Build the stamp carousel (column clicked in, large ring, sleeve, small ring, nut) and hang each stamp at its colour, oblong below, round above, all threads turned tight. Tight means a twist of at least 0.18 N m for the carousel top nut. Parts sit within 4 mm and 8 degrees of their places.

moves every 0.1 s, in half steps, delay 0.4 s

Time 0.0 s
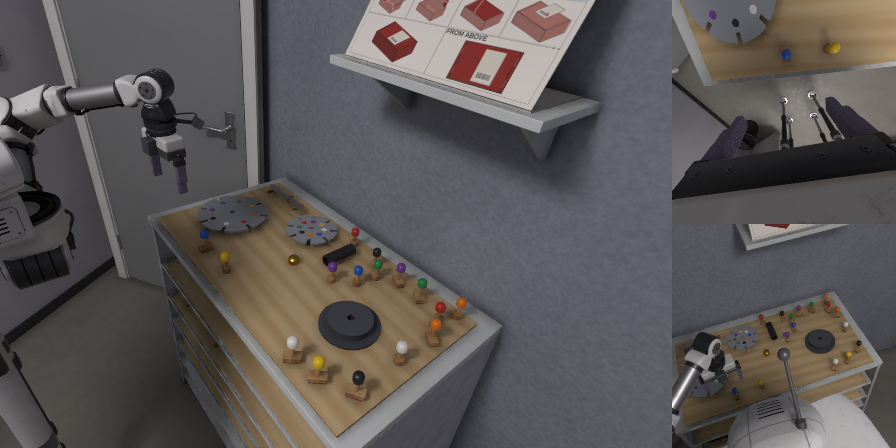C533 R406625473500600500574500433110e320593472

hold
R500496500
R500482500e500482500
R500466500e500464500
R500452500e500454500
R500446500e502454499
R500450500e502456499
R500460500e500460500
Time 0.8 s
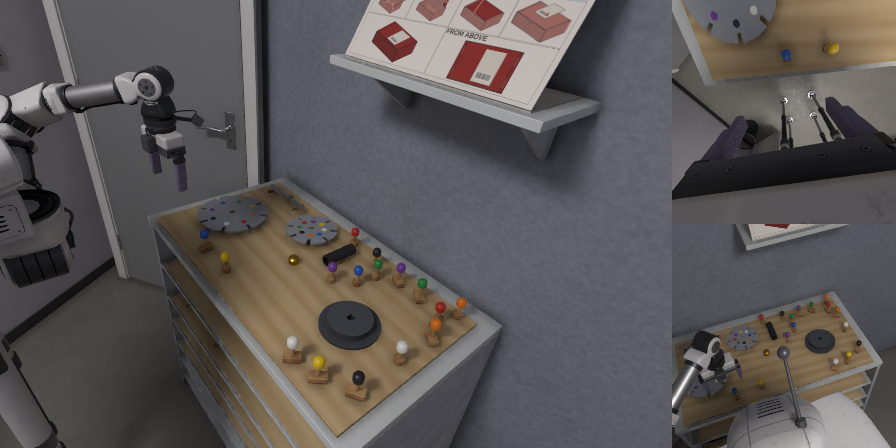C533 R406622473500600500574500433110e320592472

R500462500e498462501
R500462500e500460500
R500462500e500460500
R500470500e498462501
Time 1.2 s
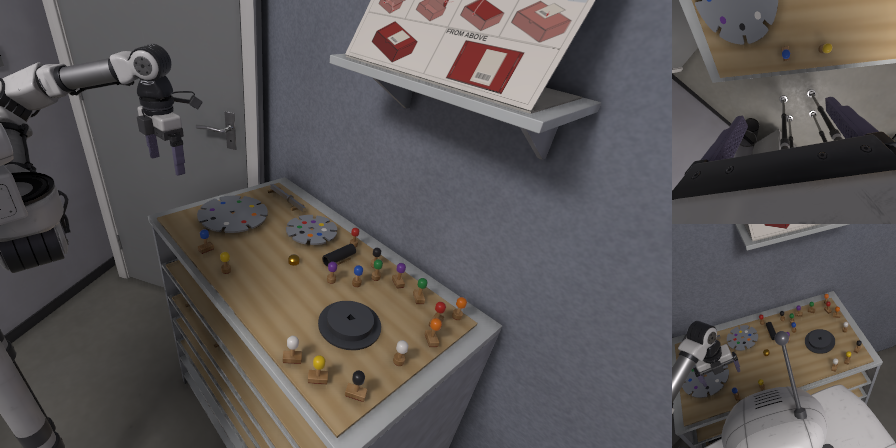C533 R406611473500600500574500433110e320582472

R500482500e497476502
hold
hold
hold
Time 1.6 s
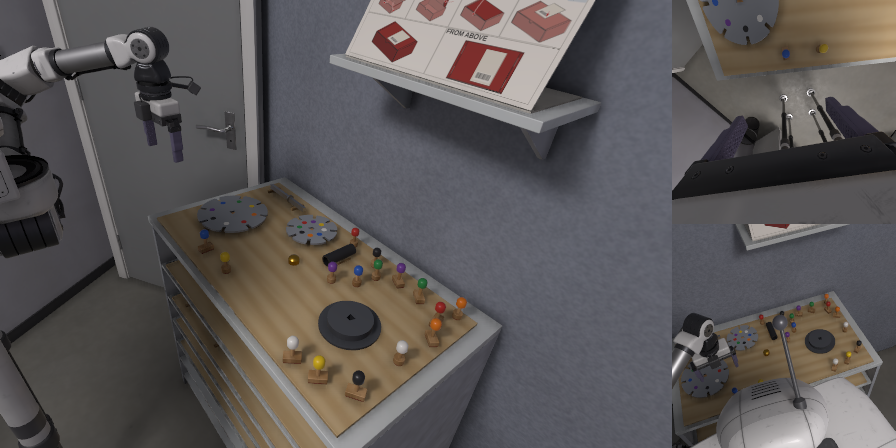C533 R406603473500600500574500433110e320573472

hold
R512522523490486499460
R525546548481470500460
R536566570474458500460
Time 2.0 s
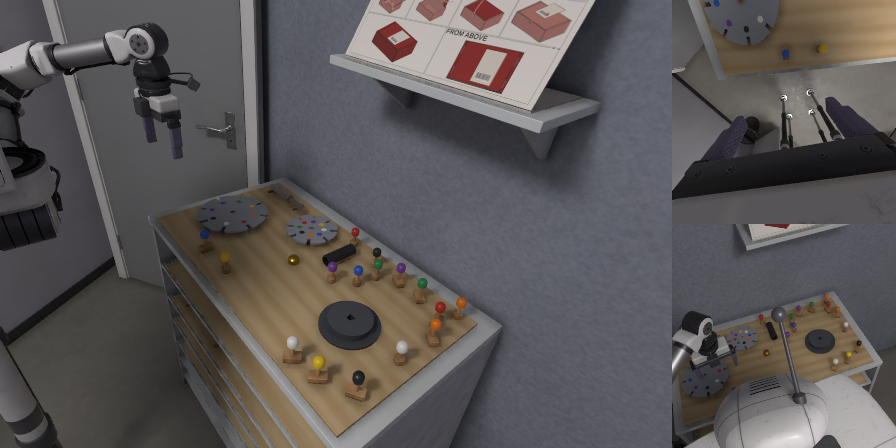C533 R406602473500600500574500433110e320570472

R541572578471452499460
R543576582470450497460e531542535
R544578583470450497462e535544535
R547580584470448497500
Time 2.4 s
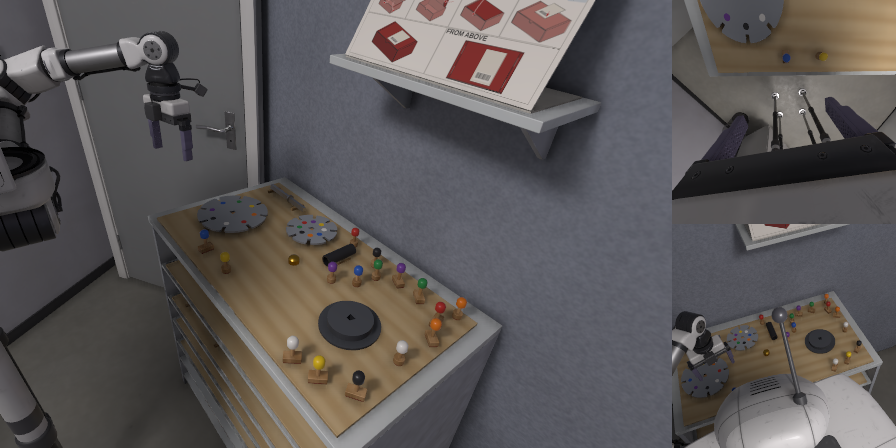C533 R409608479501600491583494444101e322573474

R547580584471448499500
R547578584471448499500
R548578586471448499500
R548578586473448498500
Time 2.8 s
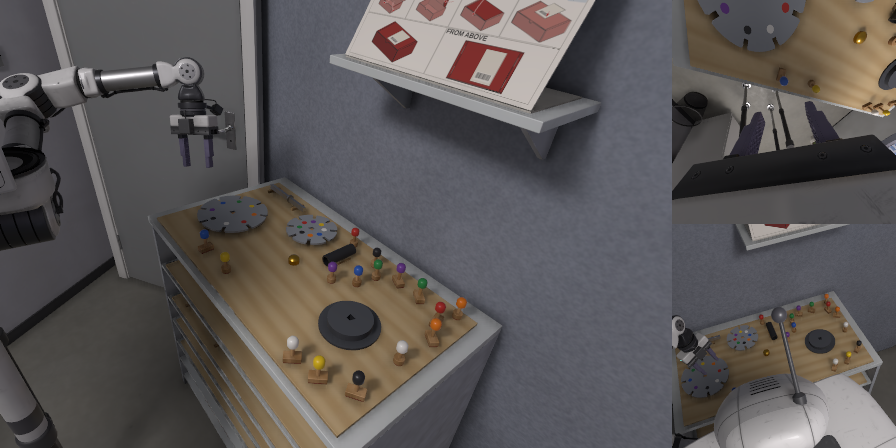C533 R418625496508595470597485480050e328581482

R546576582473448498500
R541566571477454497500
R532552556483464499500
R518528533490480499500
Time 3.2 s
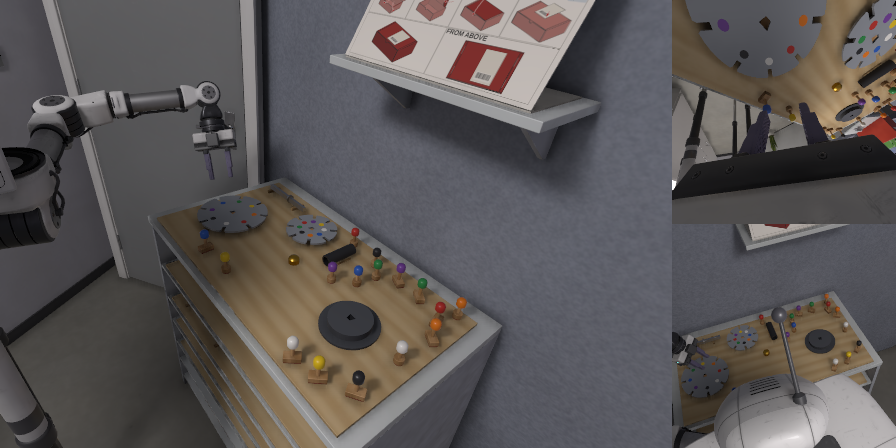C533 R428642514523587456597485520042e338594489

R507508512
hold
hold
hold
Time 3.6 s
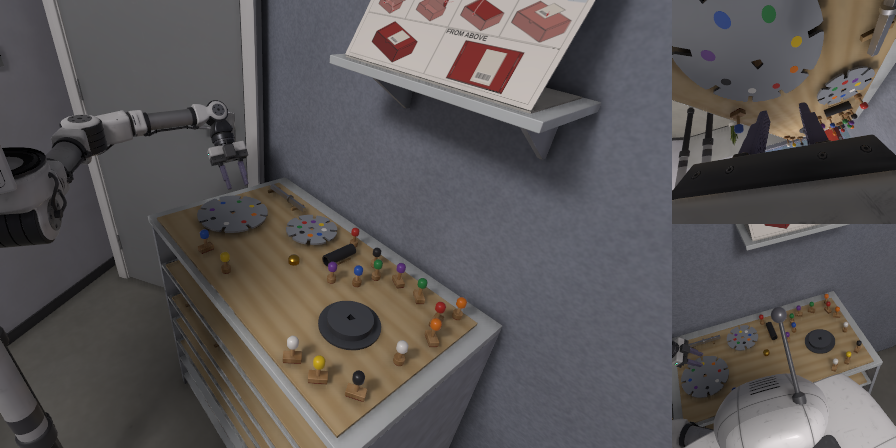C533 R435655527537580452586490549042e348606493

hold
R500500500 B504501497
B516503489
B532506478
B545508470
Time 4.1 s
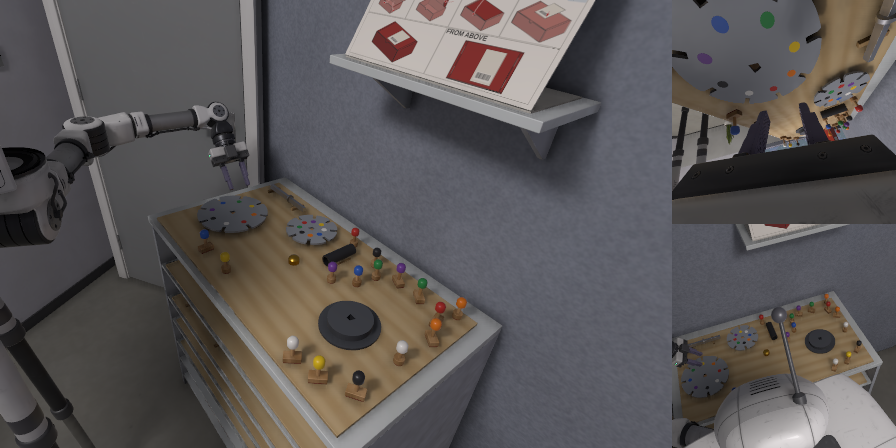C533 R435655528537579452586490550042e349607493

B549509467
B545509470
B532507478
B515503490
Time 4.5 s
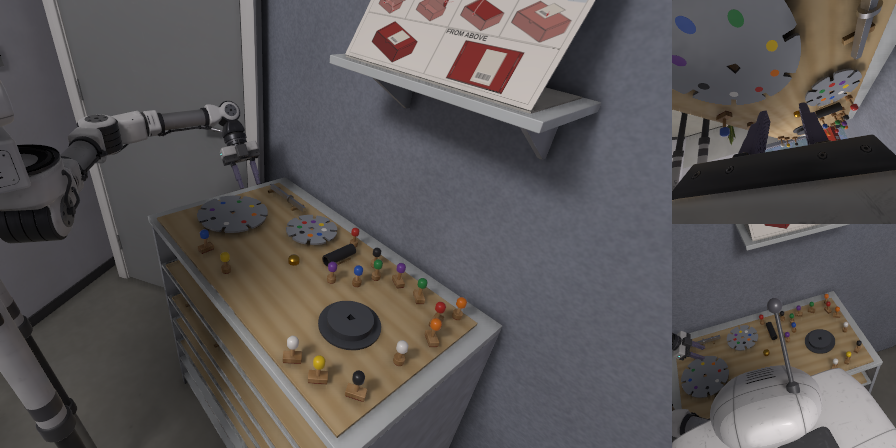C533 R443654529536579451587489548042e356607498

hold
hold
hold
hold
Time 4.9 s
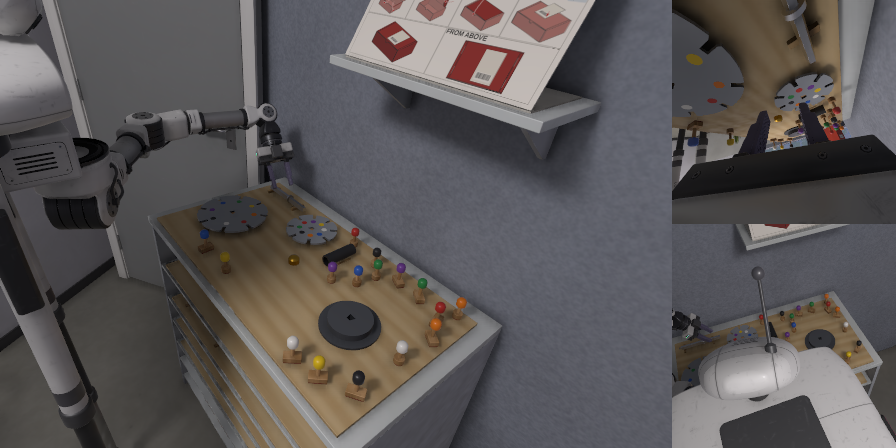C533 R470655535531579447591490540042e378607510

hold
hold
R512514516494490501500
R525534534487480501500
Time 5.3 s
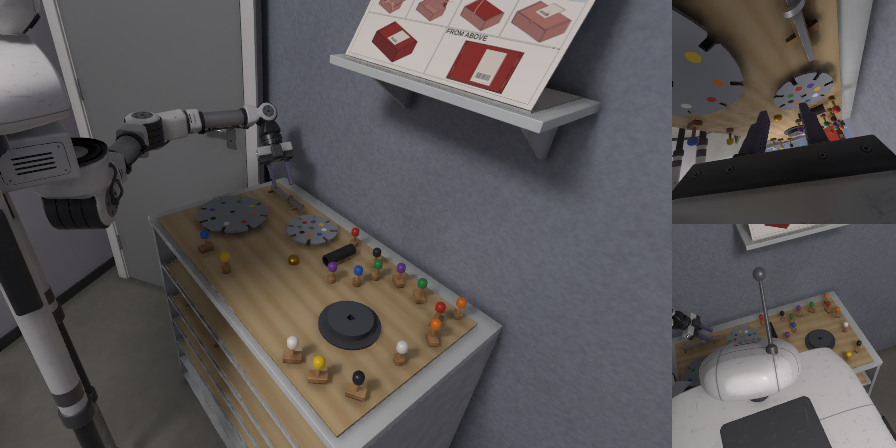C533 R469655535532579448591490540042e379607510

R534550547482472502500
R537552552482468502500
R534546547484470501500
R527538537488476500500
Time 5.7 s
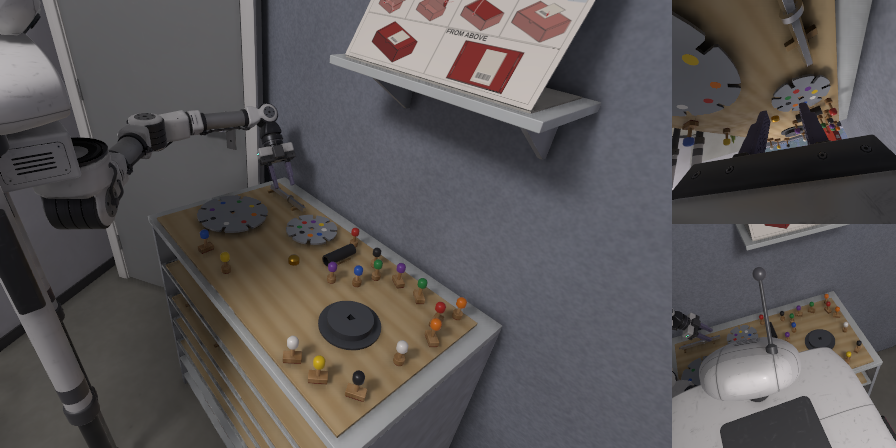C533 R470657537533578447589492544042e380608511

R515522521494486499500
R507506507
hold
hold
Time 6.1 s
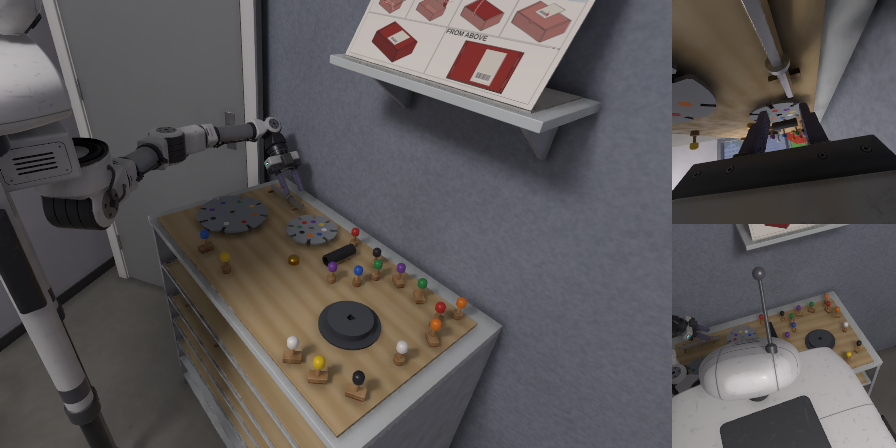C533 R477667547544571446578499562042e393616510

hold
R497524499501500502500
R494546499
R497554499
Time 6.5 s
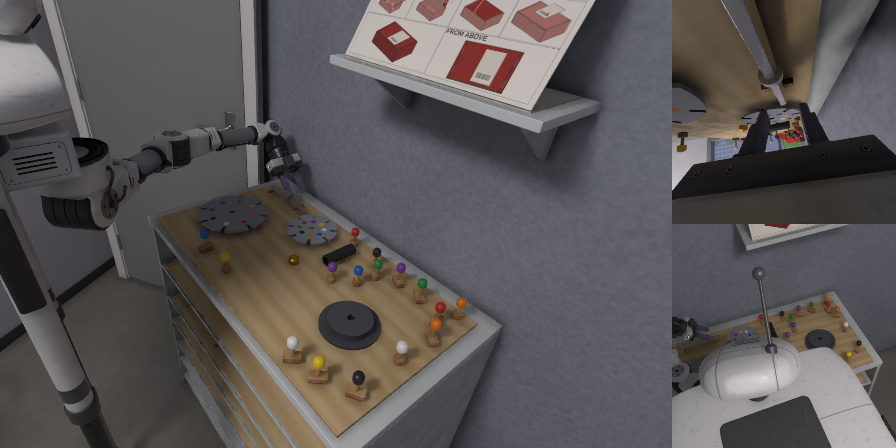C533 R479668549547570446576499565042e396618509

R500546500
R499528498
R498510501
hold
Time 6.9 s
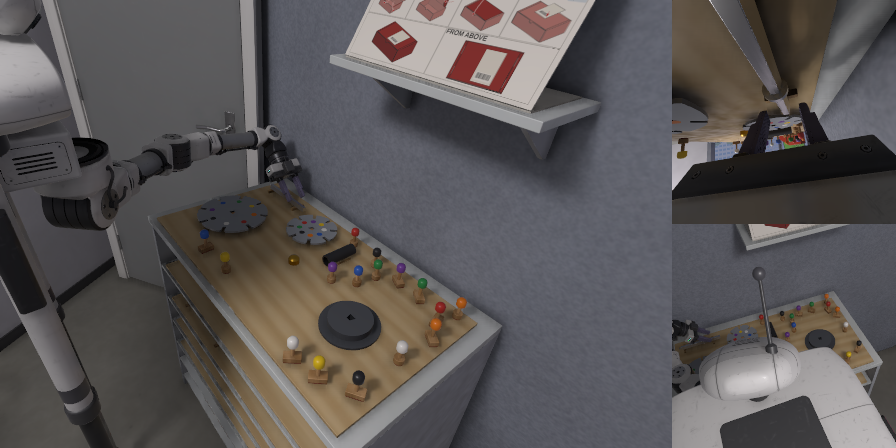C533 R478673548546571447576500565042e396620509

hold
R500500500498500501460
R500500500498500501460
R502500499500500500460
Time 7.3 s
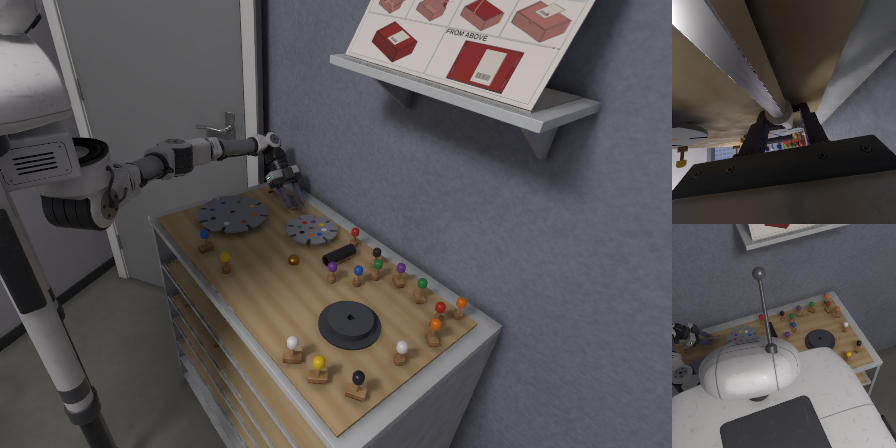C533 R478679548546571447576500565042e397623509

R502500499500500500468
R500500500
hold
hold
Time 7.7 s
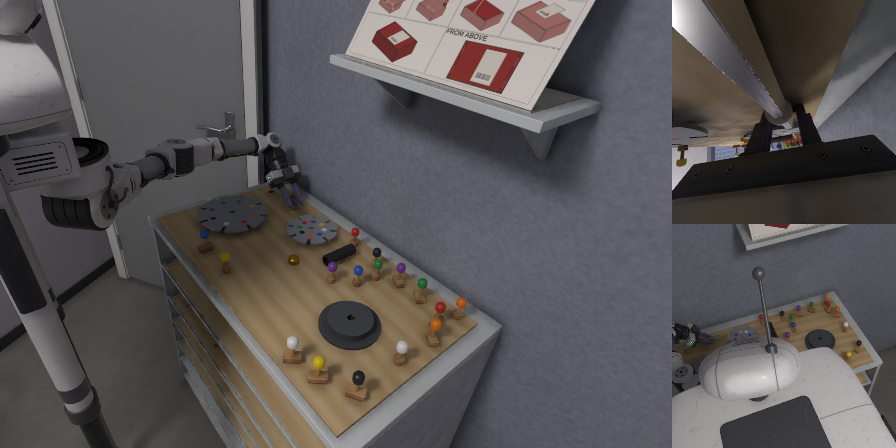C533 R478679548546571446576501565025e398623508

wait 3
R501466497502502499500
R503434486506506501500
R513432452517518504500
R523454415526530508500
R529472391533538508500e465442505
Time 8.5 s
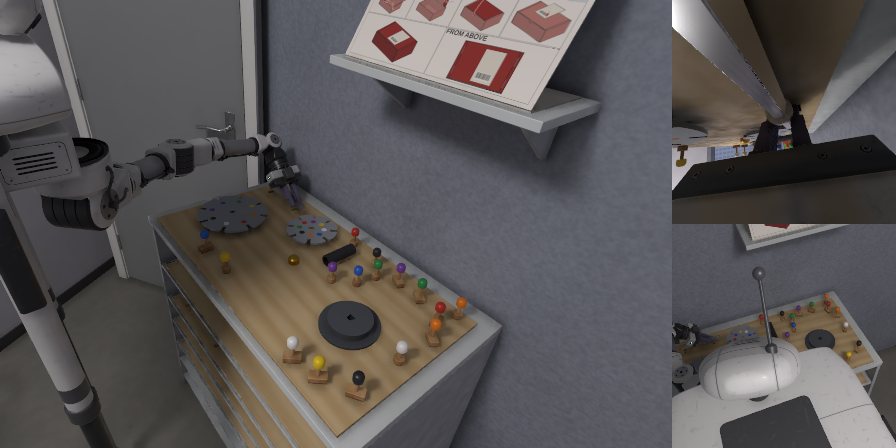C533 R478679548546571446576501565017e398623508

R529482383536540509500
R527484380537540507500
R524484379539540506500
R523486380541540505500
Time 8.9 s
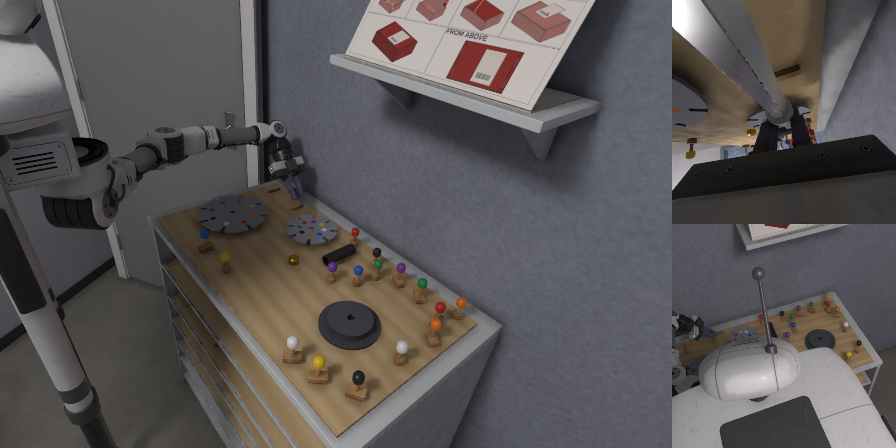C533 R481668539537578449583496555017e391615510

R523486380540538504500
R525484381539538502500
R527482383539536499500
R528484382540536496500
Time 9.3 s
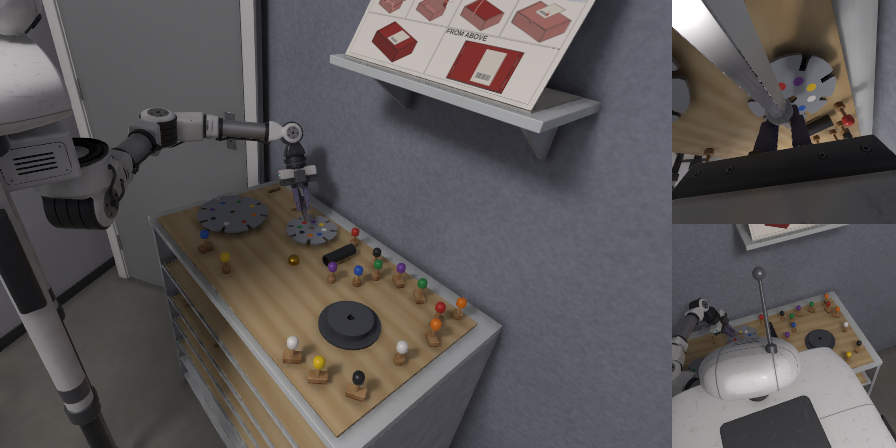C533 R486665517522590462595490531017e389602510

R531486382540536496500
R534486383539536495500e583468470
R536486384540538492500e588498472
R542490385539538488500e595510467
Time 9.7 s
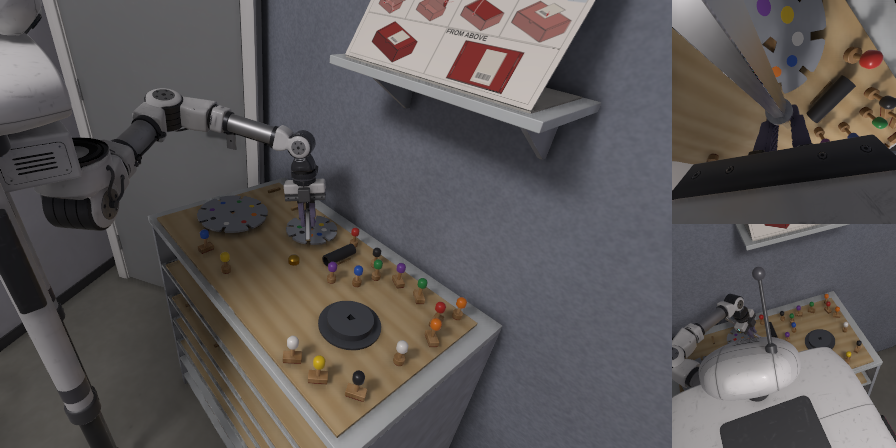C533 R492661490512599489599487496017e397589507

R546492385538536486500e606490447
R551496384539536483500e610504442
R554500385539538483500e612516431
R560508388538538481500e610512419
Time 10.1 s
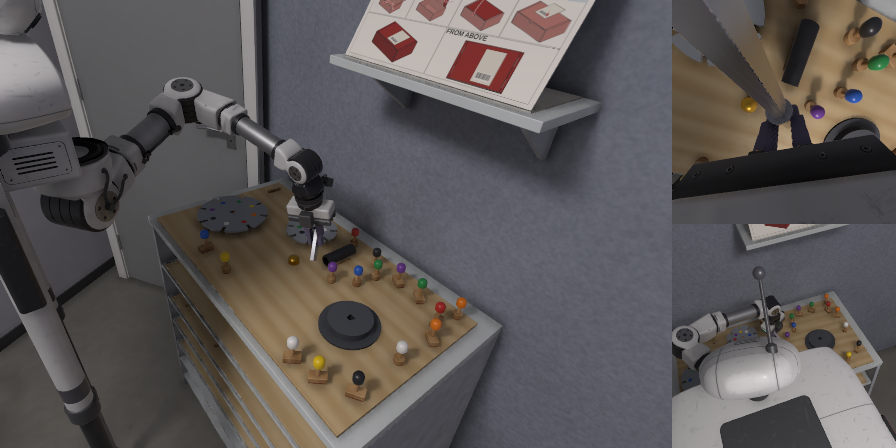C533 R499659465517598514594489466017e414582501

R563512393536536478500
R557514409531530478500
R545514432526524484500
R527508464514514492500
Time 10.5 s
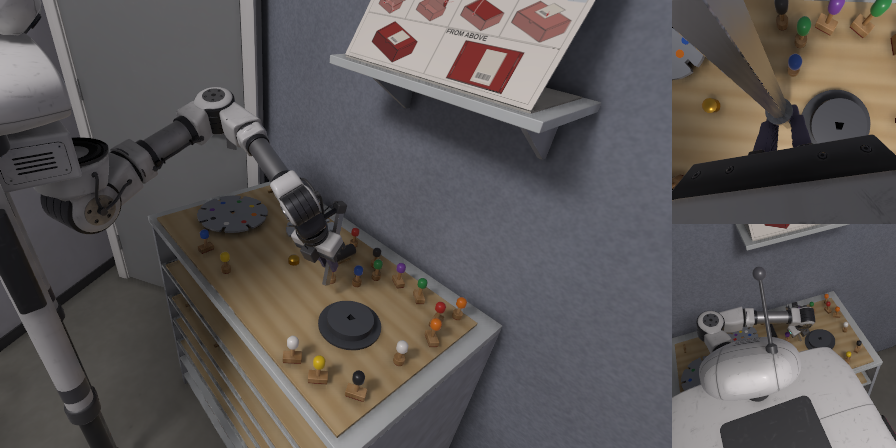C533 R510658440534588534579493440017e437583489

R509502488
hold
hold
hold
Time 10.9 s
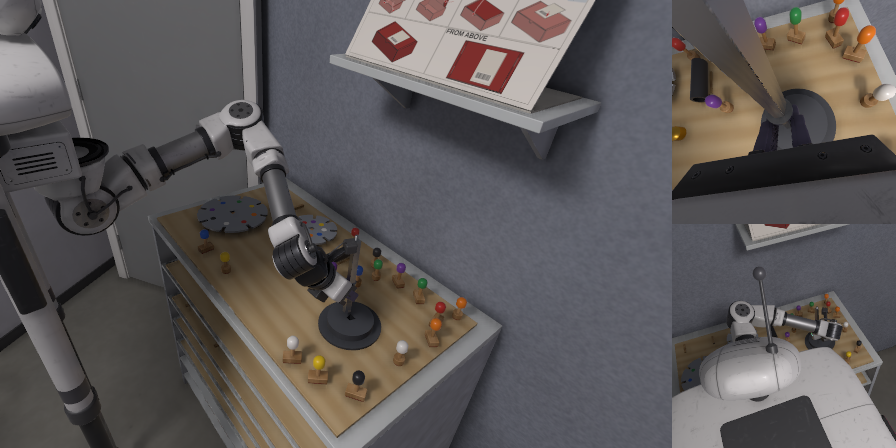C533 R522661421554572543563499423017e454584471

R500500500
hold
hold
R503506501501498502500
R504512502503496501500
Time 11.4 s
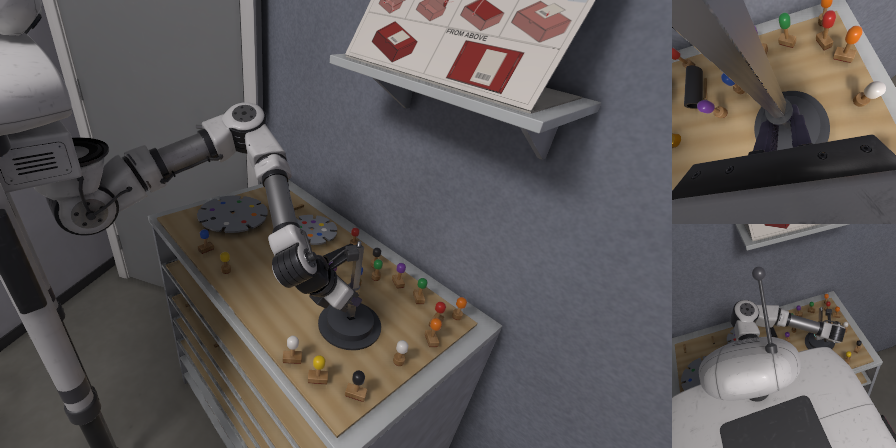C533 R523661420556571543561500421017e456584469

R504510502
hold
hold
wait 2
R500500500
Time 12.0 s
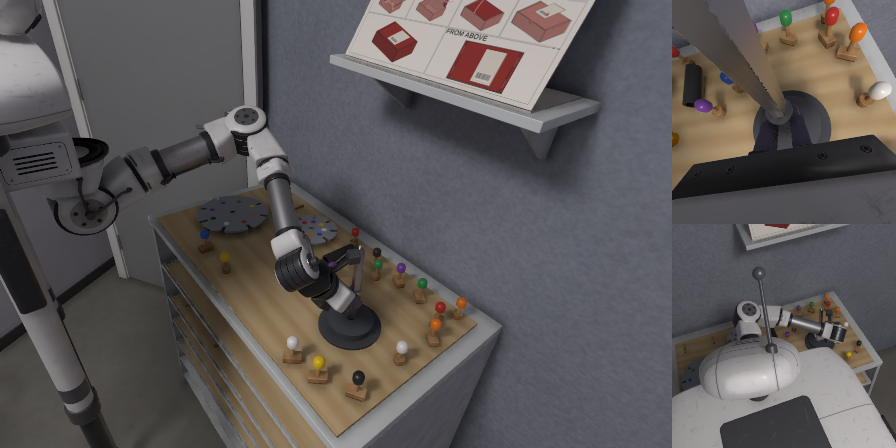C533 R524663420555571545563501422017e457585468

R500504500
R500508500
R500510500
R500508500
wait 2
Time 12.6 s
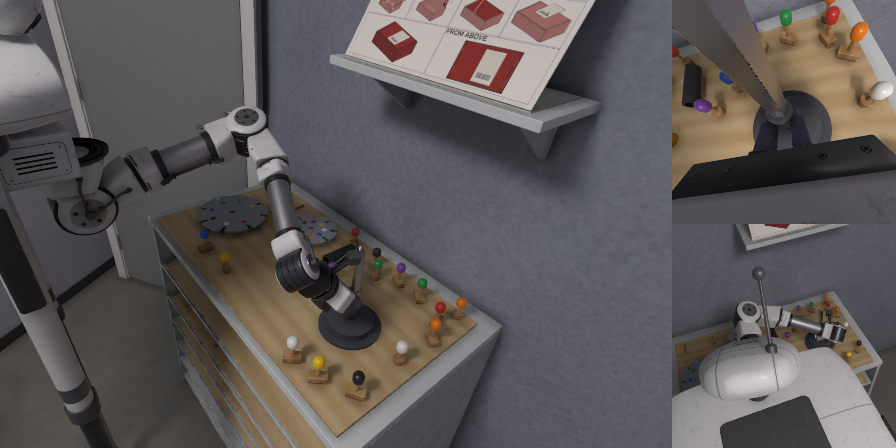C533 R524664420555571545563501422017e457585468

R500500500
hold
R500502500
R500510500
R500518500
R500520500
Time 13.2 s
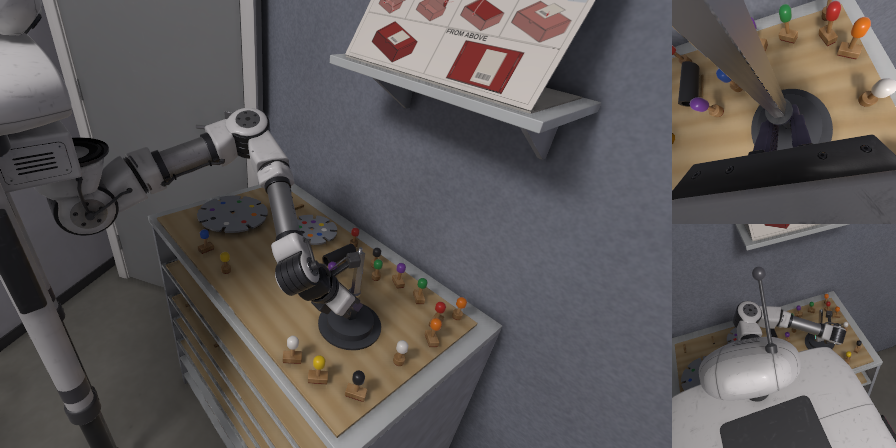C533 R524665420555571545563501422017e457586468

R500520500
R500524500
R500530500
R500530500498500504500
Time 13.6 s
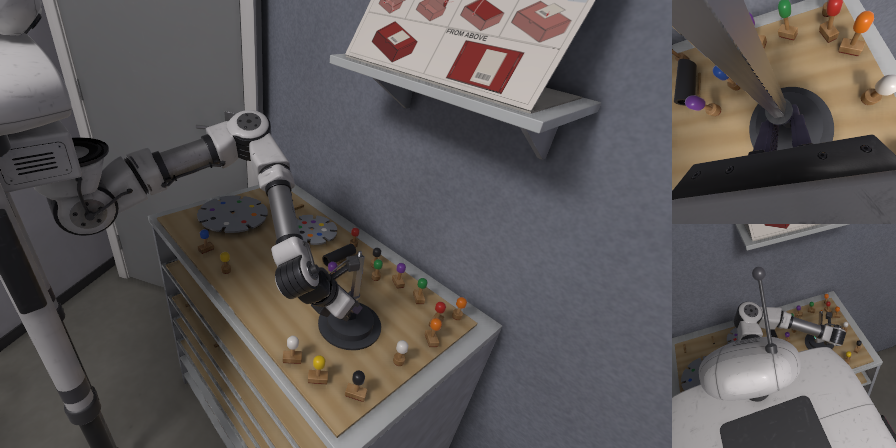C533 R524668420555570545563501422017e458588468

hold
hold
R500520500
R500512500
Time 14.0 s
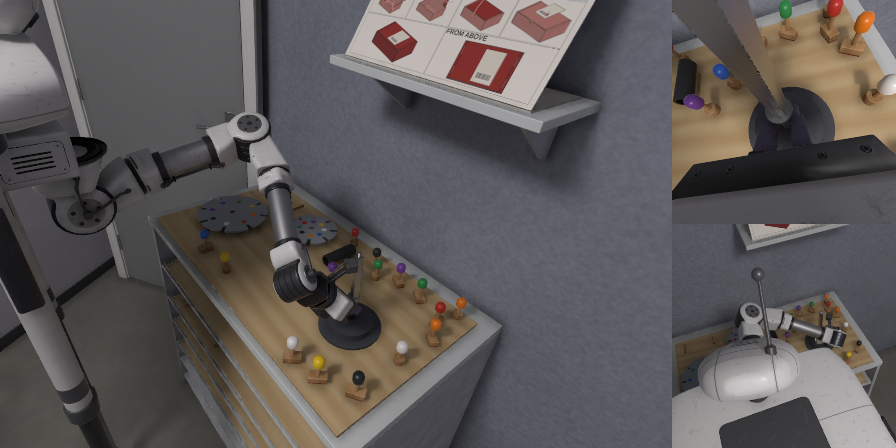C533 R524668420556569546563501422017e459589467

R500502500
R500496500
R500494500
hold
hold
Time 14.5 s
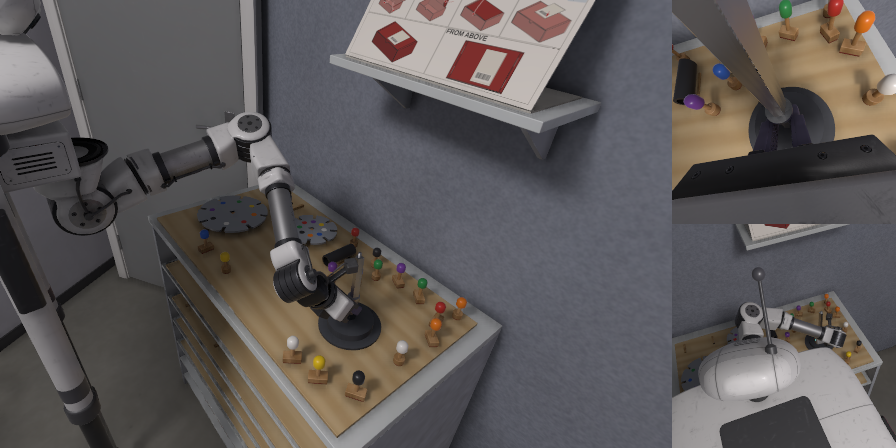C533 R524668420556569546563501423017e459588467

hold
hold
R500498500
hold
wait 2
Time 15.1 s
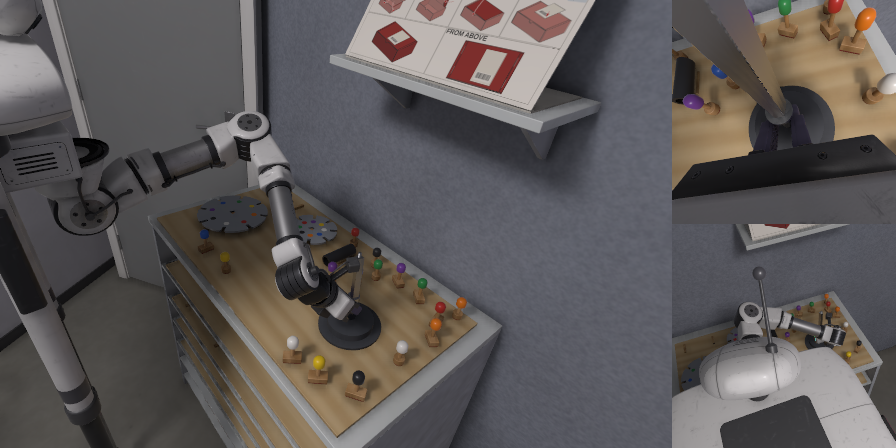C533 R524668420554571545563501422017e458588468

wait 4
R500500500500500500540
R500496500500500500540
R500494500500500500540
R500494500500500500540
R500494500500500500540
R497500499500500500540
R500502500500500500527
hold
hold
hold
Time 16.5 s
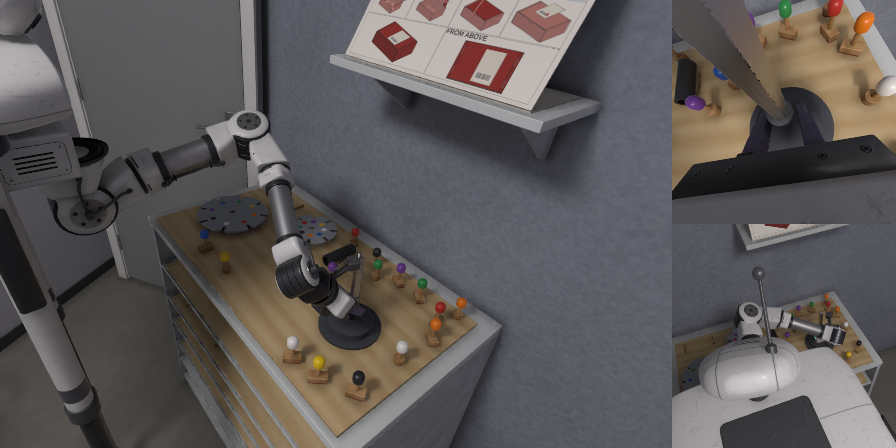C533 R524667420555571545563501422043e458587468

hold
hold
R495496496
R482478485
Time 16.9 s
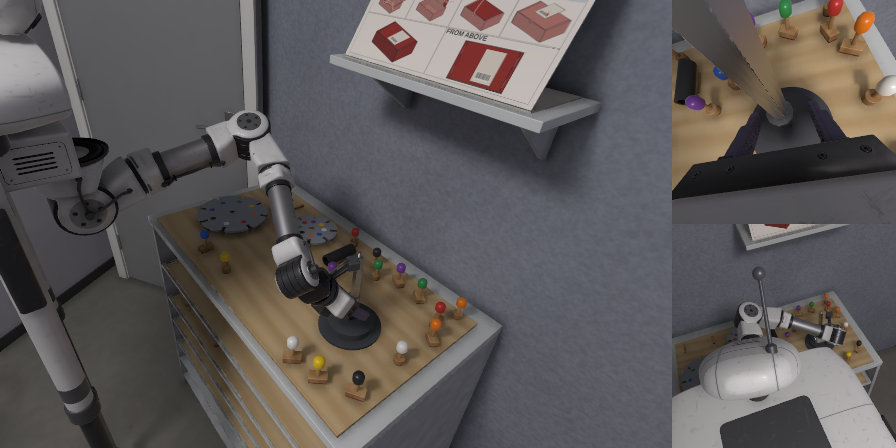C533 R524667420555571545563501422070e458587468

R463460478
R438454484
R417458502500502500500
R406470534e452494560
R406480558e439508577
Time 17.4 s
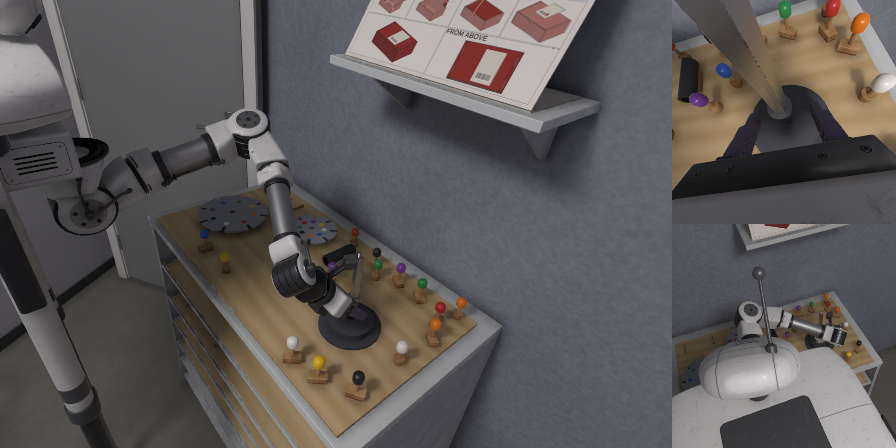C533 R521664418555571545563501422070e458586468

R421488558501498502500e443500563
R438492545e452488541
R465496524
R488500507500498500500
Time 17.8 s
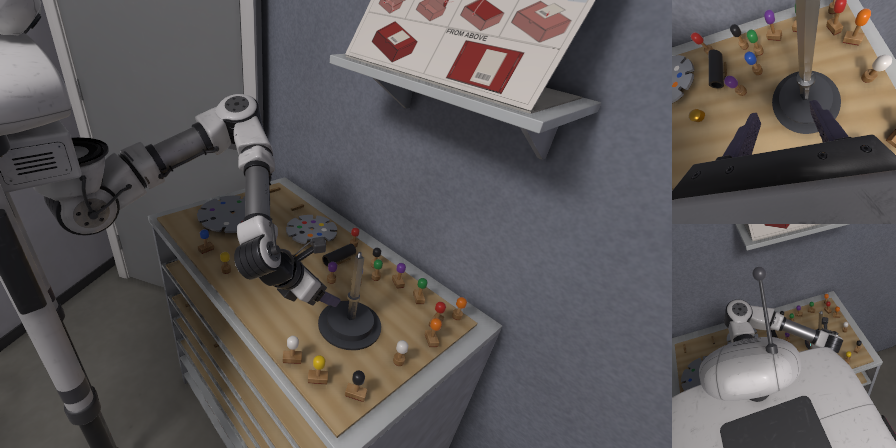C533 R504656421555571544562500422070e451581473

hold
hold
hold
B500497500
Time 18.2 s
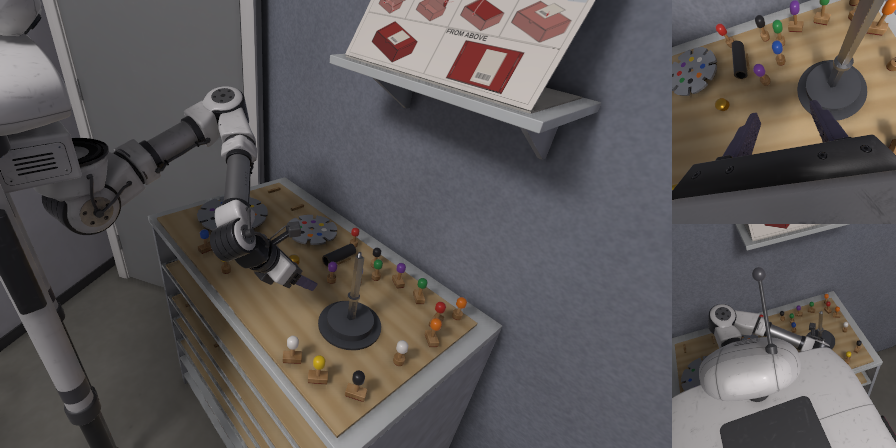C533 R493655428555571545563501422070e442580483

B500492500
B500486500
R502500499 B500481500
B500477500
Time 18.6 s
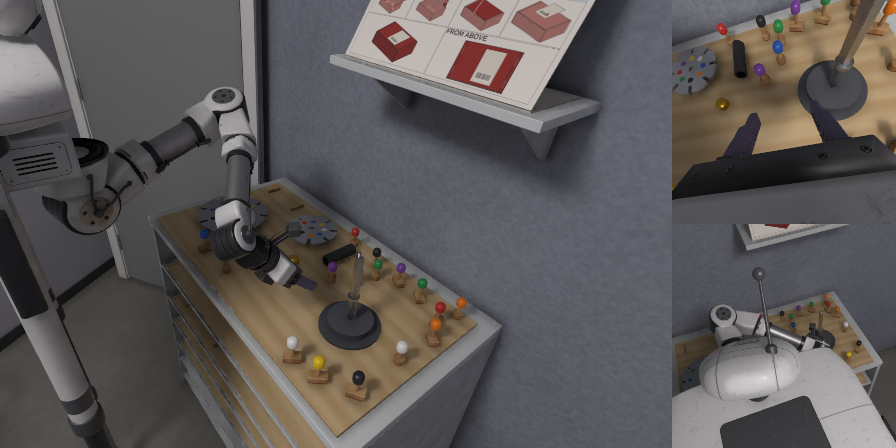C533 R493655428554571545563501422070e442580483

B500472500
B500468500
B500464500
B500462500
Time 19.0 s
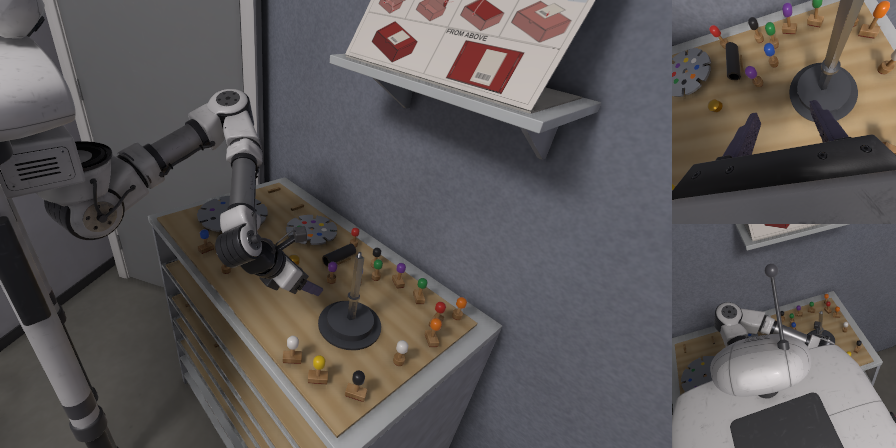C533 R497655424554571545563501422070e445580479

B500459500
B499457500
B499456500
B500456500
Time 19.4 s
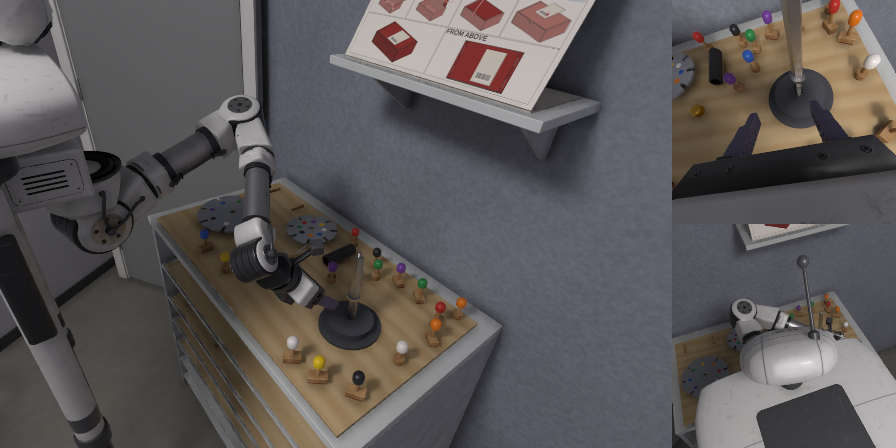C533 R507655413554571545563501422070e454580470

B500457500
B500457500
B500459500
B500461500
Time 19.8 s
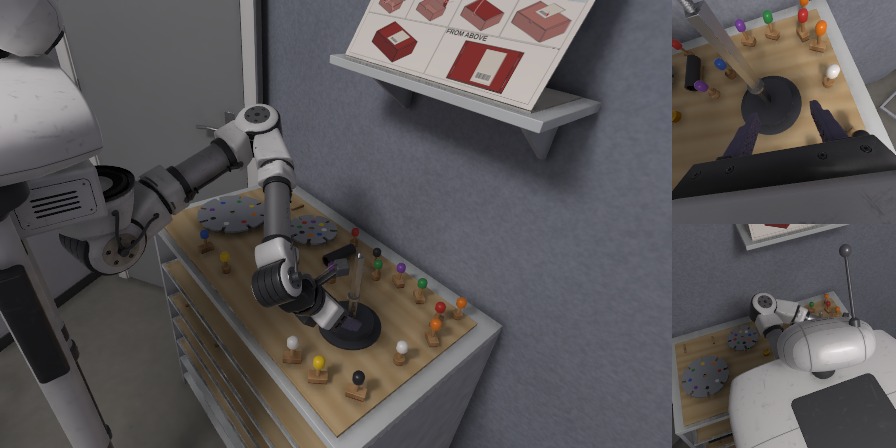C533 R518655399554571545563501422070e465580456

B500464500
B500467500
B500471500
B500475500
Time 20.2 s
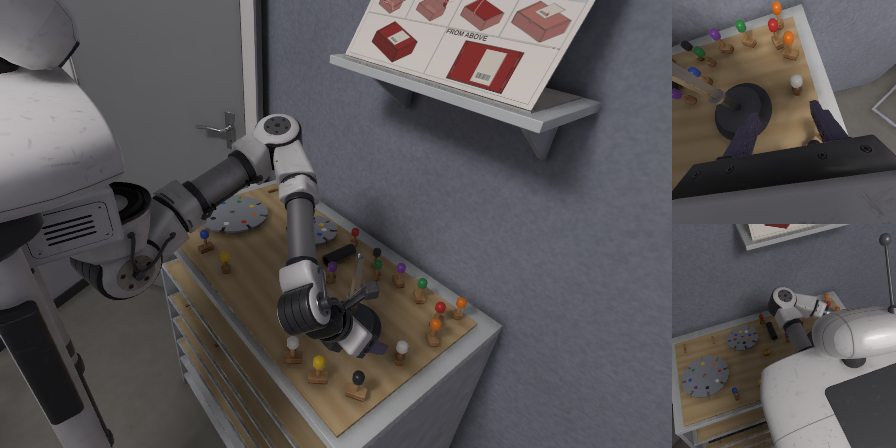C533 R529655387554571545563501422070e477580442

B500480500
B500486500
B500491500
hold
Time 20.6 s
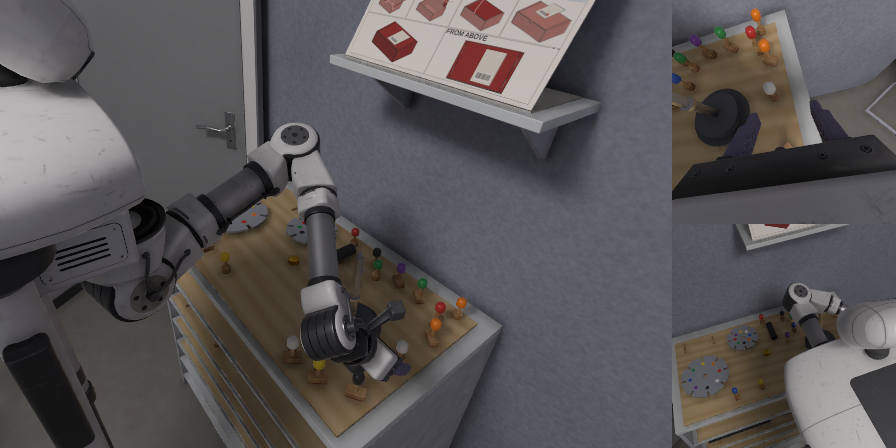C533 R539655376554571545563501423070e486580432

hold
hold
R476504534505496511500
R452510567510492524500
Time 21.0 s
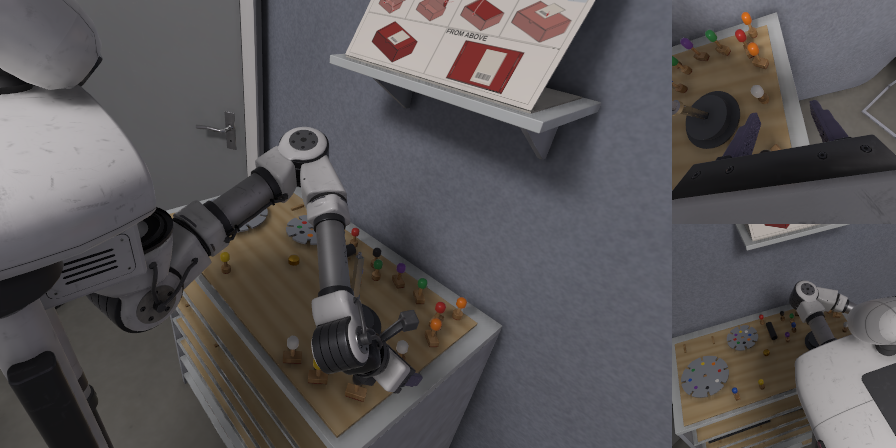C533 R542655372554571545563501423070e491580427

R434514595514488534500
R424518605517486539500
R420518610518486541500e435510547
R417516610518486541500e433524548
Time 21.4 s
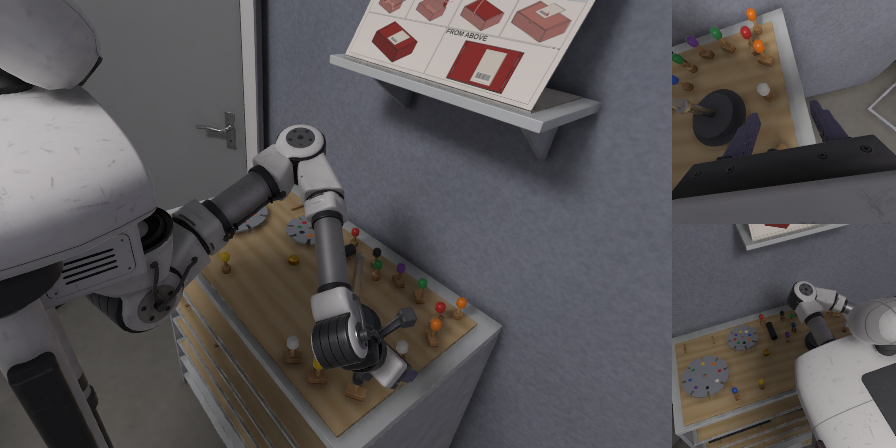C533 R541655374552572547564504423070e489579428

R414516609516486542500e433508536
R416512608517486539500e436486523
R416508608518488536500e437478515
R416508608518490536500e437478513
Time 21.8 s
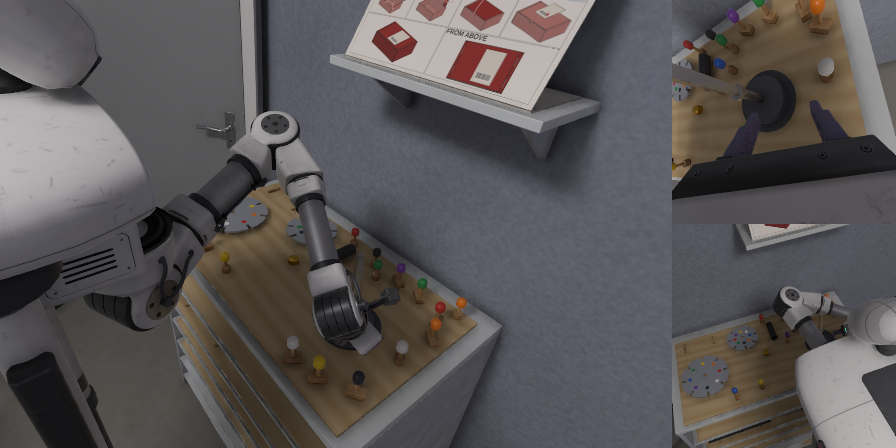C533 R526658395527576559566529431070e476577436

R415506606518492533500
R417502605518494529500e436480507
R416500603517496527500e423502517
R416498603517496525500e421502513
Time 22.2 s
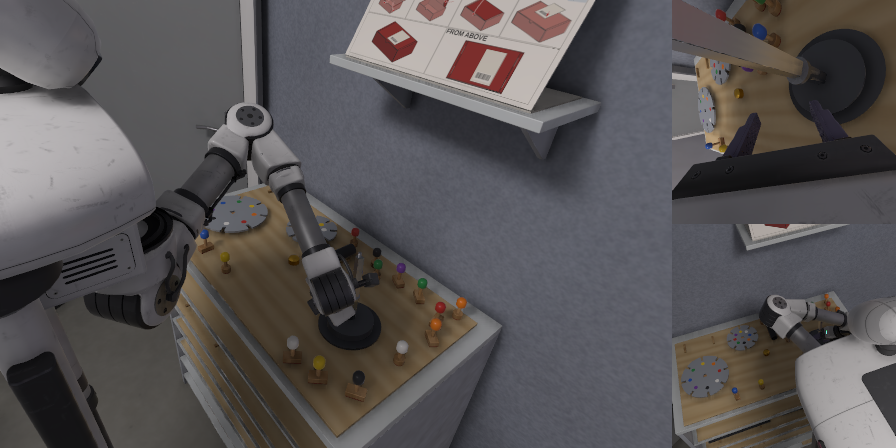C533 R505661421497571570559558443070e462576442

R418496604518498522500e416508512
R418494604518500522500e419502505
R417496602518500522500e416510505
R418496604520500521500e423512500
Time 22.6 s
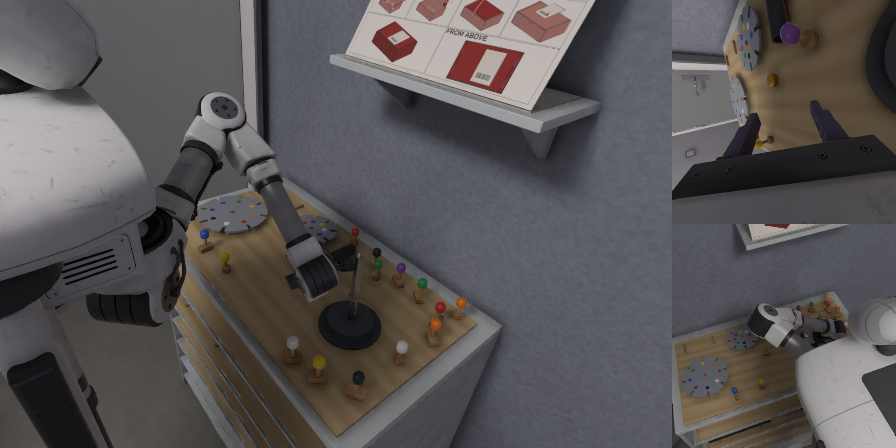C533 R487662443480560577546576453070e447573445

R420498603519500519500e422520499
R420498603518498522500e439510496
R420502603518496522500e453514496
R424506601517496525500e459526502
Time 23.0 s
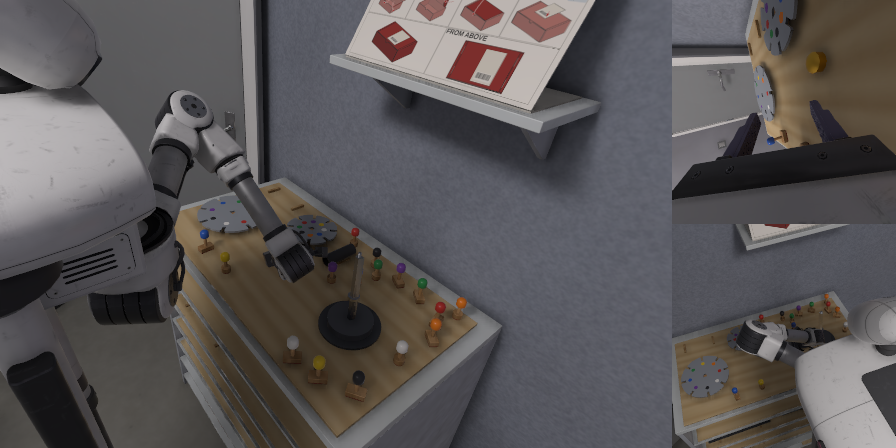C533 R470661465471546584533587464070e429573446

R435510585515494524500e471528506
R449510566512494519500
R475508536506498510500
R493502511502500503500
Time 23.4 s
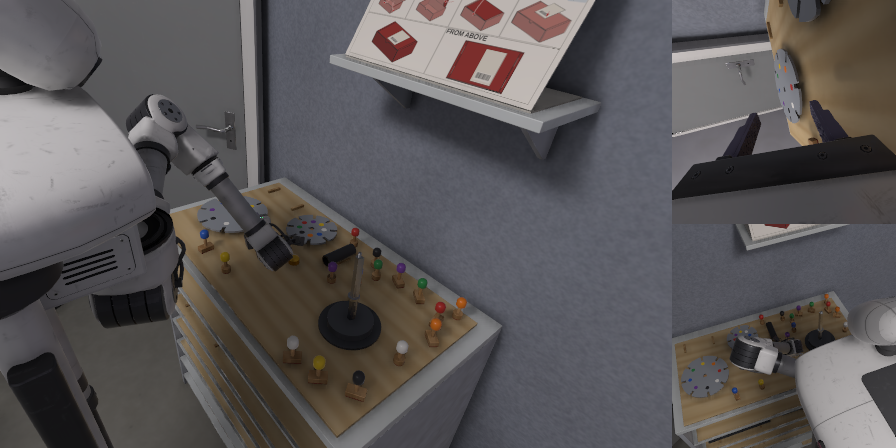C533 R452661487463529588519595477070e416576446

hold
hold
hold
hold
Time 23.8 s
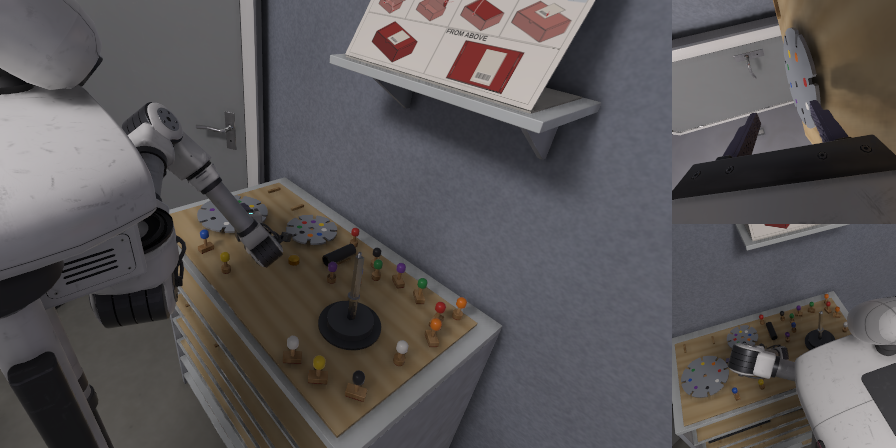C533 R443663498457518588508598483070e413581447

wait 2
R499510503
R497520507
R495524508
R495524508501500502500
R495524508
R497522507
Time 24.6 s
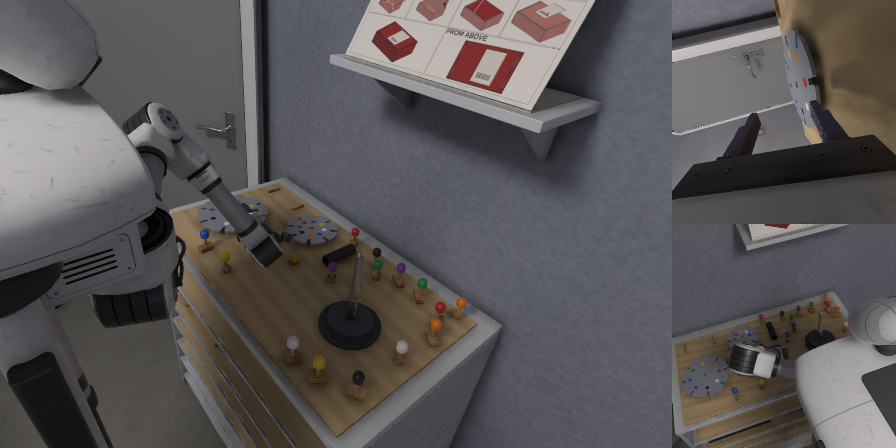C533 R443663498457518589508598484070e413581447

R498514504
R496506505
R490502518e489500497
R483502534e483498496
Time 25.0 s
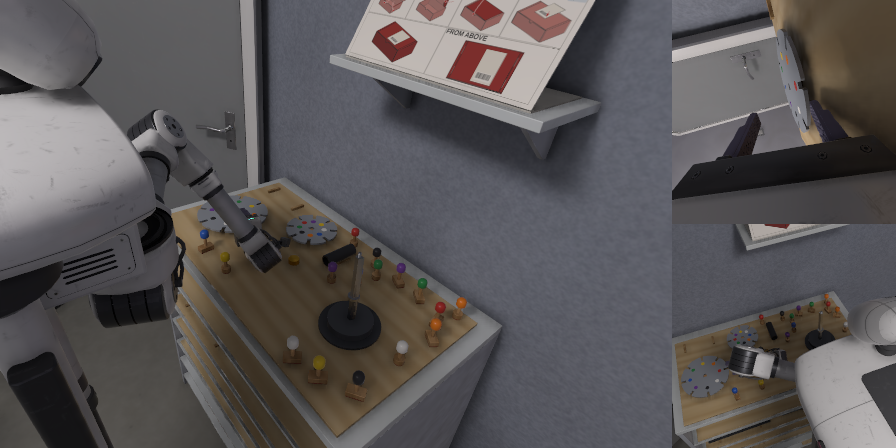C533 R442668500457518589507598484070e414585448

R480502540
R481500538
R487500524
hold
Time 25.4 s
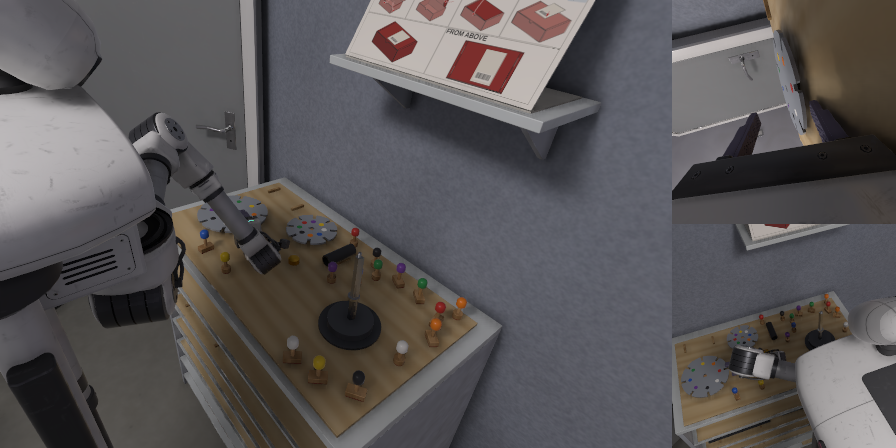C533 R442670501457518589507598484069e414586449

hold
hold
R500502500500500500460
R500502500500500500460
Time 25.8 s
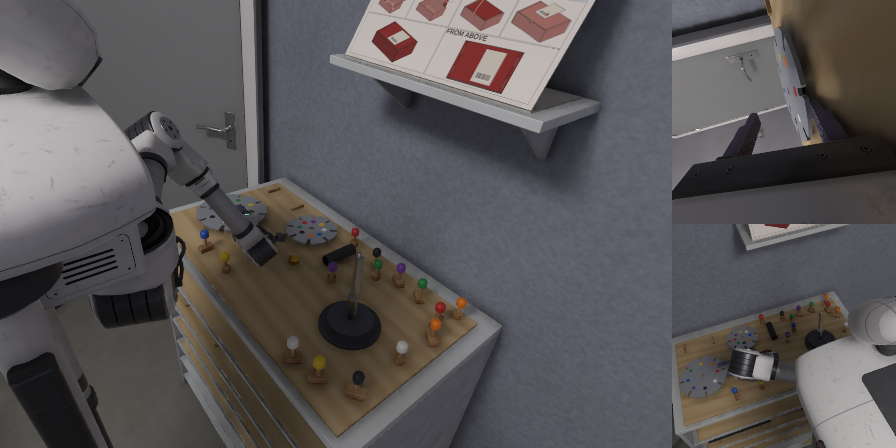C533 R438670508457518589507598484070e412586448

R500502500500500500460
hold
R501498502500500500460
R500498500500500500460
R500498500500500500469
R500500500
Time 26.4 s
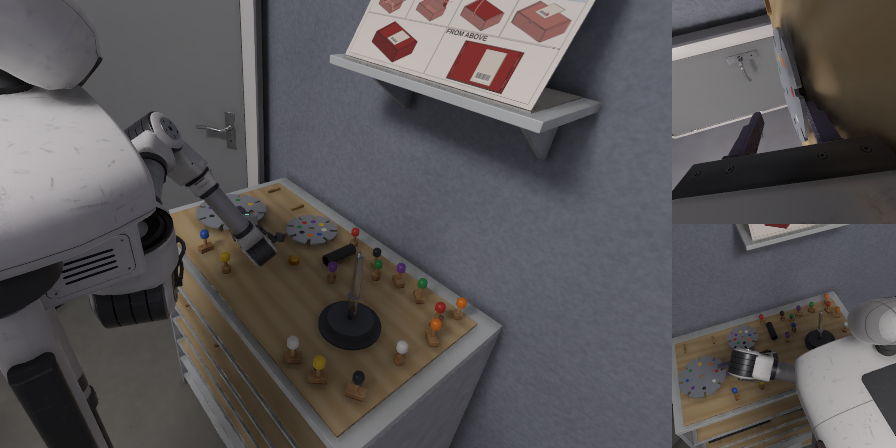C533 R438670508457518589507598484052e412586448

hold
hold
hold
hold
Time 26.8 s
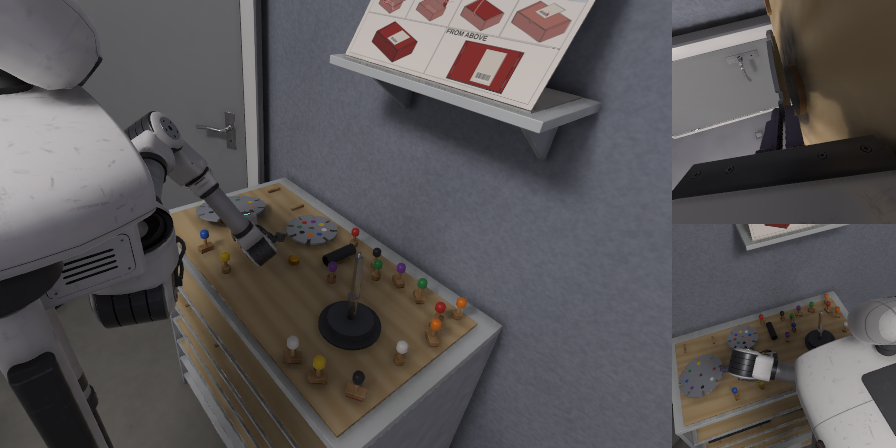C533 R438670508457518589507598484006e412586448

R503464498499500498500e471486487
R510428496495500496500e451464474
R526404489481494488500e440452464
R545402477469486479500e441466466
R556404468462478469500e460474473
R556412458464468461500e485478483
R552420451470460455500
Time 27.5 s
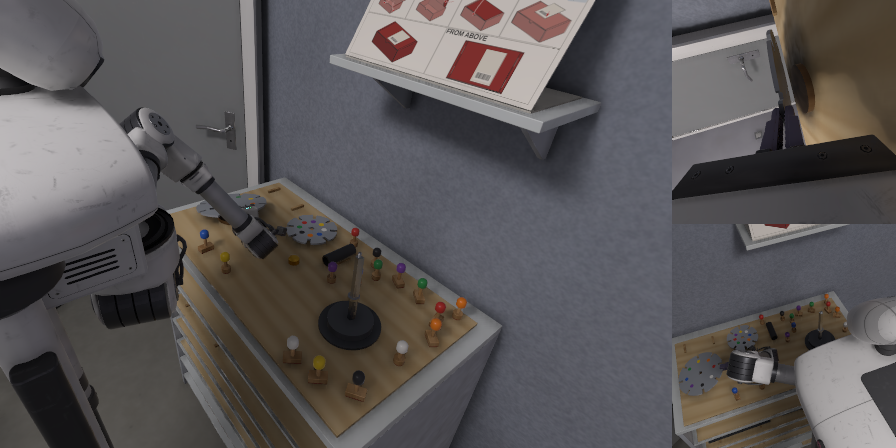C533 R439666508457520588509598482005e406582445

R545430447479454454500
R536442445484448456500
R531452443488444458500e508494502
R525458442492442460500e504492500
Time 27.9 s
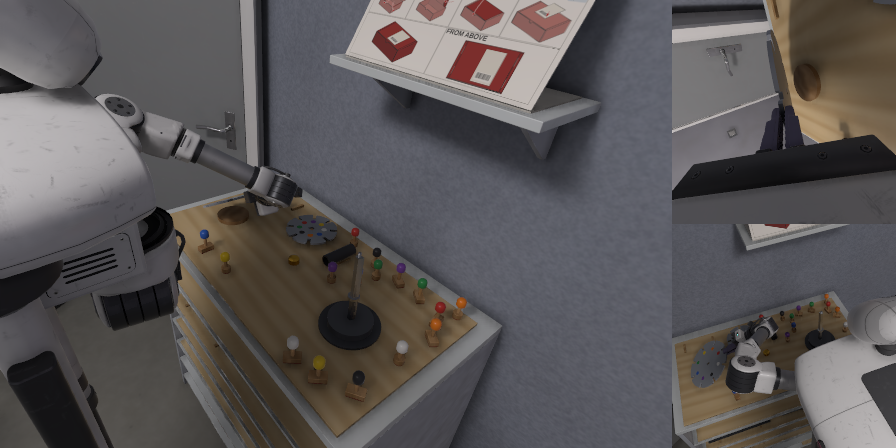C533 R449644502452553570535584459005e398575439

R522462440493440462500e498496497
R519470439491440463500e493502497
R518474437491438466500
R517474436488436470500
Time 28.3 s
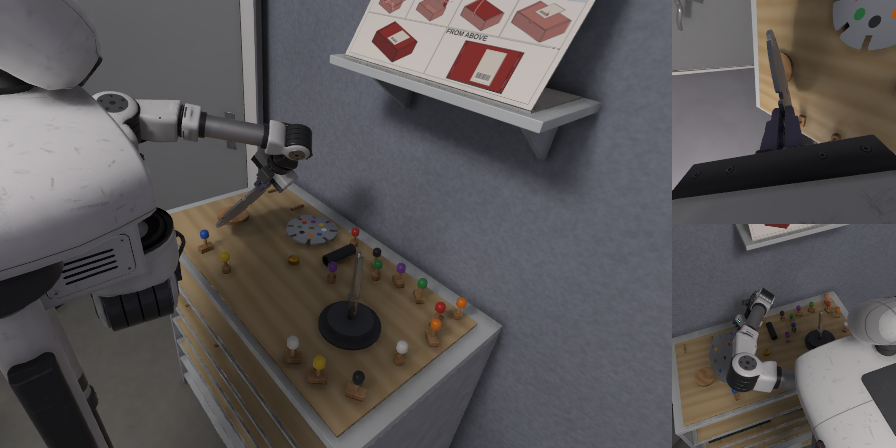C533 R457631490454578543573560469005e399574439

R516476434486434473500
R514476435482434478500
R516476434480432482500
R516476434476432487500
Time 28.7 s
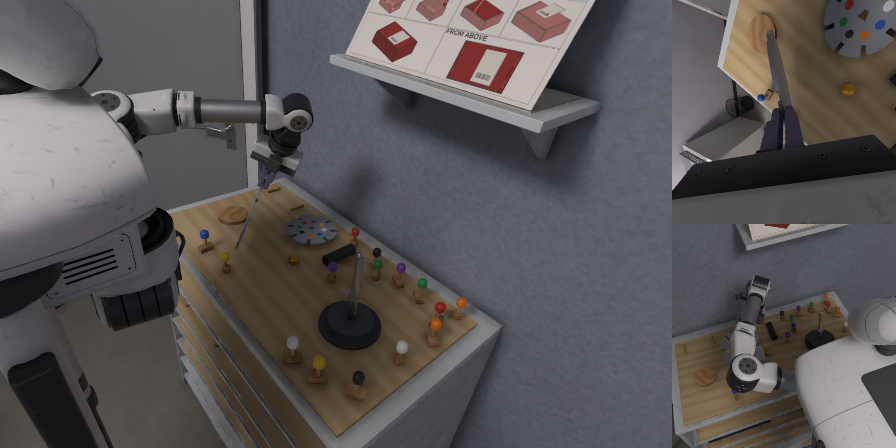C533 R462624477464591519593536502005e397574438

R517476436471434492500
R518476437467434499500
R520476441464436503500e497502499
R522476444462438507500
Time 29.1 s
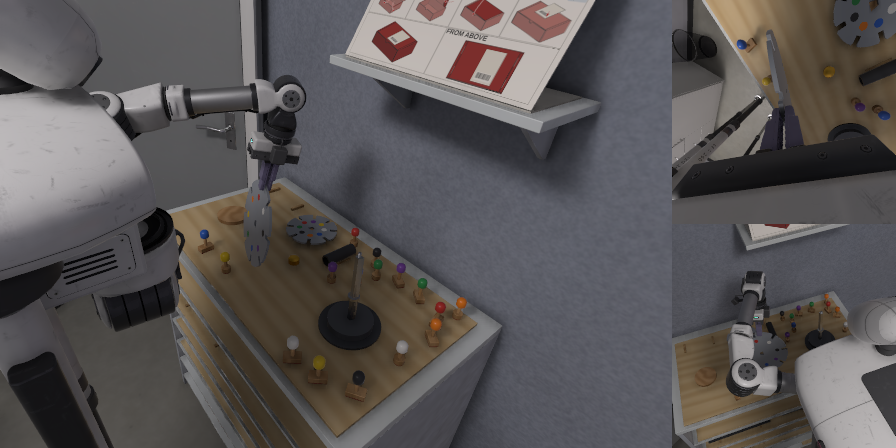C533 R465620465476597496590523538005e394574437

R523478446459440509500
R528482450456442513500
R533484454455444514500
R539488460453446515500
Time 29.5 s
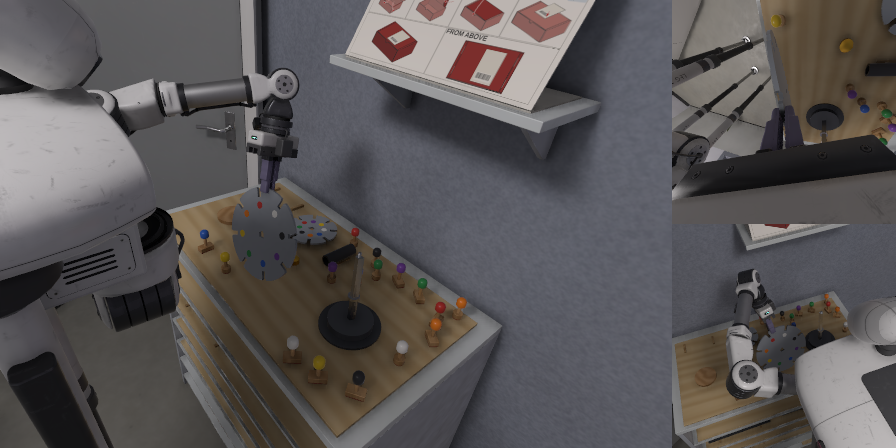C533 R468614452490594468565531570005e392574436

R543492467448448515500e495538515
R550498474446454515500e500554523
R558506481442458512500
R570516492437464508500
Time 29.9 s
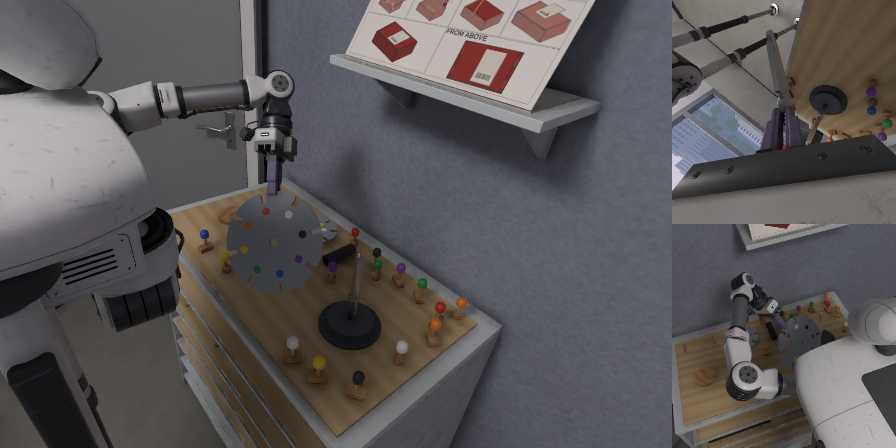C533 R474610441504580440530556577005e392574435

R579526503437470504500
R590544520440480494500
R594558531449488486500e568612545
R582558534463496483500
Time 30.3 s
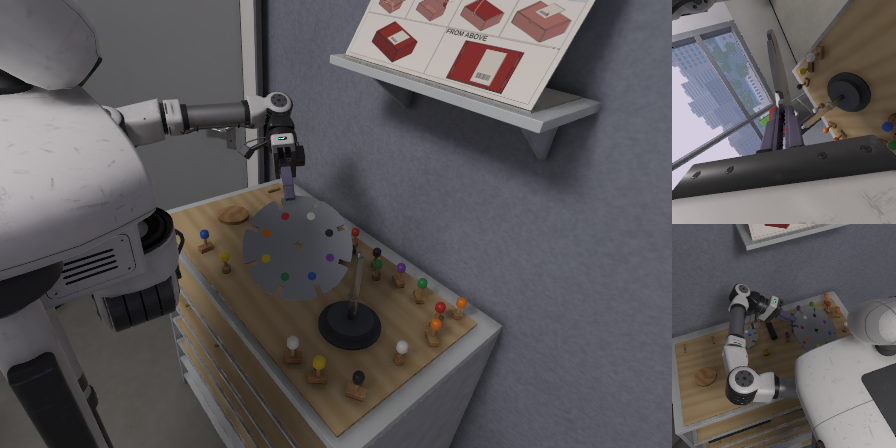C533 R485609433525551418495586552005e391583439

R563548530476500484500
R535526516
R512510504495500496500
hold
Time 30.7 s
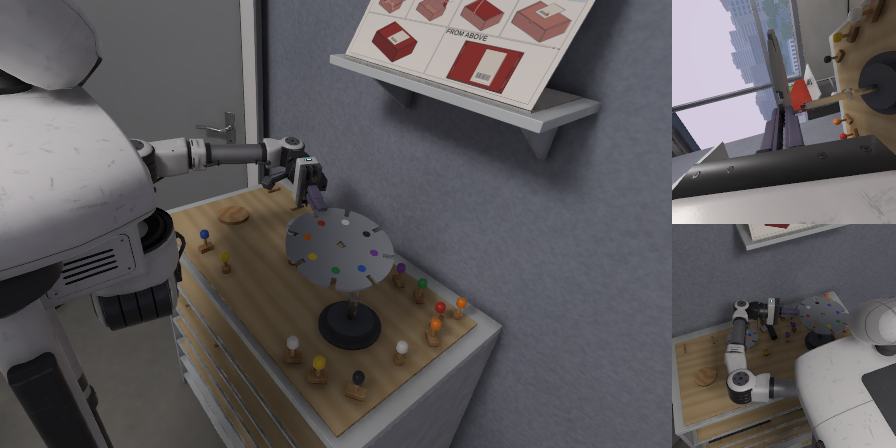C533 R503617437540513409492599511005e401603448

hold
R500498500
hold
R500498500496500498500
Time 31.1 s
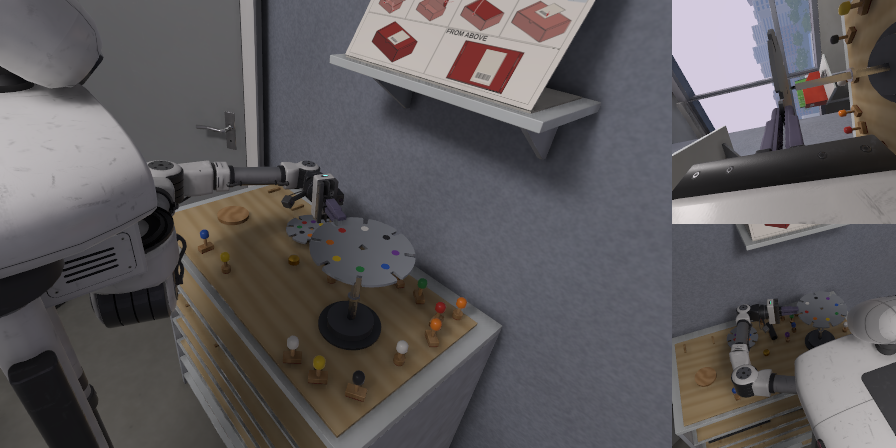C533 R512624441540501408499600501005e410613451

hold
hold
hold
hold
hold
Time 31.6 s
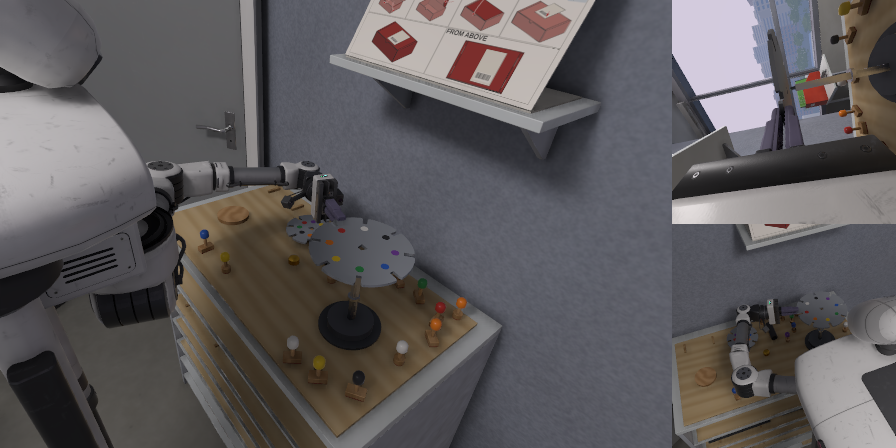C533 R512624441540500408500600500005e410614451

R499496498
hold
R500496500
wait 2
R497508499496500498500
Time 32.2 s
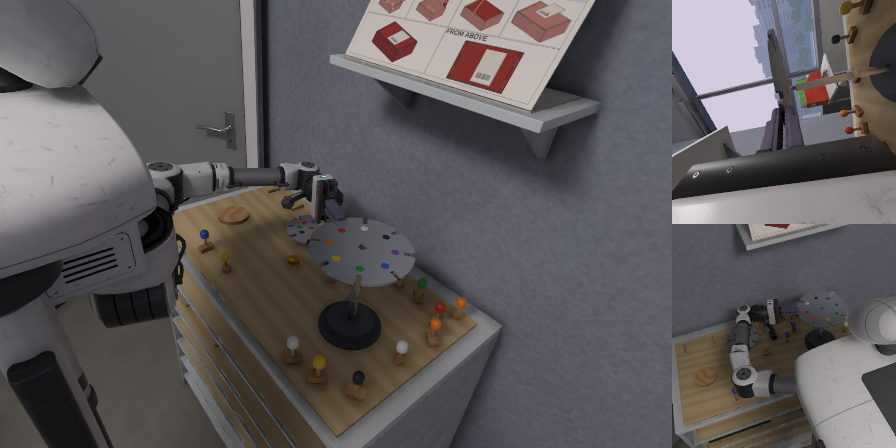C533 R512624441540500408500600500005e410614451

R494516501493500497500
R495522503493500497500
R498522501
R500516500
R500504500
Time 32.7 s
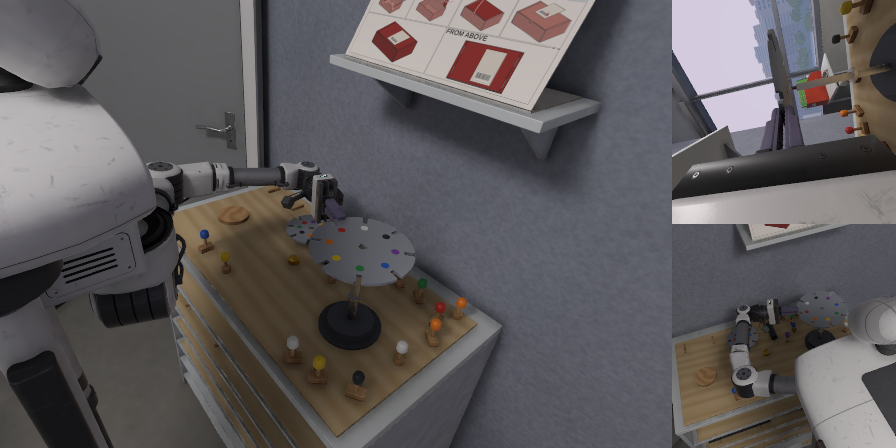C533 R512624441540499408500600500005e410614451

hold
hold
R500500500
R500504500
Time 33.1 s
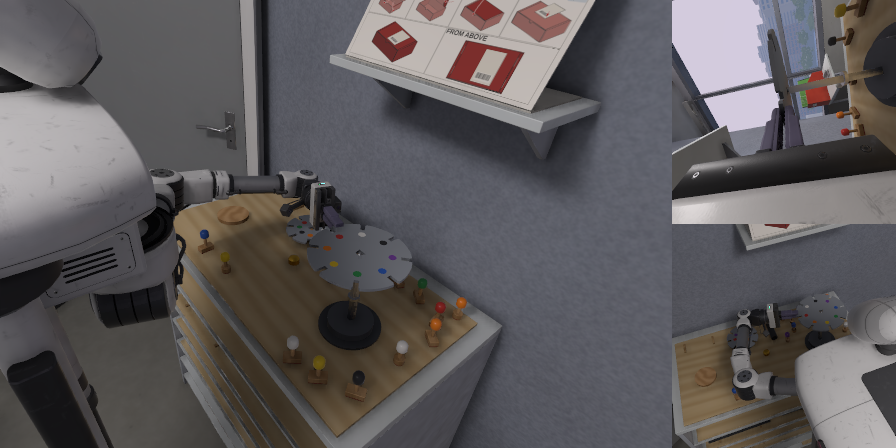C533 R511629441540497408501600497005e410618450

R500508500
R500508500
R500506500
hold
hold
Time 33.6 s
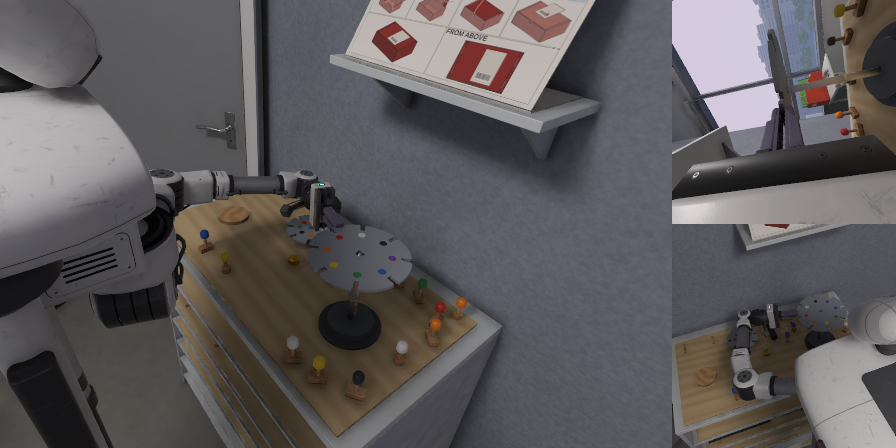C533 R511629441540497408501600498005e410618450

hold
R500522500e503504501
R500546500e507518500
R500558500
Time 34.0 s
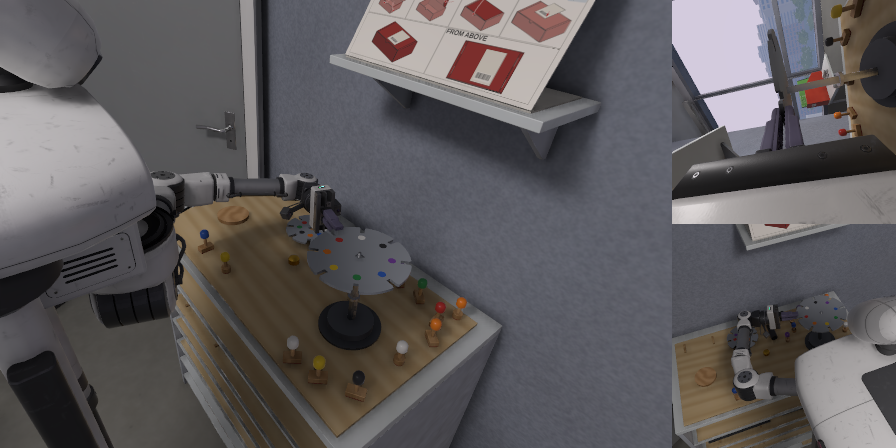C533 R511631441540497408501600497005e410619450

R500558500
R498558501
R498558501
R500556500
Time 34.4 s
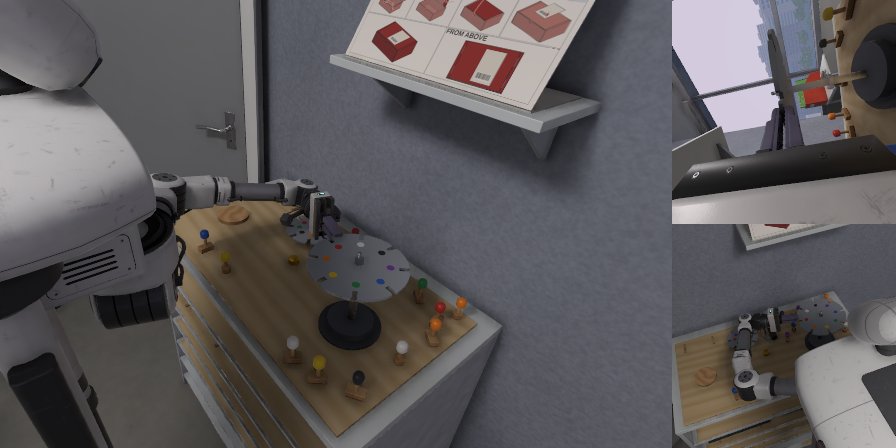C533 R511636441540497408501600497005e411620450

R501552502
R501538502
R498526501
R498514501
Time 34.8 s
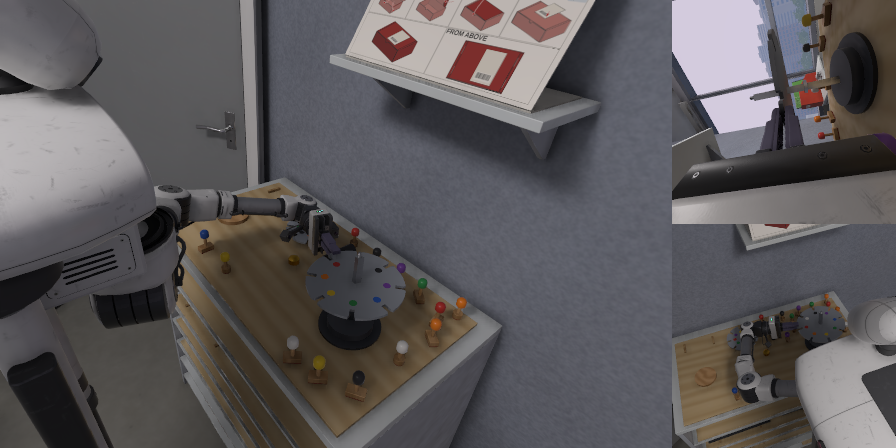C533 R511648441540497408501600497005e413628450

hold
hold
hold
R501500502500500500514
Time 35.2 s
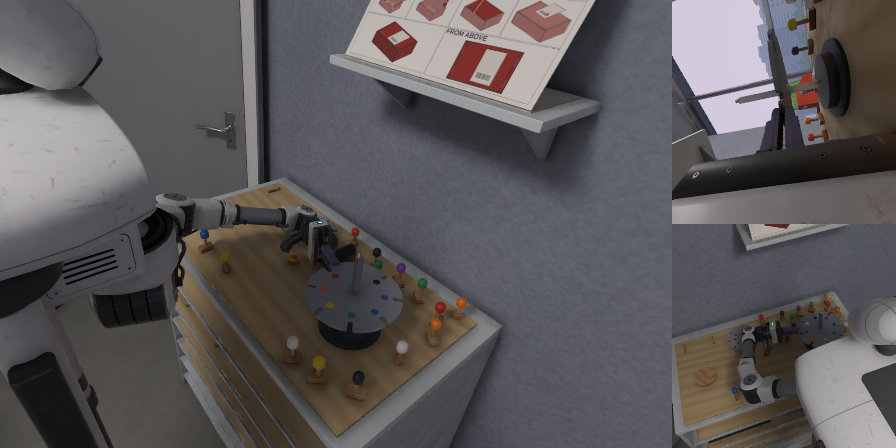C533 R511657441540497408501600497005e415632449

hold
hold
hold
hold
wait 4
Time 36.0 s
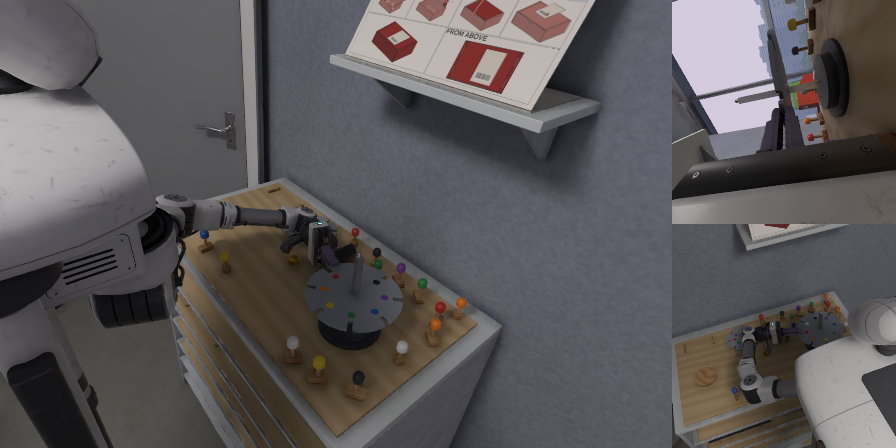C533 R511657441540496408502600497005e415633449

hold
R495500508
R491500520e501488502
R487500529e504488502
R487502529
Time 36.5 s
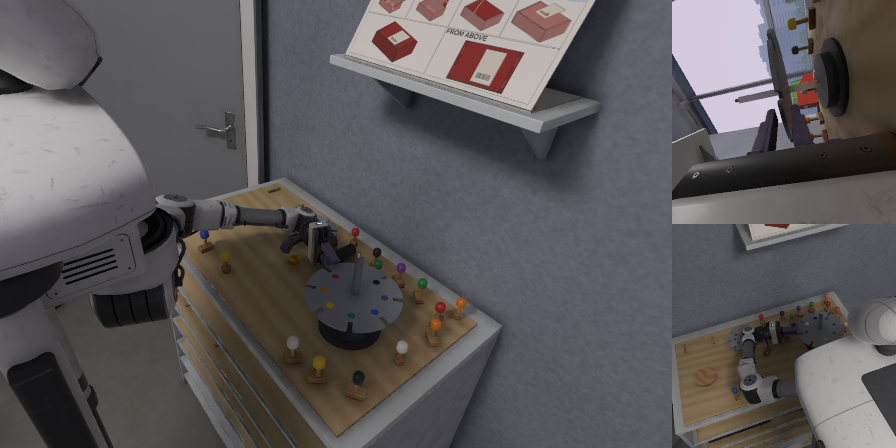C533 R511657441540496408502600497019e415633449

R490502522
hold
hold
hold
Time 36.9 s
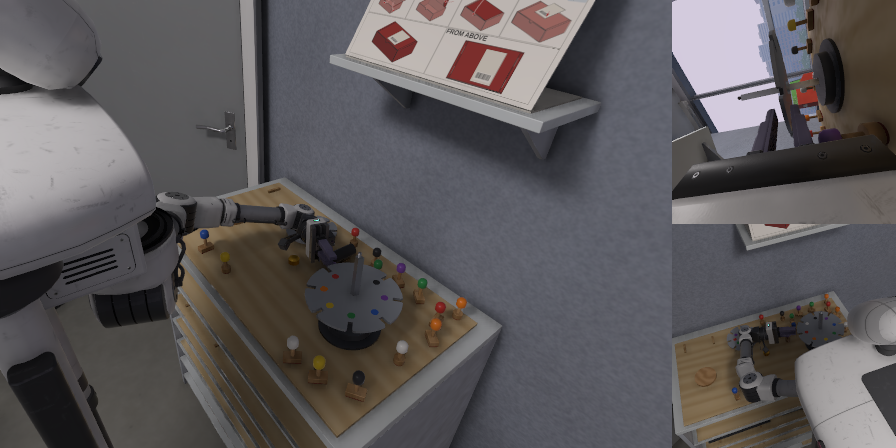C533 R510657445540496409502600497019e416632449

hold
hold
R500502500
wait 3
R501480497517496508535
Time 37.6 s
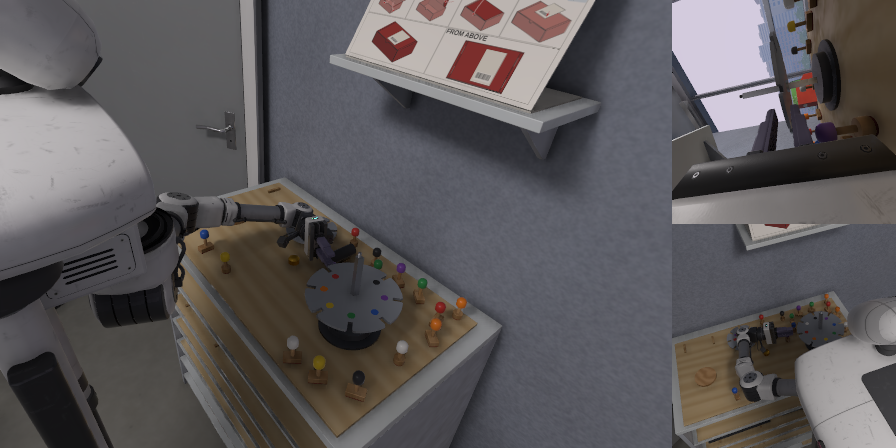C533 R508658447540496408502600497019e416632449

R502460496534490514500
R504458507548486520500
R509476523553484521500
R514496538557482524500
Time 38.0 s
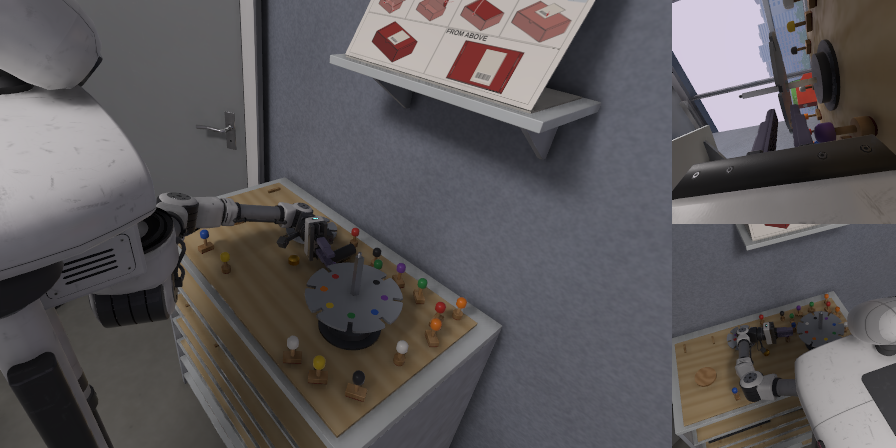C533 R508658447540496408502600497019e417632449

R518510548559480523500
R519518554559480523500e502402492
R517522558556480522500e513402490
R516524556556480522500e518406487
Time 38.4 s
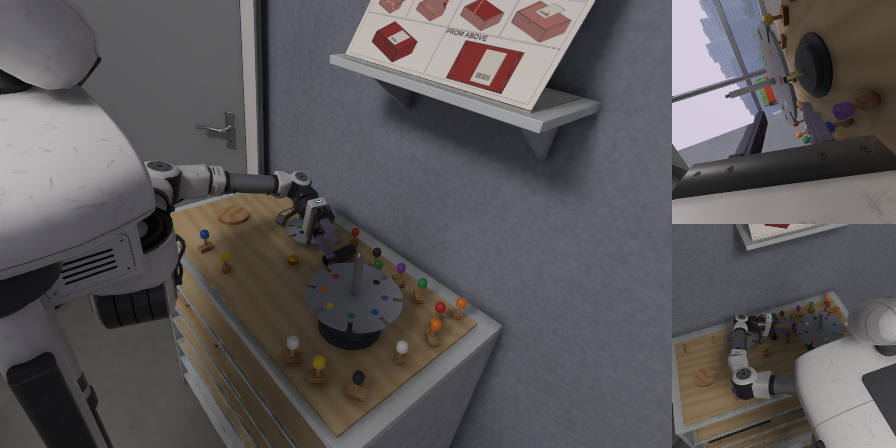C533 R510651450547535419485594531054e409614450

R515524554559480523500e522408482
R512524554559480523500e523428484
R511526552559480523500e523448488
R510530550558480521500e528462492
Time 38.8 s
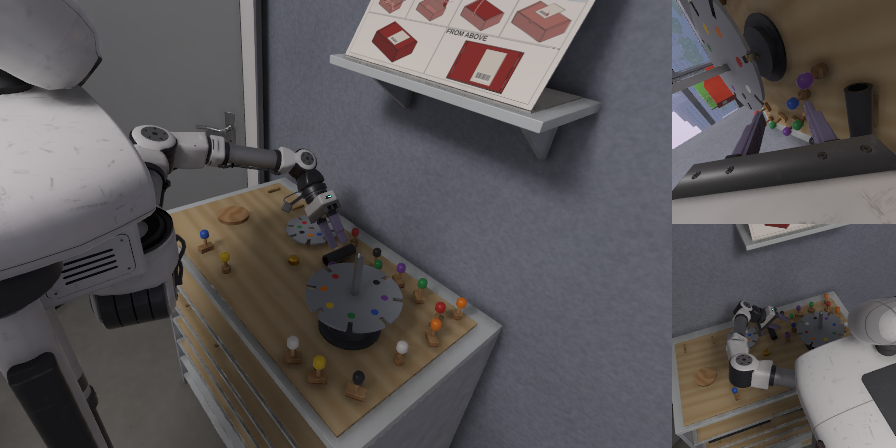C533 R513655462548571448464569562054e409593449

R510534550555480518500e535470495
R508534544549482515500e538478498
R507530534537486510500e536488501
R503520520522492505500e522494501
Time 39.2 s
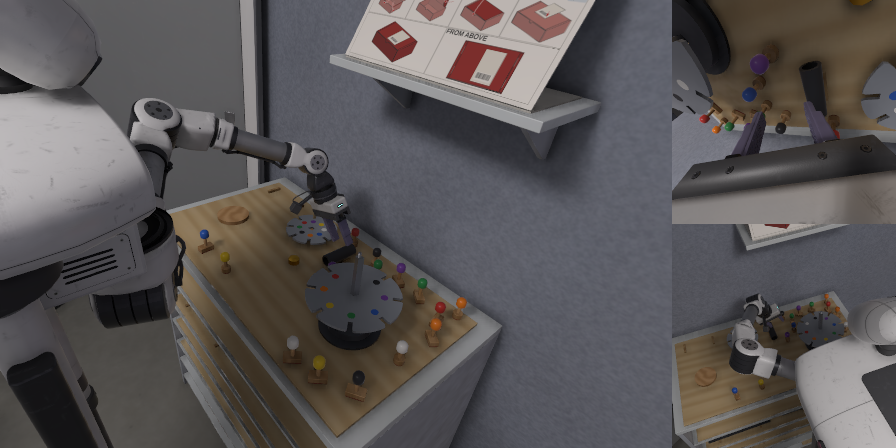C533 R516660473538592490446531578054e414578446

Re507500500
hold
hold
hold
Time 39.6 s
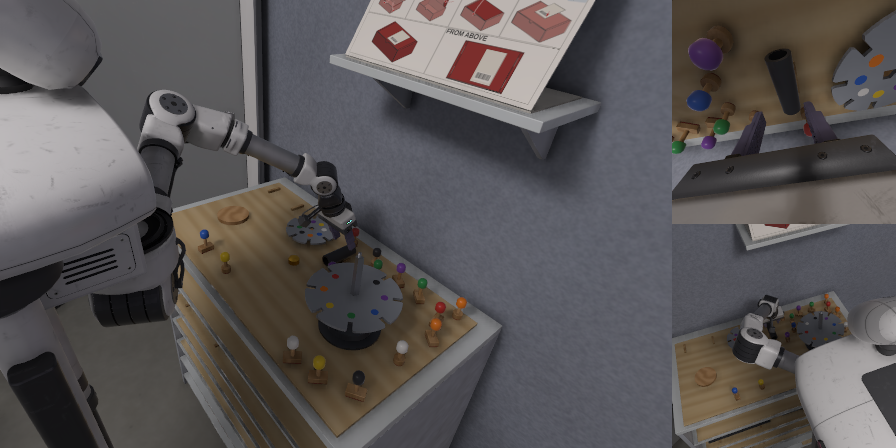C533 R518667481529593523435502576054e421574446

R497518502e494522509
R493534504e487546517
R491542505498498501500e484558519
R495540503e486556516
R498538501e496544512
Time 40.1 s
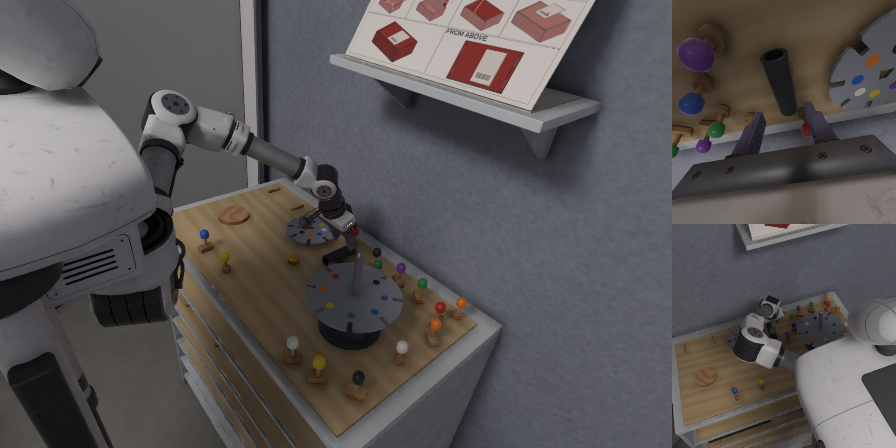C533 R517667482529593525435500576054e422574446

R500532500
R500518500
hold
hold
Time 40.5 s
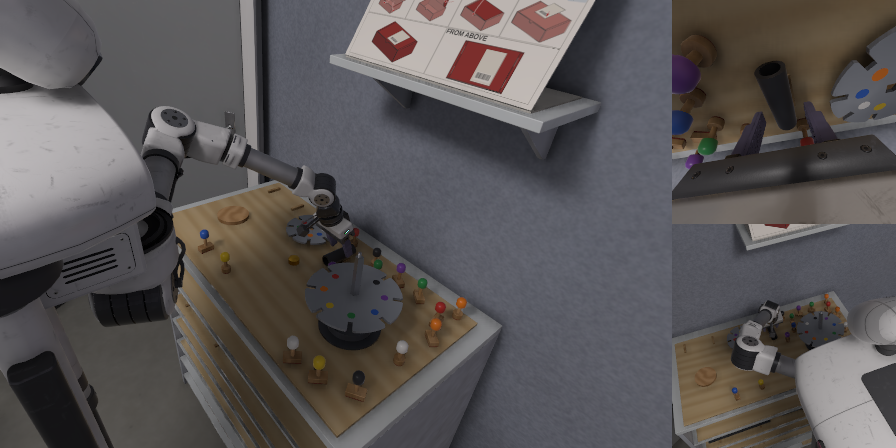C533 R516675482528593524434500575054e419584449

R500500500500500500460
R500500500500500500460
R500500500500500500460
R500500500500500500460
R500500500500500500468
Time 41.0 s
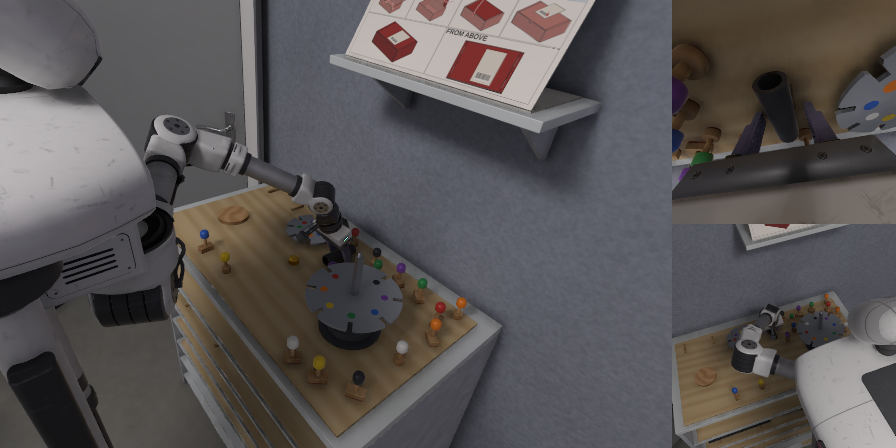C533 R516679482528593524434500575054e420588450

hold
hold
hold
R500468500
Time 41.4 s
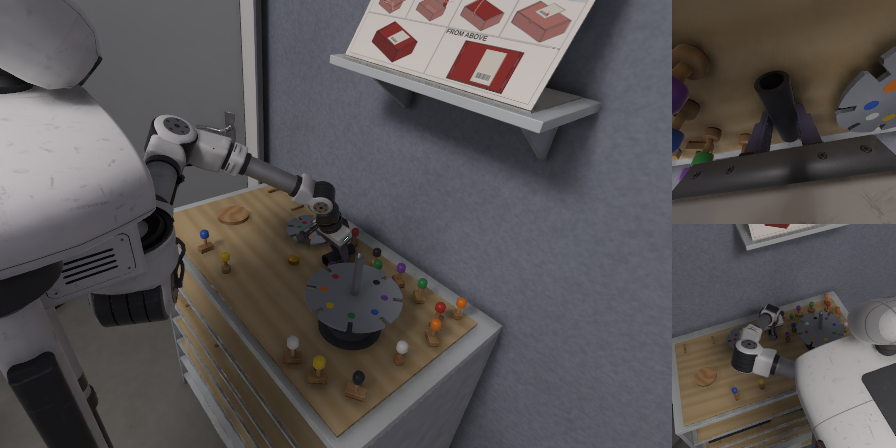C533 R516679482528593524434500575032e420588450

R499436494497498502500
R497416469483488506500
R497418441464480510500e495490496
R497424422453472515500e504504502
R496434413445468517500e515500502
R500434408443468518500
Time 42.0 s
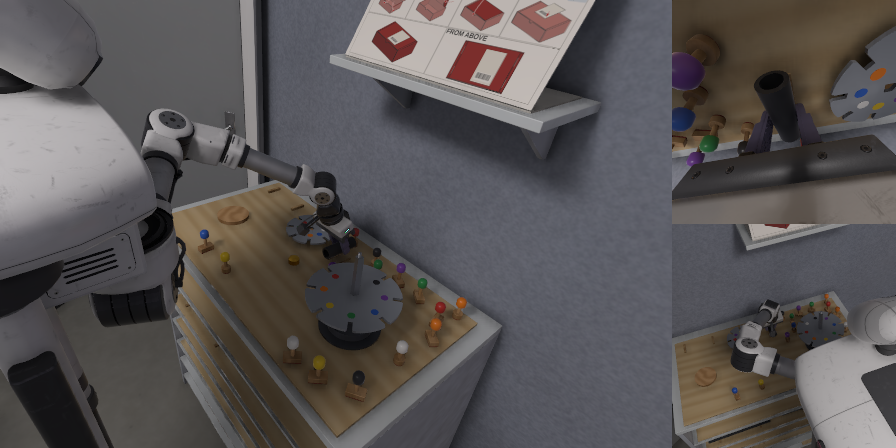C533 R516671481527594523433501574032e419584449

R500432408442468519500
R497426408440470521500
R494420410439470519500
R491412409439472519500
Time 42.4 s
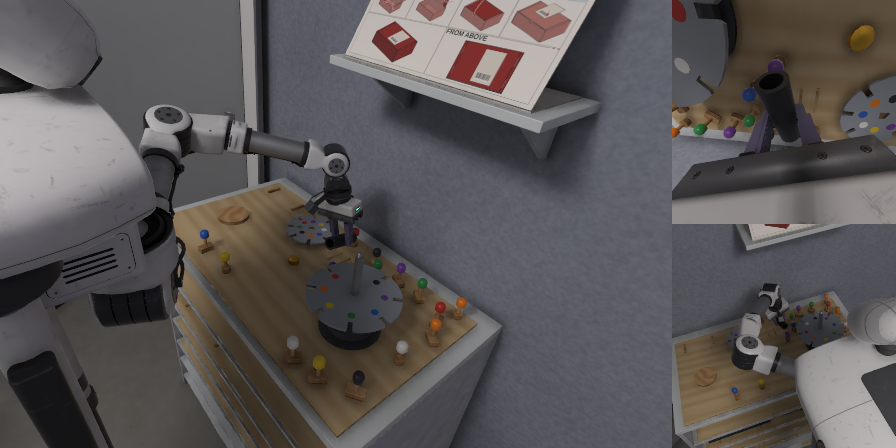C533 R515655465515599494419516556032e419582448

R491406409437476520500
R493404413438476522500
R497408415438476522500
R510420421438474522500
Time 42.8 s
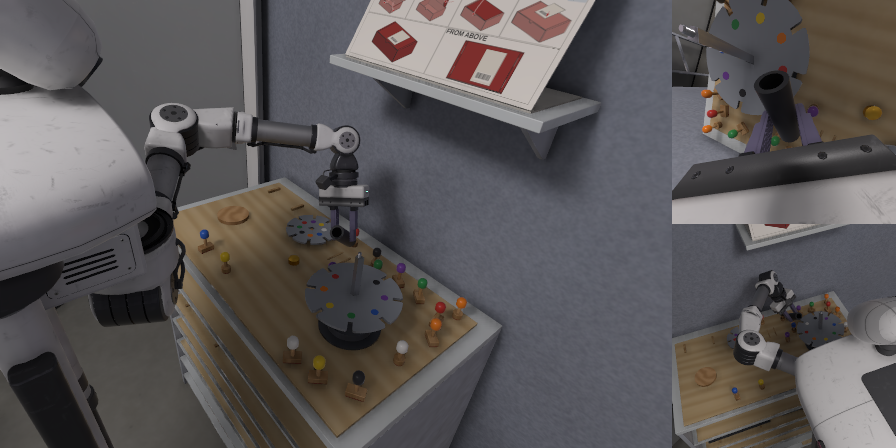C533 R515639446508589456407522528032e423580448

R522438428440474521500
R536468445450474519500
R545494463464476515500
R532504480481486507500
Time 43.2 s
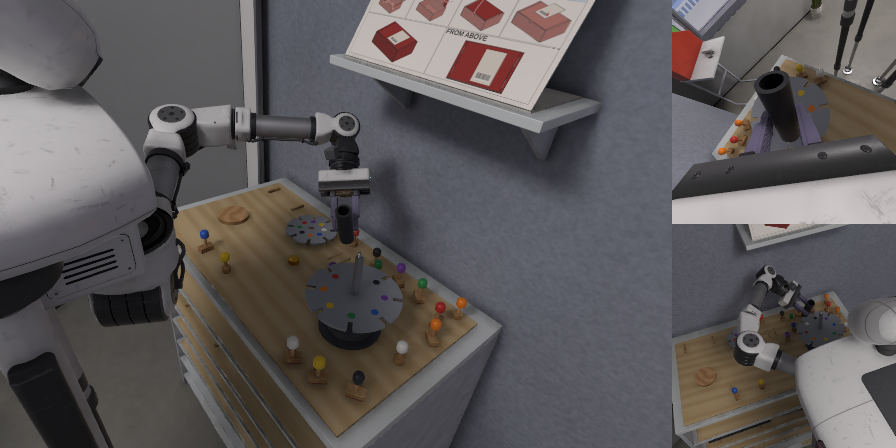C533 R514620428508564423401515502032e423581449

R512504493494494501500
R500502500
hold
hold
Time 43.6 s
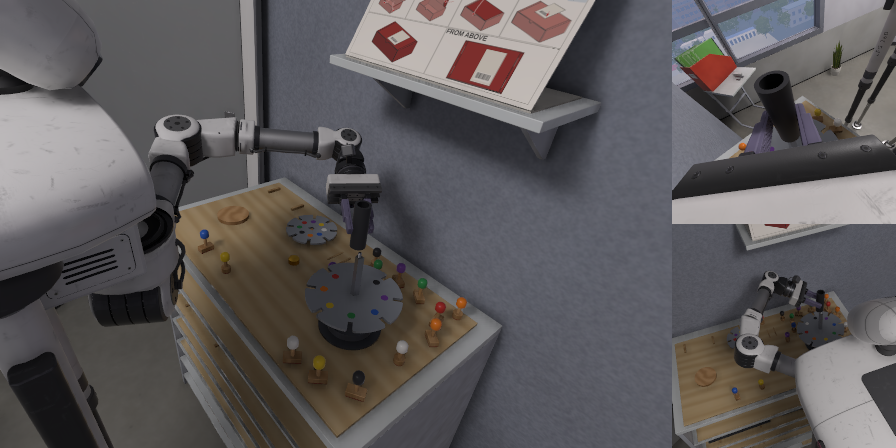C533 R522614417516538409402500482032e424587450

hold
hold
R502508499
R503516498
R502522499
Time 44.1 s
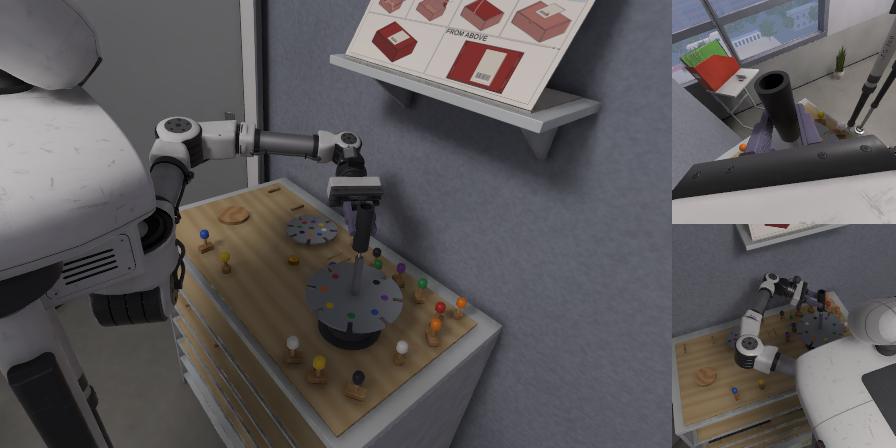C533 R522615417517538409402500481032e424588451

R500522500
R500514500
R500506500
hold
hold
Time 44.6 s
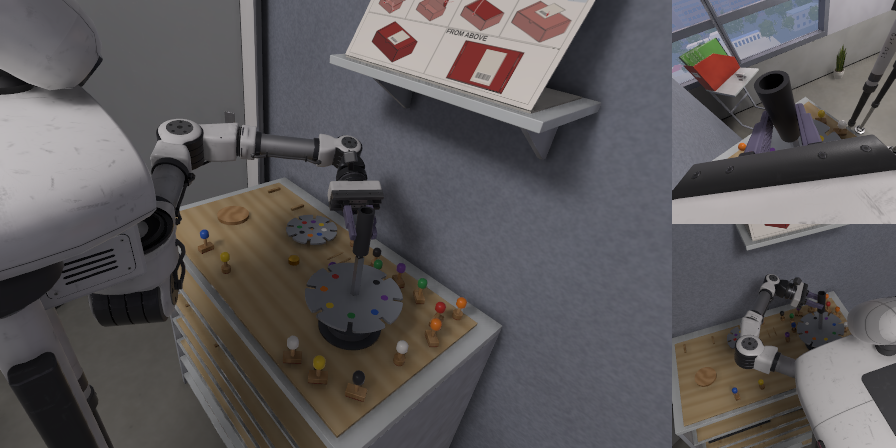C533 R522618417517537409402500481032e424590451

R500500500
R500504500
R500508500
R500510500
R500510500
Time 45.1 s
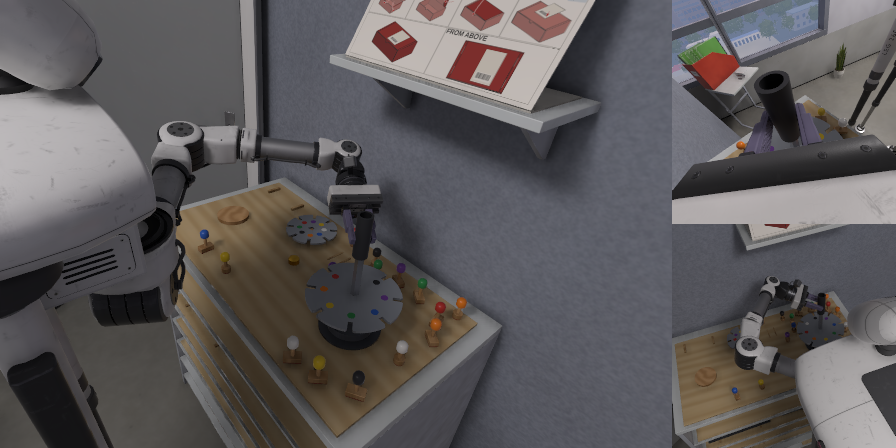C533 R522620417517538409402500481032e424590451

hold
hold
hold
R500520500
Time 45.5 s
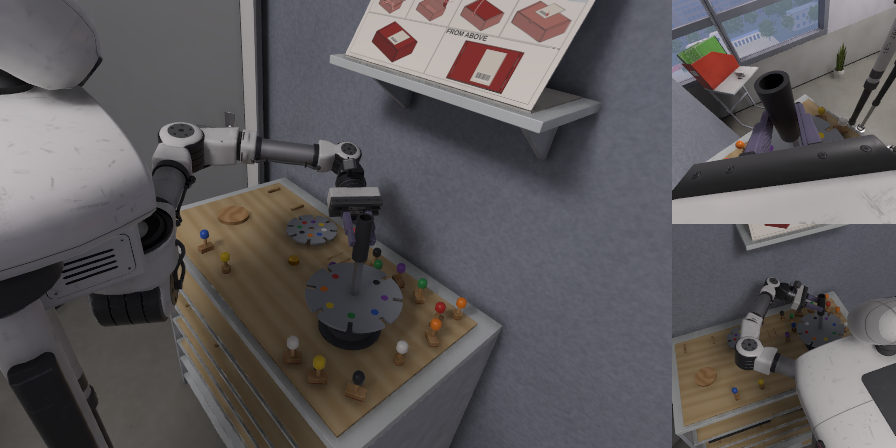C533 R522621417517538409402500481032e424591452

R500542500
R500554500
R500556500
R500554500
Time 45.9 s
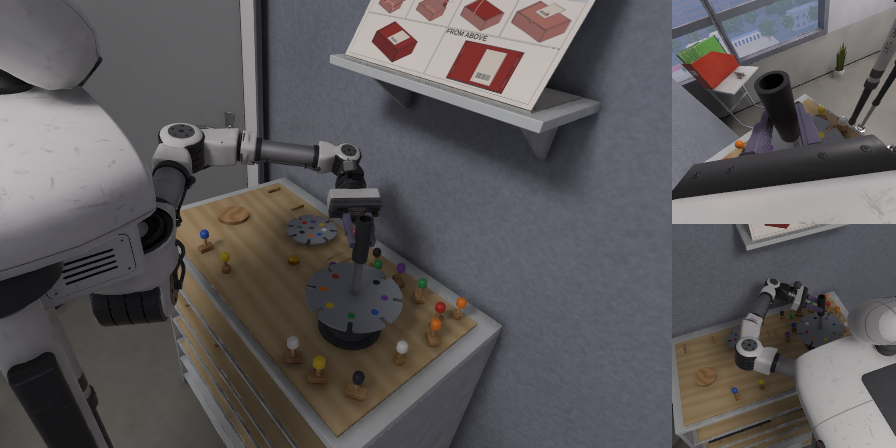C533 R522622417517538409402500481032e424592452

R500554500e507518503
R500552500e504518502
R500548500
R500538500
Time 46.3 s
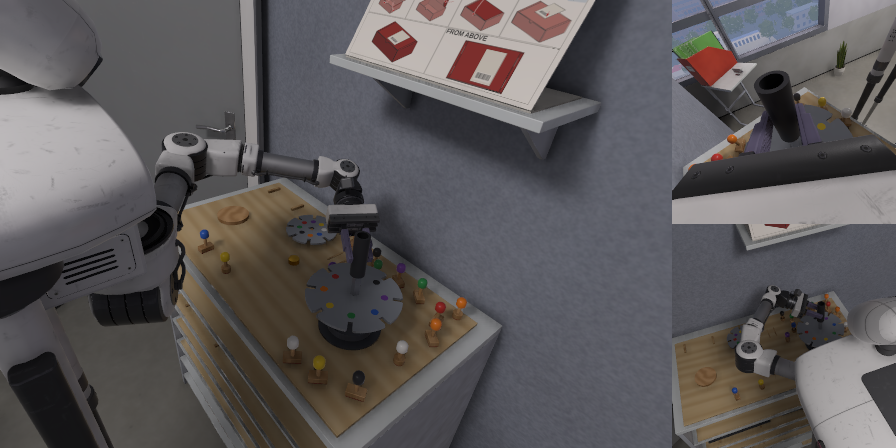C533 R522633417517537409402500481032e425597453

R501526502
R500512500
R500504500
hold
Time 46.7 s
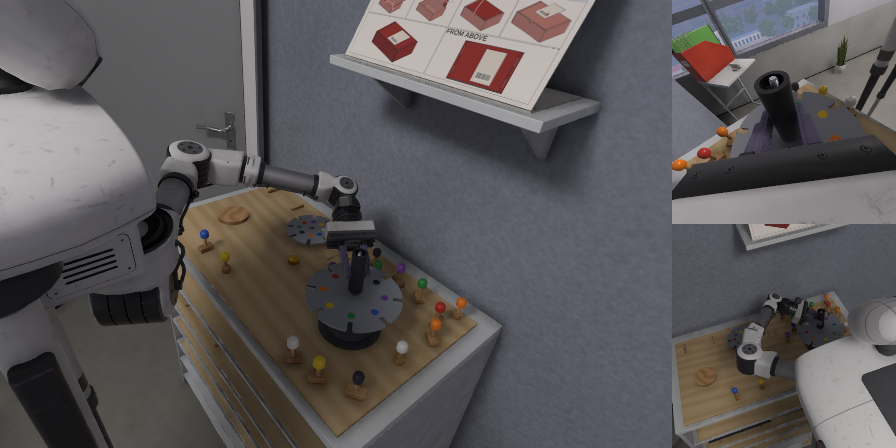C533 R522644417517537409402500481032e426602453

hold
R500502500500500500538
hold
hold
hold
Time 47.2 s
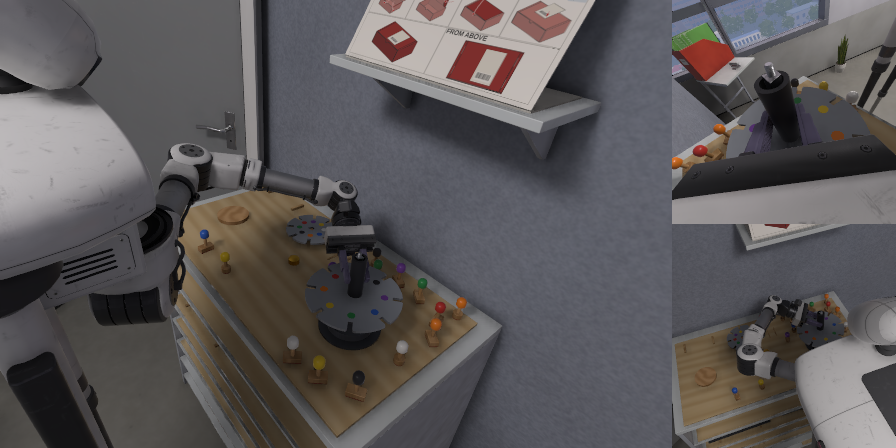C533 R522646417517537409402500481032e426603453

hold
hold
hold
hold
hold
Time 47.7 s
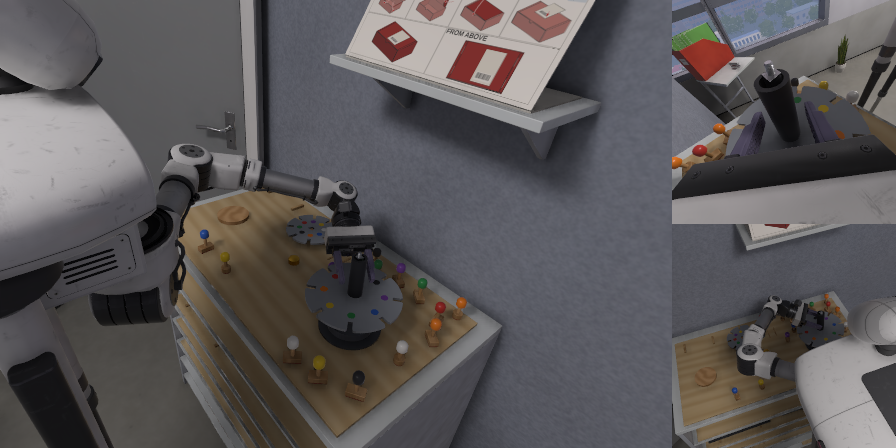C533 R522646417517537409402500481063e426604453

hold
R497494514
R493484537
R488480564503500493500
R484484580508498483500
R480496590514496470500
R478510594521494454500
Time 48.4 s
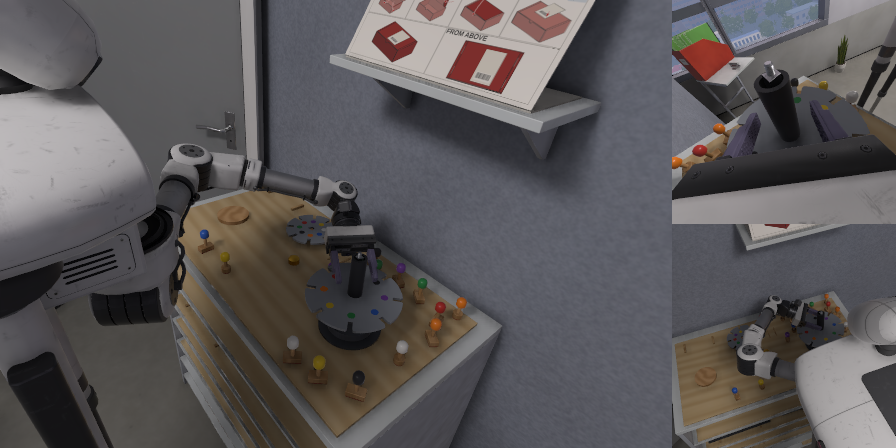C533 R522646418517537409402500481070e426603453

R477518596526492444500
R477520596530492442500
R477520596530492442500
R476518595530492442500
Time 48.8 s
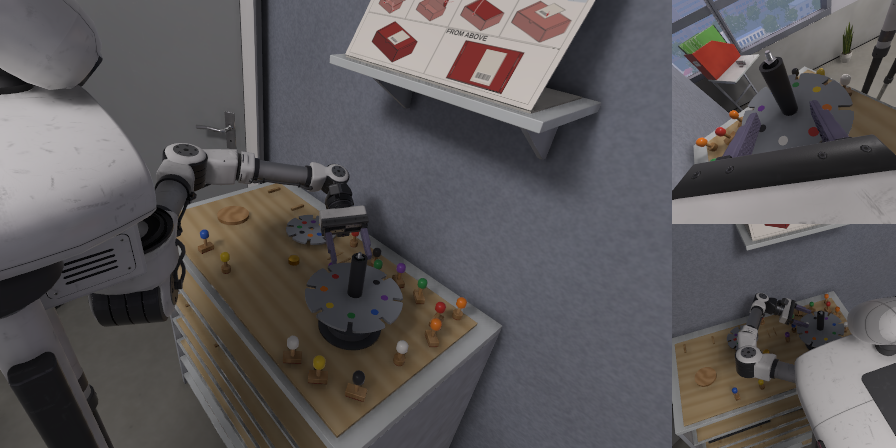C533 R519643433523540411403513480070e423604453

R475518593530490442500
R477516592530490442500
R478514582527490448500
R481512568523492458500
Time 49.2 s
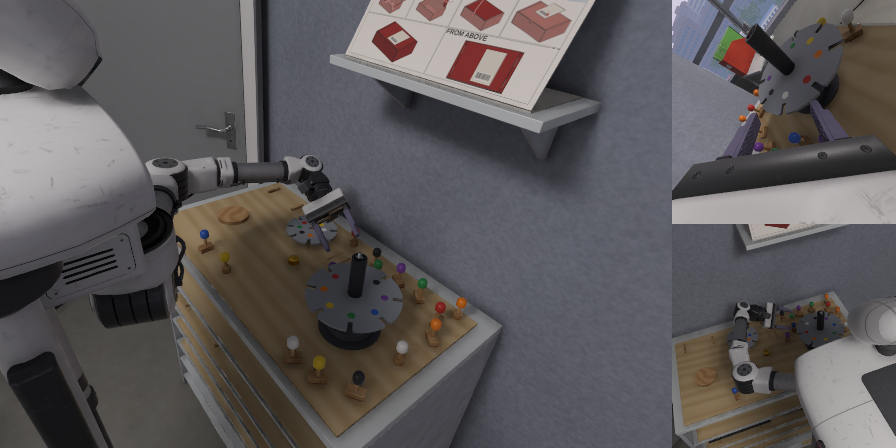C533 R514647454545543422418555483070e412613451

R487508543517494473500
R495504519507496489500
hold
R500498500500500500500
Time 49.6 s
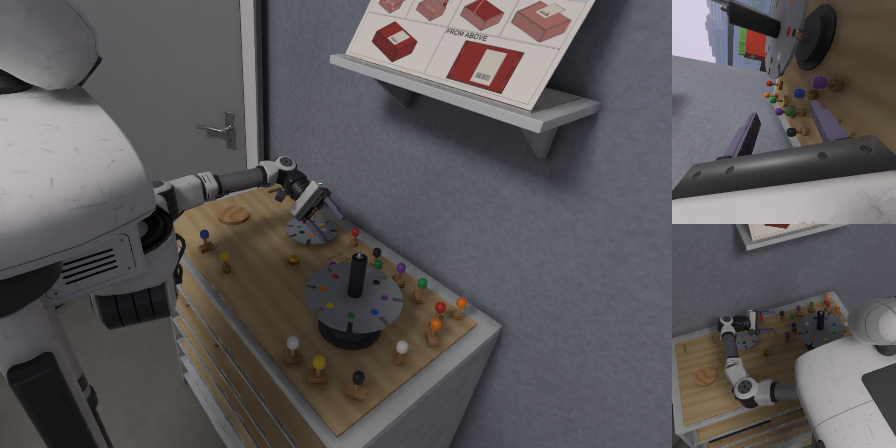C533 R509650473567535434448585493070e406626448

hold
R500500500 B500501500
B500506500
B500514500
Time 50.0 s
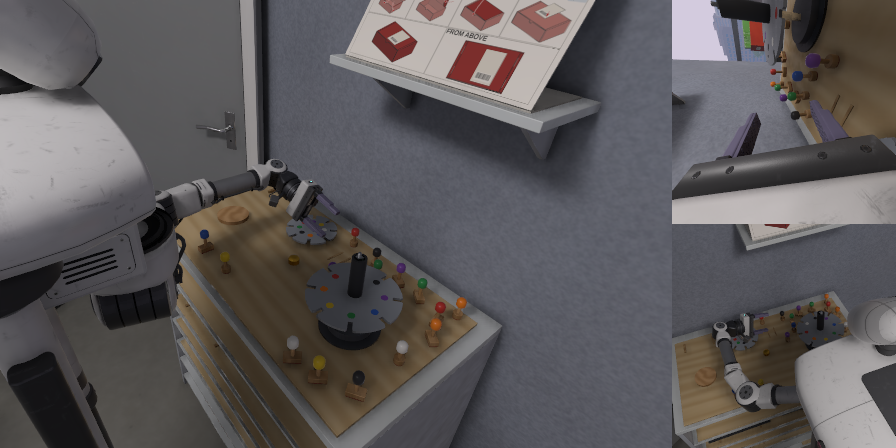C533 R507652478573531439460591498070e405630447

B500522500
B500528500
B499533500
B499537500
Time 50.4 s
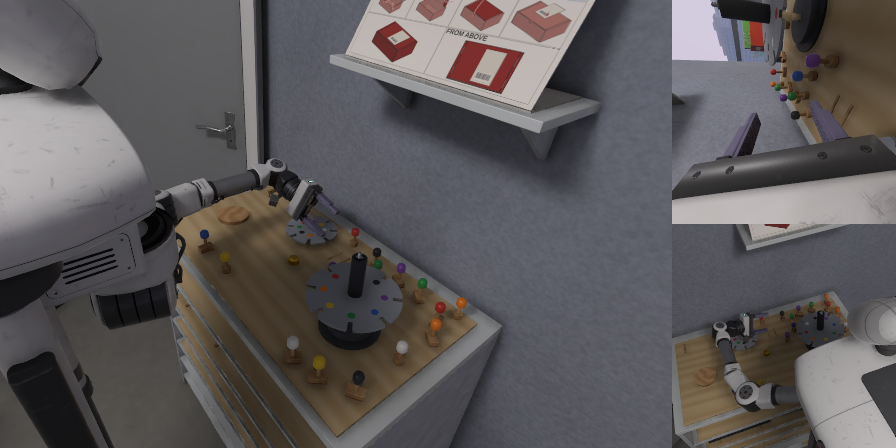C533 R507651479573531439459591498070e405630447

B499540499
B500541499
B500540500
B500538500
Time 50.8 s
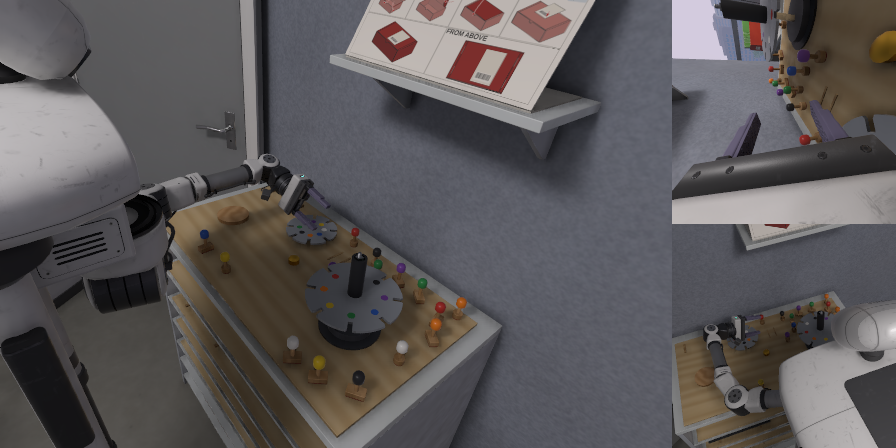C533 R501651486573531439459591498070e397630456

B499535500
B499530500
B500524500
B500518500
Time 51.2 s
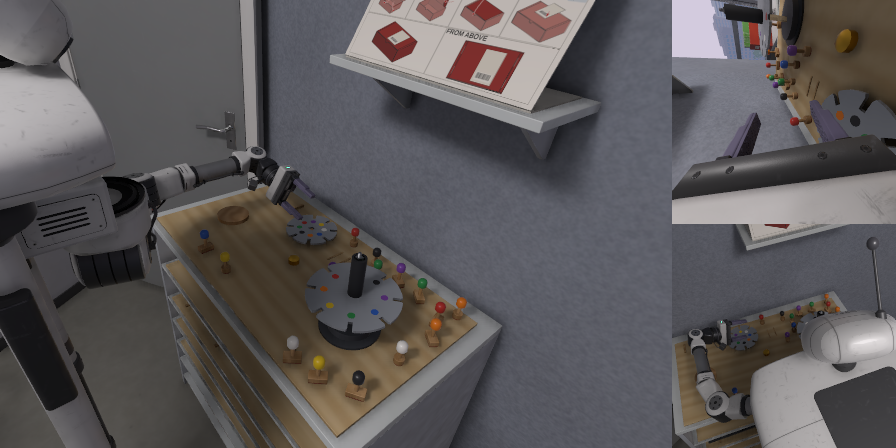C533 R488652500572531438459591498070e386630468

B500510500
hold
hold
hold
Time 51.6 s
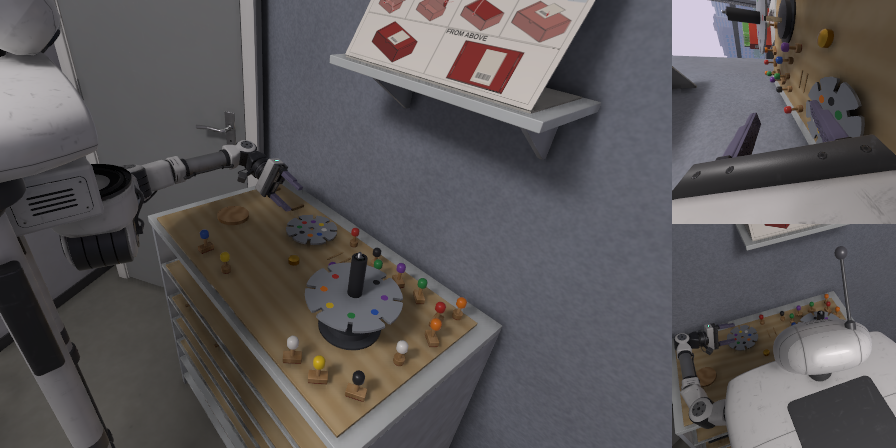C533 R479651510573531438459591498070e377630478

hold
hold
R492526526508498483500
R485550552516496469500
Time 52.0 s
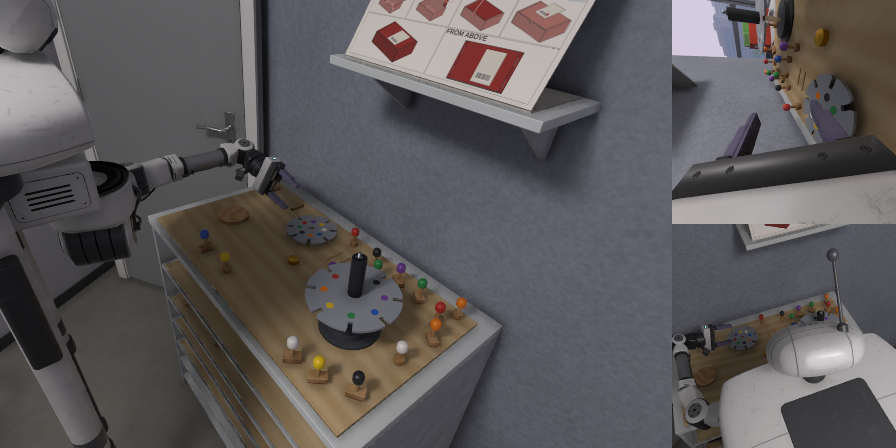C533 R478651511572531438459591498070e376630480

R483562560517496463500
R486552553517496466500
R491534531511496479500
R497512511505498492500
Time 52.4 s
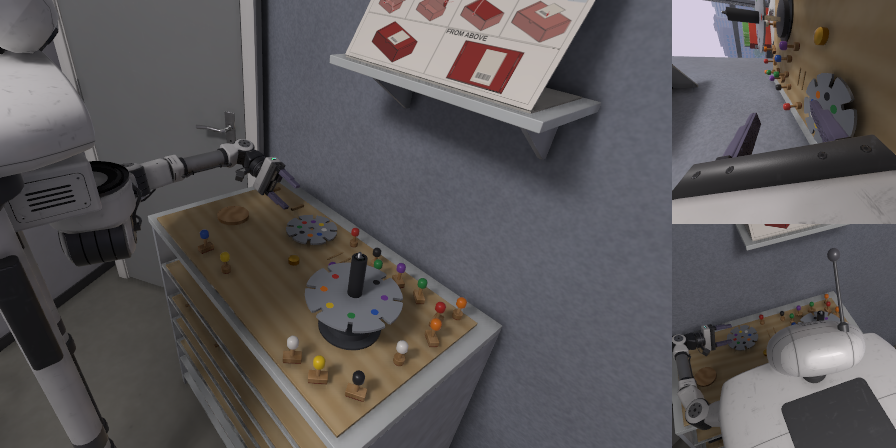C533 R477653513574529439463593500070e376632480

hold
hold
hold
hold
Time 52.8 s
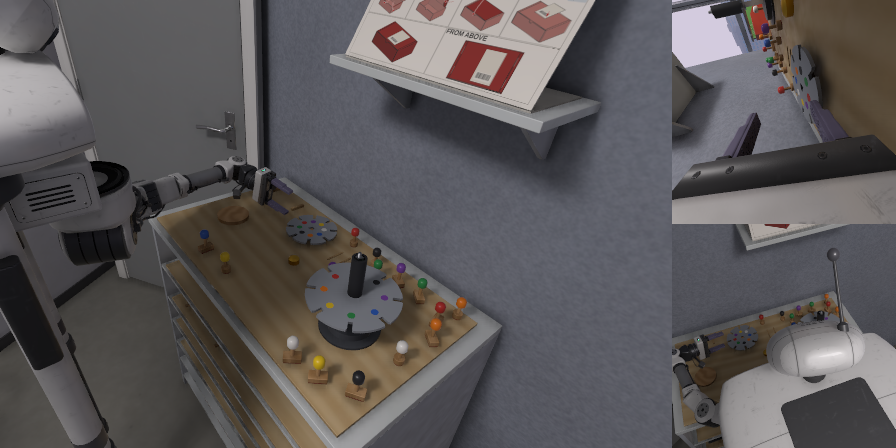C533 R474664524581518444485598510070e383641479

hold
R502510499
R502518499
R503524498
R503522498
R503522498
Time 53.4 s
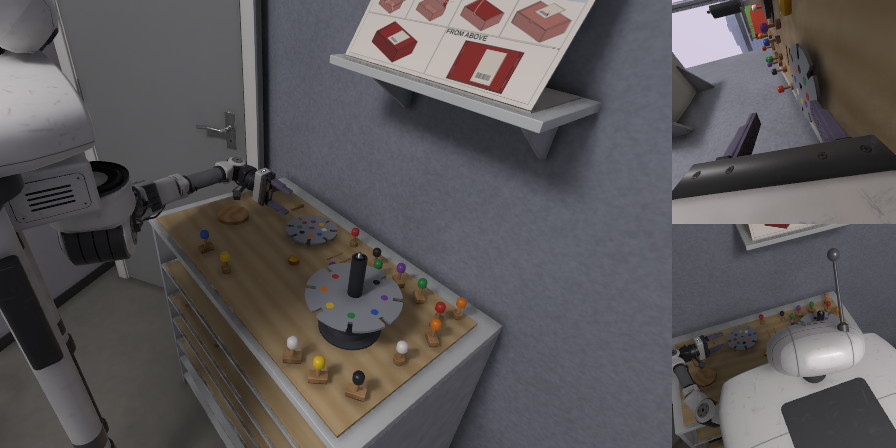C533 R474664524581518445485598510070e383641479

R503520498
R503514498
R505506497498500501500
R516502488
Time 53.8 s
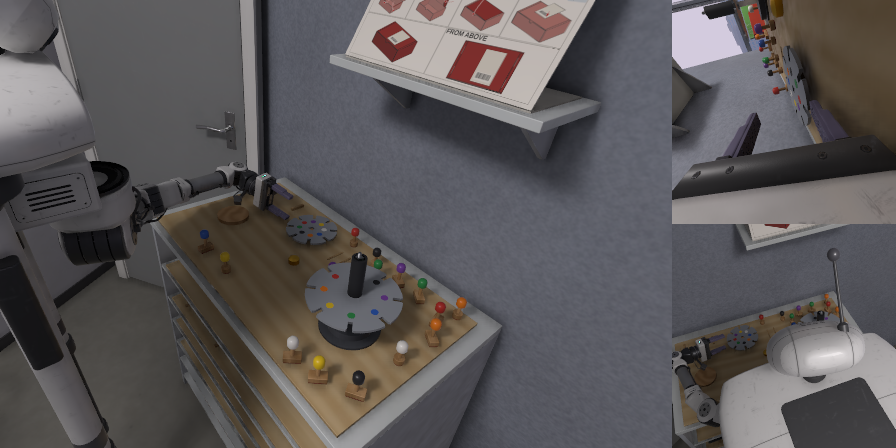C533 R475669523581518444485598510070e384643478

R530502479
R536502475
R533502477
R521502485
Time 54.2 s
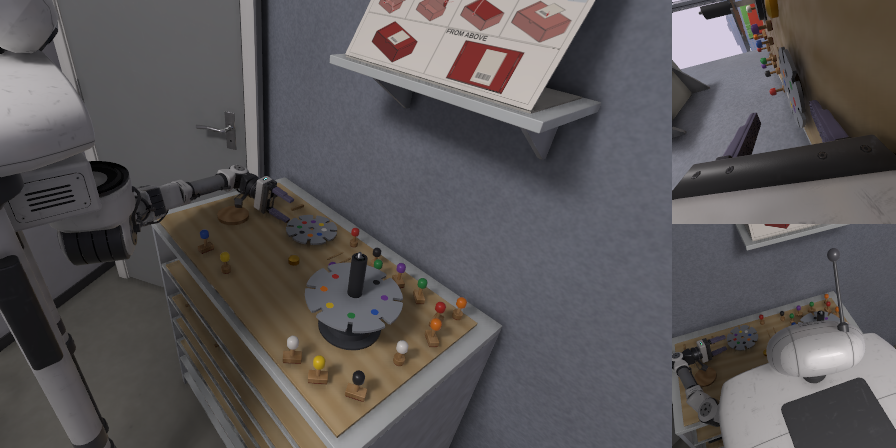C533 R475671523581518444485598510070e385644478

hold
hold
hold
R503502498500500500460
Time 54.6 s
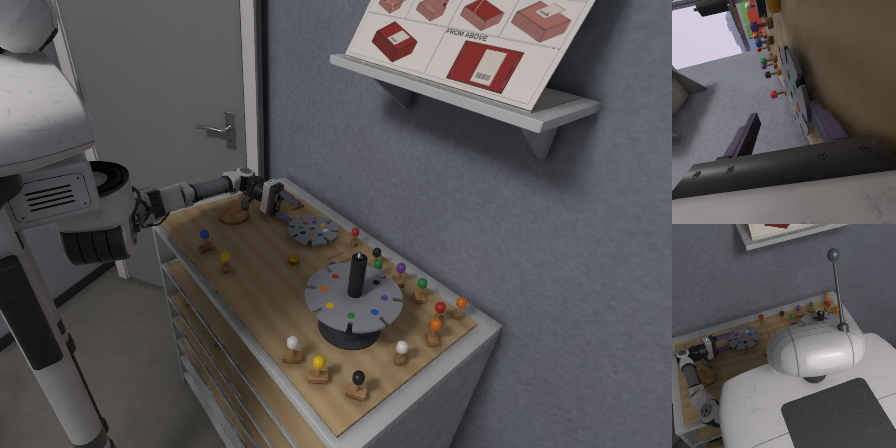C533 R482671519581518444485598510070e385646477

R503502498500500500460
R503502498500502500460
R503502498500502500460
R500498500499500498460
R498498501499500498460
R498498501500500500500
hold
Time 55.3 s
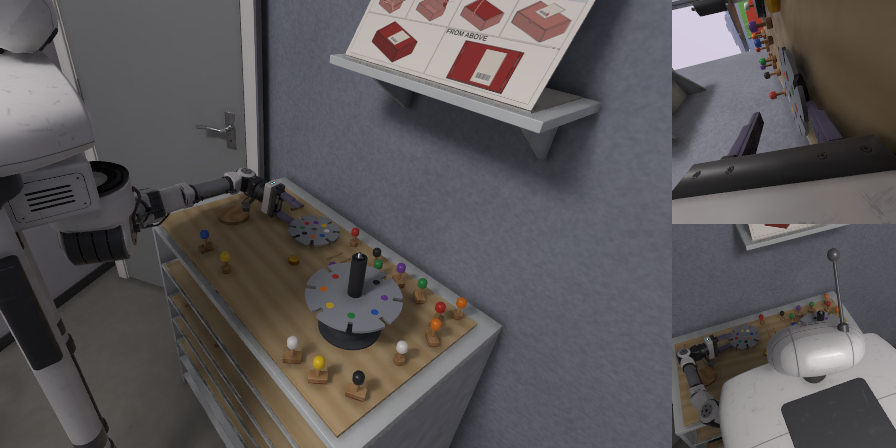C533 R483671518581519444484598510054e385646477

hold
hold
hold
hold
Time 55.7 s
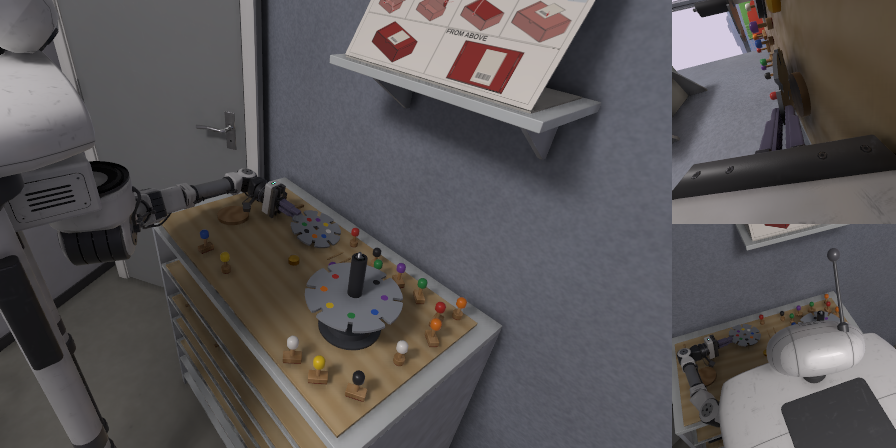C533 R483671518581518444485598510006e385646477

R498464501499498498500
R498428504499492498500
R490402513500470496500
R480398524499448491500e390494462
R471394532498436489500e379498445
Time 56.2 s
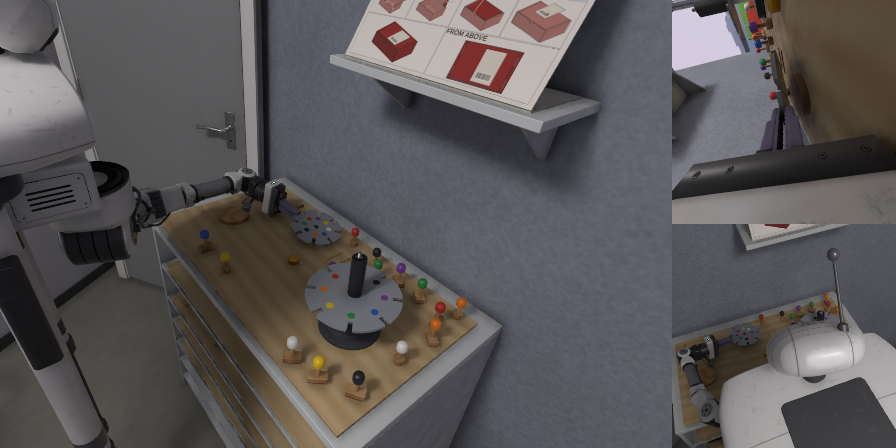C533 R483671518581519444484598510005e385646477

R466396533497432488500e389494442
R462400530497430488500
R459400530500430488500
R456402527502434487500
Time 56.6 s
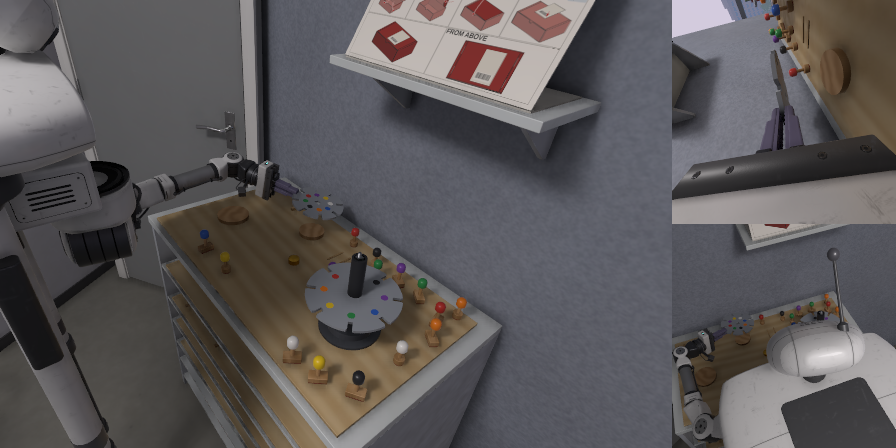C533 R480651522593516467485599506005e370643474

R453406527502436487500
R455416523502444487500
R461428517503454489500
R474454511503472493500
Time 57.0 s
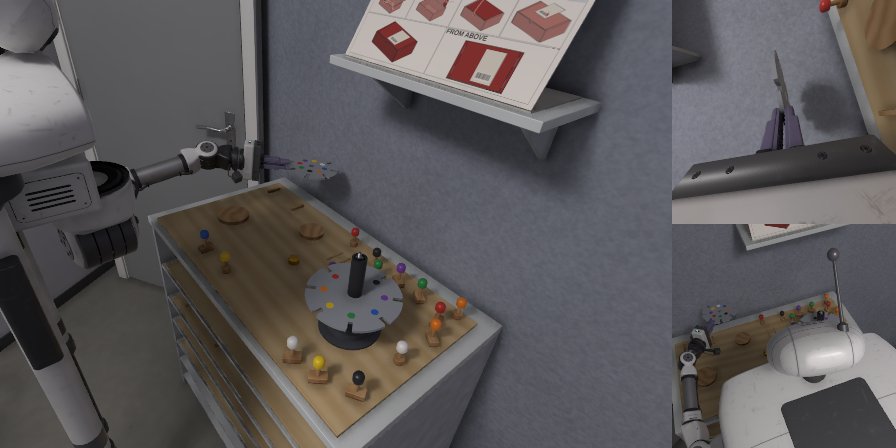C533 R472629529598509518491600500005e348637462

hold
R498496504502498499500
hold
hold
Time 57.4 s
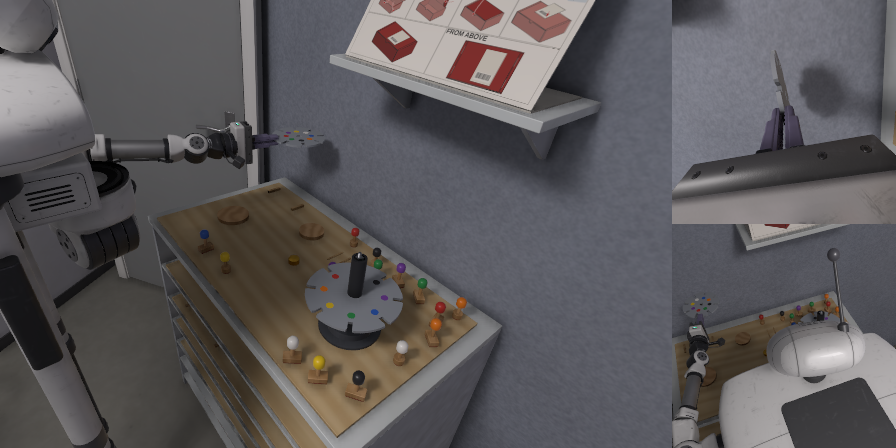C533 R464615532586502550499600499005e336605457

hold
B500499500
B499497500
B499494500
B498492500
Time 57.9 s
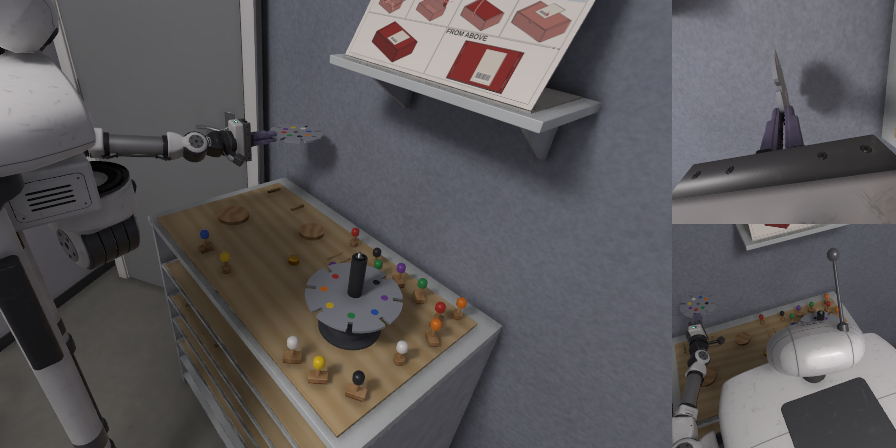C533 R463612533584501555500600500005e336600456

B498490500
B497488500
B497485500
B497482500
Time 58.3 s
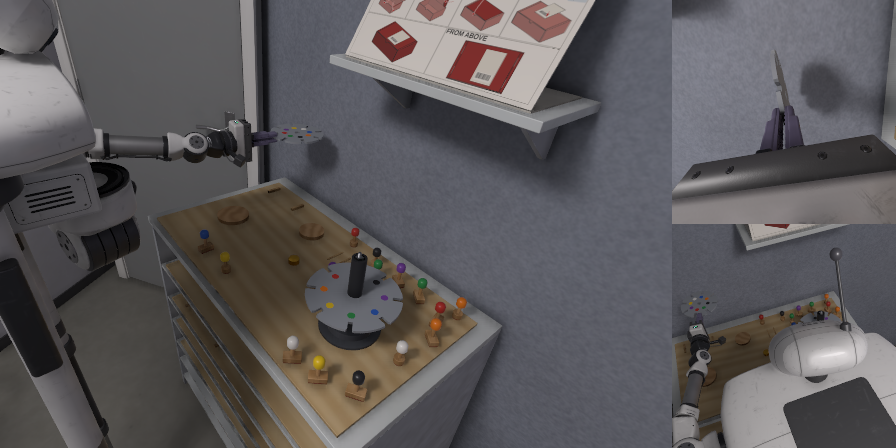C533 R463612532584500554500600500005e337600455

B496480500
B495478500
R499498498501500497500 B495476500
B495474500
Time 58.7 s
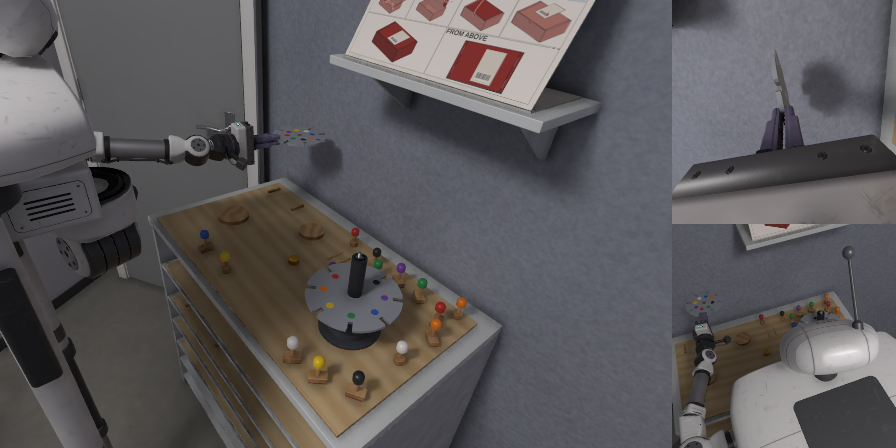C533 R466612528584501554500600500005e339600450

B494472500
B493471500
B493469500
R500498500 B493467500
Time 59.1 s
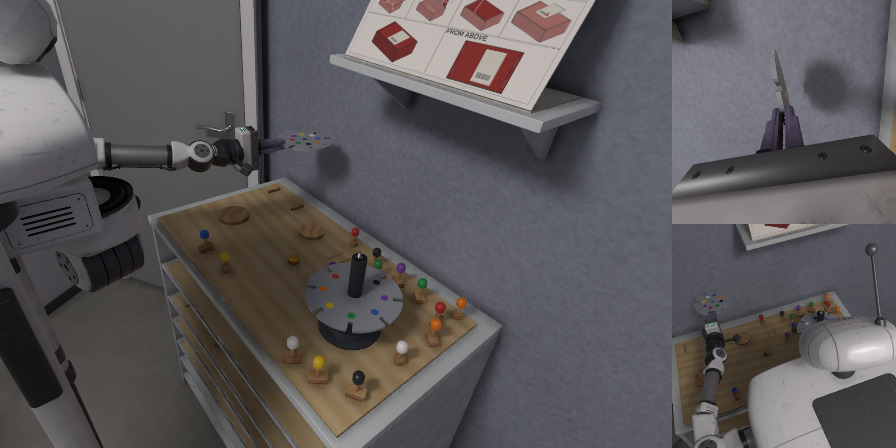C533 R471612518584500555500600500005e344600442

B493464500
B492463500
B492461500
B492460500
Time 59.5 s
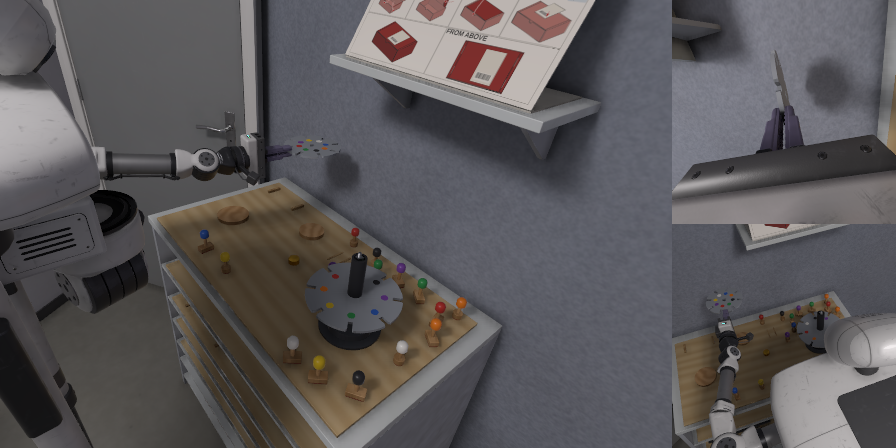C533 R477612507584500555500600500005e350601431

B491459500
B491458500
B491457500
B491456500
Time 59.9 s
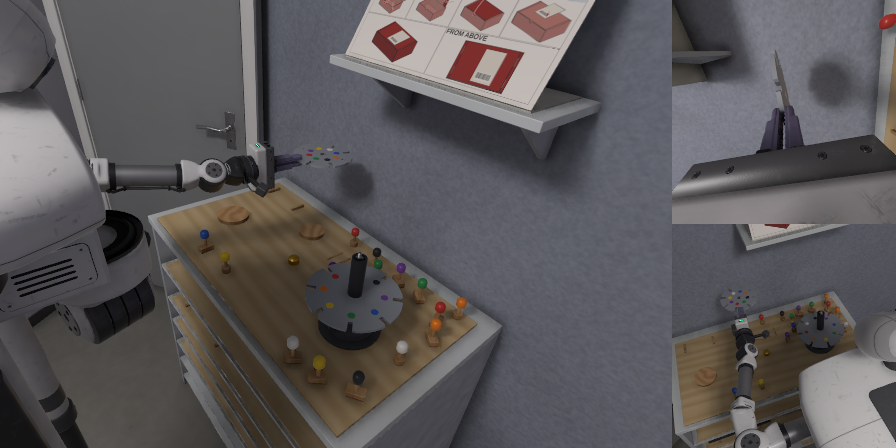C533 R485612493584500555500600500005e358601417

B490455500
B490454500
B490453500
B490453500
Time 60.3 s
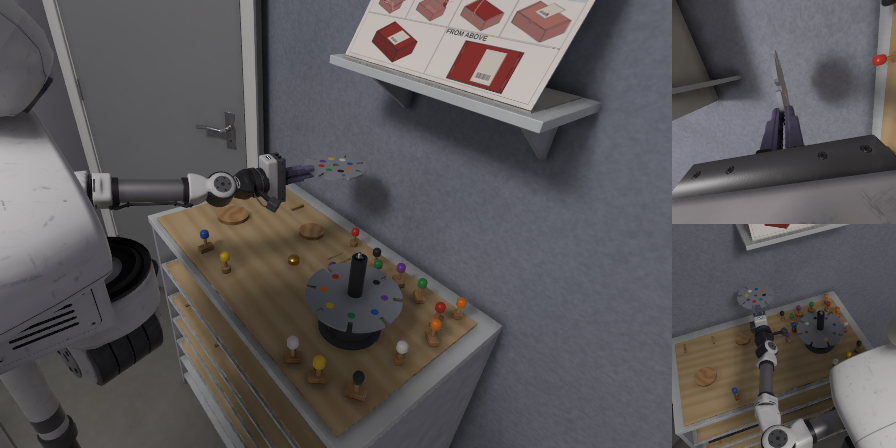C533 R493612479584500555500600500005e366601402

B490453500
B490452500
B490452500
B490452500
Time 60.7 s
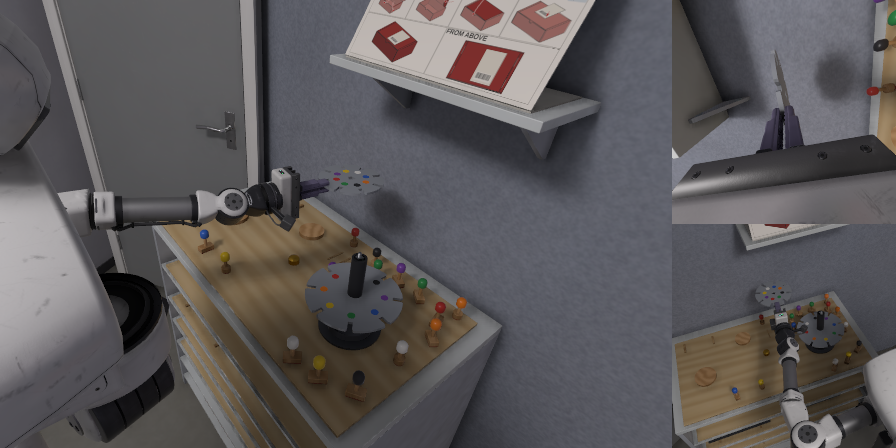C533 R502612461584500555500600500005e376601384

B490453499
B490453500
B490453500
B490453500
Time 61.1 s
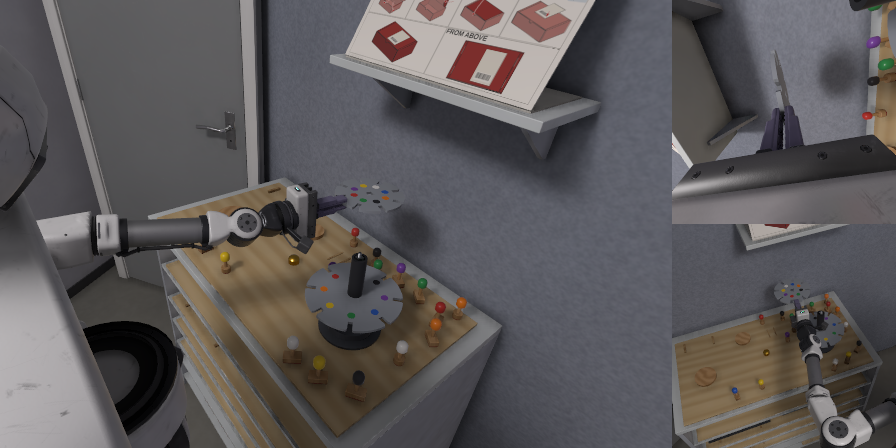C533 R512612443584500555500600500005e386601366

B490454500
B490455500
B491456500
B491457500
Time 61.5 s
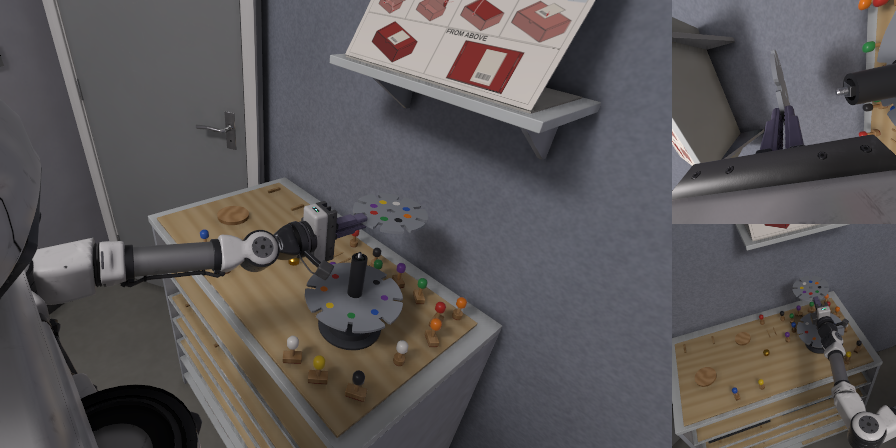C533 R523612423584500554500600500005e396601348

B491458500
B491459500
B492461500
B492462500
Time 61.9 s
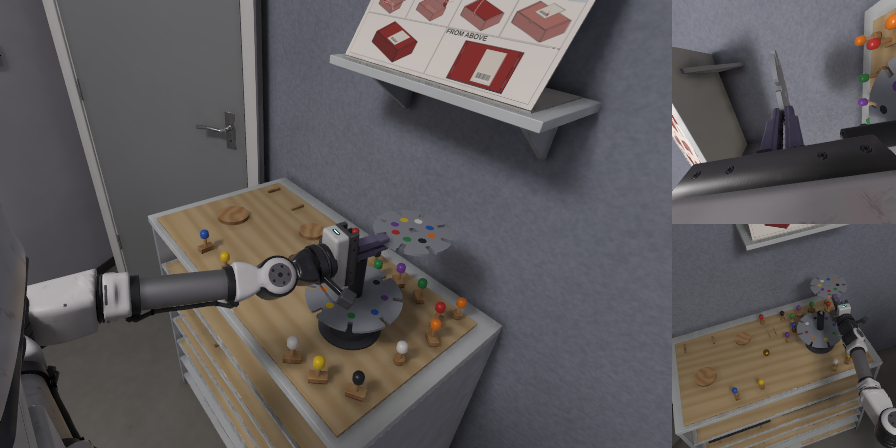C533 R533612406584500554500600500005e405601331

B492463500
B493465500
B493467500
B493469500
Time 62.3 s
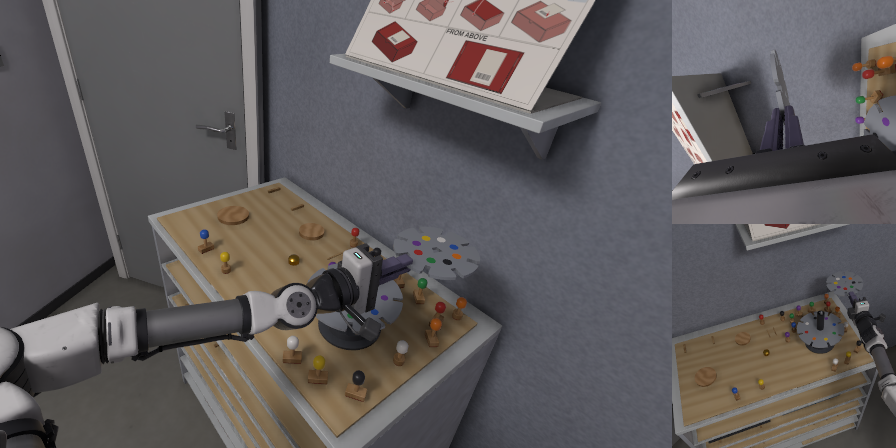C533 R541612391584500554500600500005e414601316

B494471500
B494473500
B495474500
B495476500
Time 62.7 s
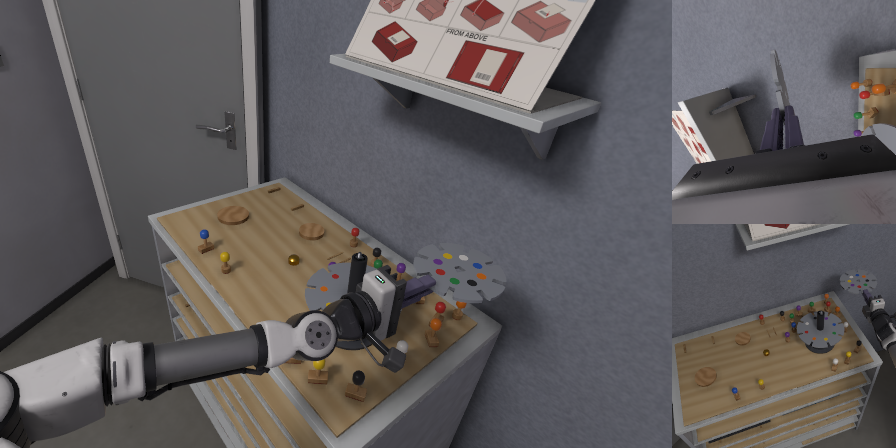C533 R549612378584500554500600500005e421601302

B496479500
B496481500
B496483500
B497486500
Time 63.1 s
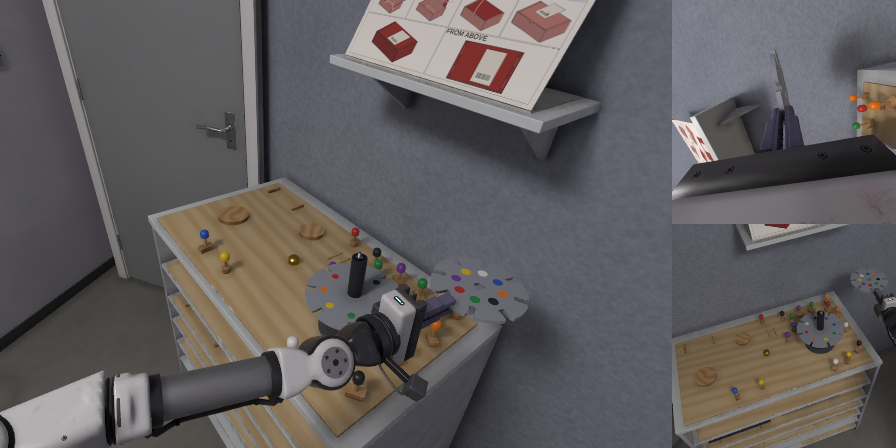C533 R553612369584500554500600500005e427601292

B497488500
B498491500
B498493500
B499495500
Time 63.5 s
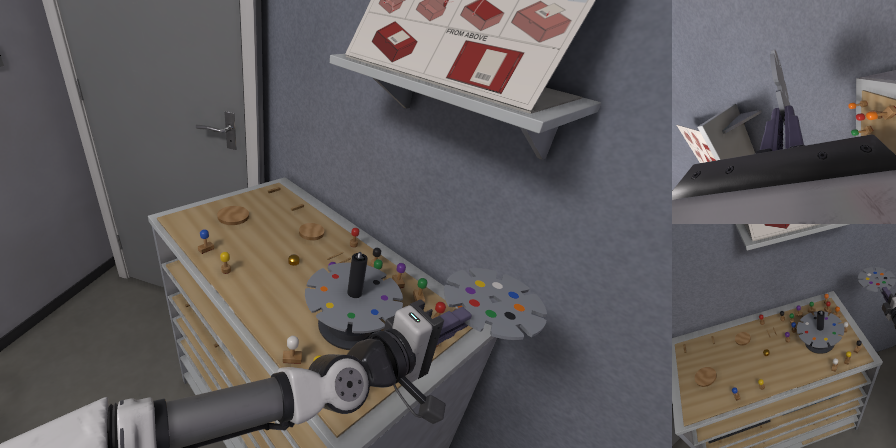C533 R558612361584500554500600500005e431601284

hold
hold
hold
hold
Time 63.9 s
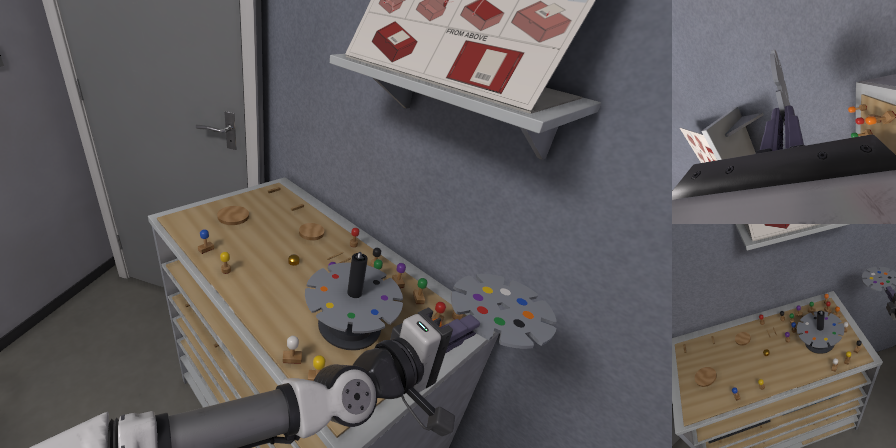C533 R560612357584500554500600500005e433601281

hold
R493500530501480497500
R484502562501458494500
R477504580500440496500
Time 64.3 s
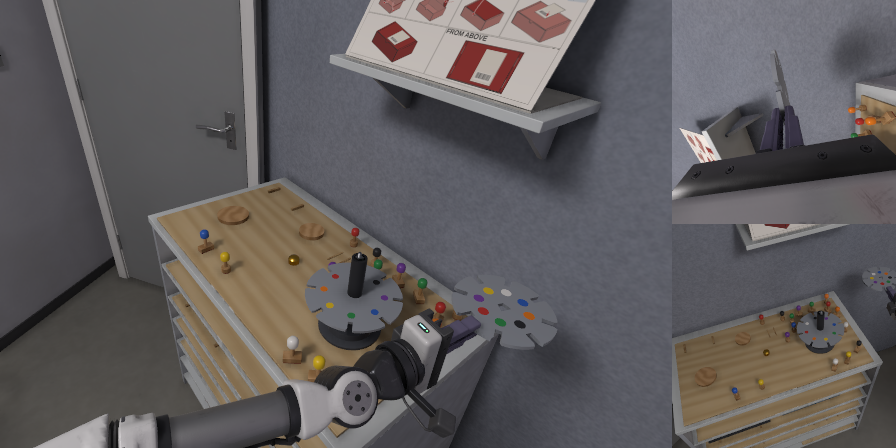C533 R560612357584500554500600500005e433601280

R470506589499432498500e578430546
R466510589499428503500e577484556
R465516585499426506500e583506562
R466518578499426506500
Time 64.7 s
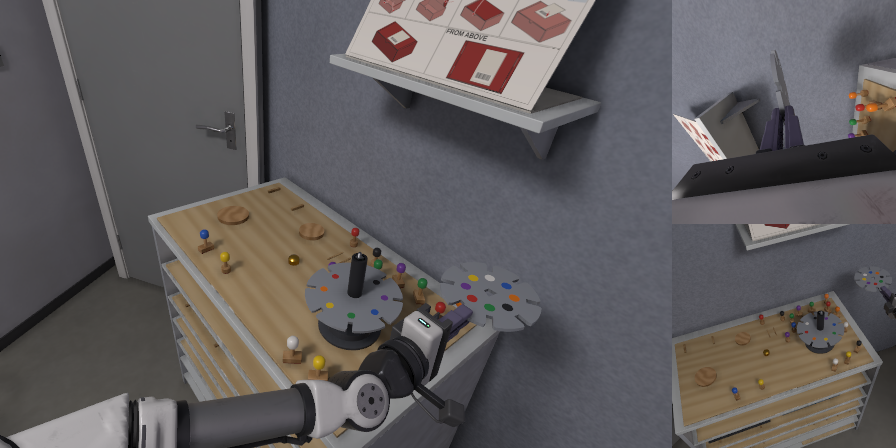C533 R558612363575498566502600500005e437592282

R467516572499428506500
R467516565499428503500
R467516560503426501500e617540553
R468518555504426500500e626544545
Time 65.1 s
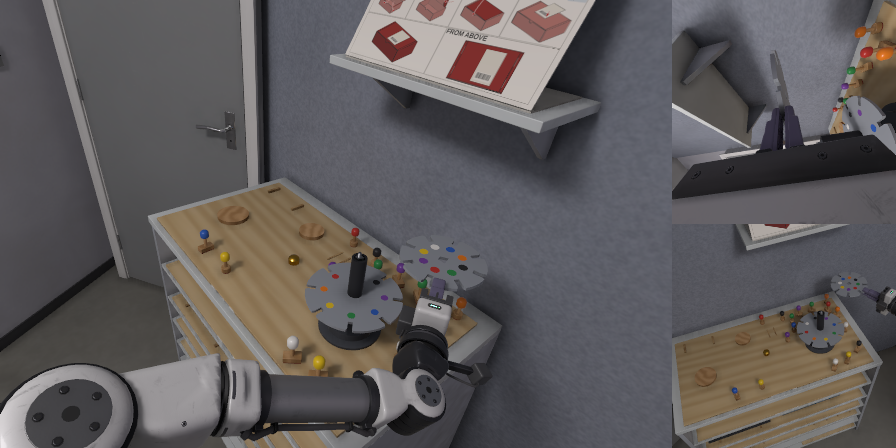C533 R551614383528499596500600501005e454584293

R469520549502428499500e630548535
R471522541501432497500e629544522
R472524534501436497500e629550512
R476524526501442497500e625556501
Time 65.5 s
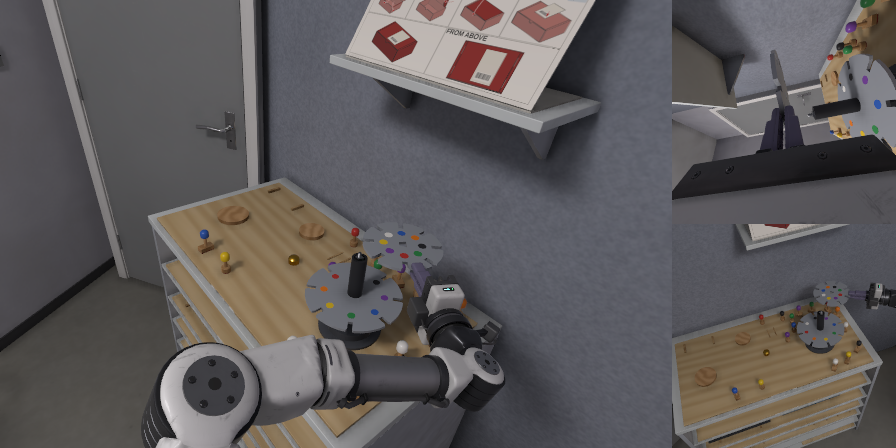C533 R544618397475499597498600501005e476589305

R479526520499450498500
R485518509499468498500
hold
hold
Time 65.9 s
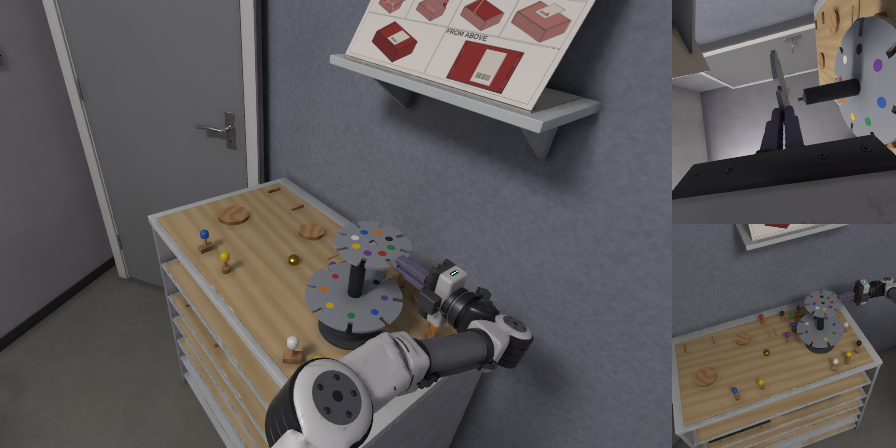C533 R538622405433499574499600501005e503599310

hold
hold
hold
hold
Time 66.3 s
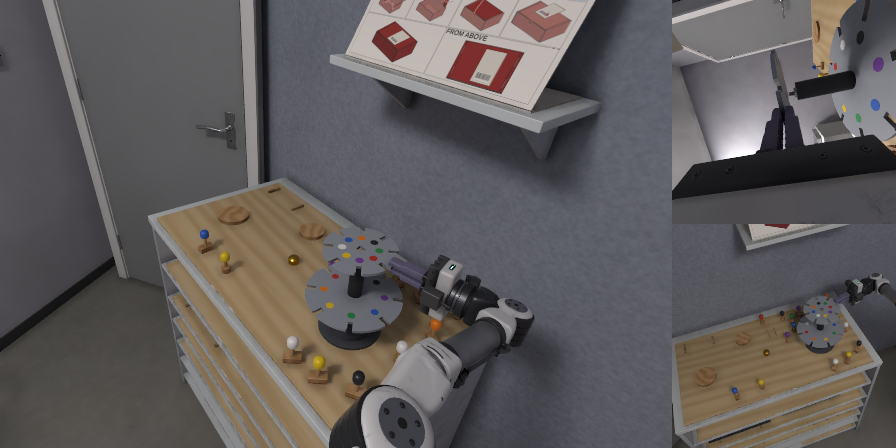C533 R535625407420500560501600500005e520607309

hold
R500500500
R498500501499500503500
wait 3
R500506500502500503500
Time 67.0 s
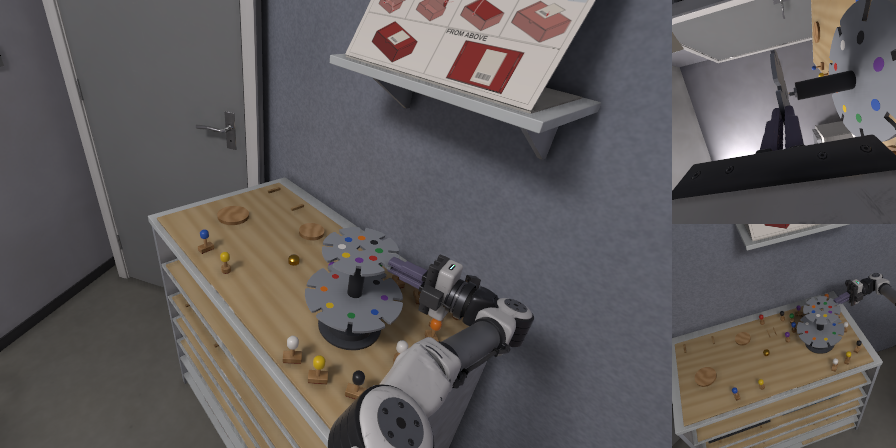C533 R535625407420500560501600500005e520607309

R501512502500502504500
R501516502500502504500
R500514500
R499510498
hold
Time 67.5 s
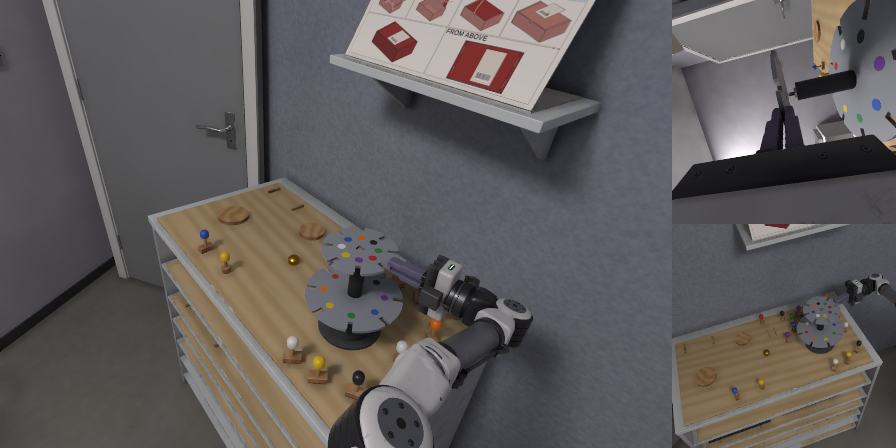C533 R535625407420499560499600500005e520608309

R500500500
hold
hold
R500504500
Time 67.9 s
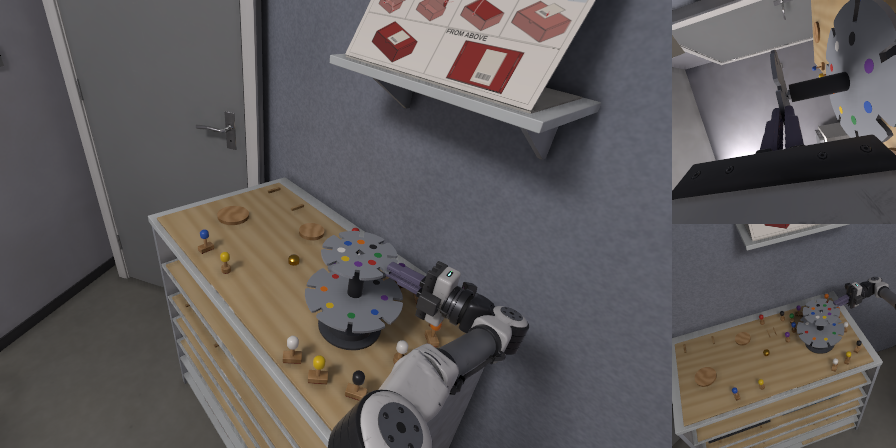C533 R535628408421498561497600500005e520610309

R500508500
R502508499
R502506499
R500504500
hold
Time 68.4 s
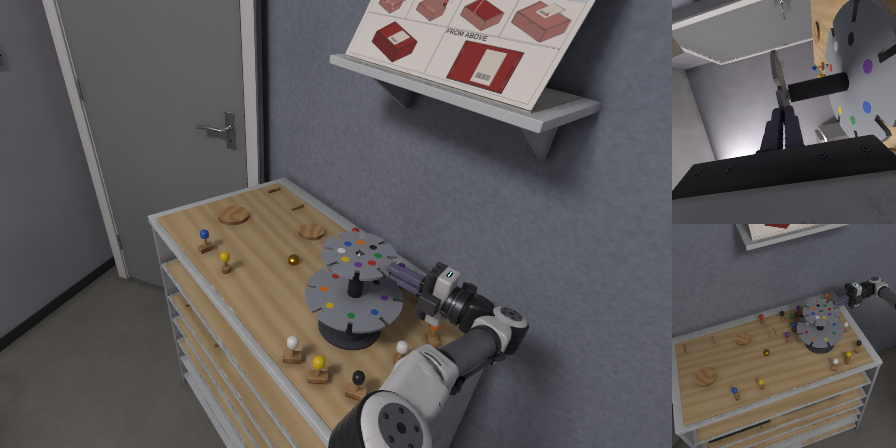C533 R535628408421498561498600500005e520610309

hold
R500500500500500500540
R500500500499500498540
R500500500499500498540
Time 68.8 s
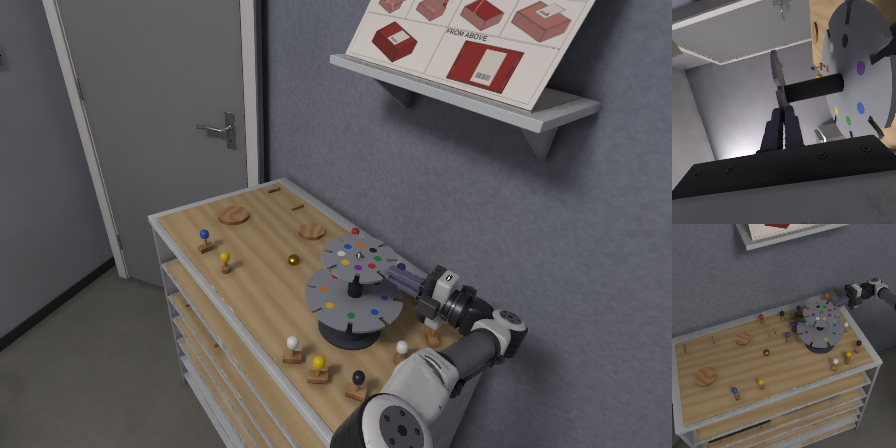C533 R535630408421498561498600500005e521611309

R500500500500500500540
R500500500500500500538
hold
R500500500
hold
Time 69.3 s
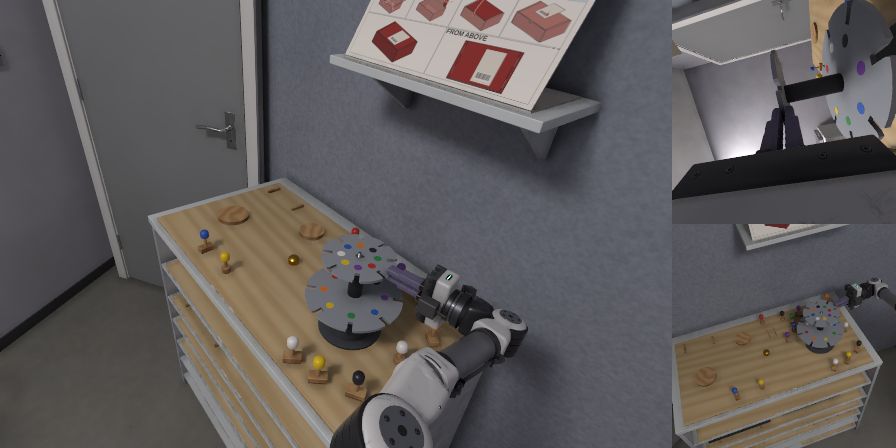C533 R535630408421499561498600500008e521611309

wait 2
R511496491
R532490476
R539466471
R528432480
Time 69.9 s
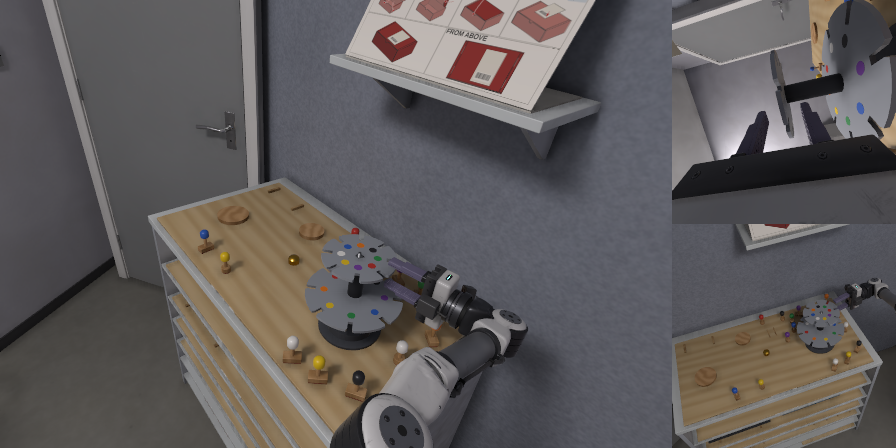C533 R535630408421499561498600500046e521611309

R509404492e499442498
R498394501
R495404503
R494424501
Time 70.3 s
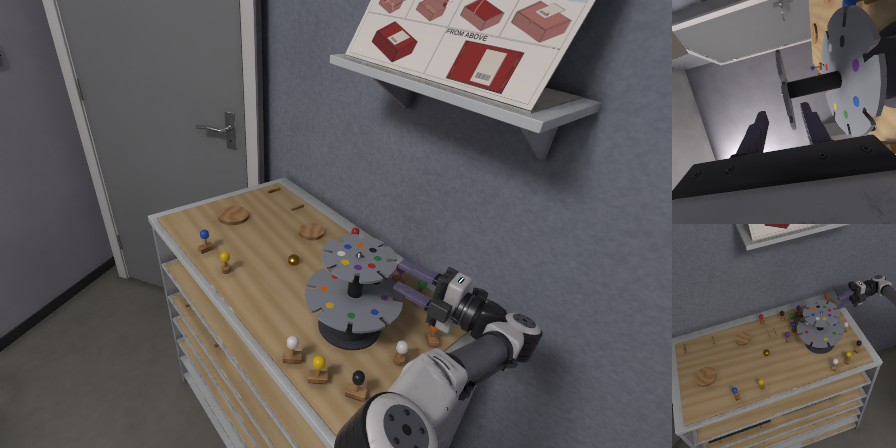C533 R541627404421499561498600500046e522609308

R496450500
R498476501
hold
hold
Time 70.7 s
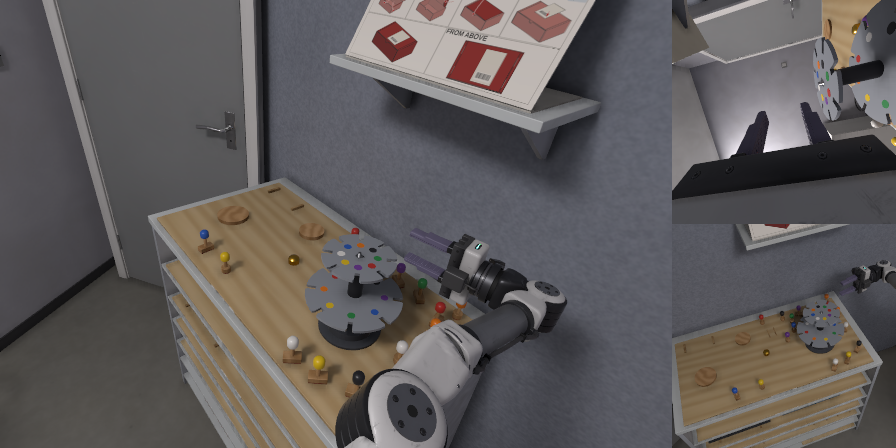C533 R541609403421499561498600500046e521598308

hold
B500501500
B501503502
B503507504
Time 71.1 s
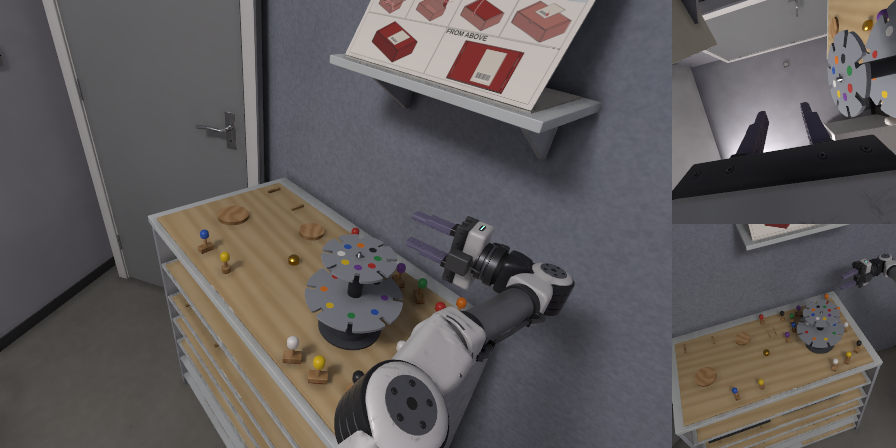C533 R541600403421499561498600500046e521594307

B505510506
B507514507
B508517509
B510520511
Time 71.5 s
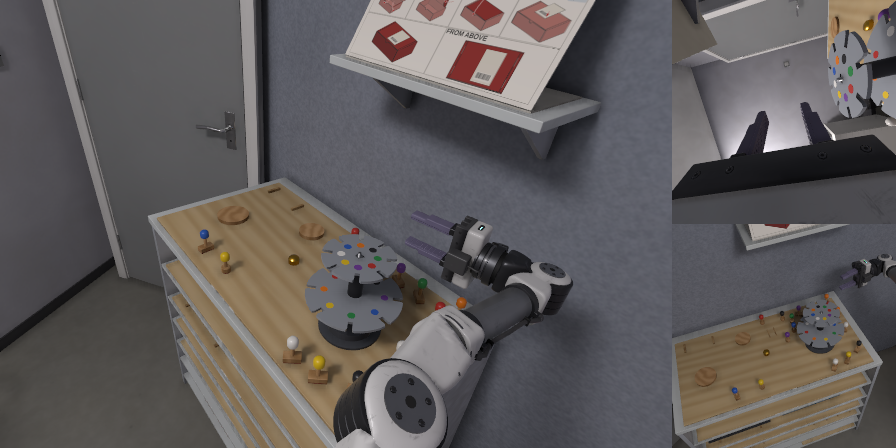C533 R540600404421499561498600500046e520595308

B511523513
B513527515
B514530516
B515532517
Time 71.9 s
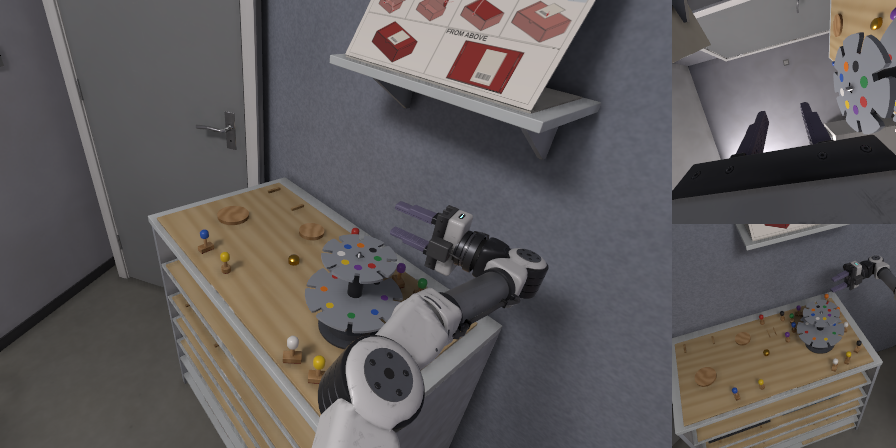C533 R534600411419499559498600500046e516595315

B515535519
B517537520
B518539521
B519541522
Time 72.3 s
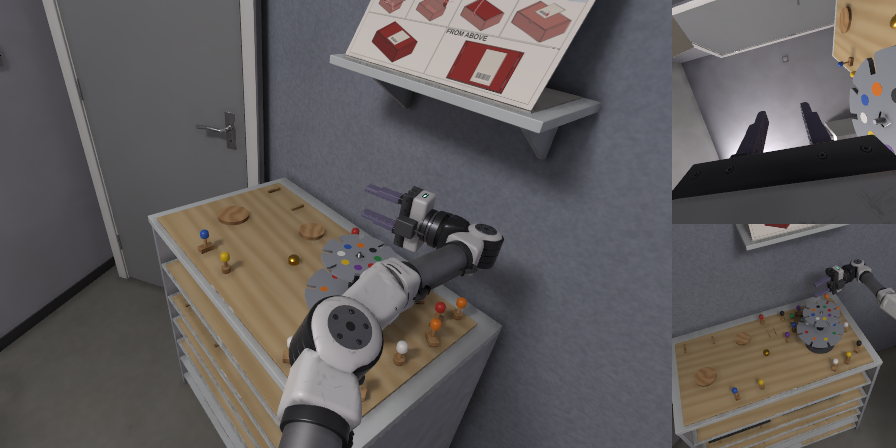C533 R519600428417499555498600500046e507595329

B519543524
B520544524
B520545525
B521546525
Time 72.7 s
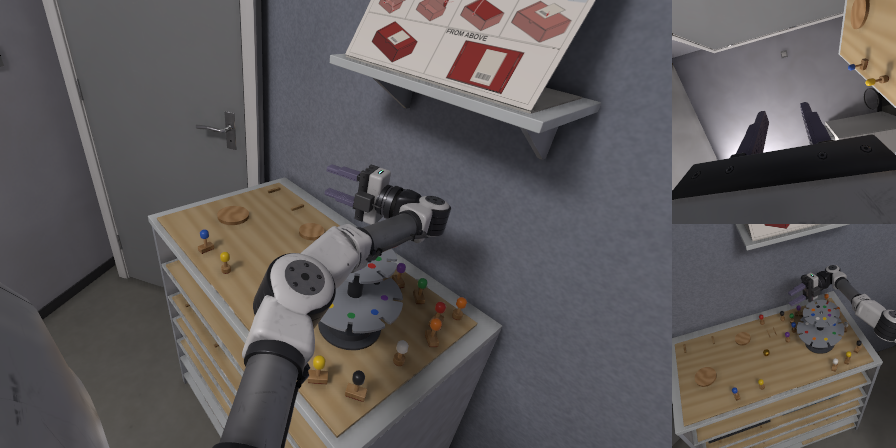C533 R502600446414499551498600500046e493595348

B521547525
B521547525
B521547525
B521546526
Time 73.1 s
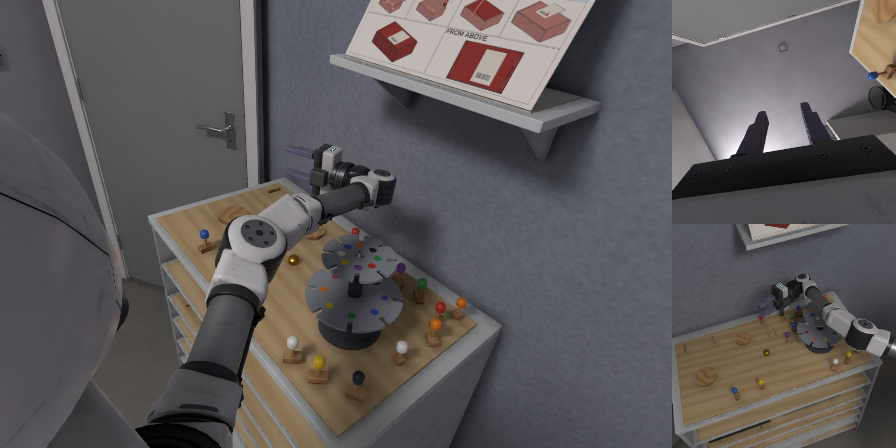C533 R473600471410499544498600499046e475595370

B521546525
B521545525
B520544524
B519543523
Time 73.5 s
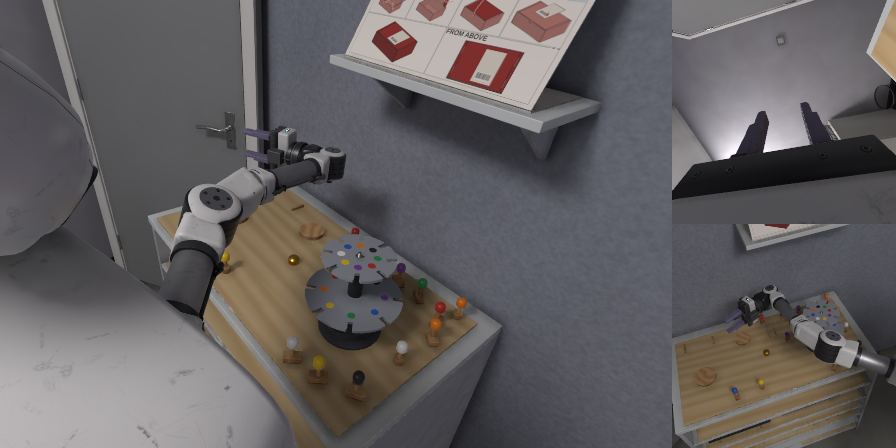C533 R445600492407499537498600499046e455595391

B519542522
B518540522
B517537521
B516535519
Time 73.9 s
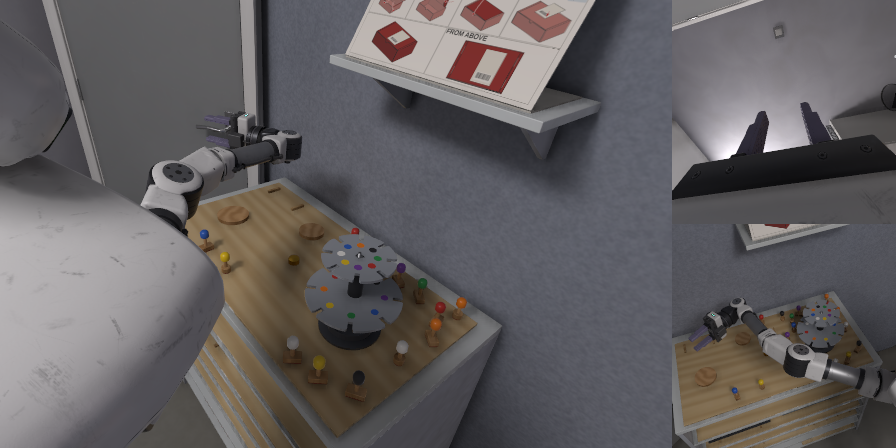C533 R417601510405499530498600499046e433595411

B515532517
B514530516
B513527515
B511524513
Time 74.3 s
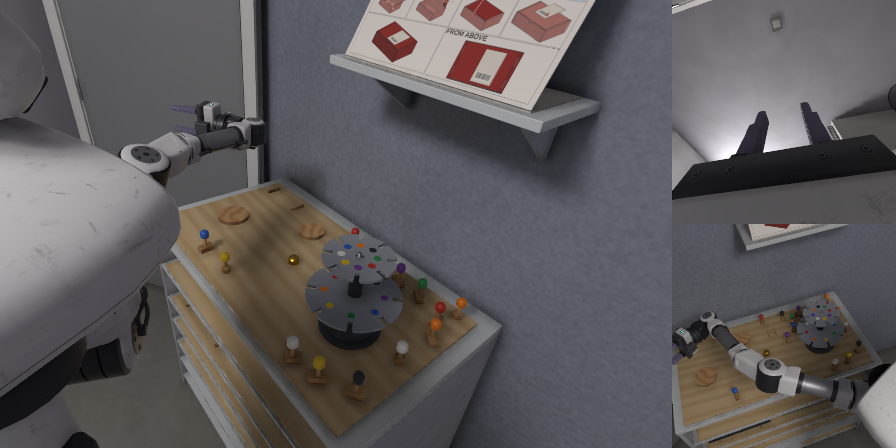C533 R391601525403499524498600499046e413595427

B510521512
B508518510
B507514508
B505510505
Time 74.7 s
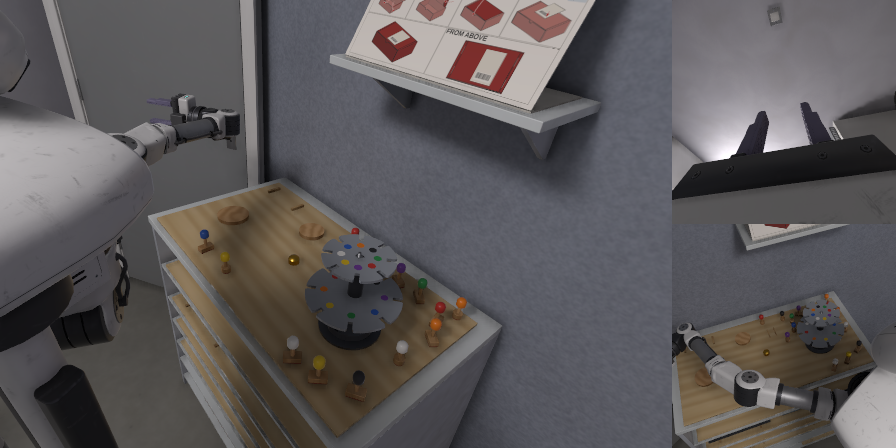C533 R371601534402499519498600499046e397595438

B504507504
hold
hold
hold
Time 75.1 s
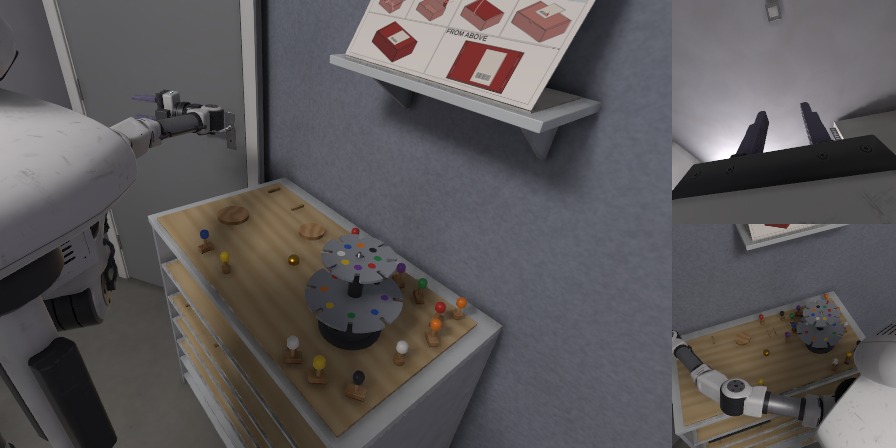C533 R360601539401499517498600499046e387595444

hold
hold
R503504501501502497500
R525520494497510483500
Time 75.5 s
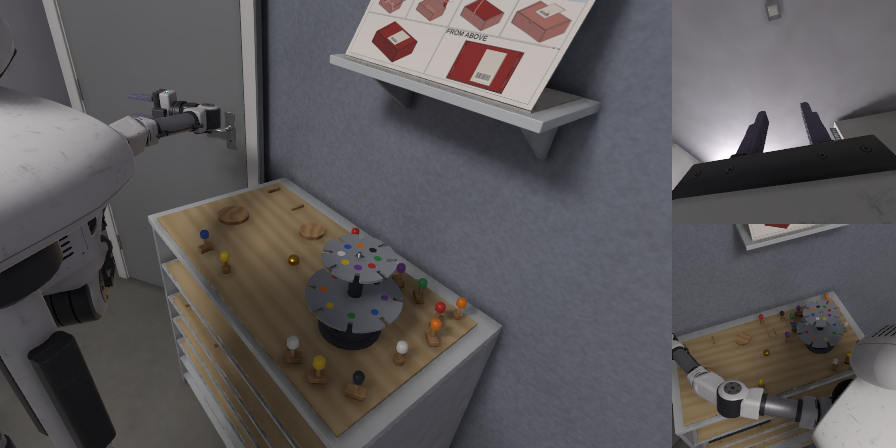C533 R357601540401499516498600499046e385595446

R548538487495520468500
R574554476493526455500
R594564466493526446500
R606570458491522447500e464514487
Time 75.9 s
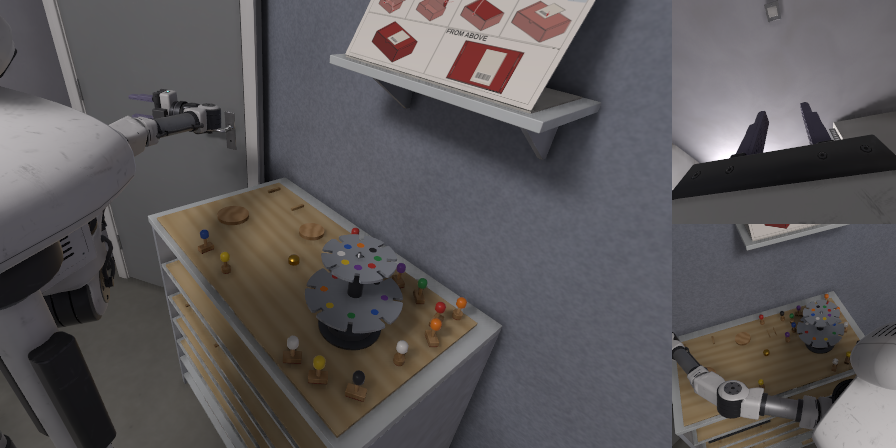C533 R358601540401499517499600499046e385594446

R609570452490514450500e481510493
R609568447491506454500e502488499
R608564443491500459500e514470501
R607562441490496464500e527456502
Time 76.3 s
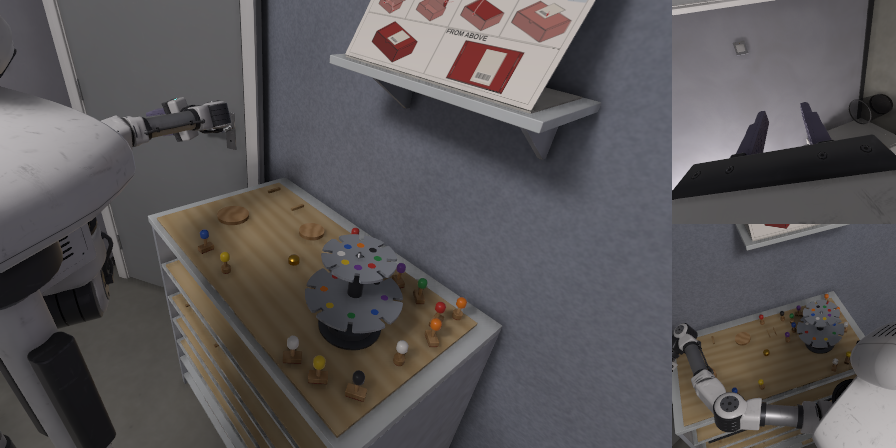C533 R375613535412533534532594491046e374594442

R608562438491492466500e534454502
R608560438491490466500e535472507
R608560438489490467500e533486508
R608558438489490467500e531504512
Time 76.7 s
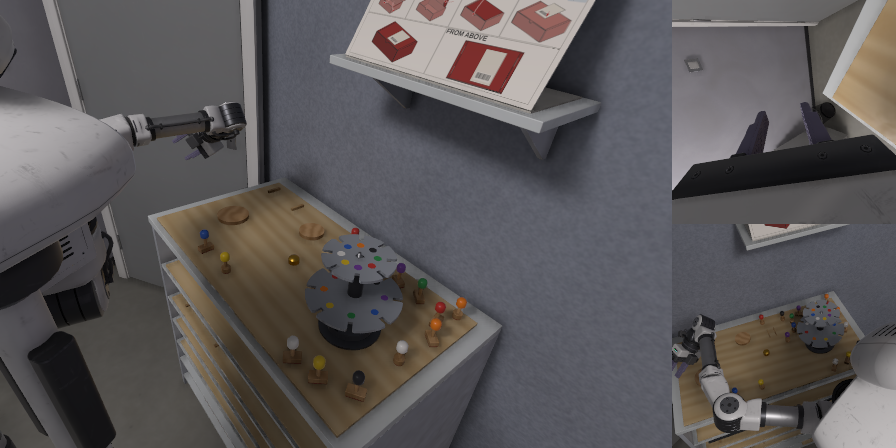C533 R397627523428560535559579484046e373592441

R608556438489490467500e528510511
R607556437489490467500e525512510
R608554438492490468500e524522513
R608554438490490469500e520536514
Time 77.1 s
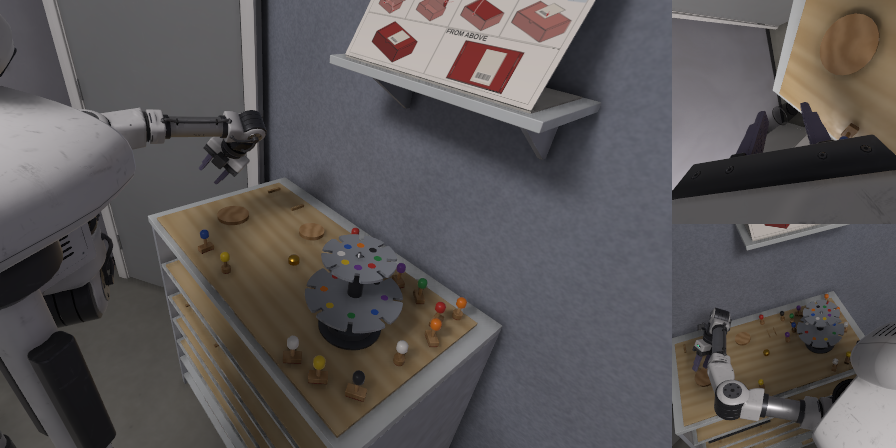C533 R420639511443578526577562484046e380585443

R609554437489492467500e521548515
R608554438489492467500e523548514
R609552437489490467500
R607550437487490468500
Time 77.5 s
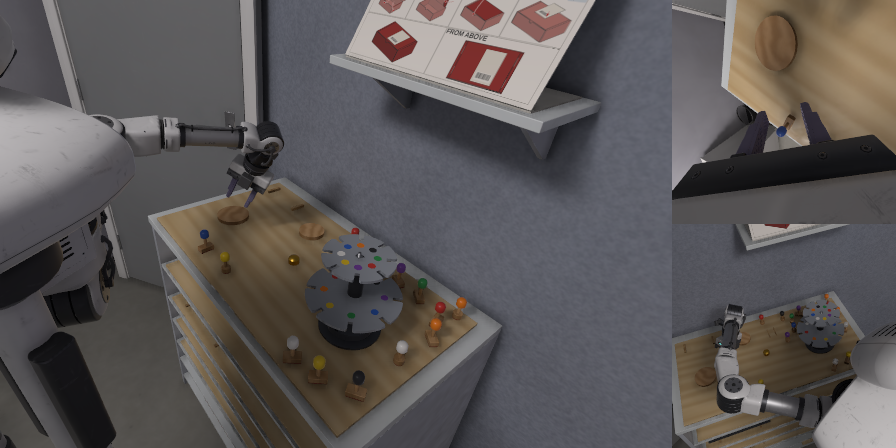C533 R443651498461590517590542486046e386588445

R603548439488490470500e527552509
R588540448490492473500e523544507
R569530460492494479500e519534507
R539516476495496489500
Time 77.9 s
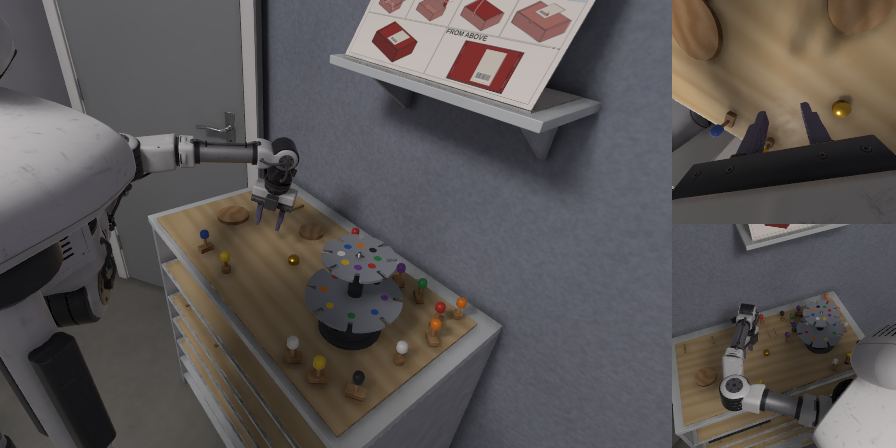C533 R463661486480598509597521490046e391598448

R514508492
hold
hold
hold
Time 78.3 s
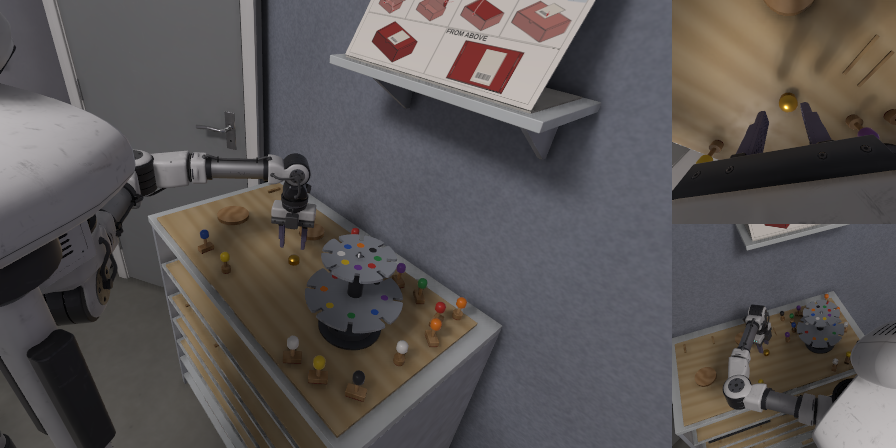C533 R482669475498600501600502495046e396608450

R498522504
R496544505499500498500
R498554504
R498546501
R500526500
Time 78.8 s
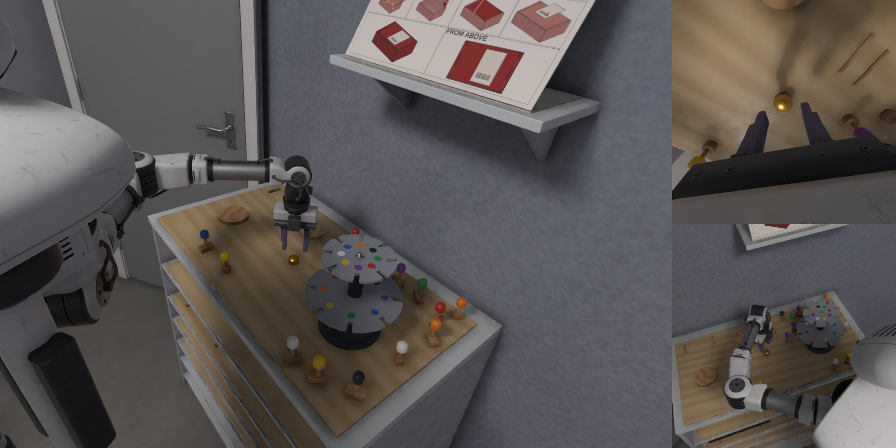C533 R484670474500600500600500496046e397609450

R500508500
hold
hold
R500500500500500500460
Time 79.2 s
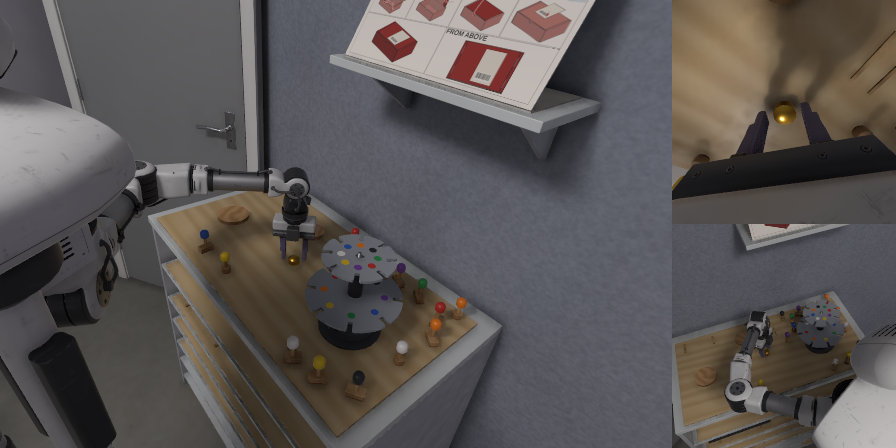C533 R483679474500600499600500496046e397614450

R500500500500500500460
R500500500500500500460
hold
R500500500500500500460
R500500500500500500490
R500500500500500500490
R500500500500500500490
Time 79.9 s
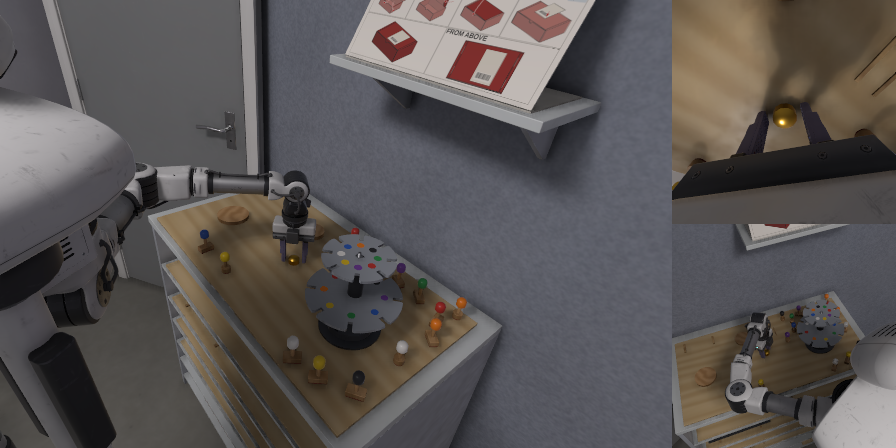C533 R483681474500600500600500496042e397615450

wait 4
R502466499e501474502
R503430493
R514404473
R526398451
R536396436499500503500e526444500
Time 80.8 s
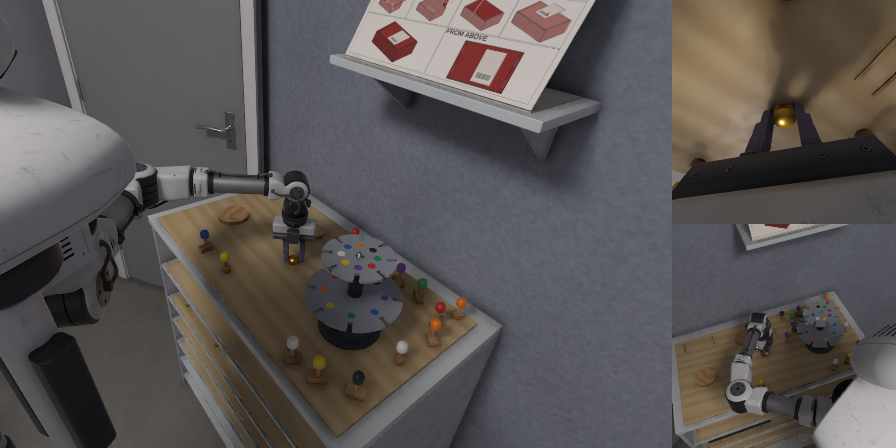C533 R483680474500600500600500496031e397615450

R537396430e532440499
R536394429e533440496
R535398427500500500500e534446493
R538400425e541444491
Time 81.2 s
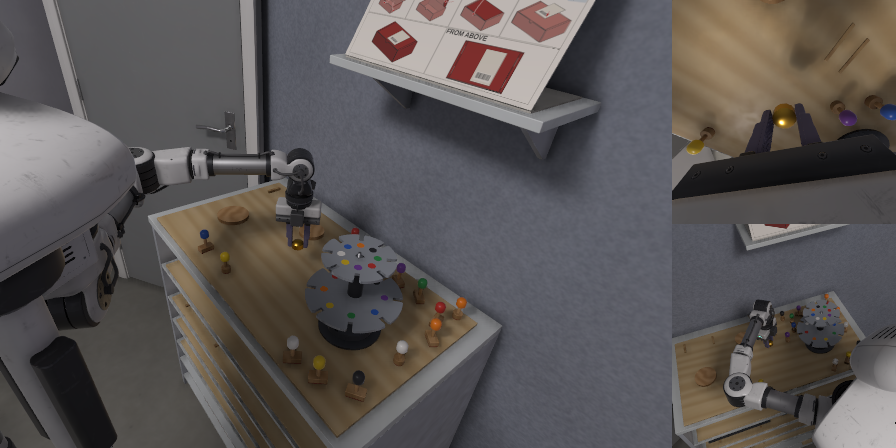C533 R486663469501600500600499496031e398606450

R546408418e552448489
R554422413502502499500e563454487
R563438407e572460484
R572462404e583470482
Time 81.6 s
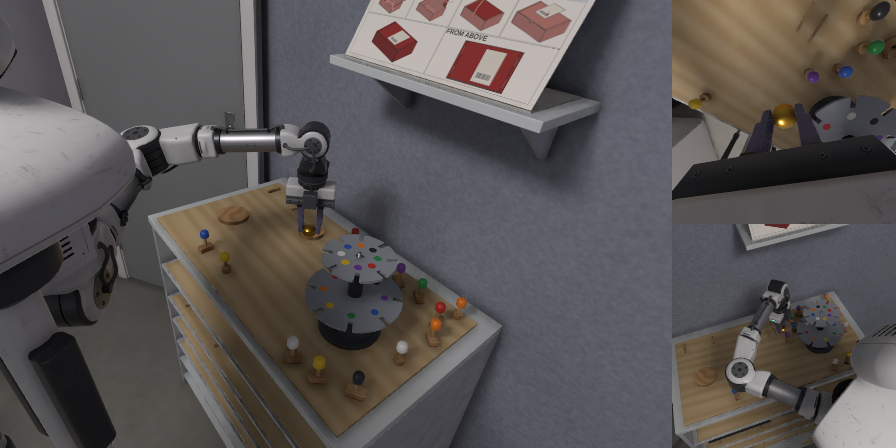C533 R495638452500600500600500496031e405594449

R581482406e588480479
R575504423497500499500e582494480
R561514443e565504484
R533512470e534504491
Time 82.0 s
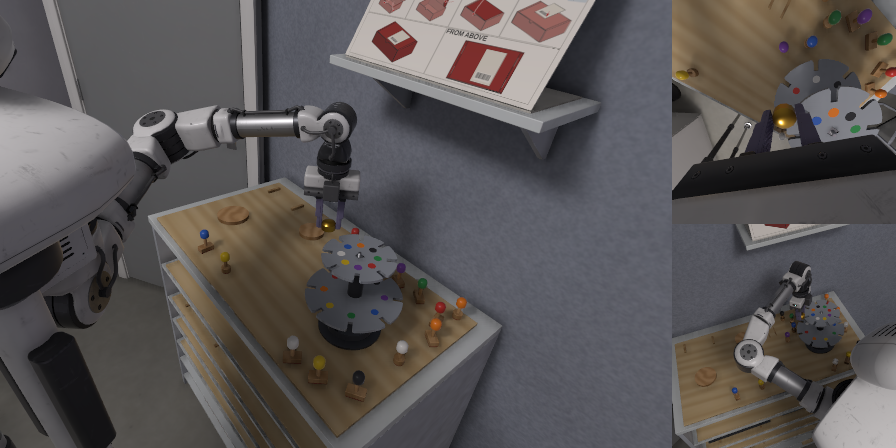C533 R507623434500600501600500495031e417584446

hold
R500500500
hold
hold
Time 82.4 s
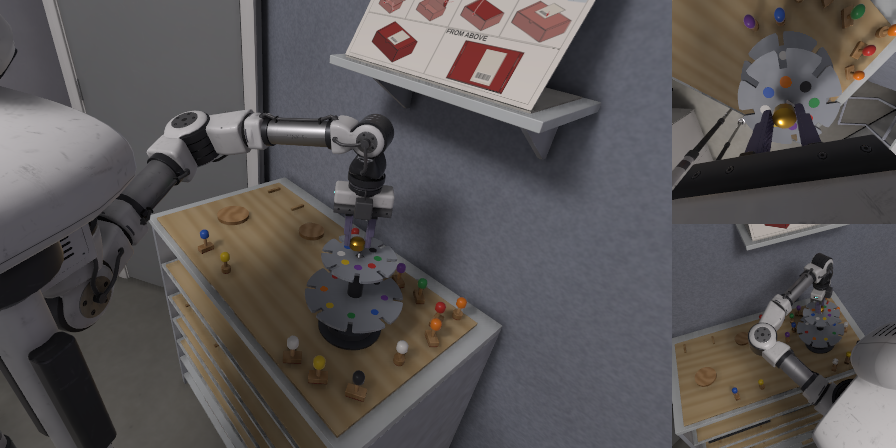C533 R521624419500600500600500495031e435581442

hold
hold
R502506503
R503512505
hold
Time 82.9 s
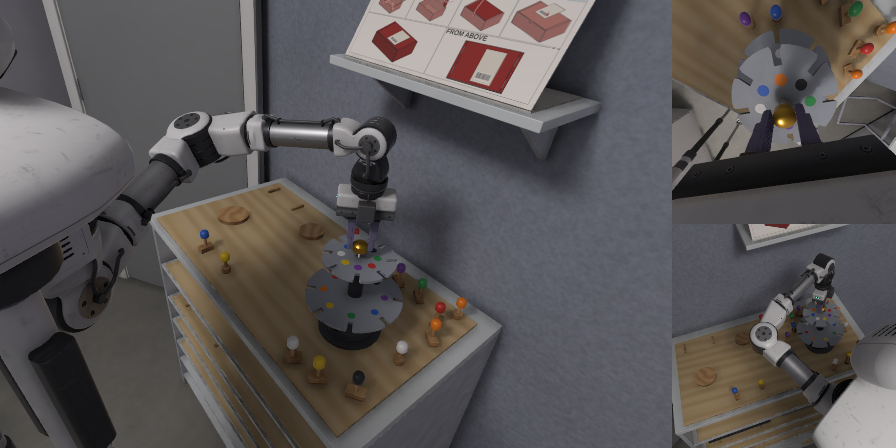C533 R521624418500600500600500495031e436581441

R501502502
hold
hold
hold
R500504500
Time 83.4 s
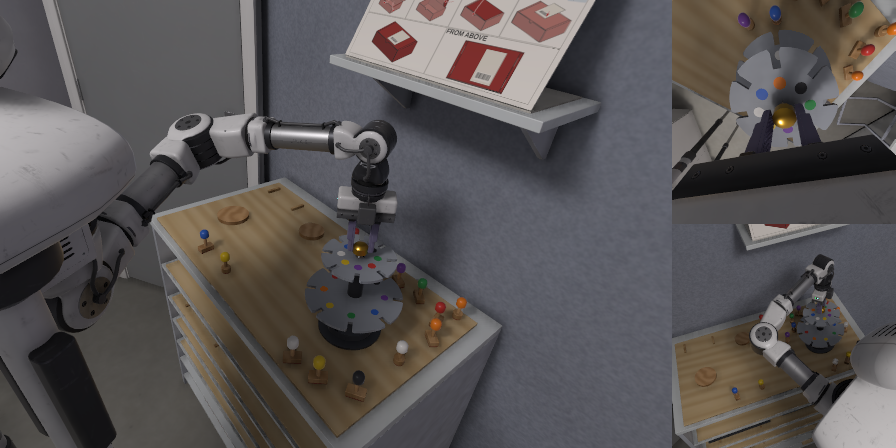C533 R522626419500600500600500495031e436582442

R500508500
R500510500
R500510500
R500510500
R500500500
hold
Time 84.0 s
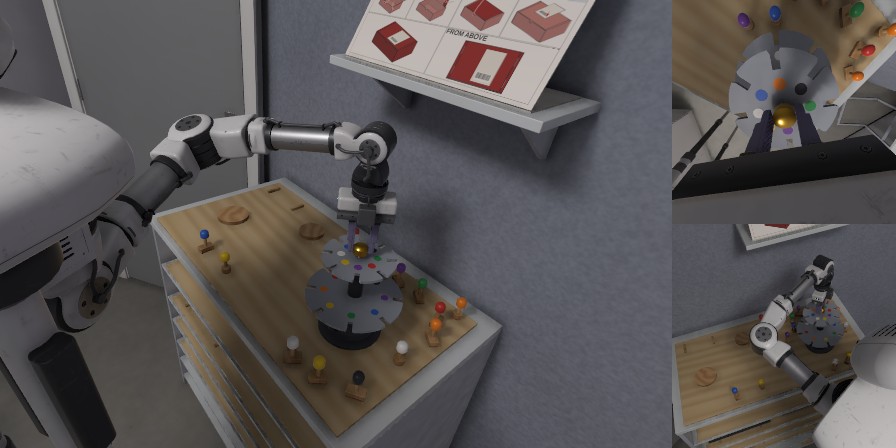C533 R522627419500600500600500495031e436583442

hold
hold
hold
hold
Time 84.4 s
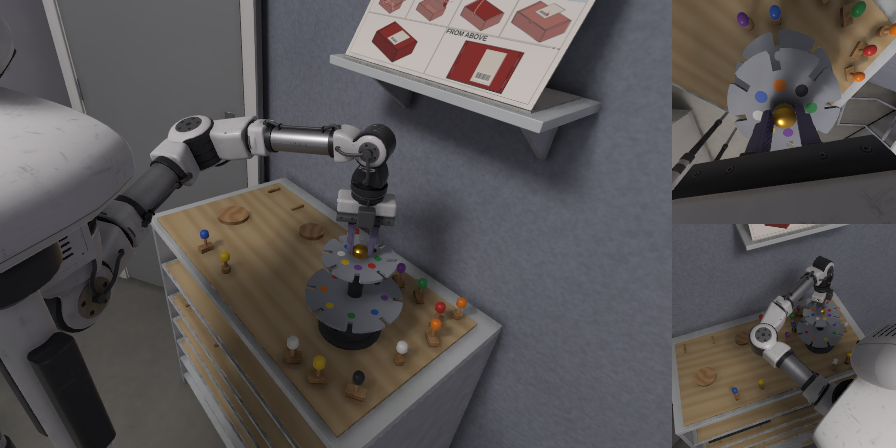C533 R522628419500600500600500495031e436584442

R502500499501548502504
R502498499501596502500e511522503
R502498499500616500500e509522504
R501498497500618500500e508516502
R499498498501618502500e501492497
R499498498501618502500e501492497
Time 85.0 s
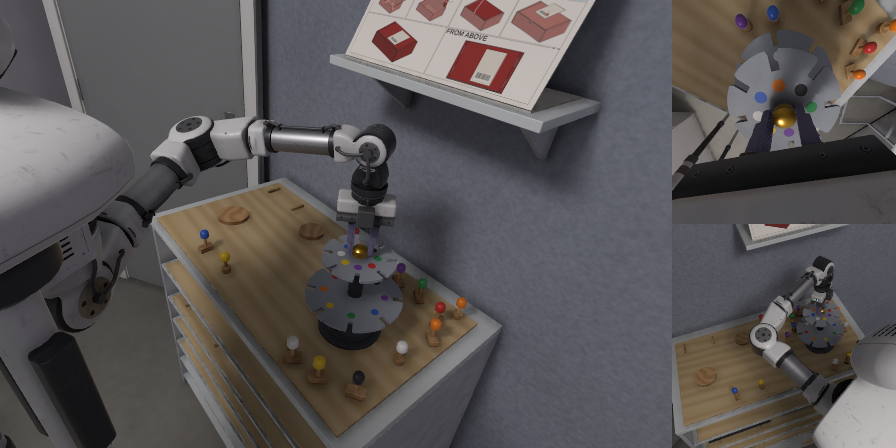C533 R522628419500600500599500483031e437585442

R498498501500618500500e503506501
R498498501500618500500e500498500
R498498501501618502500e501490497
R498498501501618502500e500500500
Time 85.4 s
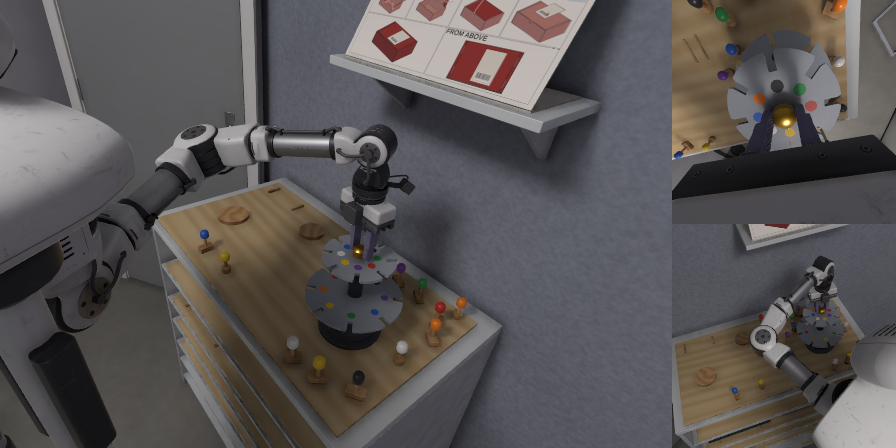C533 R523628419500600500552500415031e438587443

R497498502500618500500e501508502
R498498504500618500500e494490499
R498498504500618500500e499492498
R499498506500618500500
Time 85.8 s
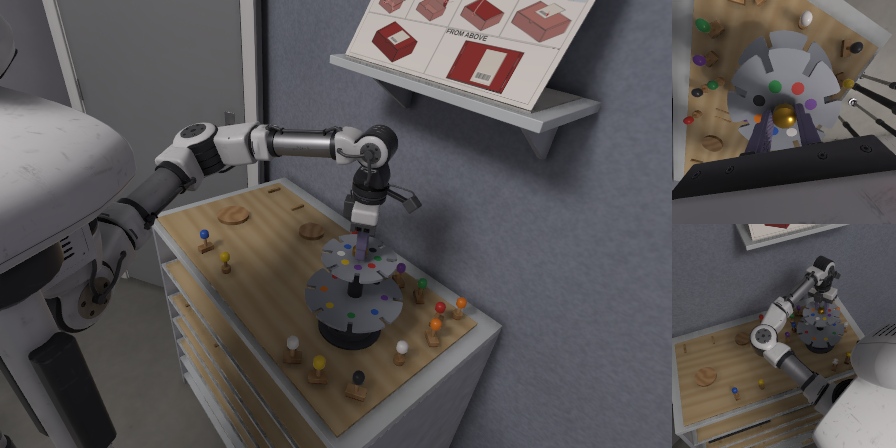C533 R523628418500600500470500405031e438587443

R499498506500618500500e502496499
R499498506500618500500e496486498
R500498507502618499500e500500500
R501498506502618499500e503506501
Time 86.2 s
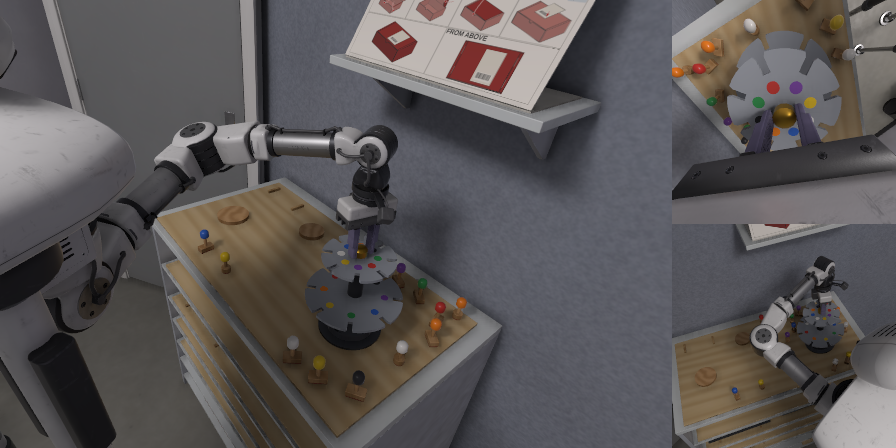C533 R522628418500600500408500461031e438587443

R501498506502618499500e496488498
R503498505502618499500e499492498
R503498505501618497500
R503498505499610498500e507518503
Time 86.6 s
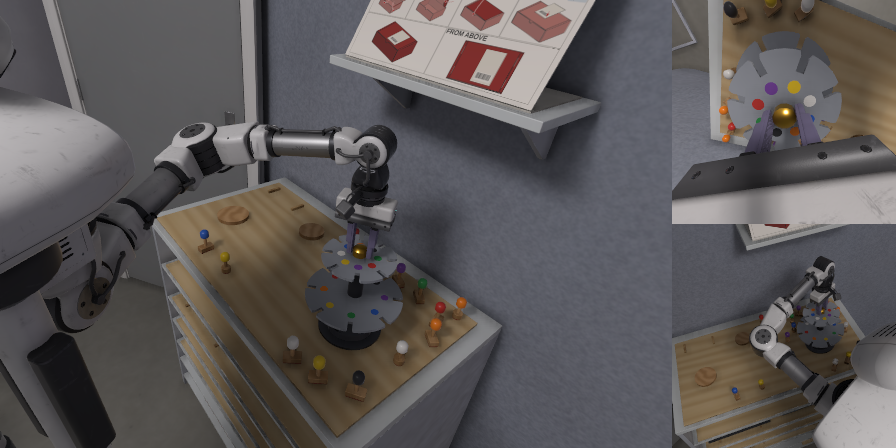C533 R522628418499600499410499544031e438588443

R505498504499570498500
R504498502502526499500
hold
hold
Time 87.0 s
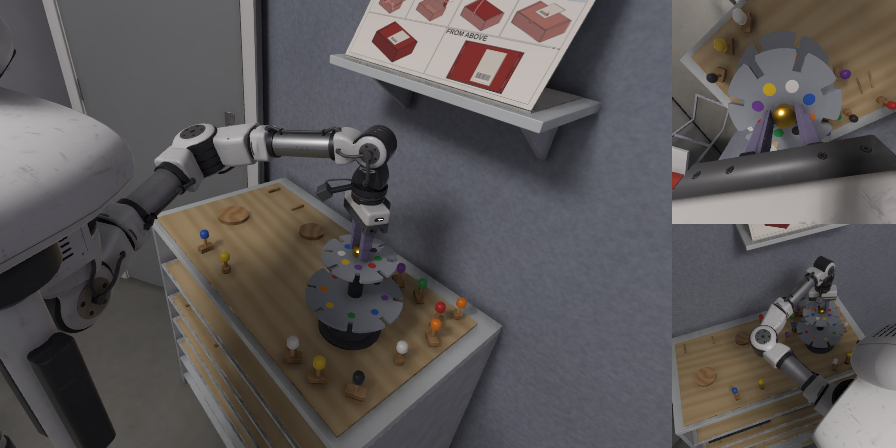C533 R521628418499600500465500594031e438589443

R506498501501500497510
R506500501501492497508
R507500503501450497500e499492498
R507500503501406497500e493480497
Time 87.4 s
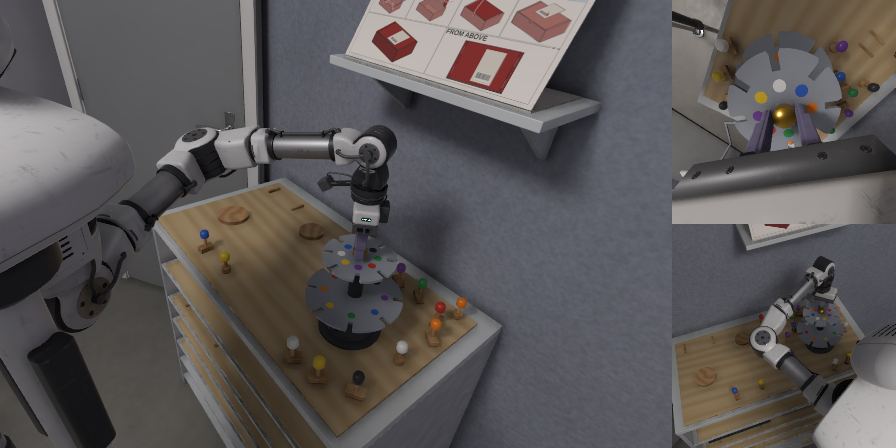C533 R521628419499600500506500600031e438590443

R503500501500384500500
R500500500500380500500e492474495
R500500500500380500500
R500500500502380499500e491472494
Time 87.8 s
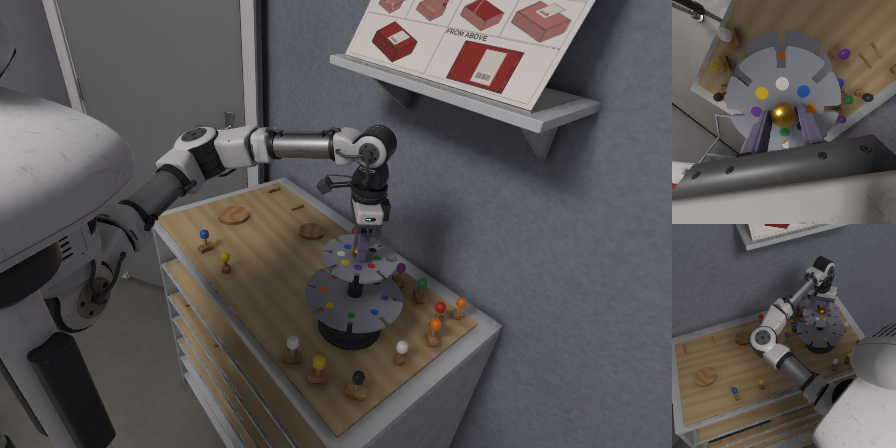C533 R522628419500600500484500599039e438589443

R500500500502380499500
R499500498500380500500e492466491
R500500500500380500500
R500500500500380500500
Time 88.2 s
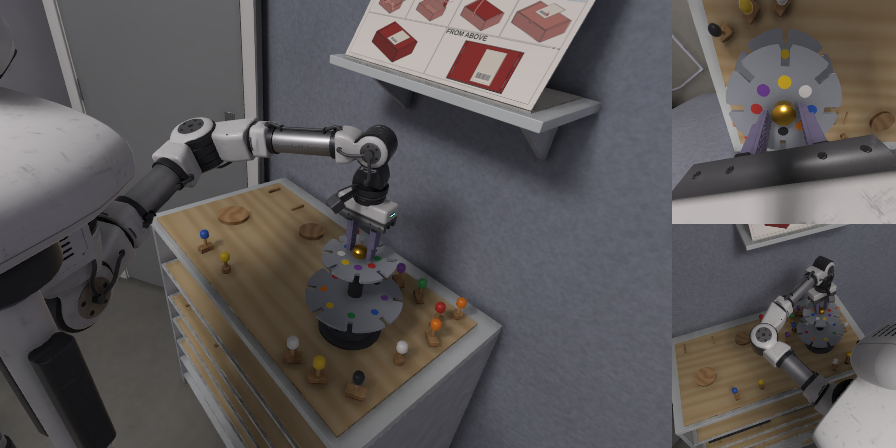C533 R522628419499600500420500560039e437585442

R500500500500380500500e500498500
R500498500500380500500
R500500500500380500500e500502500
R500500500500380500500
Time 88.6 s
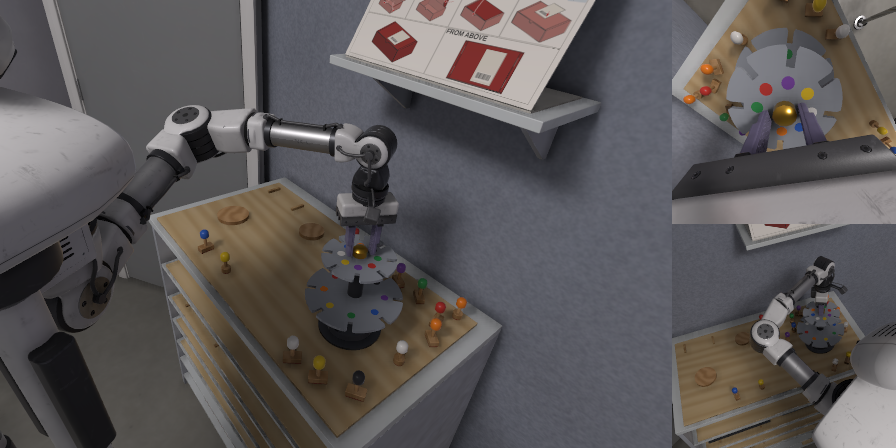C533 R522628419500600500406500467039e436578440

R500500500500380500500e500502500
R500498500500380500500e502508503
R500500500500380500500
R500500500500380500500e501504502
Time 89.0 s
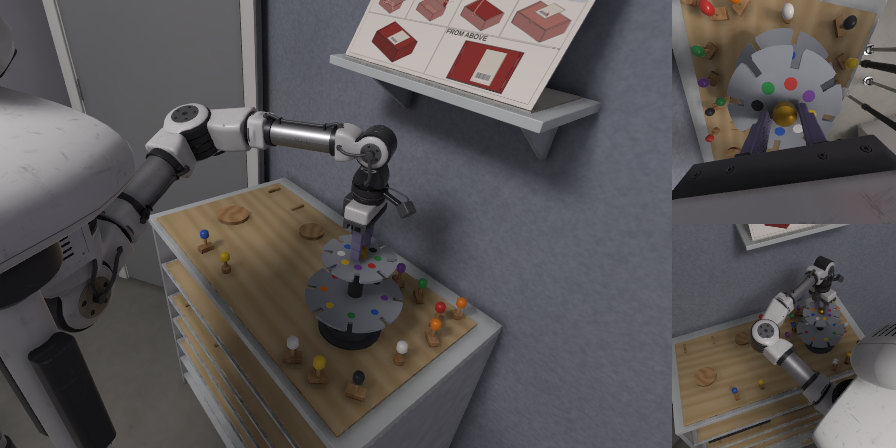C533 R522628419499600500464500407039e435577440

R500500500500380500500
R500500500500380500500
R500500500500380500500e500500500
R500500500500380500500
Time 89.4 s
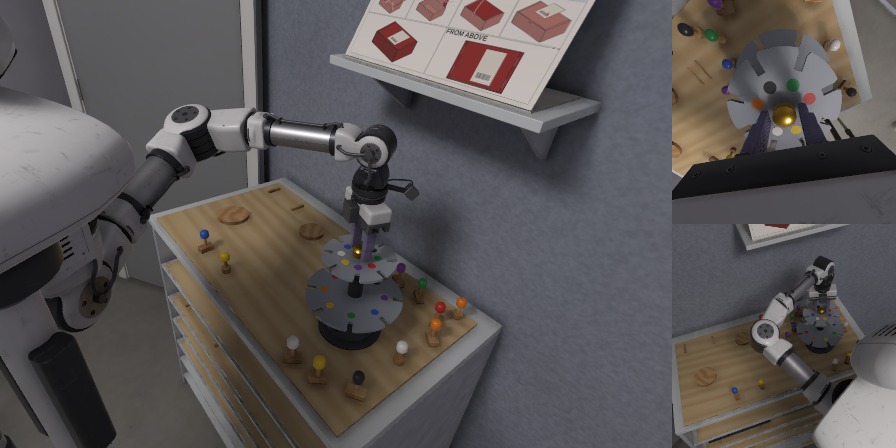C533 R522628419500600500539500408039e435578440

R500502500500380500500e502510503
R500500500500380500500
R500500500500380500500
R500500500500388500500
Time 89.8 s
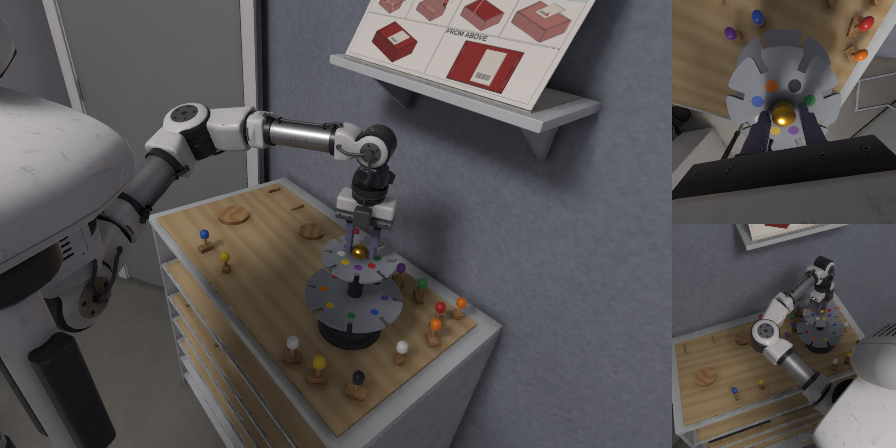C533 R522628419500600500598500481039e435577440

R500500500500428500500
R500500500500472500500
hold
hold
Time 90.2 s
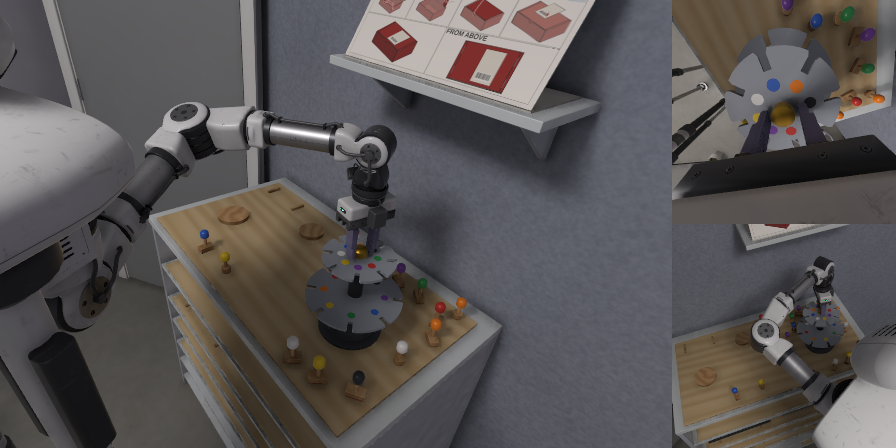C533 R522628419500600500578500562039e435577440

R500500500500502500488
R500500500500510500500e501496497
R500500500500550500500e501506502
R500500500500592500500
R501500502500614500500e507532512
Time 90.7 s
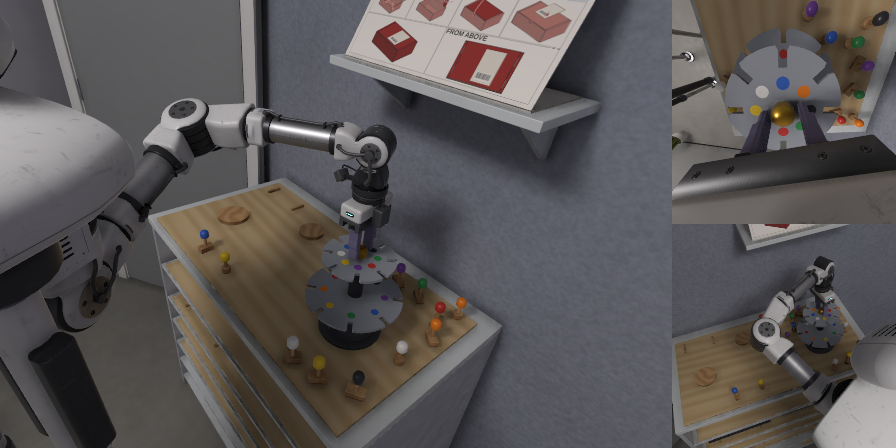C533 R522628419500600500563500578039e435575439

R501500502500618500500
R501500502500620500494e507528507
R501498502500620500500
R501498502500620500500e506524506
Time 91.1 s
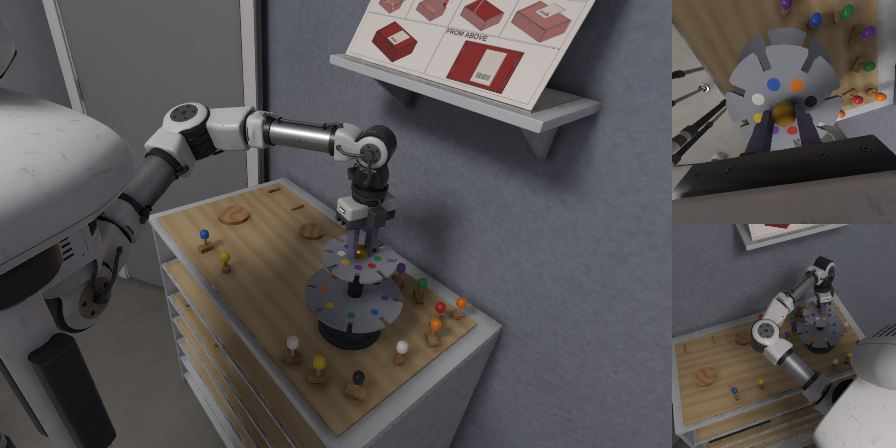C533 R522628419500600500590500543031e435577440

R501498502500620500500
R501498502500620500500e509522504
R502498503500620500500
R501498502500620500500e499494498
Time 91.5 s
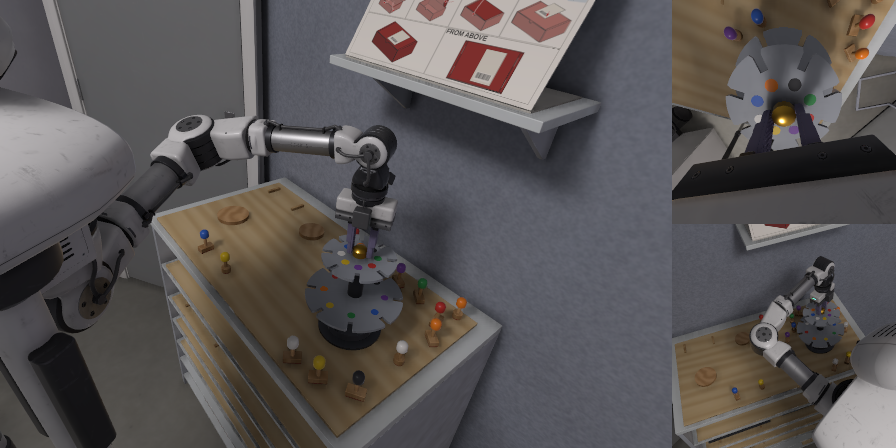C533 R522628419500600500591500459031e436583442

R501498502499620498500e496488498
R501498502499620498500
R501498502500620500500e500500500
R501498502500618500500e501488497
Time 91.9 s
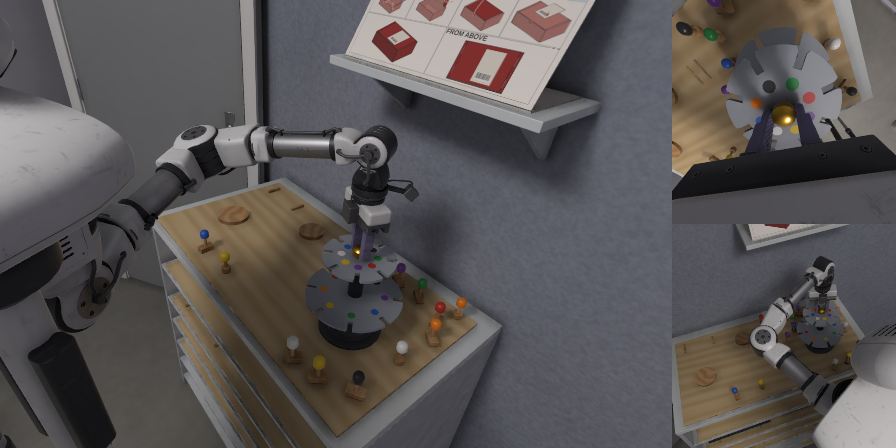C533 R522628419499600500528500404031e438588443

R501498502500618500500e500498500
R501498502500620500500e501508502
R501498502500620500500e499492498
R501498502500618500500e499494498
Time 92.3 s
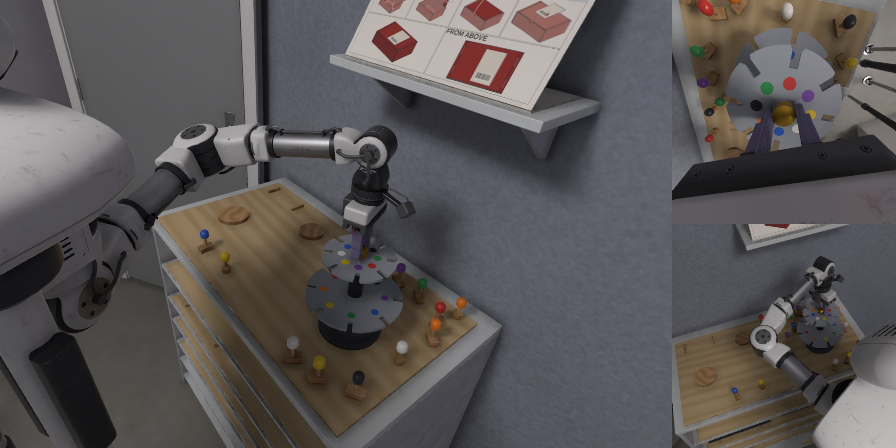C533 R522628419499600500445500417031e438588443

R501498502500618500500e503508501
R501498502500620500500e500498500
R501498502500620500500e499490498
R501498502500620500500e500500500
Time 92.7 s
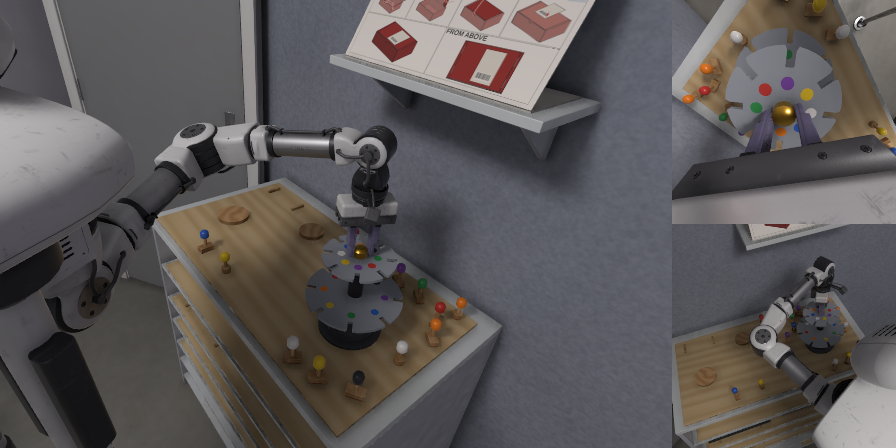C533 R522628419499600500403500477031e438587443

R501498502500618500500
R501498502500618500500e507520503
R501498502500612500500
R501496502500572500500
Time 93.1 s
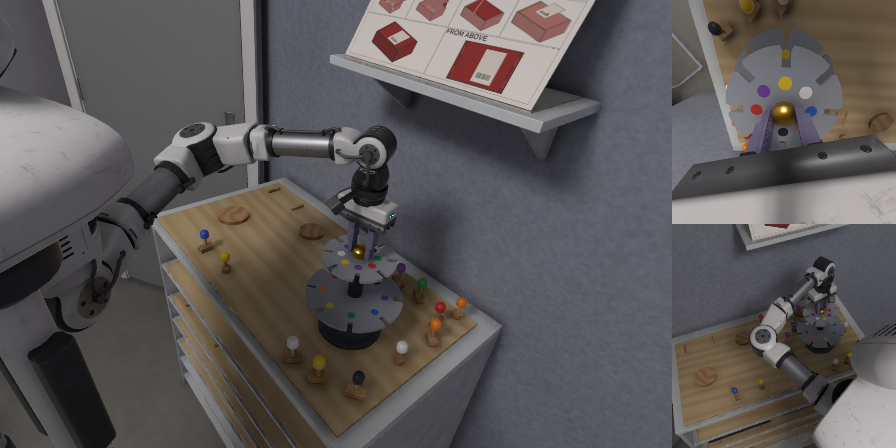C533 R522628419500600500419500559031e437587443

R501496502500528500500
hold
hold
R499498503500498500510
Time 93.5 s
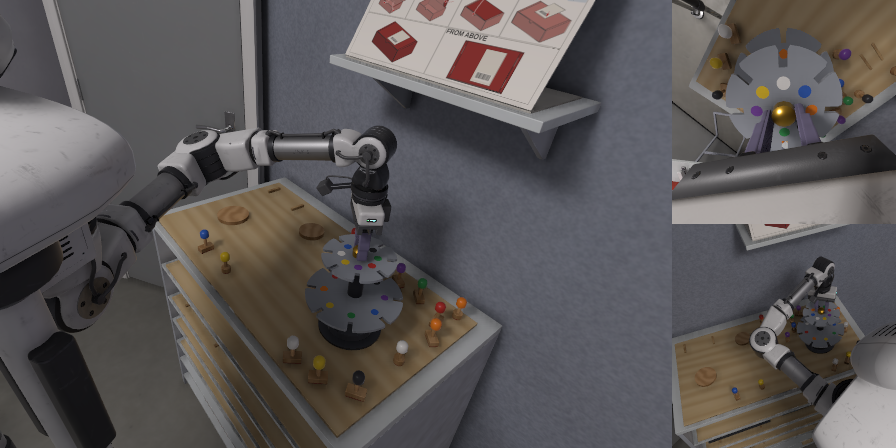C533 R522628419500600500498500600031e438591443

R499498503500490500508
R501500502500450500500e492470495
R500500500501408502500e485444491
R500500500500386500500e485448491
R500500500500380500500
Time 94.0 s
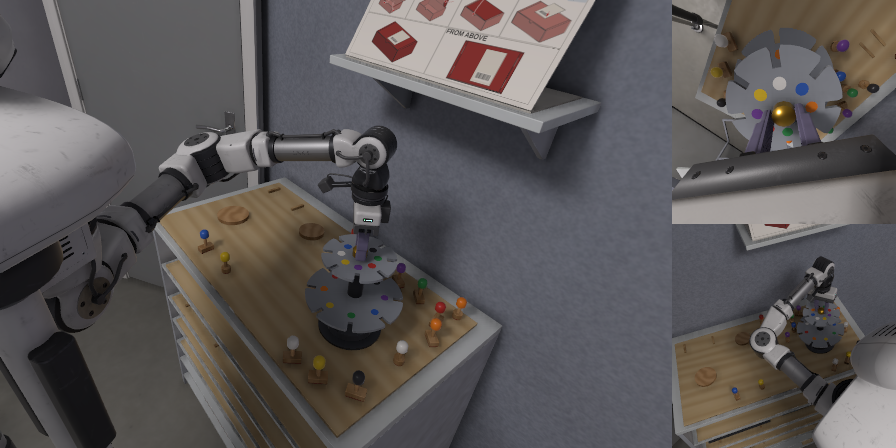C533 R522628419500600500503500600031e439592444

R500500500500380500500
R502500499500382500500
R499500498500382500500e499480494
R499500498500380500500
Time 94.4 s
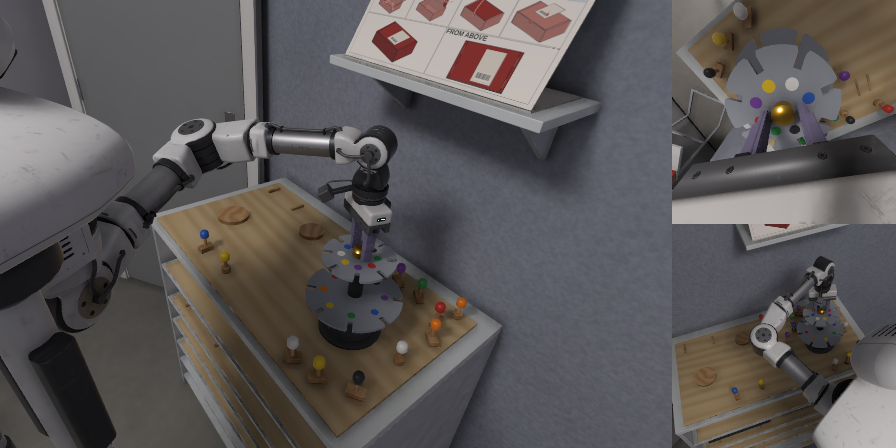C533 R522628419500600500450500587039e437584442

R500500500500380500500e494468490
R501500502500380500500e496478493
R500500500500380500500e501504502
R500500500500382500500
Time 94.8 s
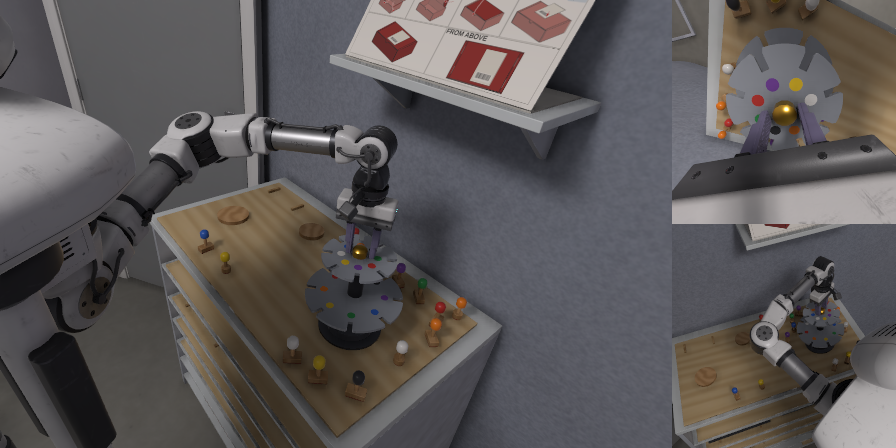C533 R522628419500600500402500519039e436581441

R500500500501382502500
R500498500501380502500e501506502
R500498500500380500500
R500502500500380500500e499508503
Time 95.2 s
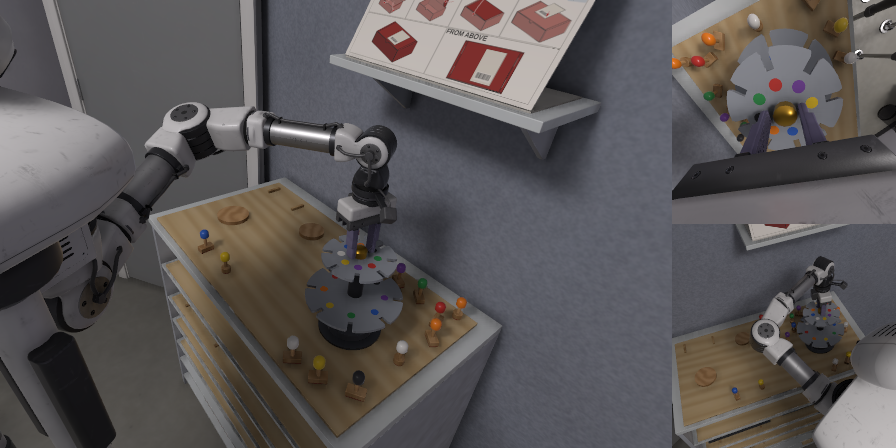C533 R522628419500600500423500437039e435577440

R500500500500380500500
R499500498500382500500e499496498
R500500500500382500500e499504503
R500500500500380500500
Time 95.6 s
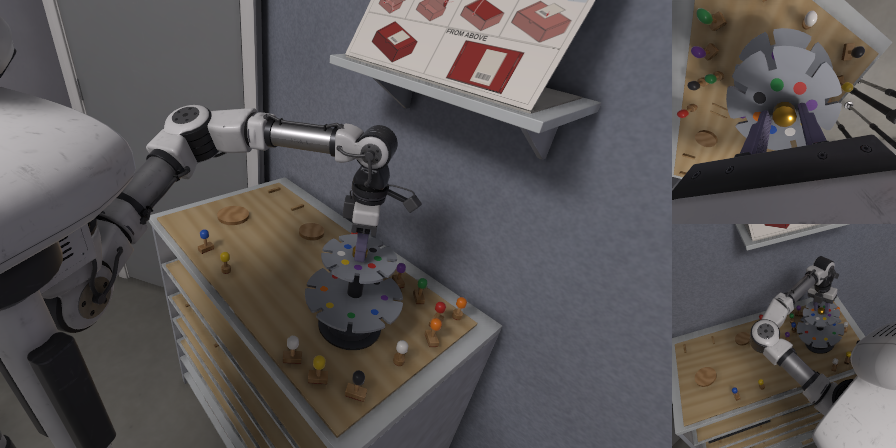C533 R522628419500600500498500400039e435578440

R500500500500380500500e500500500
R500500500500380500500e500502500
R500500500500382500500
R500500500500382500500e501504502
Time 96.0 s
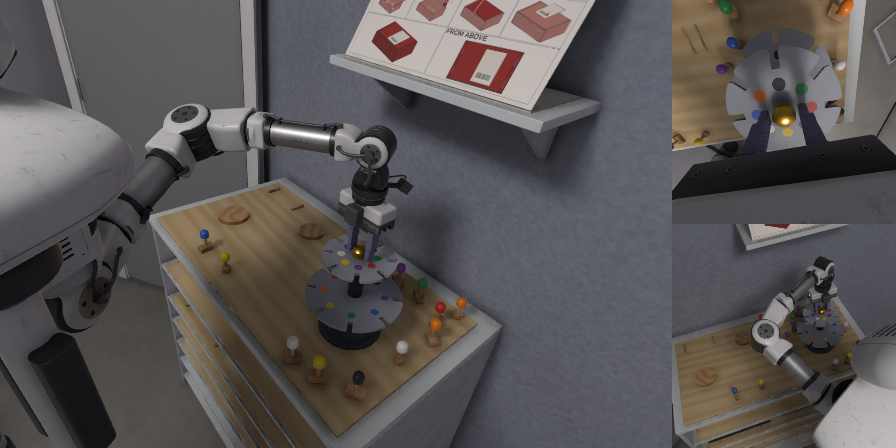C533 R522628419500600500567500426039e435578440

R500500500501380502500
R500500500500388500500
R500500500502428499500
hold
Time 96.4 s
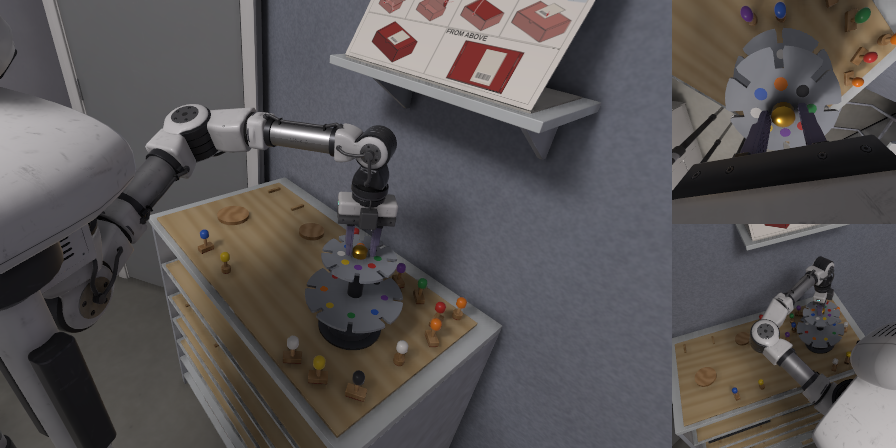C533 R522628419500600500599500514039e435577440

R500500500500496500500
hold
R500500500500500500489
R500500500500502500500
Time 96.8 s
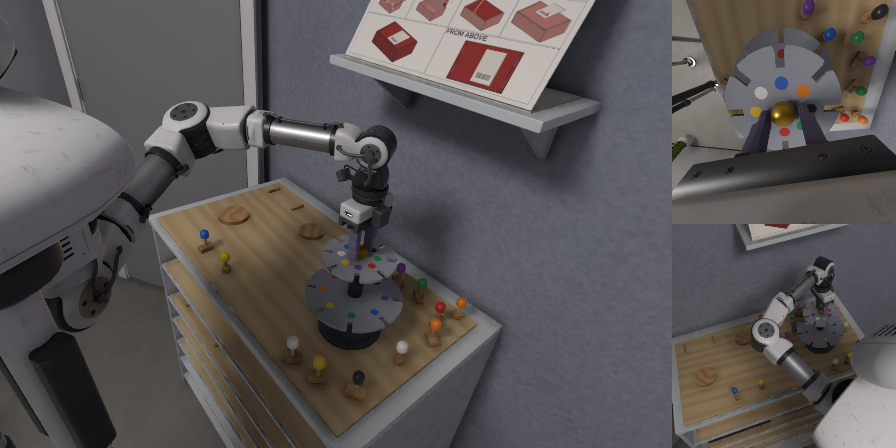C533 R522628419500600500564500577039e435576440

R500500500500510500500
R500500500500550500500e502510503
R500500500500592500500
R501500502500614500494e505528509
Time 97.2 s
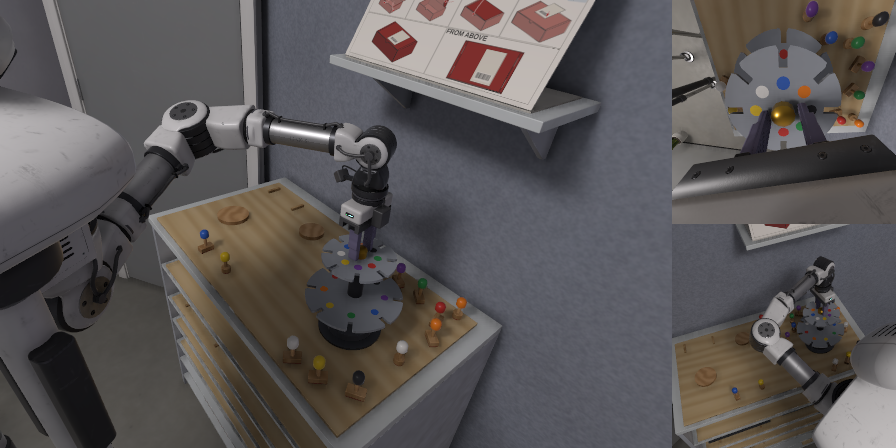C533 R522628419500600500563500578039e435576440

R501500502500618500500
R501500502500620500500e507528507
R501500502500620500500
R501500502500620500500e508524505
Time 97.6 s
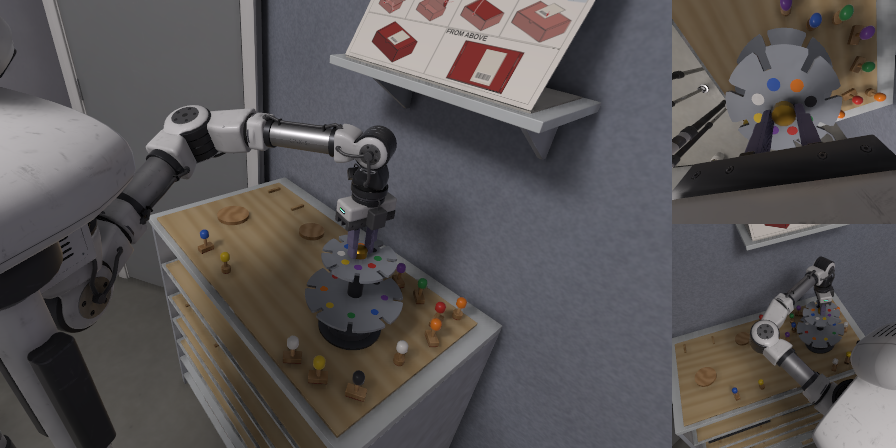C533 R522628419500600500590500543031e435578440

R502500503500620500500
R502500503500618500500e507520503
R502500503500618500500e500498500
R502500503500620500500e499490498
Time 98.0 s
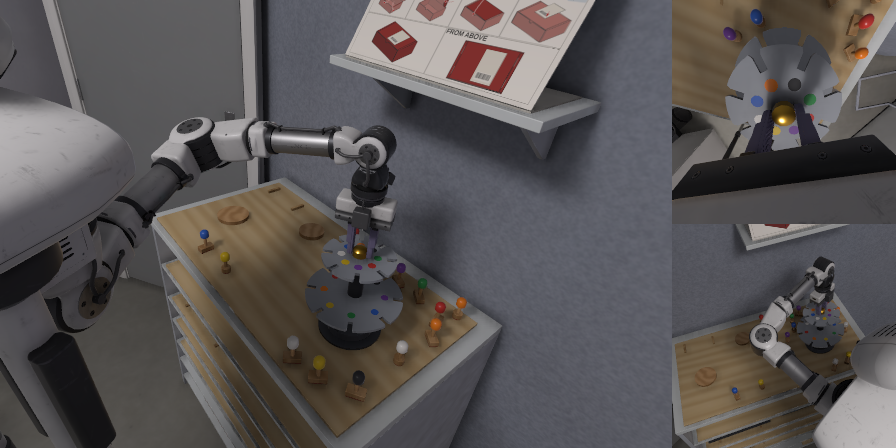C533 R522628418500600500591500459031e436585442

R501500502502620499500
R501500502500618500500e501510502
R503500501500618500500e496488498
R503500501500620500500e501490497
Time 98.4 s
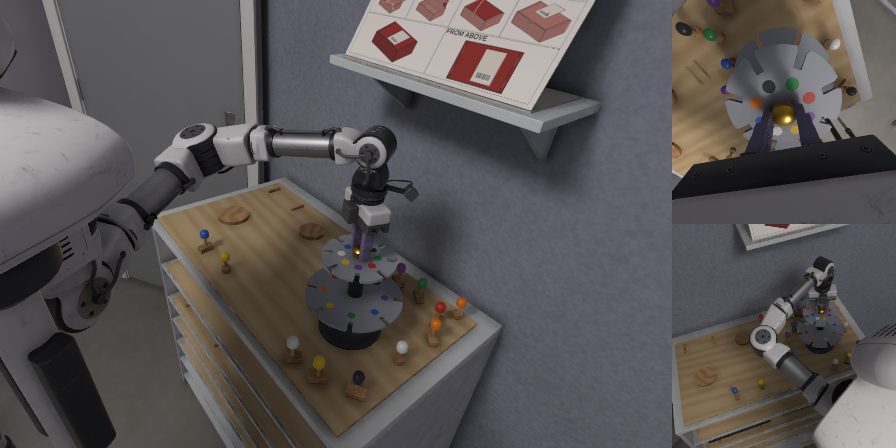C533 R522628419499600500528500404031e437588443

R501500502500620500500
R501500502500620500500e502498499
R501500502500620500500e496488498
R501498502500620500500e500500500
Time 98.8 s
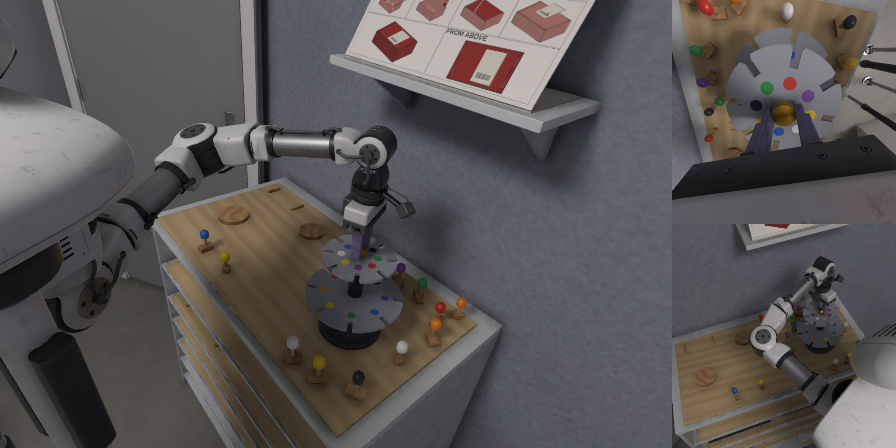C533 R522628419499600500445500416031e438587443

R501498502500618500500e501506502
R500498500500618500500e499490498
R500498500498620501500e499494498
R501498502498620501500
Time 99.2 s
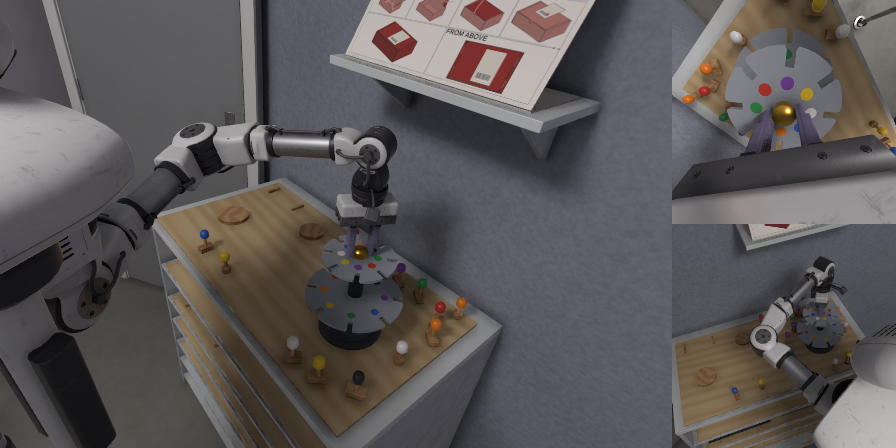C533 R522628419499600500401499488031e437587443

R501498502500620500500e497494499
R500498500500620500500e496486498
R501498502500610500500
R501498502500570500500e501510502
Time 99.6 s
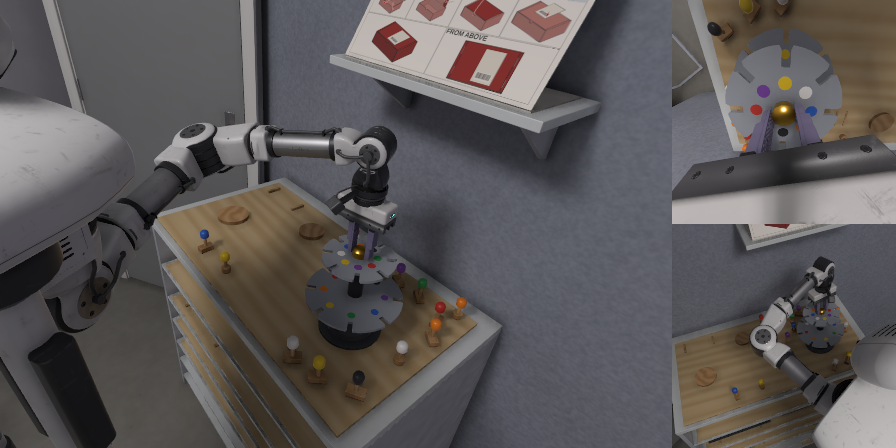C533 R522628419499600500427499568031e437587443

R501498502500528500500
hold
hold
R499500503499498498510
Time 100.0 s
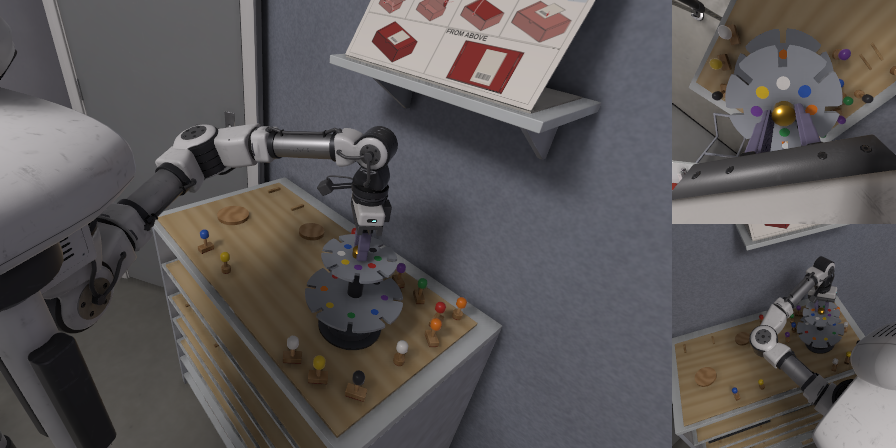C533 R522628419499600500498500600031e438588443

R499500503499490498508
R501500502500450500500
R501500502500408500500e495478496
R501500502500384500500
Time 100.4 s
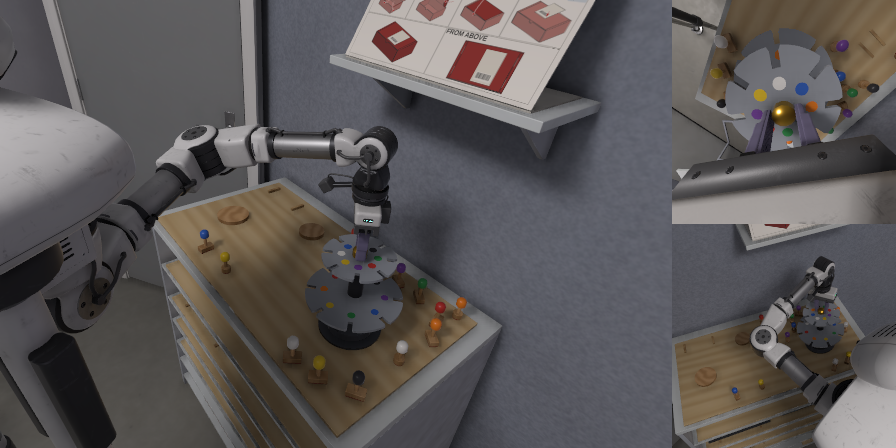C533 R522628419499600500504500600031e438589443

R498500501500378500500e494472494
R499500498500380500500
R499500498500380500500e493470493
R501502497500380500500
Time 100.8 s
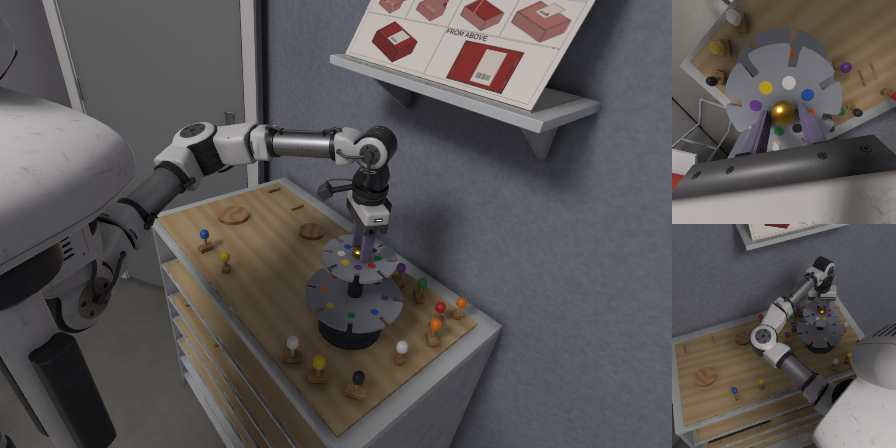C533 R522628419500600500461500592039e437587443

R500500500500380500500e494466490
R500500500500382500500e497484495
R498500501500380500500
R500500500500380500500
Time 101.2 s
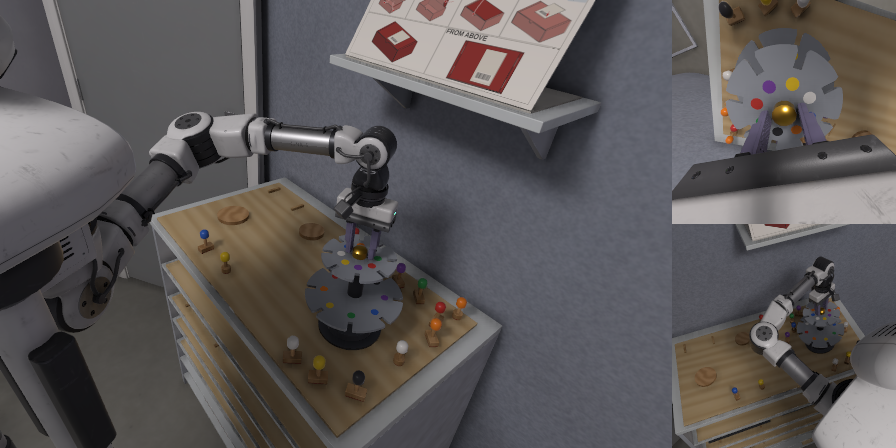C533 R522628419500600500404500529039e436582442

R500498500500380500500e504508502
R500500500501380502500
R500502500500380500500e503504501
R500500500500382500500
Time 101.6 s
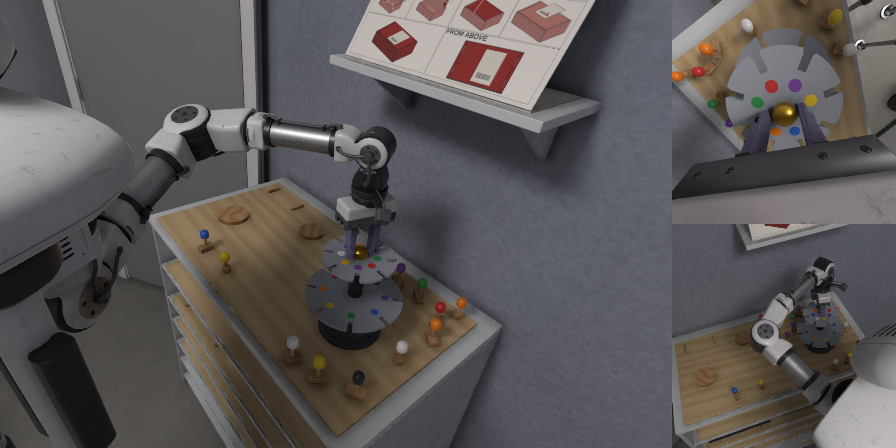C533 R522629419500600500416500446039e435578440

R500498500500382500500
R500500500500380500500e501506502
R500500500500380500500
R500502500500380500500e502510503
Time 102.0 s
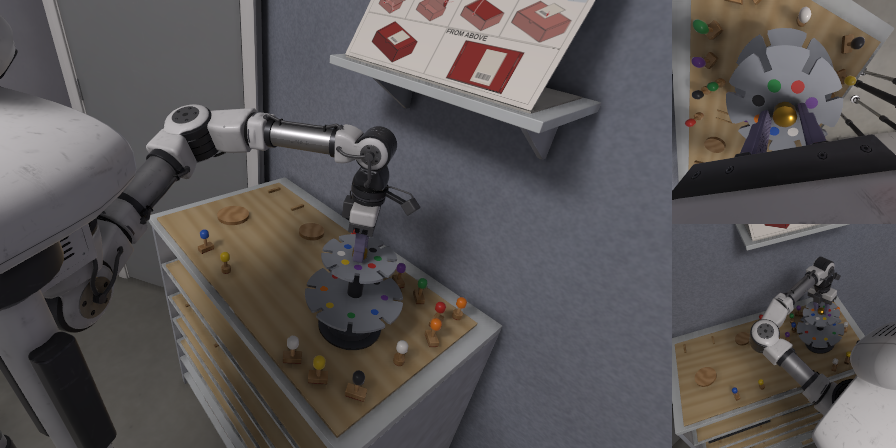C533 R522629419500600500487500401039e435578440

R500498500500380500500
R500500500500380500500
R500500500500380500500e501504502
R500500500500380500500
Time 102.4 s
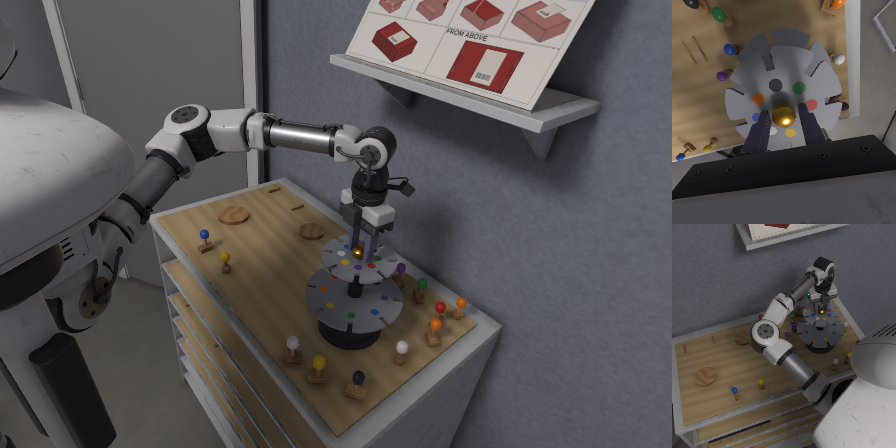C533 R522628419500600500567500426039e435578440

R500502500500380500500e501506502
R500500500500380500500e500502500
R500500500500390500500
R500500500500430500500
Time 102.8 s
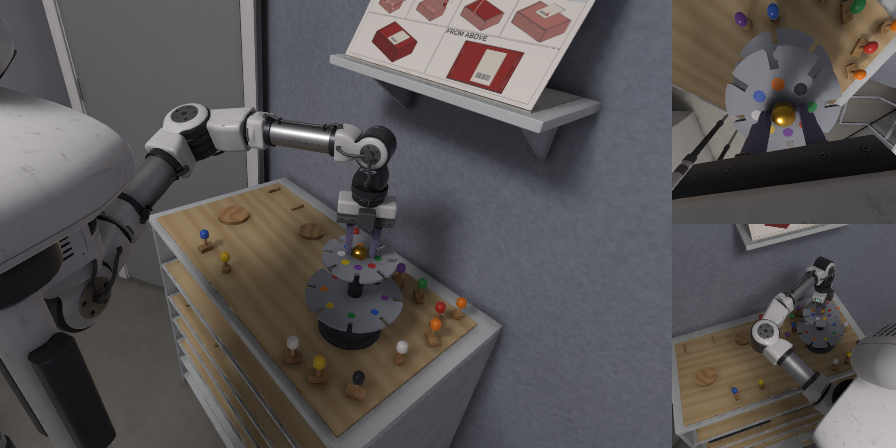C533 R522628419500600500600500504039e435577440

R500500500500472500500
hold
hold
R500500500500502500489
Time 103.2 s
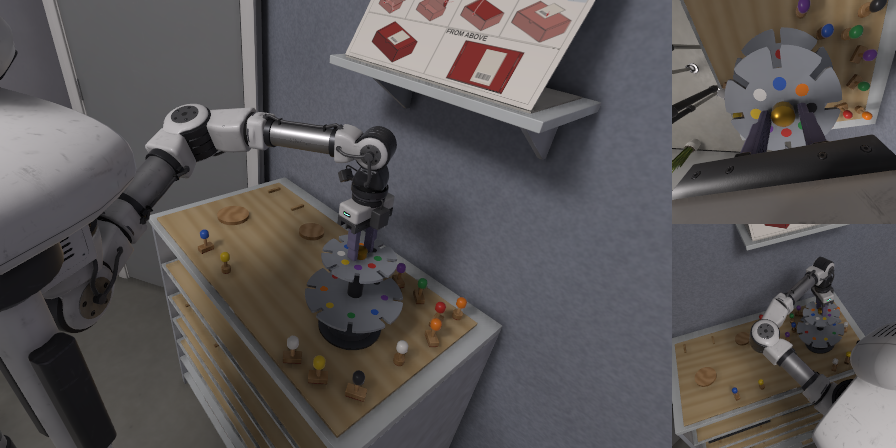C533 R522629419500600500566500575039e435577440

R500500500500510500500
R500500500500550500500
R499500503500592500500e505524509
R501500502500614500494
R501500502500618500500e506522506
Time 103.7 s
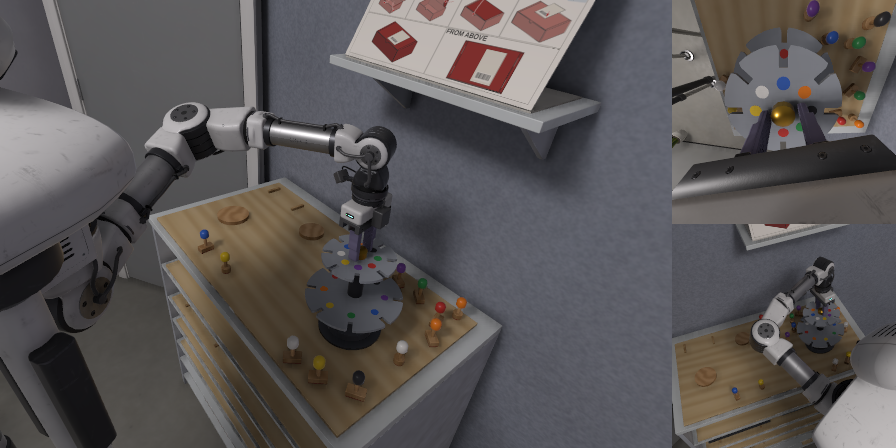C533 R522629419500600500562500578039e435577440

R501500502500620500500
R501498502500620500500
R502498503500620500500e506524506
R502498503500620500500
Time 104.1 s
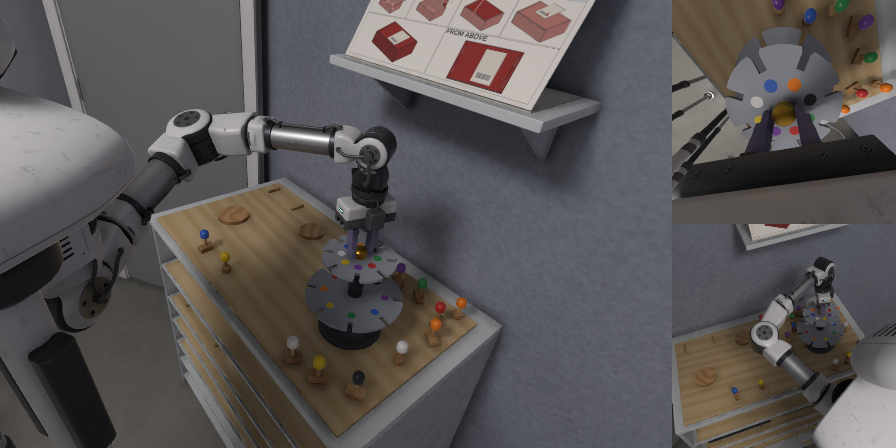C533 R522629419500600500594500534031e436581441

R501498502500620500500e504514502
R502498503500620500500e494492499
R502498503499620498500e494490499
R502498503499620498500
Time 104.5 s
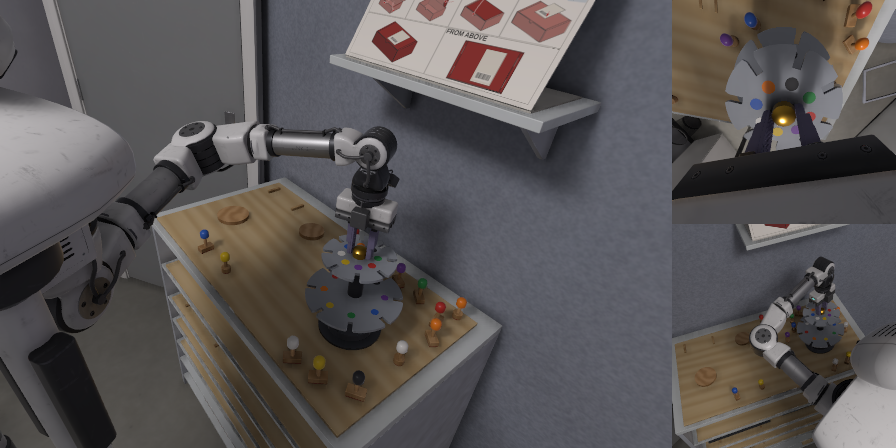C533 R522629418499600500587500450031e437587443

R503498501499620498500e500498500
R503498501499618498500e494488499
R501498502499618498500
R501498502500620500500e503508501
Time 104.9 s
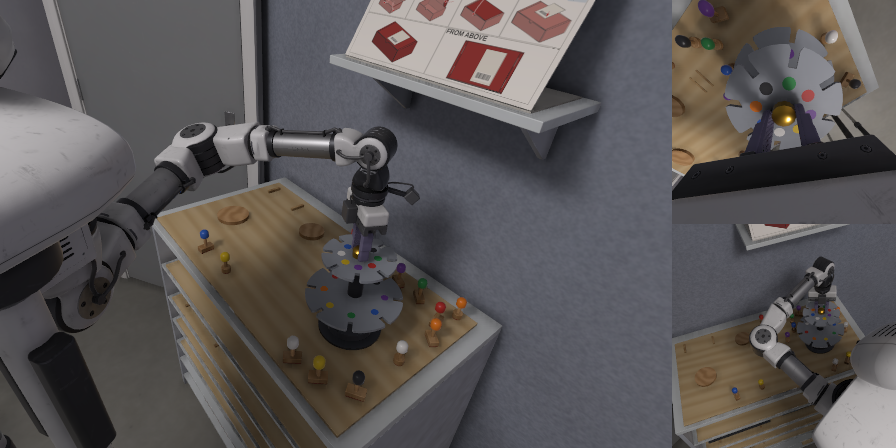C533 R522629419499600500518500402031e437587443

R503498501500620500500e501490497
R503498501500620500500e499492498
R501498502500620500500
R501498502500620500500e499494498
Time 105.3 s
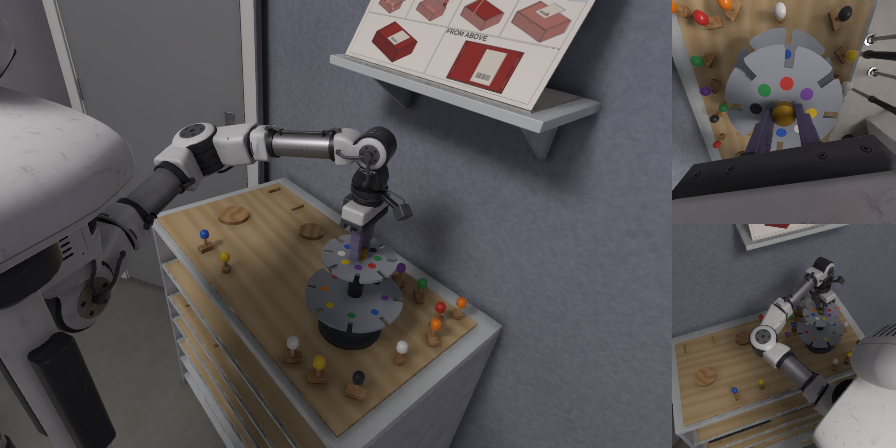C533 R522629419499600500445500416031e437588443

R500498500500620500500e496486498
R500498500500620500500
R501498502500620500500e504502500
R500498500498620501500e498486497
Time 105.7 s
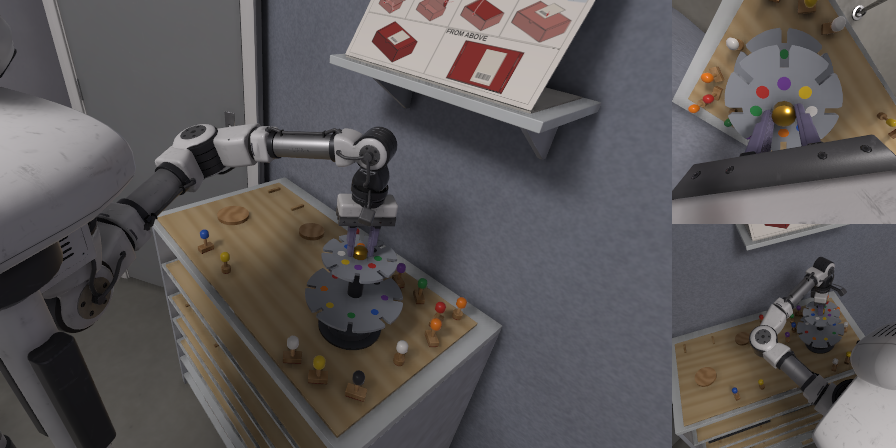C533 R522629419499600500400499499031e438589443

R500498500500618500500e497494499
R501498502500610500500
R501498502500572500500
hold
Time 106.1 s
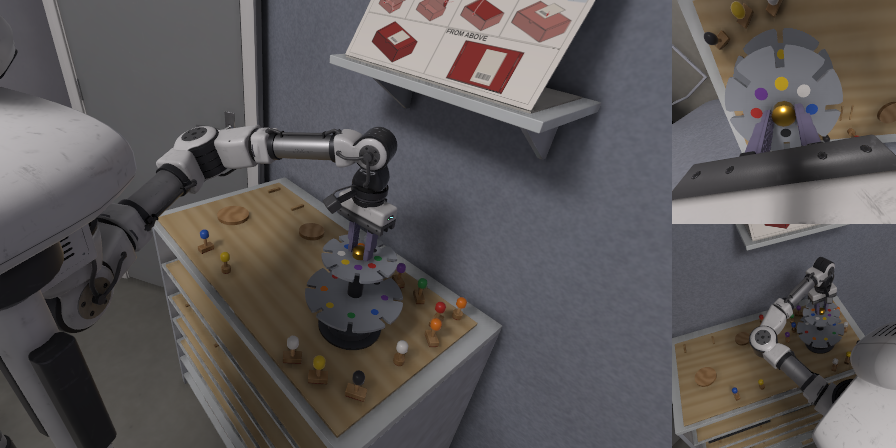C533 R522629419499600500435499576031e438589443

hold
R501498502500500500500
hold
hold
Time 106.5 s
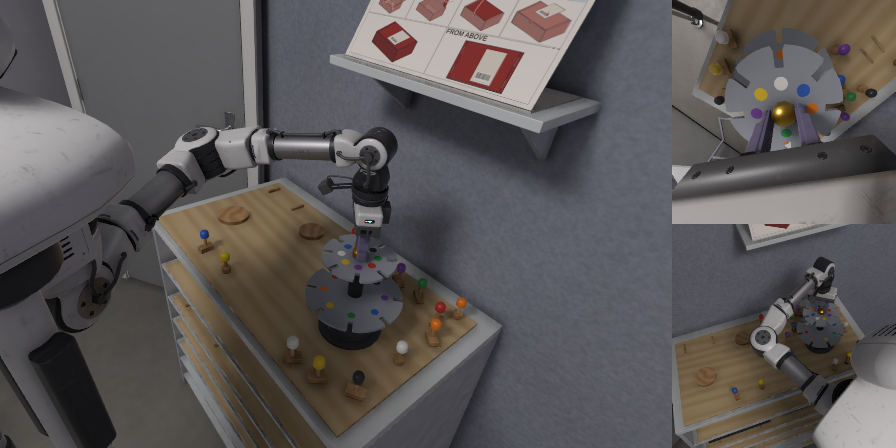C533 R522629419499600500502500600031e438590443

R499498503500498500510
R499500503500490500508e493490500
R501500502500450500500e496486498
R501500502500404500500e495478496
R500500500500380500500
R498500501502376499500e492474495
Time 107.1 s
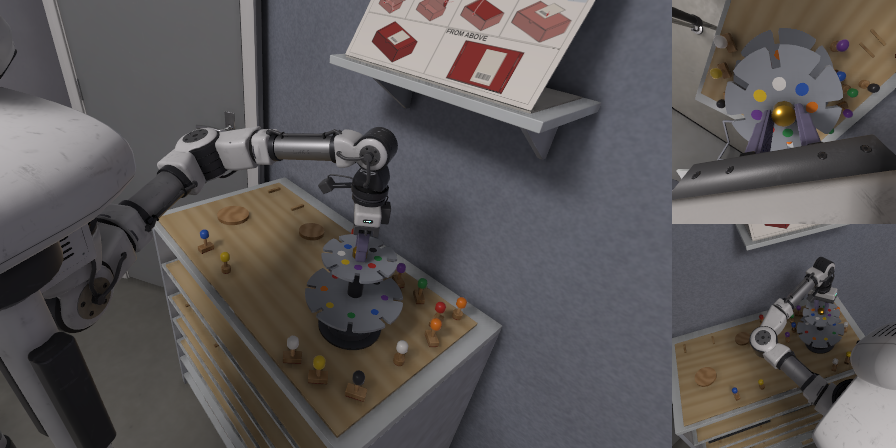C533 R522629419499600500504500600031e438590443

R499500498502378499500e491470494
R500500500500378500500
R500500500500378500500e495472491
R500500500500378500500e494466490
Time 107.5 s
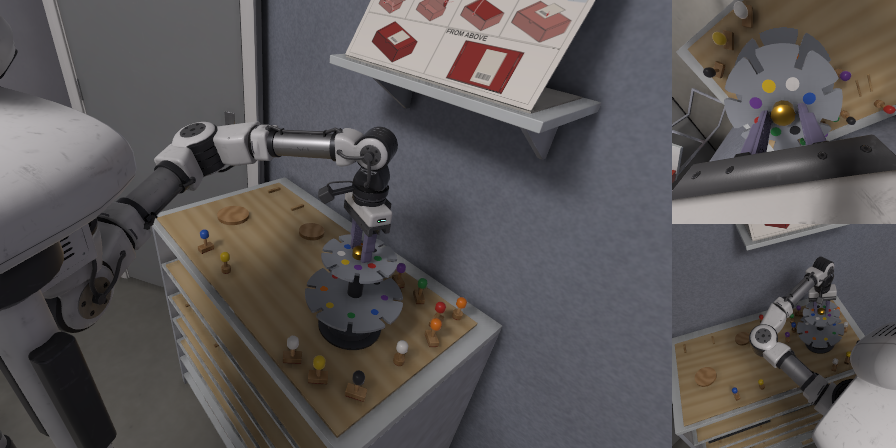C533 R522629419499600500450500586039e437586443

R499498498500378500500
R500500500500378500500e499494498
R500500500500378500500
R500500500500378500500e502508503
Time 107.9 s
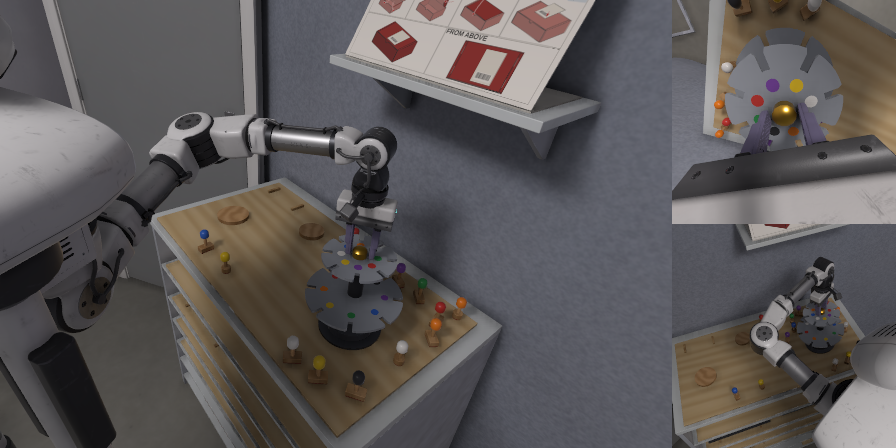C533 R522629419499600500401499515039e436581441

R500500500500376500500
R500500500500376500500
R500500500500378500500e500502500
R500500500500378500500
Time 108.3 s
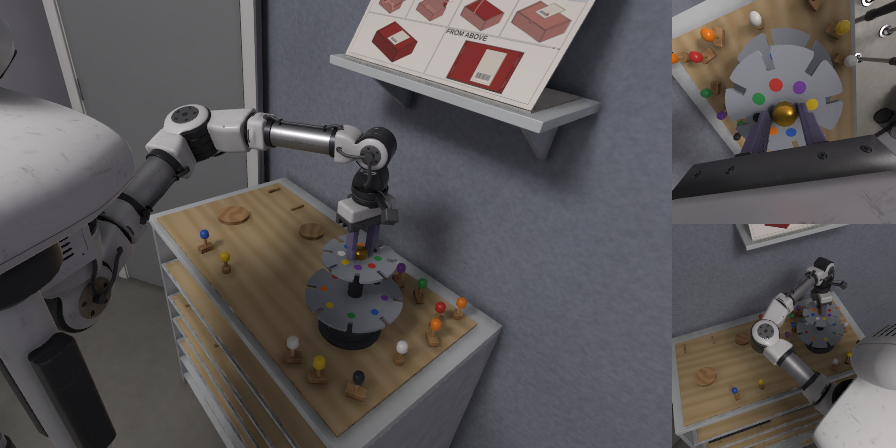C533 R522629419499600500426500433039e435577440

R500500500500378500500e504510502
R500498500501378502500
R500500500500378500500e502498499
R500500500500378500500e500500500
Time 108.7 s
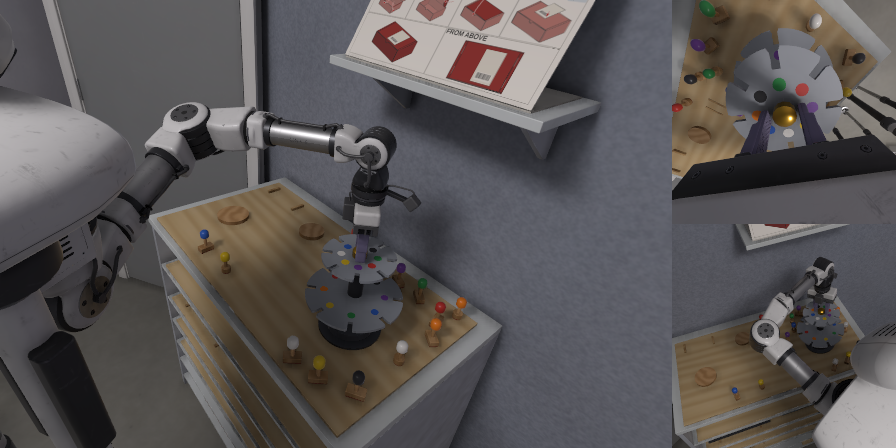C533 R522629419500600500494500400039e435577440

R500500500500378500500
R500500500500376500500e501504502
R500500500502376499500
R500502500500386500500
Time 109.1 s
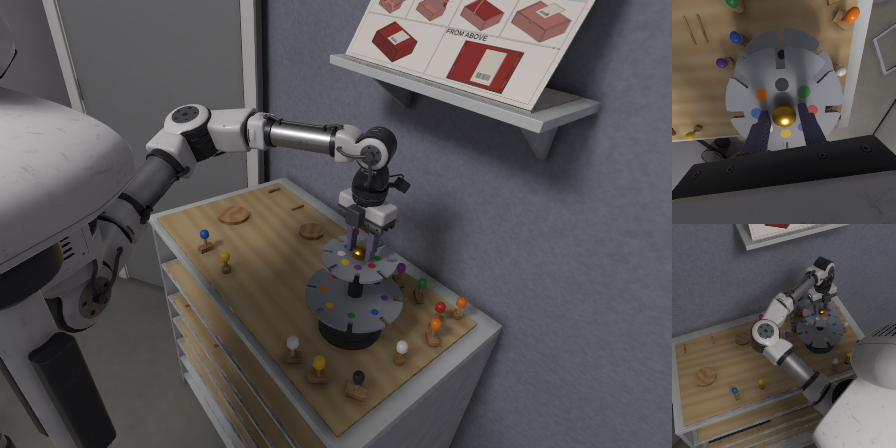C533 R522629419500600500581500441039e435578440

R500500500500428500500
R500500500500472500500
R500500500
hold
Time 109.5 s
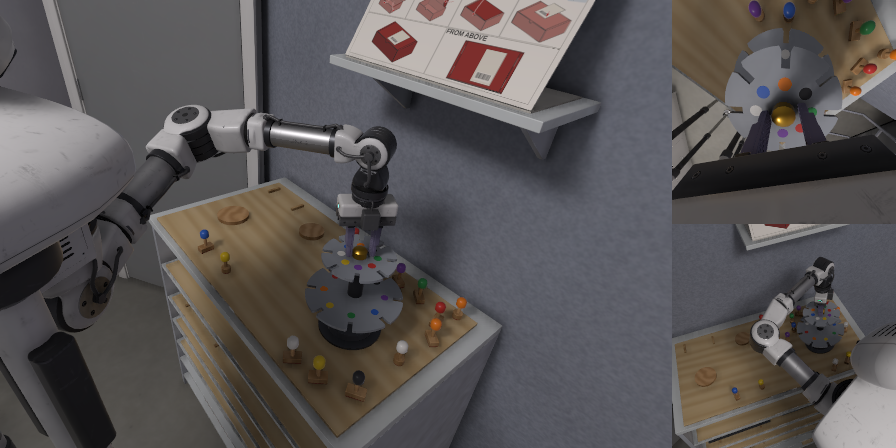C533 R522629419500600500597500526039e435578440

R500500500500500500486
hold
R500500500500510500500
R500500500500548500500
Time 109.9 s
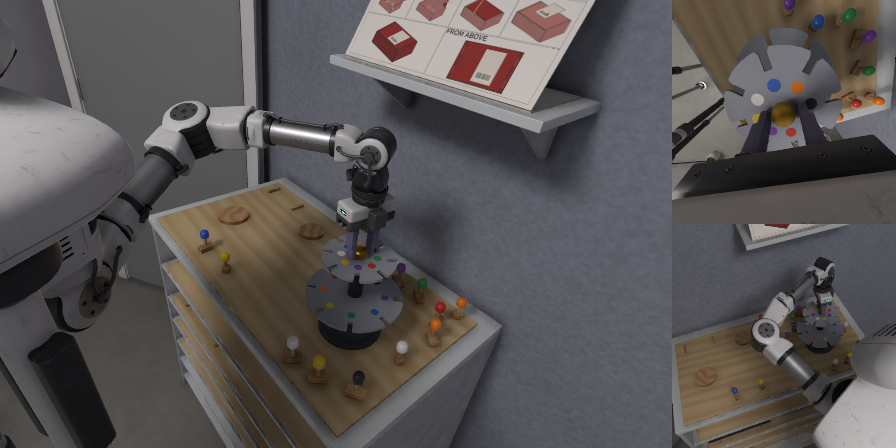C533 R522629419500600500583500555039e435576440

R500500500500588500500e504522507
R501500502500610500500
R501500502500614500500e505528509
R501500502500614500500
R501500502500614500490e506522506
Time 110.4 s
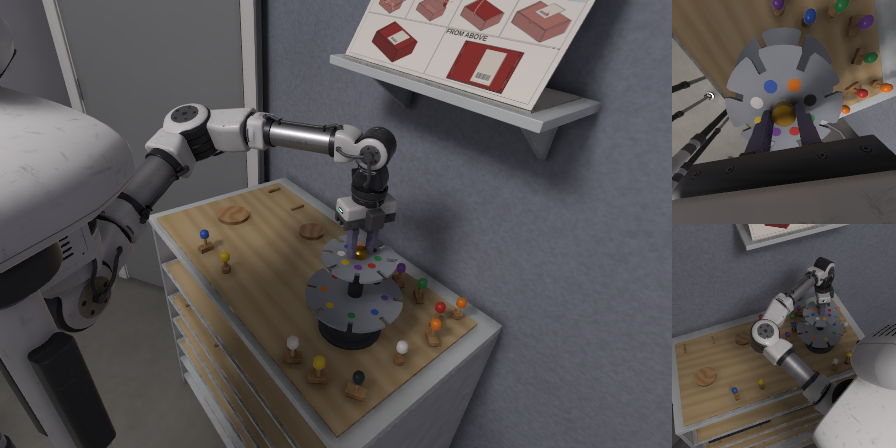C533 R522629419500600500594500535031e435577440

R501500502500612500500
R501500502500612500500e505522504
R501500502500614500500
R501500502500614500500e506512501
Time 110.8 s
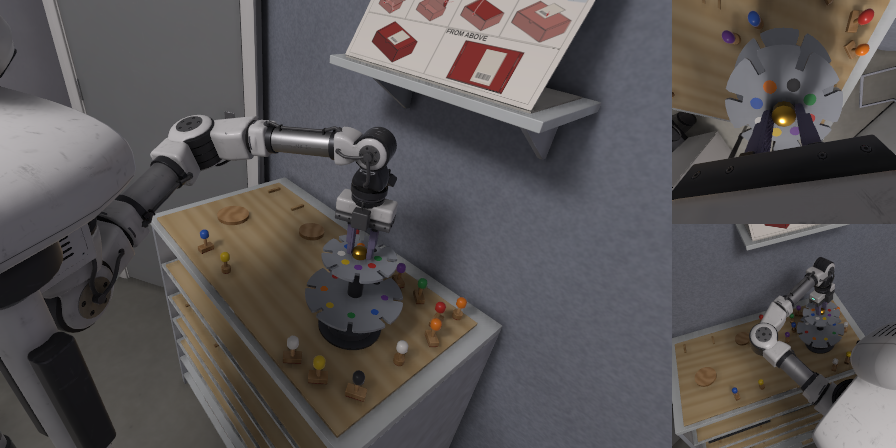C533 R522629419500600500594500465031e436583442

R501500502500614500500e499490498
R501500502500614500500e499492498
R501500502500614500500
R501500502500614500500e502500499
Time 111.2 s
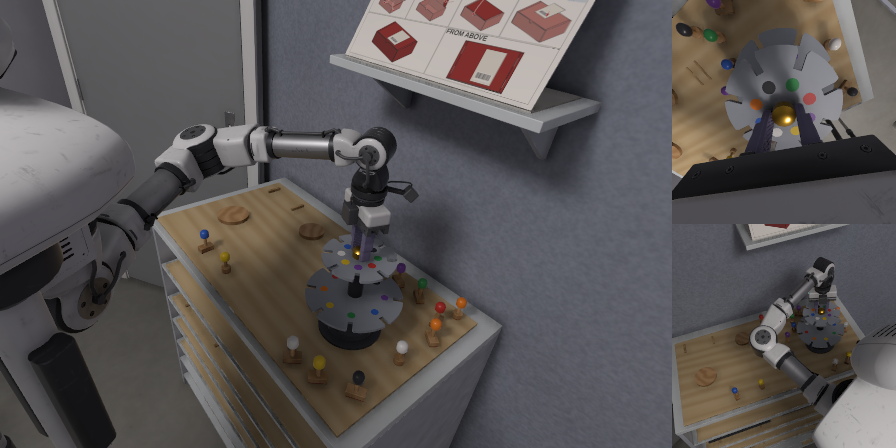C533 R522629419500600500528500404031e437588443

R501498502500614500500e496486498
R501498502500614500500
R501498502500614500500e506512501
R501498502500610500500e499490498
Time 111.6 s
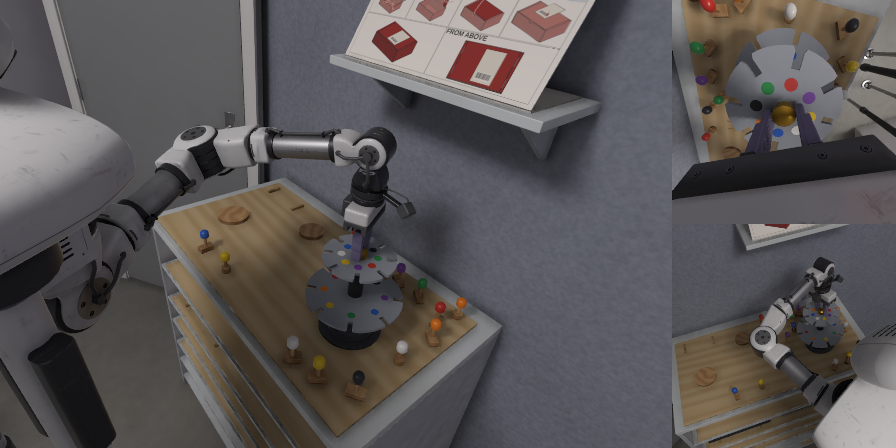C533 R522629419500600500449500414031e438589443

R501498502500598500500e498482497
R501498502500584500500
R501498502500568500500
R501498502500554500500e504506500
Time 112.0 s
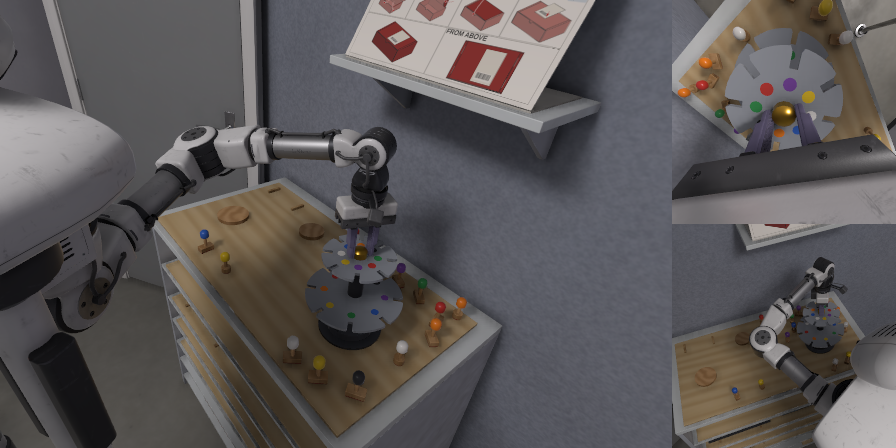C533 R522629419500600500402500480031e438589443

R501498502500542500500
R500498500500534500500
R499498498500522500500
hold
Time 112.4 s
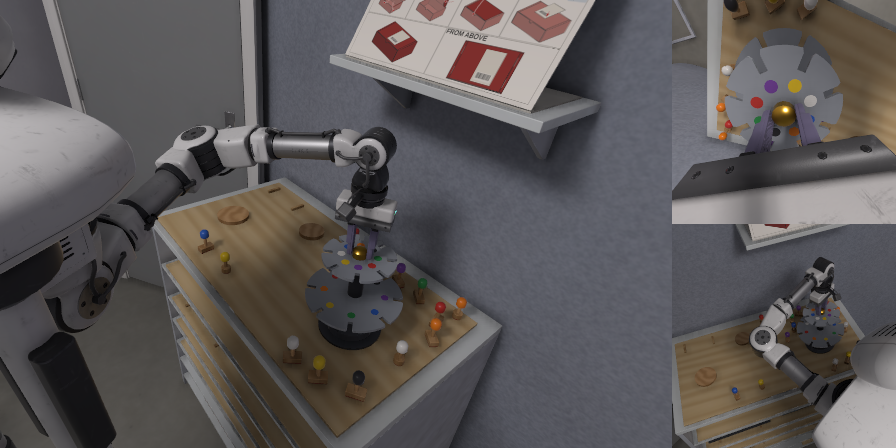C533 R522629419500600500406500535031e438589443

R499498498500506500500
R499498498501508502500
hold
R500498500500506500500
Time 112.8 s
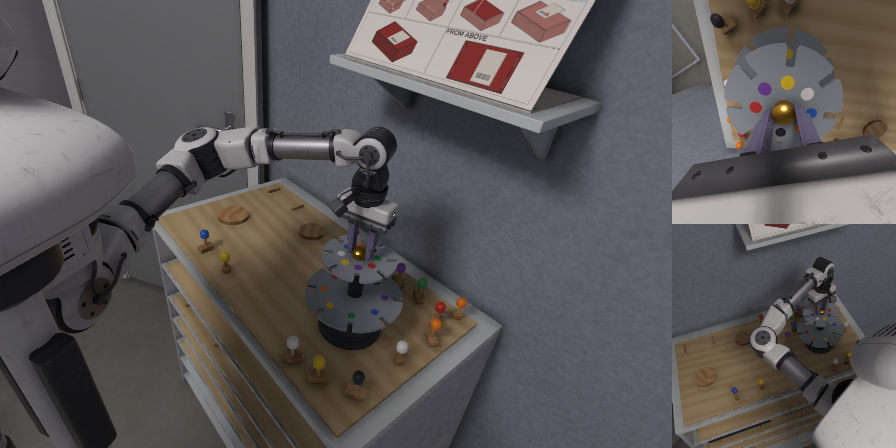C533 R522629419500600500415500552031e438590443

hold
hold
hold
hold
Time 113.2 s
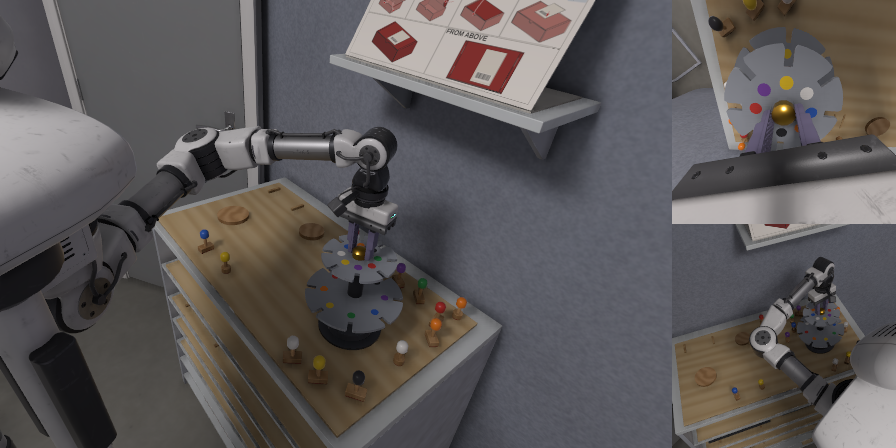C533 R522629419500600500417500555030e438590443

hold
hold
R499496498
hold
hold
R499496498500502500510
R500496500500502500508
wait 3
R500502500
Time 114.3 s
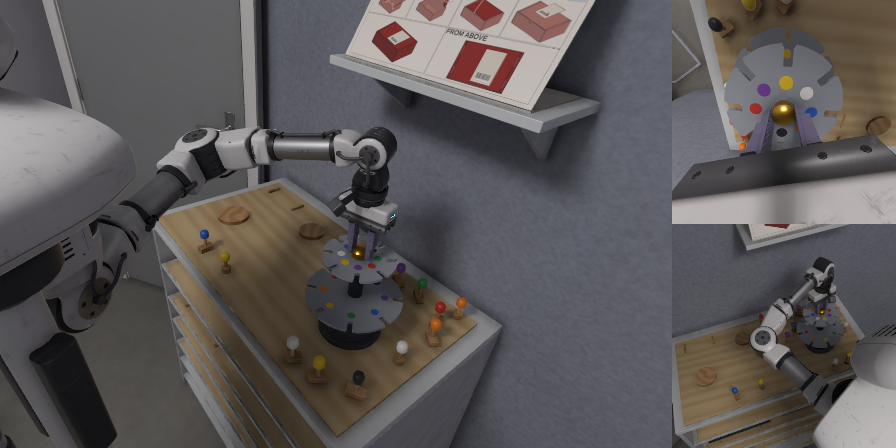C533 R522629419500600500417500556030e438590443

R498486504e494486499
R495456508502502499500e486454492
R484444531505502492500e465444496
R468454567508504486500e431466510
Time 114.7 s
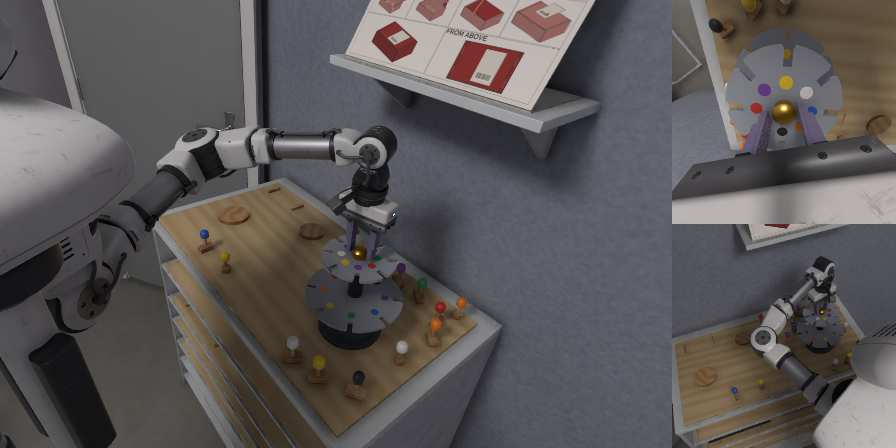C533 R522628419500600500418500557038e438590443

R459480598510506482500e412498521
R460512611512508481500e411524524
R477540608513510483500e428538521
R496560601513510487500e454544517
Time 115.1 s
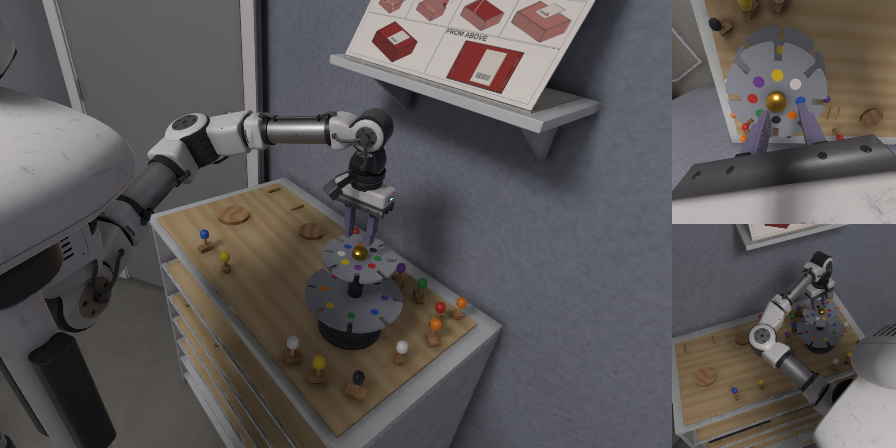C533 R520620423503600503418501558038e435583442

R522572592514510489500e488556515
R546578579514510492500e521562511
R567580567511512495500e547554504
R578578558511512495500e557540498
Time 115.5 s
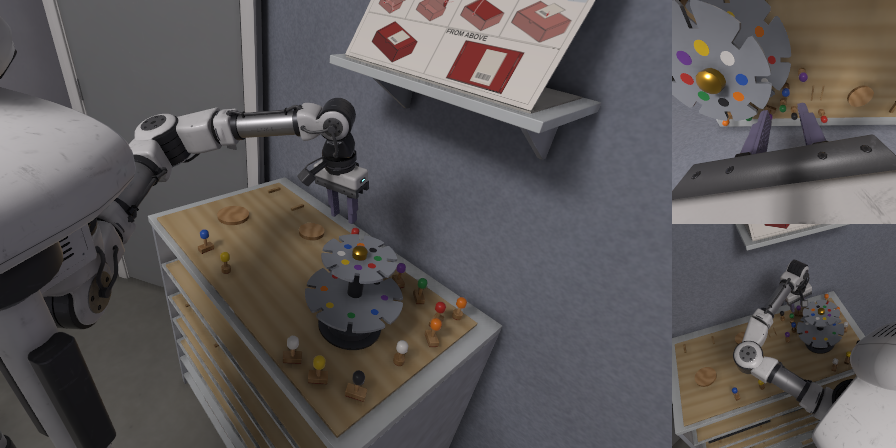C533 R513624446516598510423506563038e418586447

R579578552510512496500
R576580552510510496500
R567576548508508498500
R554564542508506498500
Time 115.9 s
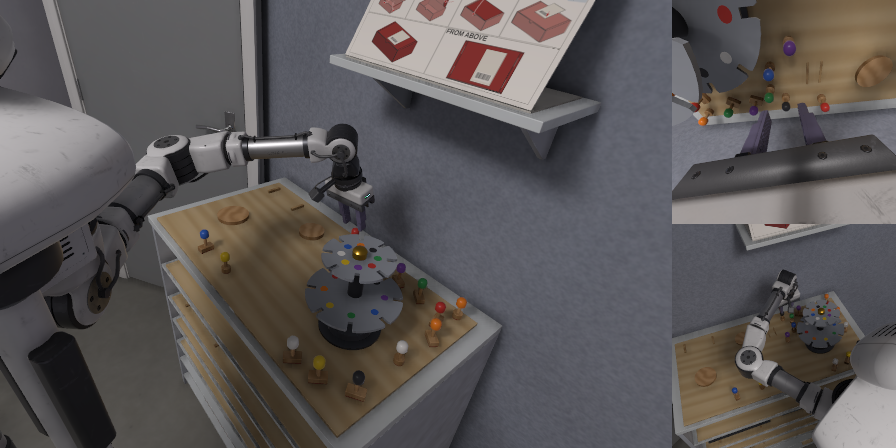C533 R521638460522596516428505569038e420597449

R534542528506504499500
R515520512
hold
hold
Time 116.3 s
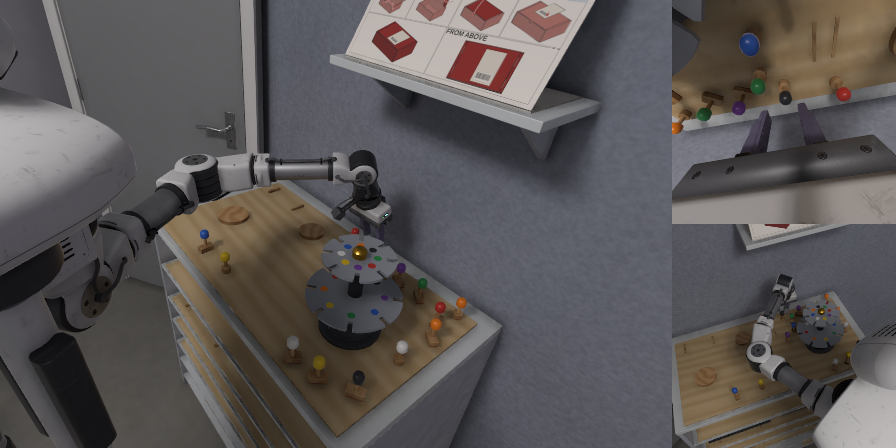C533 R538656473525595521434501575038e433606447

hold
hold
hold
R501522502
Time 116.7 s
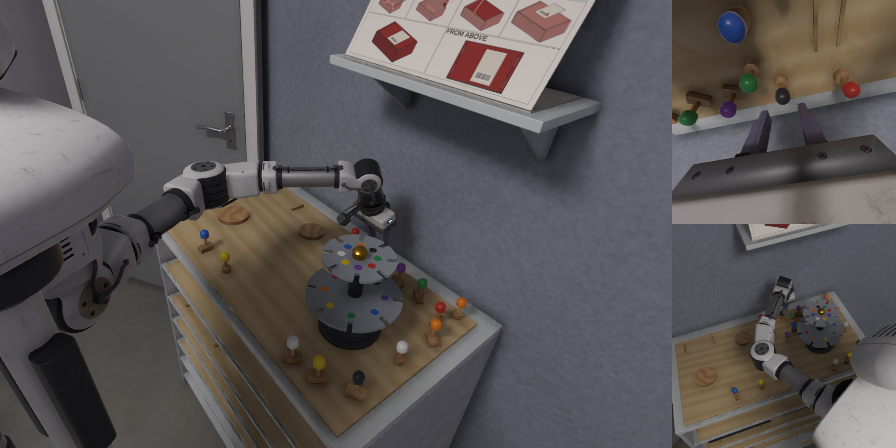C533 R541660476526594523435500576038e437609446

R503542505e502514499
R504552507
R506542506
R504526502
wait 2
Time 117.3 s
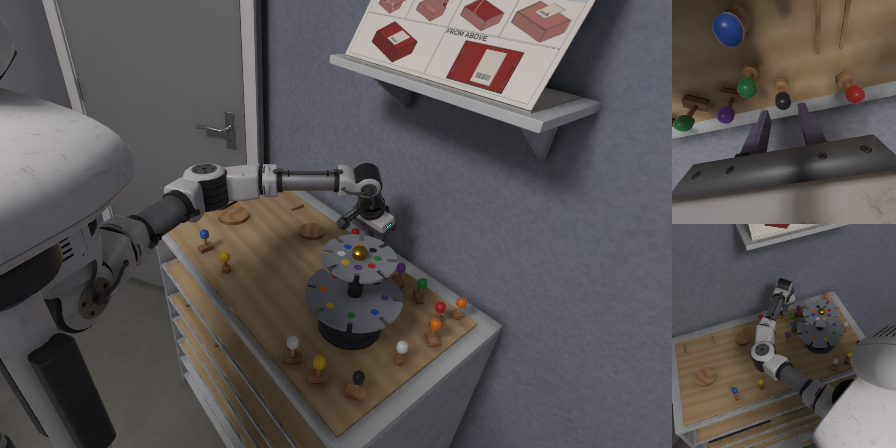C533 R541665476526594523435500576038e437611446

hold
R498500501500500500480
hold
R500500500
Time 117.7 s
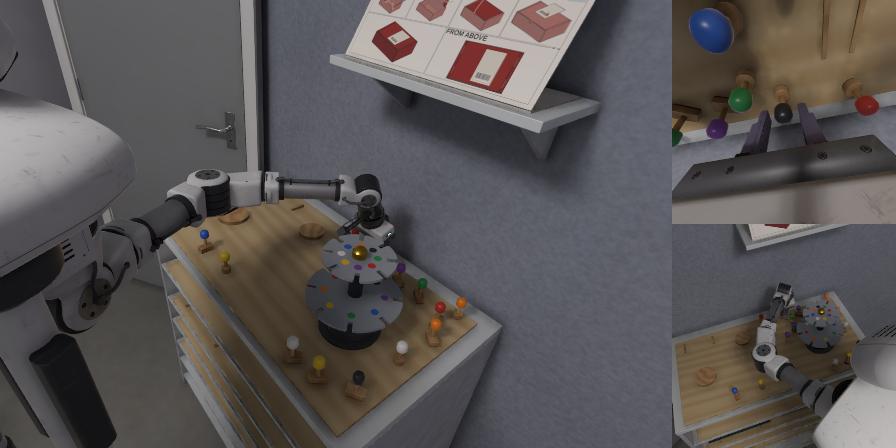C533 R542670477526594523435500576038e438614445

hold
hold
R500500500500500500492
hold
hold
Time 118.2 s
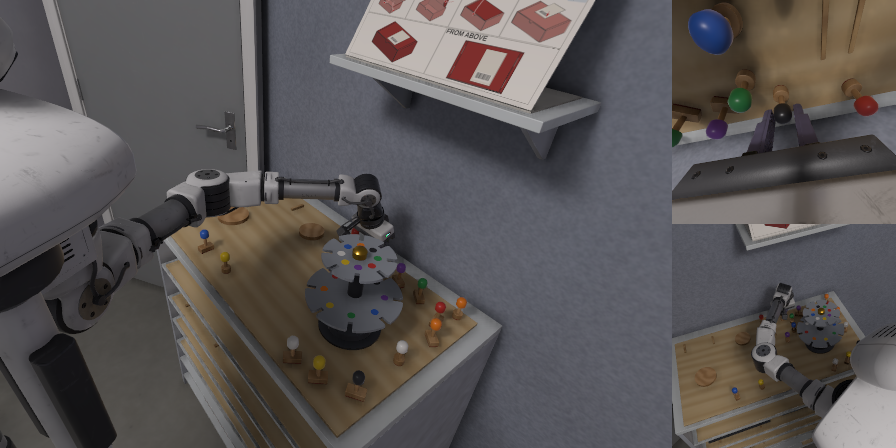C533 R541670477526594523435500576027e438614445

R500500500500500500504
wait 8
R500502500
hold
hold
R500468500
R501434494502500499500
R504406483508500498500e494448501
R506400468511500498500e497442499
R506414438509500499500e496448498
R505436408506500499500e496462498
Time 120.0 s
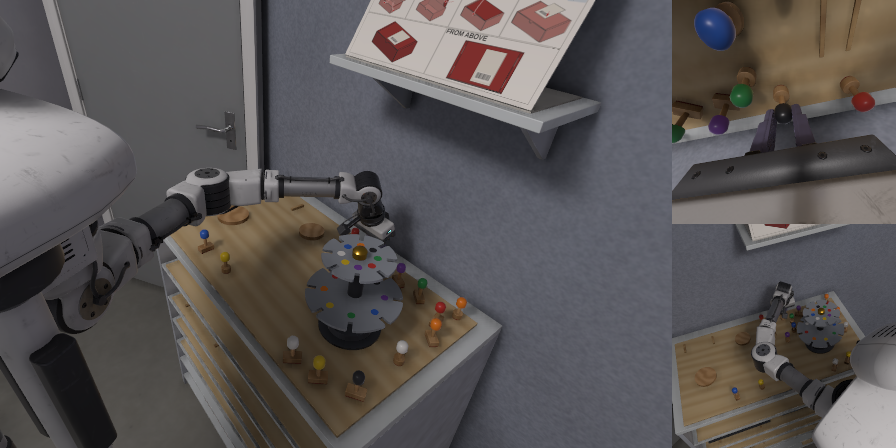C533 R542669477526594523435500576023e438613445

R505442398501502497500e498468497
R506436400498502497500e507464493
R503432402494500499500e513464490
R501432406494500501500e518462487
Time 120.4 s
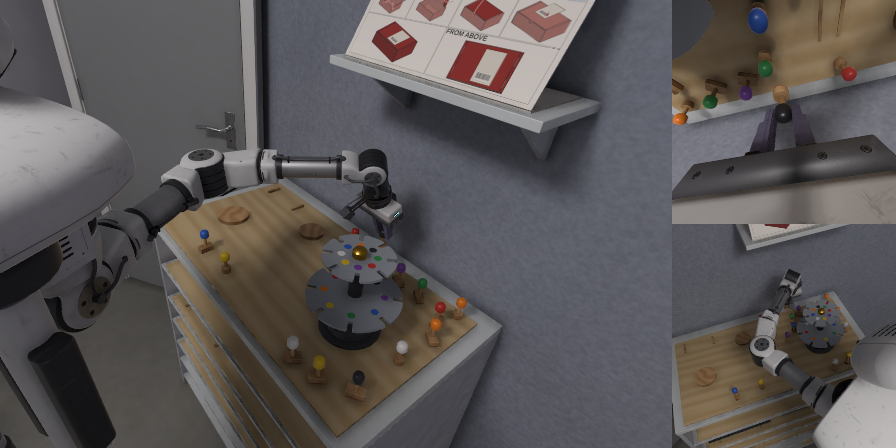C533 R543648467527592529435496576023e437602445

R496444420491500505500e518468487
R490460438490500506500e514474489
R492480465491500505500e510490494
R497492488e503496498
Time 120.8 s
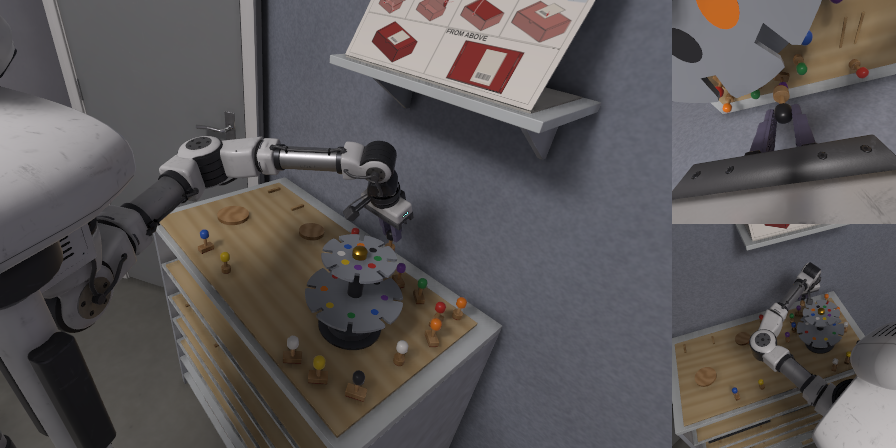C533 R544634446529592527435498576023e438595444

hold
hold
hold
hold
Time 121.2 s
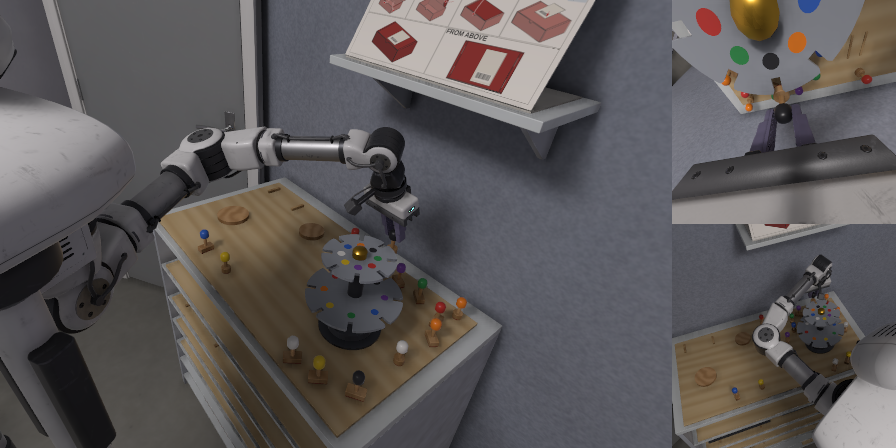C533 R542627435526594523435500576023e441589442

hold
R488502491503500501500
R474506481
R470504478
R474504481
R479508485
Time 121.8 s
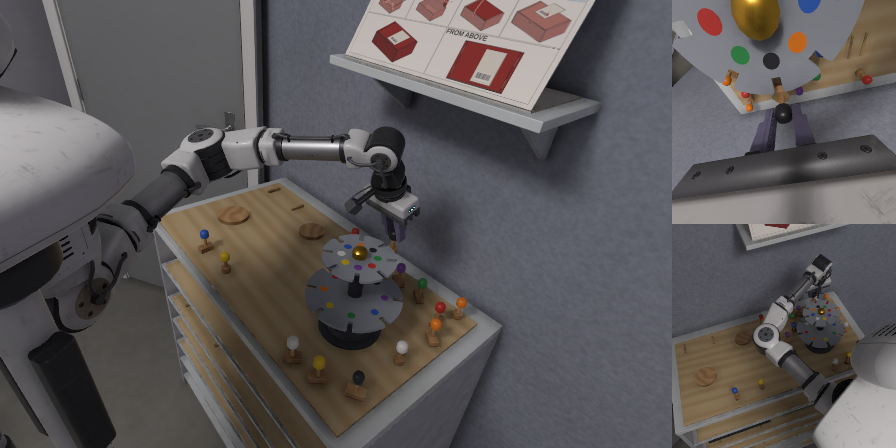C533 R542627435526594522435500576023e441589442

R483510487
R490506492
hold
hold
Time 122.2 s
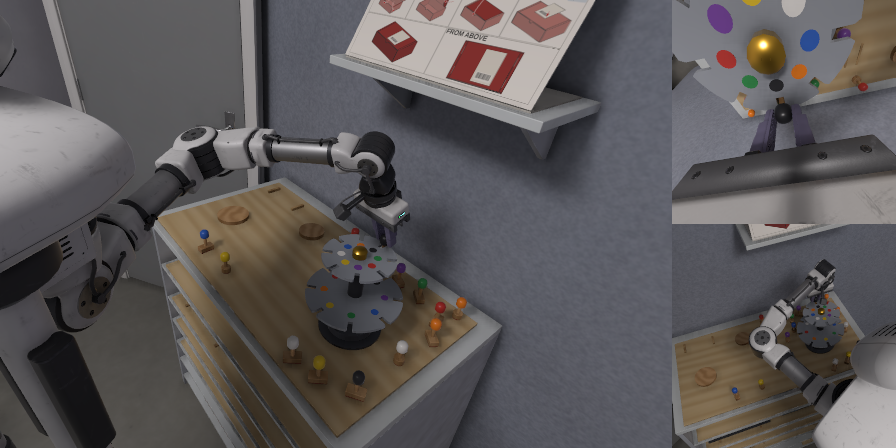C533 R536628431526594523435499576023e437589443

hold
R500500500500500500515
hold
hold
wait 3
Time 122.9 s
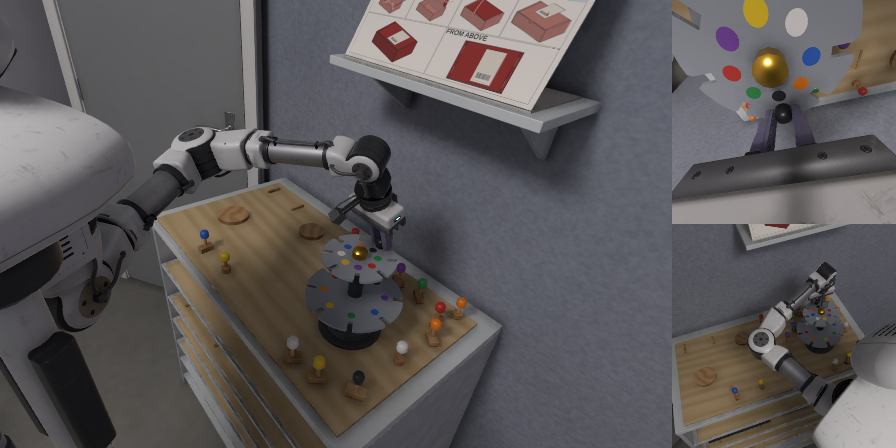C533 R535629429526594523435499576023e436590444

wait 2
R499484503501500497500
R497456507501500494500
R506454529503500489500e482484502
R523480564503500482500e476504507
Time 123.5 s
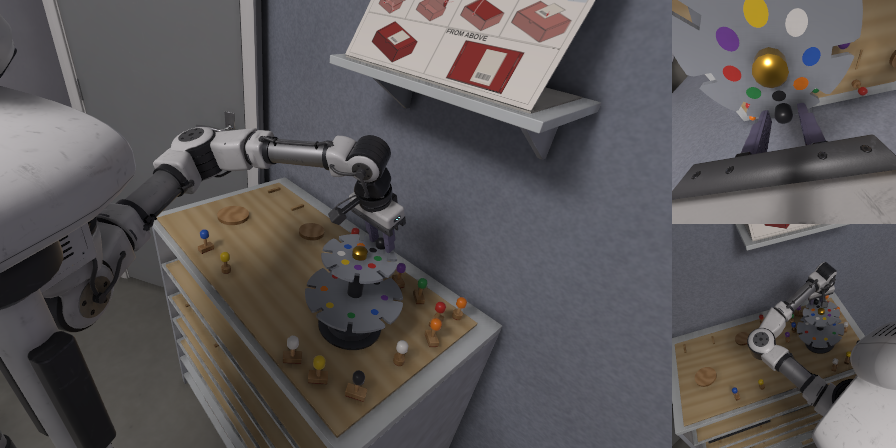C533 R535629429526594523435499576038e436590444

R532522583504500483500e481530512
R531562584502502492500e493546511
R532584574499504498500e505554509
R536592567495506503500e523556503
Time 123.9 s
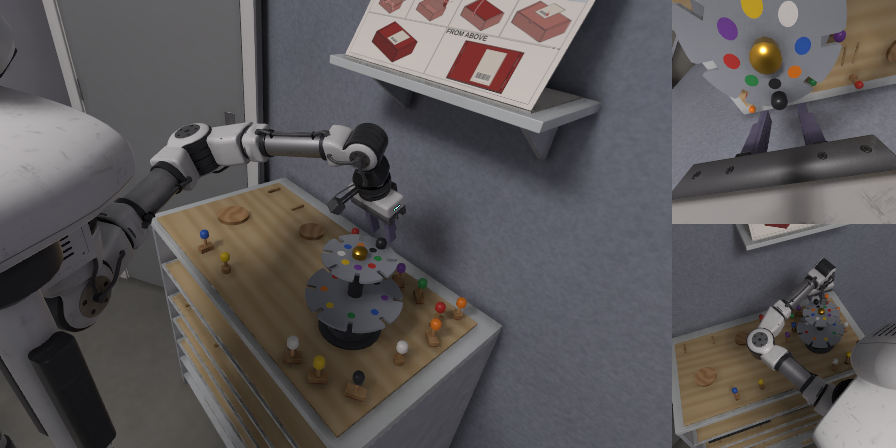C533 R535622432530592524435501576038e434588444

R542596554494508509500e541552494
R551598541495510510500e559544485
R552590524499510510500e556538480
R544576511506506506500e550528481
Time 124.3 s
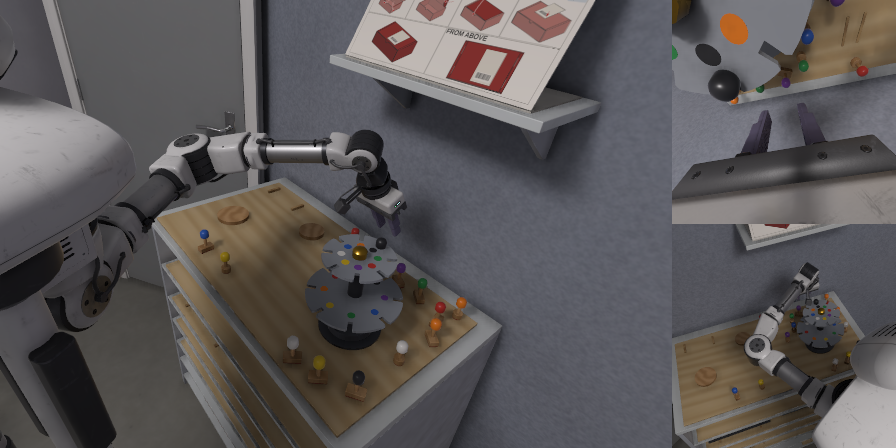C533 R541632449536590524436505577038e432596446

R530550503508504502500
R513522499
hold
hold
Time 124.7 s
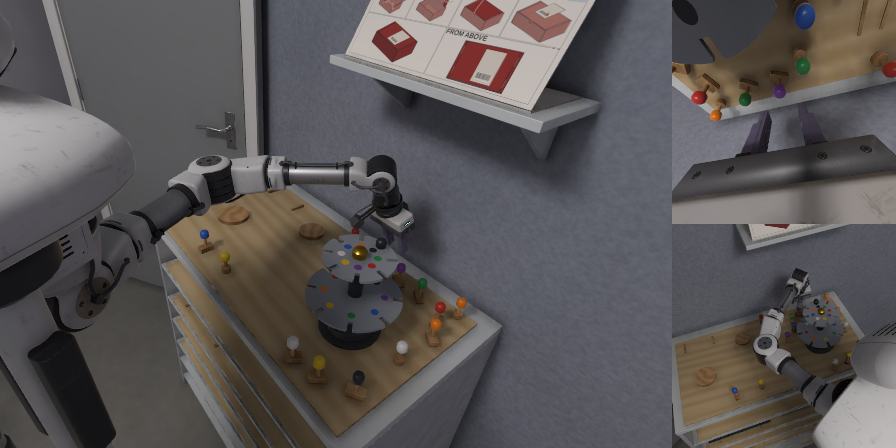C533 R551652458531593519441504581038e443606444

hold
hold
R502520503
R506542506
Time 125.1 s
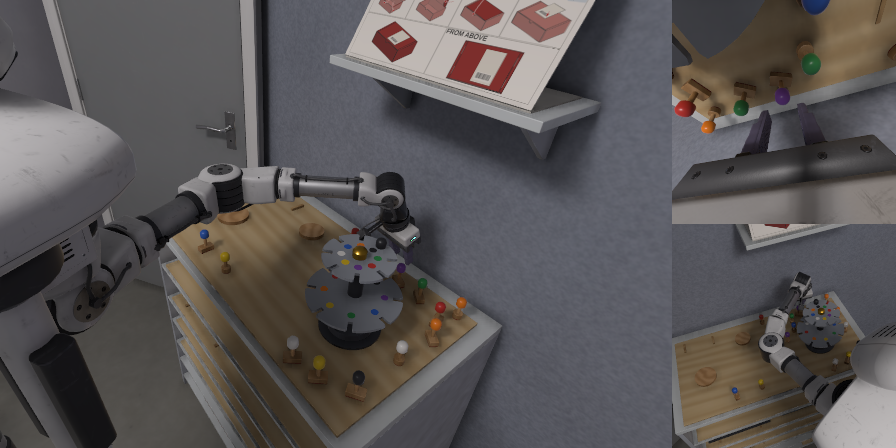C533 R555659458531593522442500582038e447608442

R506552506
R508544505
R504526502
hold
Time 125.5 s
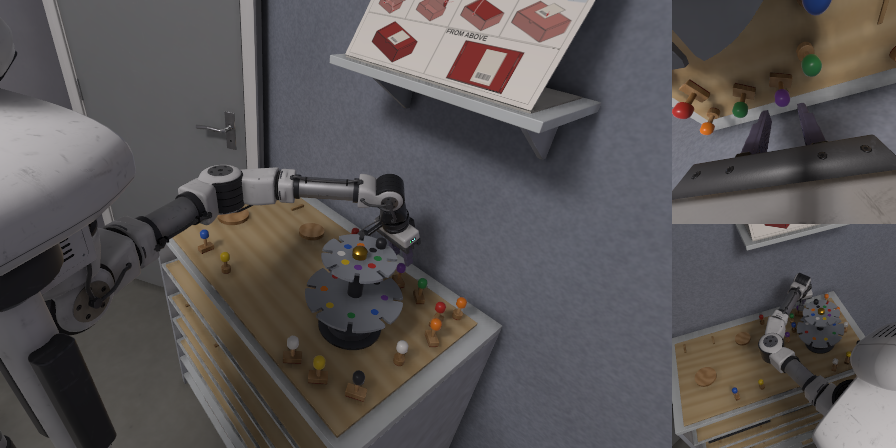C533 R555662459531593522442500582038e447609442

hold
hold
R500500500500500500480
hold
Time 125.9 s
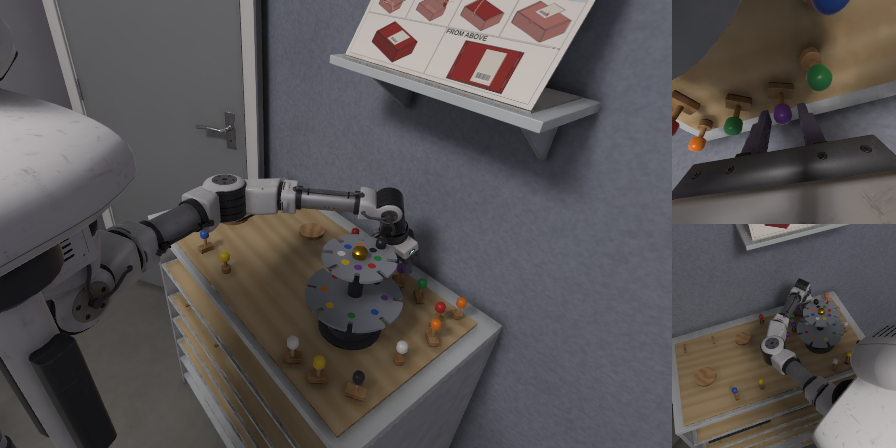C533 R556669459531593522442500582038e448614441

hold
hold
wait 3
R500500500500500500493
hold
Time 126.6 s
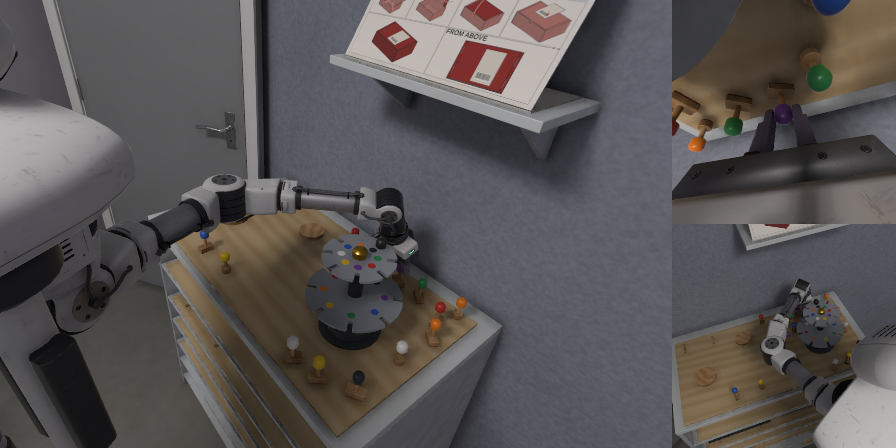C533 R556669459531593522442500582023e448614441

hold
R499470494498492504500
R497446488495478508500
R496452474491460512500
R495476465489444516500e552472470
R497490457490434518500e563476461
R501490455493432516500e563478457
R505488450498432513500
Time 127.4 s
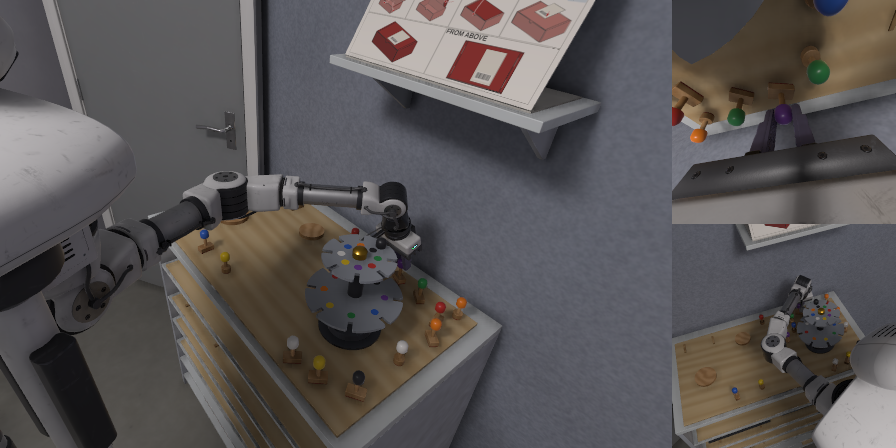C533 R556665459529593522439500579023e450611440

R509484450502430508500
R511486446506430506500
R510486447507430503500
R508486448507432500500
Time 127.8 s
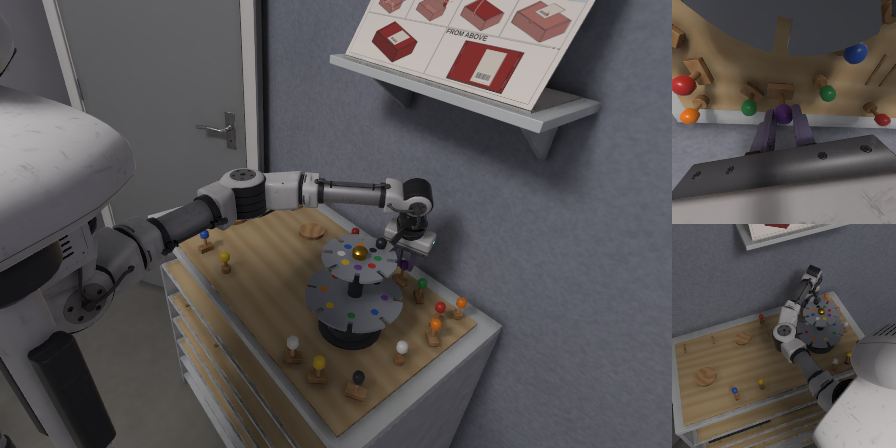C533 R555660450506597523410496543023e462606433

R507486451509432499500e540490454
R504488453509430499500e538492455
R501486455509430499500e529492459
R496490460510432496500
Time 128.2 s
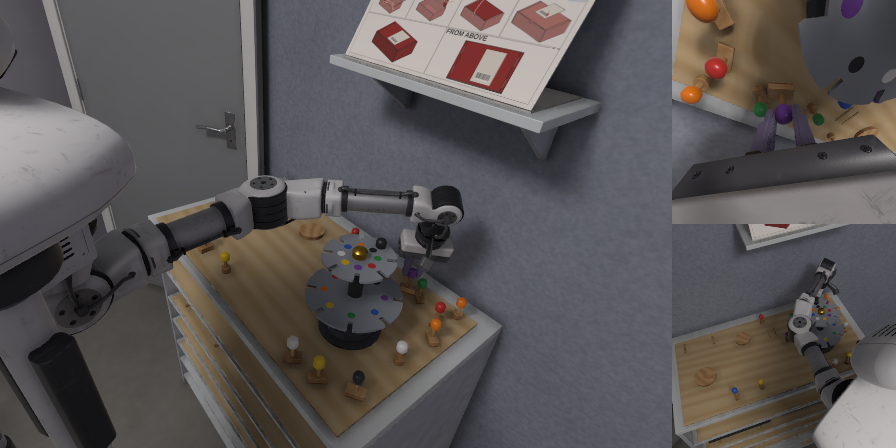C533 R557657440491596525400491499023e473604423

R494490464510432496500
R489490467508430498500
R487494468506430499500e512496485
R487498471504430500500e504494491
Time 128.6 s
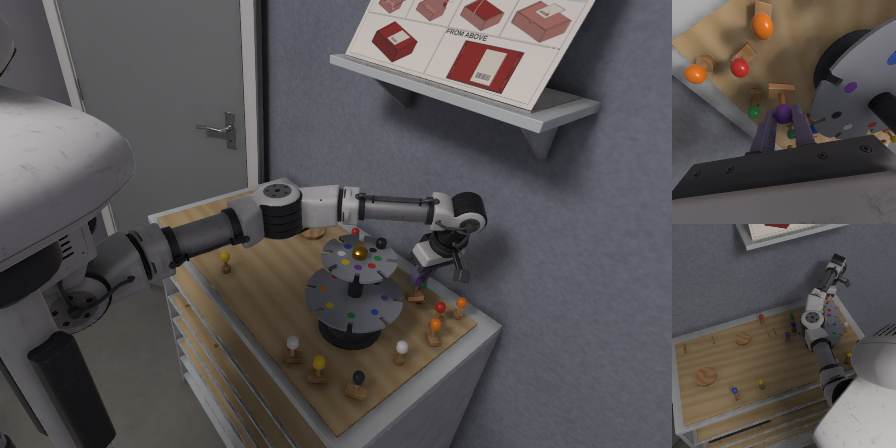C533 R558654429478595523417494445023e481603414

R486500473503430501500e501496494
R485502476499430503500e502498496
R487504480499432506500e501500494
R491506482499442506500e502504496
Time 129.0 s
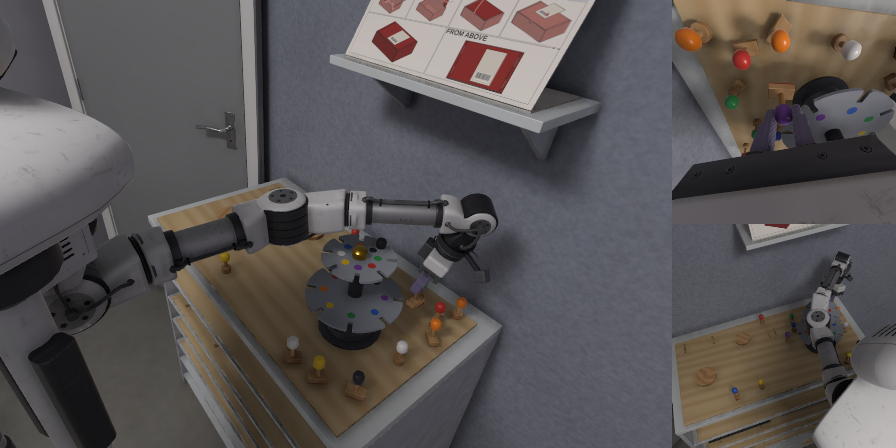C533 R556652421470594516453500412023e484603410

R494506487499456506500
R497504495498476504500
R499502498498492501500
hold
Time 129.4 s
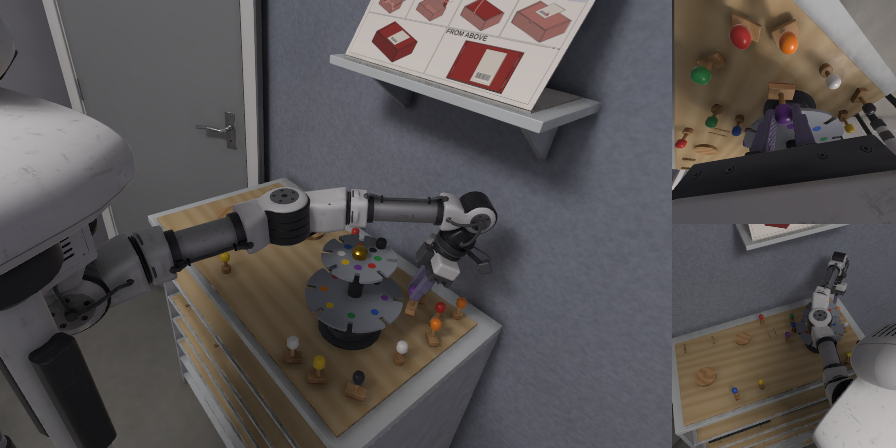C533 R553652416465594500502501400023e484602409

R500500500500500500500
hold
hold
hold
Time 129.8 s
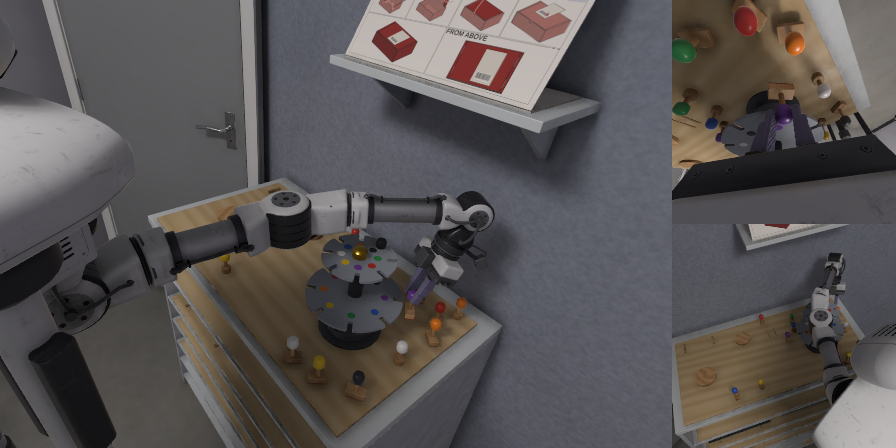C533 R553653415463593491523500403023e485604408

R483502503498500501500
R470504504497500502500e468492543
R465506508496500500500e462482549
R468504505e469480540
R473506502498500501500e476484529
R482508502e483490518
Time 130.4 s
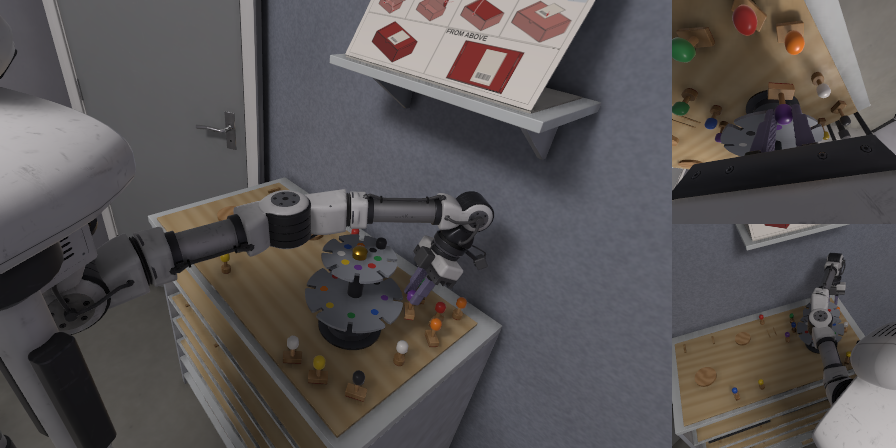C533 R552653415463593491523500403023e484604410

R491506501e489496509
Re495498503
R498502501
hold
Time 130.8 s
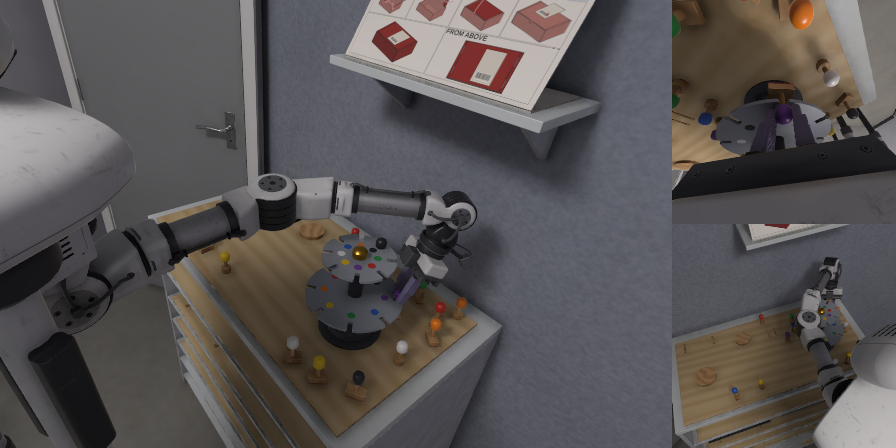C533 R545655416463592489523498403023e477600419

hold
R500502500500500500504
R500502500500500500514
hold
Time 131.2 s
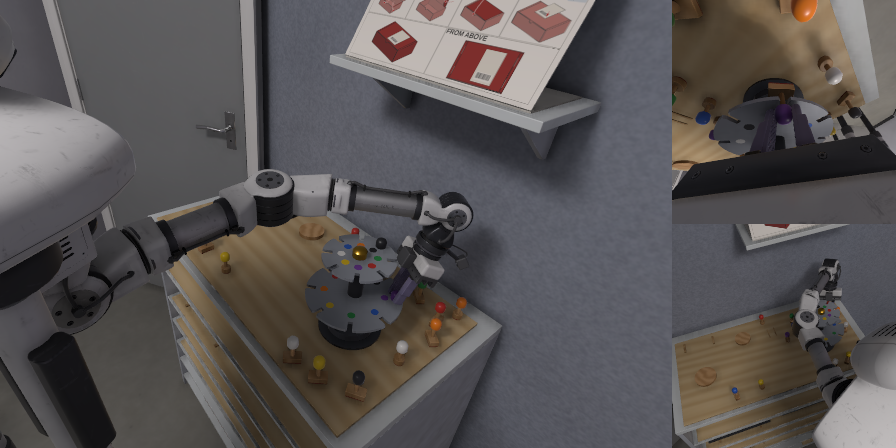C533 R544655416463592489523498403023e476599420

hold
hold
hold
hold
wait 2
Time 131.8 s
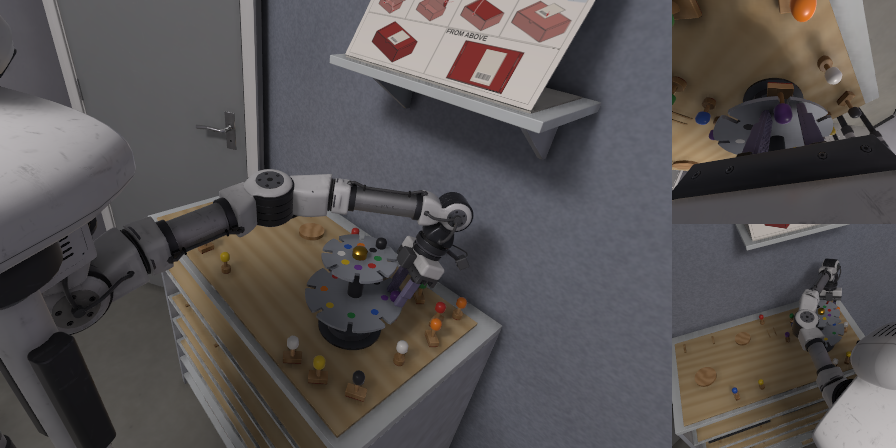C533 R544655416463592489523498403036e476599420

R504496502
R508482505
R511472503
R513468502
R510476501
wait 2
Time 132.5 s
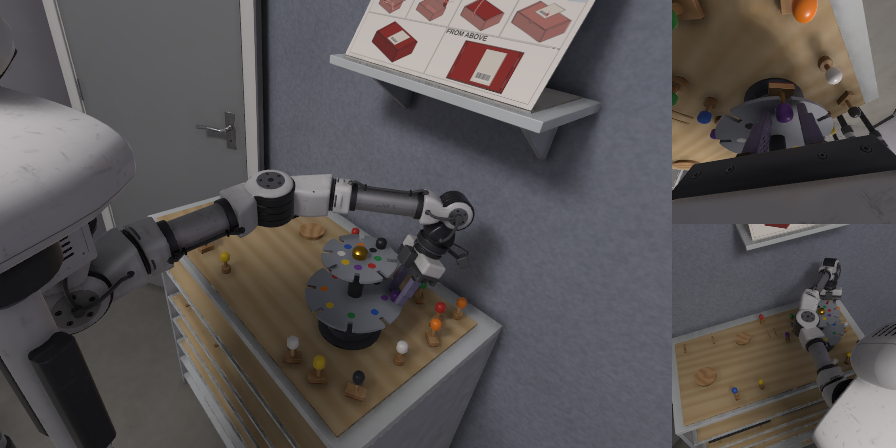C533 R544655416463592489523498403037e476599419

R500500500
hold
R512498500506498494500
R529496498514494484500
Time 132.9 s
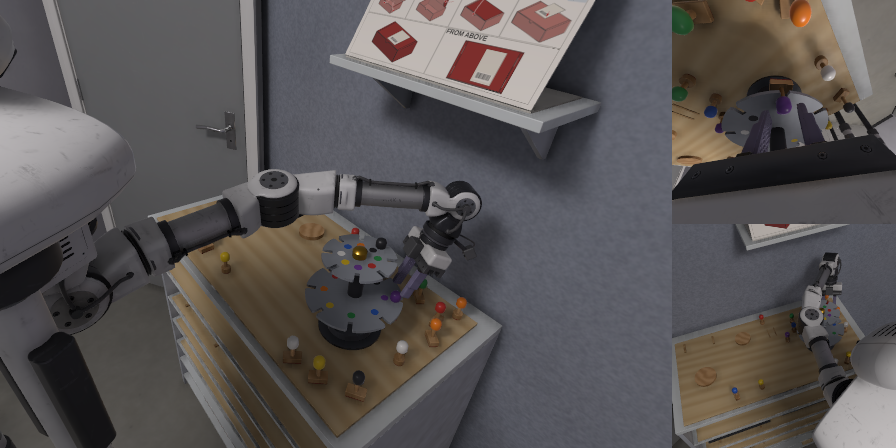C533 R546649417463592489523498403037e478597416

R556504499520488471500
R579520503521482461500e501490497
R594534512519478455500
R602542524517478455500
R603542538516480453500
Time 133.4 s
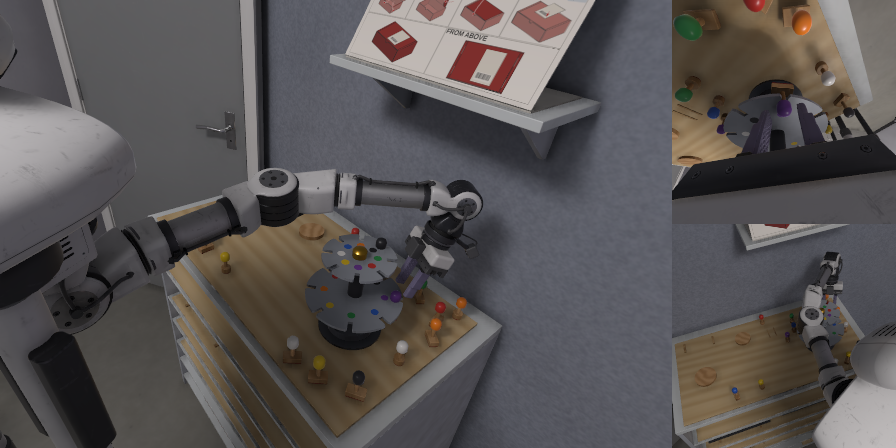C533 R549649417467594493525501403037e478596416

R601534550517482452500
R590522550516486457500
R573514542511488465500e506510491
R549506531509492476500e503504493
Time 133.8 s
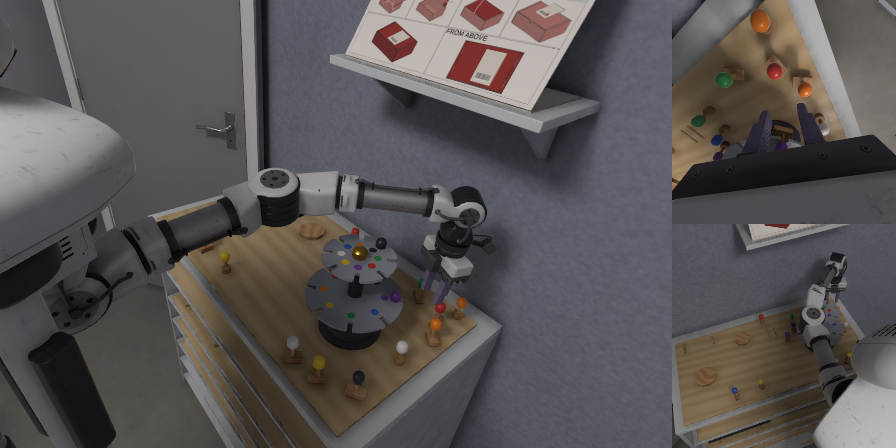C533 R567655419496600504539505408037e479597415

R522500517504496488500
hold
R501500502
hold
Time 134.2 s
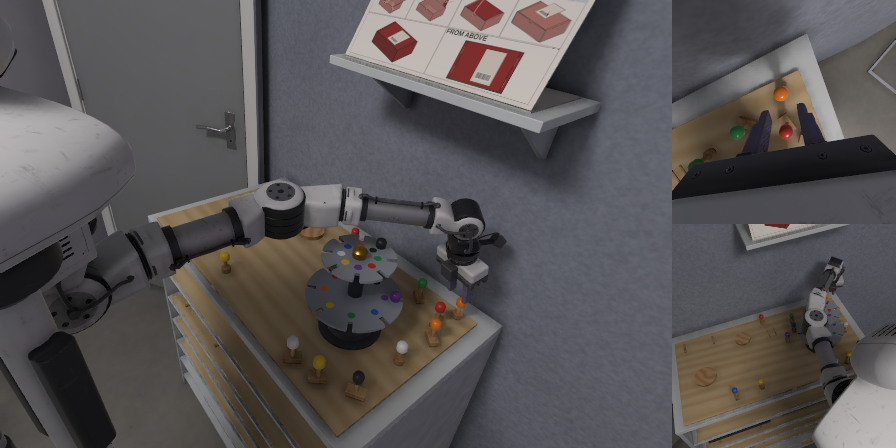C533 R586660428524596515550501413037e482602413

hold
R505522504
R510542508
R512552509
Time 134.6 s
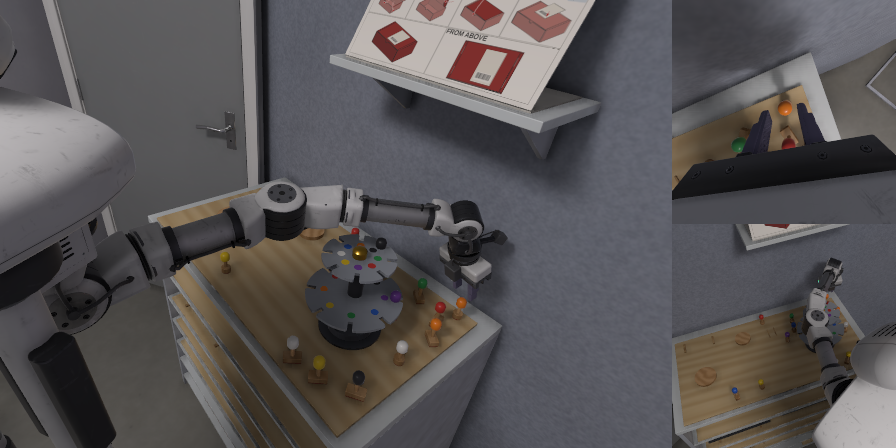C533 R589660431529594518551500414037e482602412

R509542506
R504526502
hold
hold
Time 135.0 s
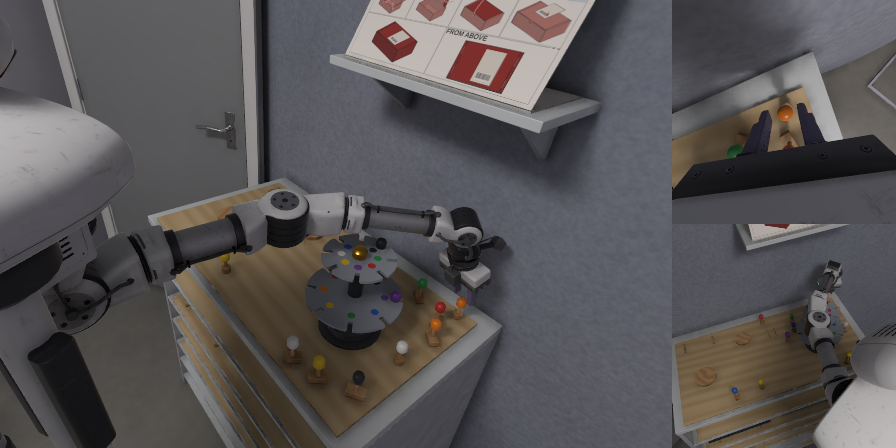C533 R590666431529594517551500414037e483605411

hold
R498500501500500500482
hold
hold
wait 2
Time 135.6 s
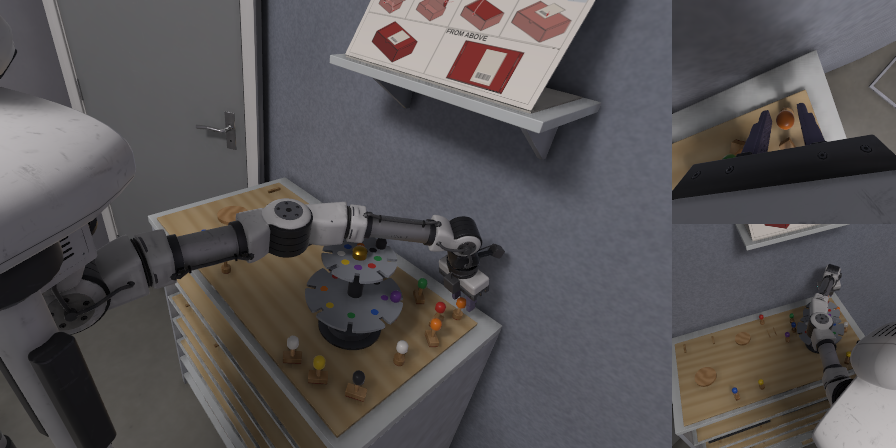C533 R591670432529594518551500414037e485609409

hold
R500500500500500500492
hold
hold
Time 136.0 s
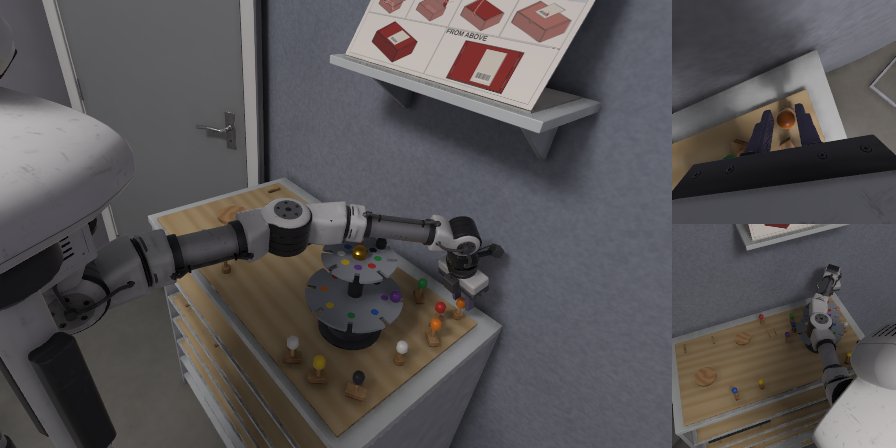C533 R591670432529594518551500414024e484609409

hold
R497468499502502499500
R489434497504506500504
R467406497511514503500e463434544
R447404497518524506500e447422556
R430410508519536512500e432424558
R418420520516544514500
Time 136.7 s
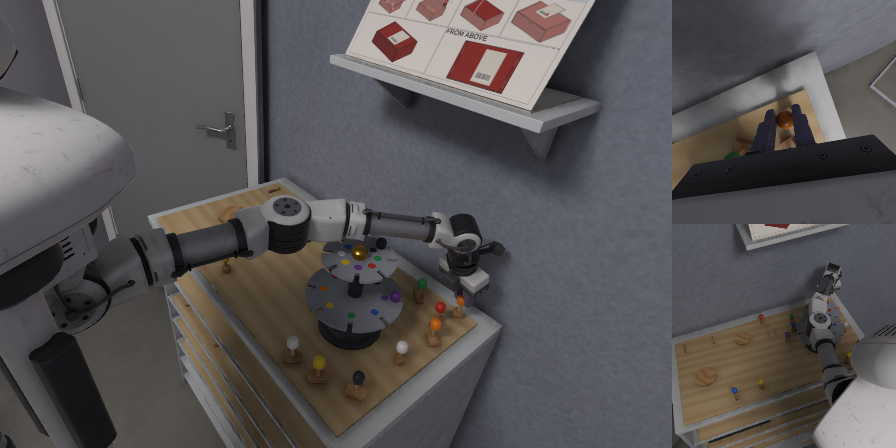C533 R591669432529594518551500414023e484607410

R411440538505544509500
R407458550493542500500e389480580
R403466552483536487500e371498584
R401466545477528479500e356514579
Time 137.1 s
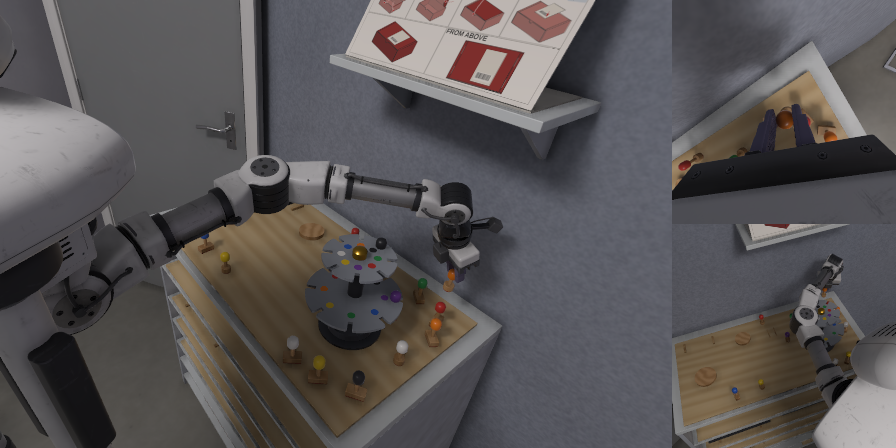C533 R579647433529593523532514406023e474593421

R397462535477524474500e352526568
R396460526479522478500e359528549
R392460512488520491500e381512528
R394464499497518507500e413488511
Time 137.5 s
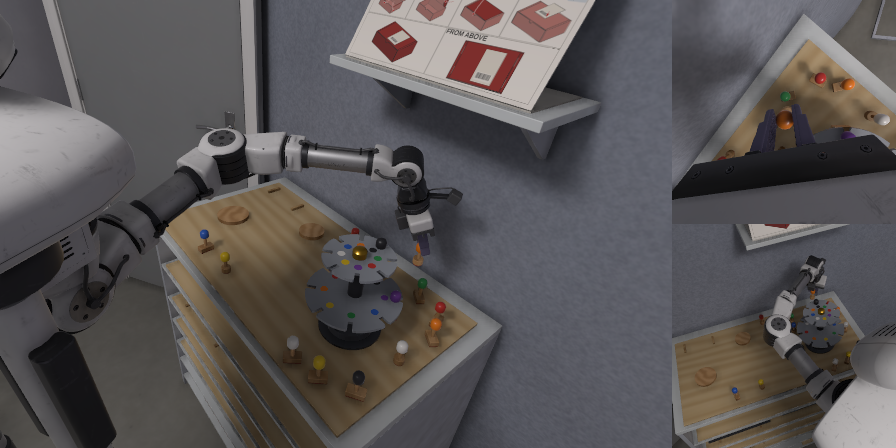C533 R559638442538592509505508400023e451587437

R413472488505514520500
R438482484510512527500
R469494488508506521500
R490498495
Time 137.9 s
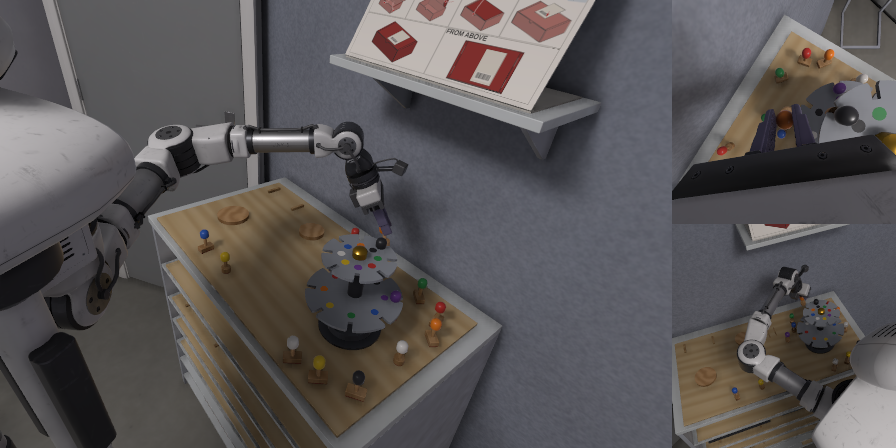C533 R537630446548588493491497400023e422591447

hold
R500500500
hold
hold
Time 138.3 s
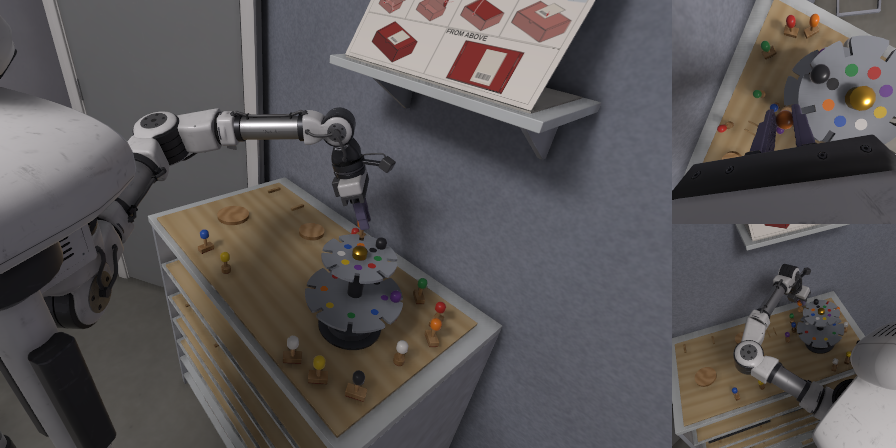C533 R526626444534594495485500401023e417585447

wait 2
R501504483502502499500
R502506468504502500500
R500506462504500500500
R498504466e498488497
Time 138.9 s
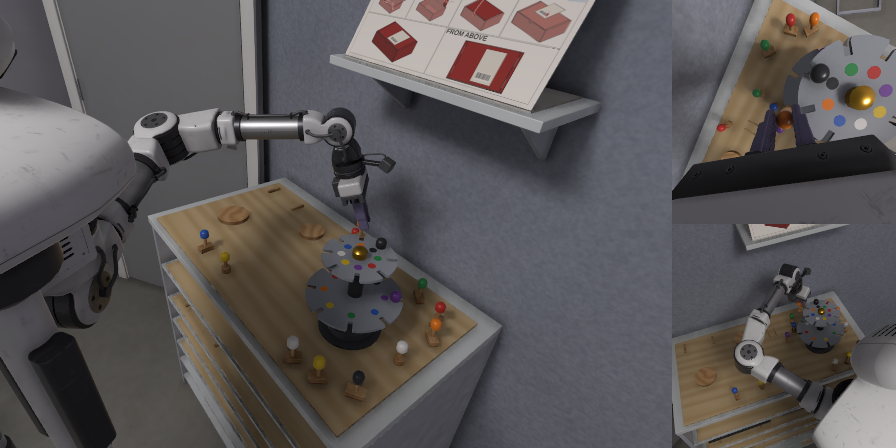C533 R526626444534594495485500401023e417584446

R498506473
R497510480
R498508489
hold
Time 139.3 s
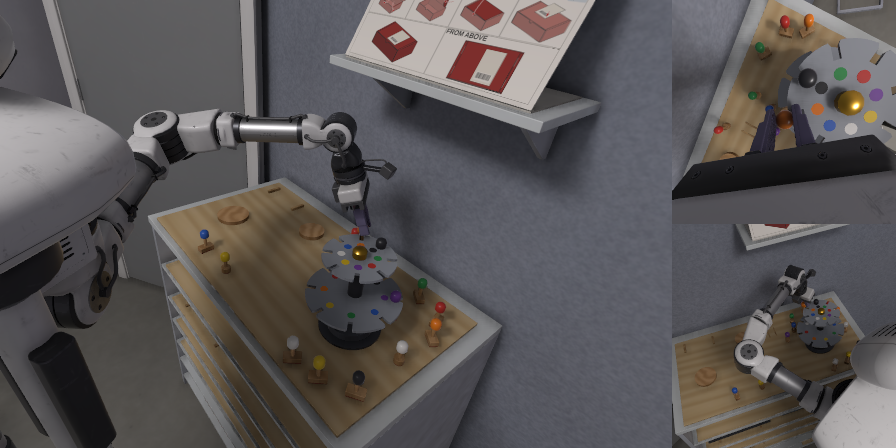C533 R526627439534594497484503401023e417584446

hold
R500500500500500500514
hold
hold
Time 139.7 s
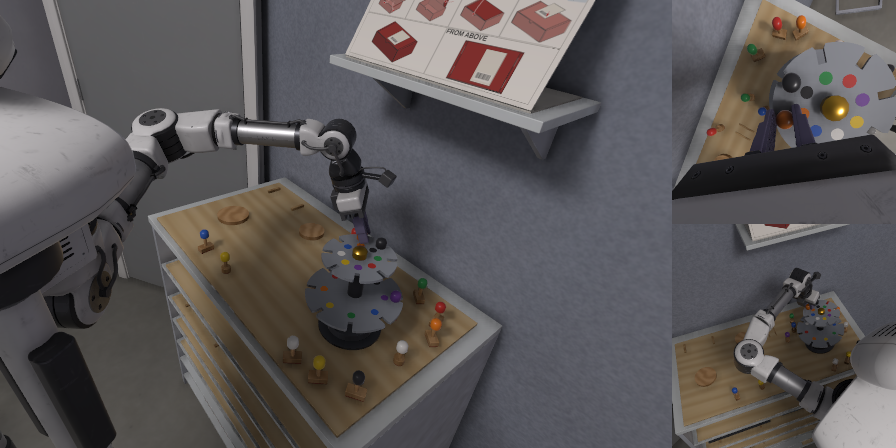C533 R526629434534594497484503401023e417583446

hold
hold
hold
hold
hold
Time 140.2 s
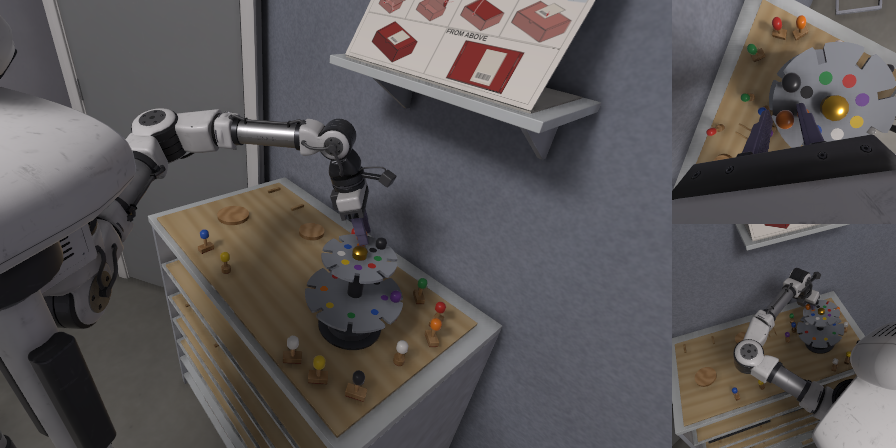C533 R526629434534594497484503401035e417583446

R497492499
R493480500
R488472500
R489470502
R493476500
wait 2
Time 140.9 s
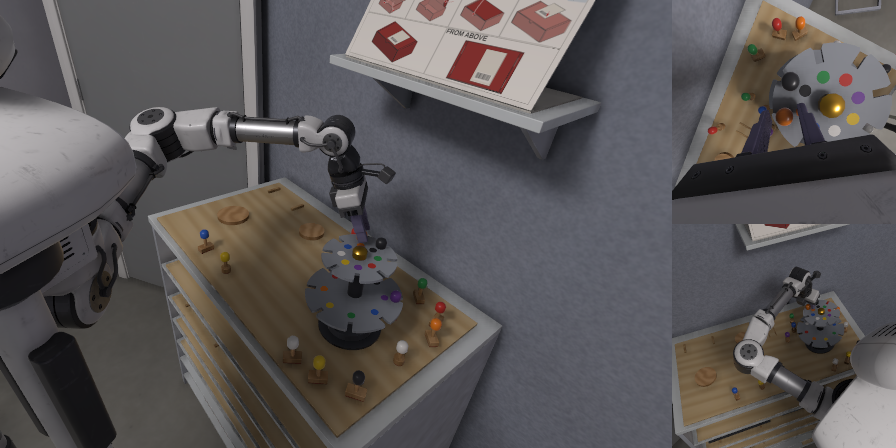C533 R525627434534594497484503401037e416582446

R500500500
hold
R482500504499494503500e485490498
R448500511495484508500e456486497
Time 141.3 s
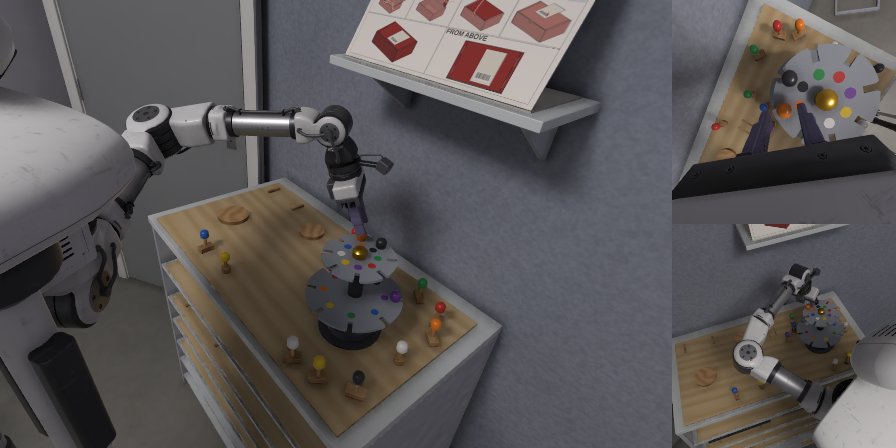C533 R523622434534594497484503401037e415581446

R415506522492474510500e430488496
R395516532491468512500e414494494
R388532539492464514500e409496490
R389544540493464516500e412500486
R392554538495464515500e418504485
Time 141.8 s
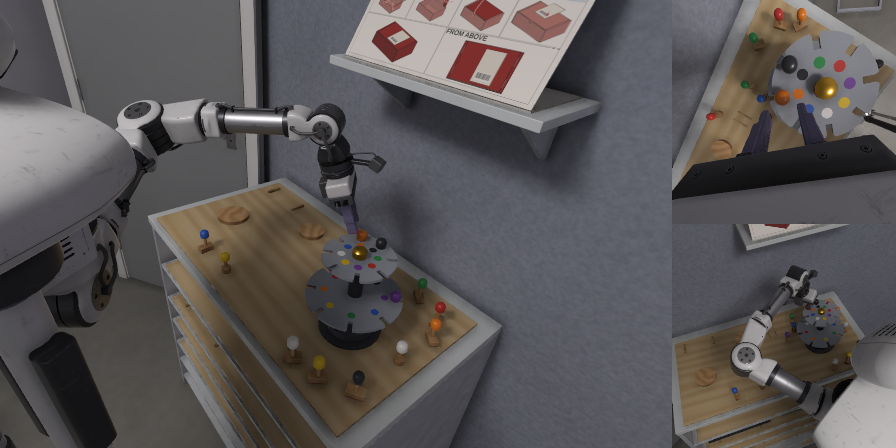C533 R516622436532595498492500400037e411579445

R395558539495464515500e421506483
R395562536497464514500e426508480
R397562535497464514500e429506476
R396562533497464514500e432508474
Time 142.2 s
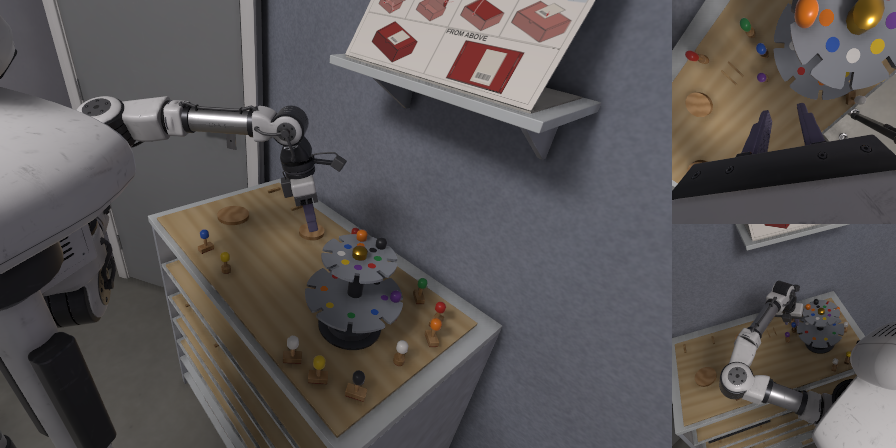C533 R493630443523597499518495402037e392578443

R395562532495464515500e437508473
R396564529496464512500e437510470
R397562528496464512500e442510470
R405554525497466511500e453510473
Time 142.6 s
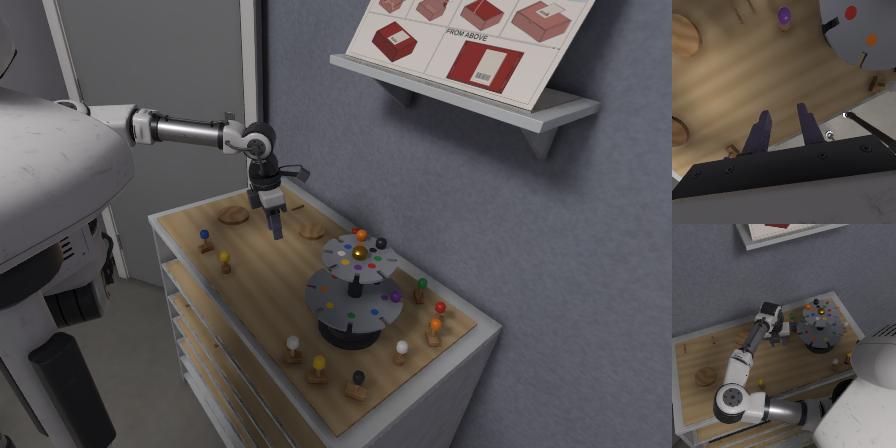C533 R471643451513599501543495410037e376580439

R422544522497472511500e463508478
R448530515500482507500e477504486
R476514507
hold
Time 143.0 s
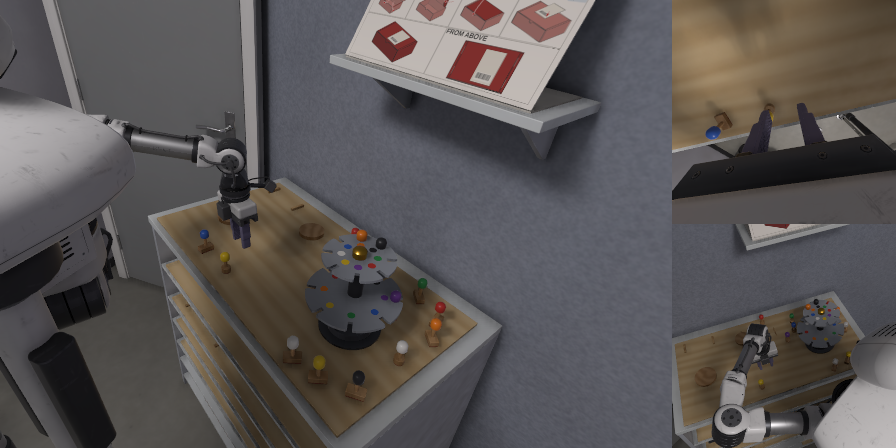C533 R452654456505600501563497423037e362582433

hold
hold
hold
R500520500
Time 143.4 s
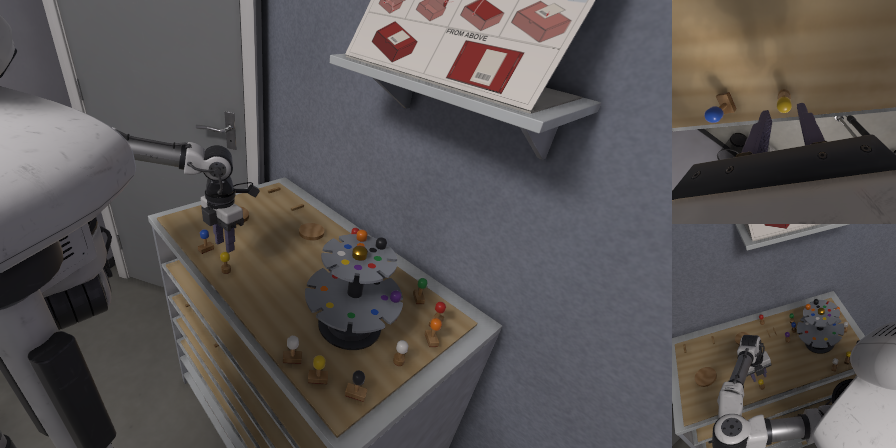C533 R440661460500600500574500432037e357584430

R499542498
R499550498
R500542500
R500524500
R500508500
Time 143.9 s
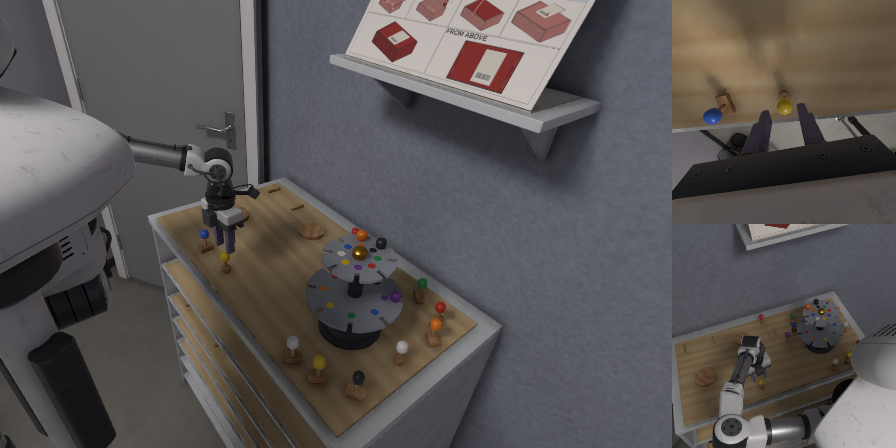C533 R440664460500600500573500432037e357584430

R500502500
hold
R500500500500500500481
hold
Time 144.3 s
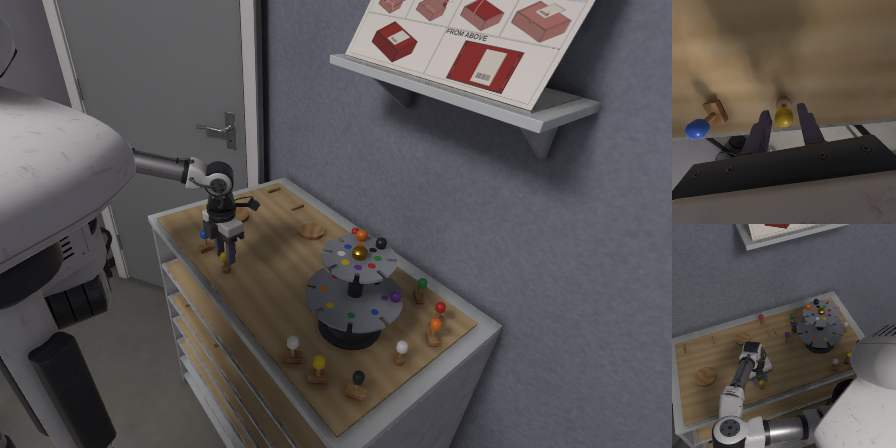C533 R440671459500600500573500432037e357589432

hold
hold
hold
hold
R500500500500500500492
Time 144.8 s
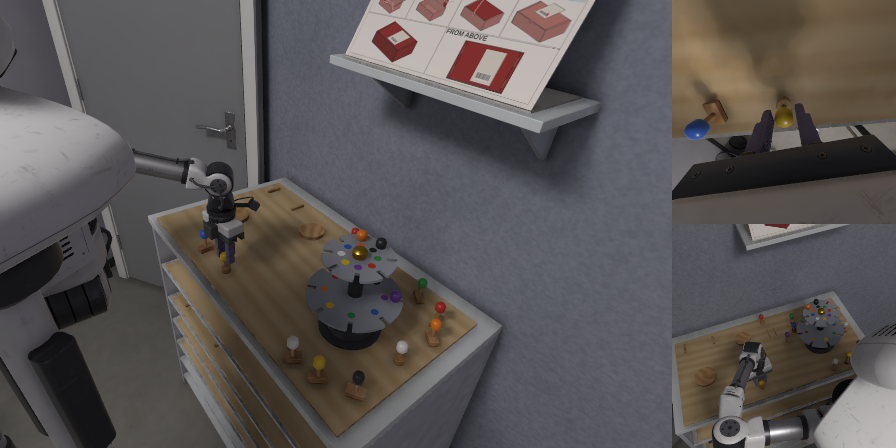C533 R440671459500600500573500432031e357589432

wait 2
R507466493e507476496
R521436480498500501504e514458496
R547428457e532456506
R572438434498500501500e545482524
R585446424e560504536
R588450422498500501500e571494536
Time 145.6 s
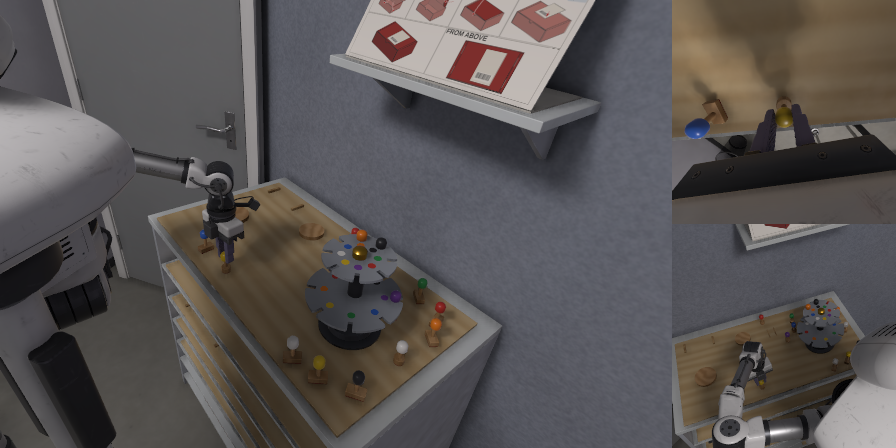C533 R440669459500600500573500432023e357588431

R588450422e580490535
R587448421498502501500e581502537
R585446420
R582446419e591496526
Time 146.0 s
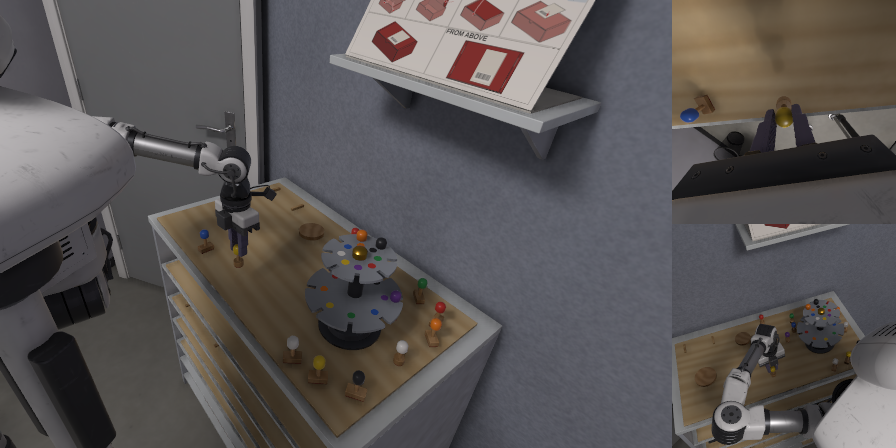C533 R454655447499600500574500432023e366583435

R580444416499500498500e595496521
R579446414
R582448419501500497500e606484505
R584454423e612496502
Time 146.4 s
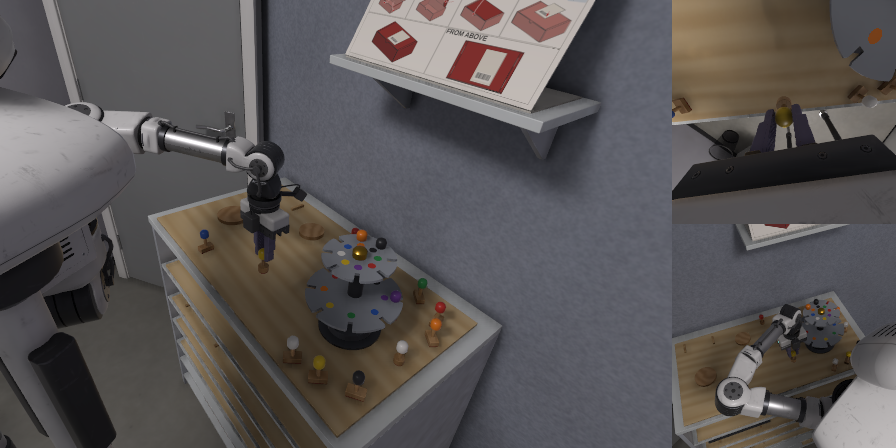C533 R472644431498600499573501432023e384581442

R577466438e601498497
R564480456502498499500
R537492477
R514498492
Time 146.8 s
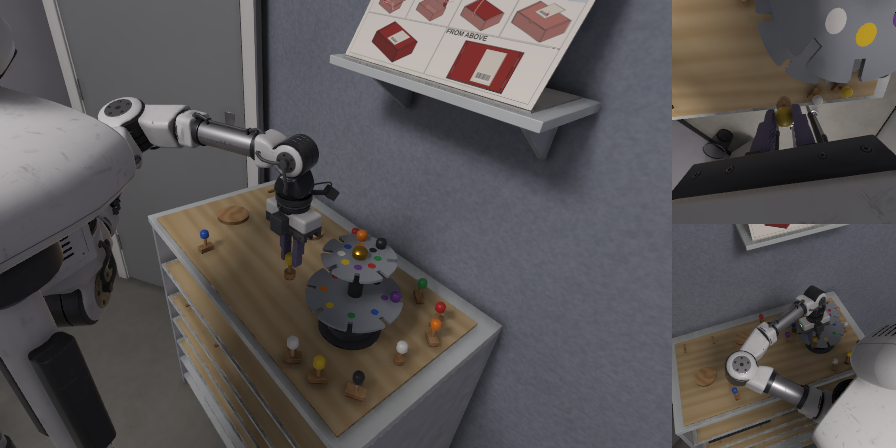C533 R489632413499600499573500432023e405578445

hold
hold
hold
hold
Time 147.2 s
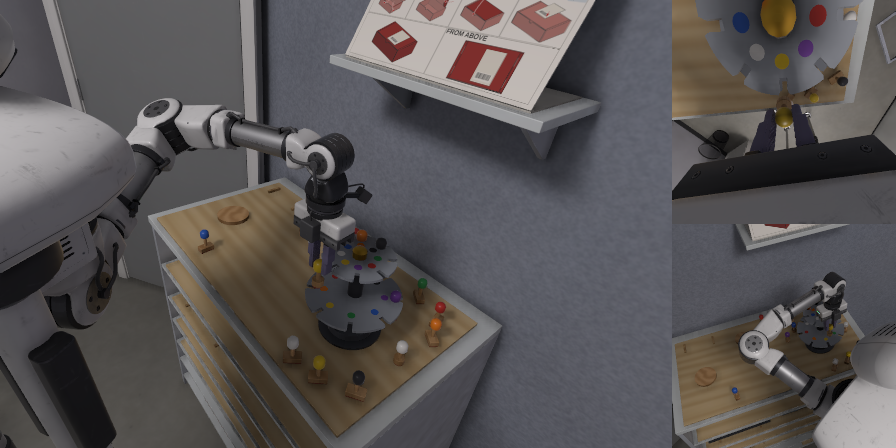C533 R502627403499600500574501432023e422577443

hold
R510502508
R520506518499500498500
R524506520
R523504519
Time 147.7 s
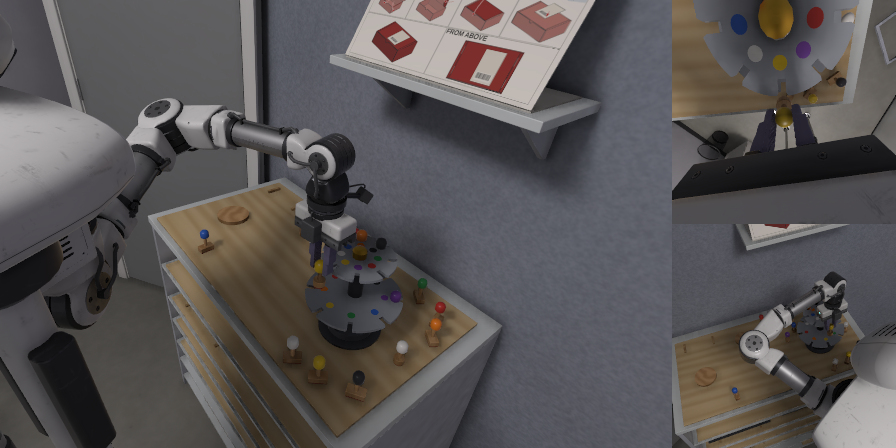C533 R502627403500600500574500432023e422577443

R522502517
R519504516
R516506511
R511508507
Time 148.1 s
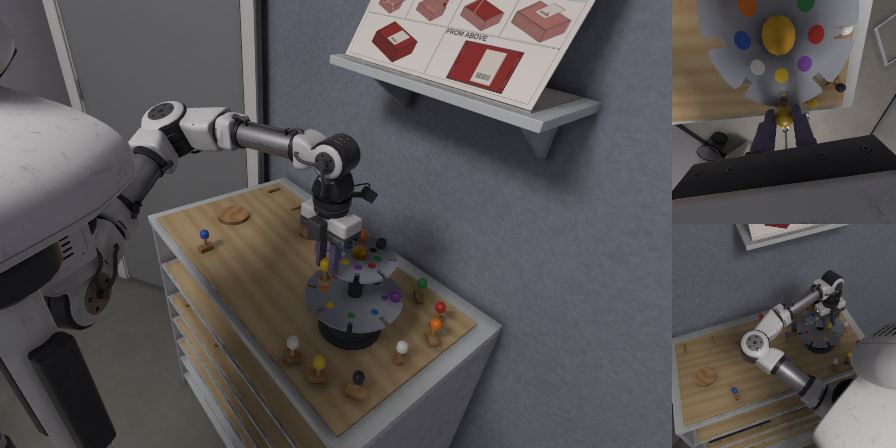C533 R506628406500600499574499432023e424578444

R507506503
R501502502
hold
hold
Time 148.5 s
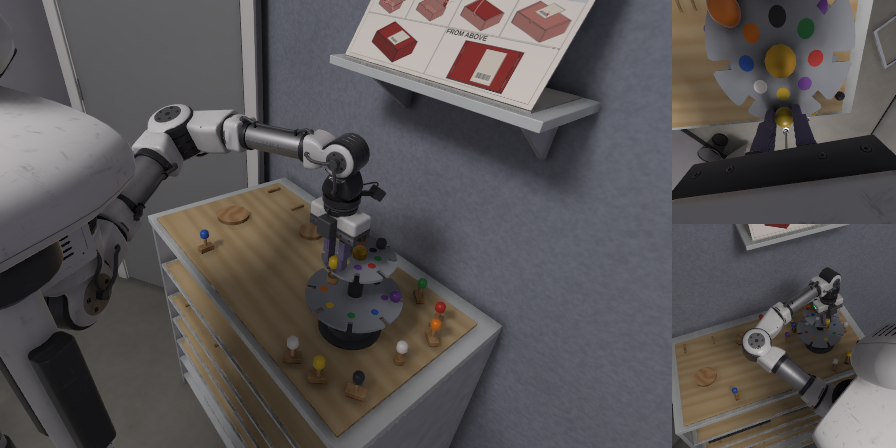C533 R510629409500600500574499432023e427579443

R501502502500500500514
hold
hold
hold
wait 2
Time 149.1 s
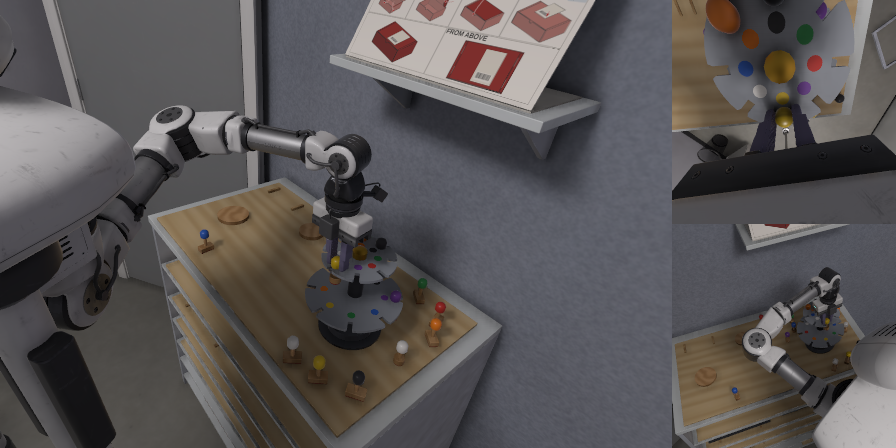C533 R510630409501600500574499432023e427580443

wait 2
R498498501
R498486501
R499474498
R501468497e499478491
R500470500e499480491
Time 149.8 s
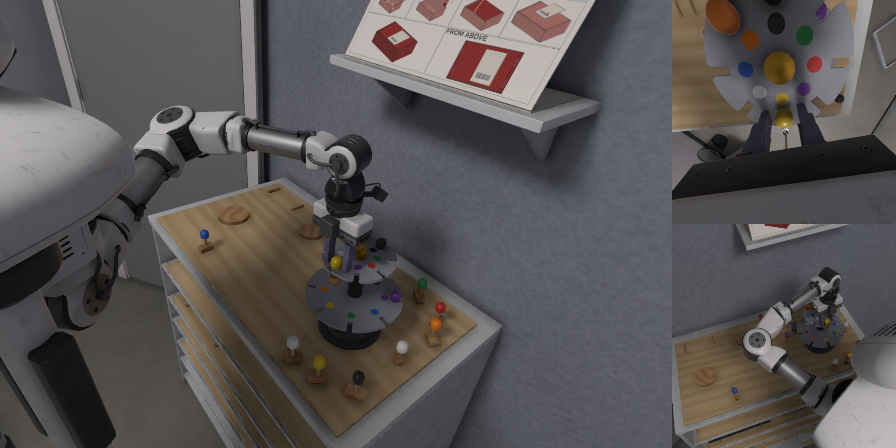C533 R511630409501600500574499432037e427580443

R500480500
hold
R500500500
hold
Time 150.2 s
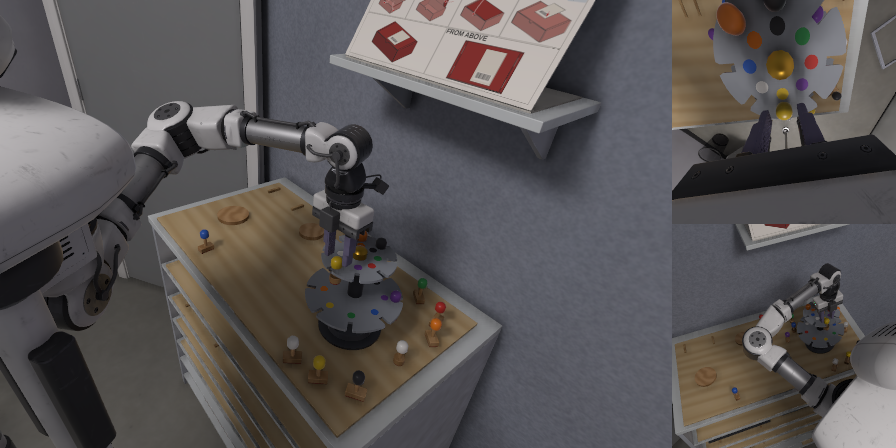C533 R510625409501600500574499432037e427578443

R496498505502498499500
R478482521503484498500
R457468541507470496500
R433478562511458495500
R417502575513452499500e407506510
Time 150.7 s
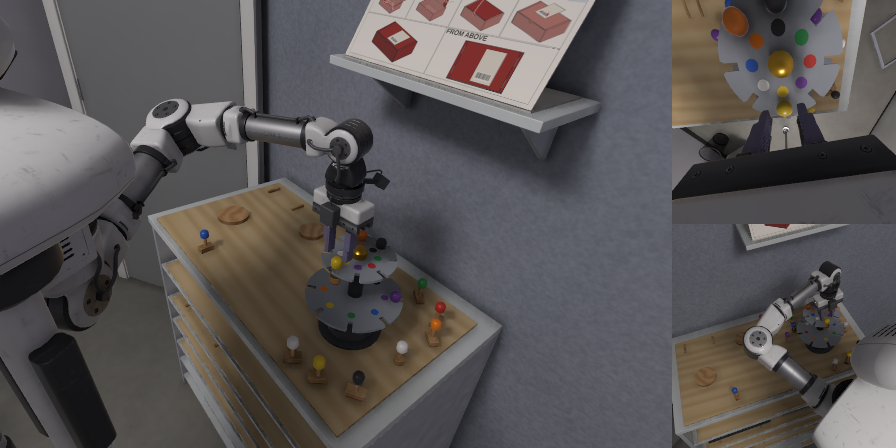C533 R510623409501600500574499432037e427576442

R410528579515452502500e410520511
R412544578517456504500
R412554575515460505500
R413558572515460505500
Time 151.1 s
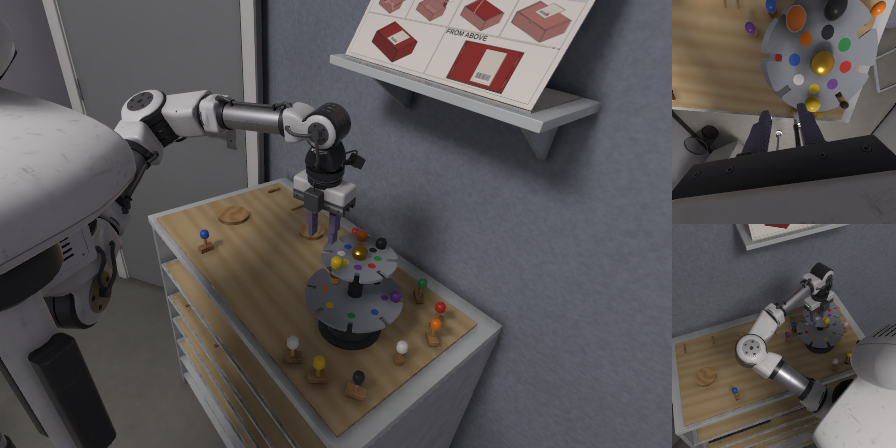C533 R500619419503600507587501451037e416573442

R415560571515460505500e427506488
R415558571517462504500e431504484
R410552572517460504500e435506481
R409550573517458504500e436508480
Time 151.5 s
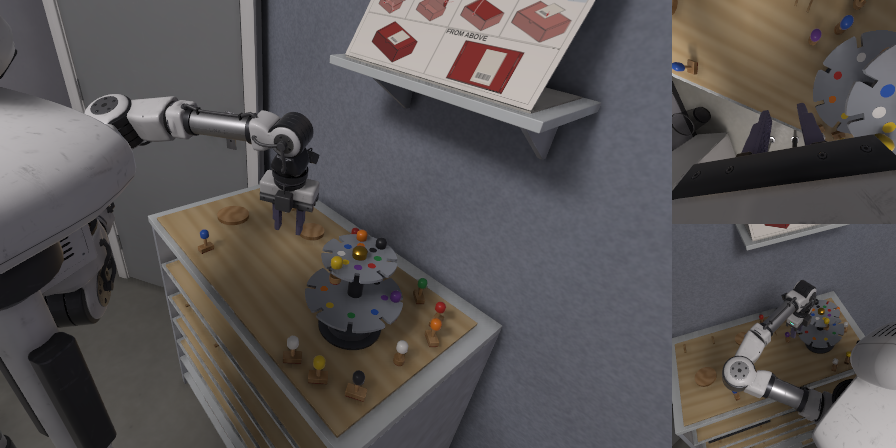C533 R483627434498599516597506478037e397577444

R407544574517456504500e438506479
R406540572517456501500e441510477
R405538570517456501500e443510476
R405538570517456501500e448510476
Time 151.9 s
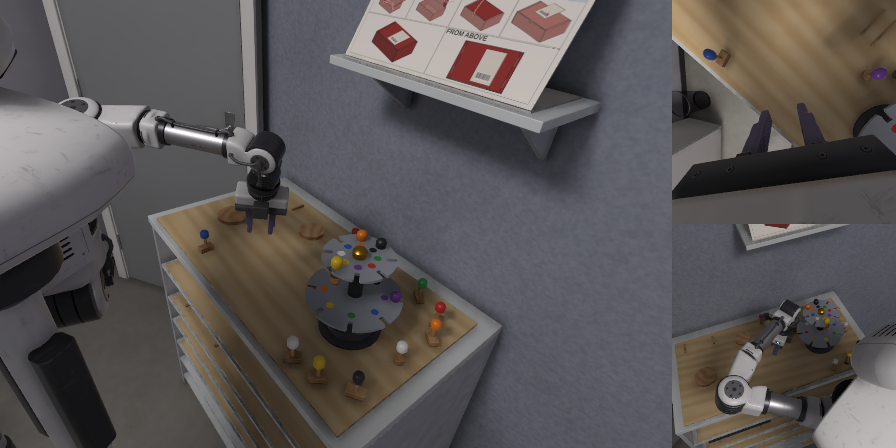C533 R462640451487596526599510512037e381579441

R405540570519456500500e453510477
R407540567516458499500
R421536555514466501500
R442532543512476500500
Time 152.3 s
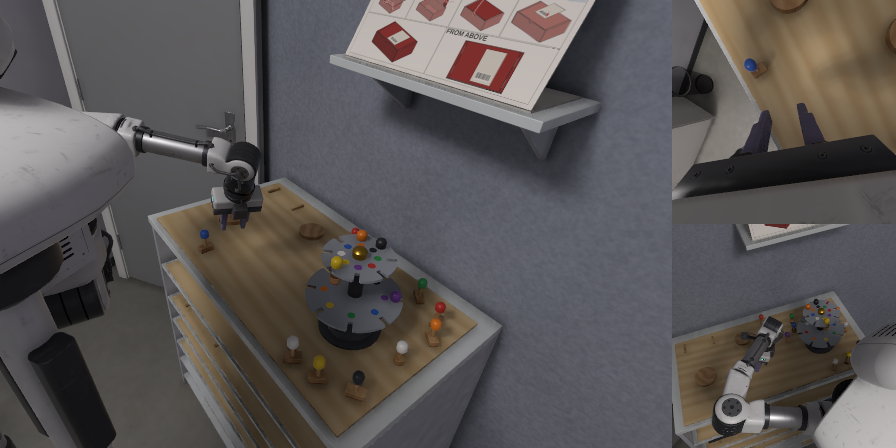C533 R442649466477592532589508544037e369581436

R470518523507486500500
hold
R500498500
hold
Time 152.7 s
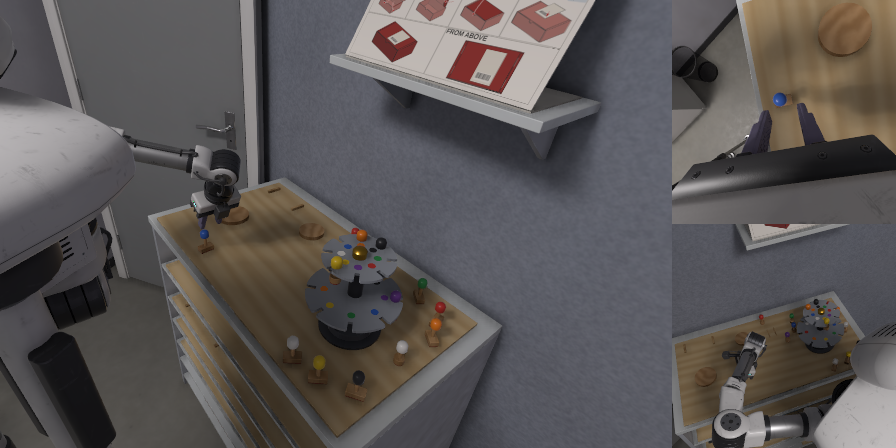C533 R424657479468588534574501567037e360585432

R500500500
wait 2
R491522505e497504499
R481544512500502500500
R482552513
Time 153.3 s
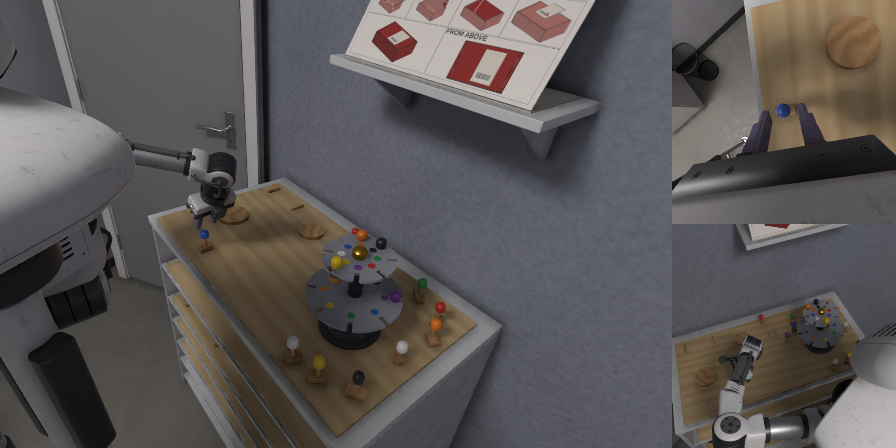C533 R421658480466588534571500570037e358586432

R489544509
R496526505
hold
R500500500
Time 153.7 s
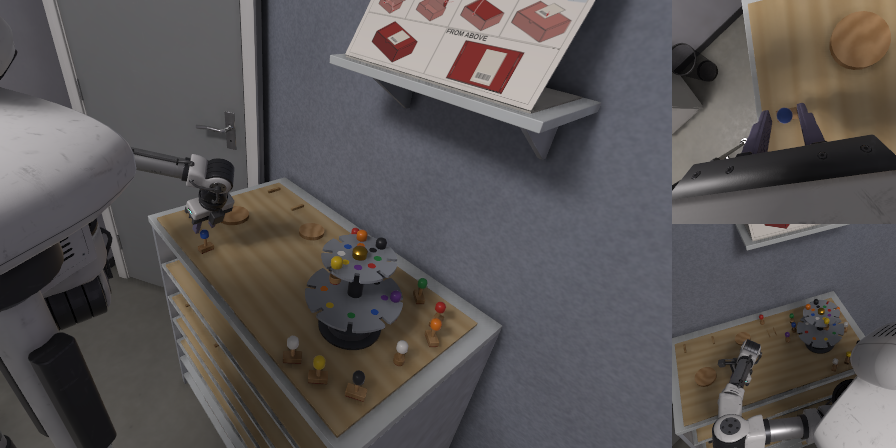C533 R419664482466588535572500570037e358588432

R500500500
R500500500500500500481
hold
hold
hold
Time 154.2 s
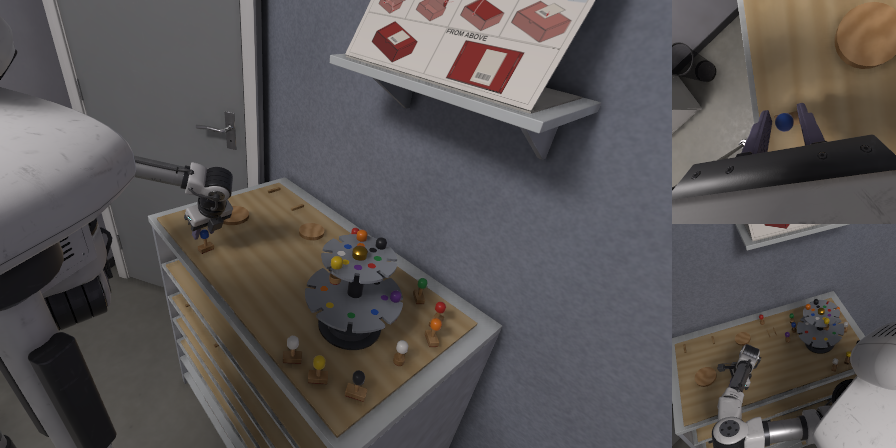C533 R418669483466588535572500570037e357592432

hold
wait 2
R500500500500500500492
hold
R500500500500500500504
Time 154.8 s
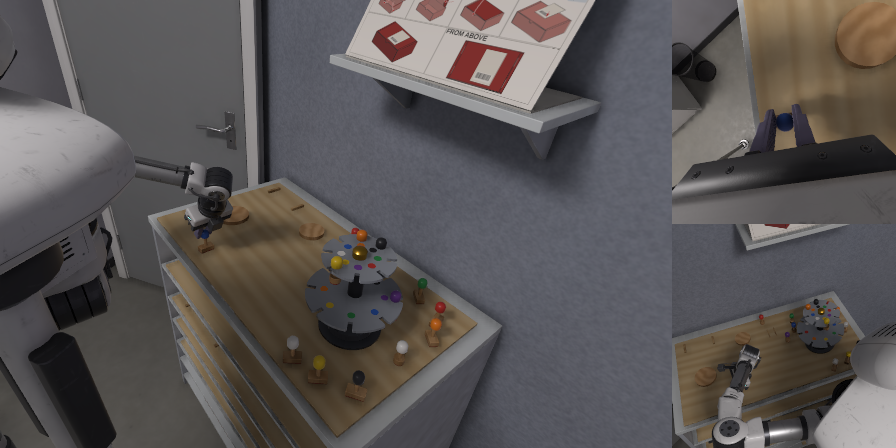C533 R418669483466588535572500570023e357592432

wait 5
R508470490e502478496
R522442475e506460494
R546442446496504500500e522468505
R568460420494506501500e537480517
R579470407494506501500e548482525
R578472405494506501500e554484528
R576470402494506501500e562482528
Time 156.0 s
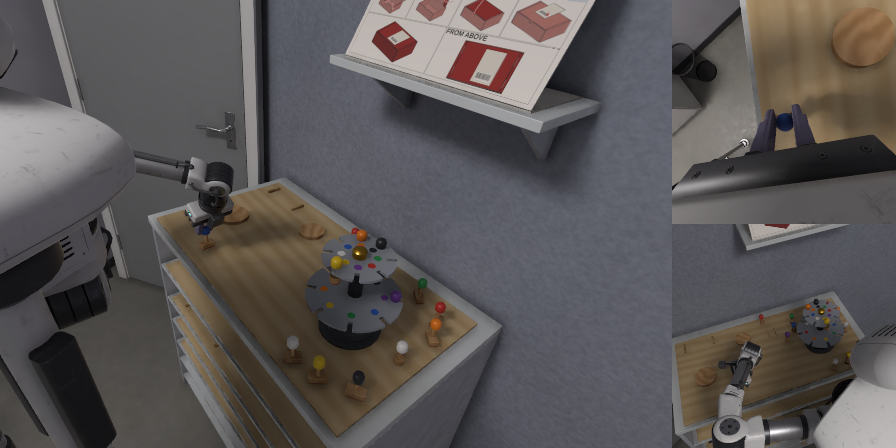C533 R420663481467588535572500570023e358587432

R576468402496506500500e569482528
R576468402496508500500e575482527
R576470402496508500500e584482526
R577470403497508499500e594482522
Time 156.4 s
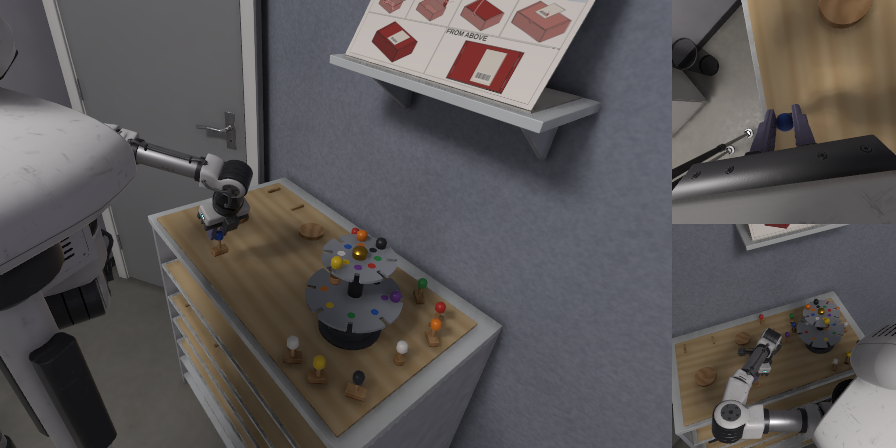C533 R435655463468589533575503566023e367583436

R578470405496508498500e599482516
R580472404494506499500e608484511
R582474405494506499500e615482504
R586478407494506499500
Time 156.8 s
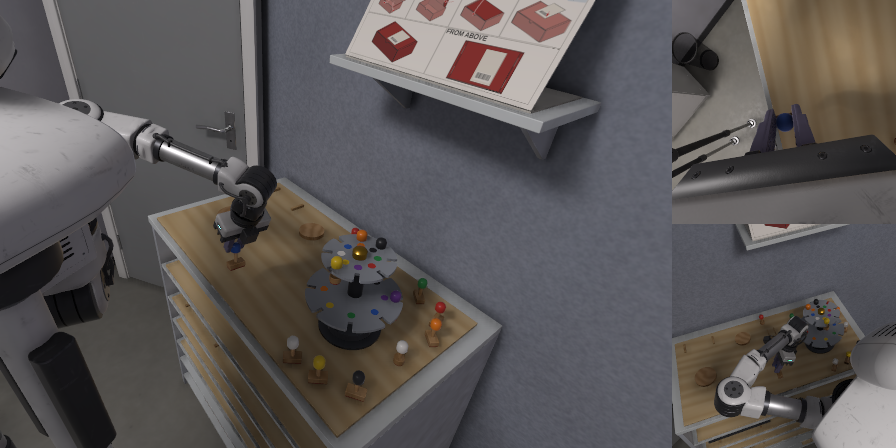C533 R449650444469589532578505562023e383579441

R588482411494506499500
R592484413493504497500
R597488417493504497500
R600492422493502497500
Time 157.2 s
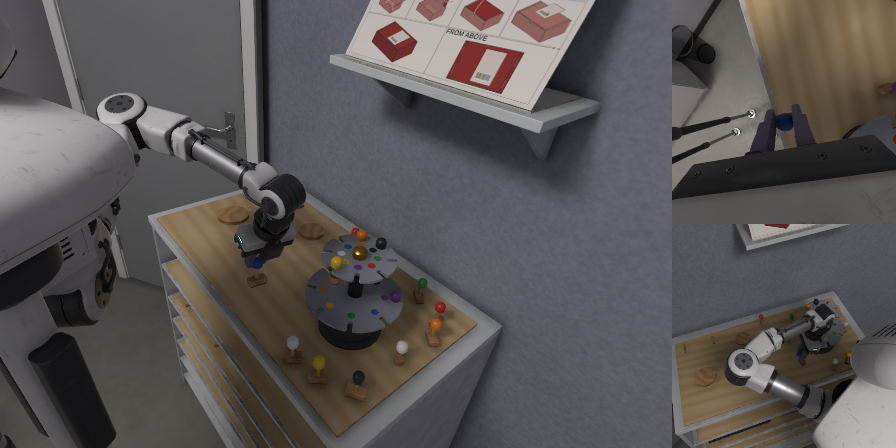C533 R466643424471590531581506558023e406575444

R603498427493502497500
R609504433e609508452
R613510443496500498500e606512444
R617518457499498498500
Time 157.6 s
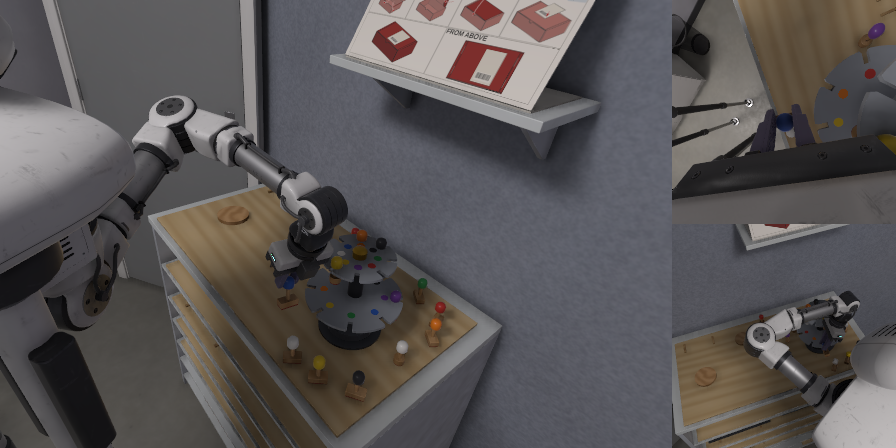C533 R485639405473592529583507555023e432574440

R617530477503496498500
R614542505513492499500
R605550529519490500500
R580548547522492501500e556526449
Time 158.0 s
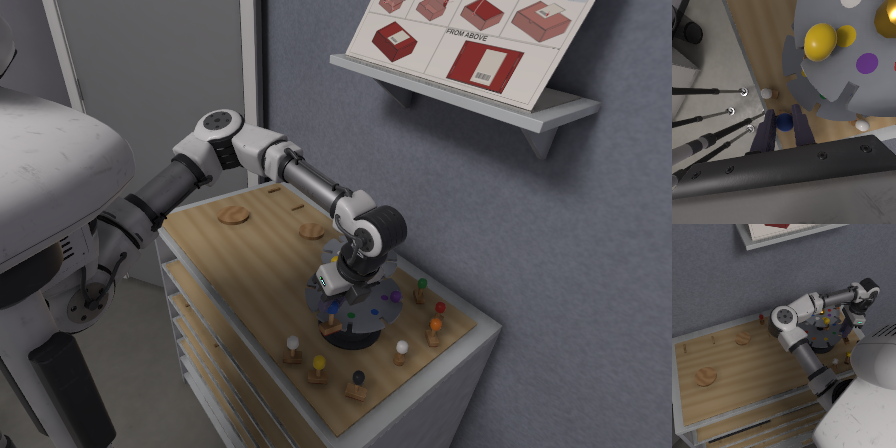C533 R510640389474593526584508554023e455577430

R552542550520492502500e535512462
R526524535e516504481
Re502500496
hold
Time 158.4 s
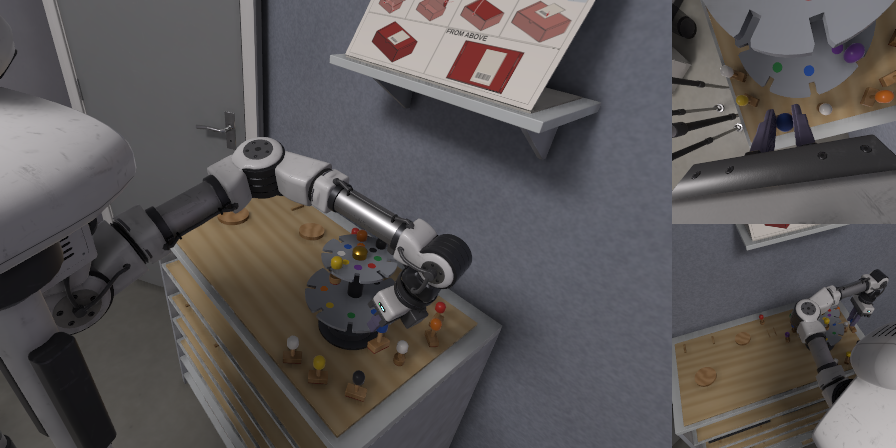C533 R534647388472591531581505559023e474584417

R498500504502500499500
R499500503
hold
hold
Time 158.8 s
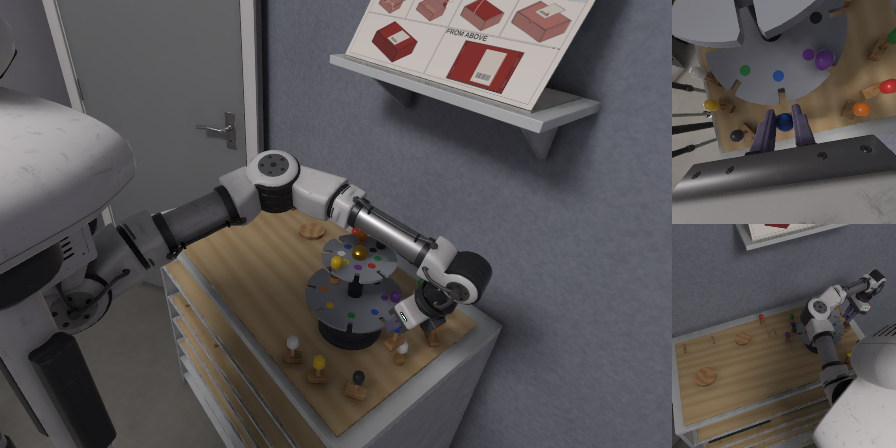C533 R541653394470588538579500562023e479586412

hold
R492500514499500503500
R482502528501500506500
R477502531500500504500
R480504524
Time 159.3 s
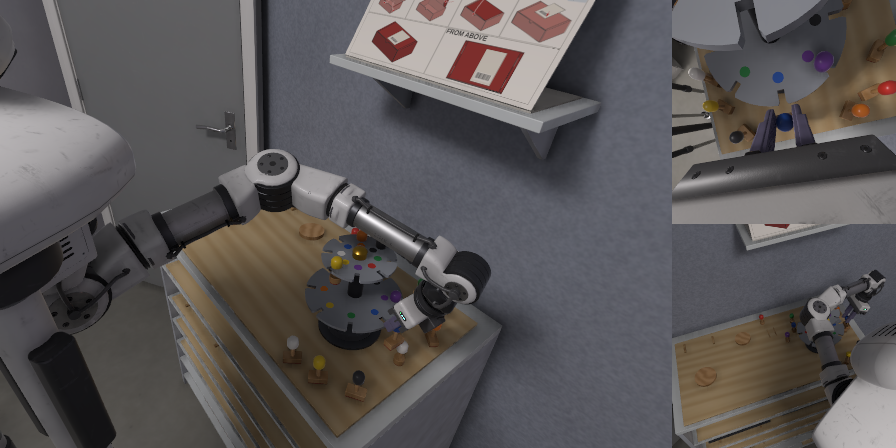C533 R541653395470587538579500562023e479586412

R485506521
R489508516
R494506509
hold
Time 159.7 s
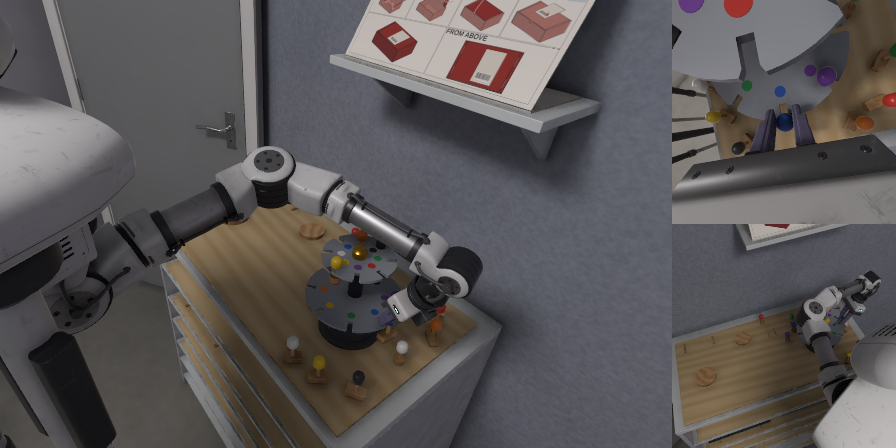C533 R538653399468587539579501562023e477586415

hold
hold
R500500500500500500515
hold
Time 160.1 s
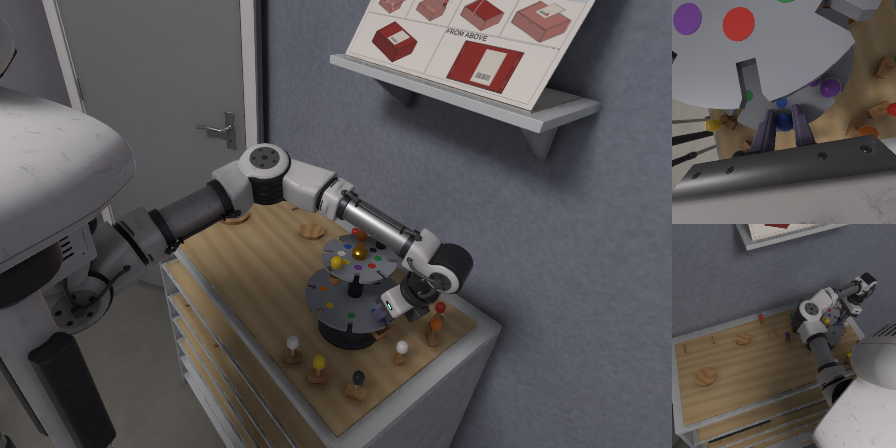C533 R535655402468587538579502562023e474586418

hold
hold
hold
hold
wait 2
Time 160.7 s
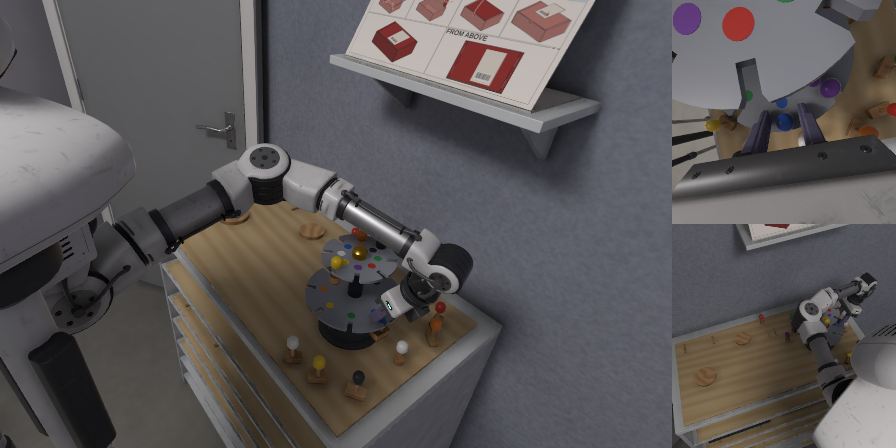C533 R535655402468587538579502562038e474586418

R506488494
R516470483496500498500e508486486
R530464472487500490500e504486491
R544478464474498476500e491496508
R548508468464498468500e478516530
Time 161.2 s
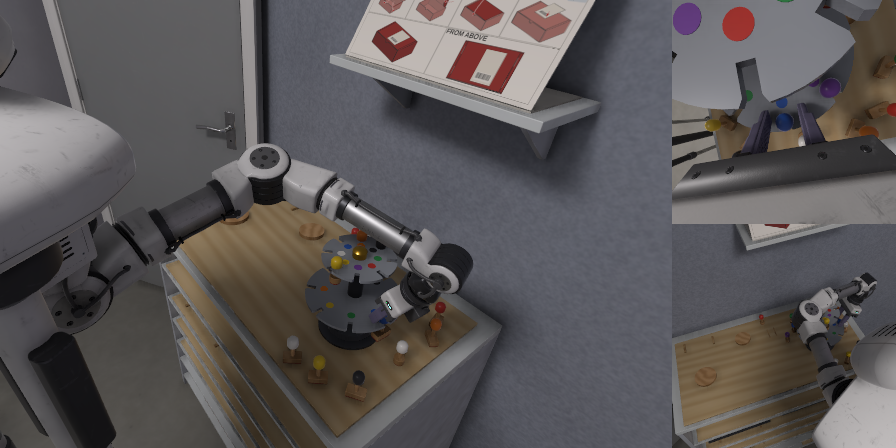C533 R535655402468587538579502562038e474586418

R546538476460500466500e469534545
R533554489462502469500
R516556499468504475500
R505540504478502483500
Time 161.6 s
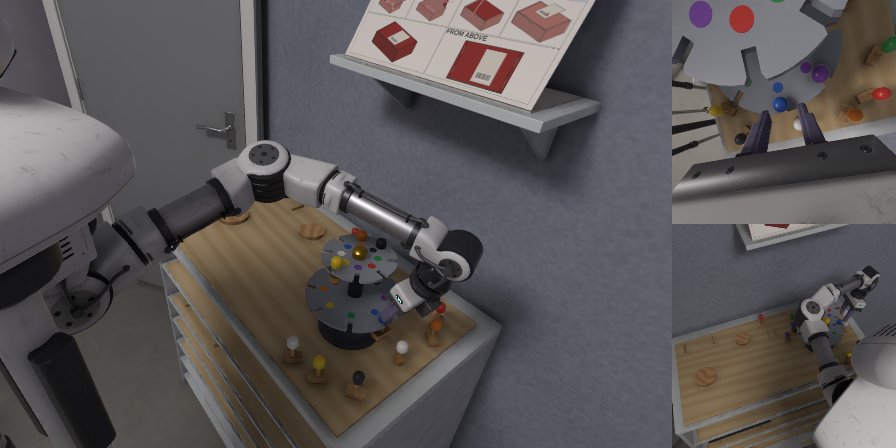C533 R541649397475592530578501562038e474584417

R501520502
R500506500498500497500
hold
hold
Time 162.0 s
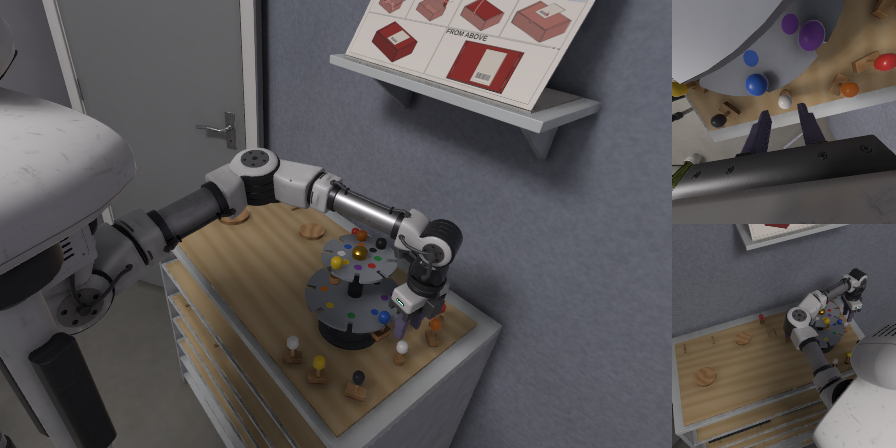C533 R548657394494600507579500561038e467593426

hold
R500522500
R500544500
R500552500e503518501
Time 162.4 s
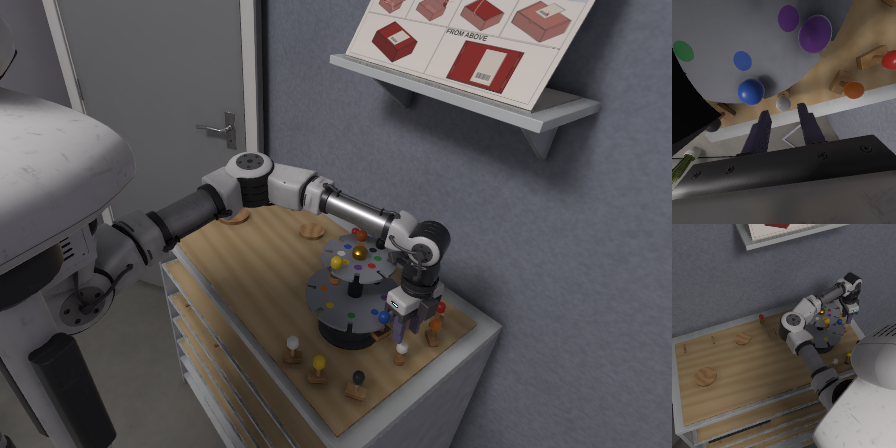C533 R548661394500600500579500561038e465595429

R502544499e506516499
R500526500502502499500
hold
R500502500500500500500
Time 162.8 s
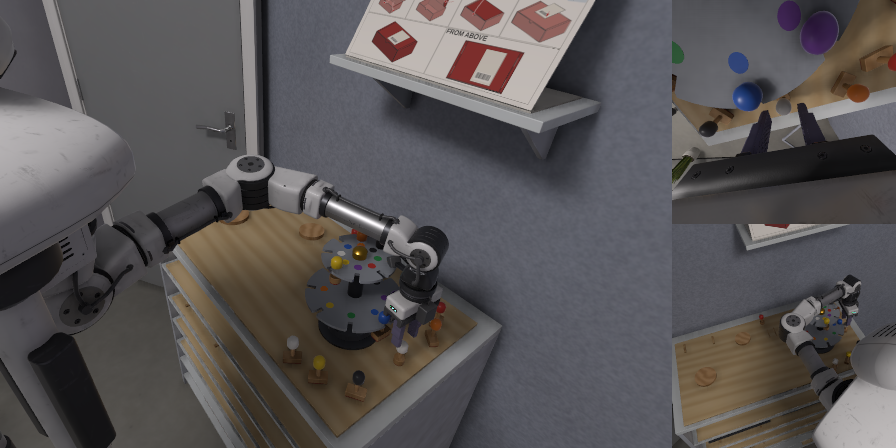C533 R548665394500600500579500561038e465598429

hold
R500500500500500500480
R500498500
hold
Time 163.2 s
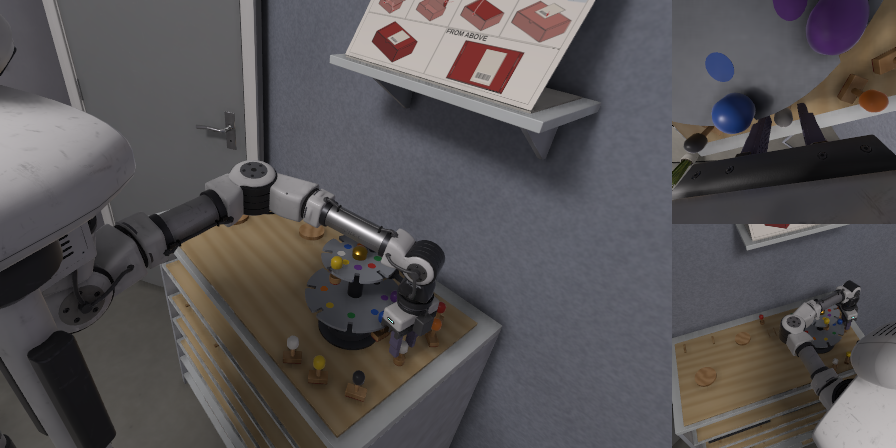C533 R548671394501600501580499560038e466600429

hold
hold
hold
hold
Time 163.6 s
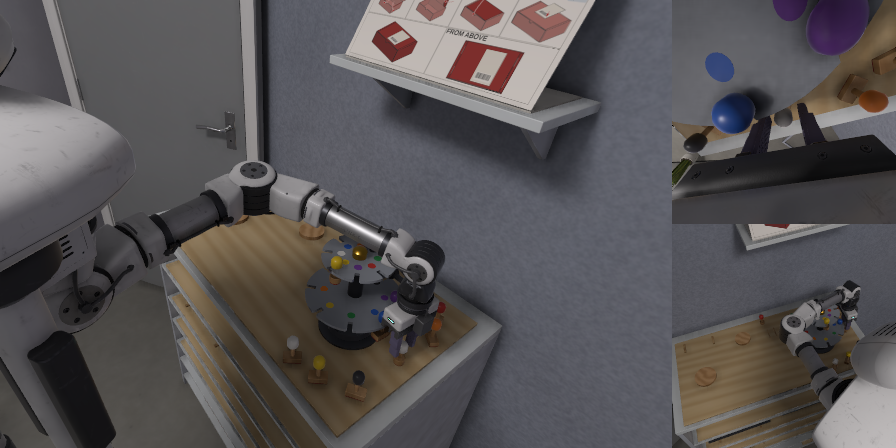C533 R548671394500600500580499560038e466600429

hold
R494466494501500502492
R483430484
R458410467502498503500e484442501
R435410455502498508500e476438503
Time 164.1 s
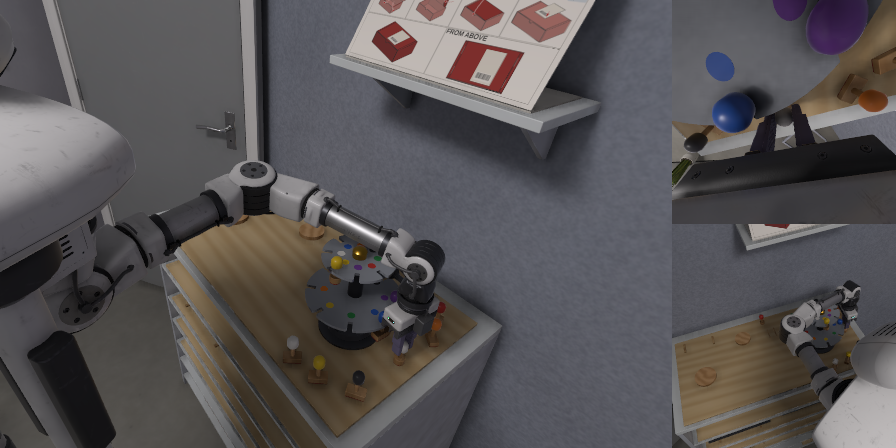C533 R548671394500600500580499560023e466600429

R418410459500500507500e461442512
R408412472496502505500e442448524
R399418492495502503500e426454532
R395422508493502504500e413462535
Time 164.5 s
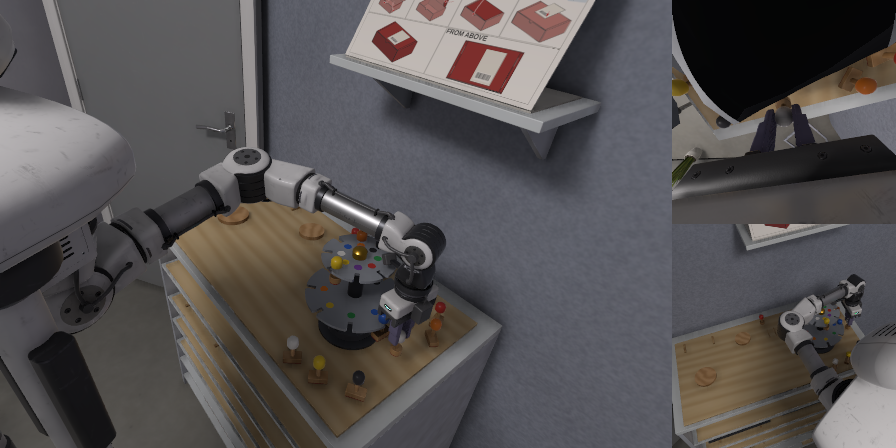C533 R542657390499600502579500561023e464593430

R393430528493500504500e400468536
R393440544
R400452566498498504500
R411466585500498504500
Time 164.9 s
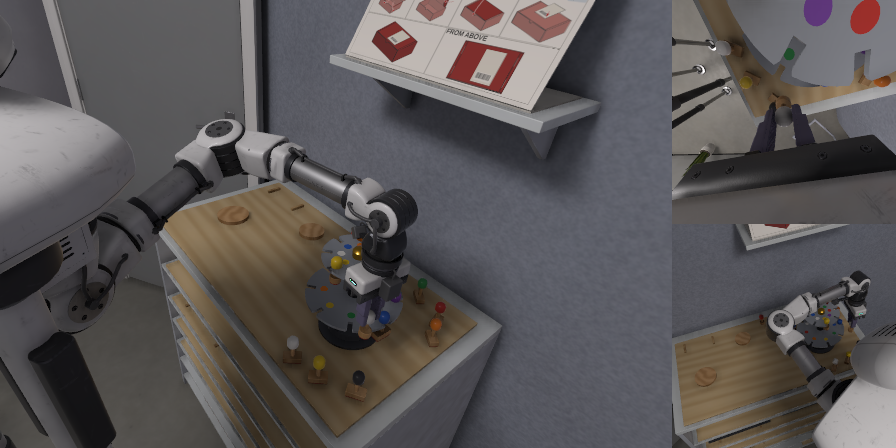C533 R523639385497600500580503560023e452581434

R438482606503498501500
R466496617504500495500
R493506607503500493500e444518511
R510512585503500493500
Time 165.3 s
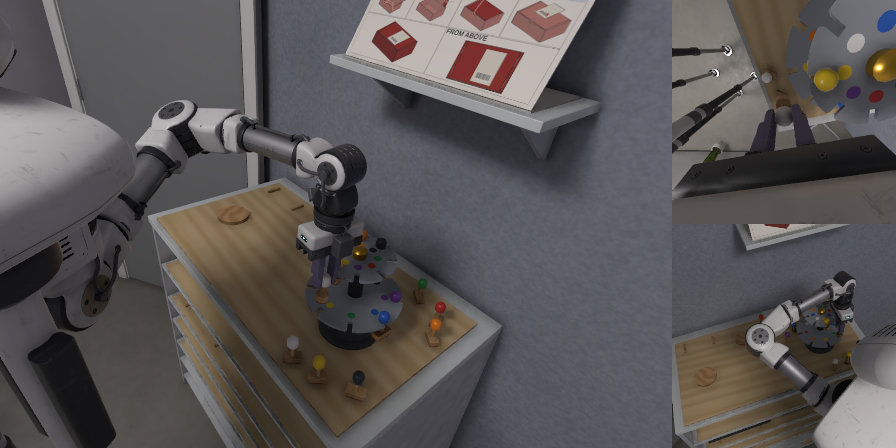C533 R502627396495600497579506561023e430577441

R512508549504500495500
hold
R501500502
hold
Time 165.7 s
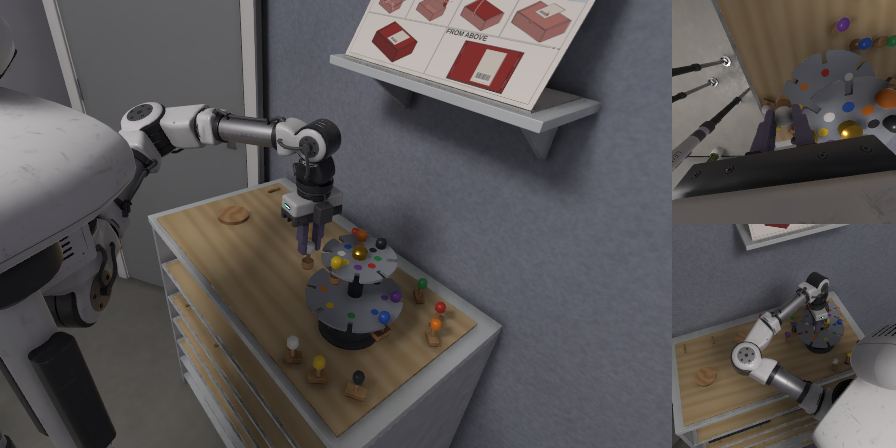C533 R496627418498600499579502561023e413580445

hold
hold
hold
R517502497499500498500
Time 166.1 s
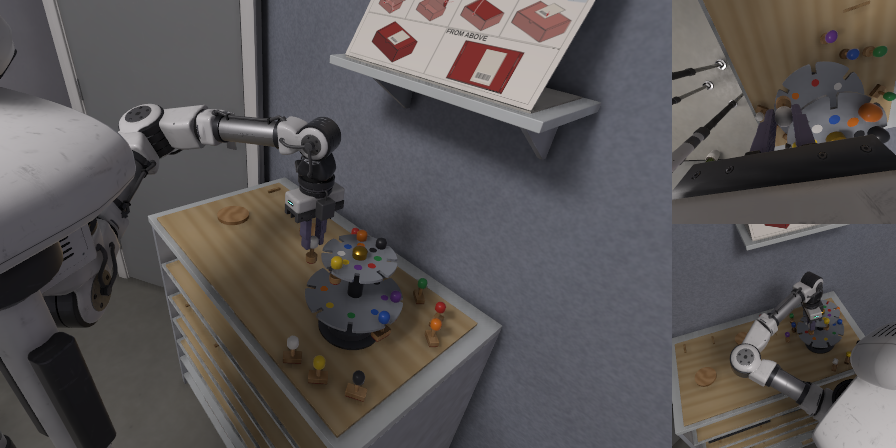C533 R497627422500600500579500561023e411581446

R532506495
R537508496501500497500
R533506496
R528506497
R522508498
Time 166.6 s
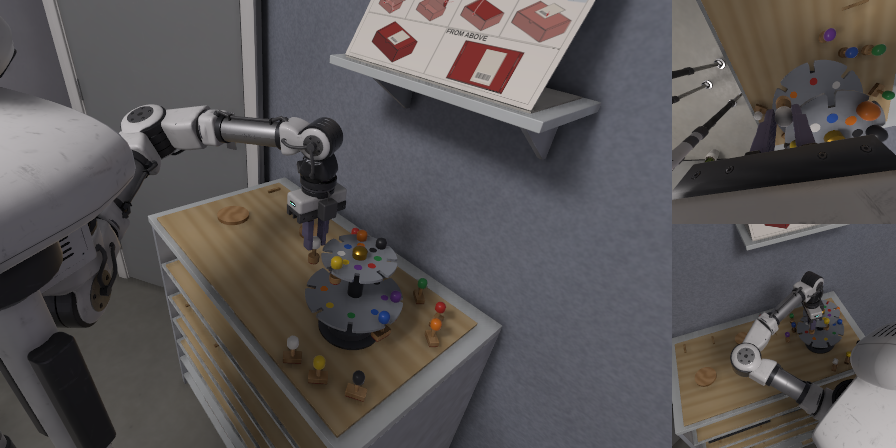C533 R499628422500600500579500561023e412581446

hold
hold
R500502500
hold
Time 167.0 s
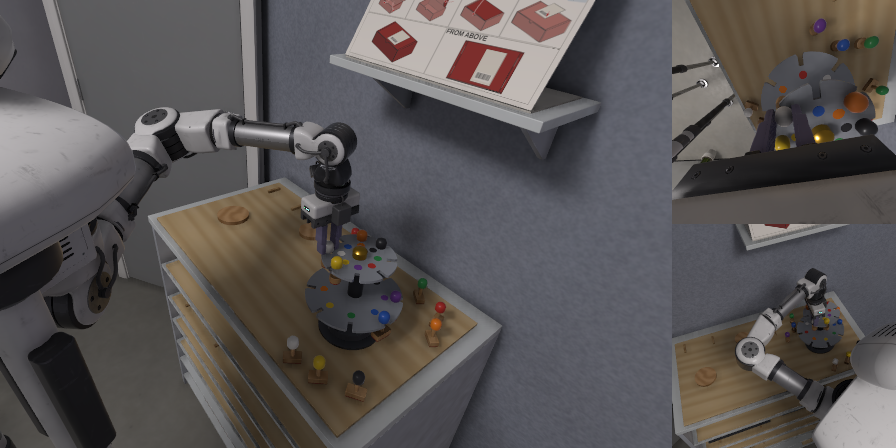C533 R506629421501600501579499561023e419582446

R500502500500500500514
hold
hold
hold
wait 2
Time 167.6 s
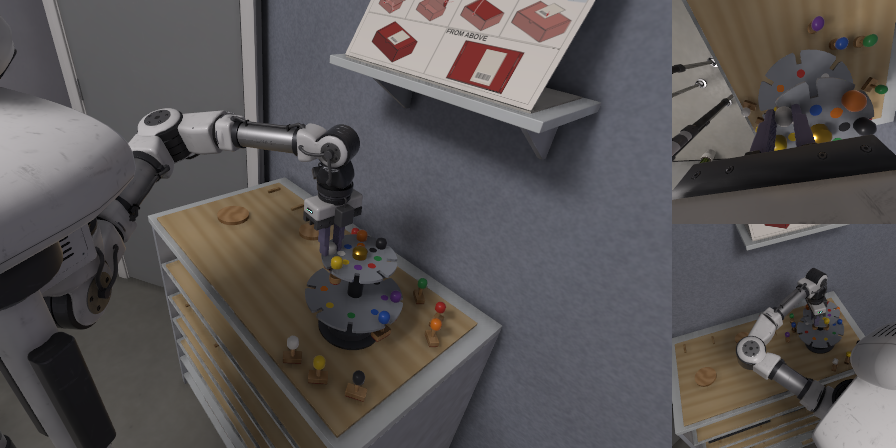C533 R507630421502600501579498561023e420582446

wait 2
R500498500
R499486498
R499472498
R500466500
R500470500
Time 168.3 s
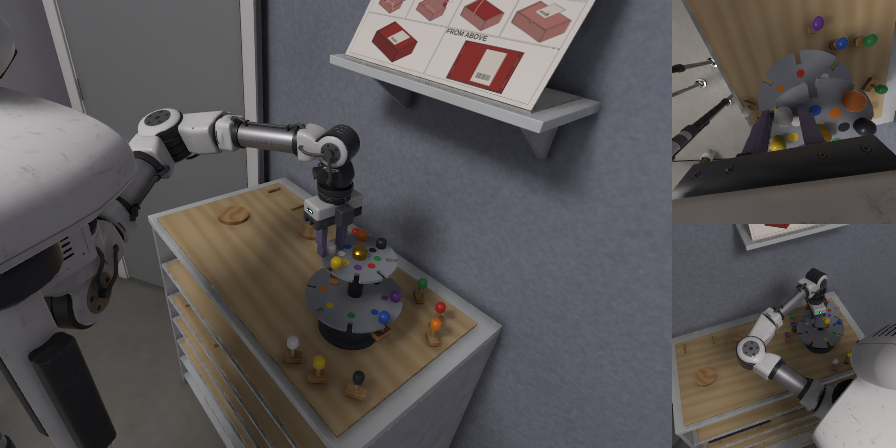C533 R507630421502600501579498561036e420583446

R500482500
hold
hold
hold
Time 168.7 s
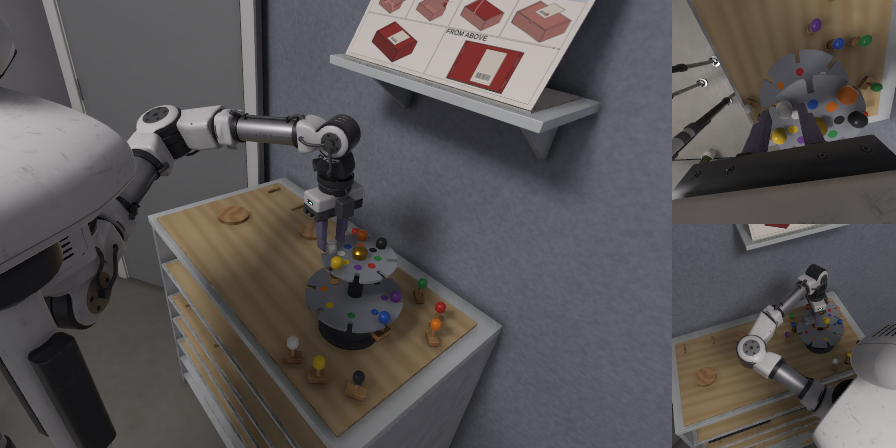C533 R507624421502600501579498561037e420581445

R483500529501510502500e480500503
R465502561502522503500e458508507
R463514589502538503500e455522511
R479530595502550503500
R512550584502558503500
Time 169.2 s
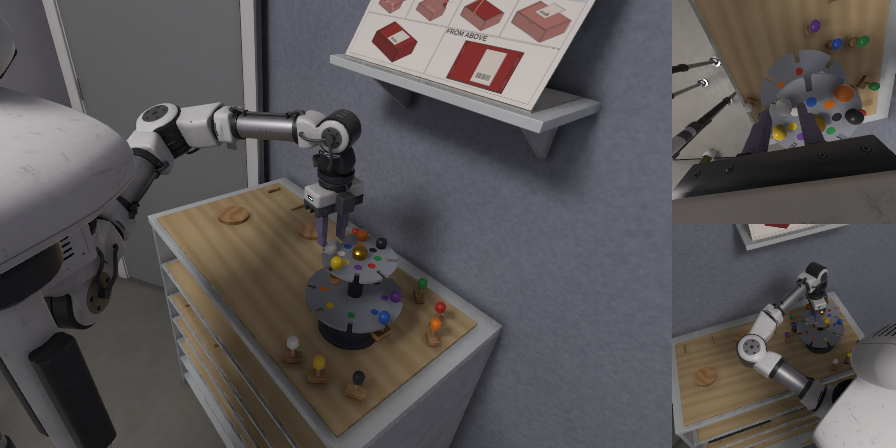C533 R507623421502600501579498561037e420580445

R543568565501564502500
R560578555500566500500
R563580553500566500500e553548503
R557576552500566500500e551542499
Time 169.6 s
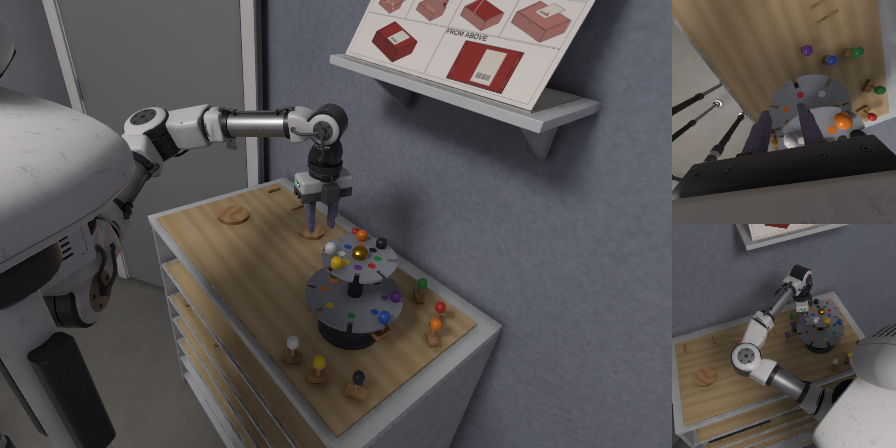C533 R500626437500600502592499539037e413584447

R551572549500568500500e547536497
R551568537502566499500
R554564519502564499500
R553554495500556500500
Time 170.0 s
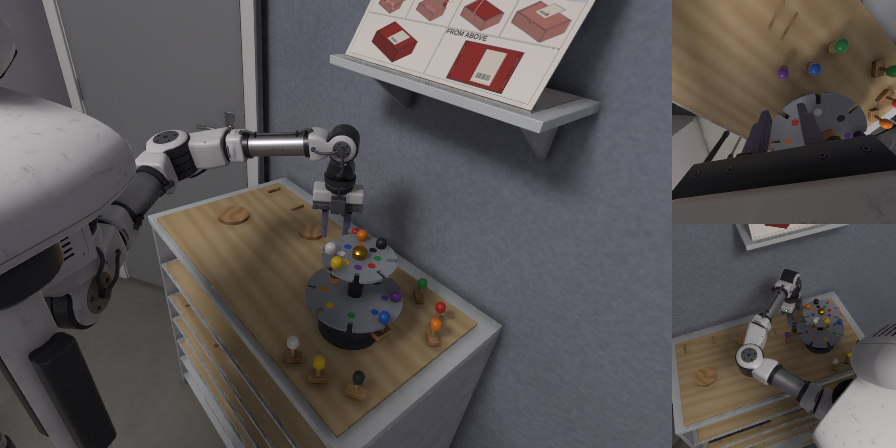C533 R509639448500600501600500500037e422595448

R548540482497542499500
R531520486499524498500
hold
R502500499
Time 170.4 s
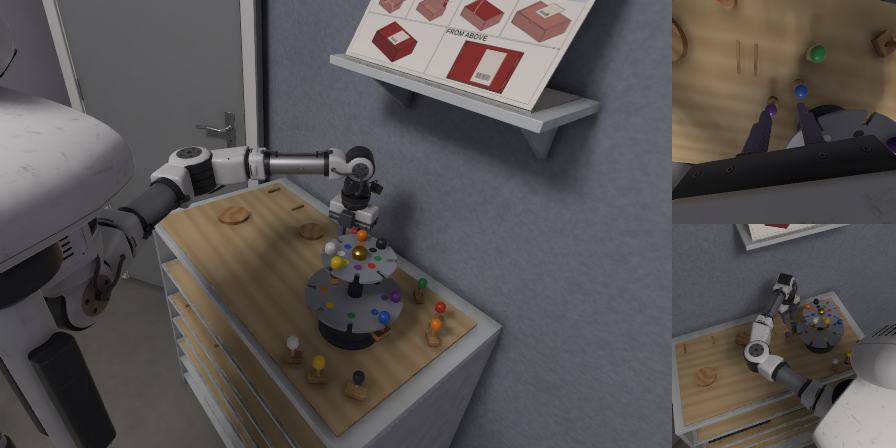C533 R519654457500600501588501453037e432603447

hold
hold
R499524498
R499546498e503514501
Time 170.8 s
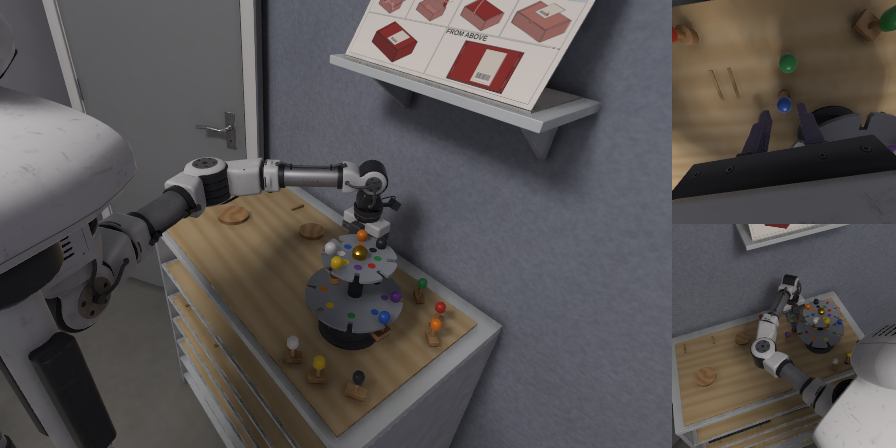C533 R528661455500600500573500432037e438607445

R500554500
R501544502500500500500
R502526499
hold
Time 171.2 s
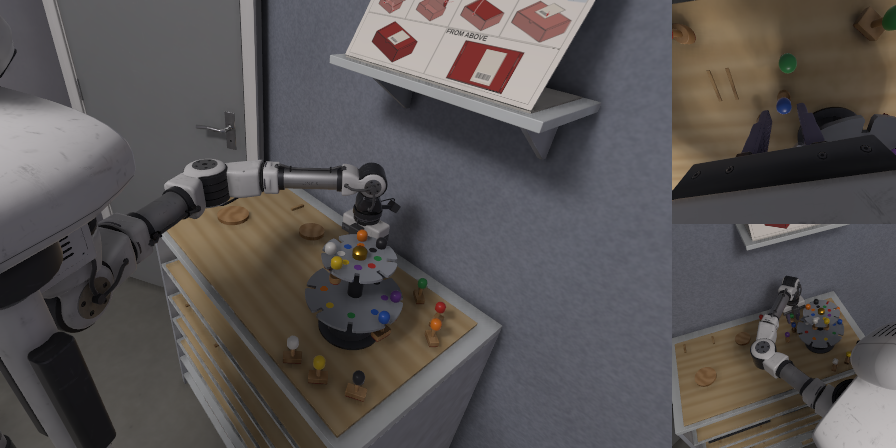C533 R527664455500600500573500432037e438608446

R500500500
hold
R498500501500500500481
R500500500
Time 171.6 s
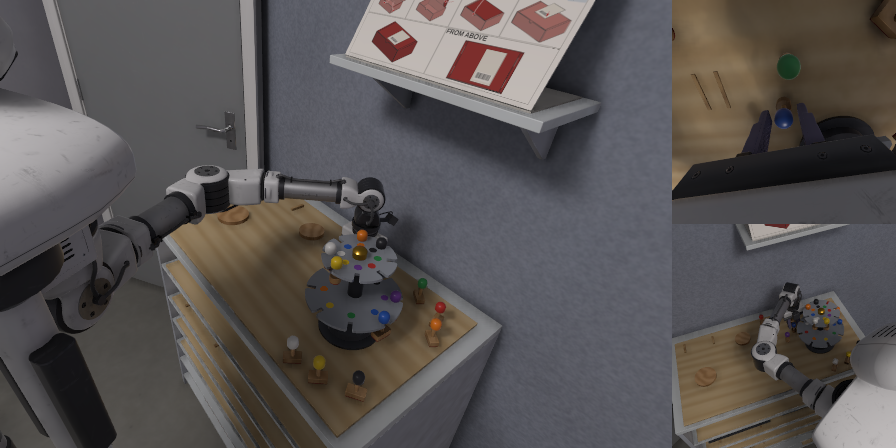C533 R528672455500600500573500432037e438611445

hold
hold
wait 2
R500500500500500500493
hold
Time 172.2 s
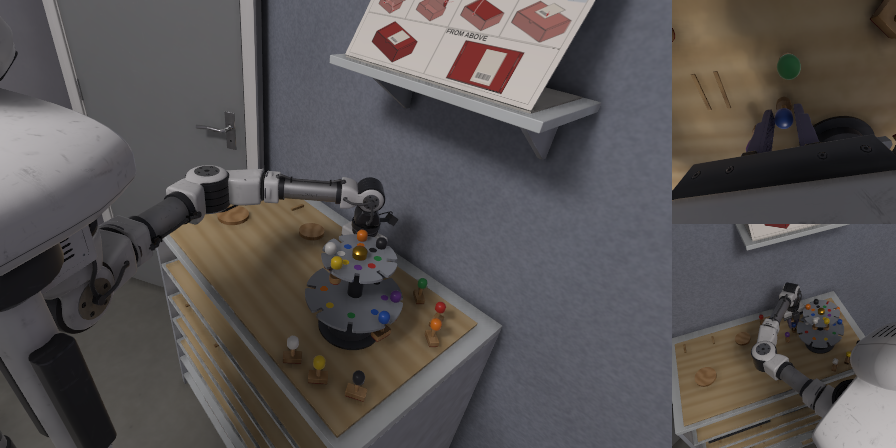C533 R528672455500600500573500432023e438612445

hold
R497470502
R491438508503500501500
R475418520504500500500
R457414526506500499500e457448510
R447408514505500497500
R444408490501500494500
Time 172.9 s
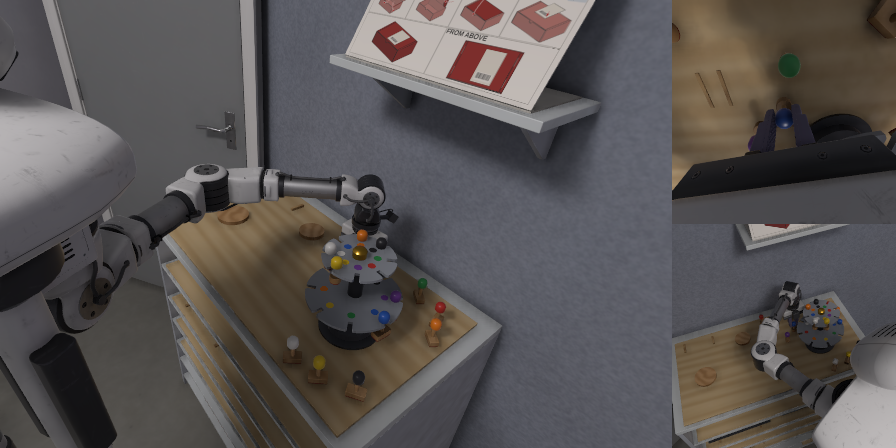C533 R527670455500600500573500432023e438611446

R438418468
R432426458498498501500e439462504
R440434441497500507500e455462499
R459438429495500508500e478460495
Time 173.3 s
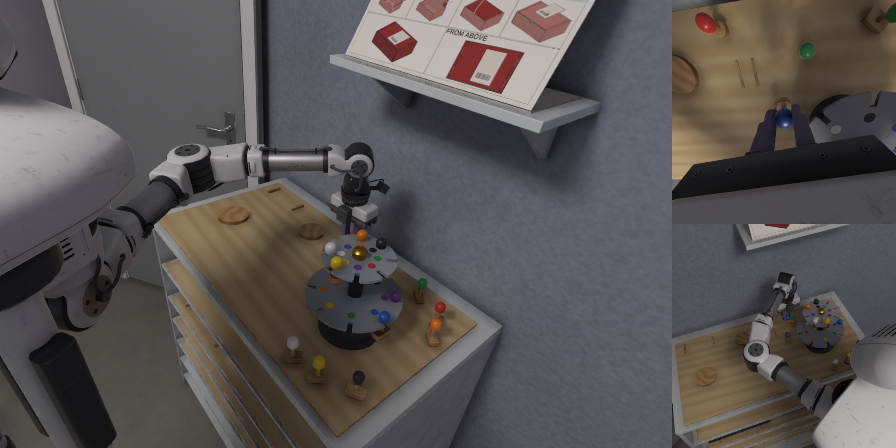C533 R518649459502600504573501432023e430601447

R488452430494500506500
R508466444495500503500e518470491
R512484467496500500500e515478493
hold
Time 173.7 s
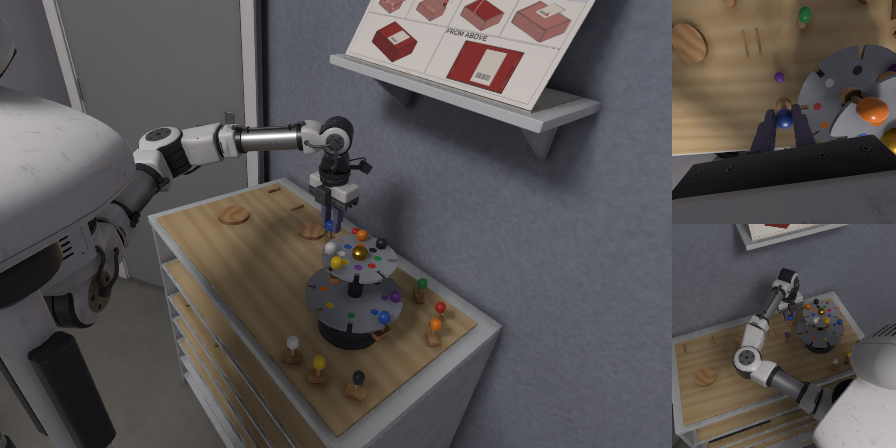C533 R507635450502600504574501432023e417593449

R502500499
hold
hold
hold
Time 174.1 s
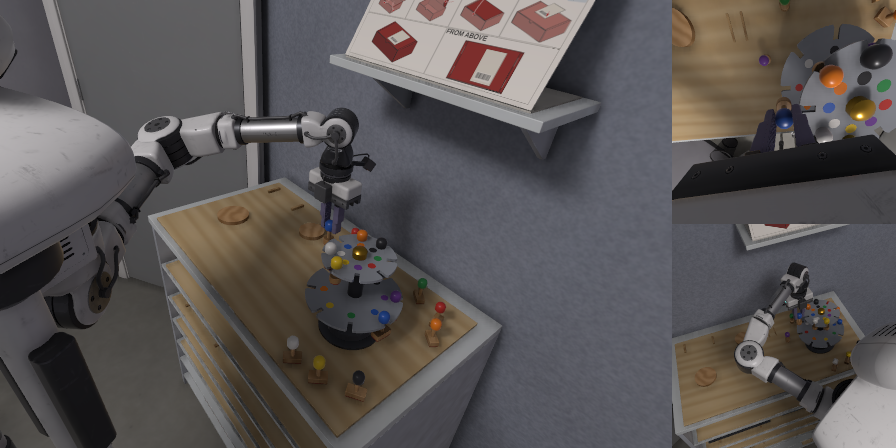C533 R506628439500600500574500432023e419587447

hold
R512502488
R522506475499500498500
R526506470
R521506473
R517508478
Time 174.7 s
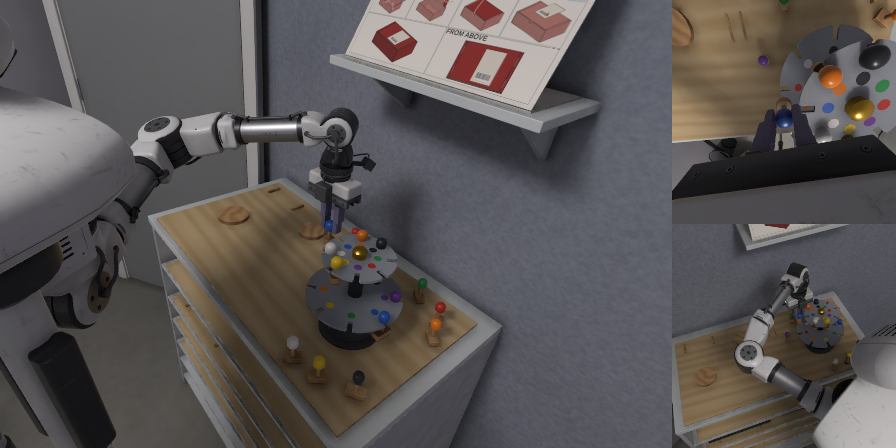C533 R506628439500600500574500432023e419587447

R513510483
hold
R502502499
hold
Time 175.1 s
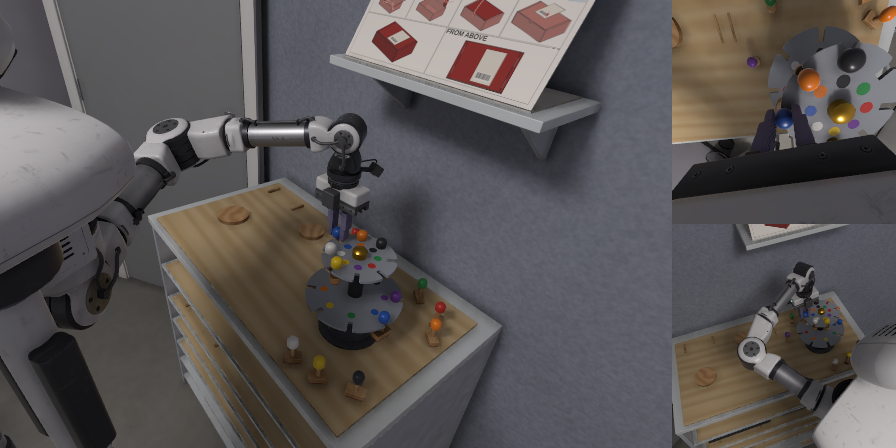C533 R511629433501600500574499432023e423587446

hold
R500502500500500500514
hold
hold
hold
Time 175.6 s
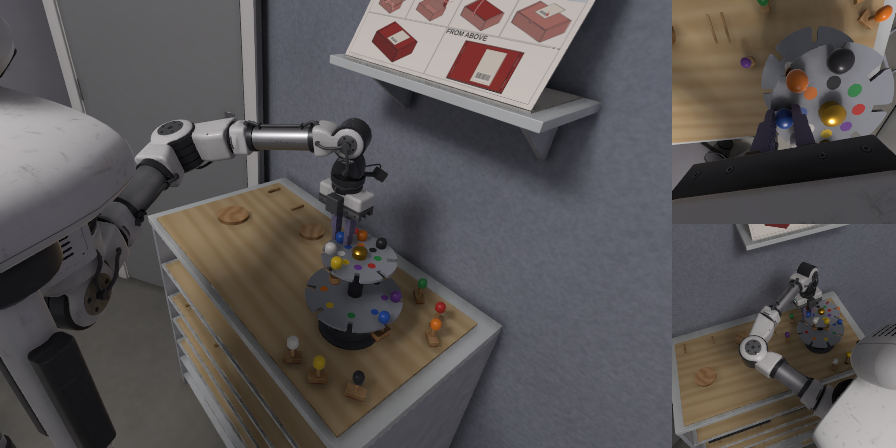C533 R513630431501600500574499432023e425588446

hold
hold
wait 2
R500494500
R500480500
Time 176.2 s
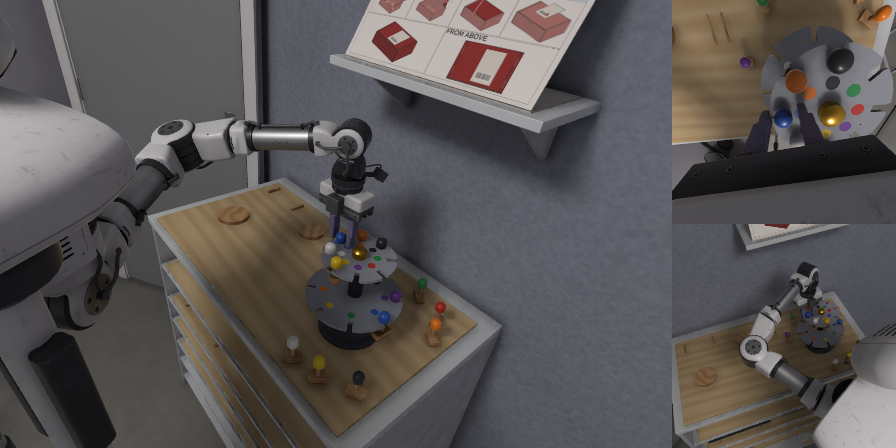C533 R513630431501600500574499432036e425588446

R500468500e497480495
R500466500e499478494
R500474500
hold
hold
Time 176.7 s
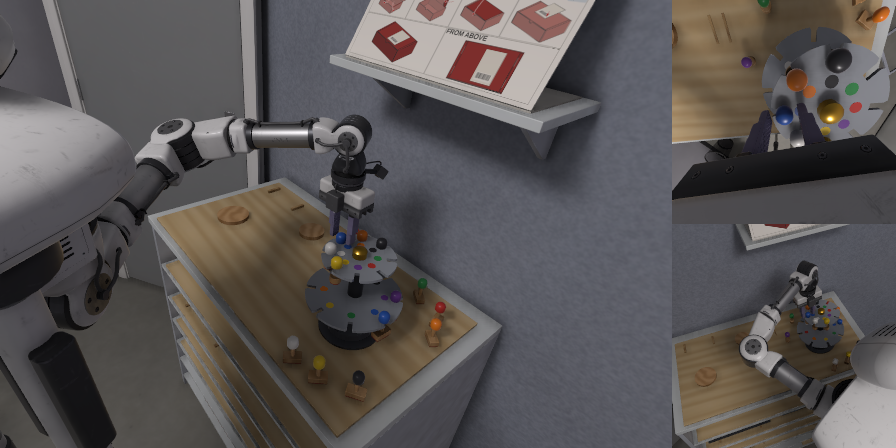C533 R513628431501600500574499433037e425587446

hold
R485484521503502493500
R470474547504502488500
R470492573506502482500
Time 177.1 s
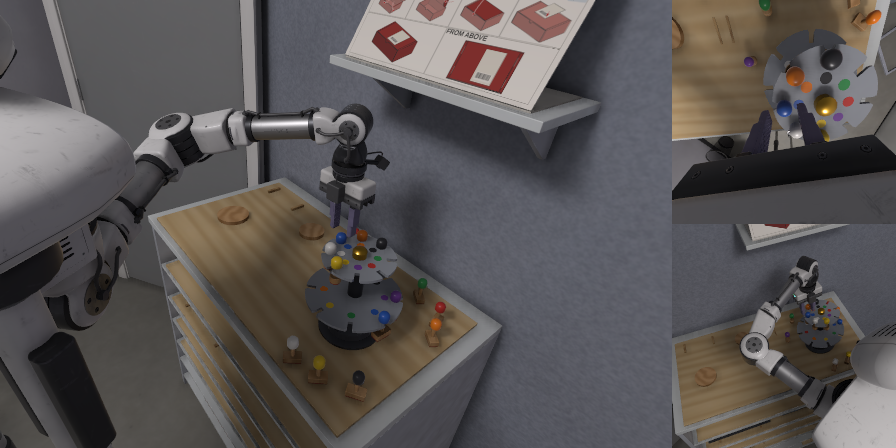C533 R513623431501600500574499432037e425584445

R483526583506504480500e440530513
R509560576507504484500e463544513
R530580564505504490500e497548511
R549588552506506491500e521546508
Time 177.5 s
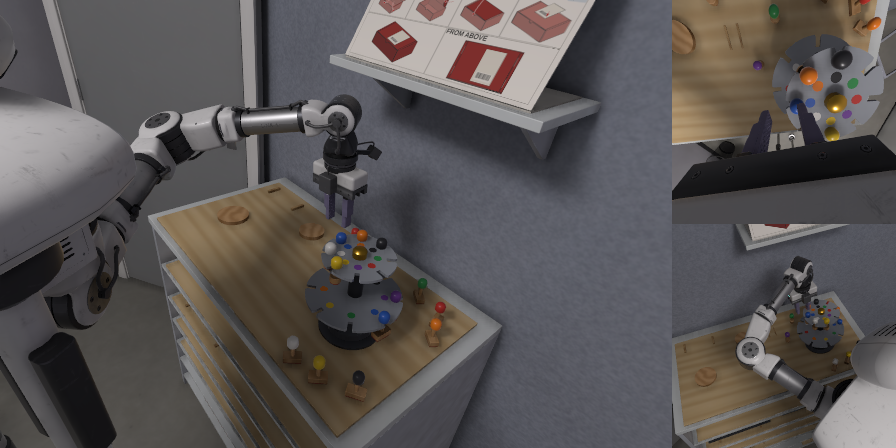C533 R510620436505600501573497432037e420584446

R560586548509506492500
R572578545512504493500
R583570540516504492500
R589566527518504491500
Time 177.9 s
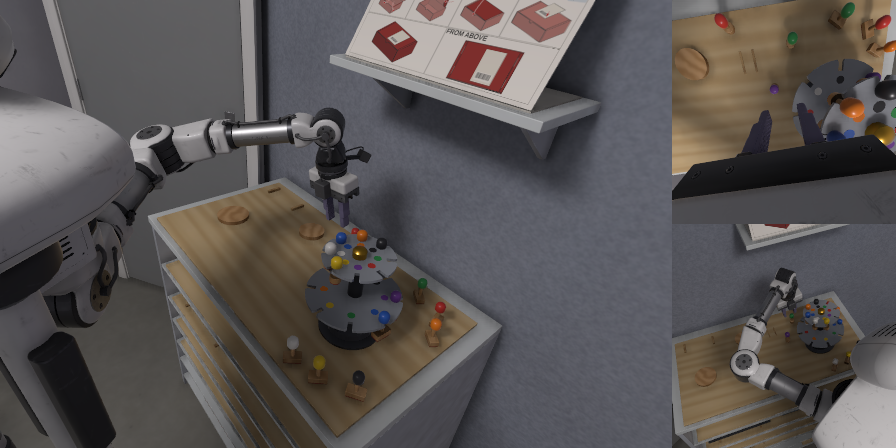C533 R511633453517598505570492429037e413592449

R587566515517504494500e565524488
R573558504514504496500
R555546497511502495500
R531524493
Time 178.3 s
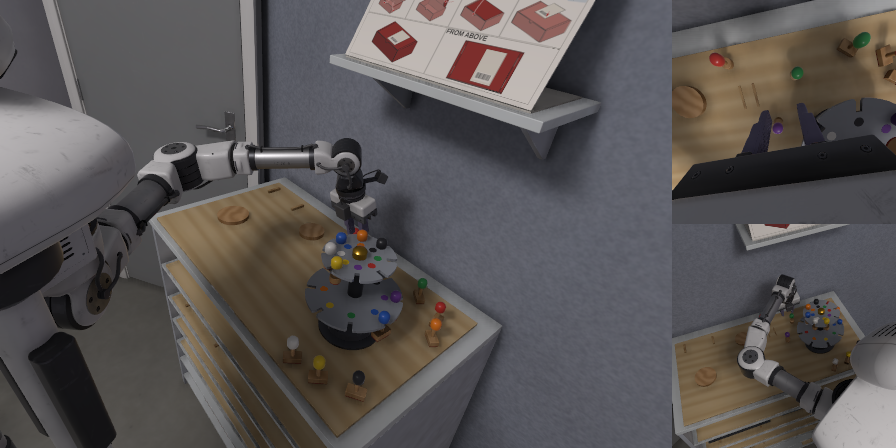C533 R525647461522597512567494426037e423601449

R511508495
R502500499
hold
hold
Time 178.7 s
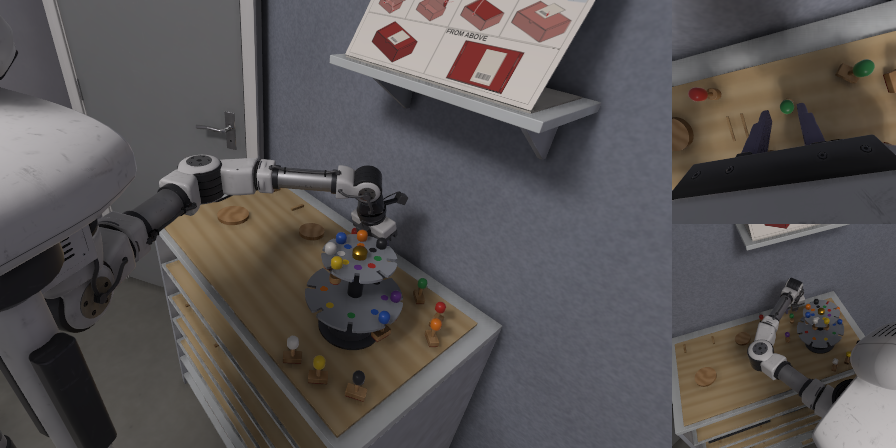C533 R540660462526594522565500424037e435606447

R502522503501500502500
R504542507
R506552506e503522498
R506542506e503518498
R504526502502500499500e502512499
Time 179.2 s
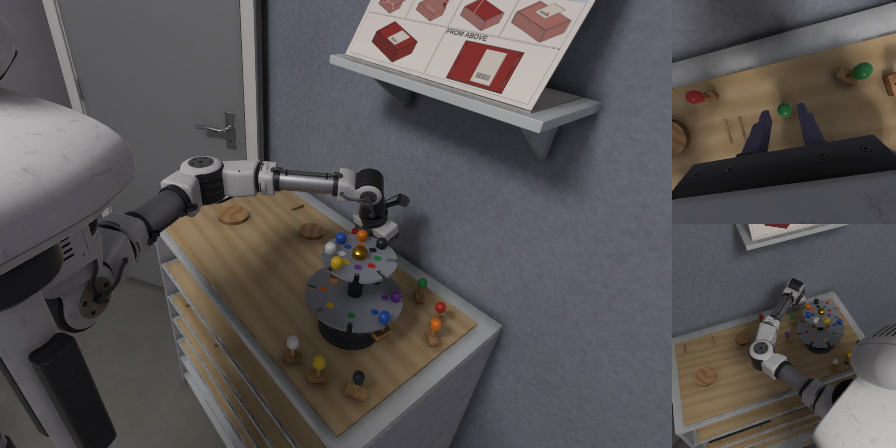C533 R541660462526594522565500424037e436607446

Re500502500
hold
hold
hold
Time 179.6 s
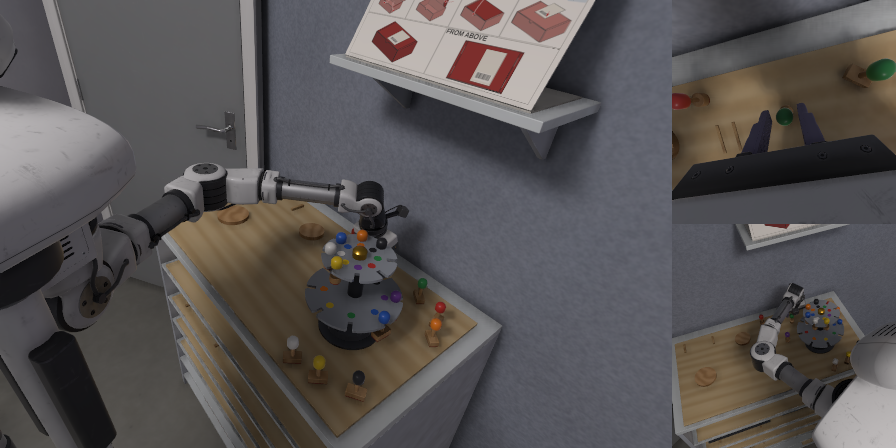C533 R542669463525594522565500424037e437611446

hold
R500500500500500500481
hold
hold
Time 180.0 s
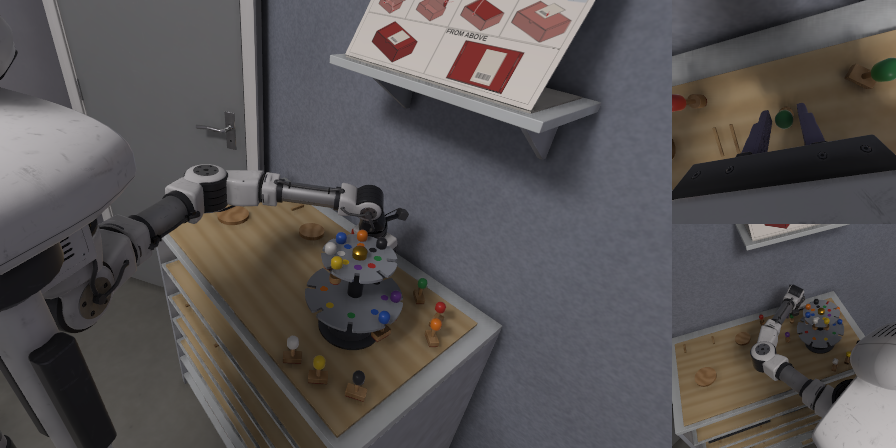C533 R542671463526594523565501424037e437611446

hold
hold
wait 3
R500500500500500500492
hold
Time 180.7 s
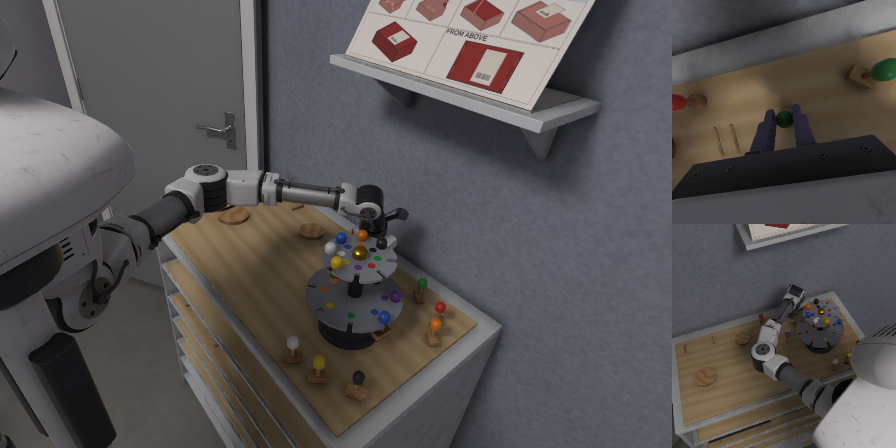C533 R542671463526594523565501424023e437611446

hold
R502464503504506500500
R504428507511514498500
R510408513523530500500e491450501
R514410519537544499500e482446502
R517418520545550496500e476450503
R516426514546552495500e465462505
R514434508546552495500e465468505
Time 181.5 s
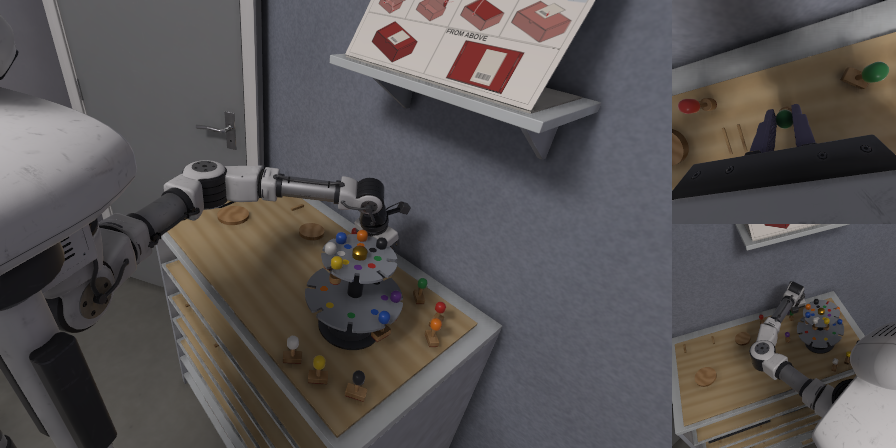C533 R543663464528593525562503421023e436608446

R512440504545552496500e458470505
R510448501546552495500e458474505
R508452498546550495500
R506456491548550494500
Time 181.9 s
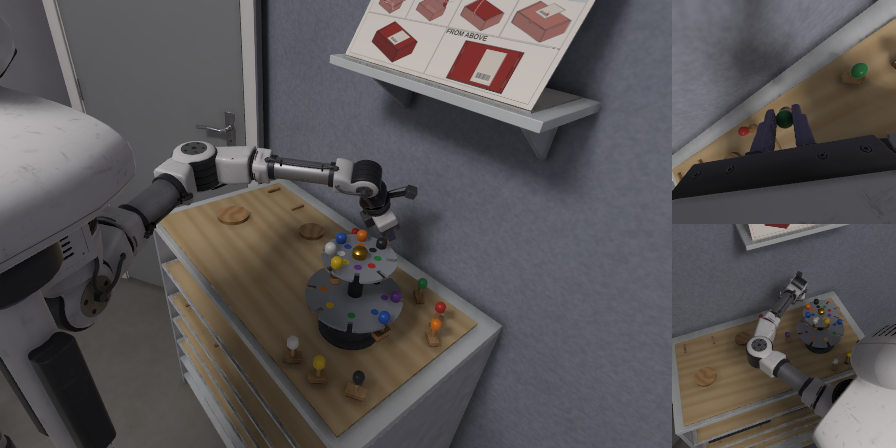C533 R546646468540582539532528409023e432598447

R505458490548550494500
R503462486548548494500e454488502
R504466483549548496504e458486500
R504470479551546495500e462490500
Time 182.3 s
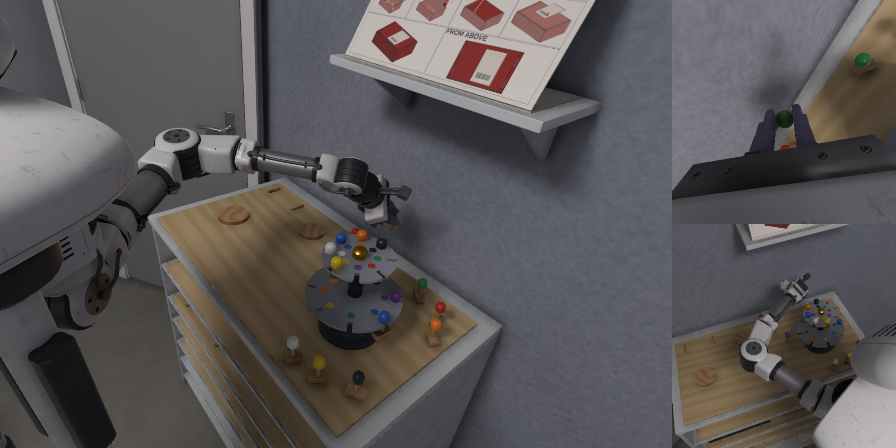C533 R548635468557568546503553416023e424592448

R503472477551546495500e465494500
R501474476552546496500
R499478475553544495500
R500480469553544495500
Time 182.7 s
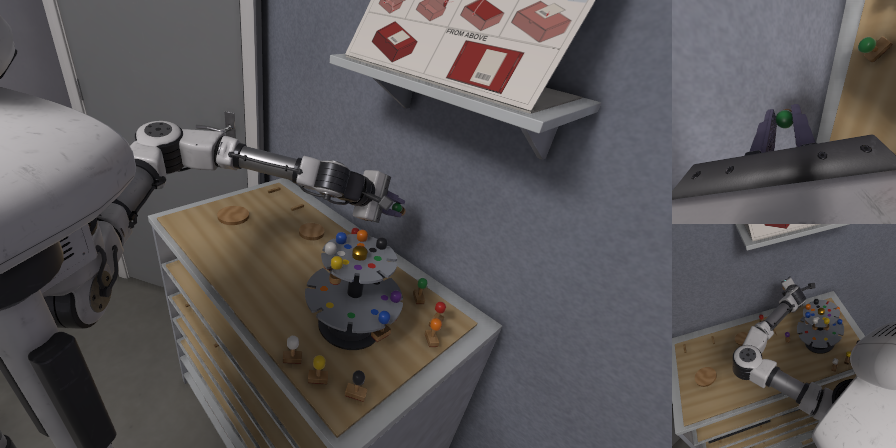C533 R549626465577548542477582447022e414590448

R499482468555542497500
R498484466555542497500
R497486464555542497500
R496488463555542497500
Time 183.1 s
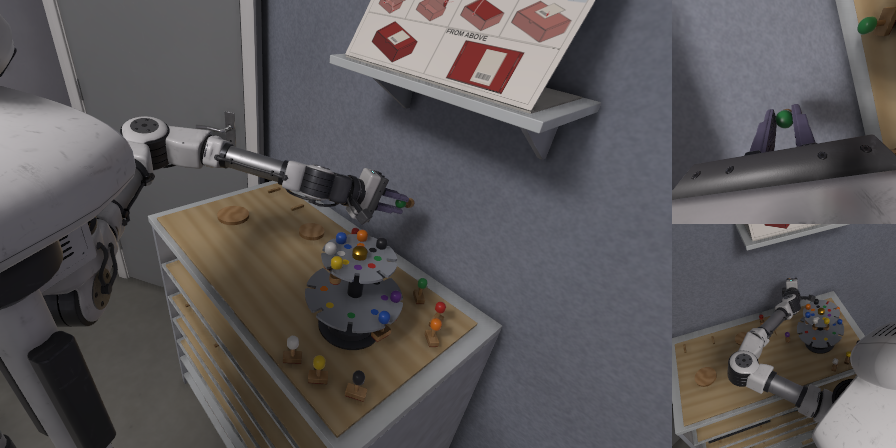C533 R549620460590532529470595491023e407589448

R495490461556540496500
R496492460556540496500
R497492457555540497500
R498494454556540499500
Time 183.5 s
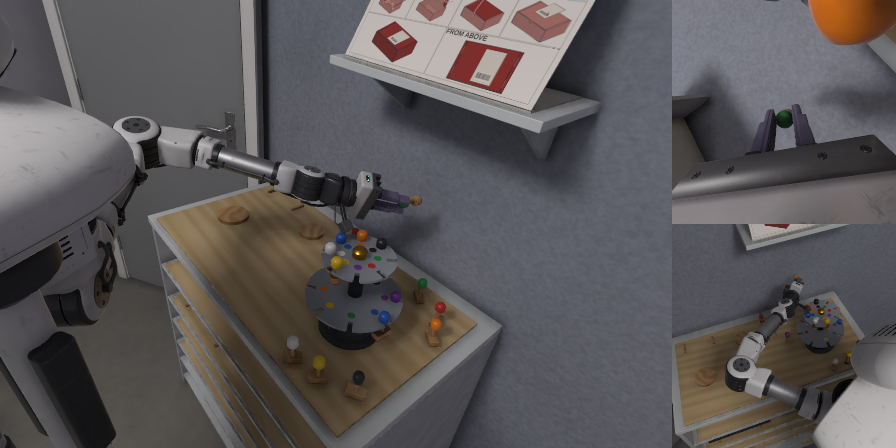C533 R549617453597522510476589538023e403588448

R497496453557538498500
R497496453556538496500
R497498453556540496500
R497500453557540498500
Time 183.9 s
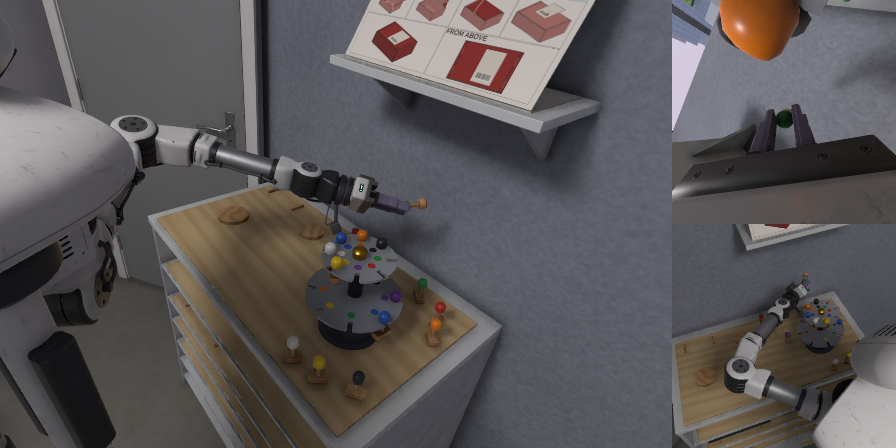C533 R548615444597520489495566575023e402588448

R496500451556540499500
R498500452556540499500
R497504453556540499500
R498506454556540499500
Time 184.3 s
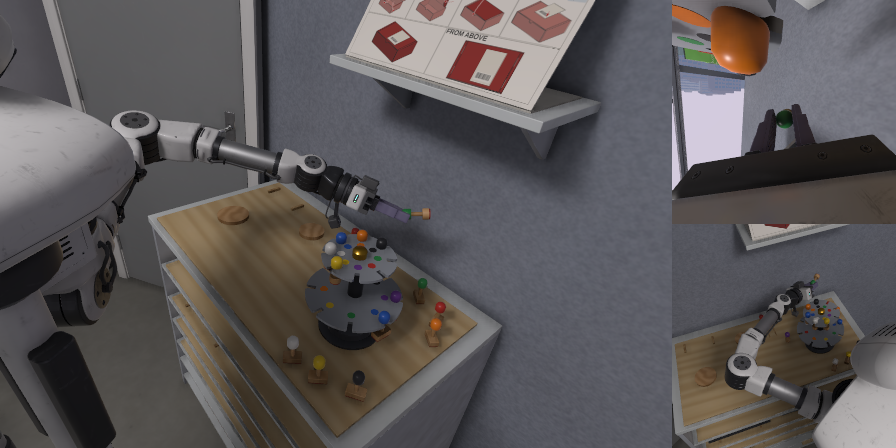C533 R547615435593525473517535592023e404585447

R499504456557540500500
R500506458557542500500e537472487
R499508461555542501500e535494495
R499510468553542503500e536514501
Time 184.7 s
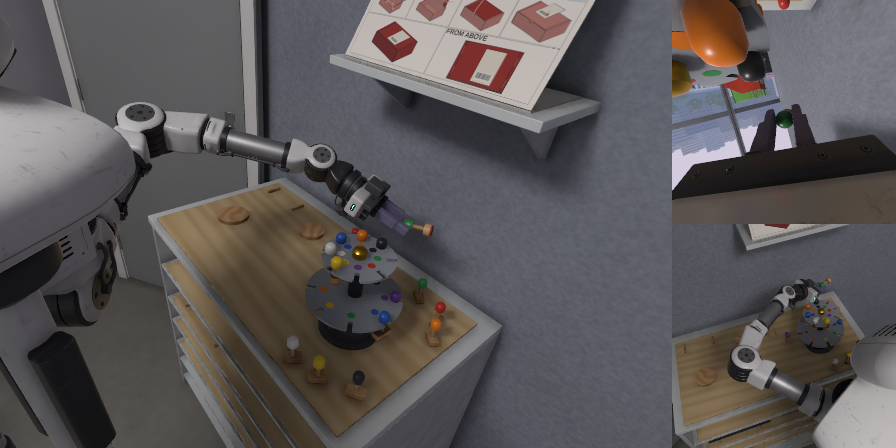C533 R547615424582540459548491587023e409580445

R501510471554540504500e540516501
R500510474554542504500e546512498
R501510478554542504500e548504494
R502514485555542506500e549504491
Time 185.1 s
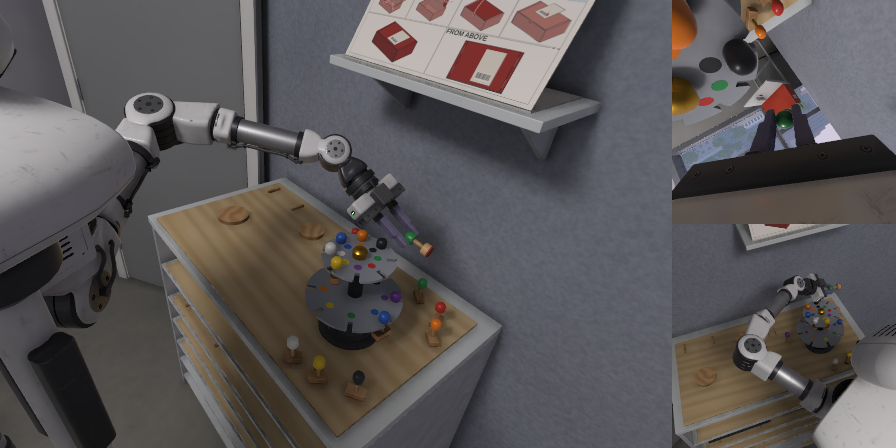C533 R546617415569558456571460558023e416575443

R503516489555542509500e552506489
R502514496555542509500e552498485
R501514502554542511500e551498483
R502514508554540511500e550496481
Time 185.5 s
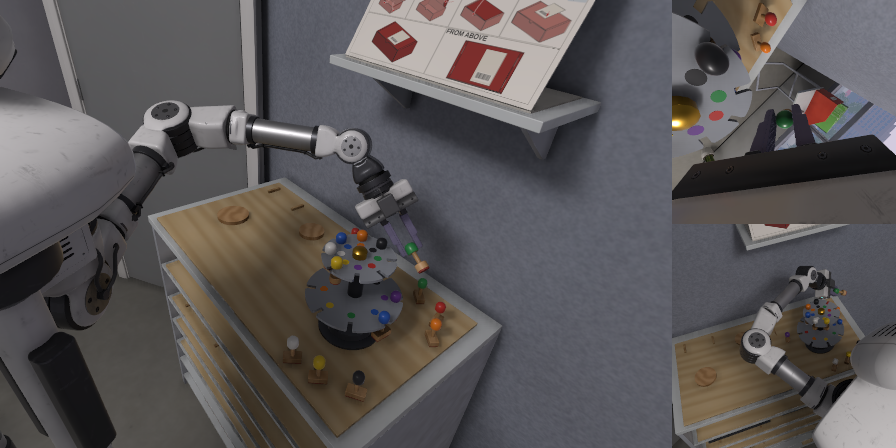C533 R546619410554576464584448515023e425578443

R503518517555540513500e548500482
R504518526553540514500e545500482
R504518530552538515500e541502482
R505514527546532514500e534506486
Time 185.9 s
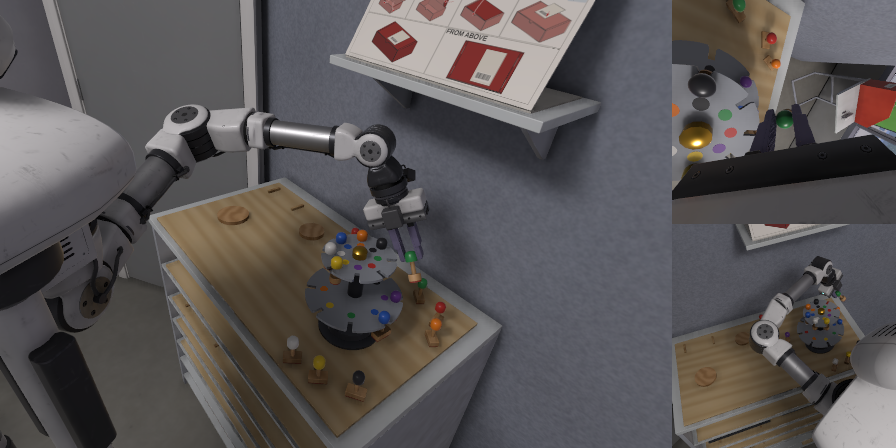C533 R547621409542589480585454474023e436578440

R505510523537524510500e523500488
R501506513520514506500e512496493
hold
hold
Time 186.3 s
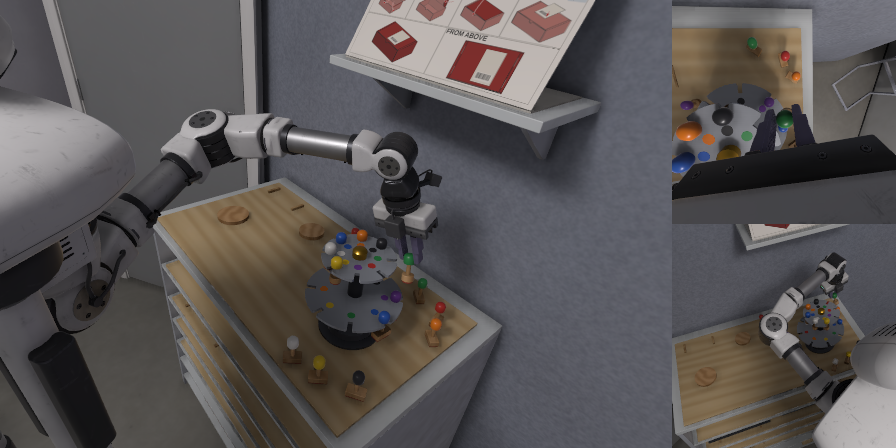C533 R547625413530595505575480437023e446578436

hold
hold
hold
hold
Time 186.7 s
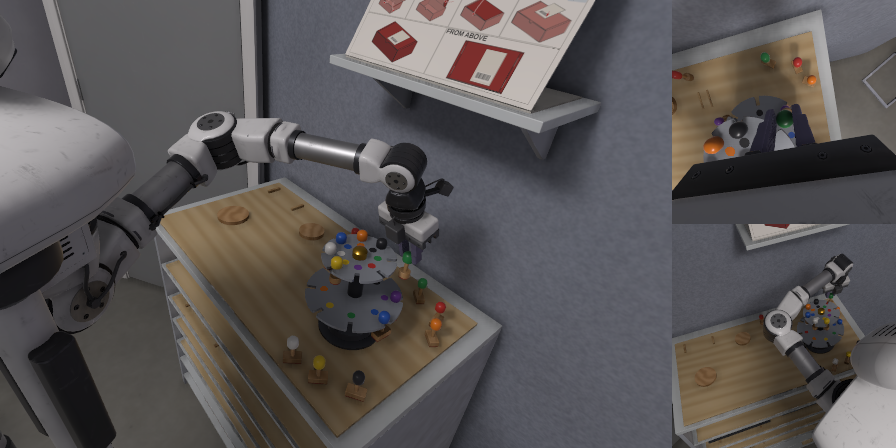C533 R548627417525594522565500424023e449578435

R486502504504500495500
R472504508506500494500
R466502509504500495500
R468504505e471514518
R474508504e480524517
R480510503e488526515
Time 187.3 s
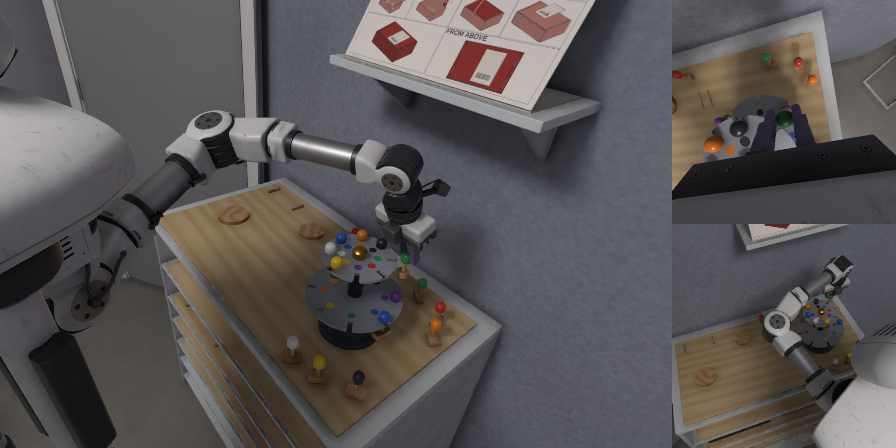C533 R546627417527593524565500424023e447578435

R489506502e494516509
hold
hold
hold
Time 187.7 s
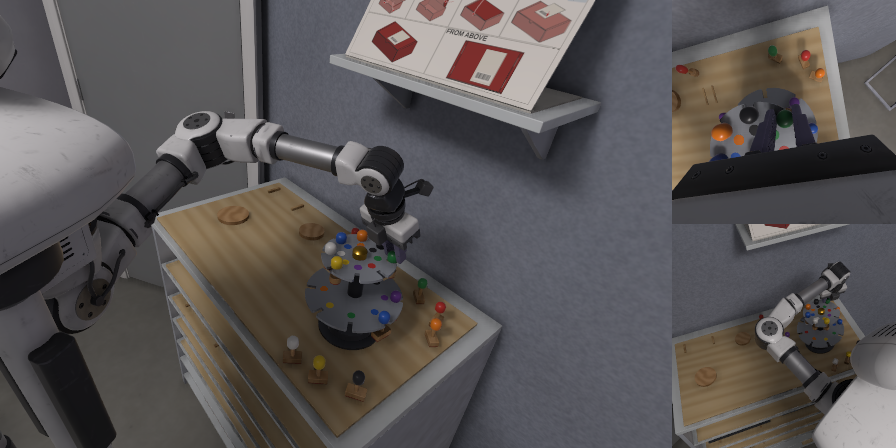C533 R540628418529593524565500424023e441580439

R500500500500500500500
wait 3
R500502500500500500515
hold
R498504501
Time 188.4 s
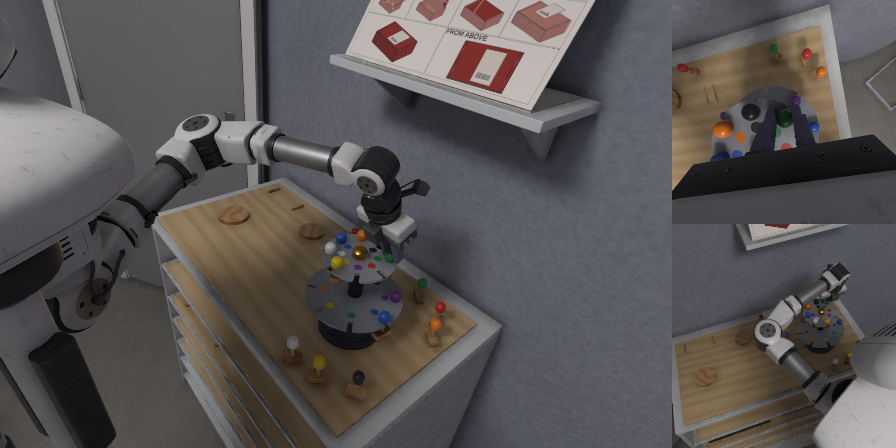C533 R539628418529592525565500424023e440582440

hold
hold
hold
R498490492499498503500
R490466476496496505500
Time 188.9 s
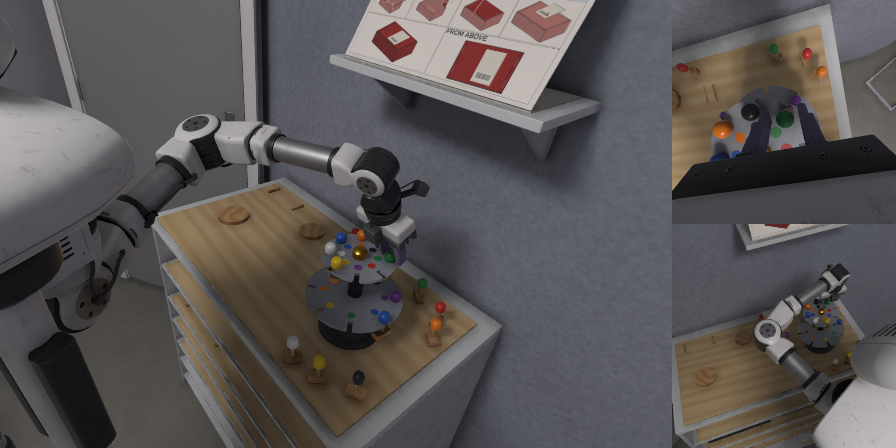C533 R539629418529592525565500424038e440582440

R482452448490490506500
R479466409478478514500
R480494383470468521500
R478530377466464525500
R473560387465464526500
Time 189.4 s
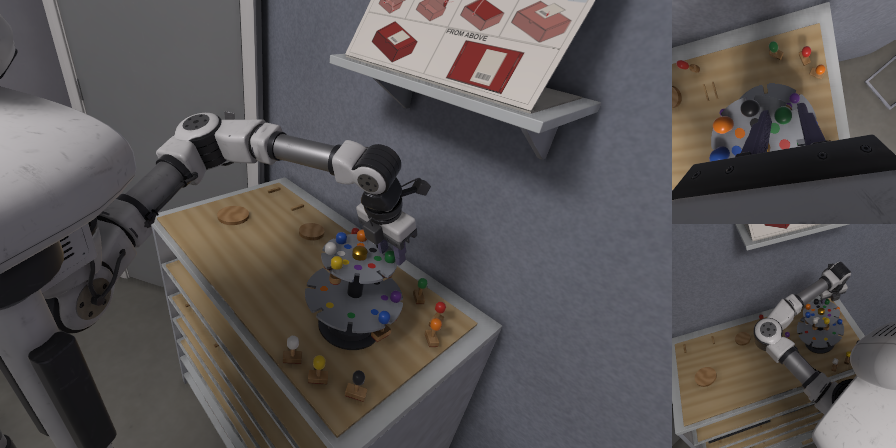C533 R538626416527593524566500425038e441580439

R468586407465466524500
R468604426466468521500
R470614443467472518500
R474610457470476516500
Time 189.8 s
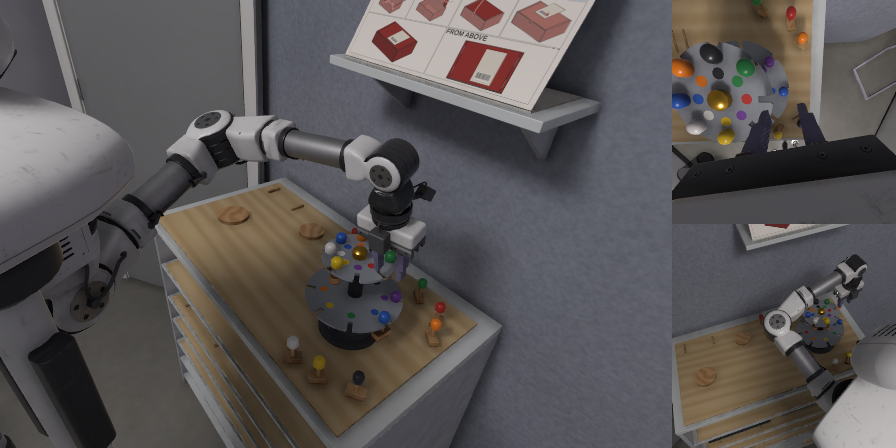C533 R534624394512599510580496440038e450578434

R478594471477480512500
R484568482485486509500
R491534494
hold
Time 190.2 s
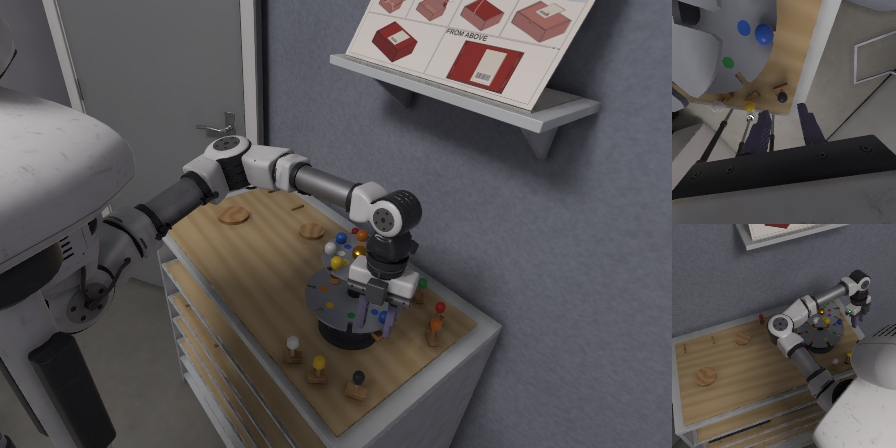C533 R527644378496599486592498461038e455592436

hold
hold
hold
R500522496
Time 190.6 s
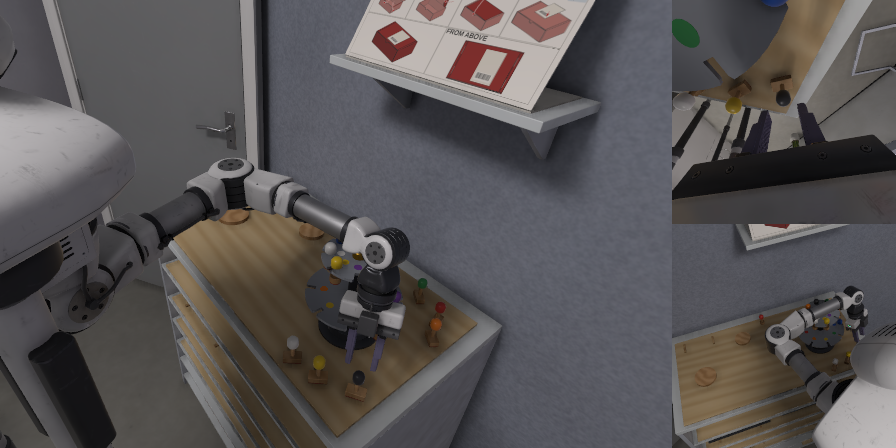C533 R524659373492596474596501471038e454603438

R500542493
R500550493
R500542496499500498500
R498526497
hold
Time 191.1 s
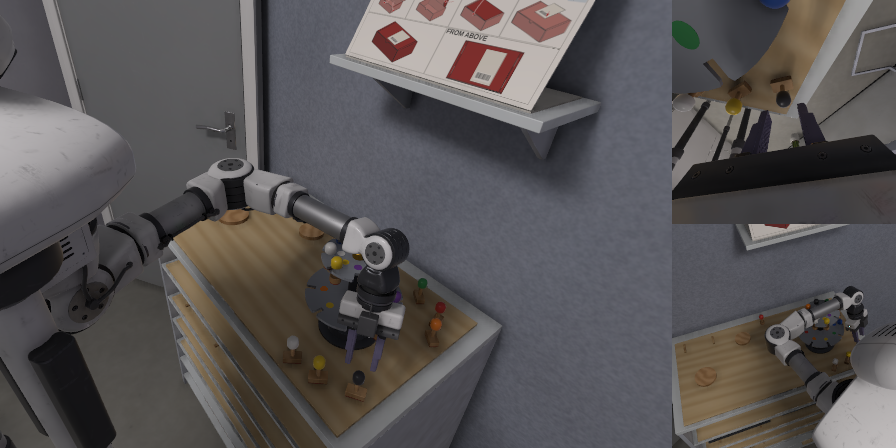C533 R524660373492596474596500471038e454604438

hold
hold
R500498500500500500480
hold
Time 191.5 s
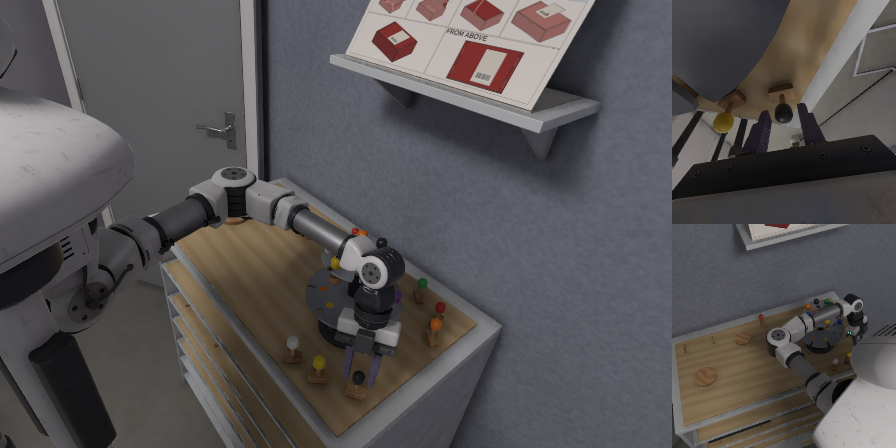C533 R524669372492596474596500471038e454608438

R500500500
hold
hold
hold
R500500500500500500493
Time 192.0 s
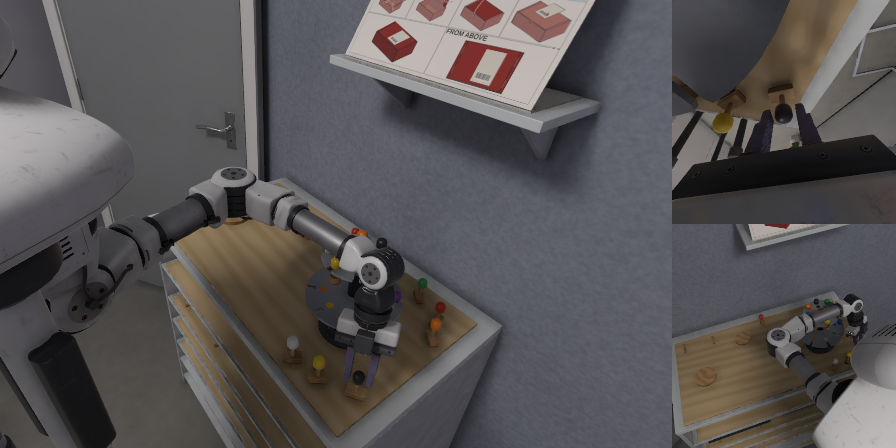C533 R524669372492596474596500471032e454608438

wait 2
R512470504501504502500
R530442510502508503500
R563440522503516505500
R590456536505524504500
R598462557503528505500
R590462574505530504500
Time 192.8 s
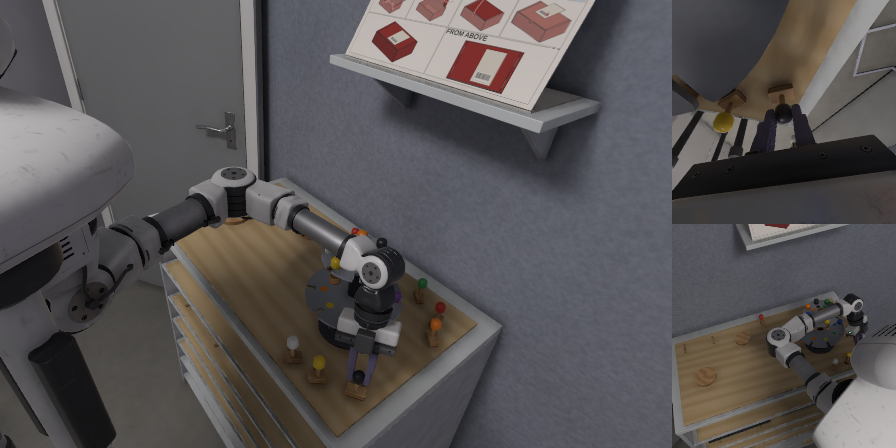C533 R524669372492596474596500471023e455607438

R577470591507532503500
R567482605510534501500
R556498618514532501500
R546510624518532498500
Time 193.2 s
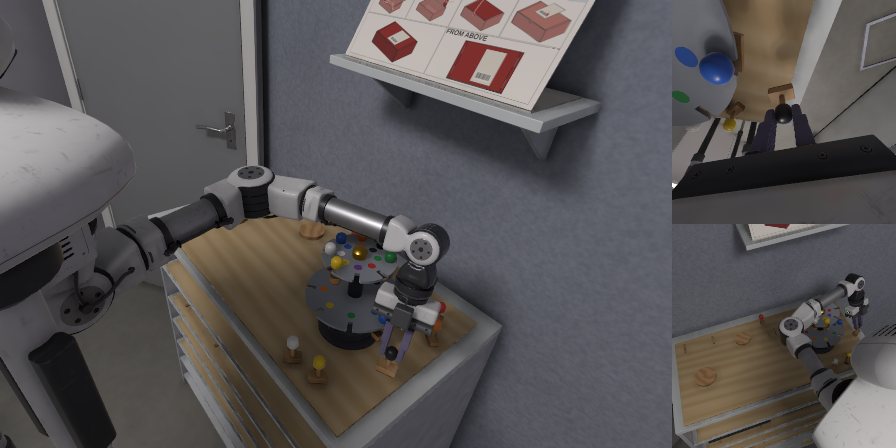C533 R541656380484596478590505456023e467602428

R529518628515530498500
R511518629511528498500
R484512623499522498500
R459504610487514498500
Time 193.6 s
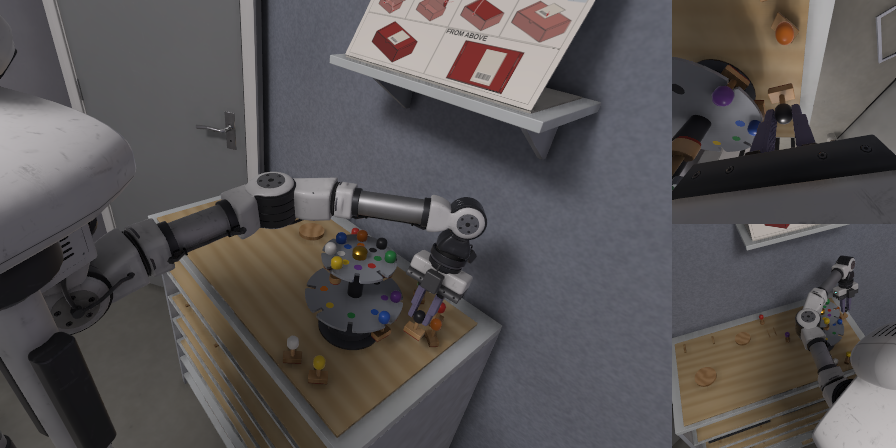C533 R555652401478597487577509437023e478599417

R444496581479506496500
R446490550477500497500
R465490524486500499500
R487496506494500501500
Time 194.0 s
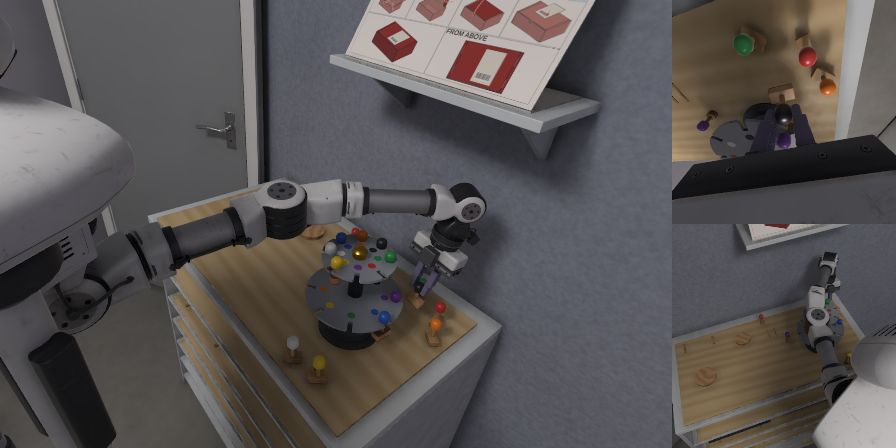C533 R557655426477597497563512423023e482601412

hold
hold
hold
hold
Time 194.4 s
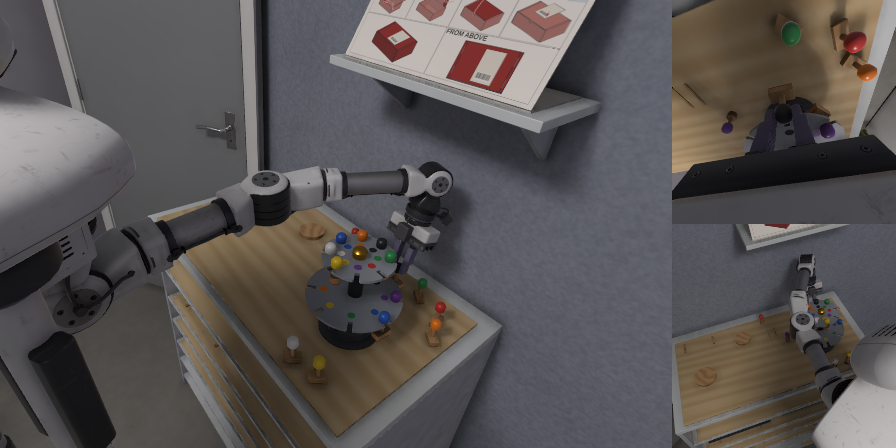C533 R547653439479596484562500421023e473601423

hold
R485504491497500502500
R472508482496500505500
R468508478
R471506480
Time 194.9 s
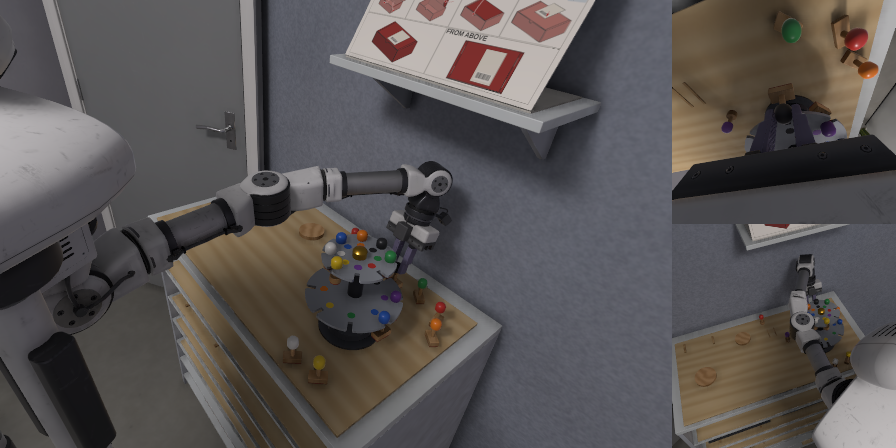C533 R547653438478596483562500421023e474601422

R476506484498500501500
R483508487
R490506492
hold
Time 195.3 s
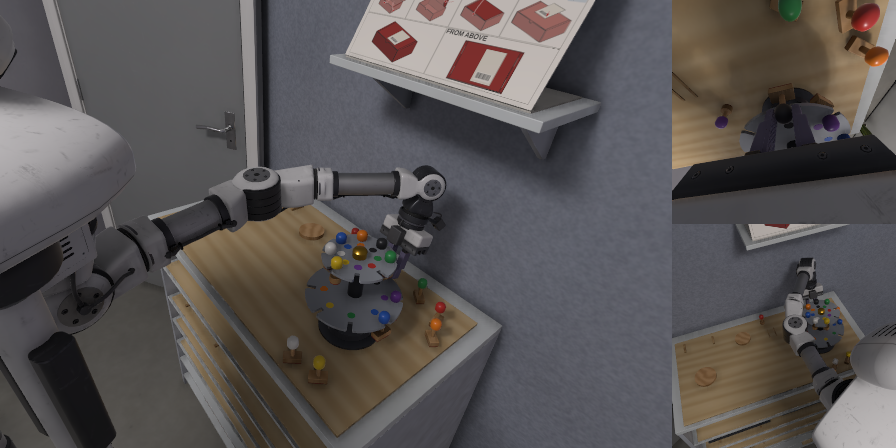C533 R542655435476595482561500421023e468602427

hold
hold
R500500500500500500500
hold
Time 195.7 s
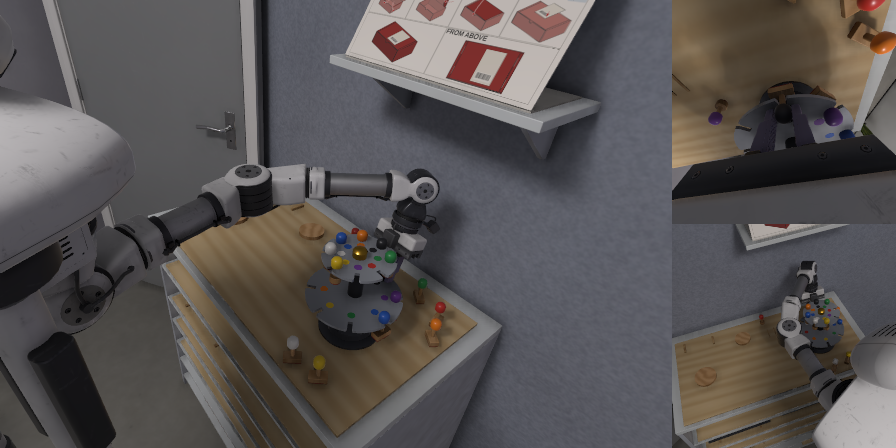C533 R539655433476595481562500421023e464602431

hold
hold
R500502500500500500514
hold
R500504500
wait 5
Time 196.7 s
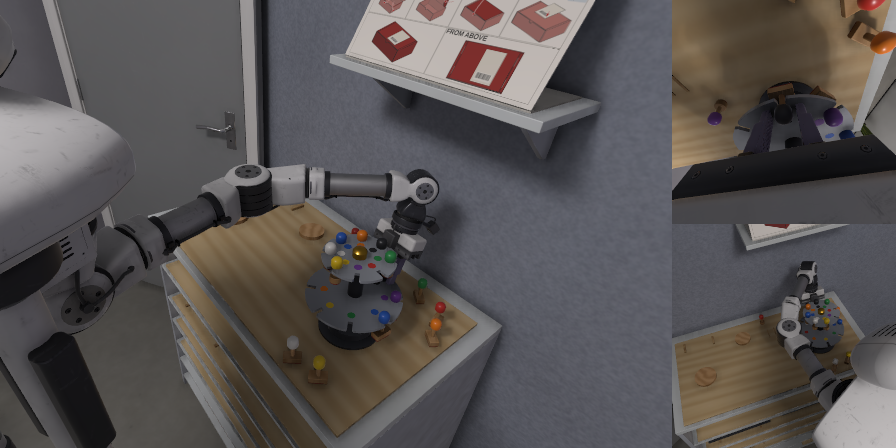C533 R539656433476595481562500421034e464603431

R501496502
R505484504
R509472506
R509468506
R507474503
R504486502
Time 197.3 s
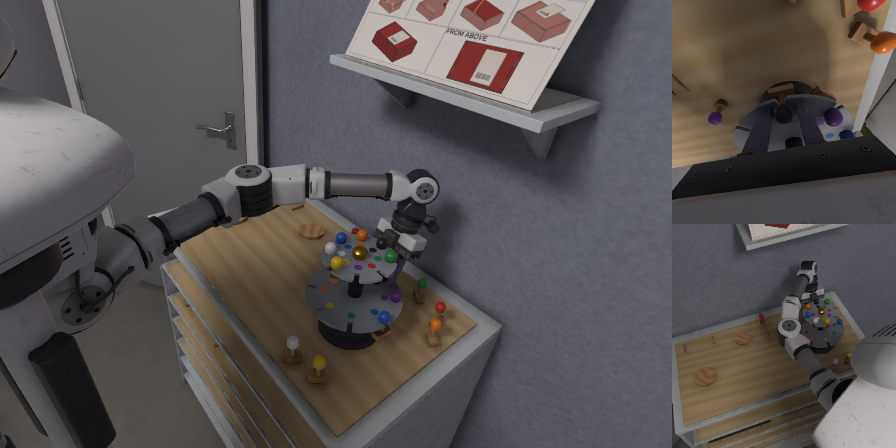C533 R539655433476595481562500421037e464602431

hold
hold
hold
R499490524511498484500
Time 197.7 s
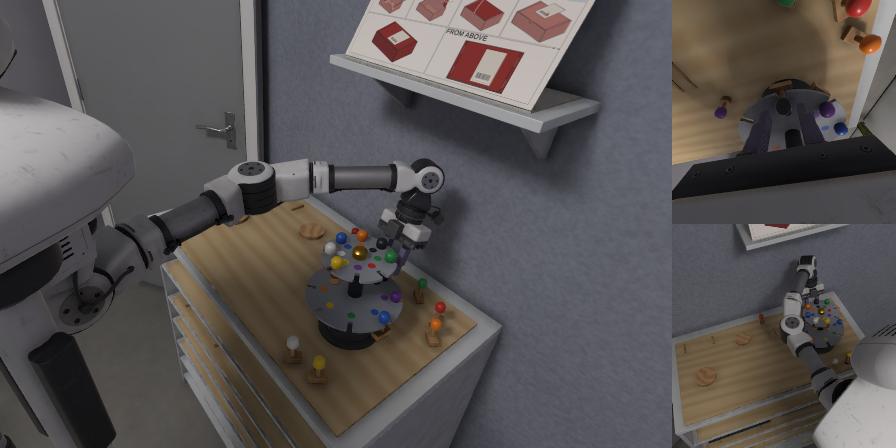C533 R541649434476595481562500421037e466600429

R497480553522496468500
R489486589527494460500
R482504612528494462500
R476526621523496472500
R469540618517498482500
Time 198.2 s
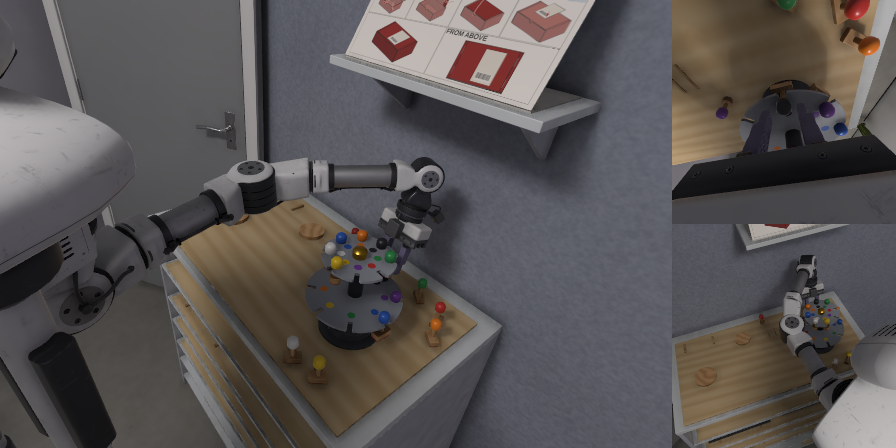C533 R541649435480597484562500421037e464599431

R468544616515500486500
R467540619515500486500
R469530622516498483500
R472522623518498480500
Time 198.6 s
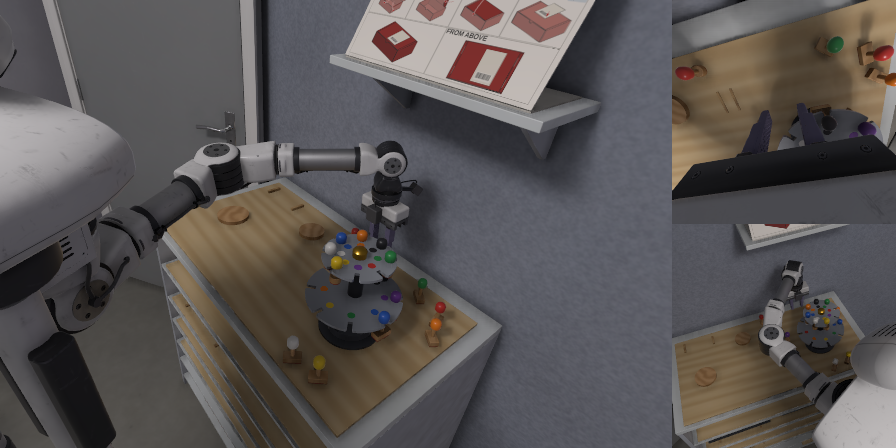C533 R538648454504600501564498423037e445597442

R478516605517498482500
R481514580513498487500
R489510544506500491500
hold
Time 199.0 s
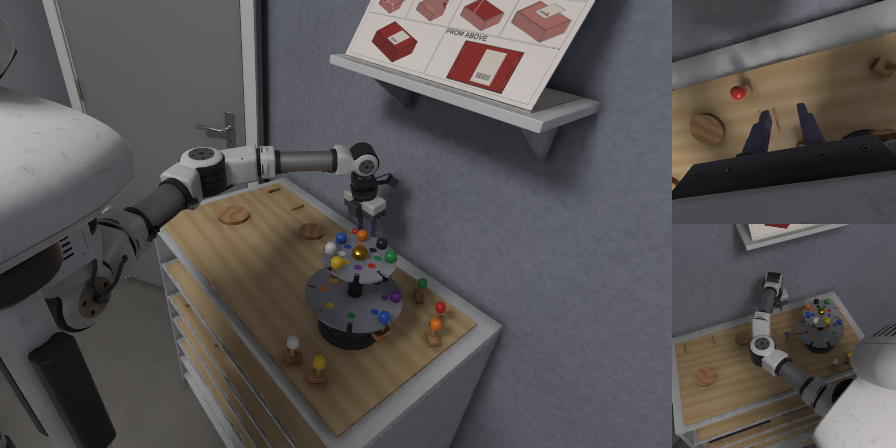C533 R530657482516598513565499424037e436602446

R500498500502500499500
hold
hold
hold
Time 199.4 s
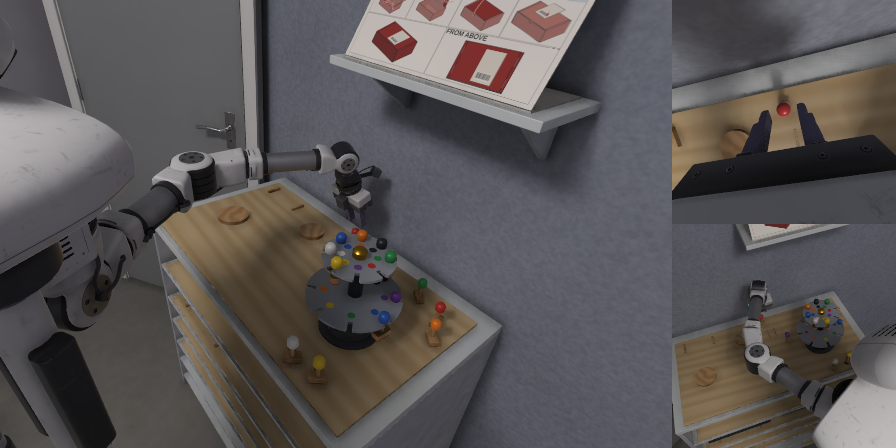C533 R526660499526594522565500424037e430605448

R504524502
R508546505
R509554506
R506544506
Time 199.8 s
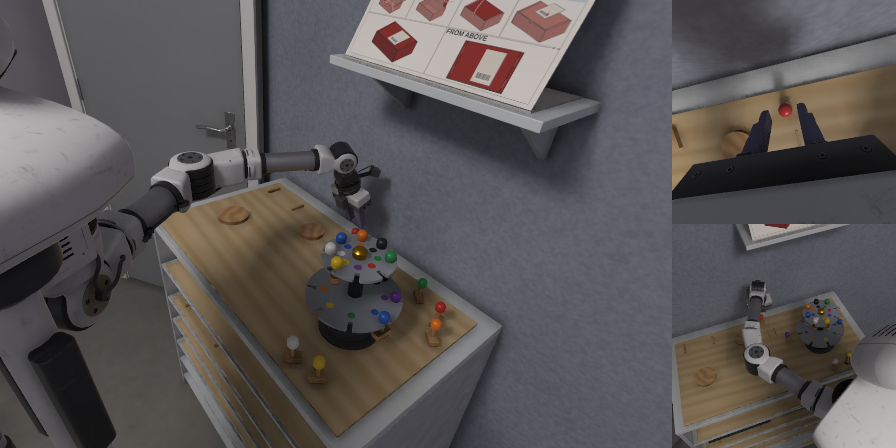C533 R526660499526594522565500424037e429605448

R502526503
hold
hold
hold
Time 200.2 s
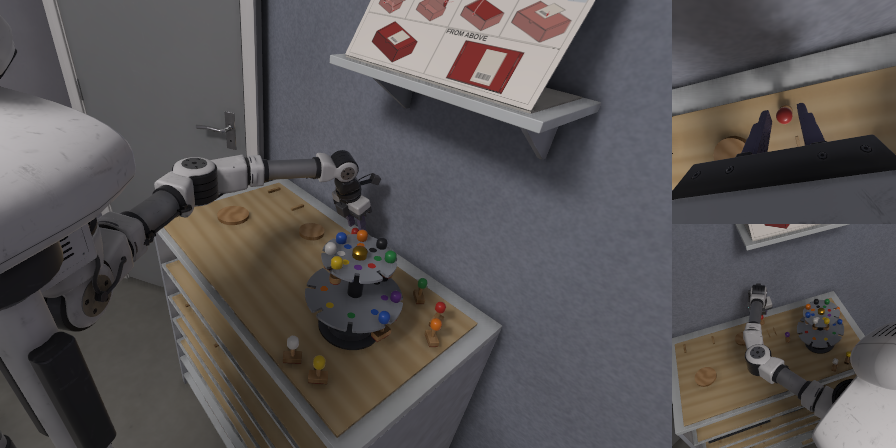C533 R527668500526594522565500424037e431609448

R500500500500500500481
hold
hold
hold
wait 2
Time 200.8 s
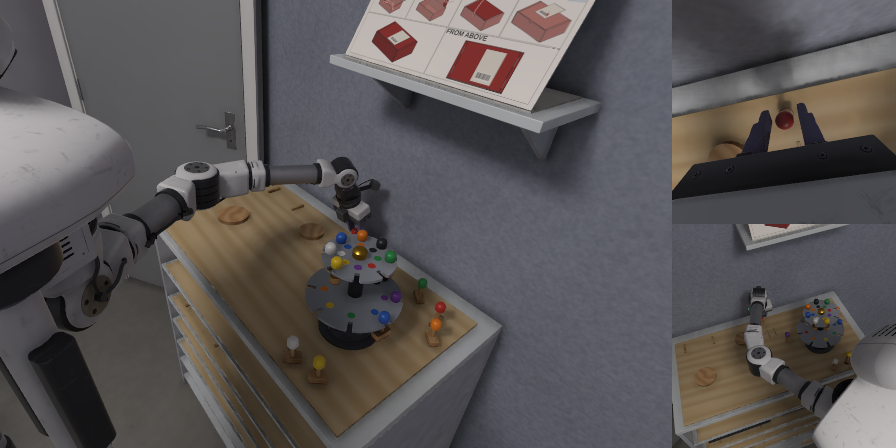C533 R528671501526594522565500424037e432611447

hold
R500500500500500500493
hold
R500500500500500500504
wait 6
R504466491
R507432477
R514416447499504503500
R522422418499504506500
R530432397500504507500
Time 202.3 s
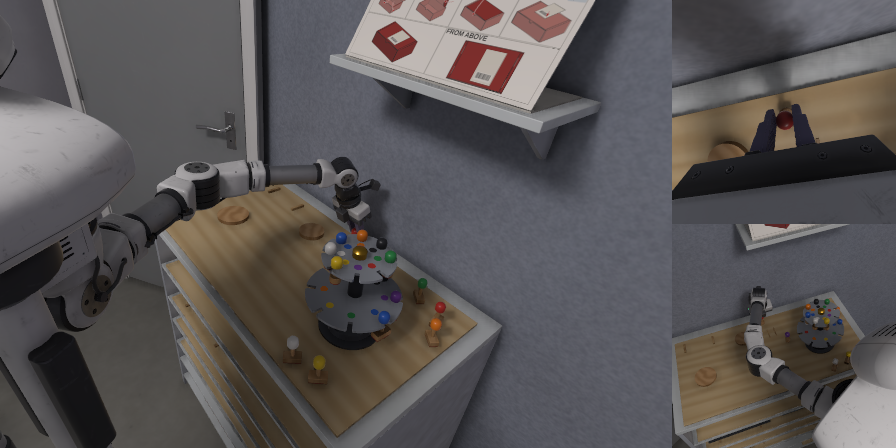C533 R528671501526594522565500424023e432611447

R532444389500504507500
R536458386499506506500
R539466384499504506500
R543470382500504504500
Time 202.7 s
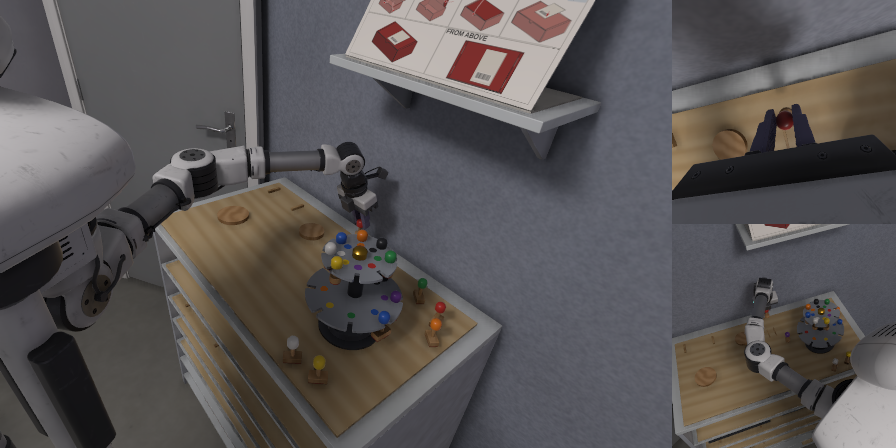C533 R531656490525594522564501423023e431602447

R545468383503504501500
R546464385504504495500
R546458387505504492500
R541454388504502491500e536478478
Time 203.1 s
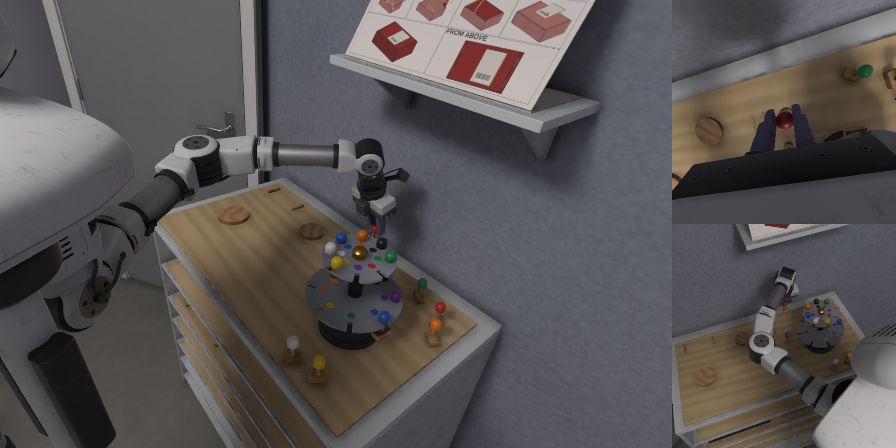C533 R538646467522595521561504421023e436594445

R534450387503500489500
R519452385503500489500
R500456385502498492500
R471468388498494497500
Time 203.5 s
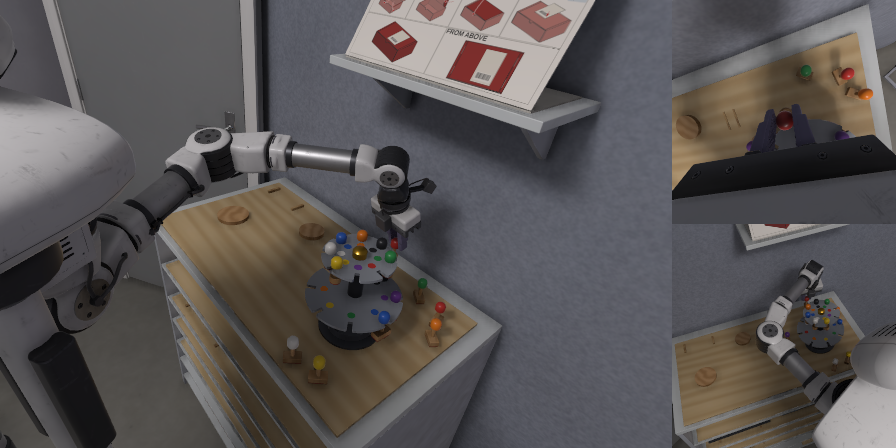C533 R547639445523594523560505420023e445588440

R446482397494492501500
R431498423491492505500
R434506449491492508500
R458508477493494507500
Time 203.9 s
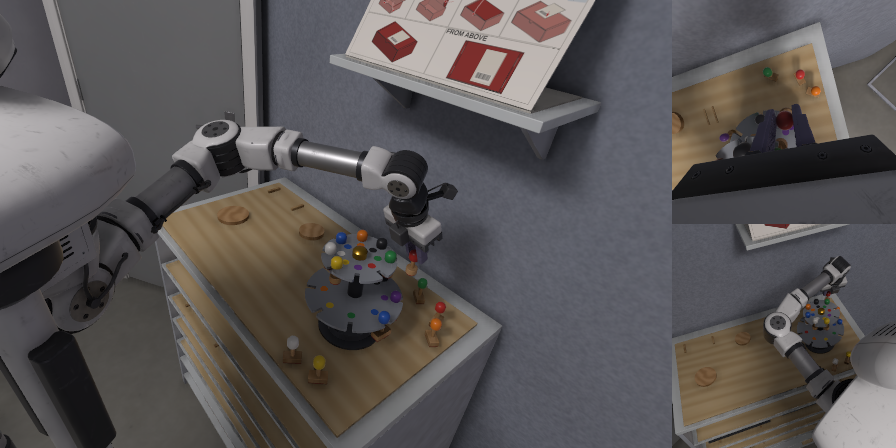C533 R552628418531591526560502420023e450582435

hold
hold
hold
hold
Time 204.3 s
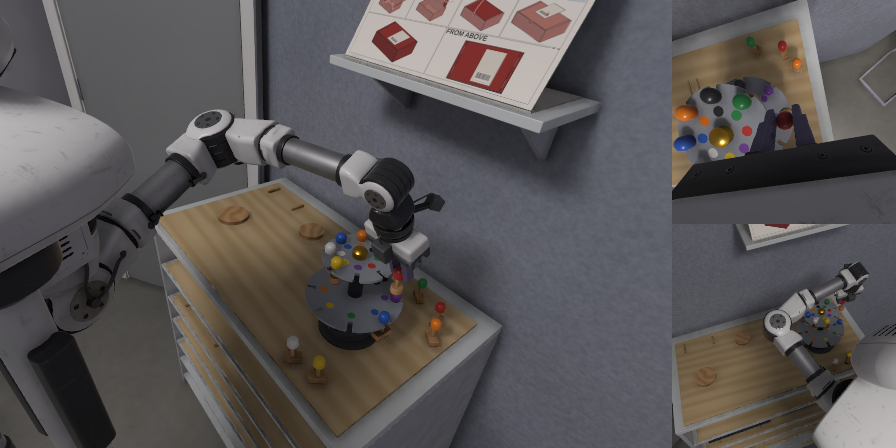C533 R542626402529593524564500423023e448577435

hold
hold
R492502514
R485504528502500499500
R479504531
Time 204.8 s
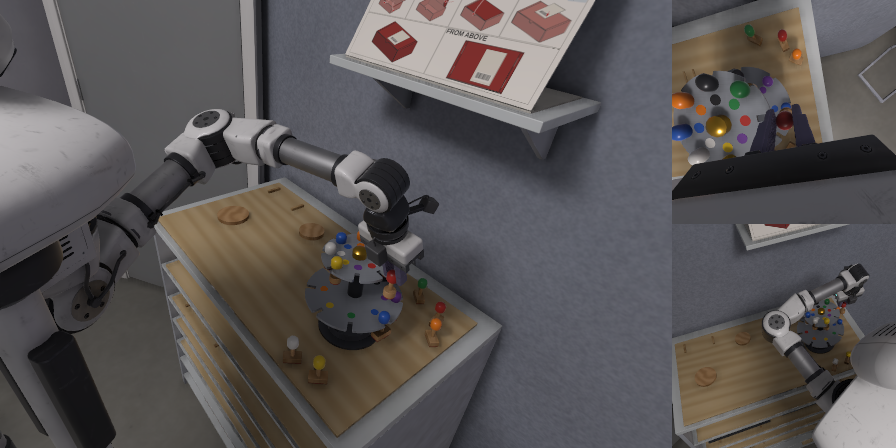C533 R538627400526594522565500424023e447577435

R481504526
R484508519
R486510516
R494506509
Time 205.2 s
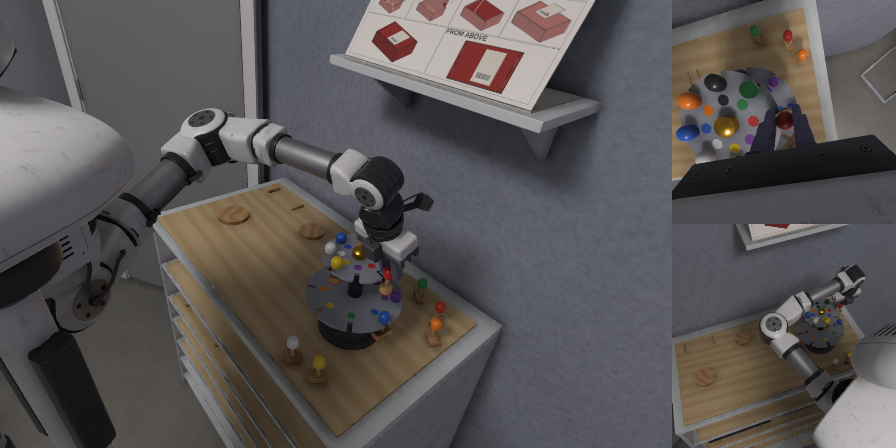C533 R536627404526594523565500424023e445578437

hold
hold
hold
R500500500500500500515
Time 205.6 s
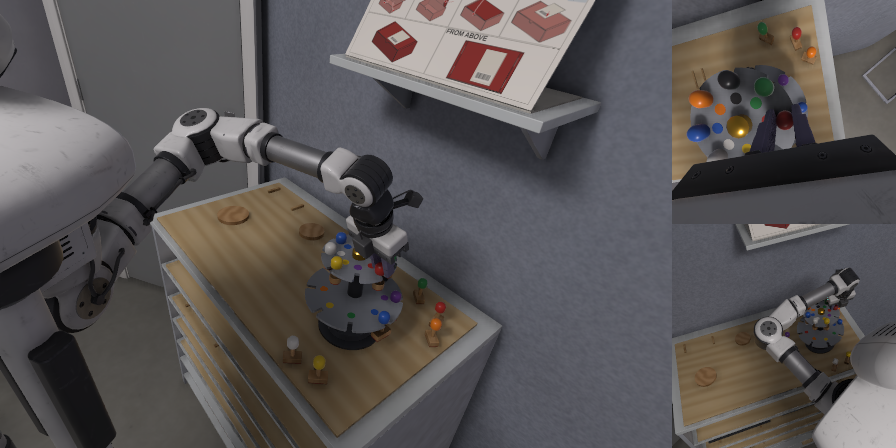C533 R533629408527594523565500424023e440579439

hold
hold
hold
hold
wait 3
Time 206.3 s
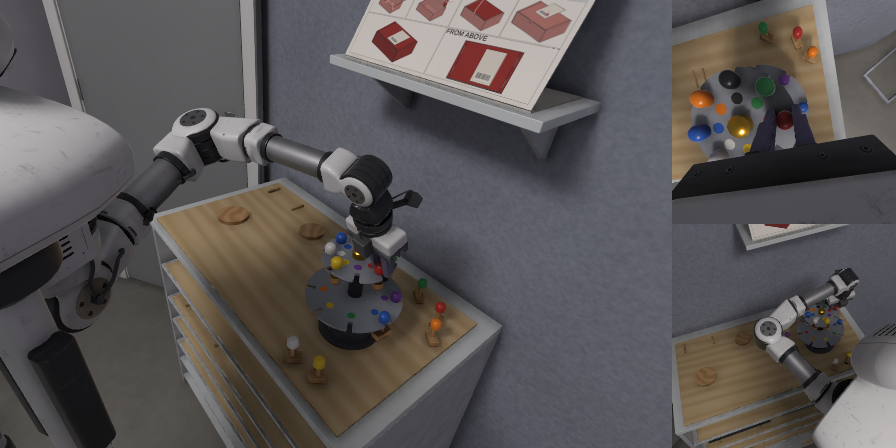C533 R533629408526594523565500424027e440579439

R492486491497498499500
R478460476496494500500
R462456453490480504500
R444478429478462506500e503488493
R436512422468450508500
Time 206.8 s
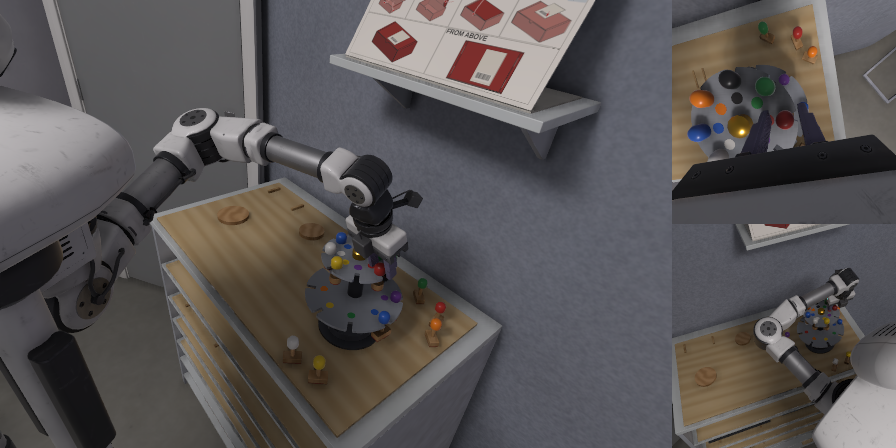C533 R533629408526594523565500424038e440579439

R435540439461444510500
R432558455460444508500
R429566464460442508500
R422570468460442508500
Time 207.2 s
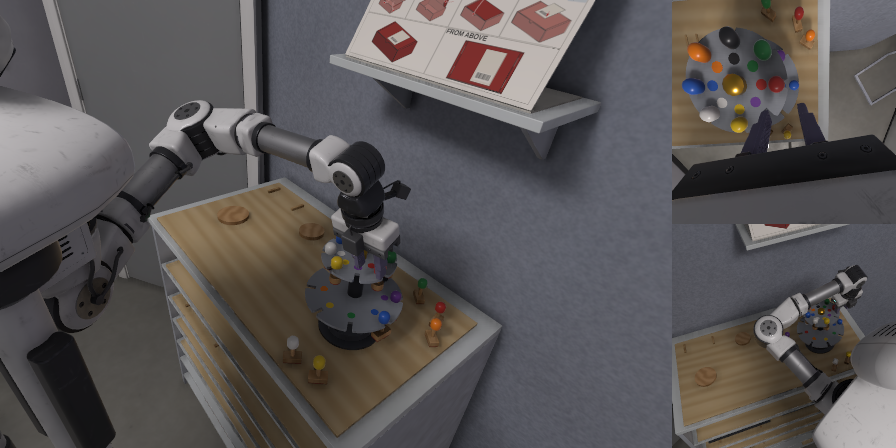C533 R524622396520597517579494439038e439575438

R416570474460442508500
R418574492460442508500
R428582516461444510500
R447580535466452509500
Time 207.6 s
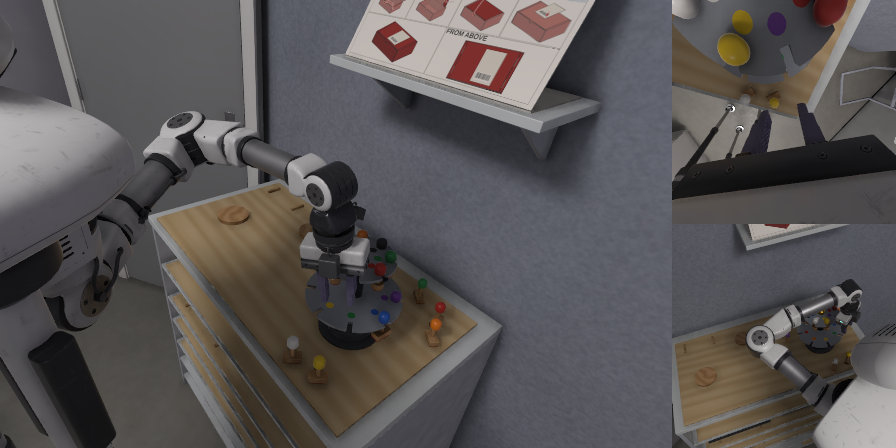C533 R509634387512599496597487479038e432582443

R469568545473464510500
R487544536484478508500
R496520517493490504500
R499504503498498501500
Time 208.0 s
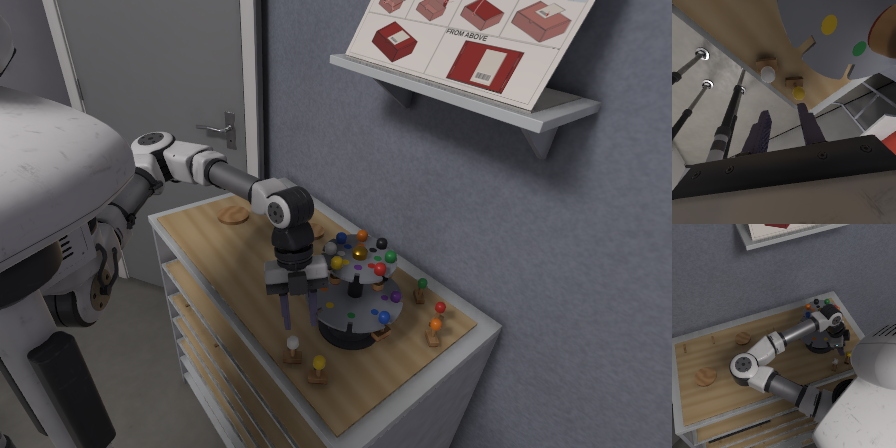C533 R493651387513595473597493523038e412596449

hold
hold
hold
R502522496
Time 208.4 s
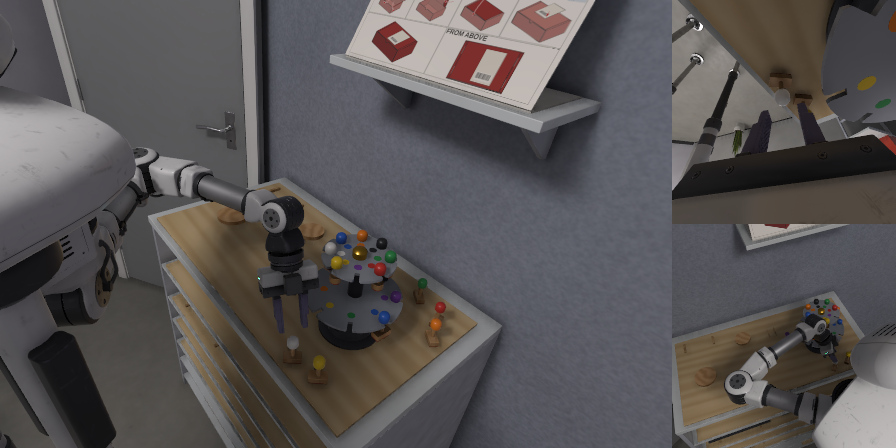C533 R490659392514593465593500536038e400606450

R504542491
R504550488
R504542491
R501526494
hold
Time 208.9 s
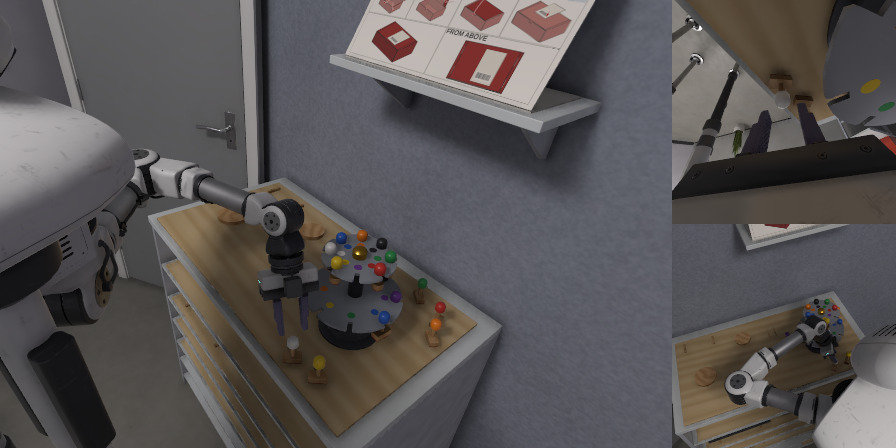C533 R490662392514593465593500536038e400607450

hold
hold
R500500500500500500480
hold
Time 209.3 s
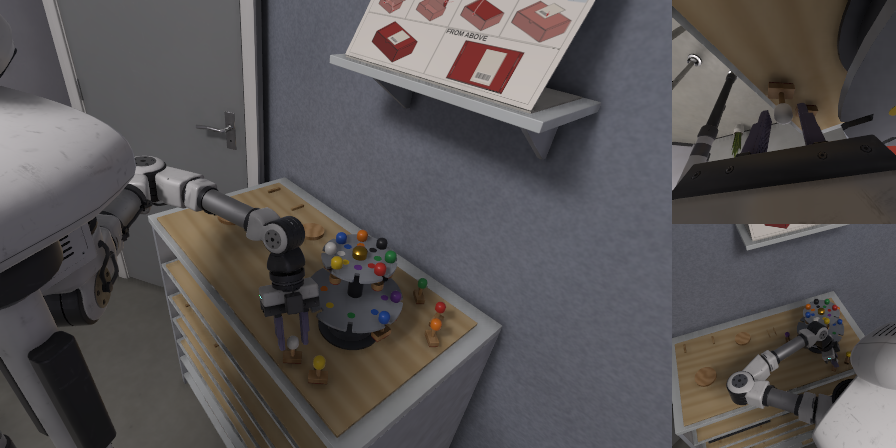C533 R491669390513593465593500536038e402611450

hold
hold
hold
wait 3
R500498500501500502493
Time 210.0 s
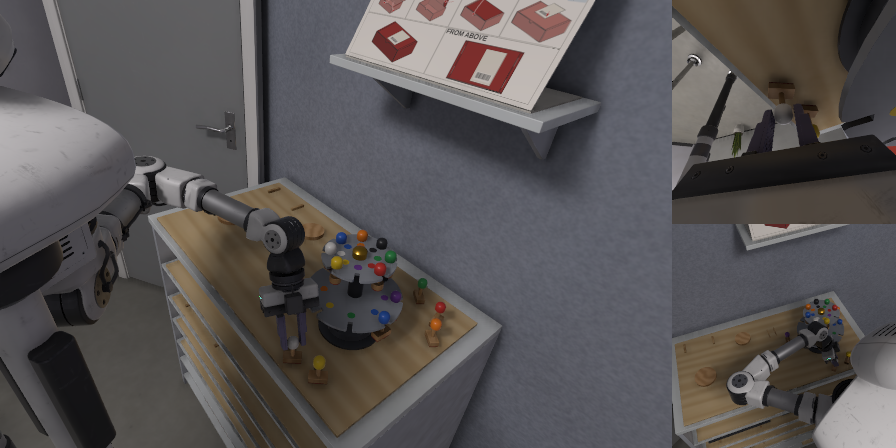C533 R491669390514593465593500536023e402611450

hold
R500500500500500500500
R500502500499500498504
hold
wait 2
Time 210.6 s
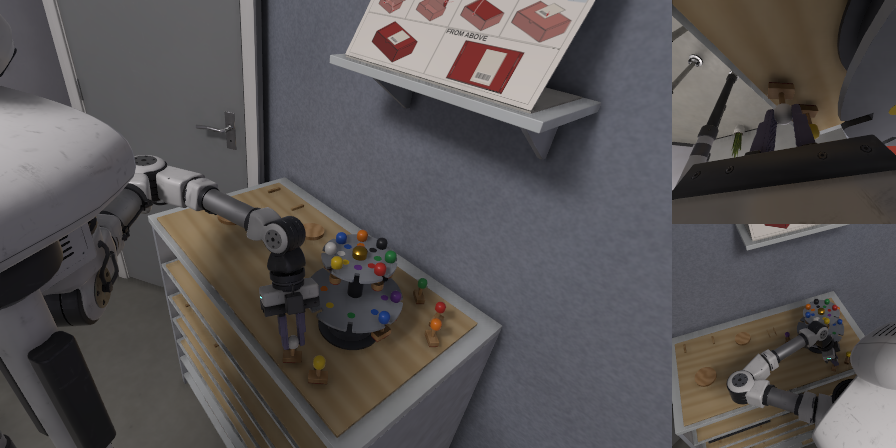C533 R491669390513593465593501536023e403610450

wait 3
R496468509501500502500
R489438523
R474432553501502502500
R463444581501504502500
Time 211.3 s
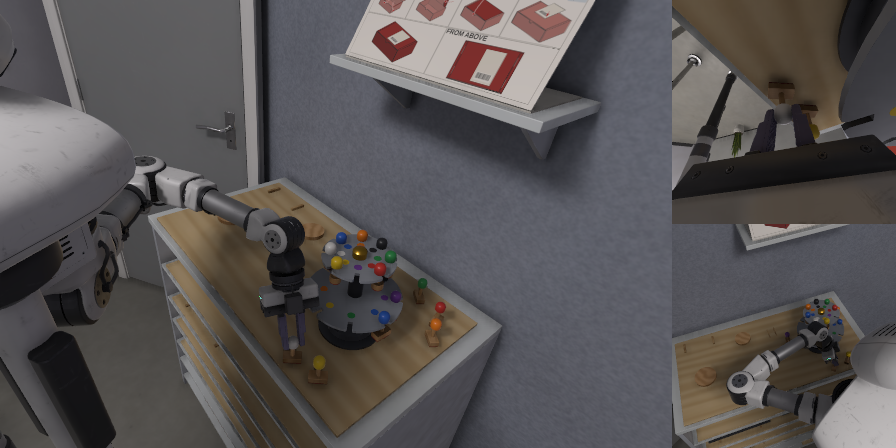C533 R491669390514593465593500536023e402611450

R464452602502504503500
R475458609502506503500
R495462614502506503500
R514466614502506503500
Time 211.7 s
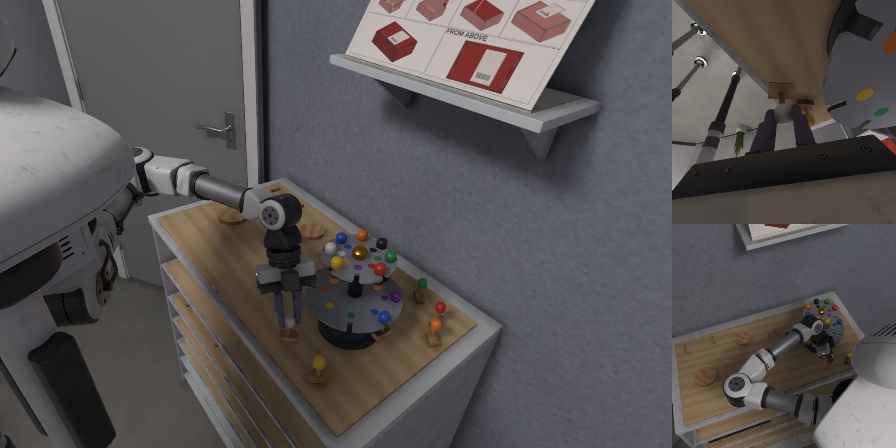C533 R488659396513593466593501536023e397606450

R533470611504506502500
R547472607
R563474602504504500500
R576478594503506498500
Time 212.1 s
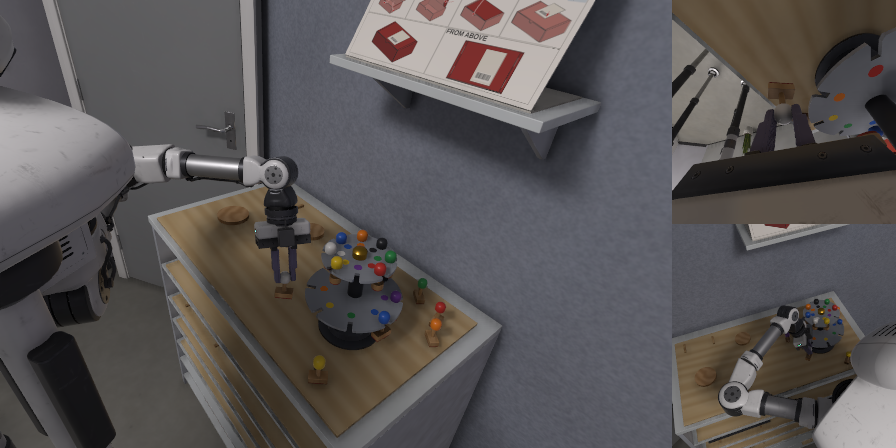C533 R483649421509594466595502532023e388603448

R591492576502506496500
R603510557502504496500
R609532529501504497500
R607546502498506497500
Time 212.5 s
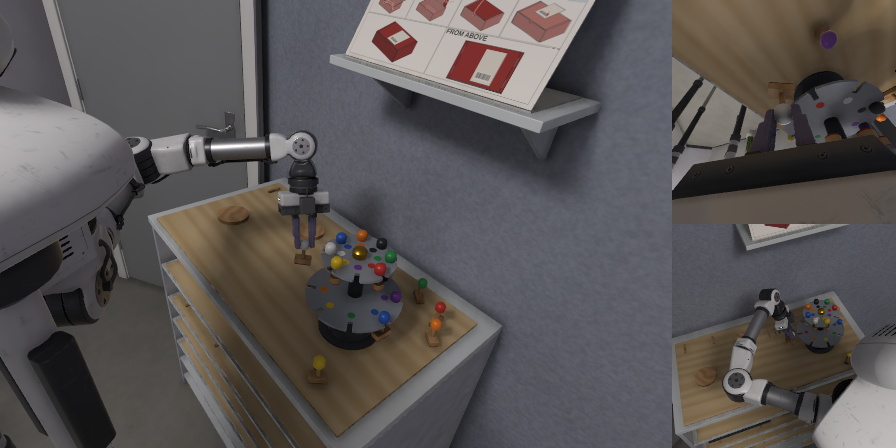C533 R494643443508594467596502528023e399600449

R589552485496504498500
R567544480496502498500
R537528484
hold
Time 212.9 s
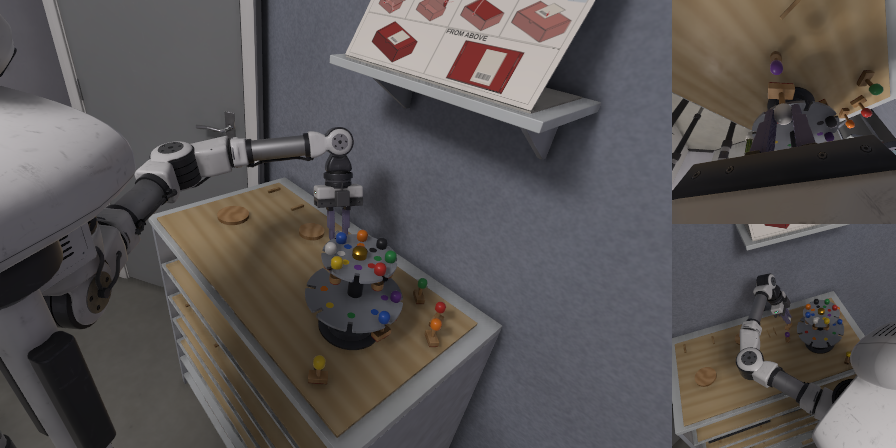C533 R514646453508594466597501524023e421601449

R502502499
hold
hold
hold
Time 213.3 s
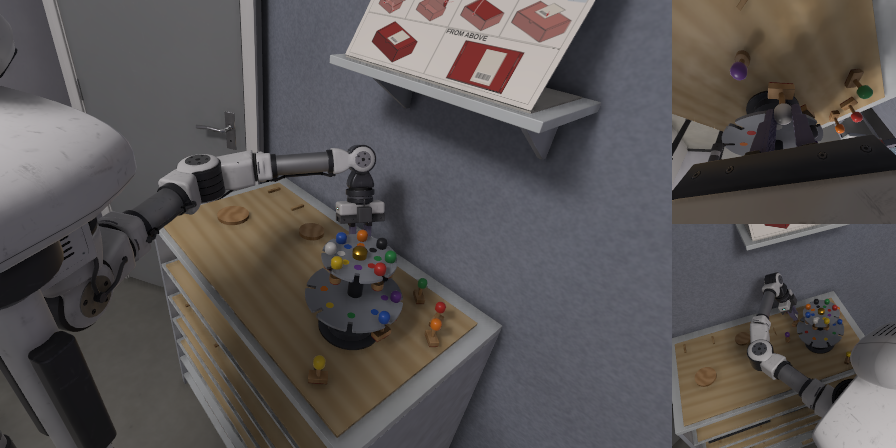C533 R526653450508593464597500523023e435606447

hold
R497506483496500500500
R495510468494502501500
R496510463494502501500
R496506467
R495506473
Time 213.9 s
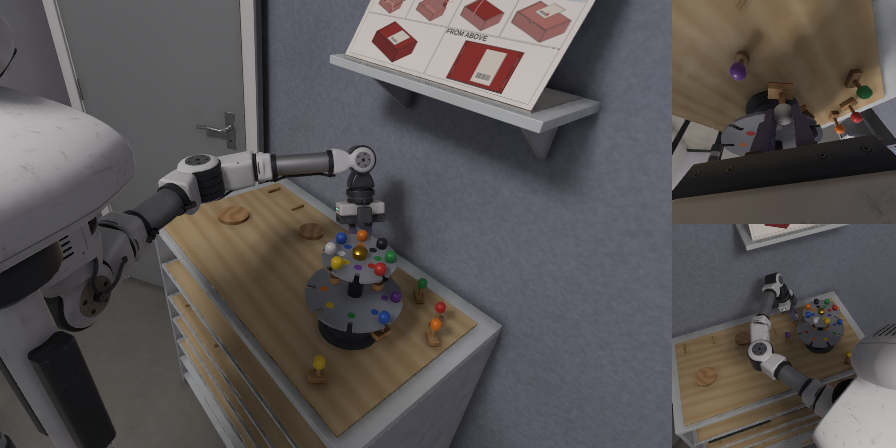C533 R526653450509593464597500523023e435606447

R496508479
hold
hold
hold
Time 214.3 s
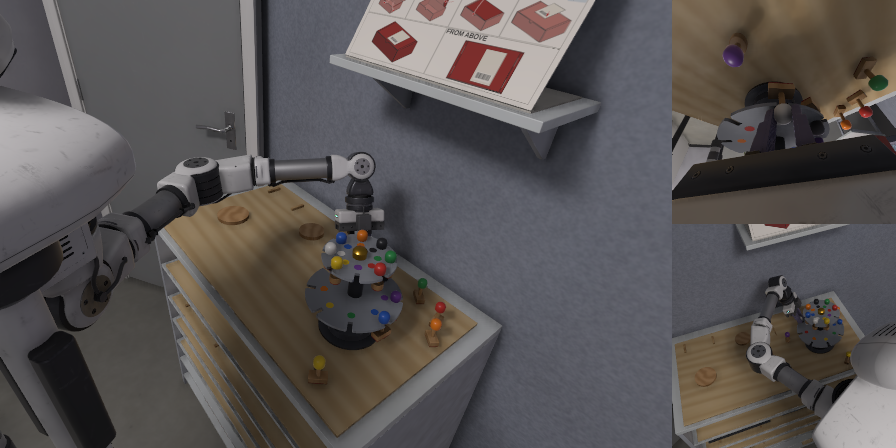C533 R525655443508592460598501522023e433608447

R500500500500500500500
hold
hold
hold
R500500500500500500514
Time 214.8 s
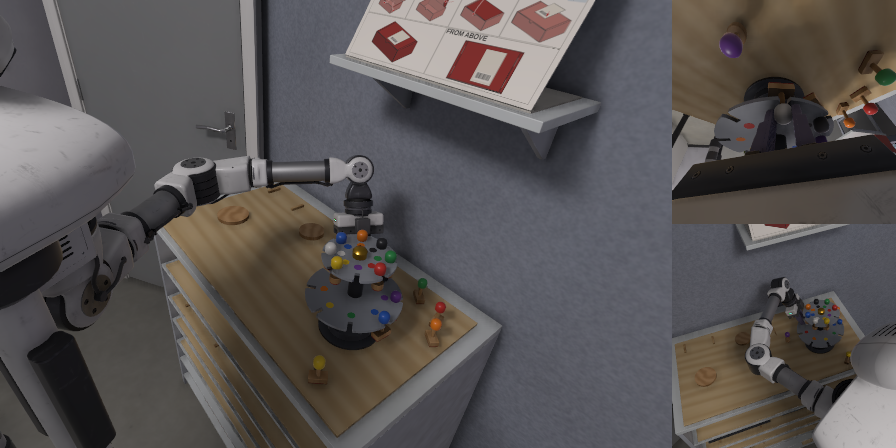C533 R525656441508592460598501522023e432608447

R500502500
R500504500
hold
R502506499
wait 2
R502504499499500503500
hold
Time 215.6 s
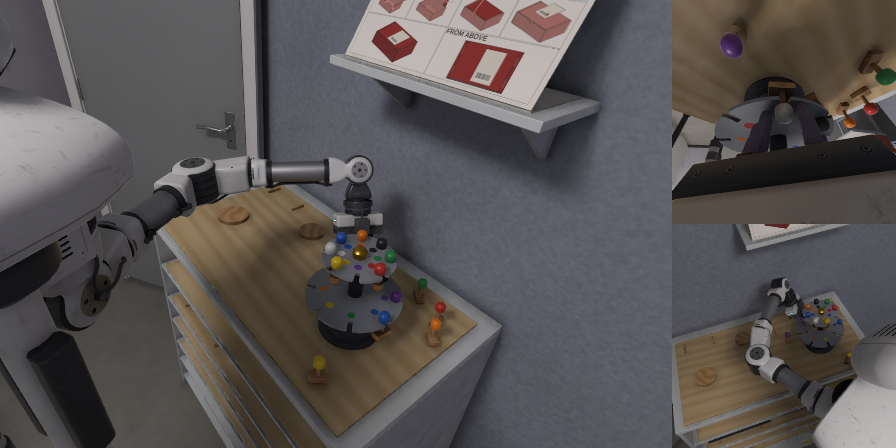C533 R524656440508592461598501522036e431608448

R500494504
R499482510500500500500
R498472513
R497470511
R500480507
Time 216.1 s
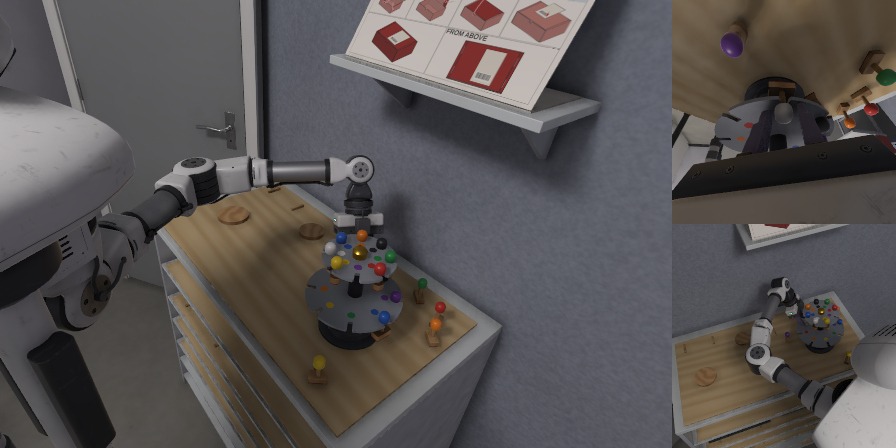C533 R524655440507592460597502522036e432608447

R499492503
hold
R500500500
R498498501
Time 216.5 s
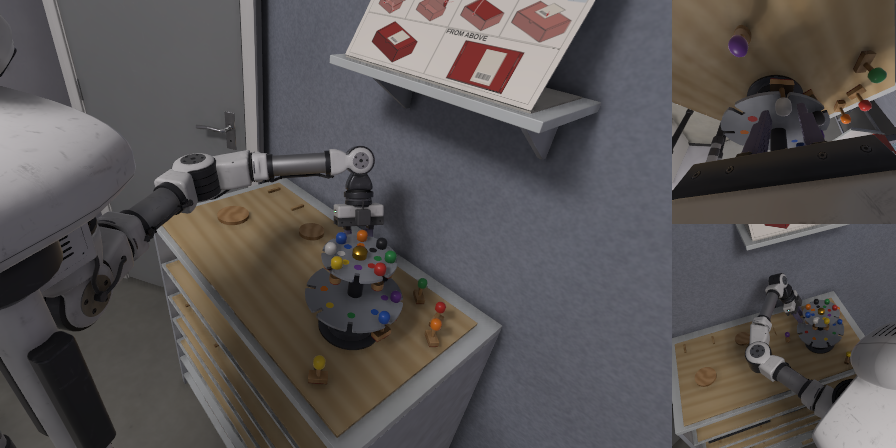C533 R524650443507592461597502522037e432606447

R476486499501498502500
R445466499503494505500
R418446496504492507500
R405436490504490507500
R405428479507486507500
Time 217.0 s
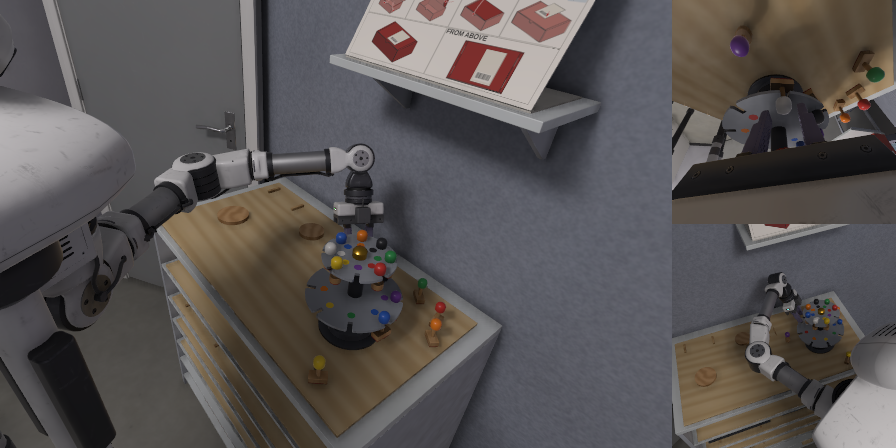C533 R524649443507592461597502522037e432605447

R412422465507480507500
R446420442507474503500
R484426421506468499500
R530442411505466497500
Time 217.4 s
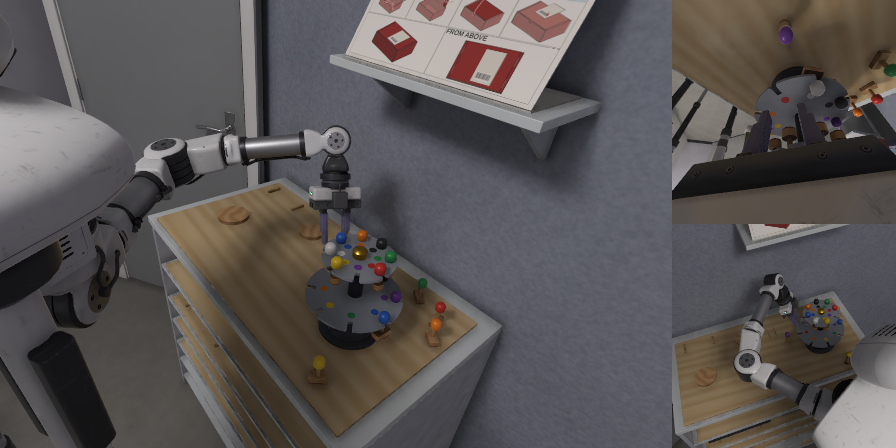C533 R509640442506593464596505528037e418599449

R567460410503466493500
R591478416501468490500
R601488424500468488500
R610496435500468488500
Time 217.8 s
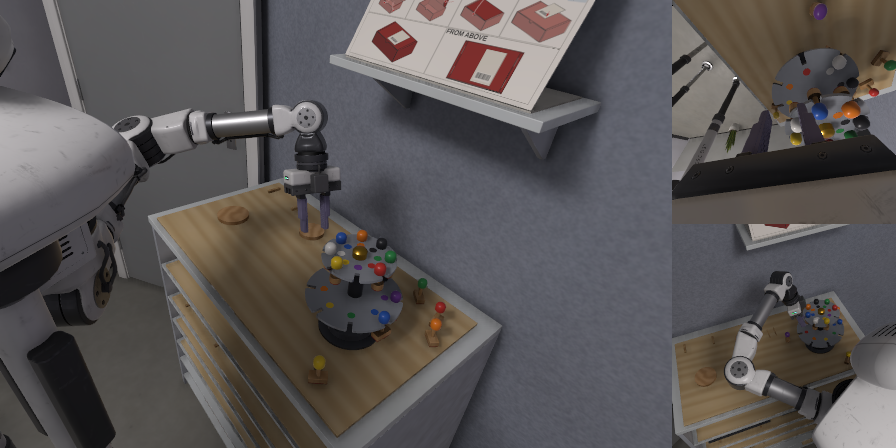C533 R497624431511595470589504545037e404588448

R616502445502466487500e589490485
R623512464501460486500e591504484
R625522486501454486500e586504480
R616536520500450488500e572498477
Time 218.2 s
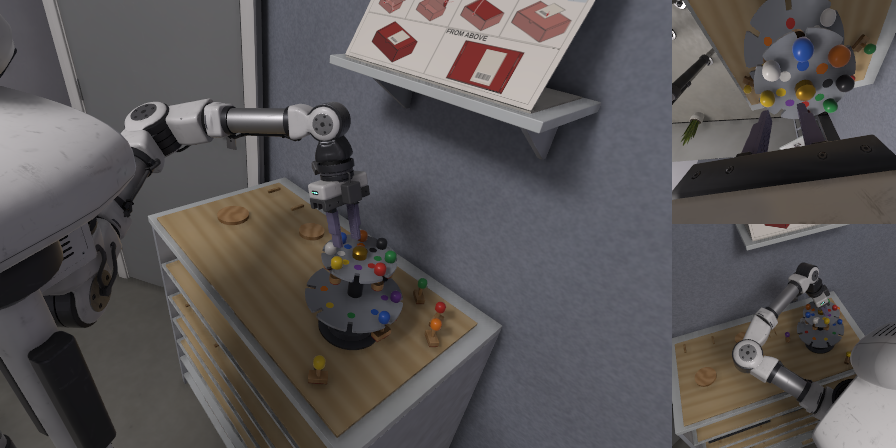C533 R517618411524594477574498568037e415580445

R601550550500450493500e560502479
R582564576499452498500e551520487
R564572590498458501500
R549582594496462505500
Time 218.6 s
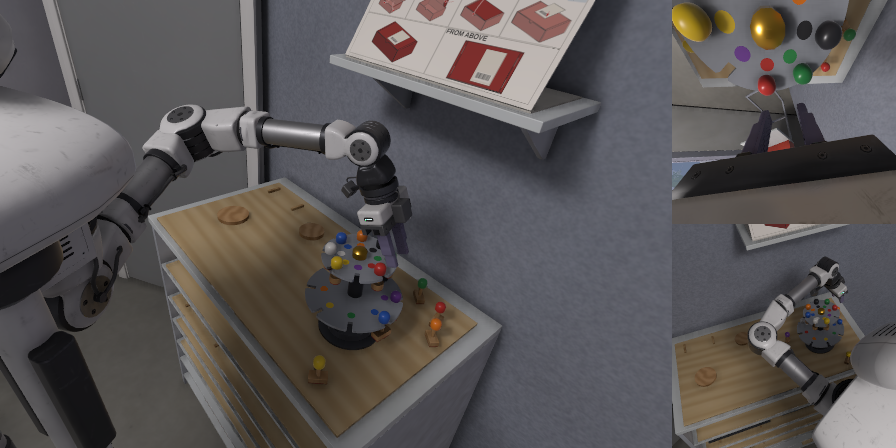C533 R542621405537592487550492586037e433578441

R539584594495468508500
R535588591495472510500
R531592589494474513500
R526584576494478513500
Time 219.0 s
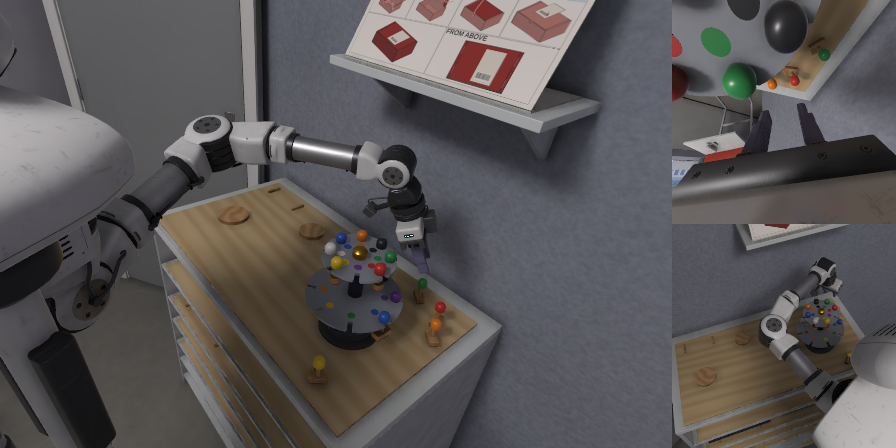C533 R558634421540592499520493598037e445581438

R519568558496484512500
R510542536498490508500
R503520517
hold
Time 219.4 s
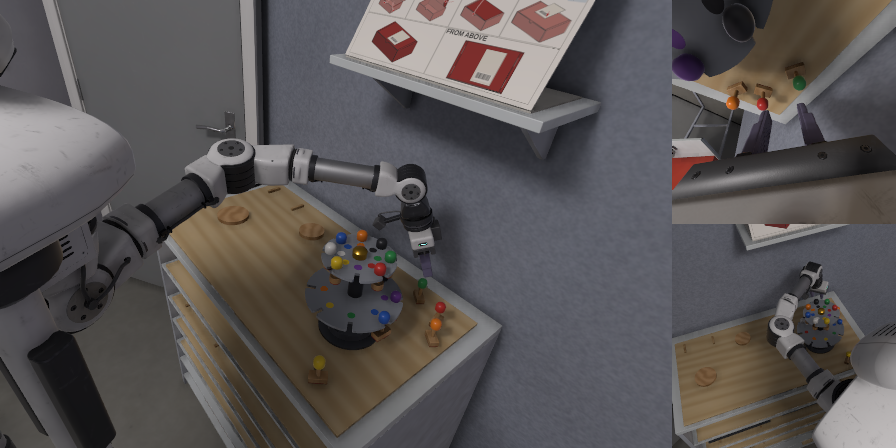C533 R564650436533594501502498600037e455592436

hold
hold
R499522503
R499546506
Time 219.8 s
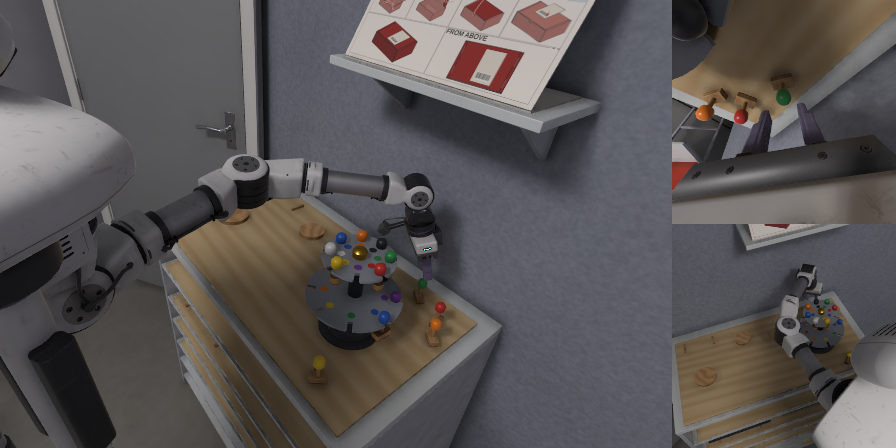C533 R567659444527596501494500600037e462598432

R501556506
R505548504
R503526501
hold
R500500500
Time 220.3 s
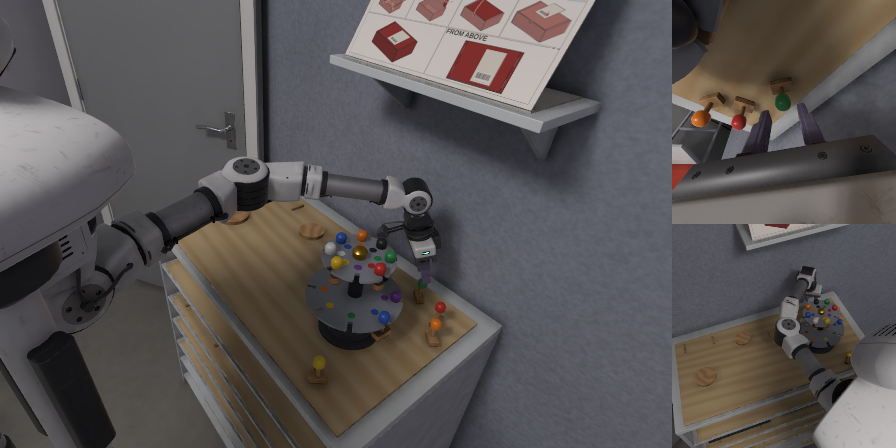C533 R567664445527596502494500600037e462600433

hold
R502500499500500500481
hold
hold
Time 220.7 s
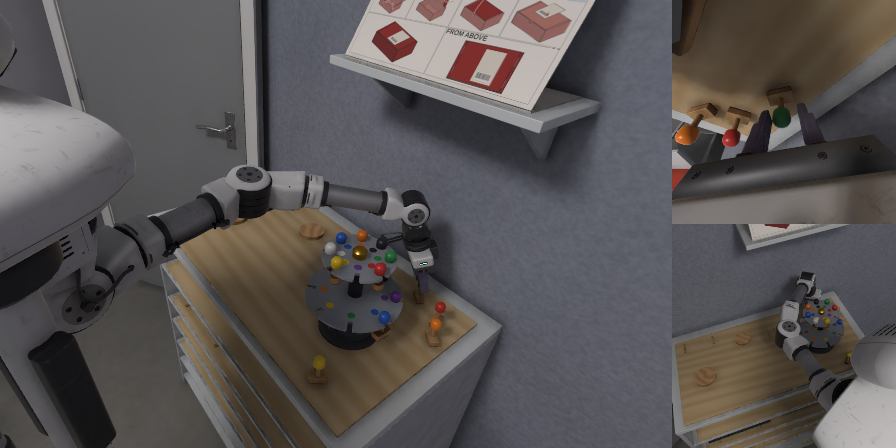C533 R567670445527596501494500600037e462604432

hold
hold
hold
R500500500500500500492
hold
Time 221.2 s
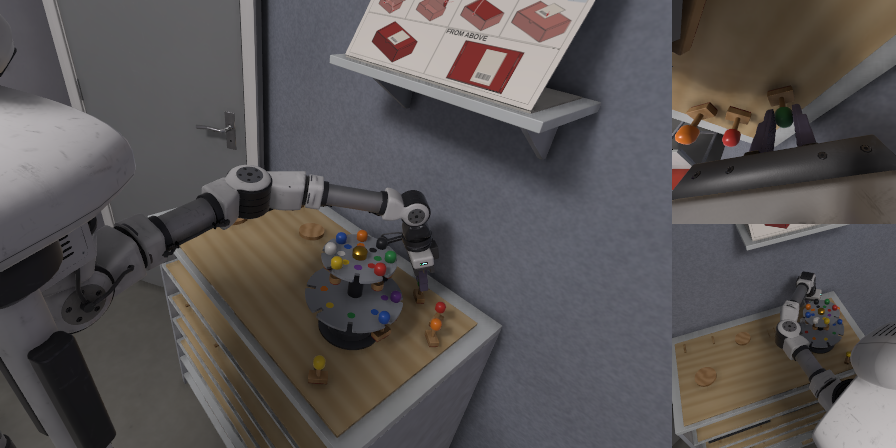C533 R567670445527596502494500600023e463604432

hold
R510470494501498497500
R526442482499492491500
R555442457497482483500
R579462433495470477500
R579472411490462476500
R559470398487458480500
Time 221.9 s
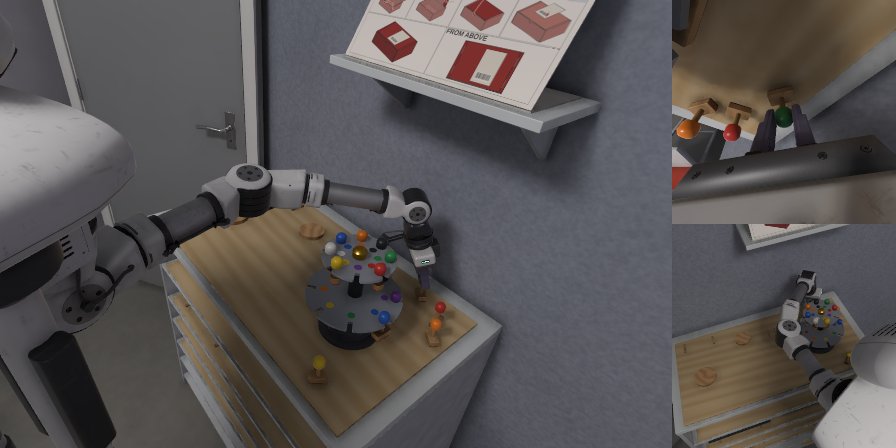C533 R569666445529596502493500600023e463603432

R522468390484454489500
R489470387482452497500
R452476396483454506500
R427482404484456512500
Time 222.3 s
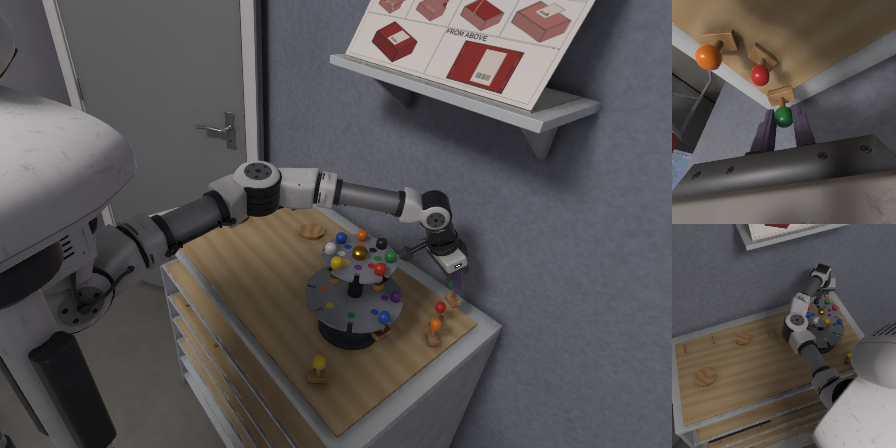C533 R584658429542590505471508595023e468599427

R408486416486458516500
R397492425490458518500
R390496436495458519500e478472506
R384500445497458518500e479494515
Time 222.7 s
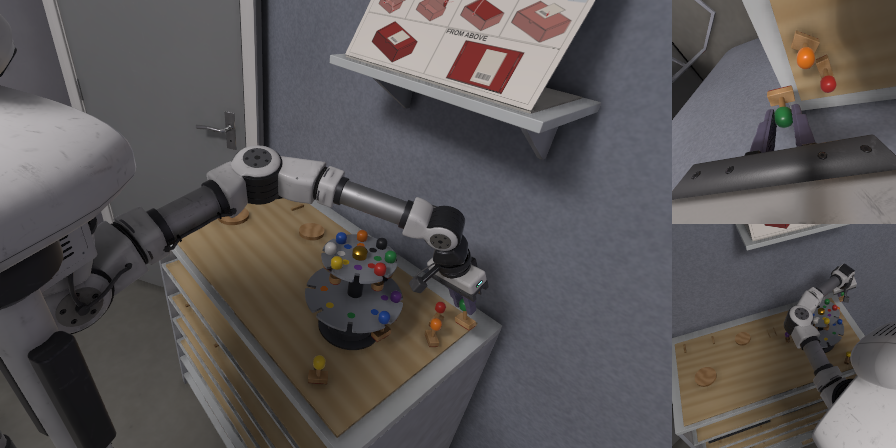C533 R579652407541591509442518579023e469590424

R378504458501458516500e476504522
R375506469503456517500e475510525
R372510483505456516500e472510524
R376514497506456513500e467498523
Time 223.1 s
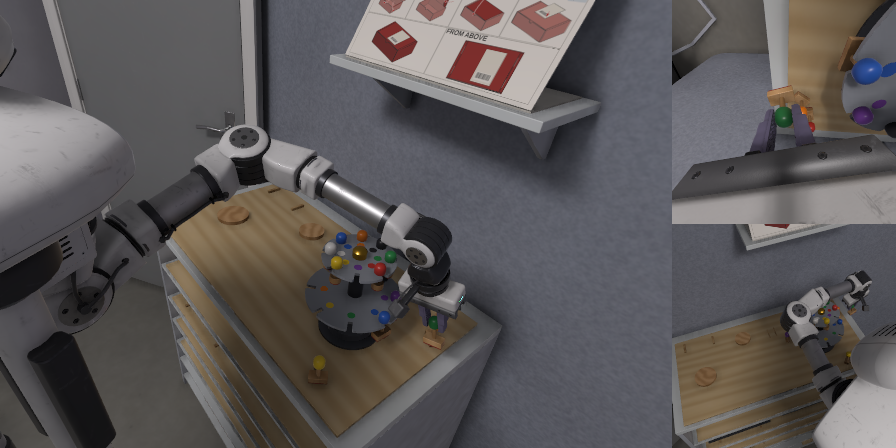C533 R558650391527595515419514557023e465580425

R395514508506462510500
R420512514505470509500
R453508512501482506500
R483504506
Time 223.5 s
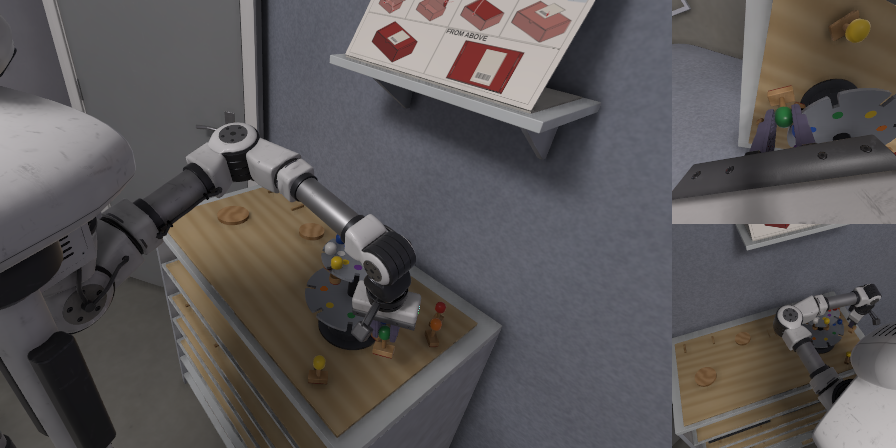C533 R532652385512597523405505530023e459581430

hold
hold
hold
hold
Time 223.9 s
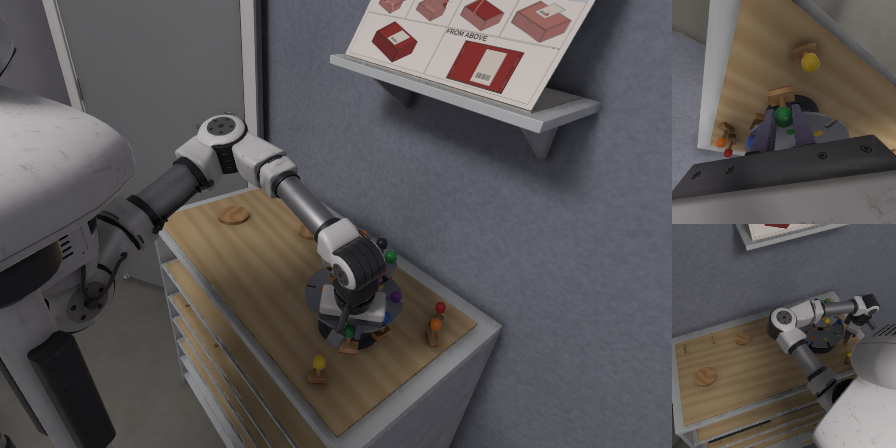C533 R518654387504596528401500512023e453579433

hold
R503500517
R504502533499502503500
R504504537
R504504533
R504506526
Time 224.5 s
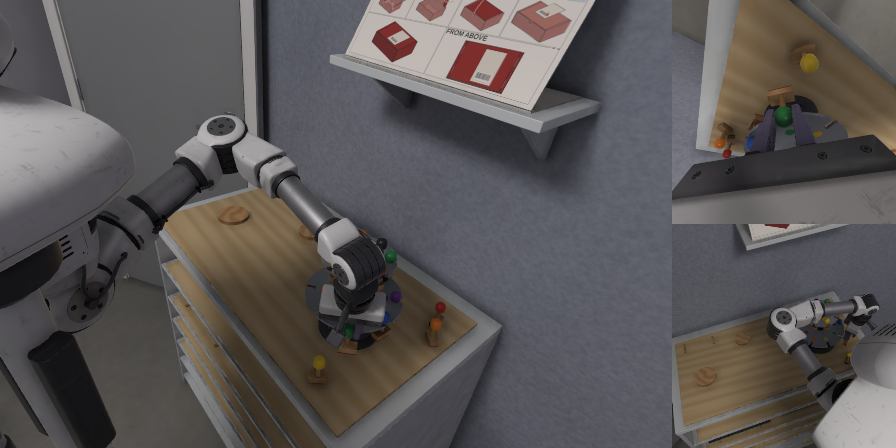C533 R518654387503596527401500512023e453579433

R503508520
R502506511
hold
hold
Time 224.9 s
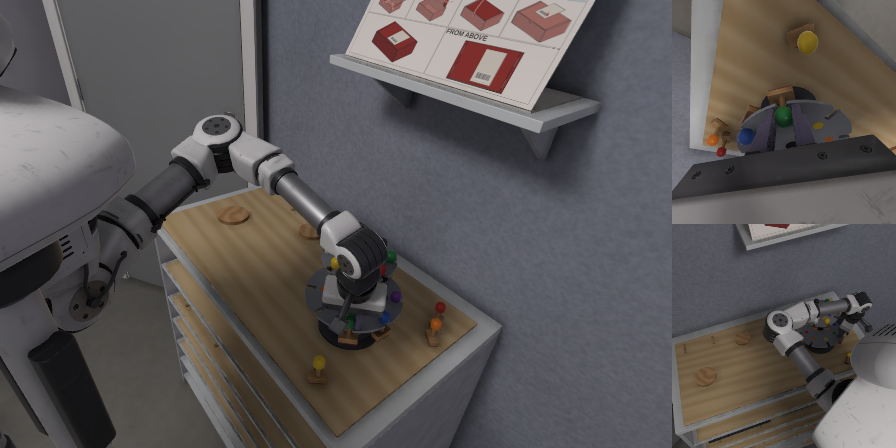C533 R519655395502596527401498513023e450580435

R500502500501500502515
hold
hold
hold
hold
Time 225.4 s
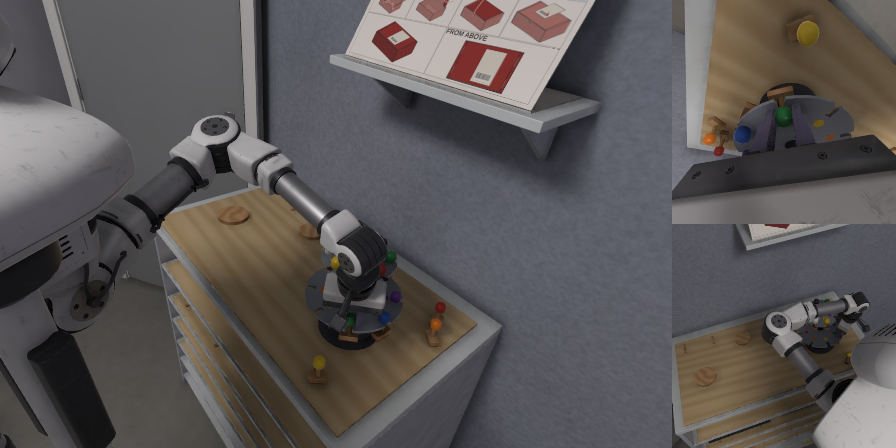C533 R519656397502596527401499513023e449581436

hold
hold
hold
R502498499
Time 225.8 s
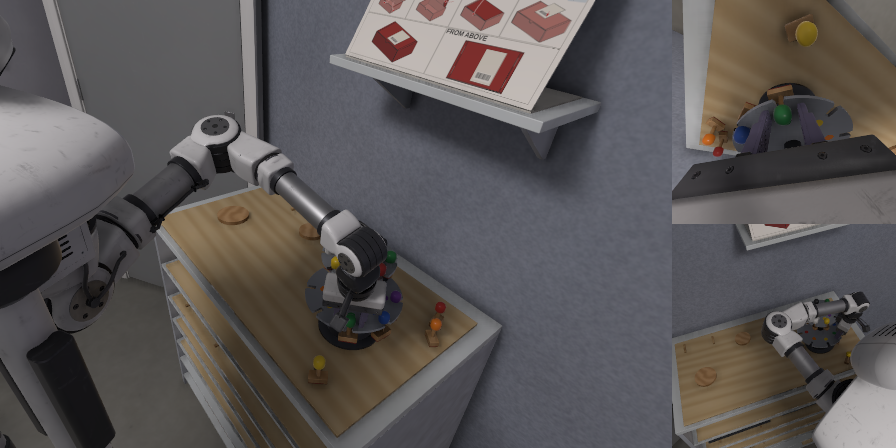C533 R519655397501596527401498513037e449581436

R496478490
R489458479500498500500e498500501
R469458458501494497500e499512506
R451478443501490497500
R446512442502488499500
R449542447500488500500
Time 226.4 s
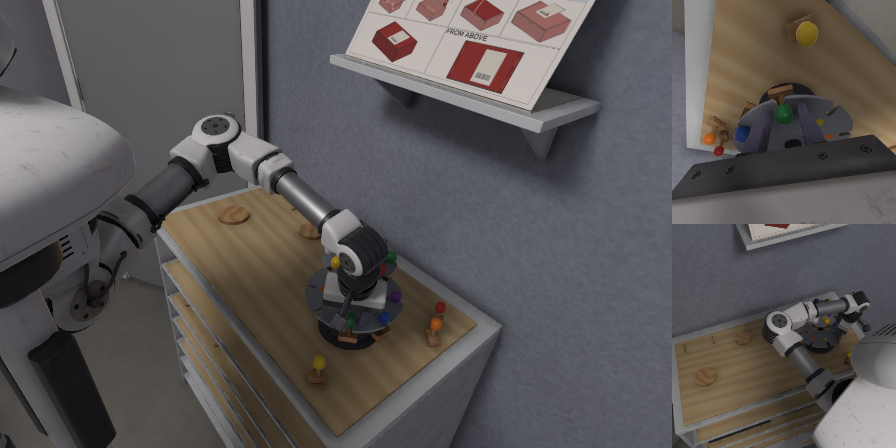C533 R519654396501596527401498513038e449580435

R460556461500492500500
R475550475500496500500
R488530488
hold
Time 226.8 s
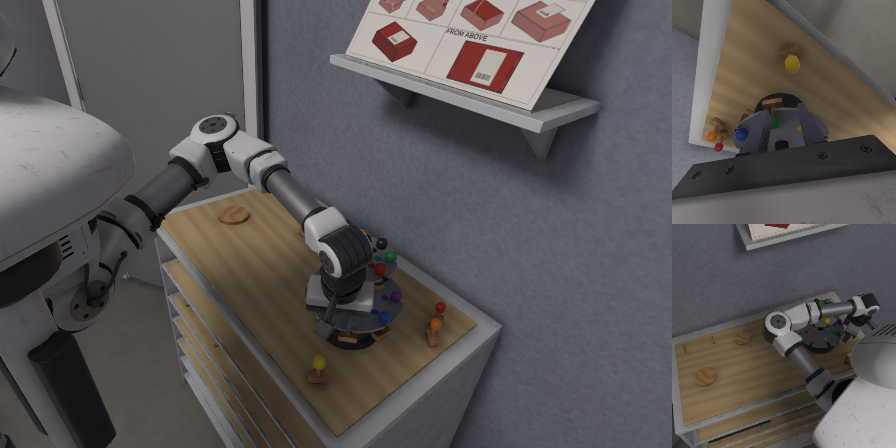C533 R510649386502596528400500507038e449580435

hold
hold
hold
R501520502
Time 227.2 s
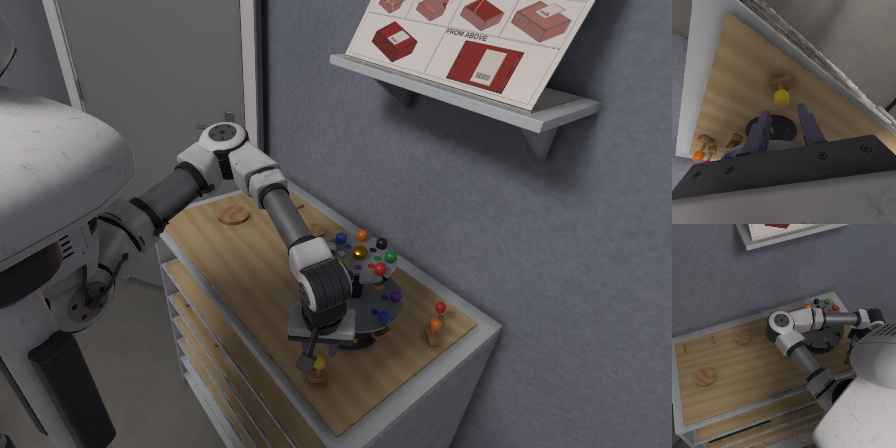C533 R504659380501596528400500503038e453583435

R502540503498498501500
R501548506
R501542506
R499524503
R500508500
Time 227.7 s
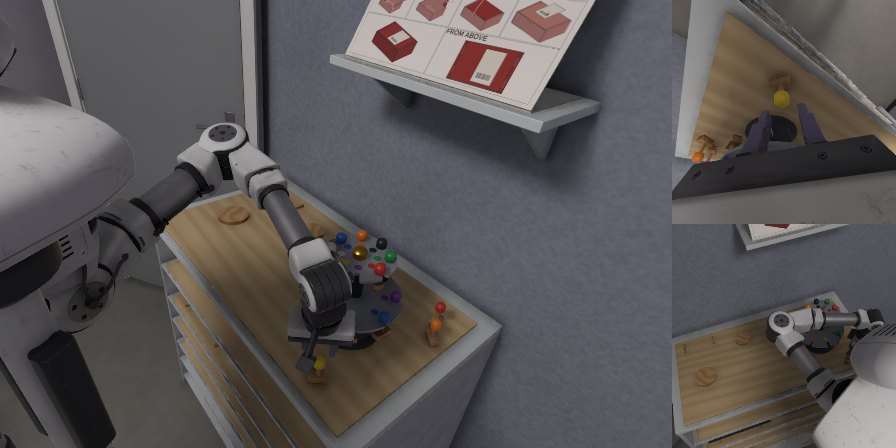C533 R504659380501596528400500503038e453584435

hold
R500500500
R500500500500500500480
hold
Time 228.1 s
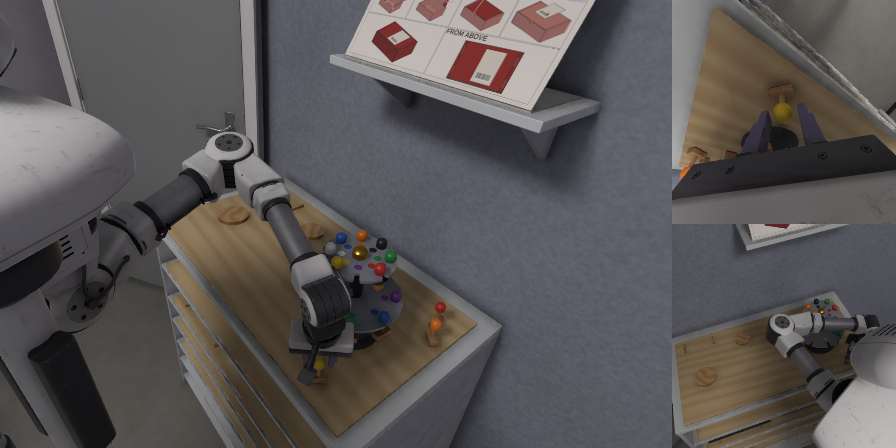C533 R504669381500596527400499502038e454588435

hold
hold
hold
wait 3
R498470504499508498493
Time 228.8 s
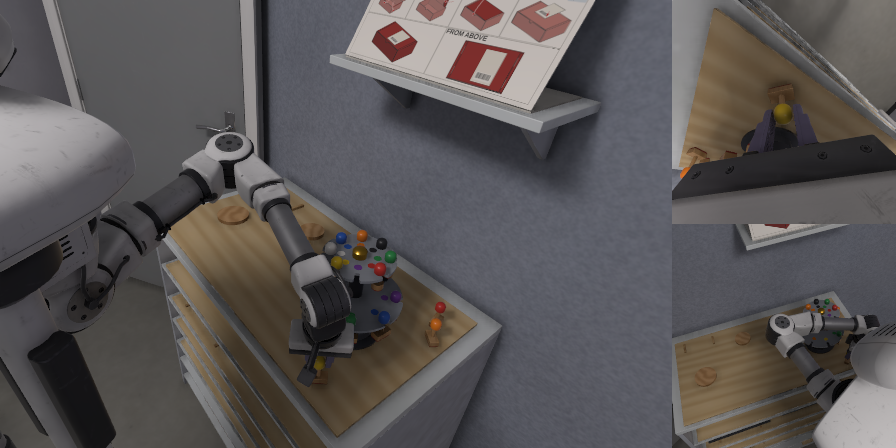C533 R504669381500596527400499502023e454589435

R496442512499516498500
R491444524498534501500
R488466533497552502500
R481478538496562500500
R474480537497564499500e410508534
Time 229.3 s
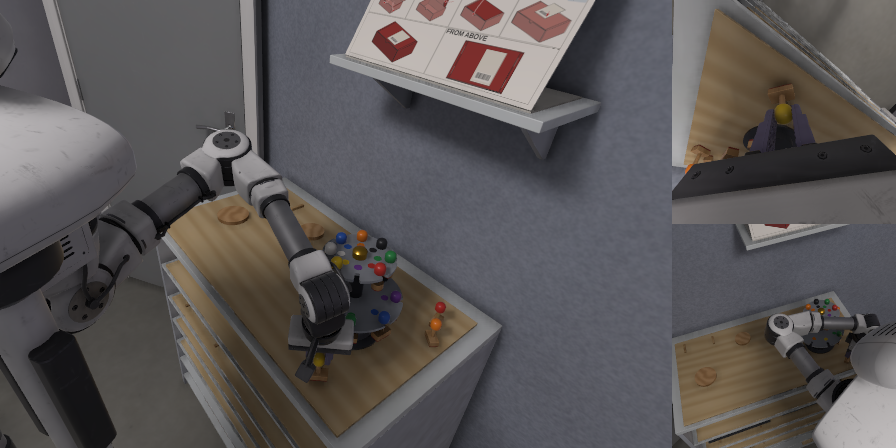C533 R504667381501596527400500504023e453587436

R472480538502564499500
R474484542503560498500
R484488543503550498500
R495490541503540498500
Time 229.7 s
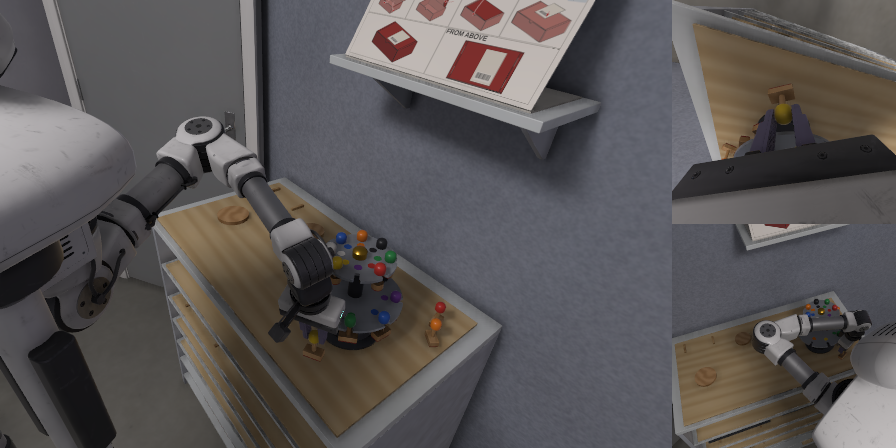C533 R501657388510597522409500542023e439584441

R500494526502522499500
R501498509502508499500
hold
hold
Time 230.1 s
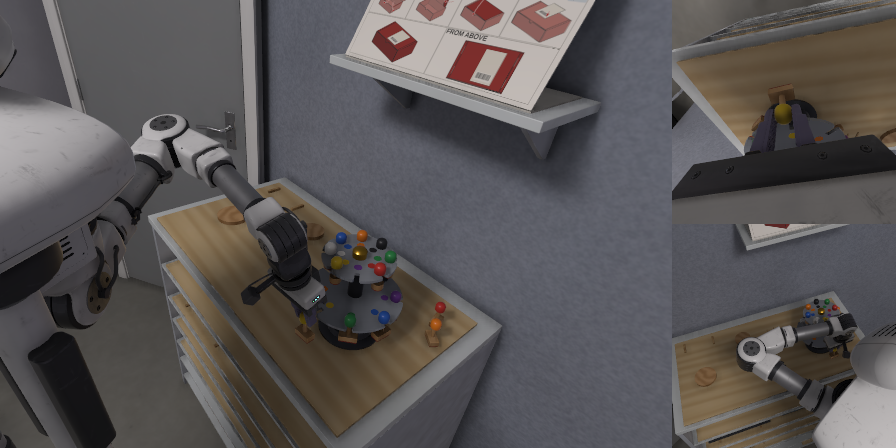C533 R497654397520596518433500574023e421586446

hold
hold
hold
R513502510501500502500
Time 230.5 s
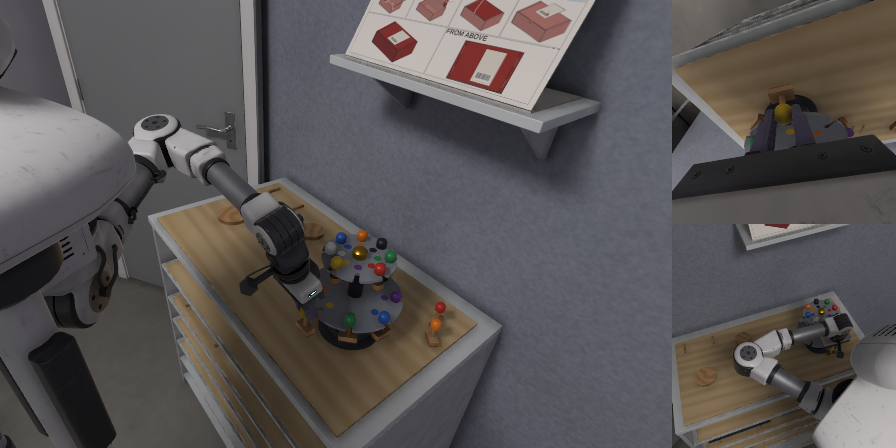C533 R497654399522596517438500578023e416586447

R524504520500500504500
R529504524
R527504521501502502500
R521508515
R515510512
R509506506
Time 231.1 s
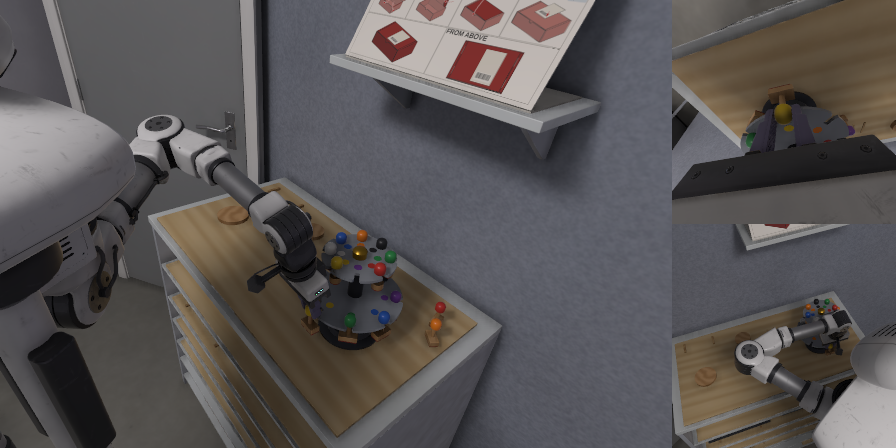C533 R500654402520596518438498578023e418586447

hold
R501502502
hold
R501502502500498500514
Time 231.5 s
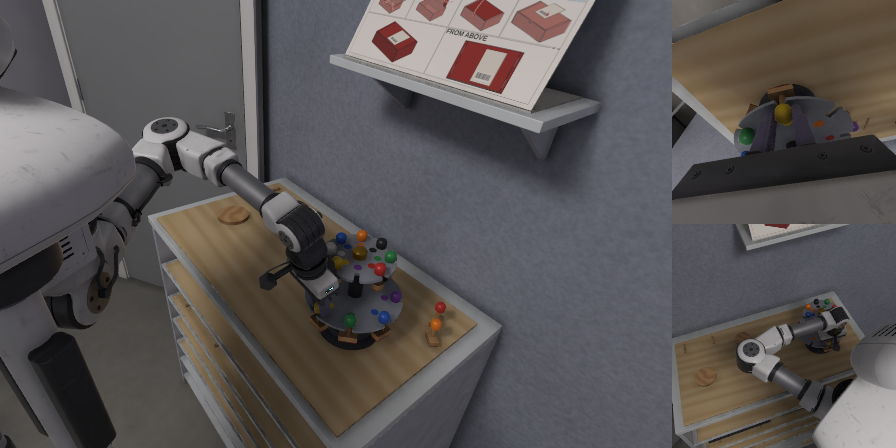C533 R504655405520596518439498579023e420587447

R500502500
R500502500500500500500
hold
hold
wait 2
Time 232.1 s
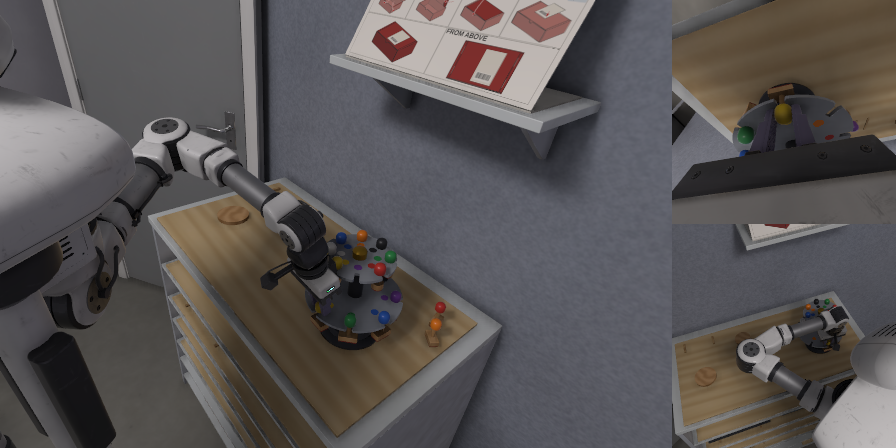C533 R504655405520596518438498578023e420588447

hold
R500500500
R498488497
R494474494
R494468494
R494472494
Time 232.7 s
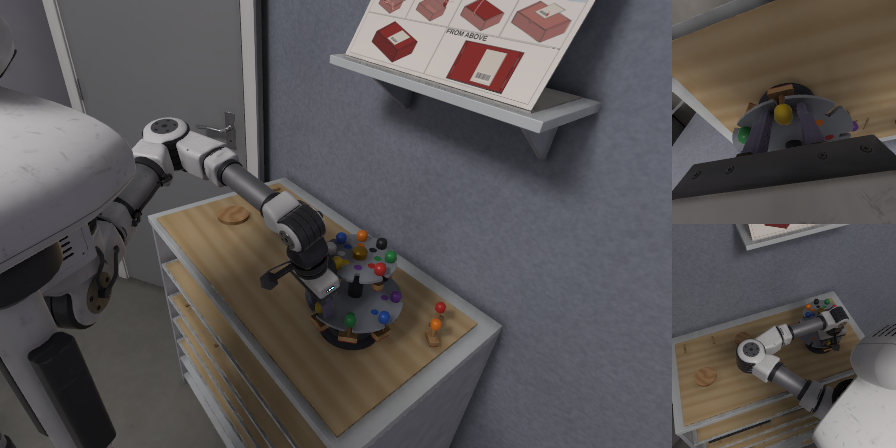C533 R504655405520596518438498579036e420588447

R496482498
hold
R500500500
hold
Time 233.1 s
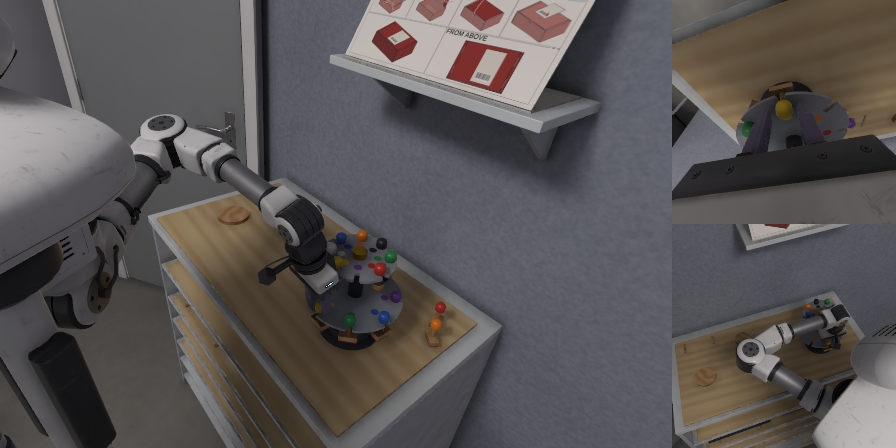C533 R503651404520596518438498579037e419585447

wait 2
R477484524494514501500
R455472549489528502500
R447478582488534500500
R453496604489534502500
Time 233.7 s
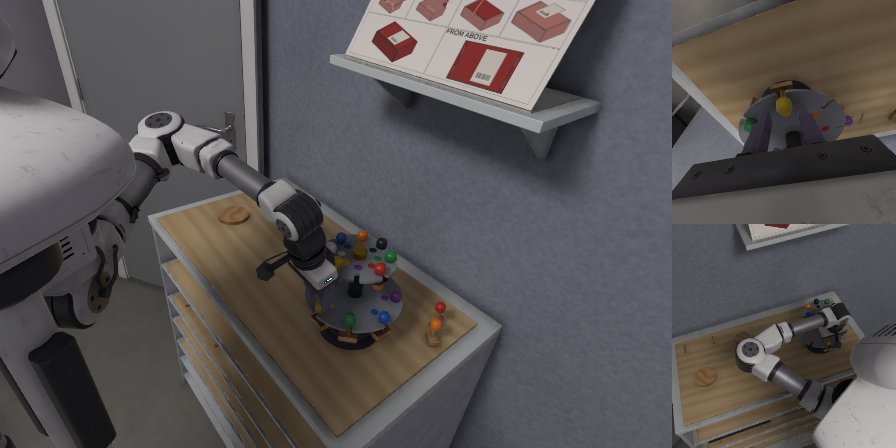C533 R503649404520596518438498579037e419584446

R469512618493530504500
R486524622498526508500
R507534622501522513500
R527540617503522517500
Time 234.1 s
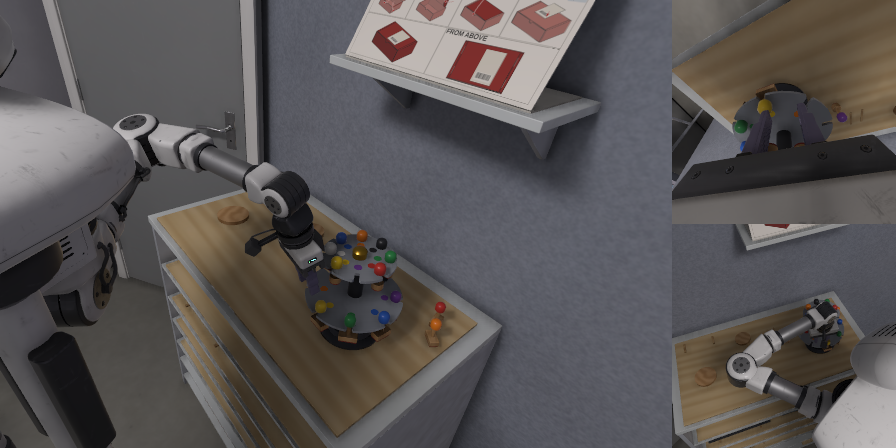C533 R497645411521597511449501586037e402588448

R553544601503522520500
R572546583501520521500
R578540551502518518500
R570532523501514513500
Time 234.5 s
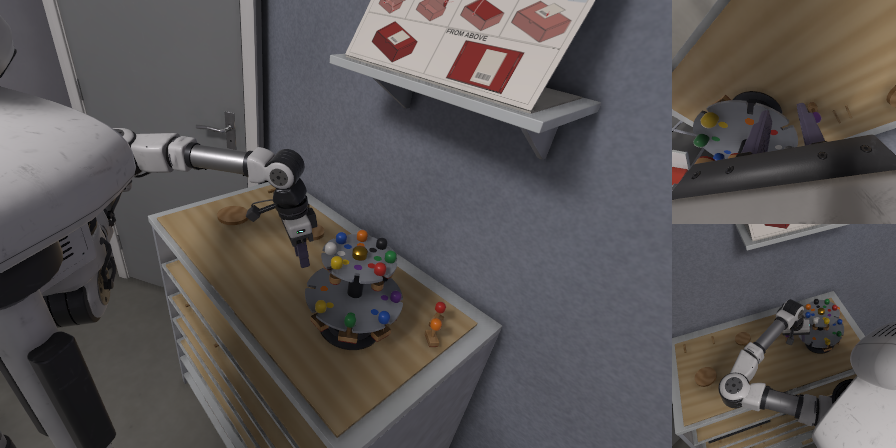C533 R492650438517599502469504595037e393596448

R545518505501508506500
R519506500501504502500
hold
hold
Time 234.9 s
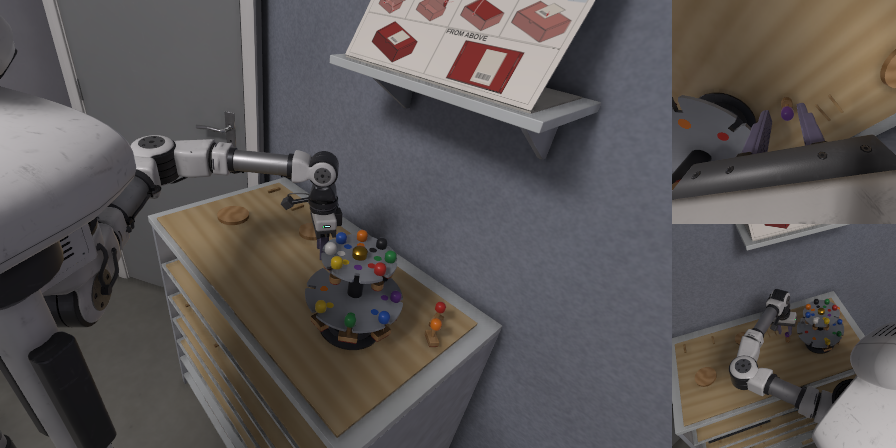C533 R504659456503600500483501599037e413599450

hold
R497520499
R496542500e495528503
R496550500
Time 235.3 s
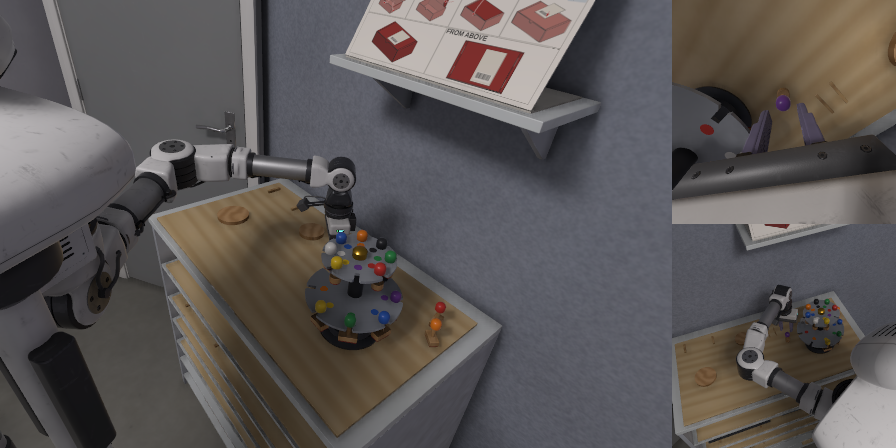C533 R510661457500600500487500599037e420600449

R500544500
R500526500
hold
hold
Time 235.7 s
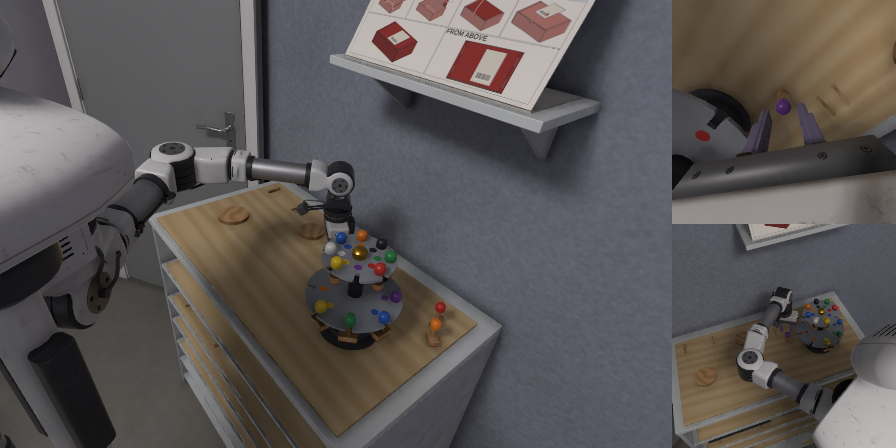C533 R510664457500600500487500599037e420602449

hold
R500500500500500500481
hold
hold
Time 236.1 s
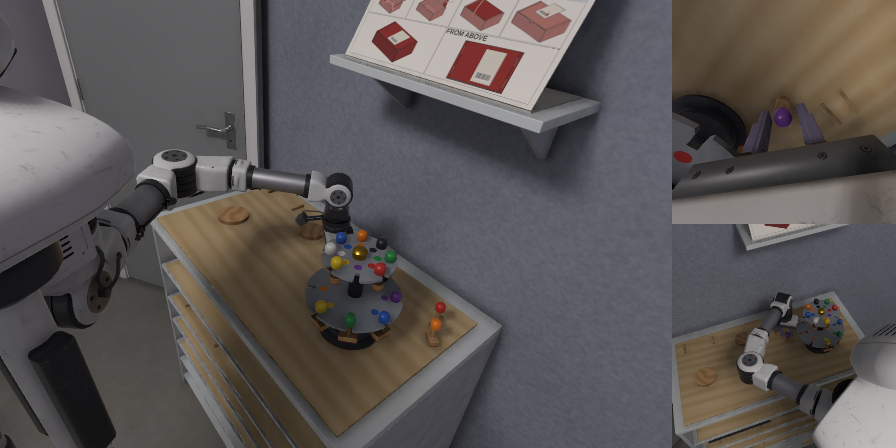C533 R509671457500600500487500599037e420606450

hold
hold
hold
R500500500500500500492
hold
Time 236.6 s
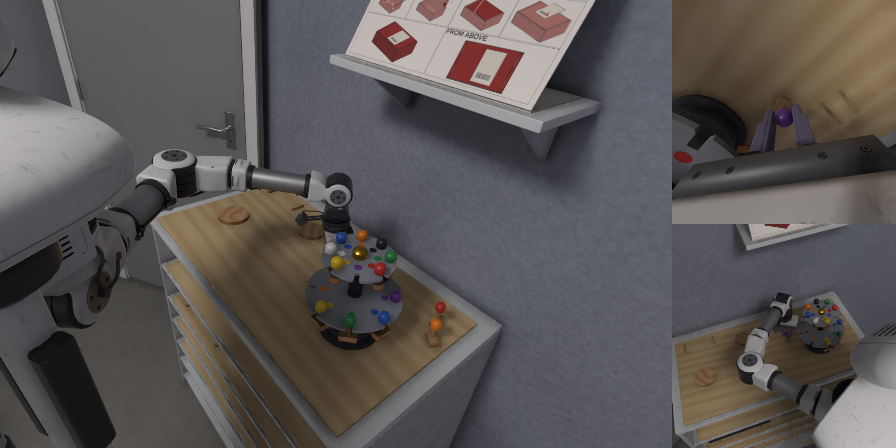C533 R509671457500600500487500599023e420606450

R500500500500500500504
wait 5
R493466497
R484434493497500499500
R459414483494500499500
R437414470492500498500
R434418449493500500500
R443424427495500503500
R460432407
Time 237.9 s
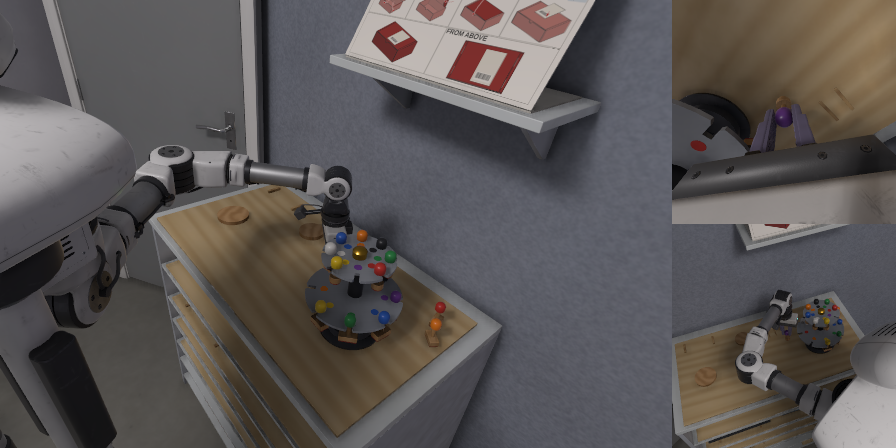C533 R508665456500600500487500599023e418602450

R472440397500500504500
R487448391501500506500
R496452387501500506500
R504454385500500504500
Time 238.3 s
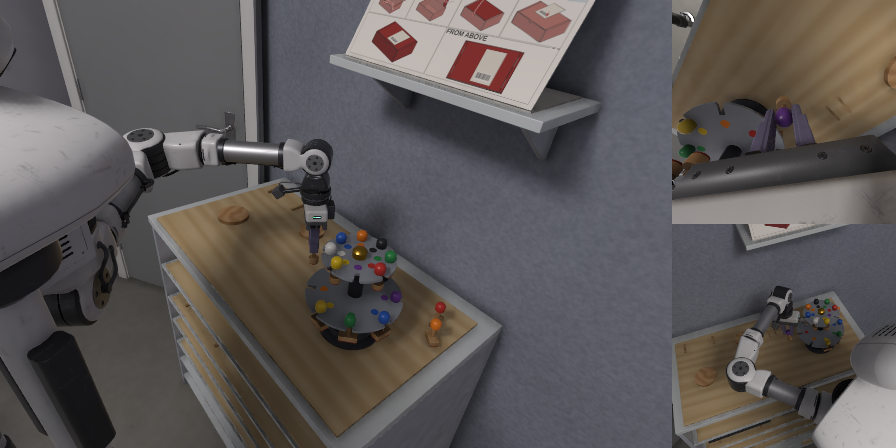C533 R495647446501600496487505599023e405594449

R511456385500500504500e554464488
R531460390501500502500
R552466398
R577480420501500497500
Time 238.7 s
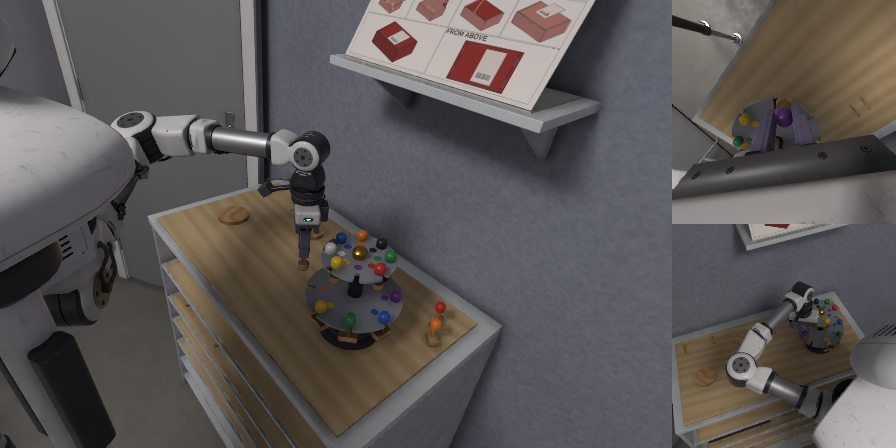C533 R492635424498600497487503599023e406584447

R596494443502500496500
R595504472503500493500
R576508491
R543508502
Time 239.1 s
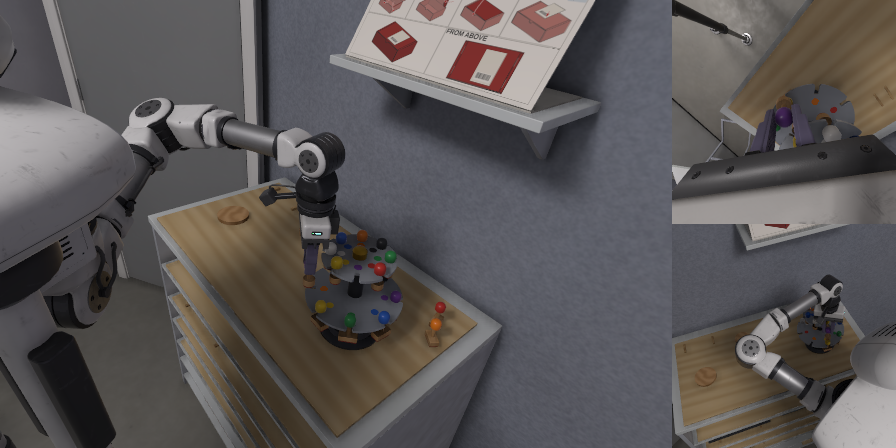C533 R496628404496600498487501599023e420576443

R515504502501500497500
hold
hold
hold
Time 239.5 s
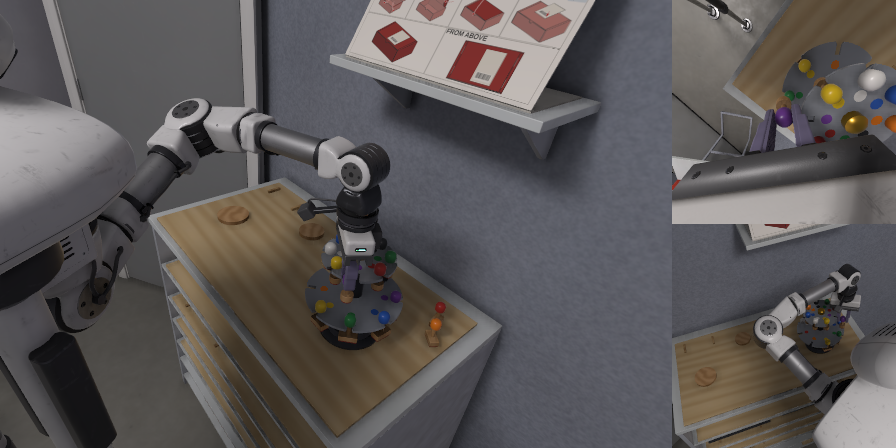C533 R516627393499600500487500599023e439574438

hold
hold
R502504518
R504506533
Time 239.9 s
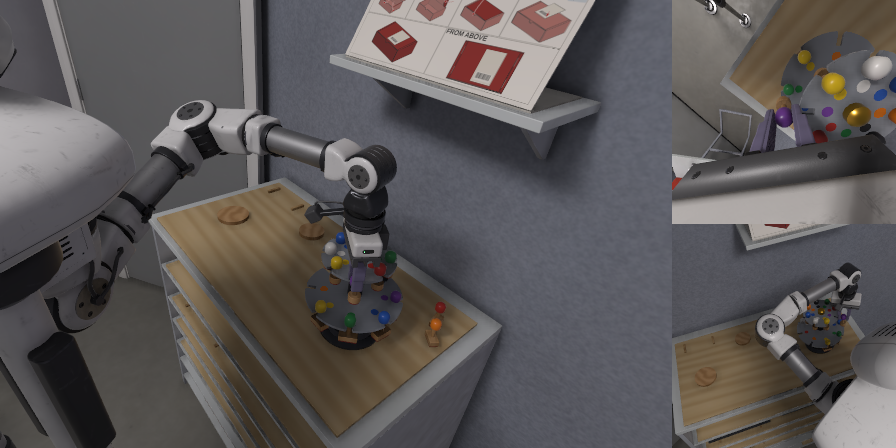C533 R518627394500600500487500599023e440575437

R504508540
R503506536502500499500
R502508527
R503508520
R502506511
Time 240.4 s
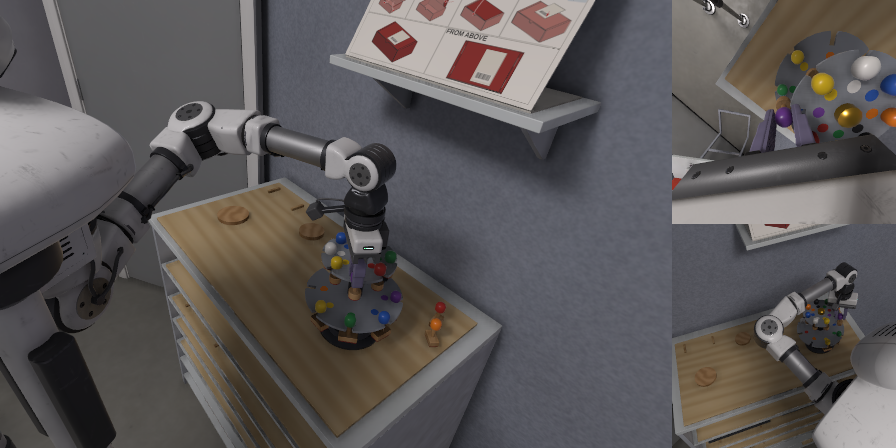C533 R519628397500600500487500599023e439575438

hold
hold
R501502502501500502514
hold
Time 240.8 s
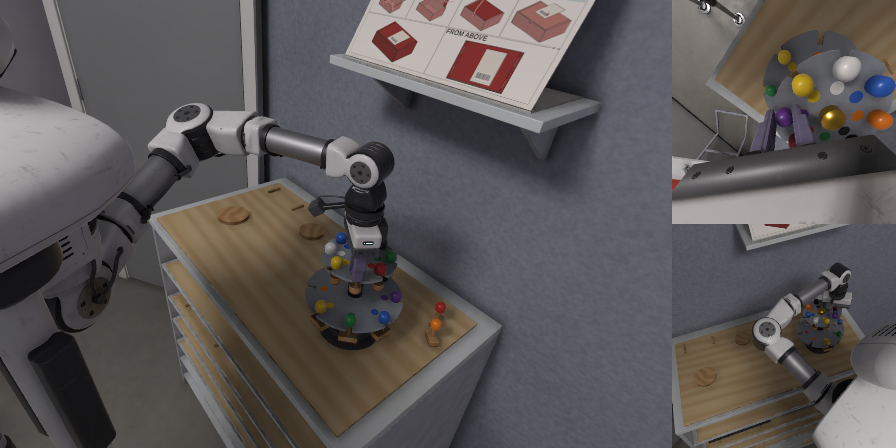C533 R519630403501600501487499599023e437577439

R500502500500500500500
hold
hold
hold
R500492500
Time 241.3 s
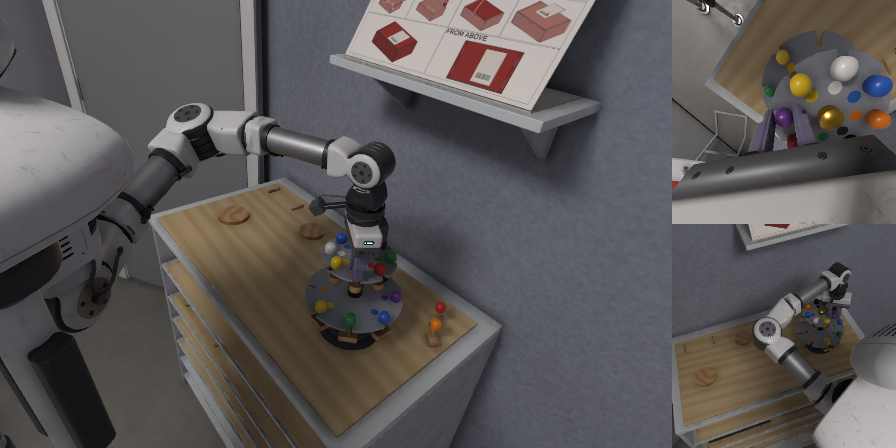C533 R519630404500600501487499599032e437577439

R500480500
R500470500
R500468500
R499476498
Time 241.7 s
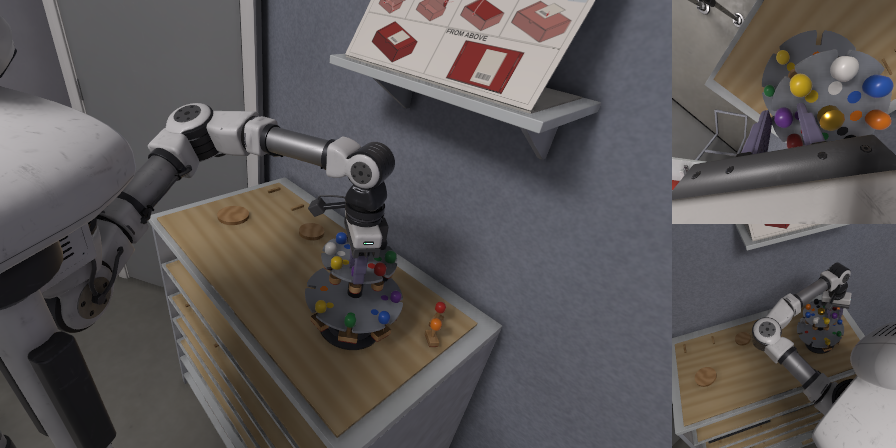C533 R519630403500600501487499599037e437577439

R500488500
hold
hold
hold
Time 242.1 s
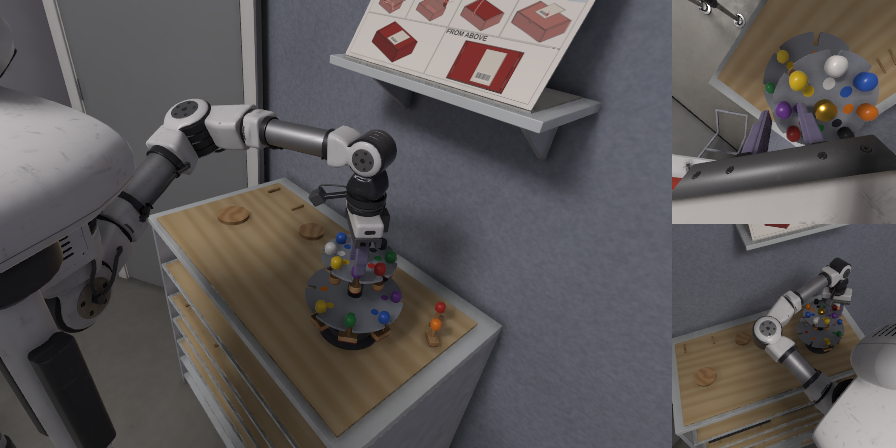C533 R519624404500600501487499599037e437574438

R499488487484488501500
R499474475466474502500
R501466467454464502500
R505462462450458503500
R510460463447454502500
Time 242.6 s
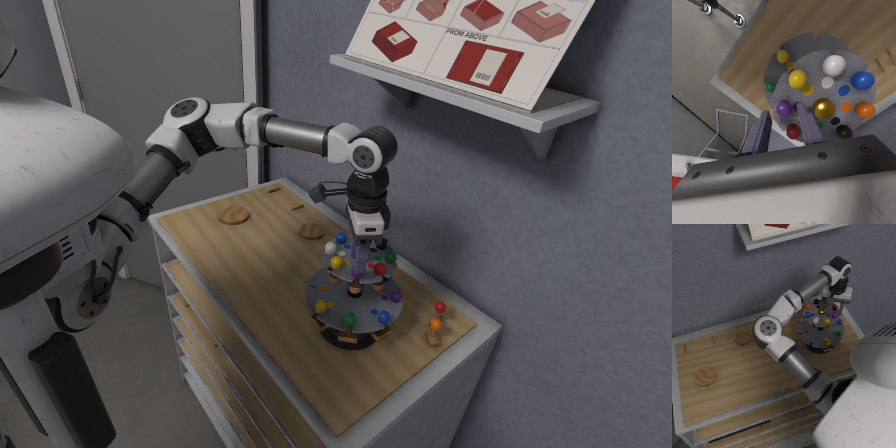C533 R519623404500600501487499599037e437574438

R517458466447452502500
R522460470448452504500
R525460473448452504500
R530462477448452504500
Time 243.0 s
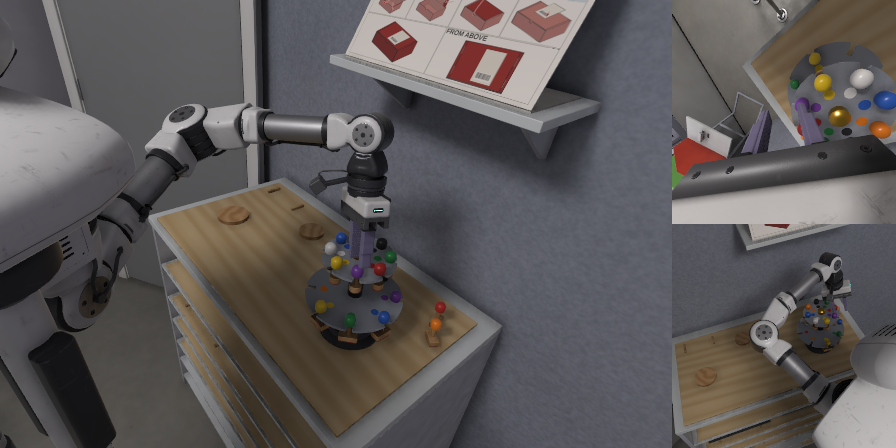C533 R519618398501597477468523592037e435578441

R532462480449452505500e477544516
R537464484449452505500
R541468487449452508500
R541470491449452508500
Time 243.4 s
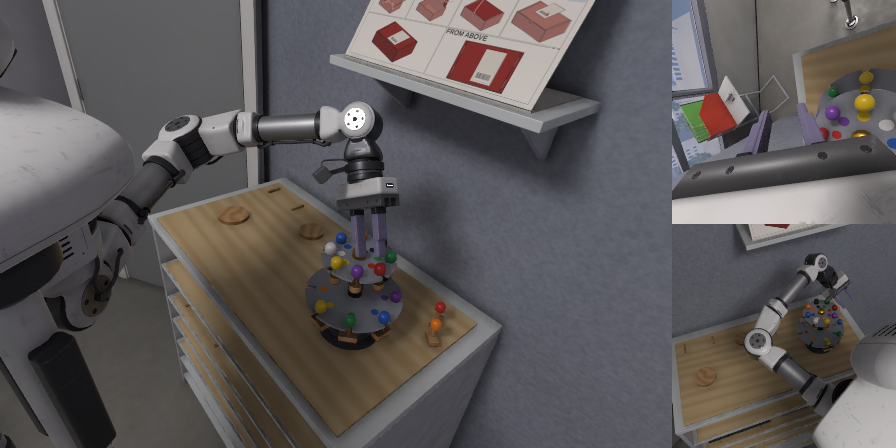C533 R524608390516580442437554556037e430585444

R544472494450452510500
R547476499448452511500
R548480501449454513500
R547484504448454515500
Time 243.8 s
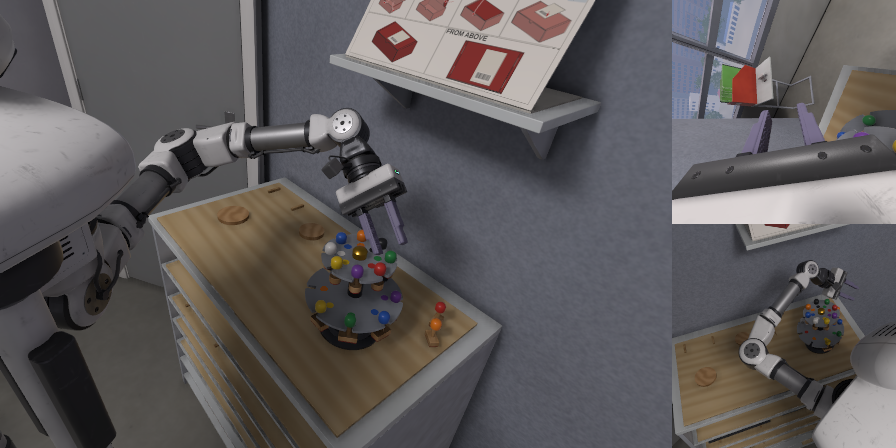C533 R532600387537556426422563508037e425593447

R546486507448454515500
R547492511448456515500
R547496516448456518500
R545502517446458519500
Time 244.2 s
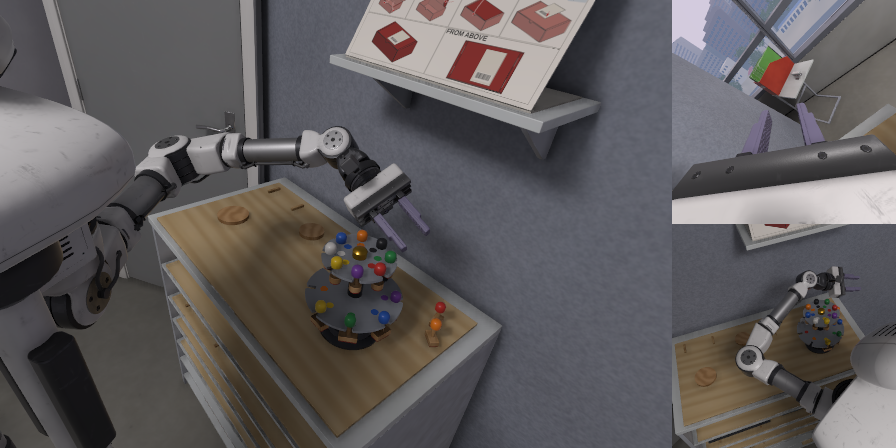C533 R540596386557534426423552464037e421597449

R544506518447458521500
R541512522448458523500
R540518523448458523500
R536524525449458524500
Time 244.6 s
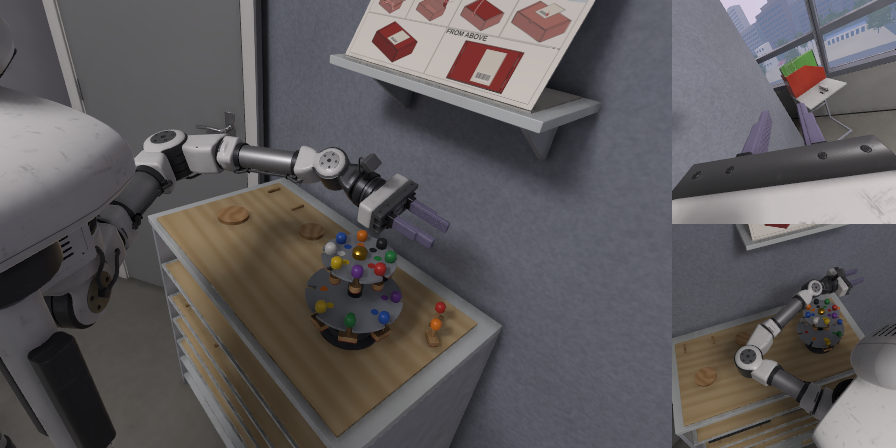C533 R551593388579515441439518423037e419593448

R536528527449460524500
R532532529450460526500e534464479
R531538531448460527500e536484485
R526544531450460529500e536496490
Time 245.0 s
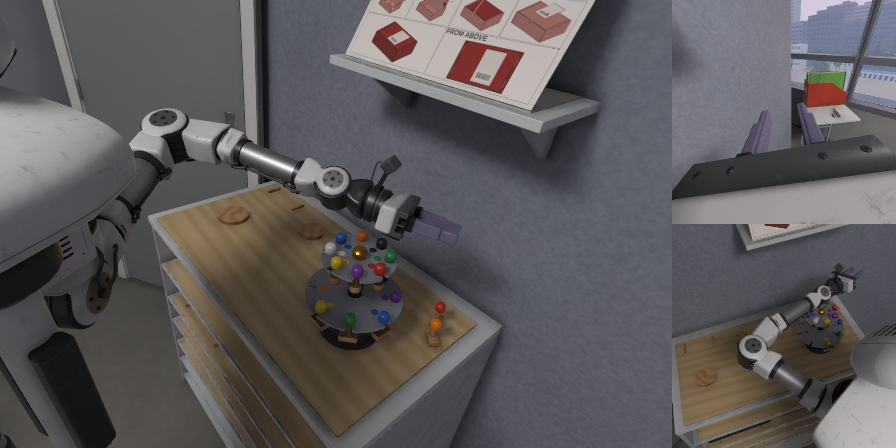C533 R560596393592509463465477409037e422581445

R523546530450460529500e536510494
R521550530451460530500e538526500
R519554531449460531500e541548505
R516558530450460533500e542558507
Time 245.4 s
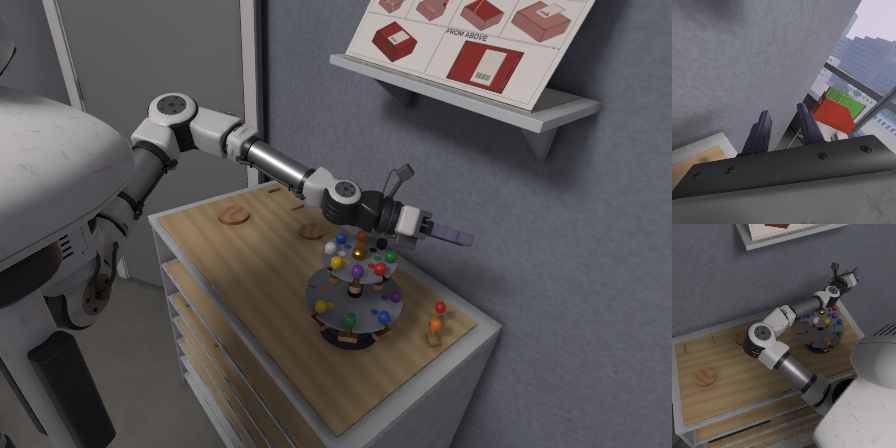C533 R567603399597518486499440420037e429573441

R514560531453460534500e541540498
R512562530453460534500e543522490
R509562530453460534500e541514487
R506564529453460534500e543518485
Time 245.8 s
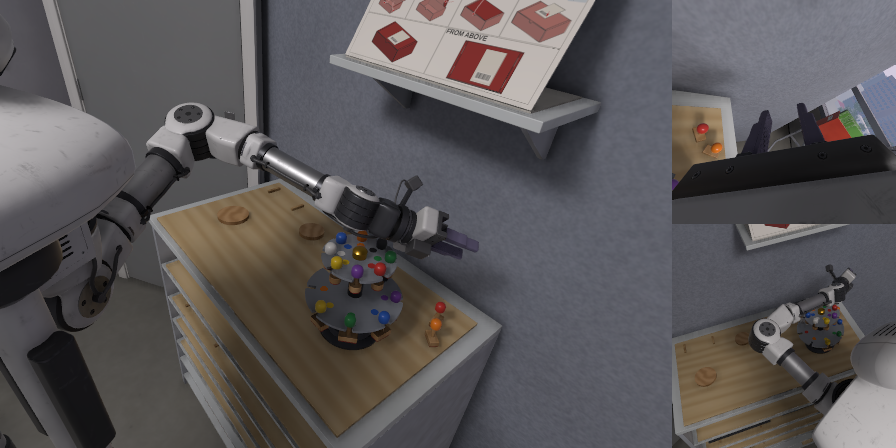C533 R572613405593537504534420451037e436579440

R505566527455460534500e546524483
R502566527456460536500e548530482
R501566528456460536500e545532482
R500564526456458536500e547534478
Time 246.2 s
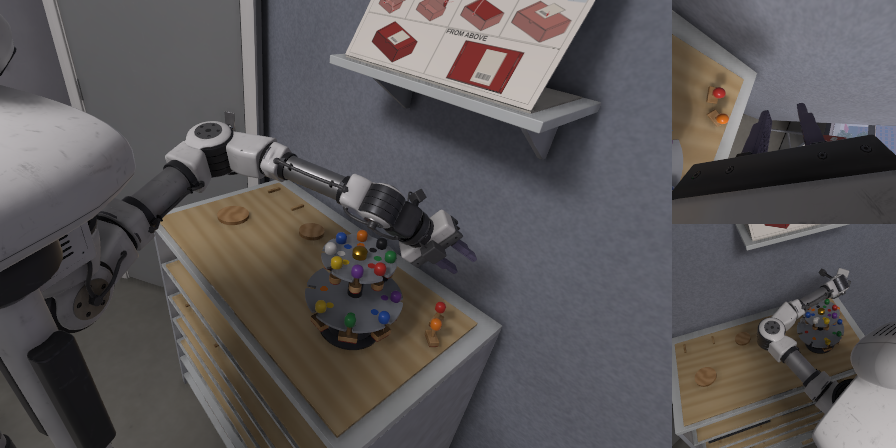C533 R574626412578561512562422494037e445585439

R499564524456458536500e548538475
R497564523456460536500e550540471
R496562524456462536500
R495552519463468532500
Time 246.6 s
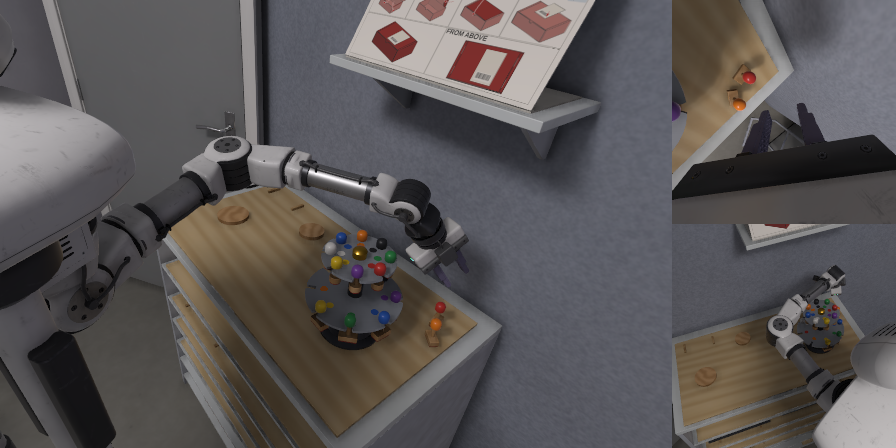C533 R575640418556582508575445537037e455591436

R497540514472474524500
R497520507485486514500
hold
hold
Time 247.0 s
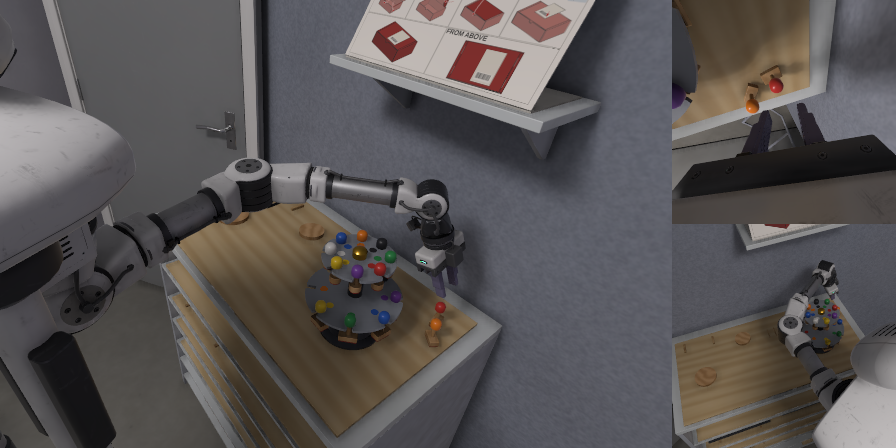C533 R574652422535594495570478568037e466600429

R501500502
hold
hold
hold
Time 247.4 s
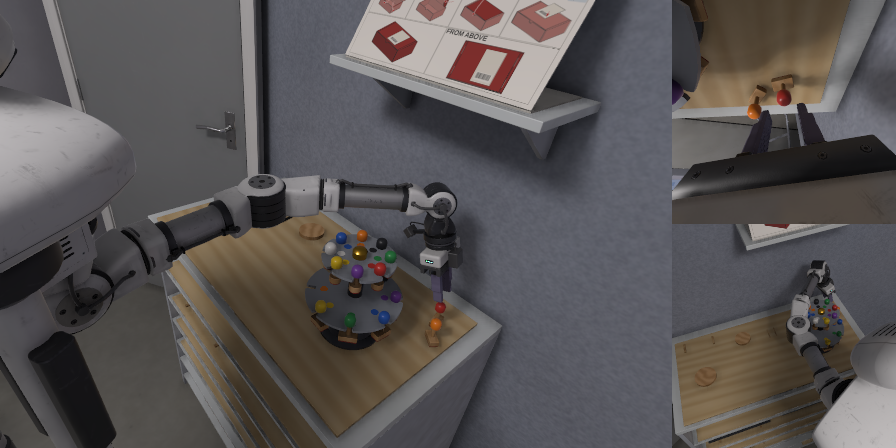C533 R574659424522596483560501580037e471604425

R504524500
R507546500
R509554499
R506544499
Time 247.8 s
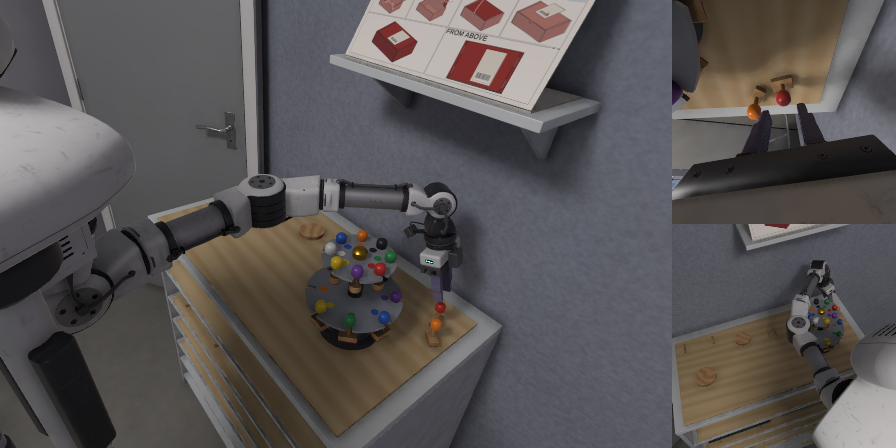C533 R574659424522596483561500580037e471604425

R503526498
hold
hold
hold
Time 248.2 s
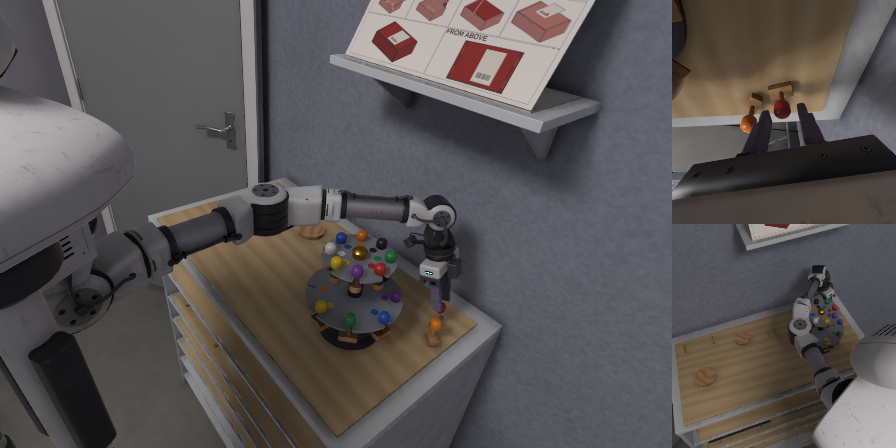C533 R575667424522596483561500580037e472609424

R500500500501500502481
hold
hold
hold
hold
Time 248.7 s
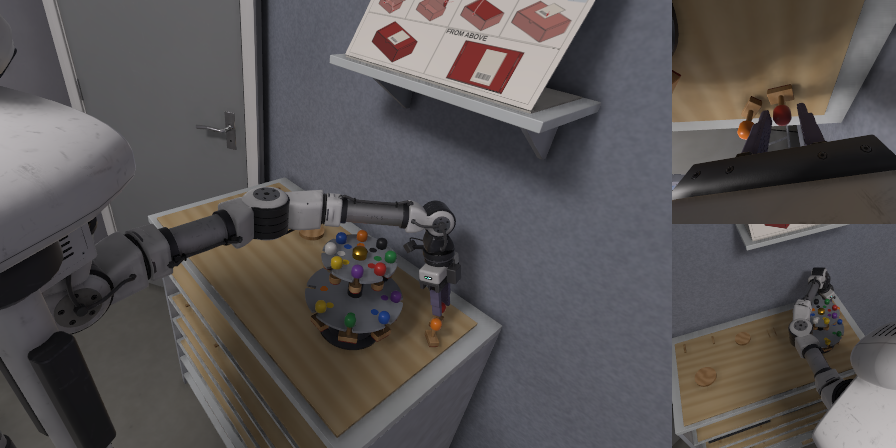C533 R575670424522596483561500580037e473610423

hold
hold
R500500500500500500492
hold
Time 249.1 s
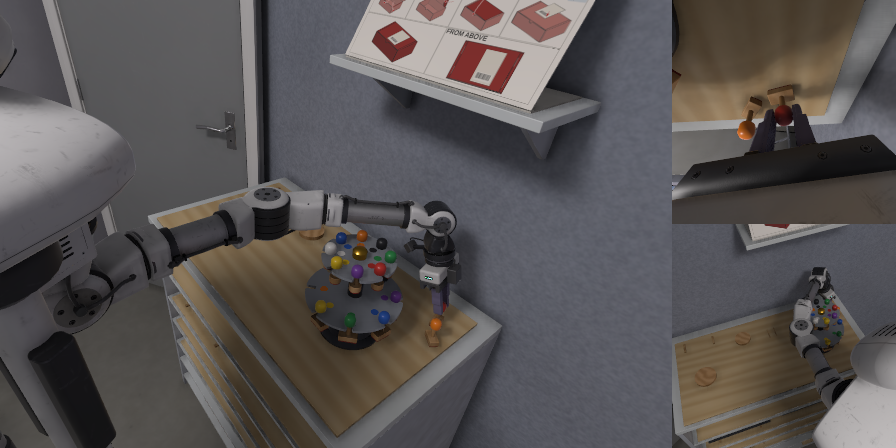C533 R575670424521596484561500580023e473610423

hold
R491468508
R479440523499502498500e474466523
R453444550501504497500e452466544
R428468575501508497500e428480558
R416484589501508497500e414494562
R412488589500508496500e409498558
R405490579501508497500e408498552
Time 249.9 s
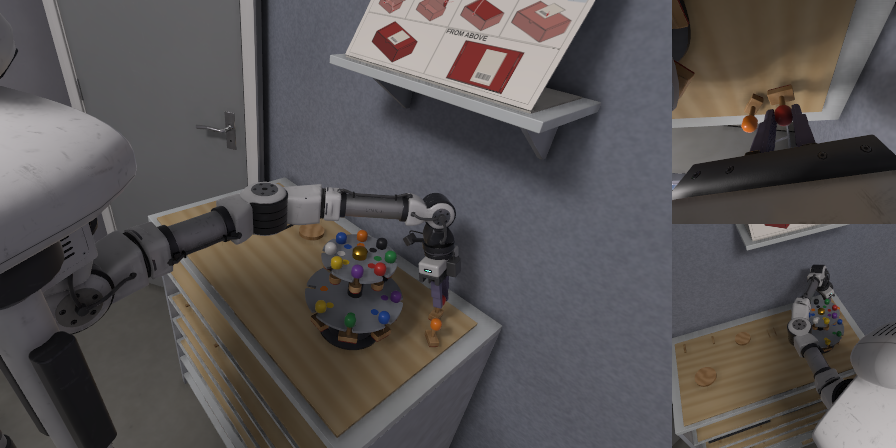C533 R573664426522596484561500579023e471607425

R399488572502510499500e406496546
R393482559506510501500e405486540
R387480546507510503500e396482533
R381478524506510506500e392480527
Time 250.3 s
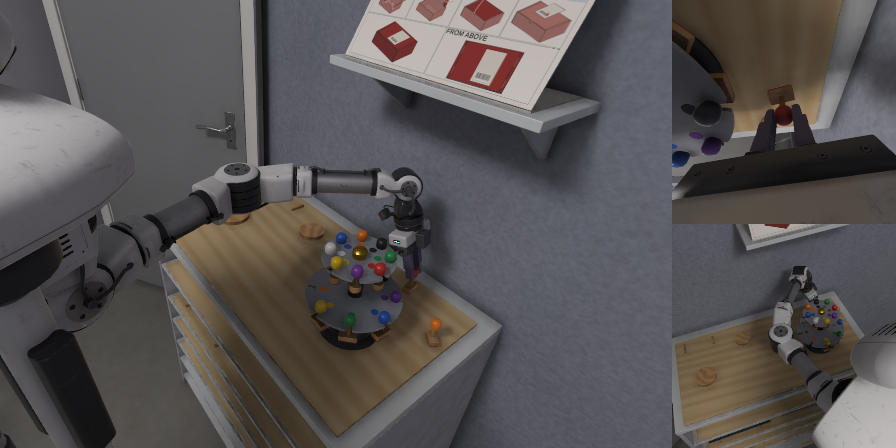C533 R557659443524596483565497576023e454604438

R377480503502512508500e392482519
R383488473497514507500e395490513
R392496451493512504500e401498507
R414504440492510502500e417504502
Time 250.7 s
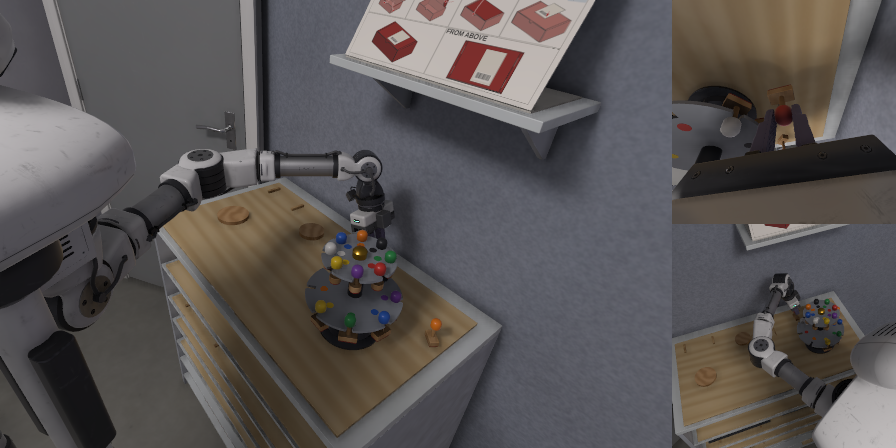C533 R538656455523596484570495572023e433602447

R439508446492508502500
R469506465
hold
R501502497
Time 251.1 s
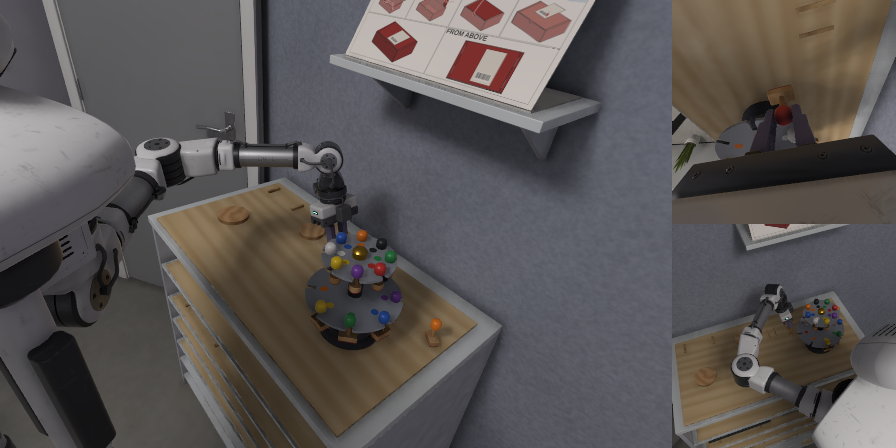C533 R513652453518597483576497565023e410600450

hold
hold
hold
hold
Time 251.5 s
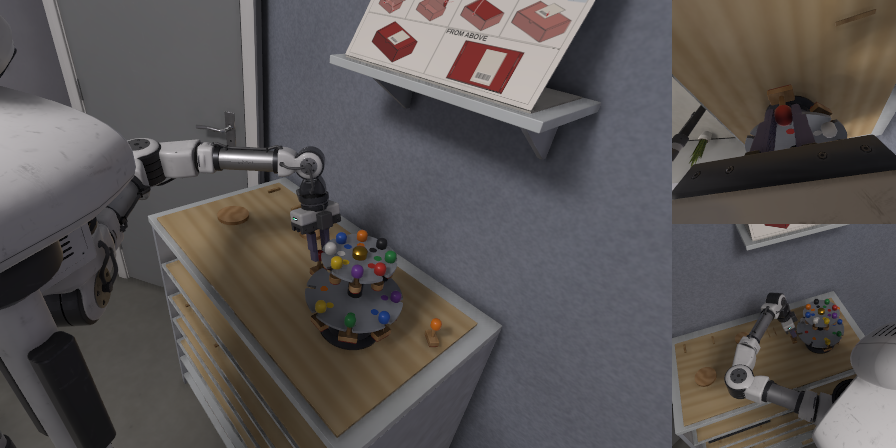C533 R502653444517596479578500562023e402601450

R508502490501500497500
R516504481502500496500
R519504477
R519504477502500499500
R517504478
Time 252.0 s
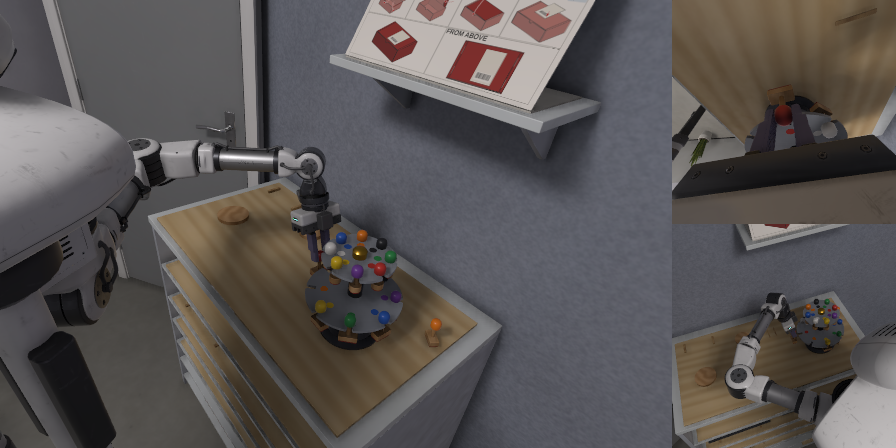C533 R502654444517596479578500562023e403601450

R515504482
R510506487
R508508490
R506506494
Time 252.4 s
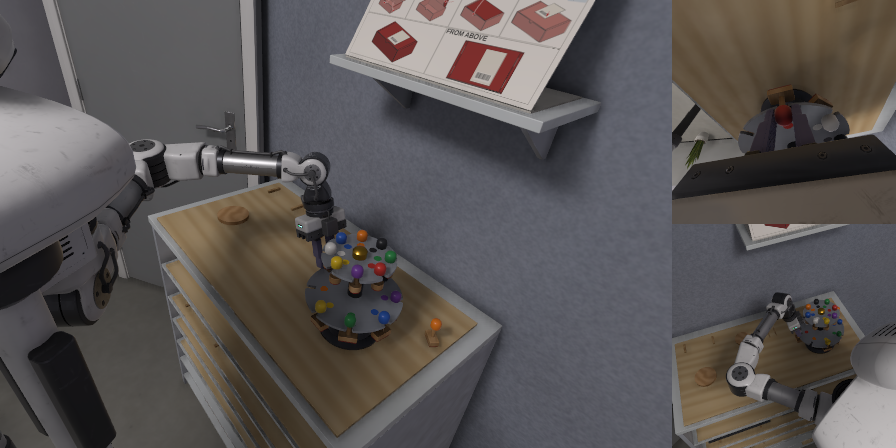C533 R505654440518596480578498562023e405601450

hold
hold
R500502500
R500502500502500499514
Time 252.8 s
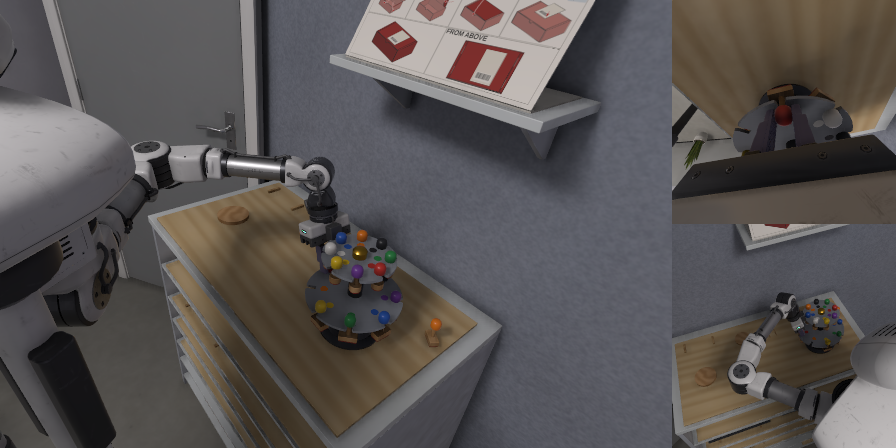C533 R508656436518596480578498562023e407602450

hold
hold
hold
hold
hold
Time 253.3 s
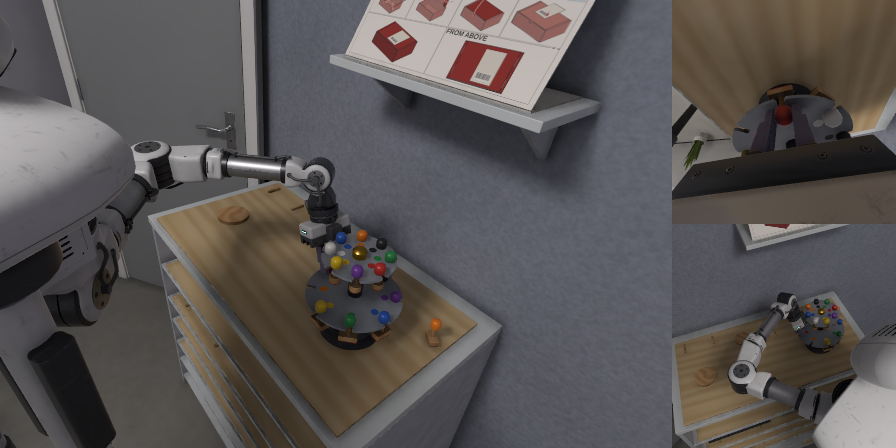C533 R508656436518596480578498562023e408602450

hold
hold
R499500498
R497488502
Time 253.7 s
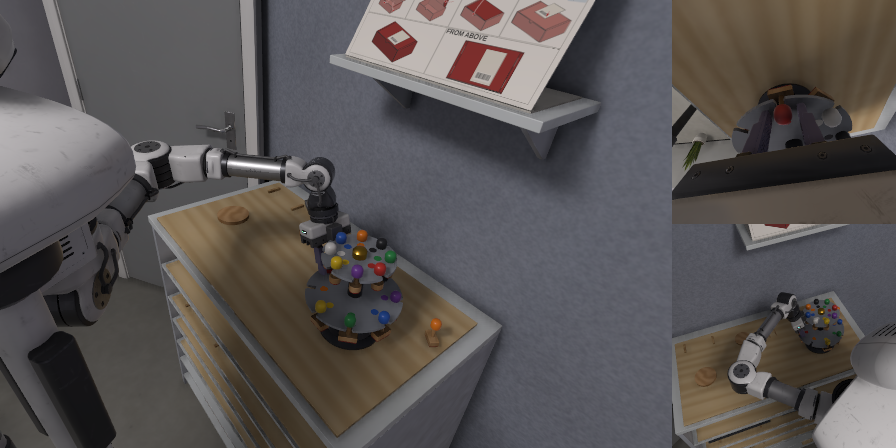C533 R508656436519596481578497562036e407602450

R494476506e494486499
R494468506e496478498
R494470506
R498482504
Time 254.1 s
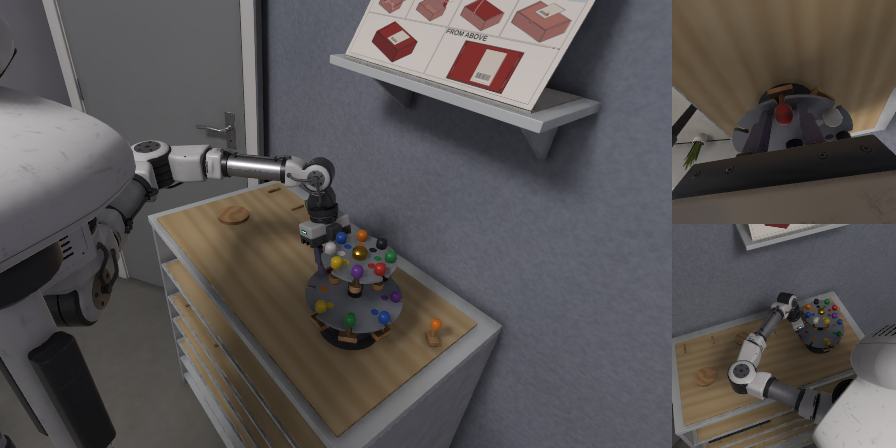C533 R508655436518596481579497562037e407602450

hold
R500500500
hold
R499498503502502499500
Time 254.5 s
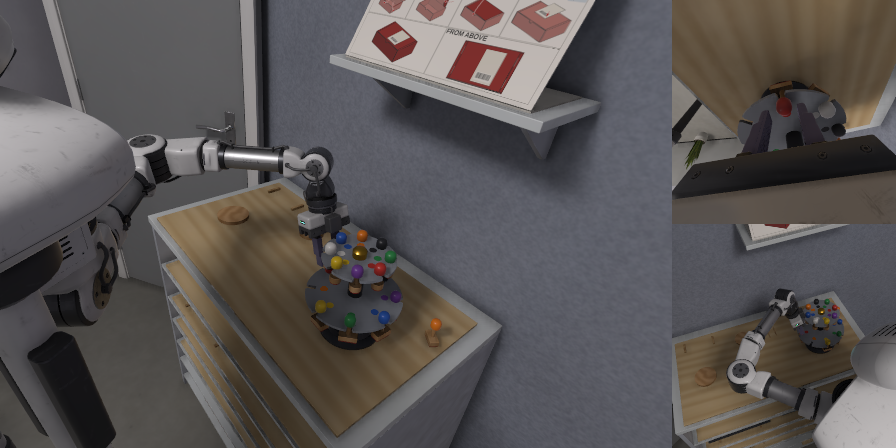C533 R507649438519596481578497562037e406599450

R505484511516508492500
R509466523536516485500
R513452529548522480500e476454491
R516446530556528477500e477450489
R518446526558532476500e474456488
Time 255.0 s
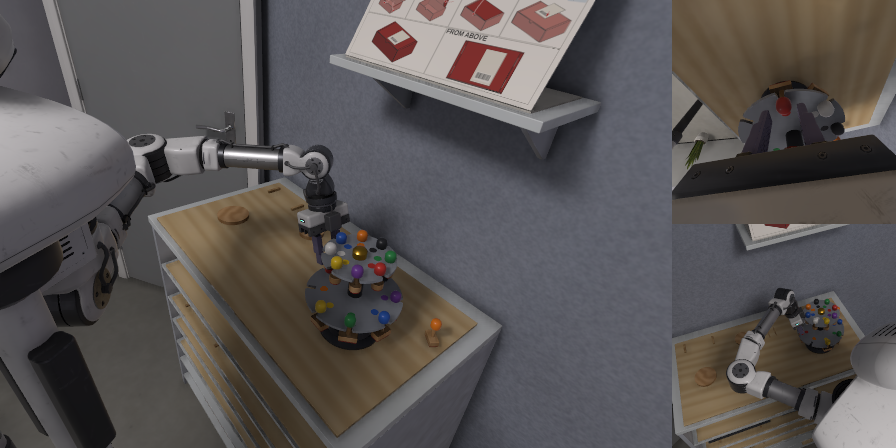C533 R507649438519596482579496561037e406598450

R521448520558536476500e472466489
R523450511557538479500e473474491
R525454506557540482500e474482492
R526456500555542483500e474488492
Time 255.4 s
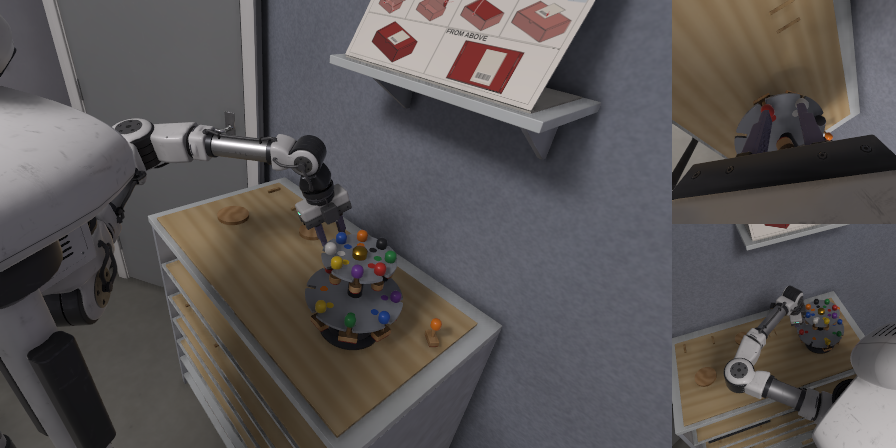C533 R510639444533594512585465539037e402590448

R527458498553544484500e475494494
R530462491553546484500e476500496
R530466488553546486500e482504497
R532468483554546488500e483508499
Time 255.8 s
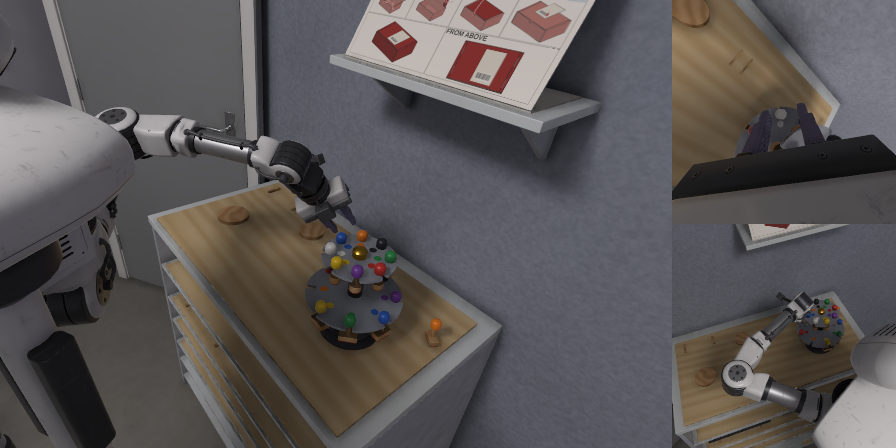C533 R515628446553577536583445495037e397584446

R532468480554546488500e486510499
R534472475552546489500e487510501
R534476472553546491500e494508501
R534480472554546493500
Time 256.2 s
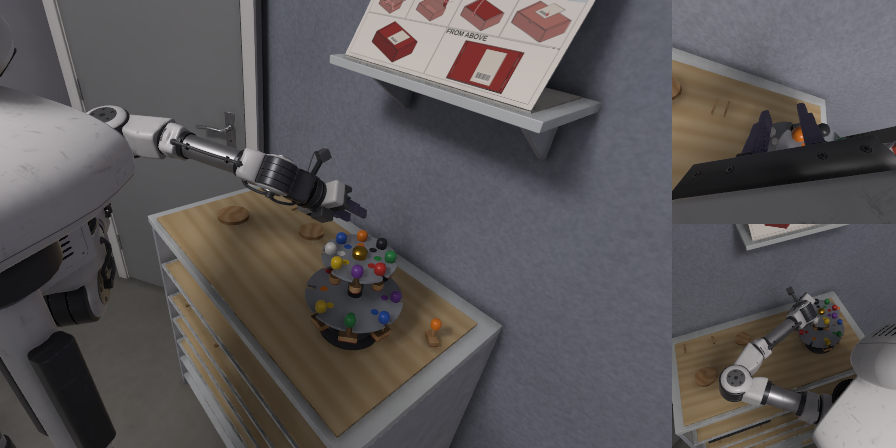C533 R521620444573555540567448447037e392583445

R536482471553548495500
R537484468553548495500
R537486468553546495500
R537490468553546495500
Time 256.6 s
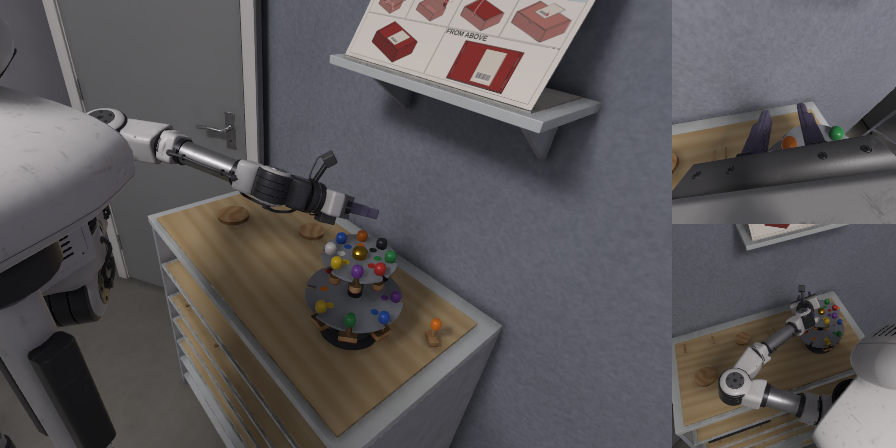C533 R528615440587537532544469416037e390585445

R538492470555546497500
R538496470556546499500
R538498470554546500500
R537502473554546500500
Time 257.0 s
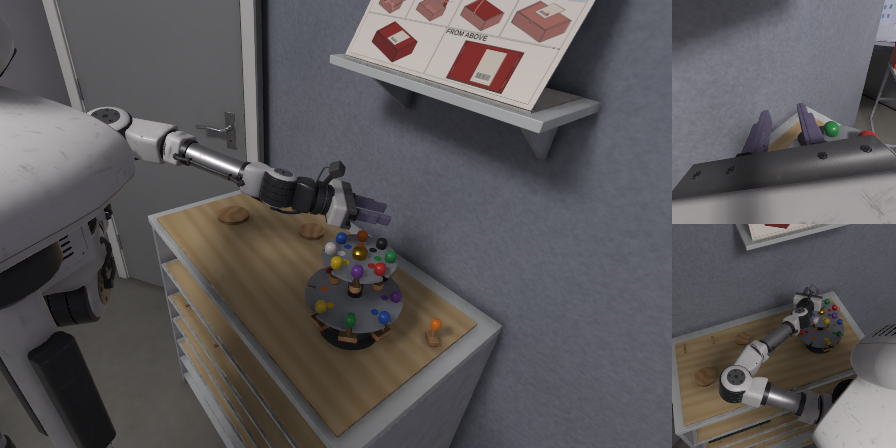C533 R536612432597524509507510401037e392584445

R538504474555546501500
R536508475556544503500
R536512475554544504500
R535516476554546504500e567478487
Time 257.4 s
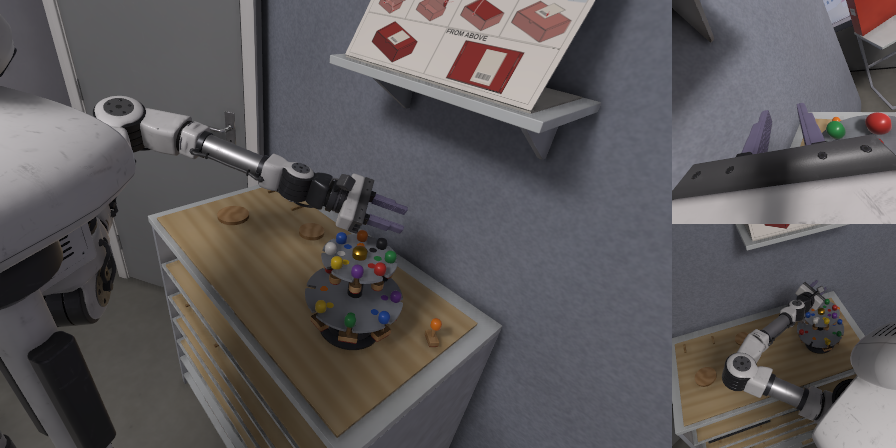C533 R543611426596524488479544413037e399578444

R534520479554546504500e566490490
R533524482554546504500e567506494
R533528482554544507500e568518496
R530534484555544509500e569528498
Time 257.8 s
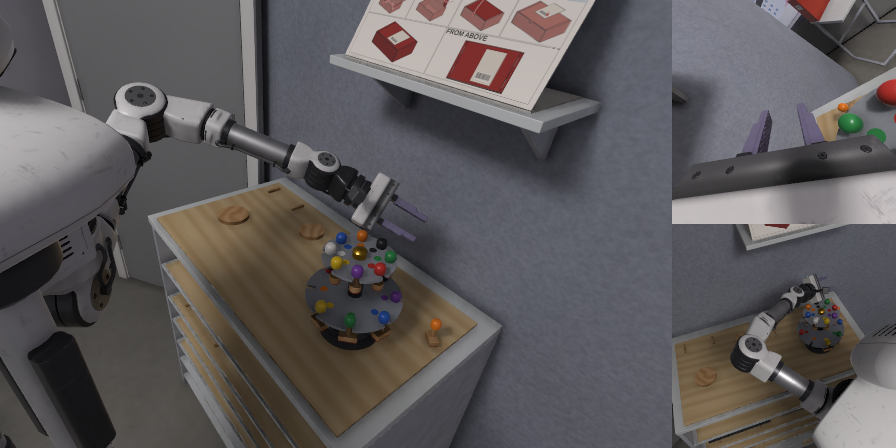C533 R551613421588534469454572448037e412570441

R528538485555546509500e571534496
R526544489555546509500e571528489
R525548487555546509500e572526484
R523556488555544509500e571520478
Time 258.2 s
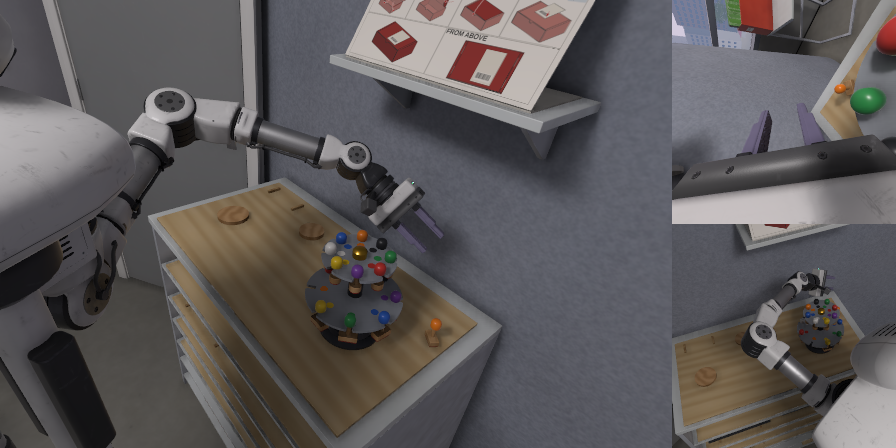C533 R559619417572555458441580504037e426571440

R520562490554544511500
R515568491554544511500
R514572489554544511500
R511582491554544511500
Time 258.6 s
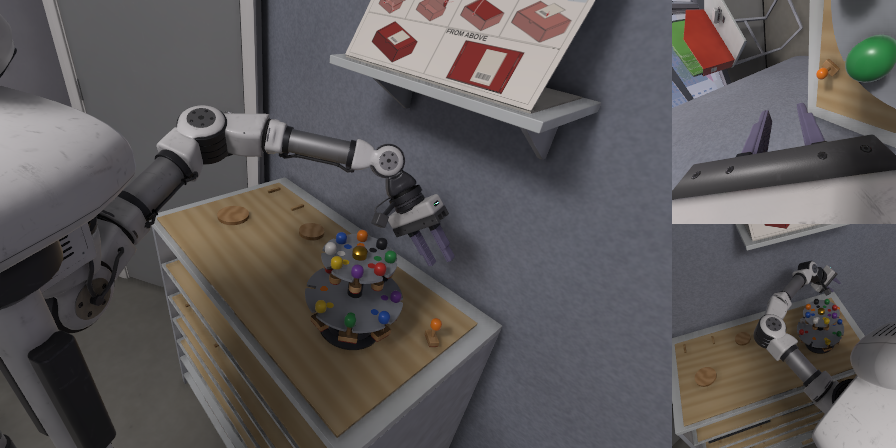C533 R564628414553576462446565554037e441577438

R506586491554544511500
R505580492547536511500
R502564492537528507500
R500536496521516504500e517508490
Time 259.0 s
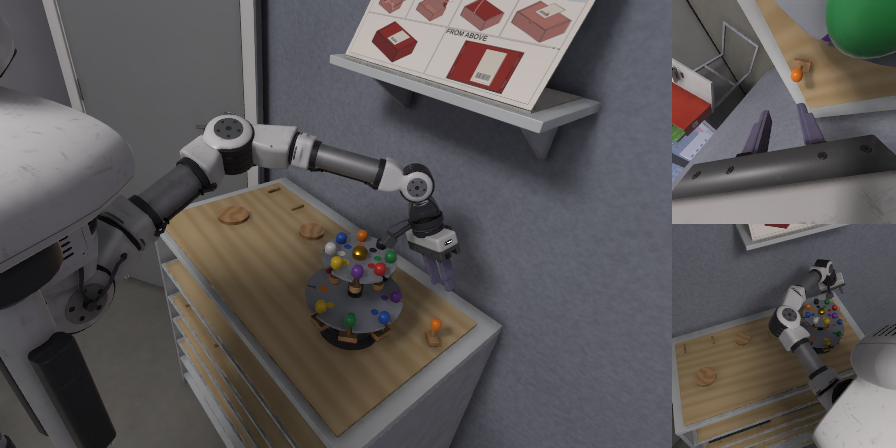C533 R568643412536591481466532588037e455578431

R500512500e504508500
R499502503e499504503
Re498500501
hold
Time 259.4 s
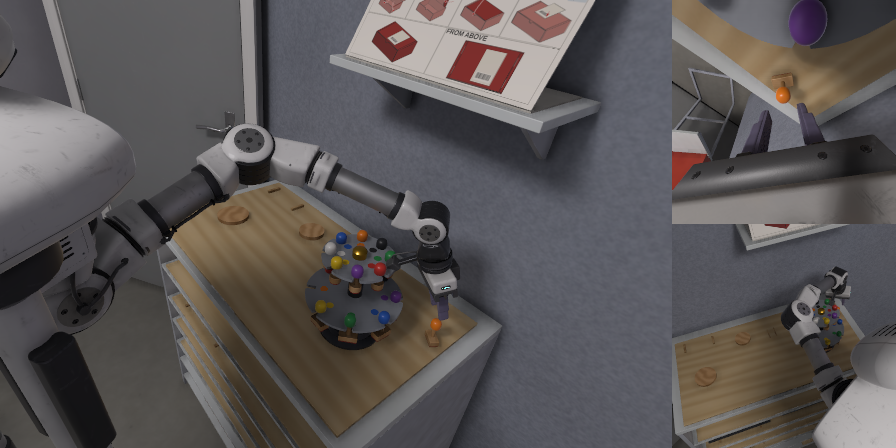C533 R568658410528596502488501599037e465579423

hold
R503522501501500502500
R506544501
R506552501
R504544502
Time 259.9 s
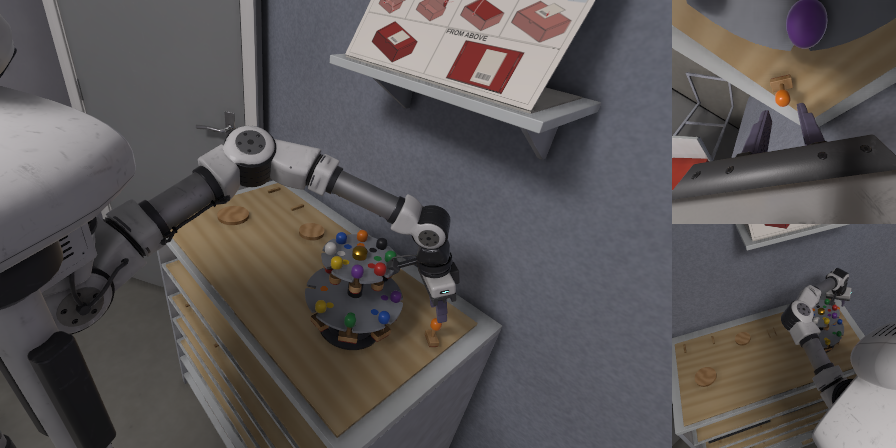C533 R568659411528596503489500599037e466580424

R503524501
R502510499
hold
hold
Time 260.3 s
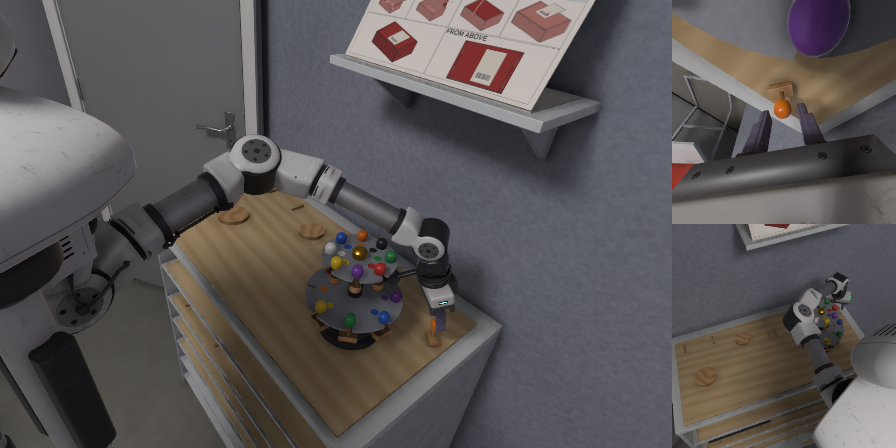C533 R569667411527596503489500599037e468584423

R500498500500500500481
hold
hold
hold
hold
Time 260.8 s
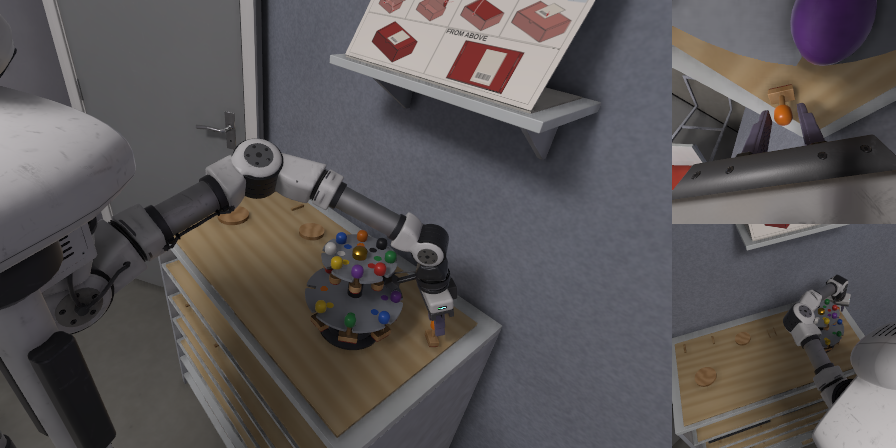C533 R570669411527596503489500599037e469586423

hold
hold
R500500500500500500493
hold
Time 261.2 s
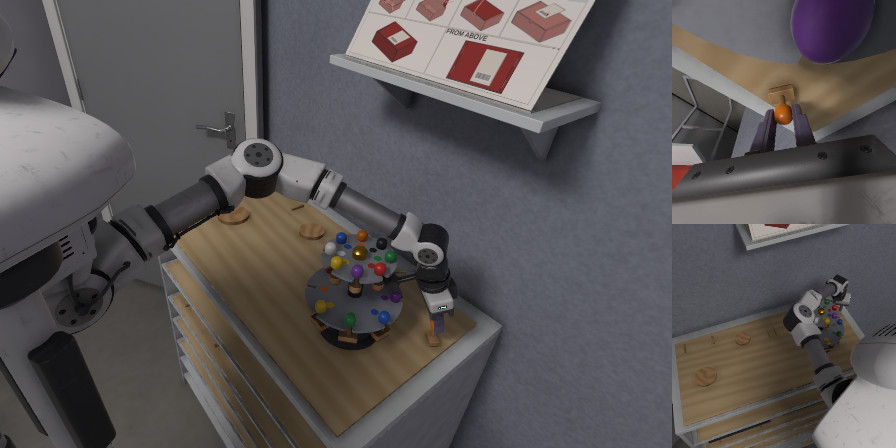C533 R570669411527596503489500599023e469586423

hold
R494470490
R484442474501500502500
R465440444502504503500e479464504
R447456418500506504500e475488517
R432466408500506504500e472504527
R423468409500506504500e470508528
R413468420500508504500e466504528
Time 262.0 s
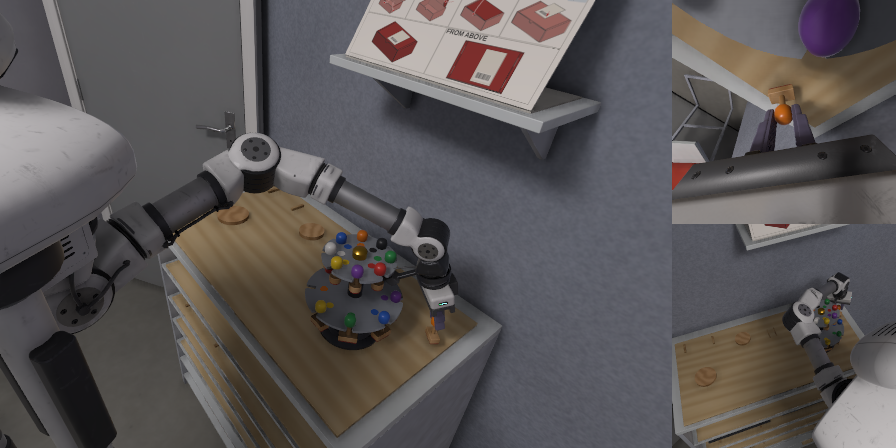C533 R568663409527596504489499599023e467582423

R403472433498508504500e459502530
R392476454498508504500e444504539
R383480473499508503500e431496540
R378486493498508504500e416490540
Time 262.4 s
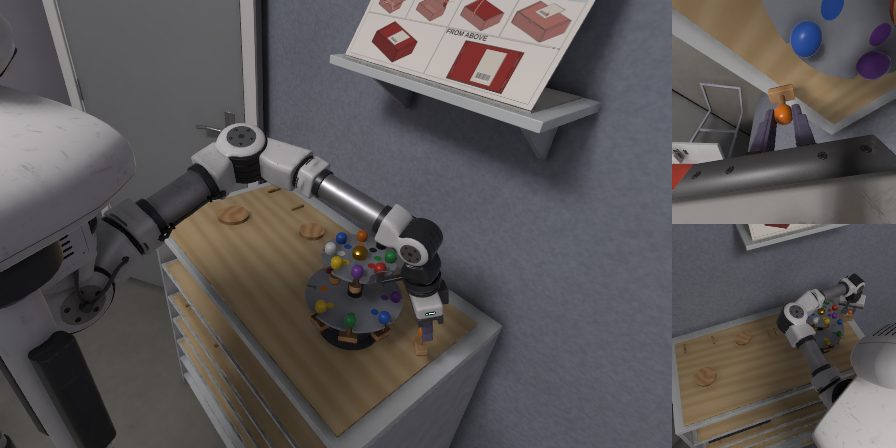C533 R557656393525597504493498600023e461581427

R375492506498508504500e407518548
R377498522496508505500e398534551
R382502533496508505500e386528544
R389504549498508504500
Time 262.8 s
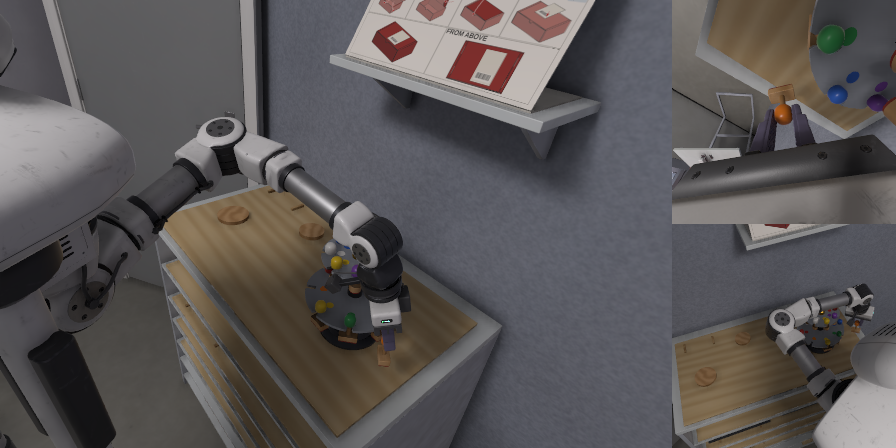C533 R533649380523597502499498600023e450580435

R399508565498506501500
R419512585497506499500
R441516602499506498500
R469516613500504496500
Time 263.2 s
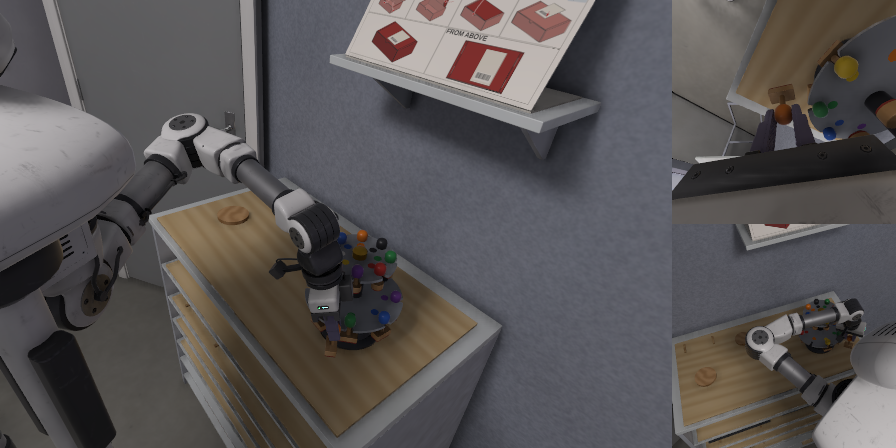C533 R508648383522598498505501600023e429584444

R490516614501504494500
R502514599503502493500
R509510579503500493500
R508506544
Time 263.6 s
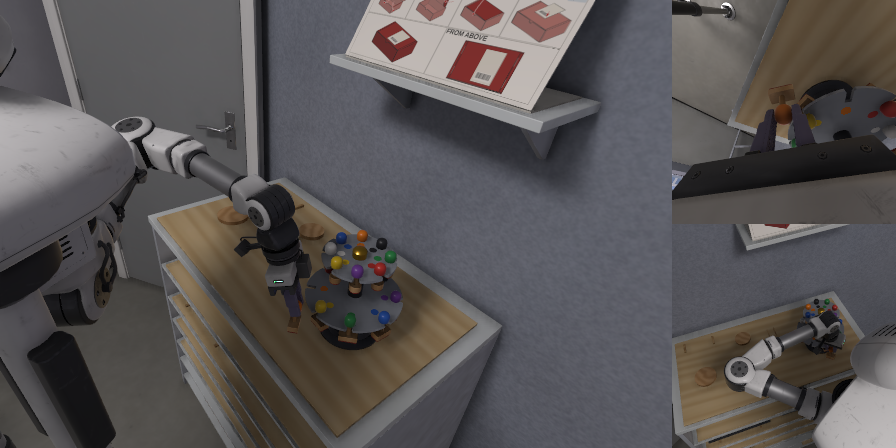C533 R491650400522597496510502600023e400590448

hold
hold
hold
hold
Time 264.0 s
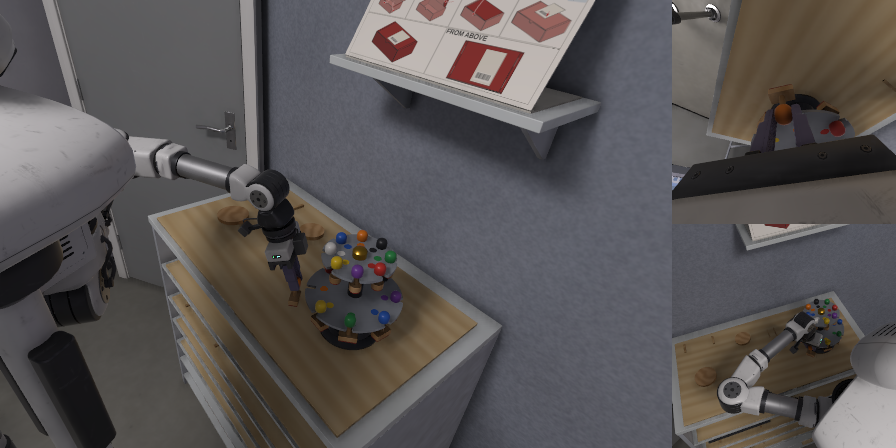C533 R490653421527596496512500599023e387596447

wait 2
R515502498502502499500
R532504495503502501500
R537506496
R533506496
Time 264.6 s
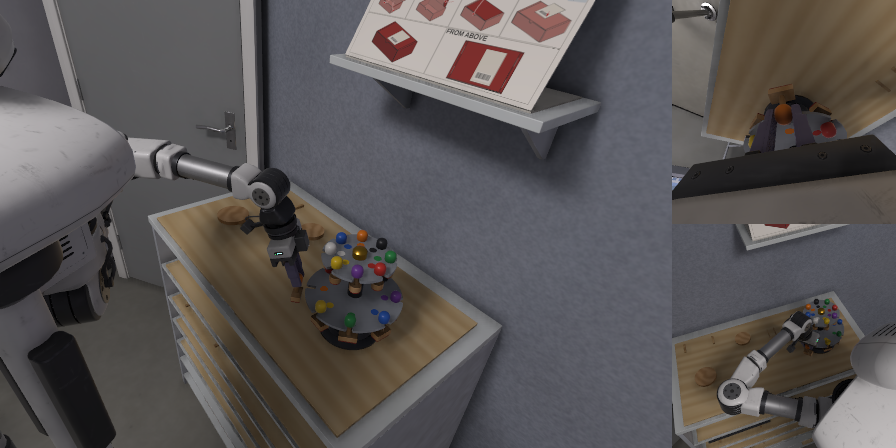C533 R490654423527596497511500599023e387597447

R526506496502500499500
R520508497
R511506498
hold
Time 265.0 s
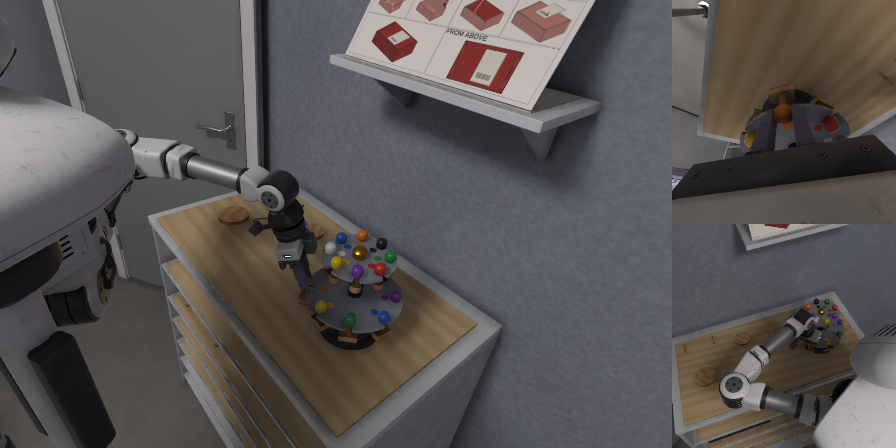C533 R495654422526596498512499599023e393596448

hold
R500502500500500500514
hold
hold
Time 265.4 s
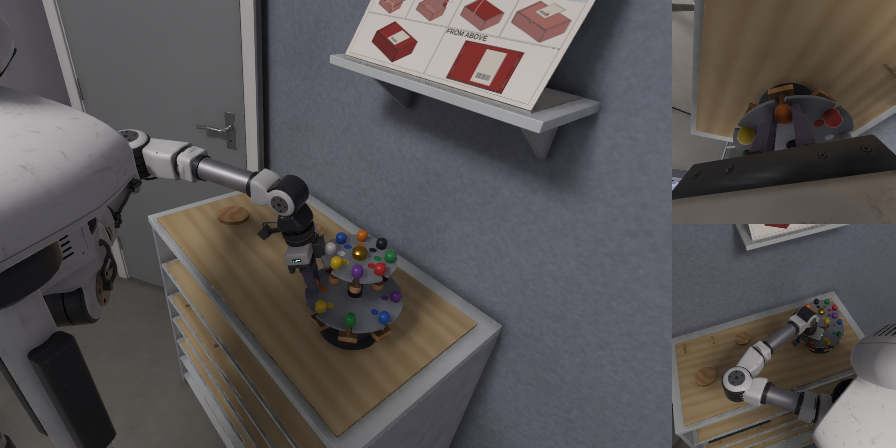C533 R499656421527596499512498599023e398596449

hold
hold
hold
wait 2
R499494498
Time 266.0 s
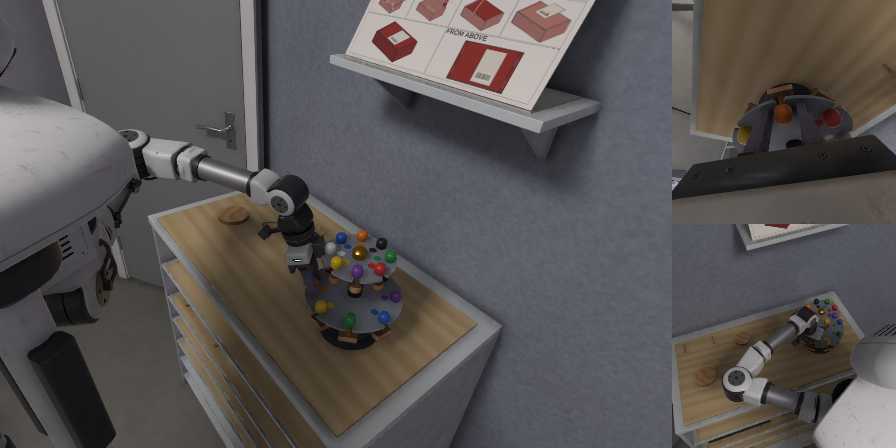C533 R499656422527596499512498599035e398596449

R494480499
R491470501
R491468501
R494478501
R498488501
hold
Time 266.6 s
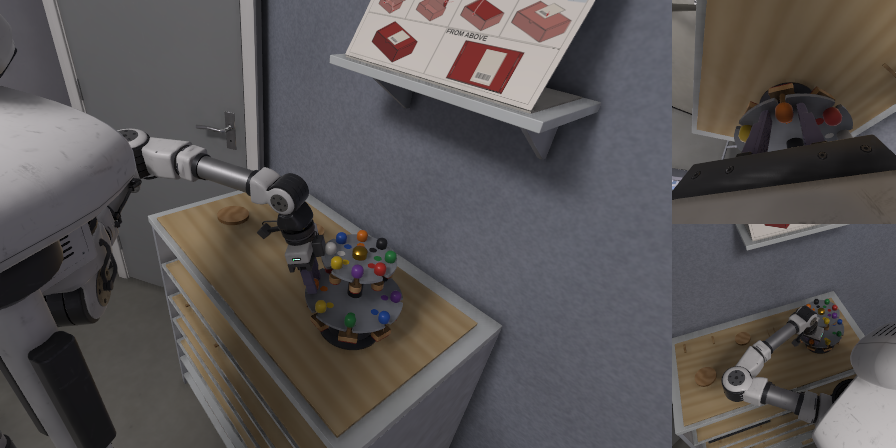C533 R499654421527596499512498599037e397595449

hold
hold
R476490484500500500507
R456480466
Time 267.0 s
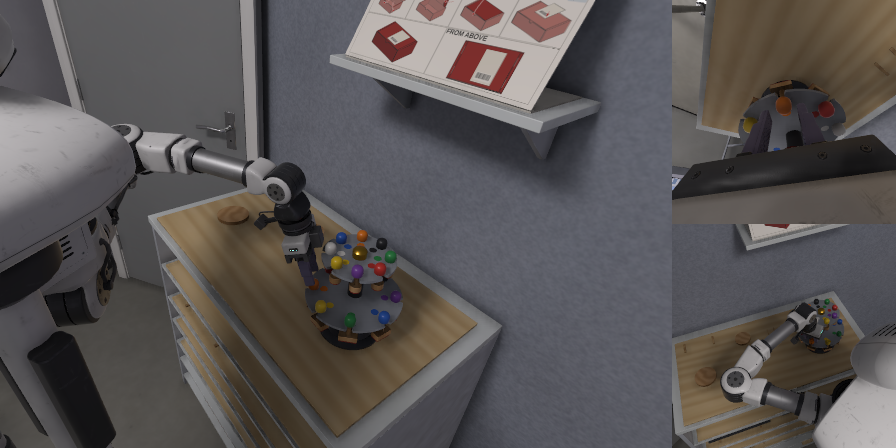C533 R498649422527596499512498599037e396593448

R446474446
R449474433
R457478435
R466484448
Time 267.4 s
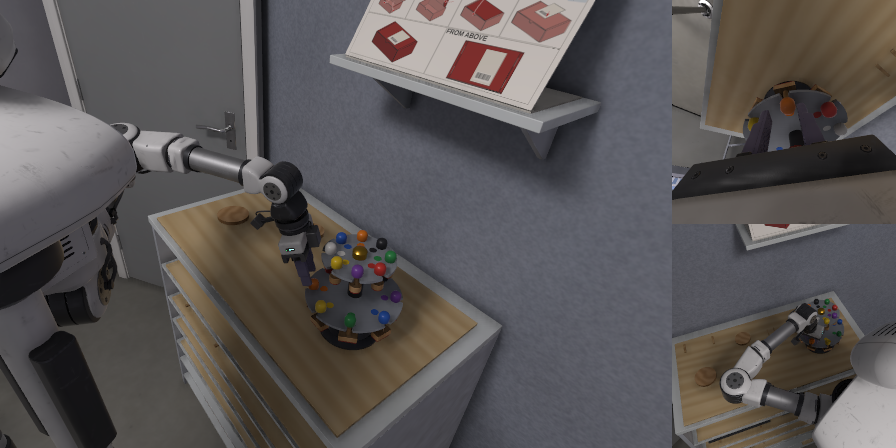C533 R495648419527596499512498599037e394593448

R479490470
hold
hold
hold
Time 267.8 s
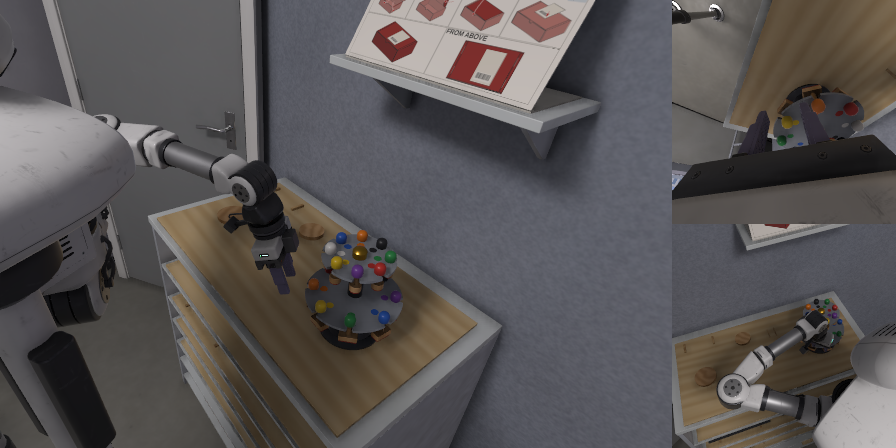C533 R485642407527596499512498599044e388588445

R523502476505512511494e565484510
R551502452511522521500
R577504438516532530500
R591504437519538535500e705460478
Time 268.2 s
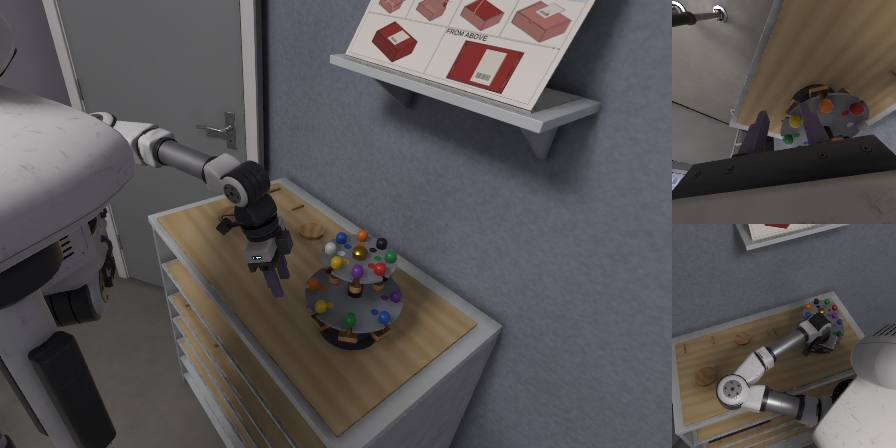C533 R483641404527596499512498599044e387587445

R599500444520540537500e712498463
R605498454520540537500e699508441
R612496471523542537500e677500422
R613496489525542536500e652486404
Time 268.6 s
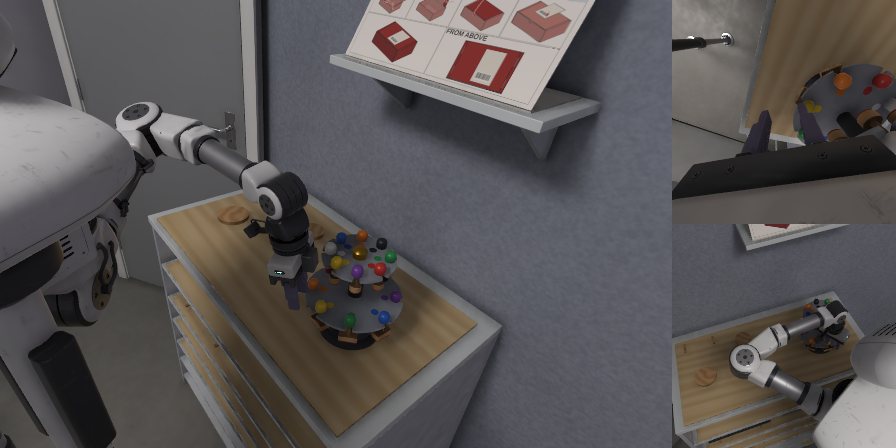C533 R492642397514599502526494596038e410580446

R609506517522540536500e624496407
R602520543518536533500
R577530556514526527500
R551532553510518517500
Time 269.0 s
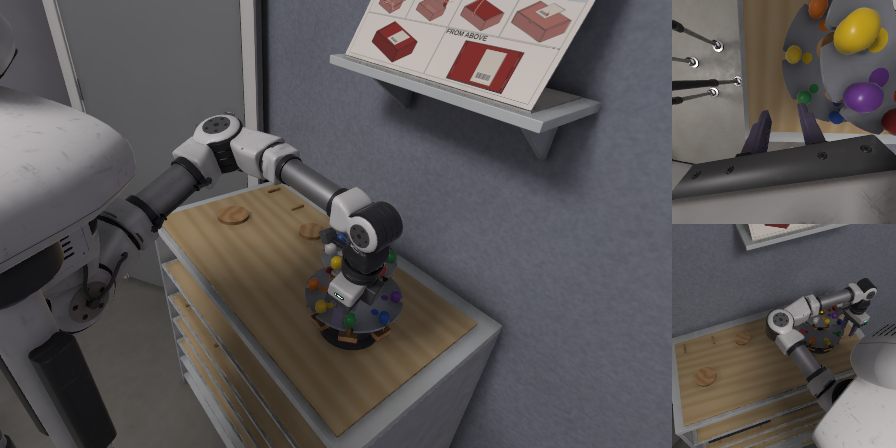C533 R517642387486597520559492580038e451579434

R525522534505510509500
R508508514
R500502504
hold
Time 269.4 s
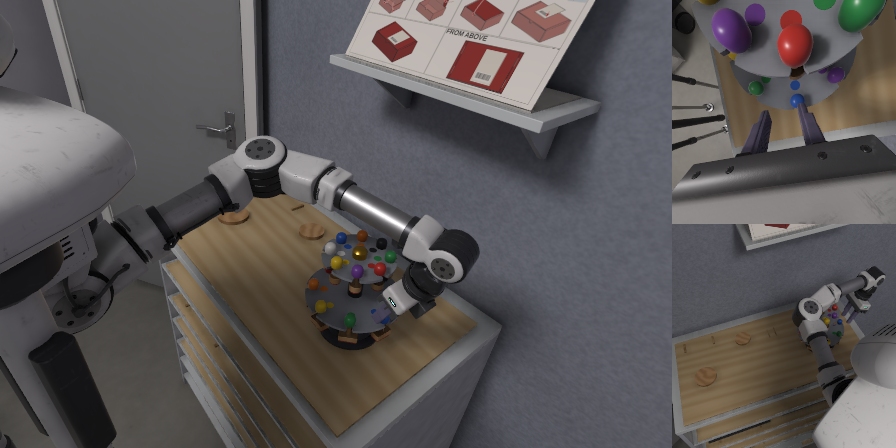C533 R536646395470589536576500565038e473582417

hold
hold
R495514510502500499500
R490528518503500501500
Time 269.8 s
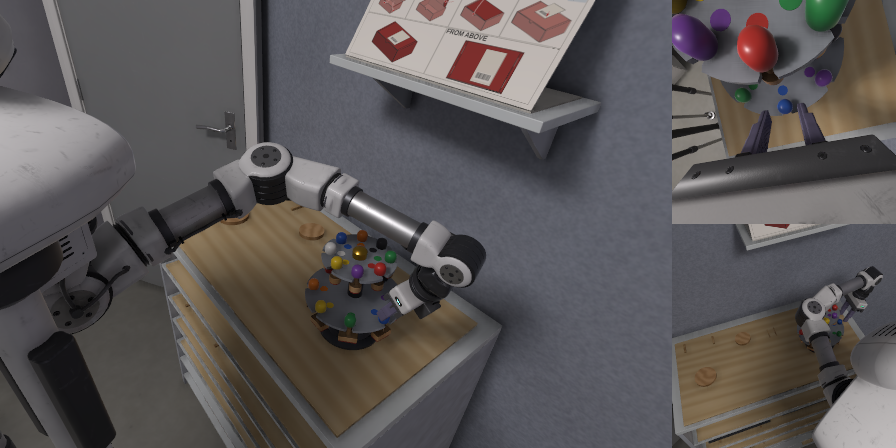C533 R538648398469587538578500562038e476584415

R489534521
R491530515
R494518509
hold
hold
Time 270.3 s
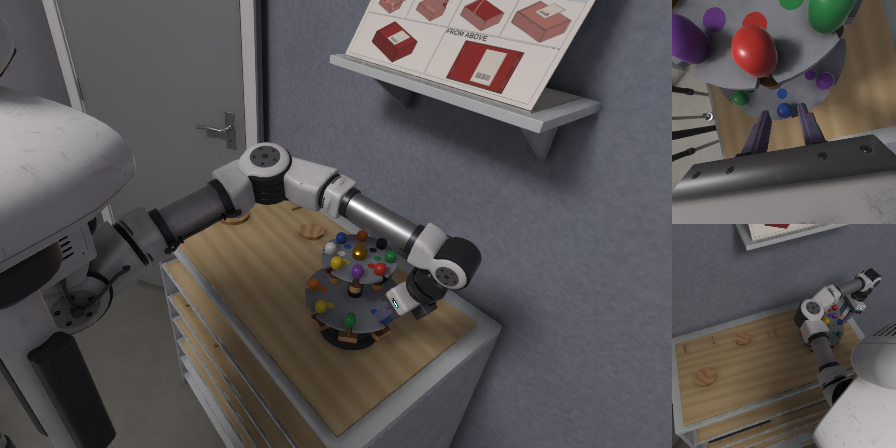C533 R537650399470587538578500562038e475585417

hold
R500500500500500500480
hold
hold
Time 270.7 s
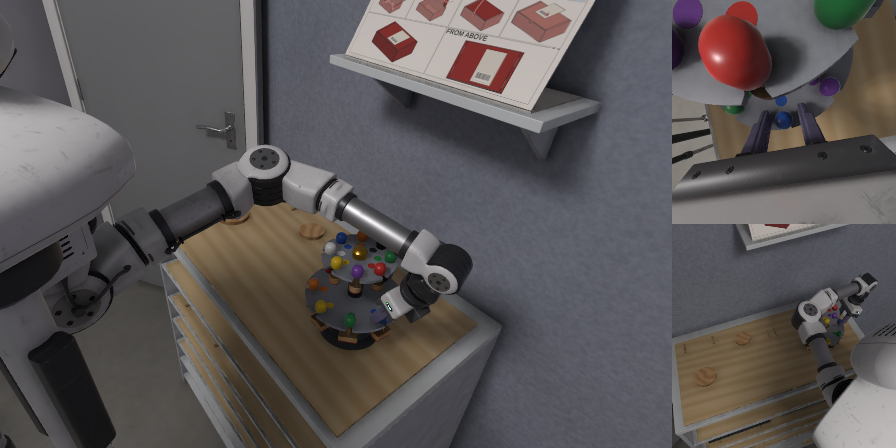C533 R535655402469587539578500562038e474587418

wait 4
R500500500500500500493
hold
hold
R501498502
R499496503
R498498504
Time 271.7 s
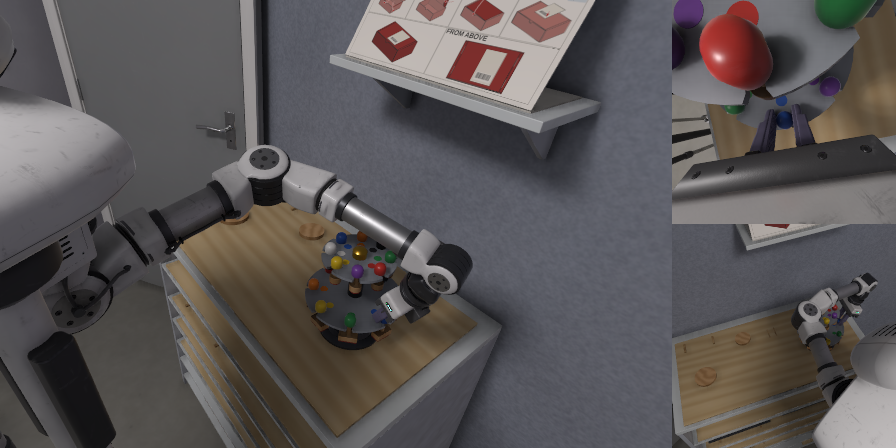C533 R535655402469587539578500562023e474587418

R499502506
R499504503
hold
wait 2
R501500502500502500521
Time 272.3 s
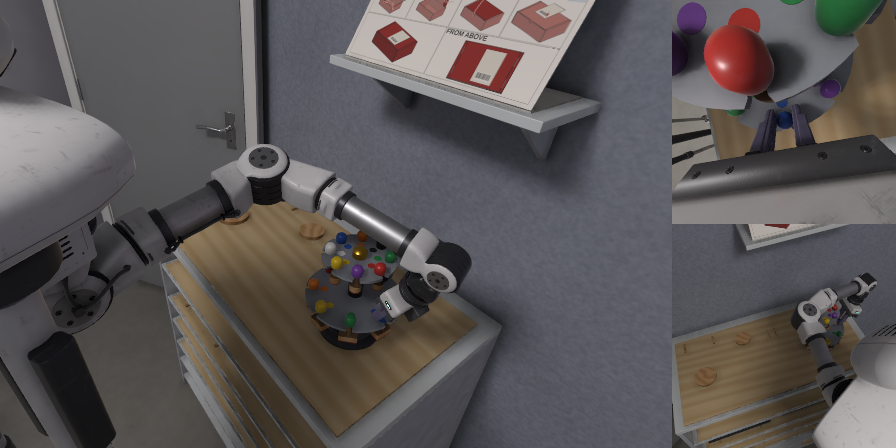C533 R535654402469587539578500562023e473587419

hold
hold
hold
hold
hold
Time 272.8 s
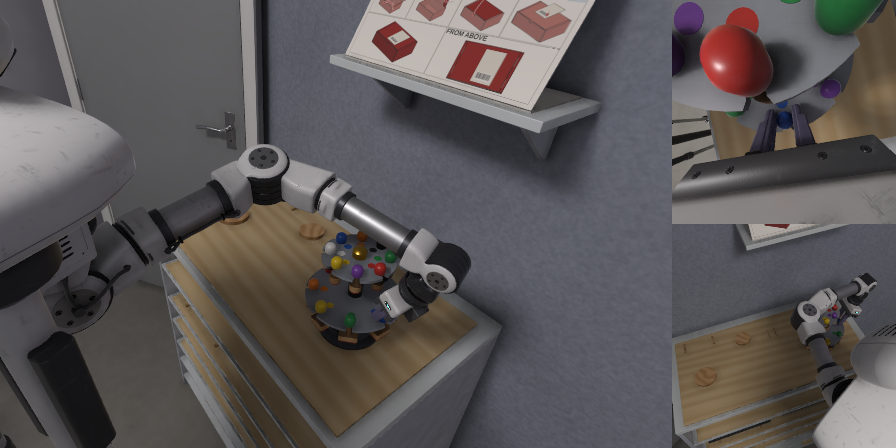C533 R535655403469587539579500562023e473587419

hold
hold
R501496497
R504474483499500498500
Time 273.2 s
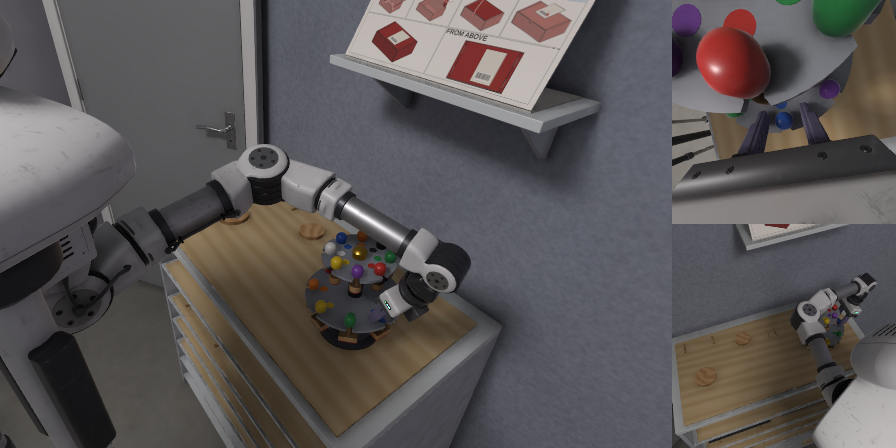C533 R535655403469587539579500562044e473587419

R505448466498500497500
R489434448493500493500
R468434440487500490500
R445436445483500487500
R432436455480500486500
R426434471479500485500
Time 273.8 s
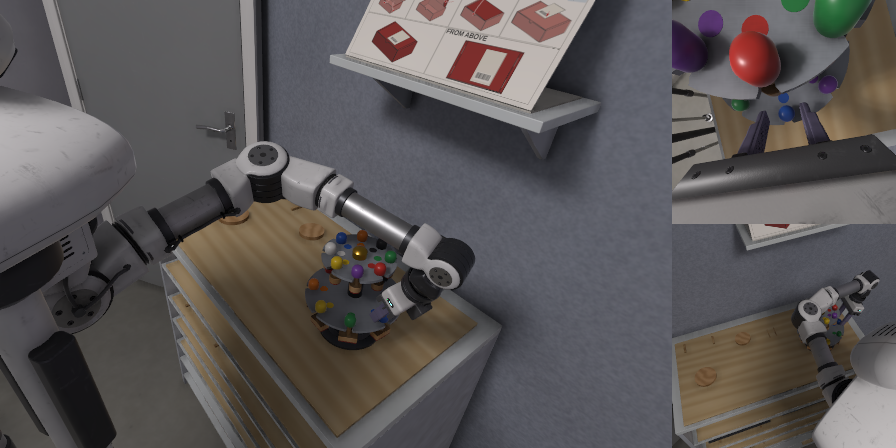C533 R536649399470588538579500562044e474584417

R422434484477500486500
R420434500477500486500
R423434512477498486500
R426434529479498485500
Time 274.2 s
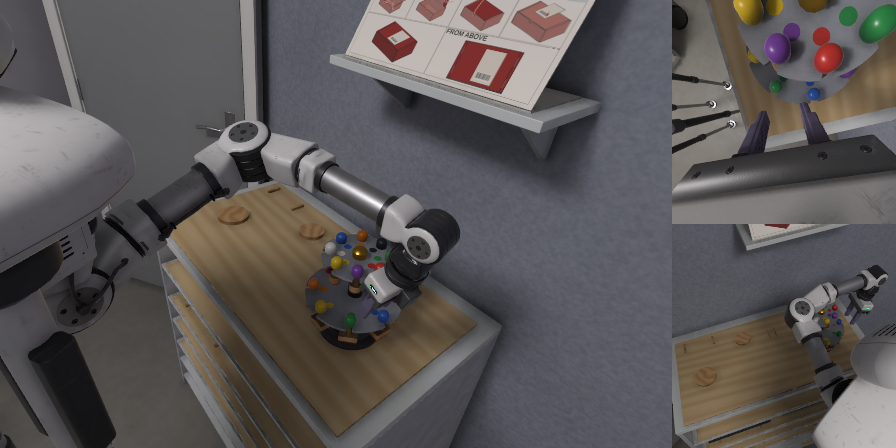C533 R526635388479594528579499562044e464576423

R433438539482500485500
R442450547484500489500
R455462544488500491500
R476480529492500495500
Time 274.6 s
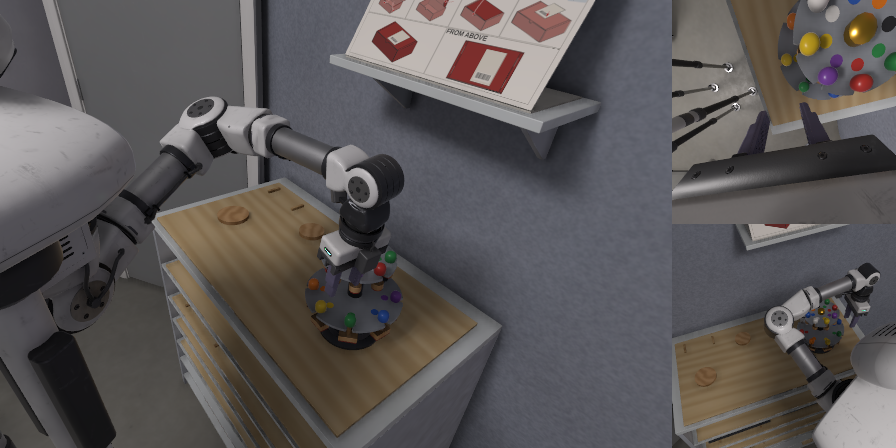C533 R512623386489598515579500561044e444571434

hold
hold
R500500500
hold
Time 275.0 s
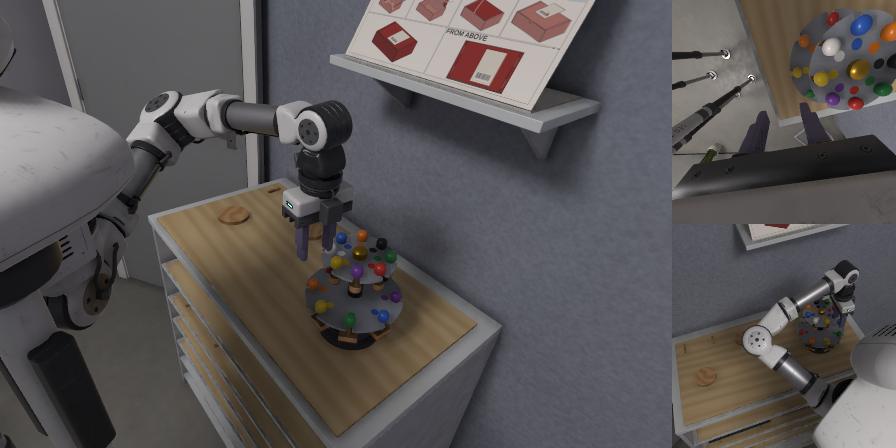C533 R499611395499600502579500562044e424573441

hold
hold
hold
hold
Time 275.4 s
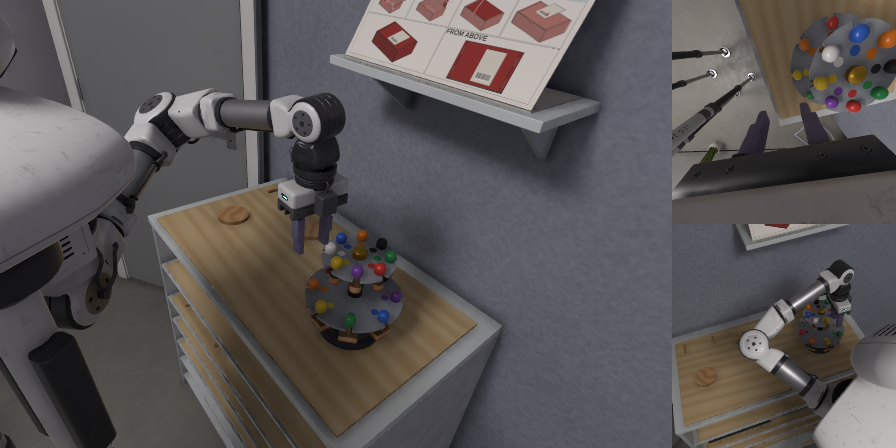C533 R497610397500600500579500562044e422574442

hold
hold
hold
hold
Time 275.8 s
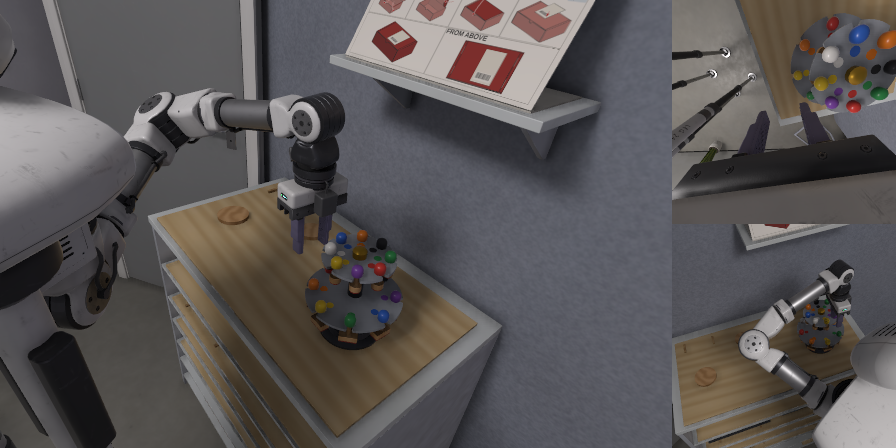C533 R497610397500600500579500562044e422574442

hold
hold
hold
hold
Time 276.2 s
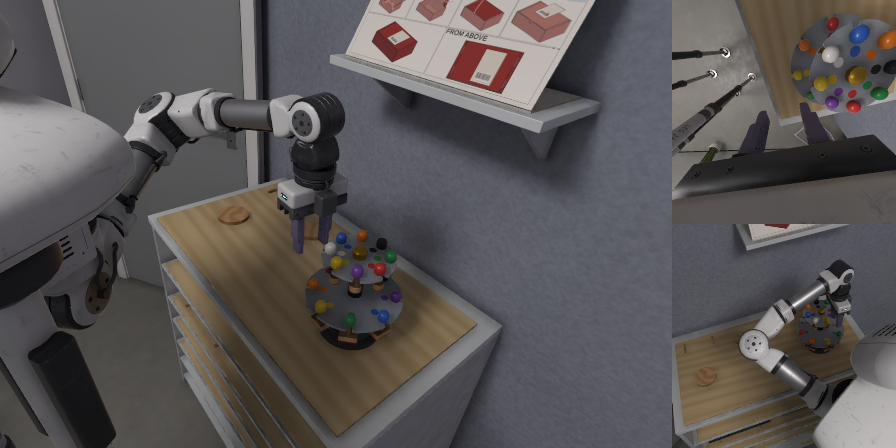C533 R497610397500600500579500562044e422574442

done
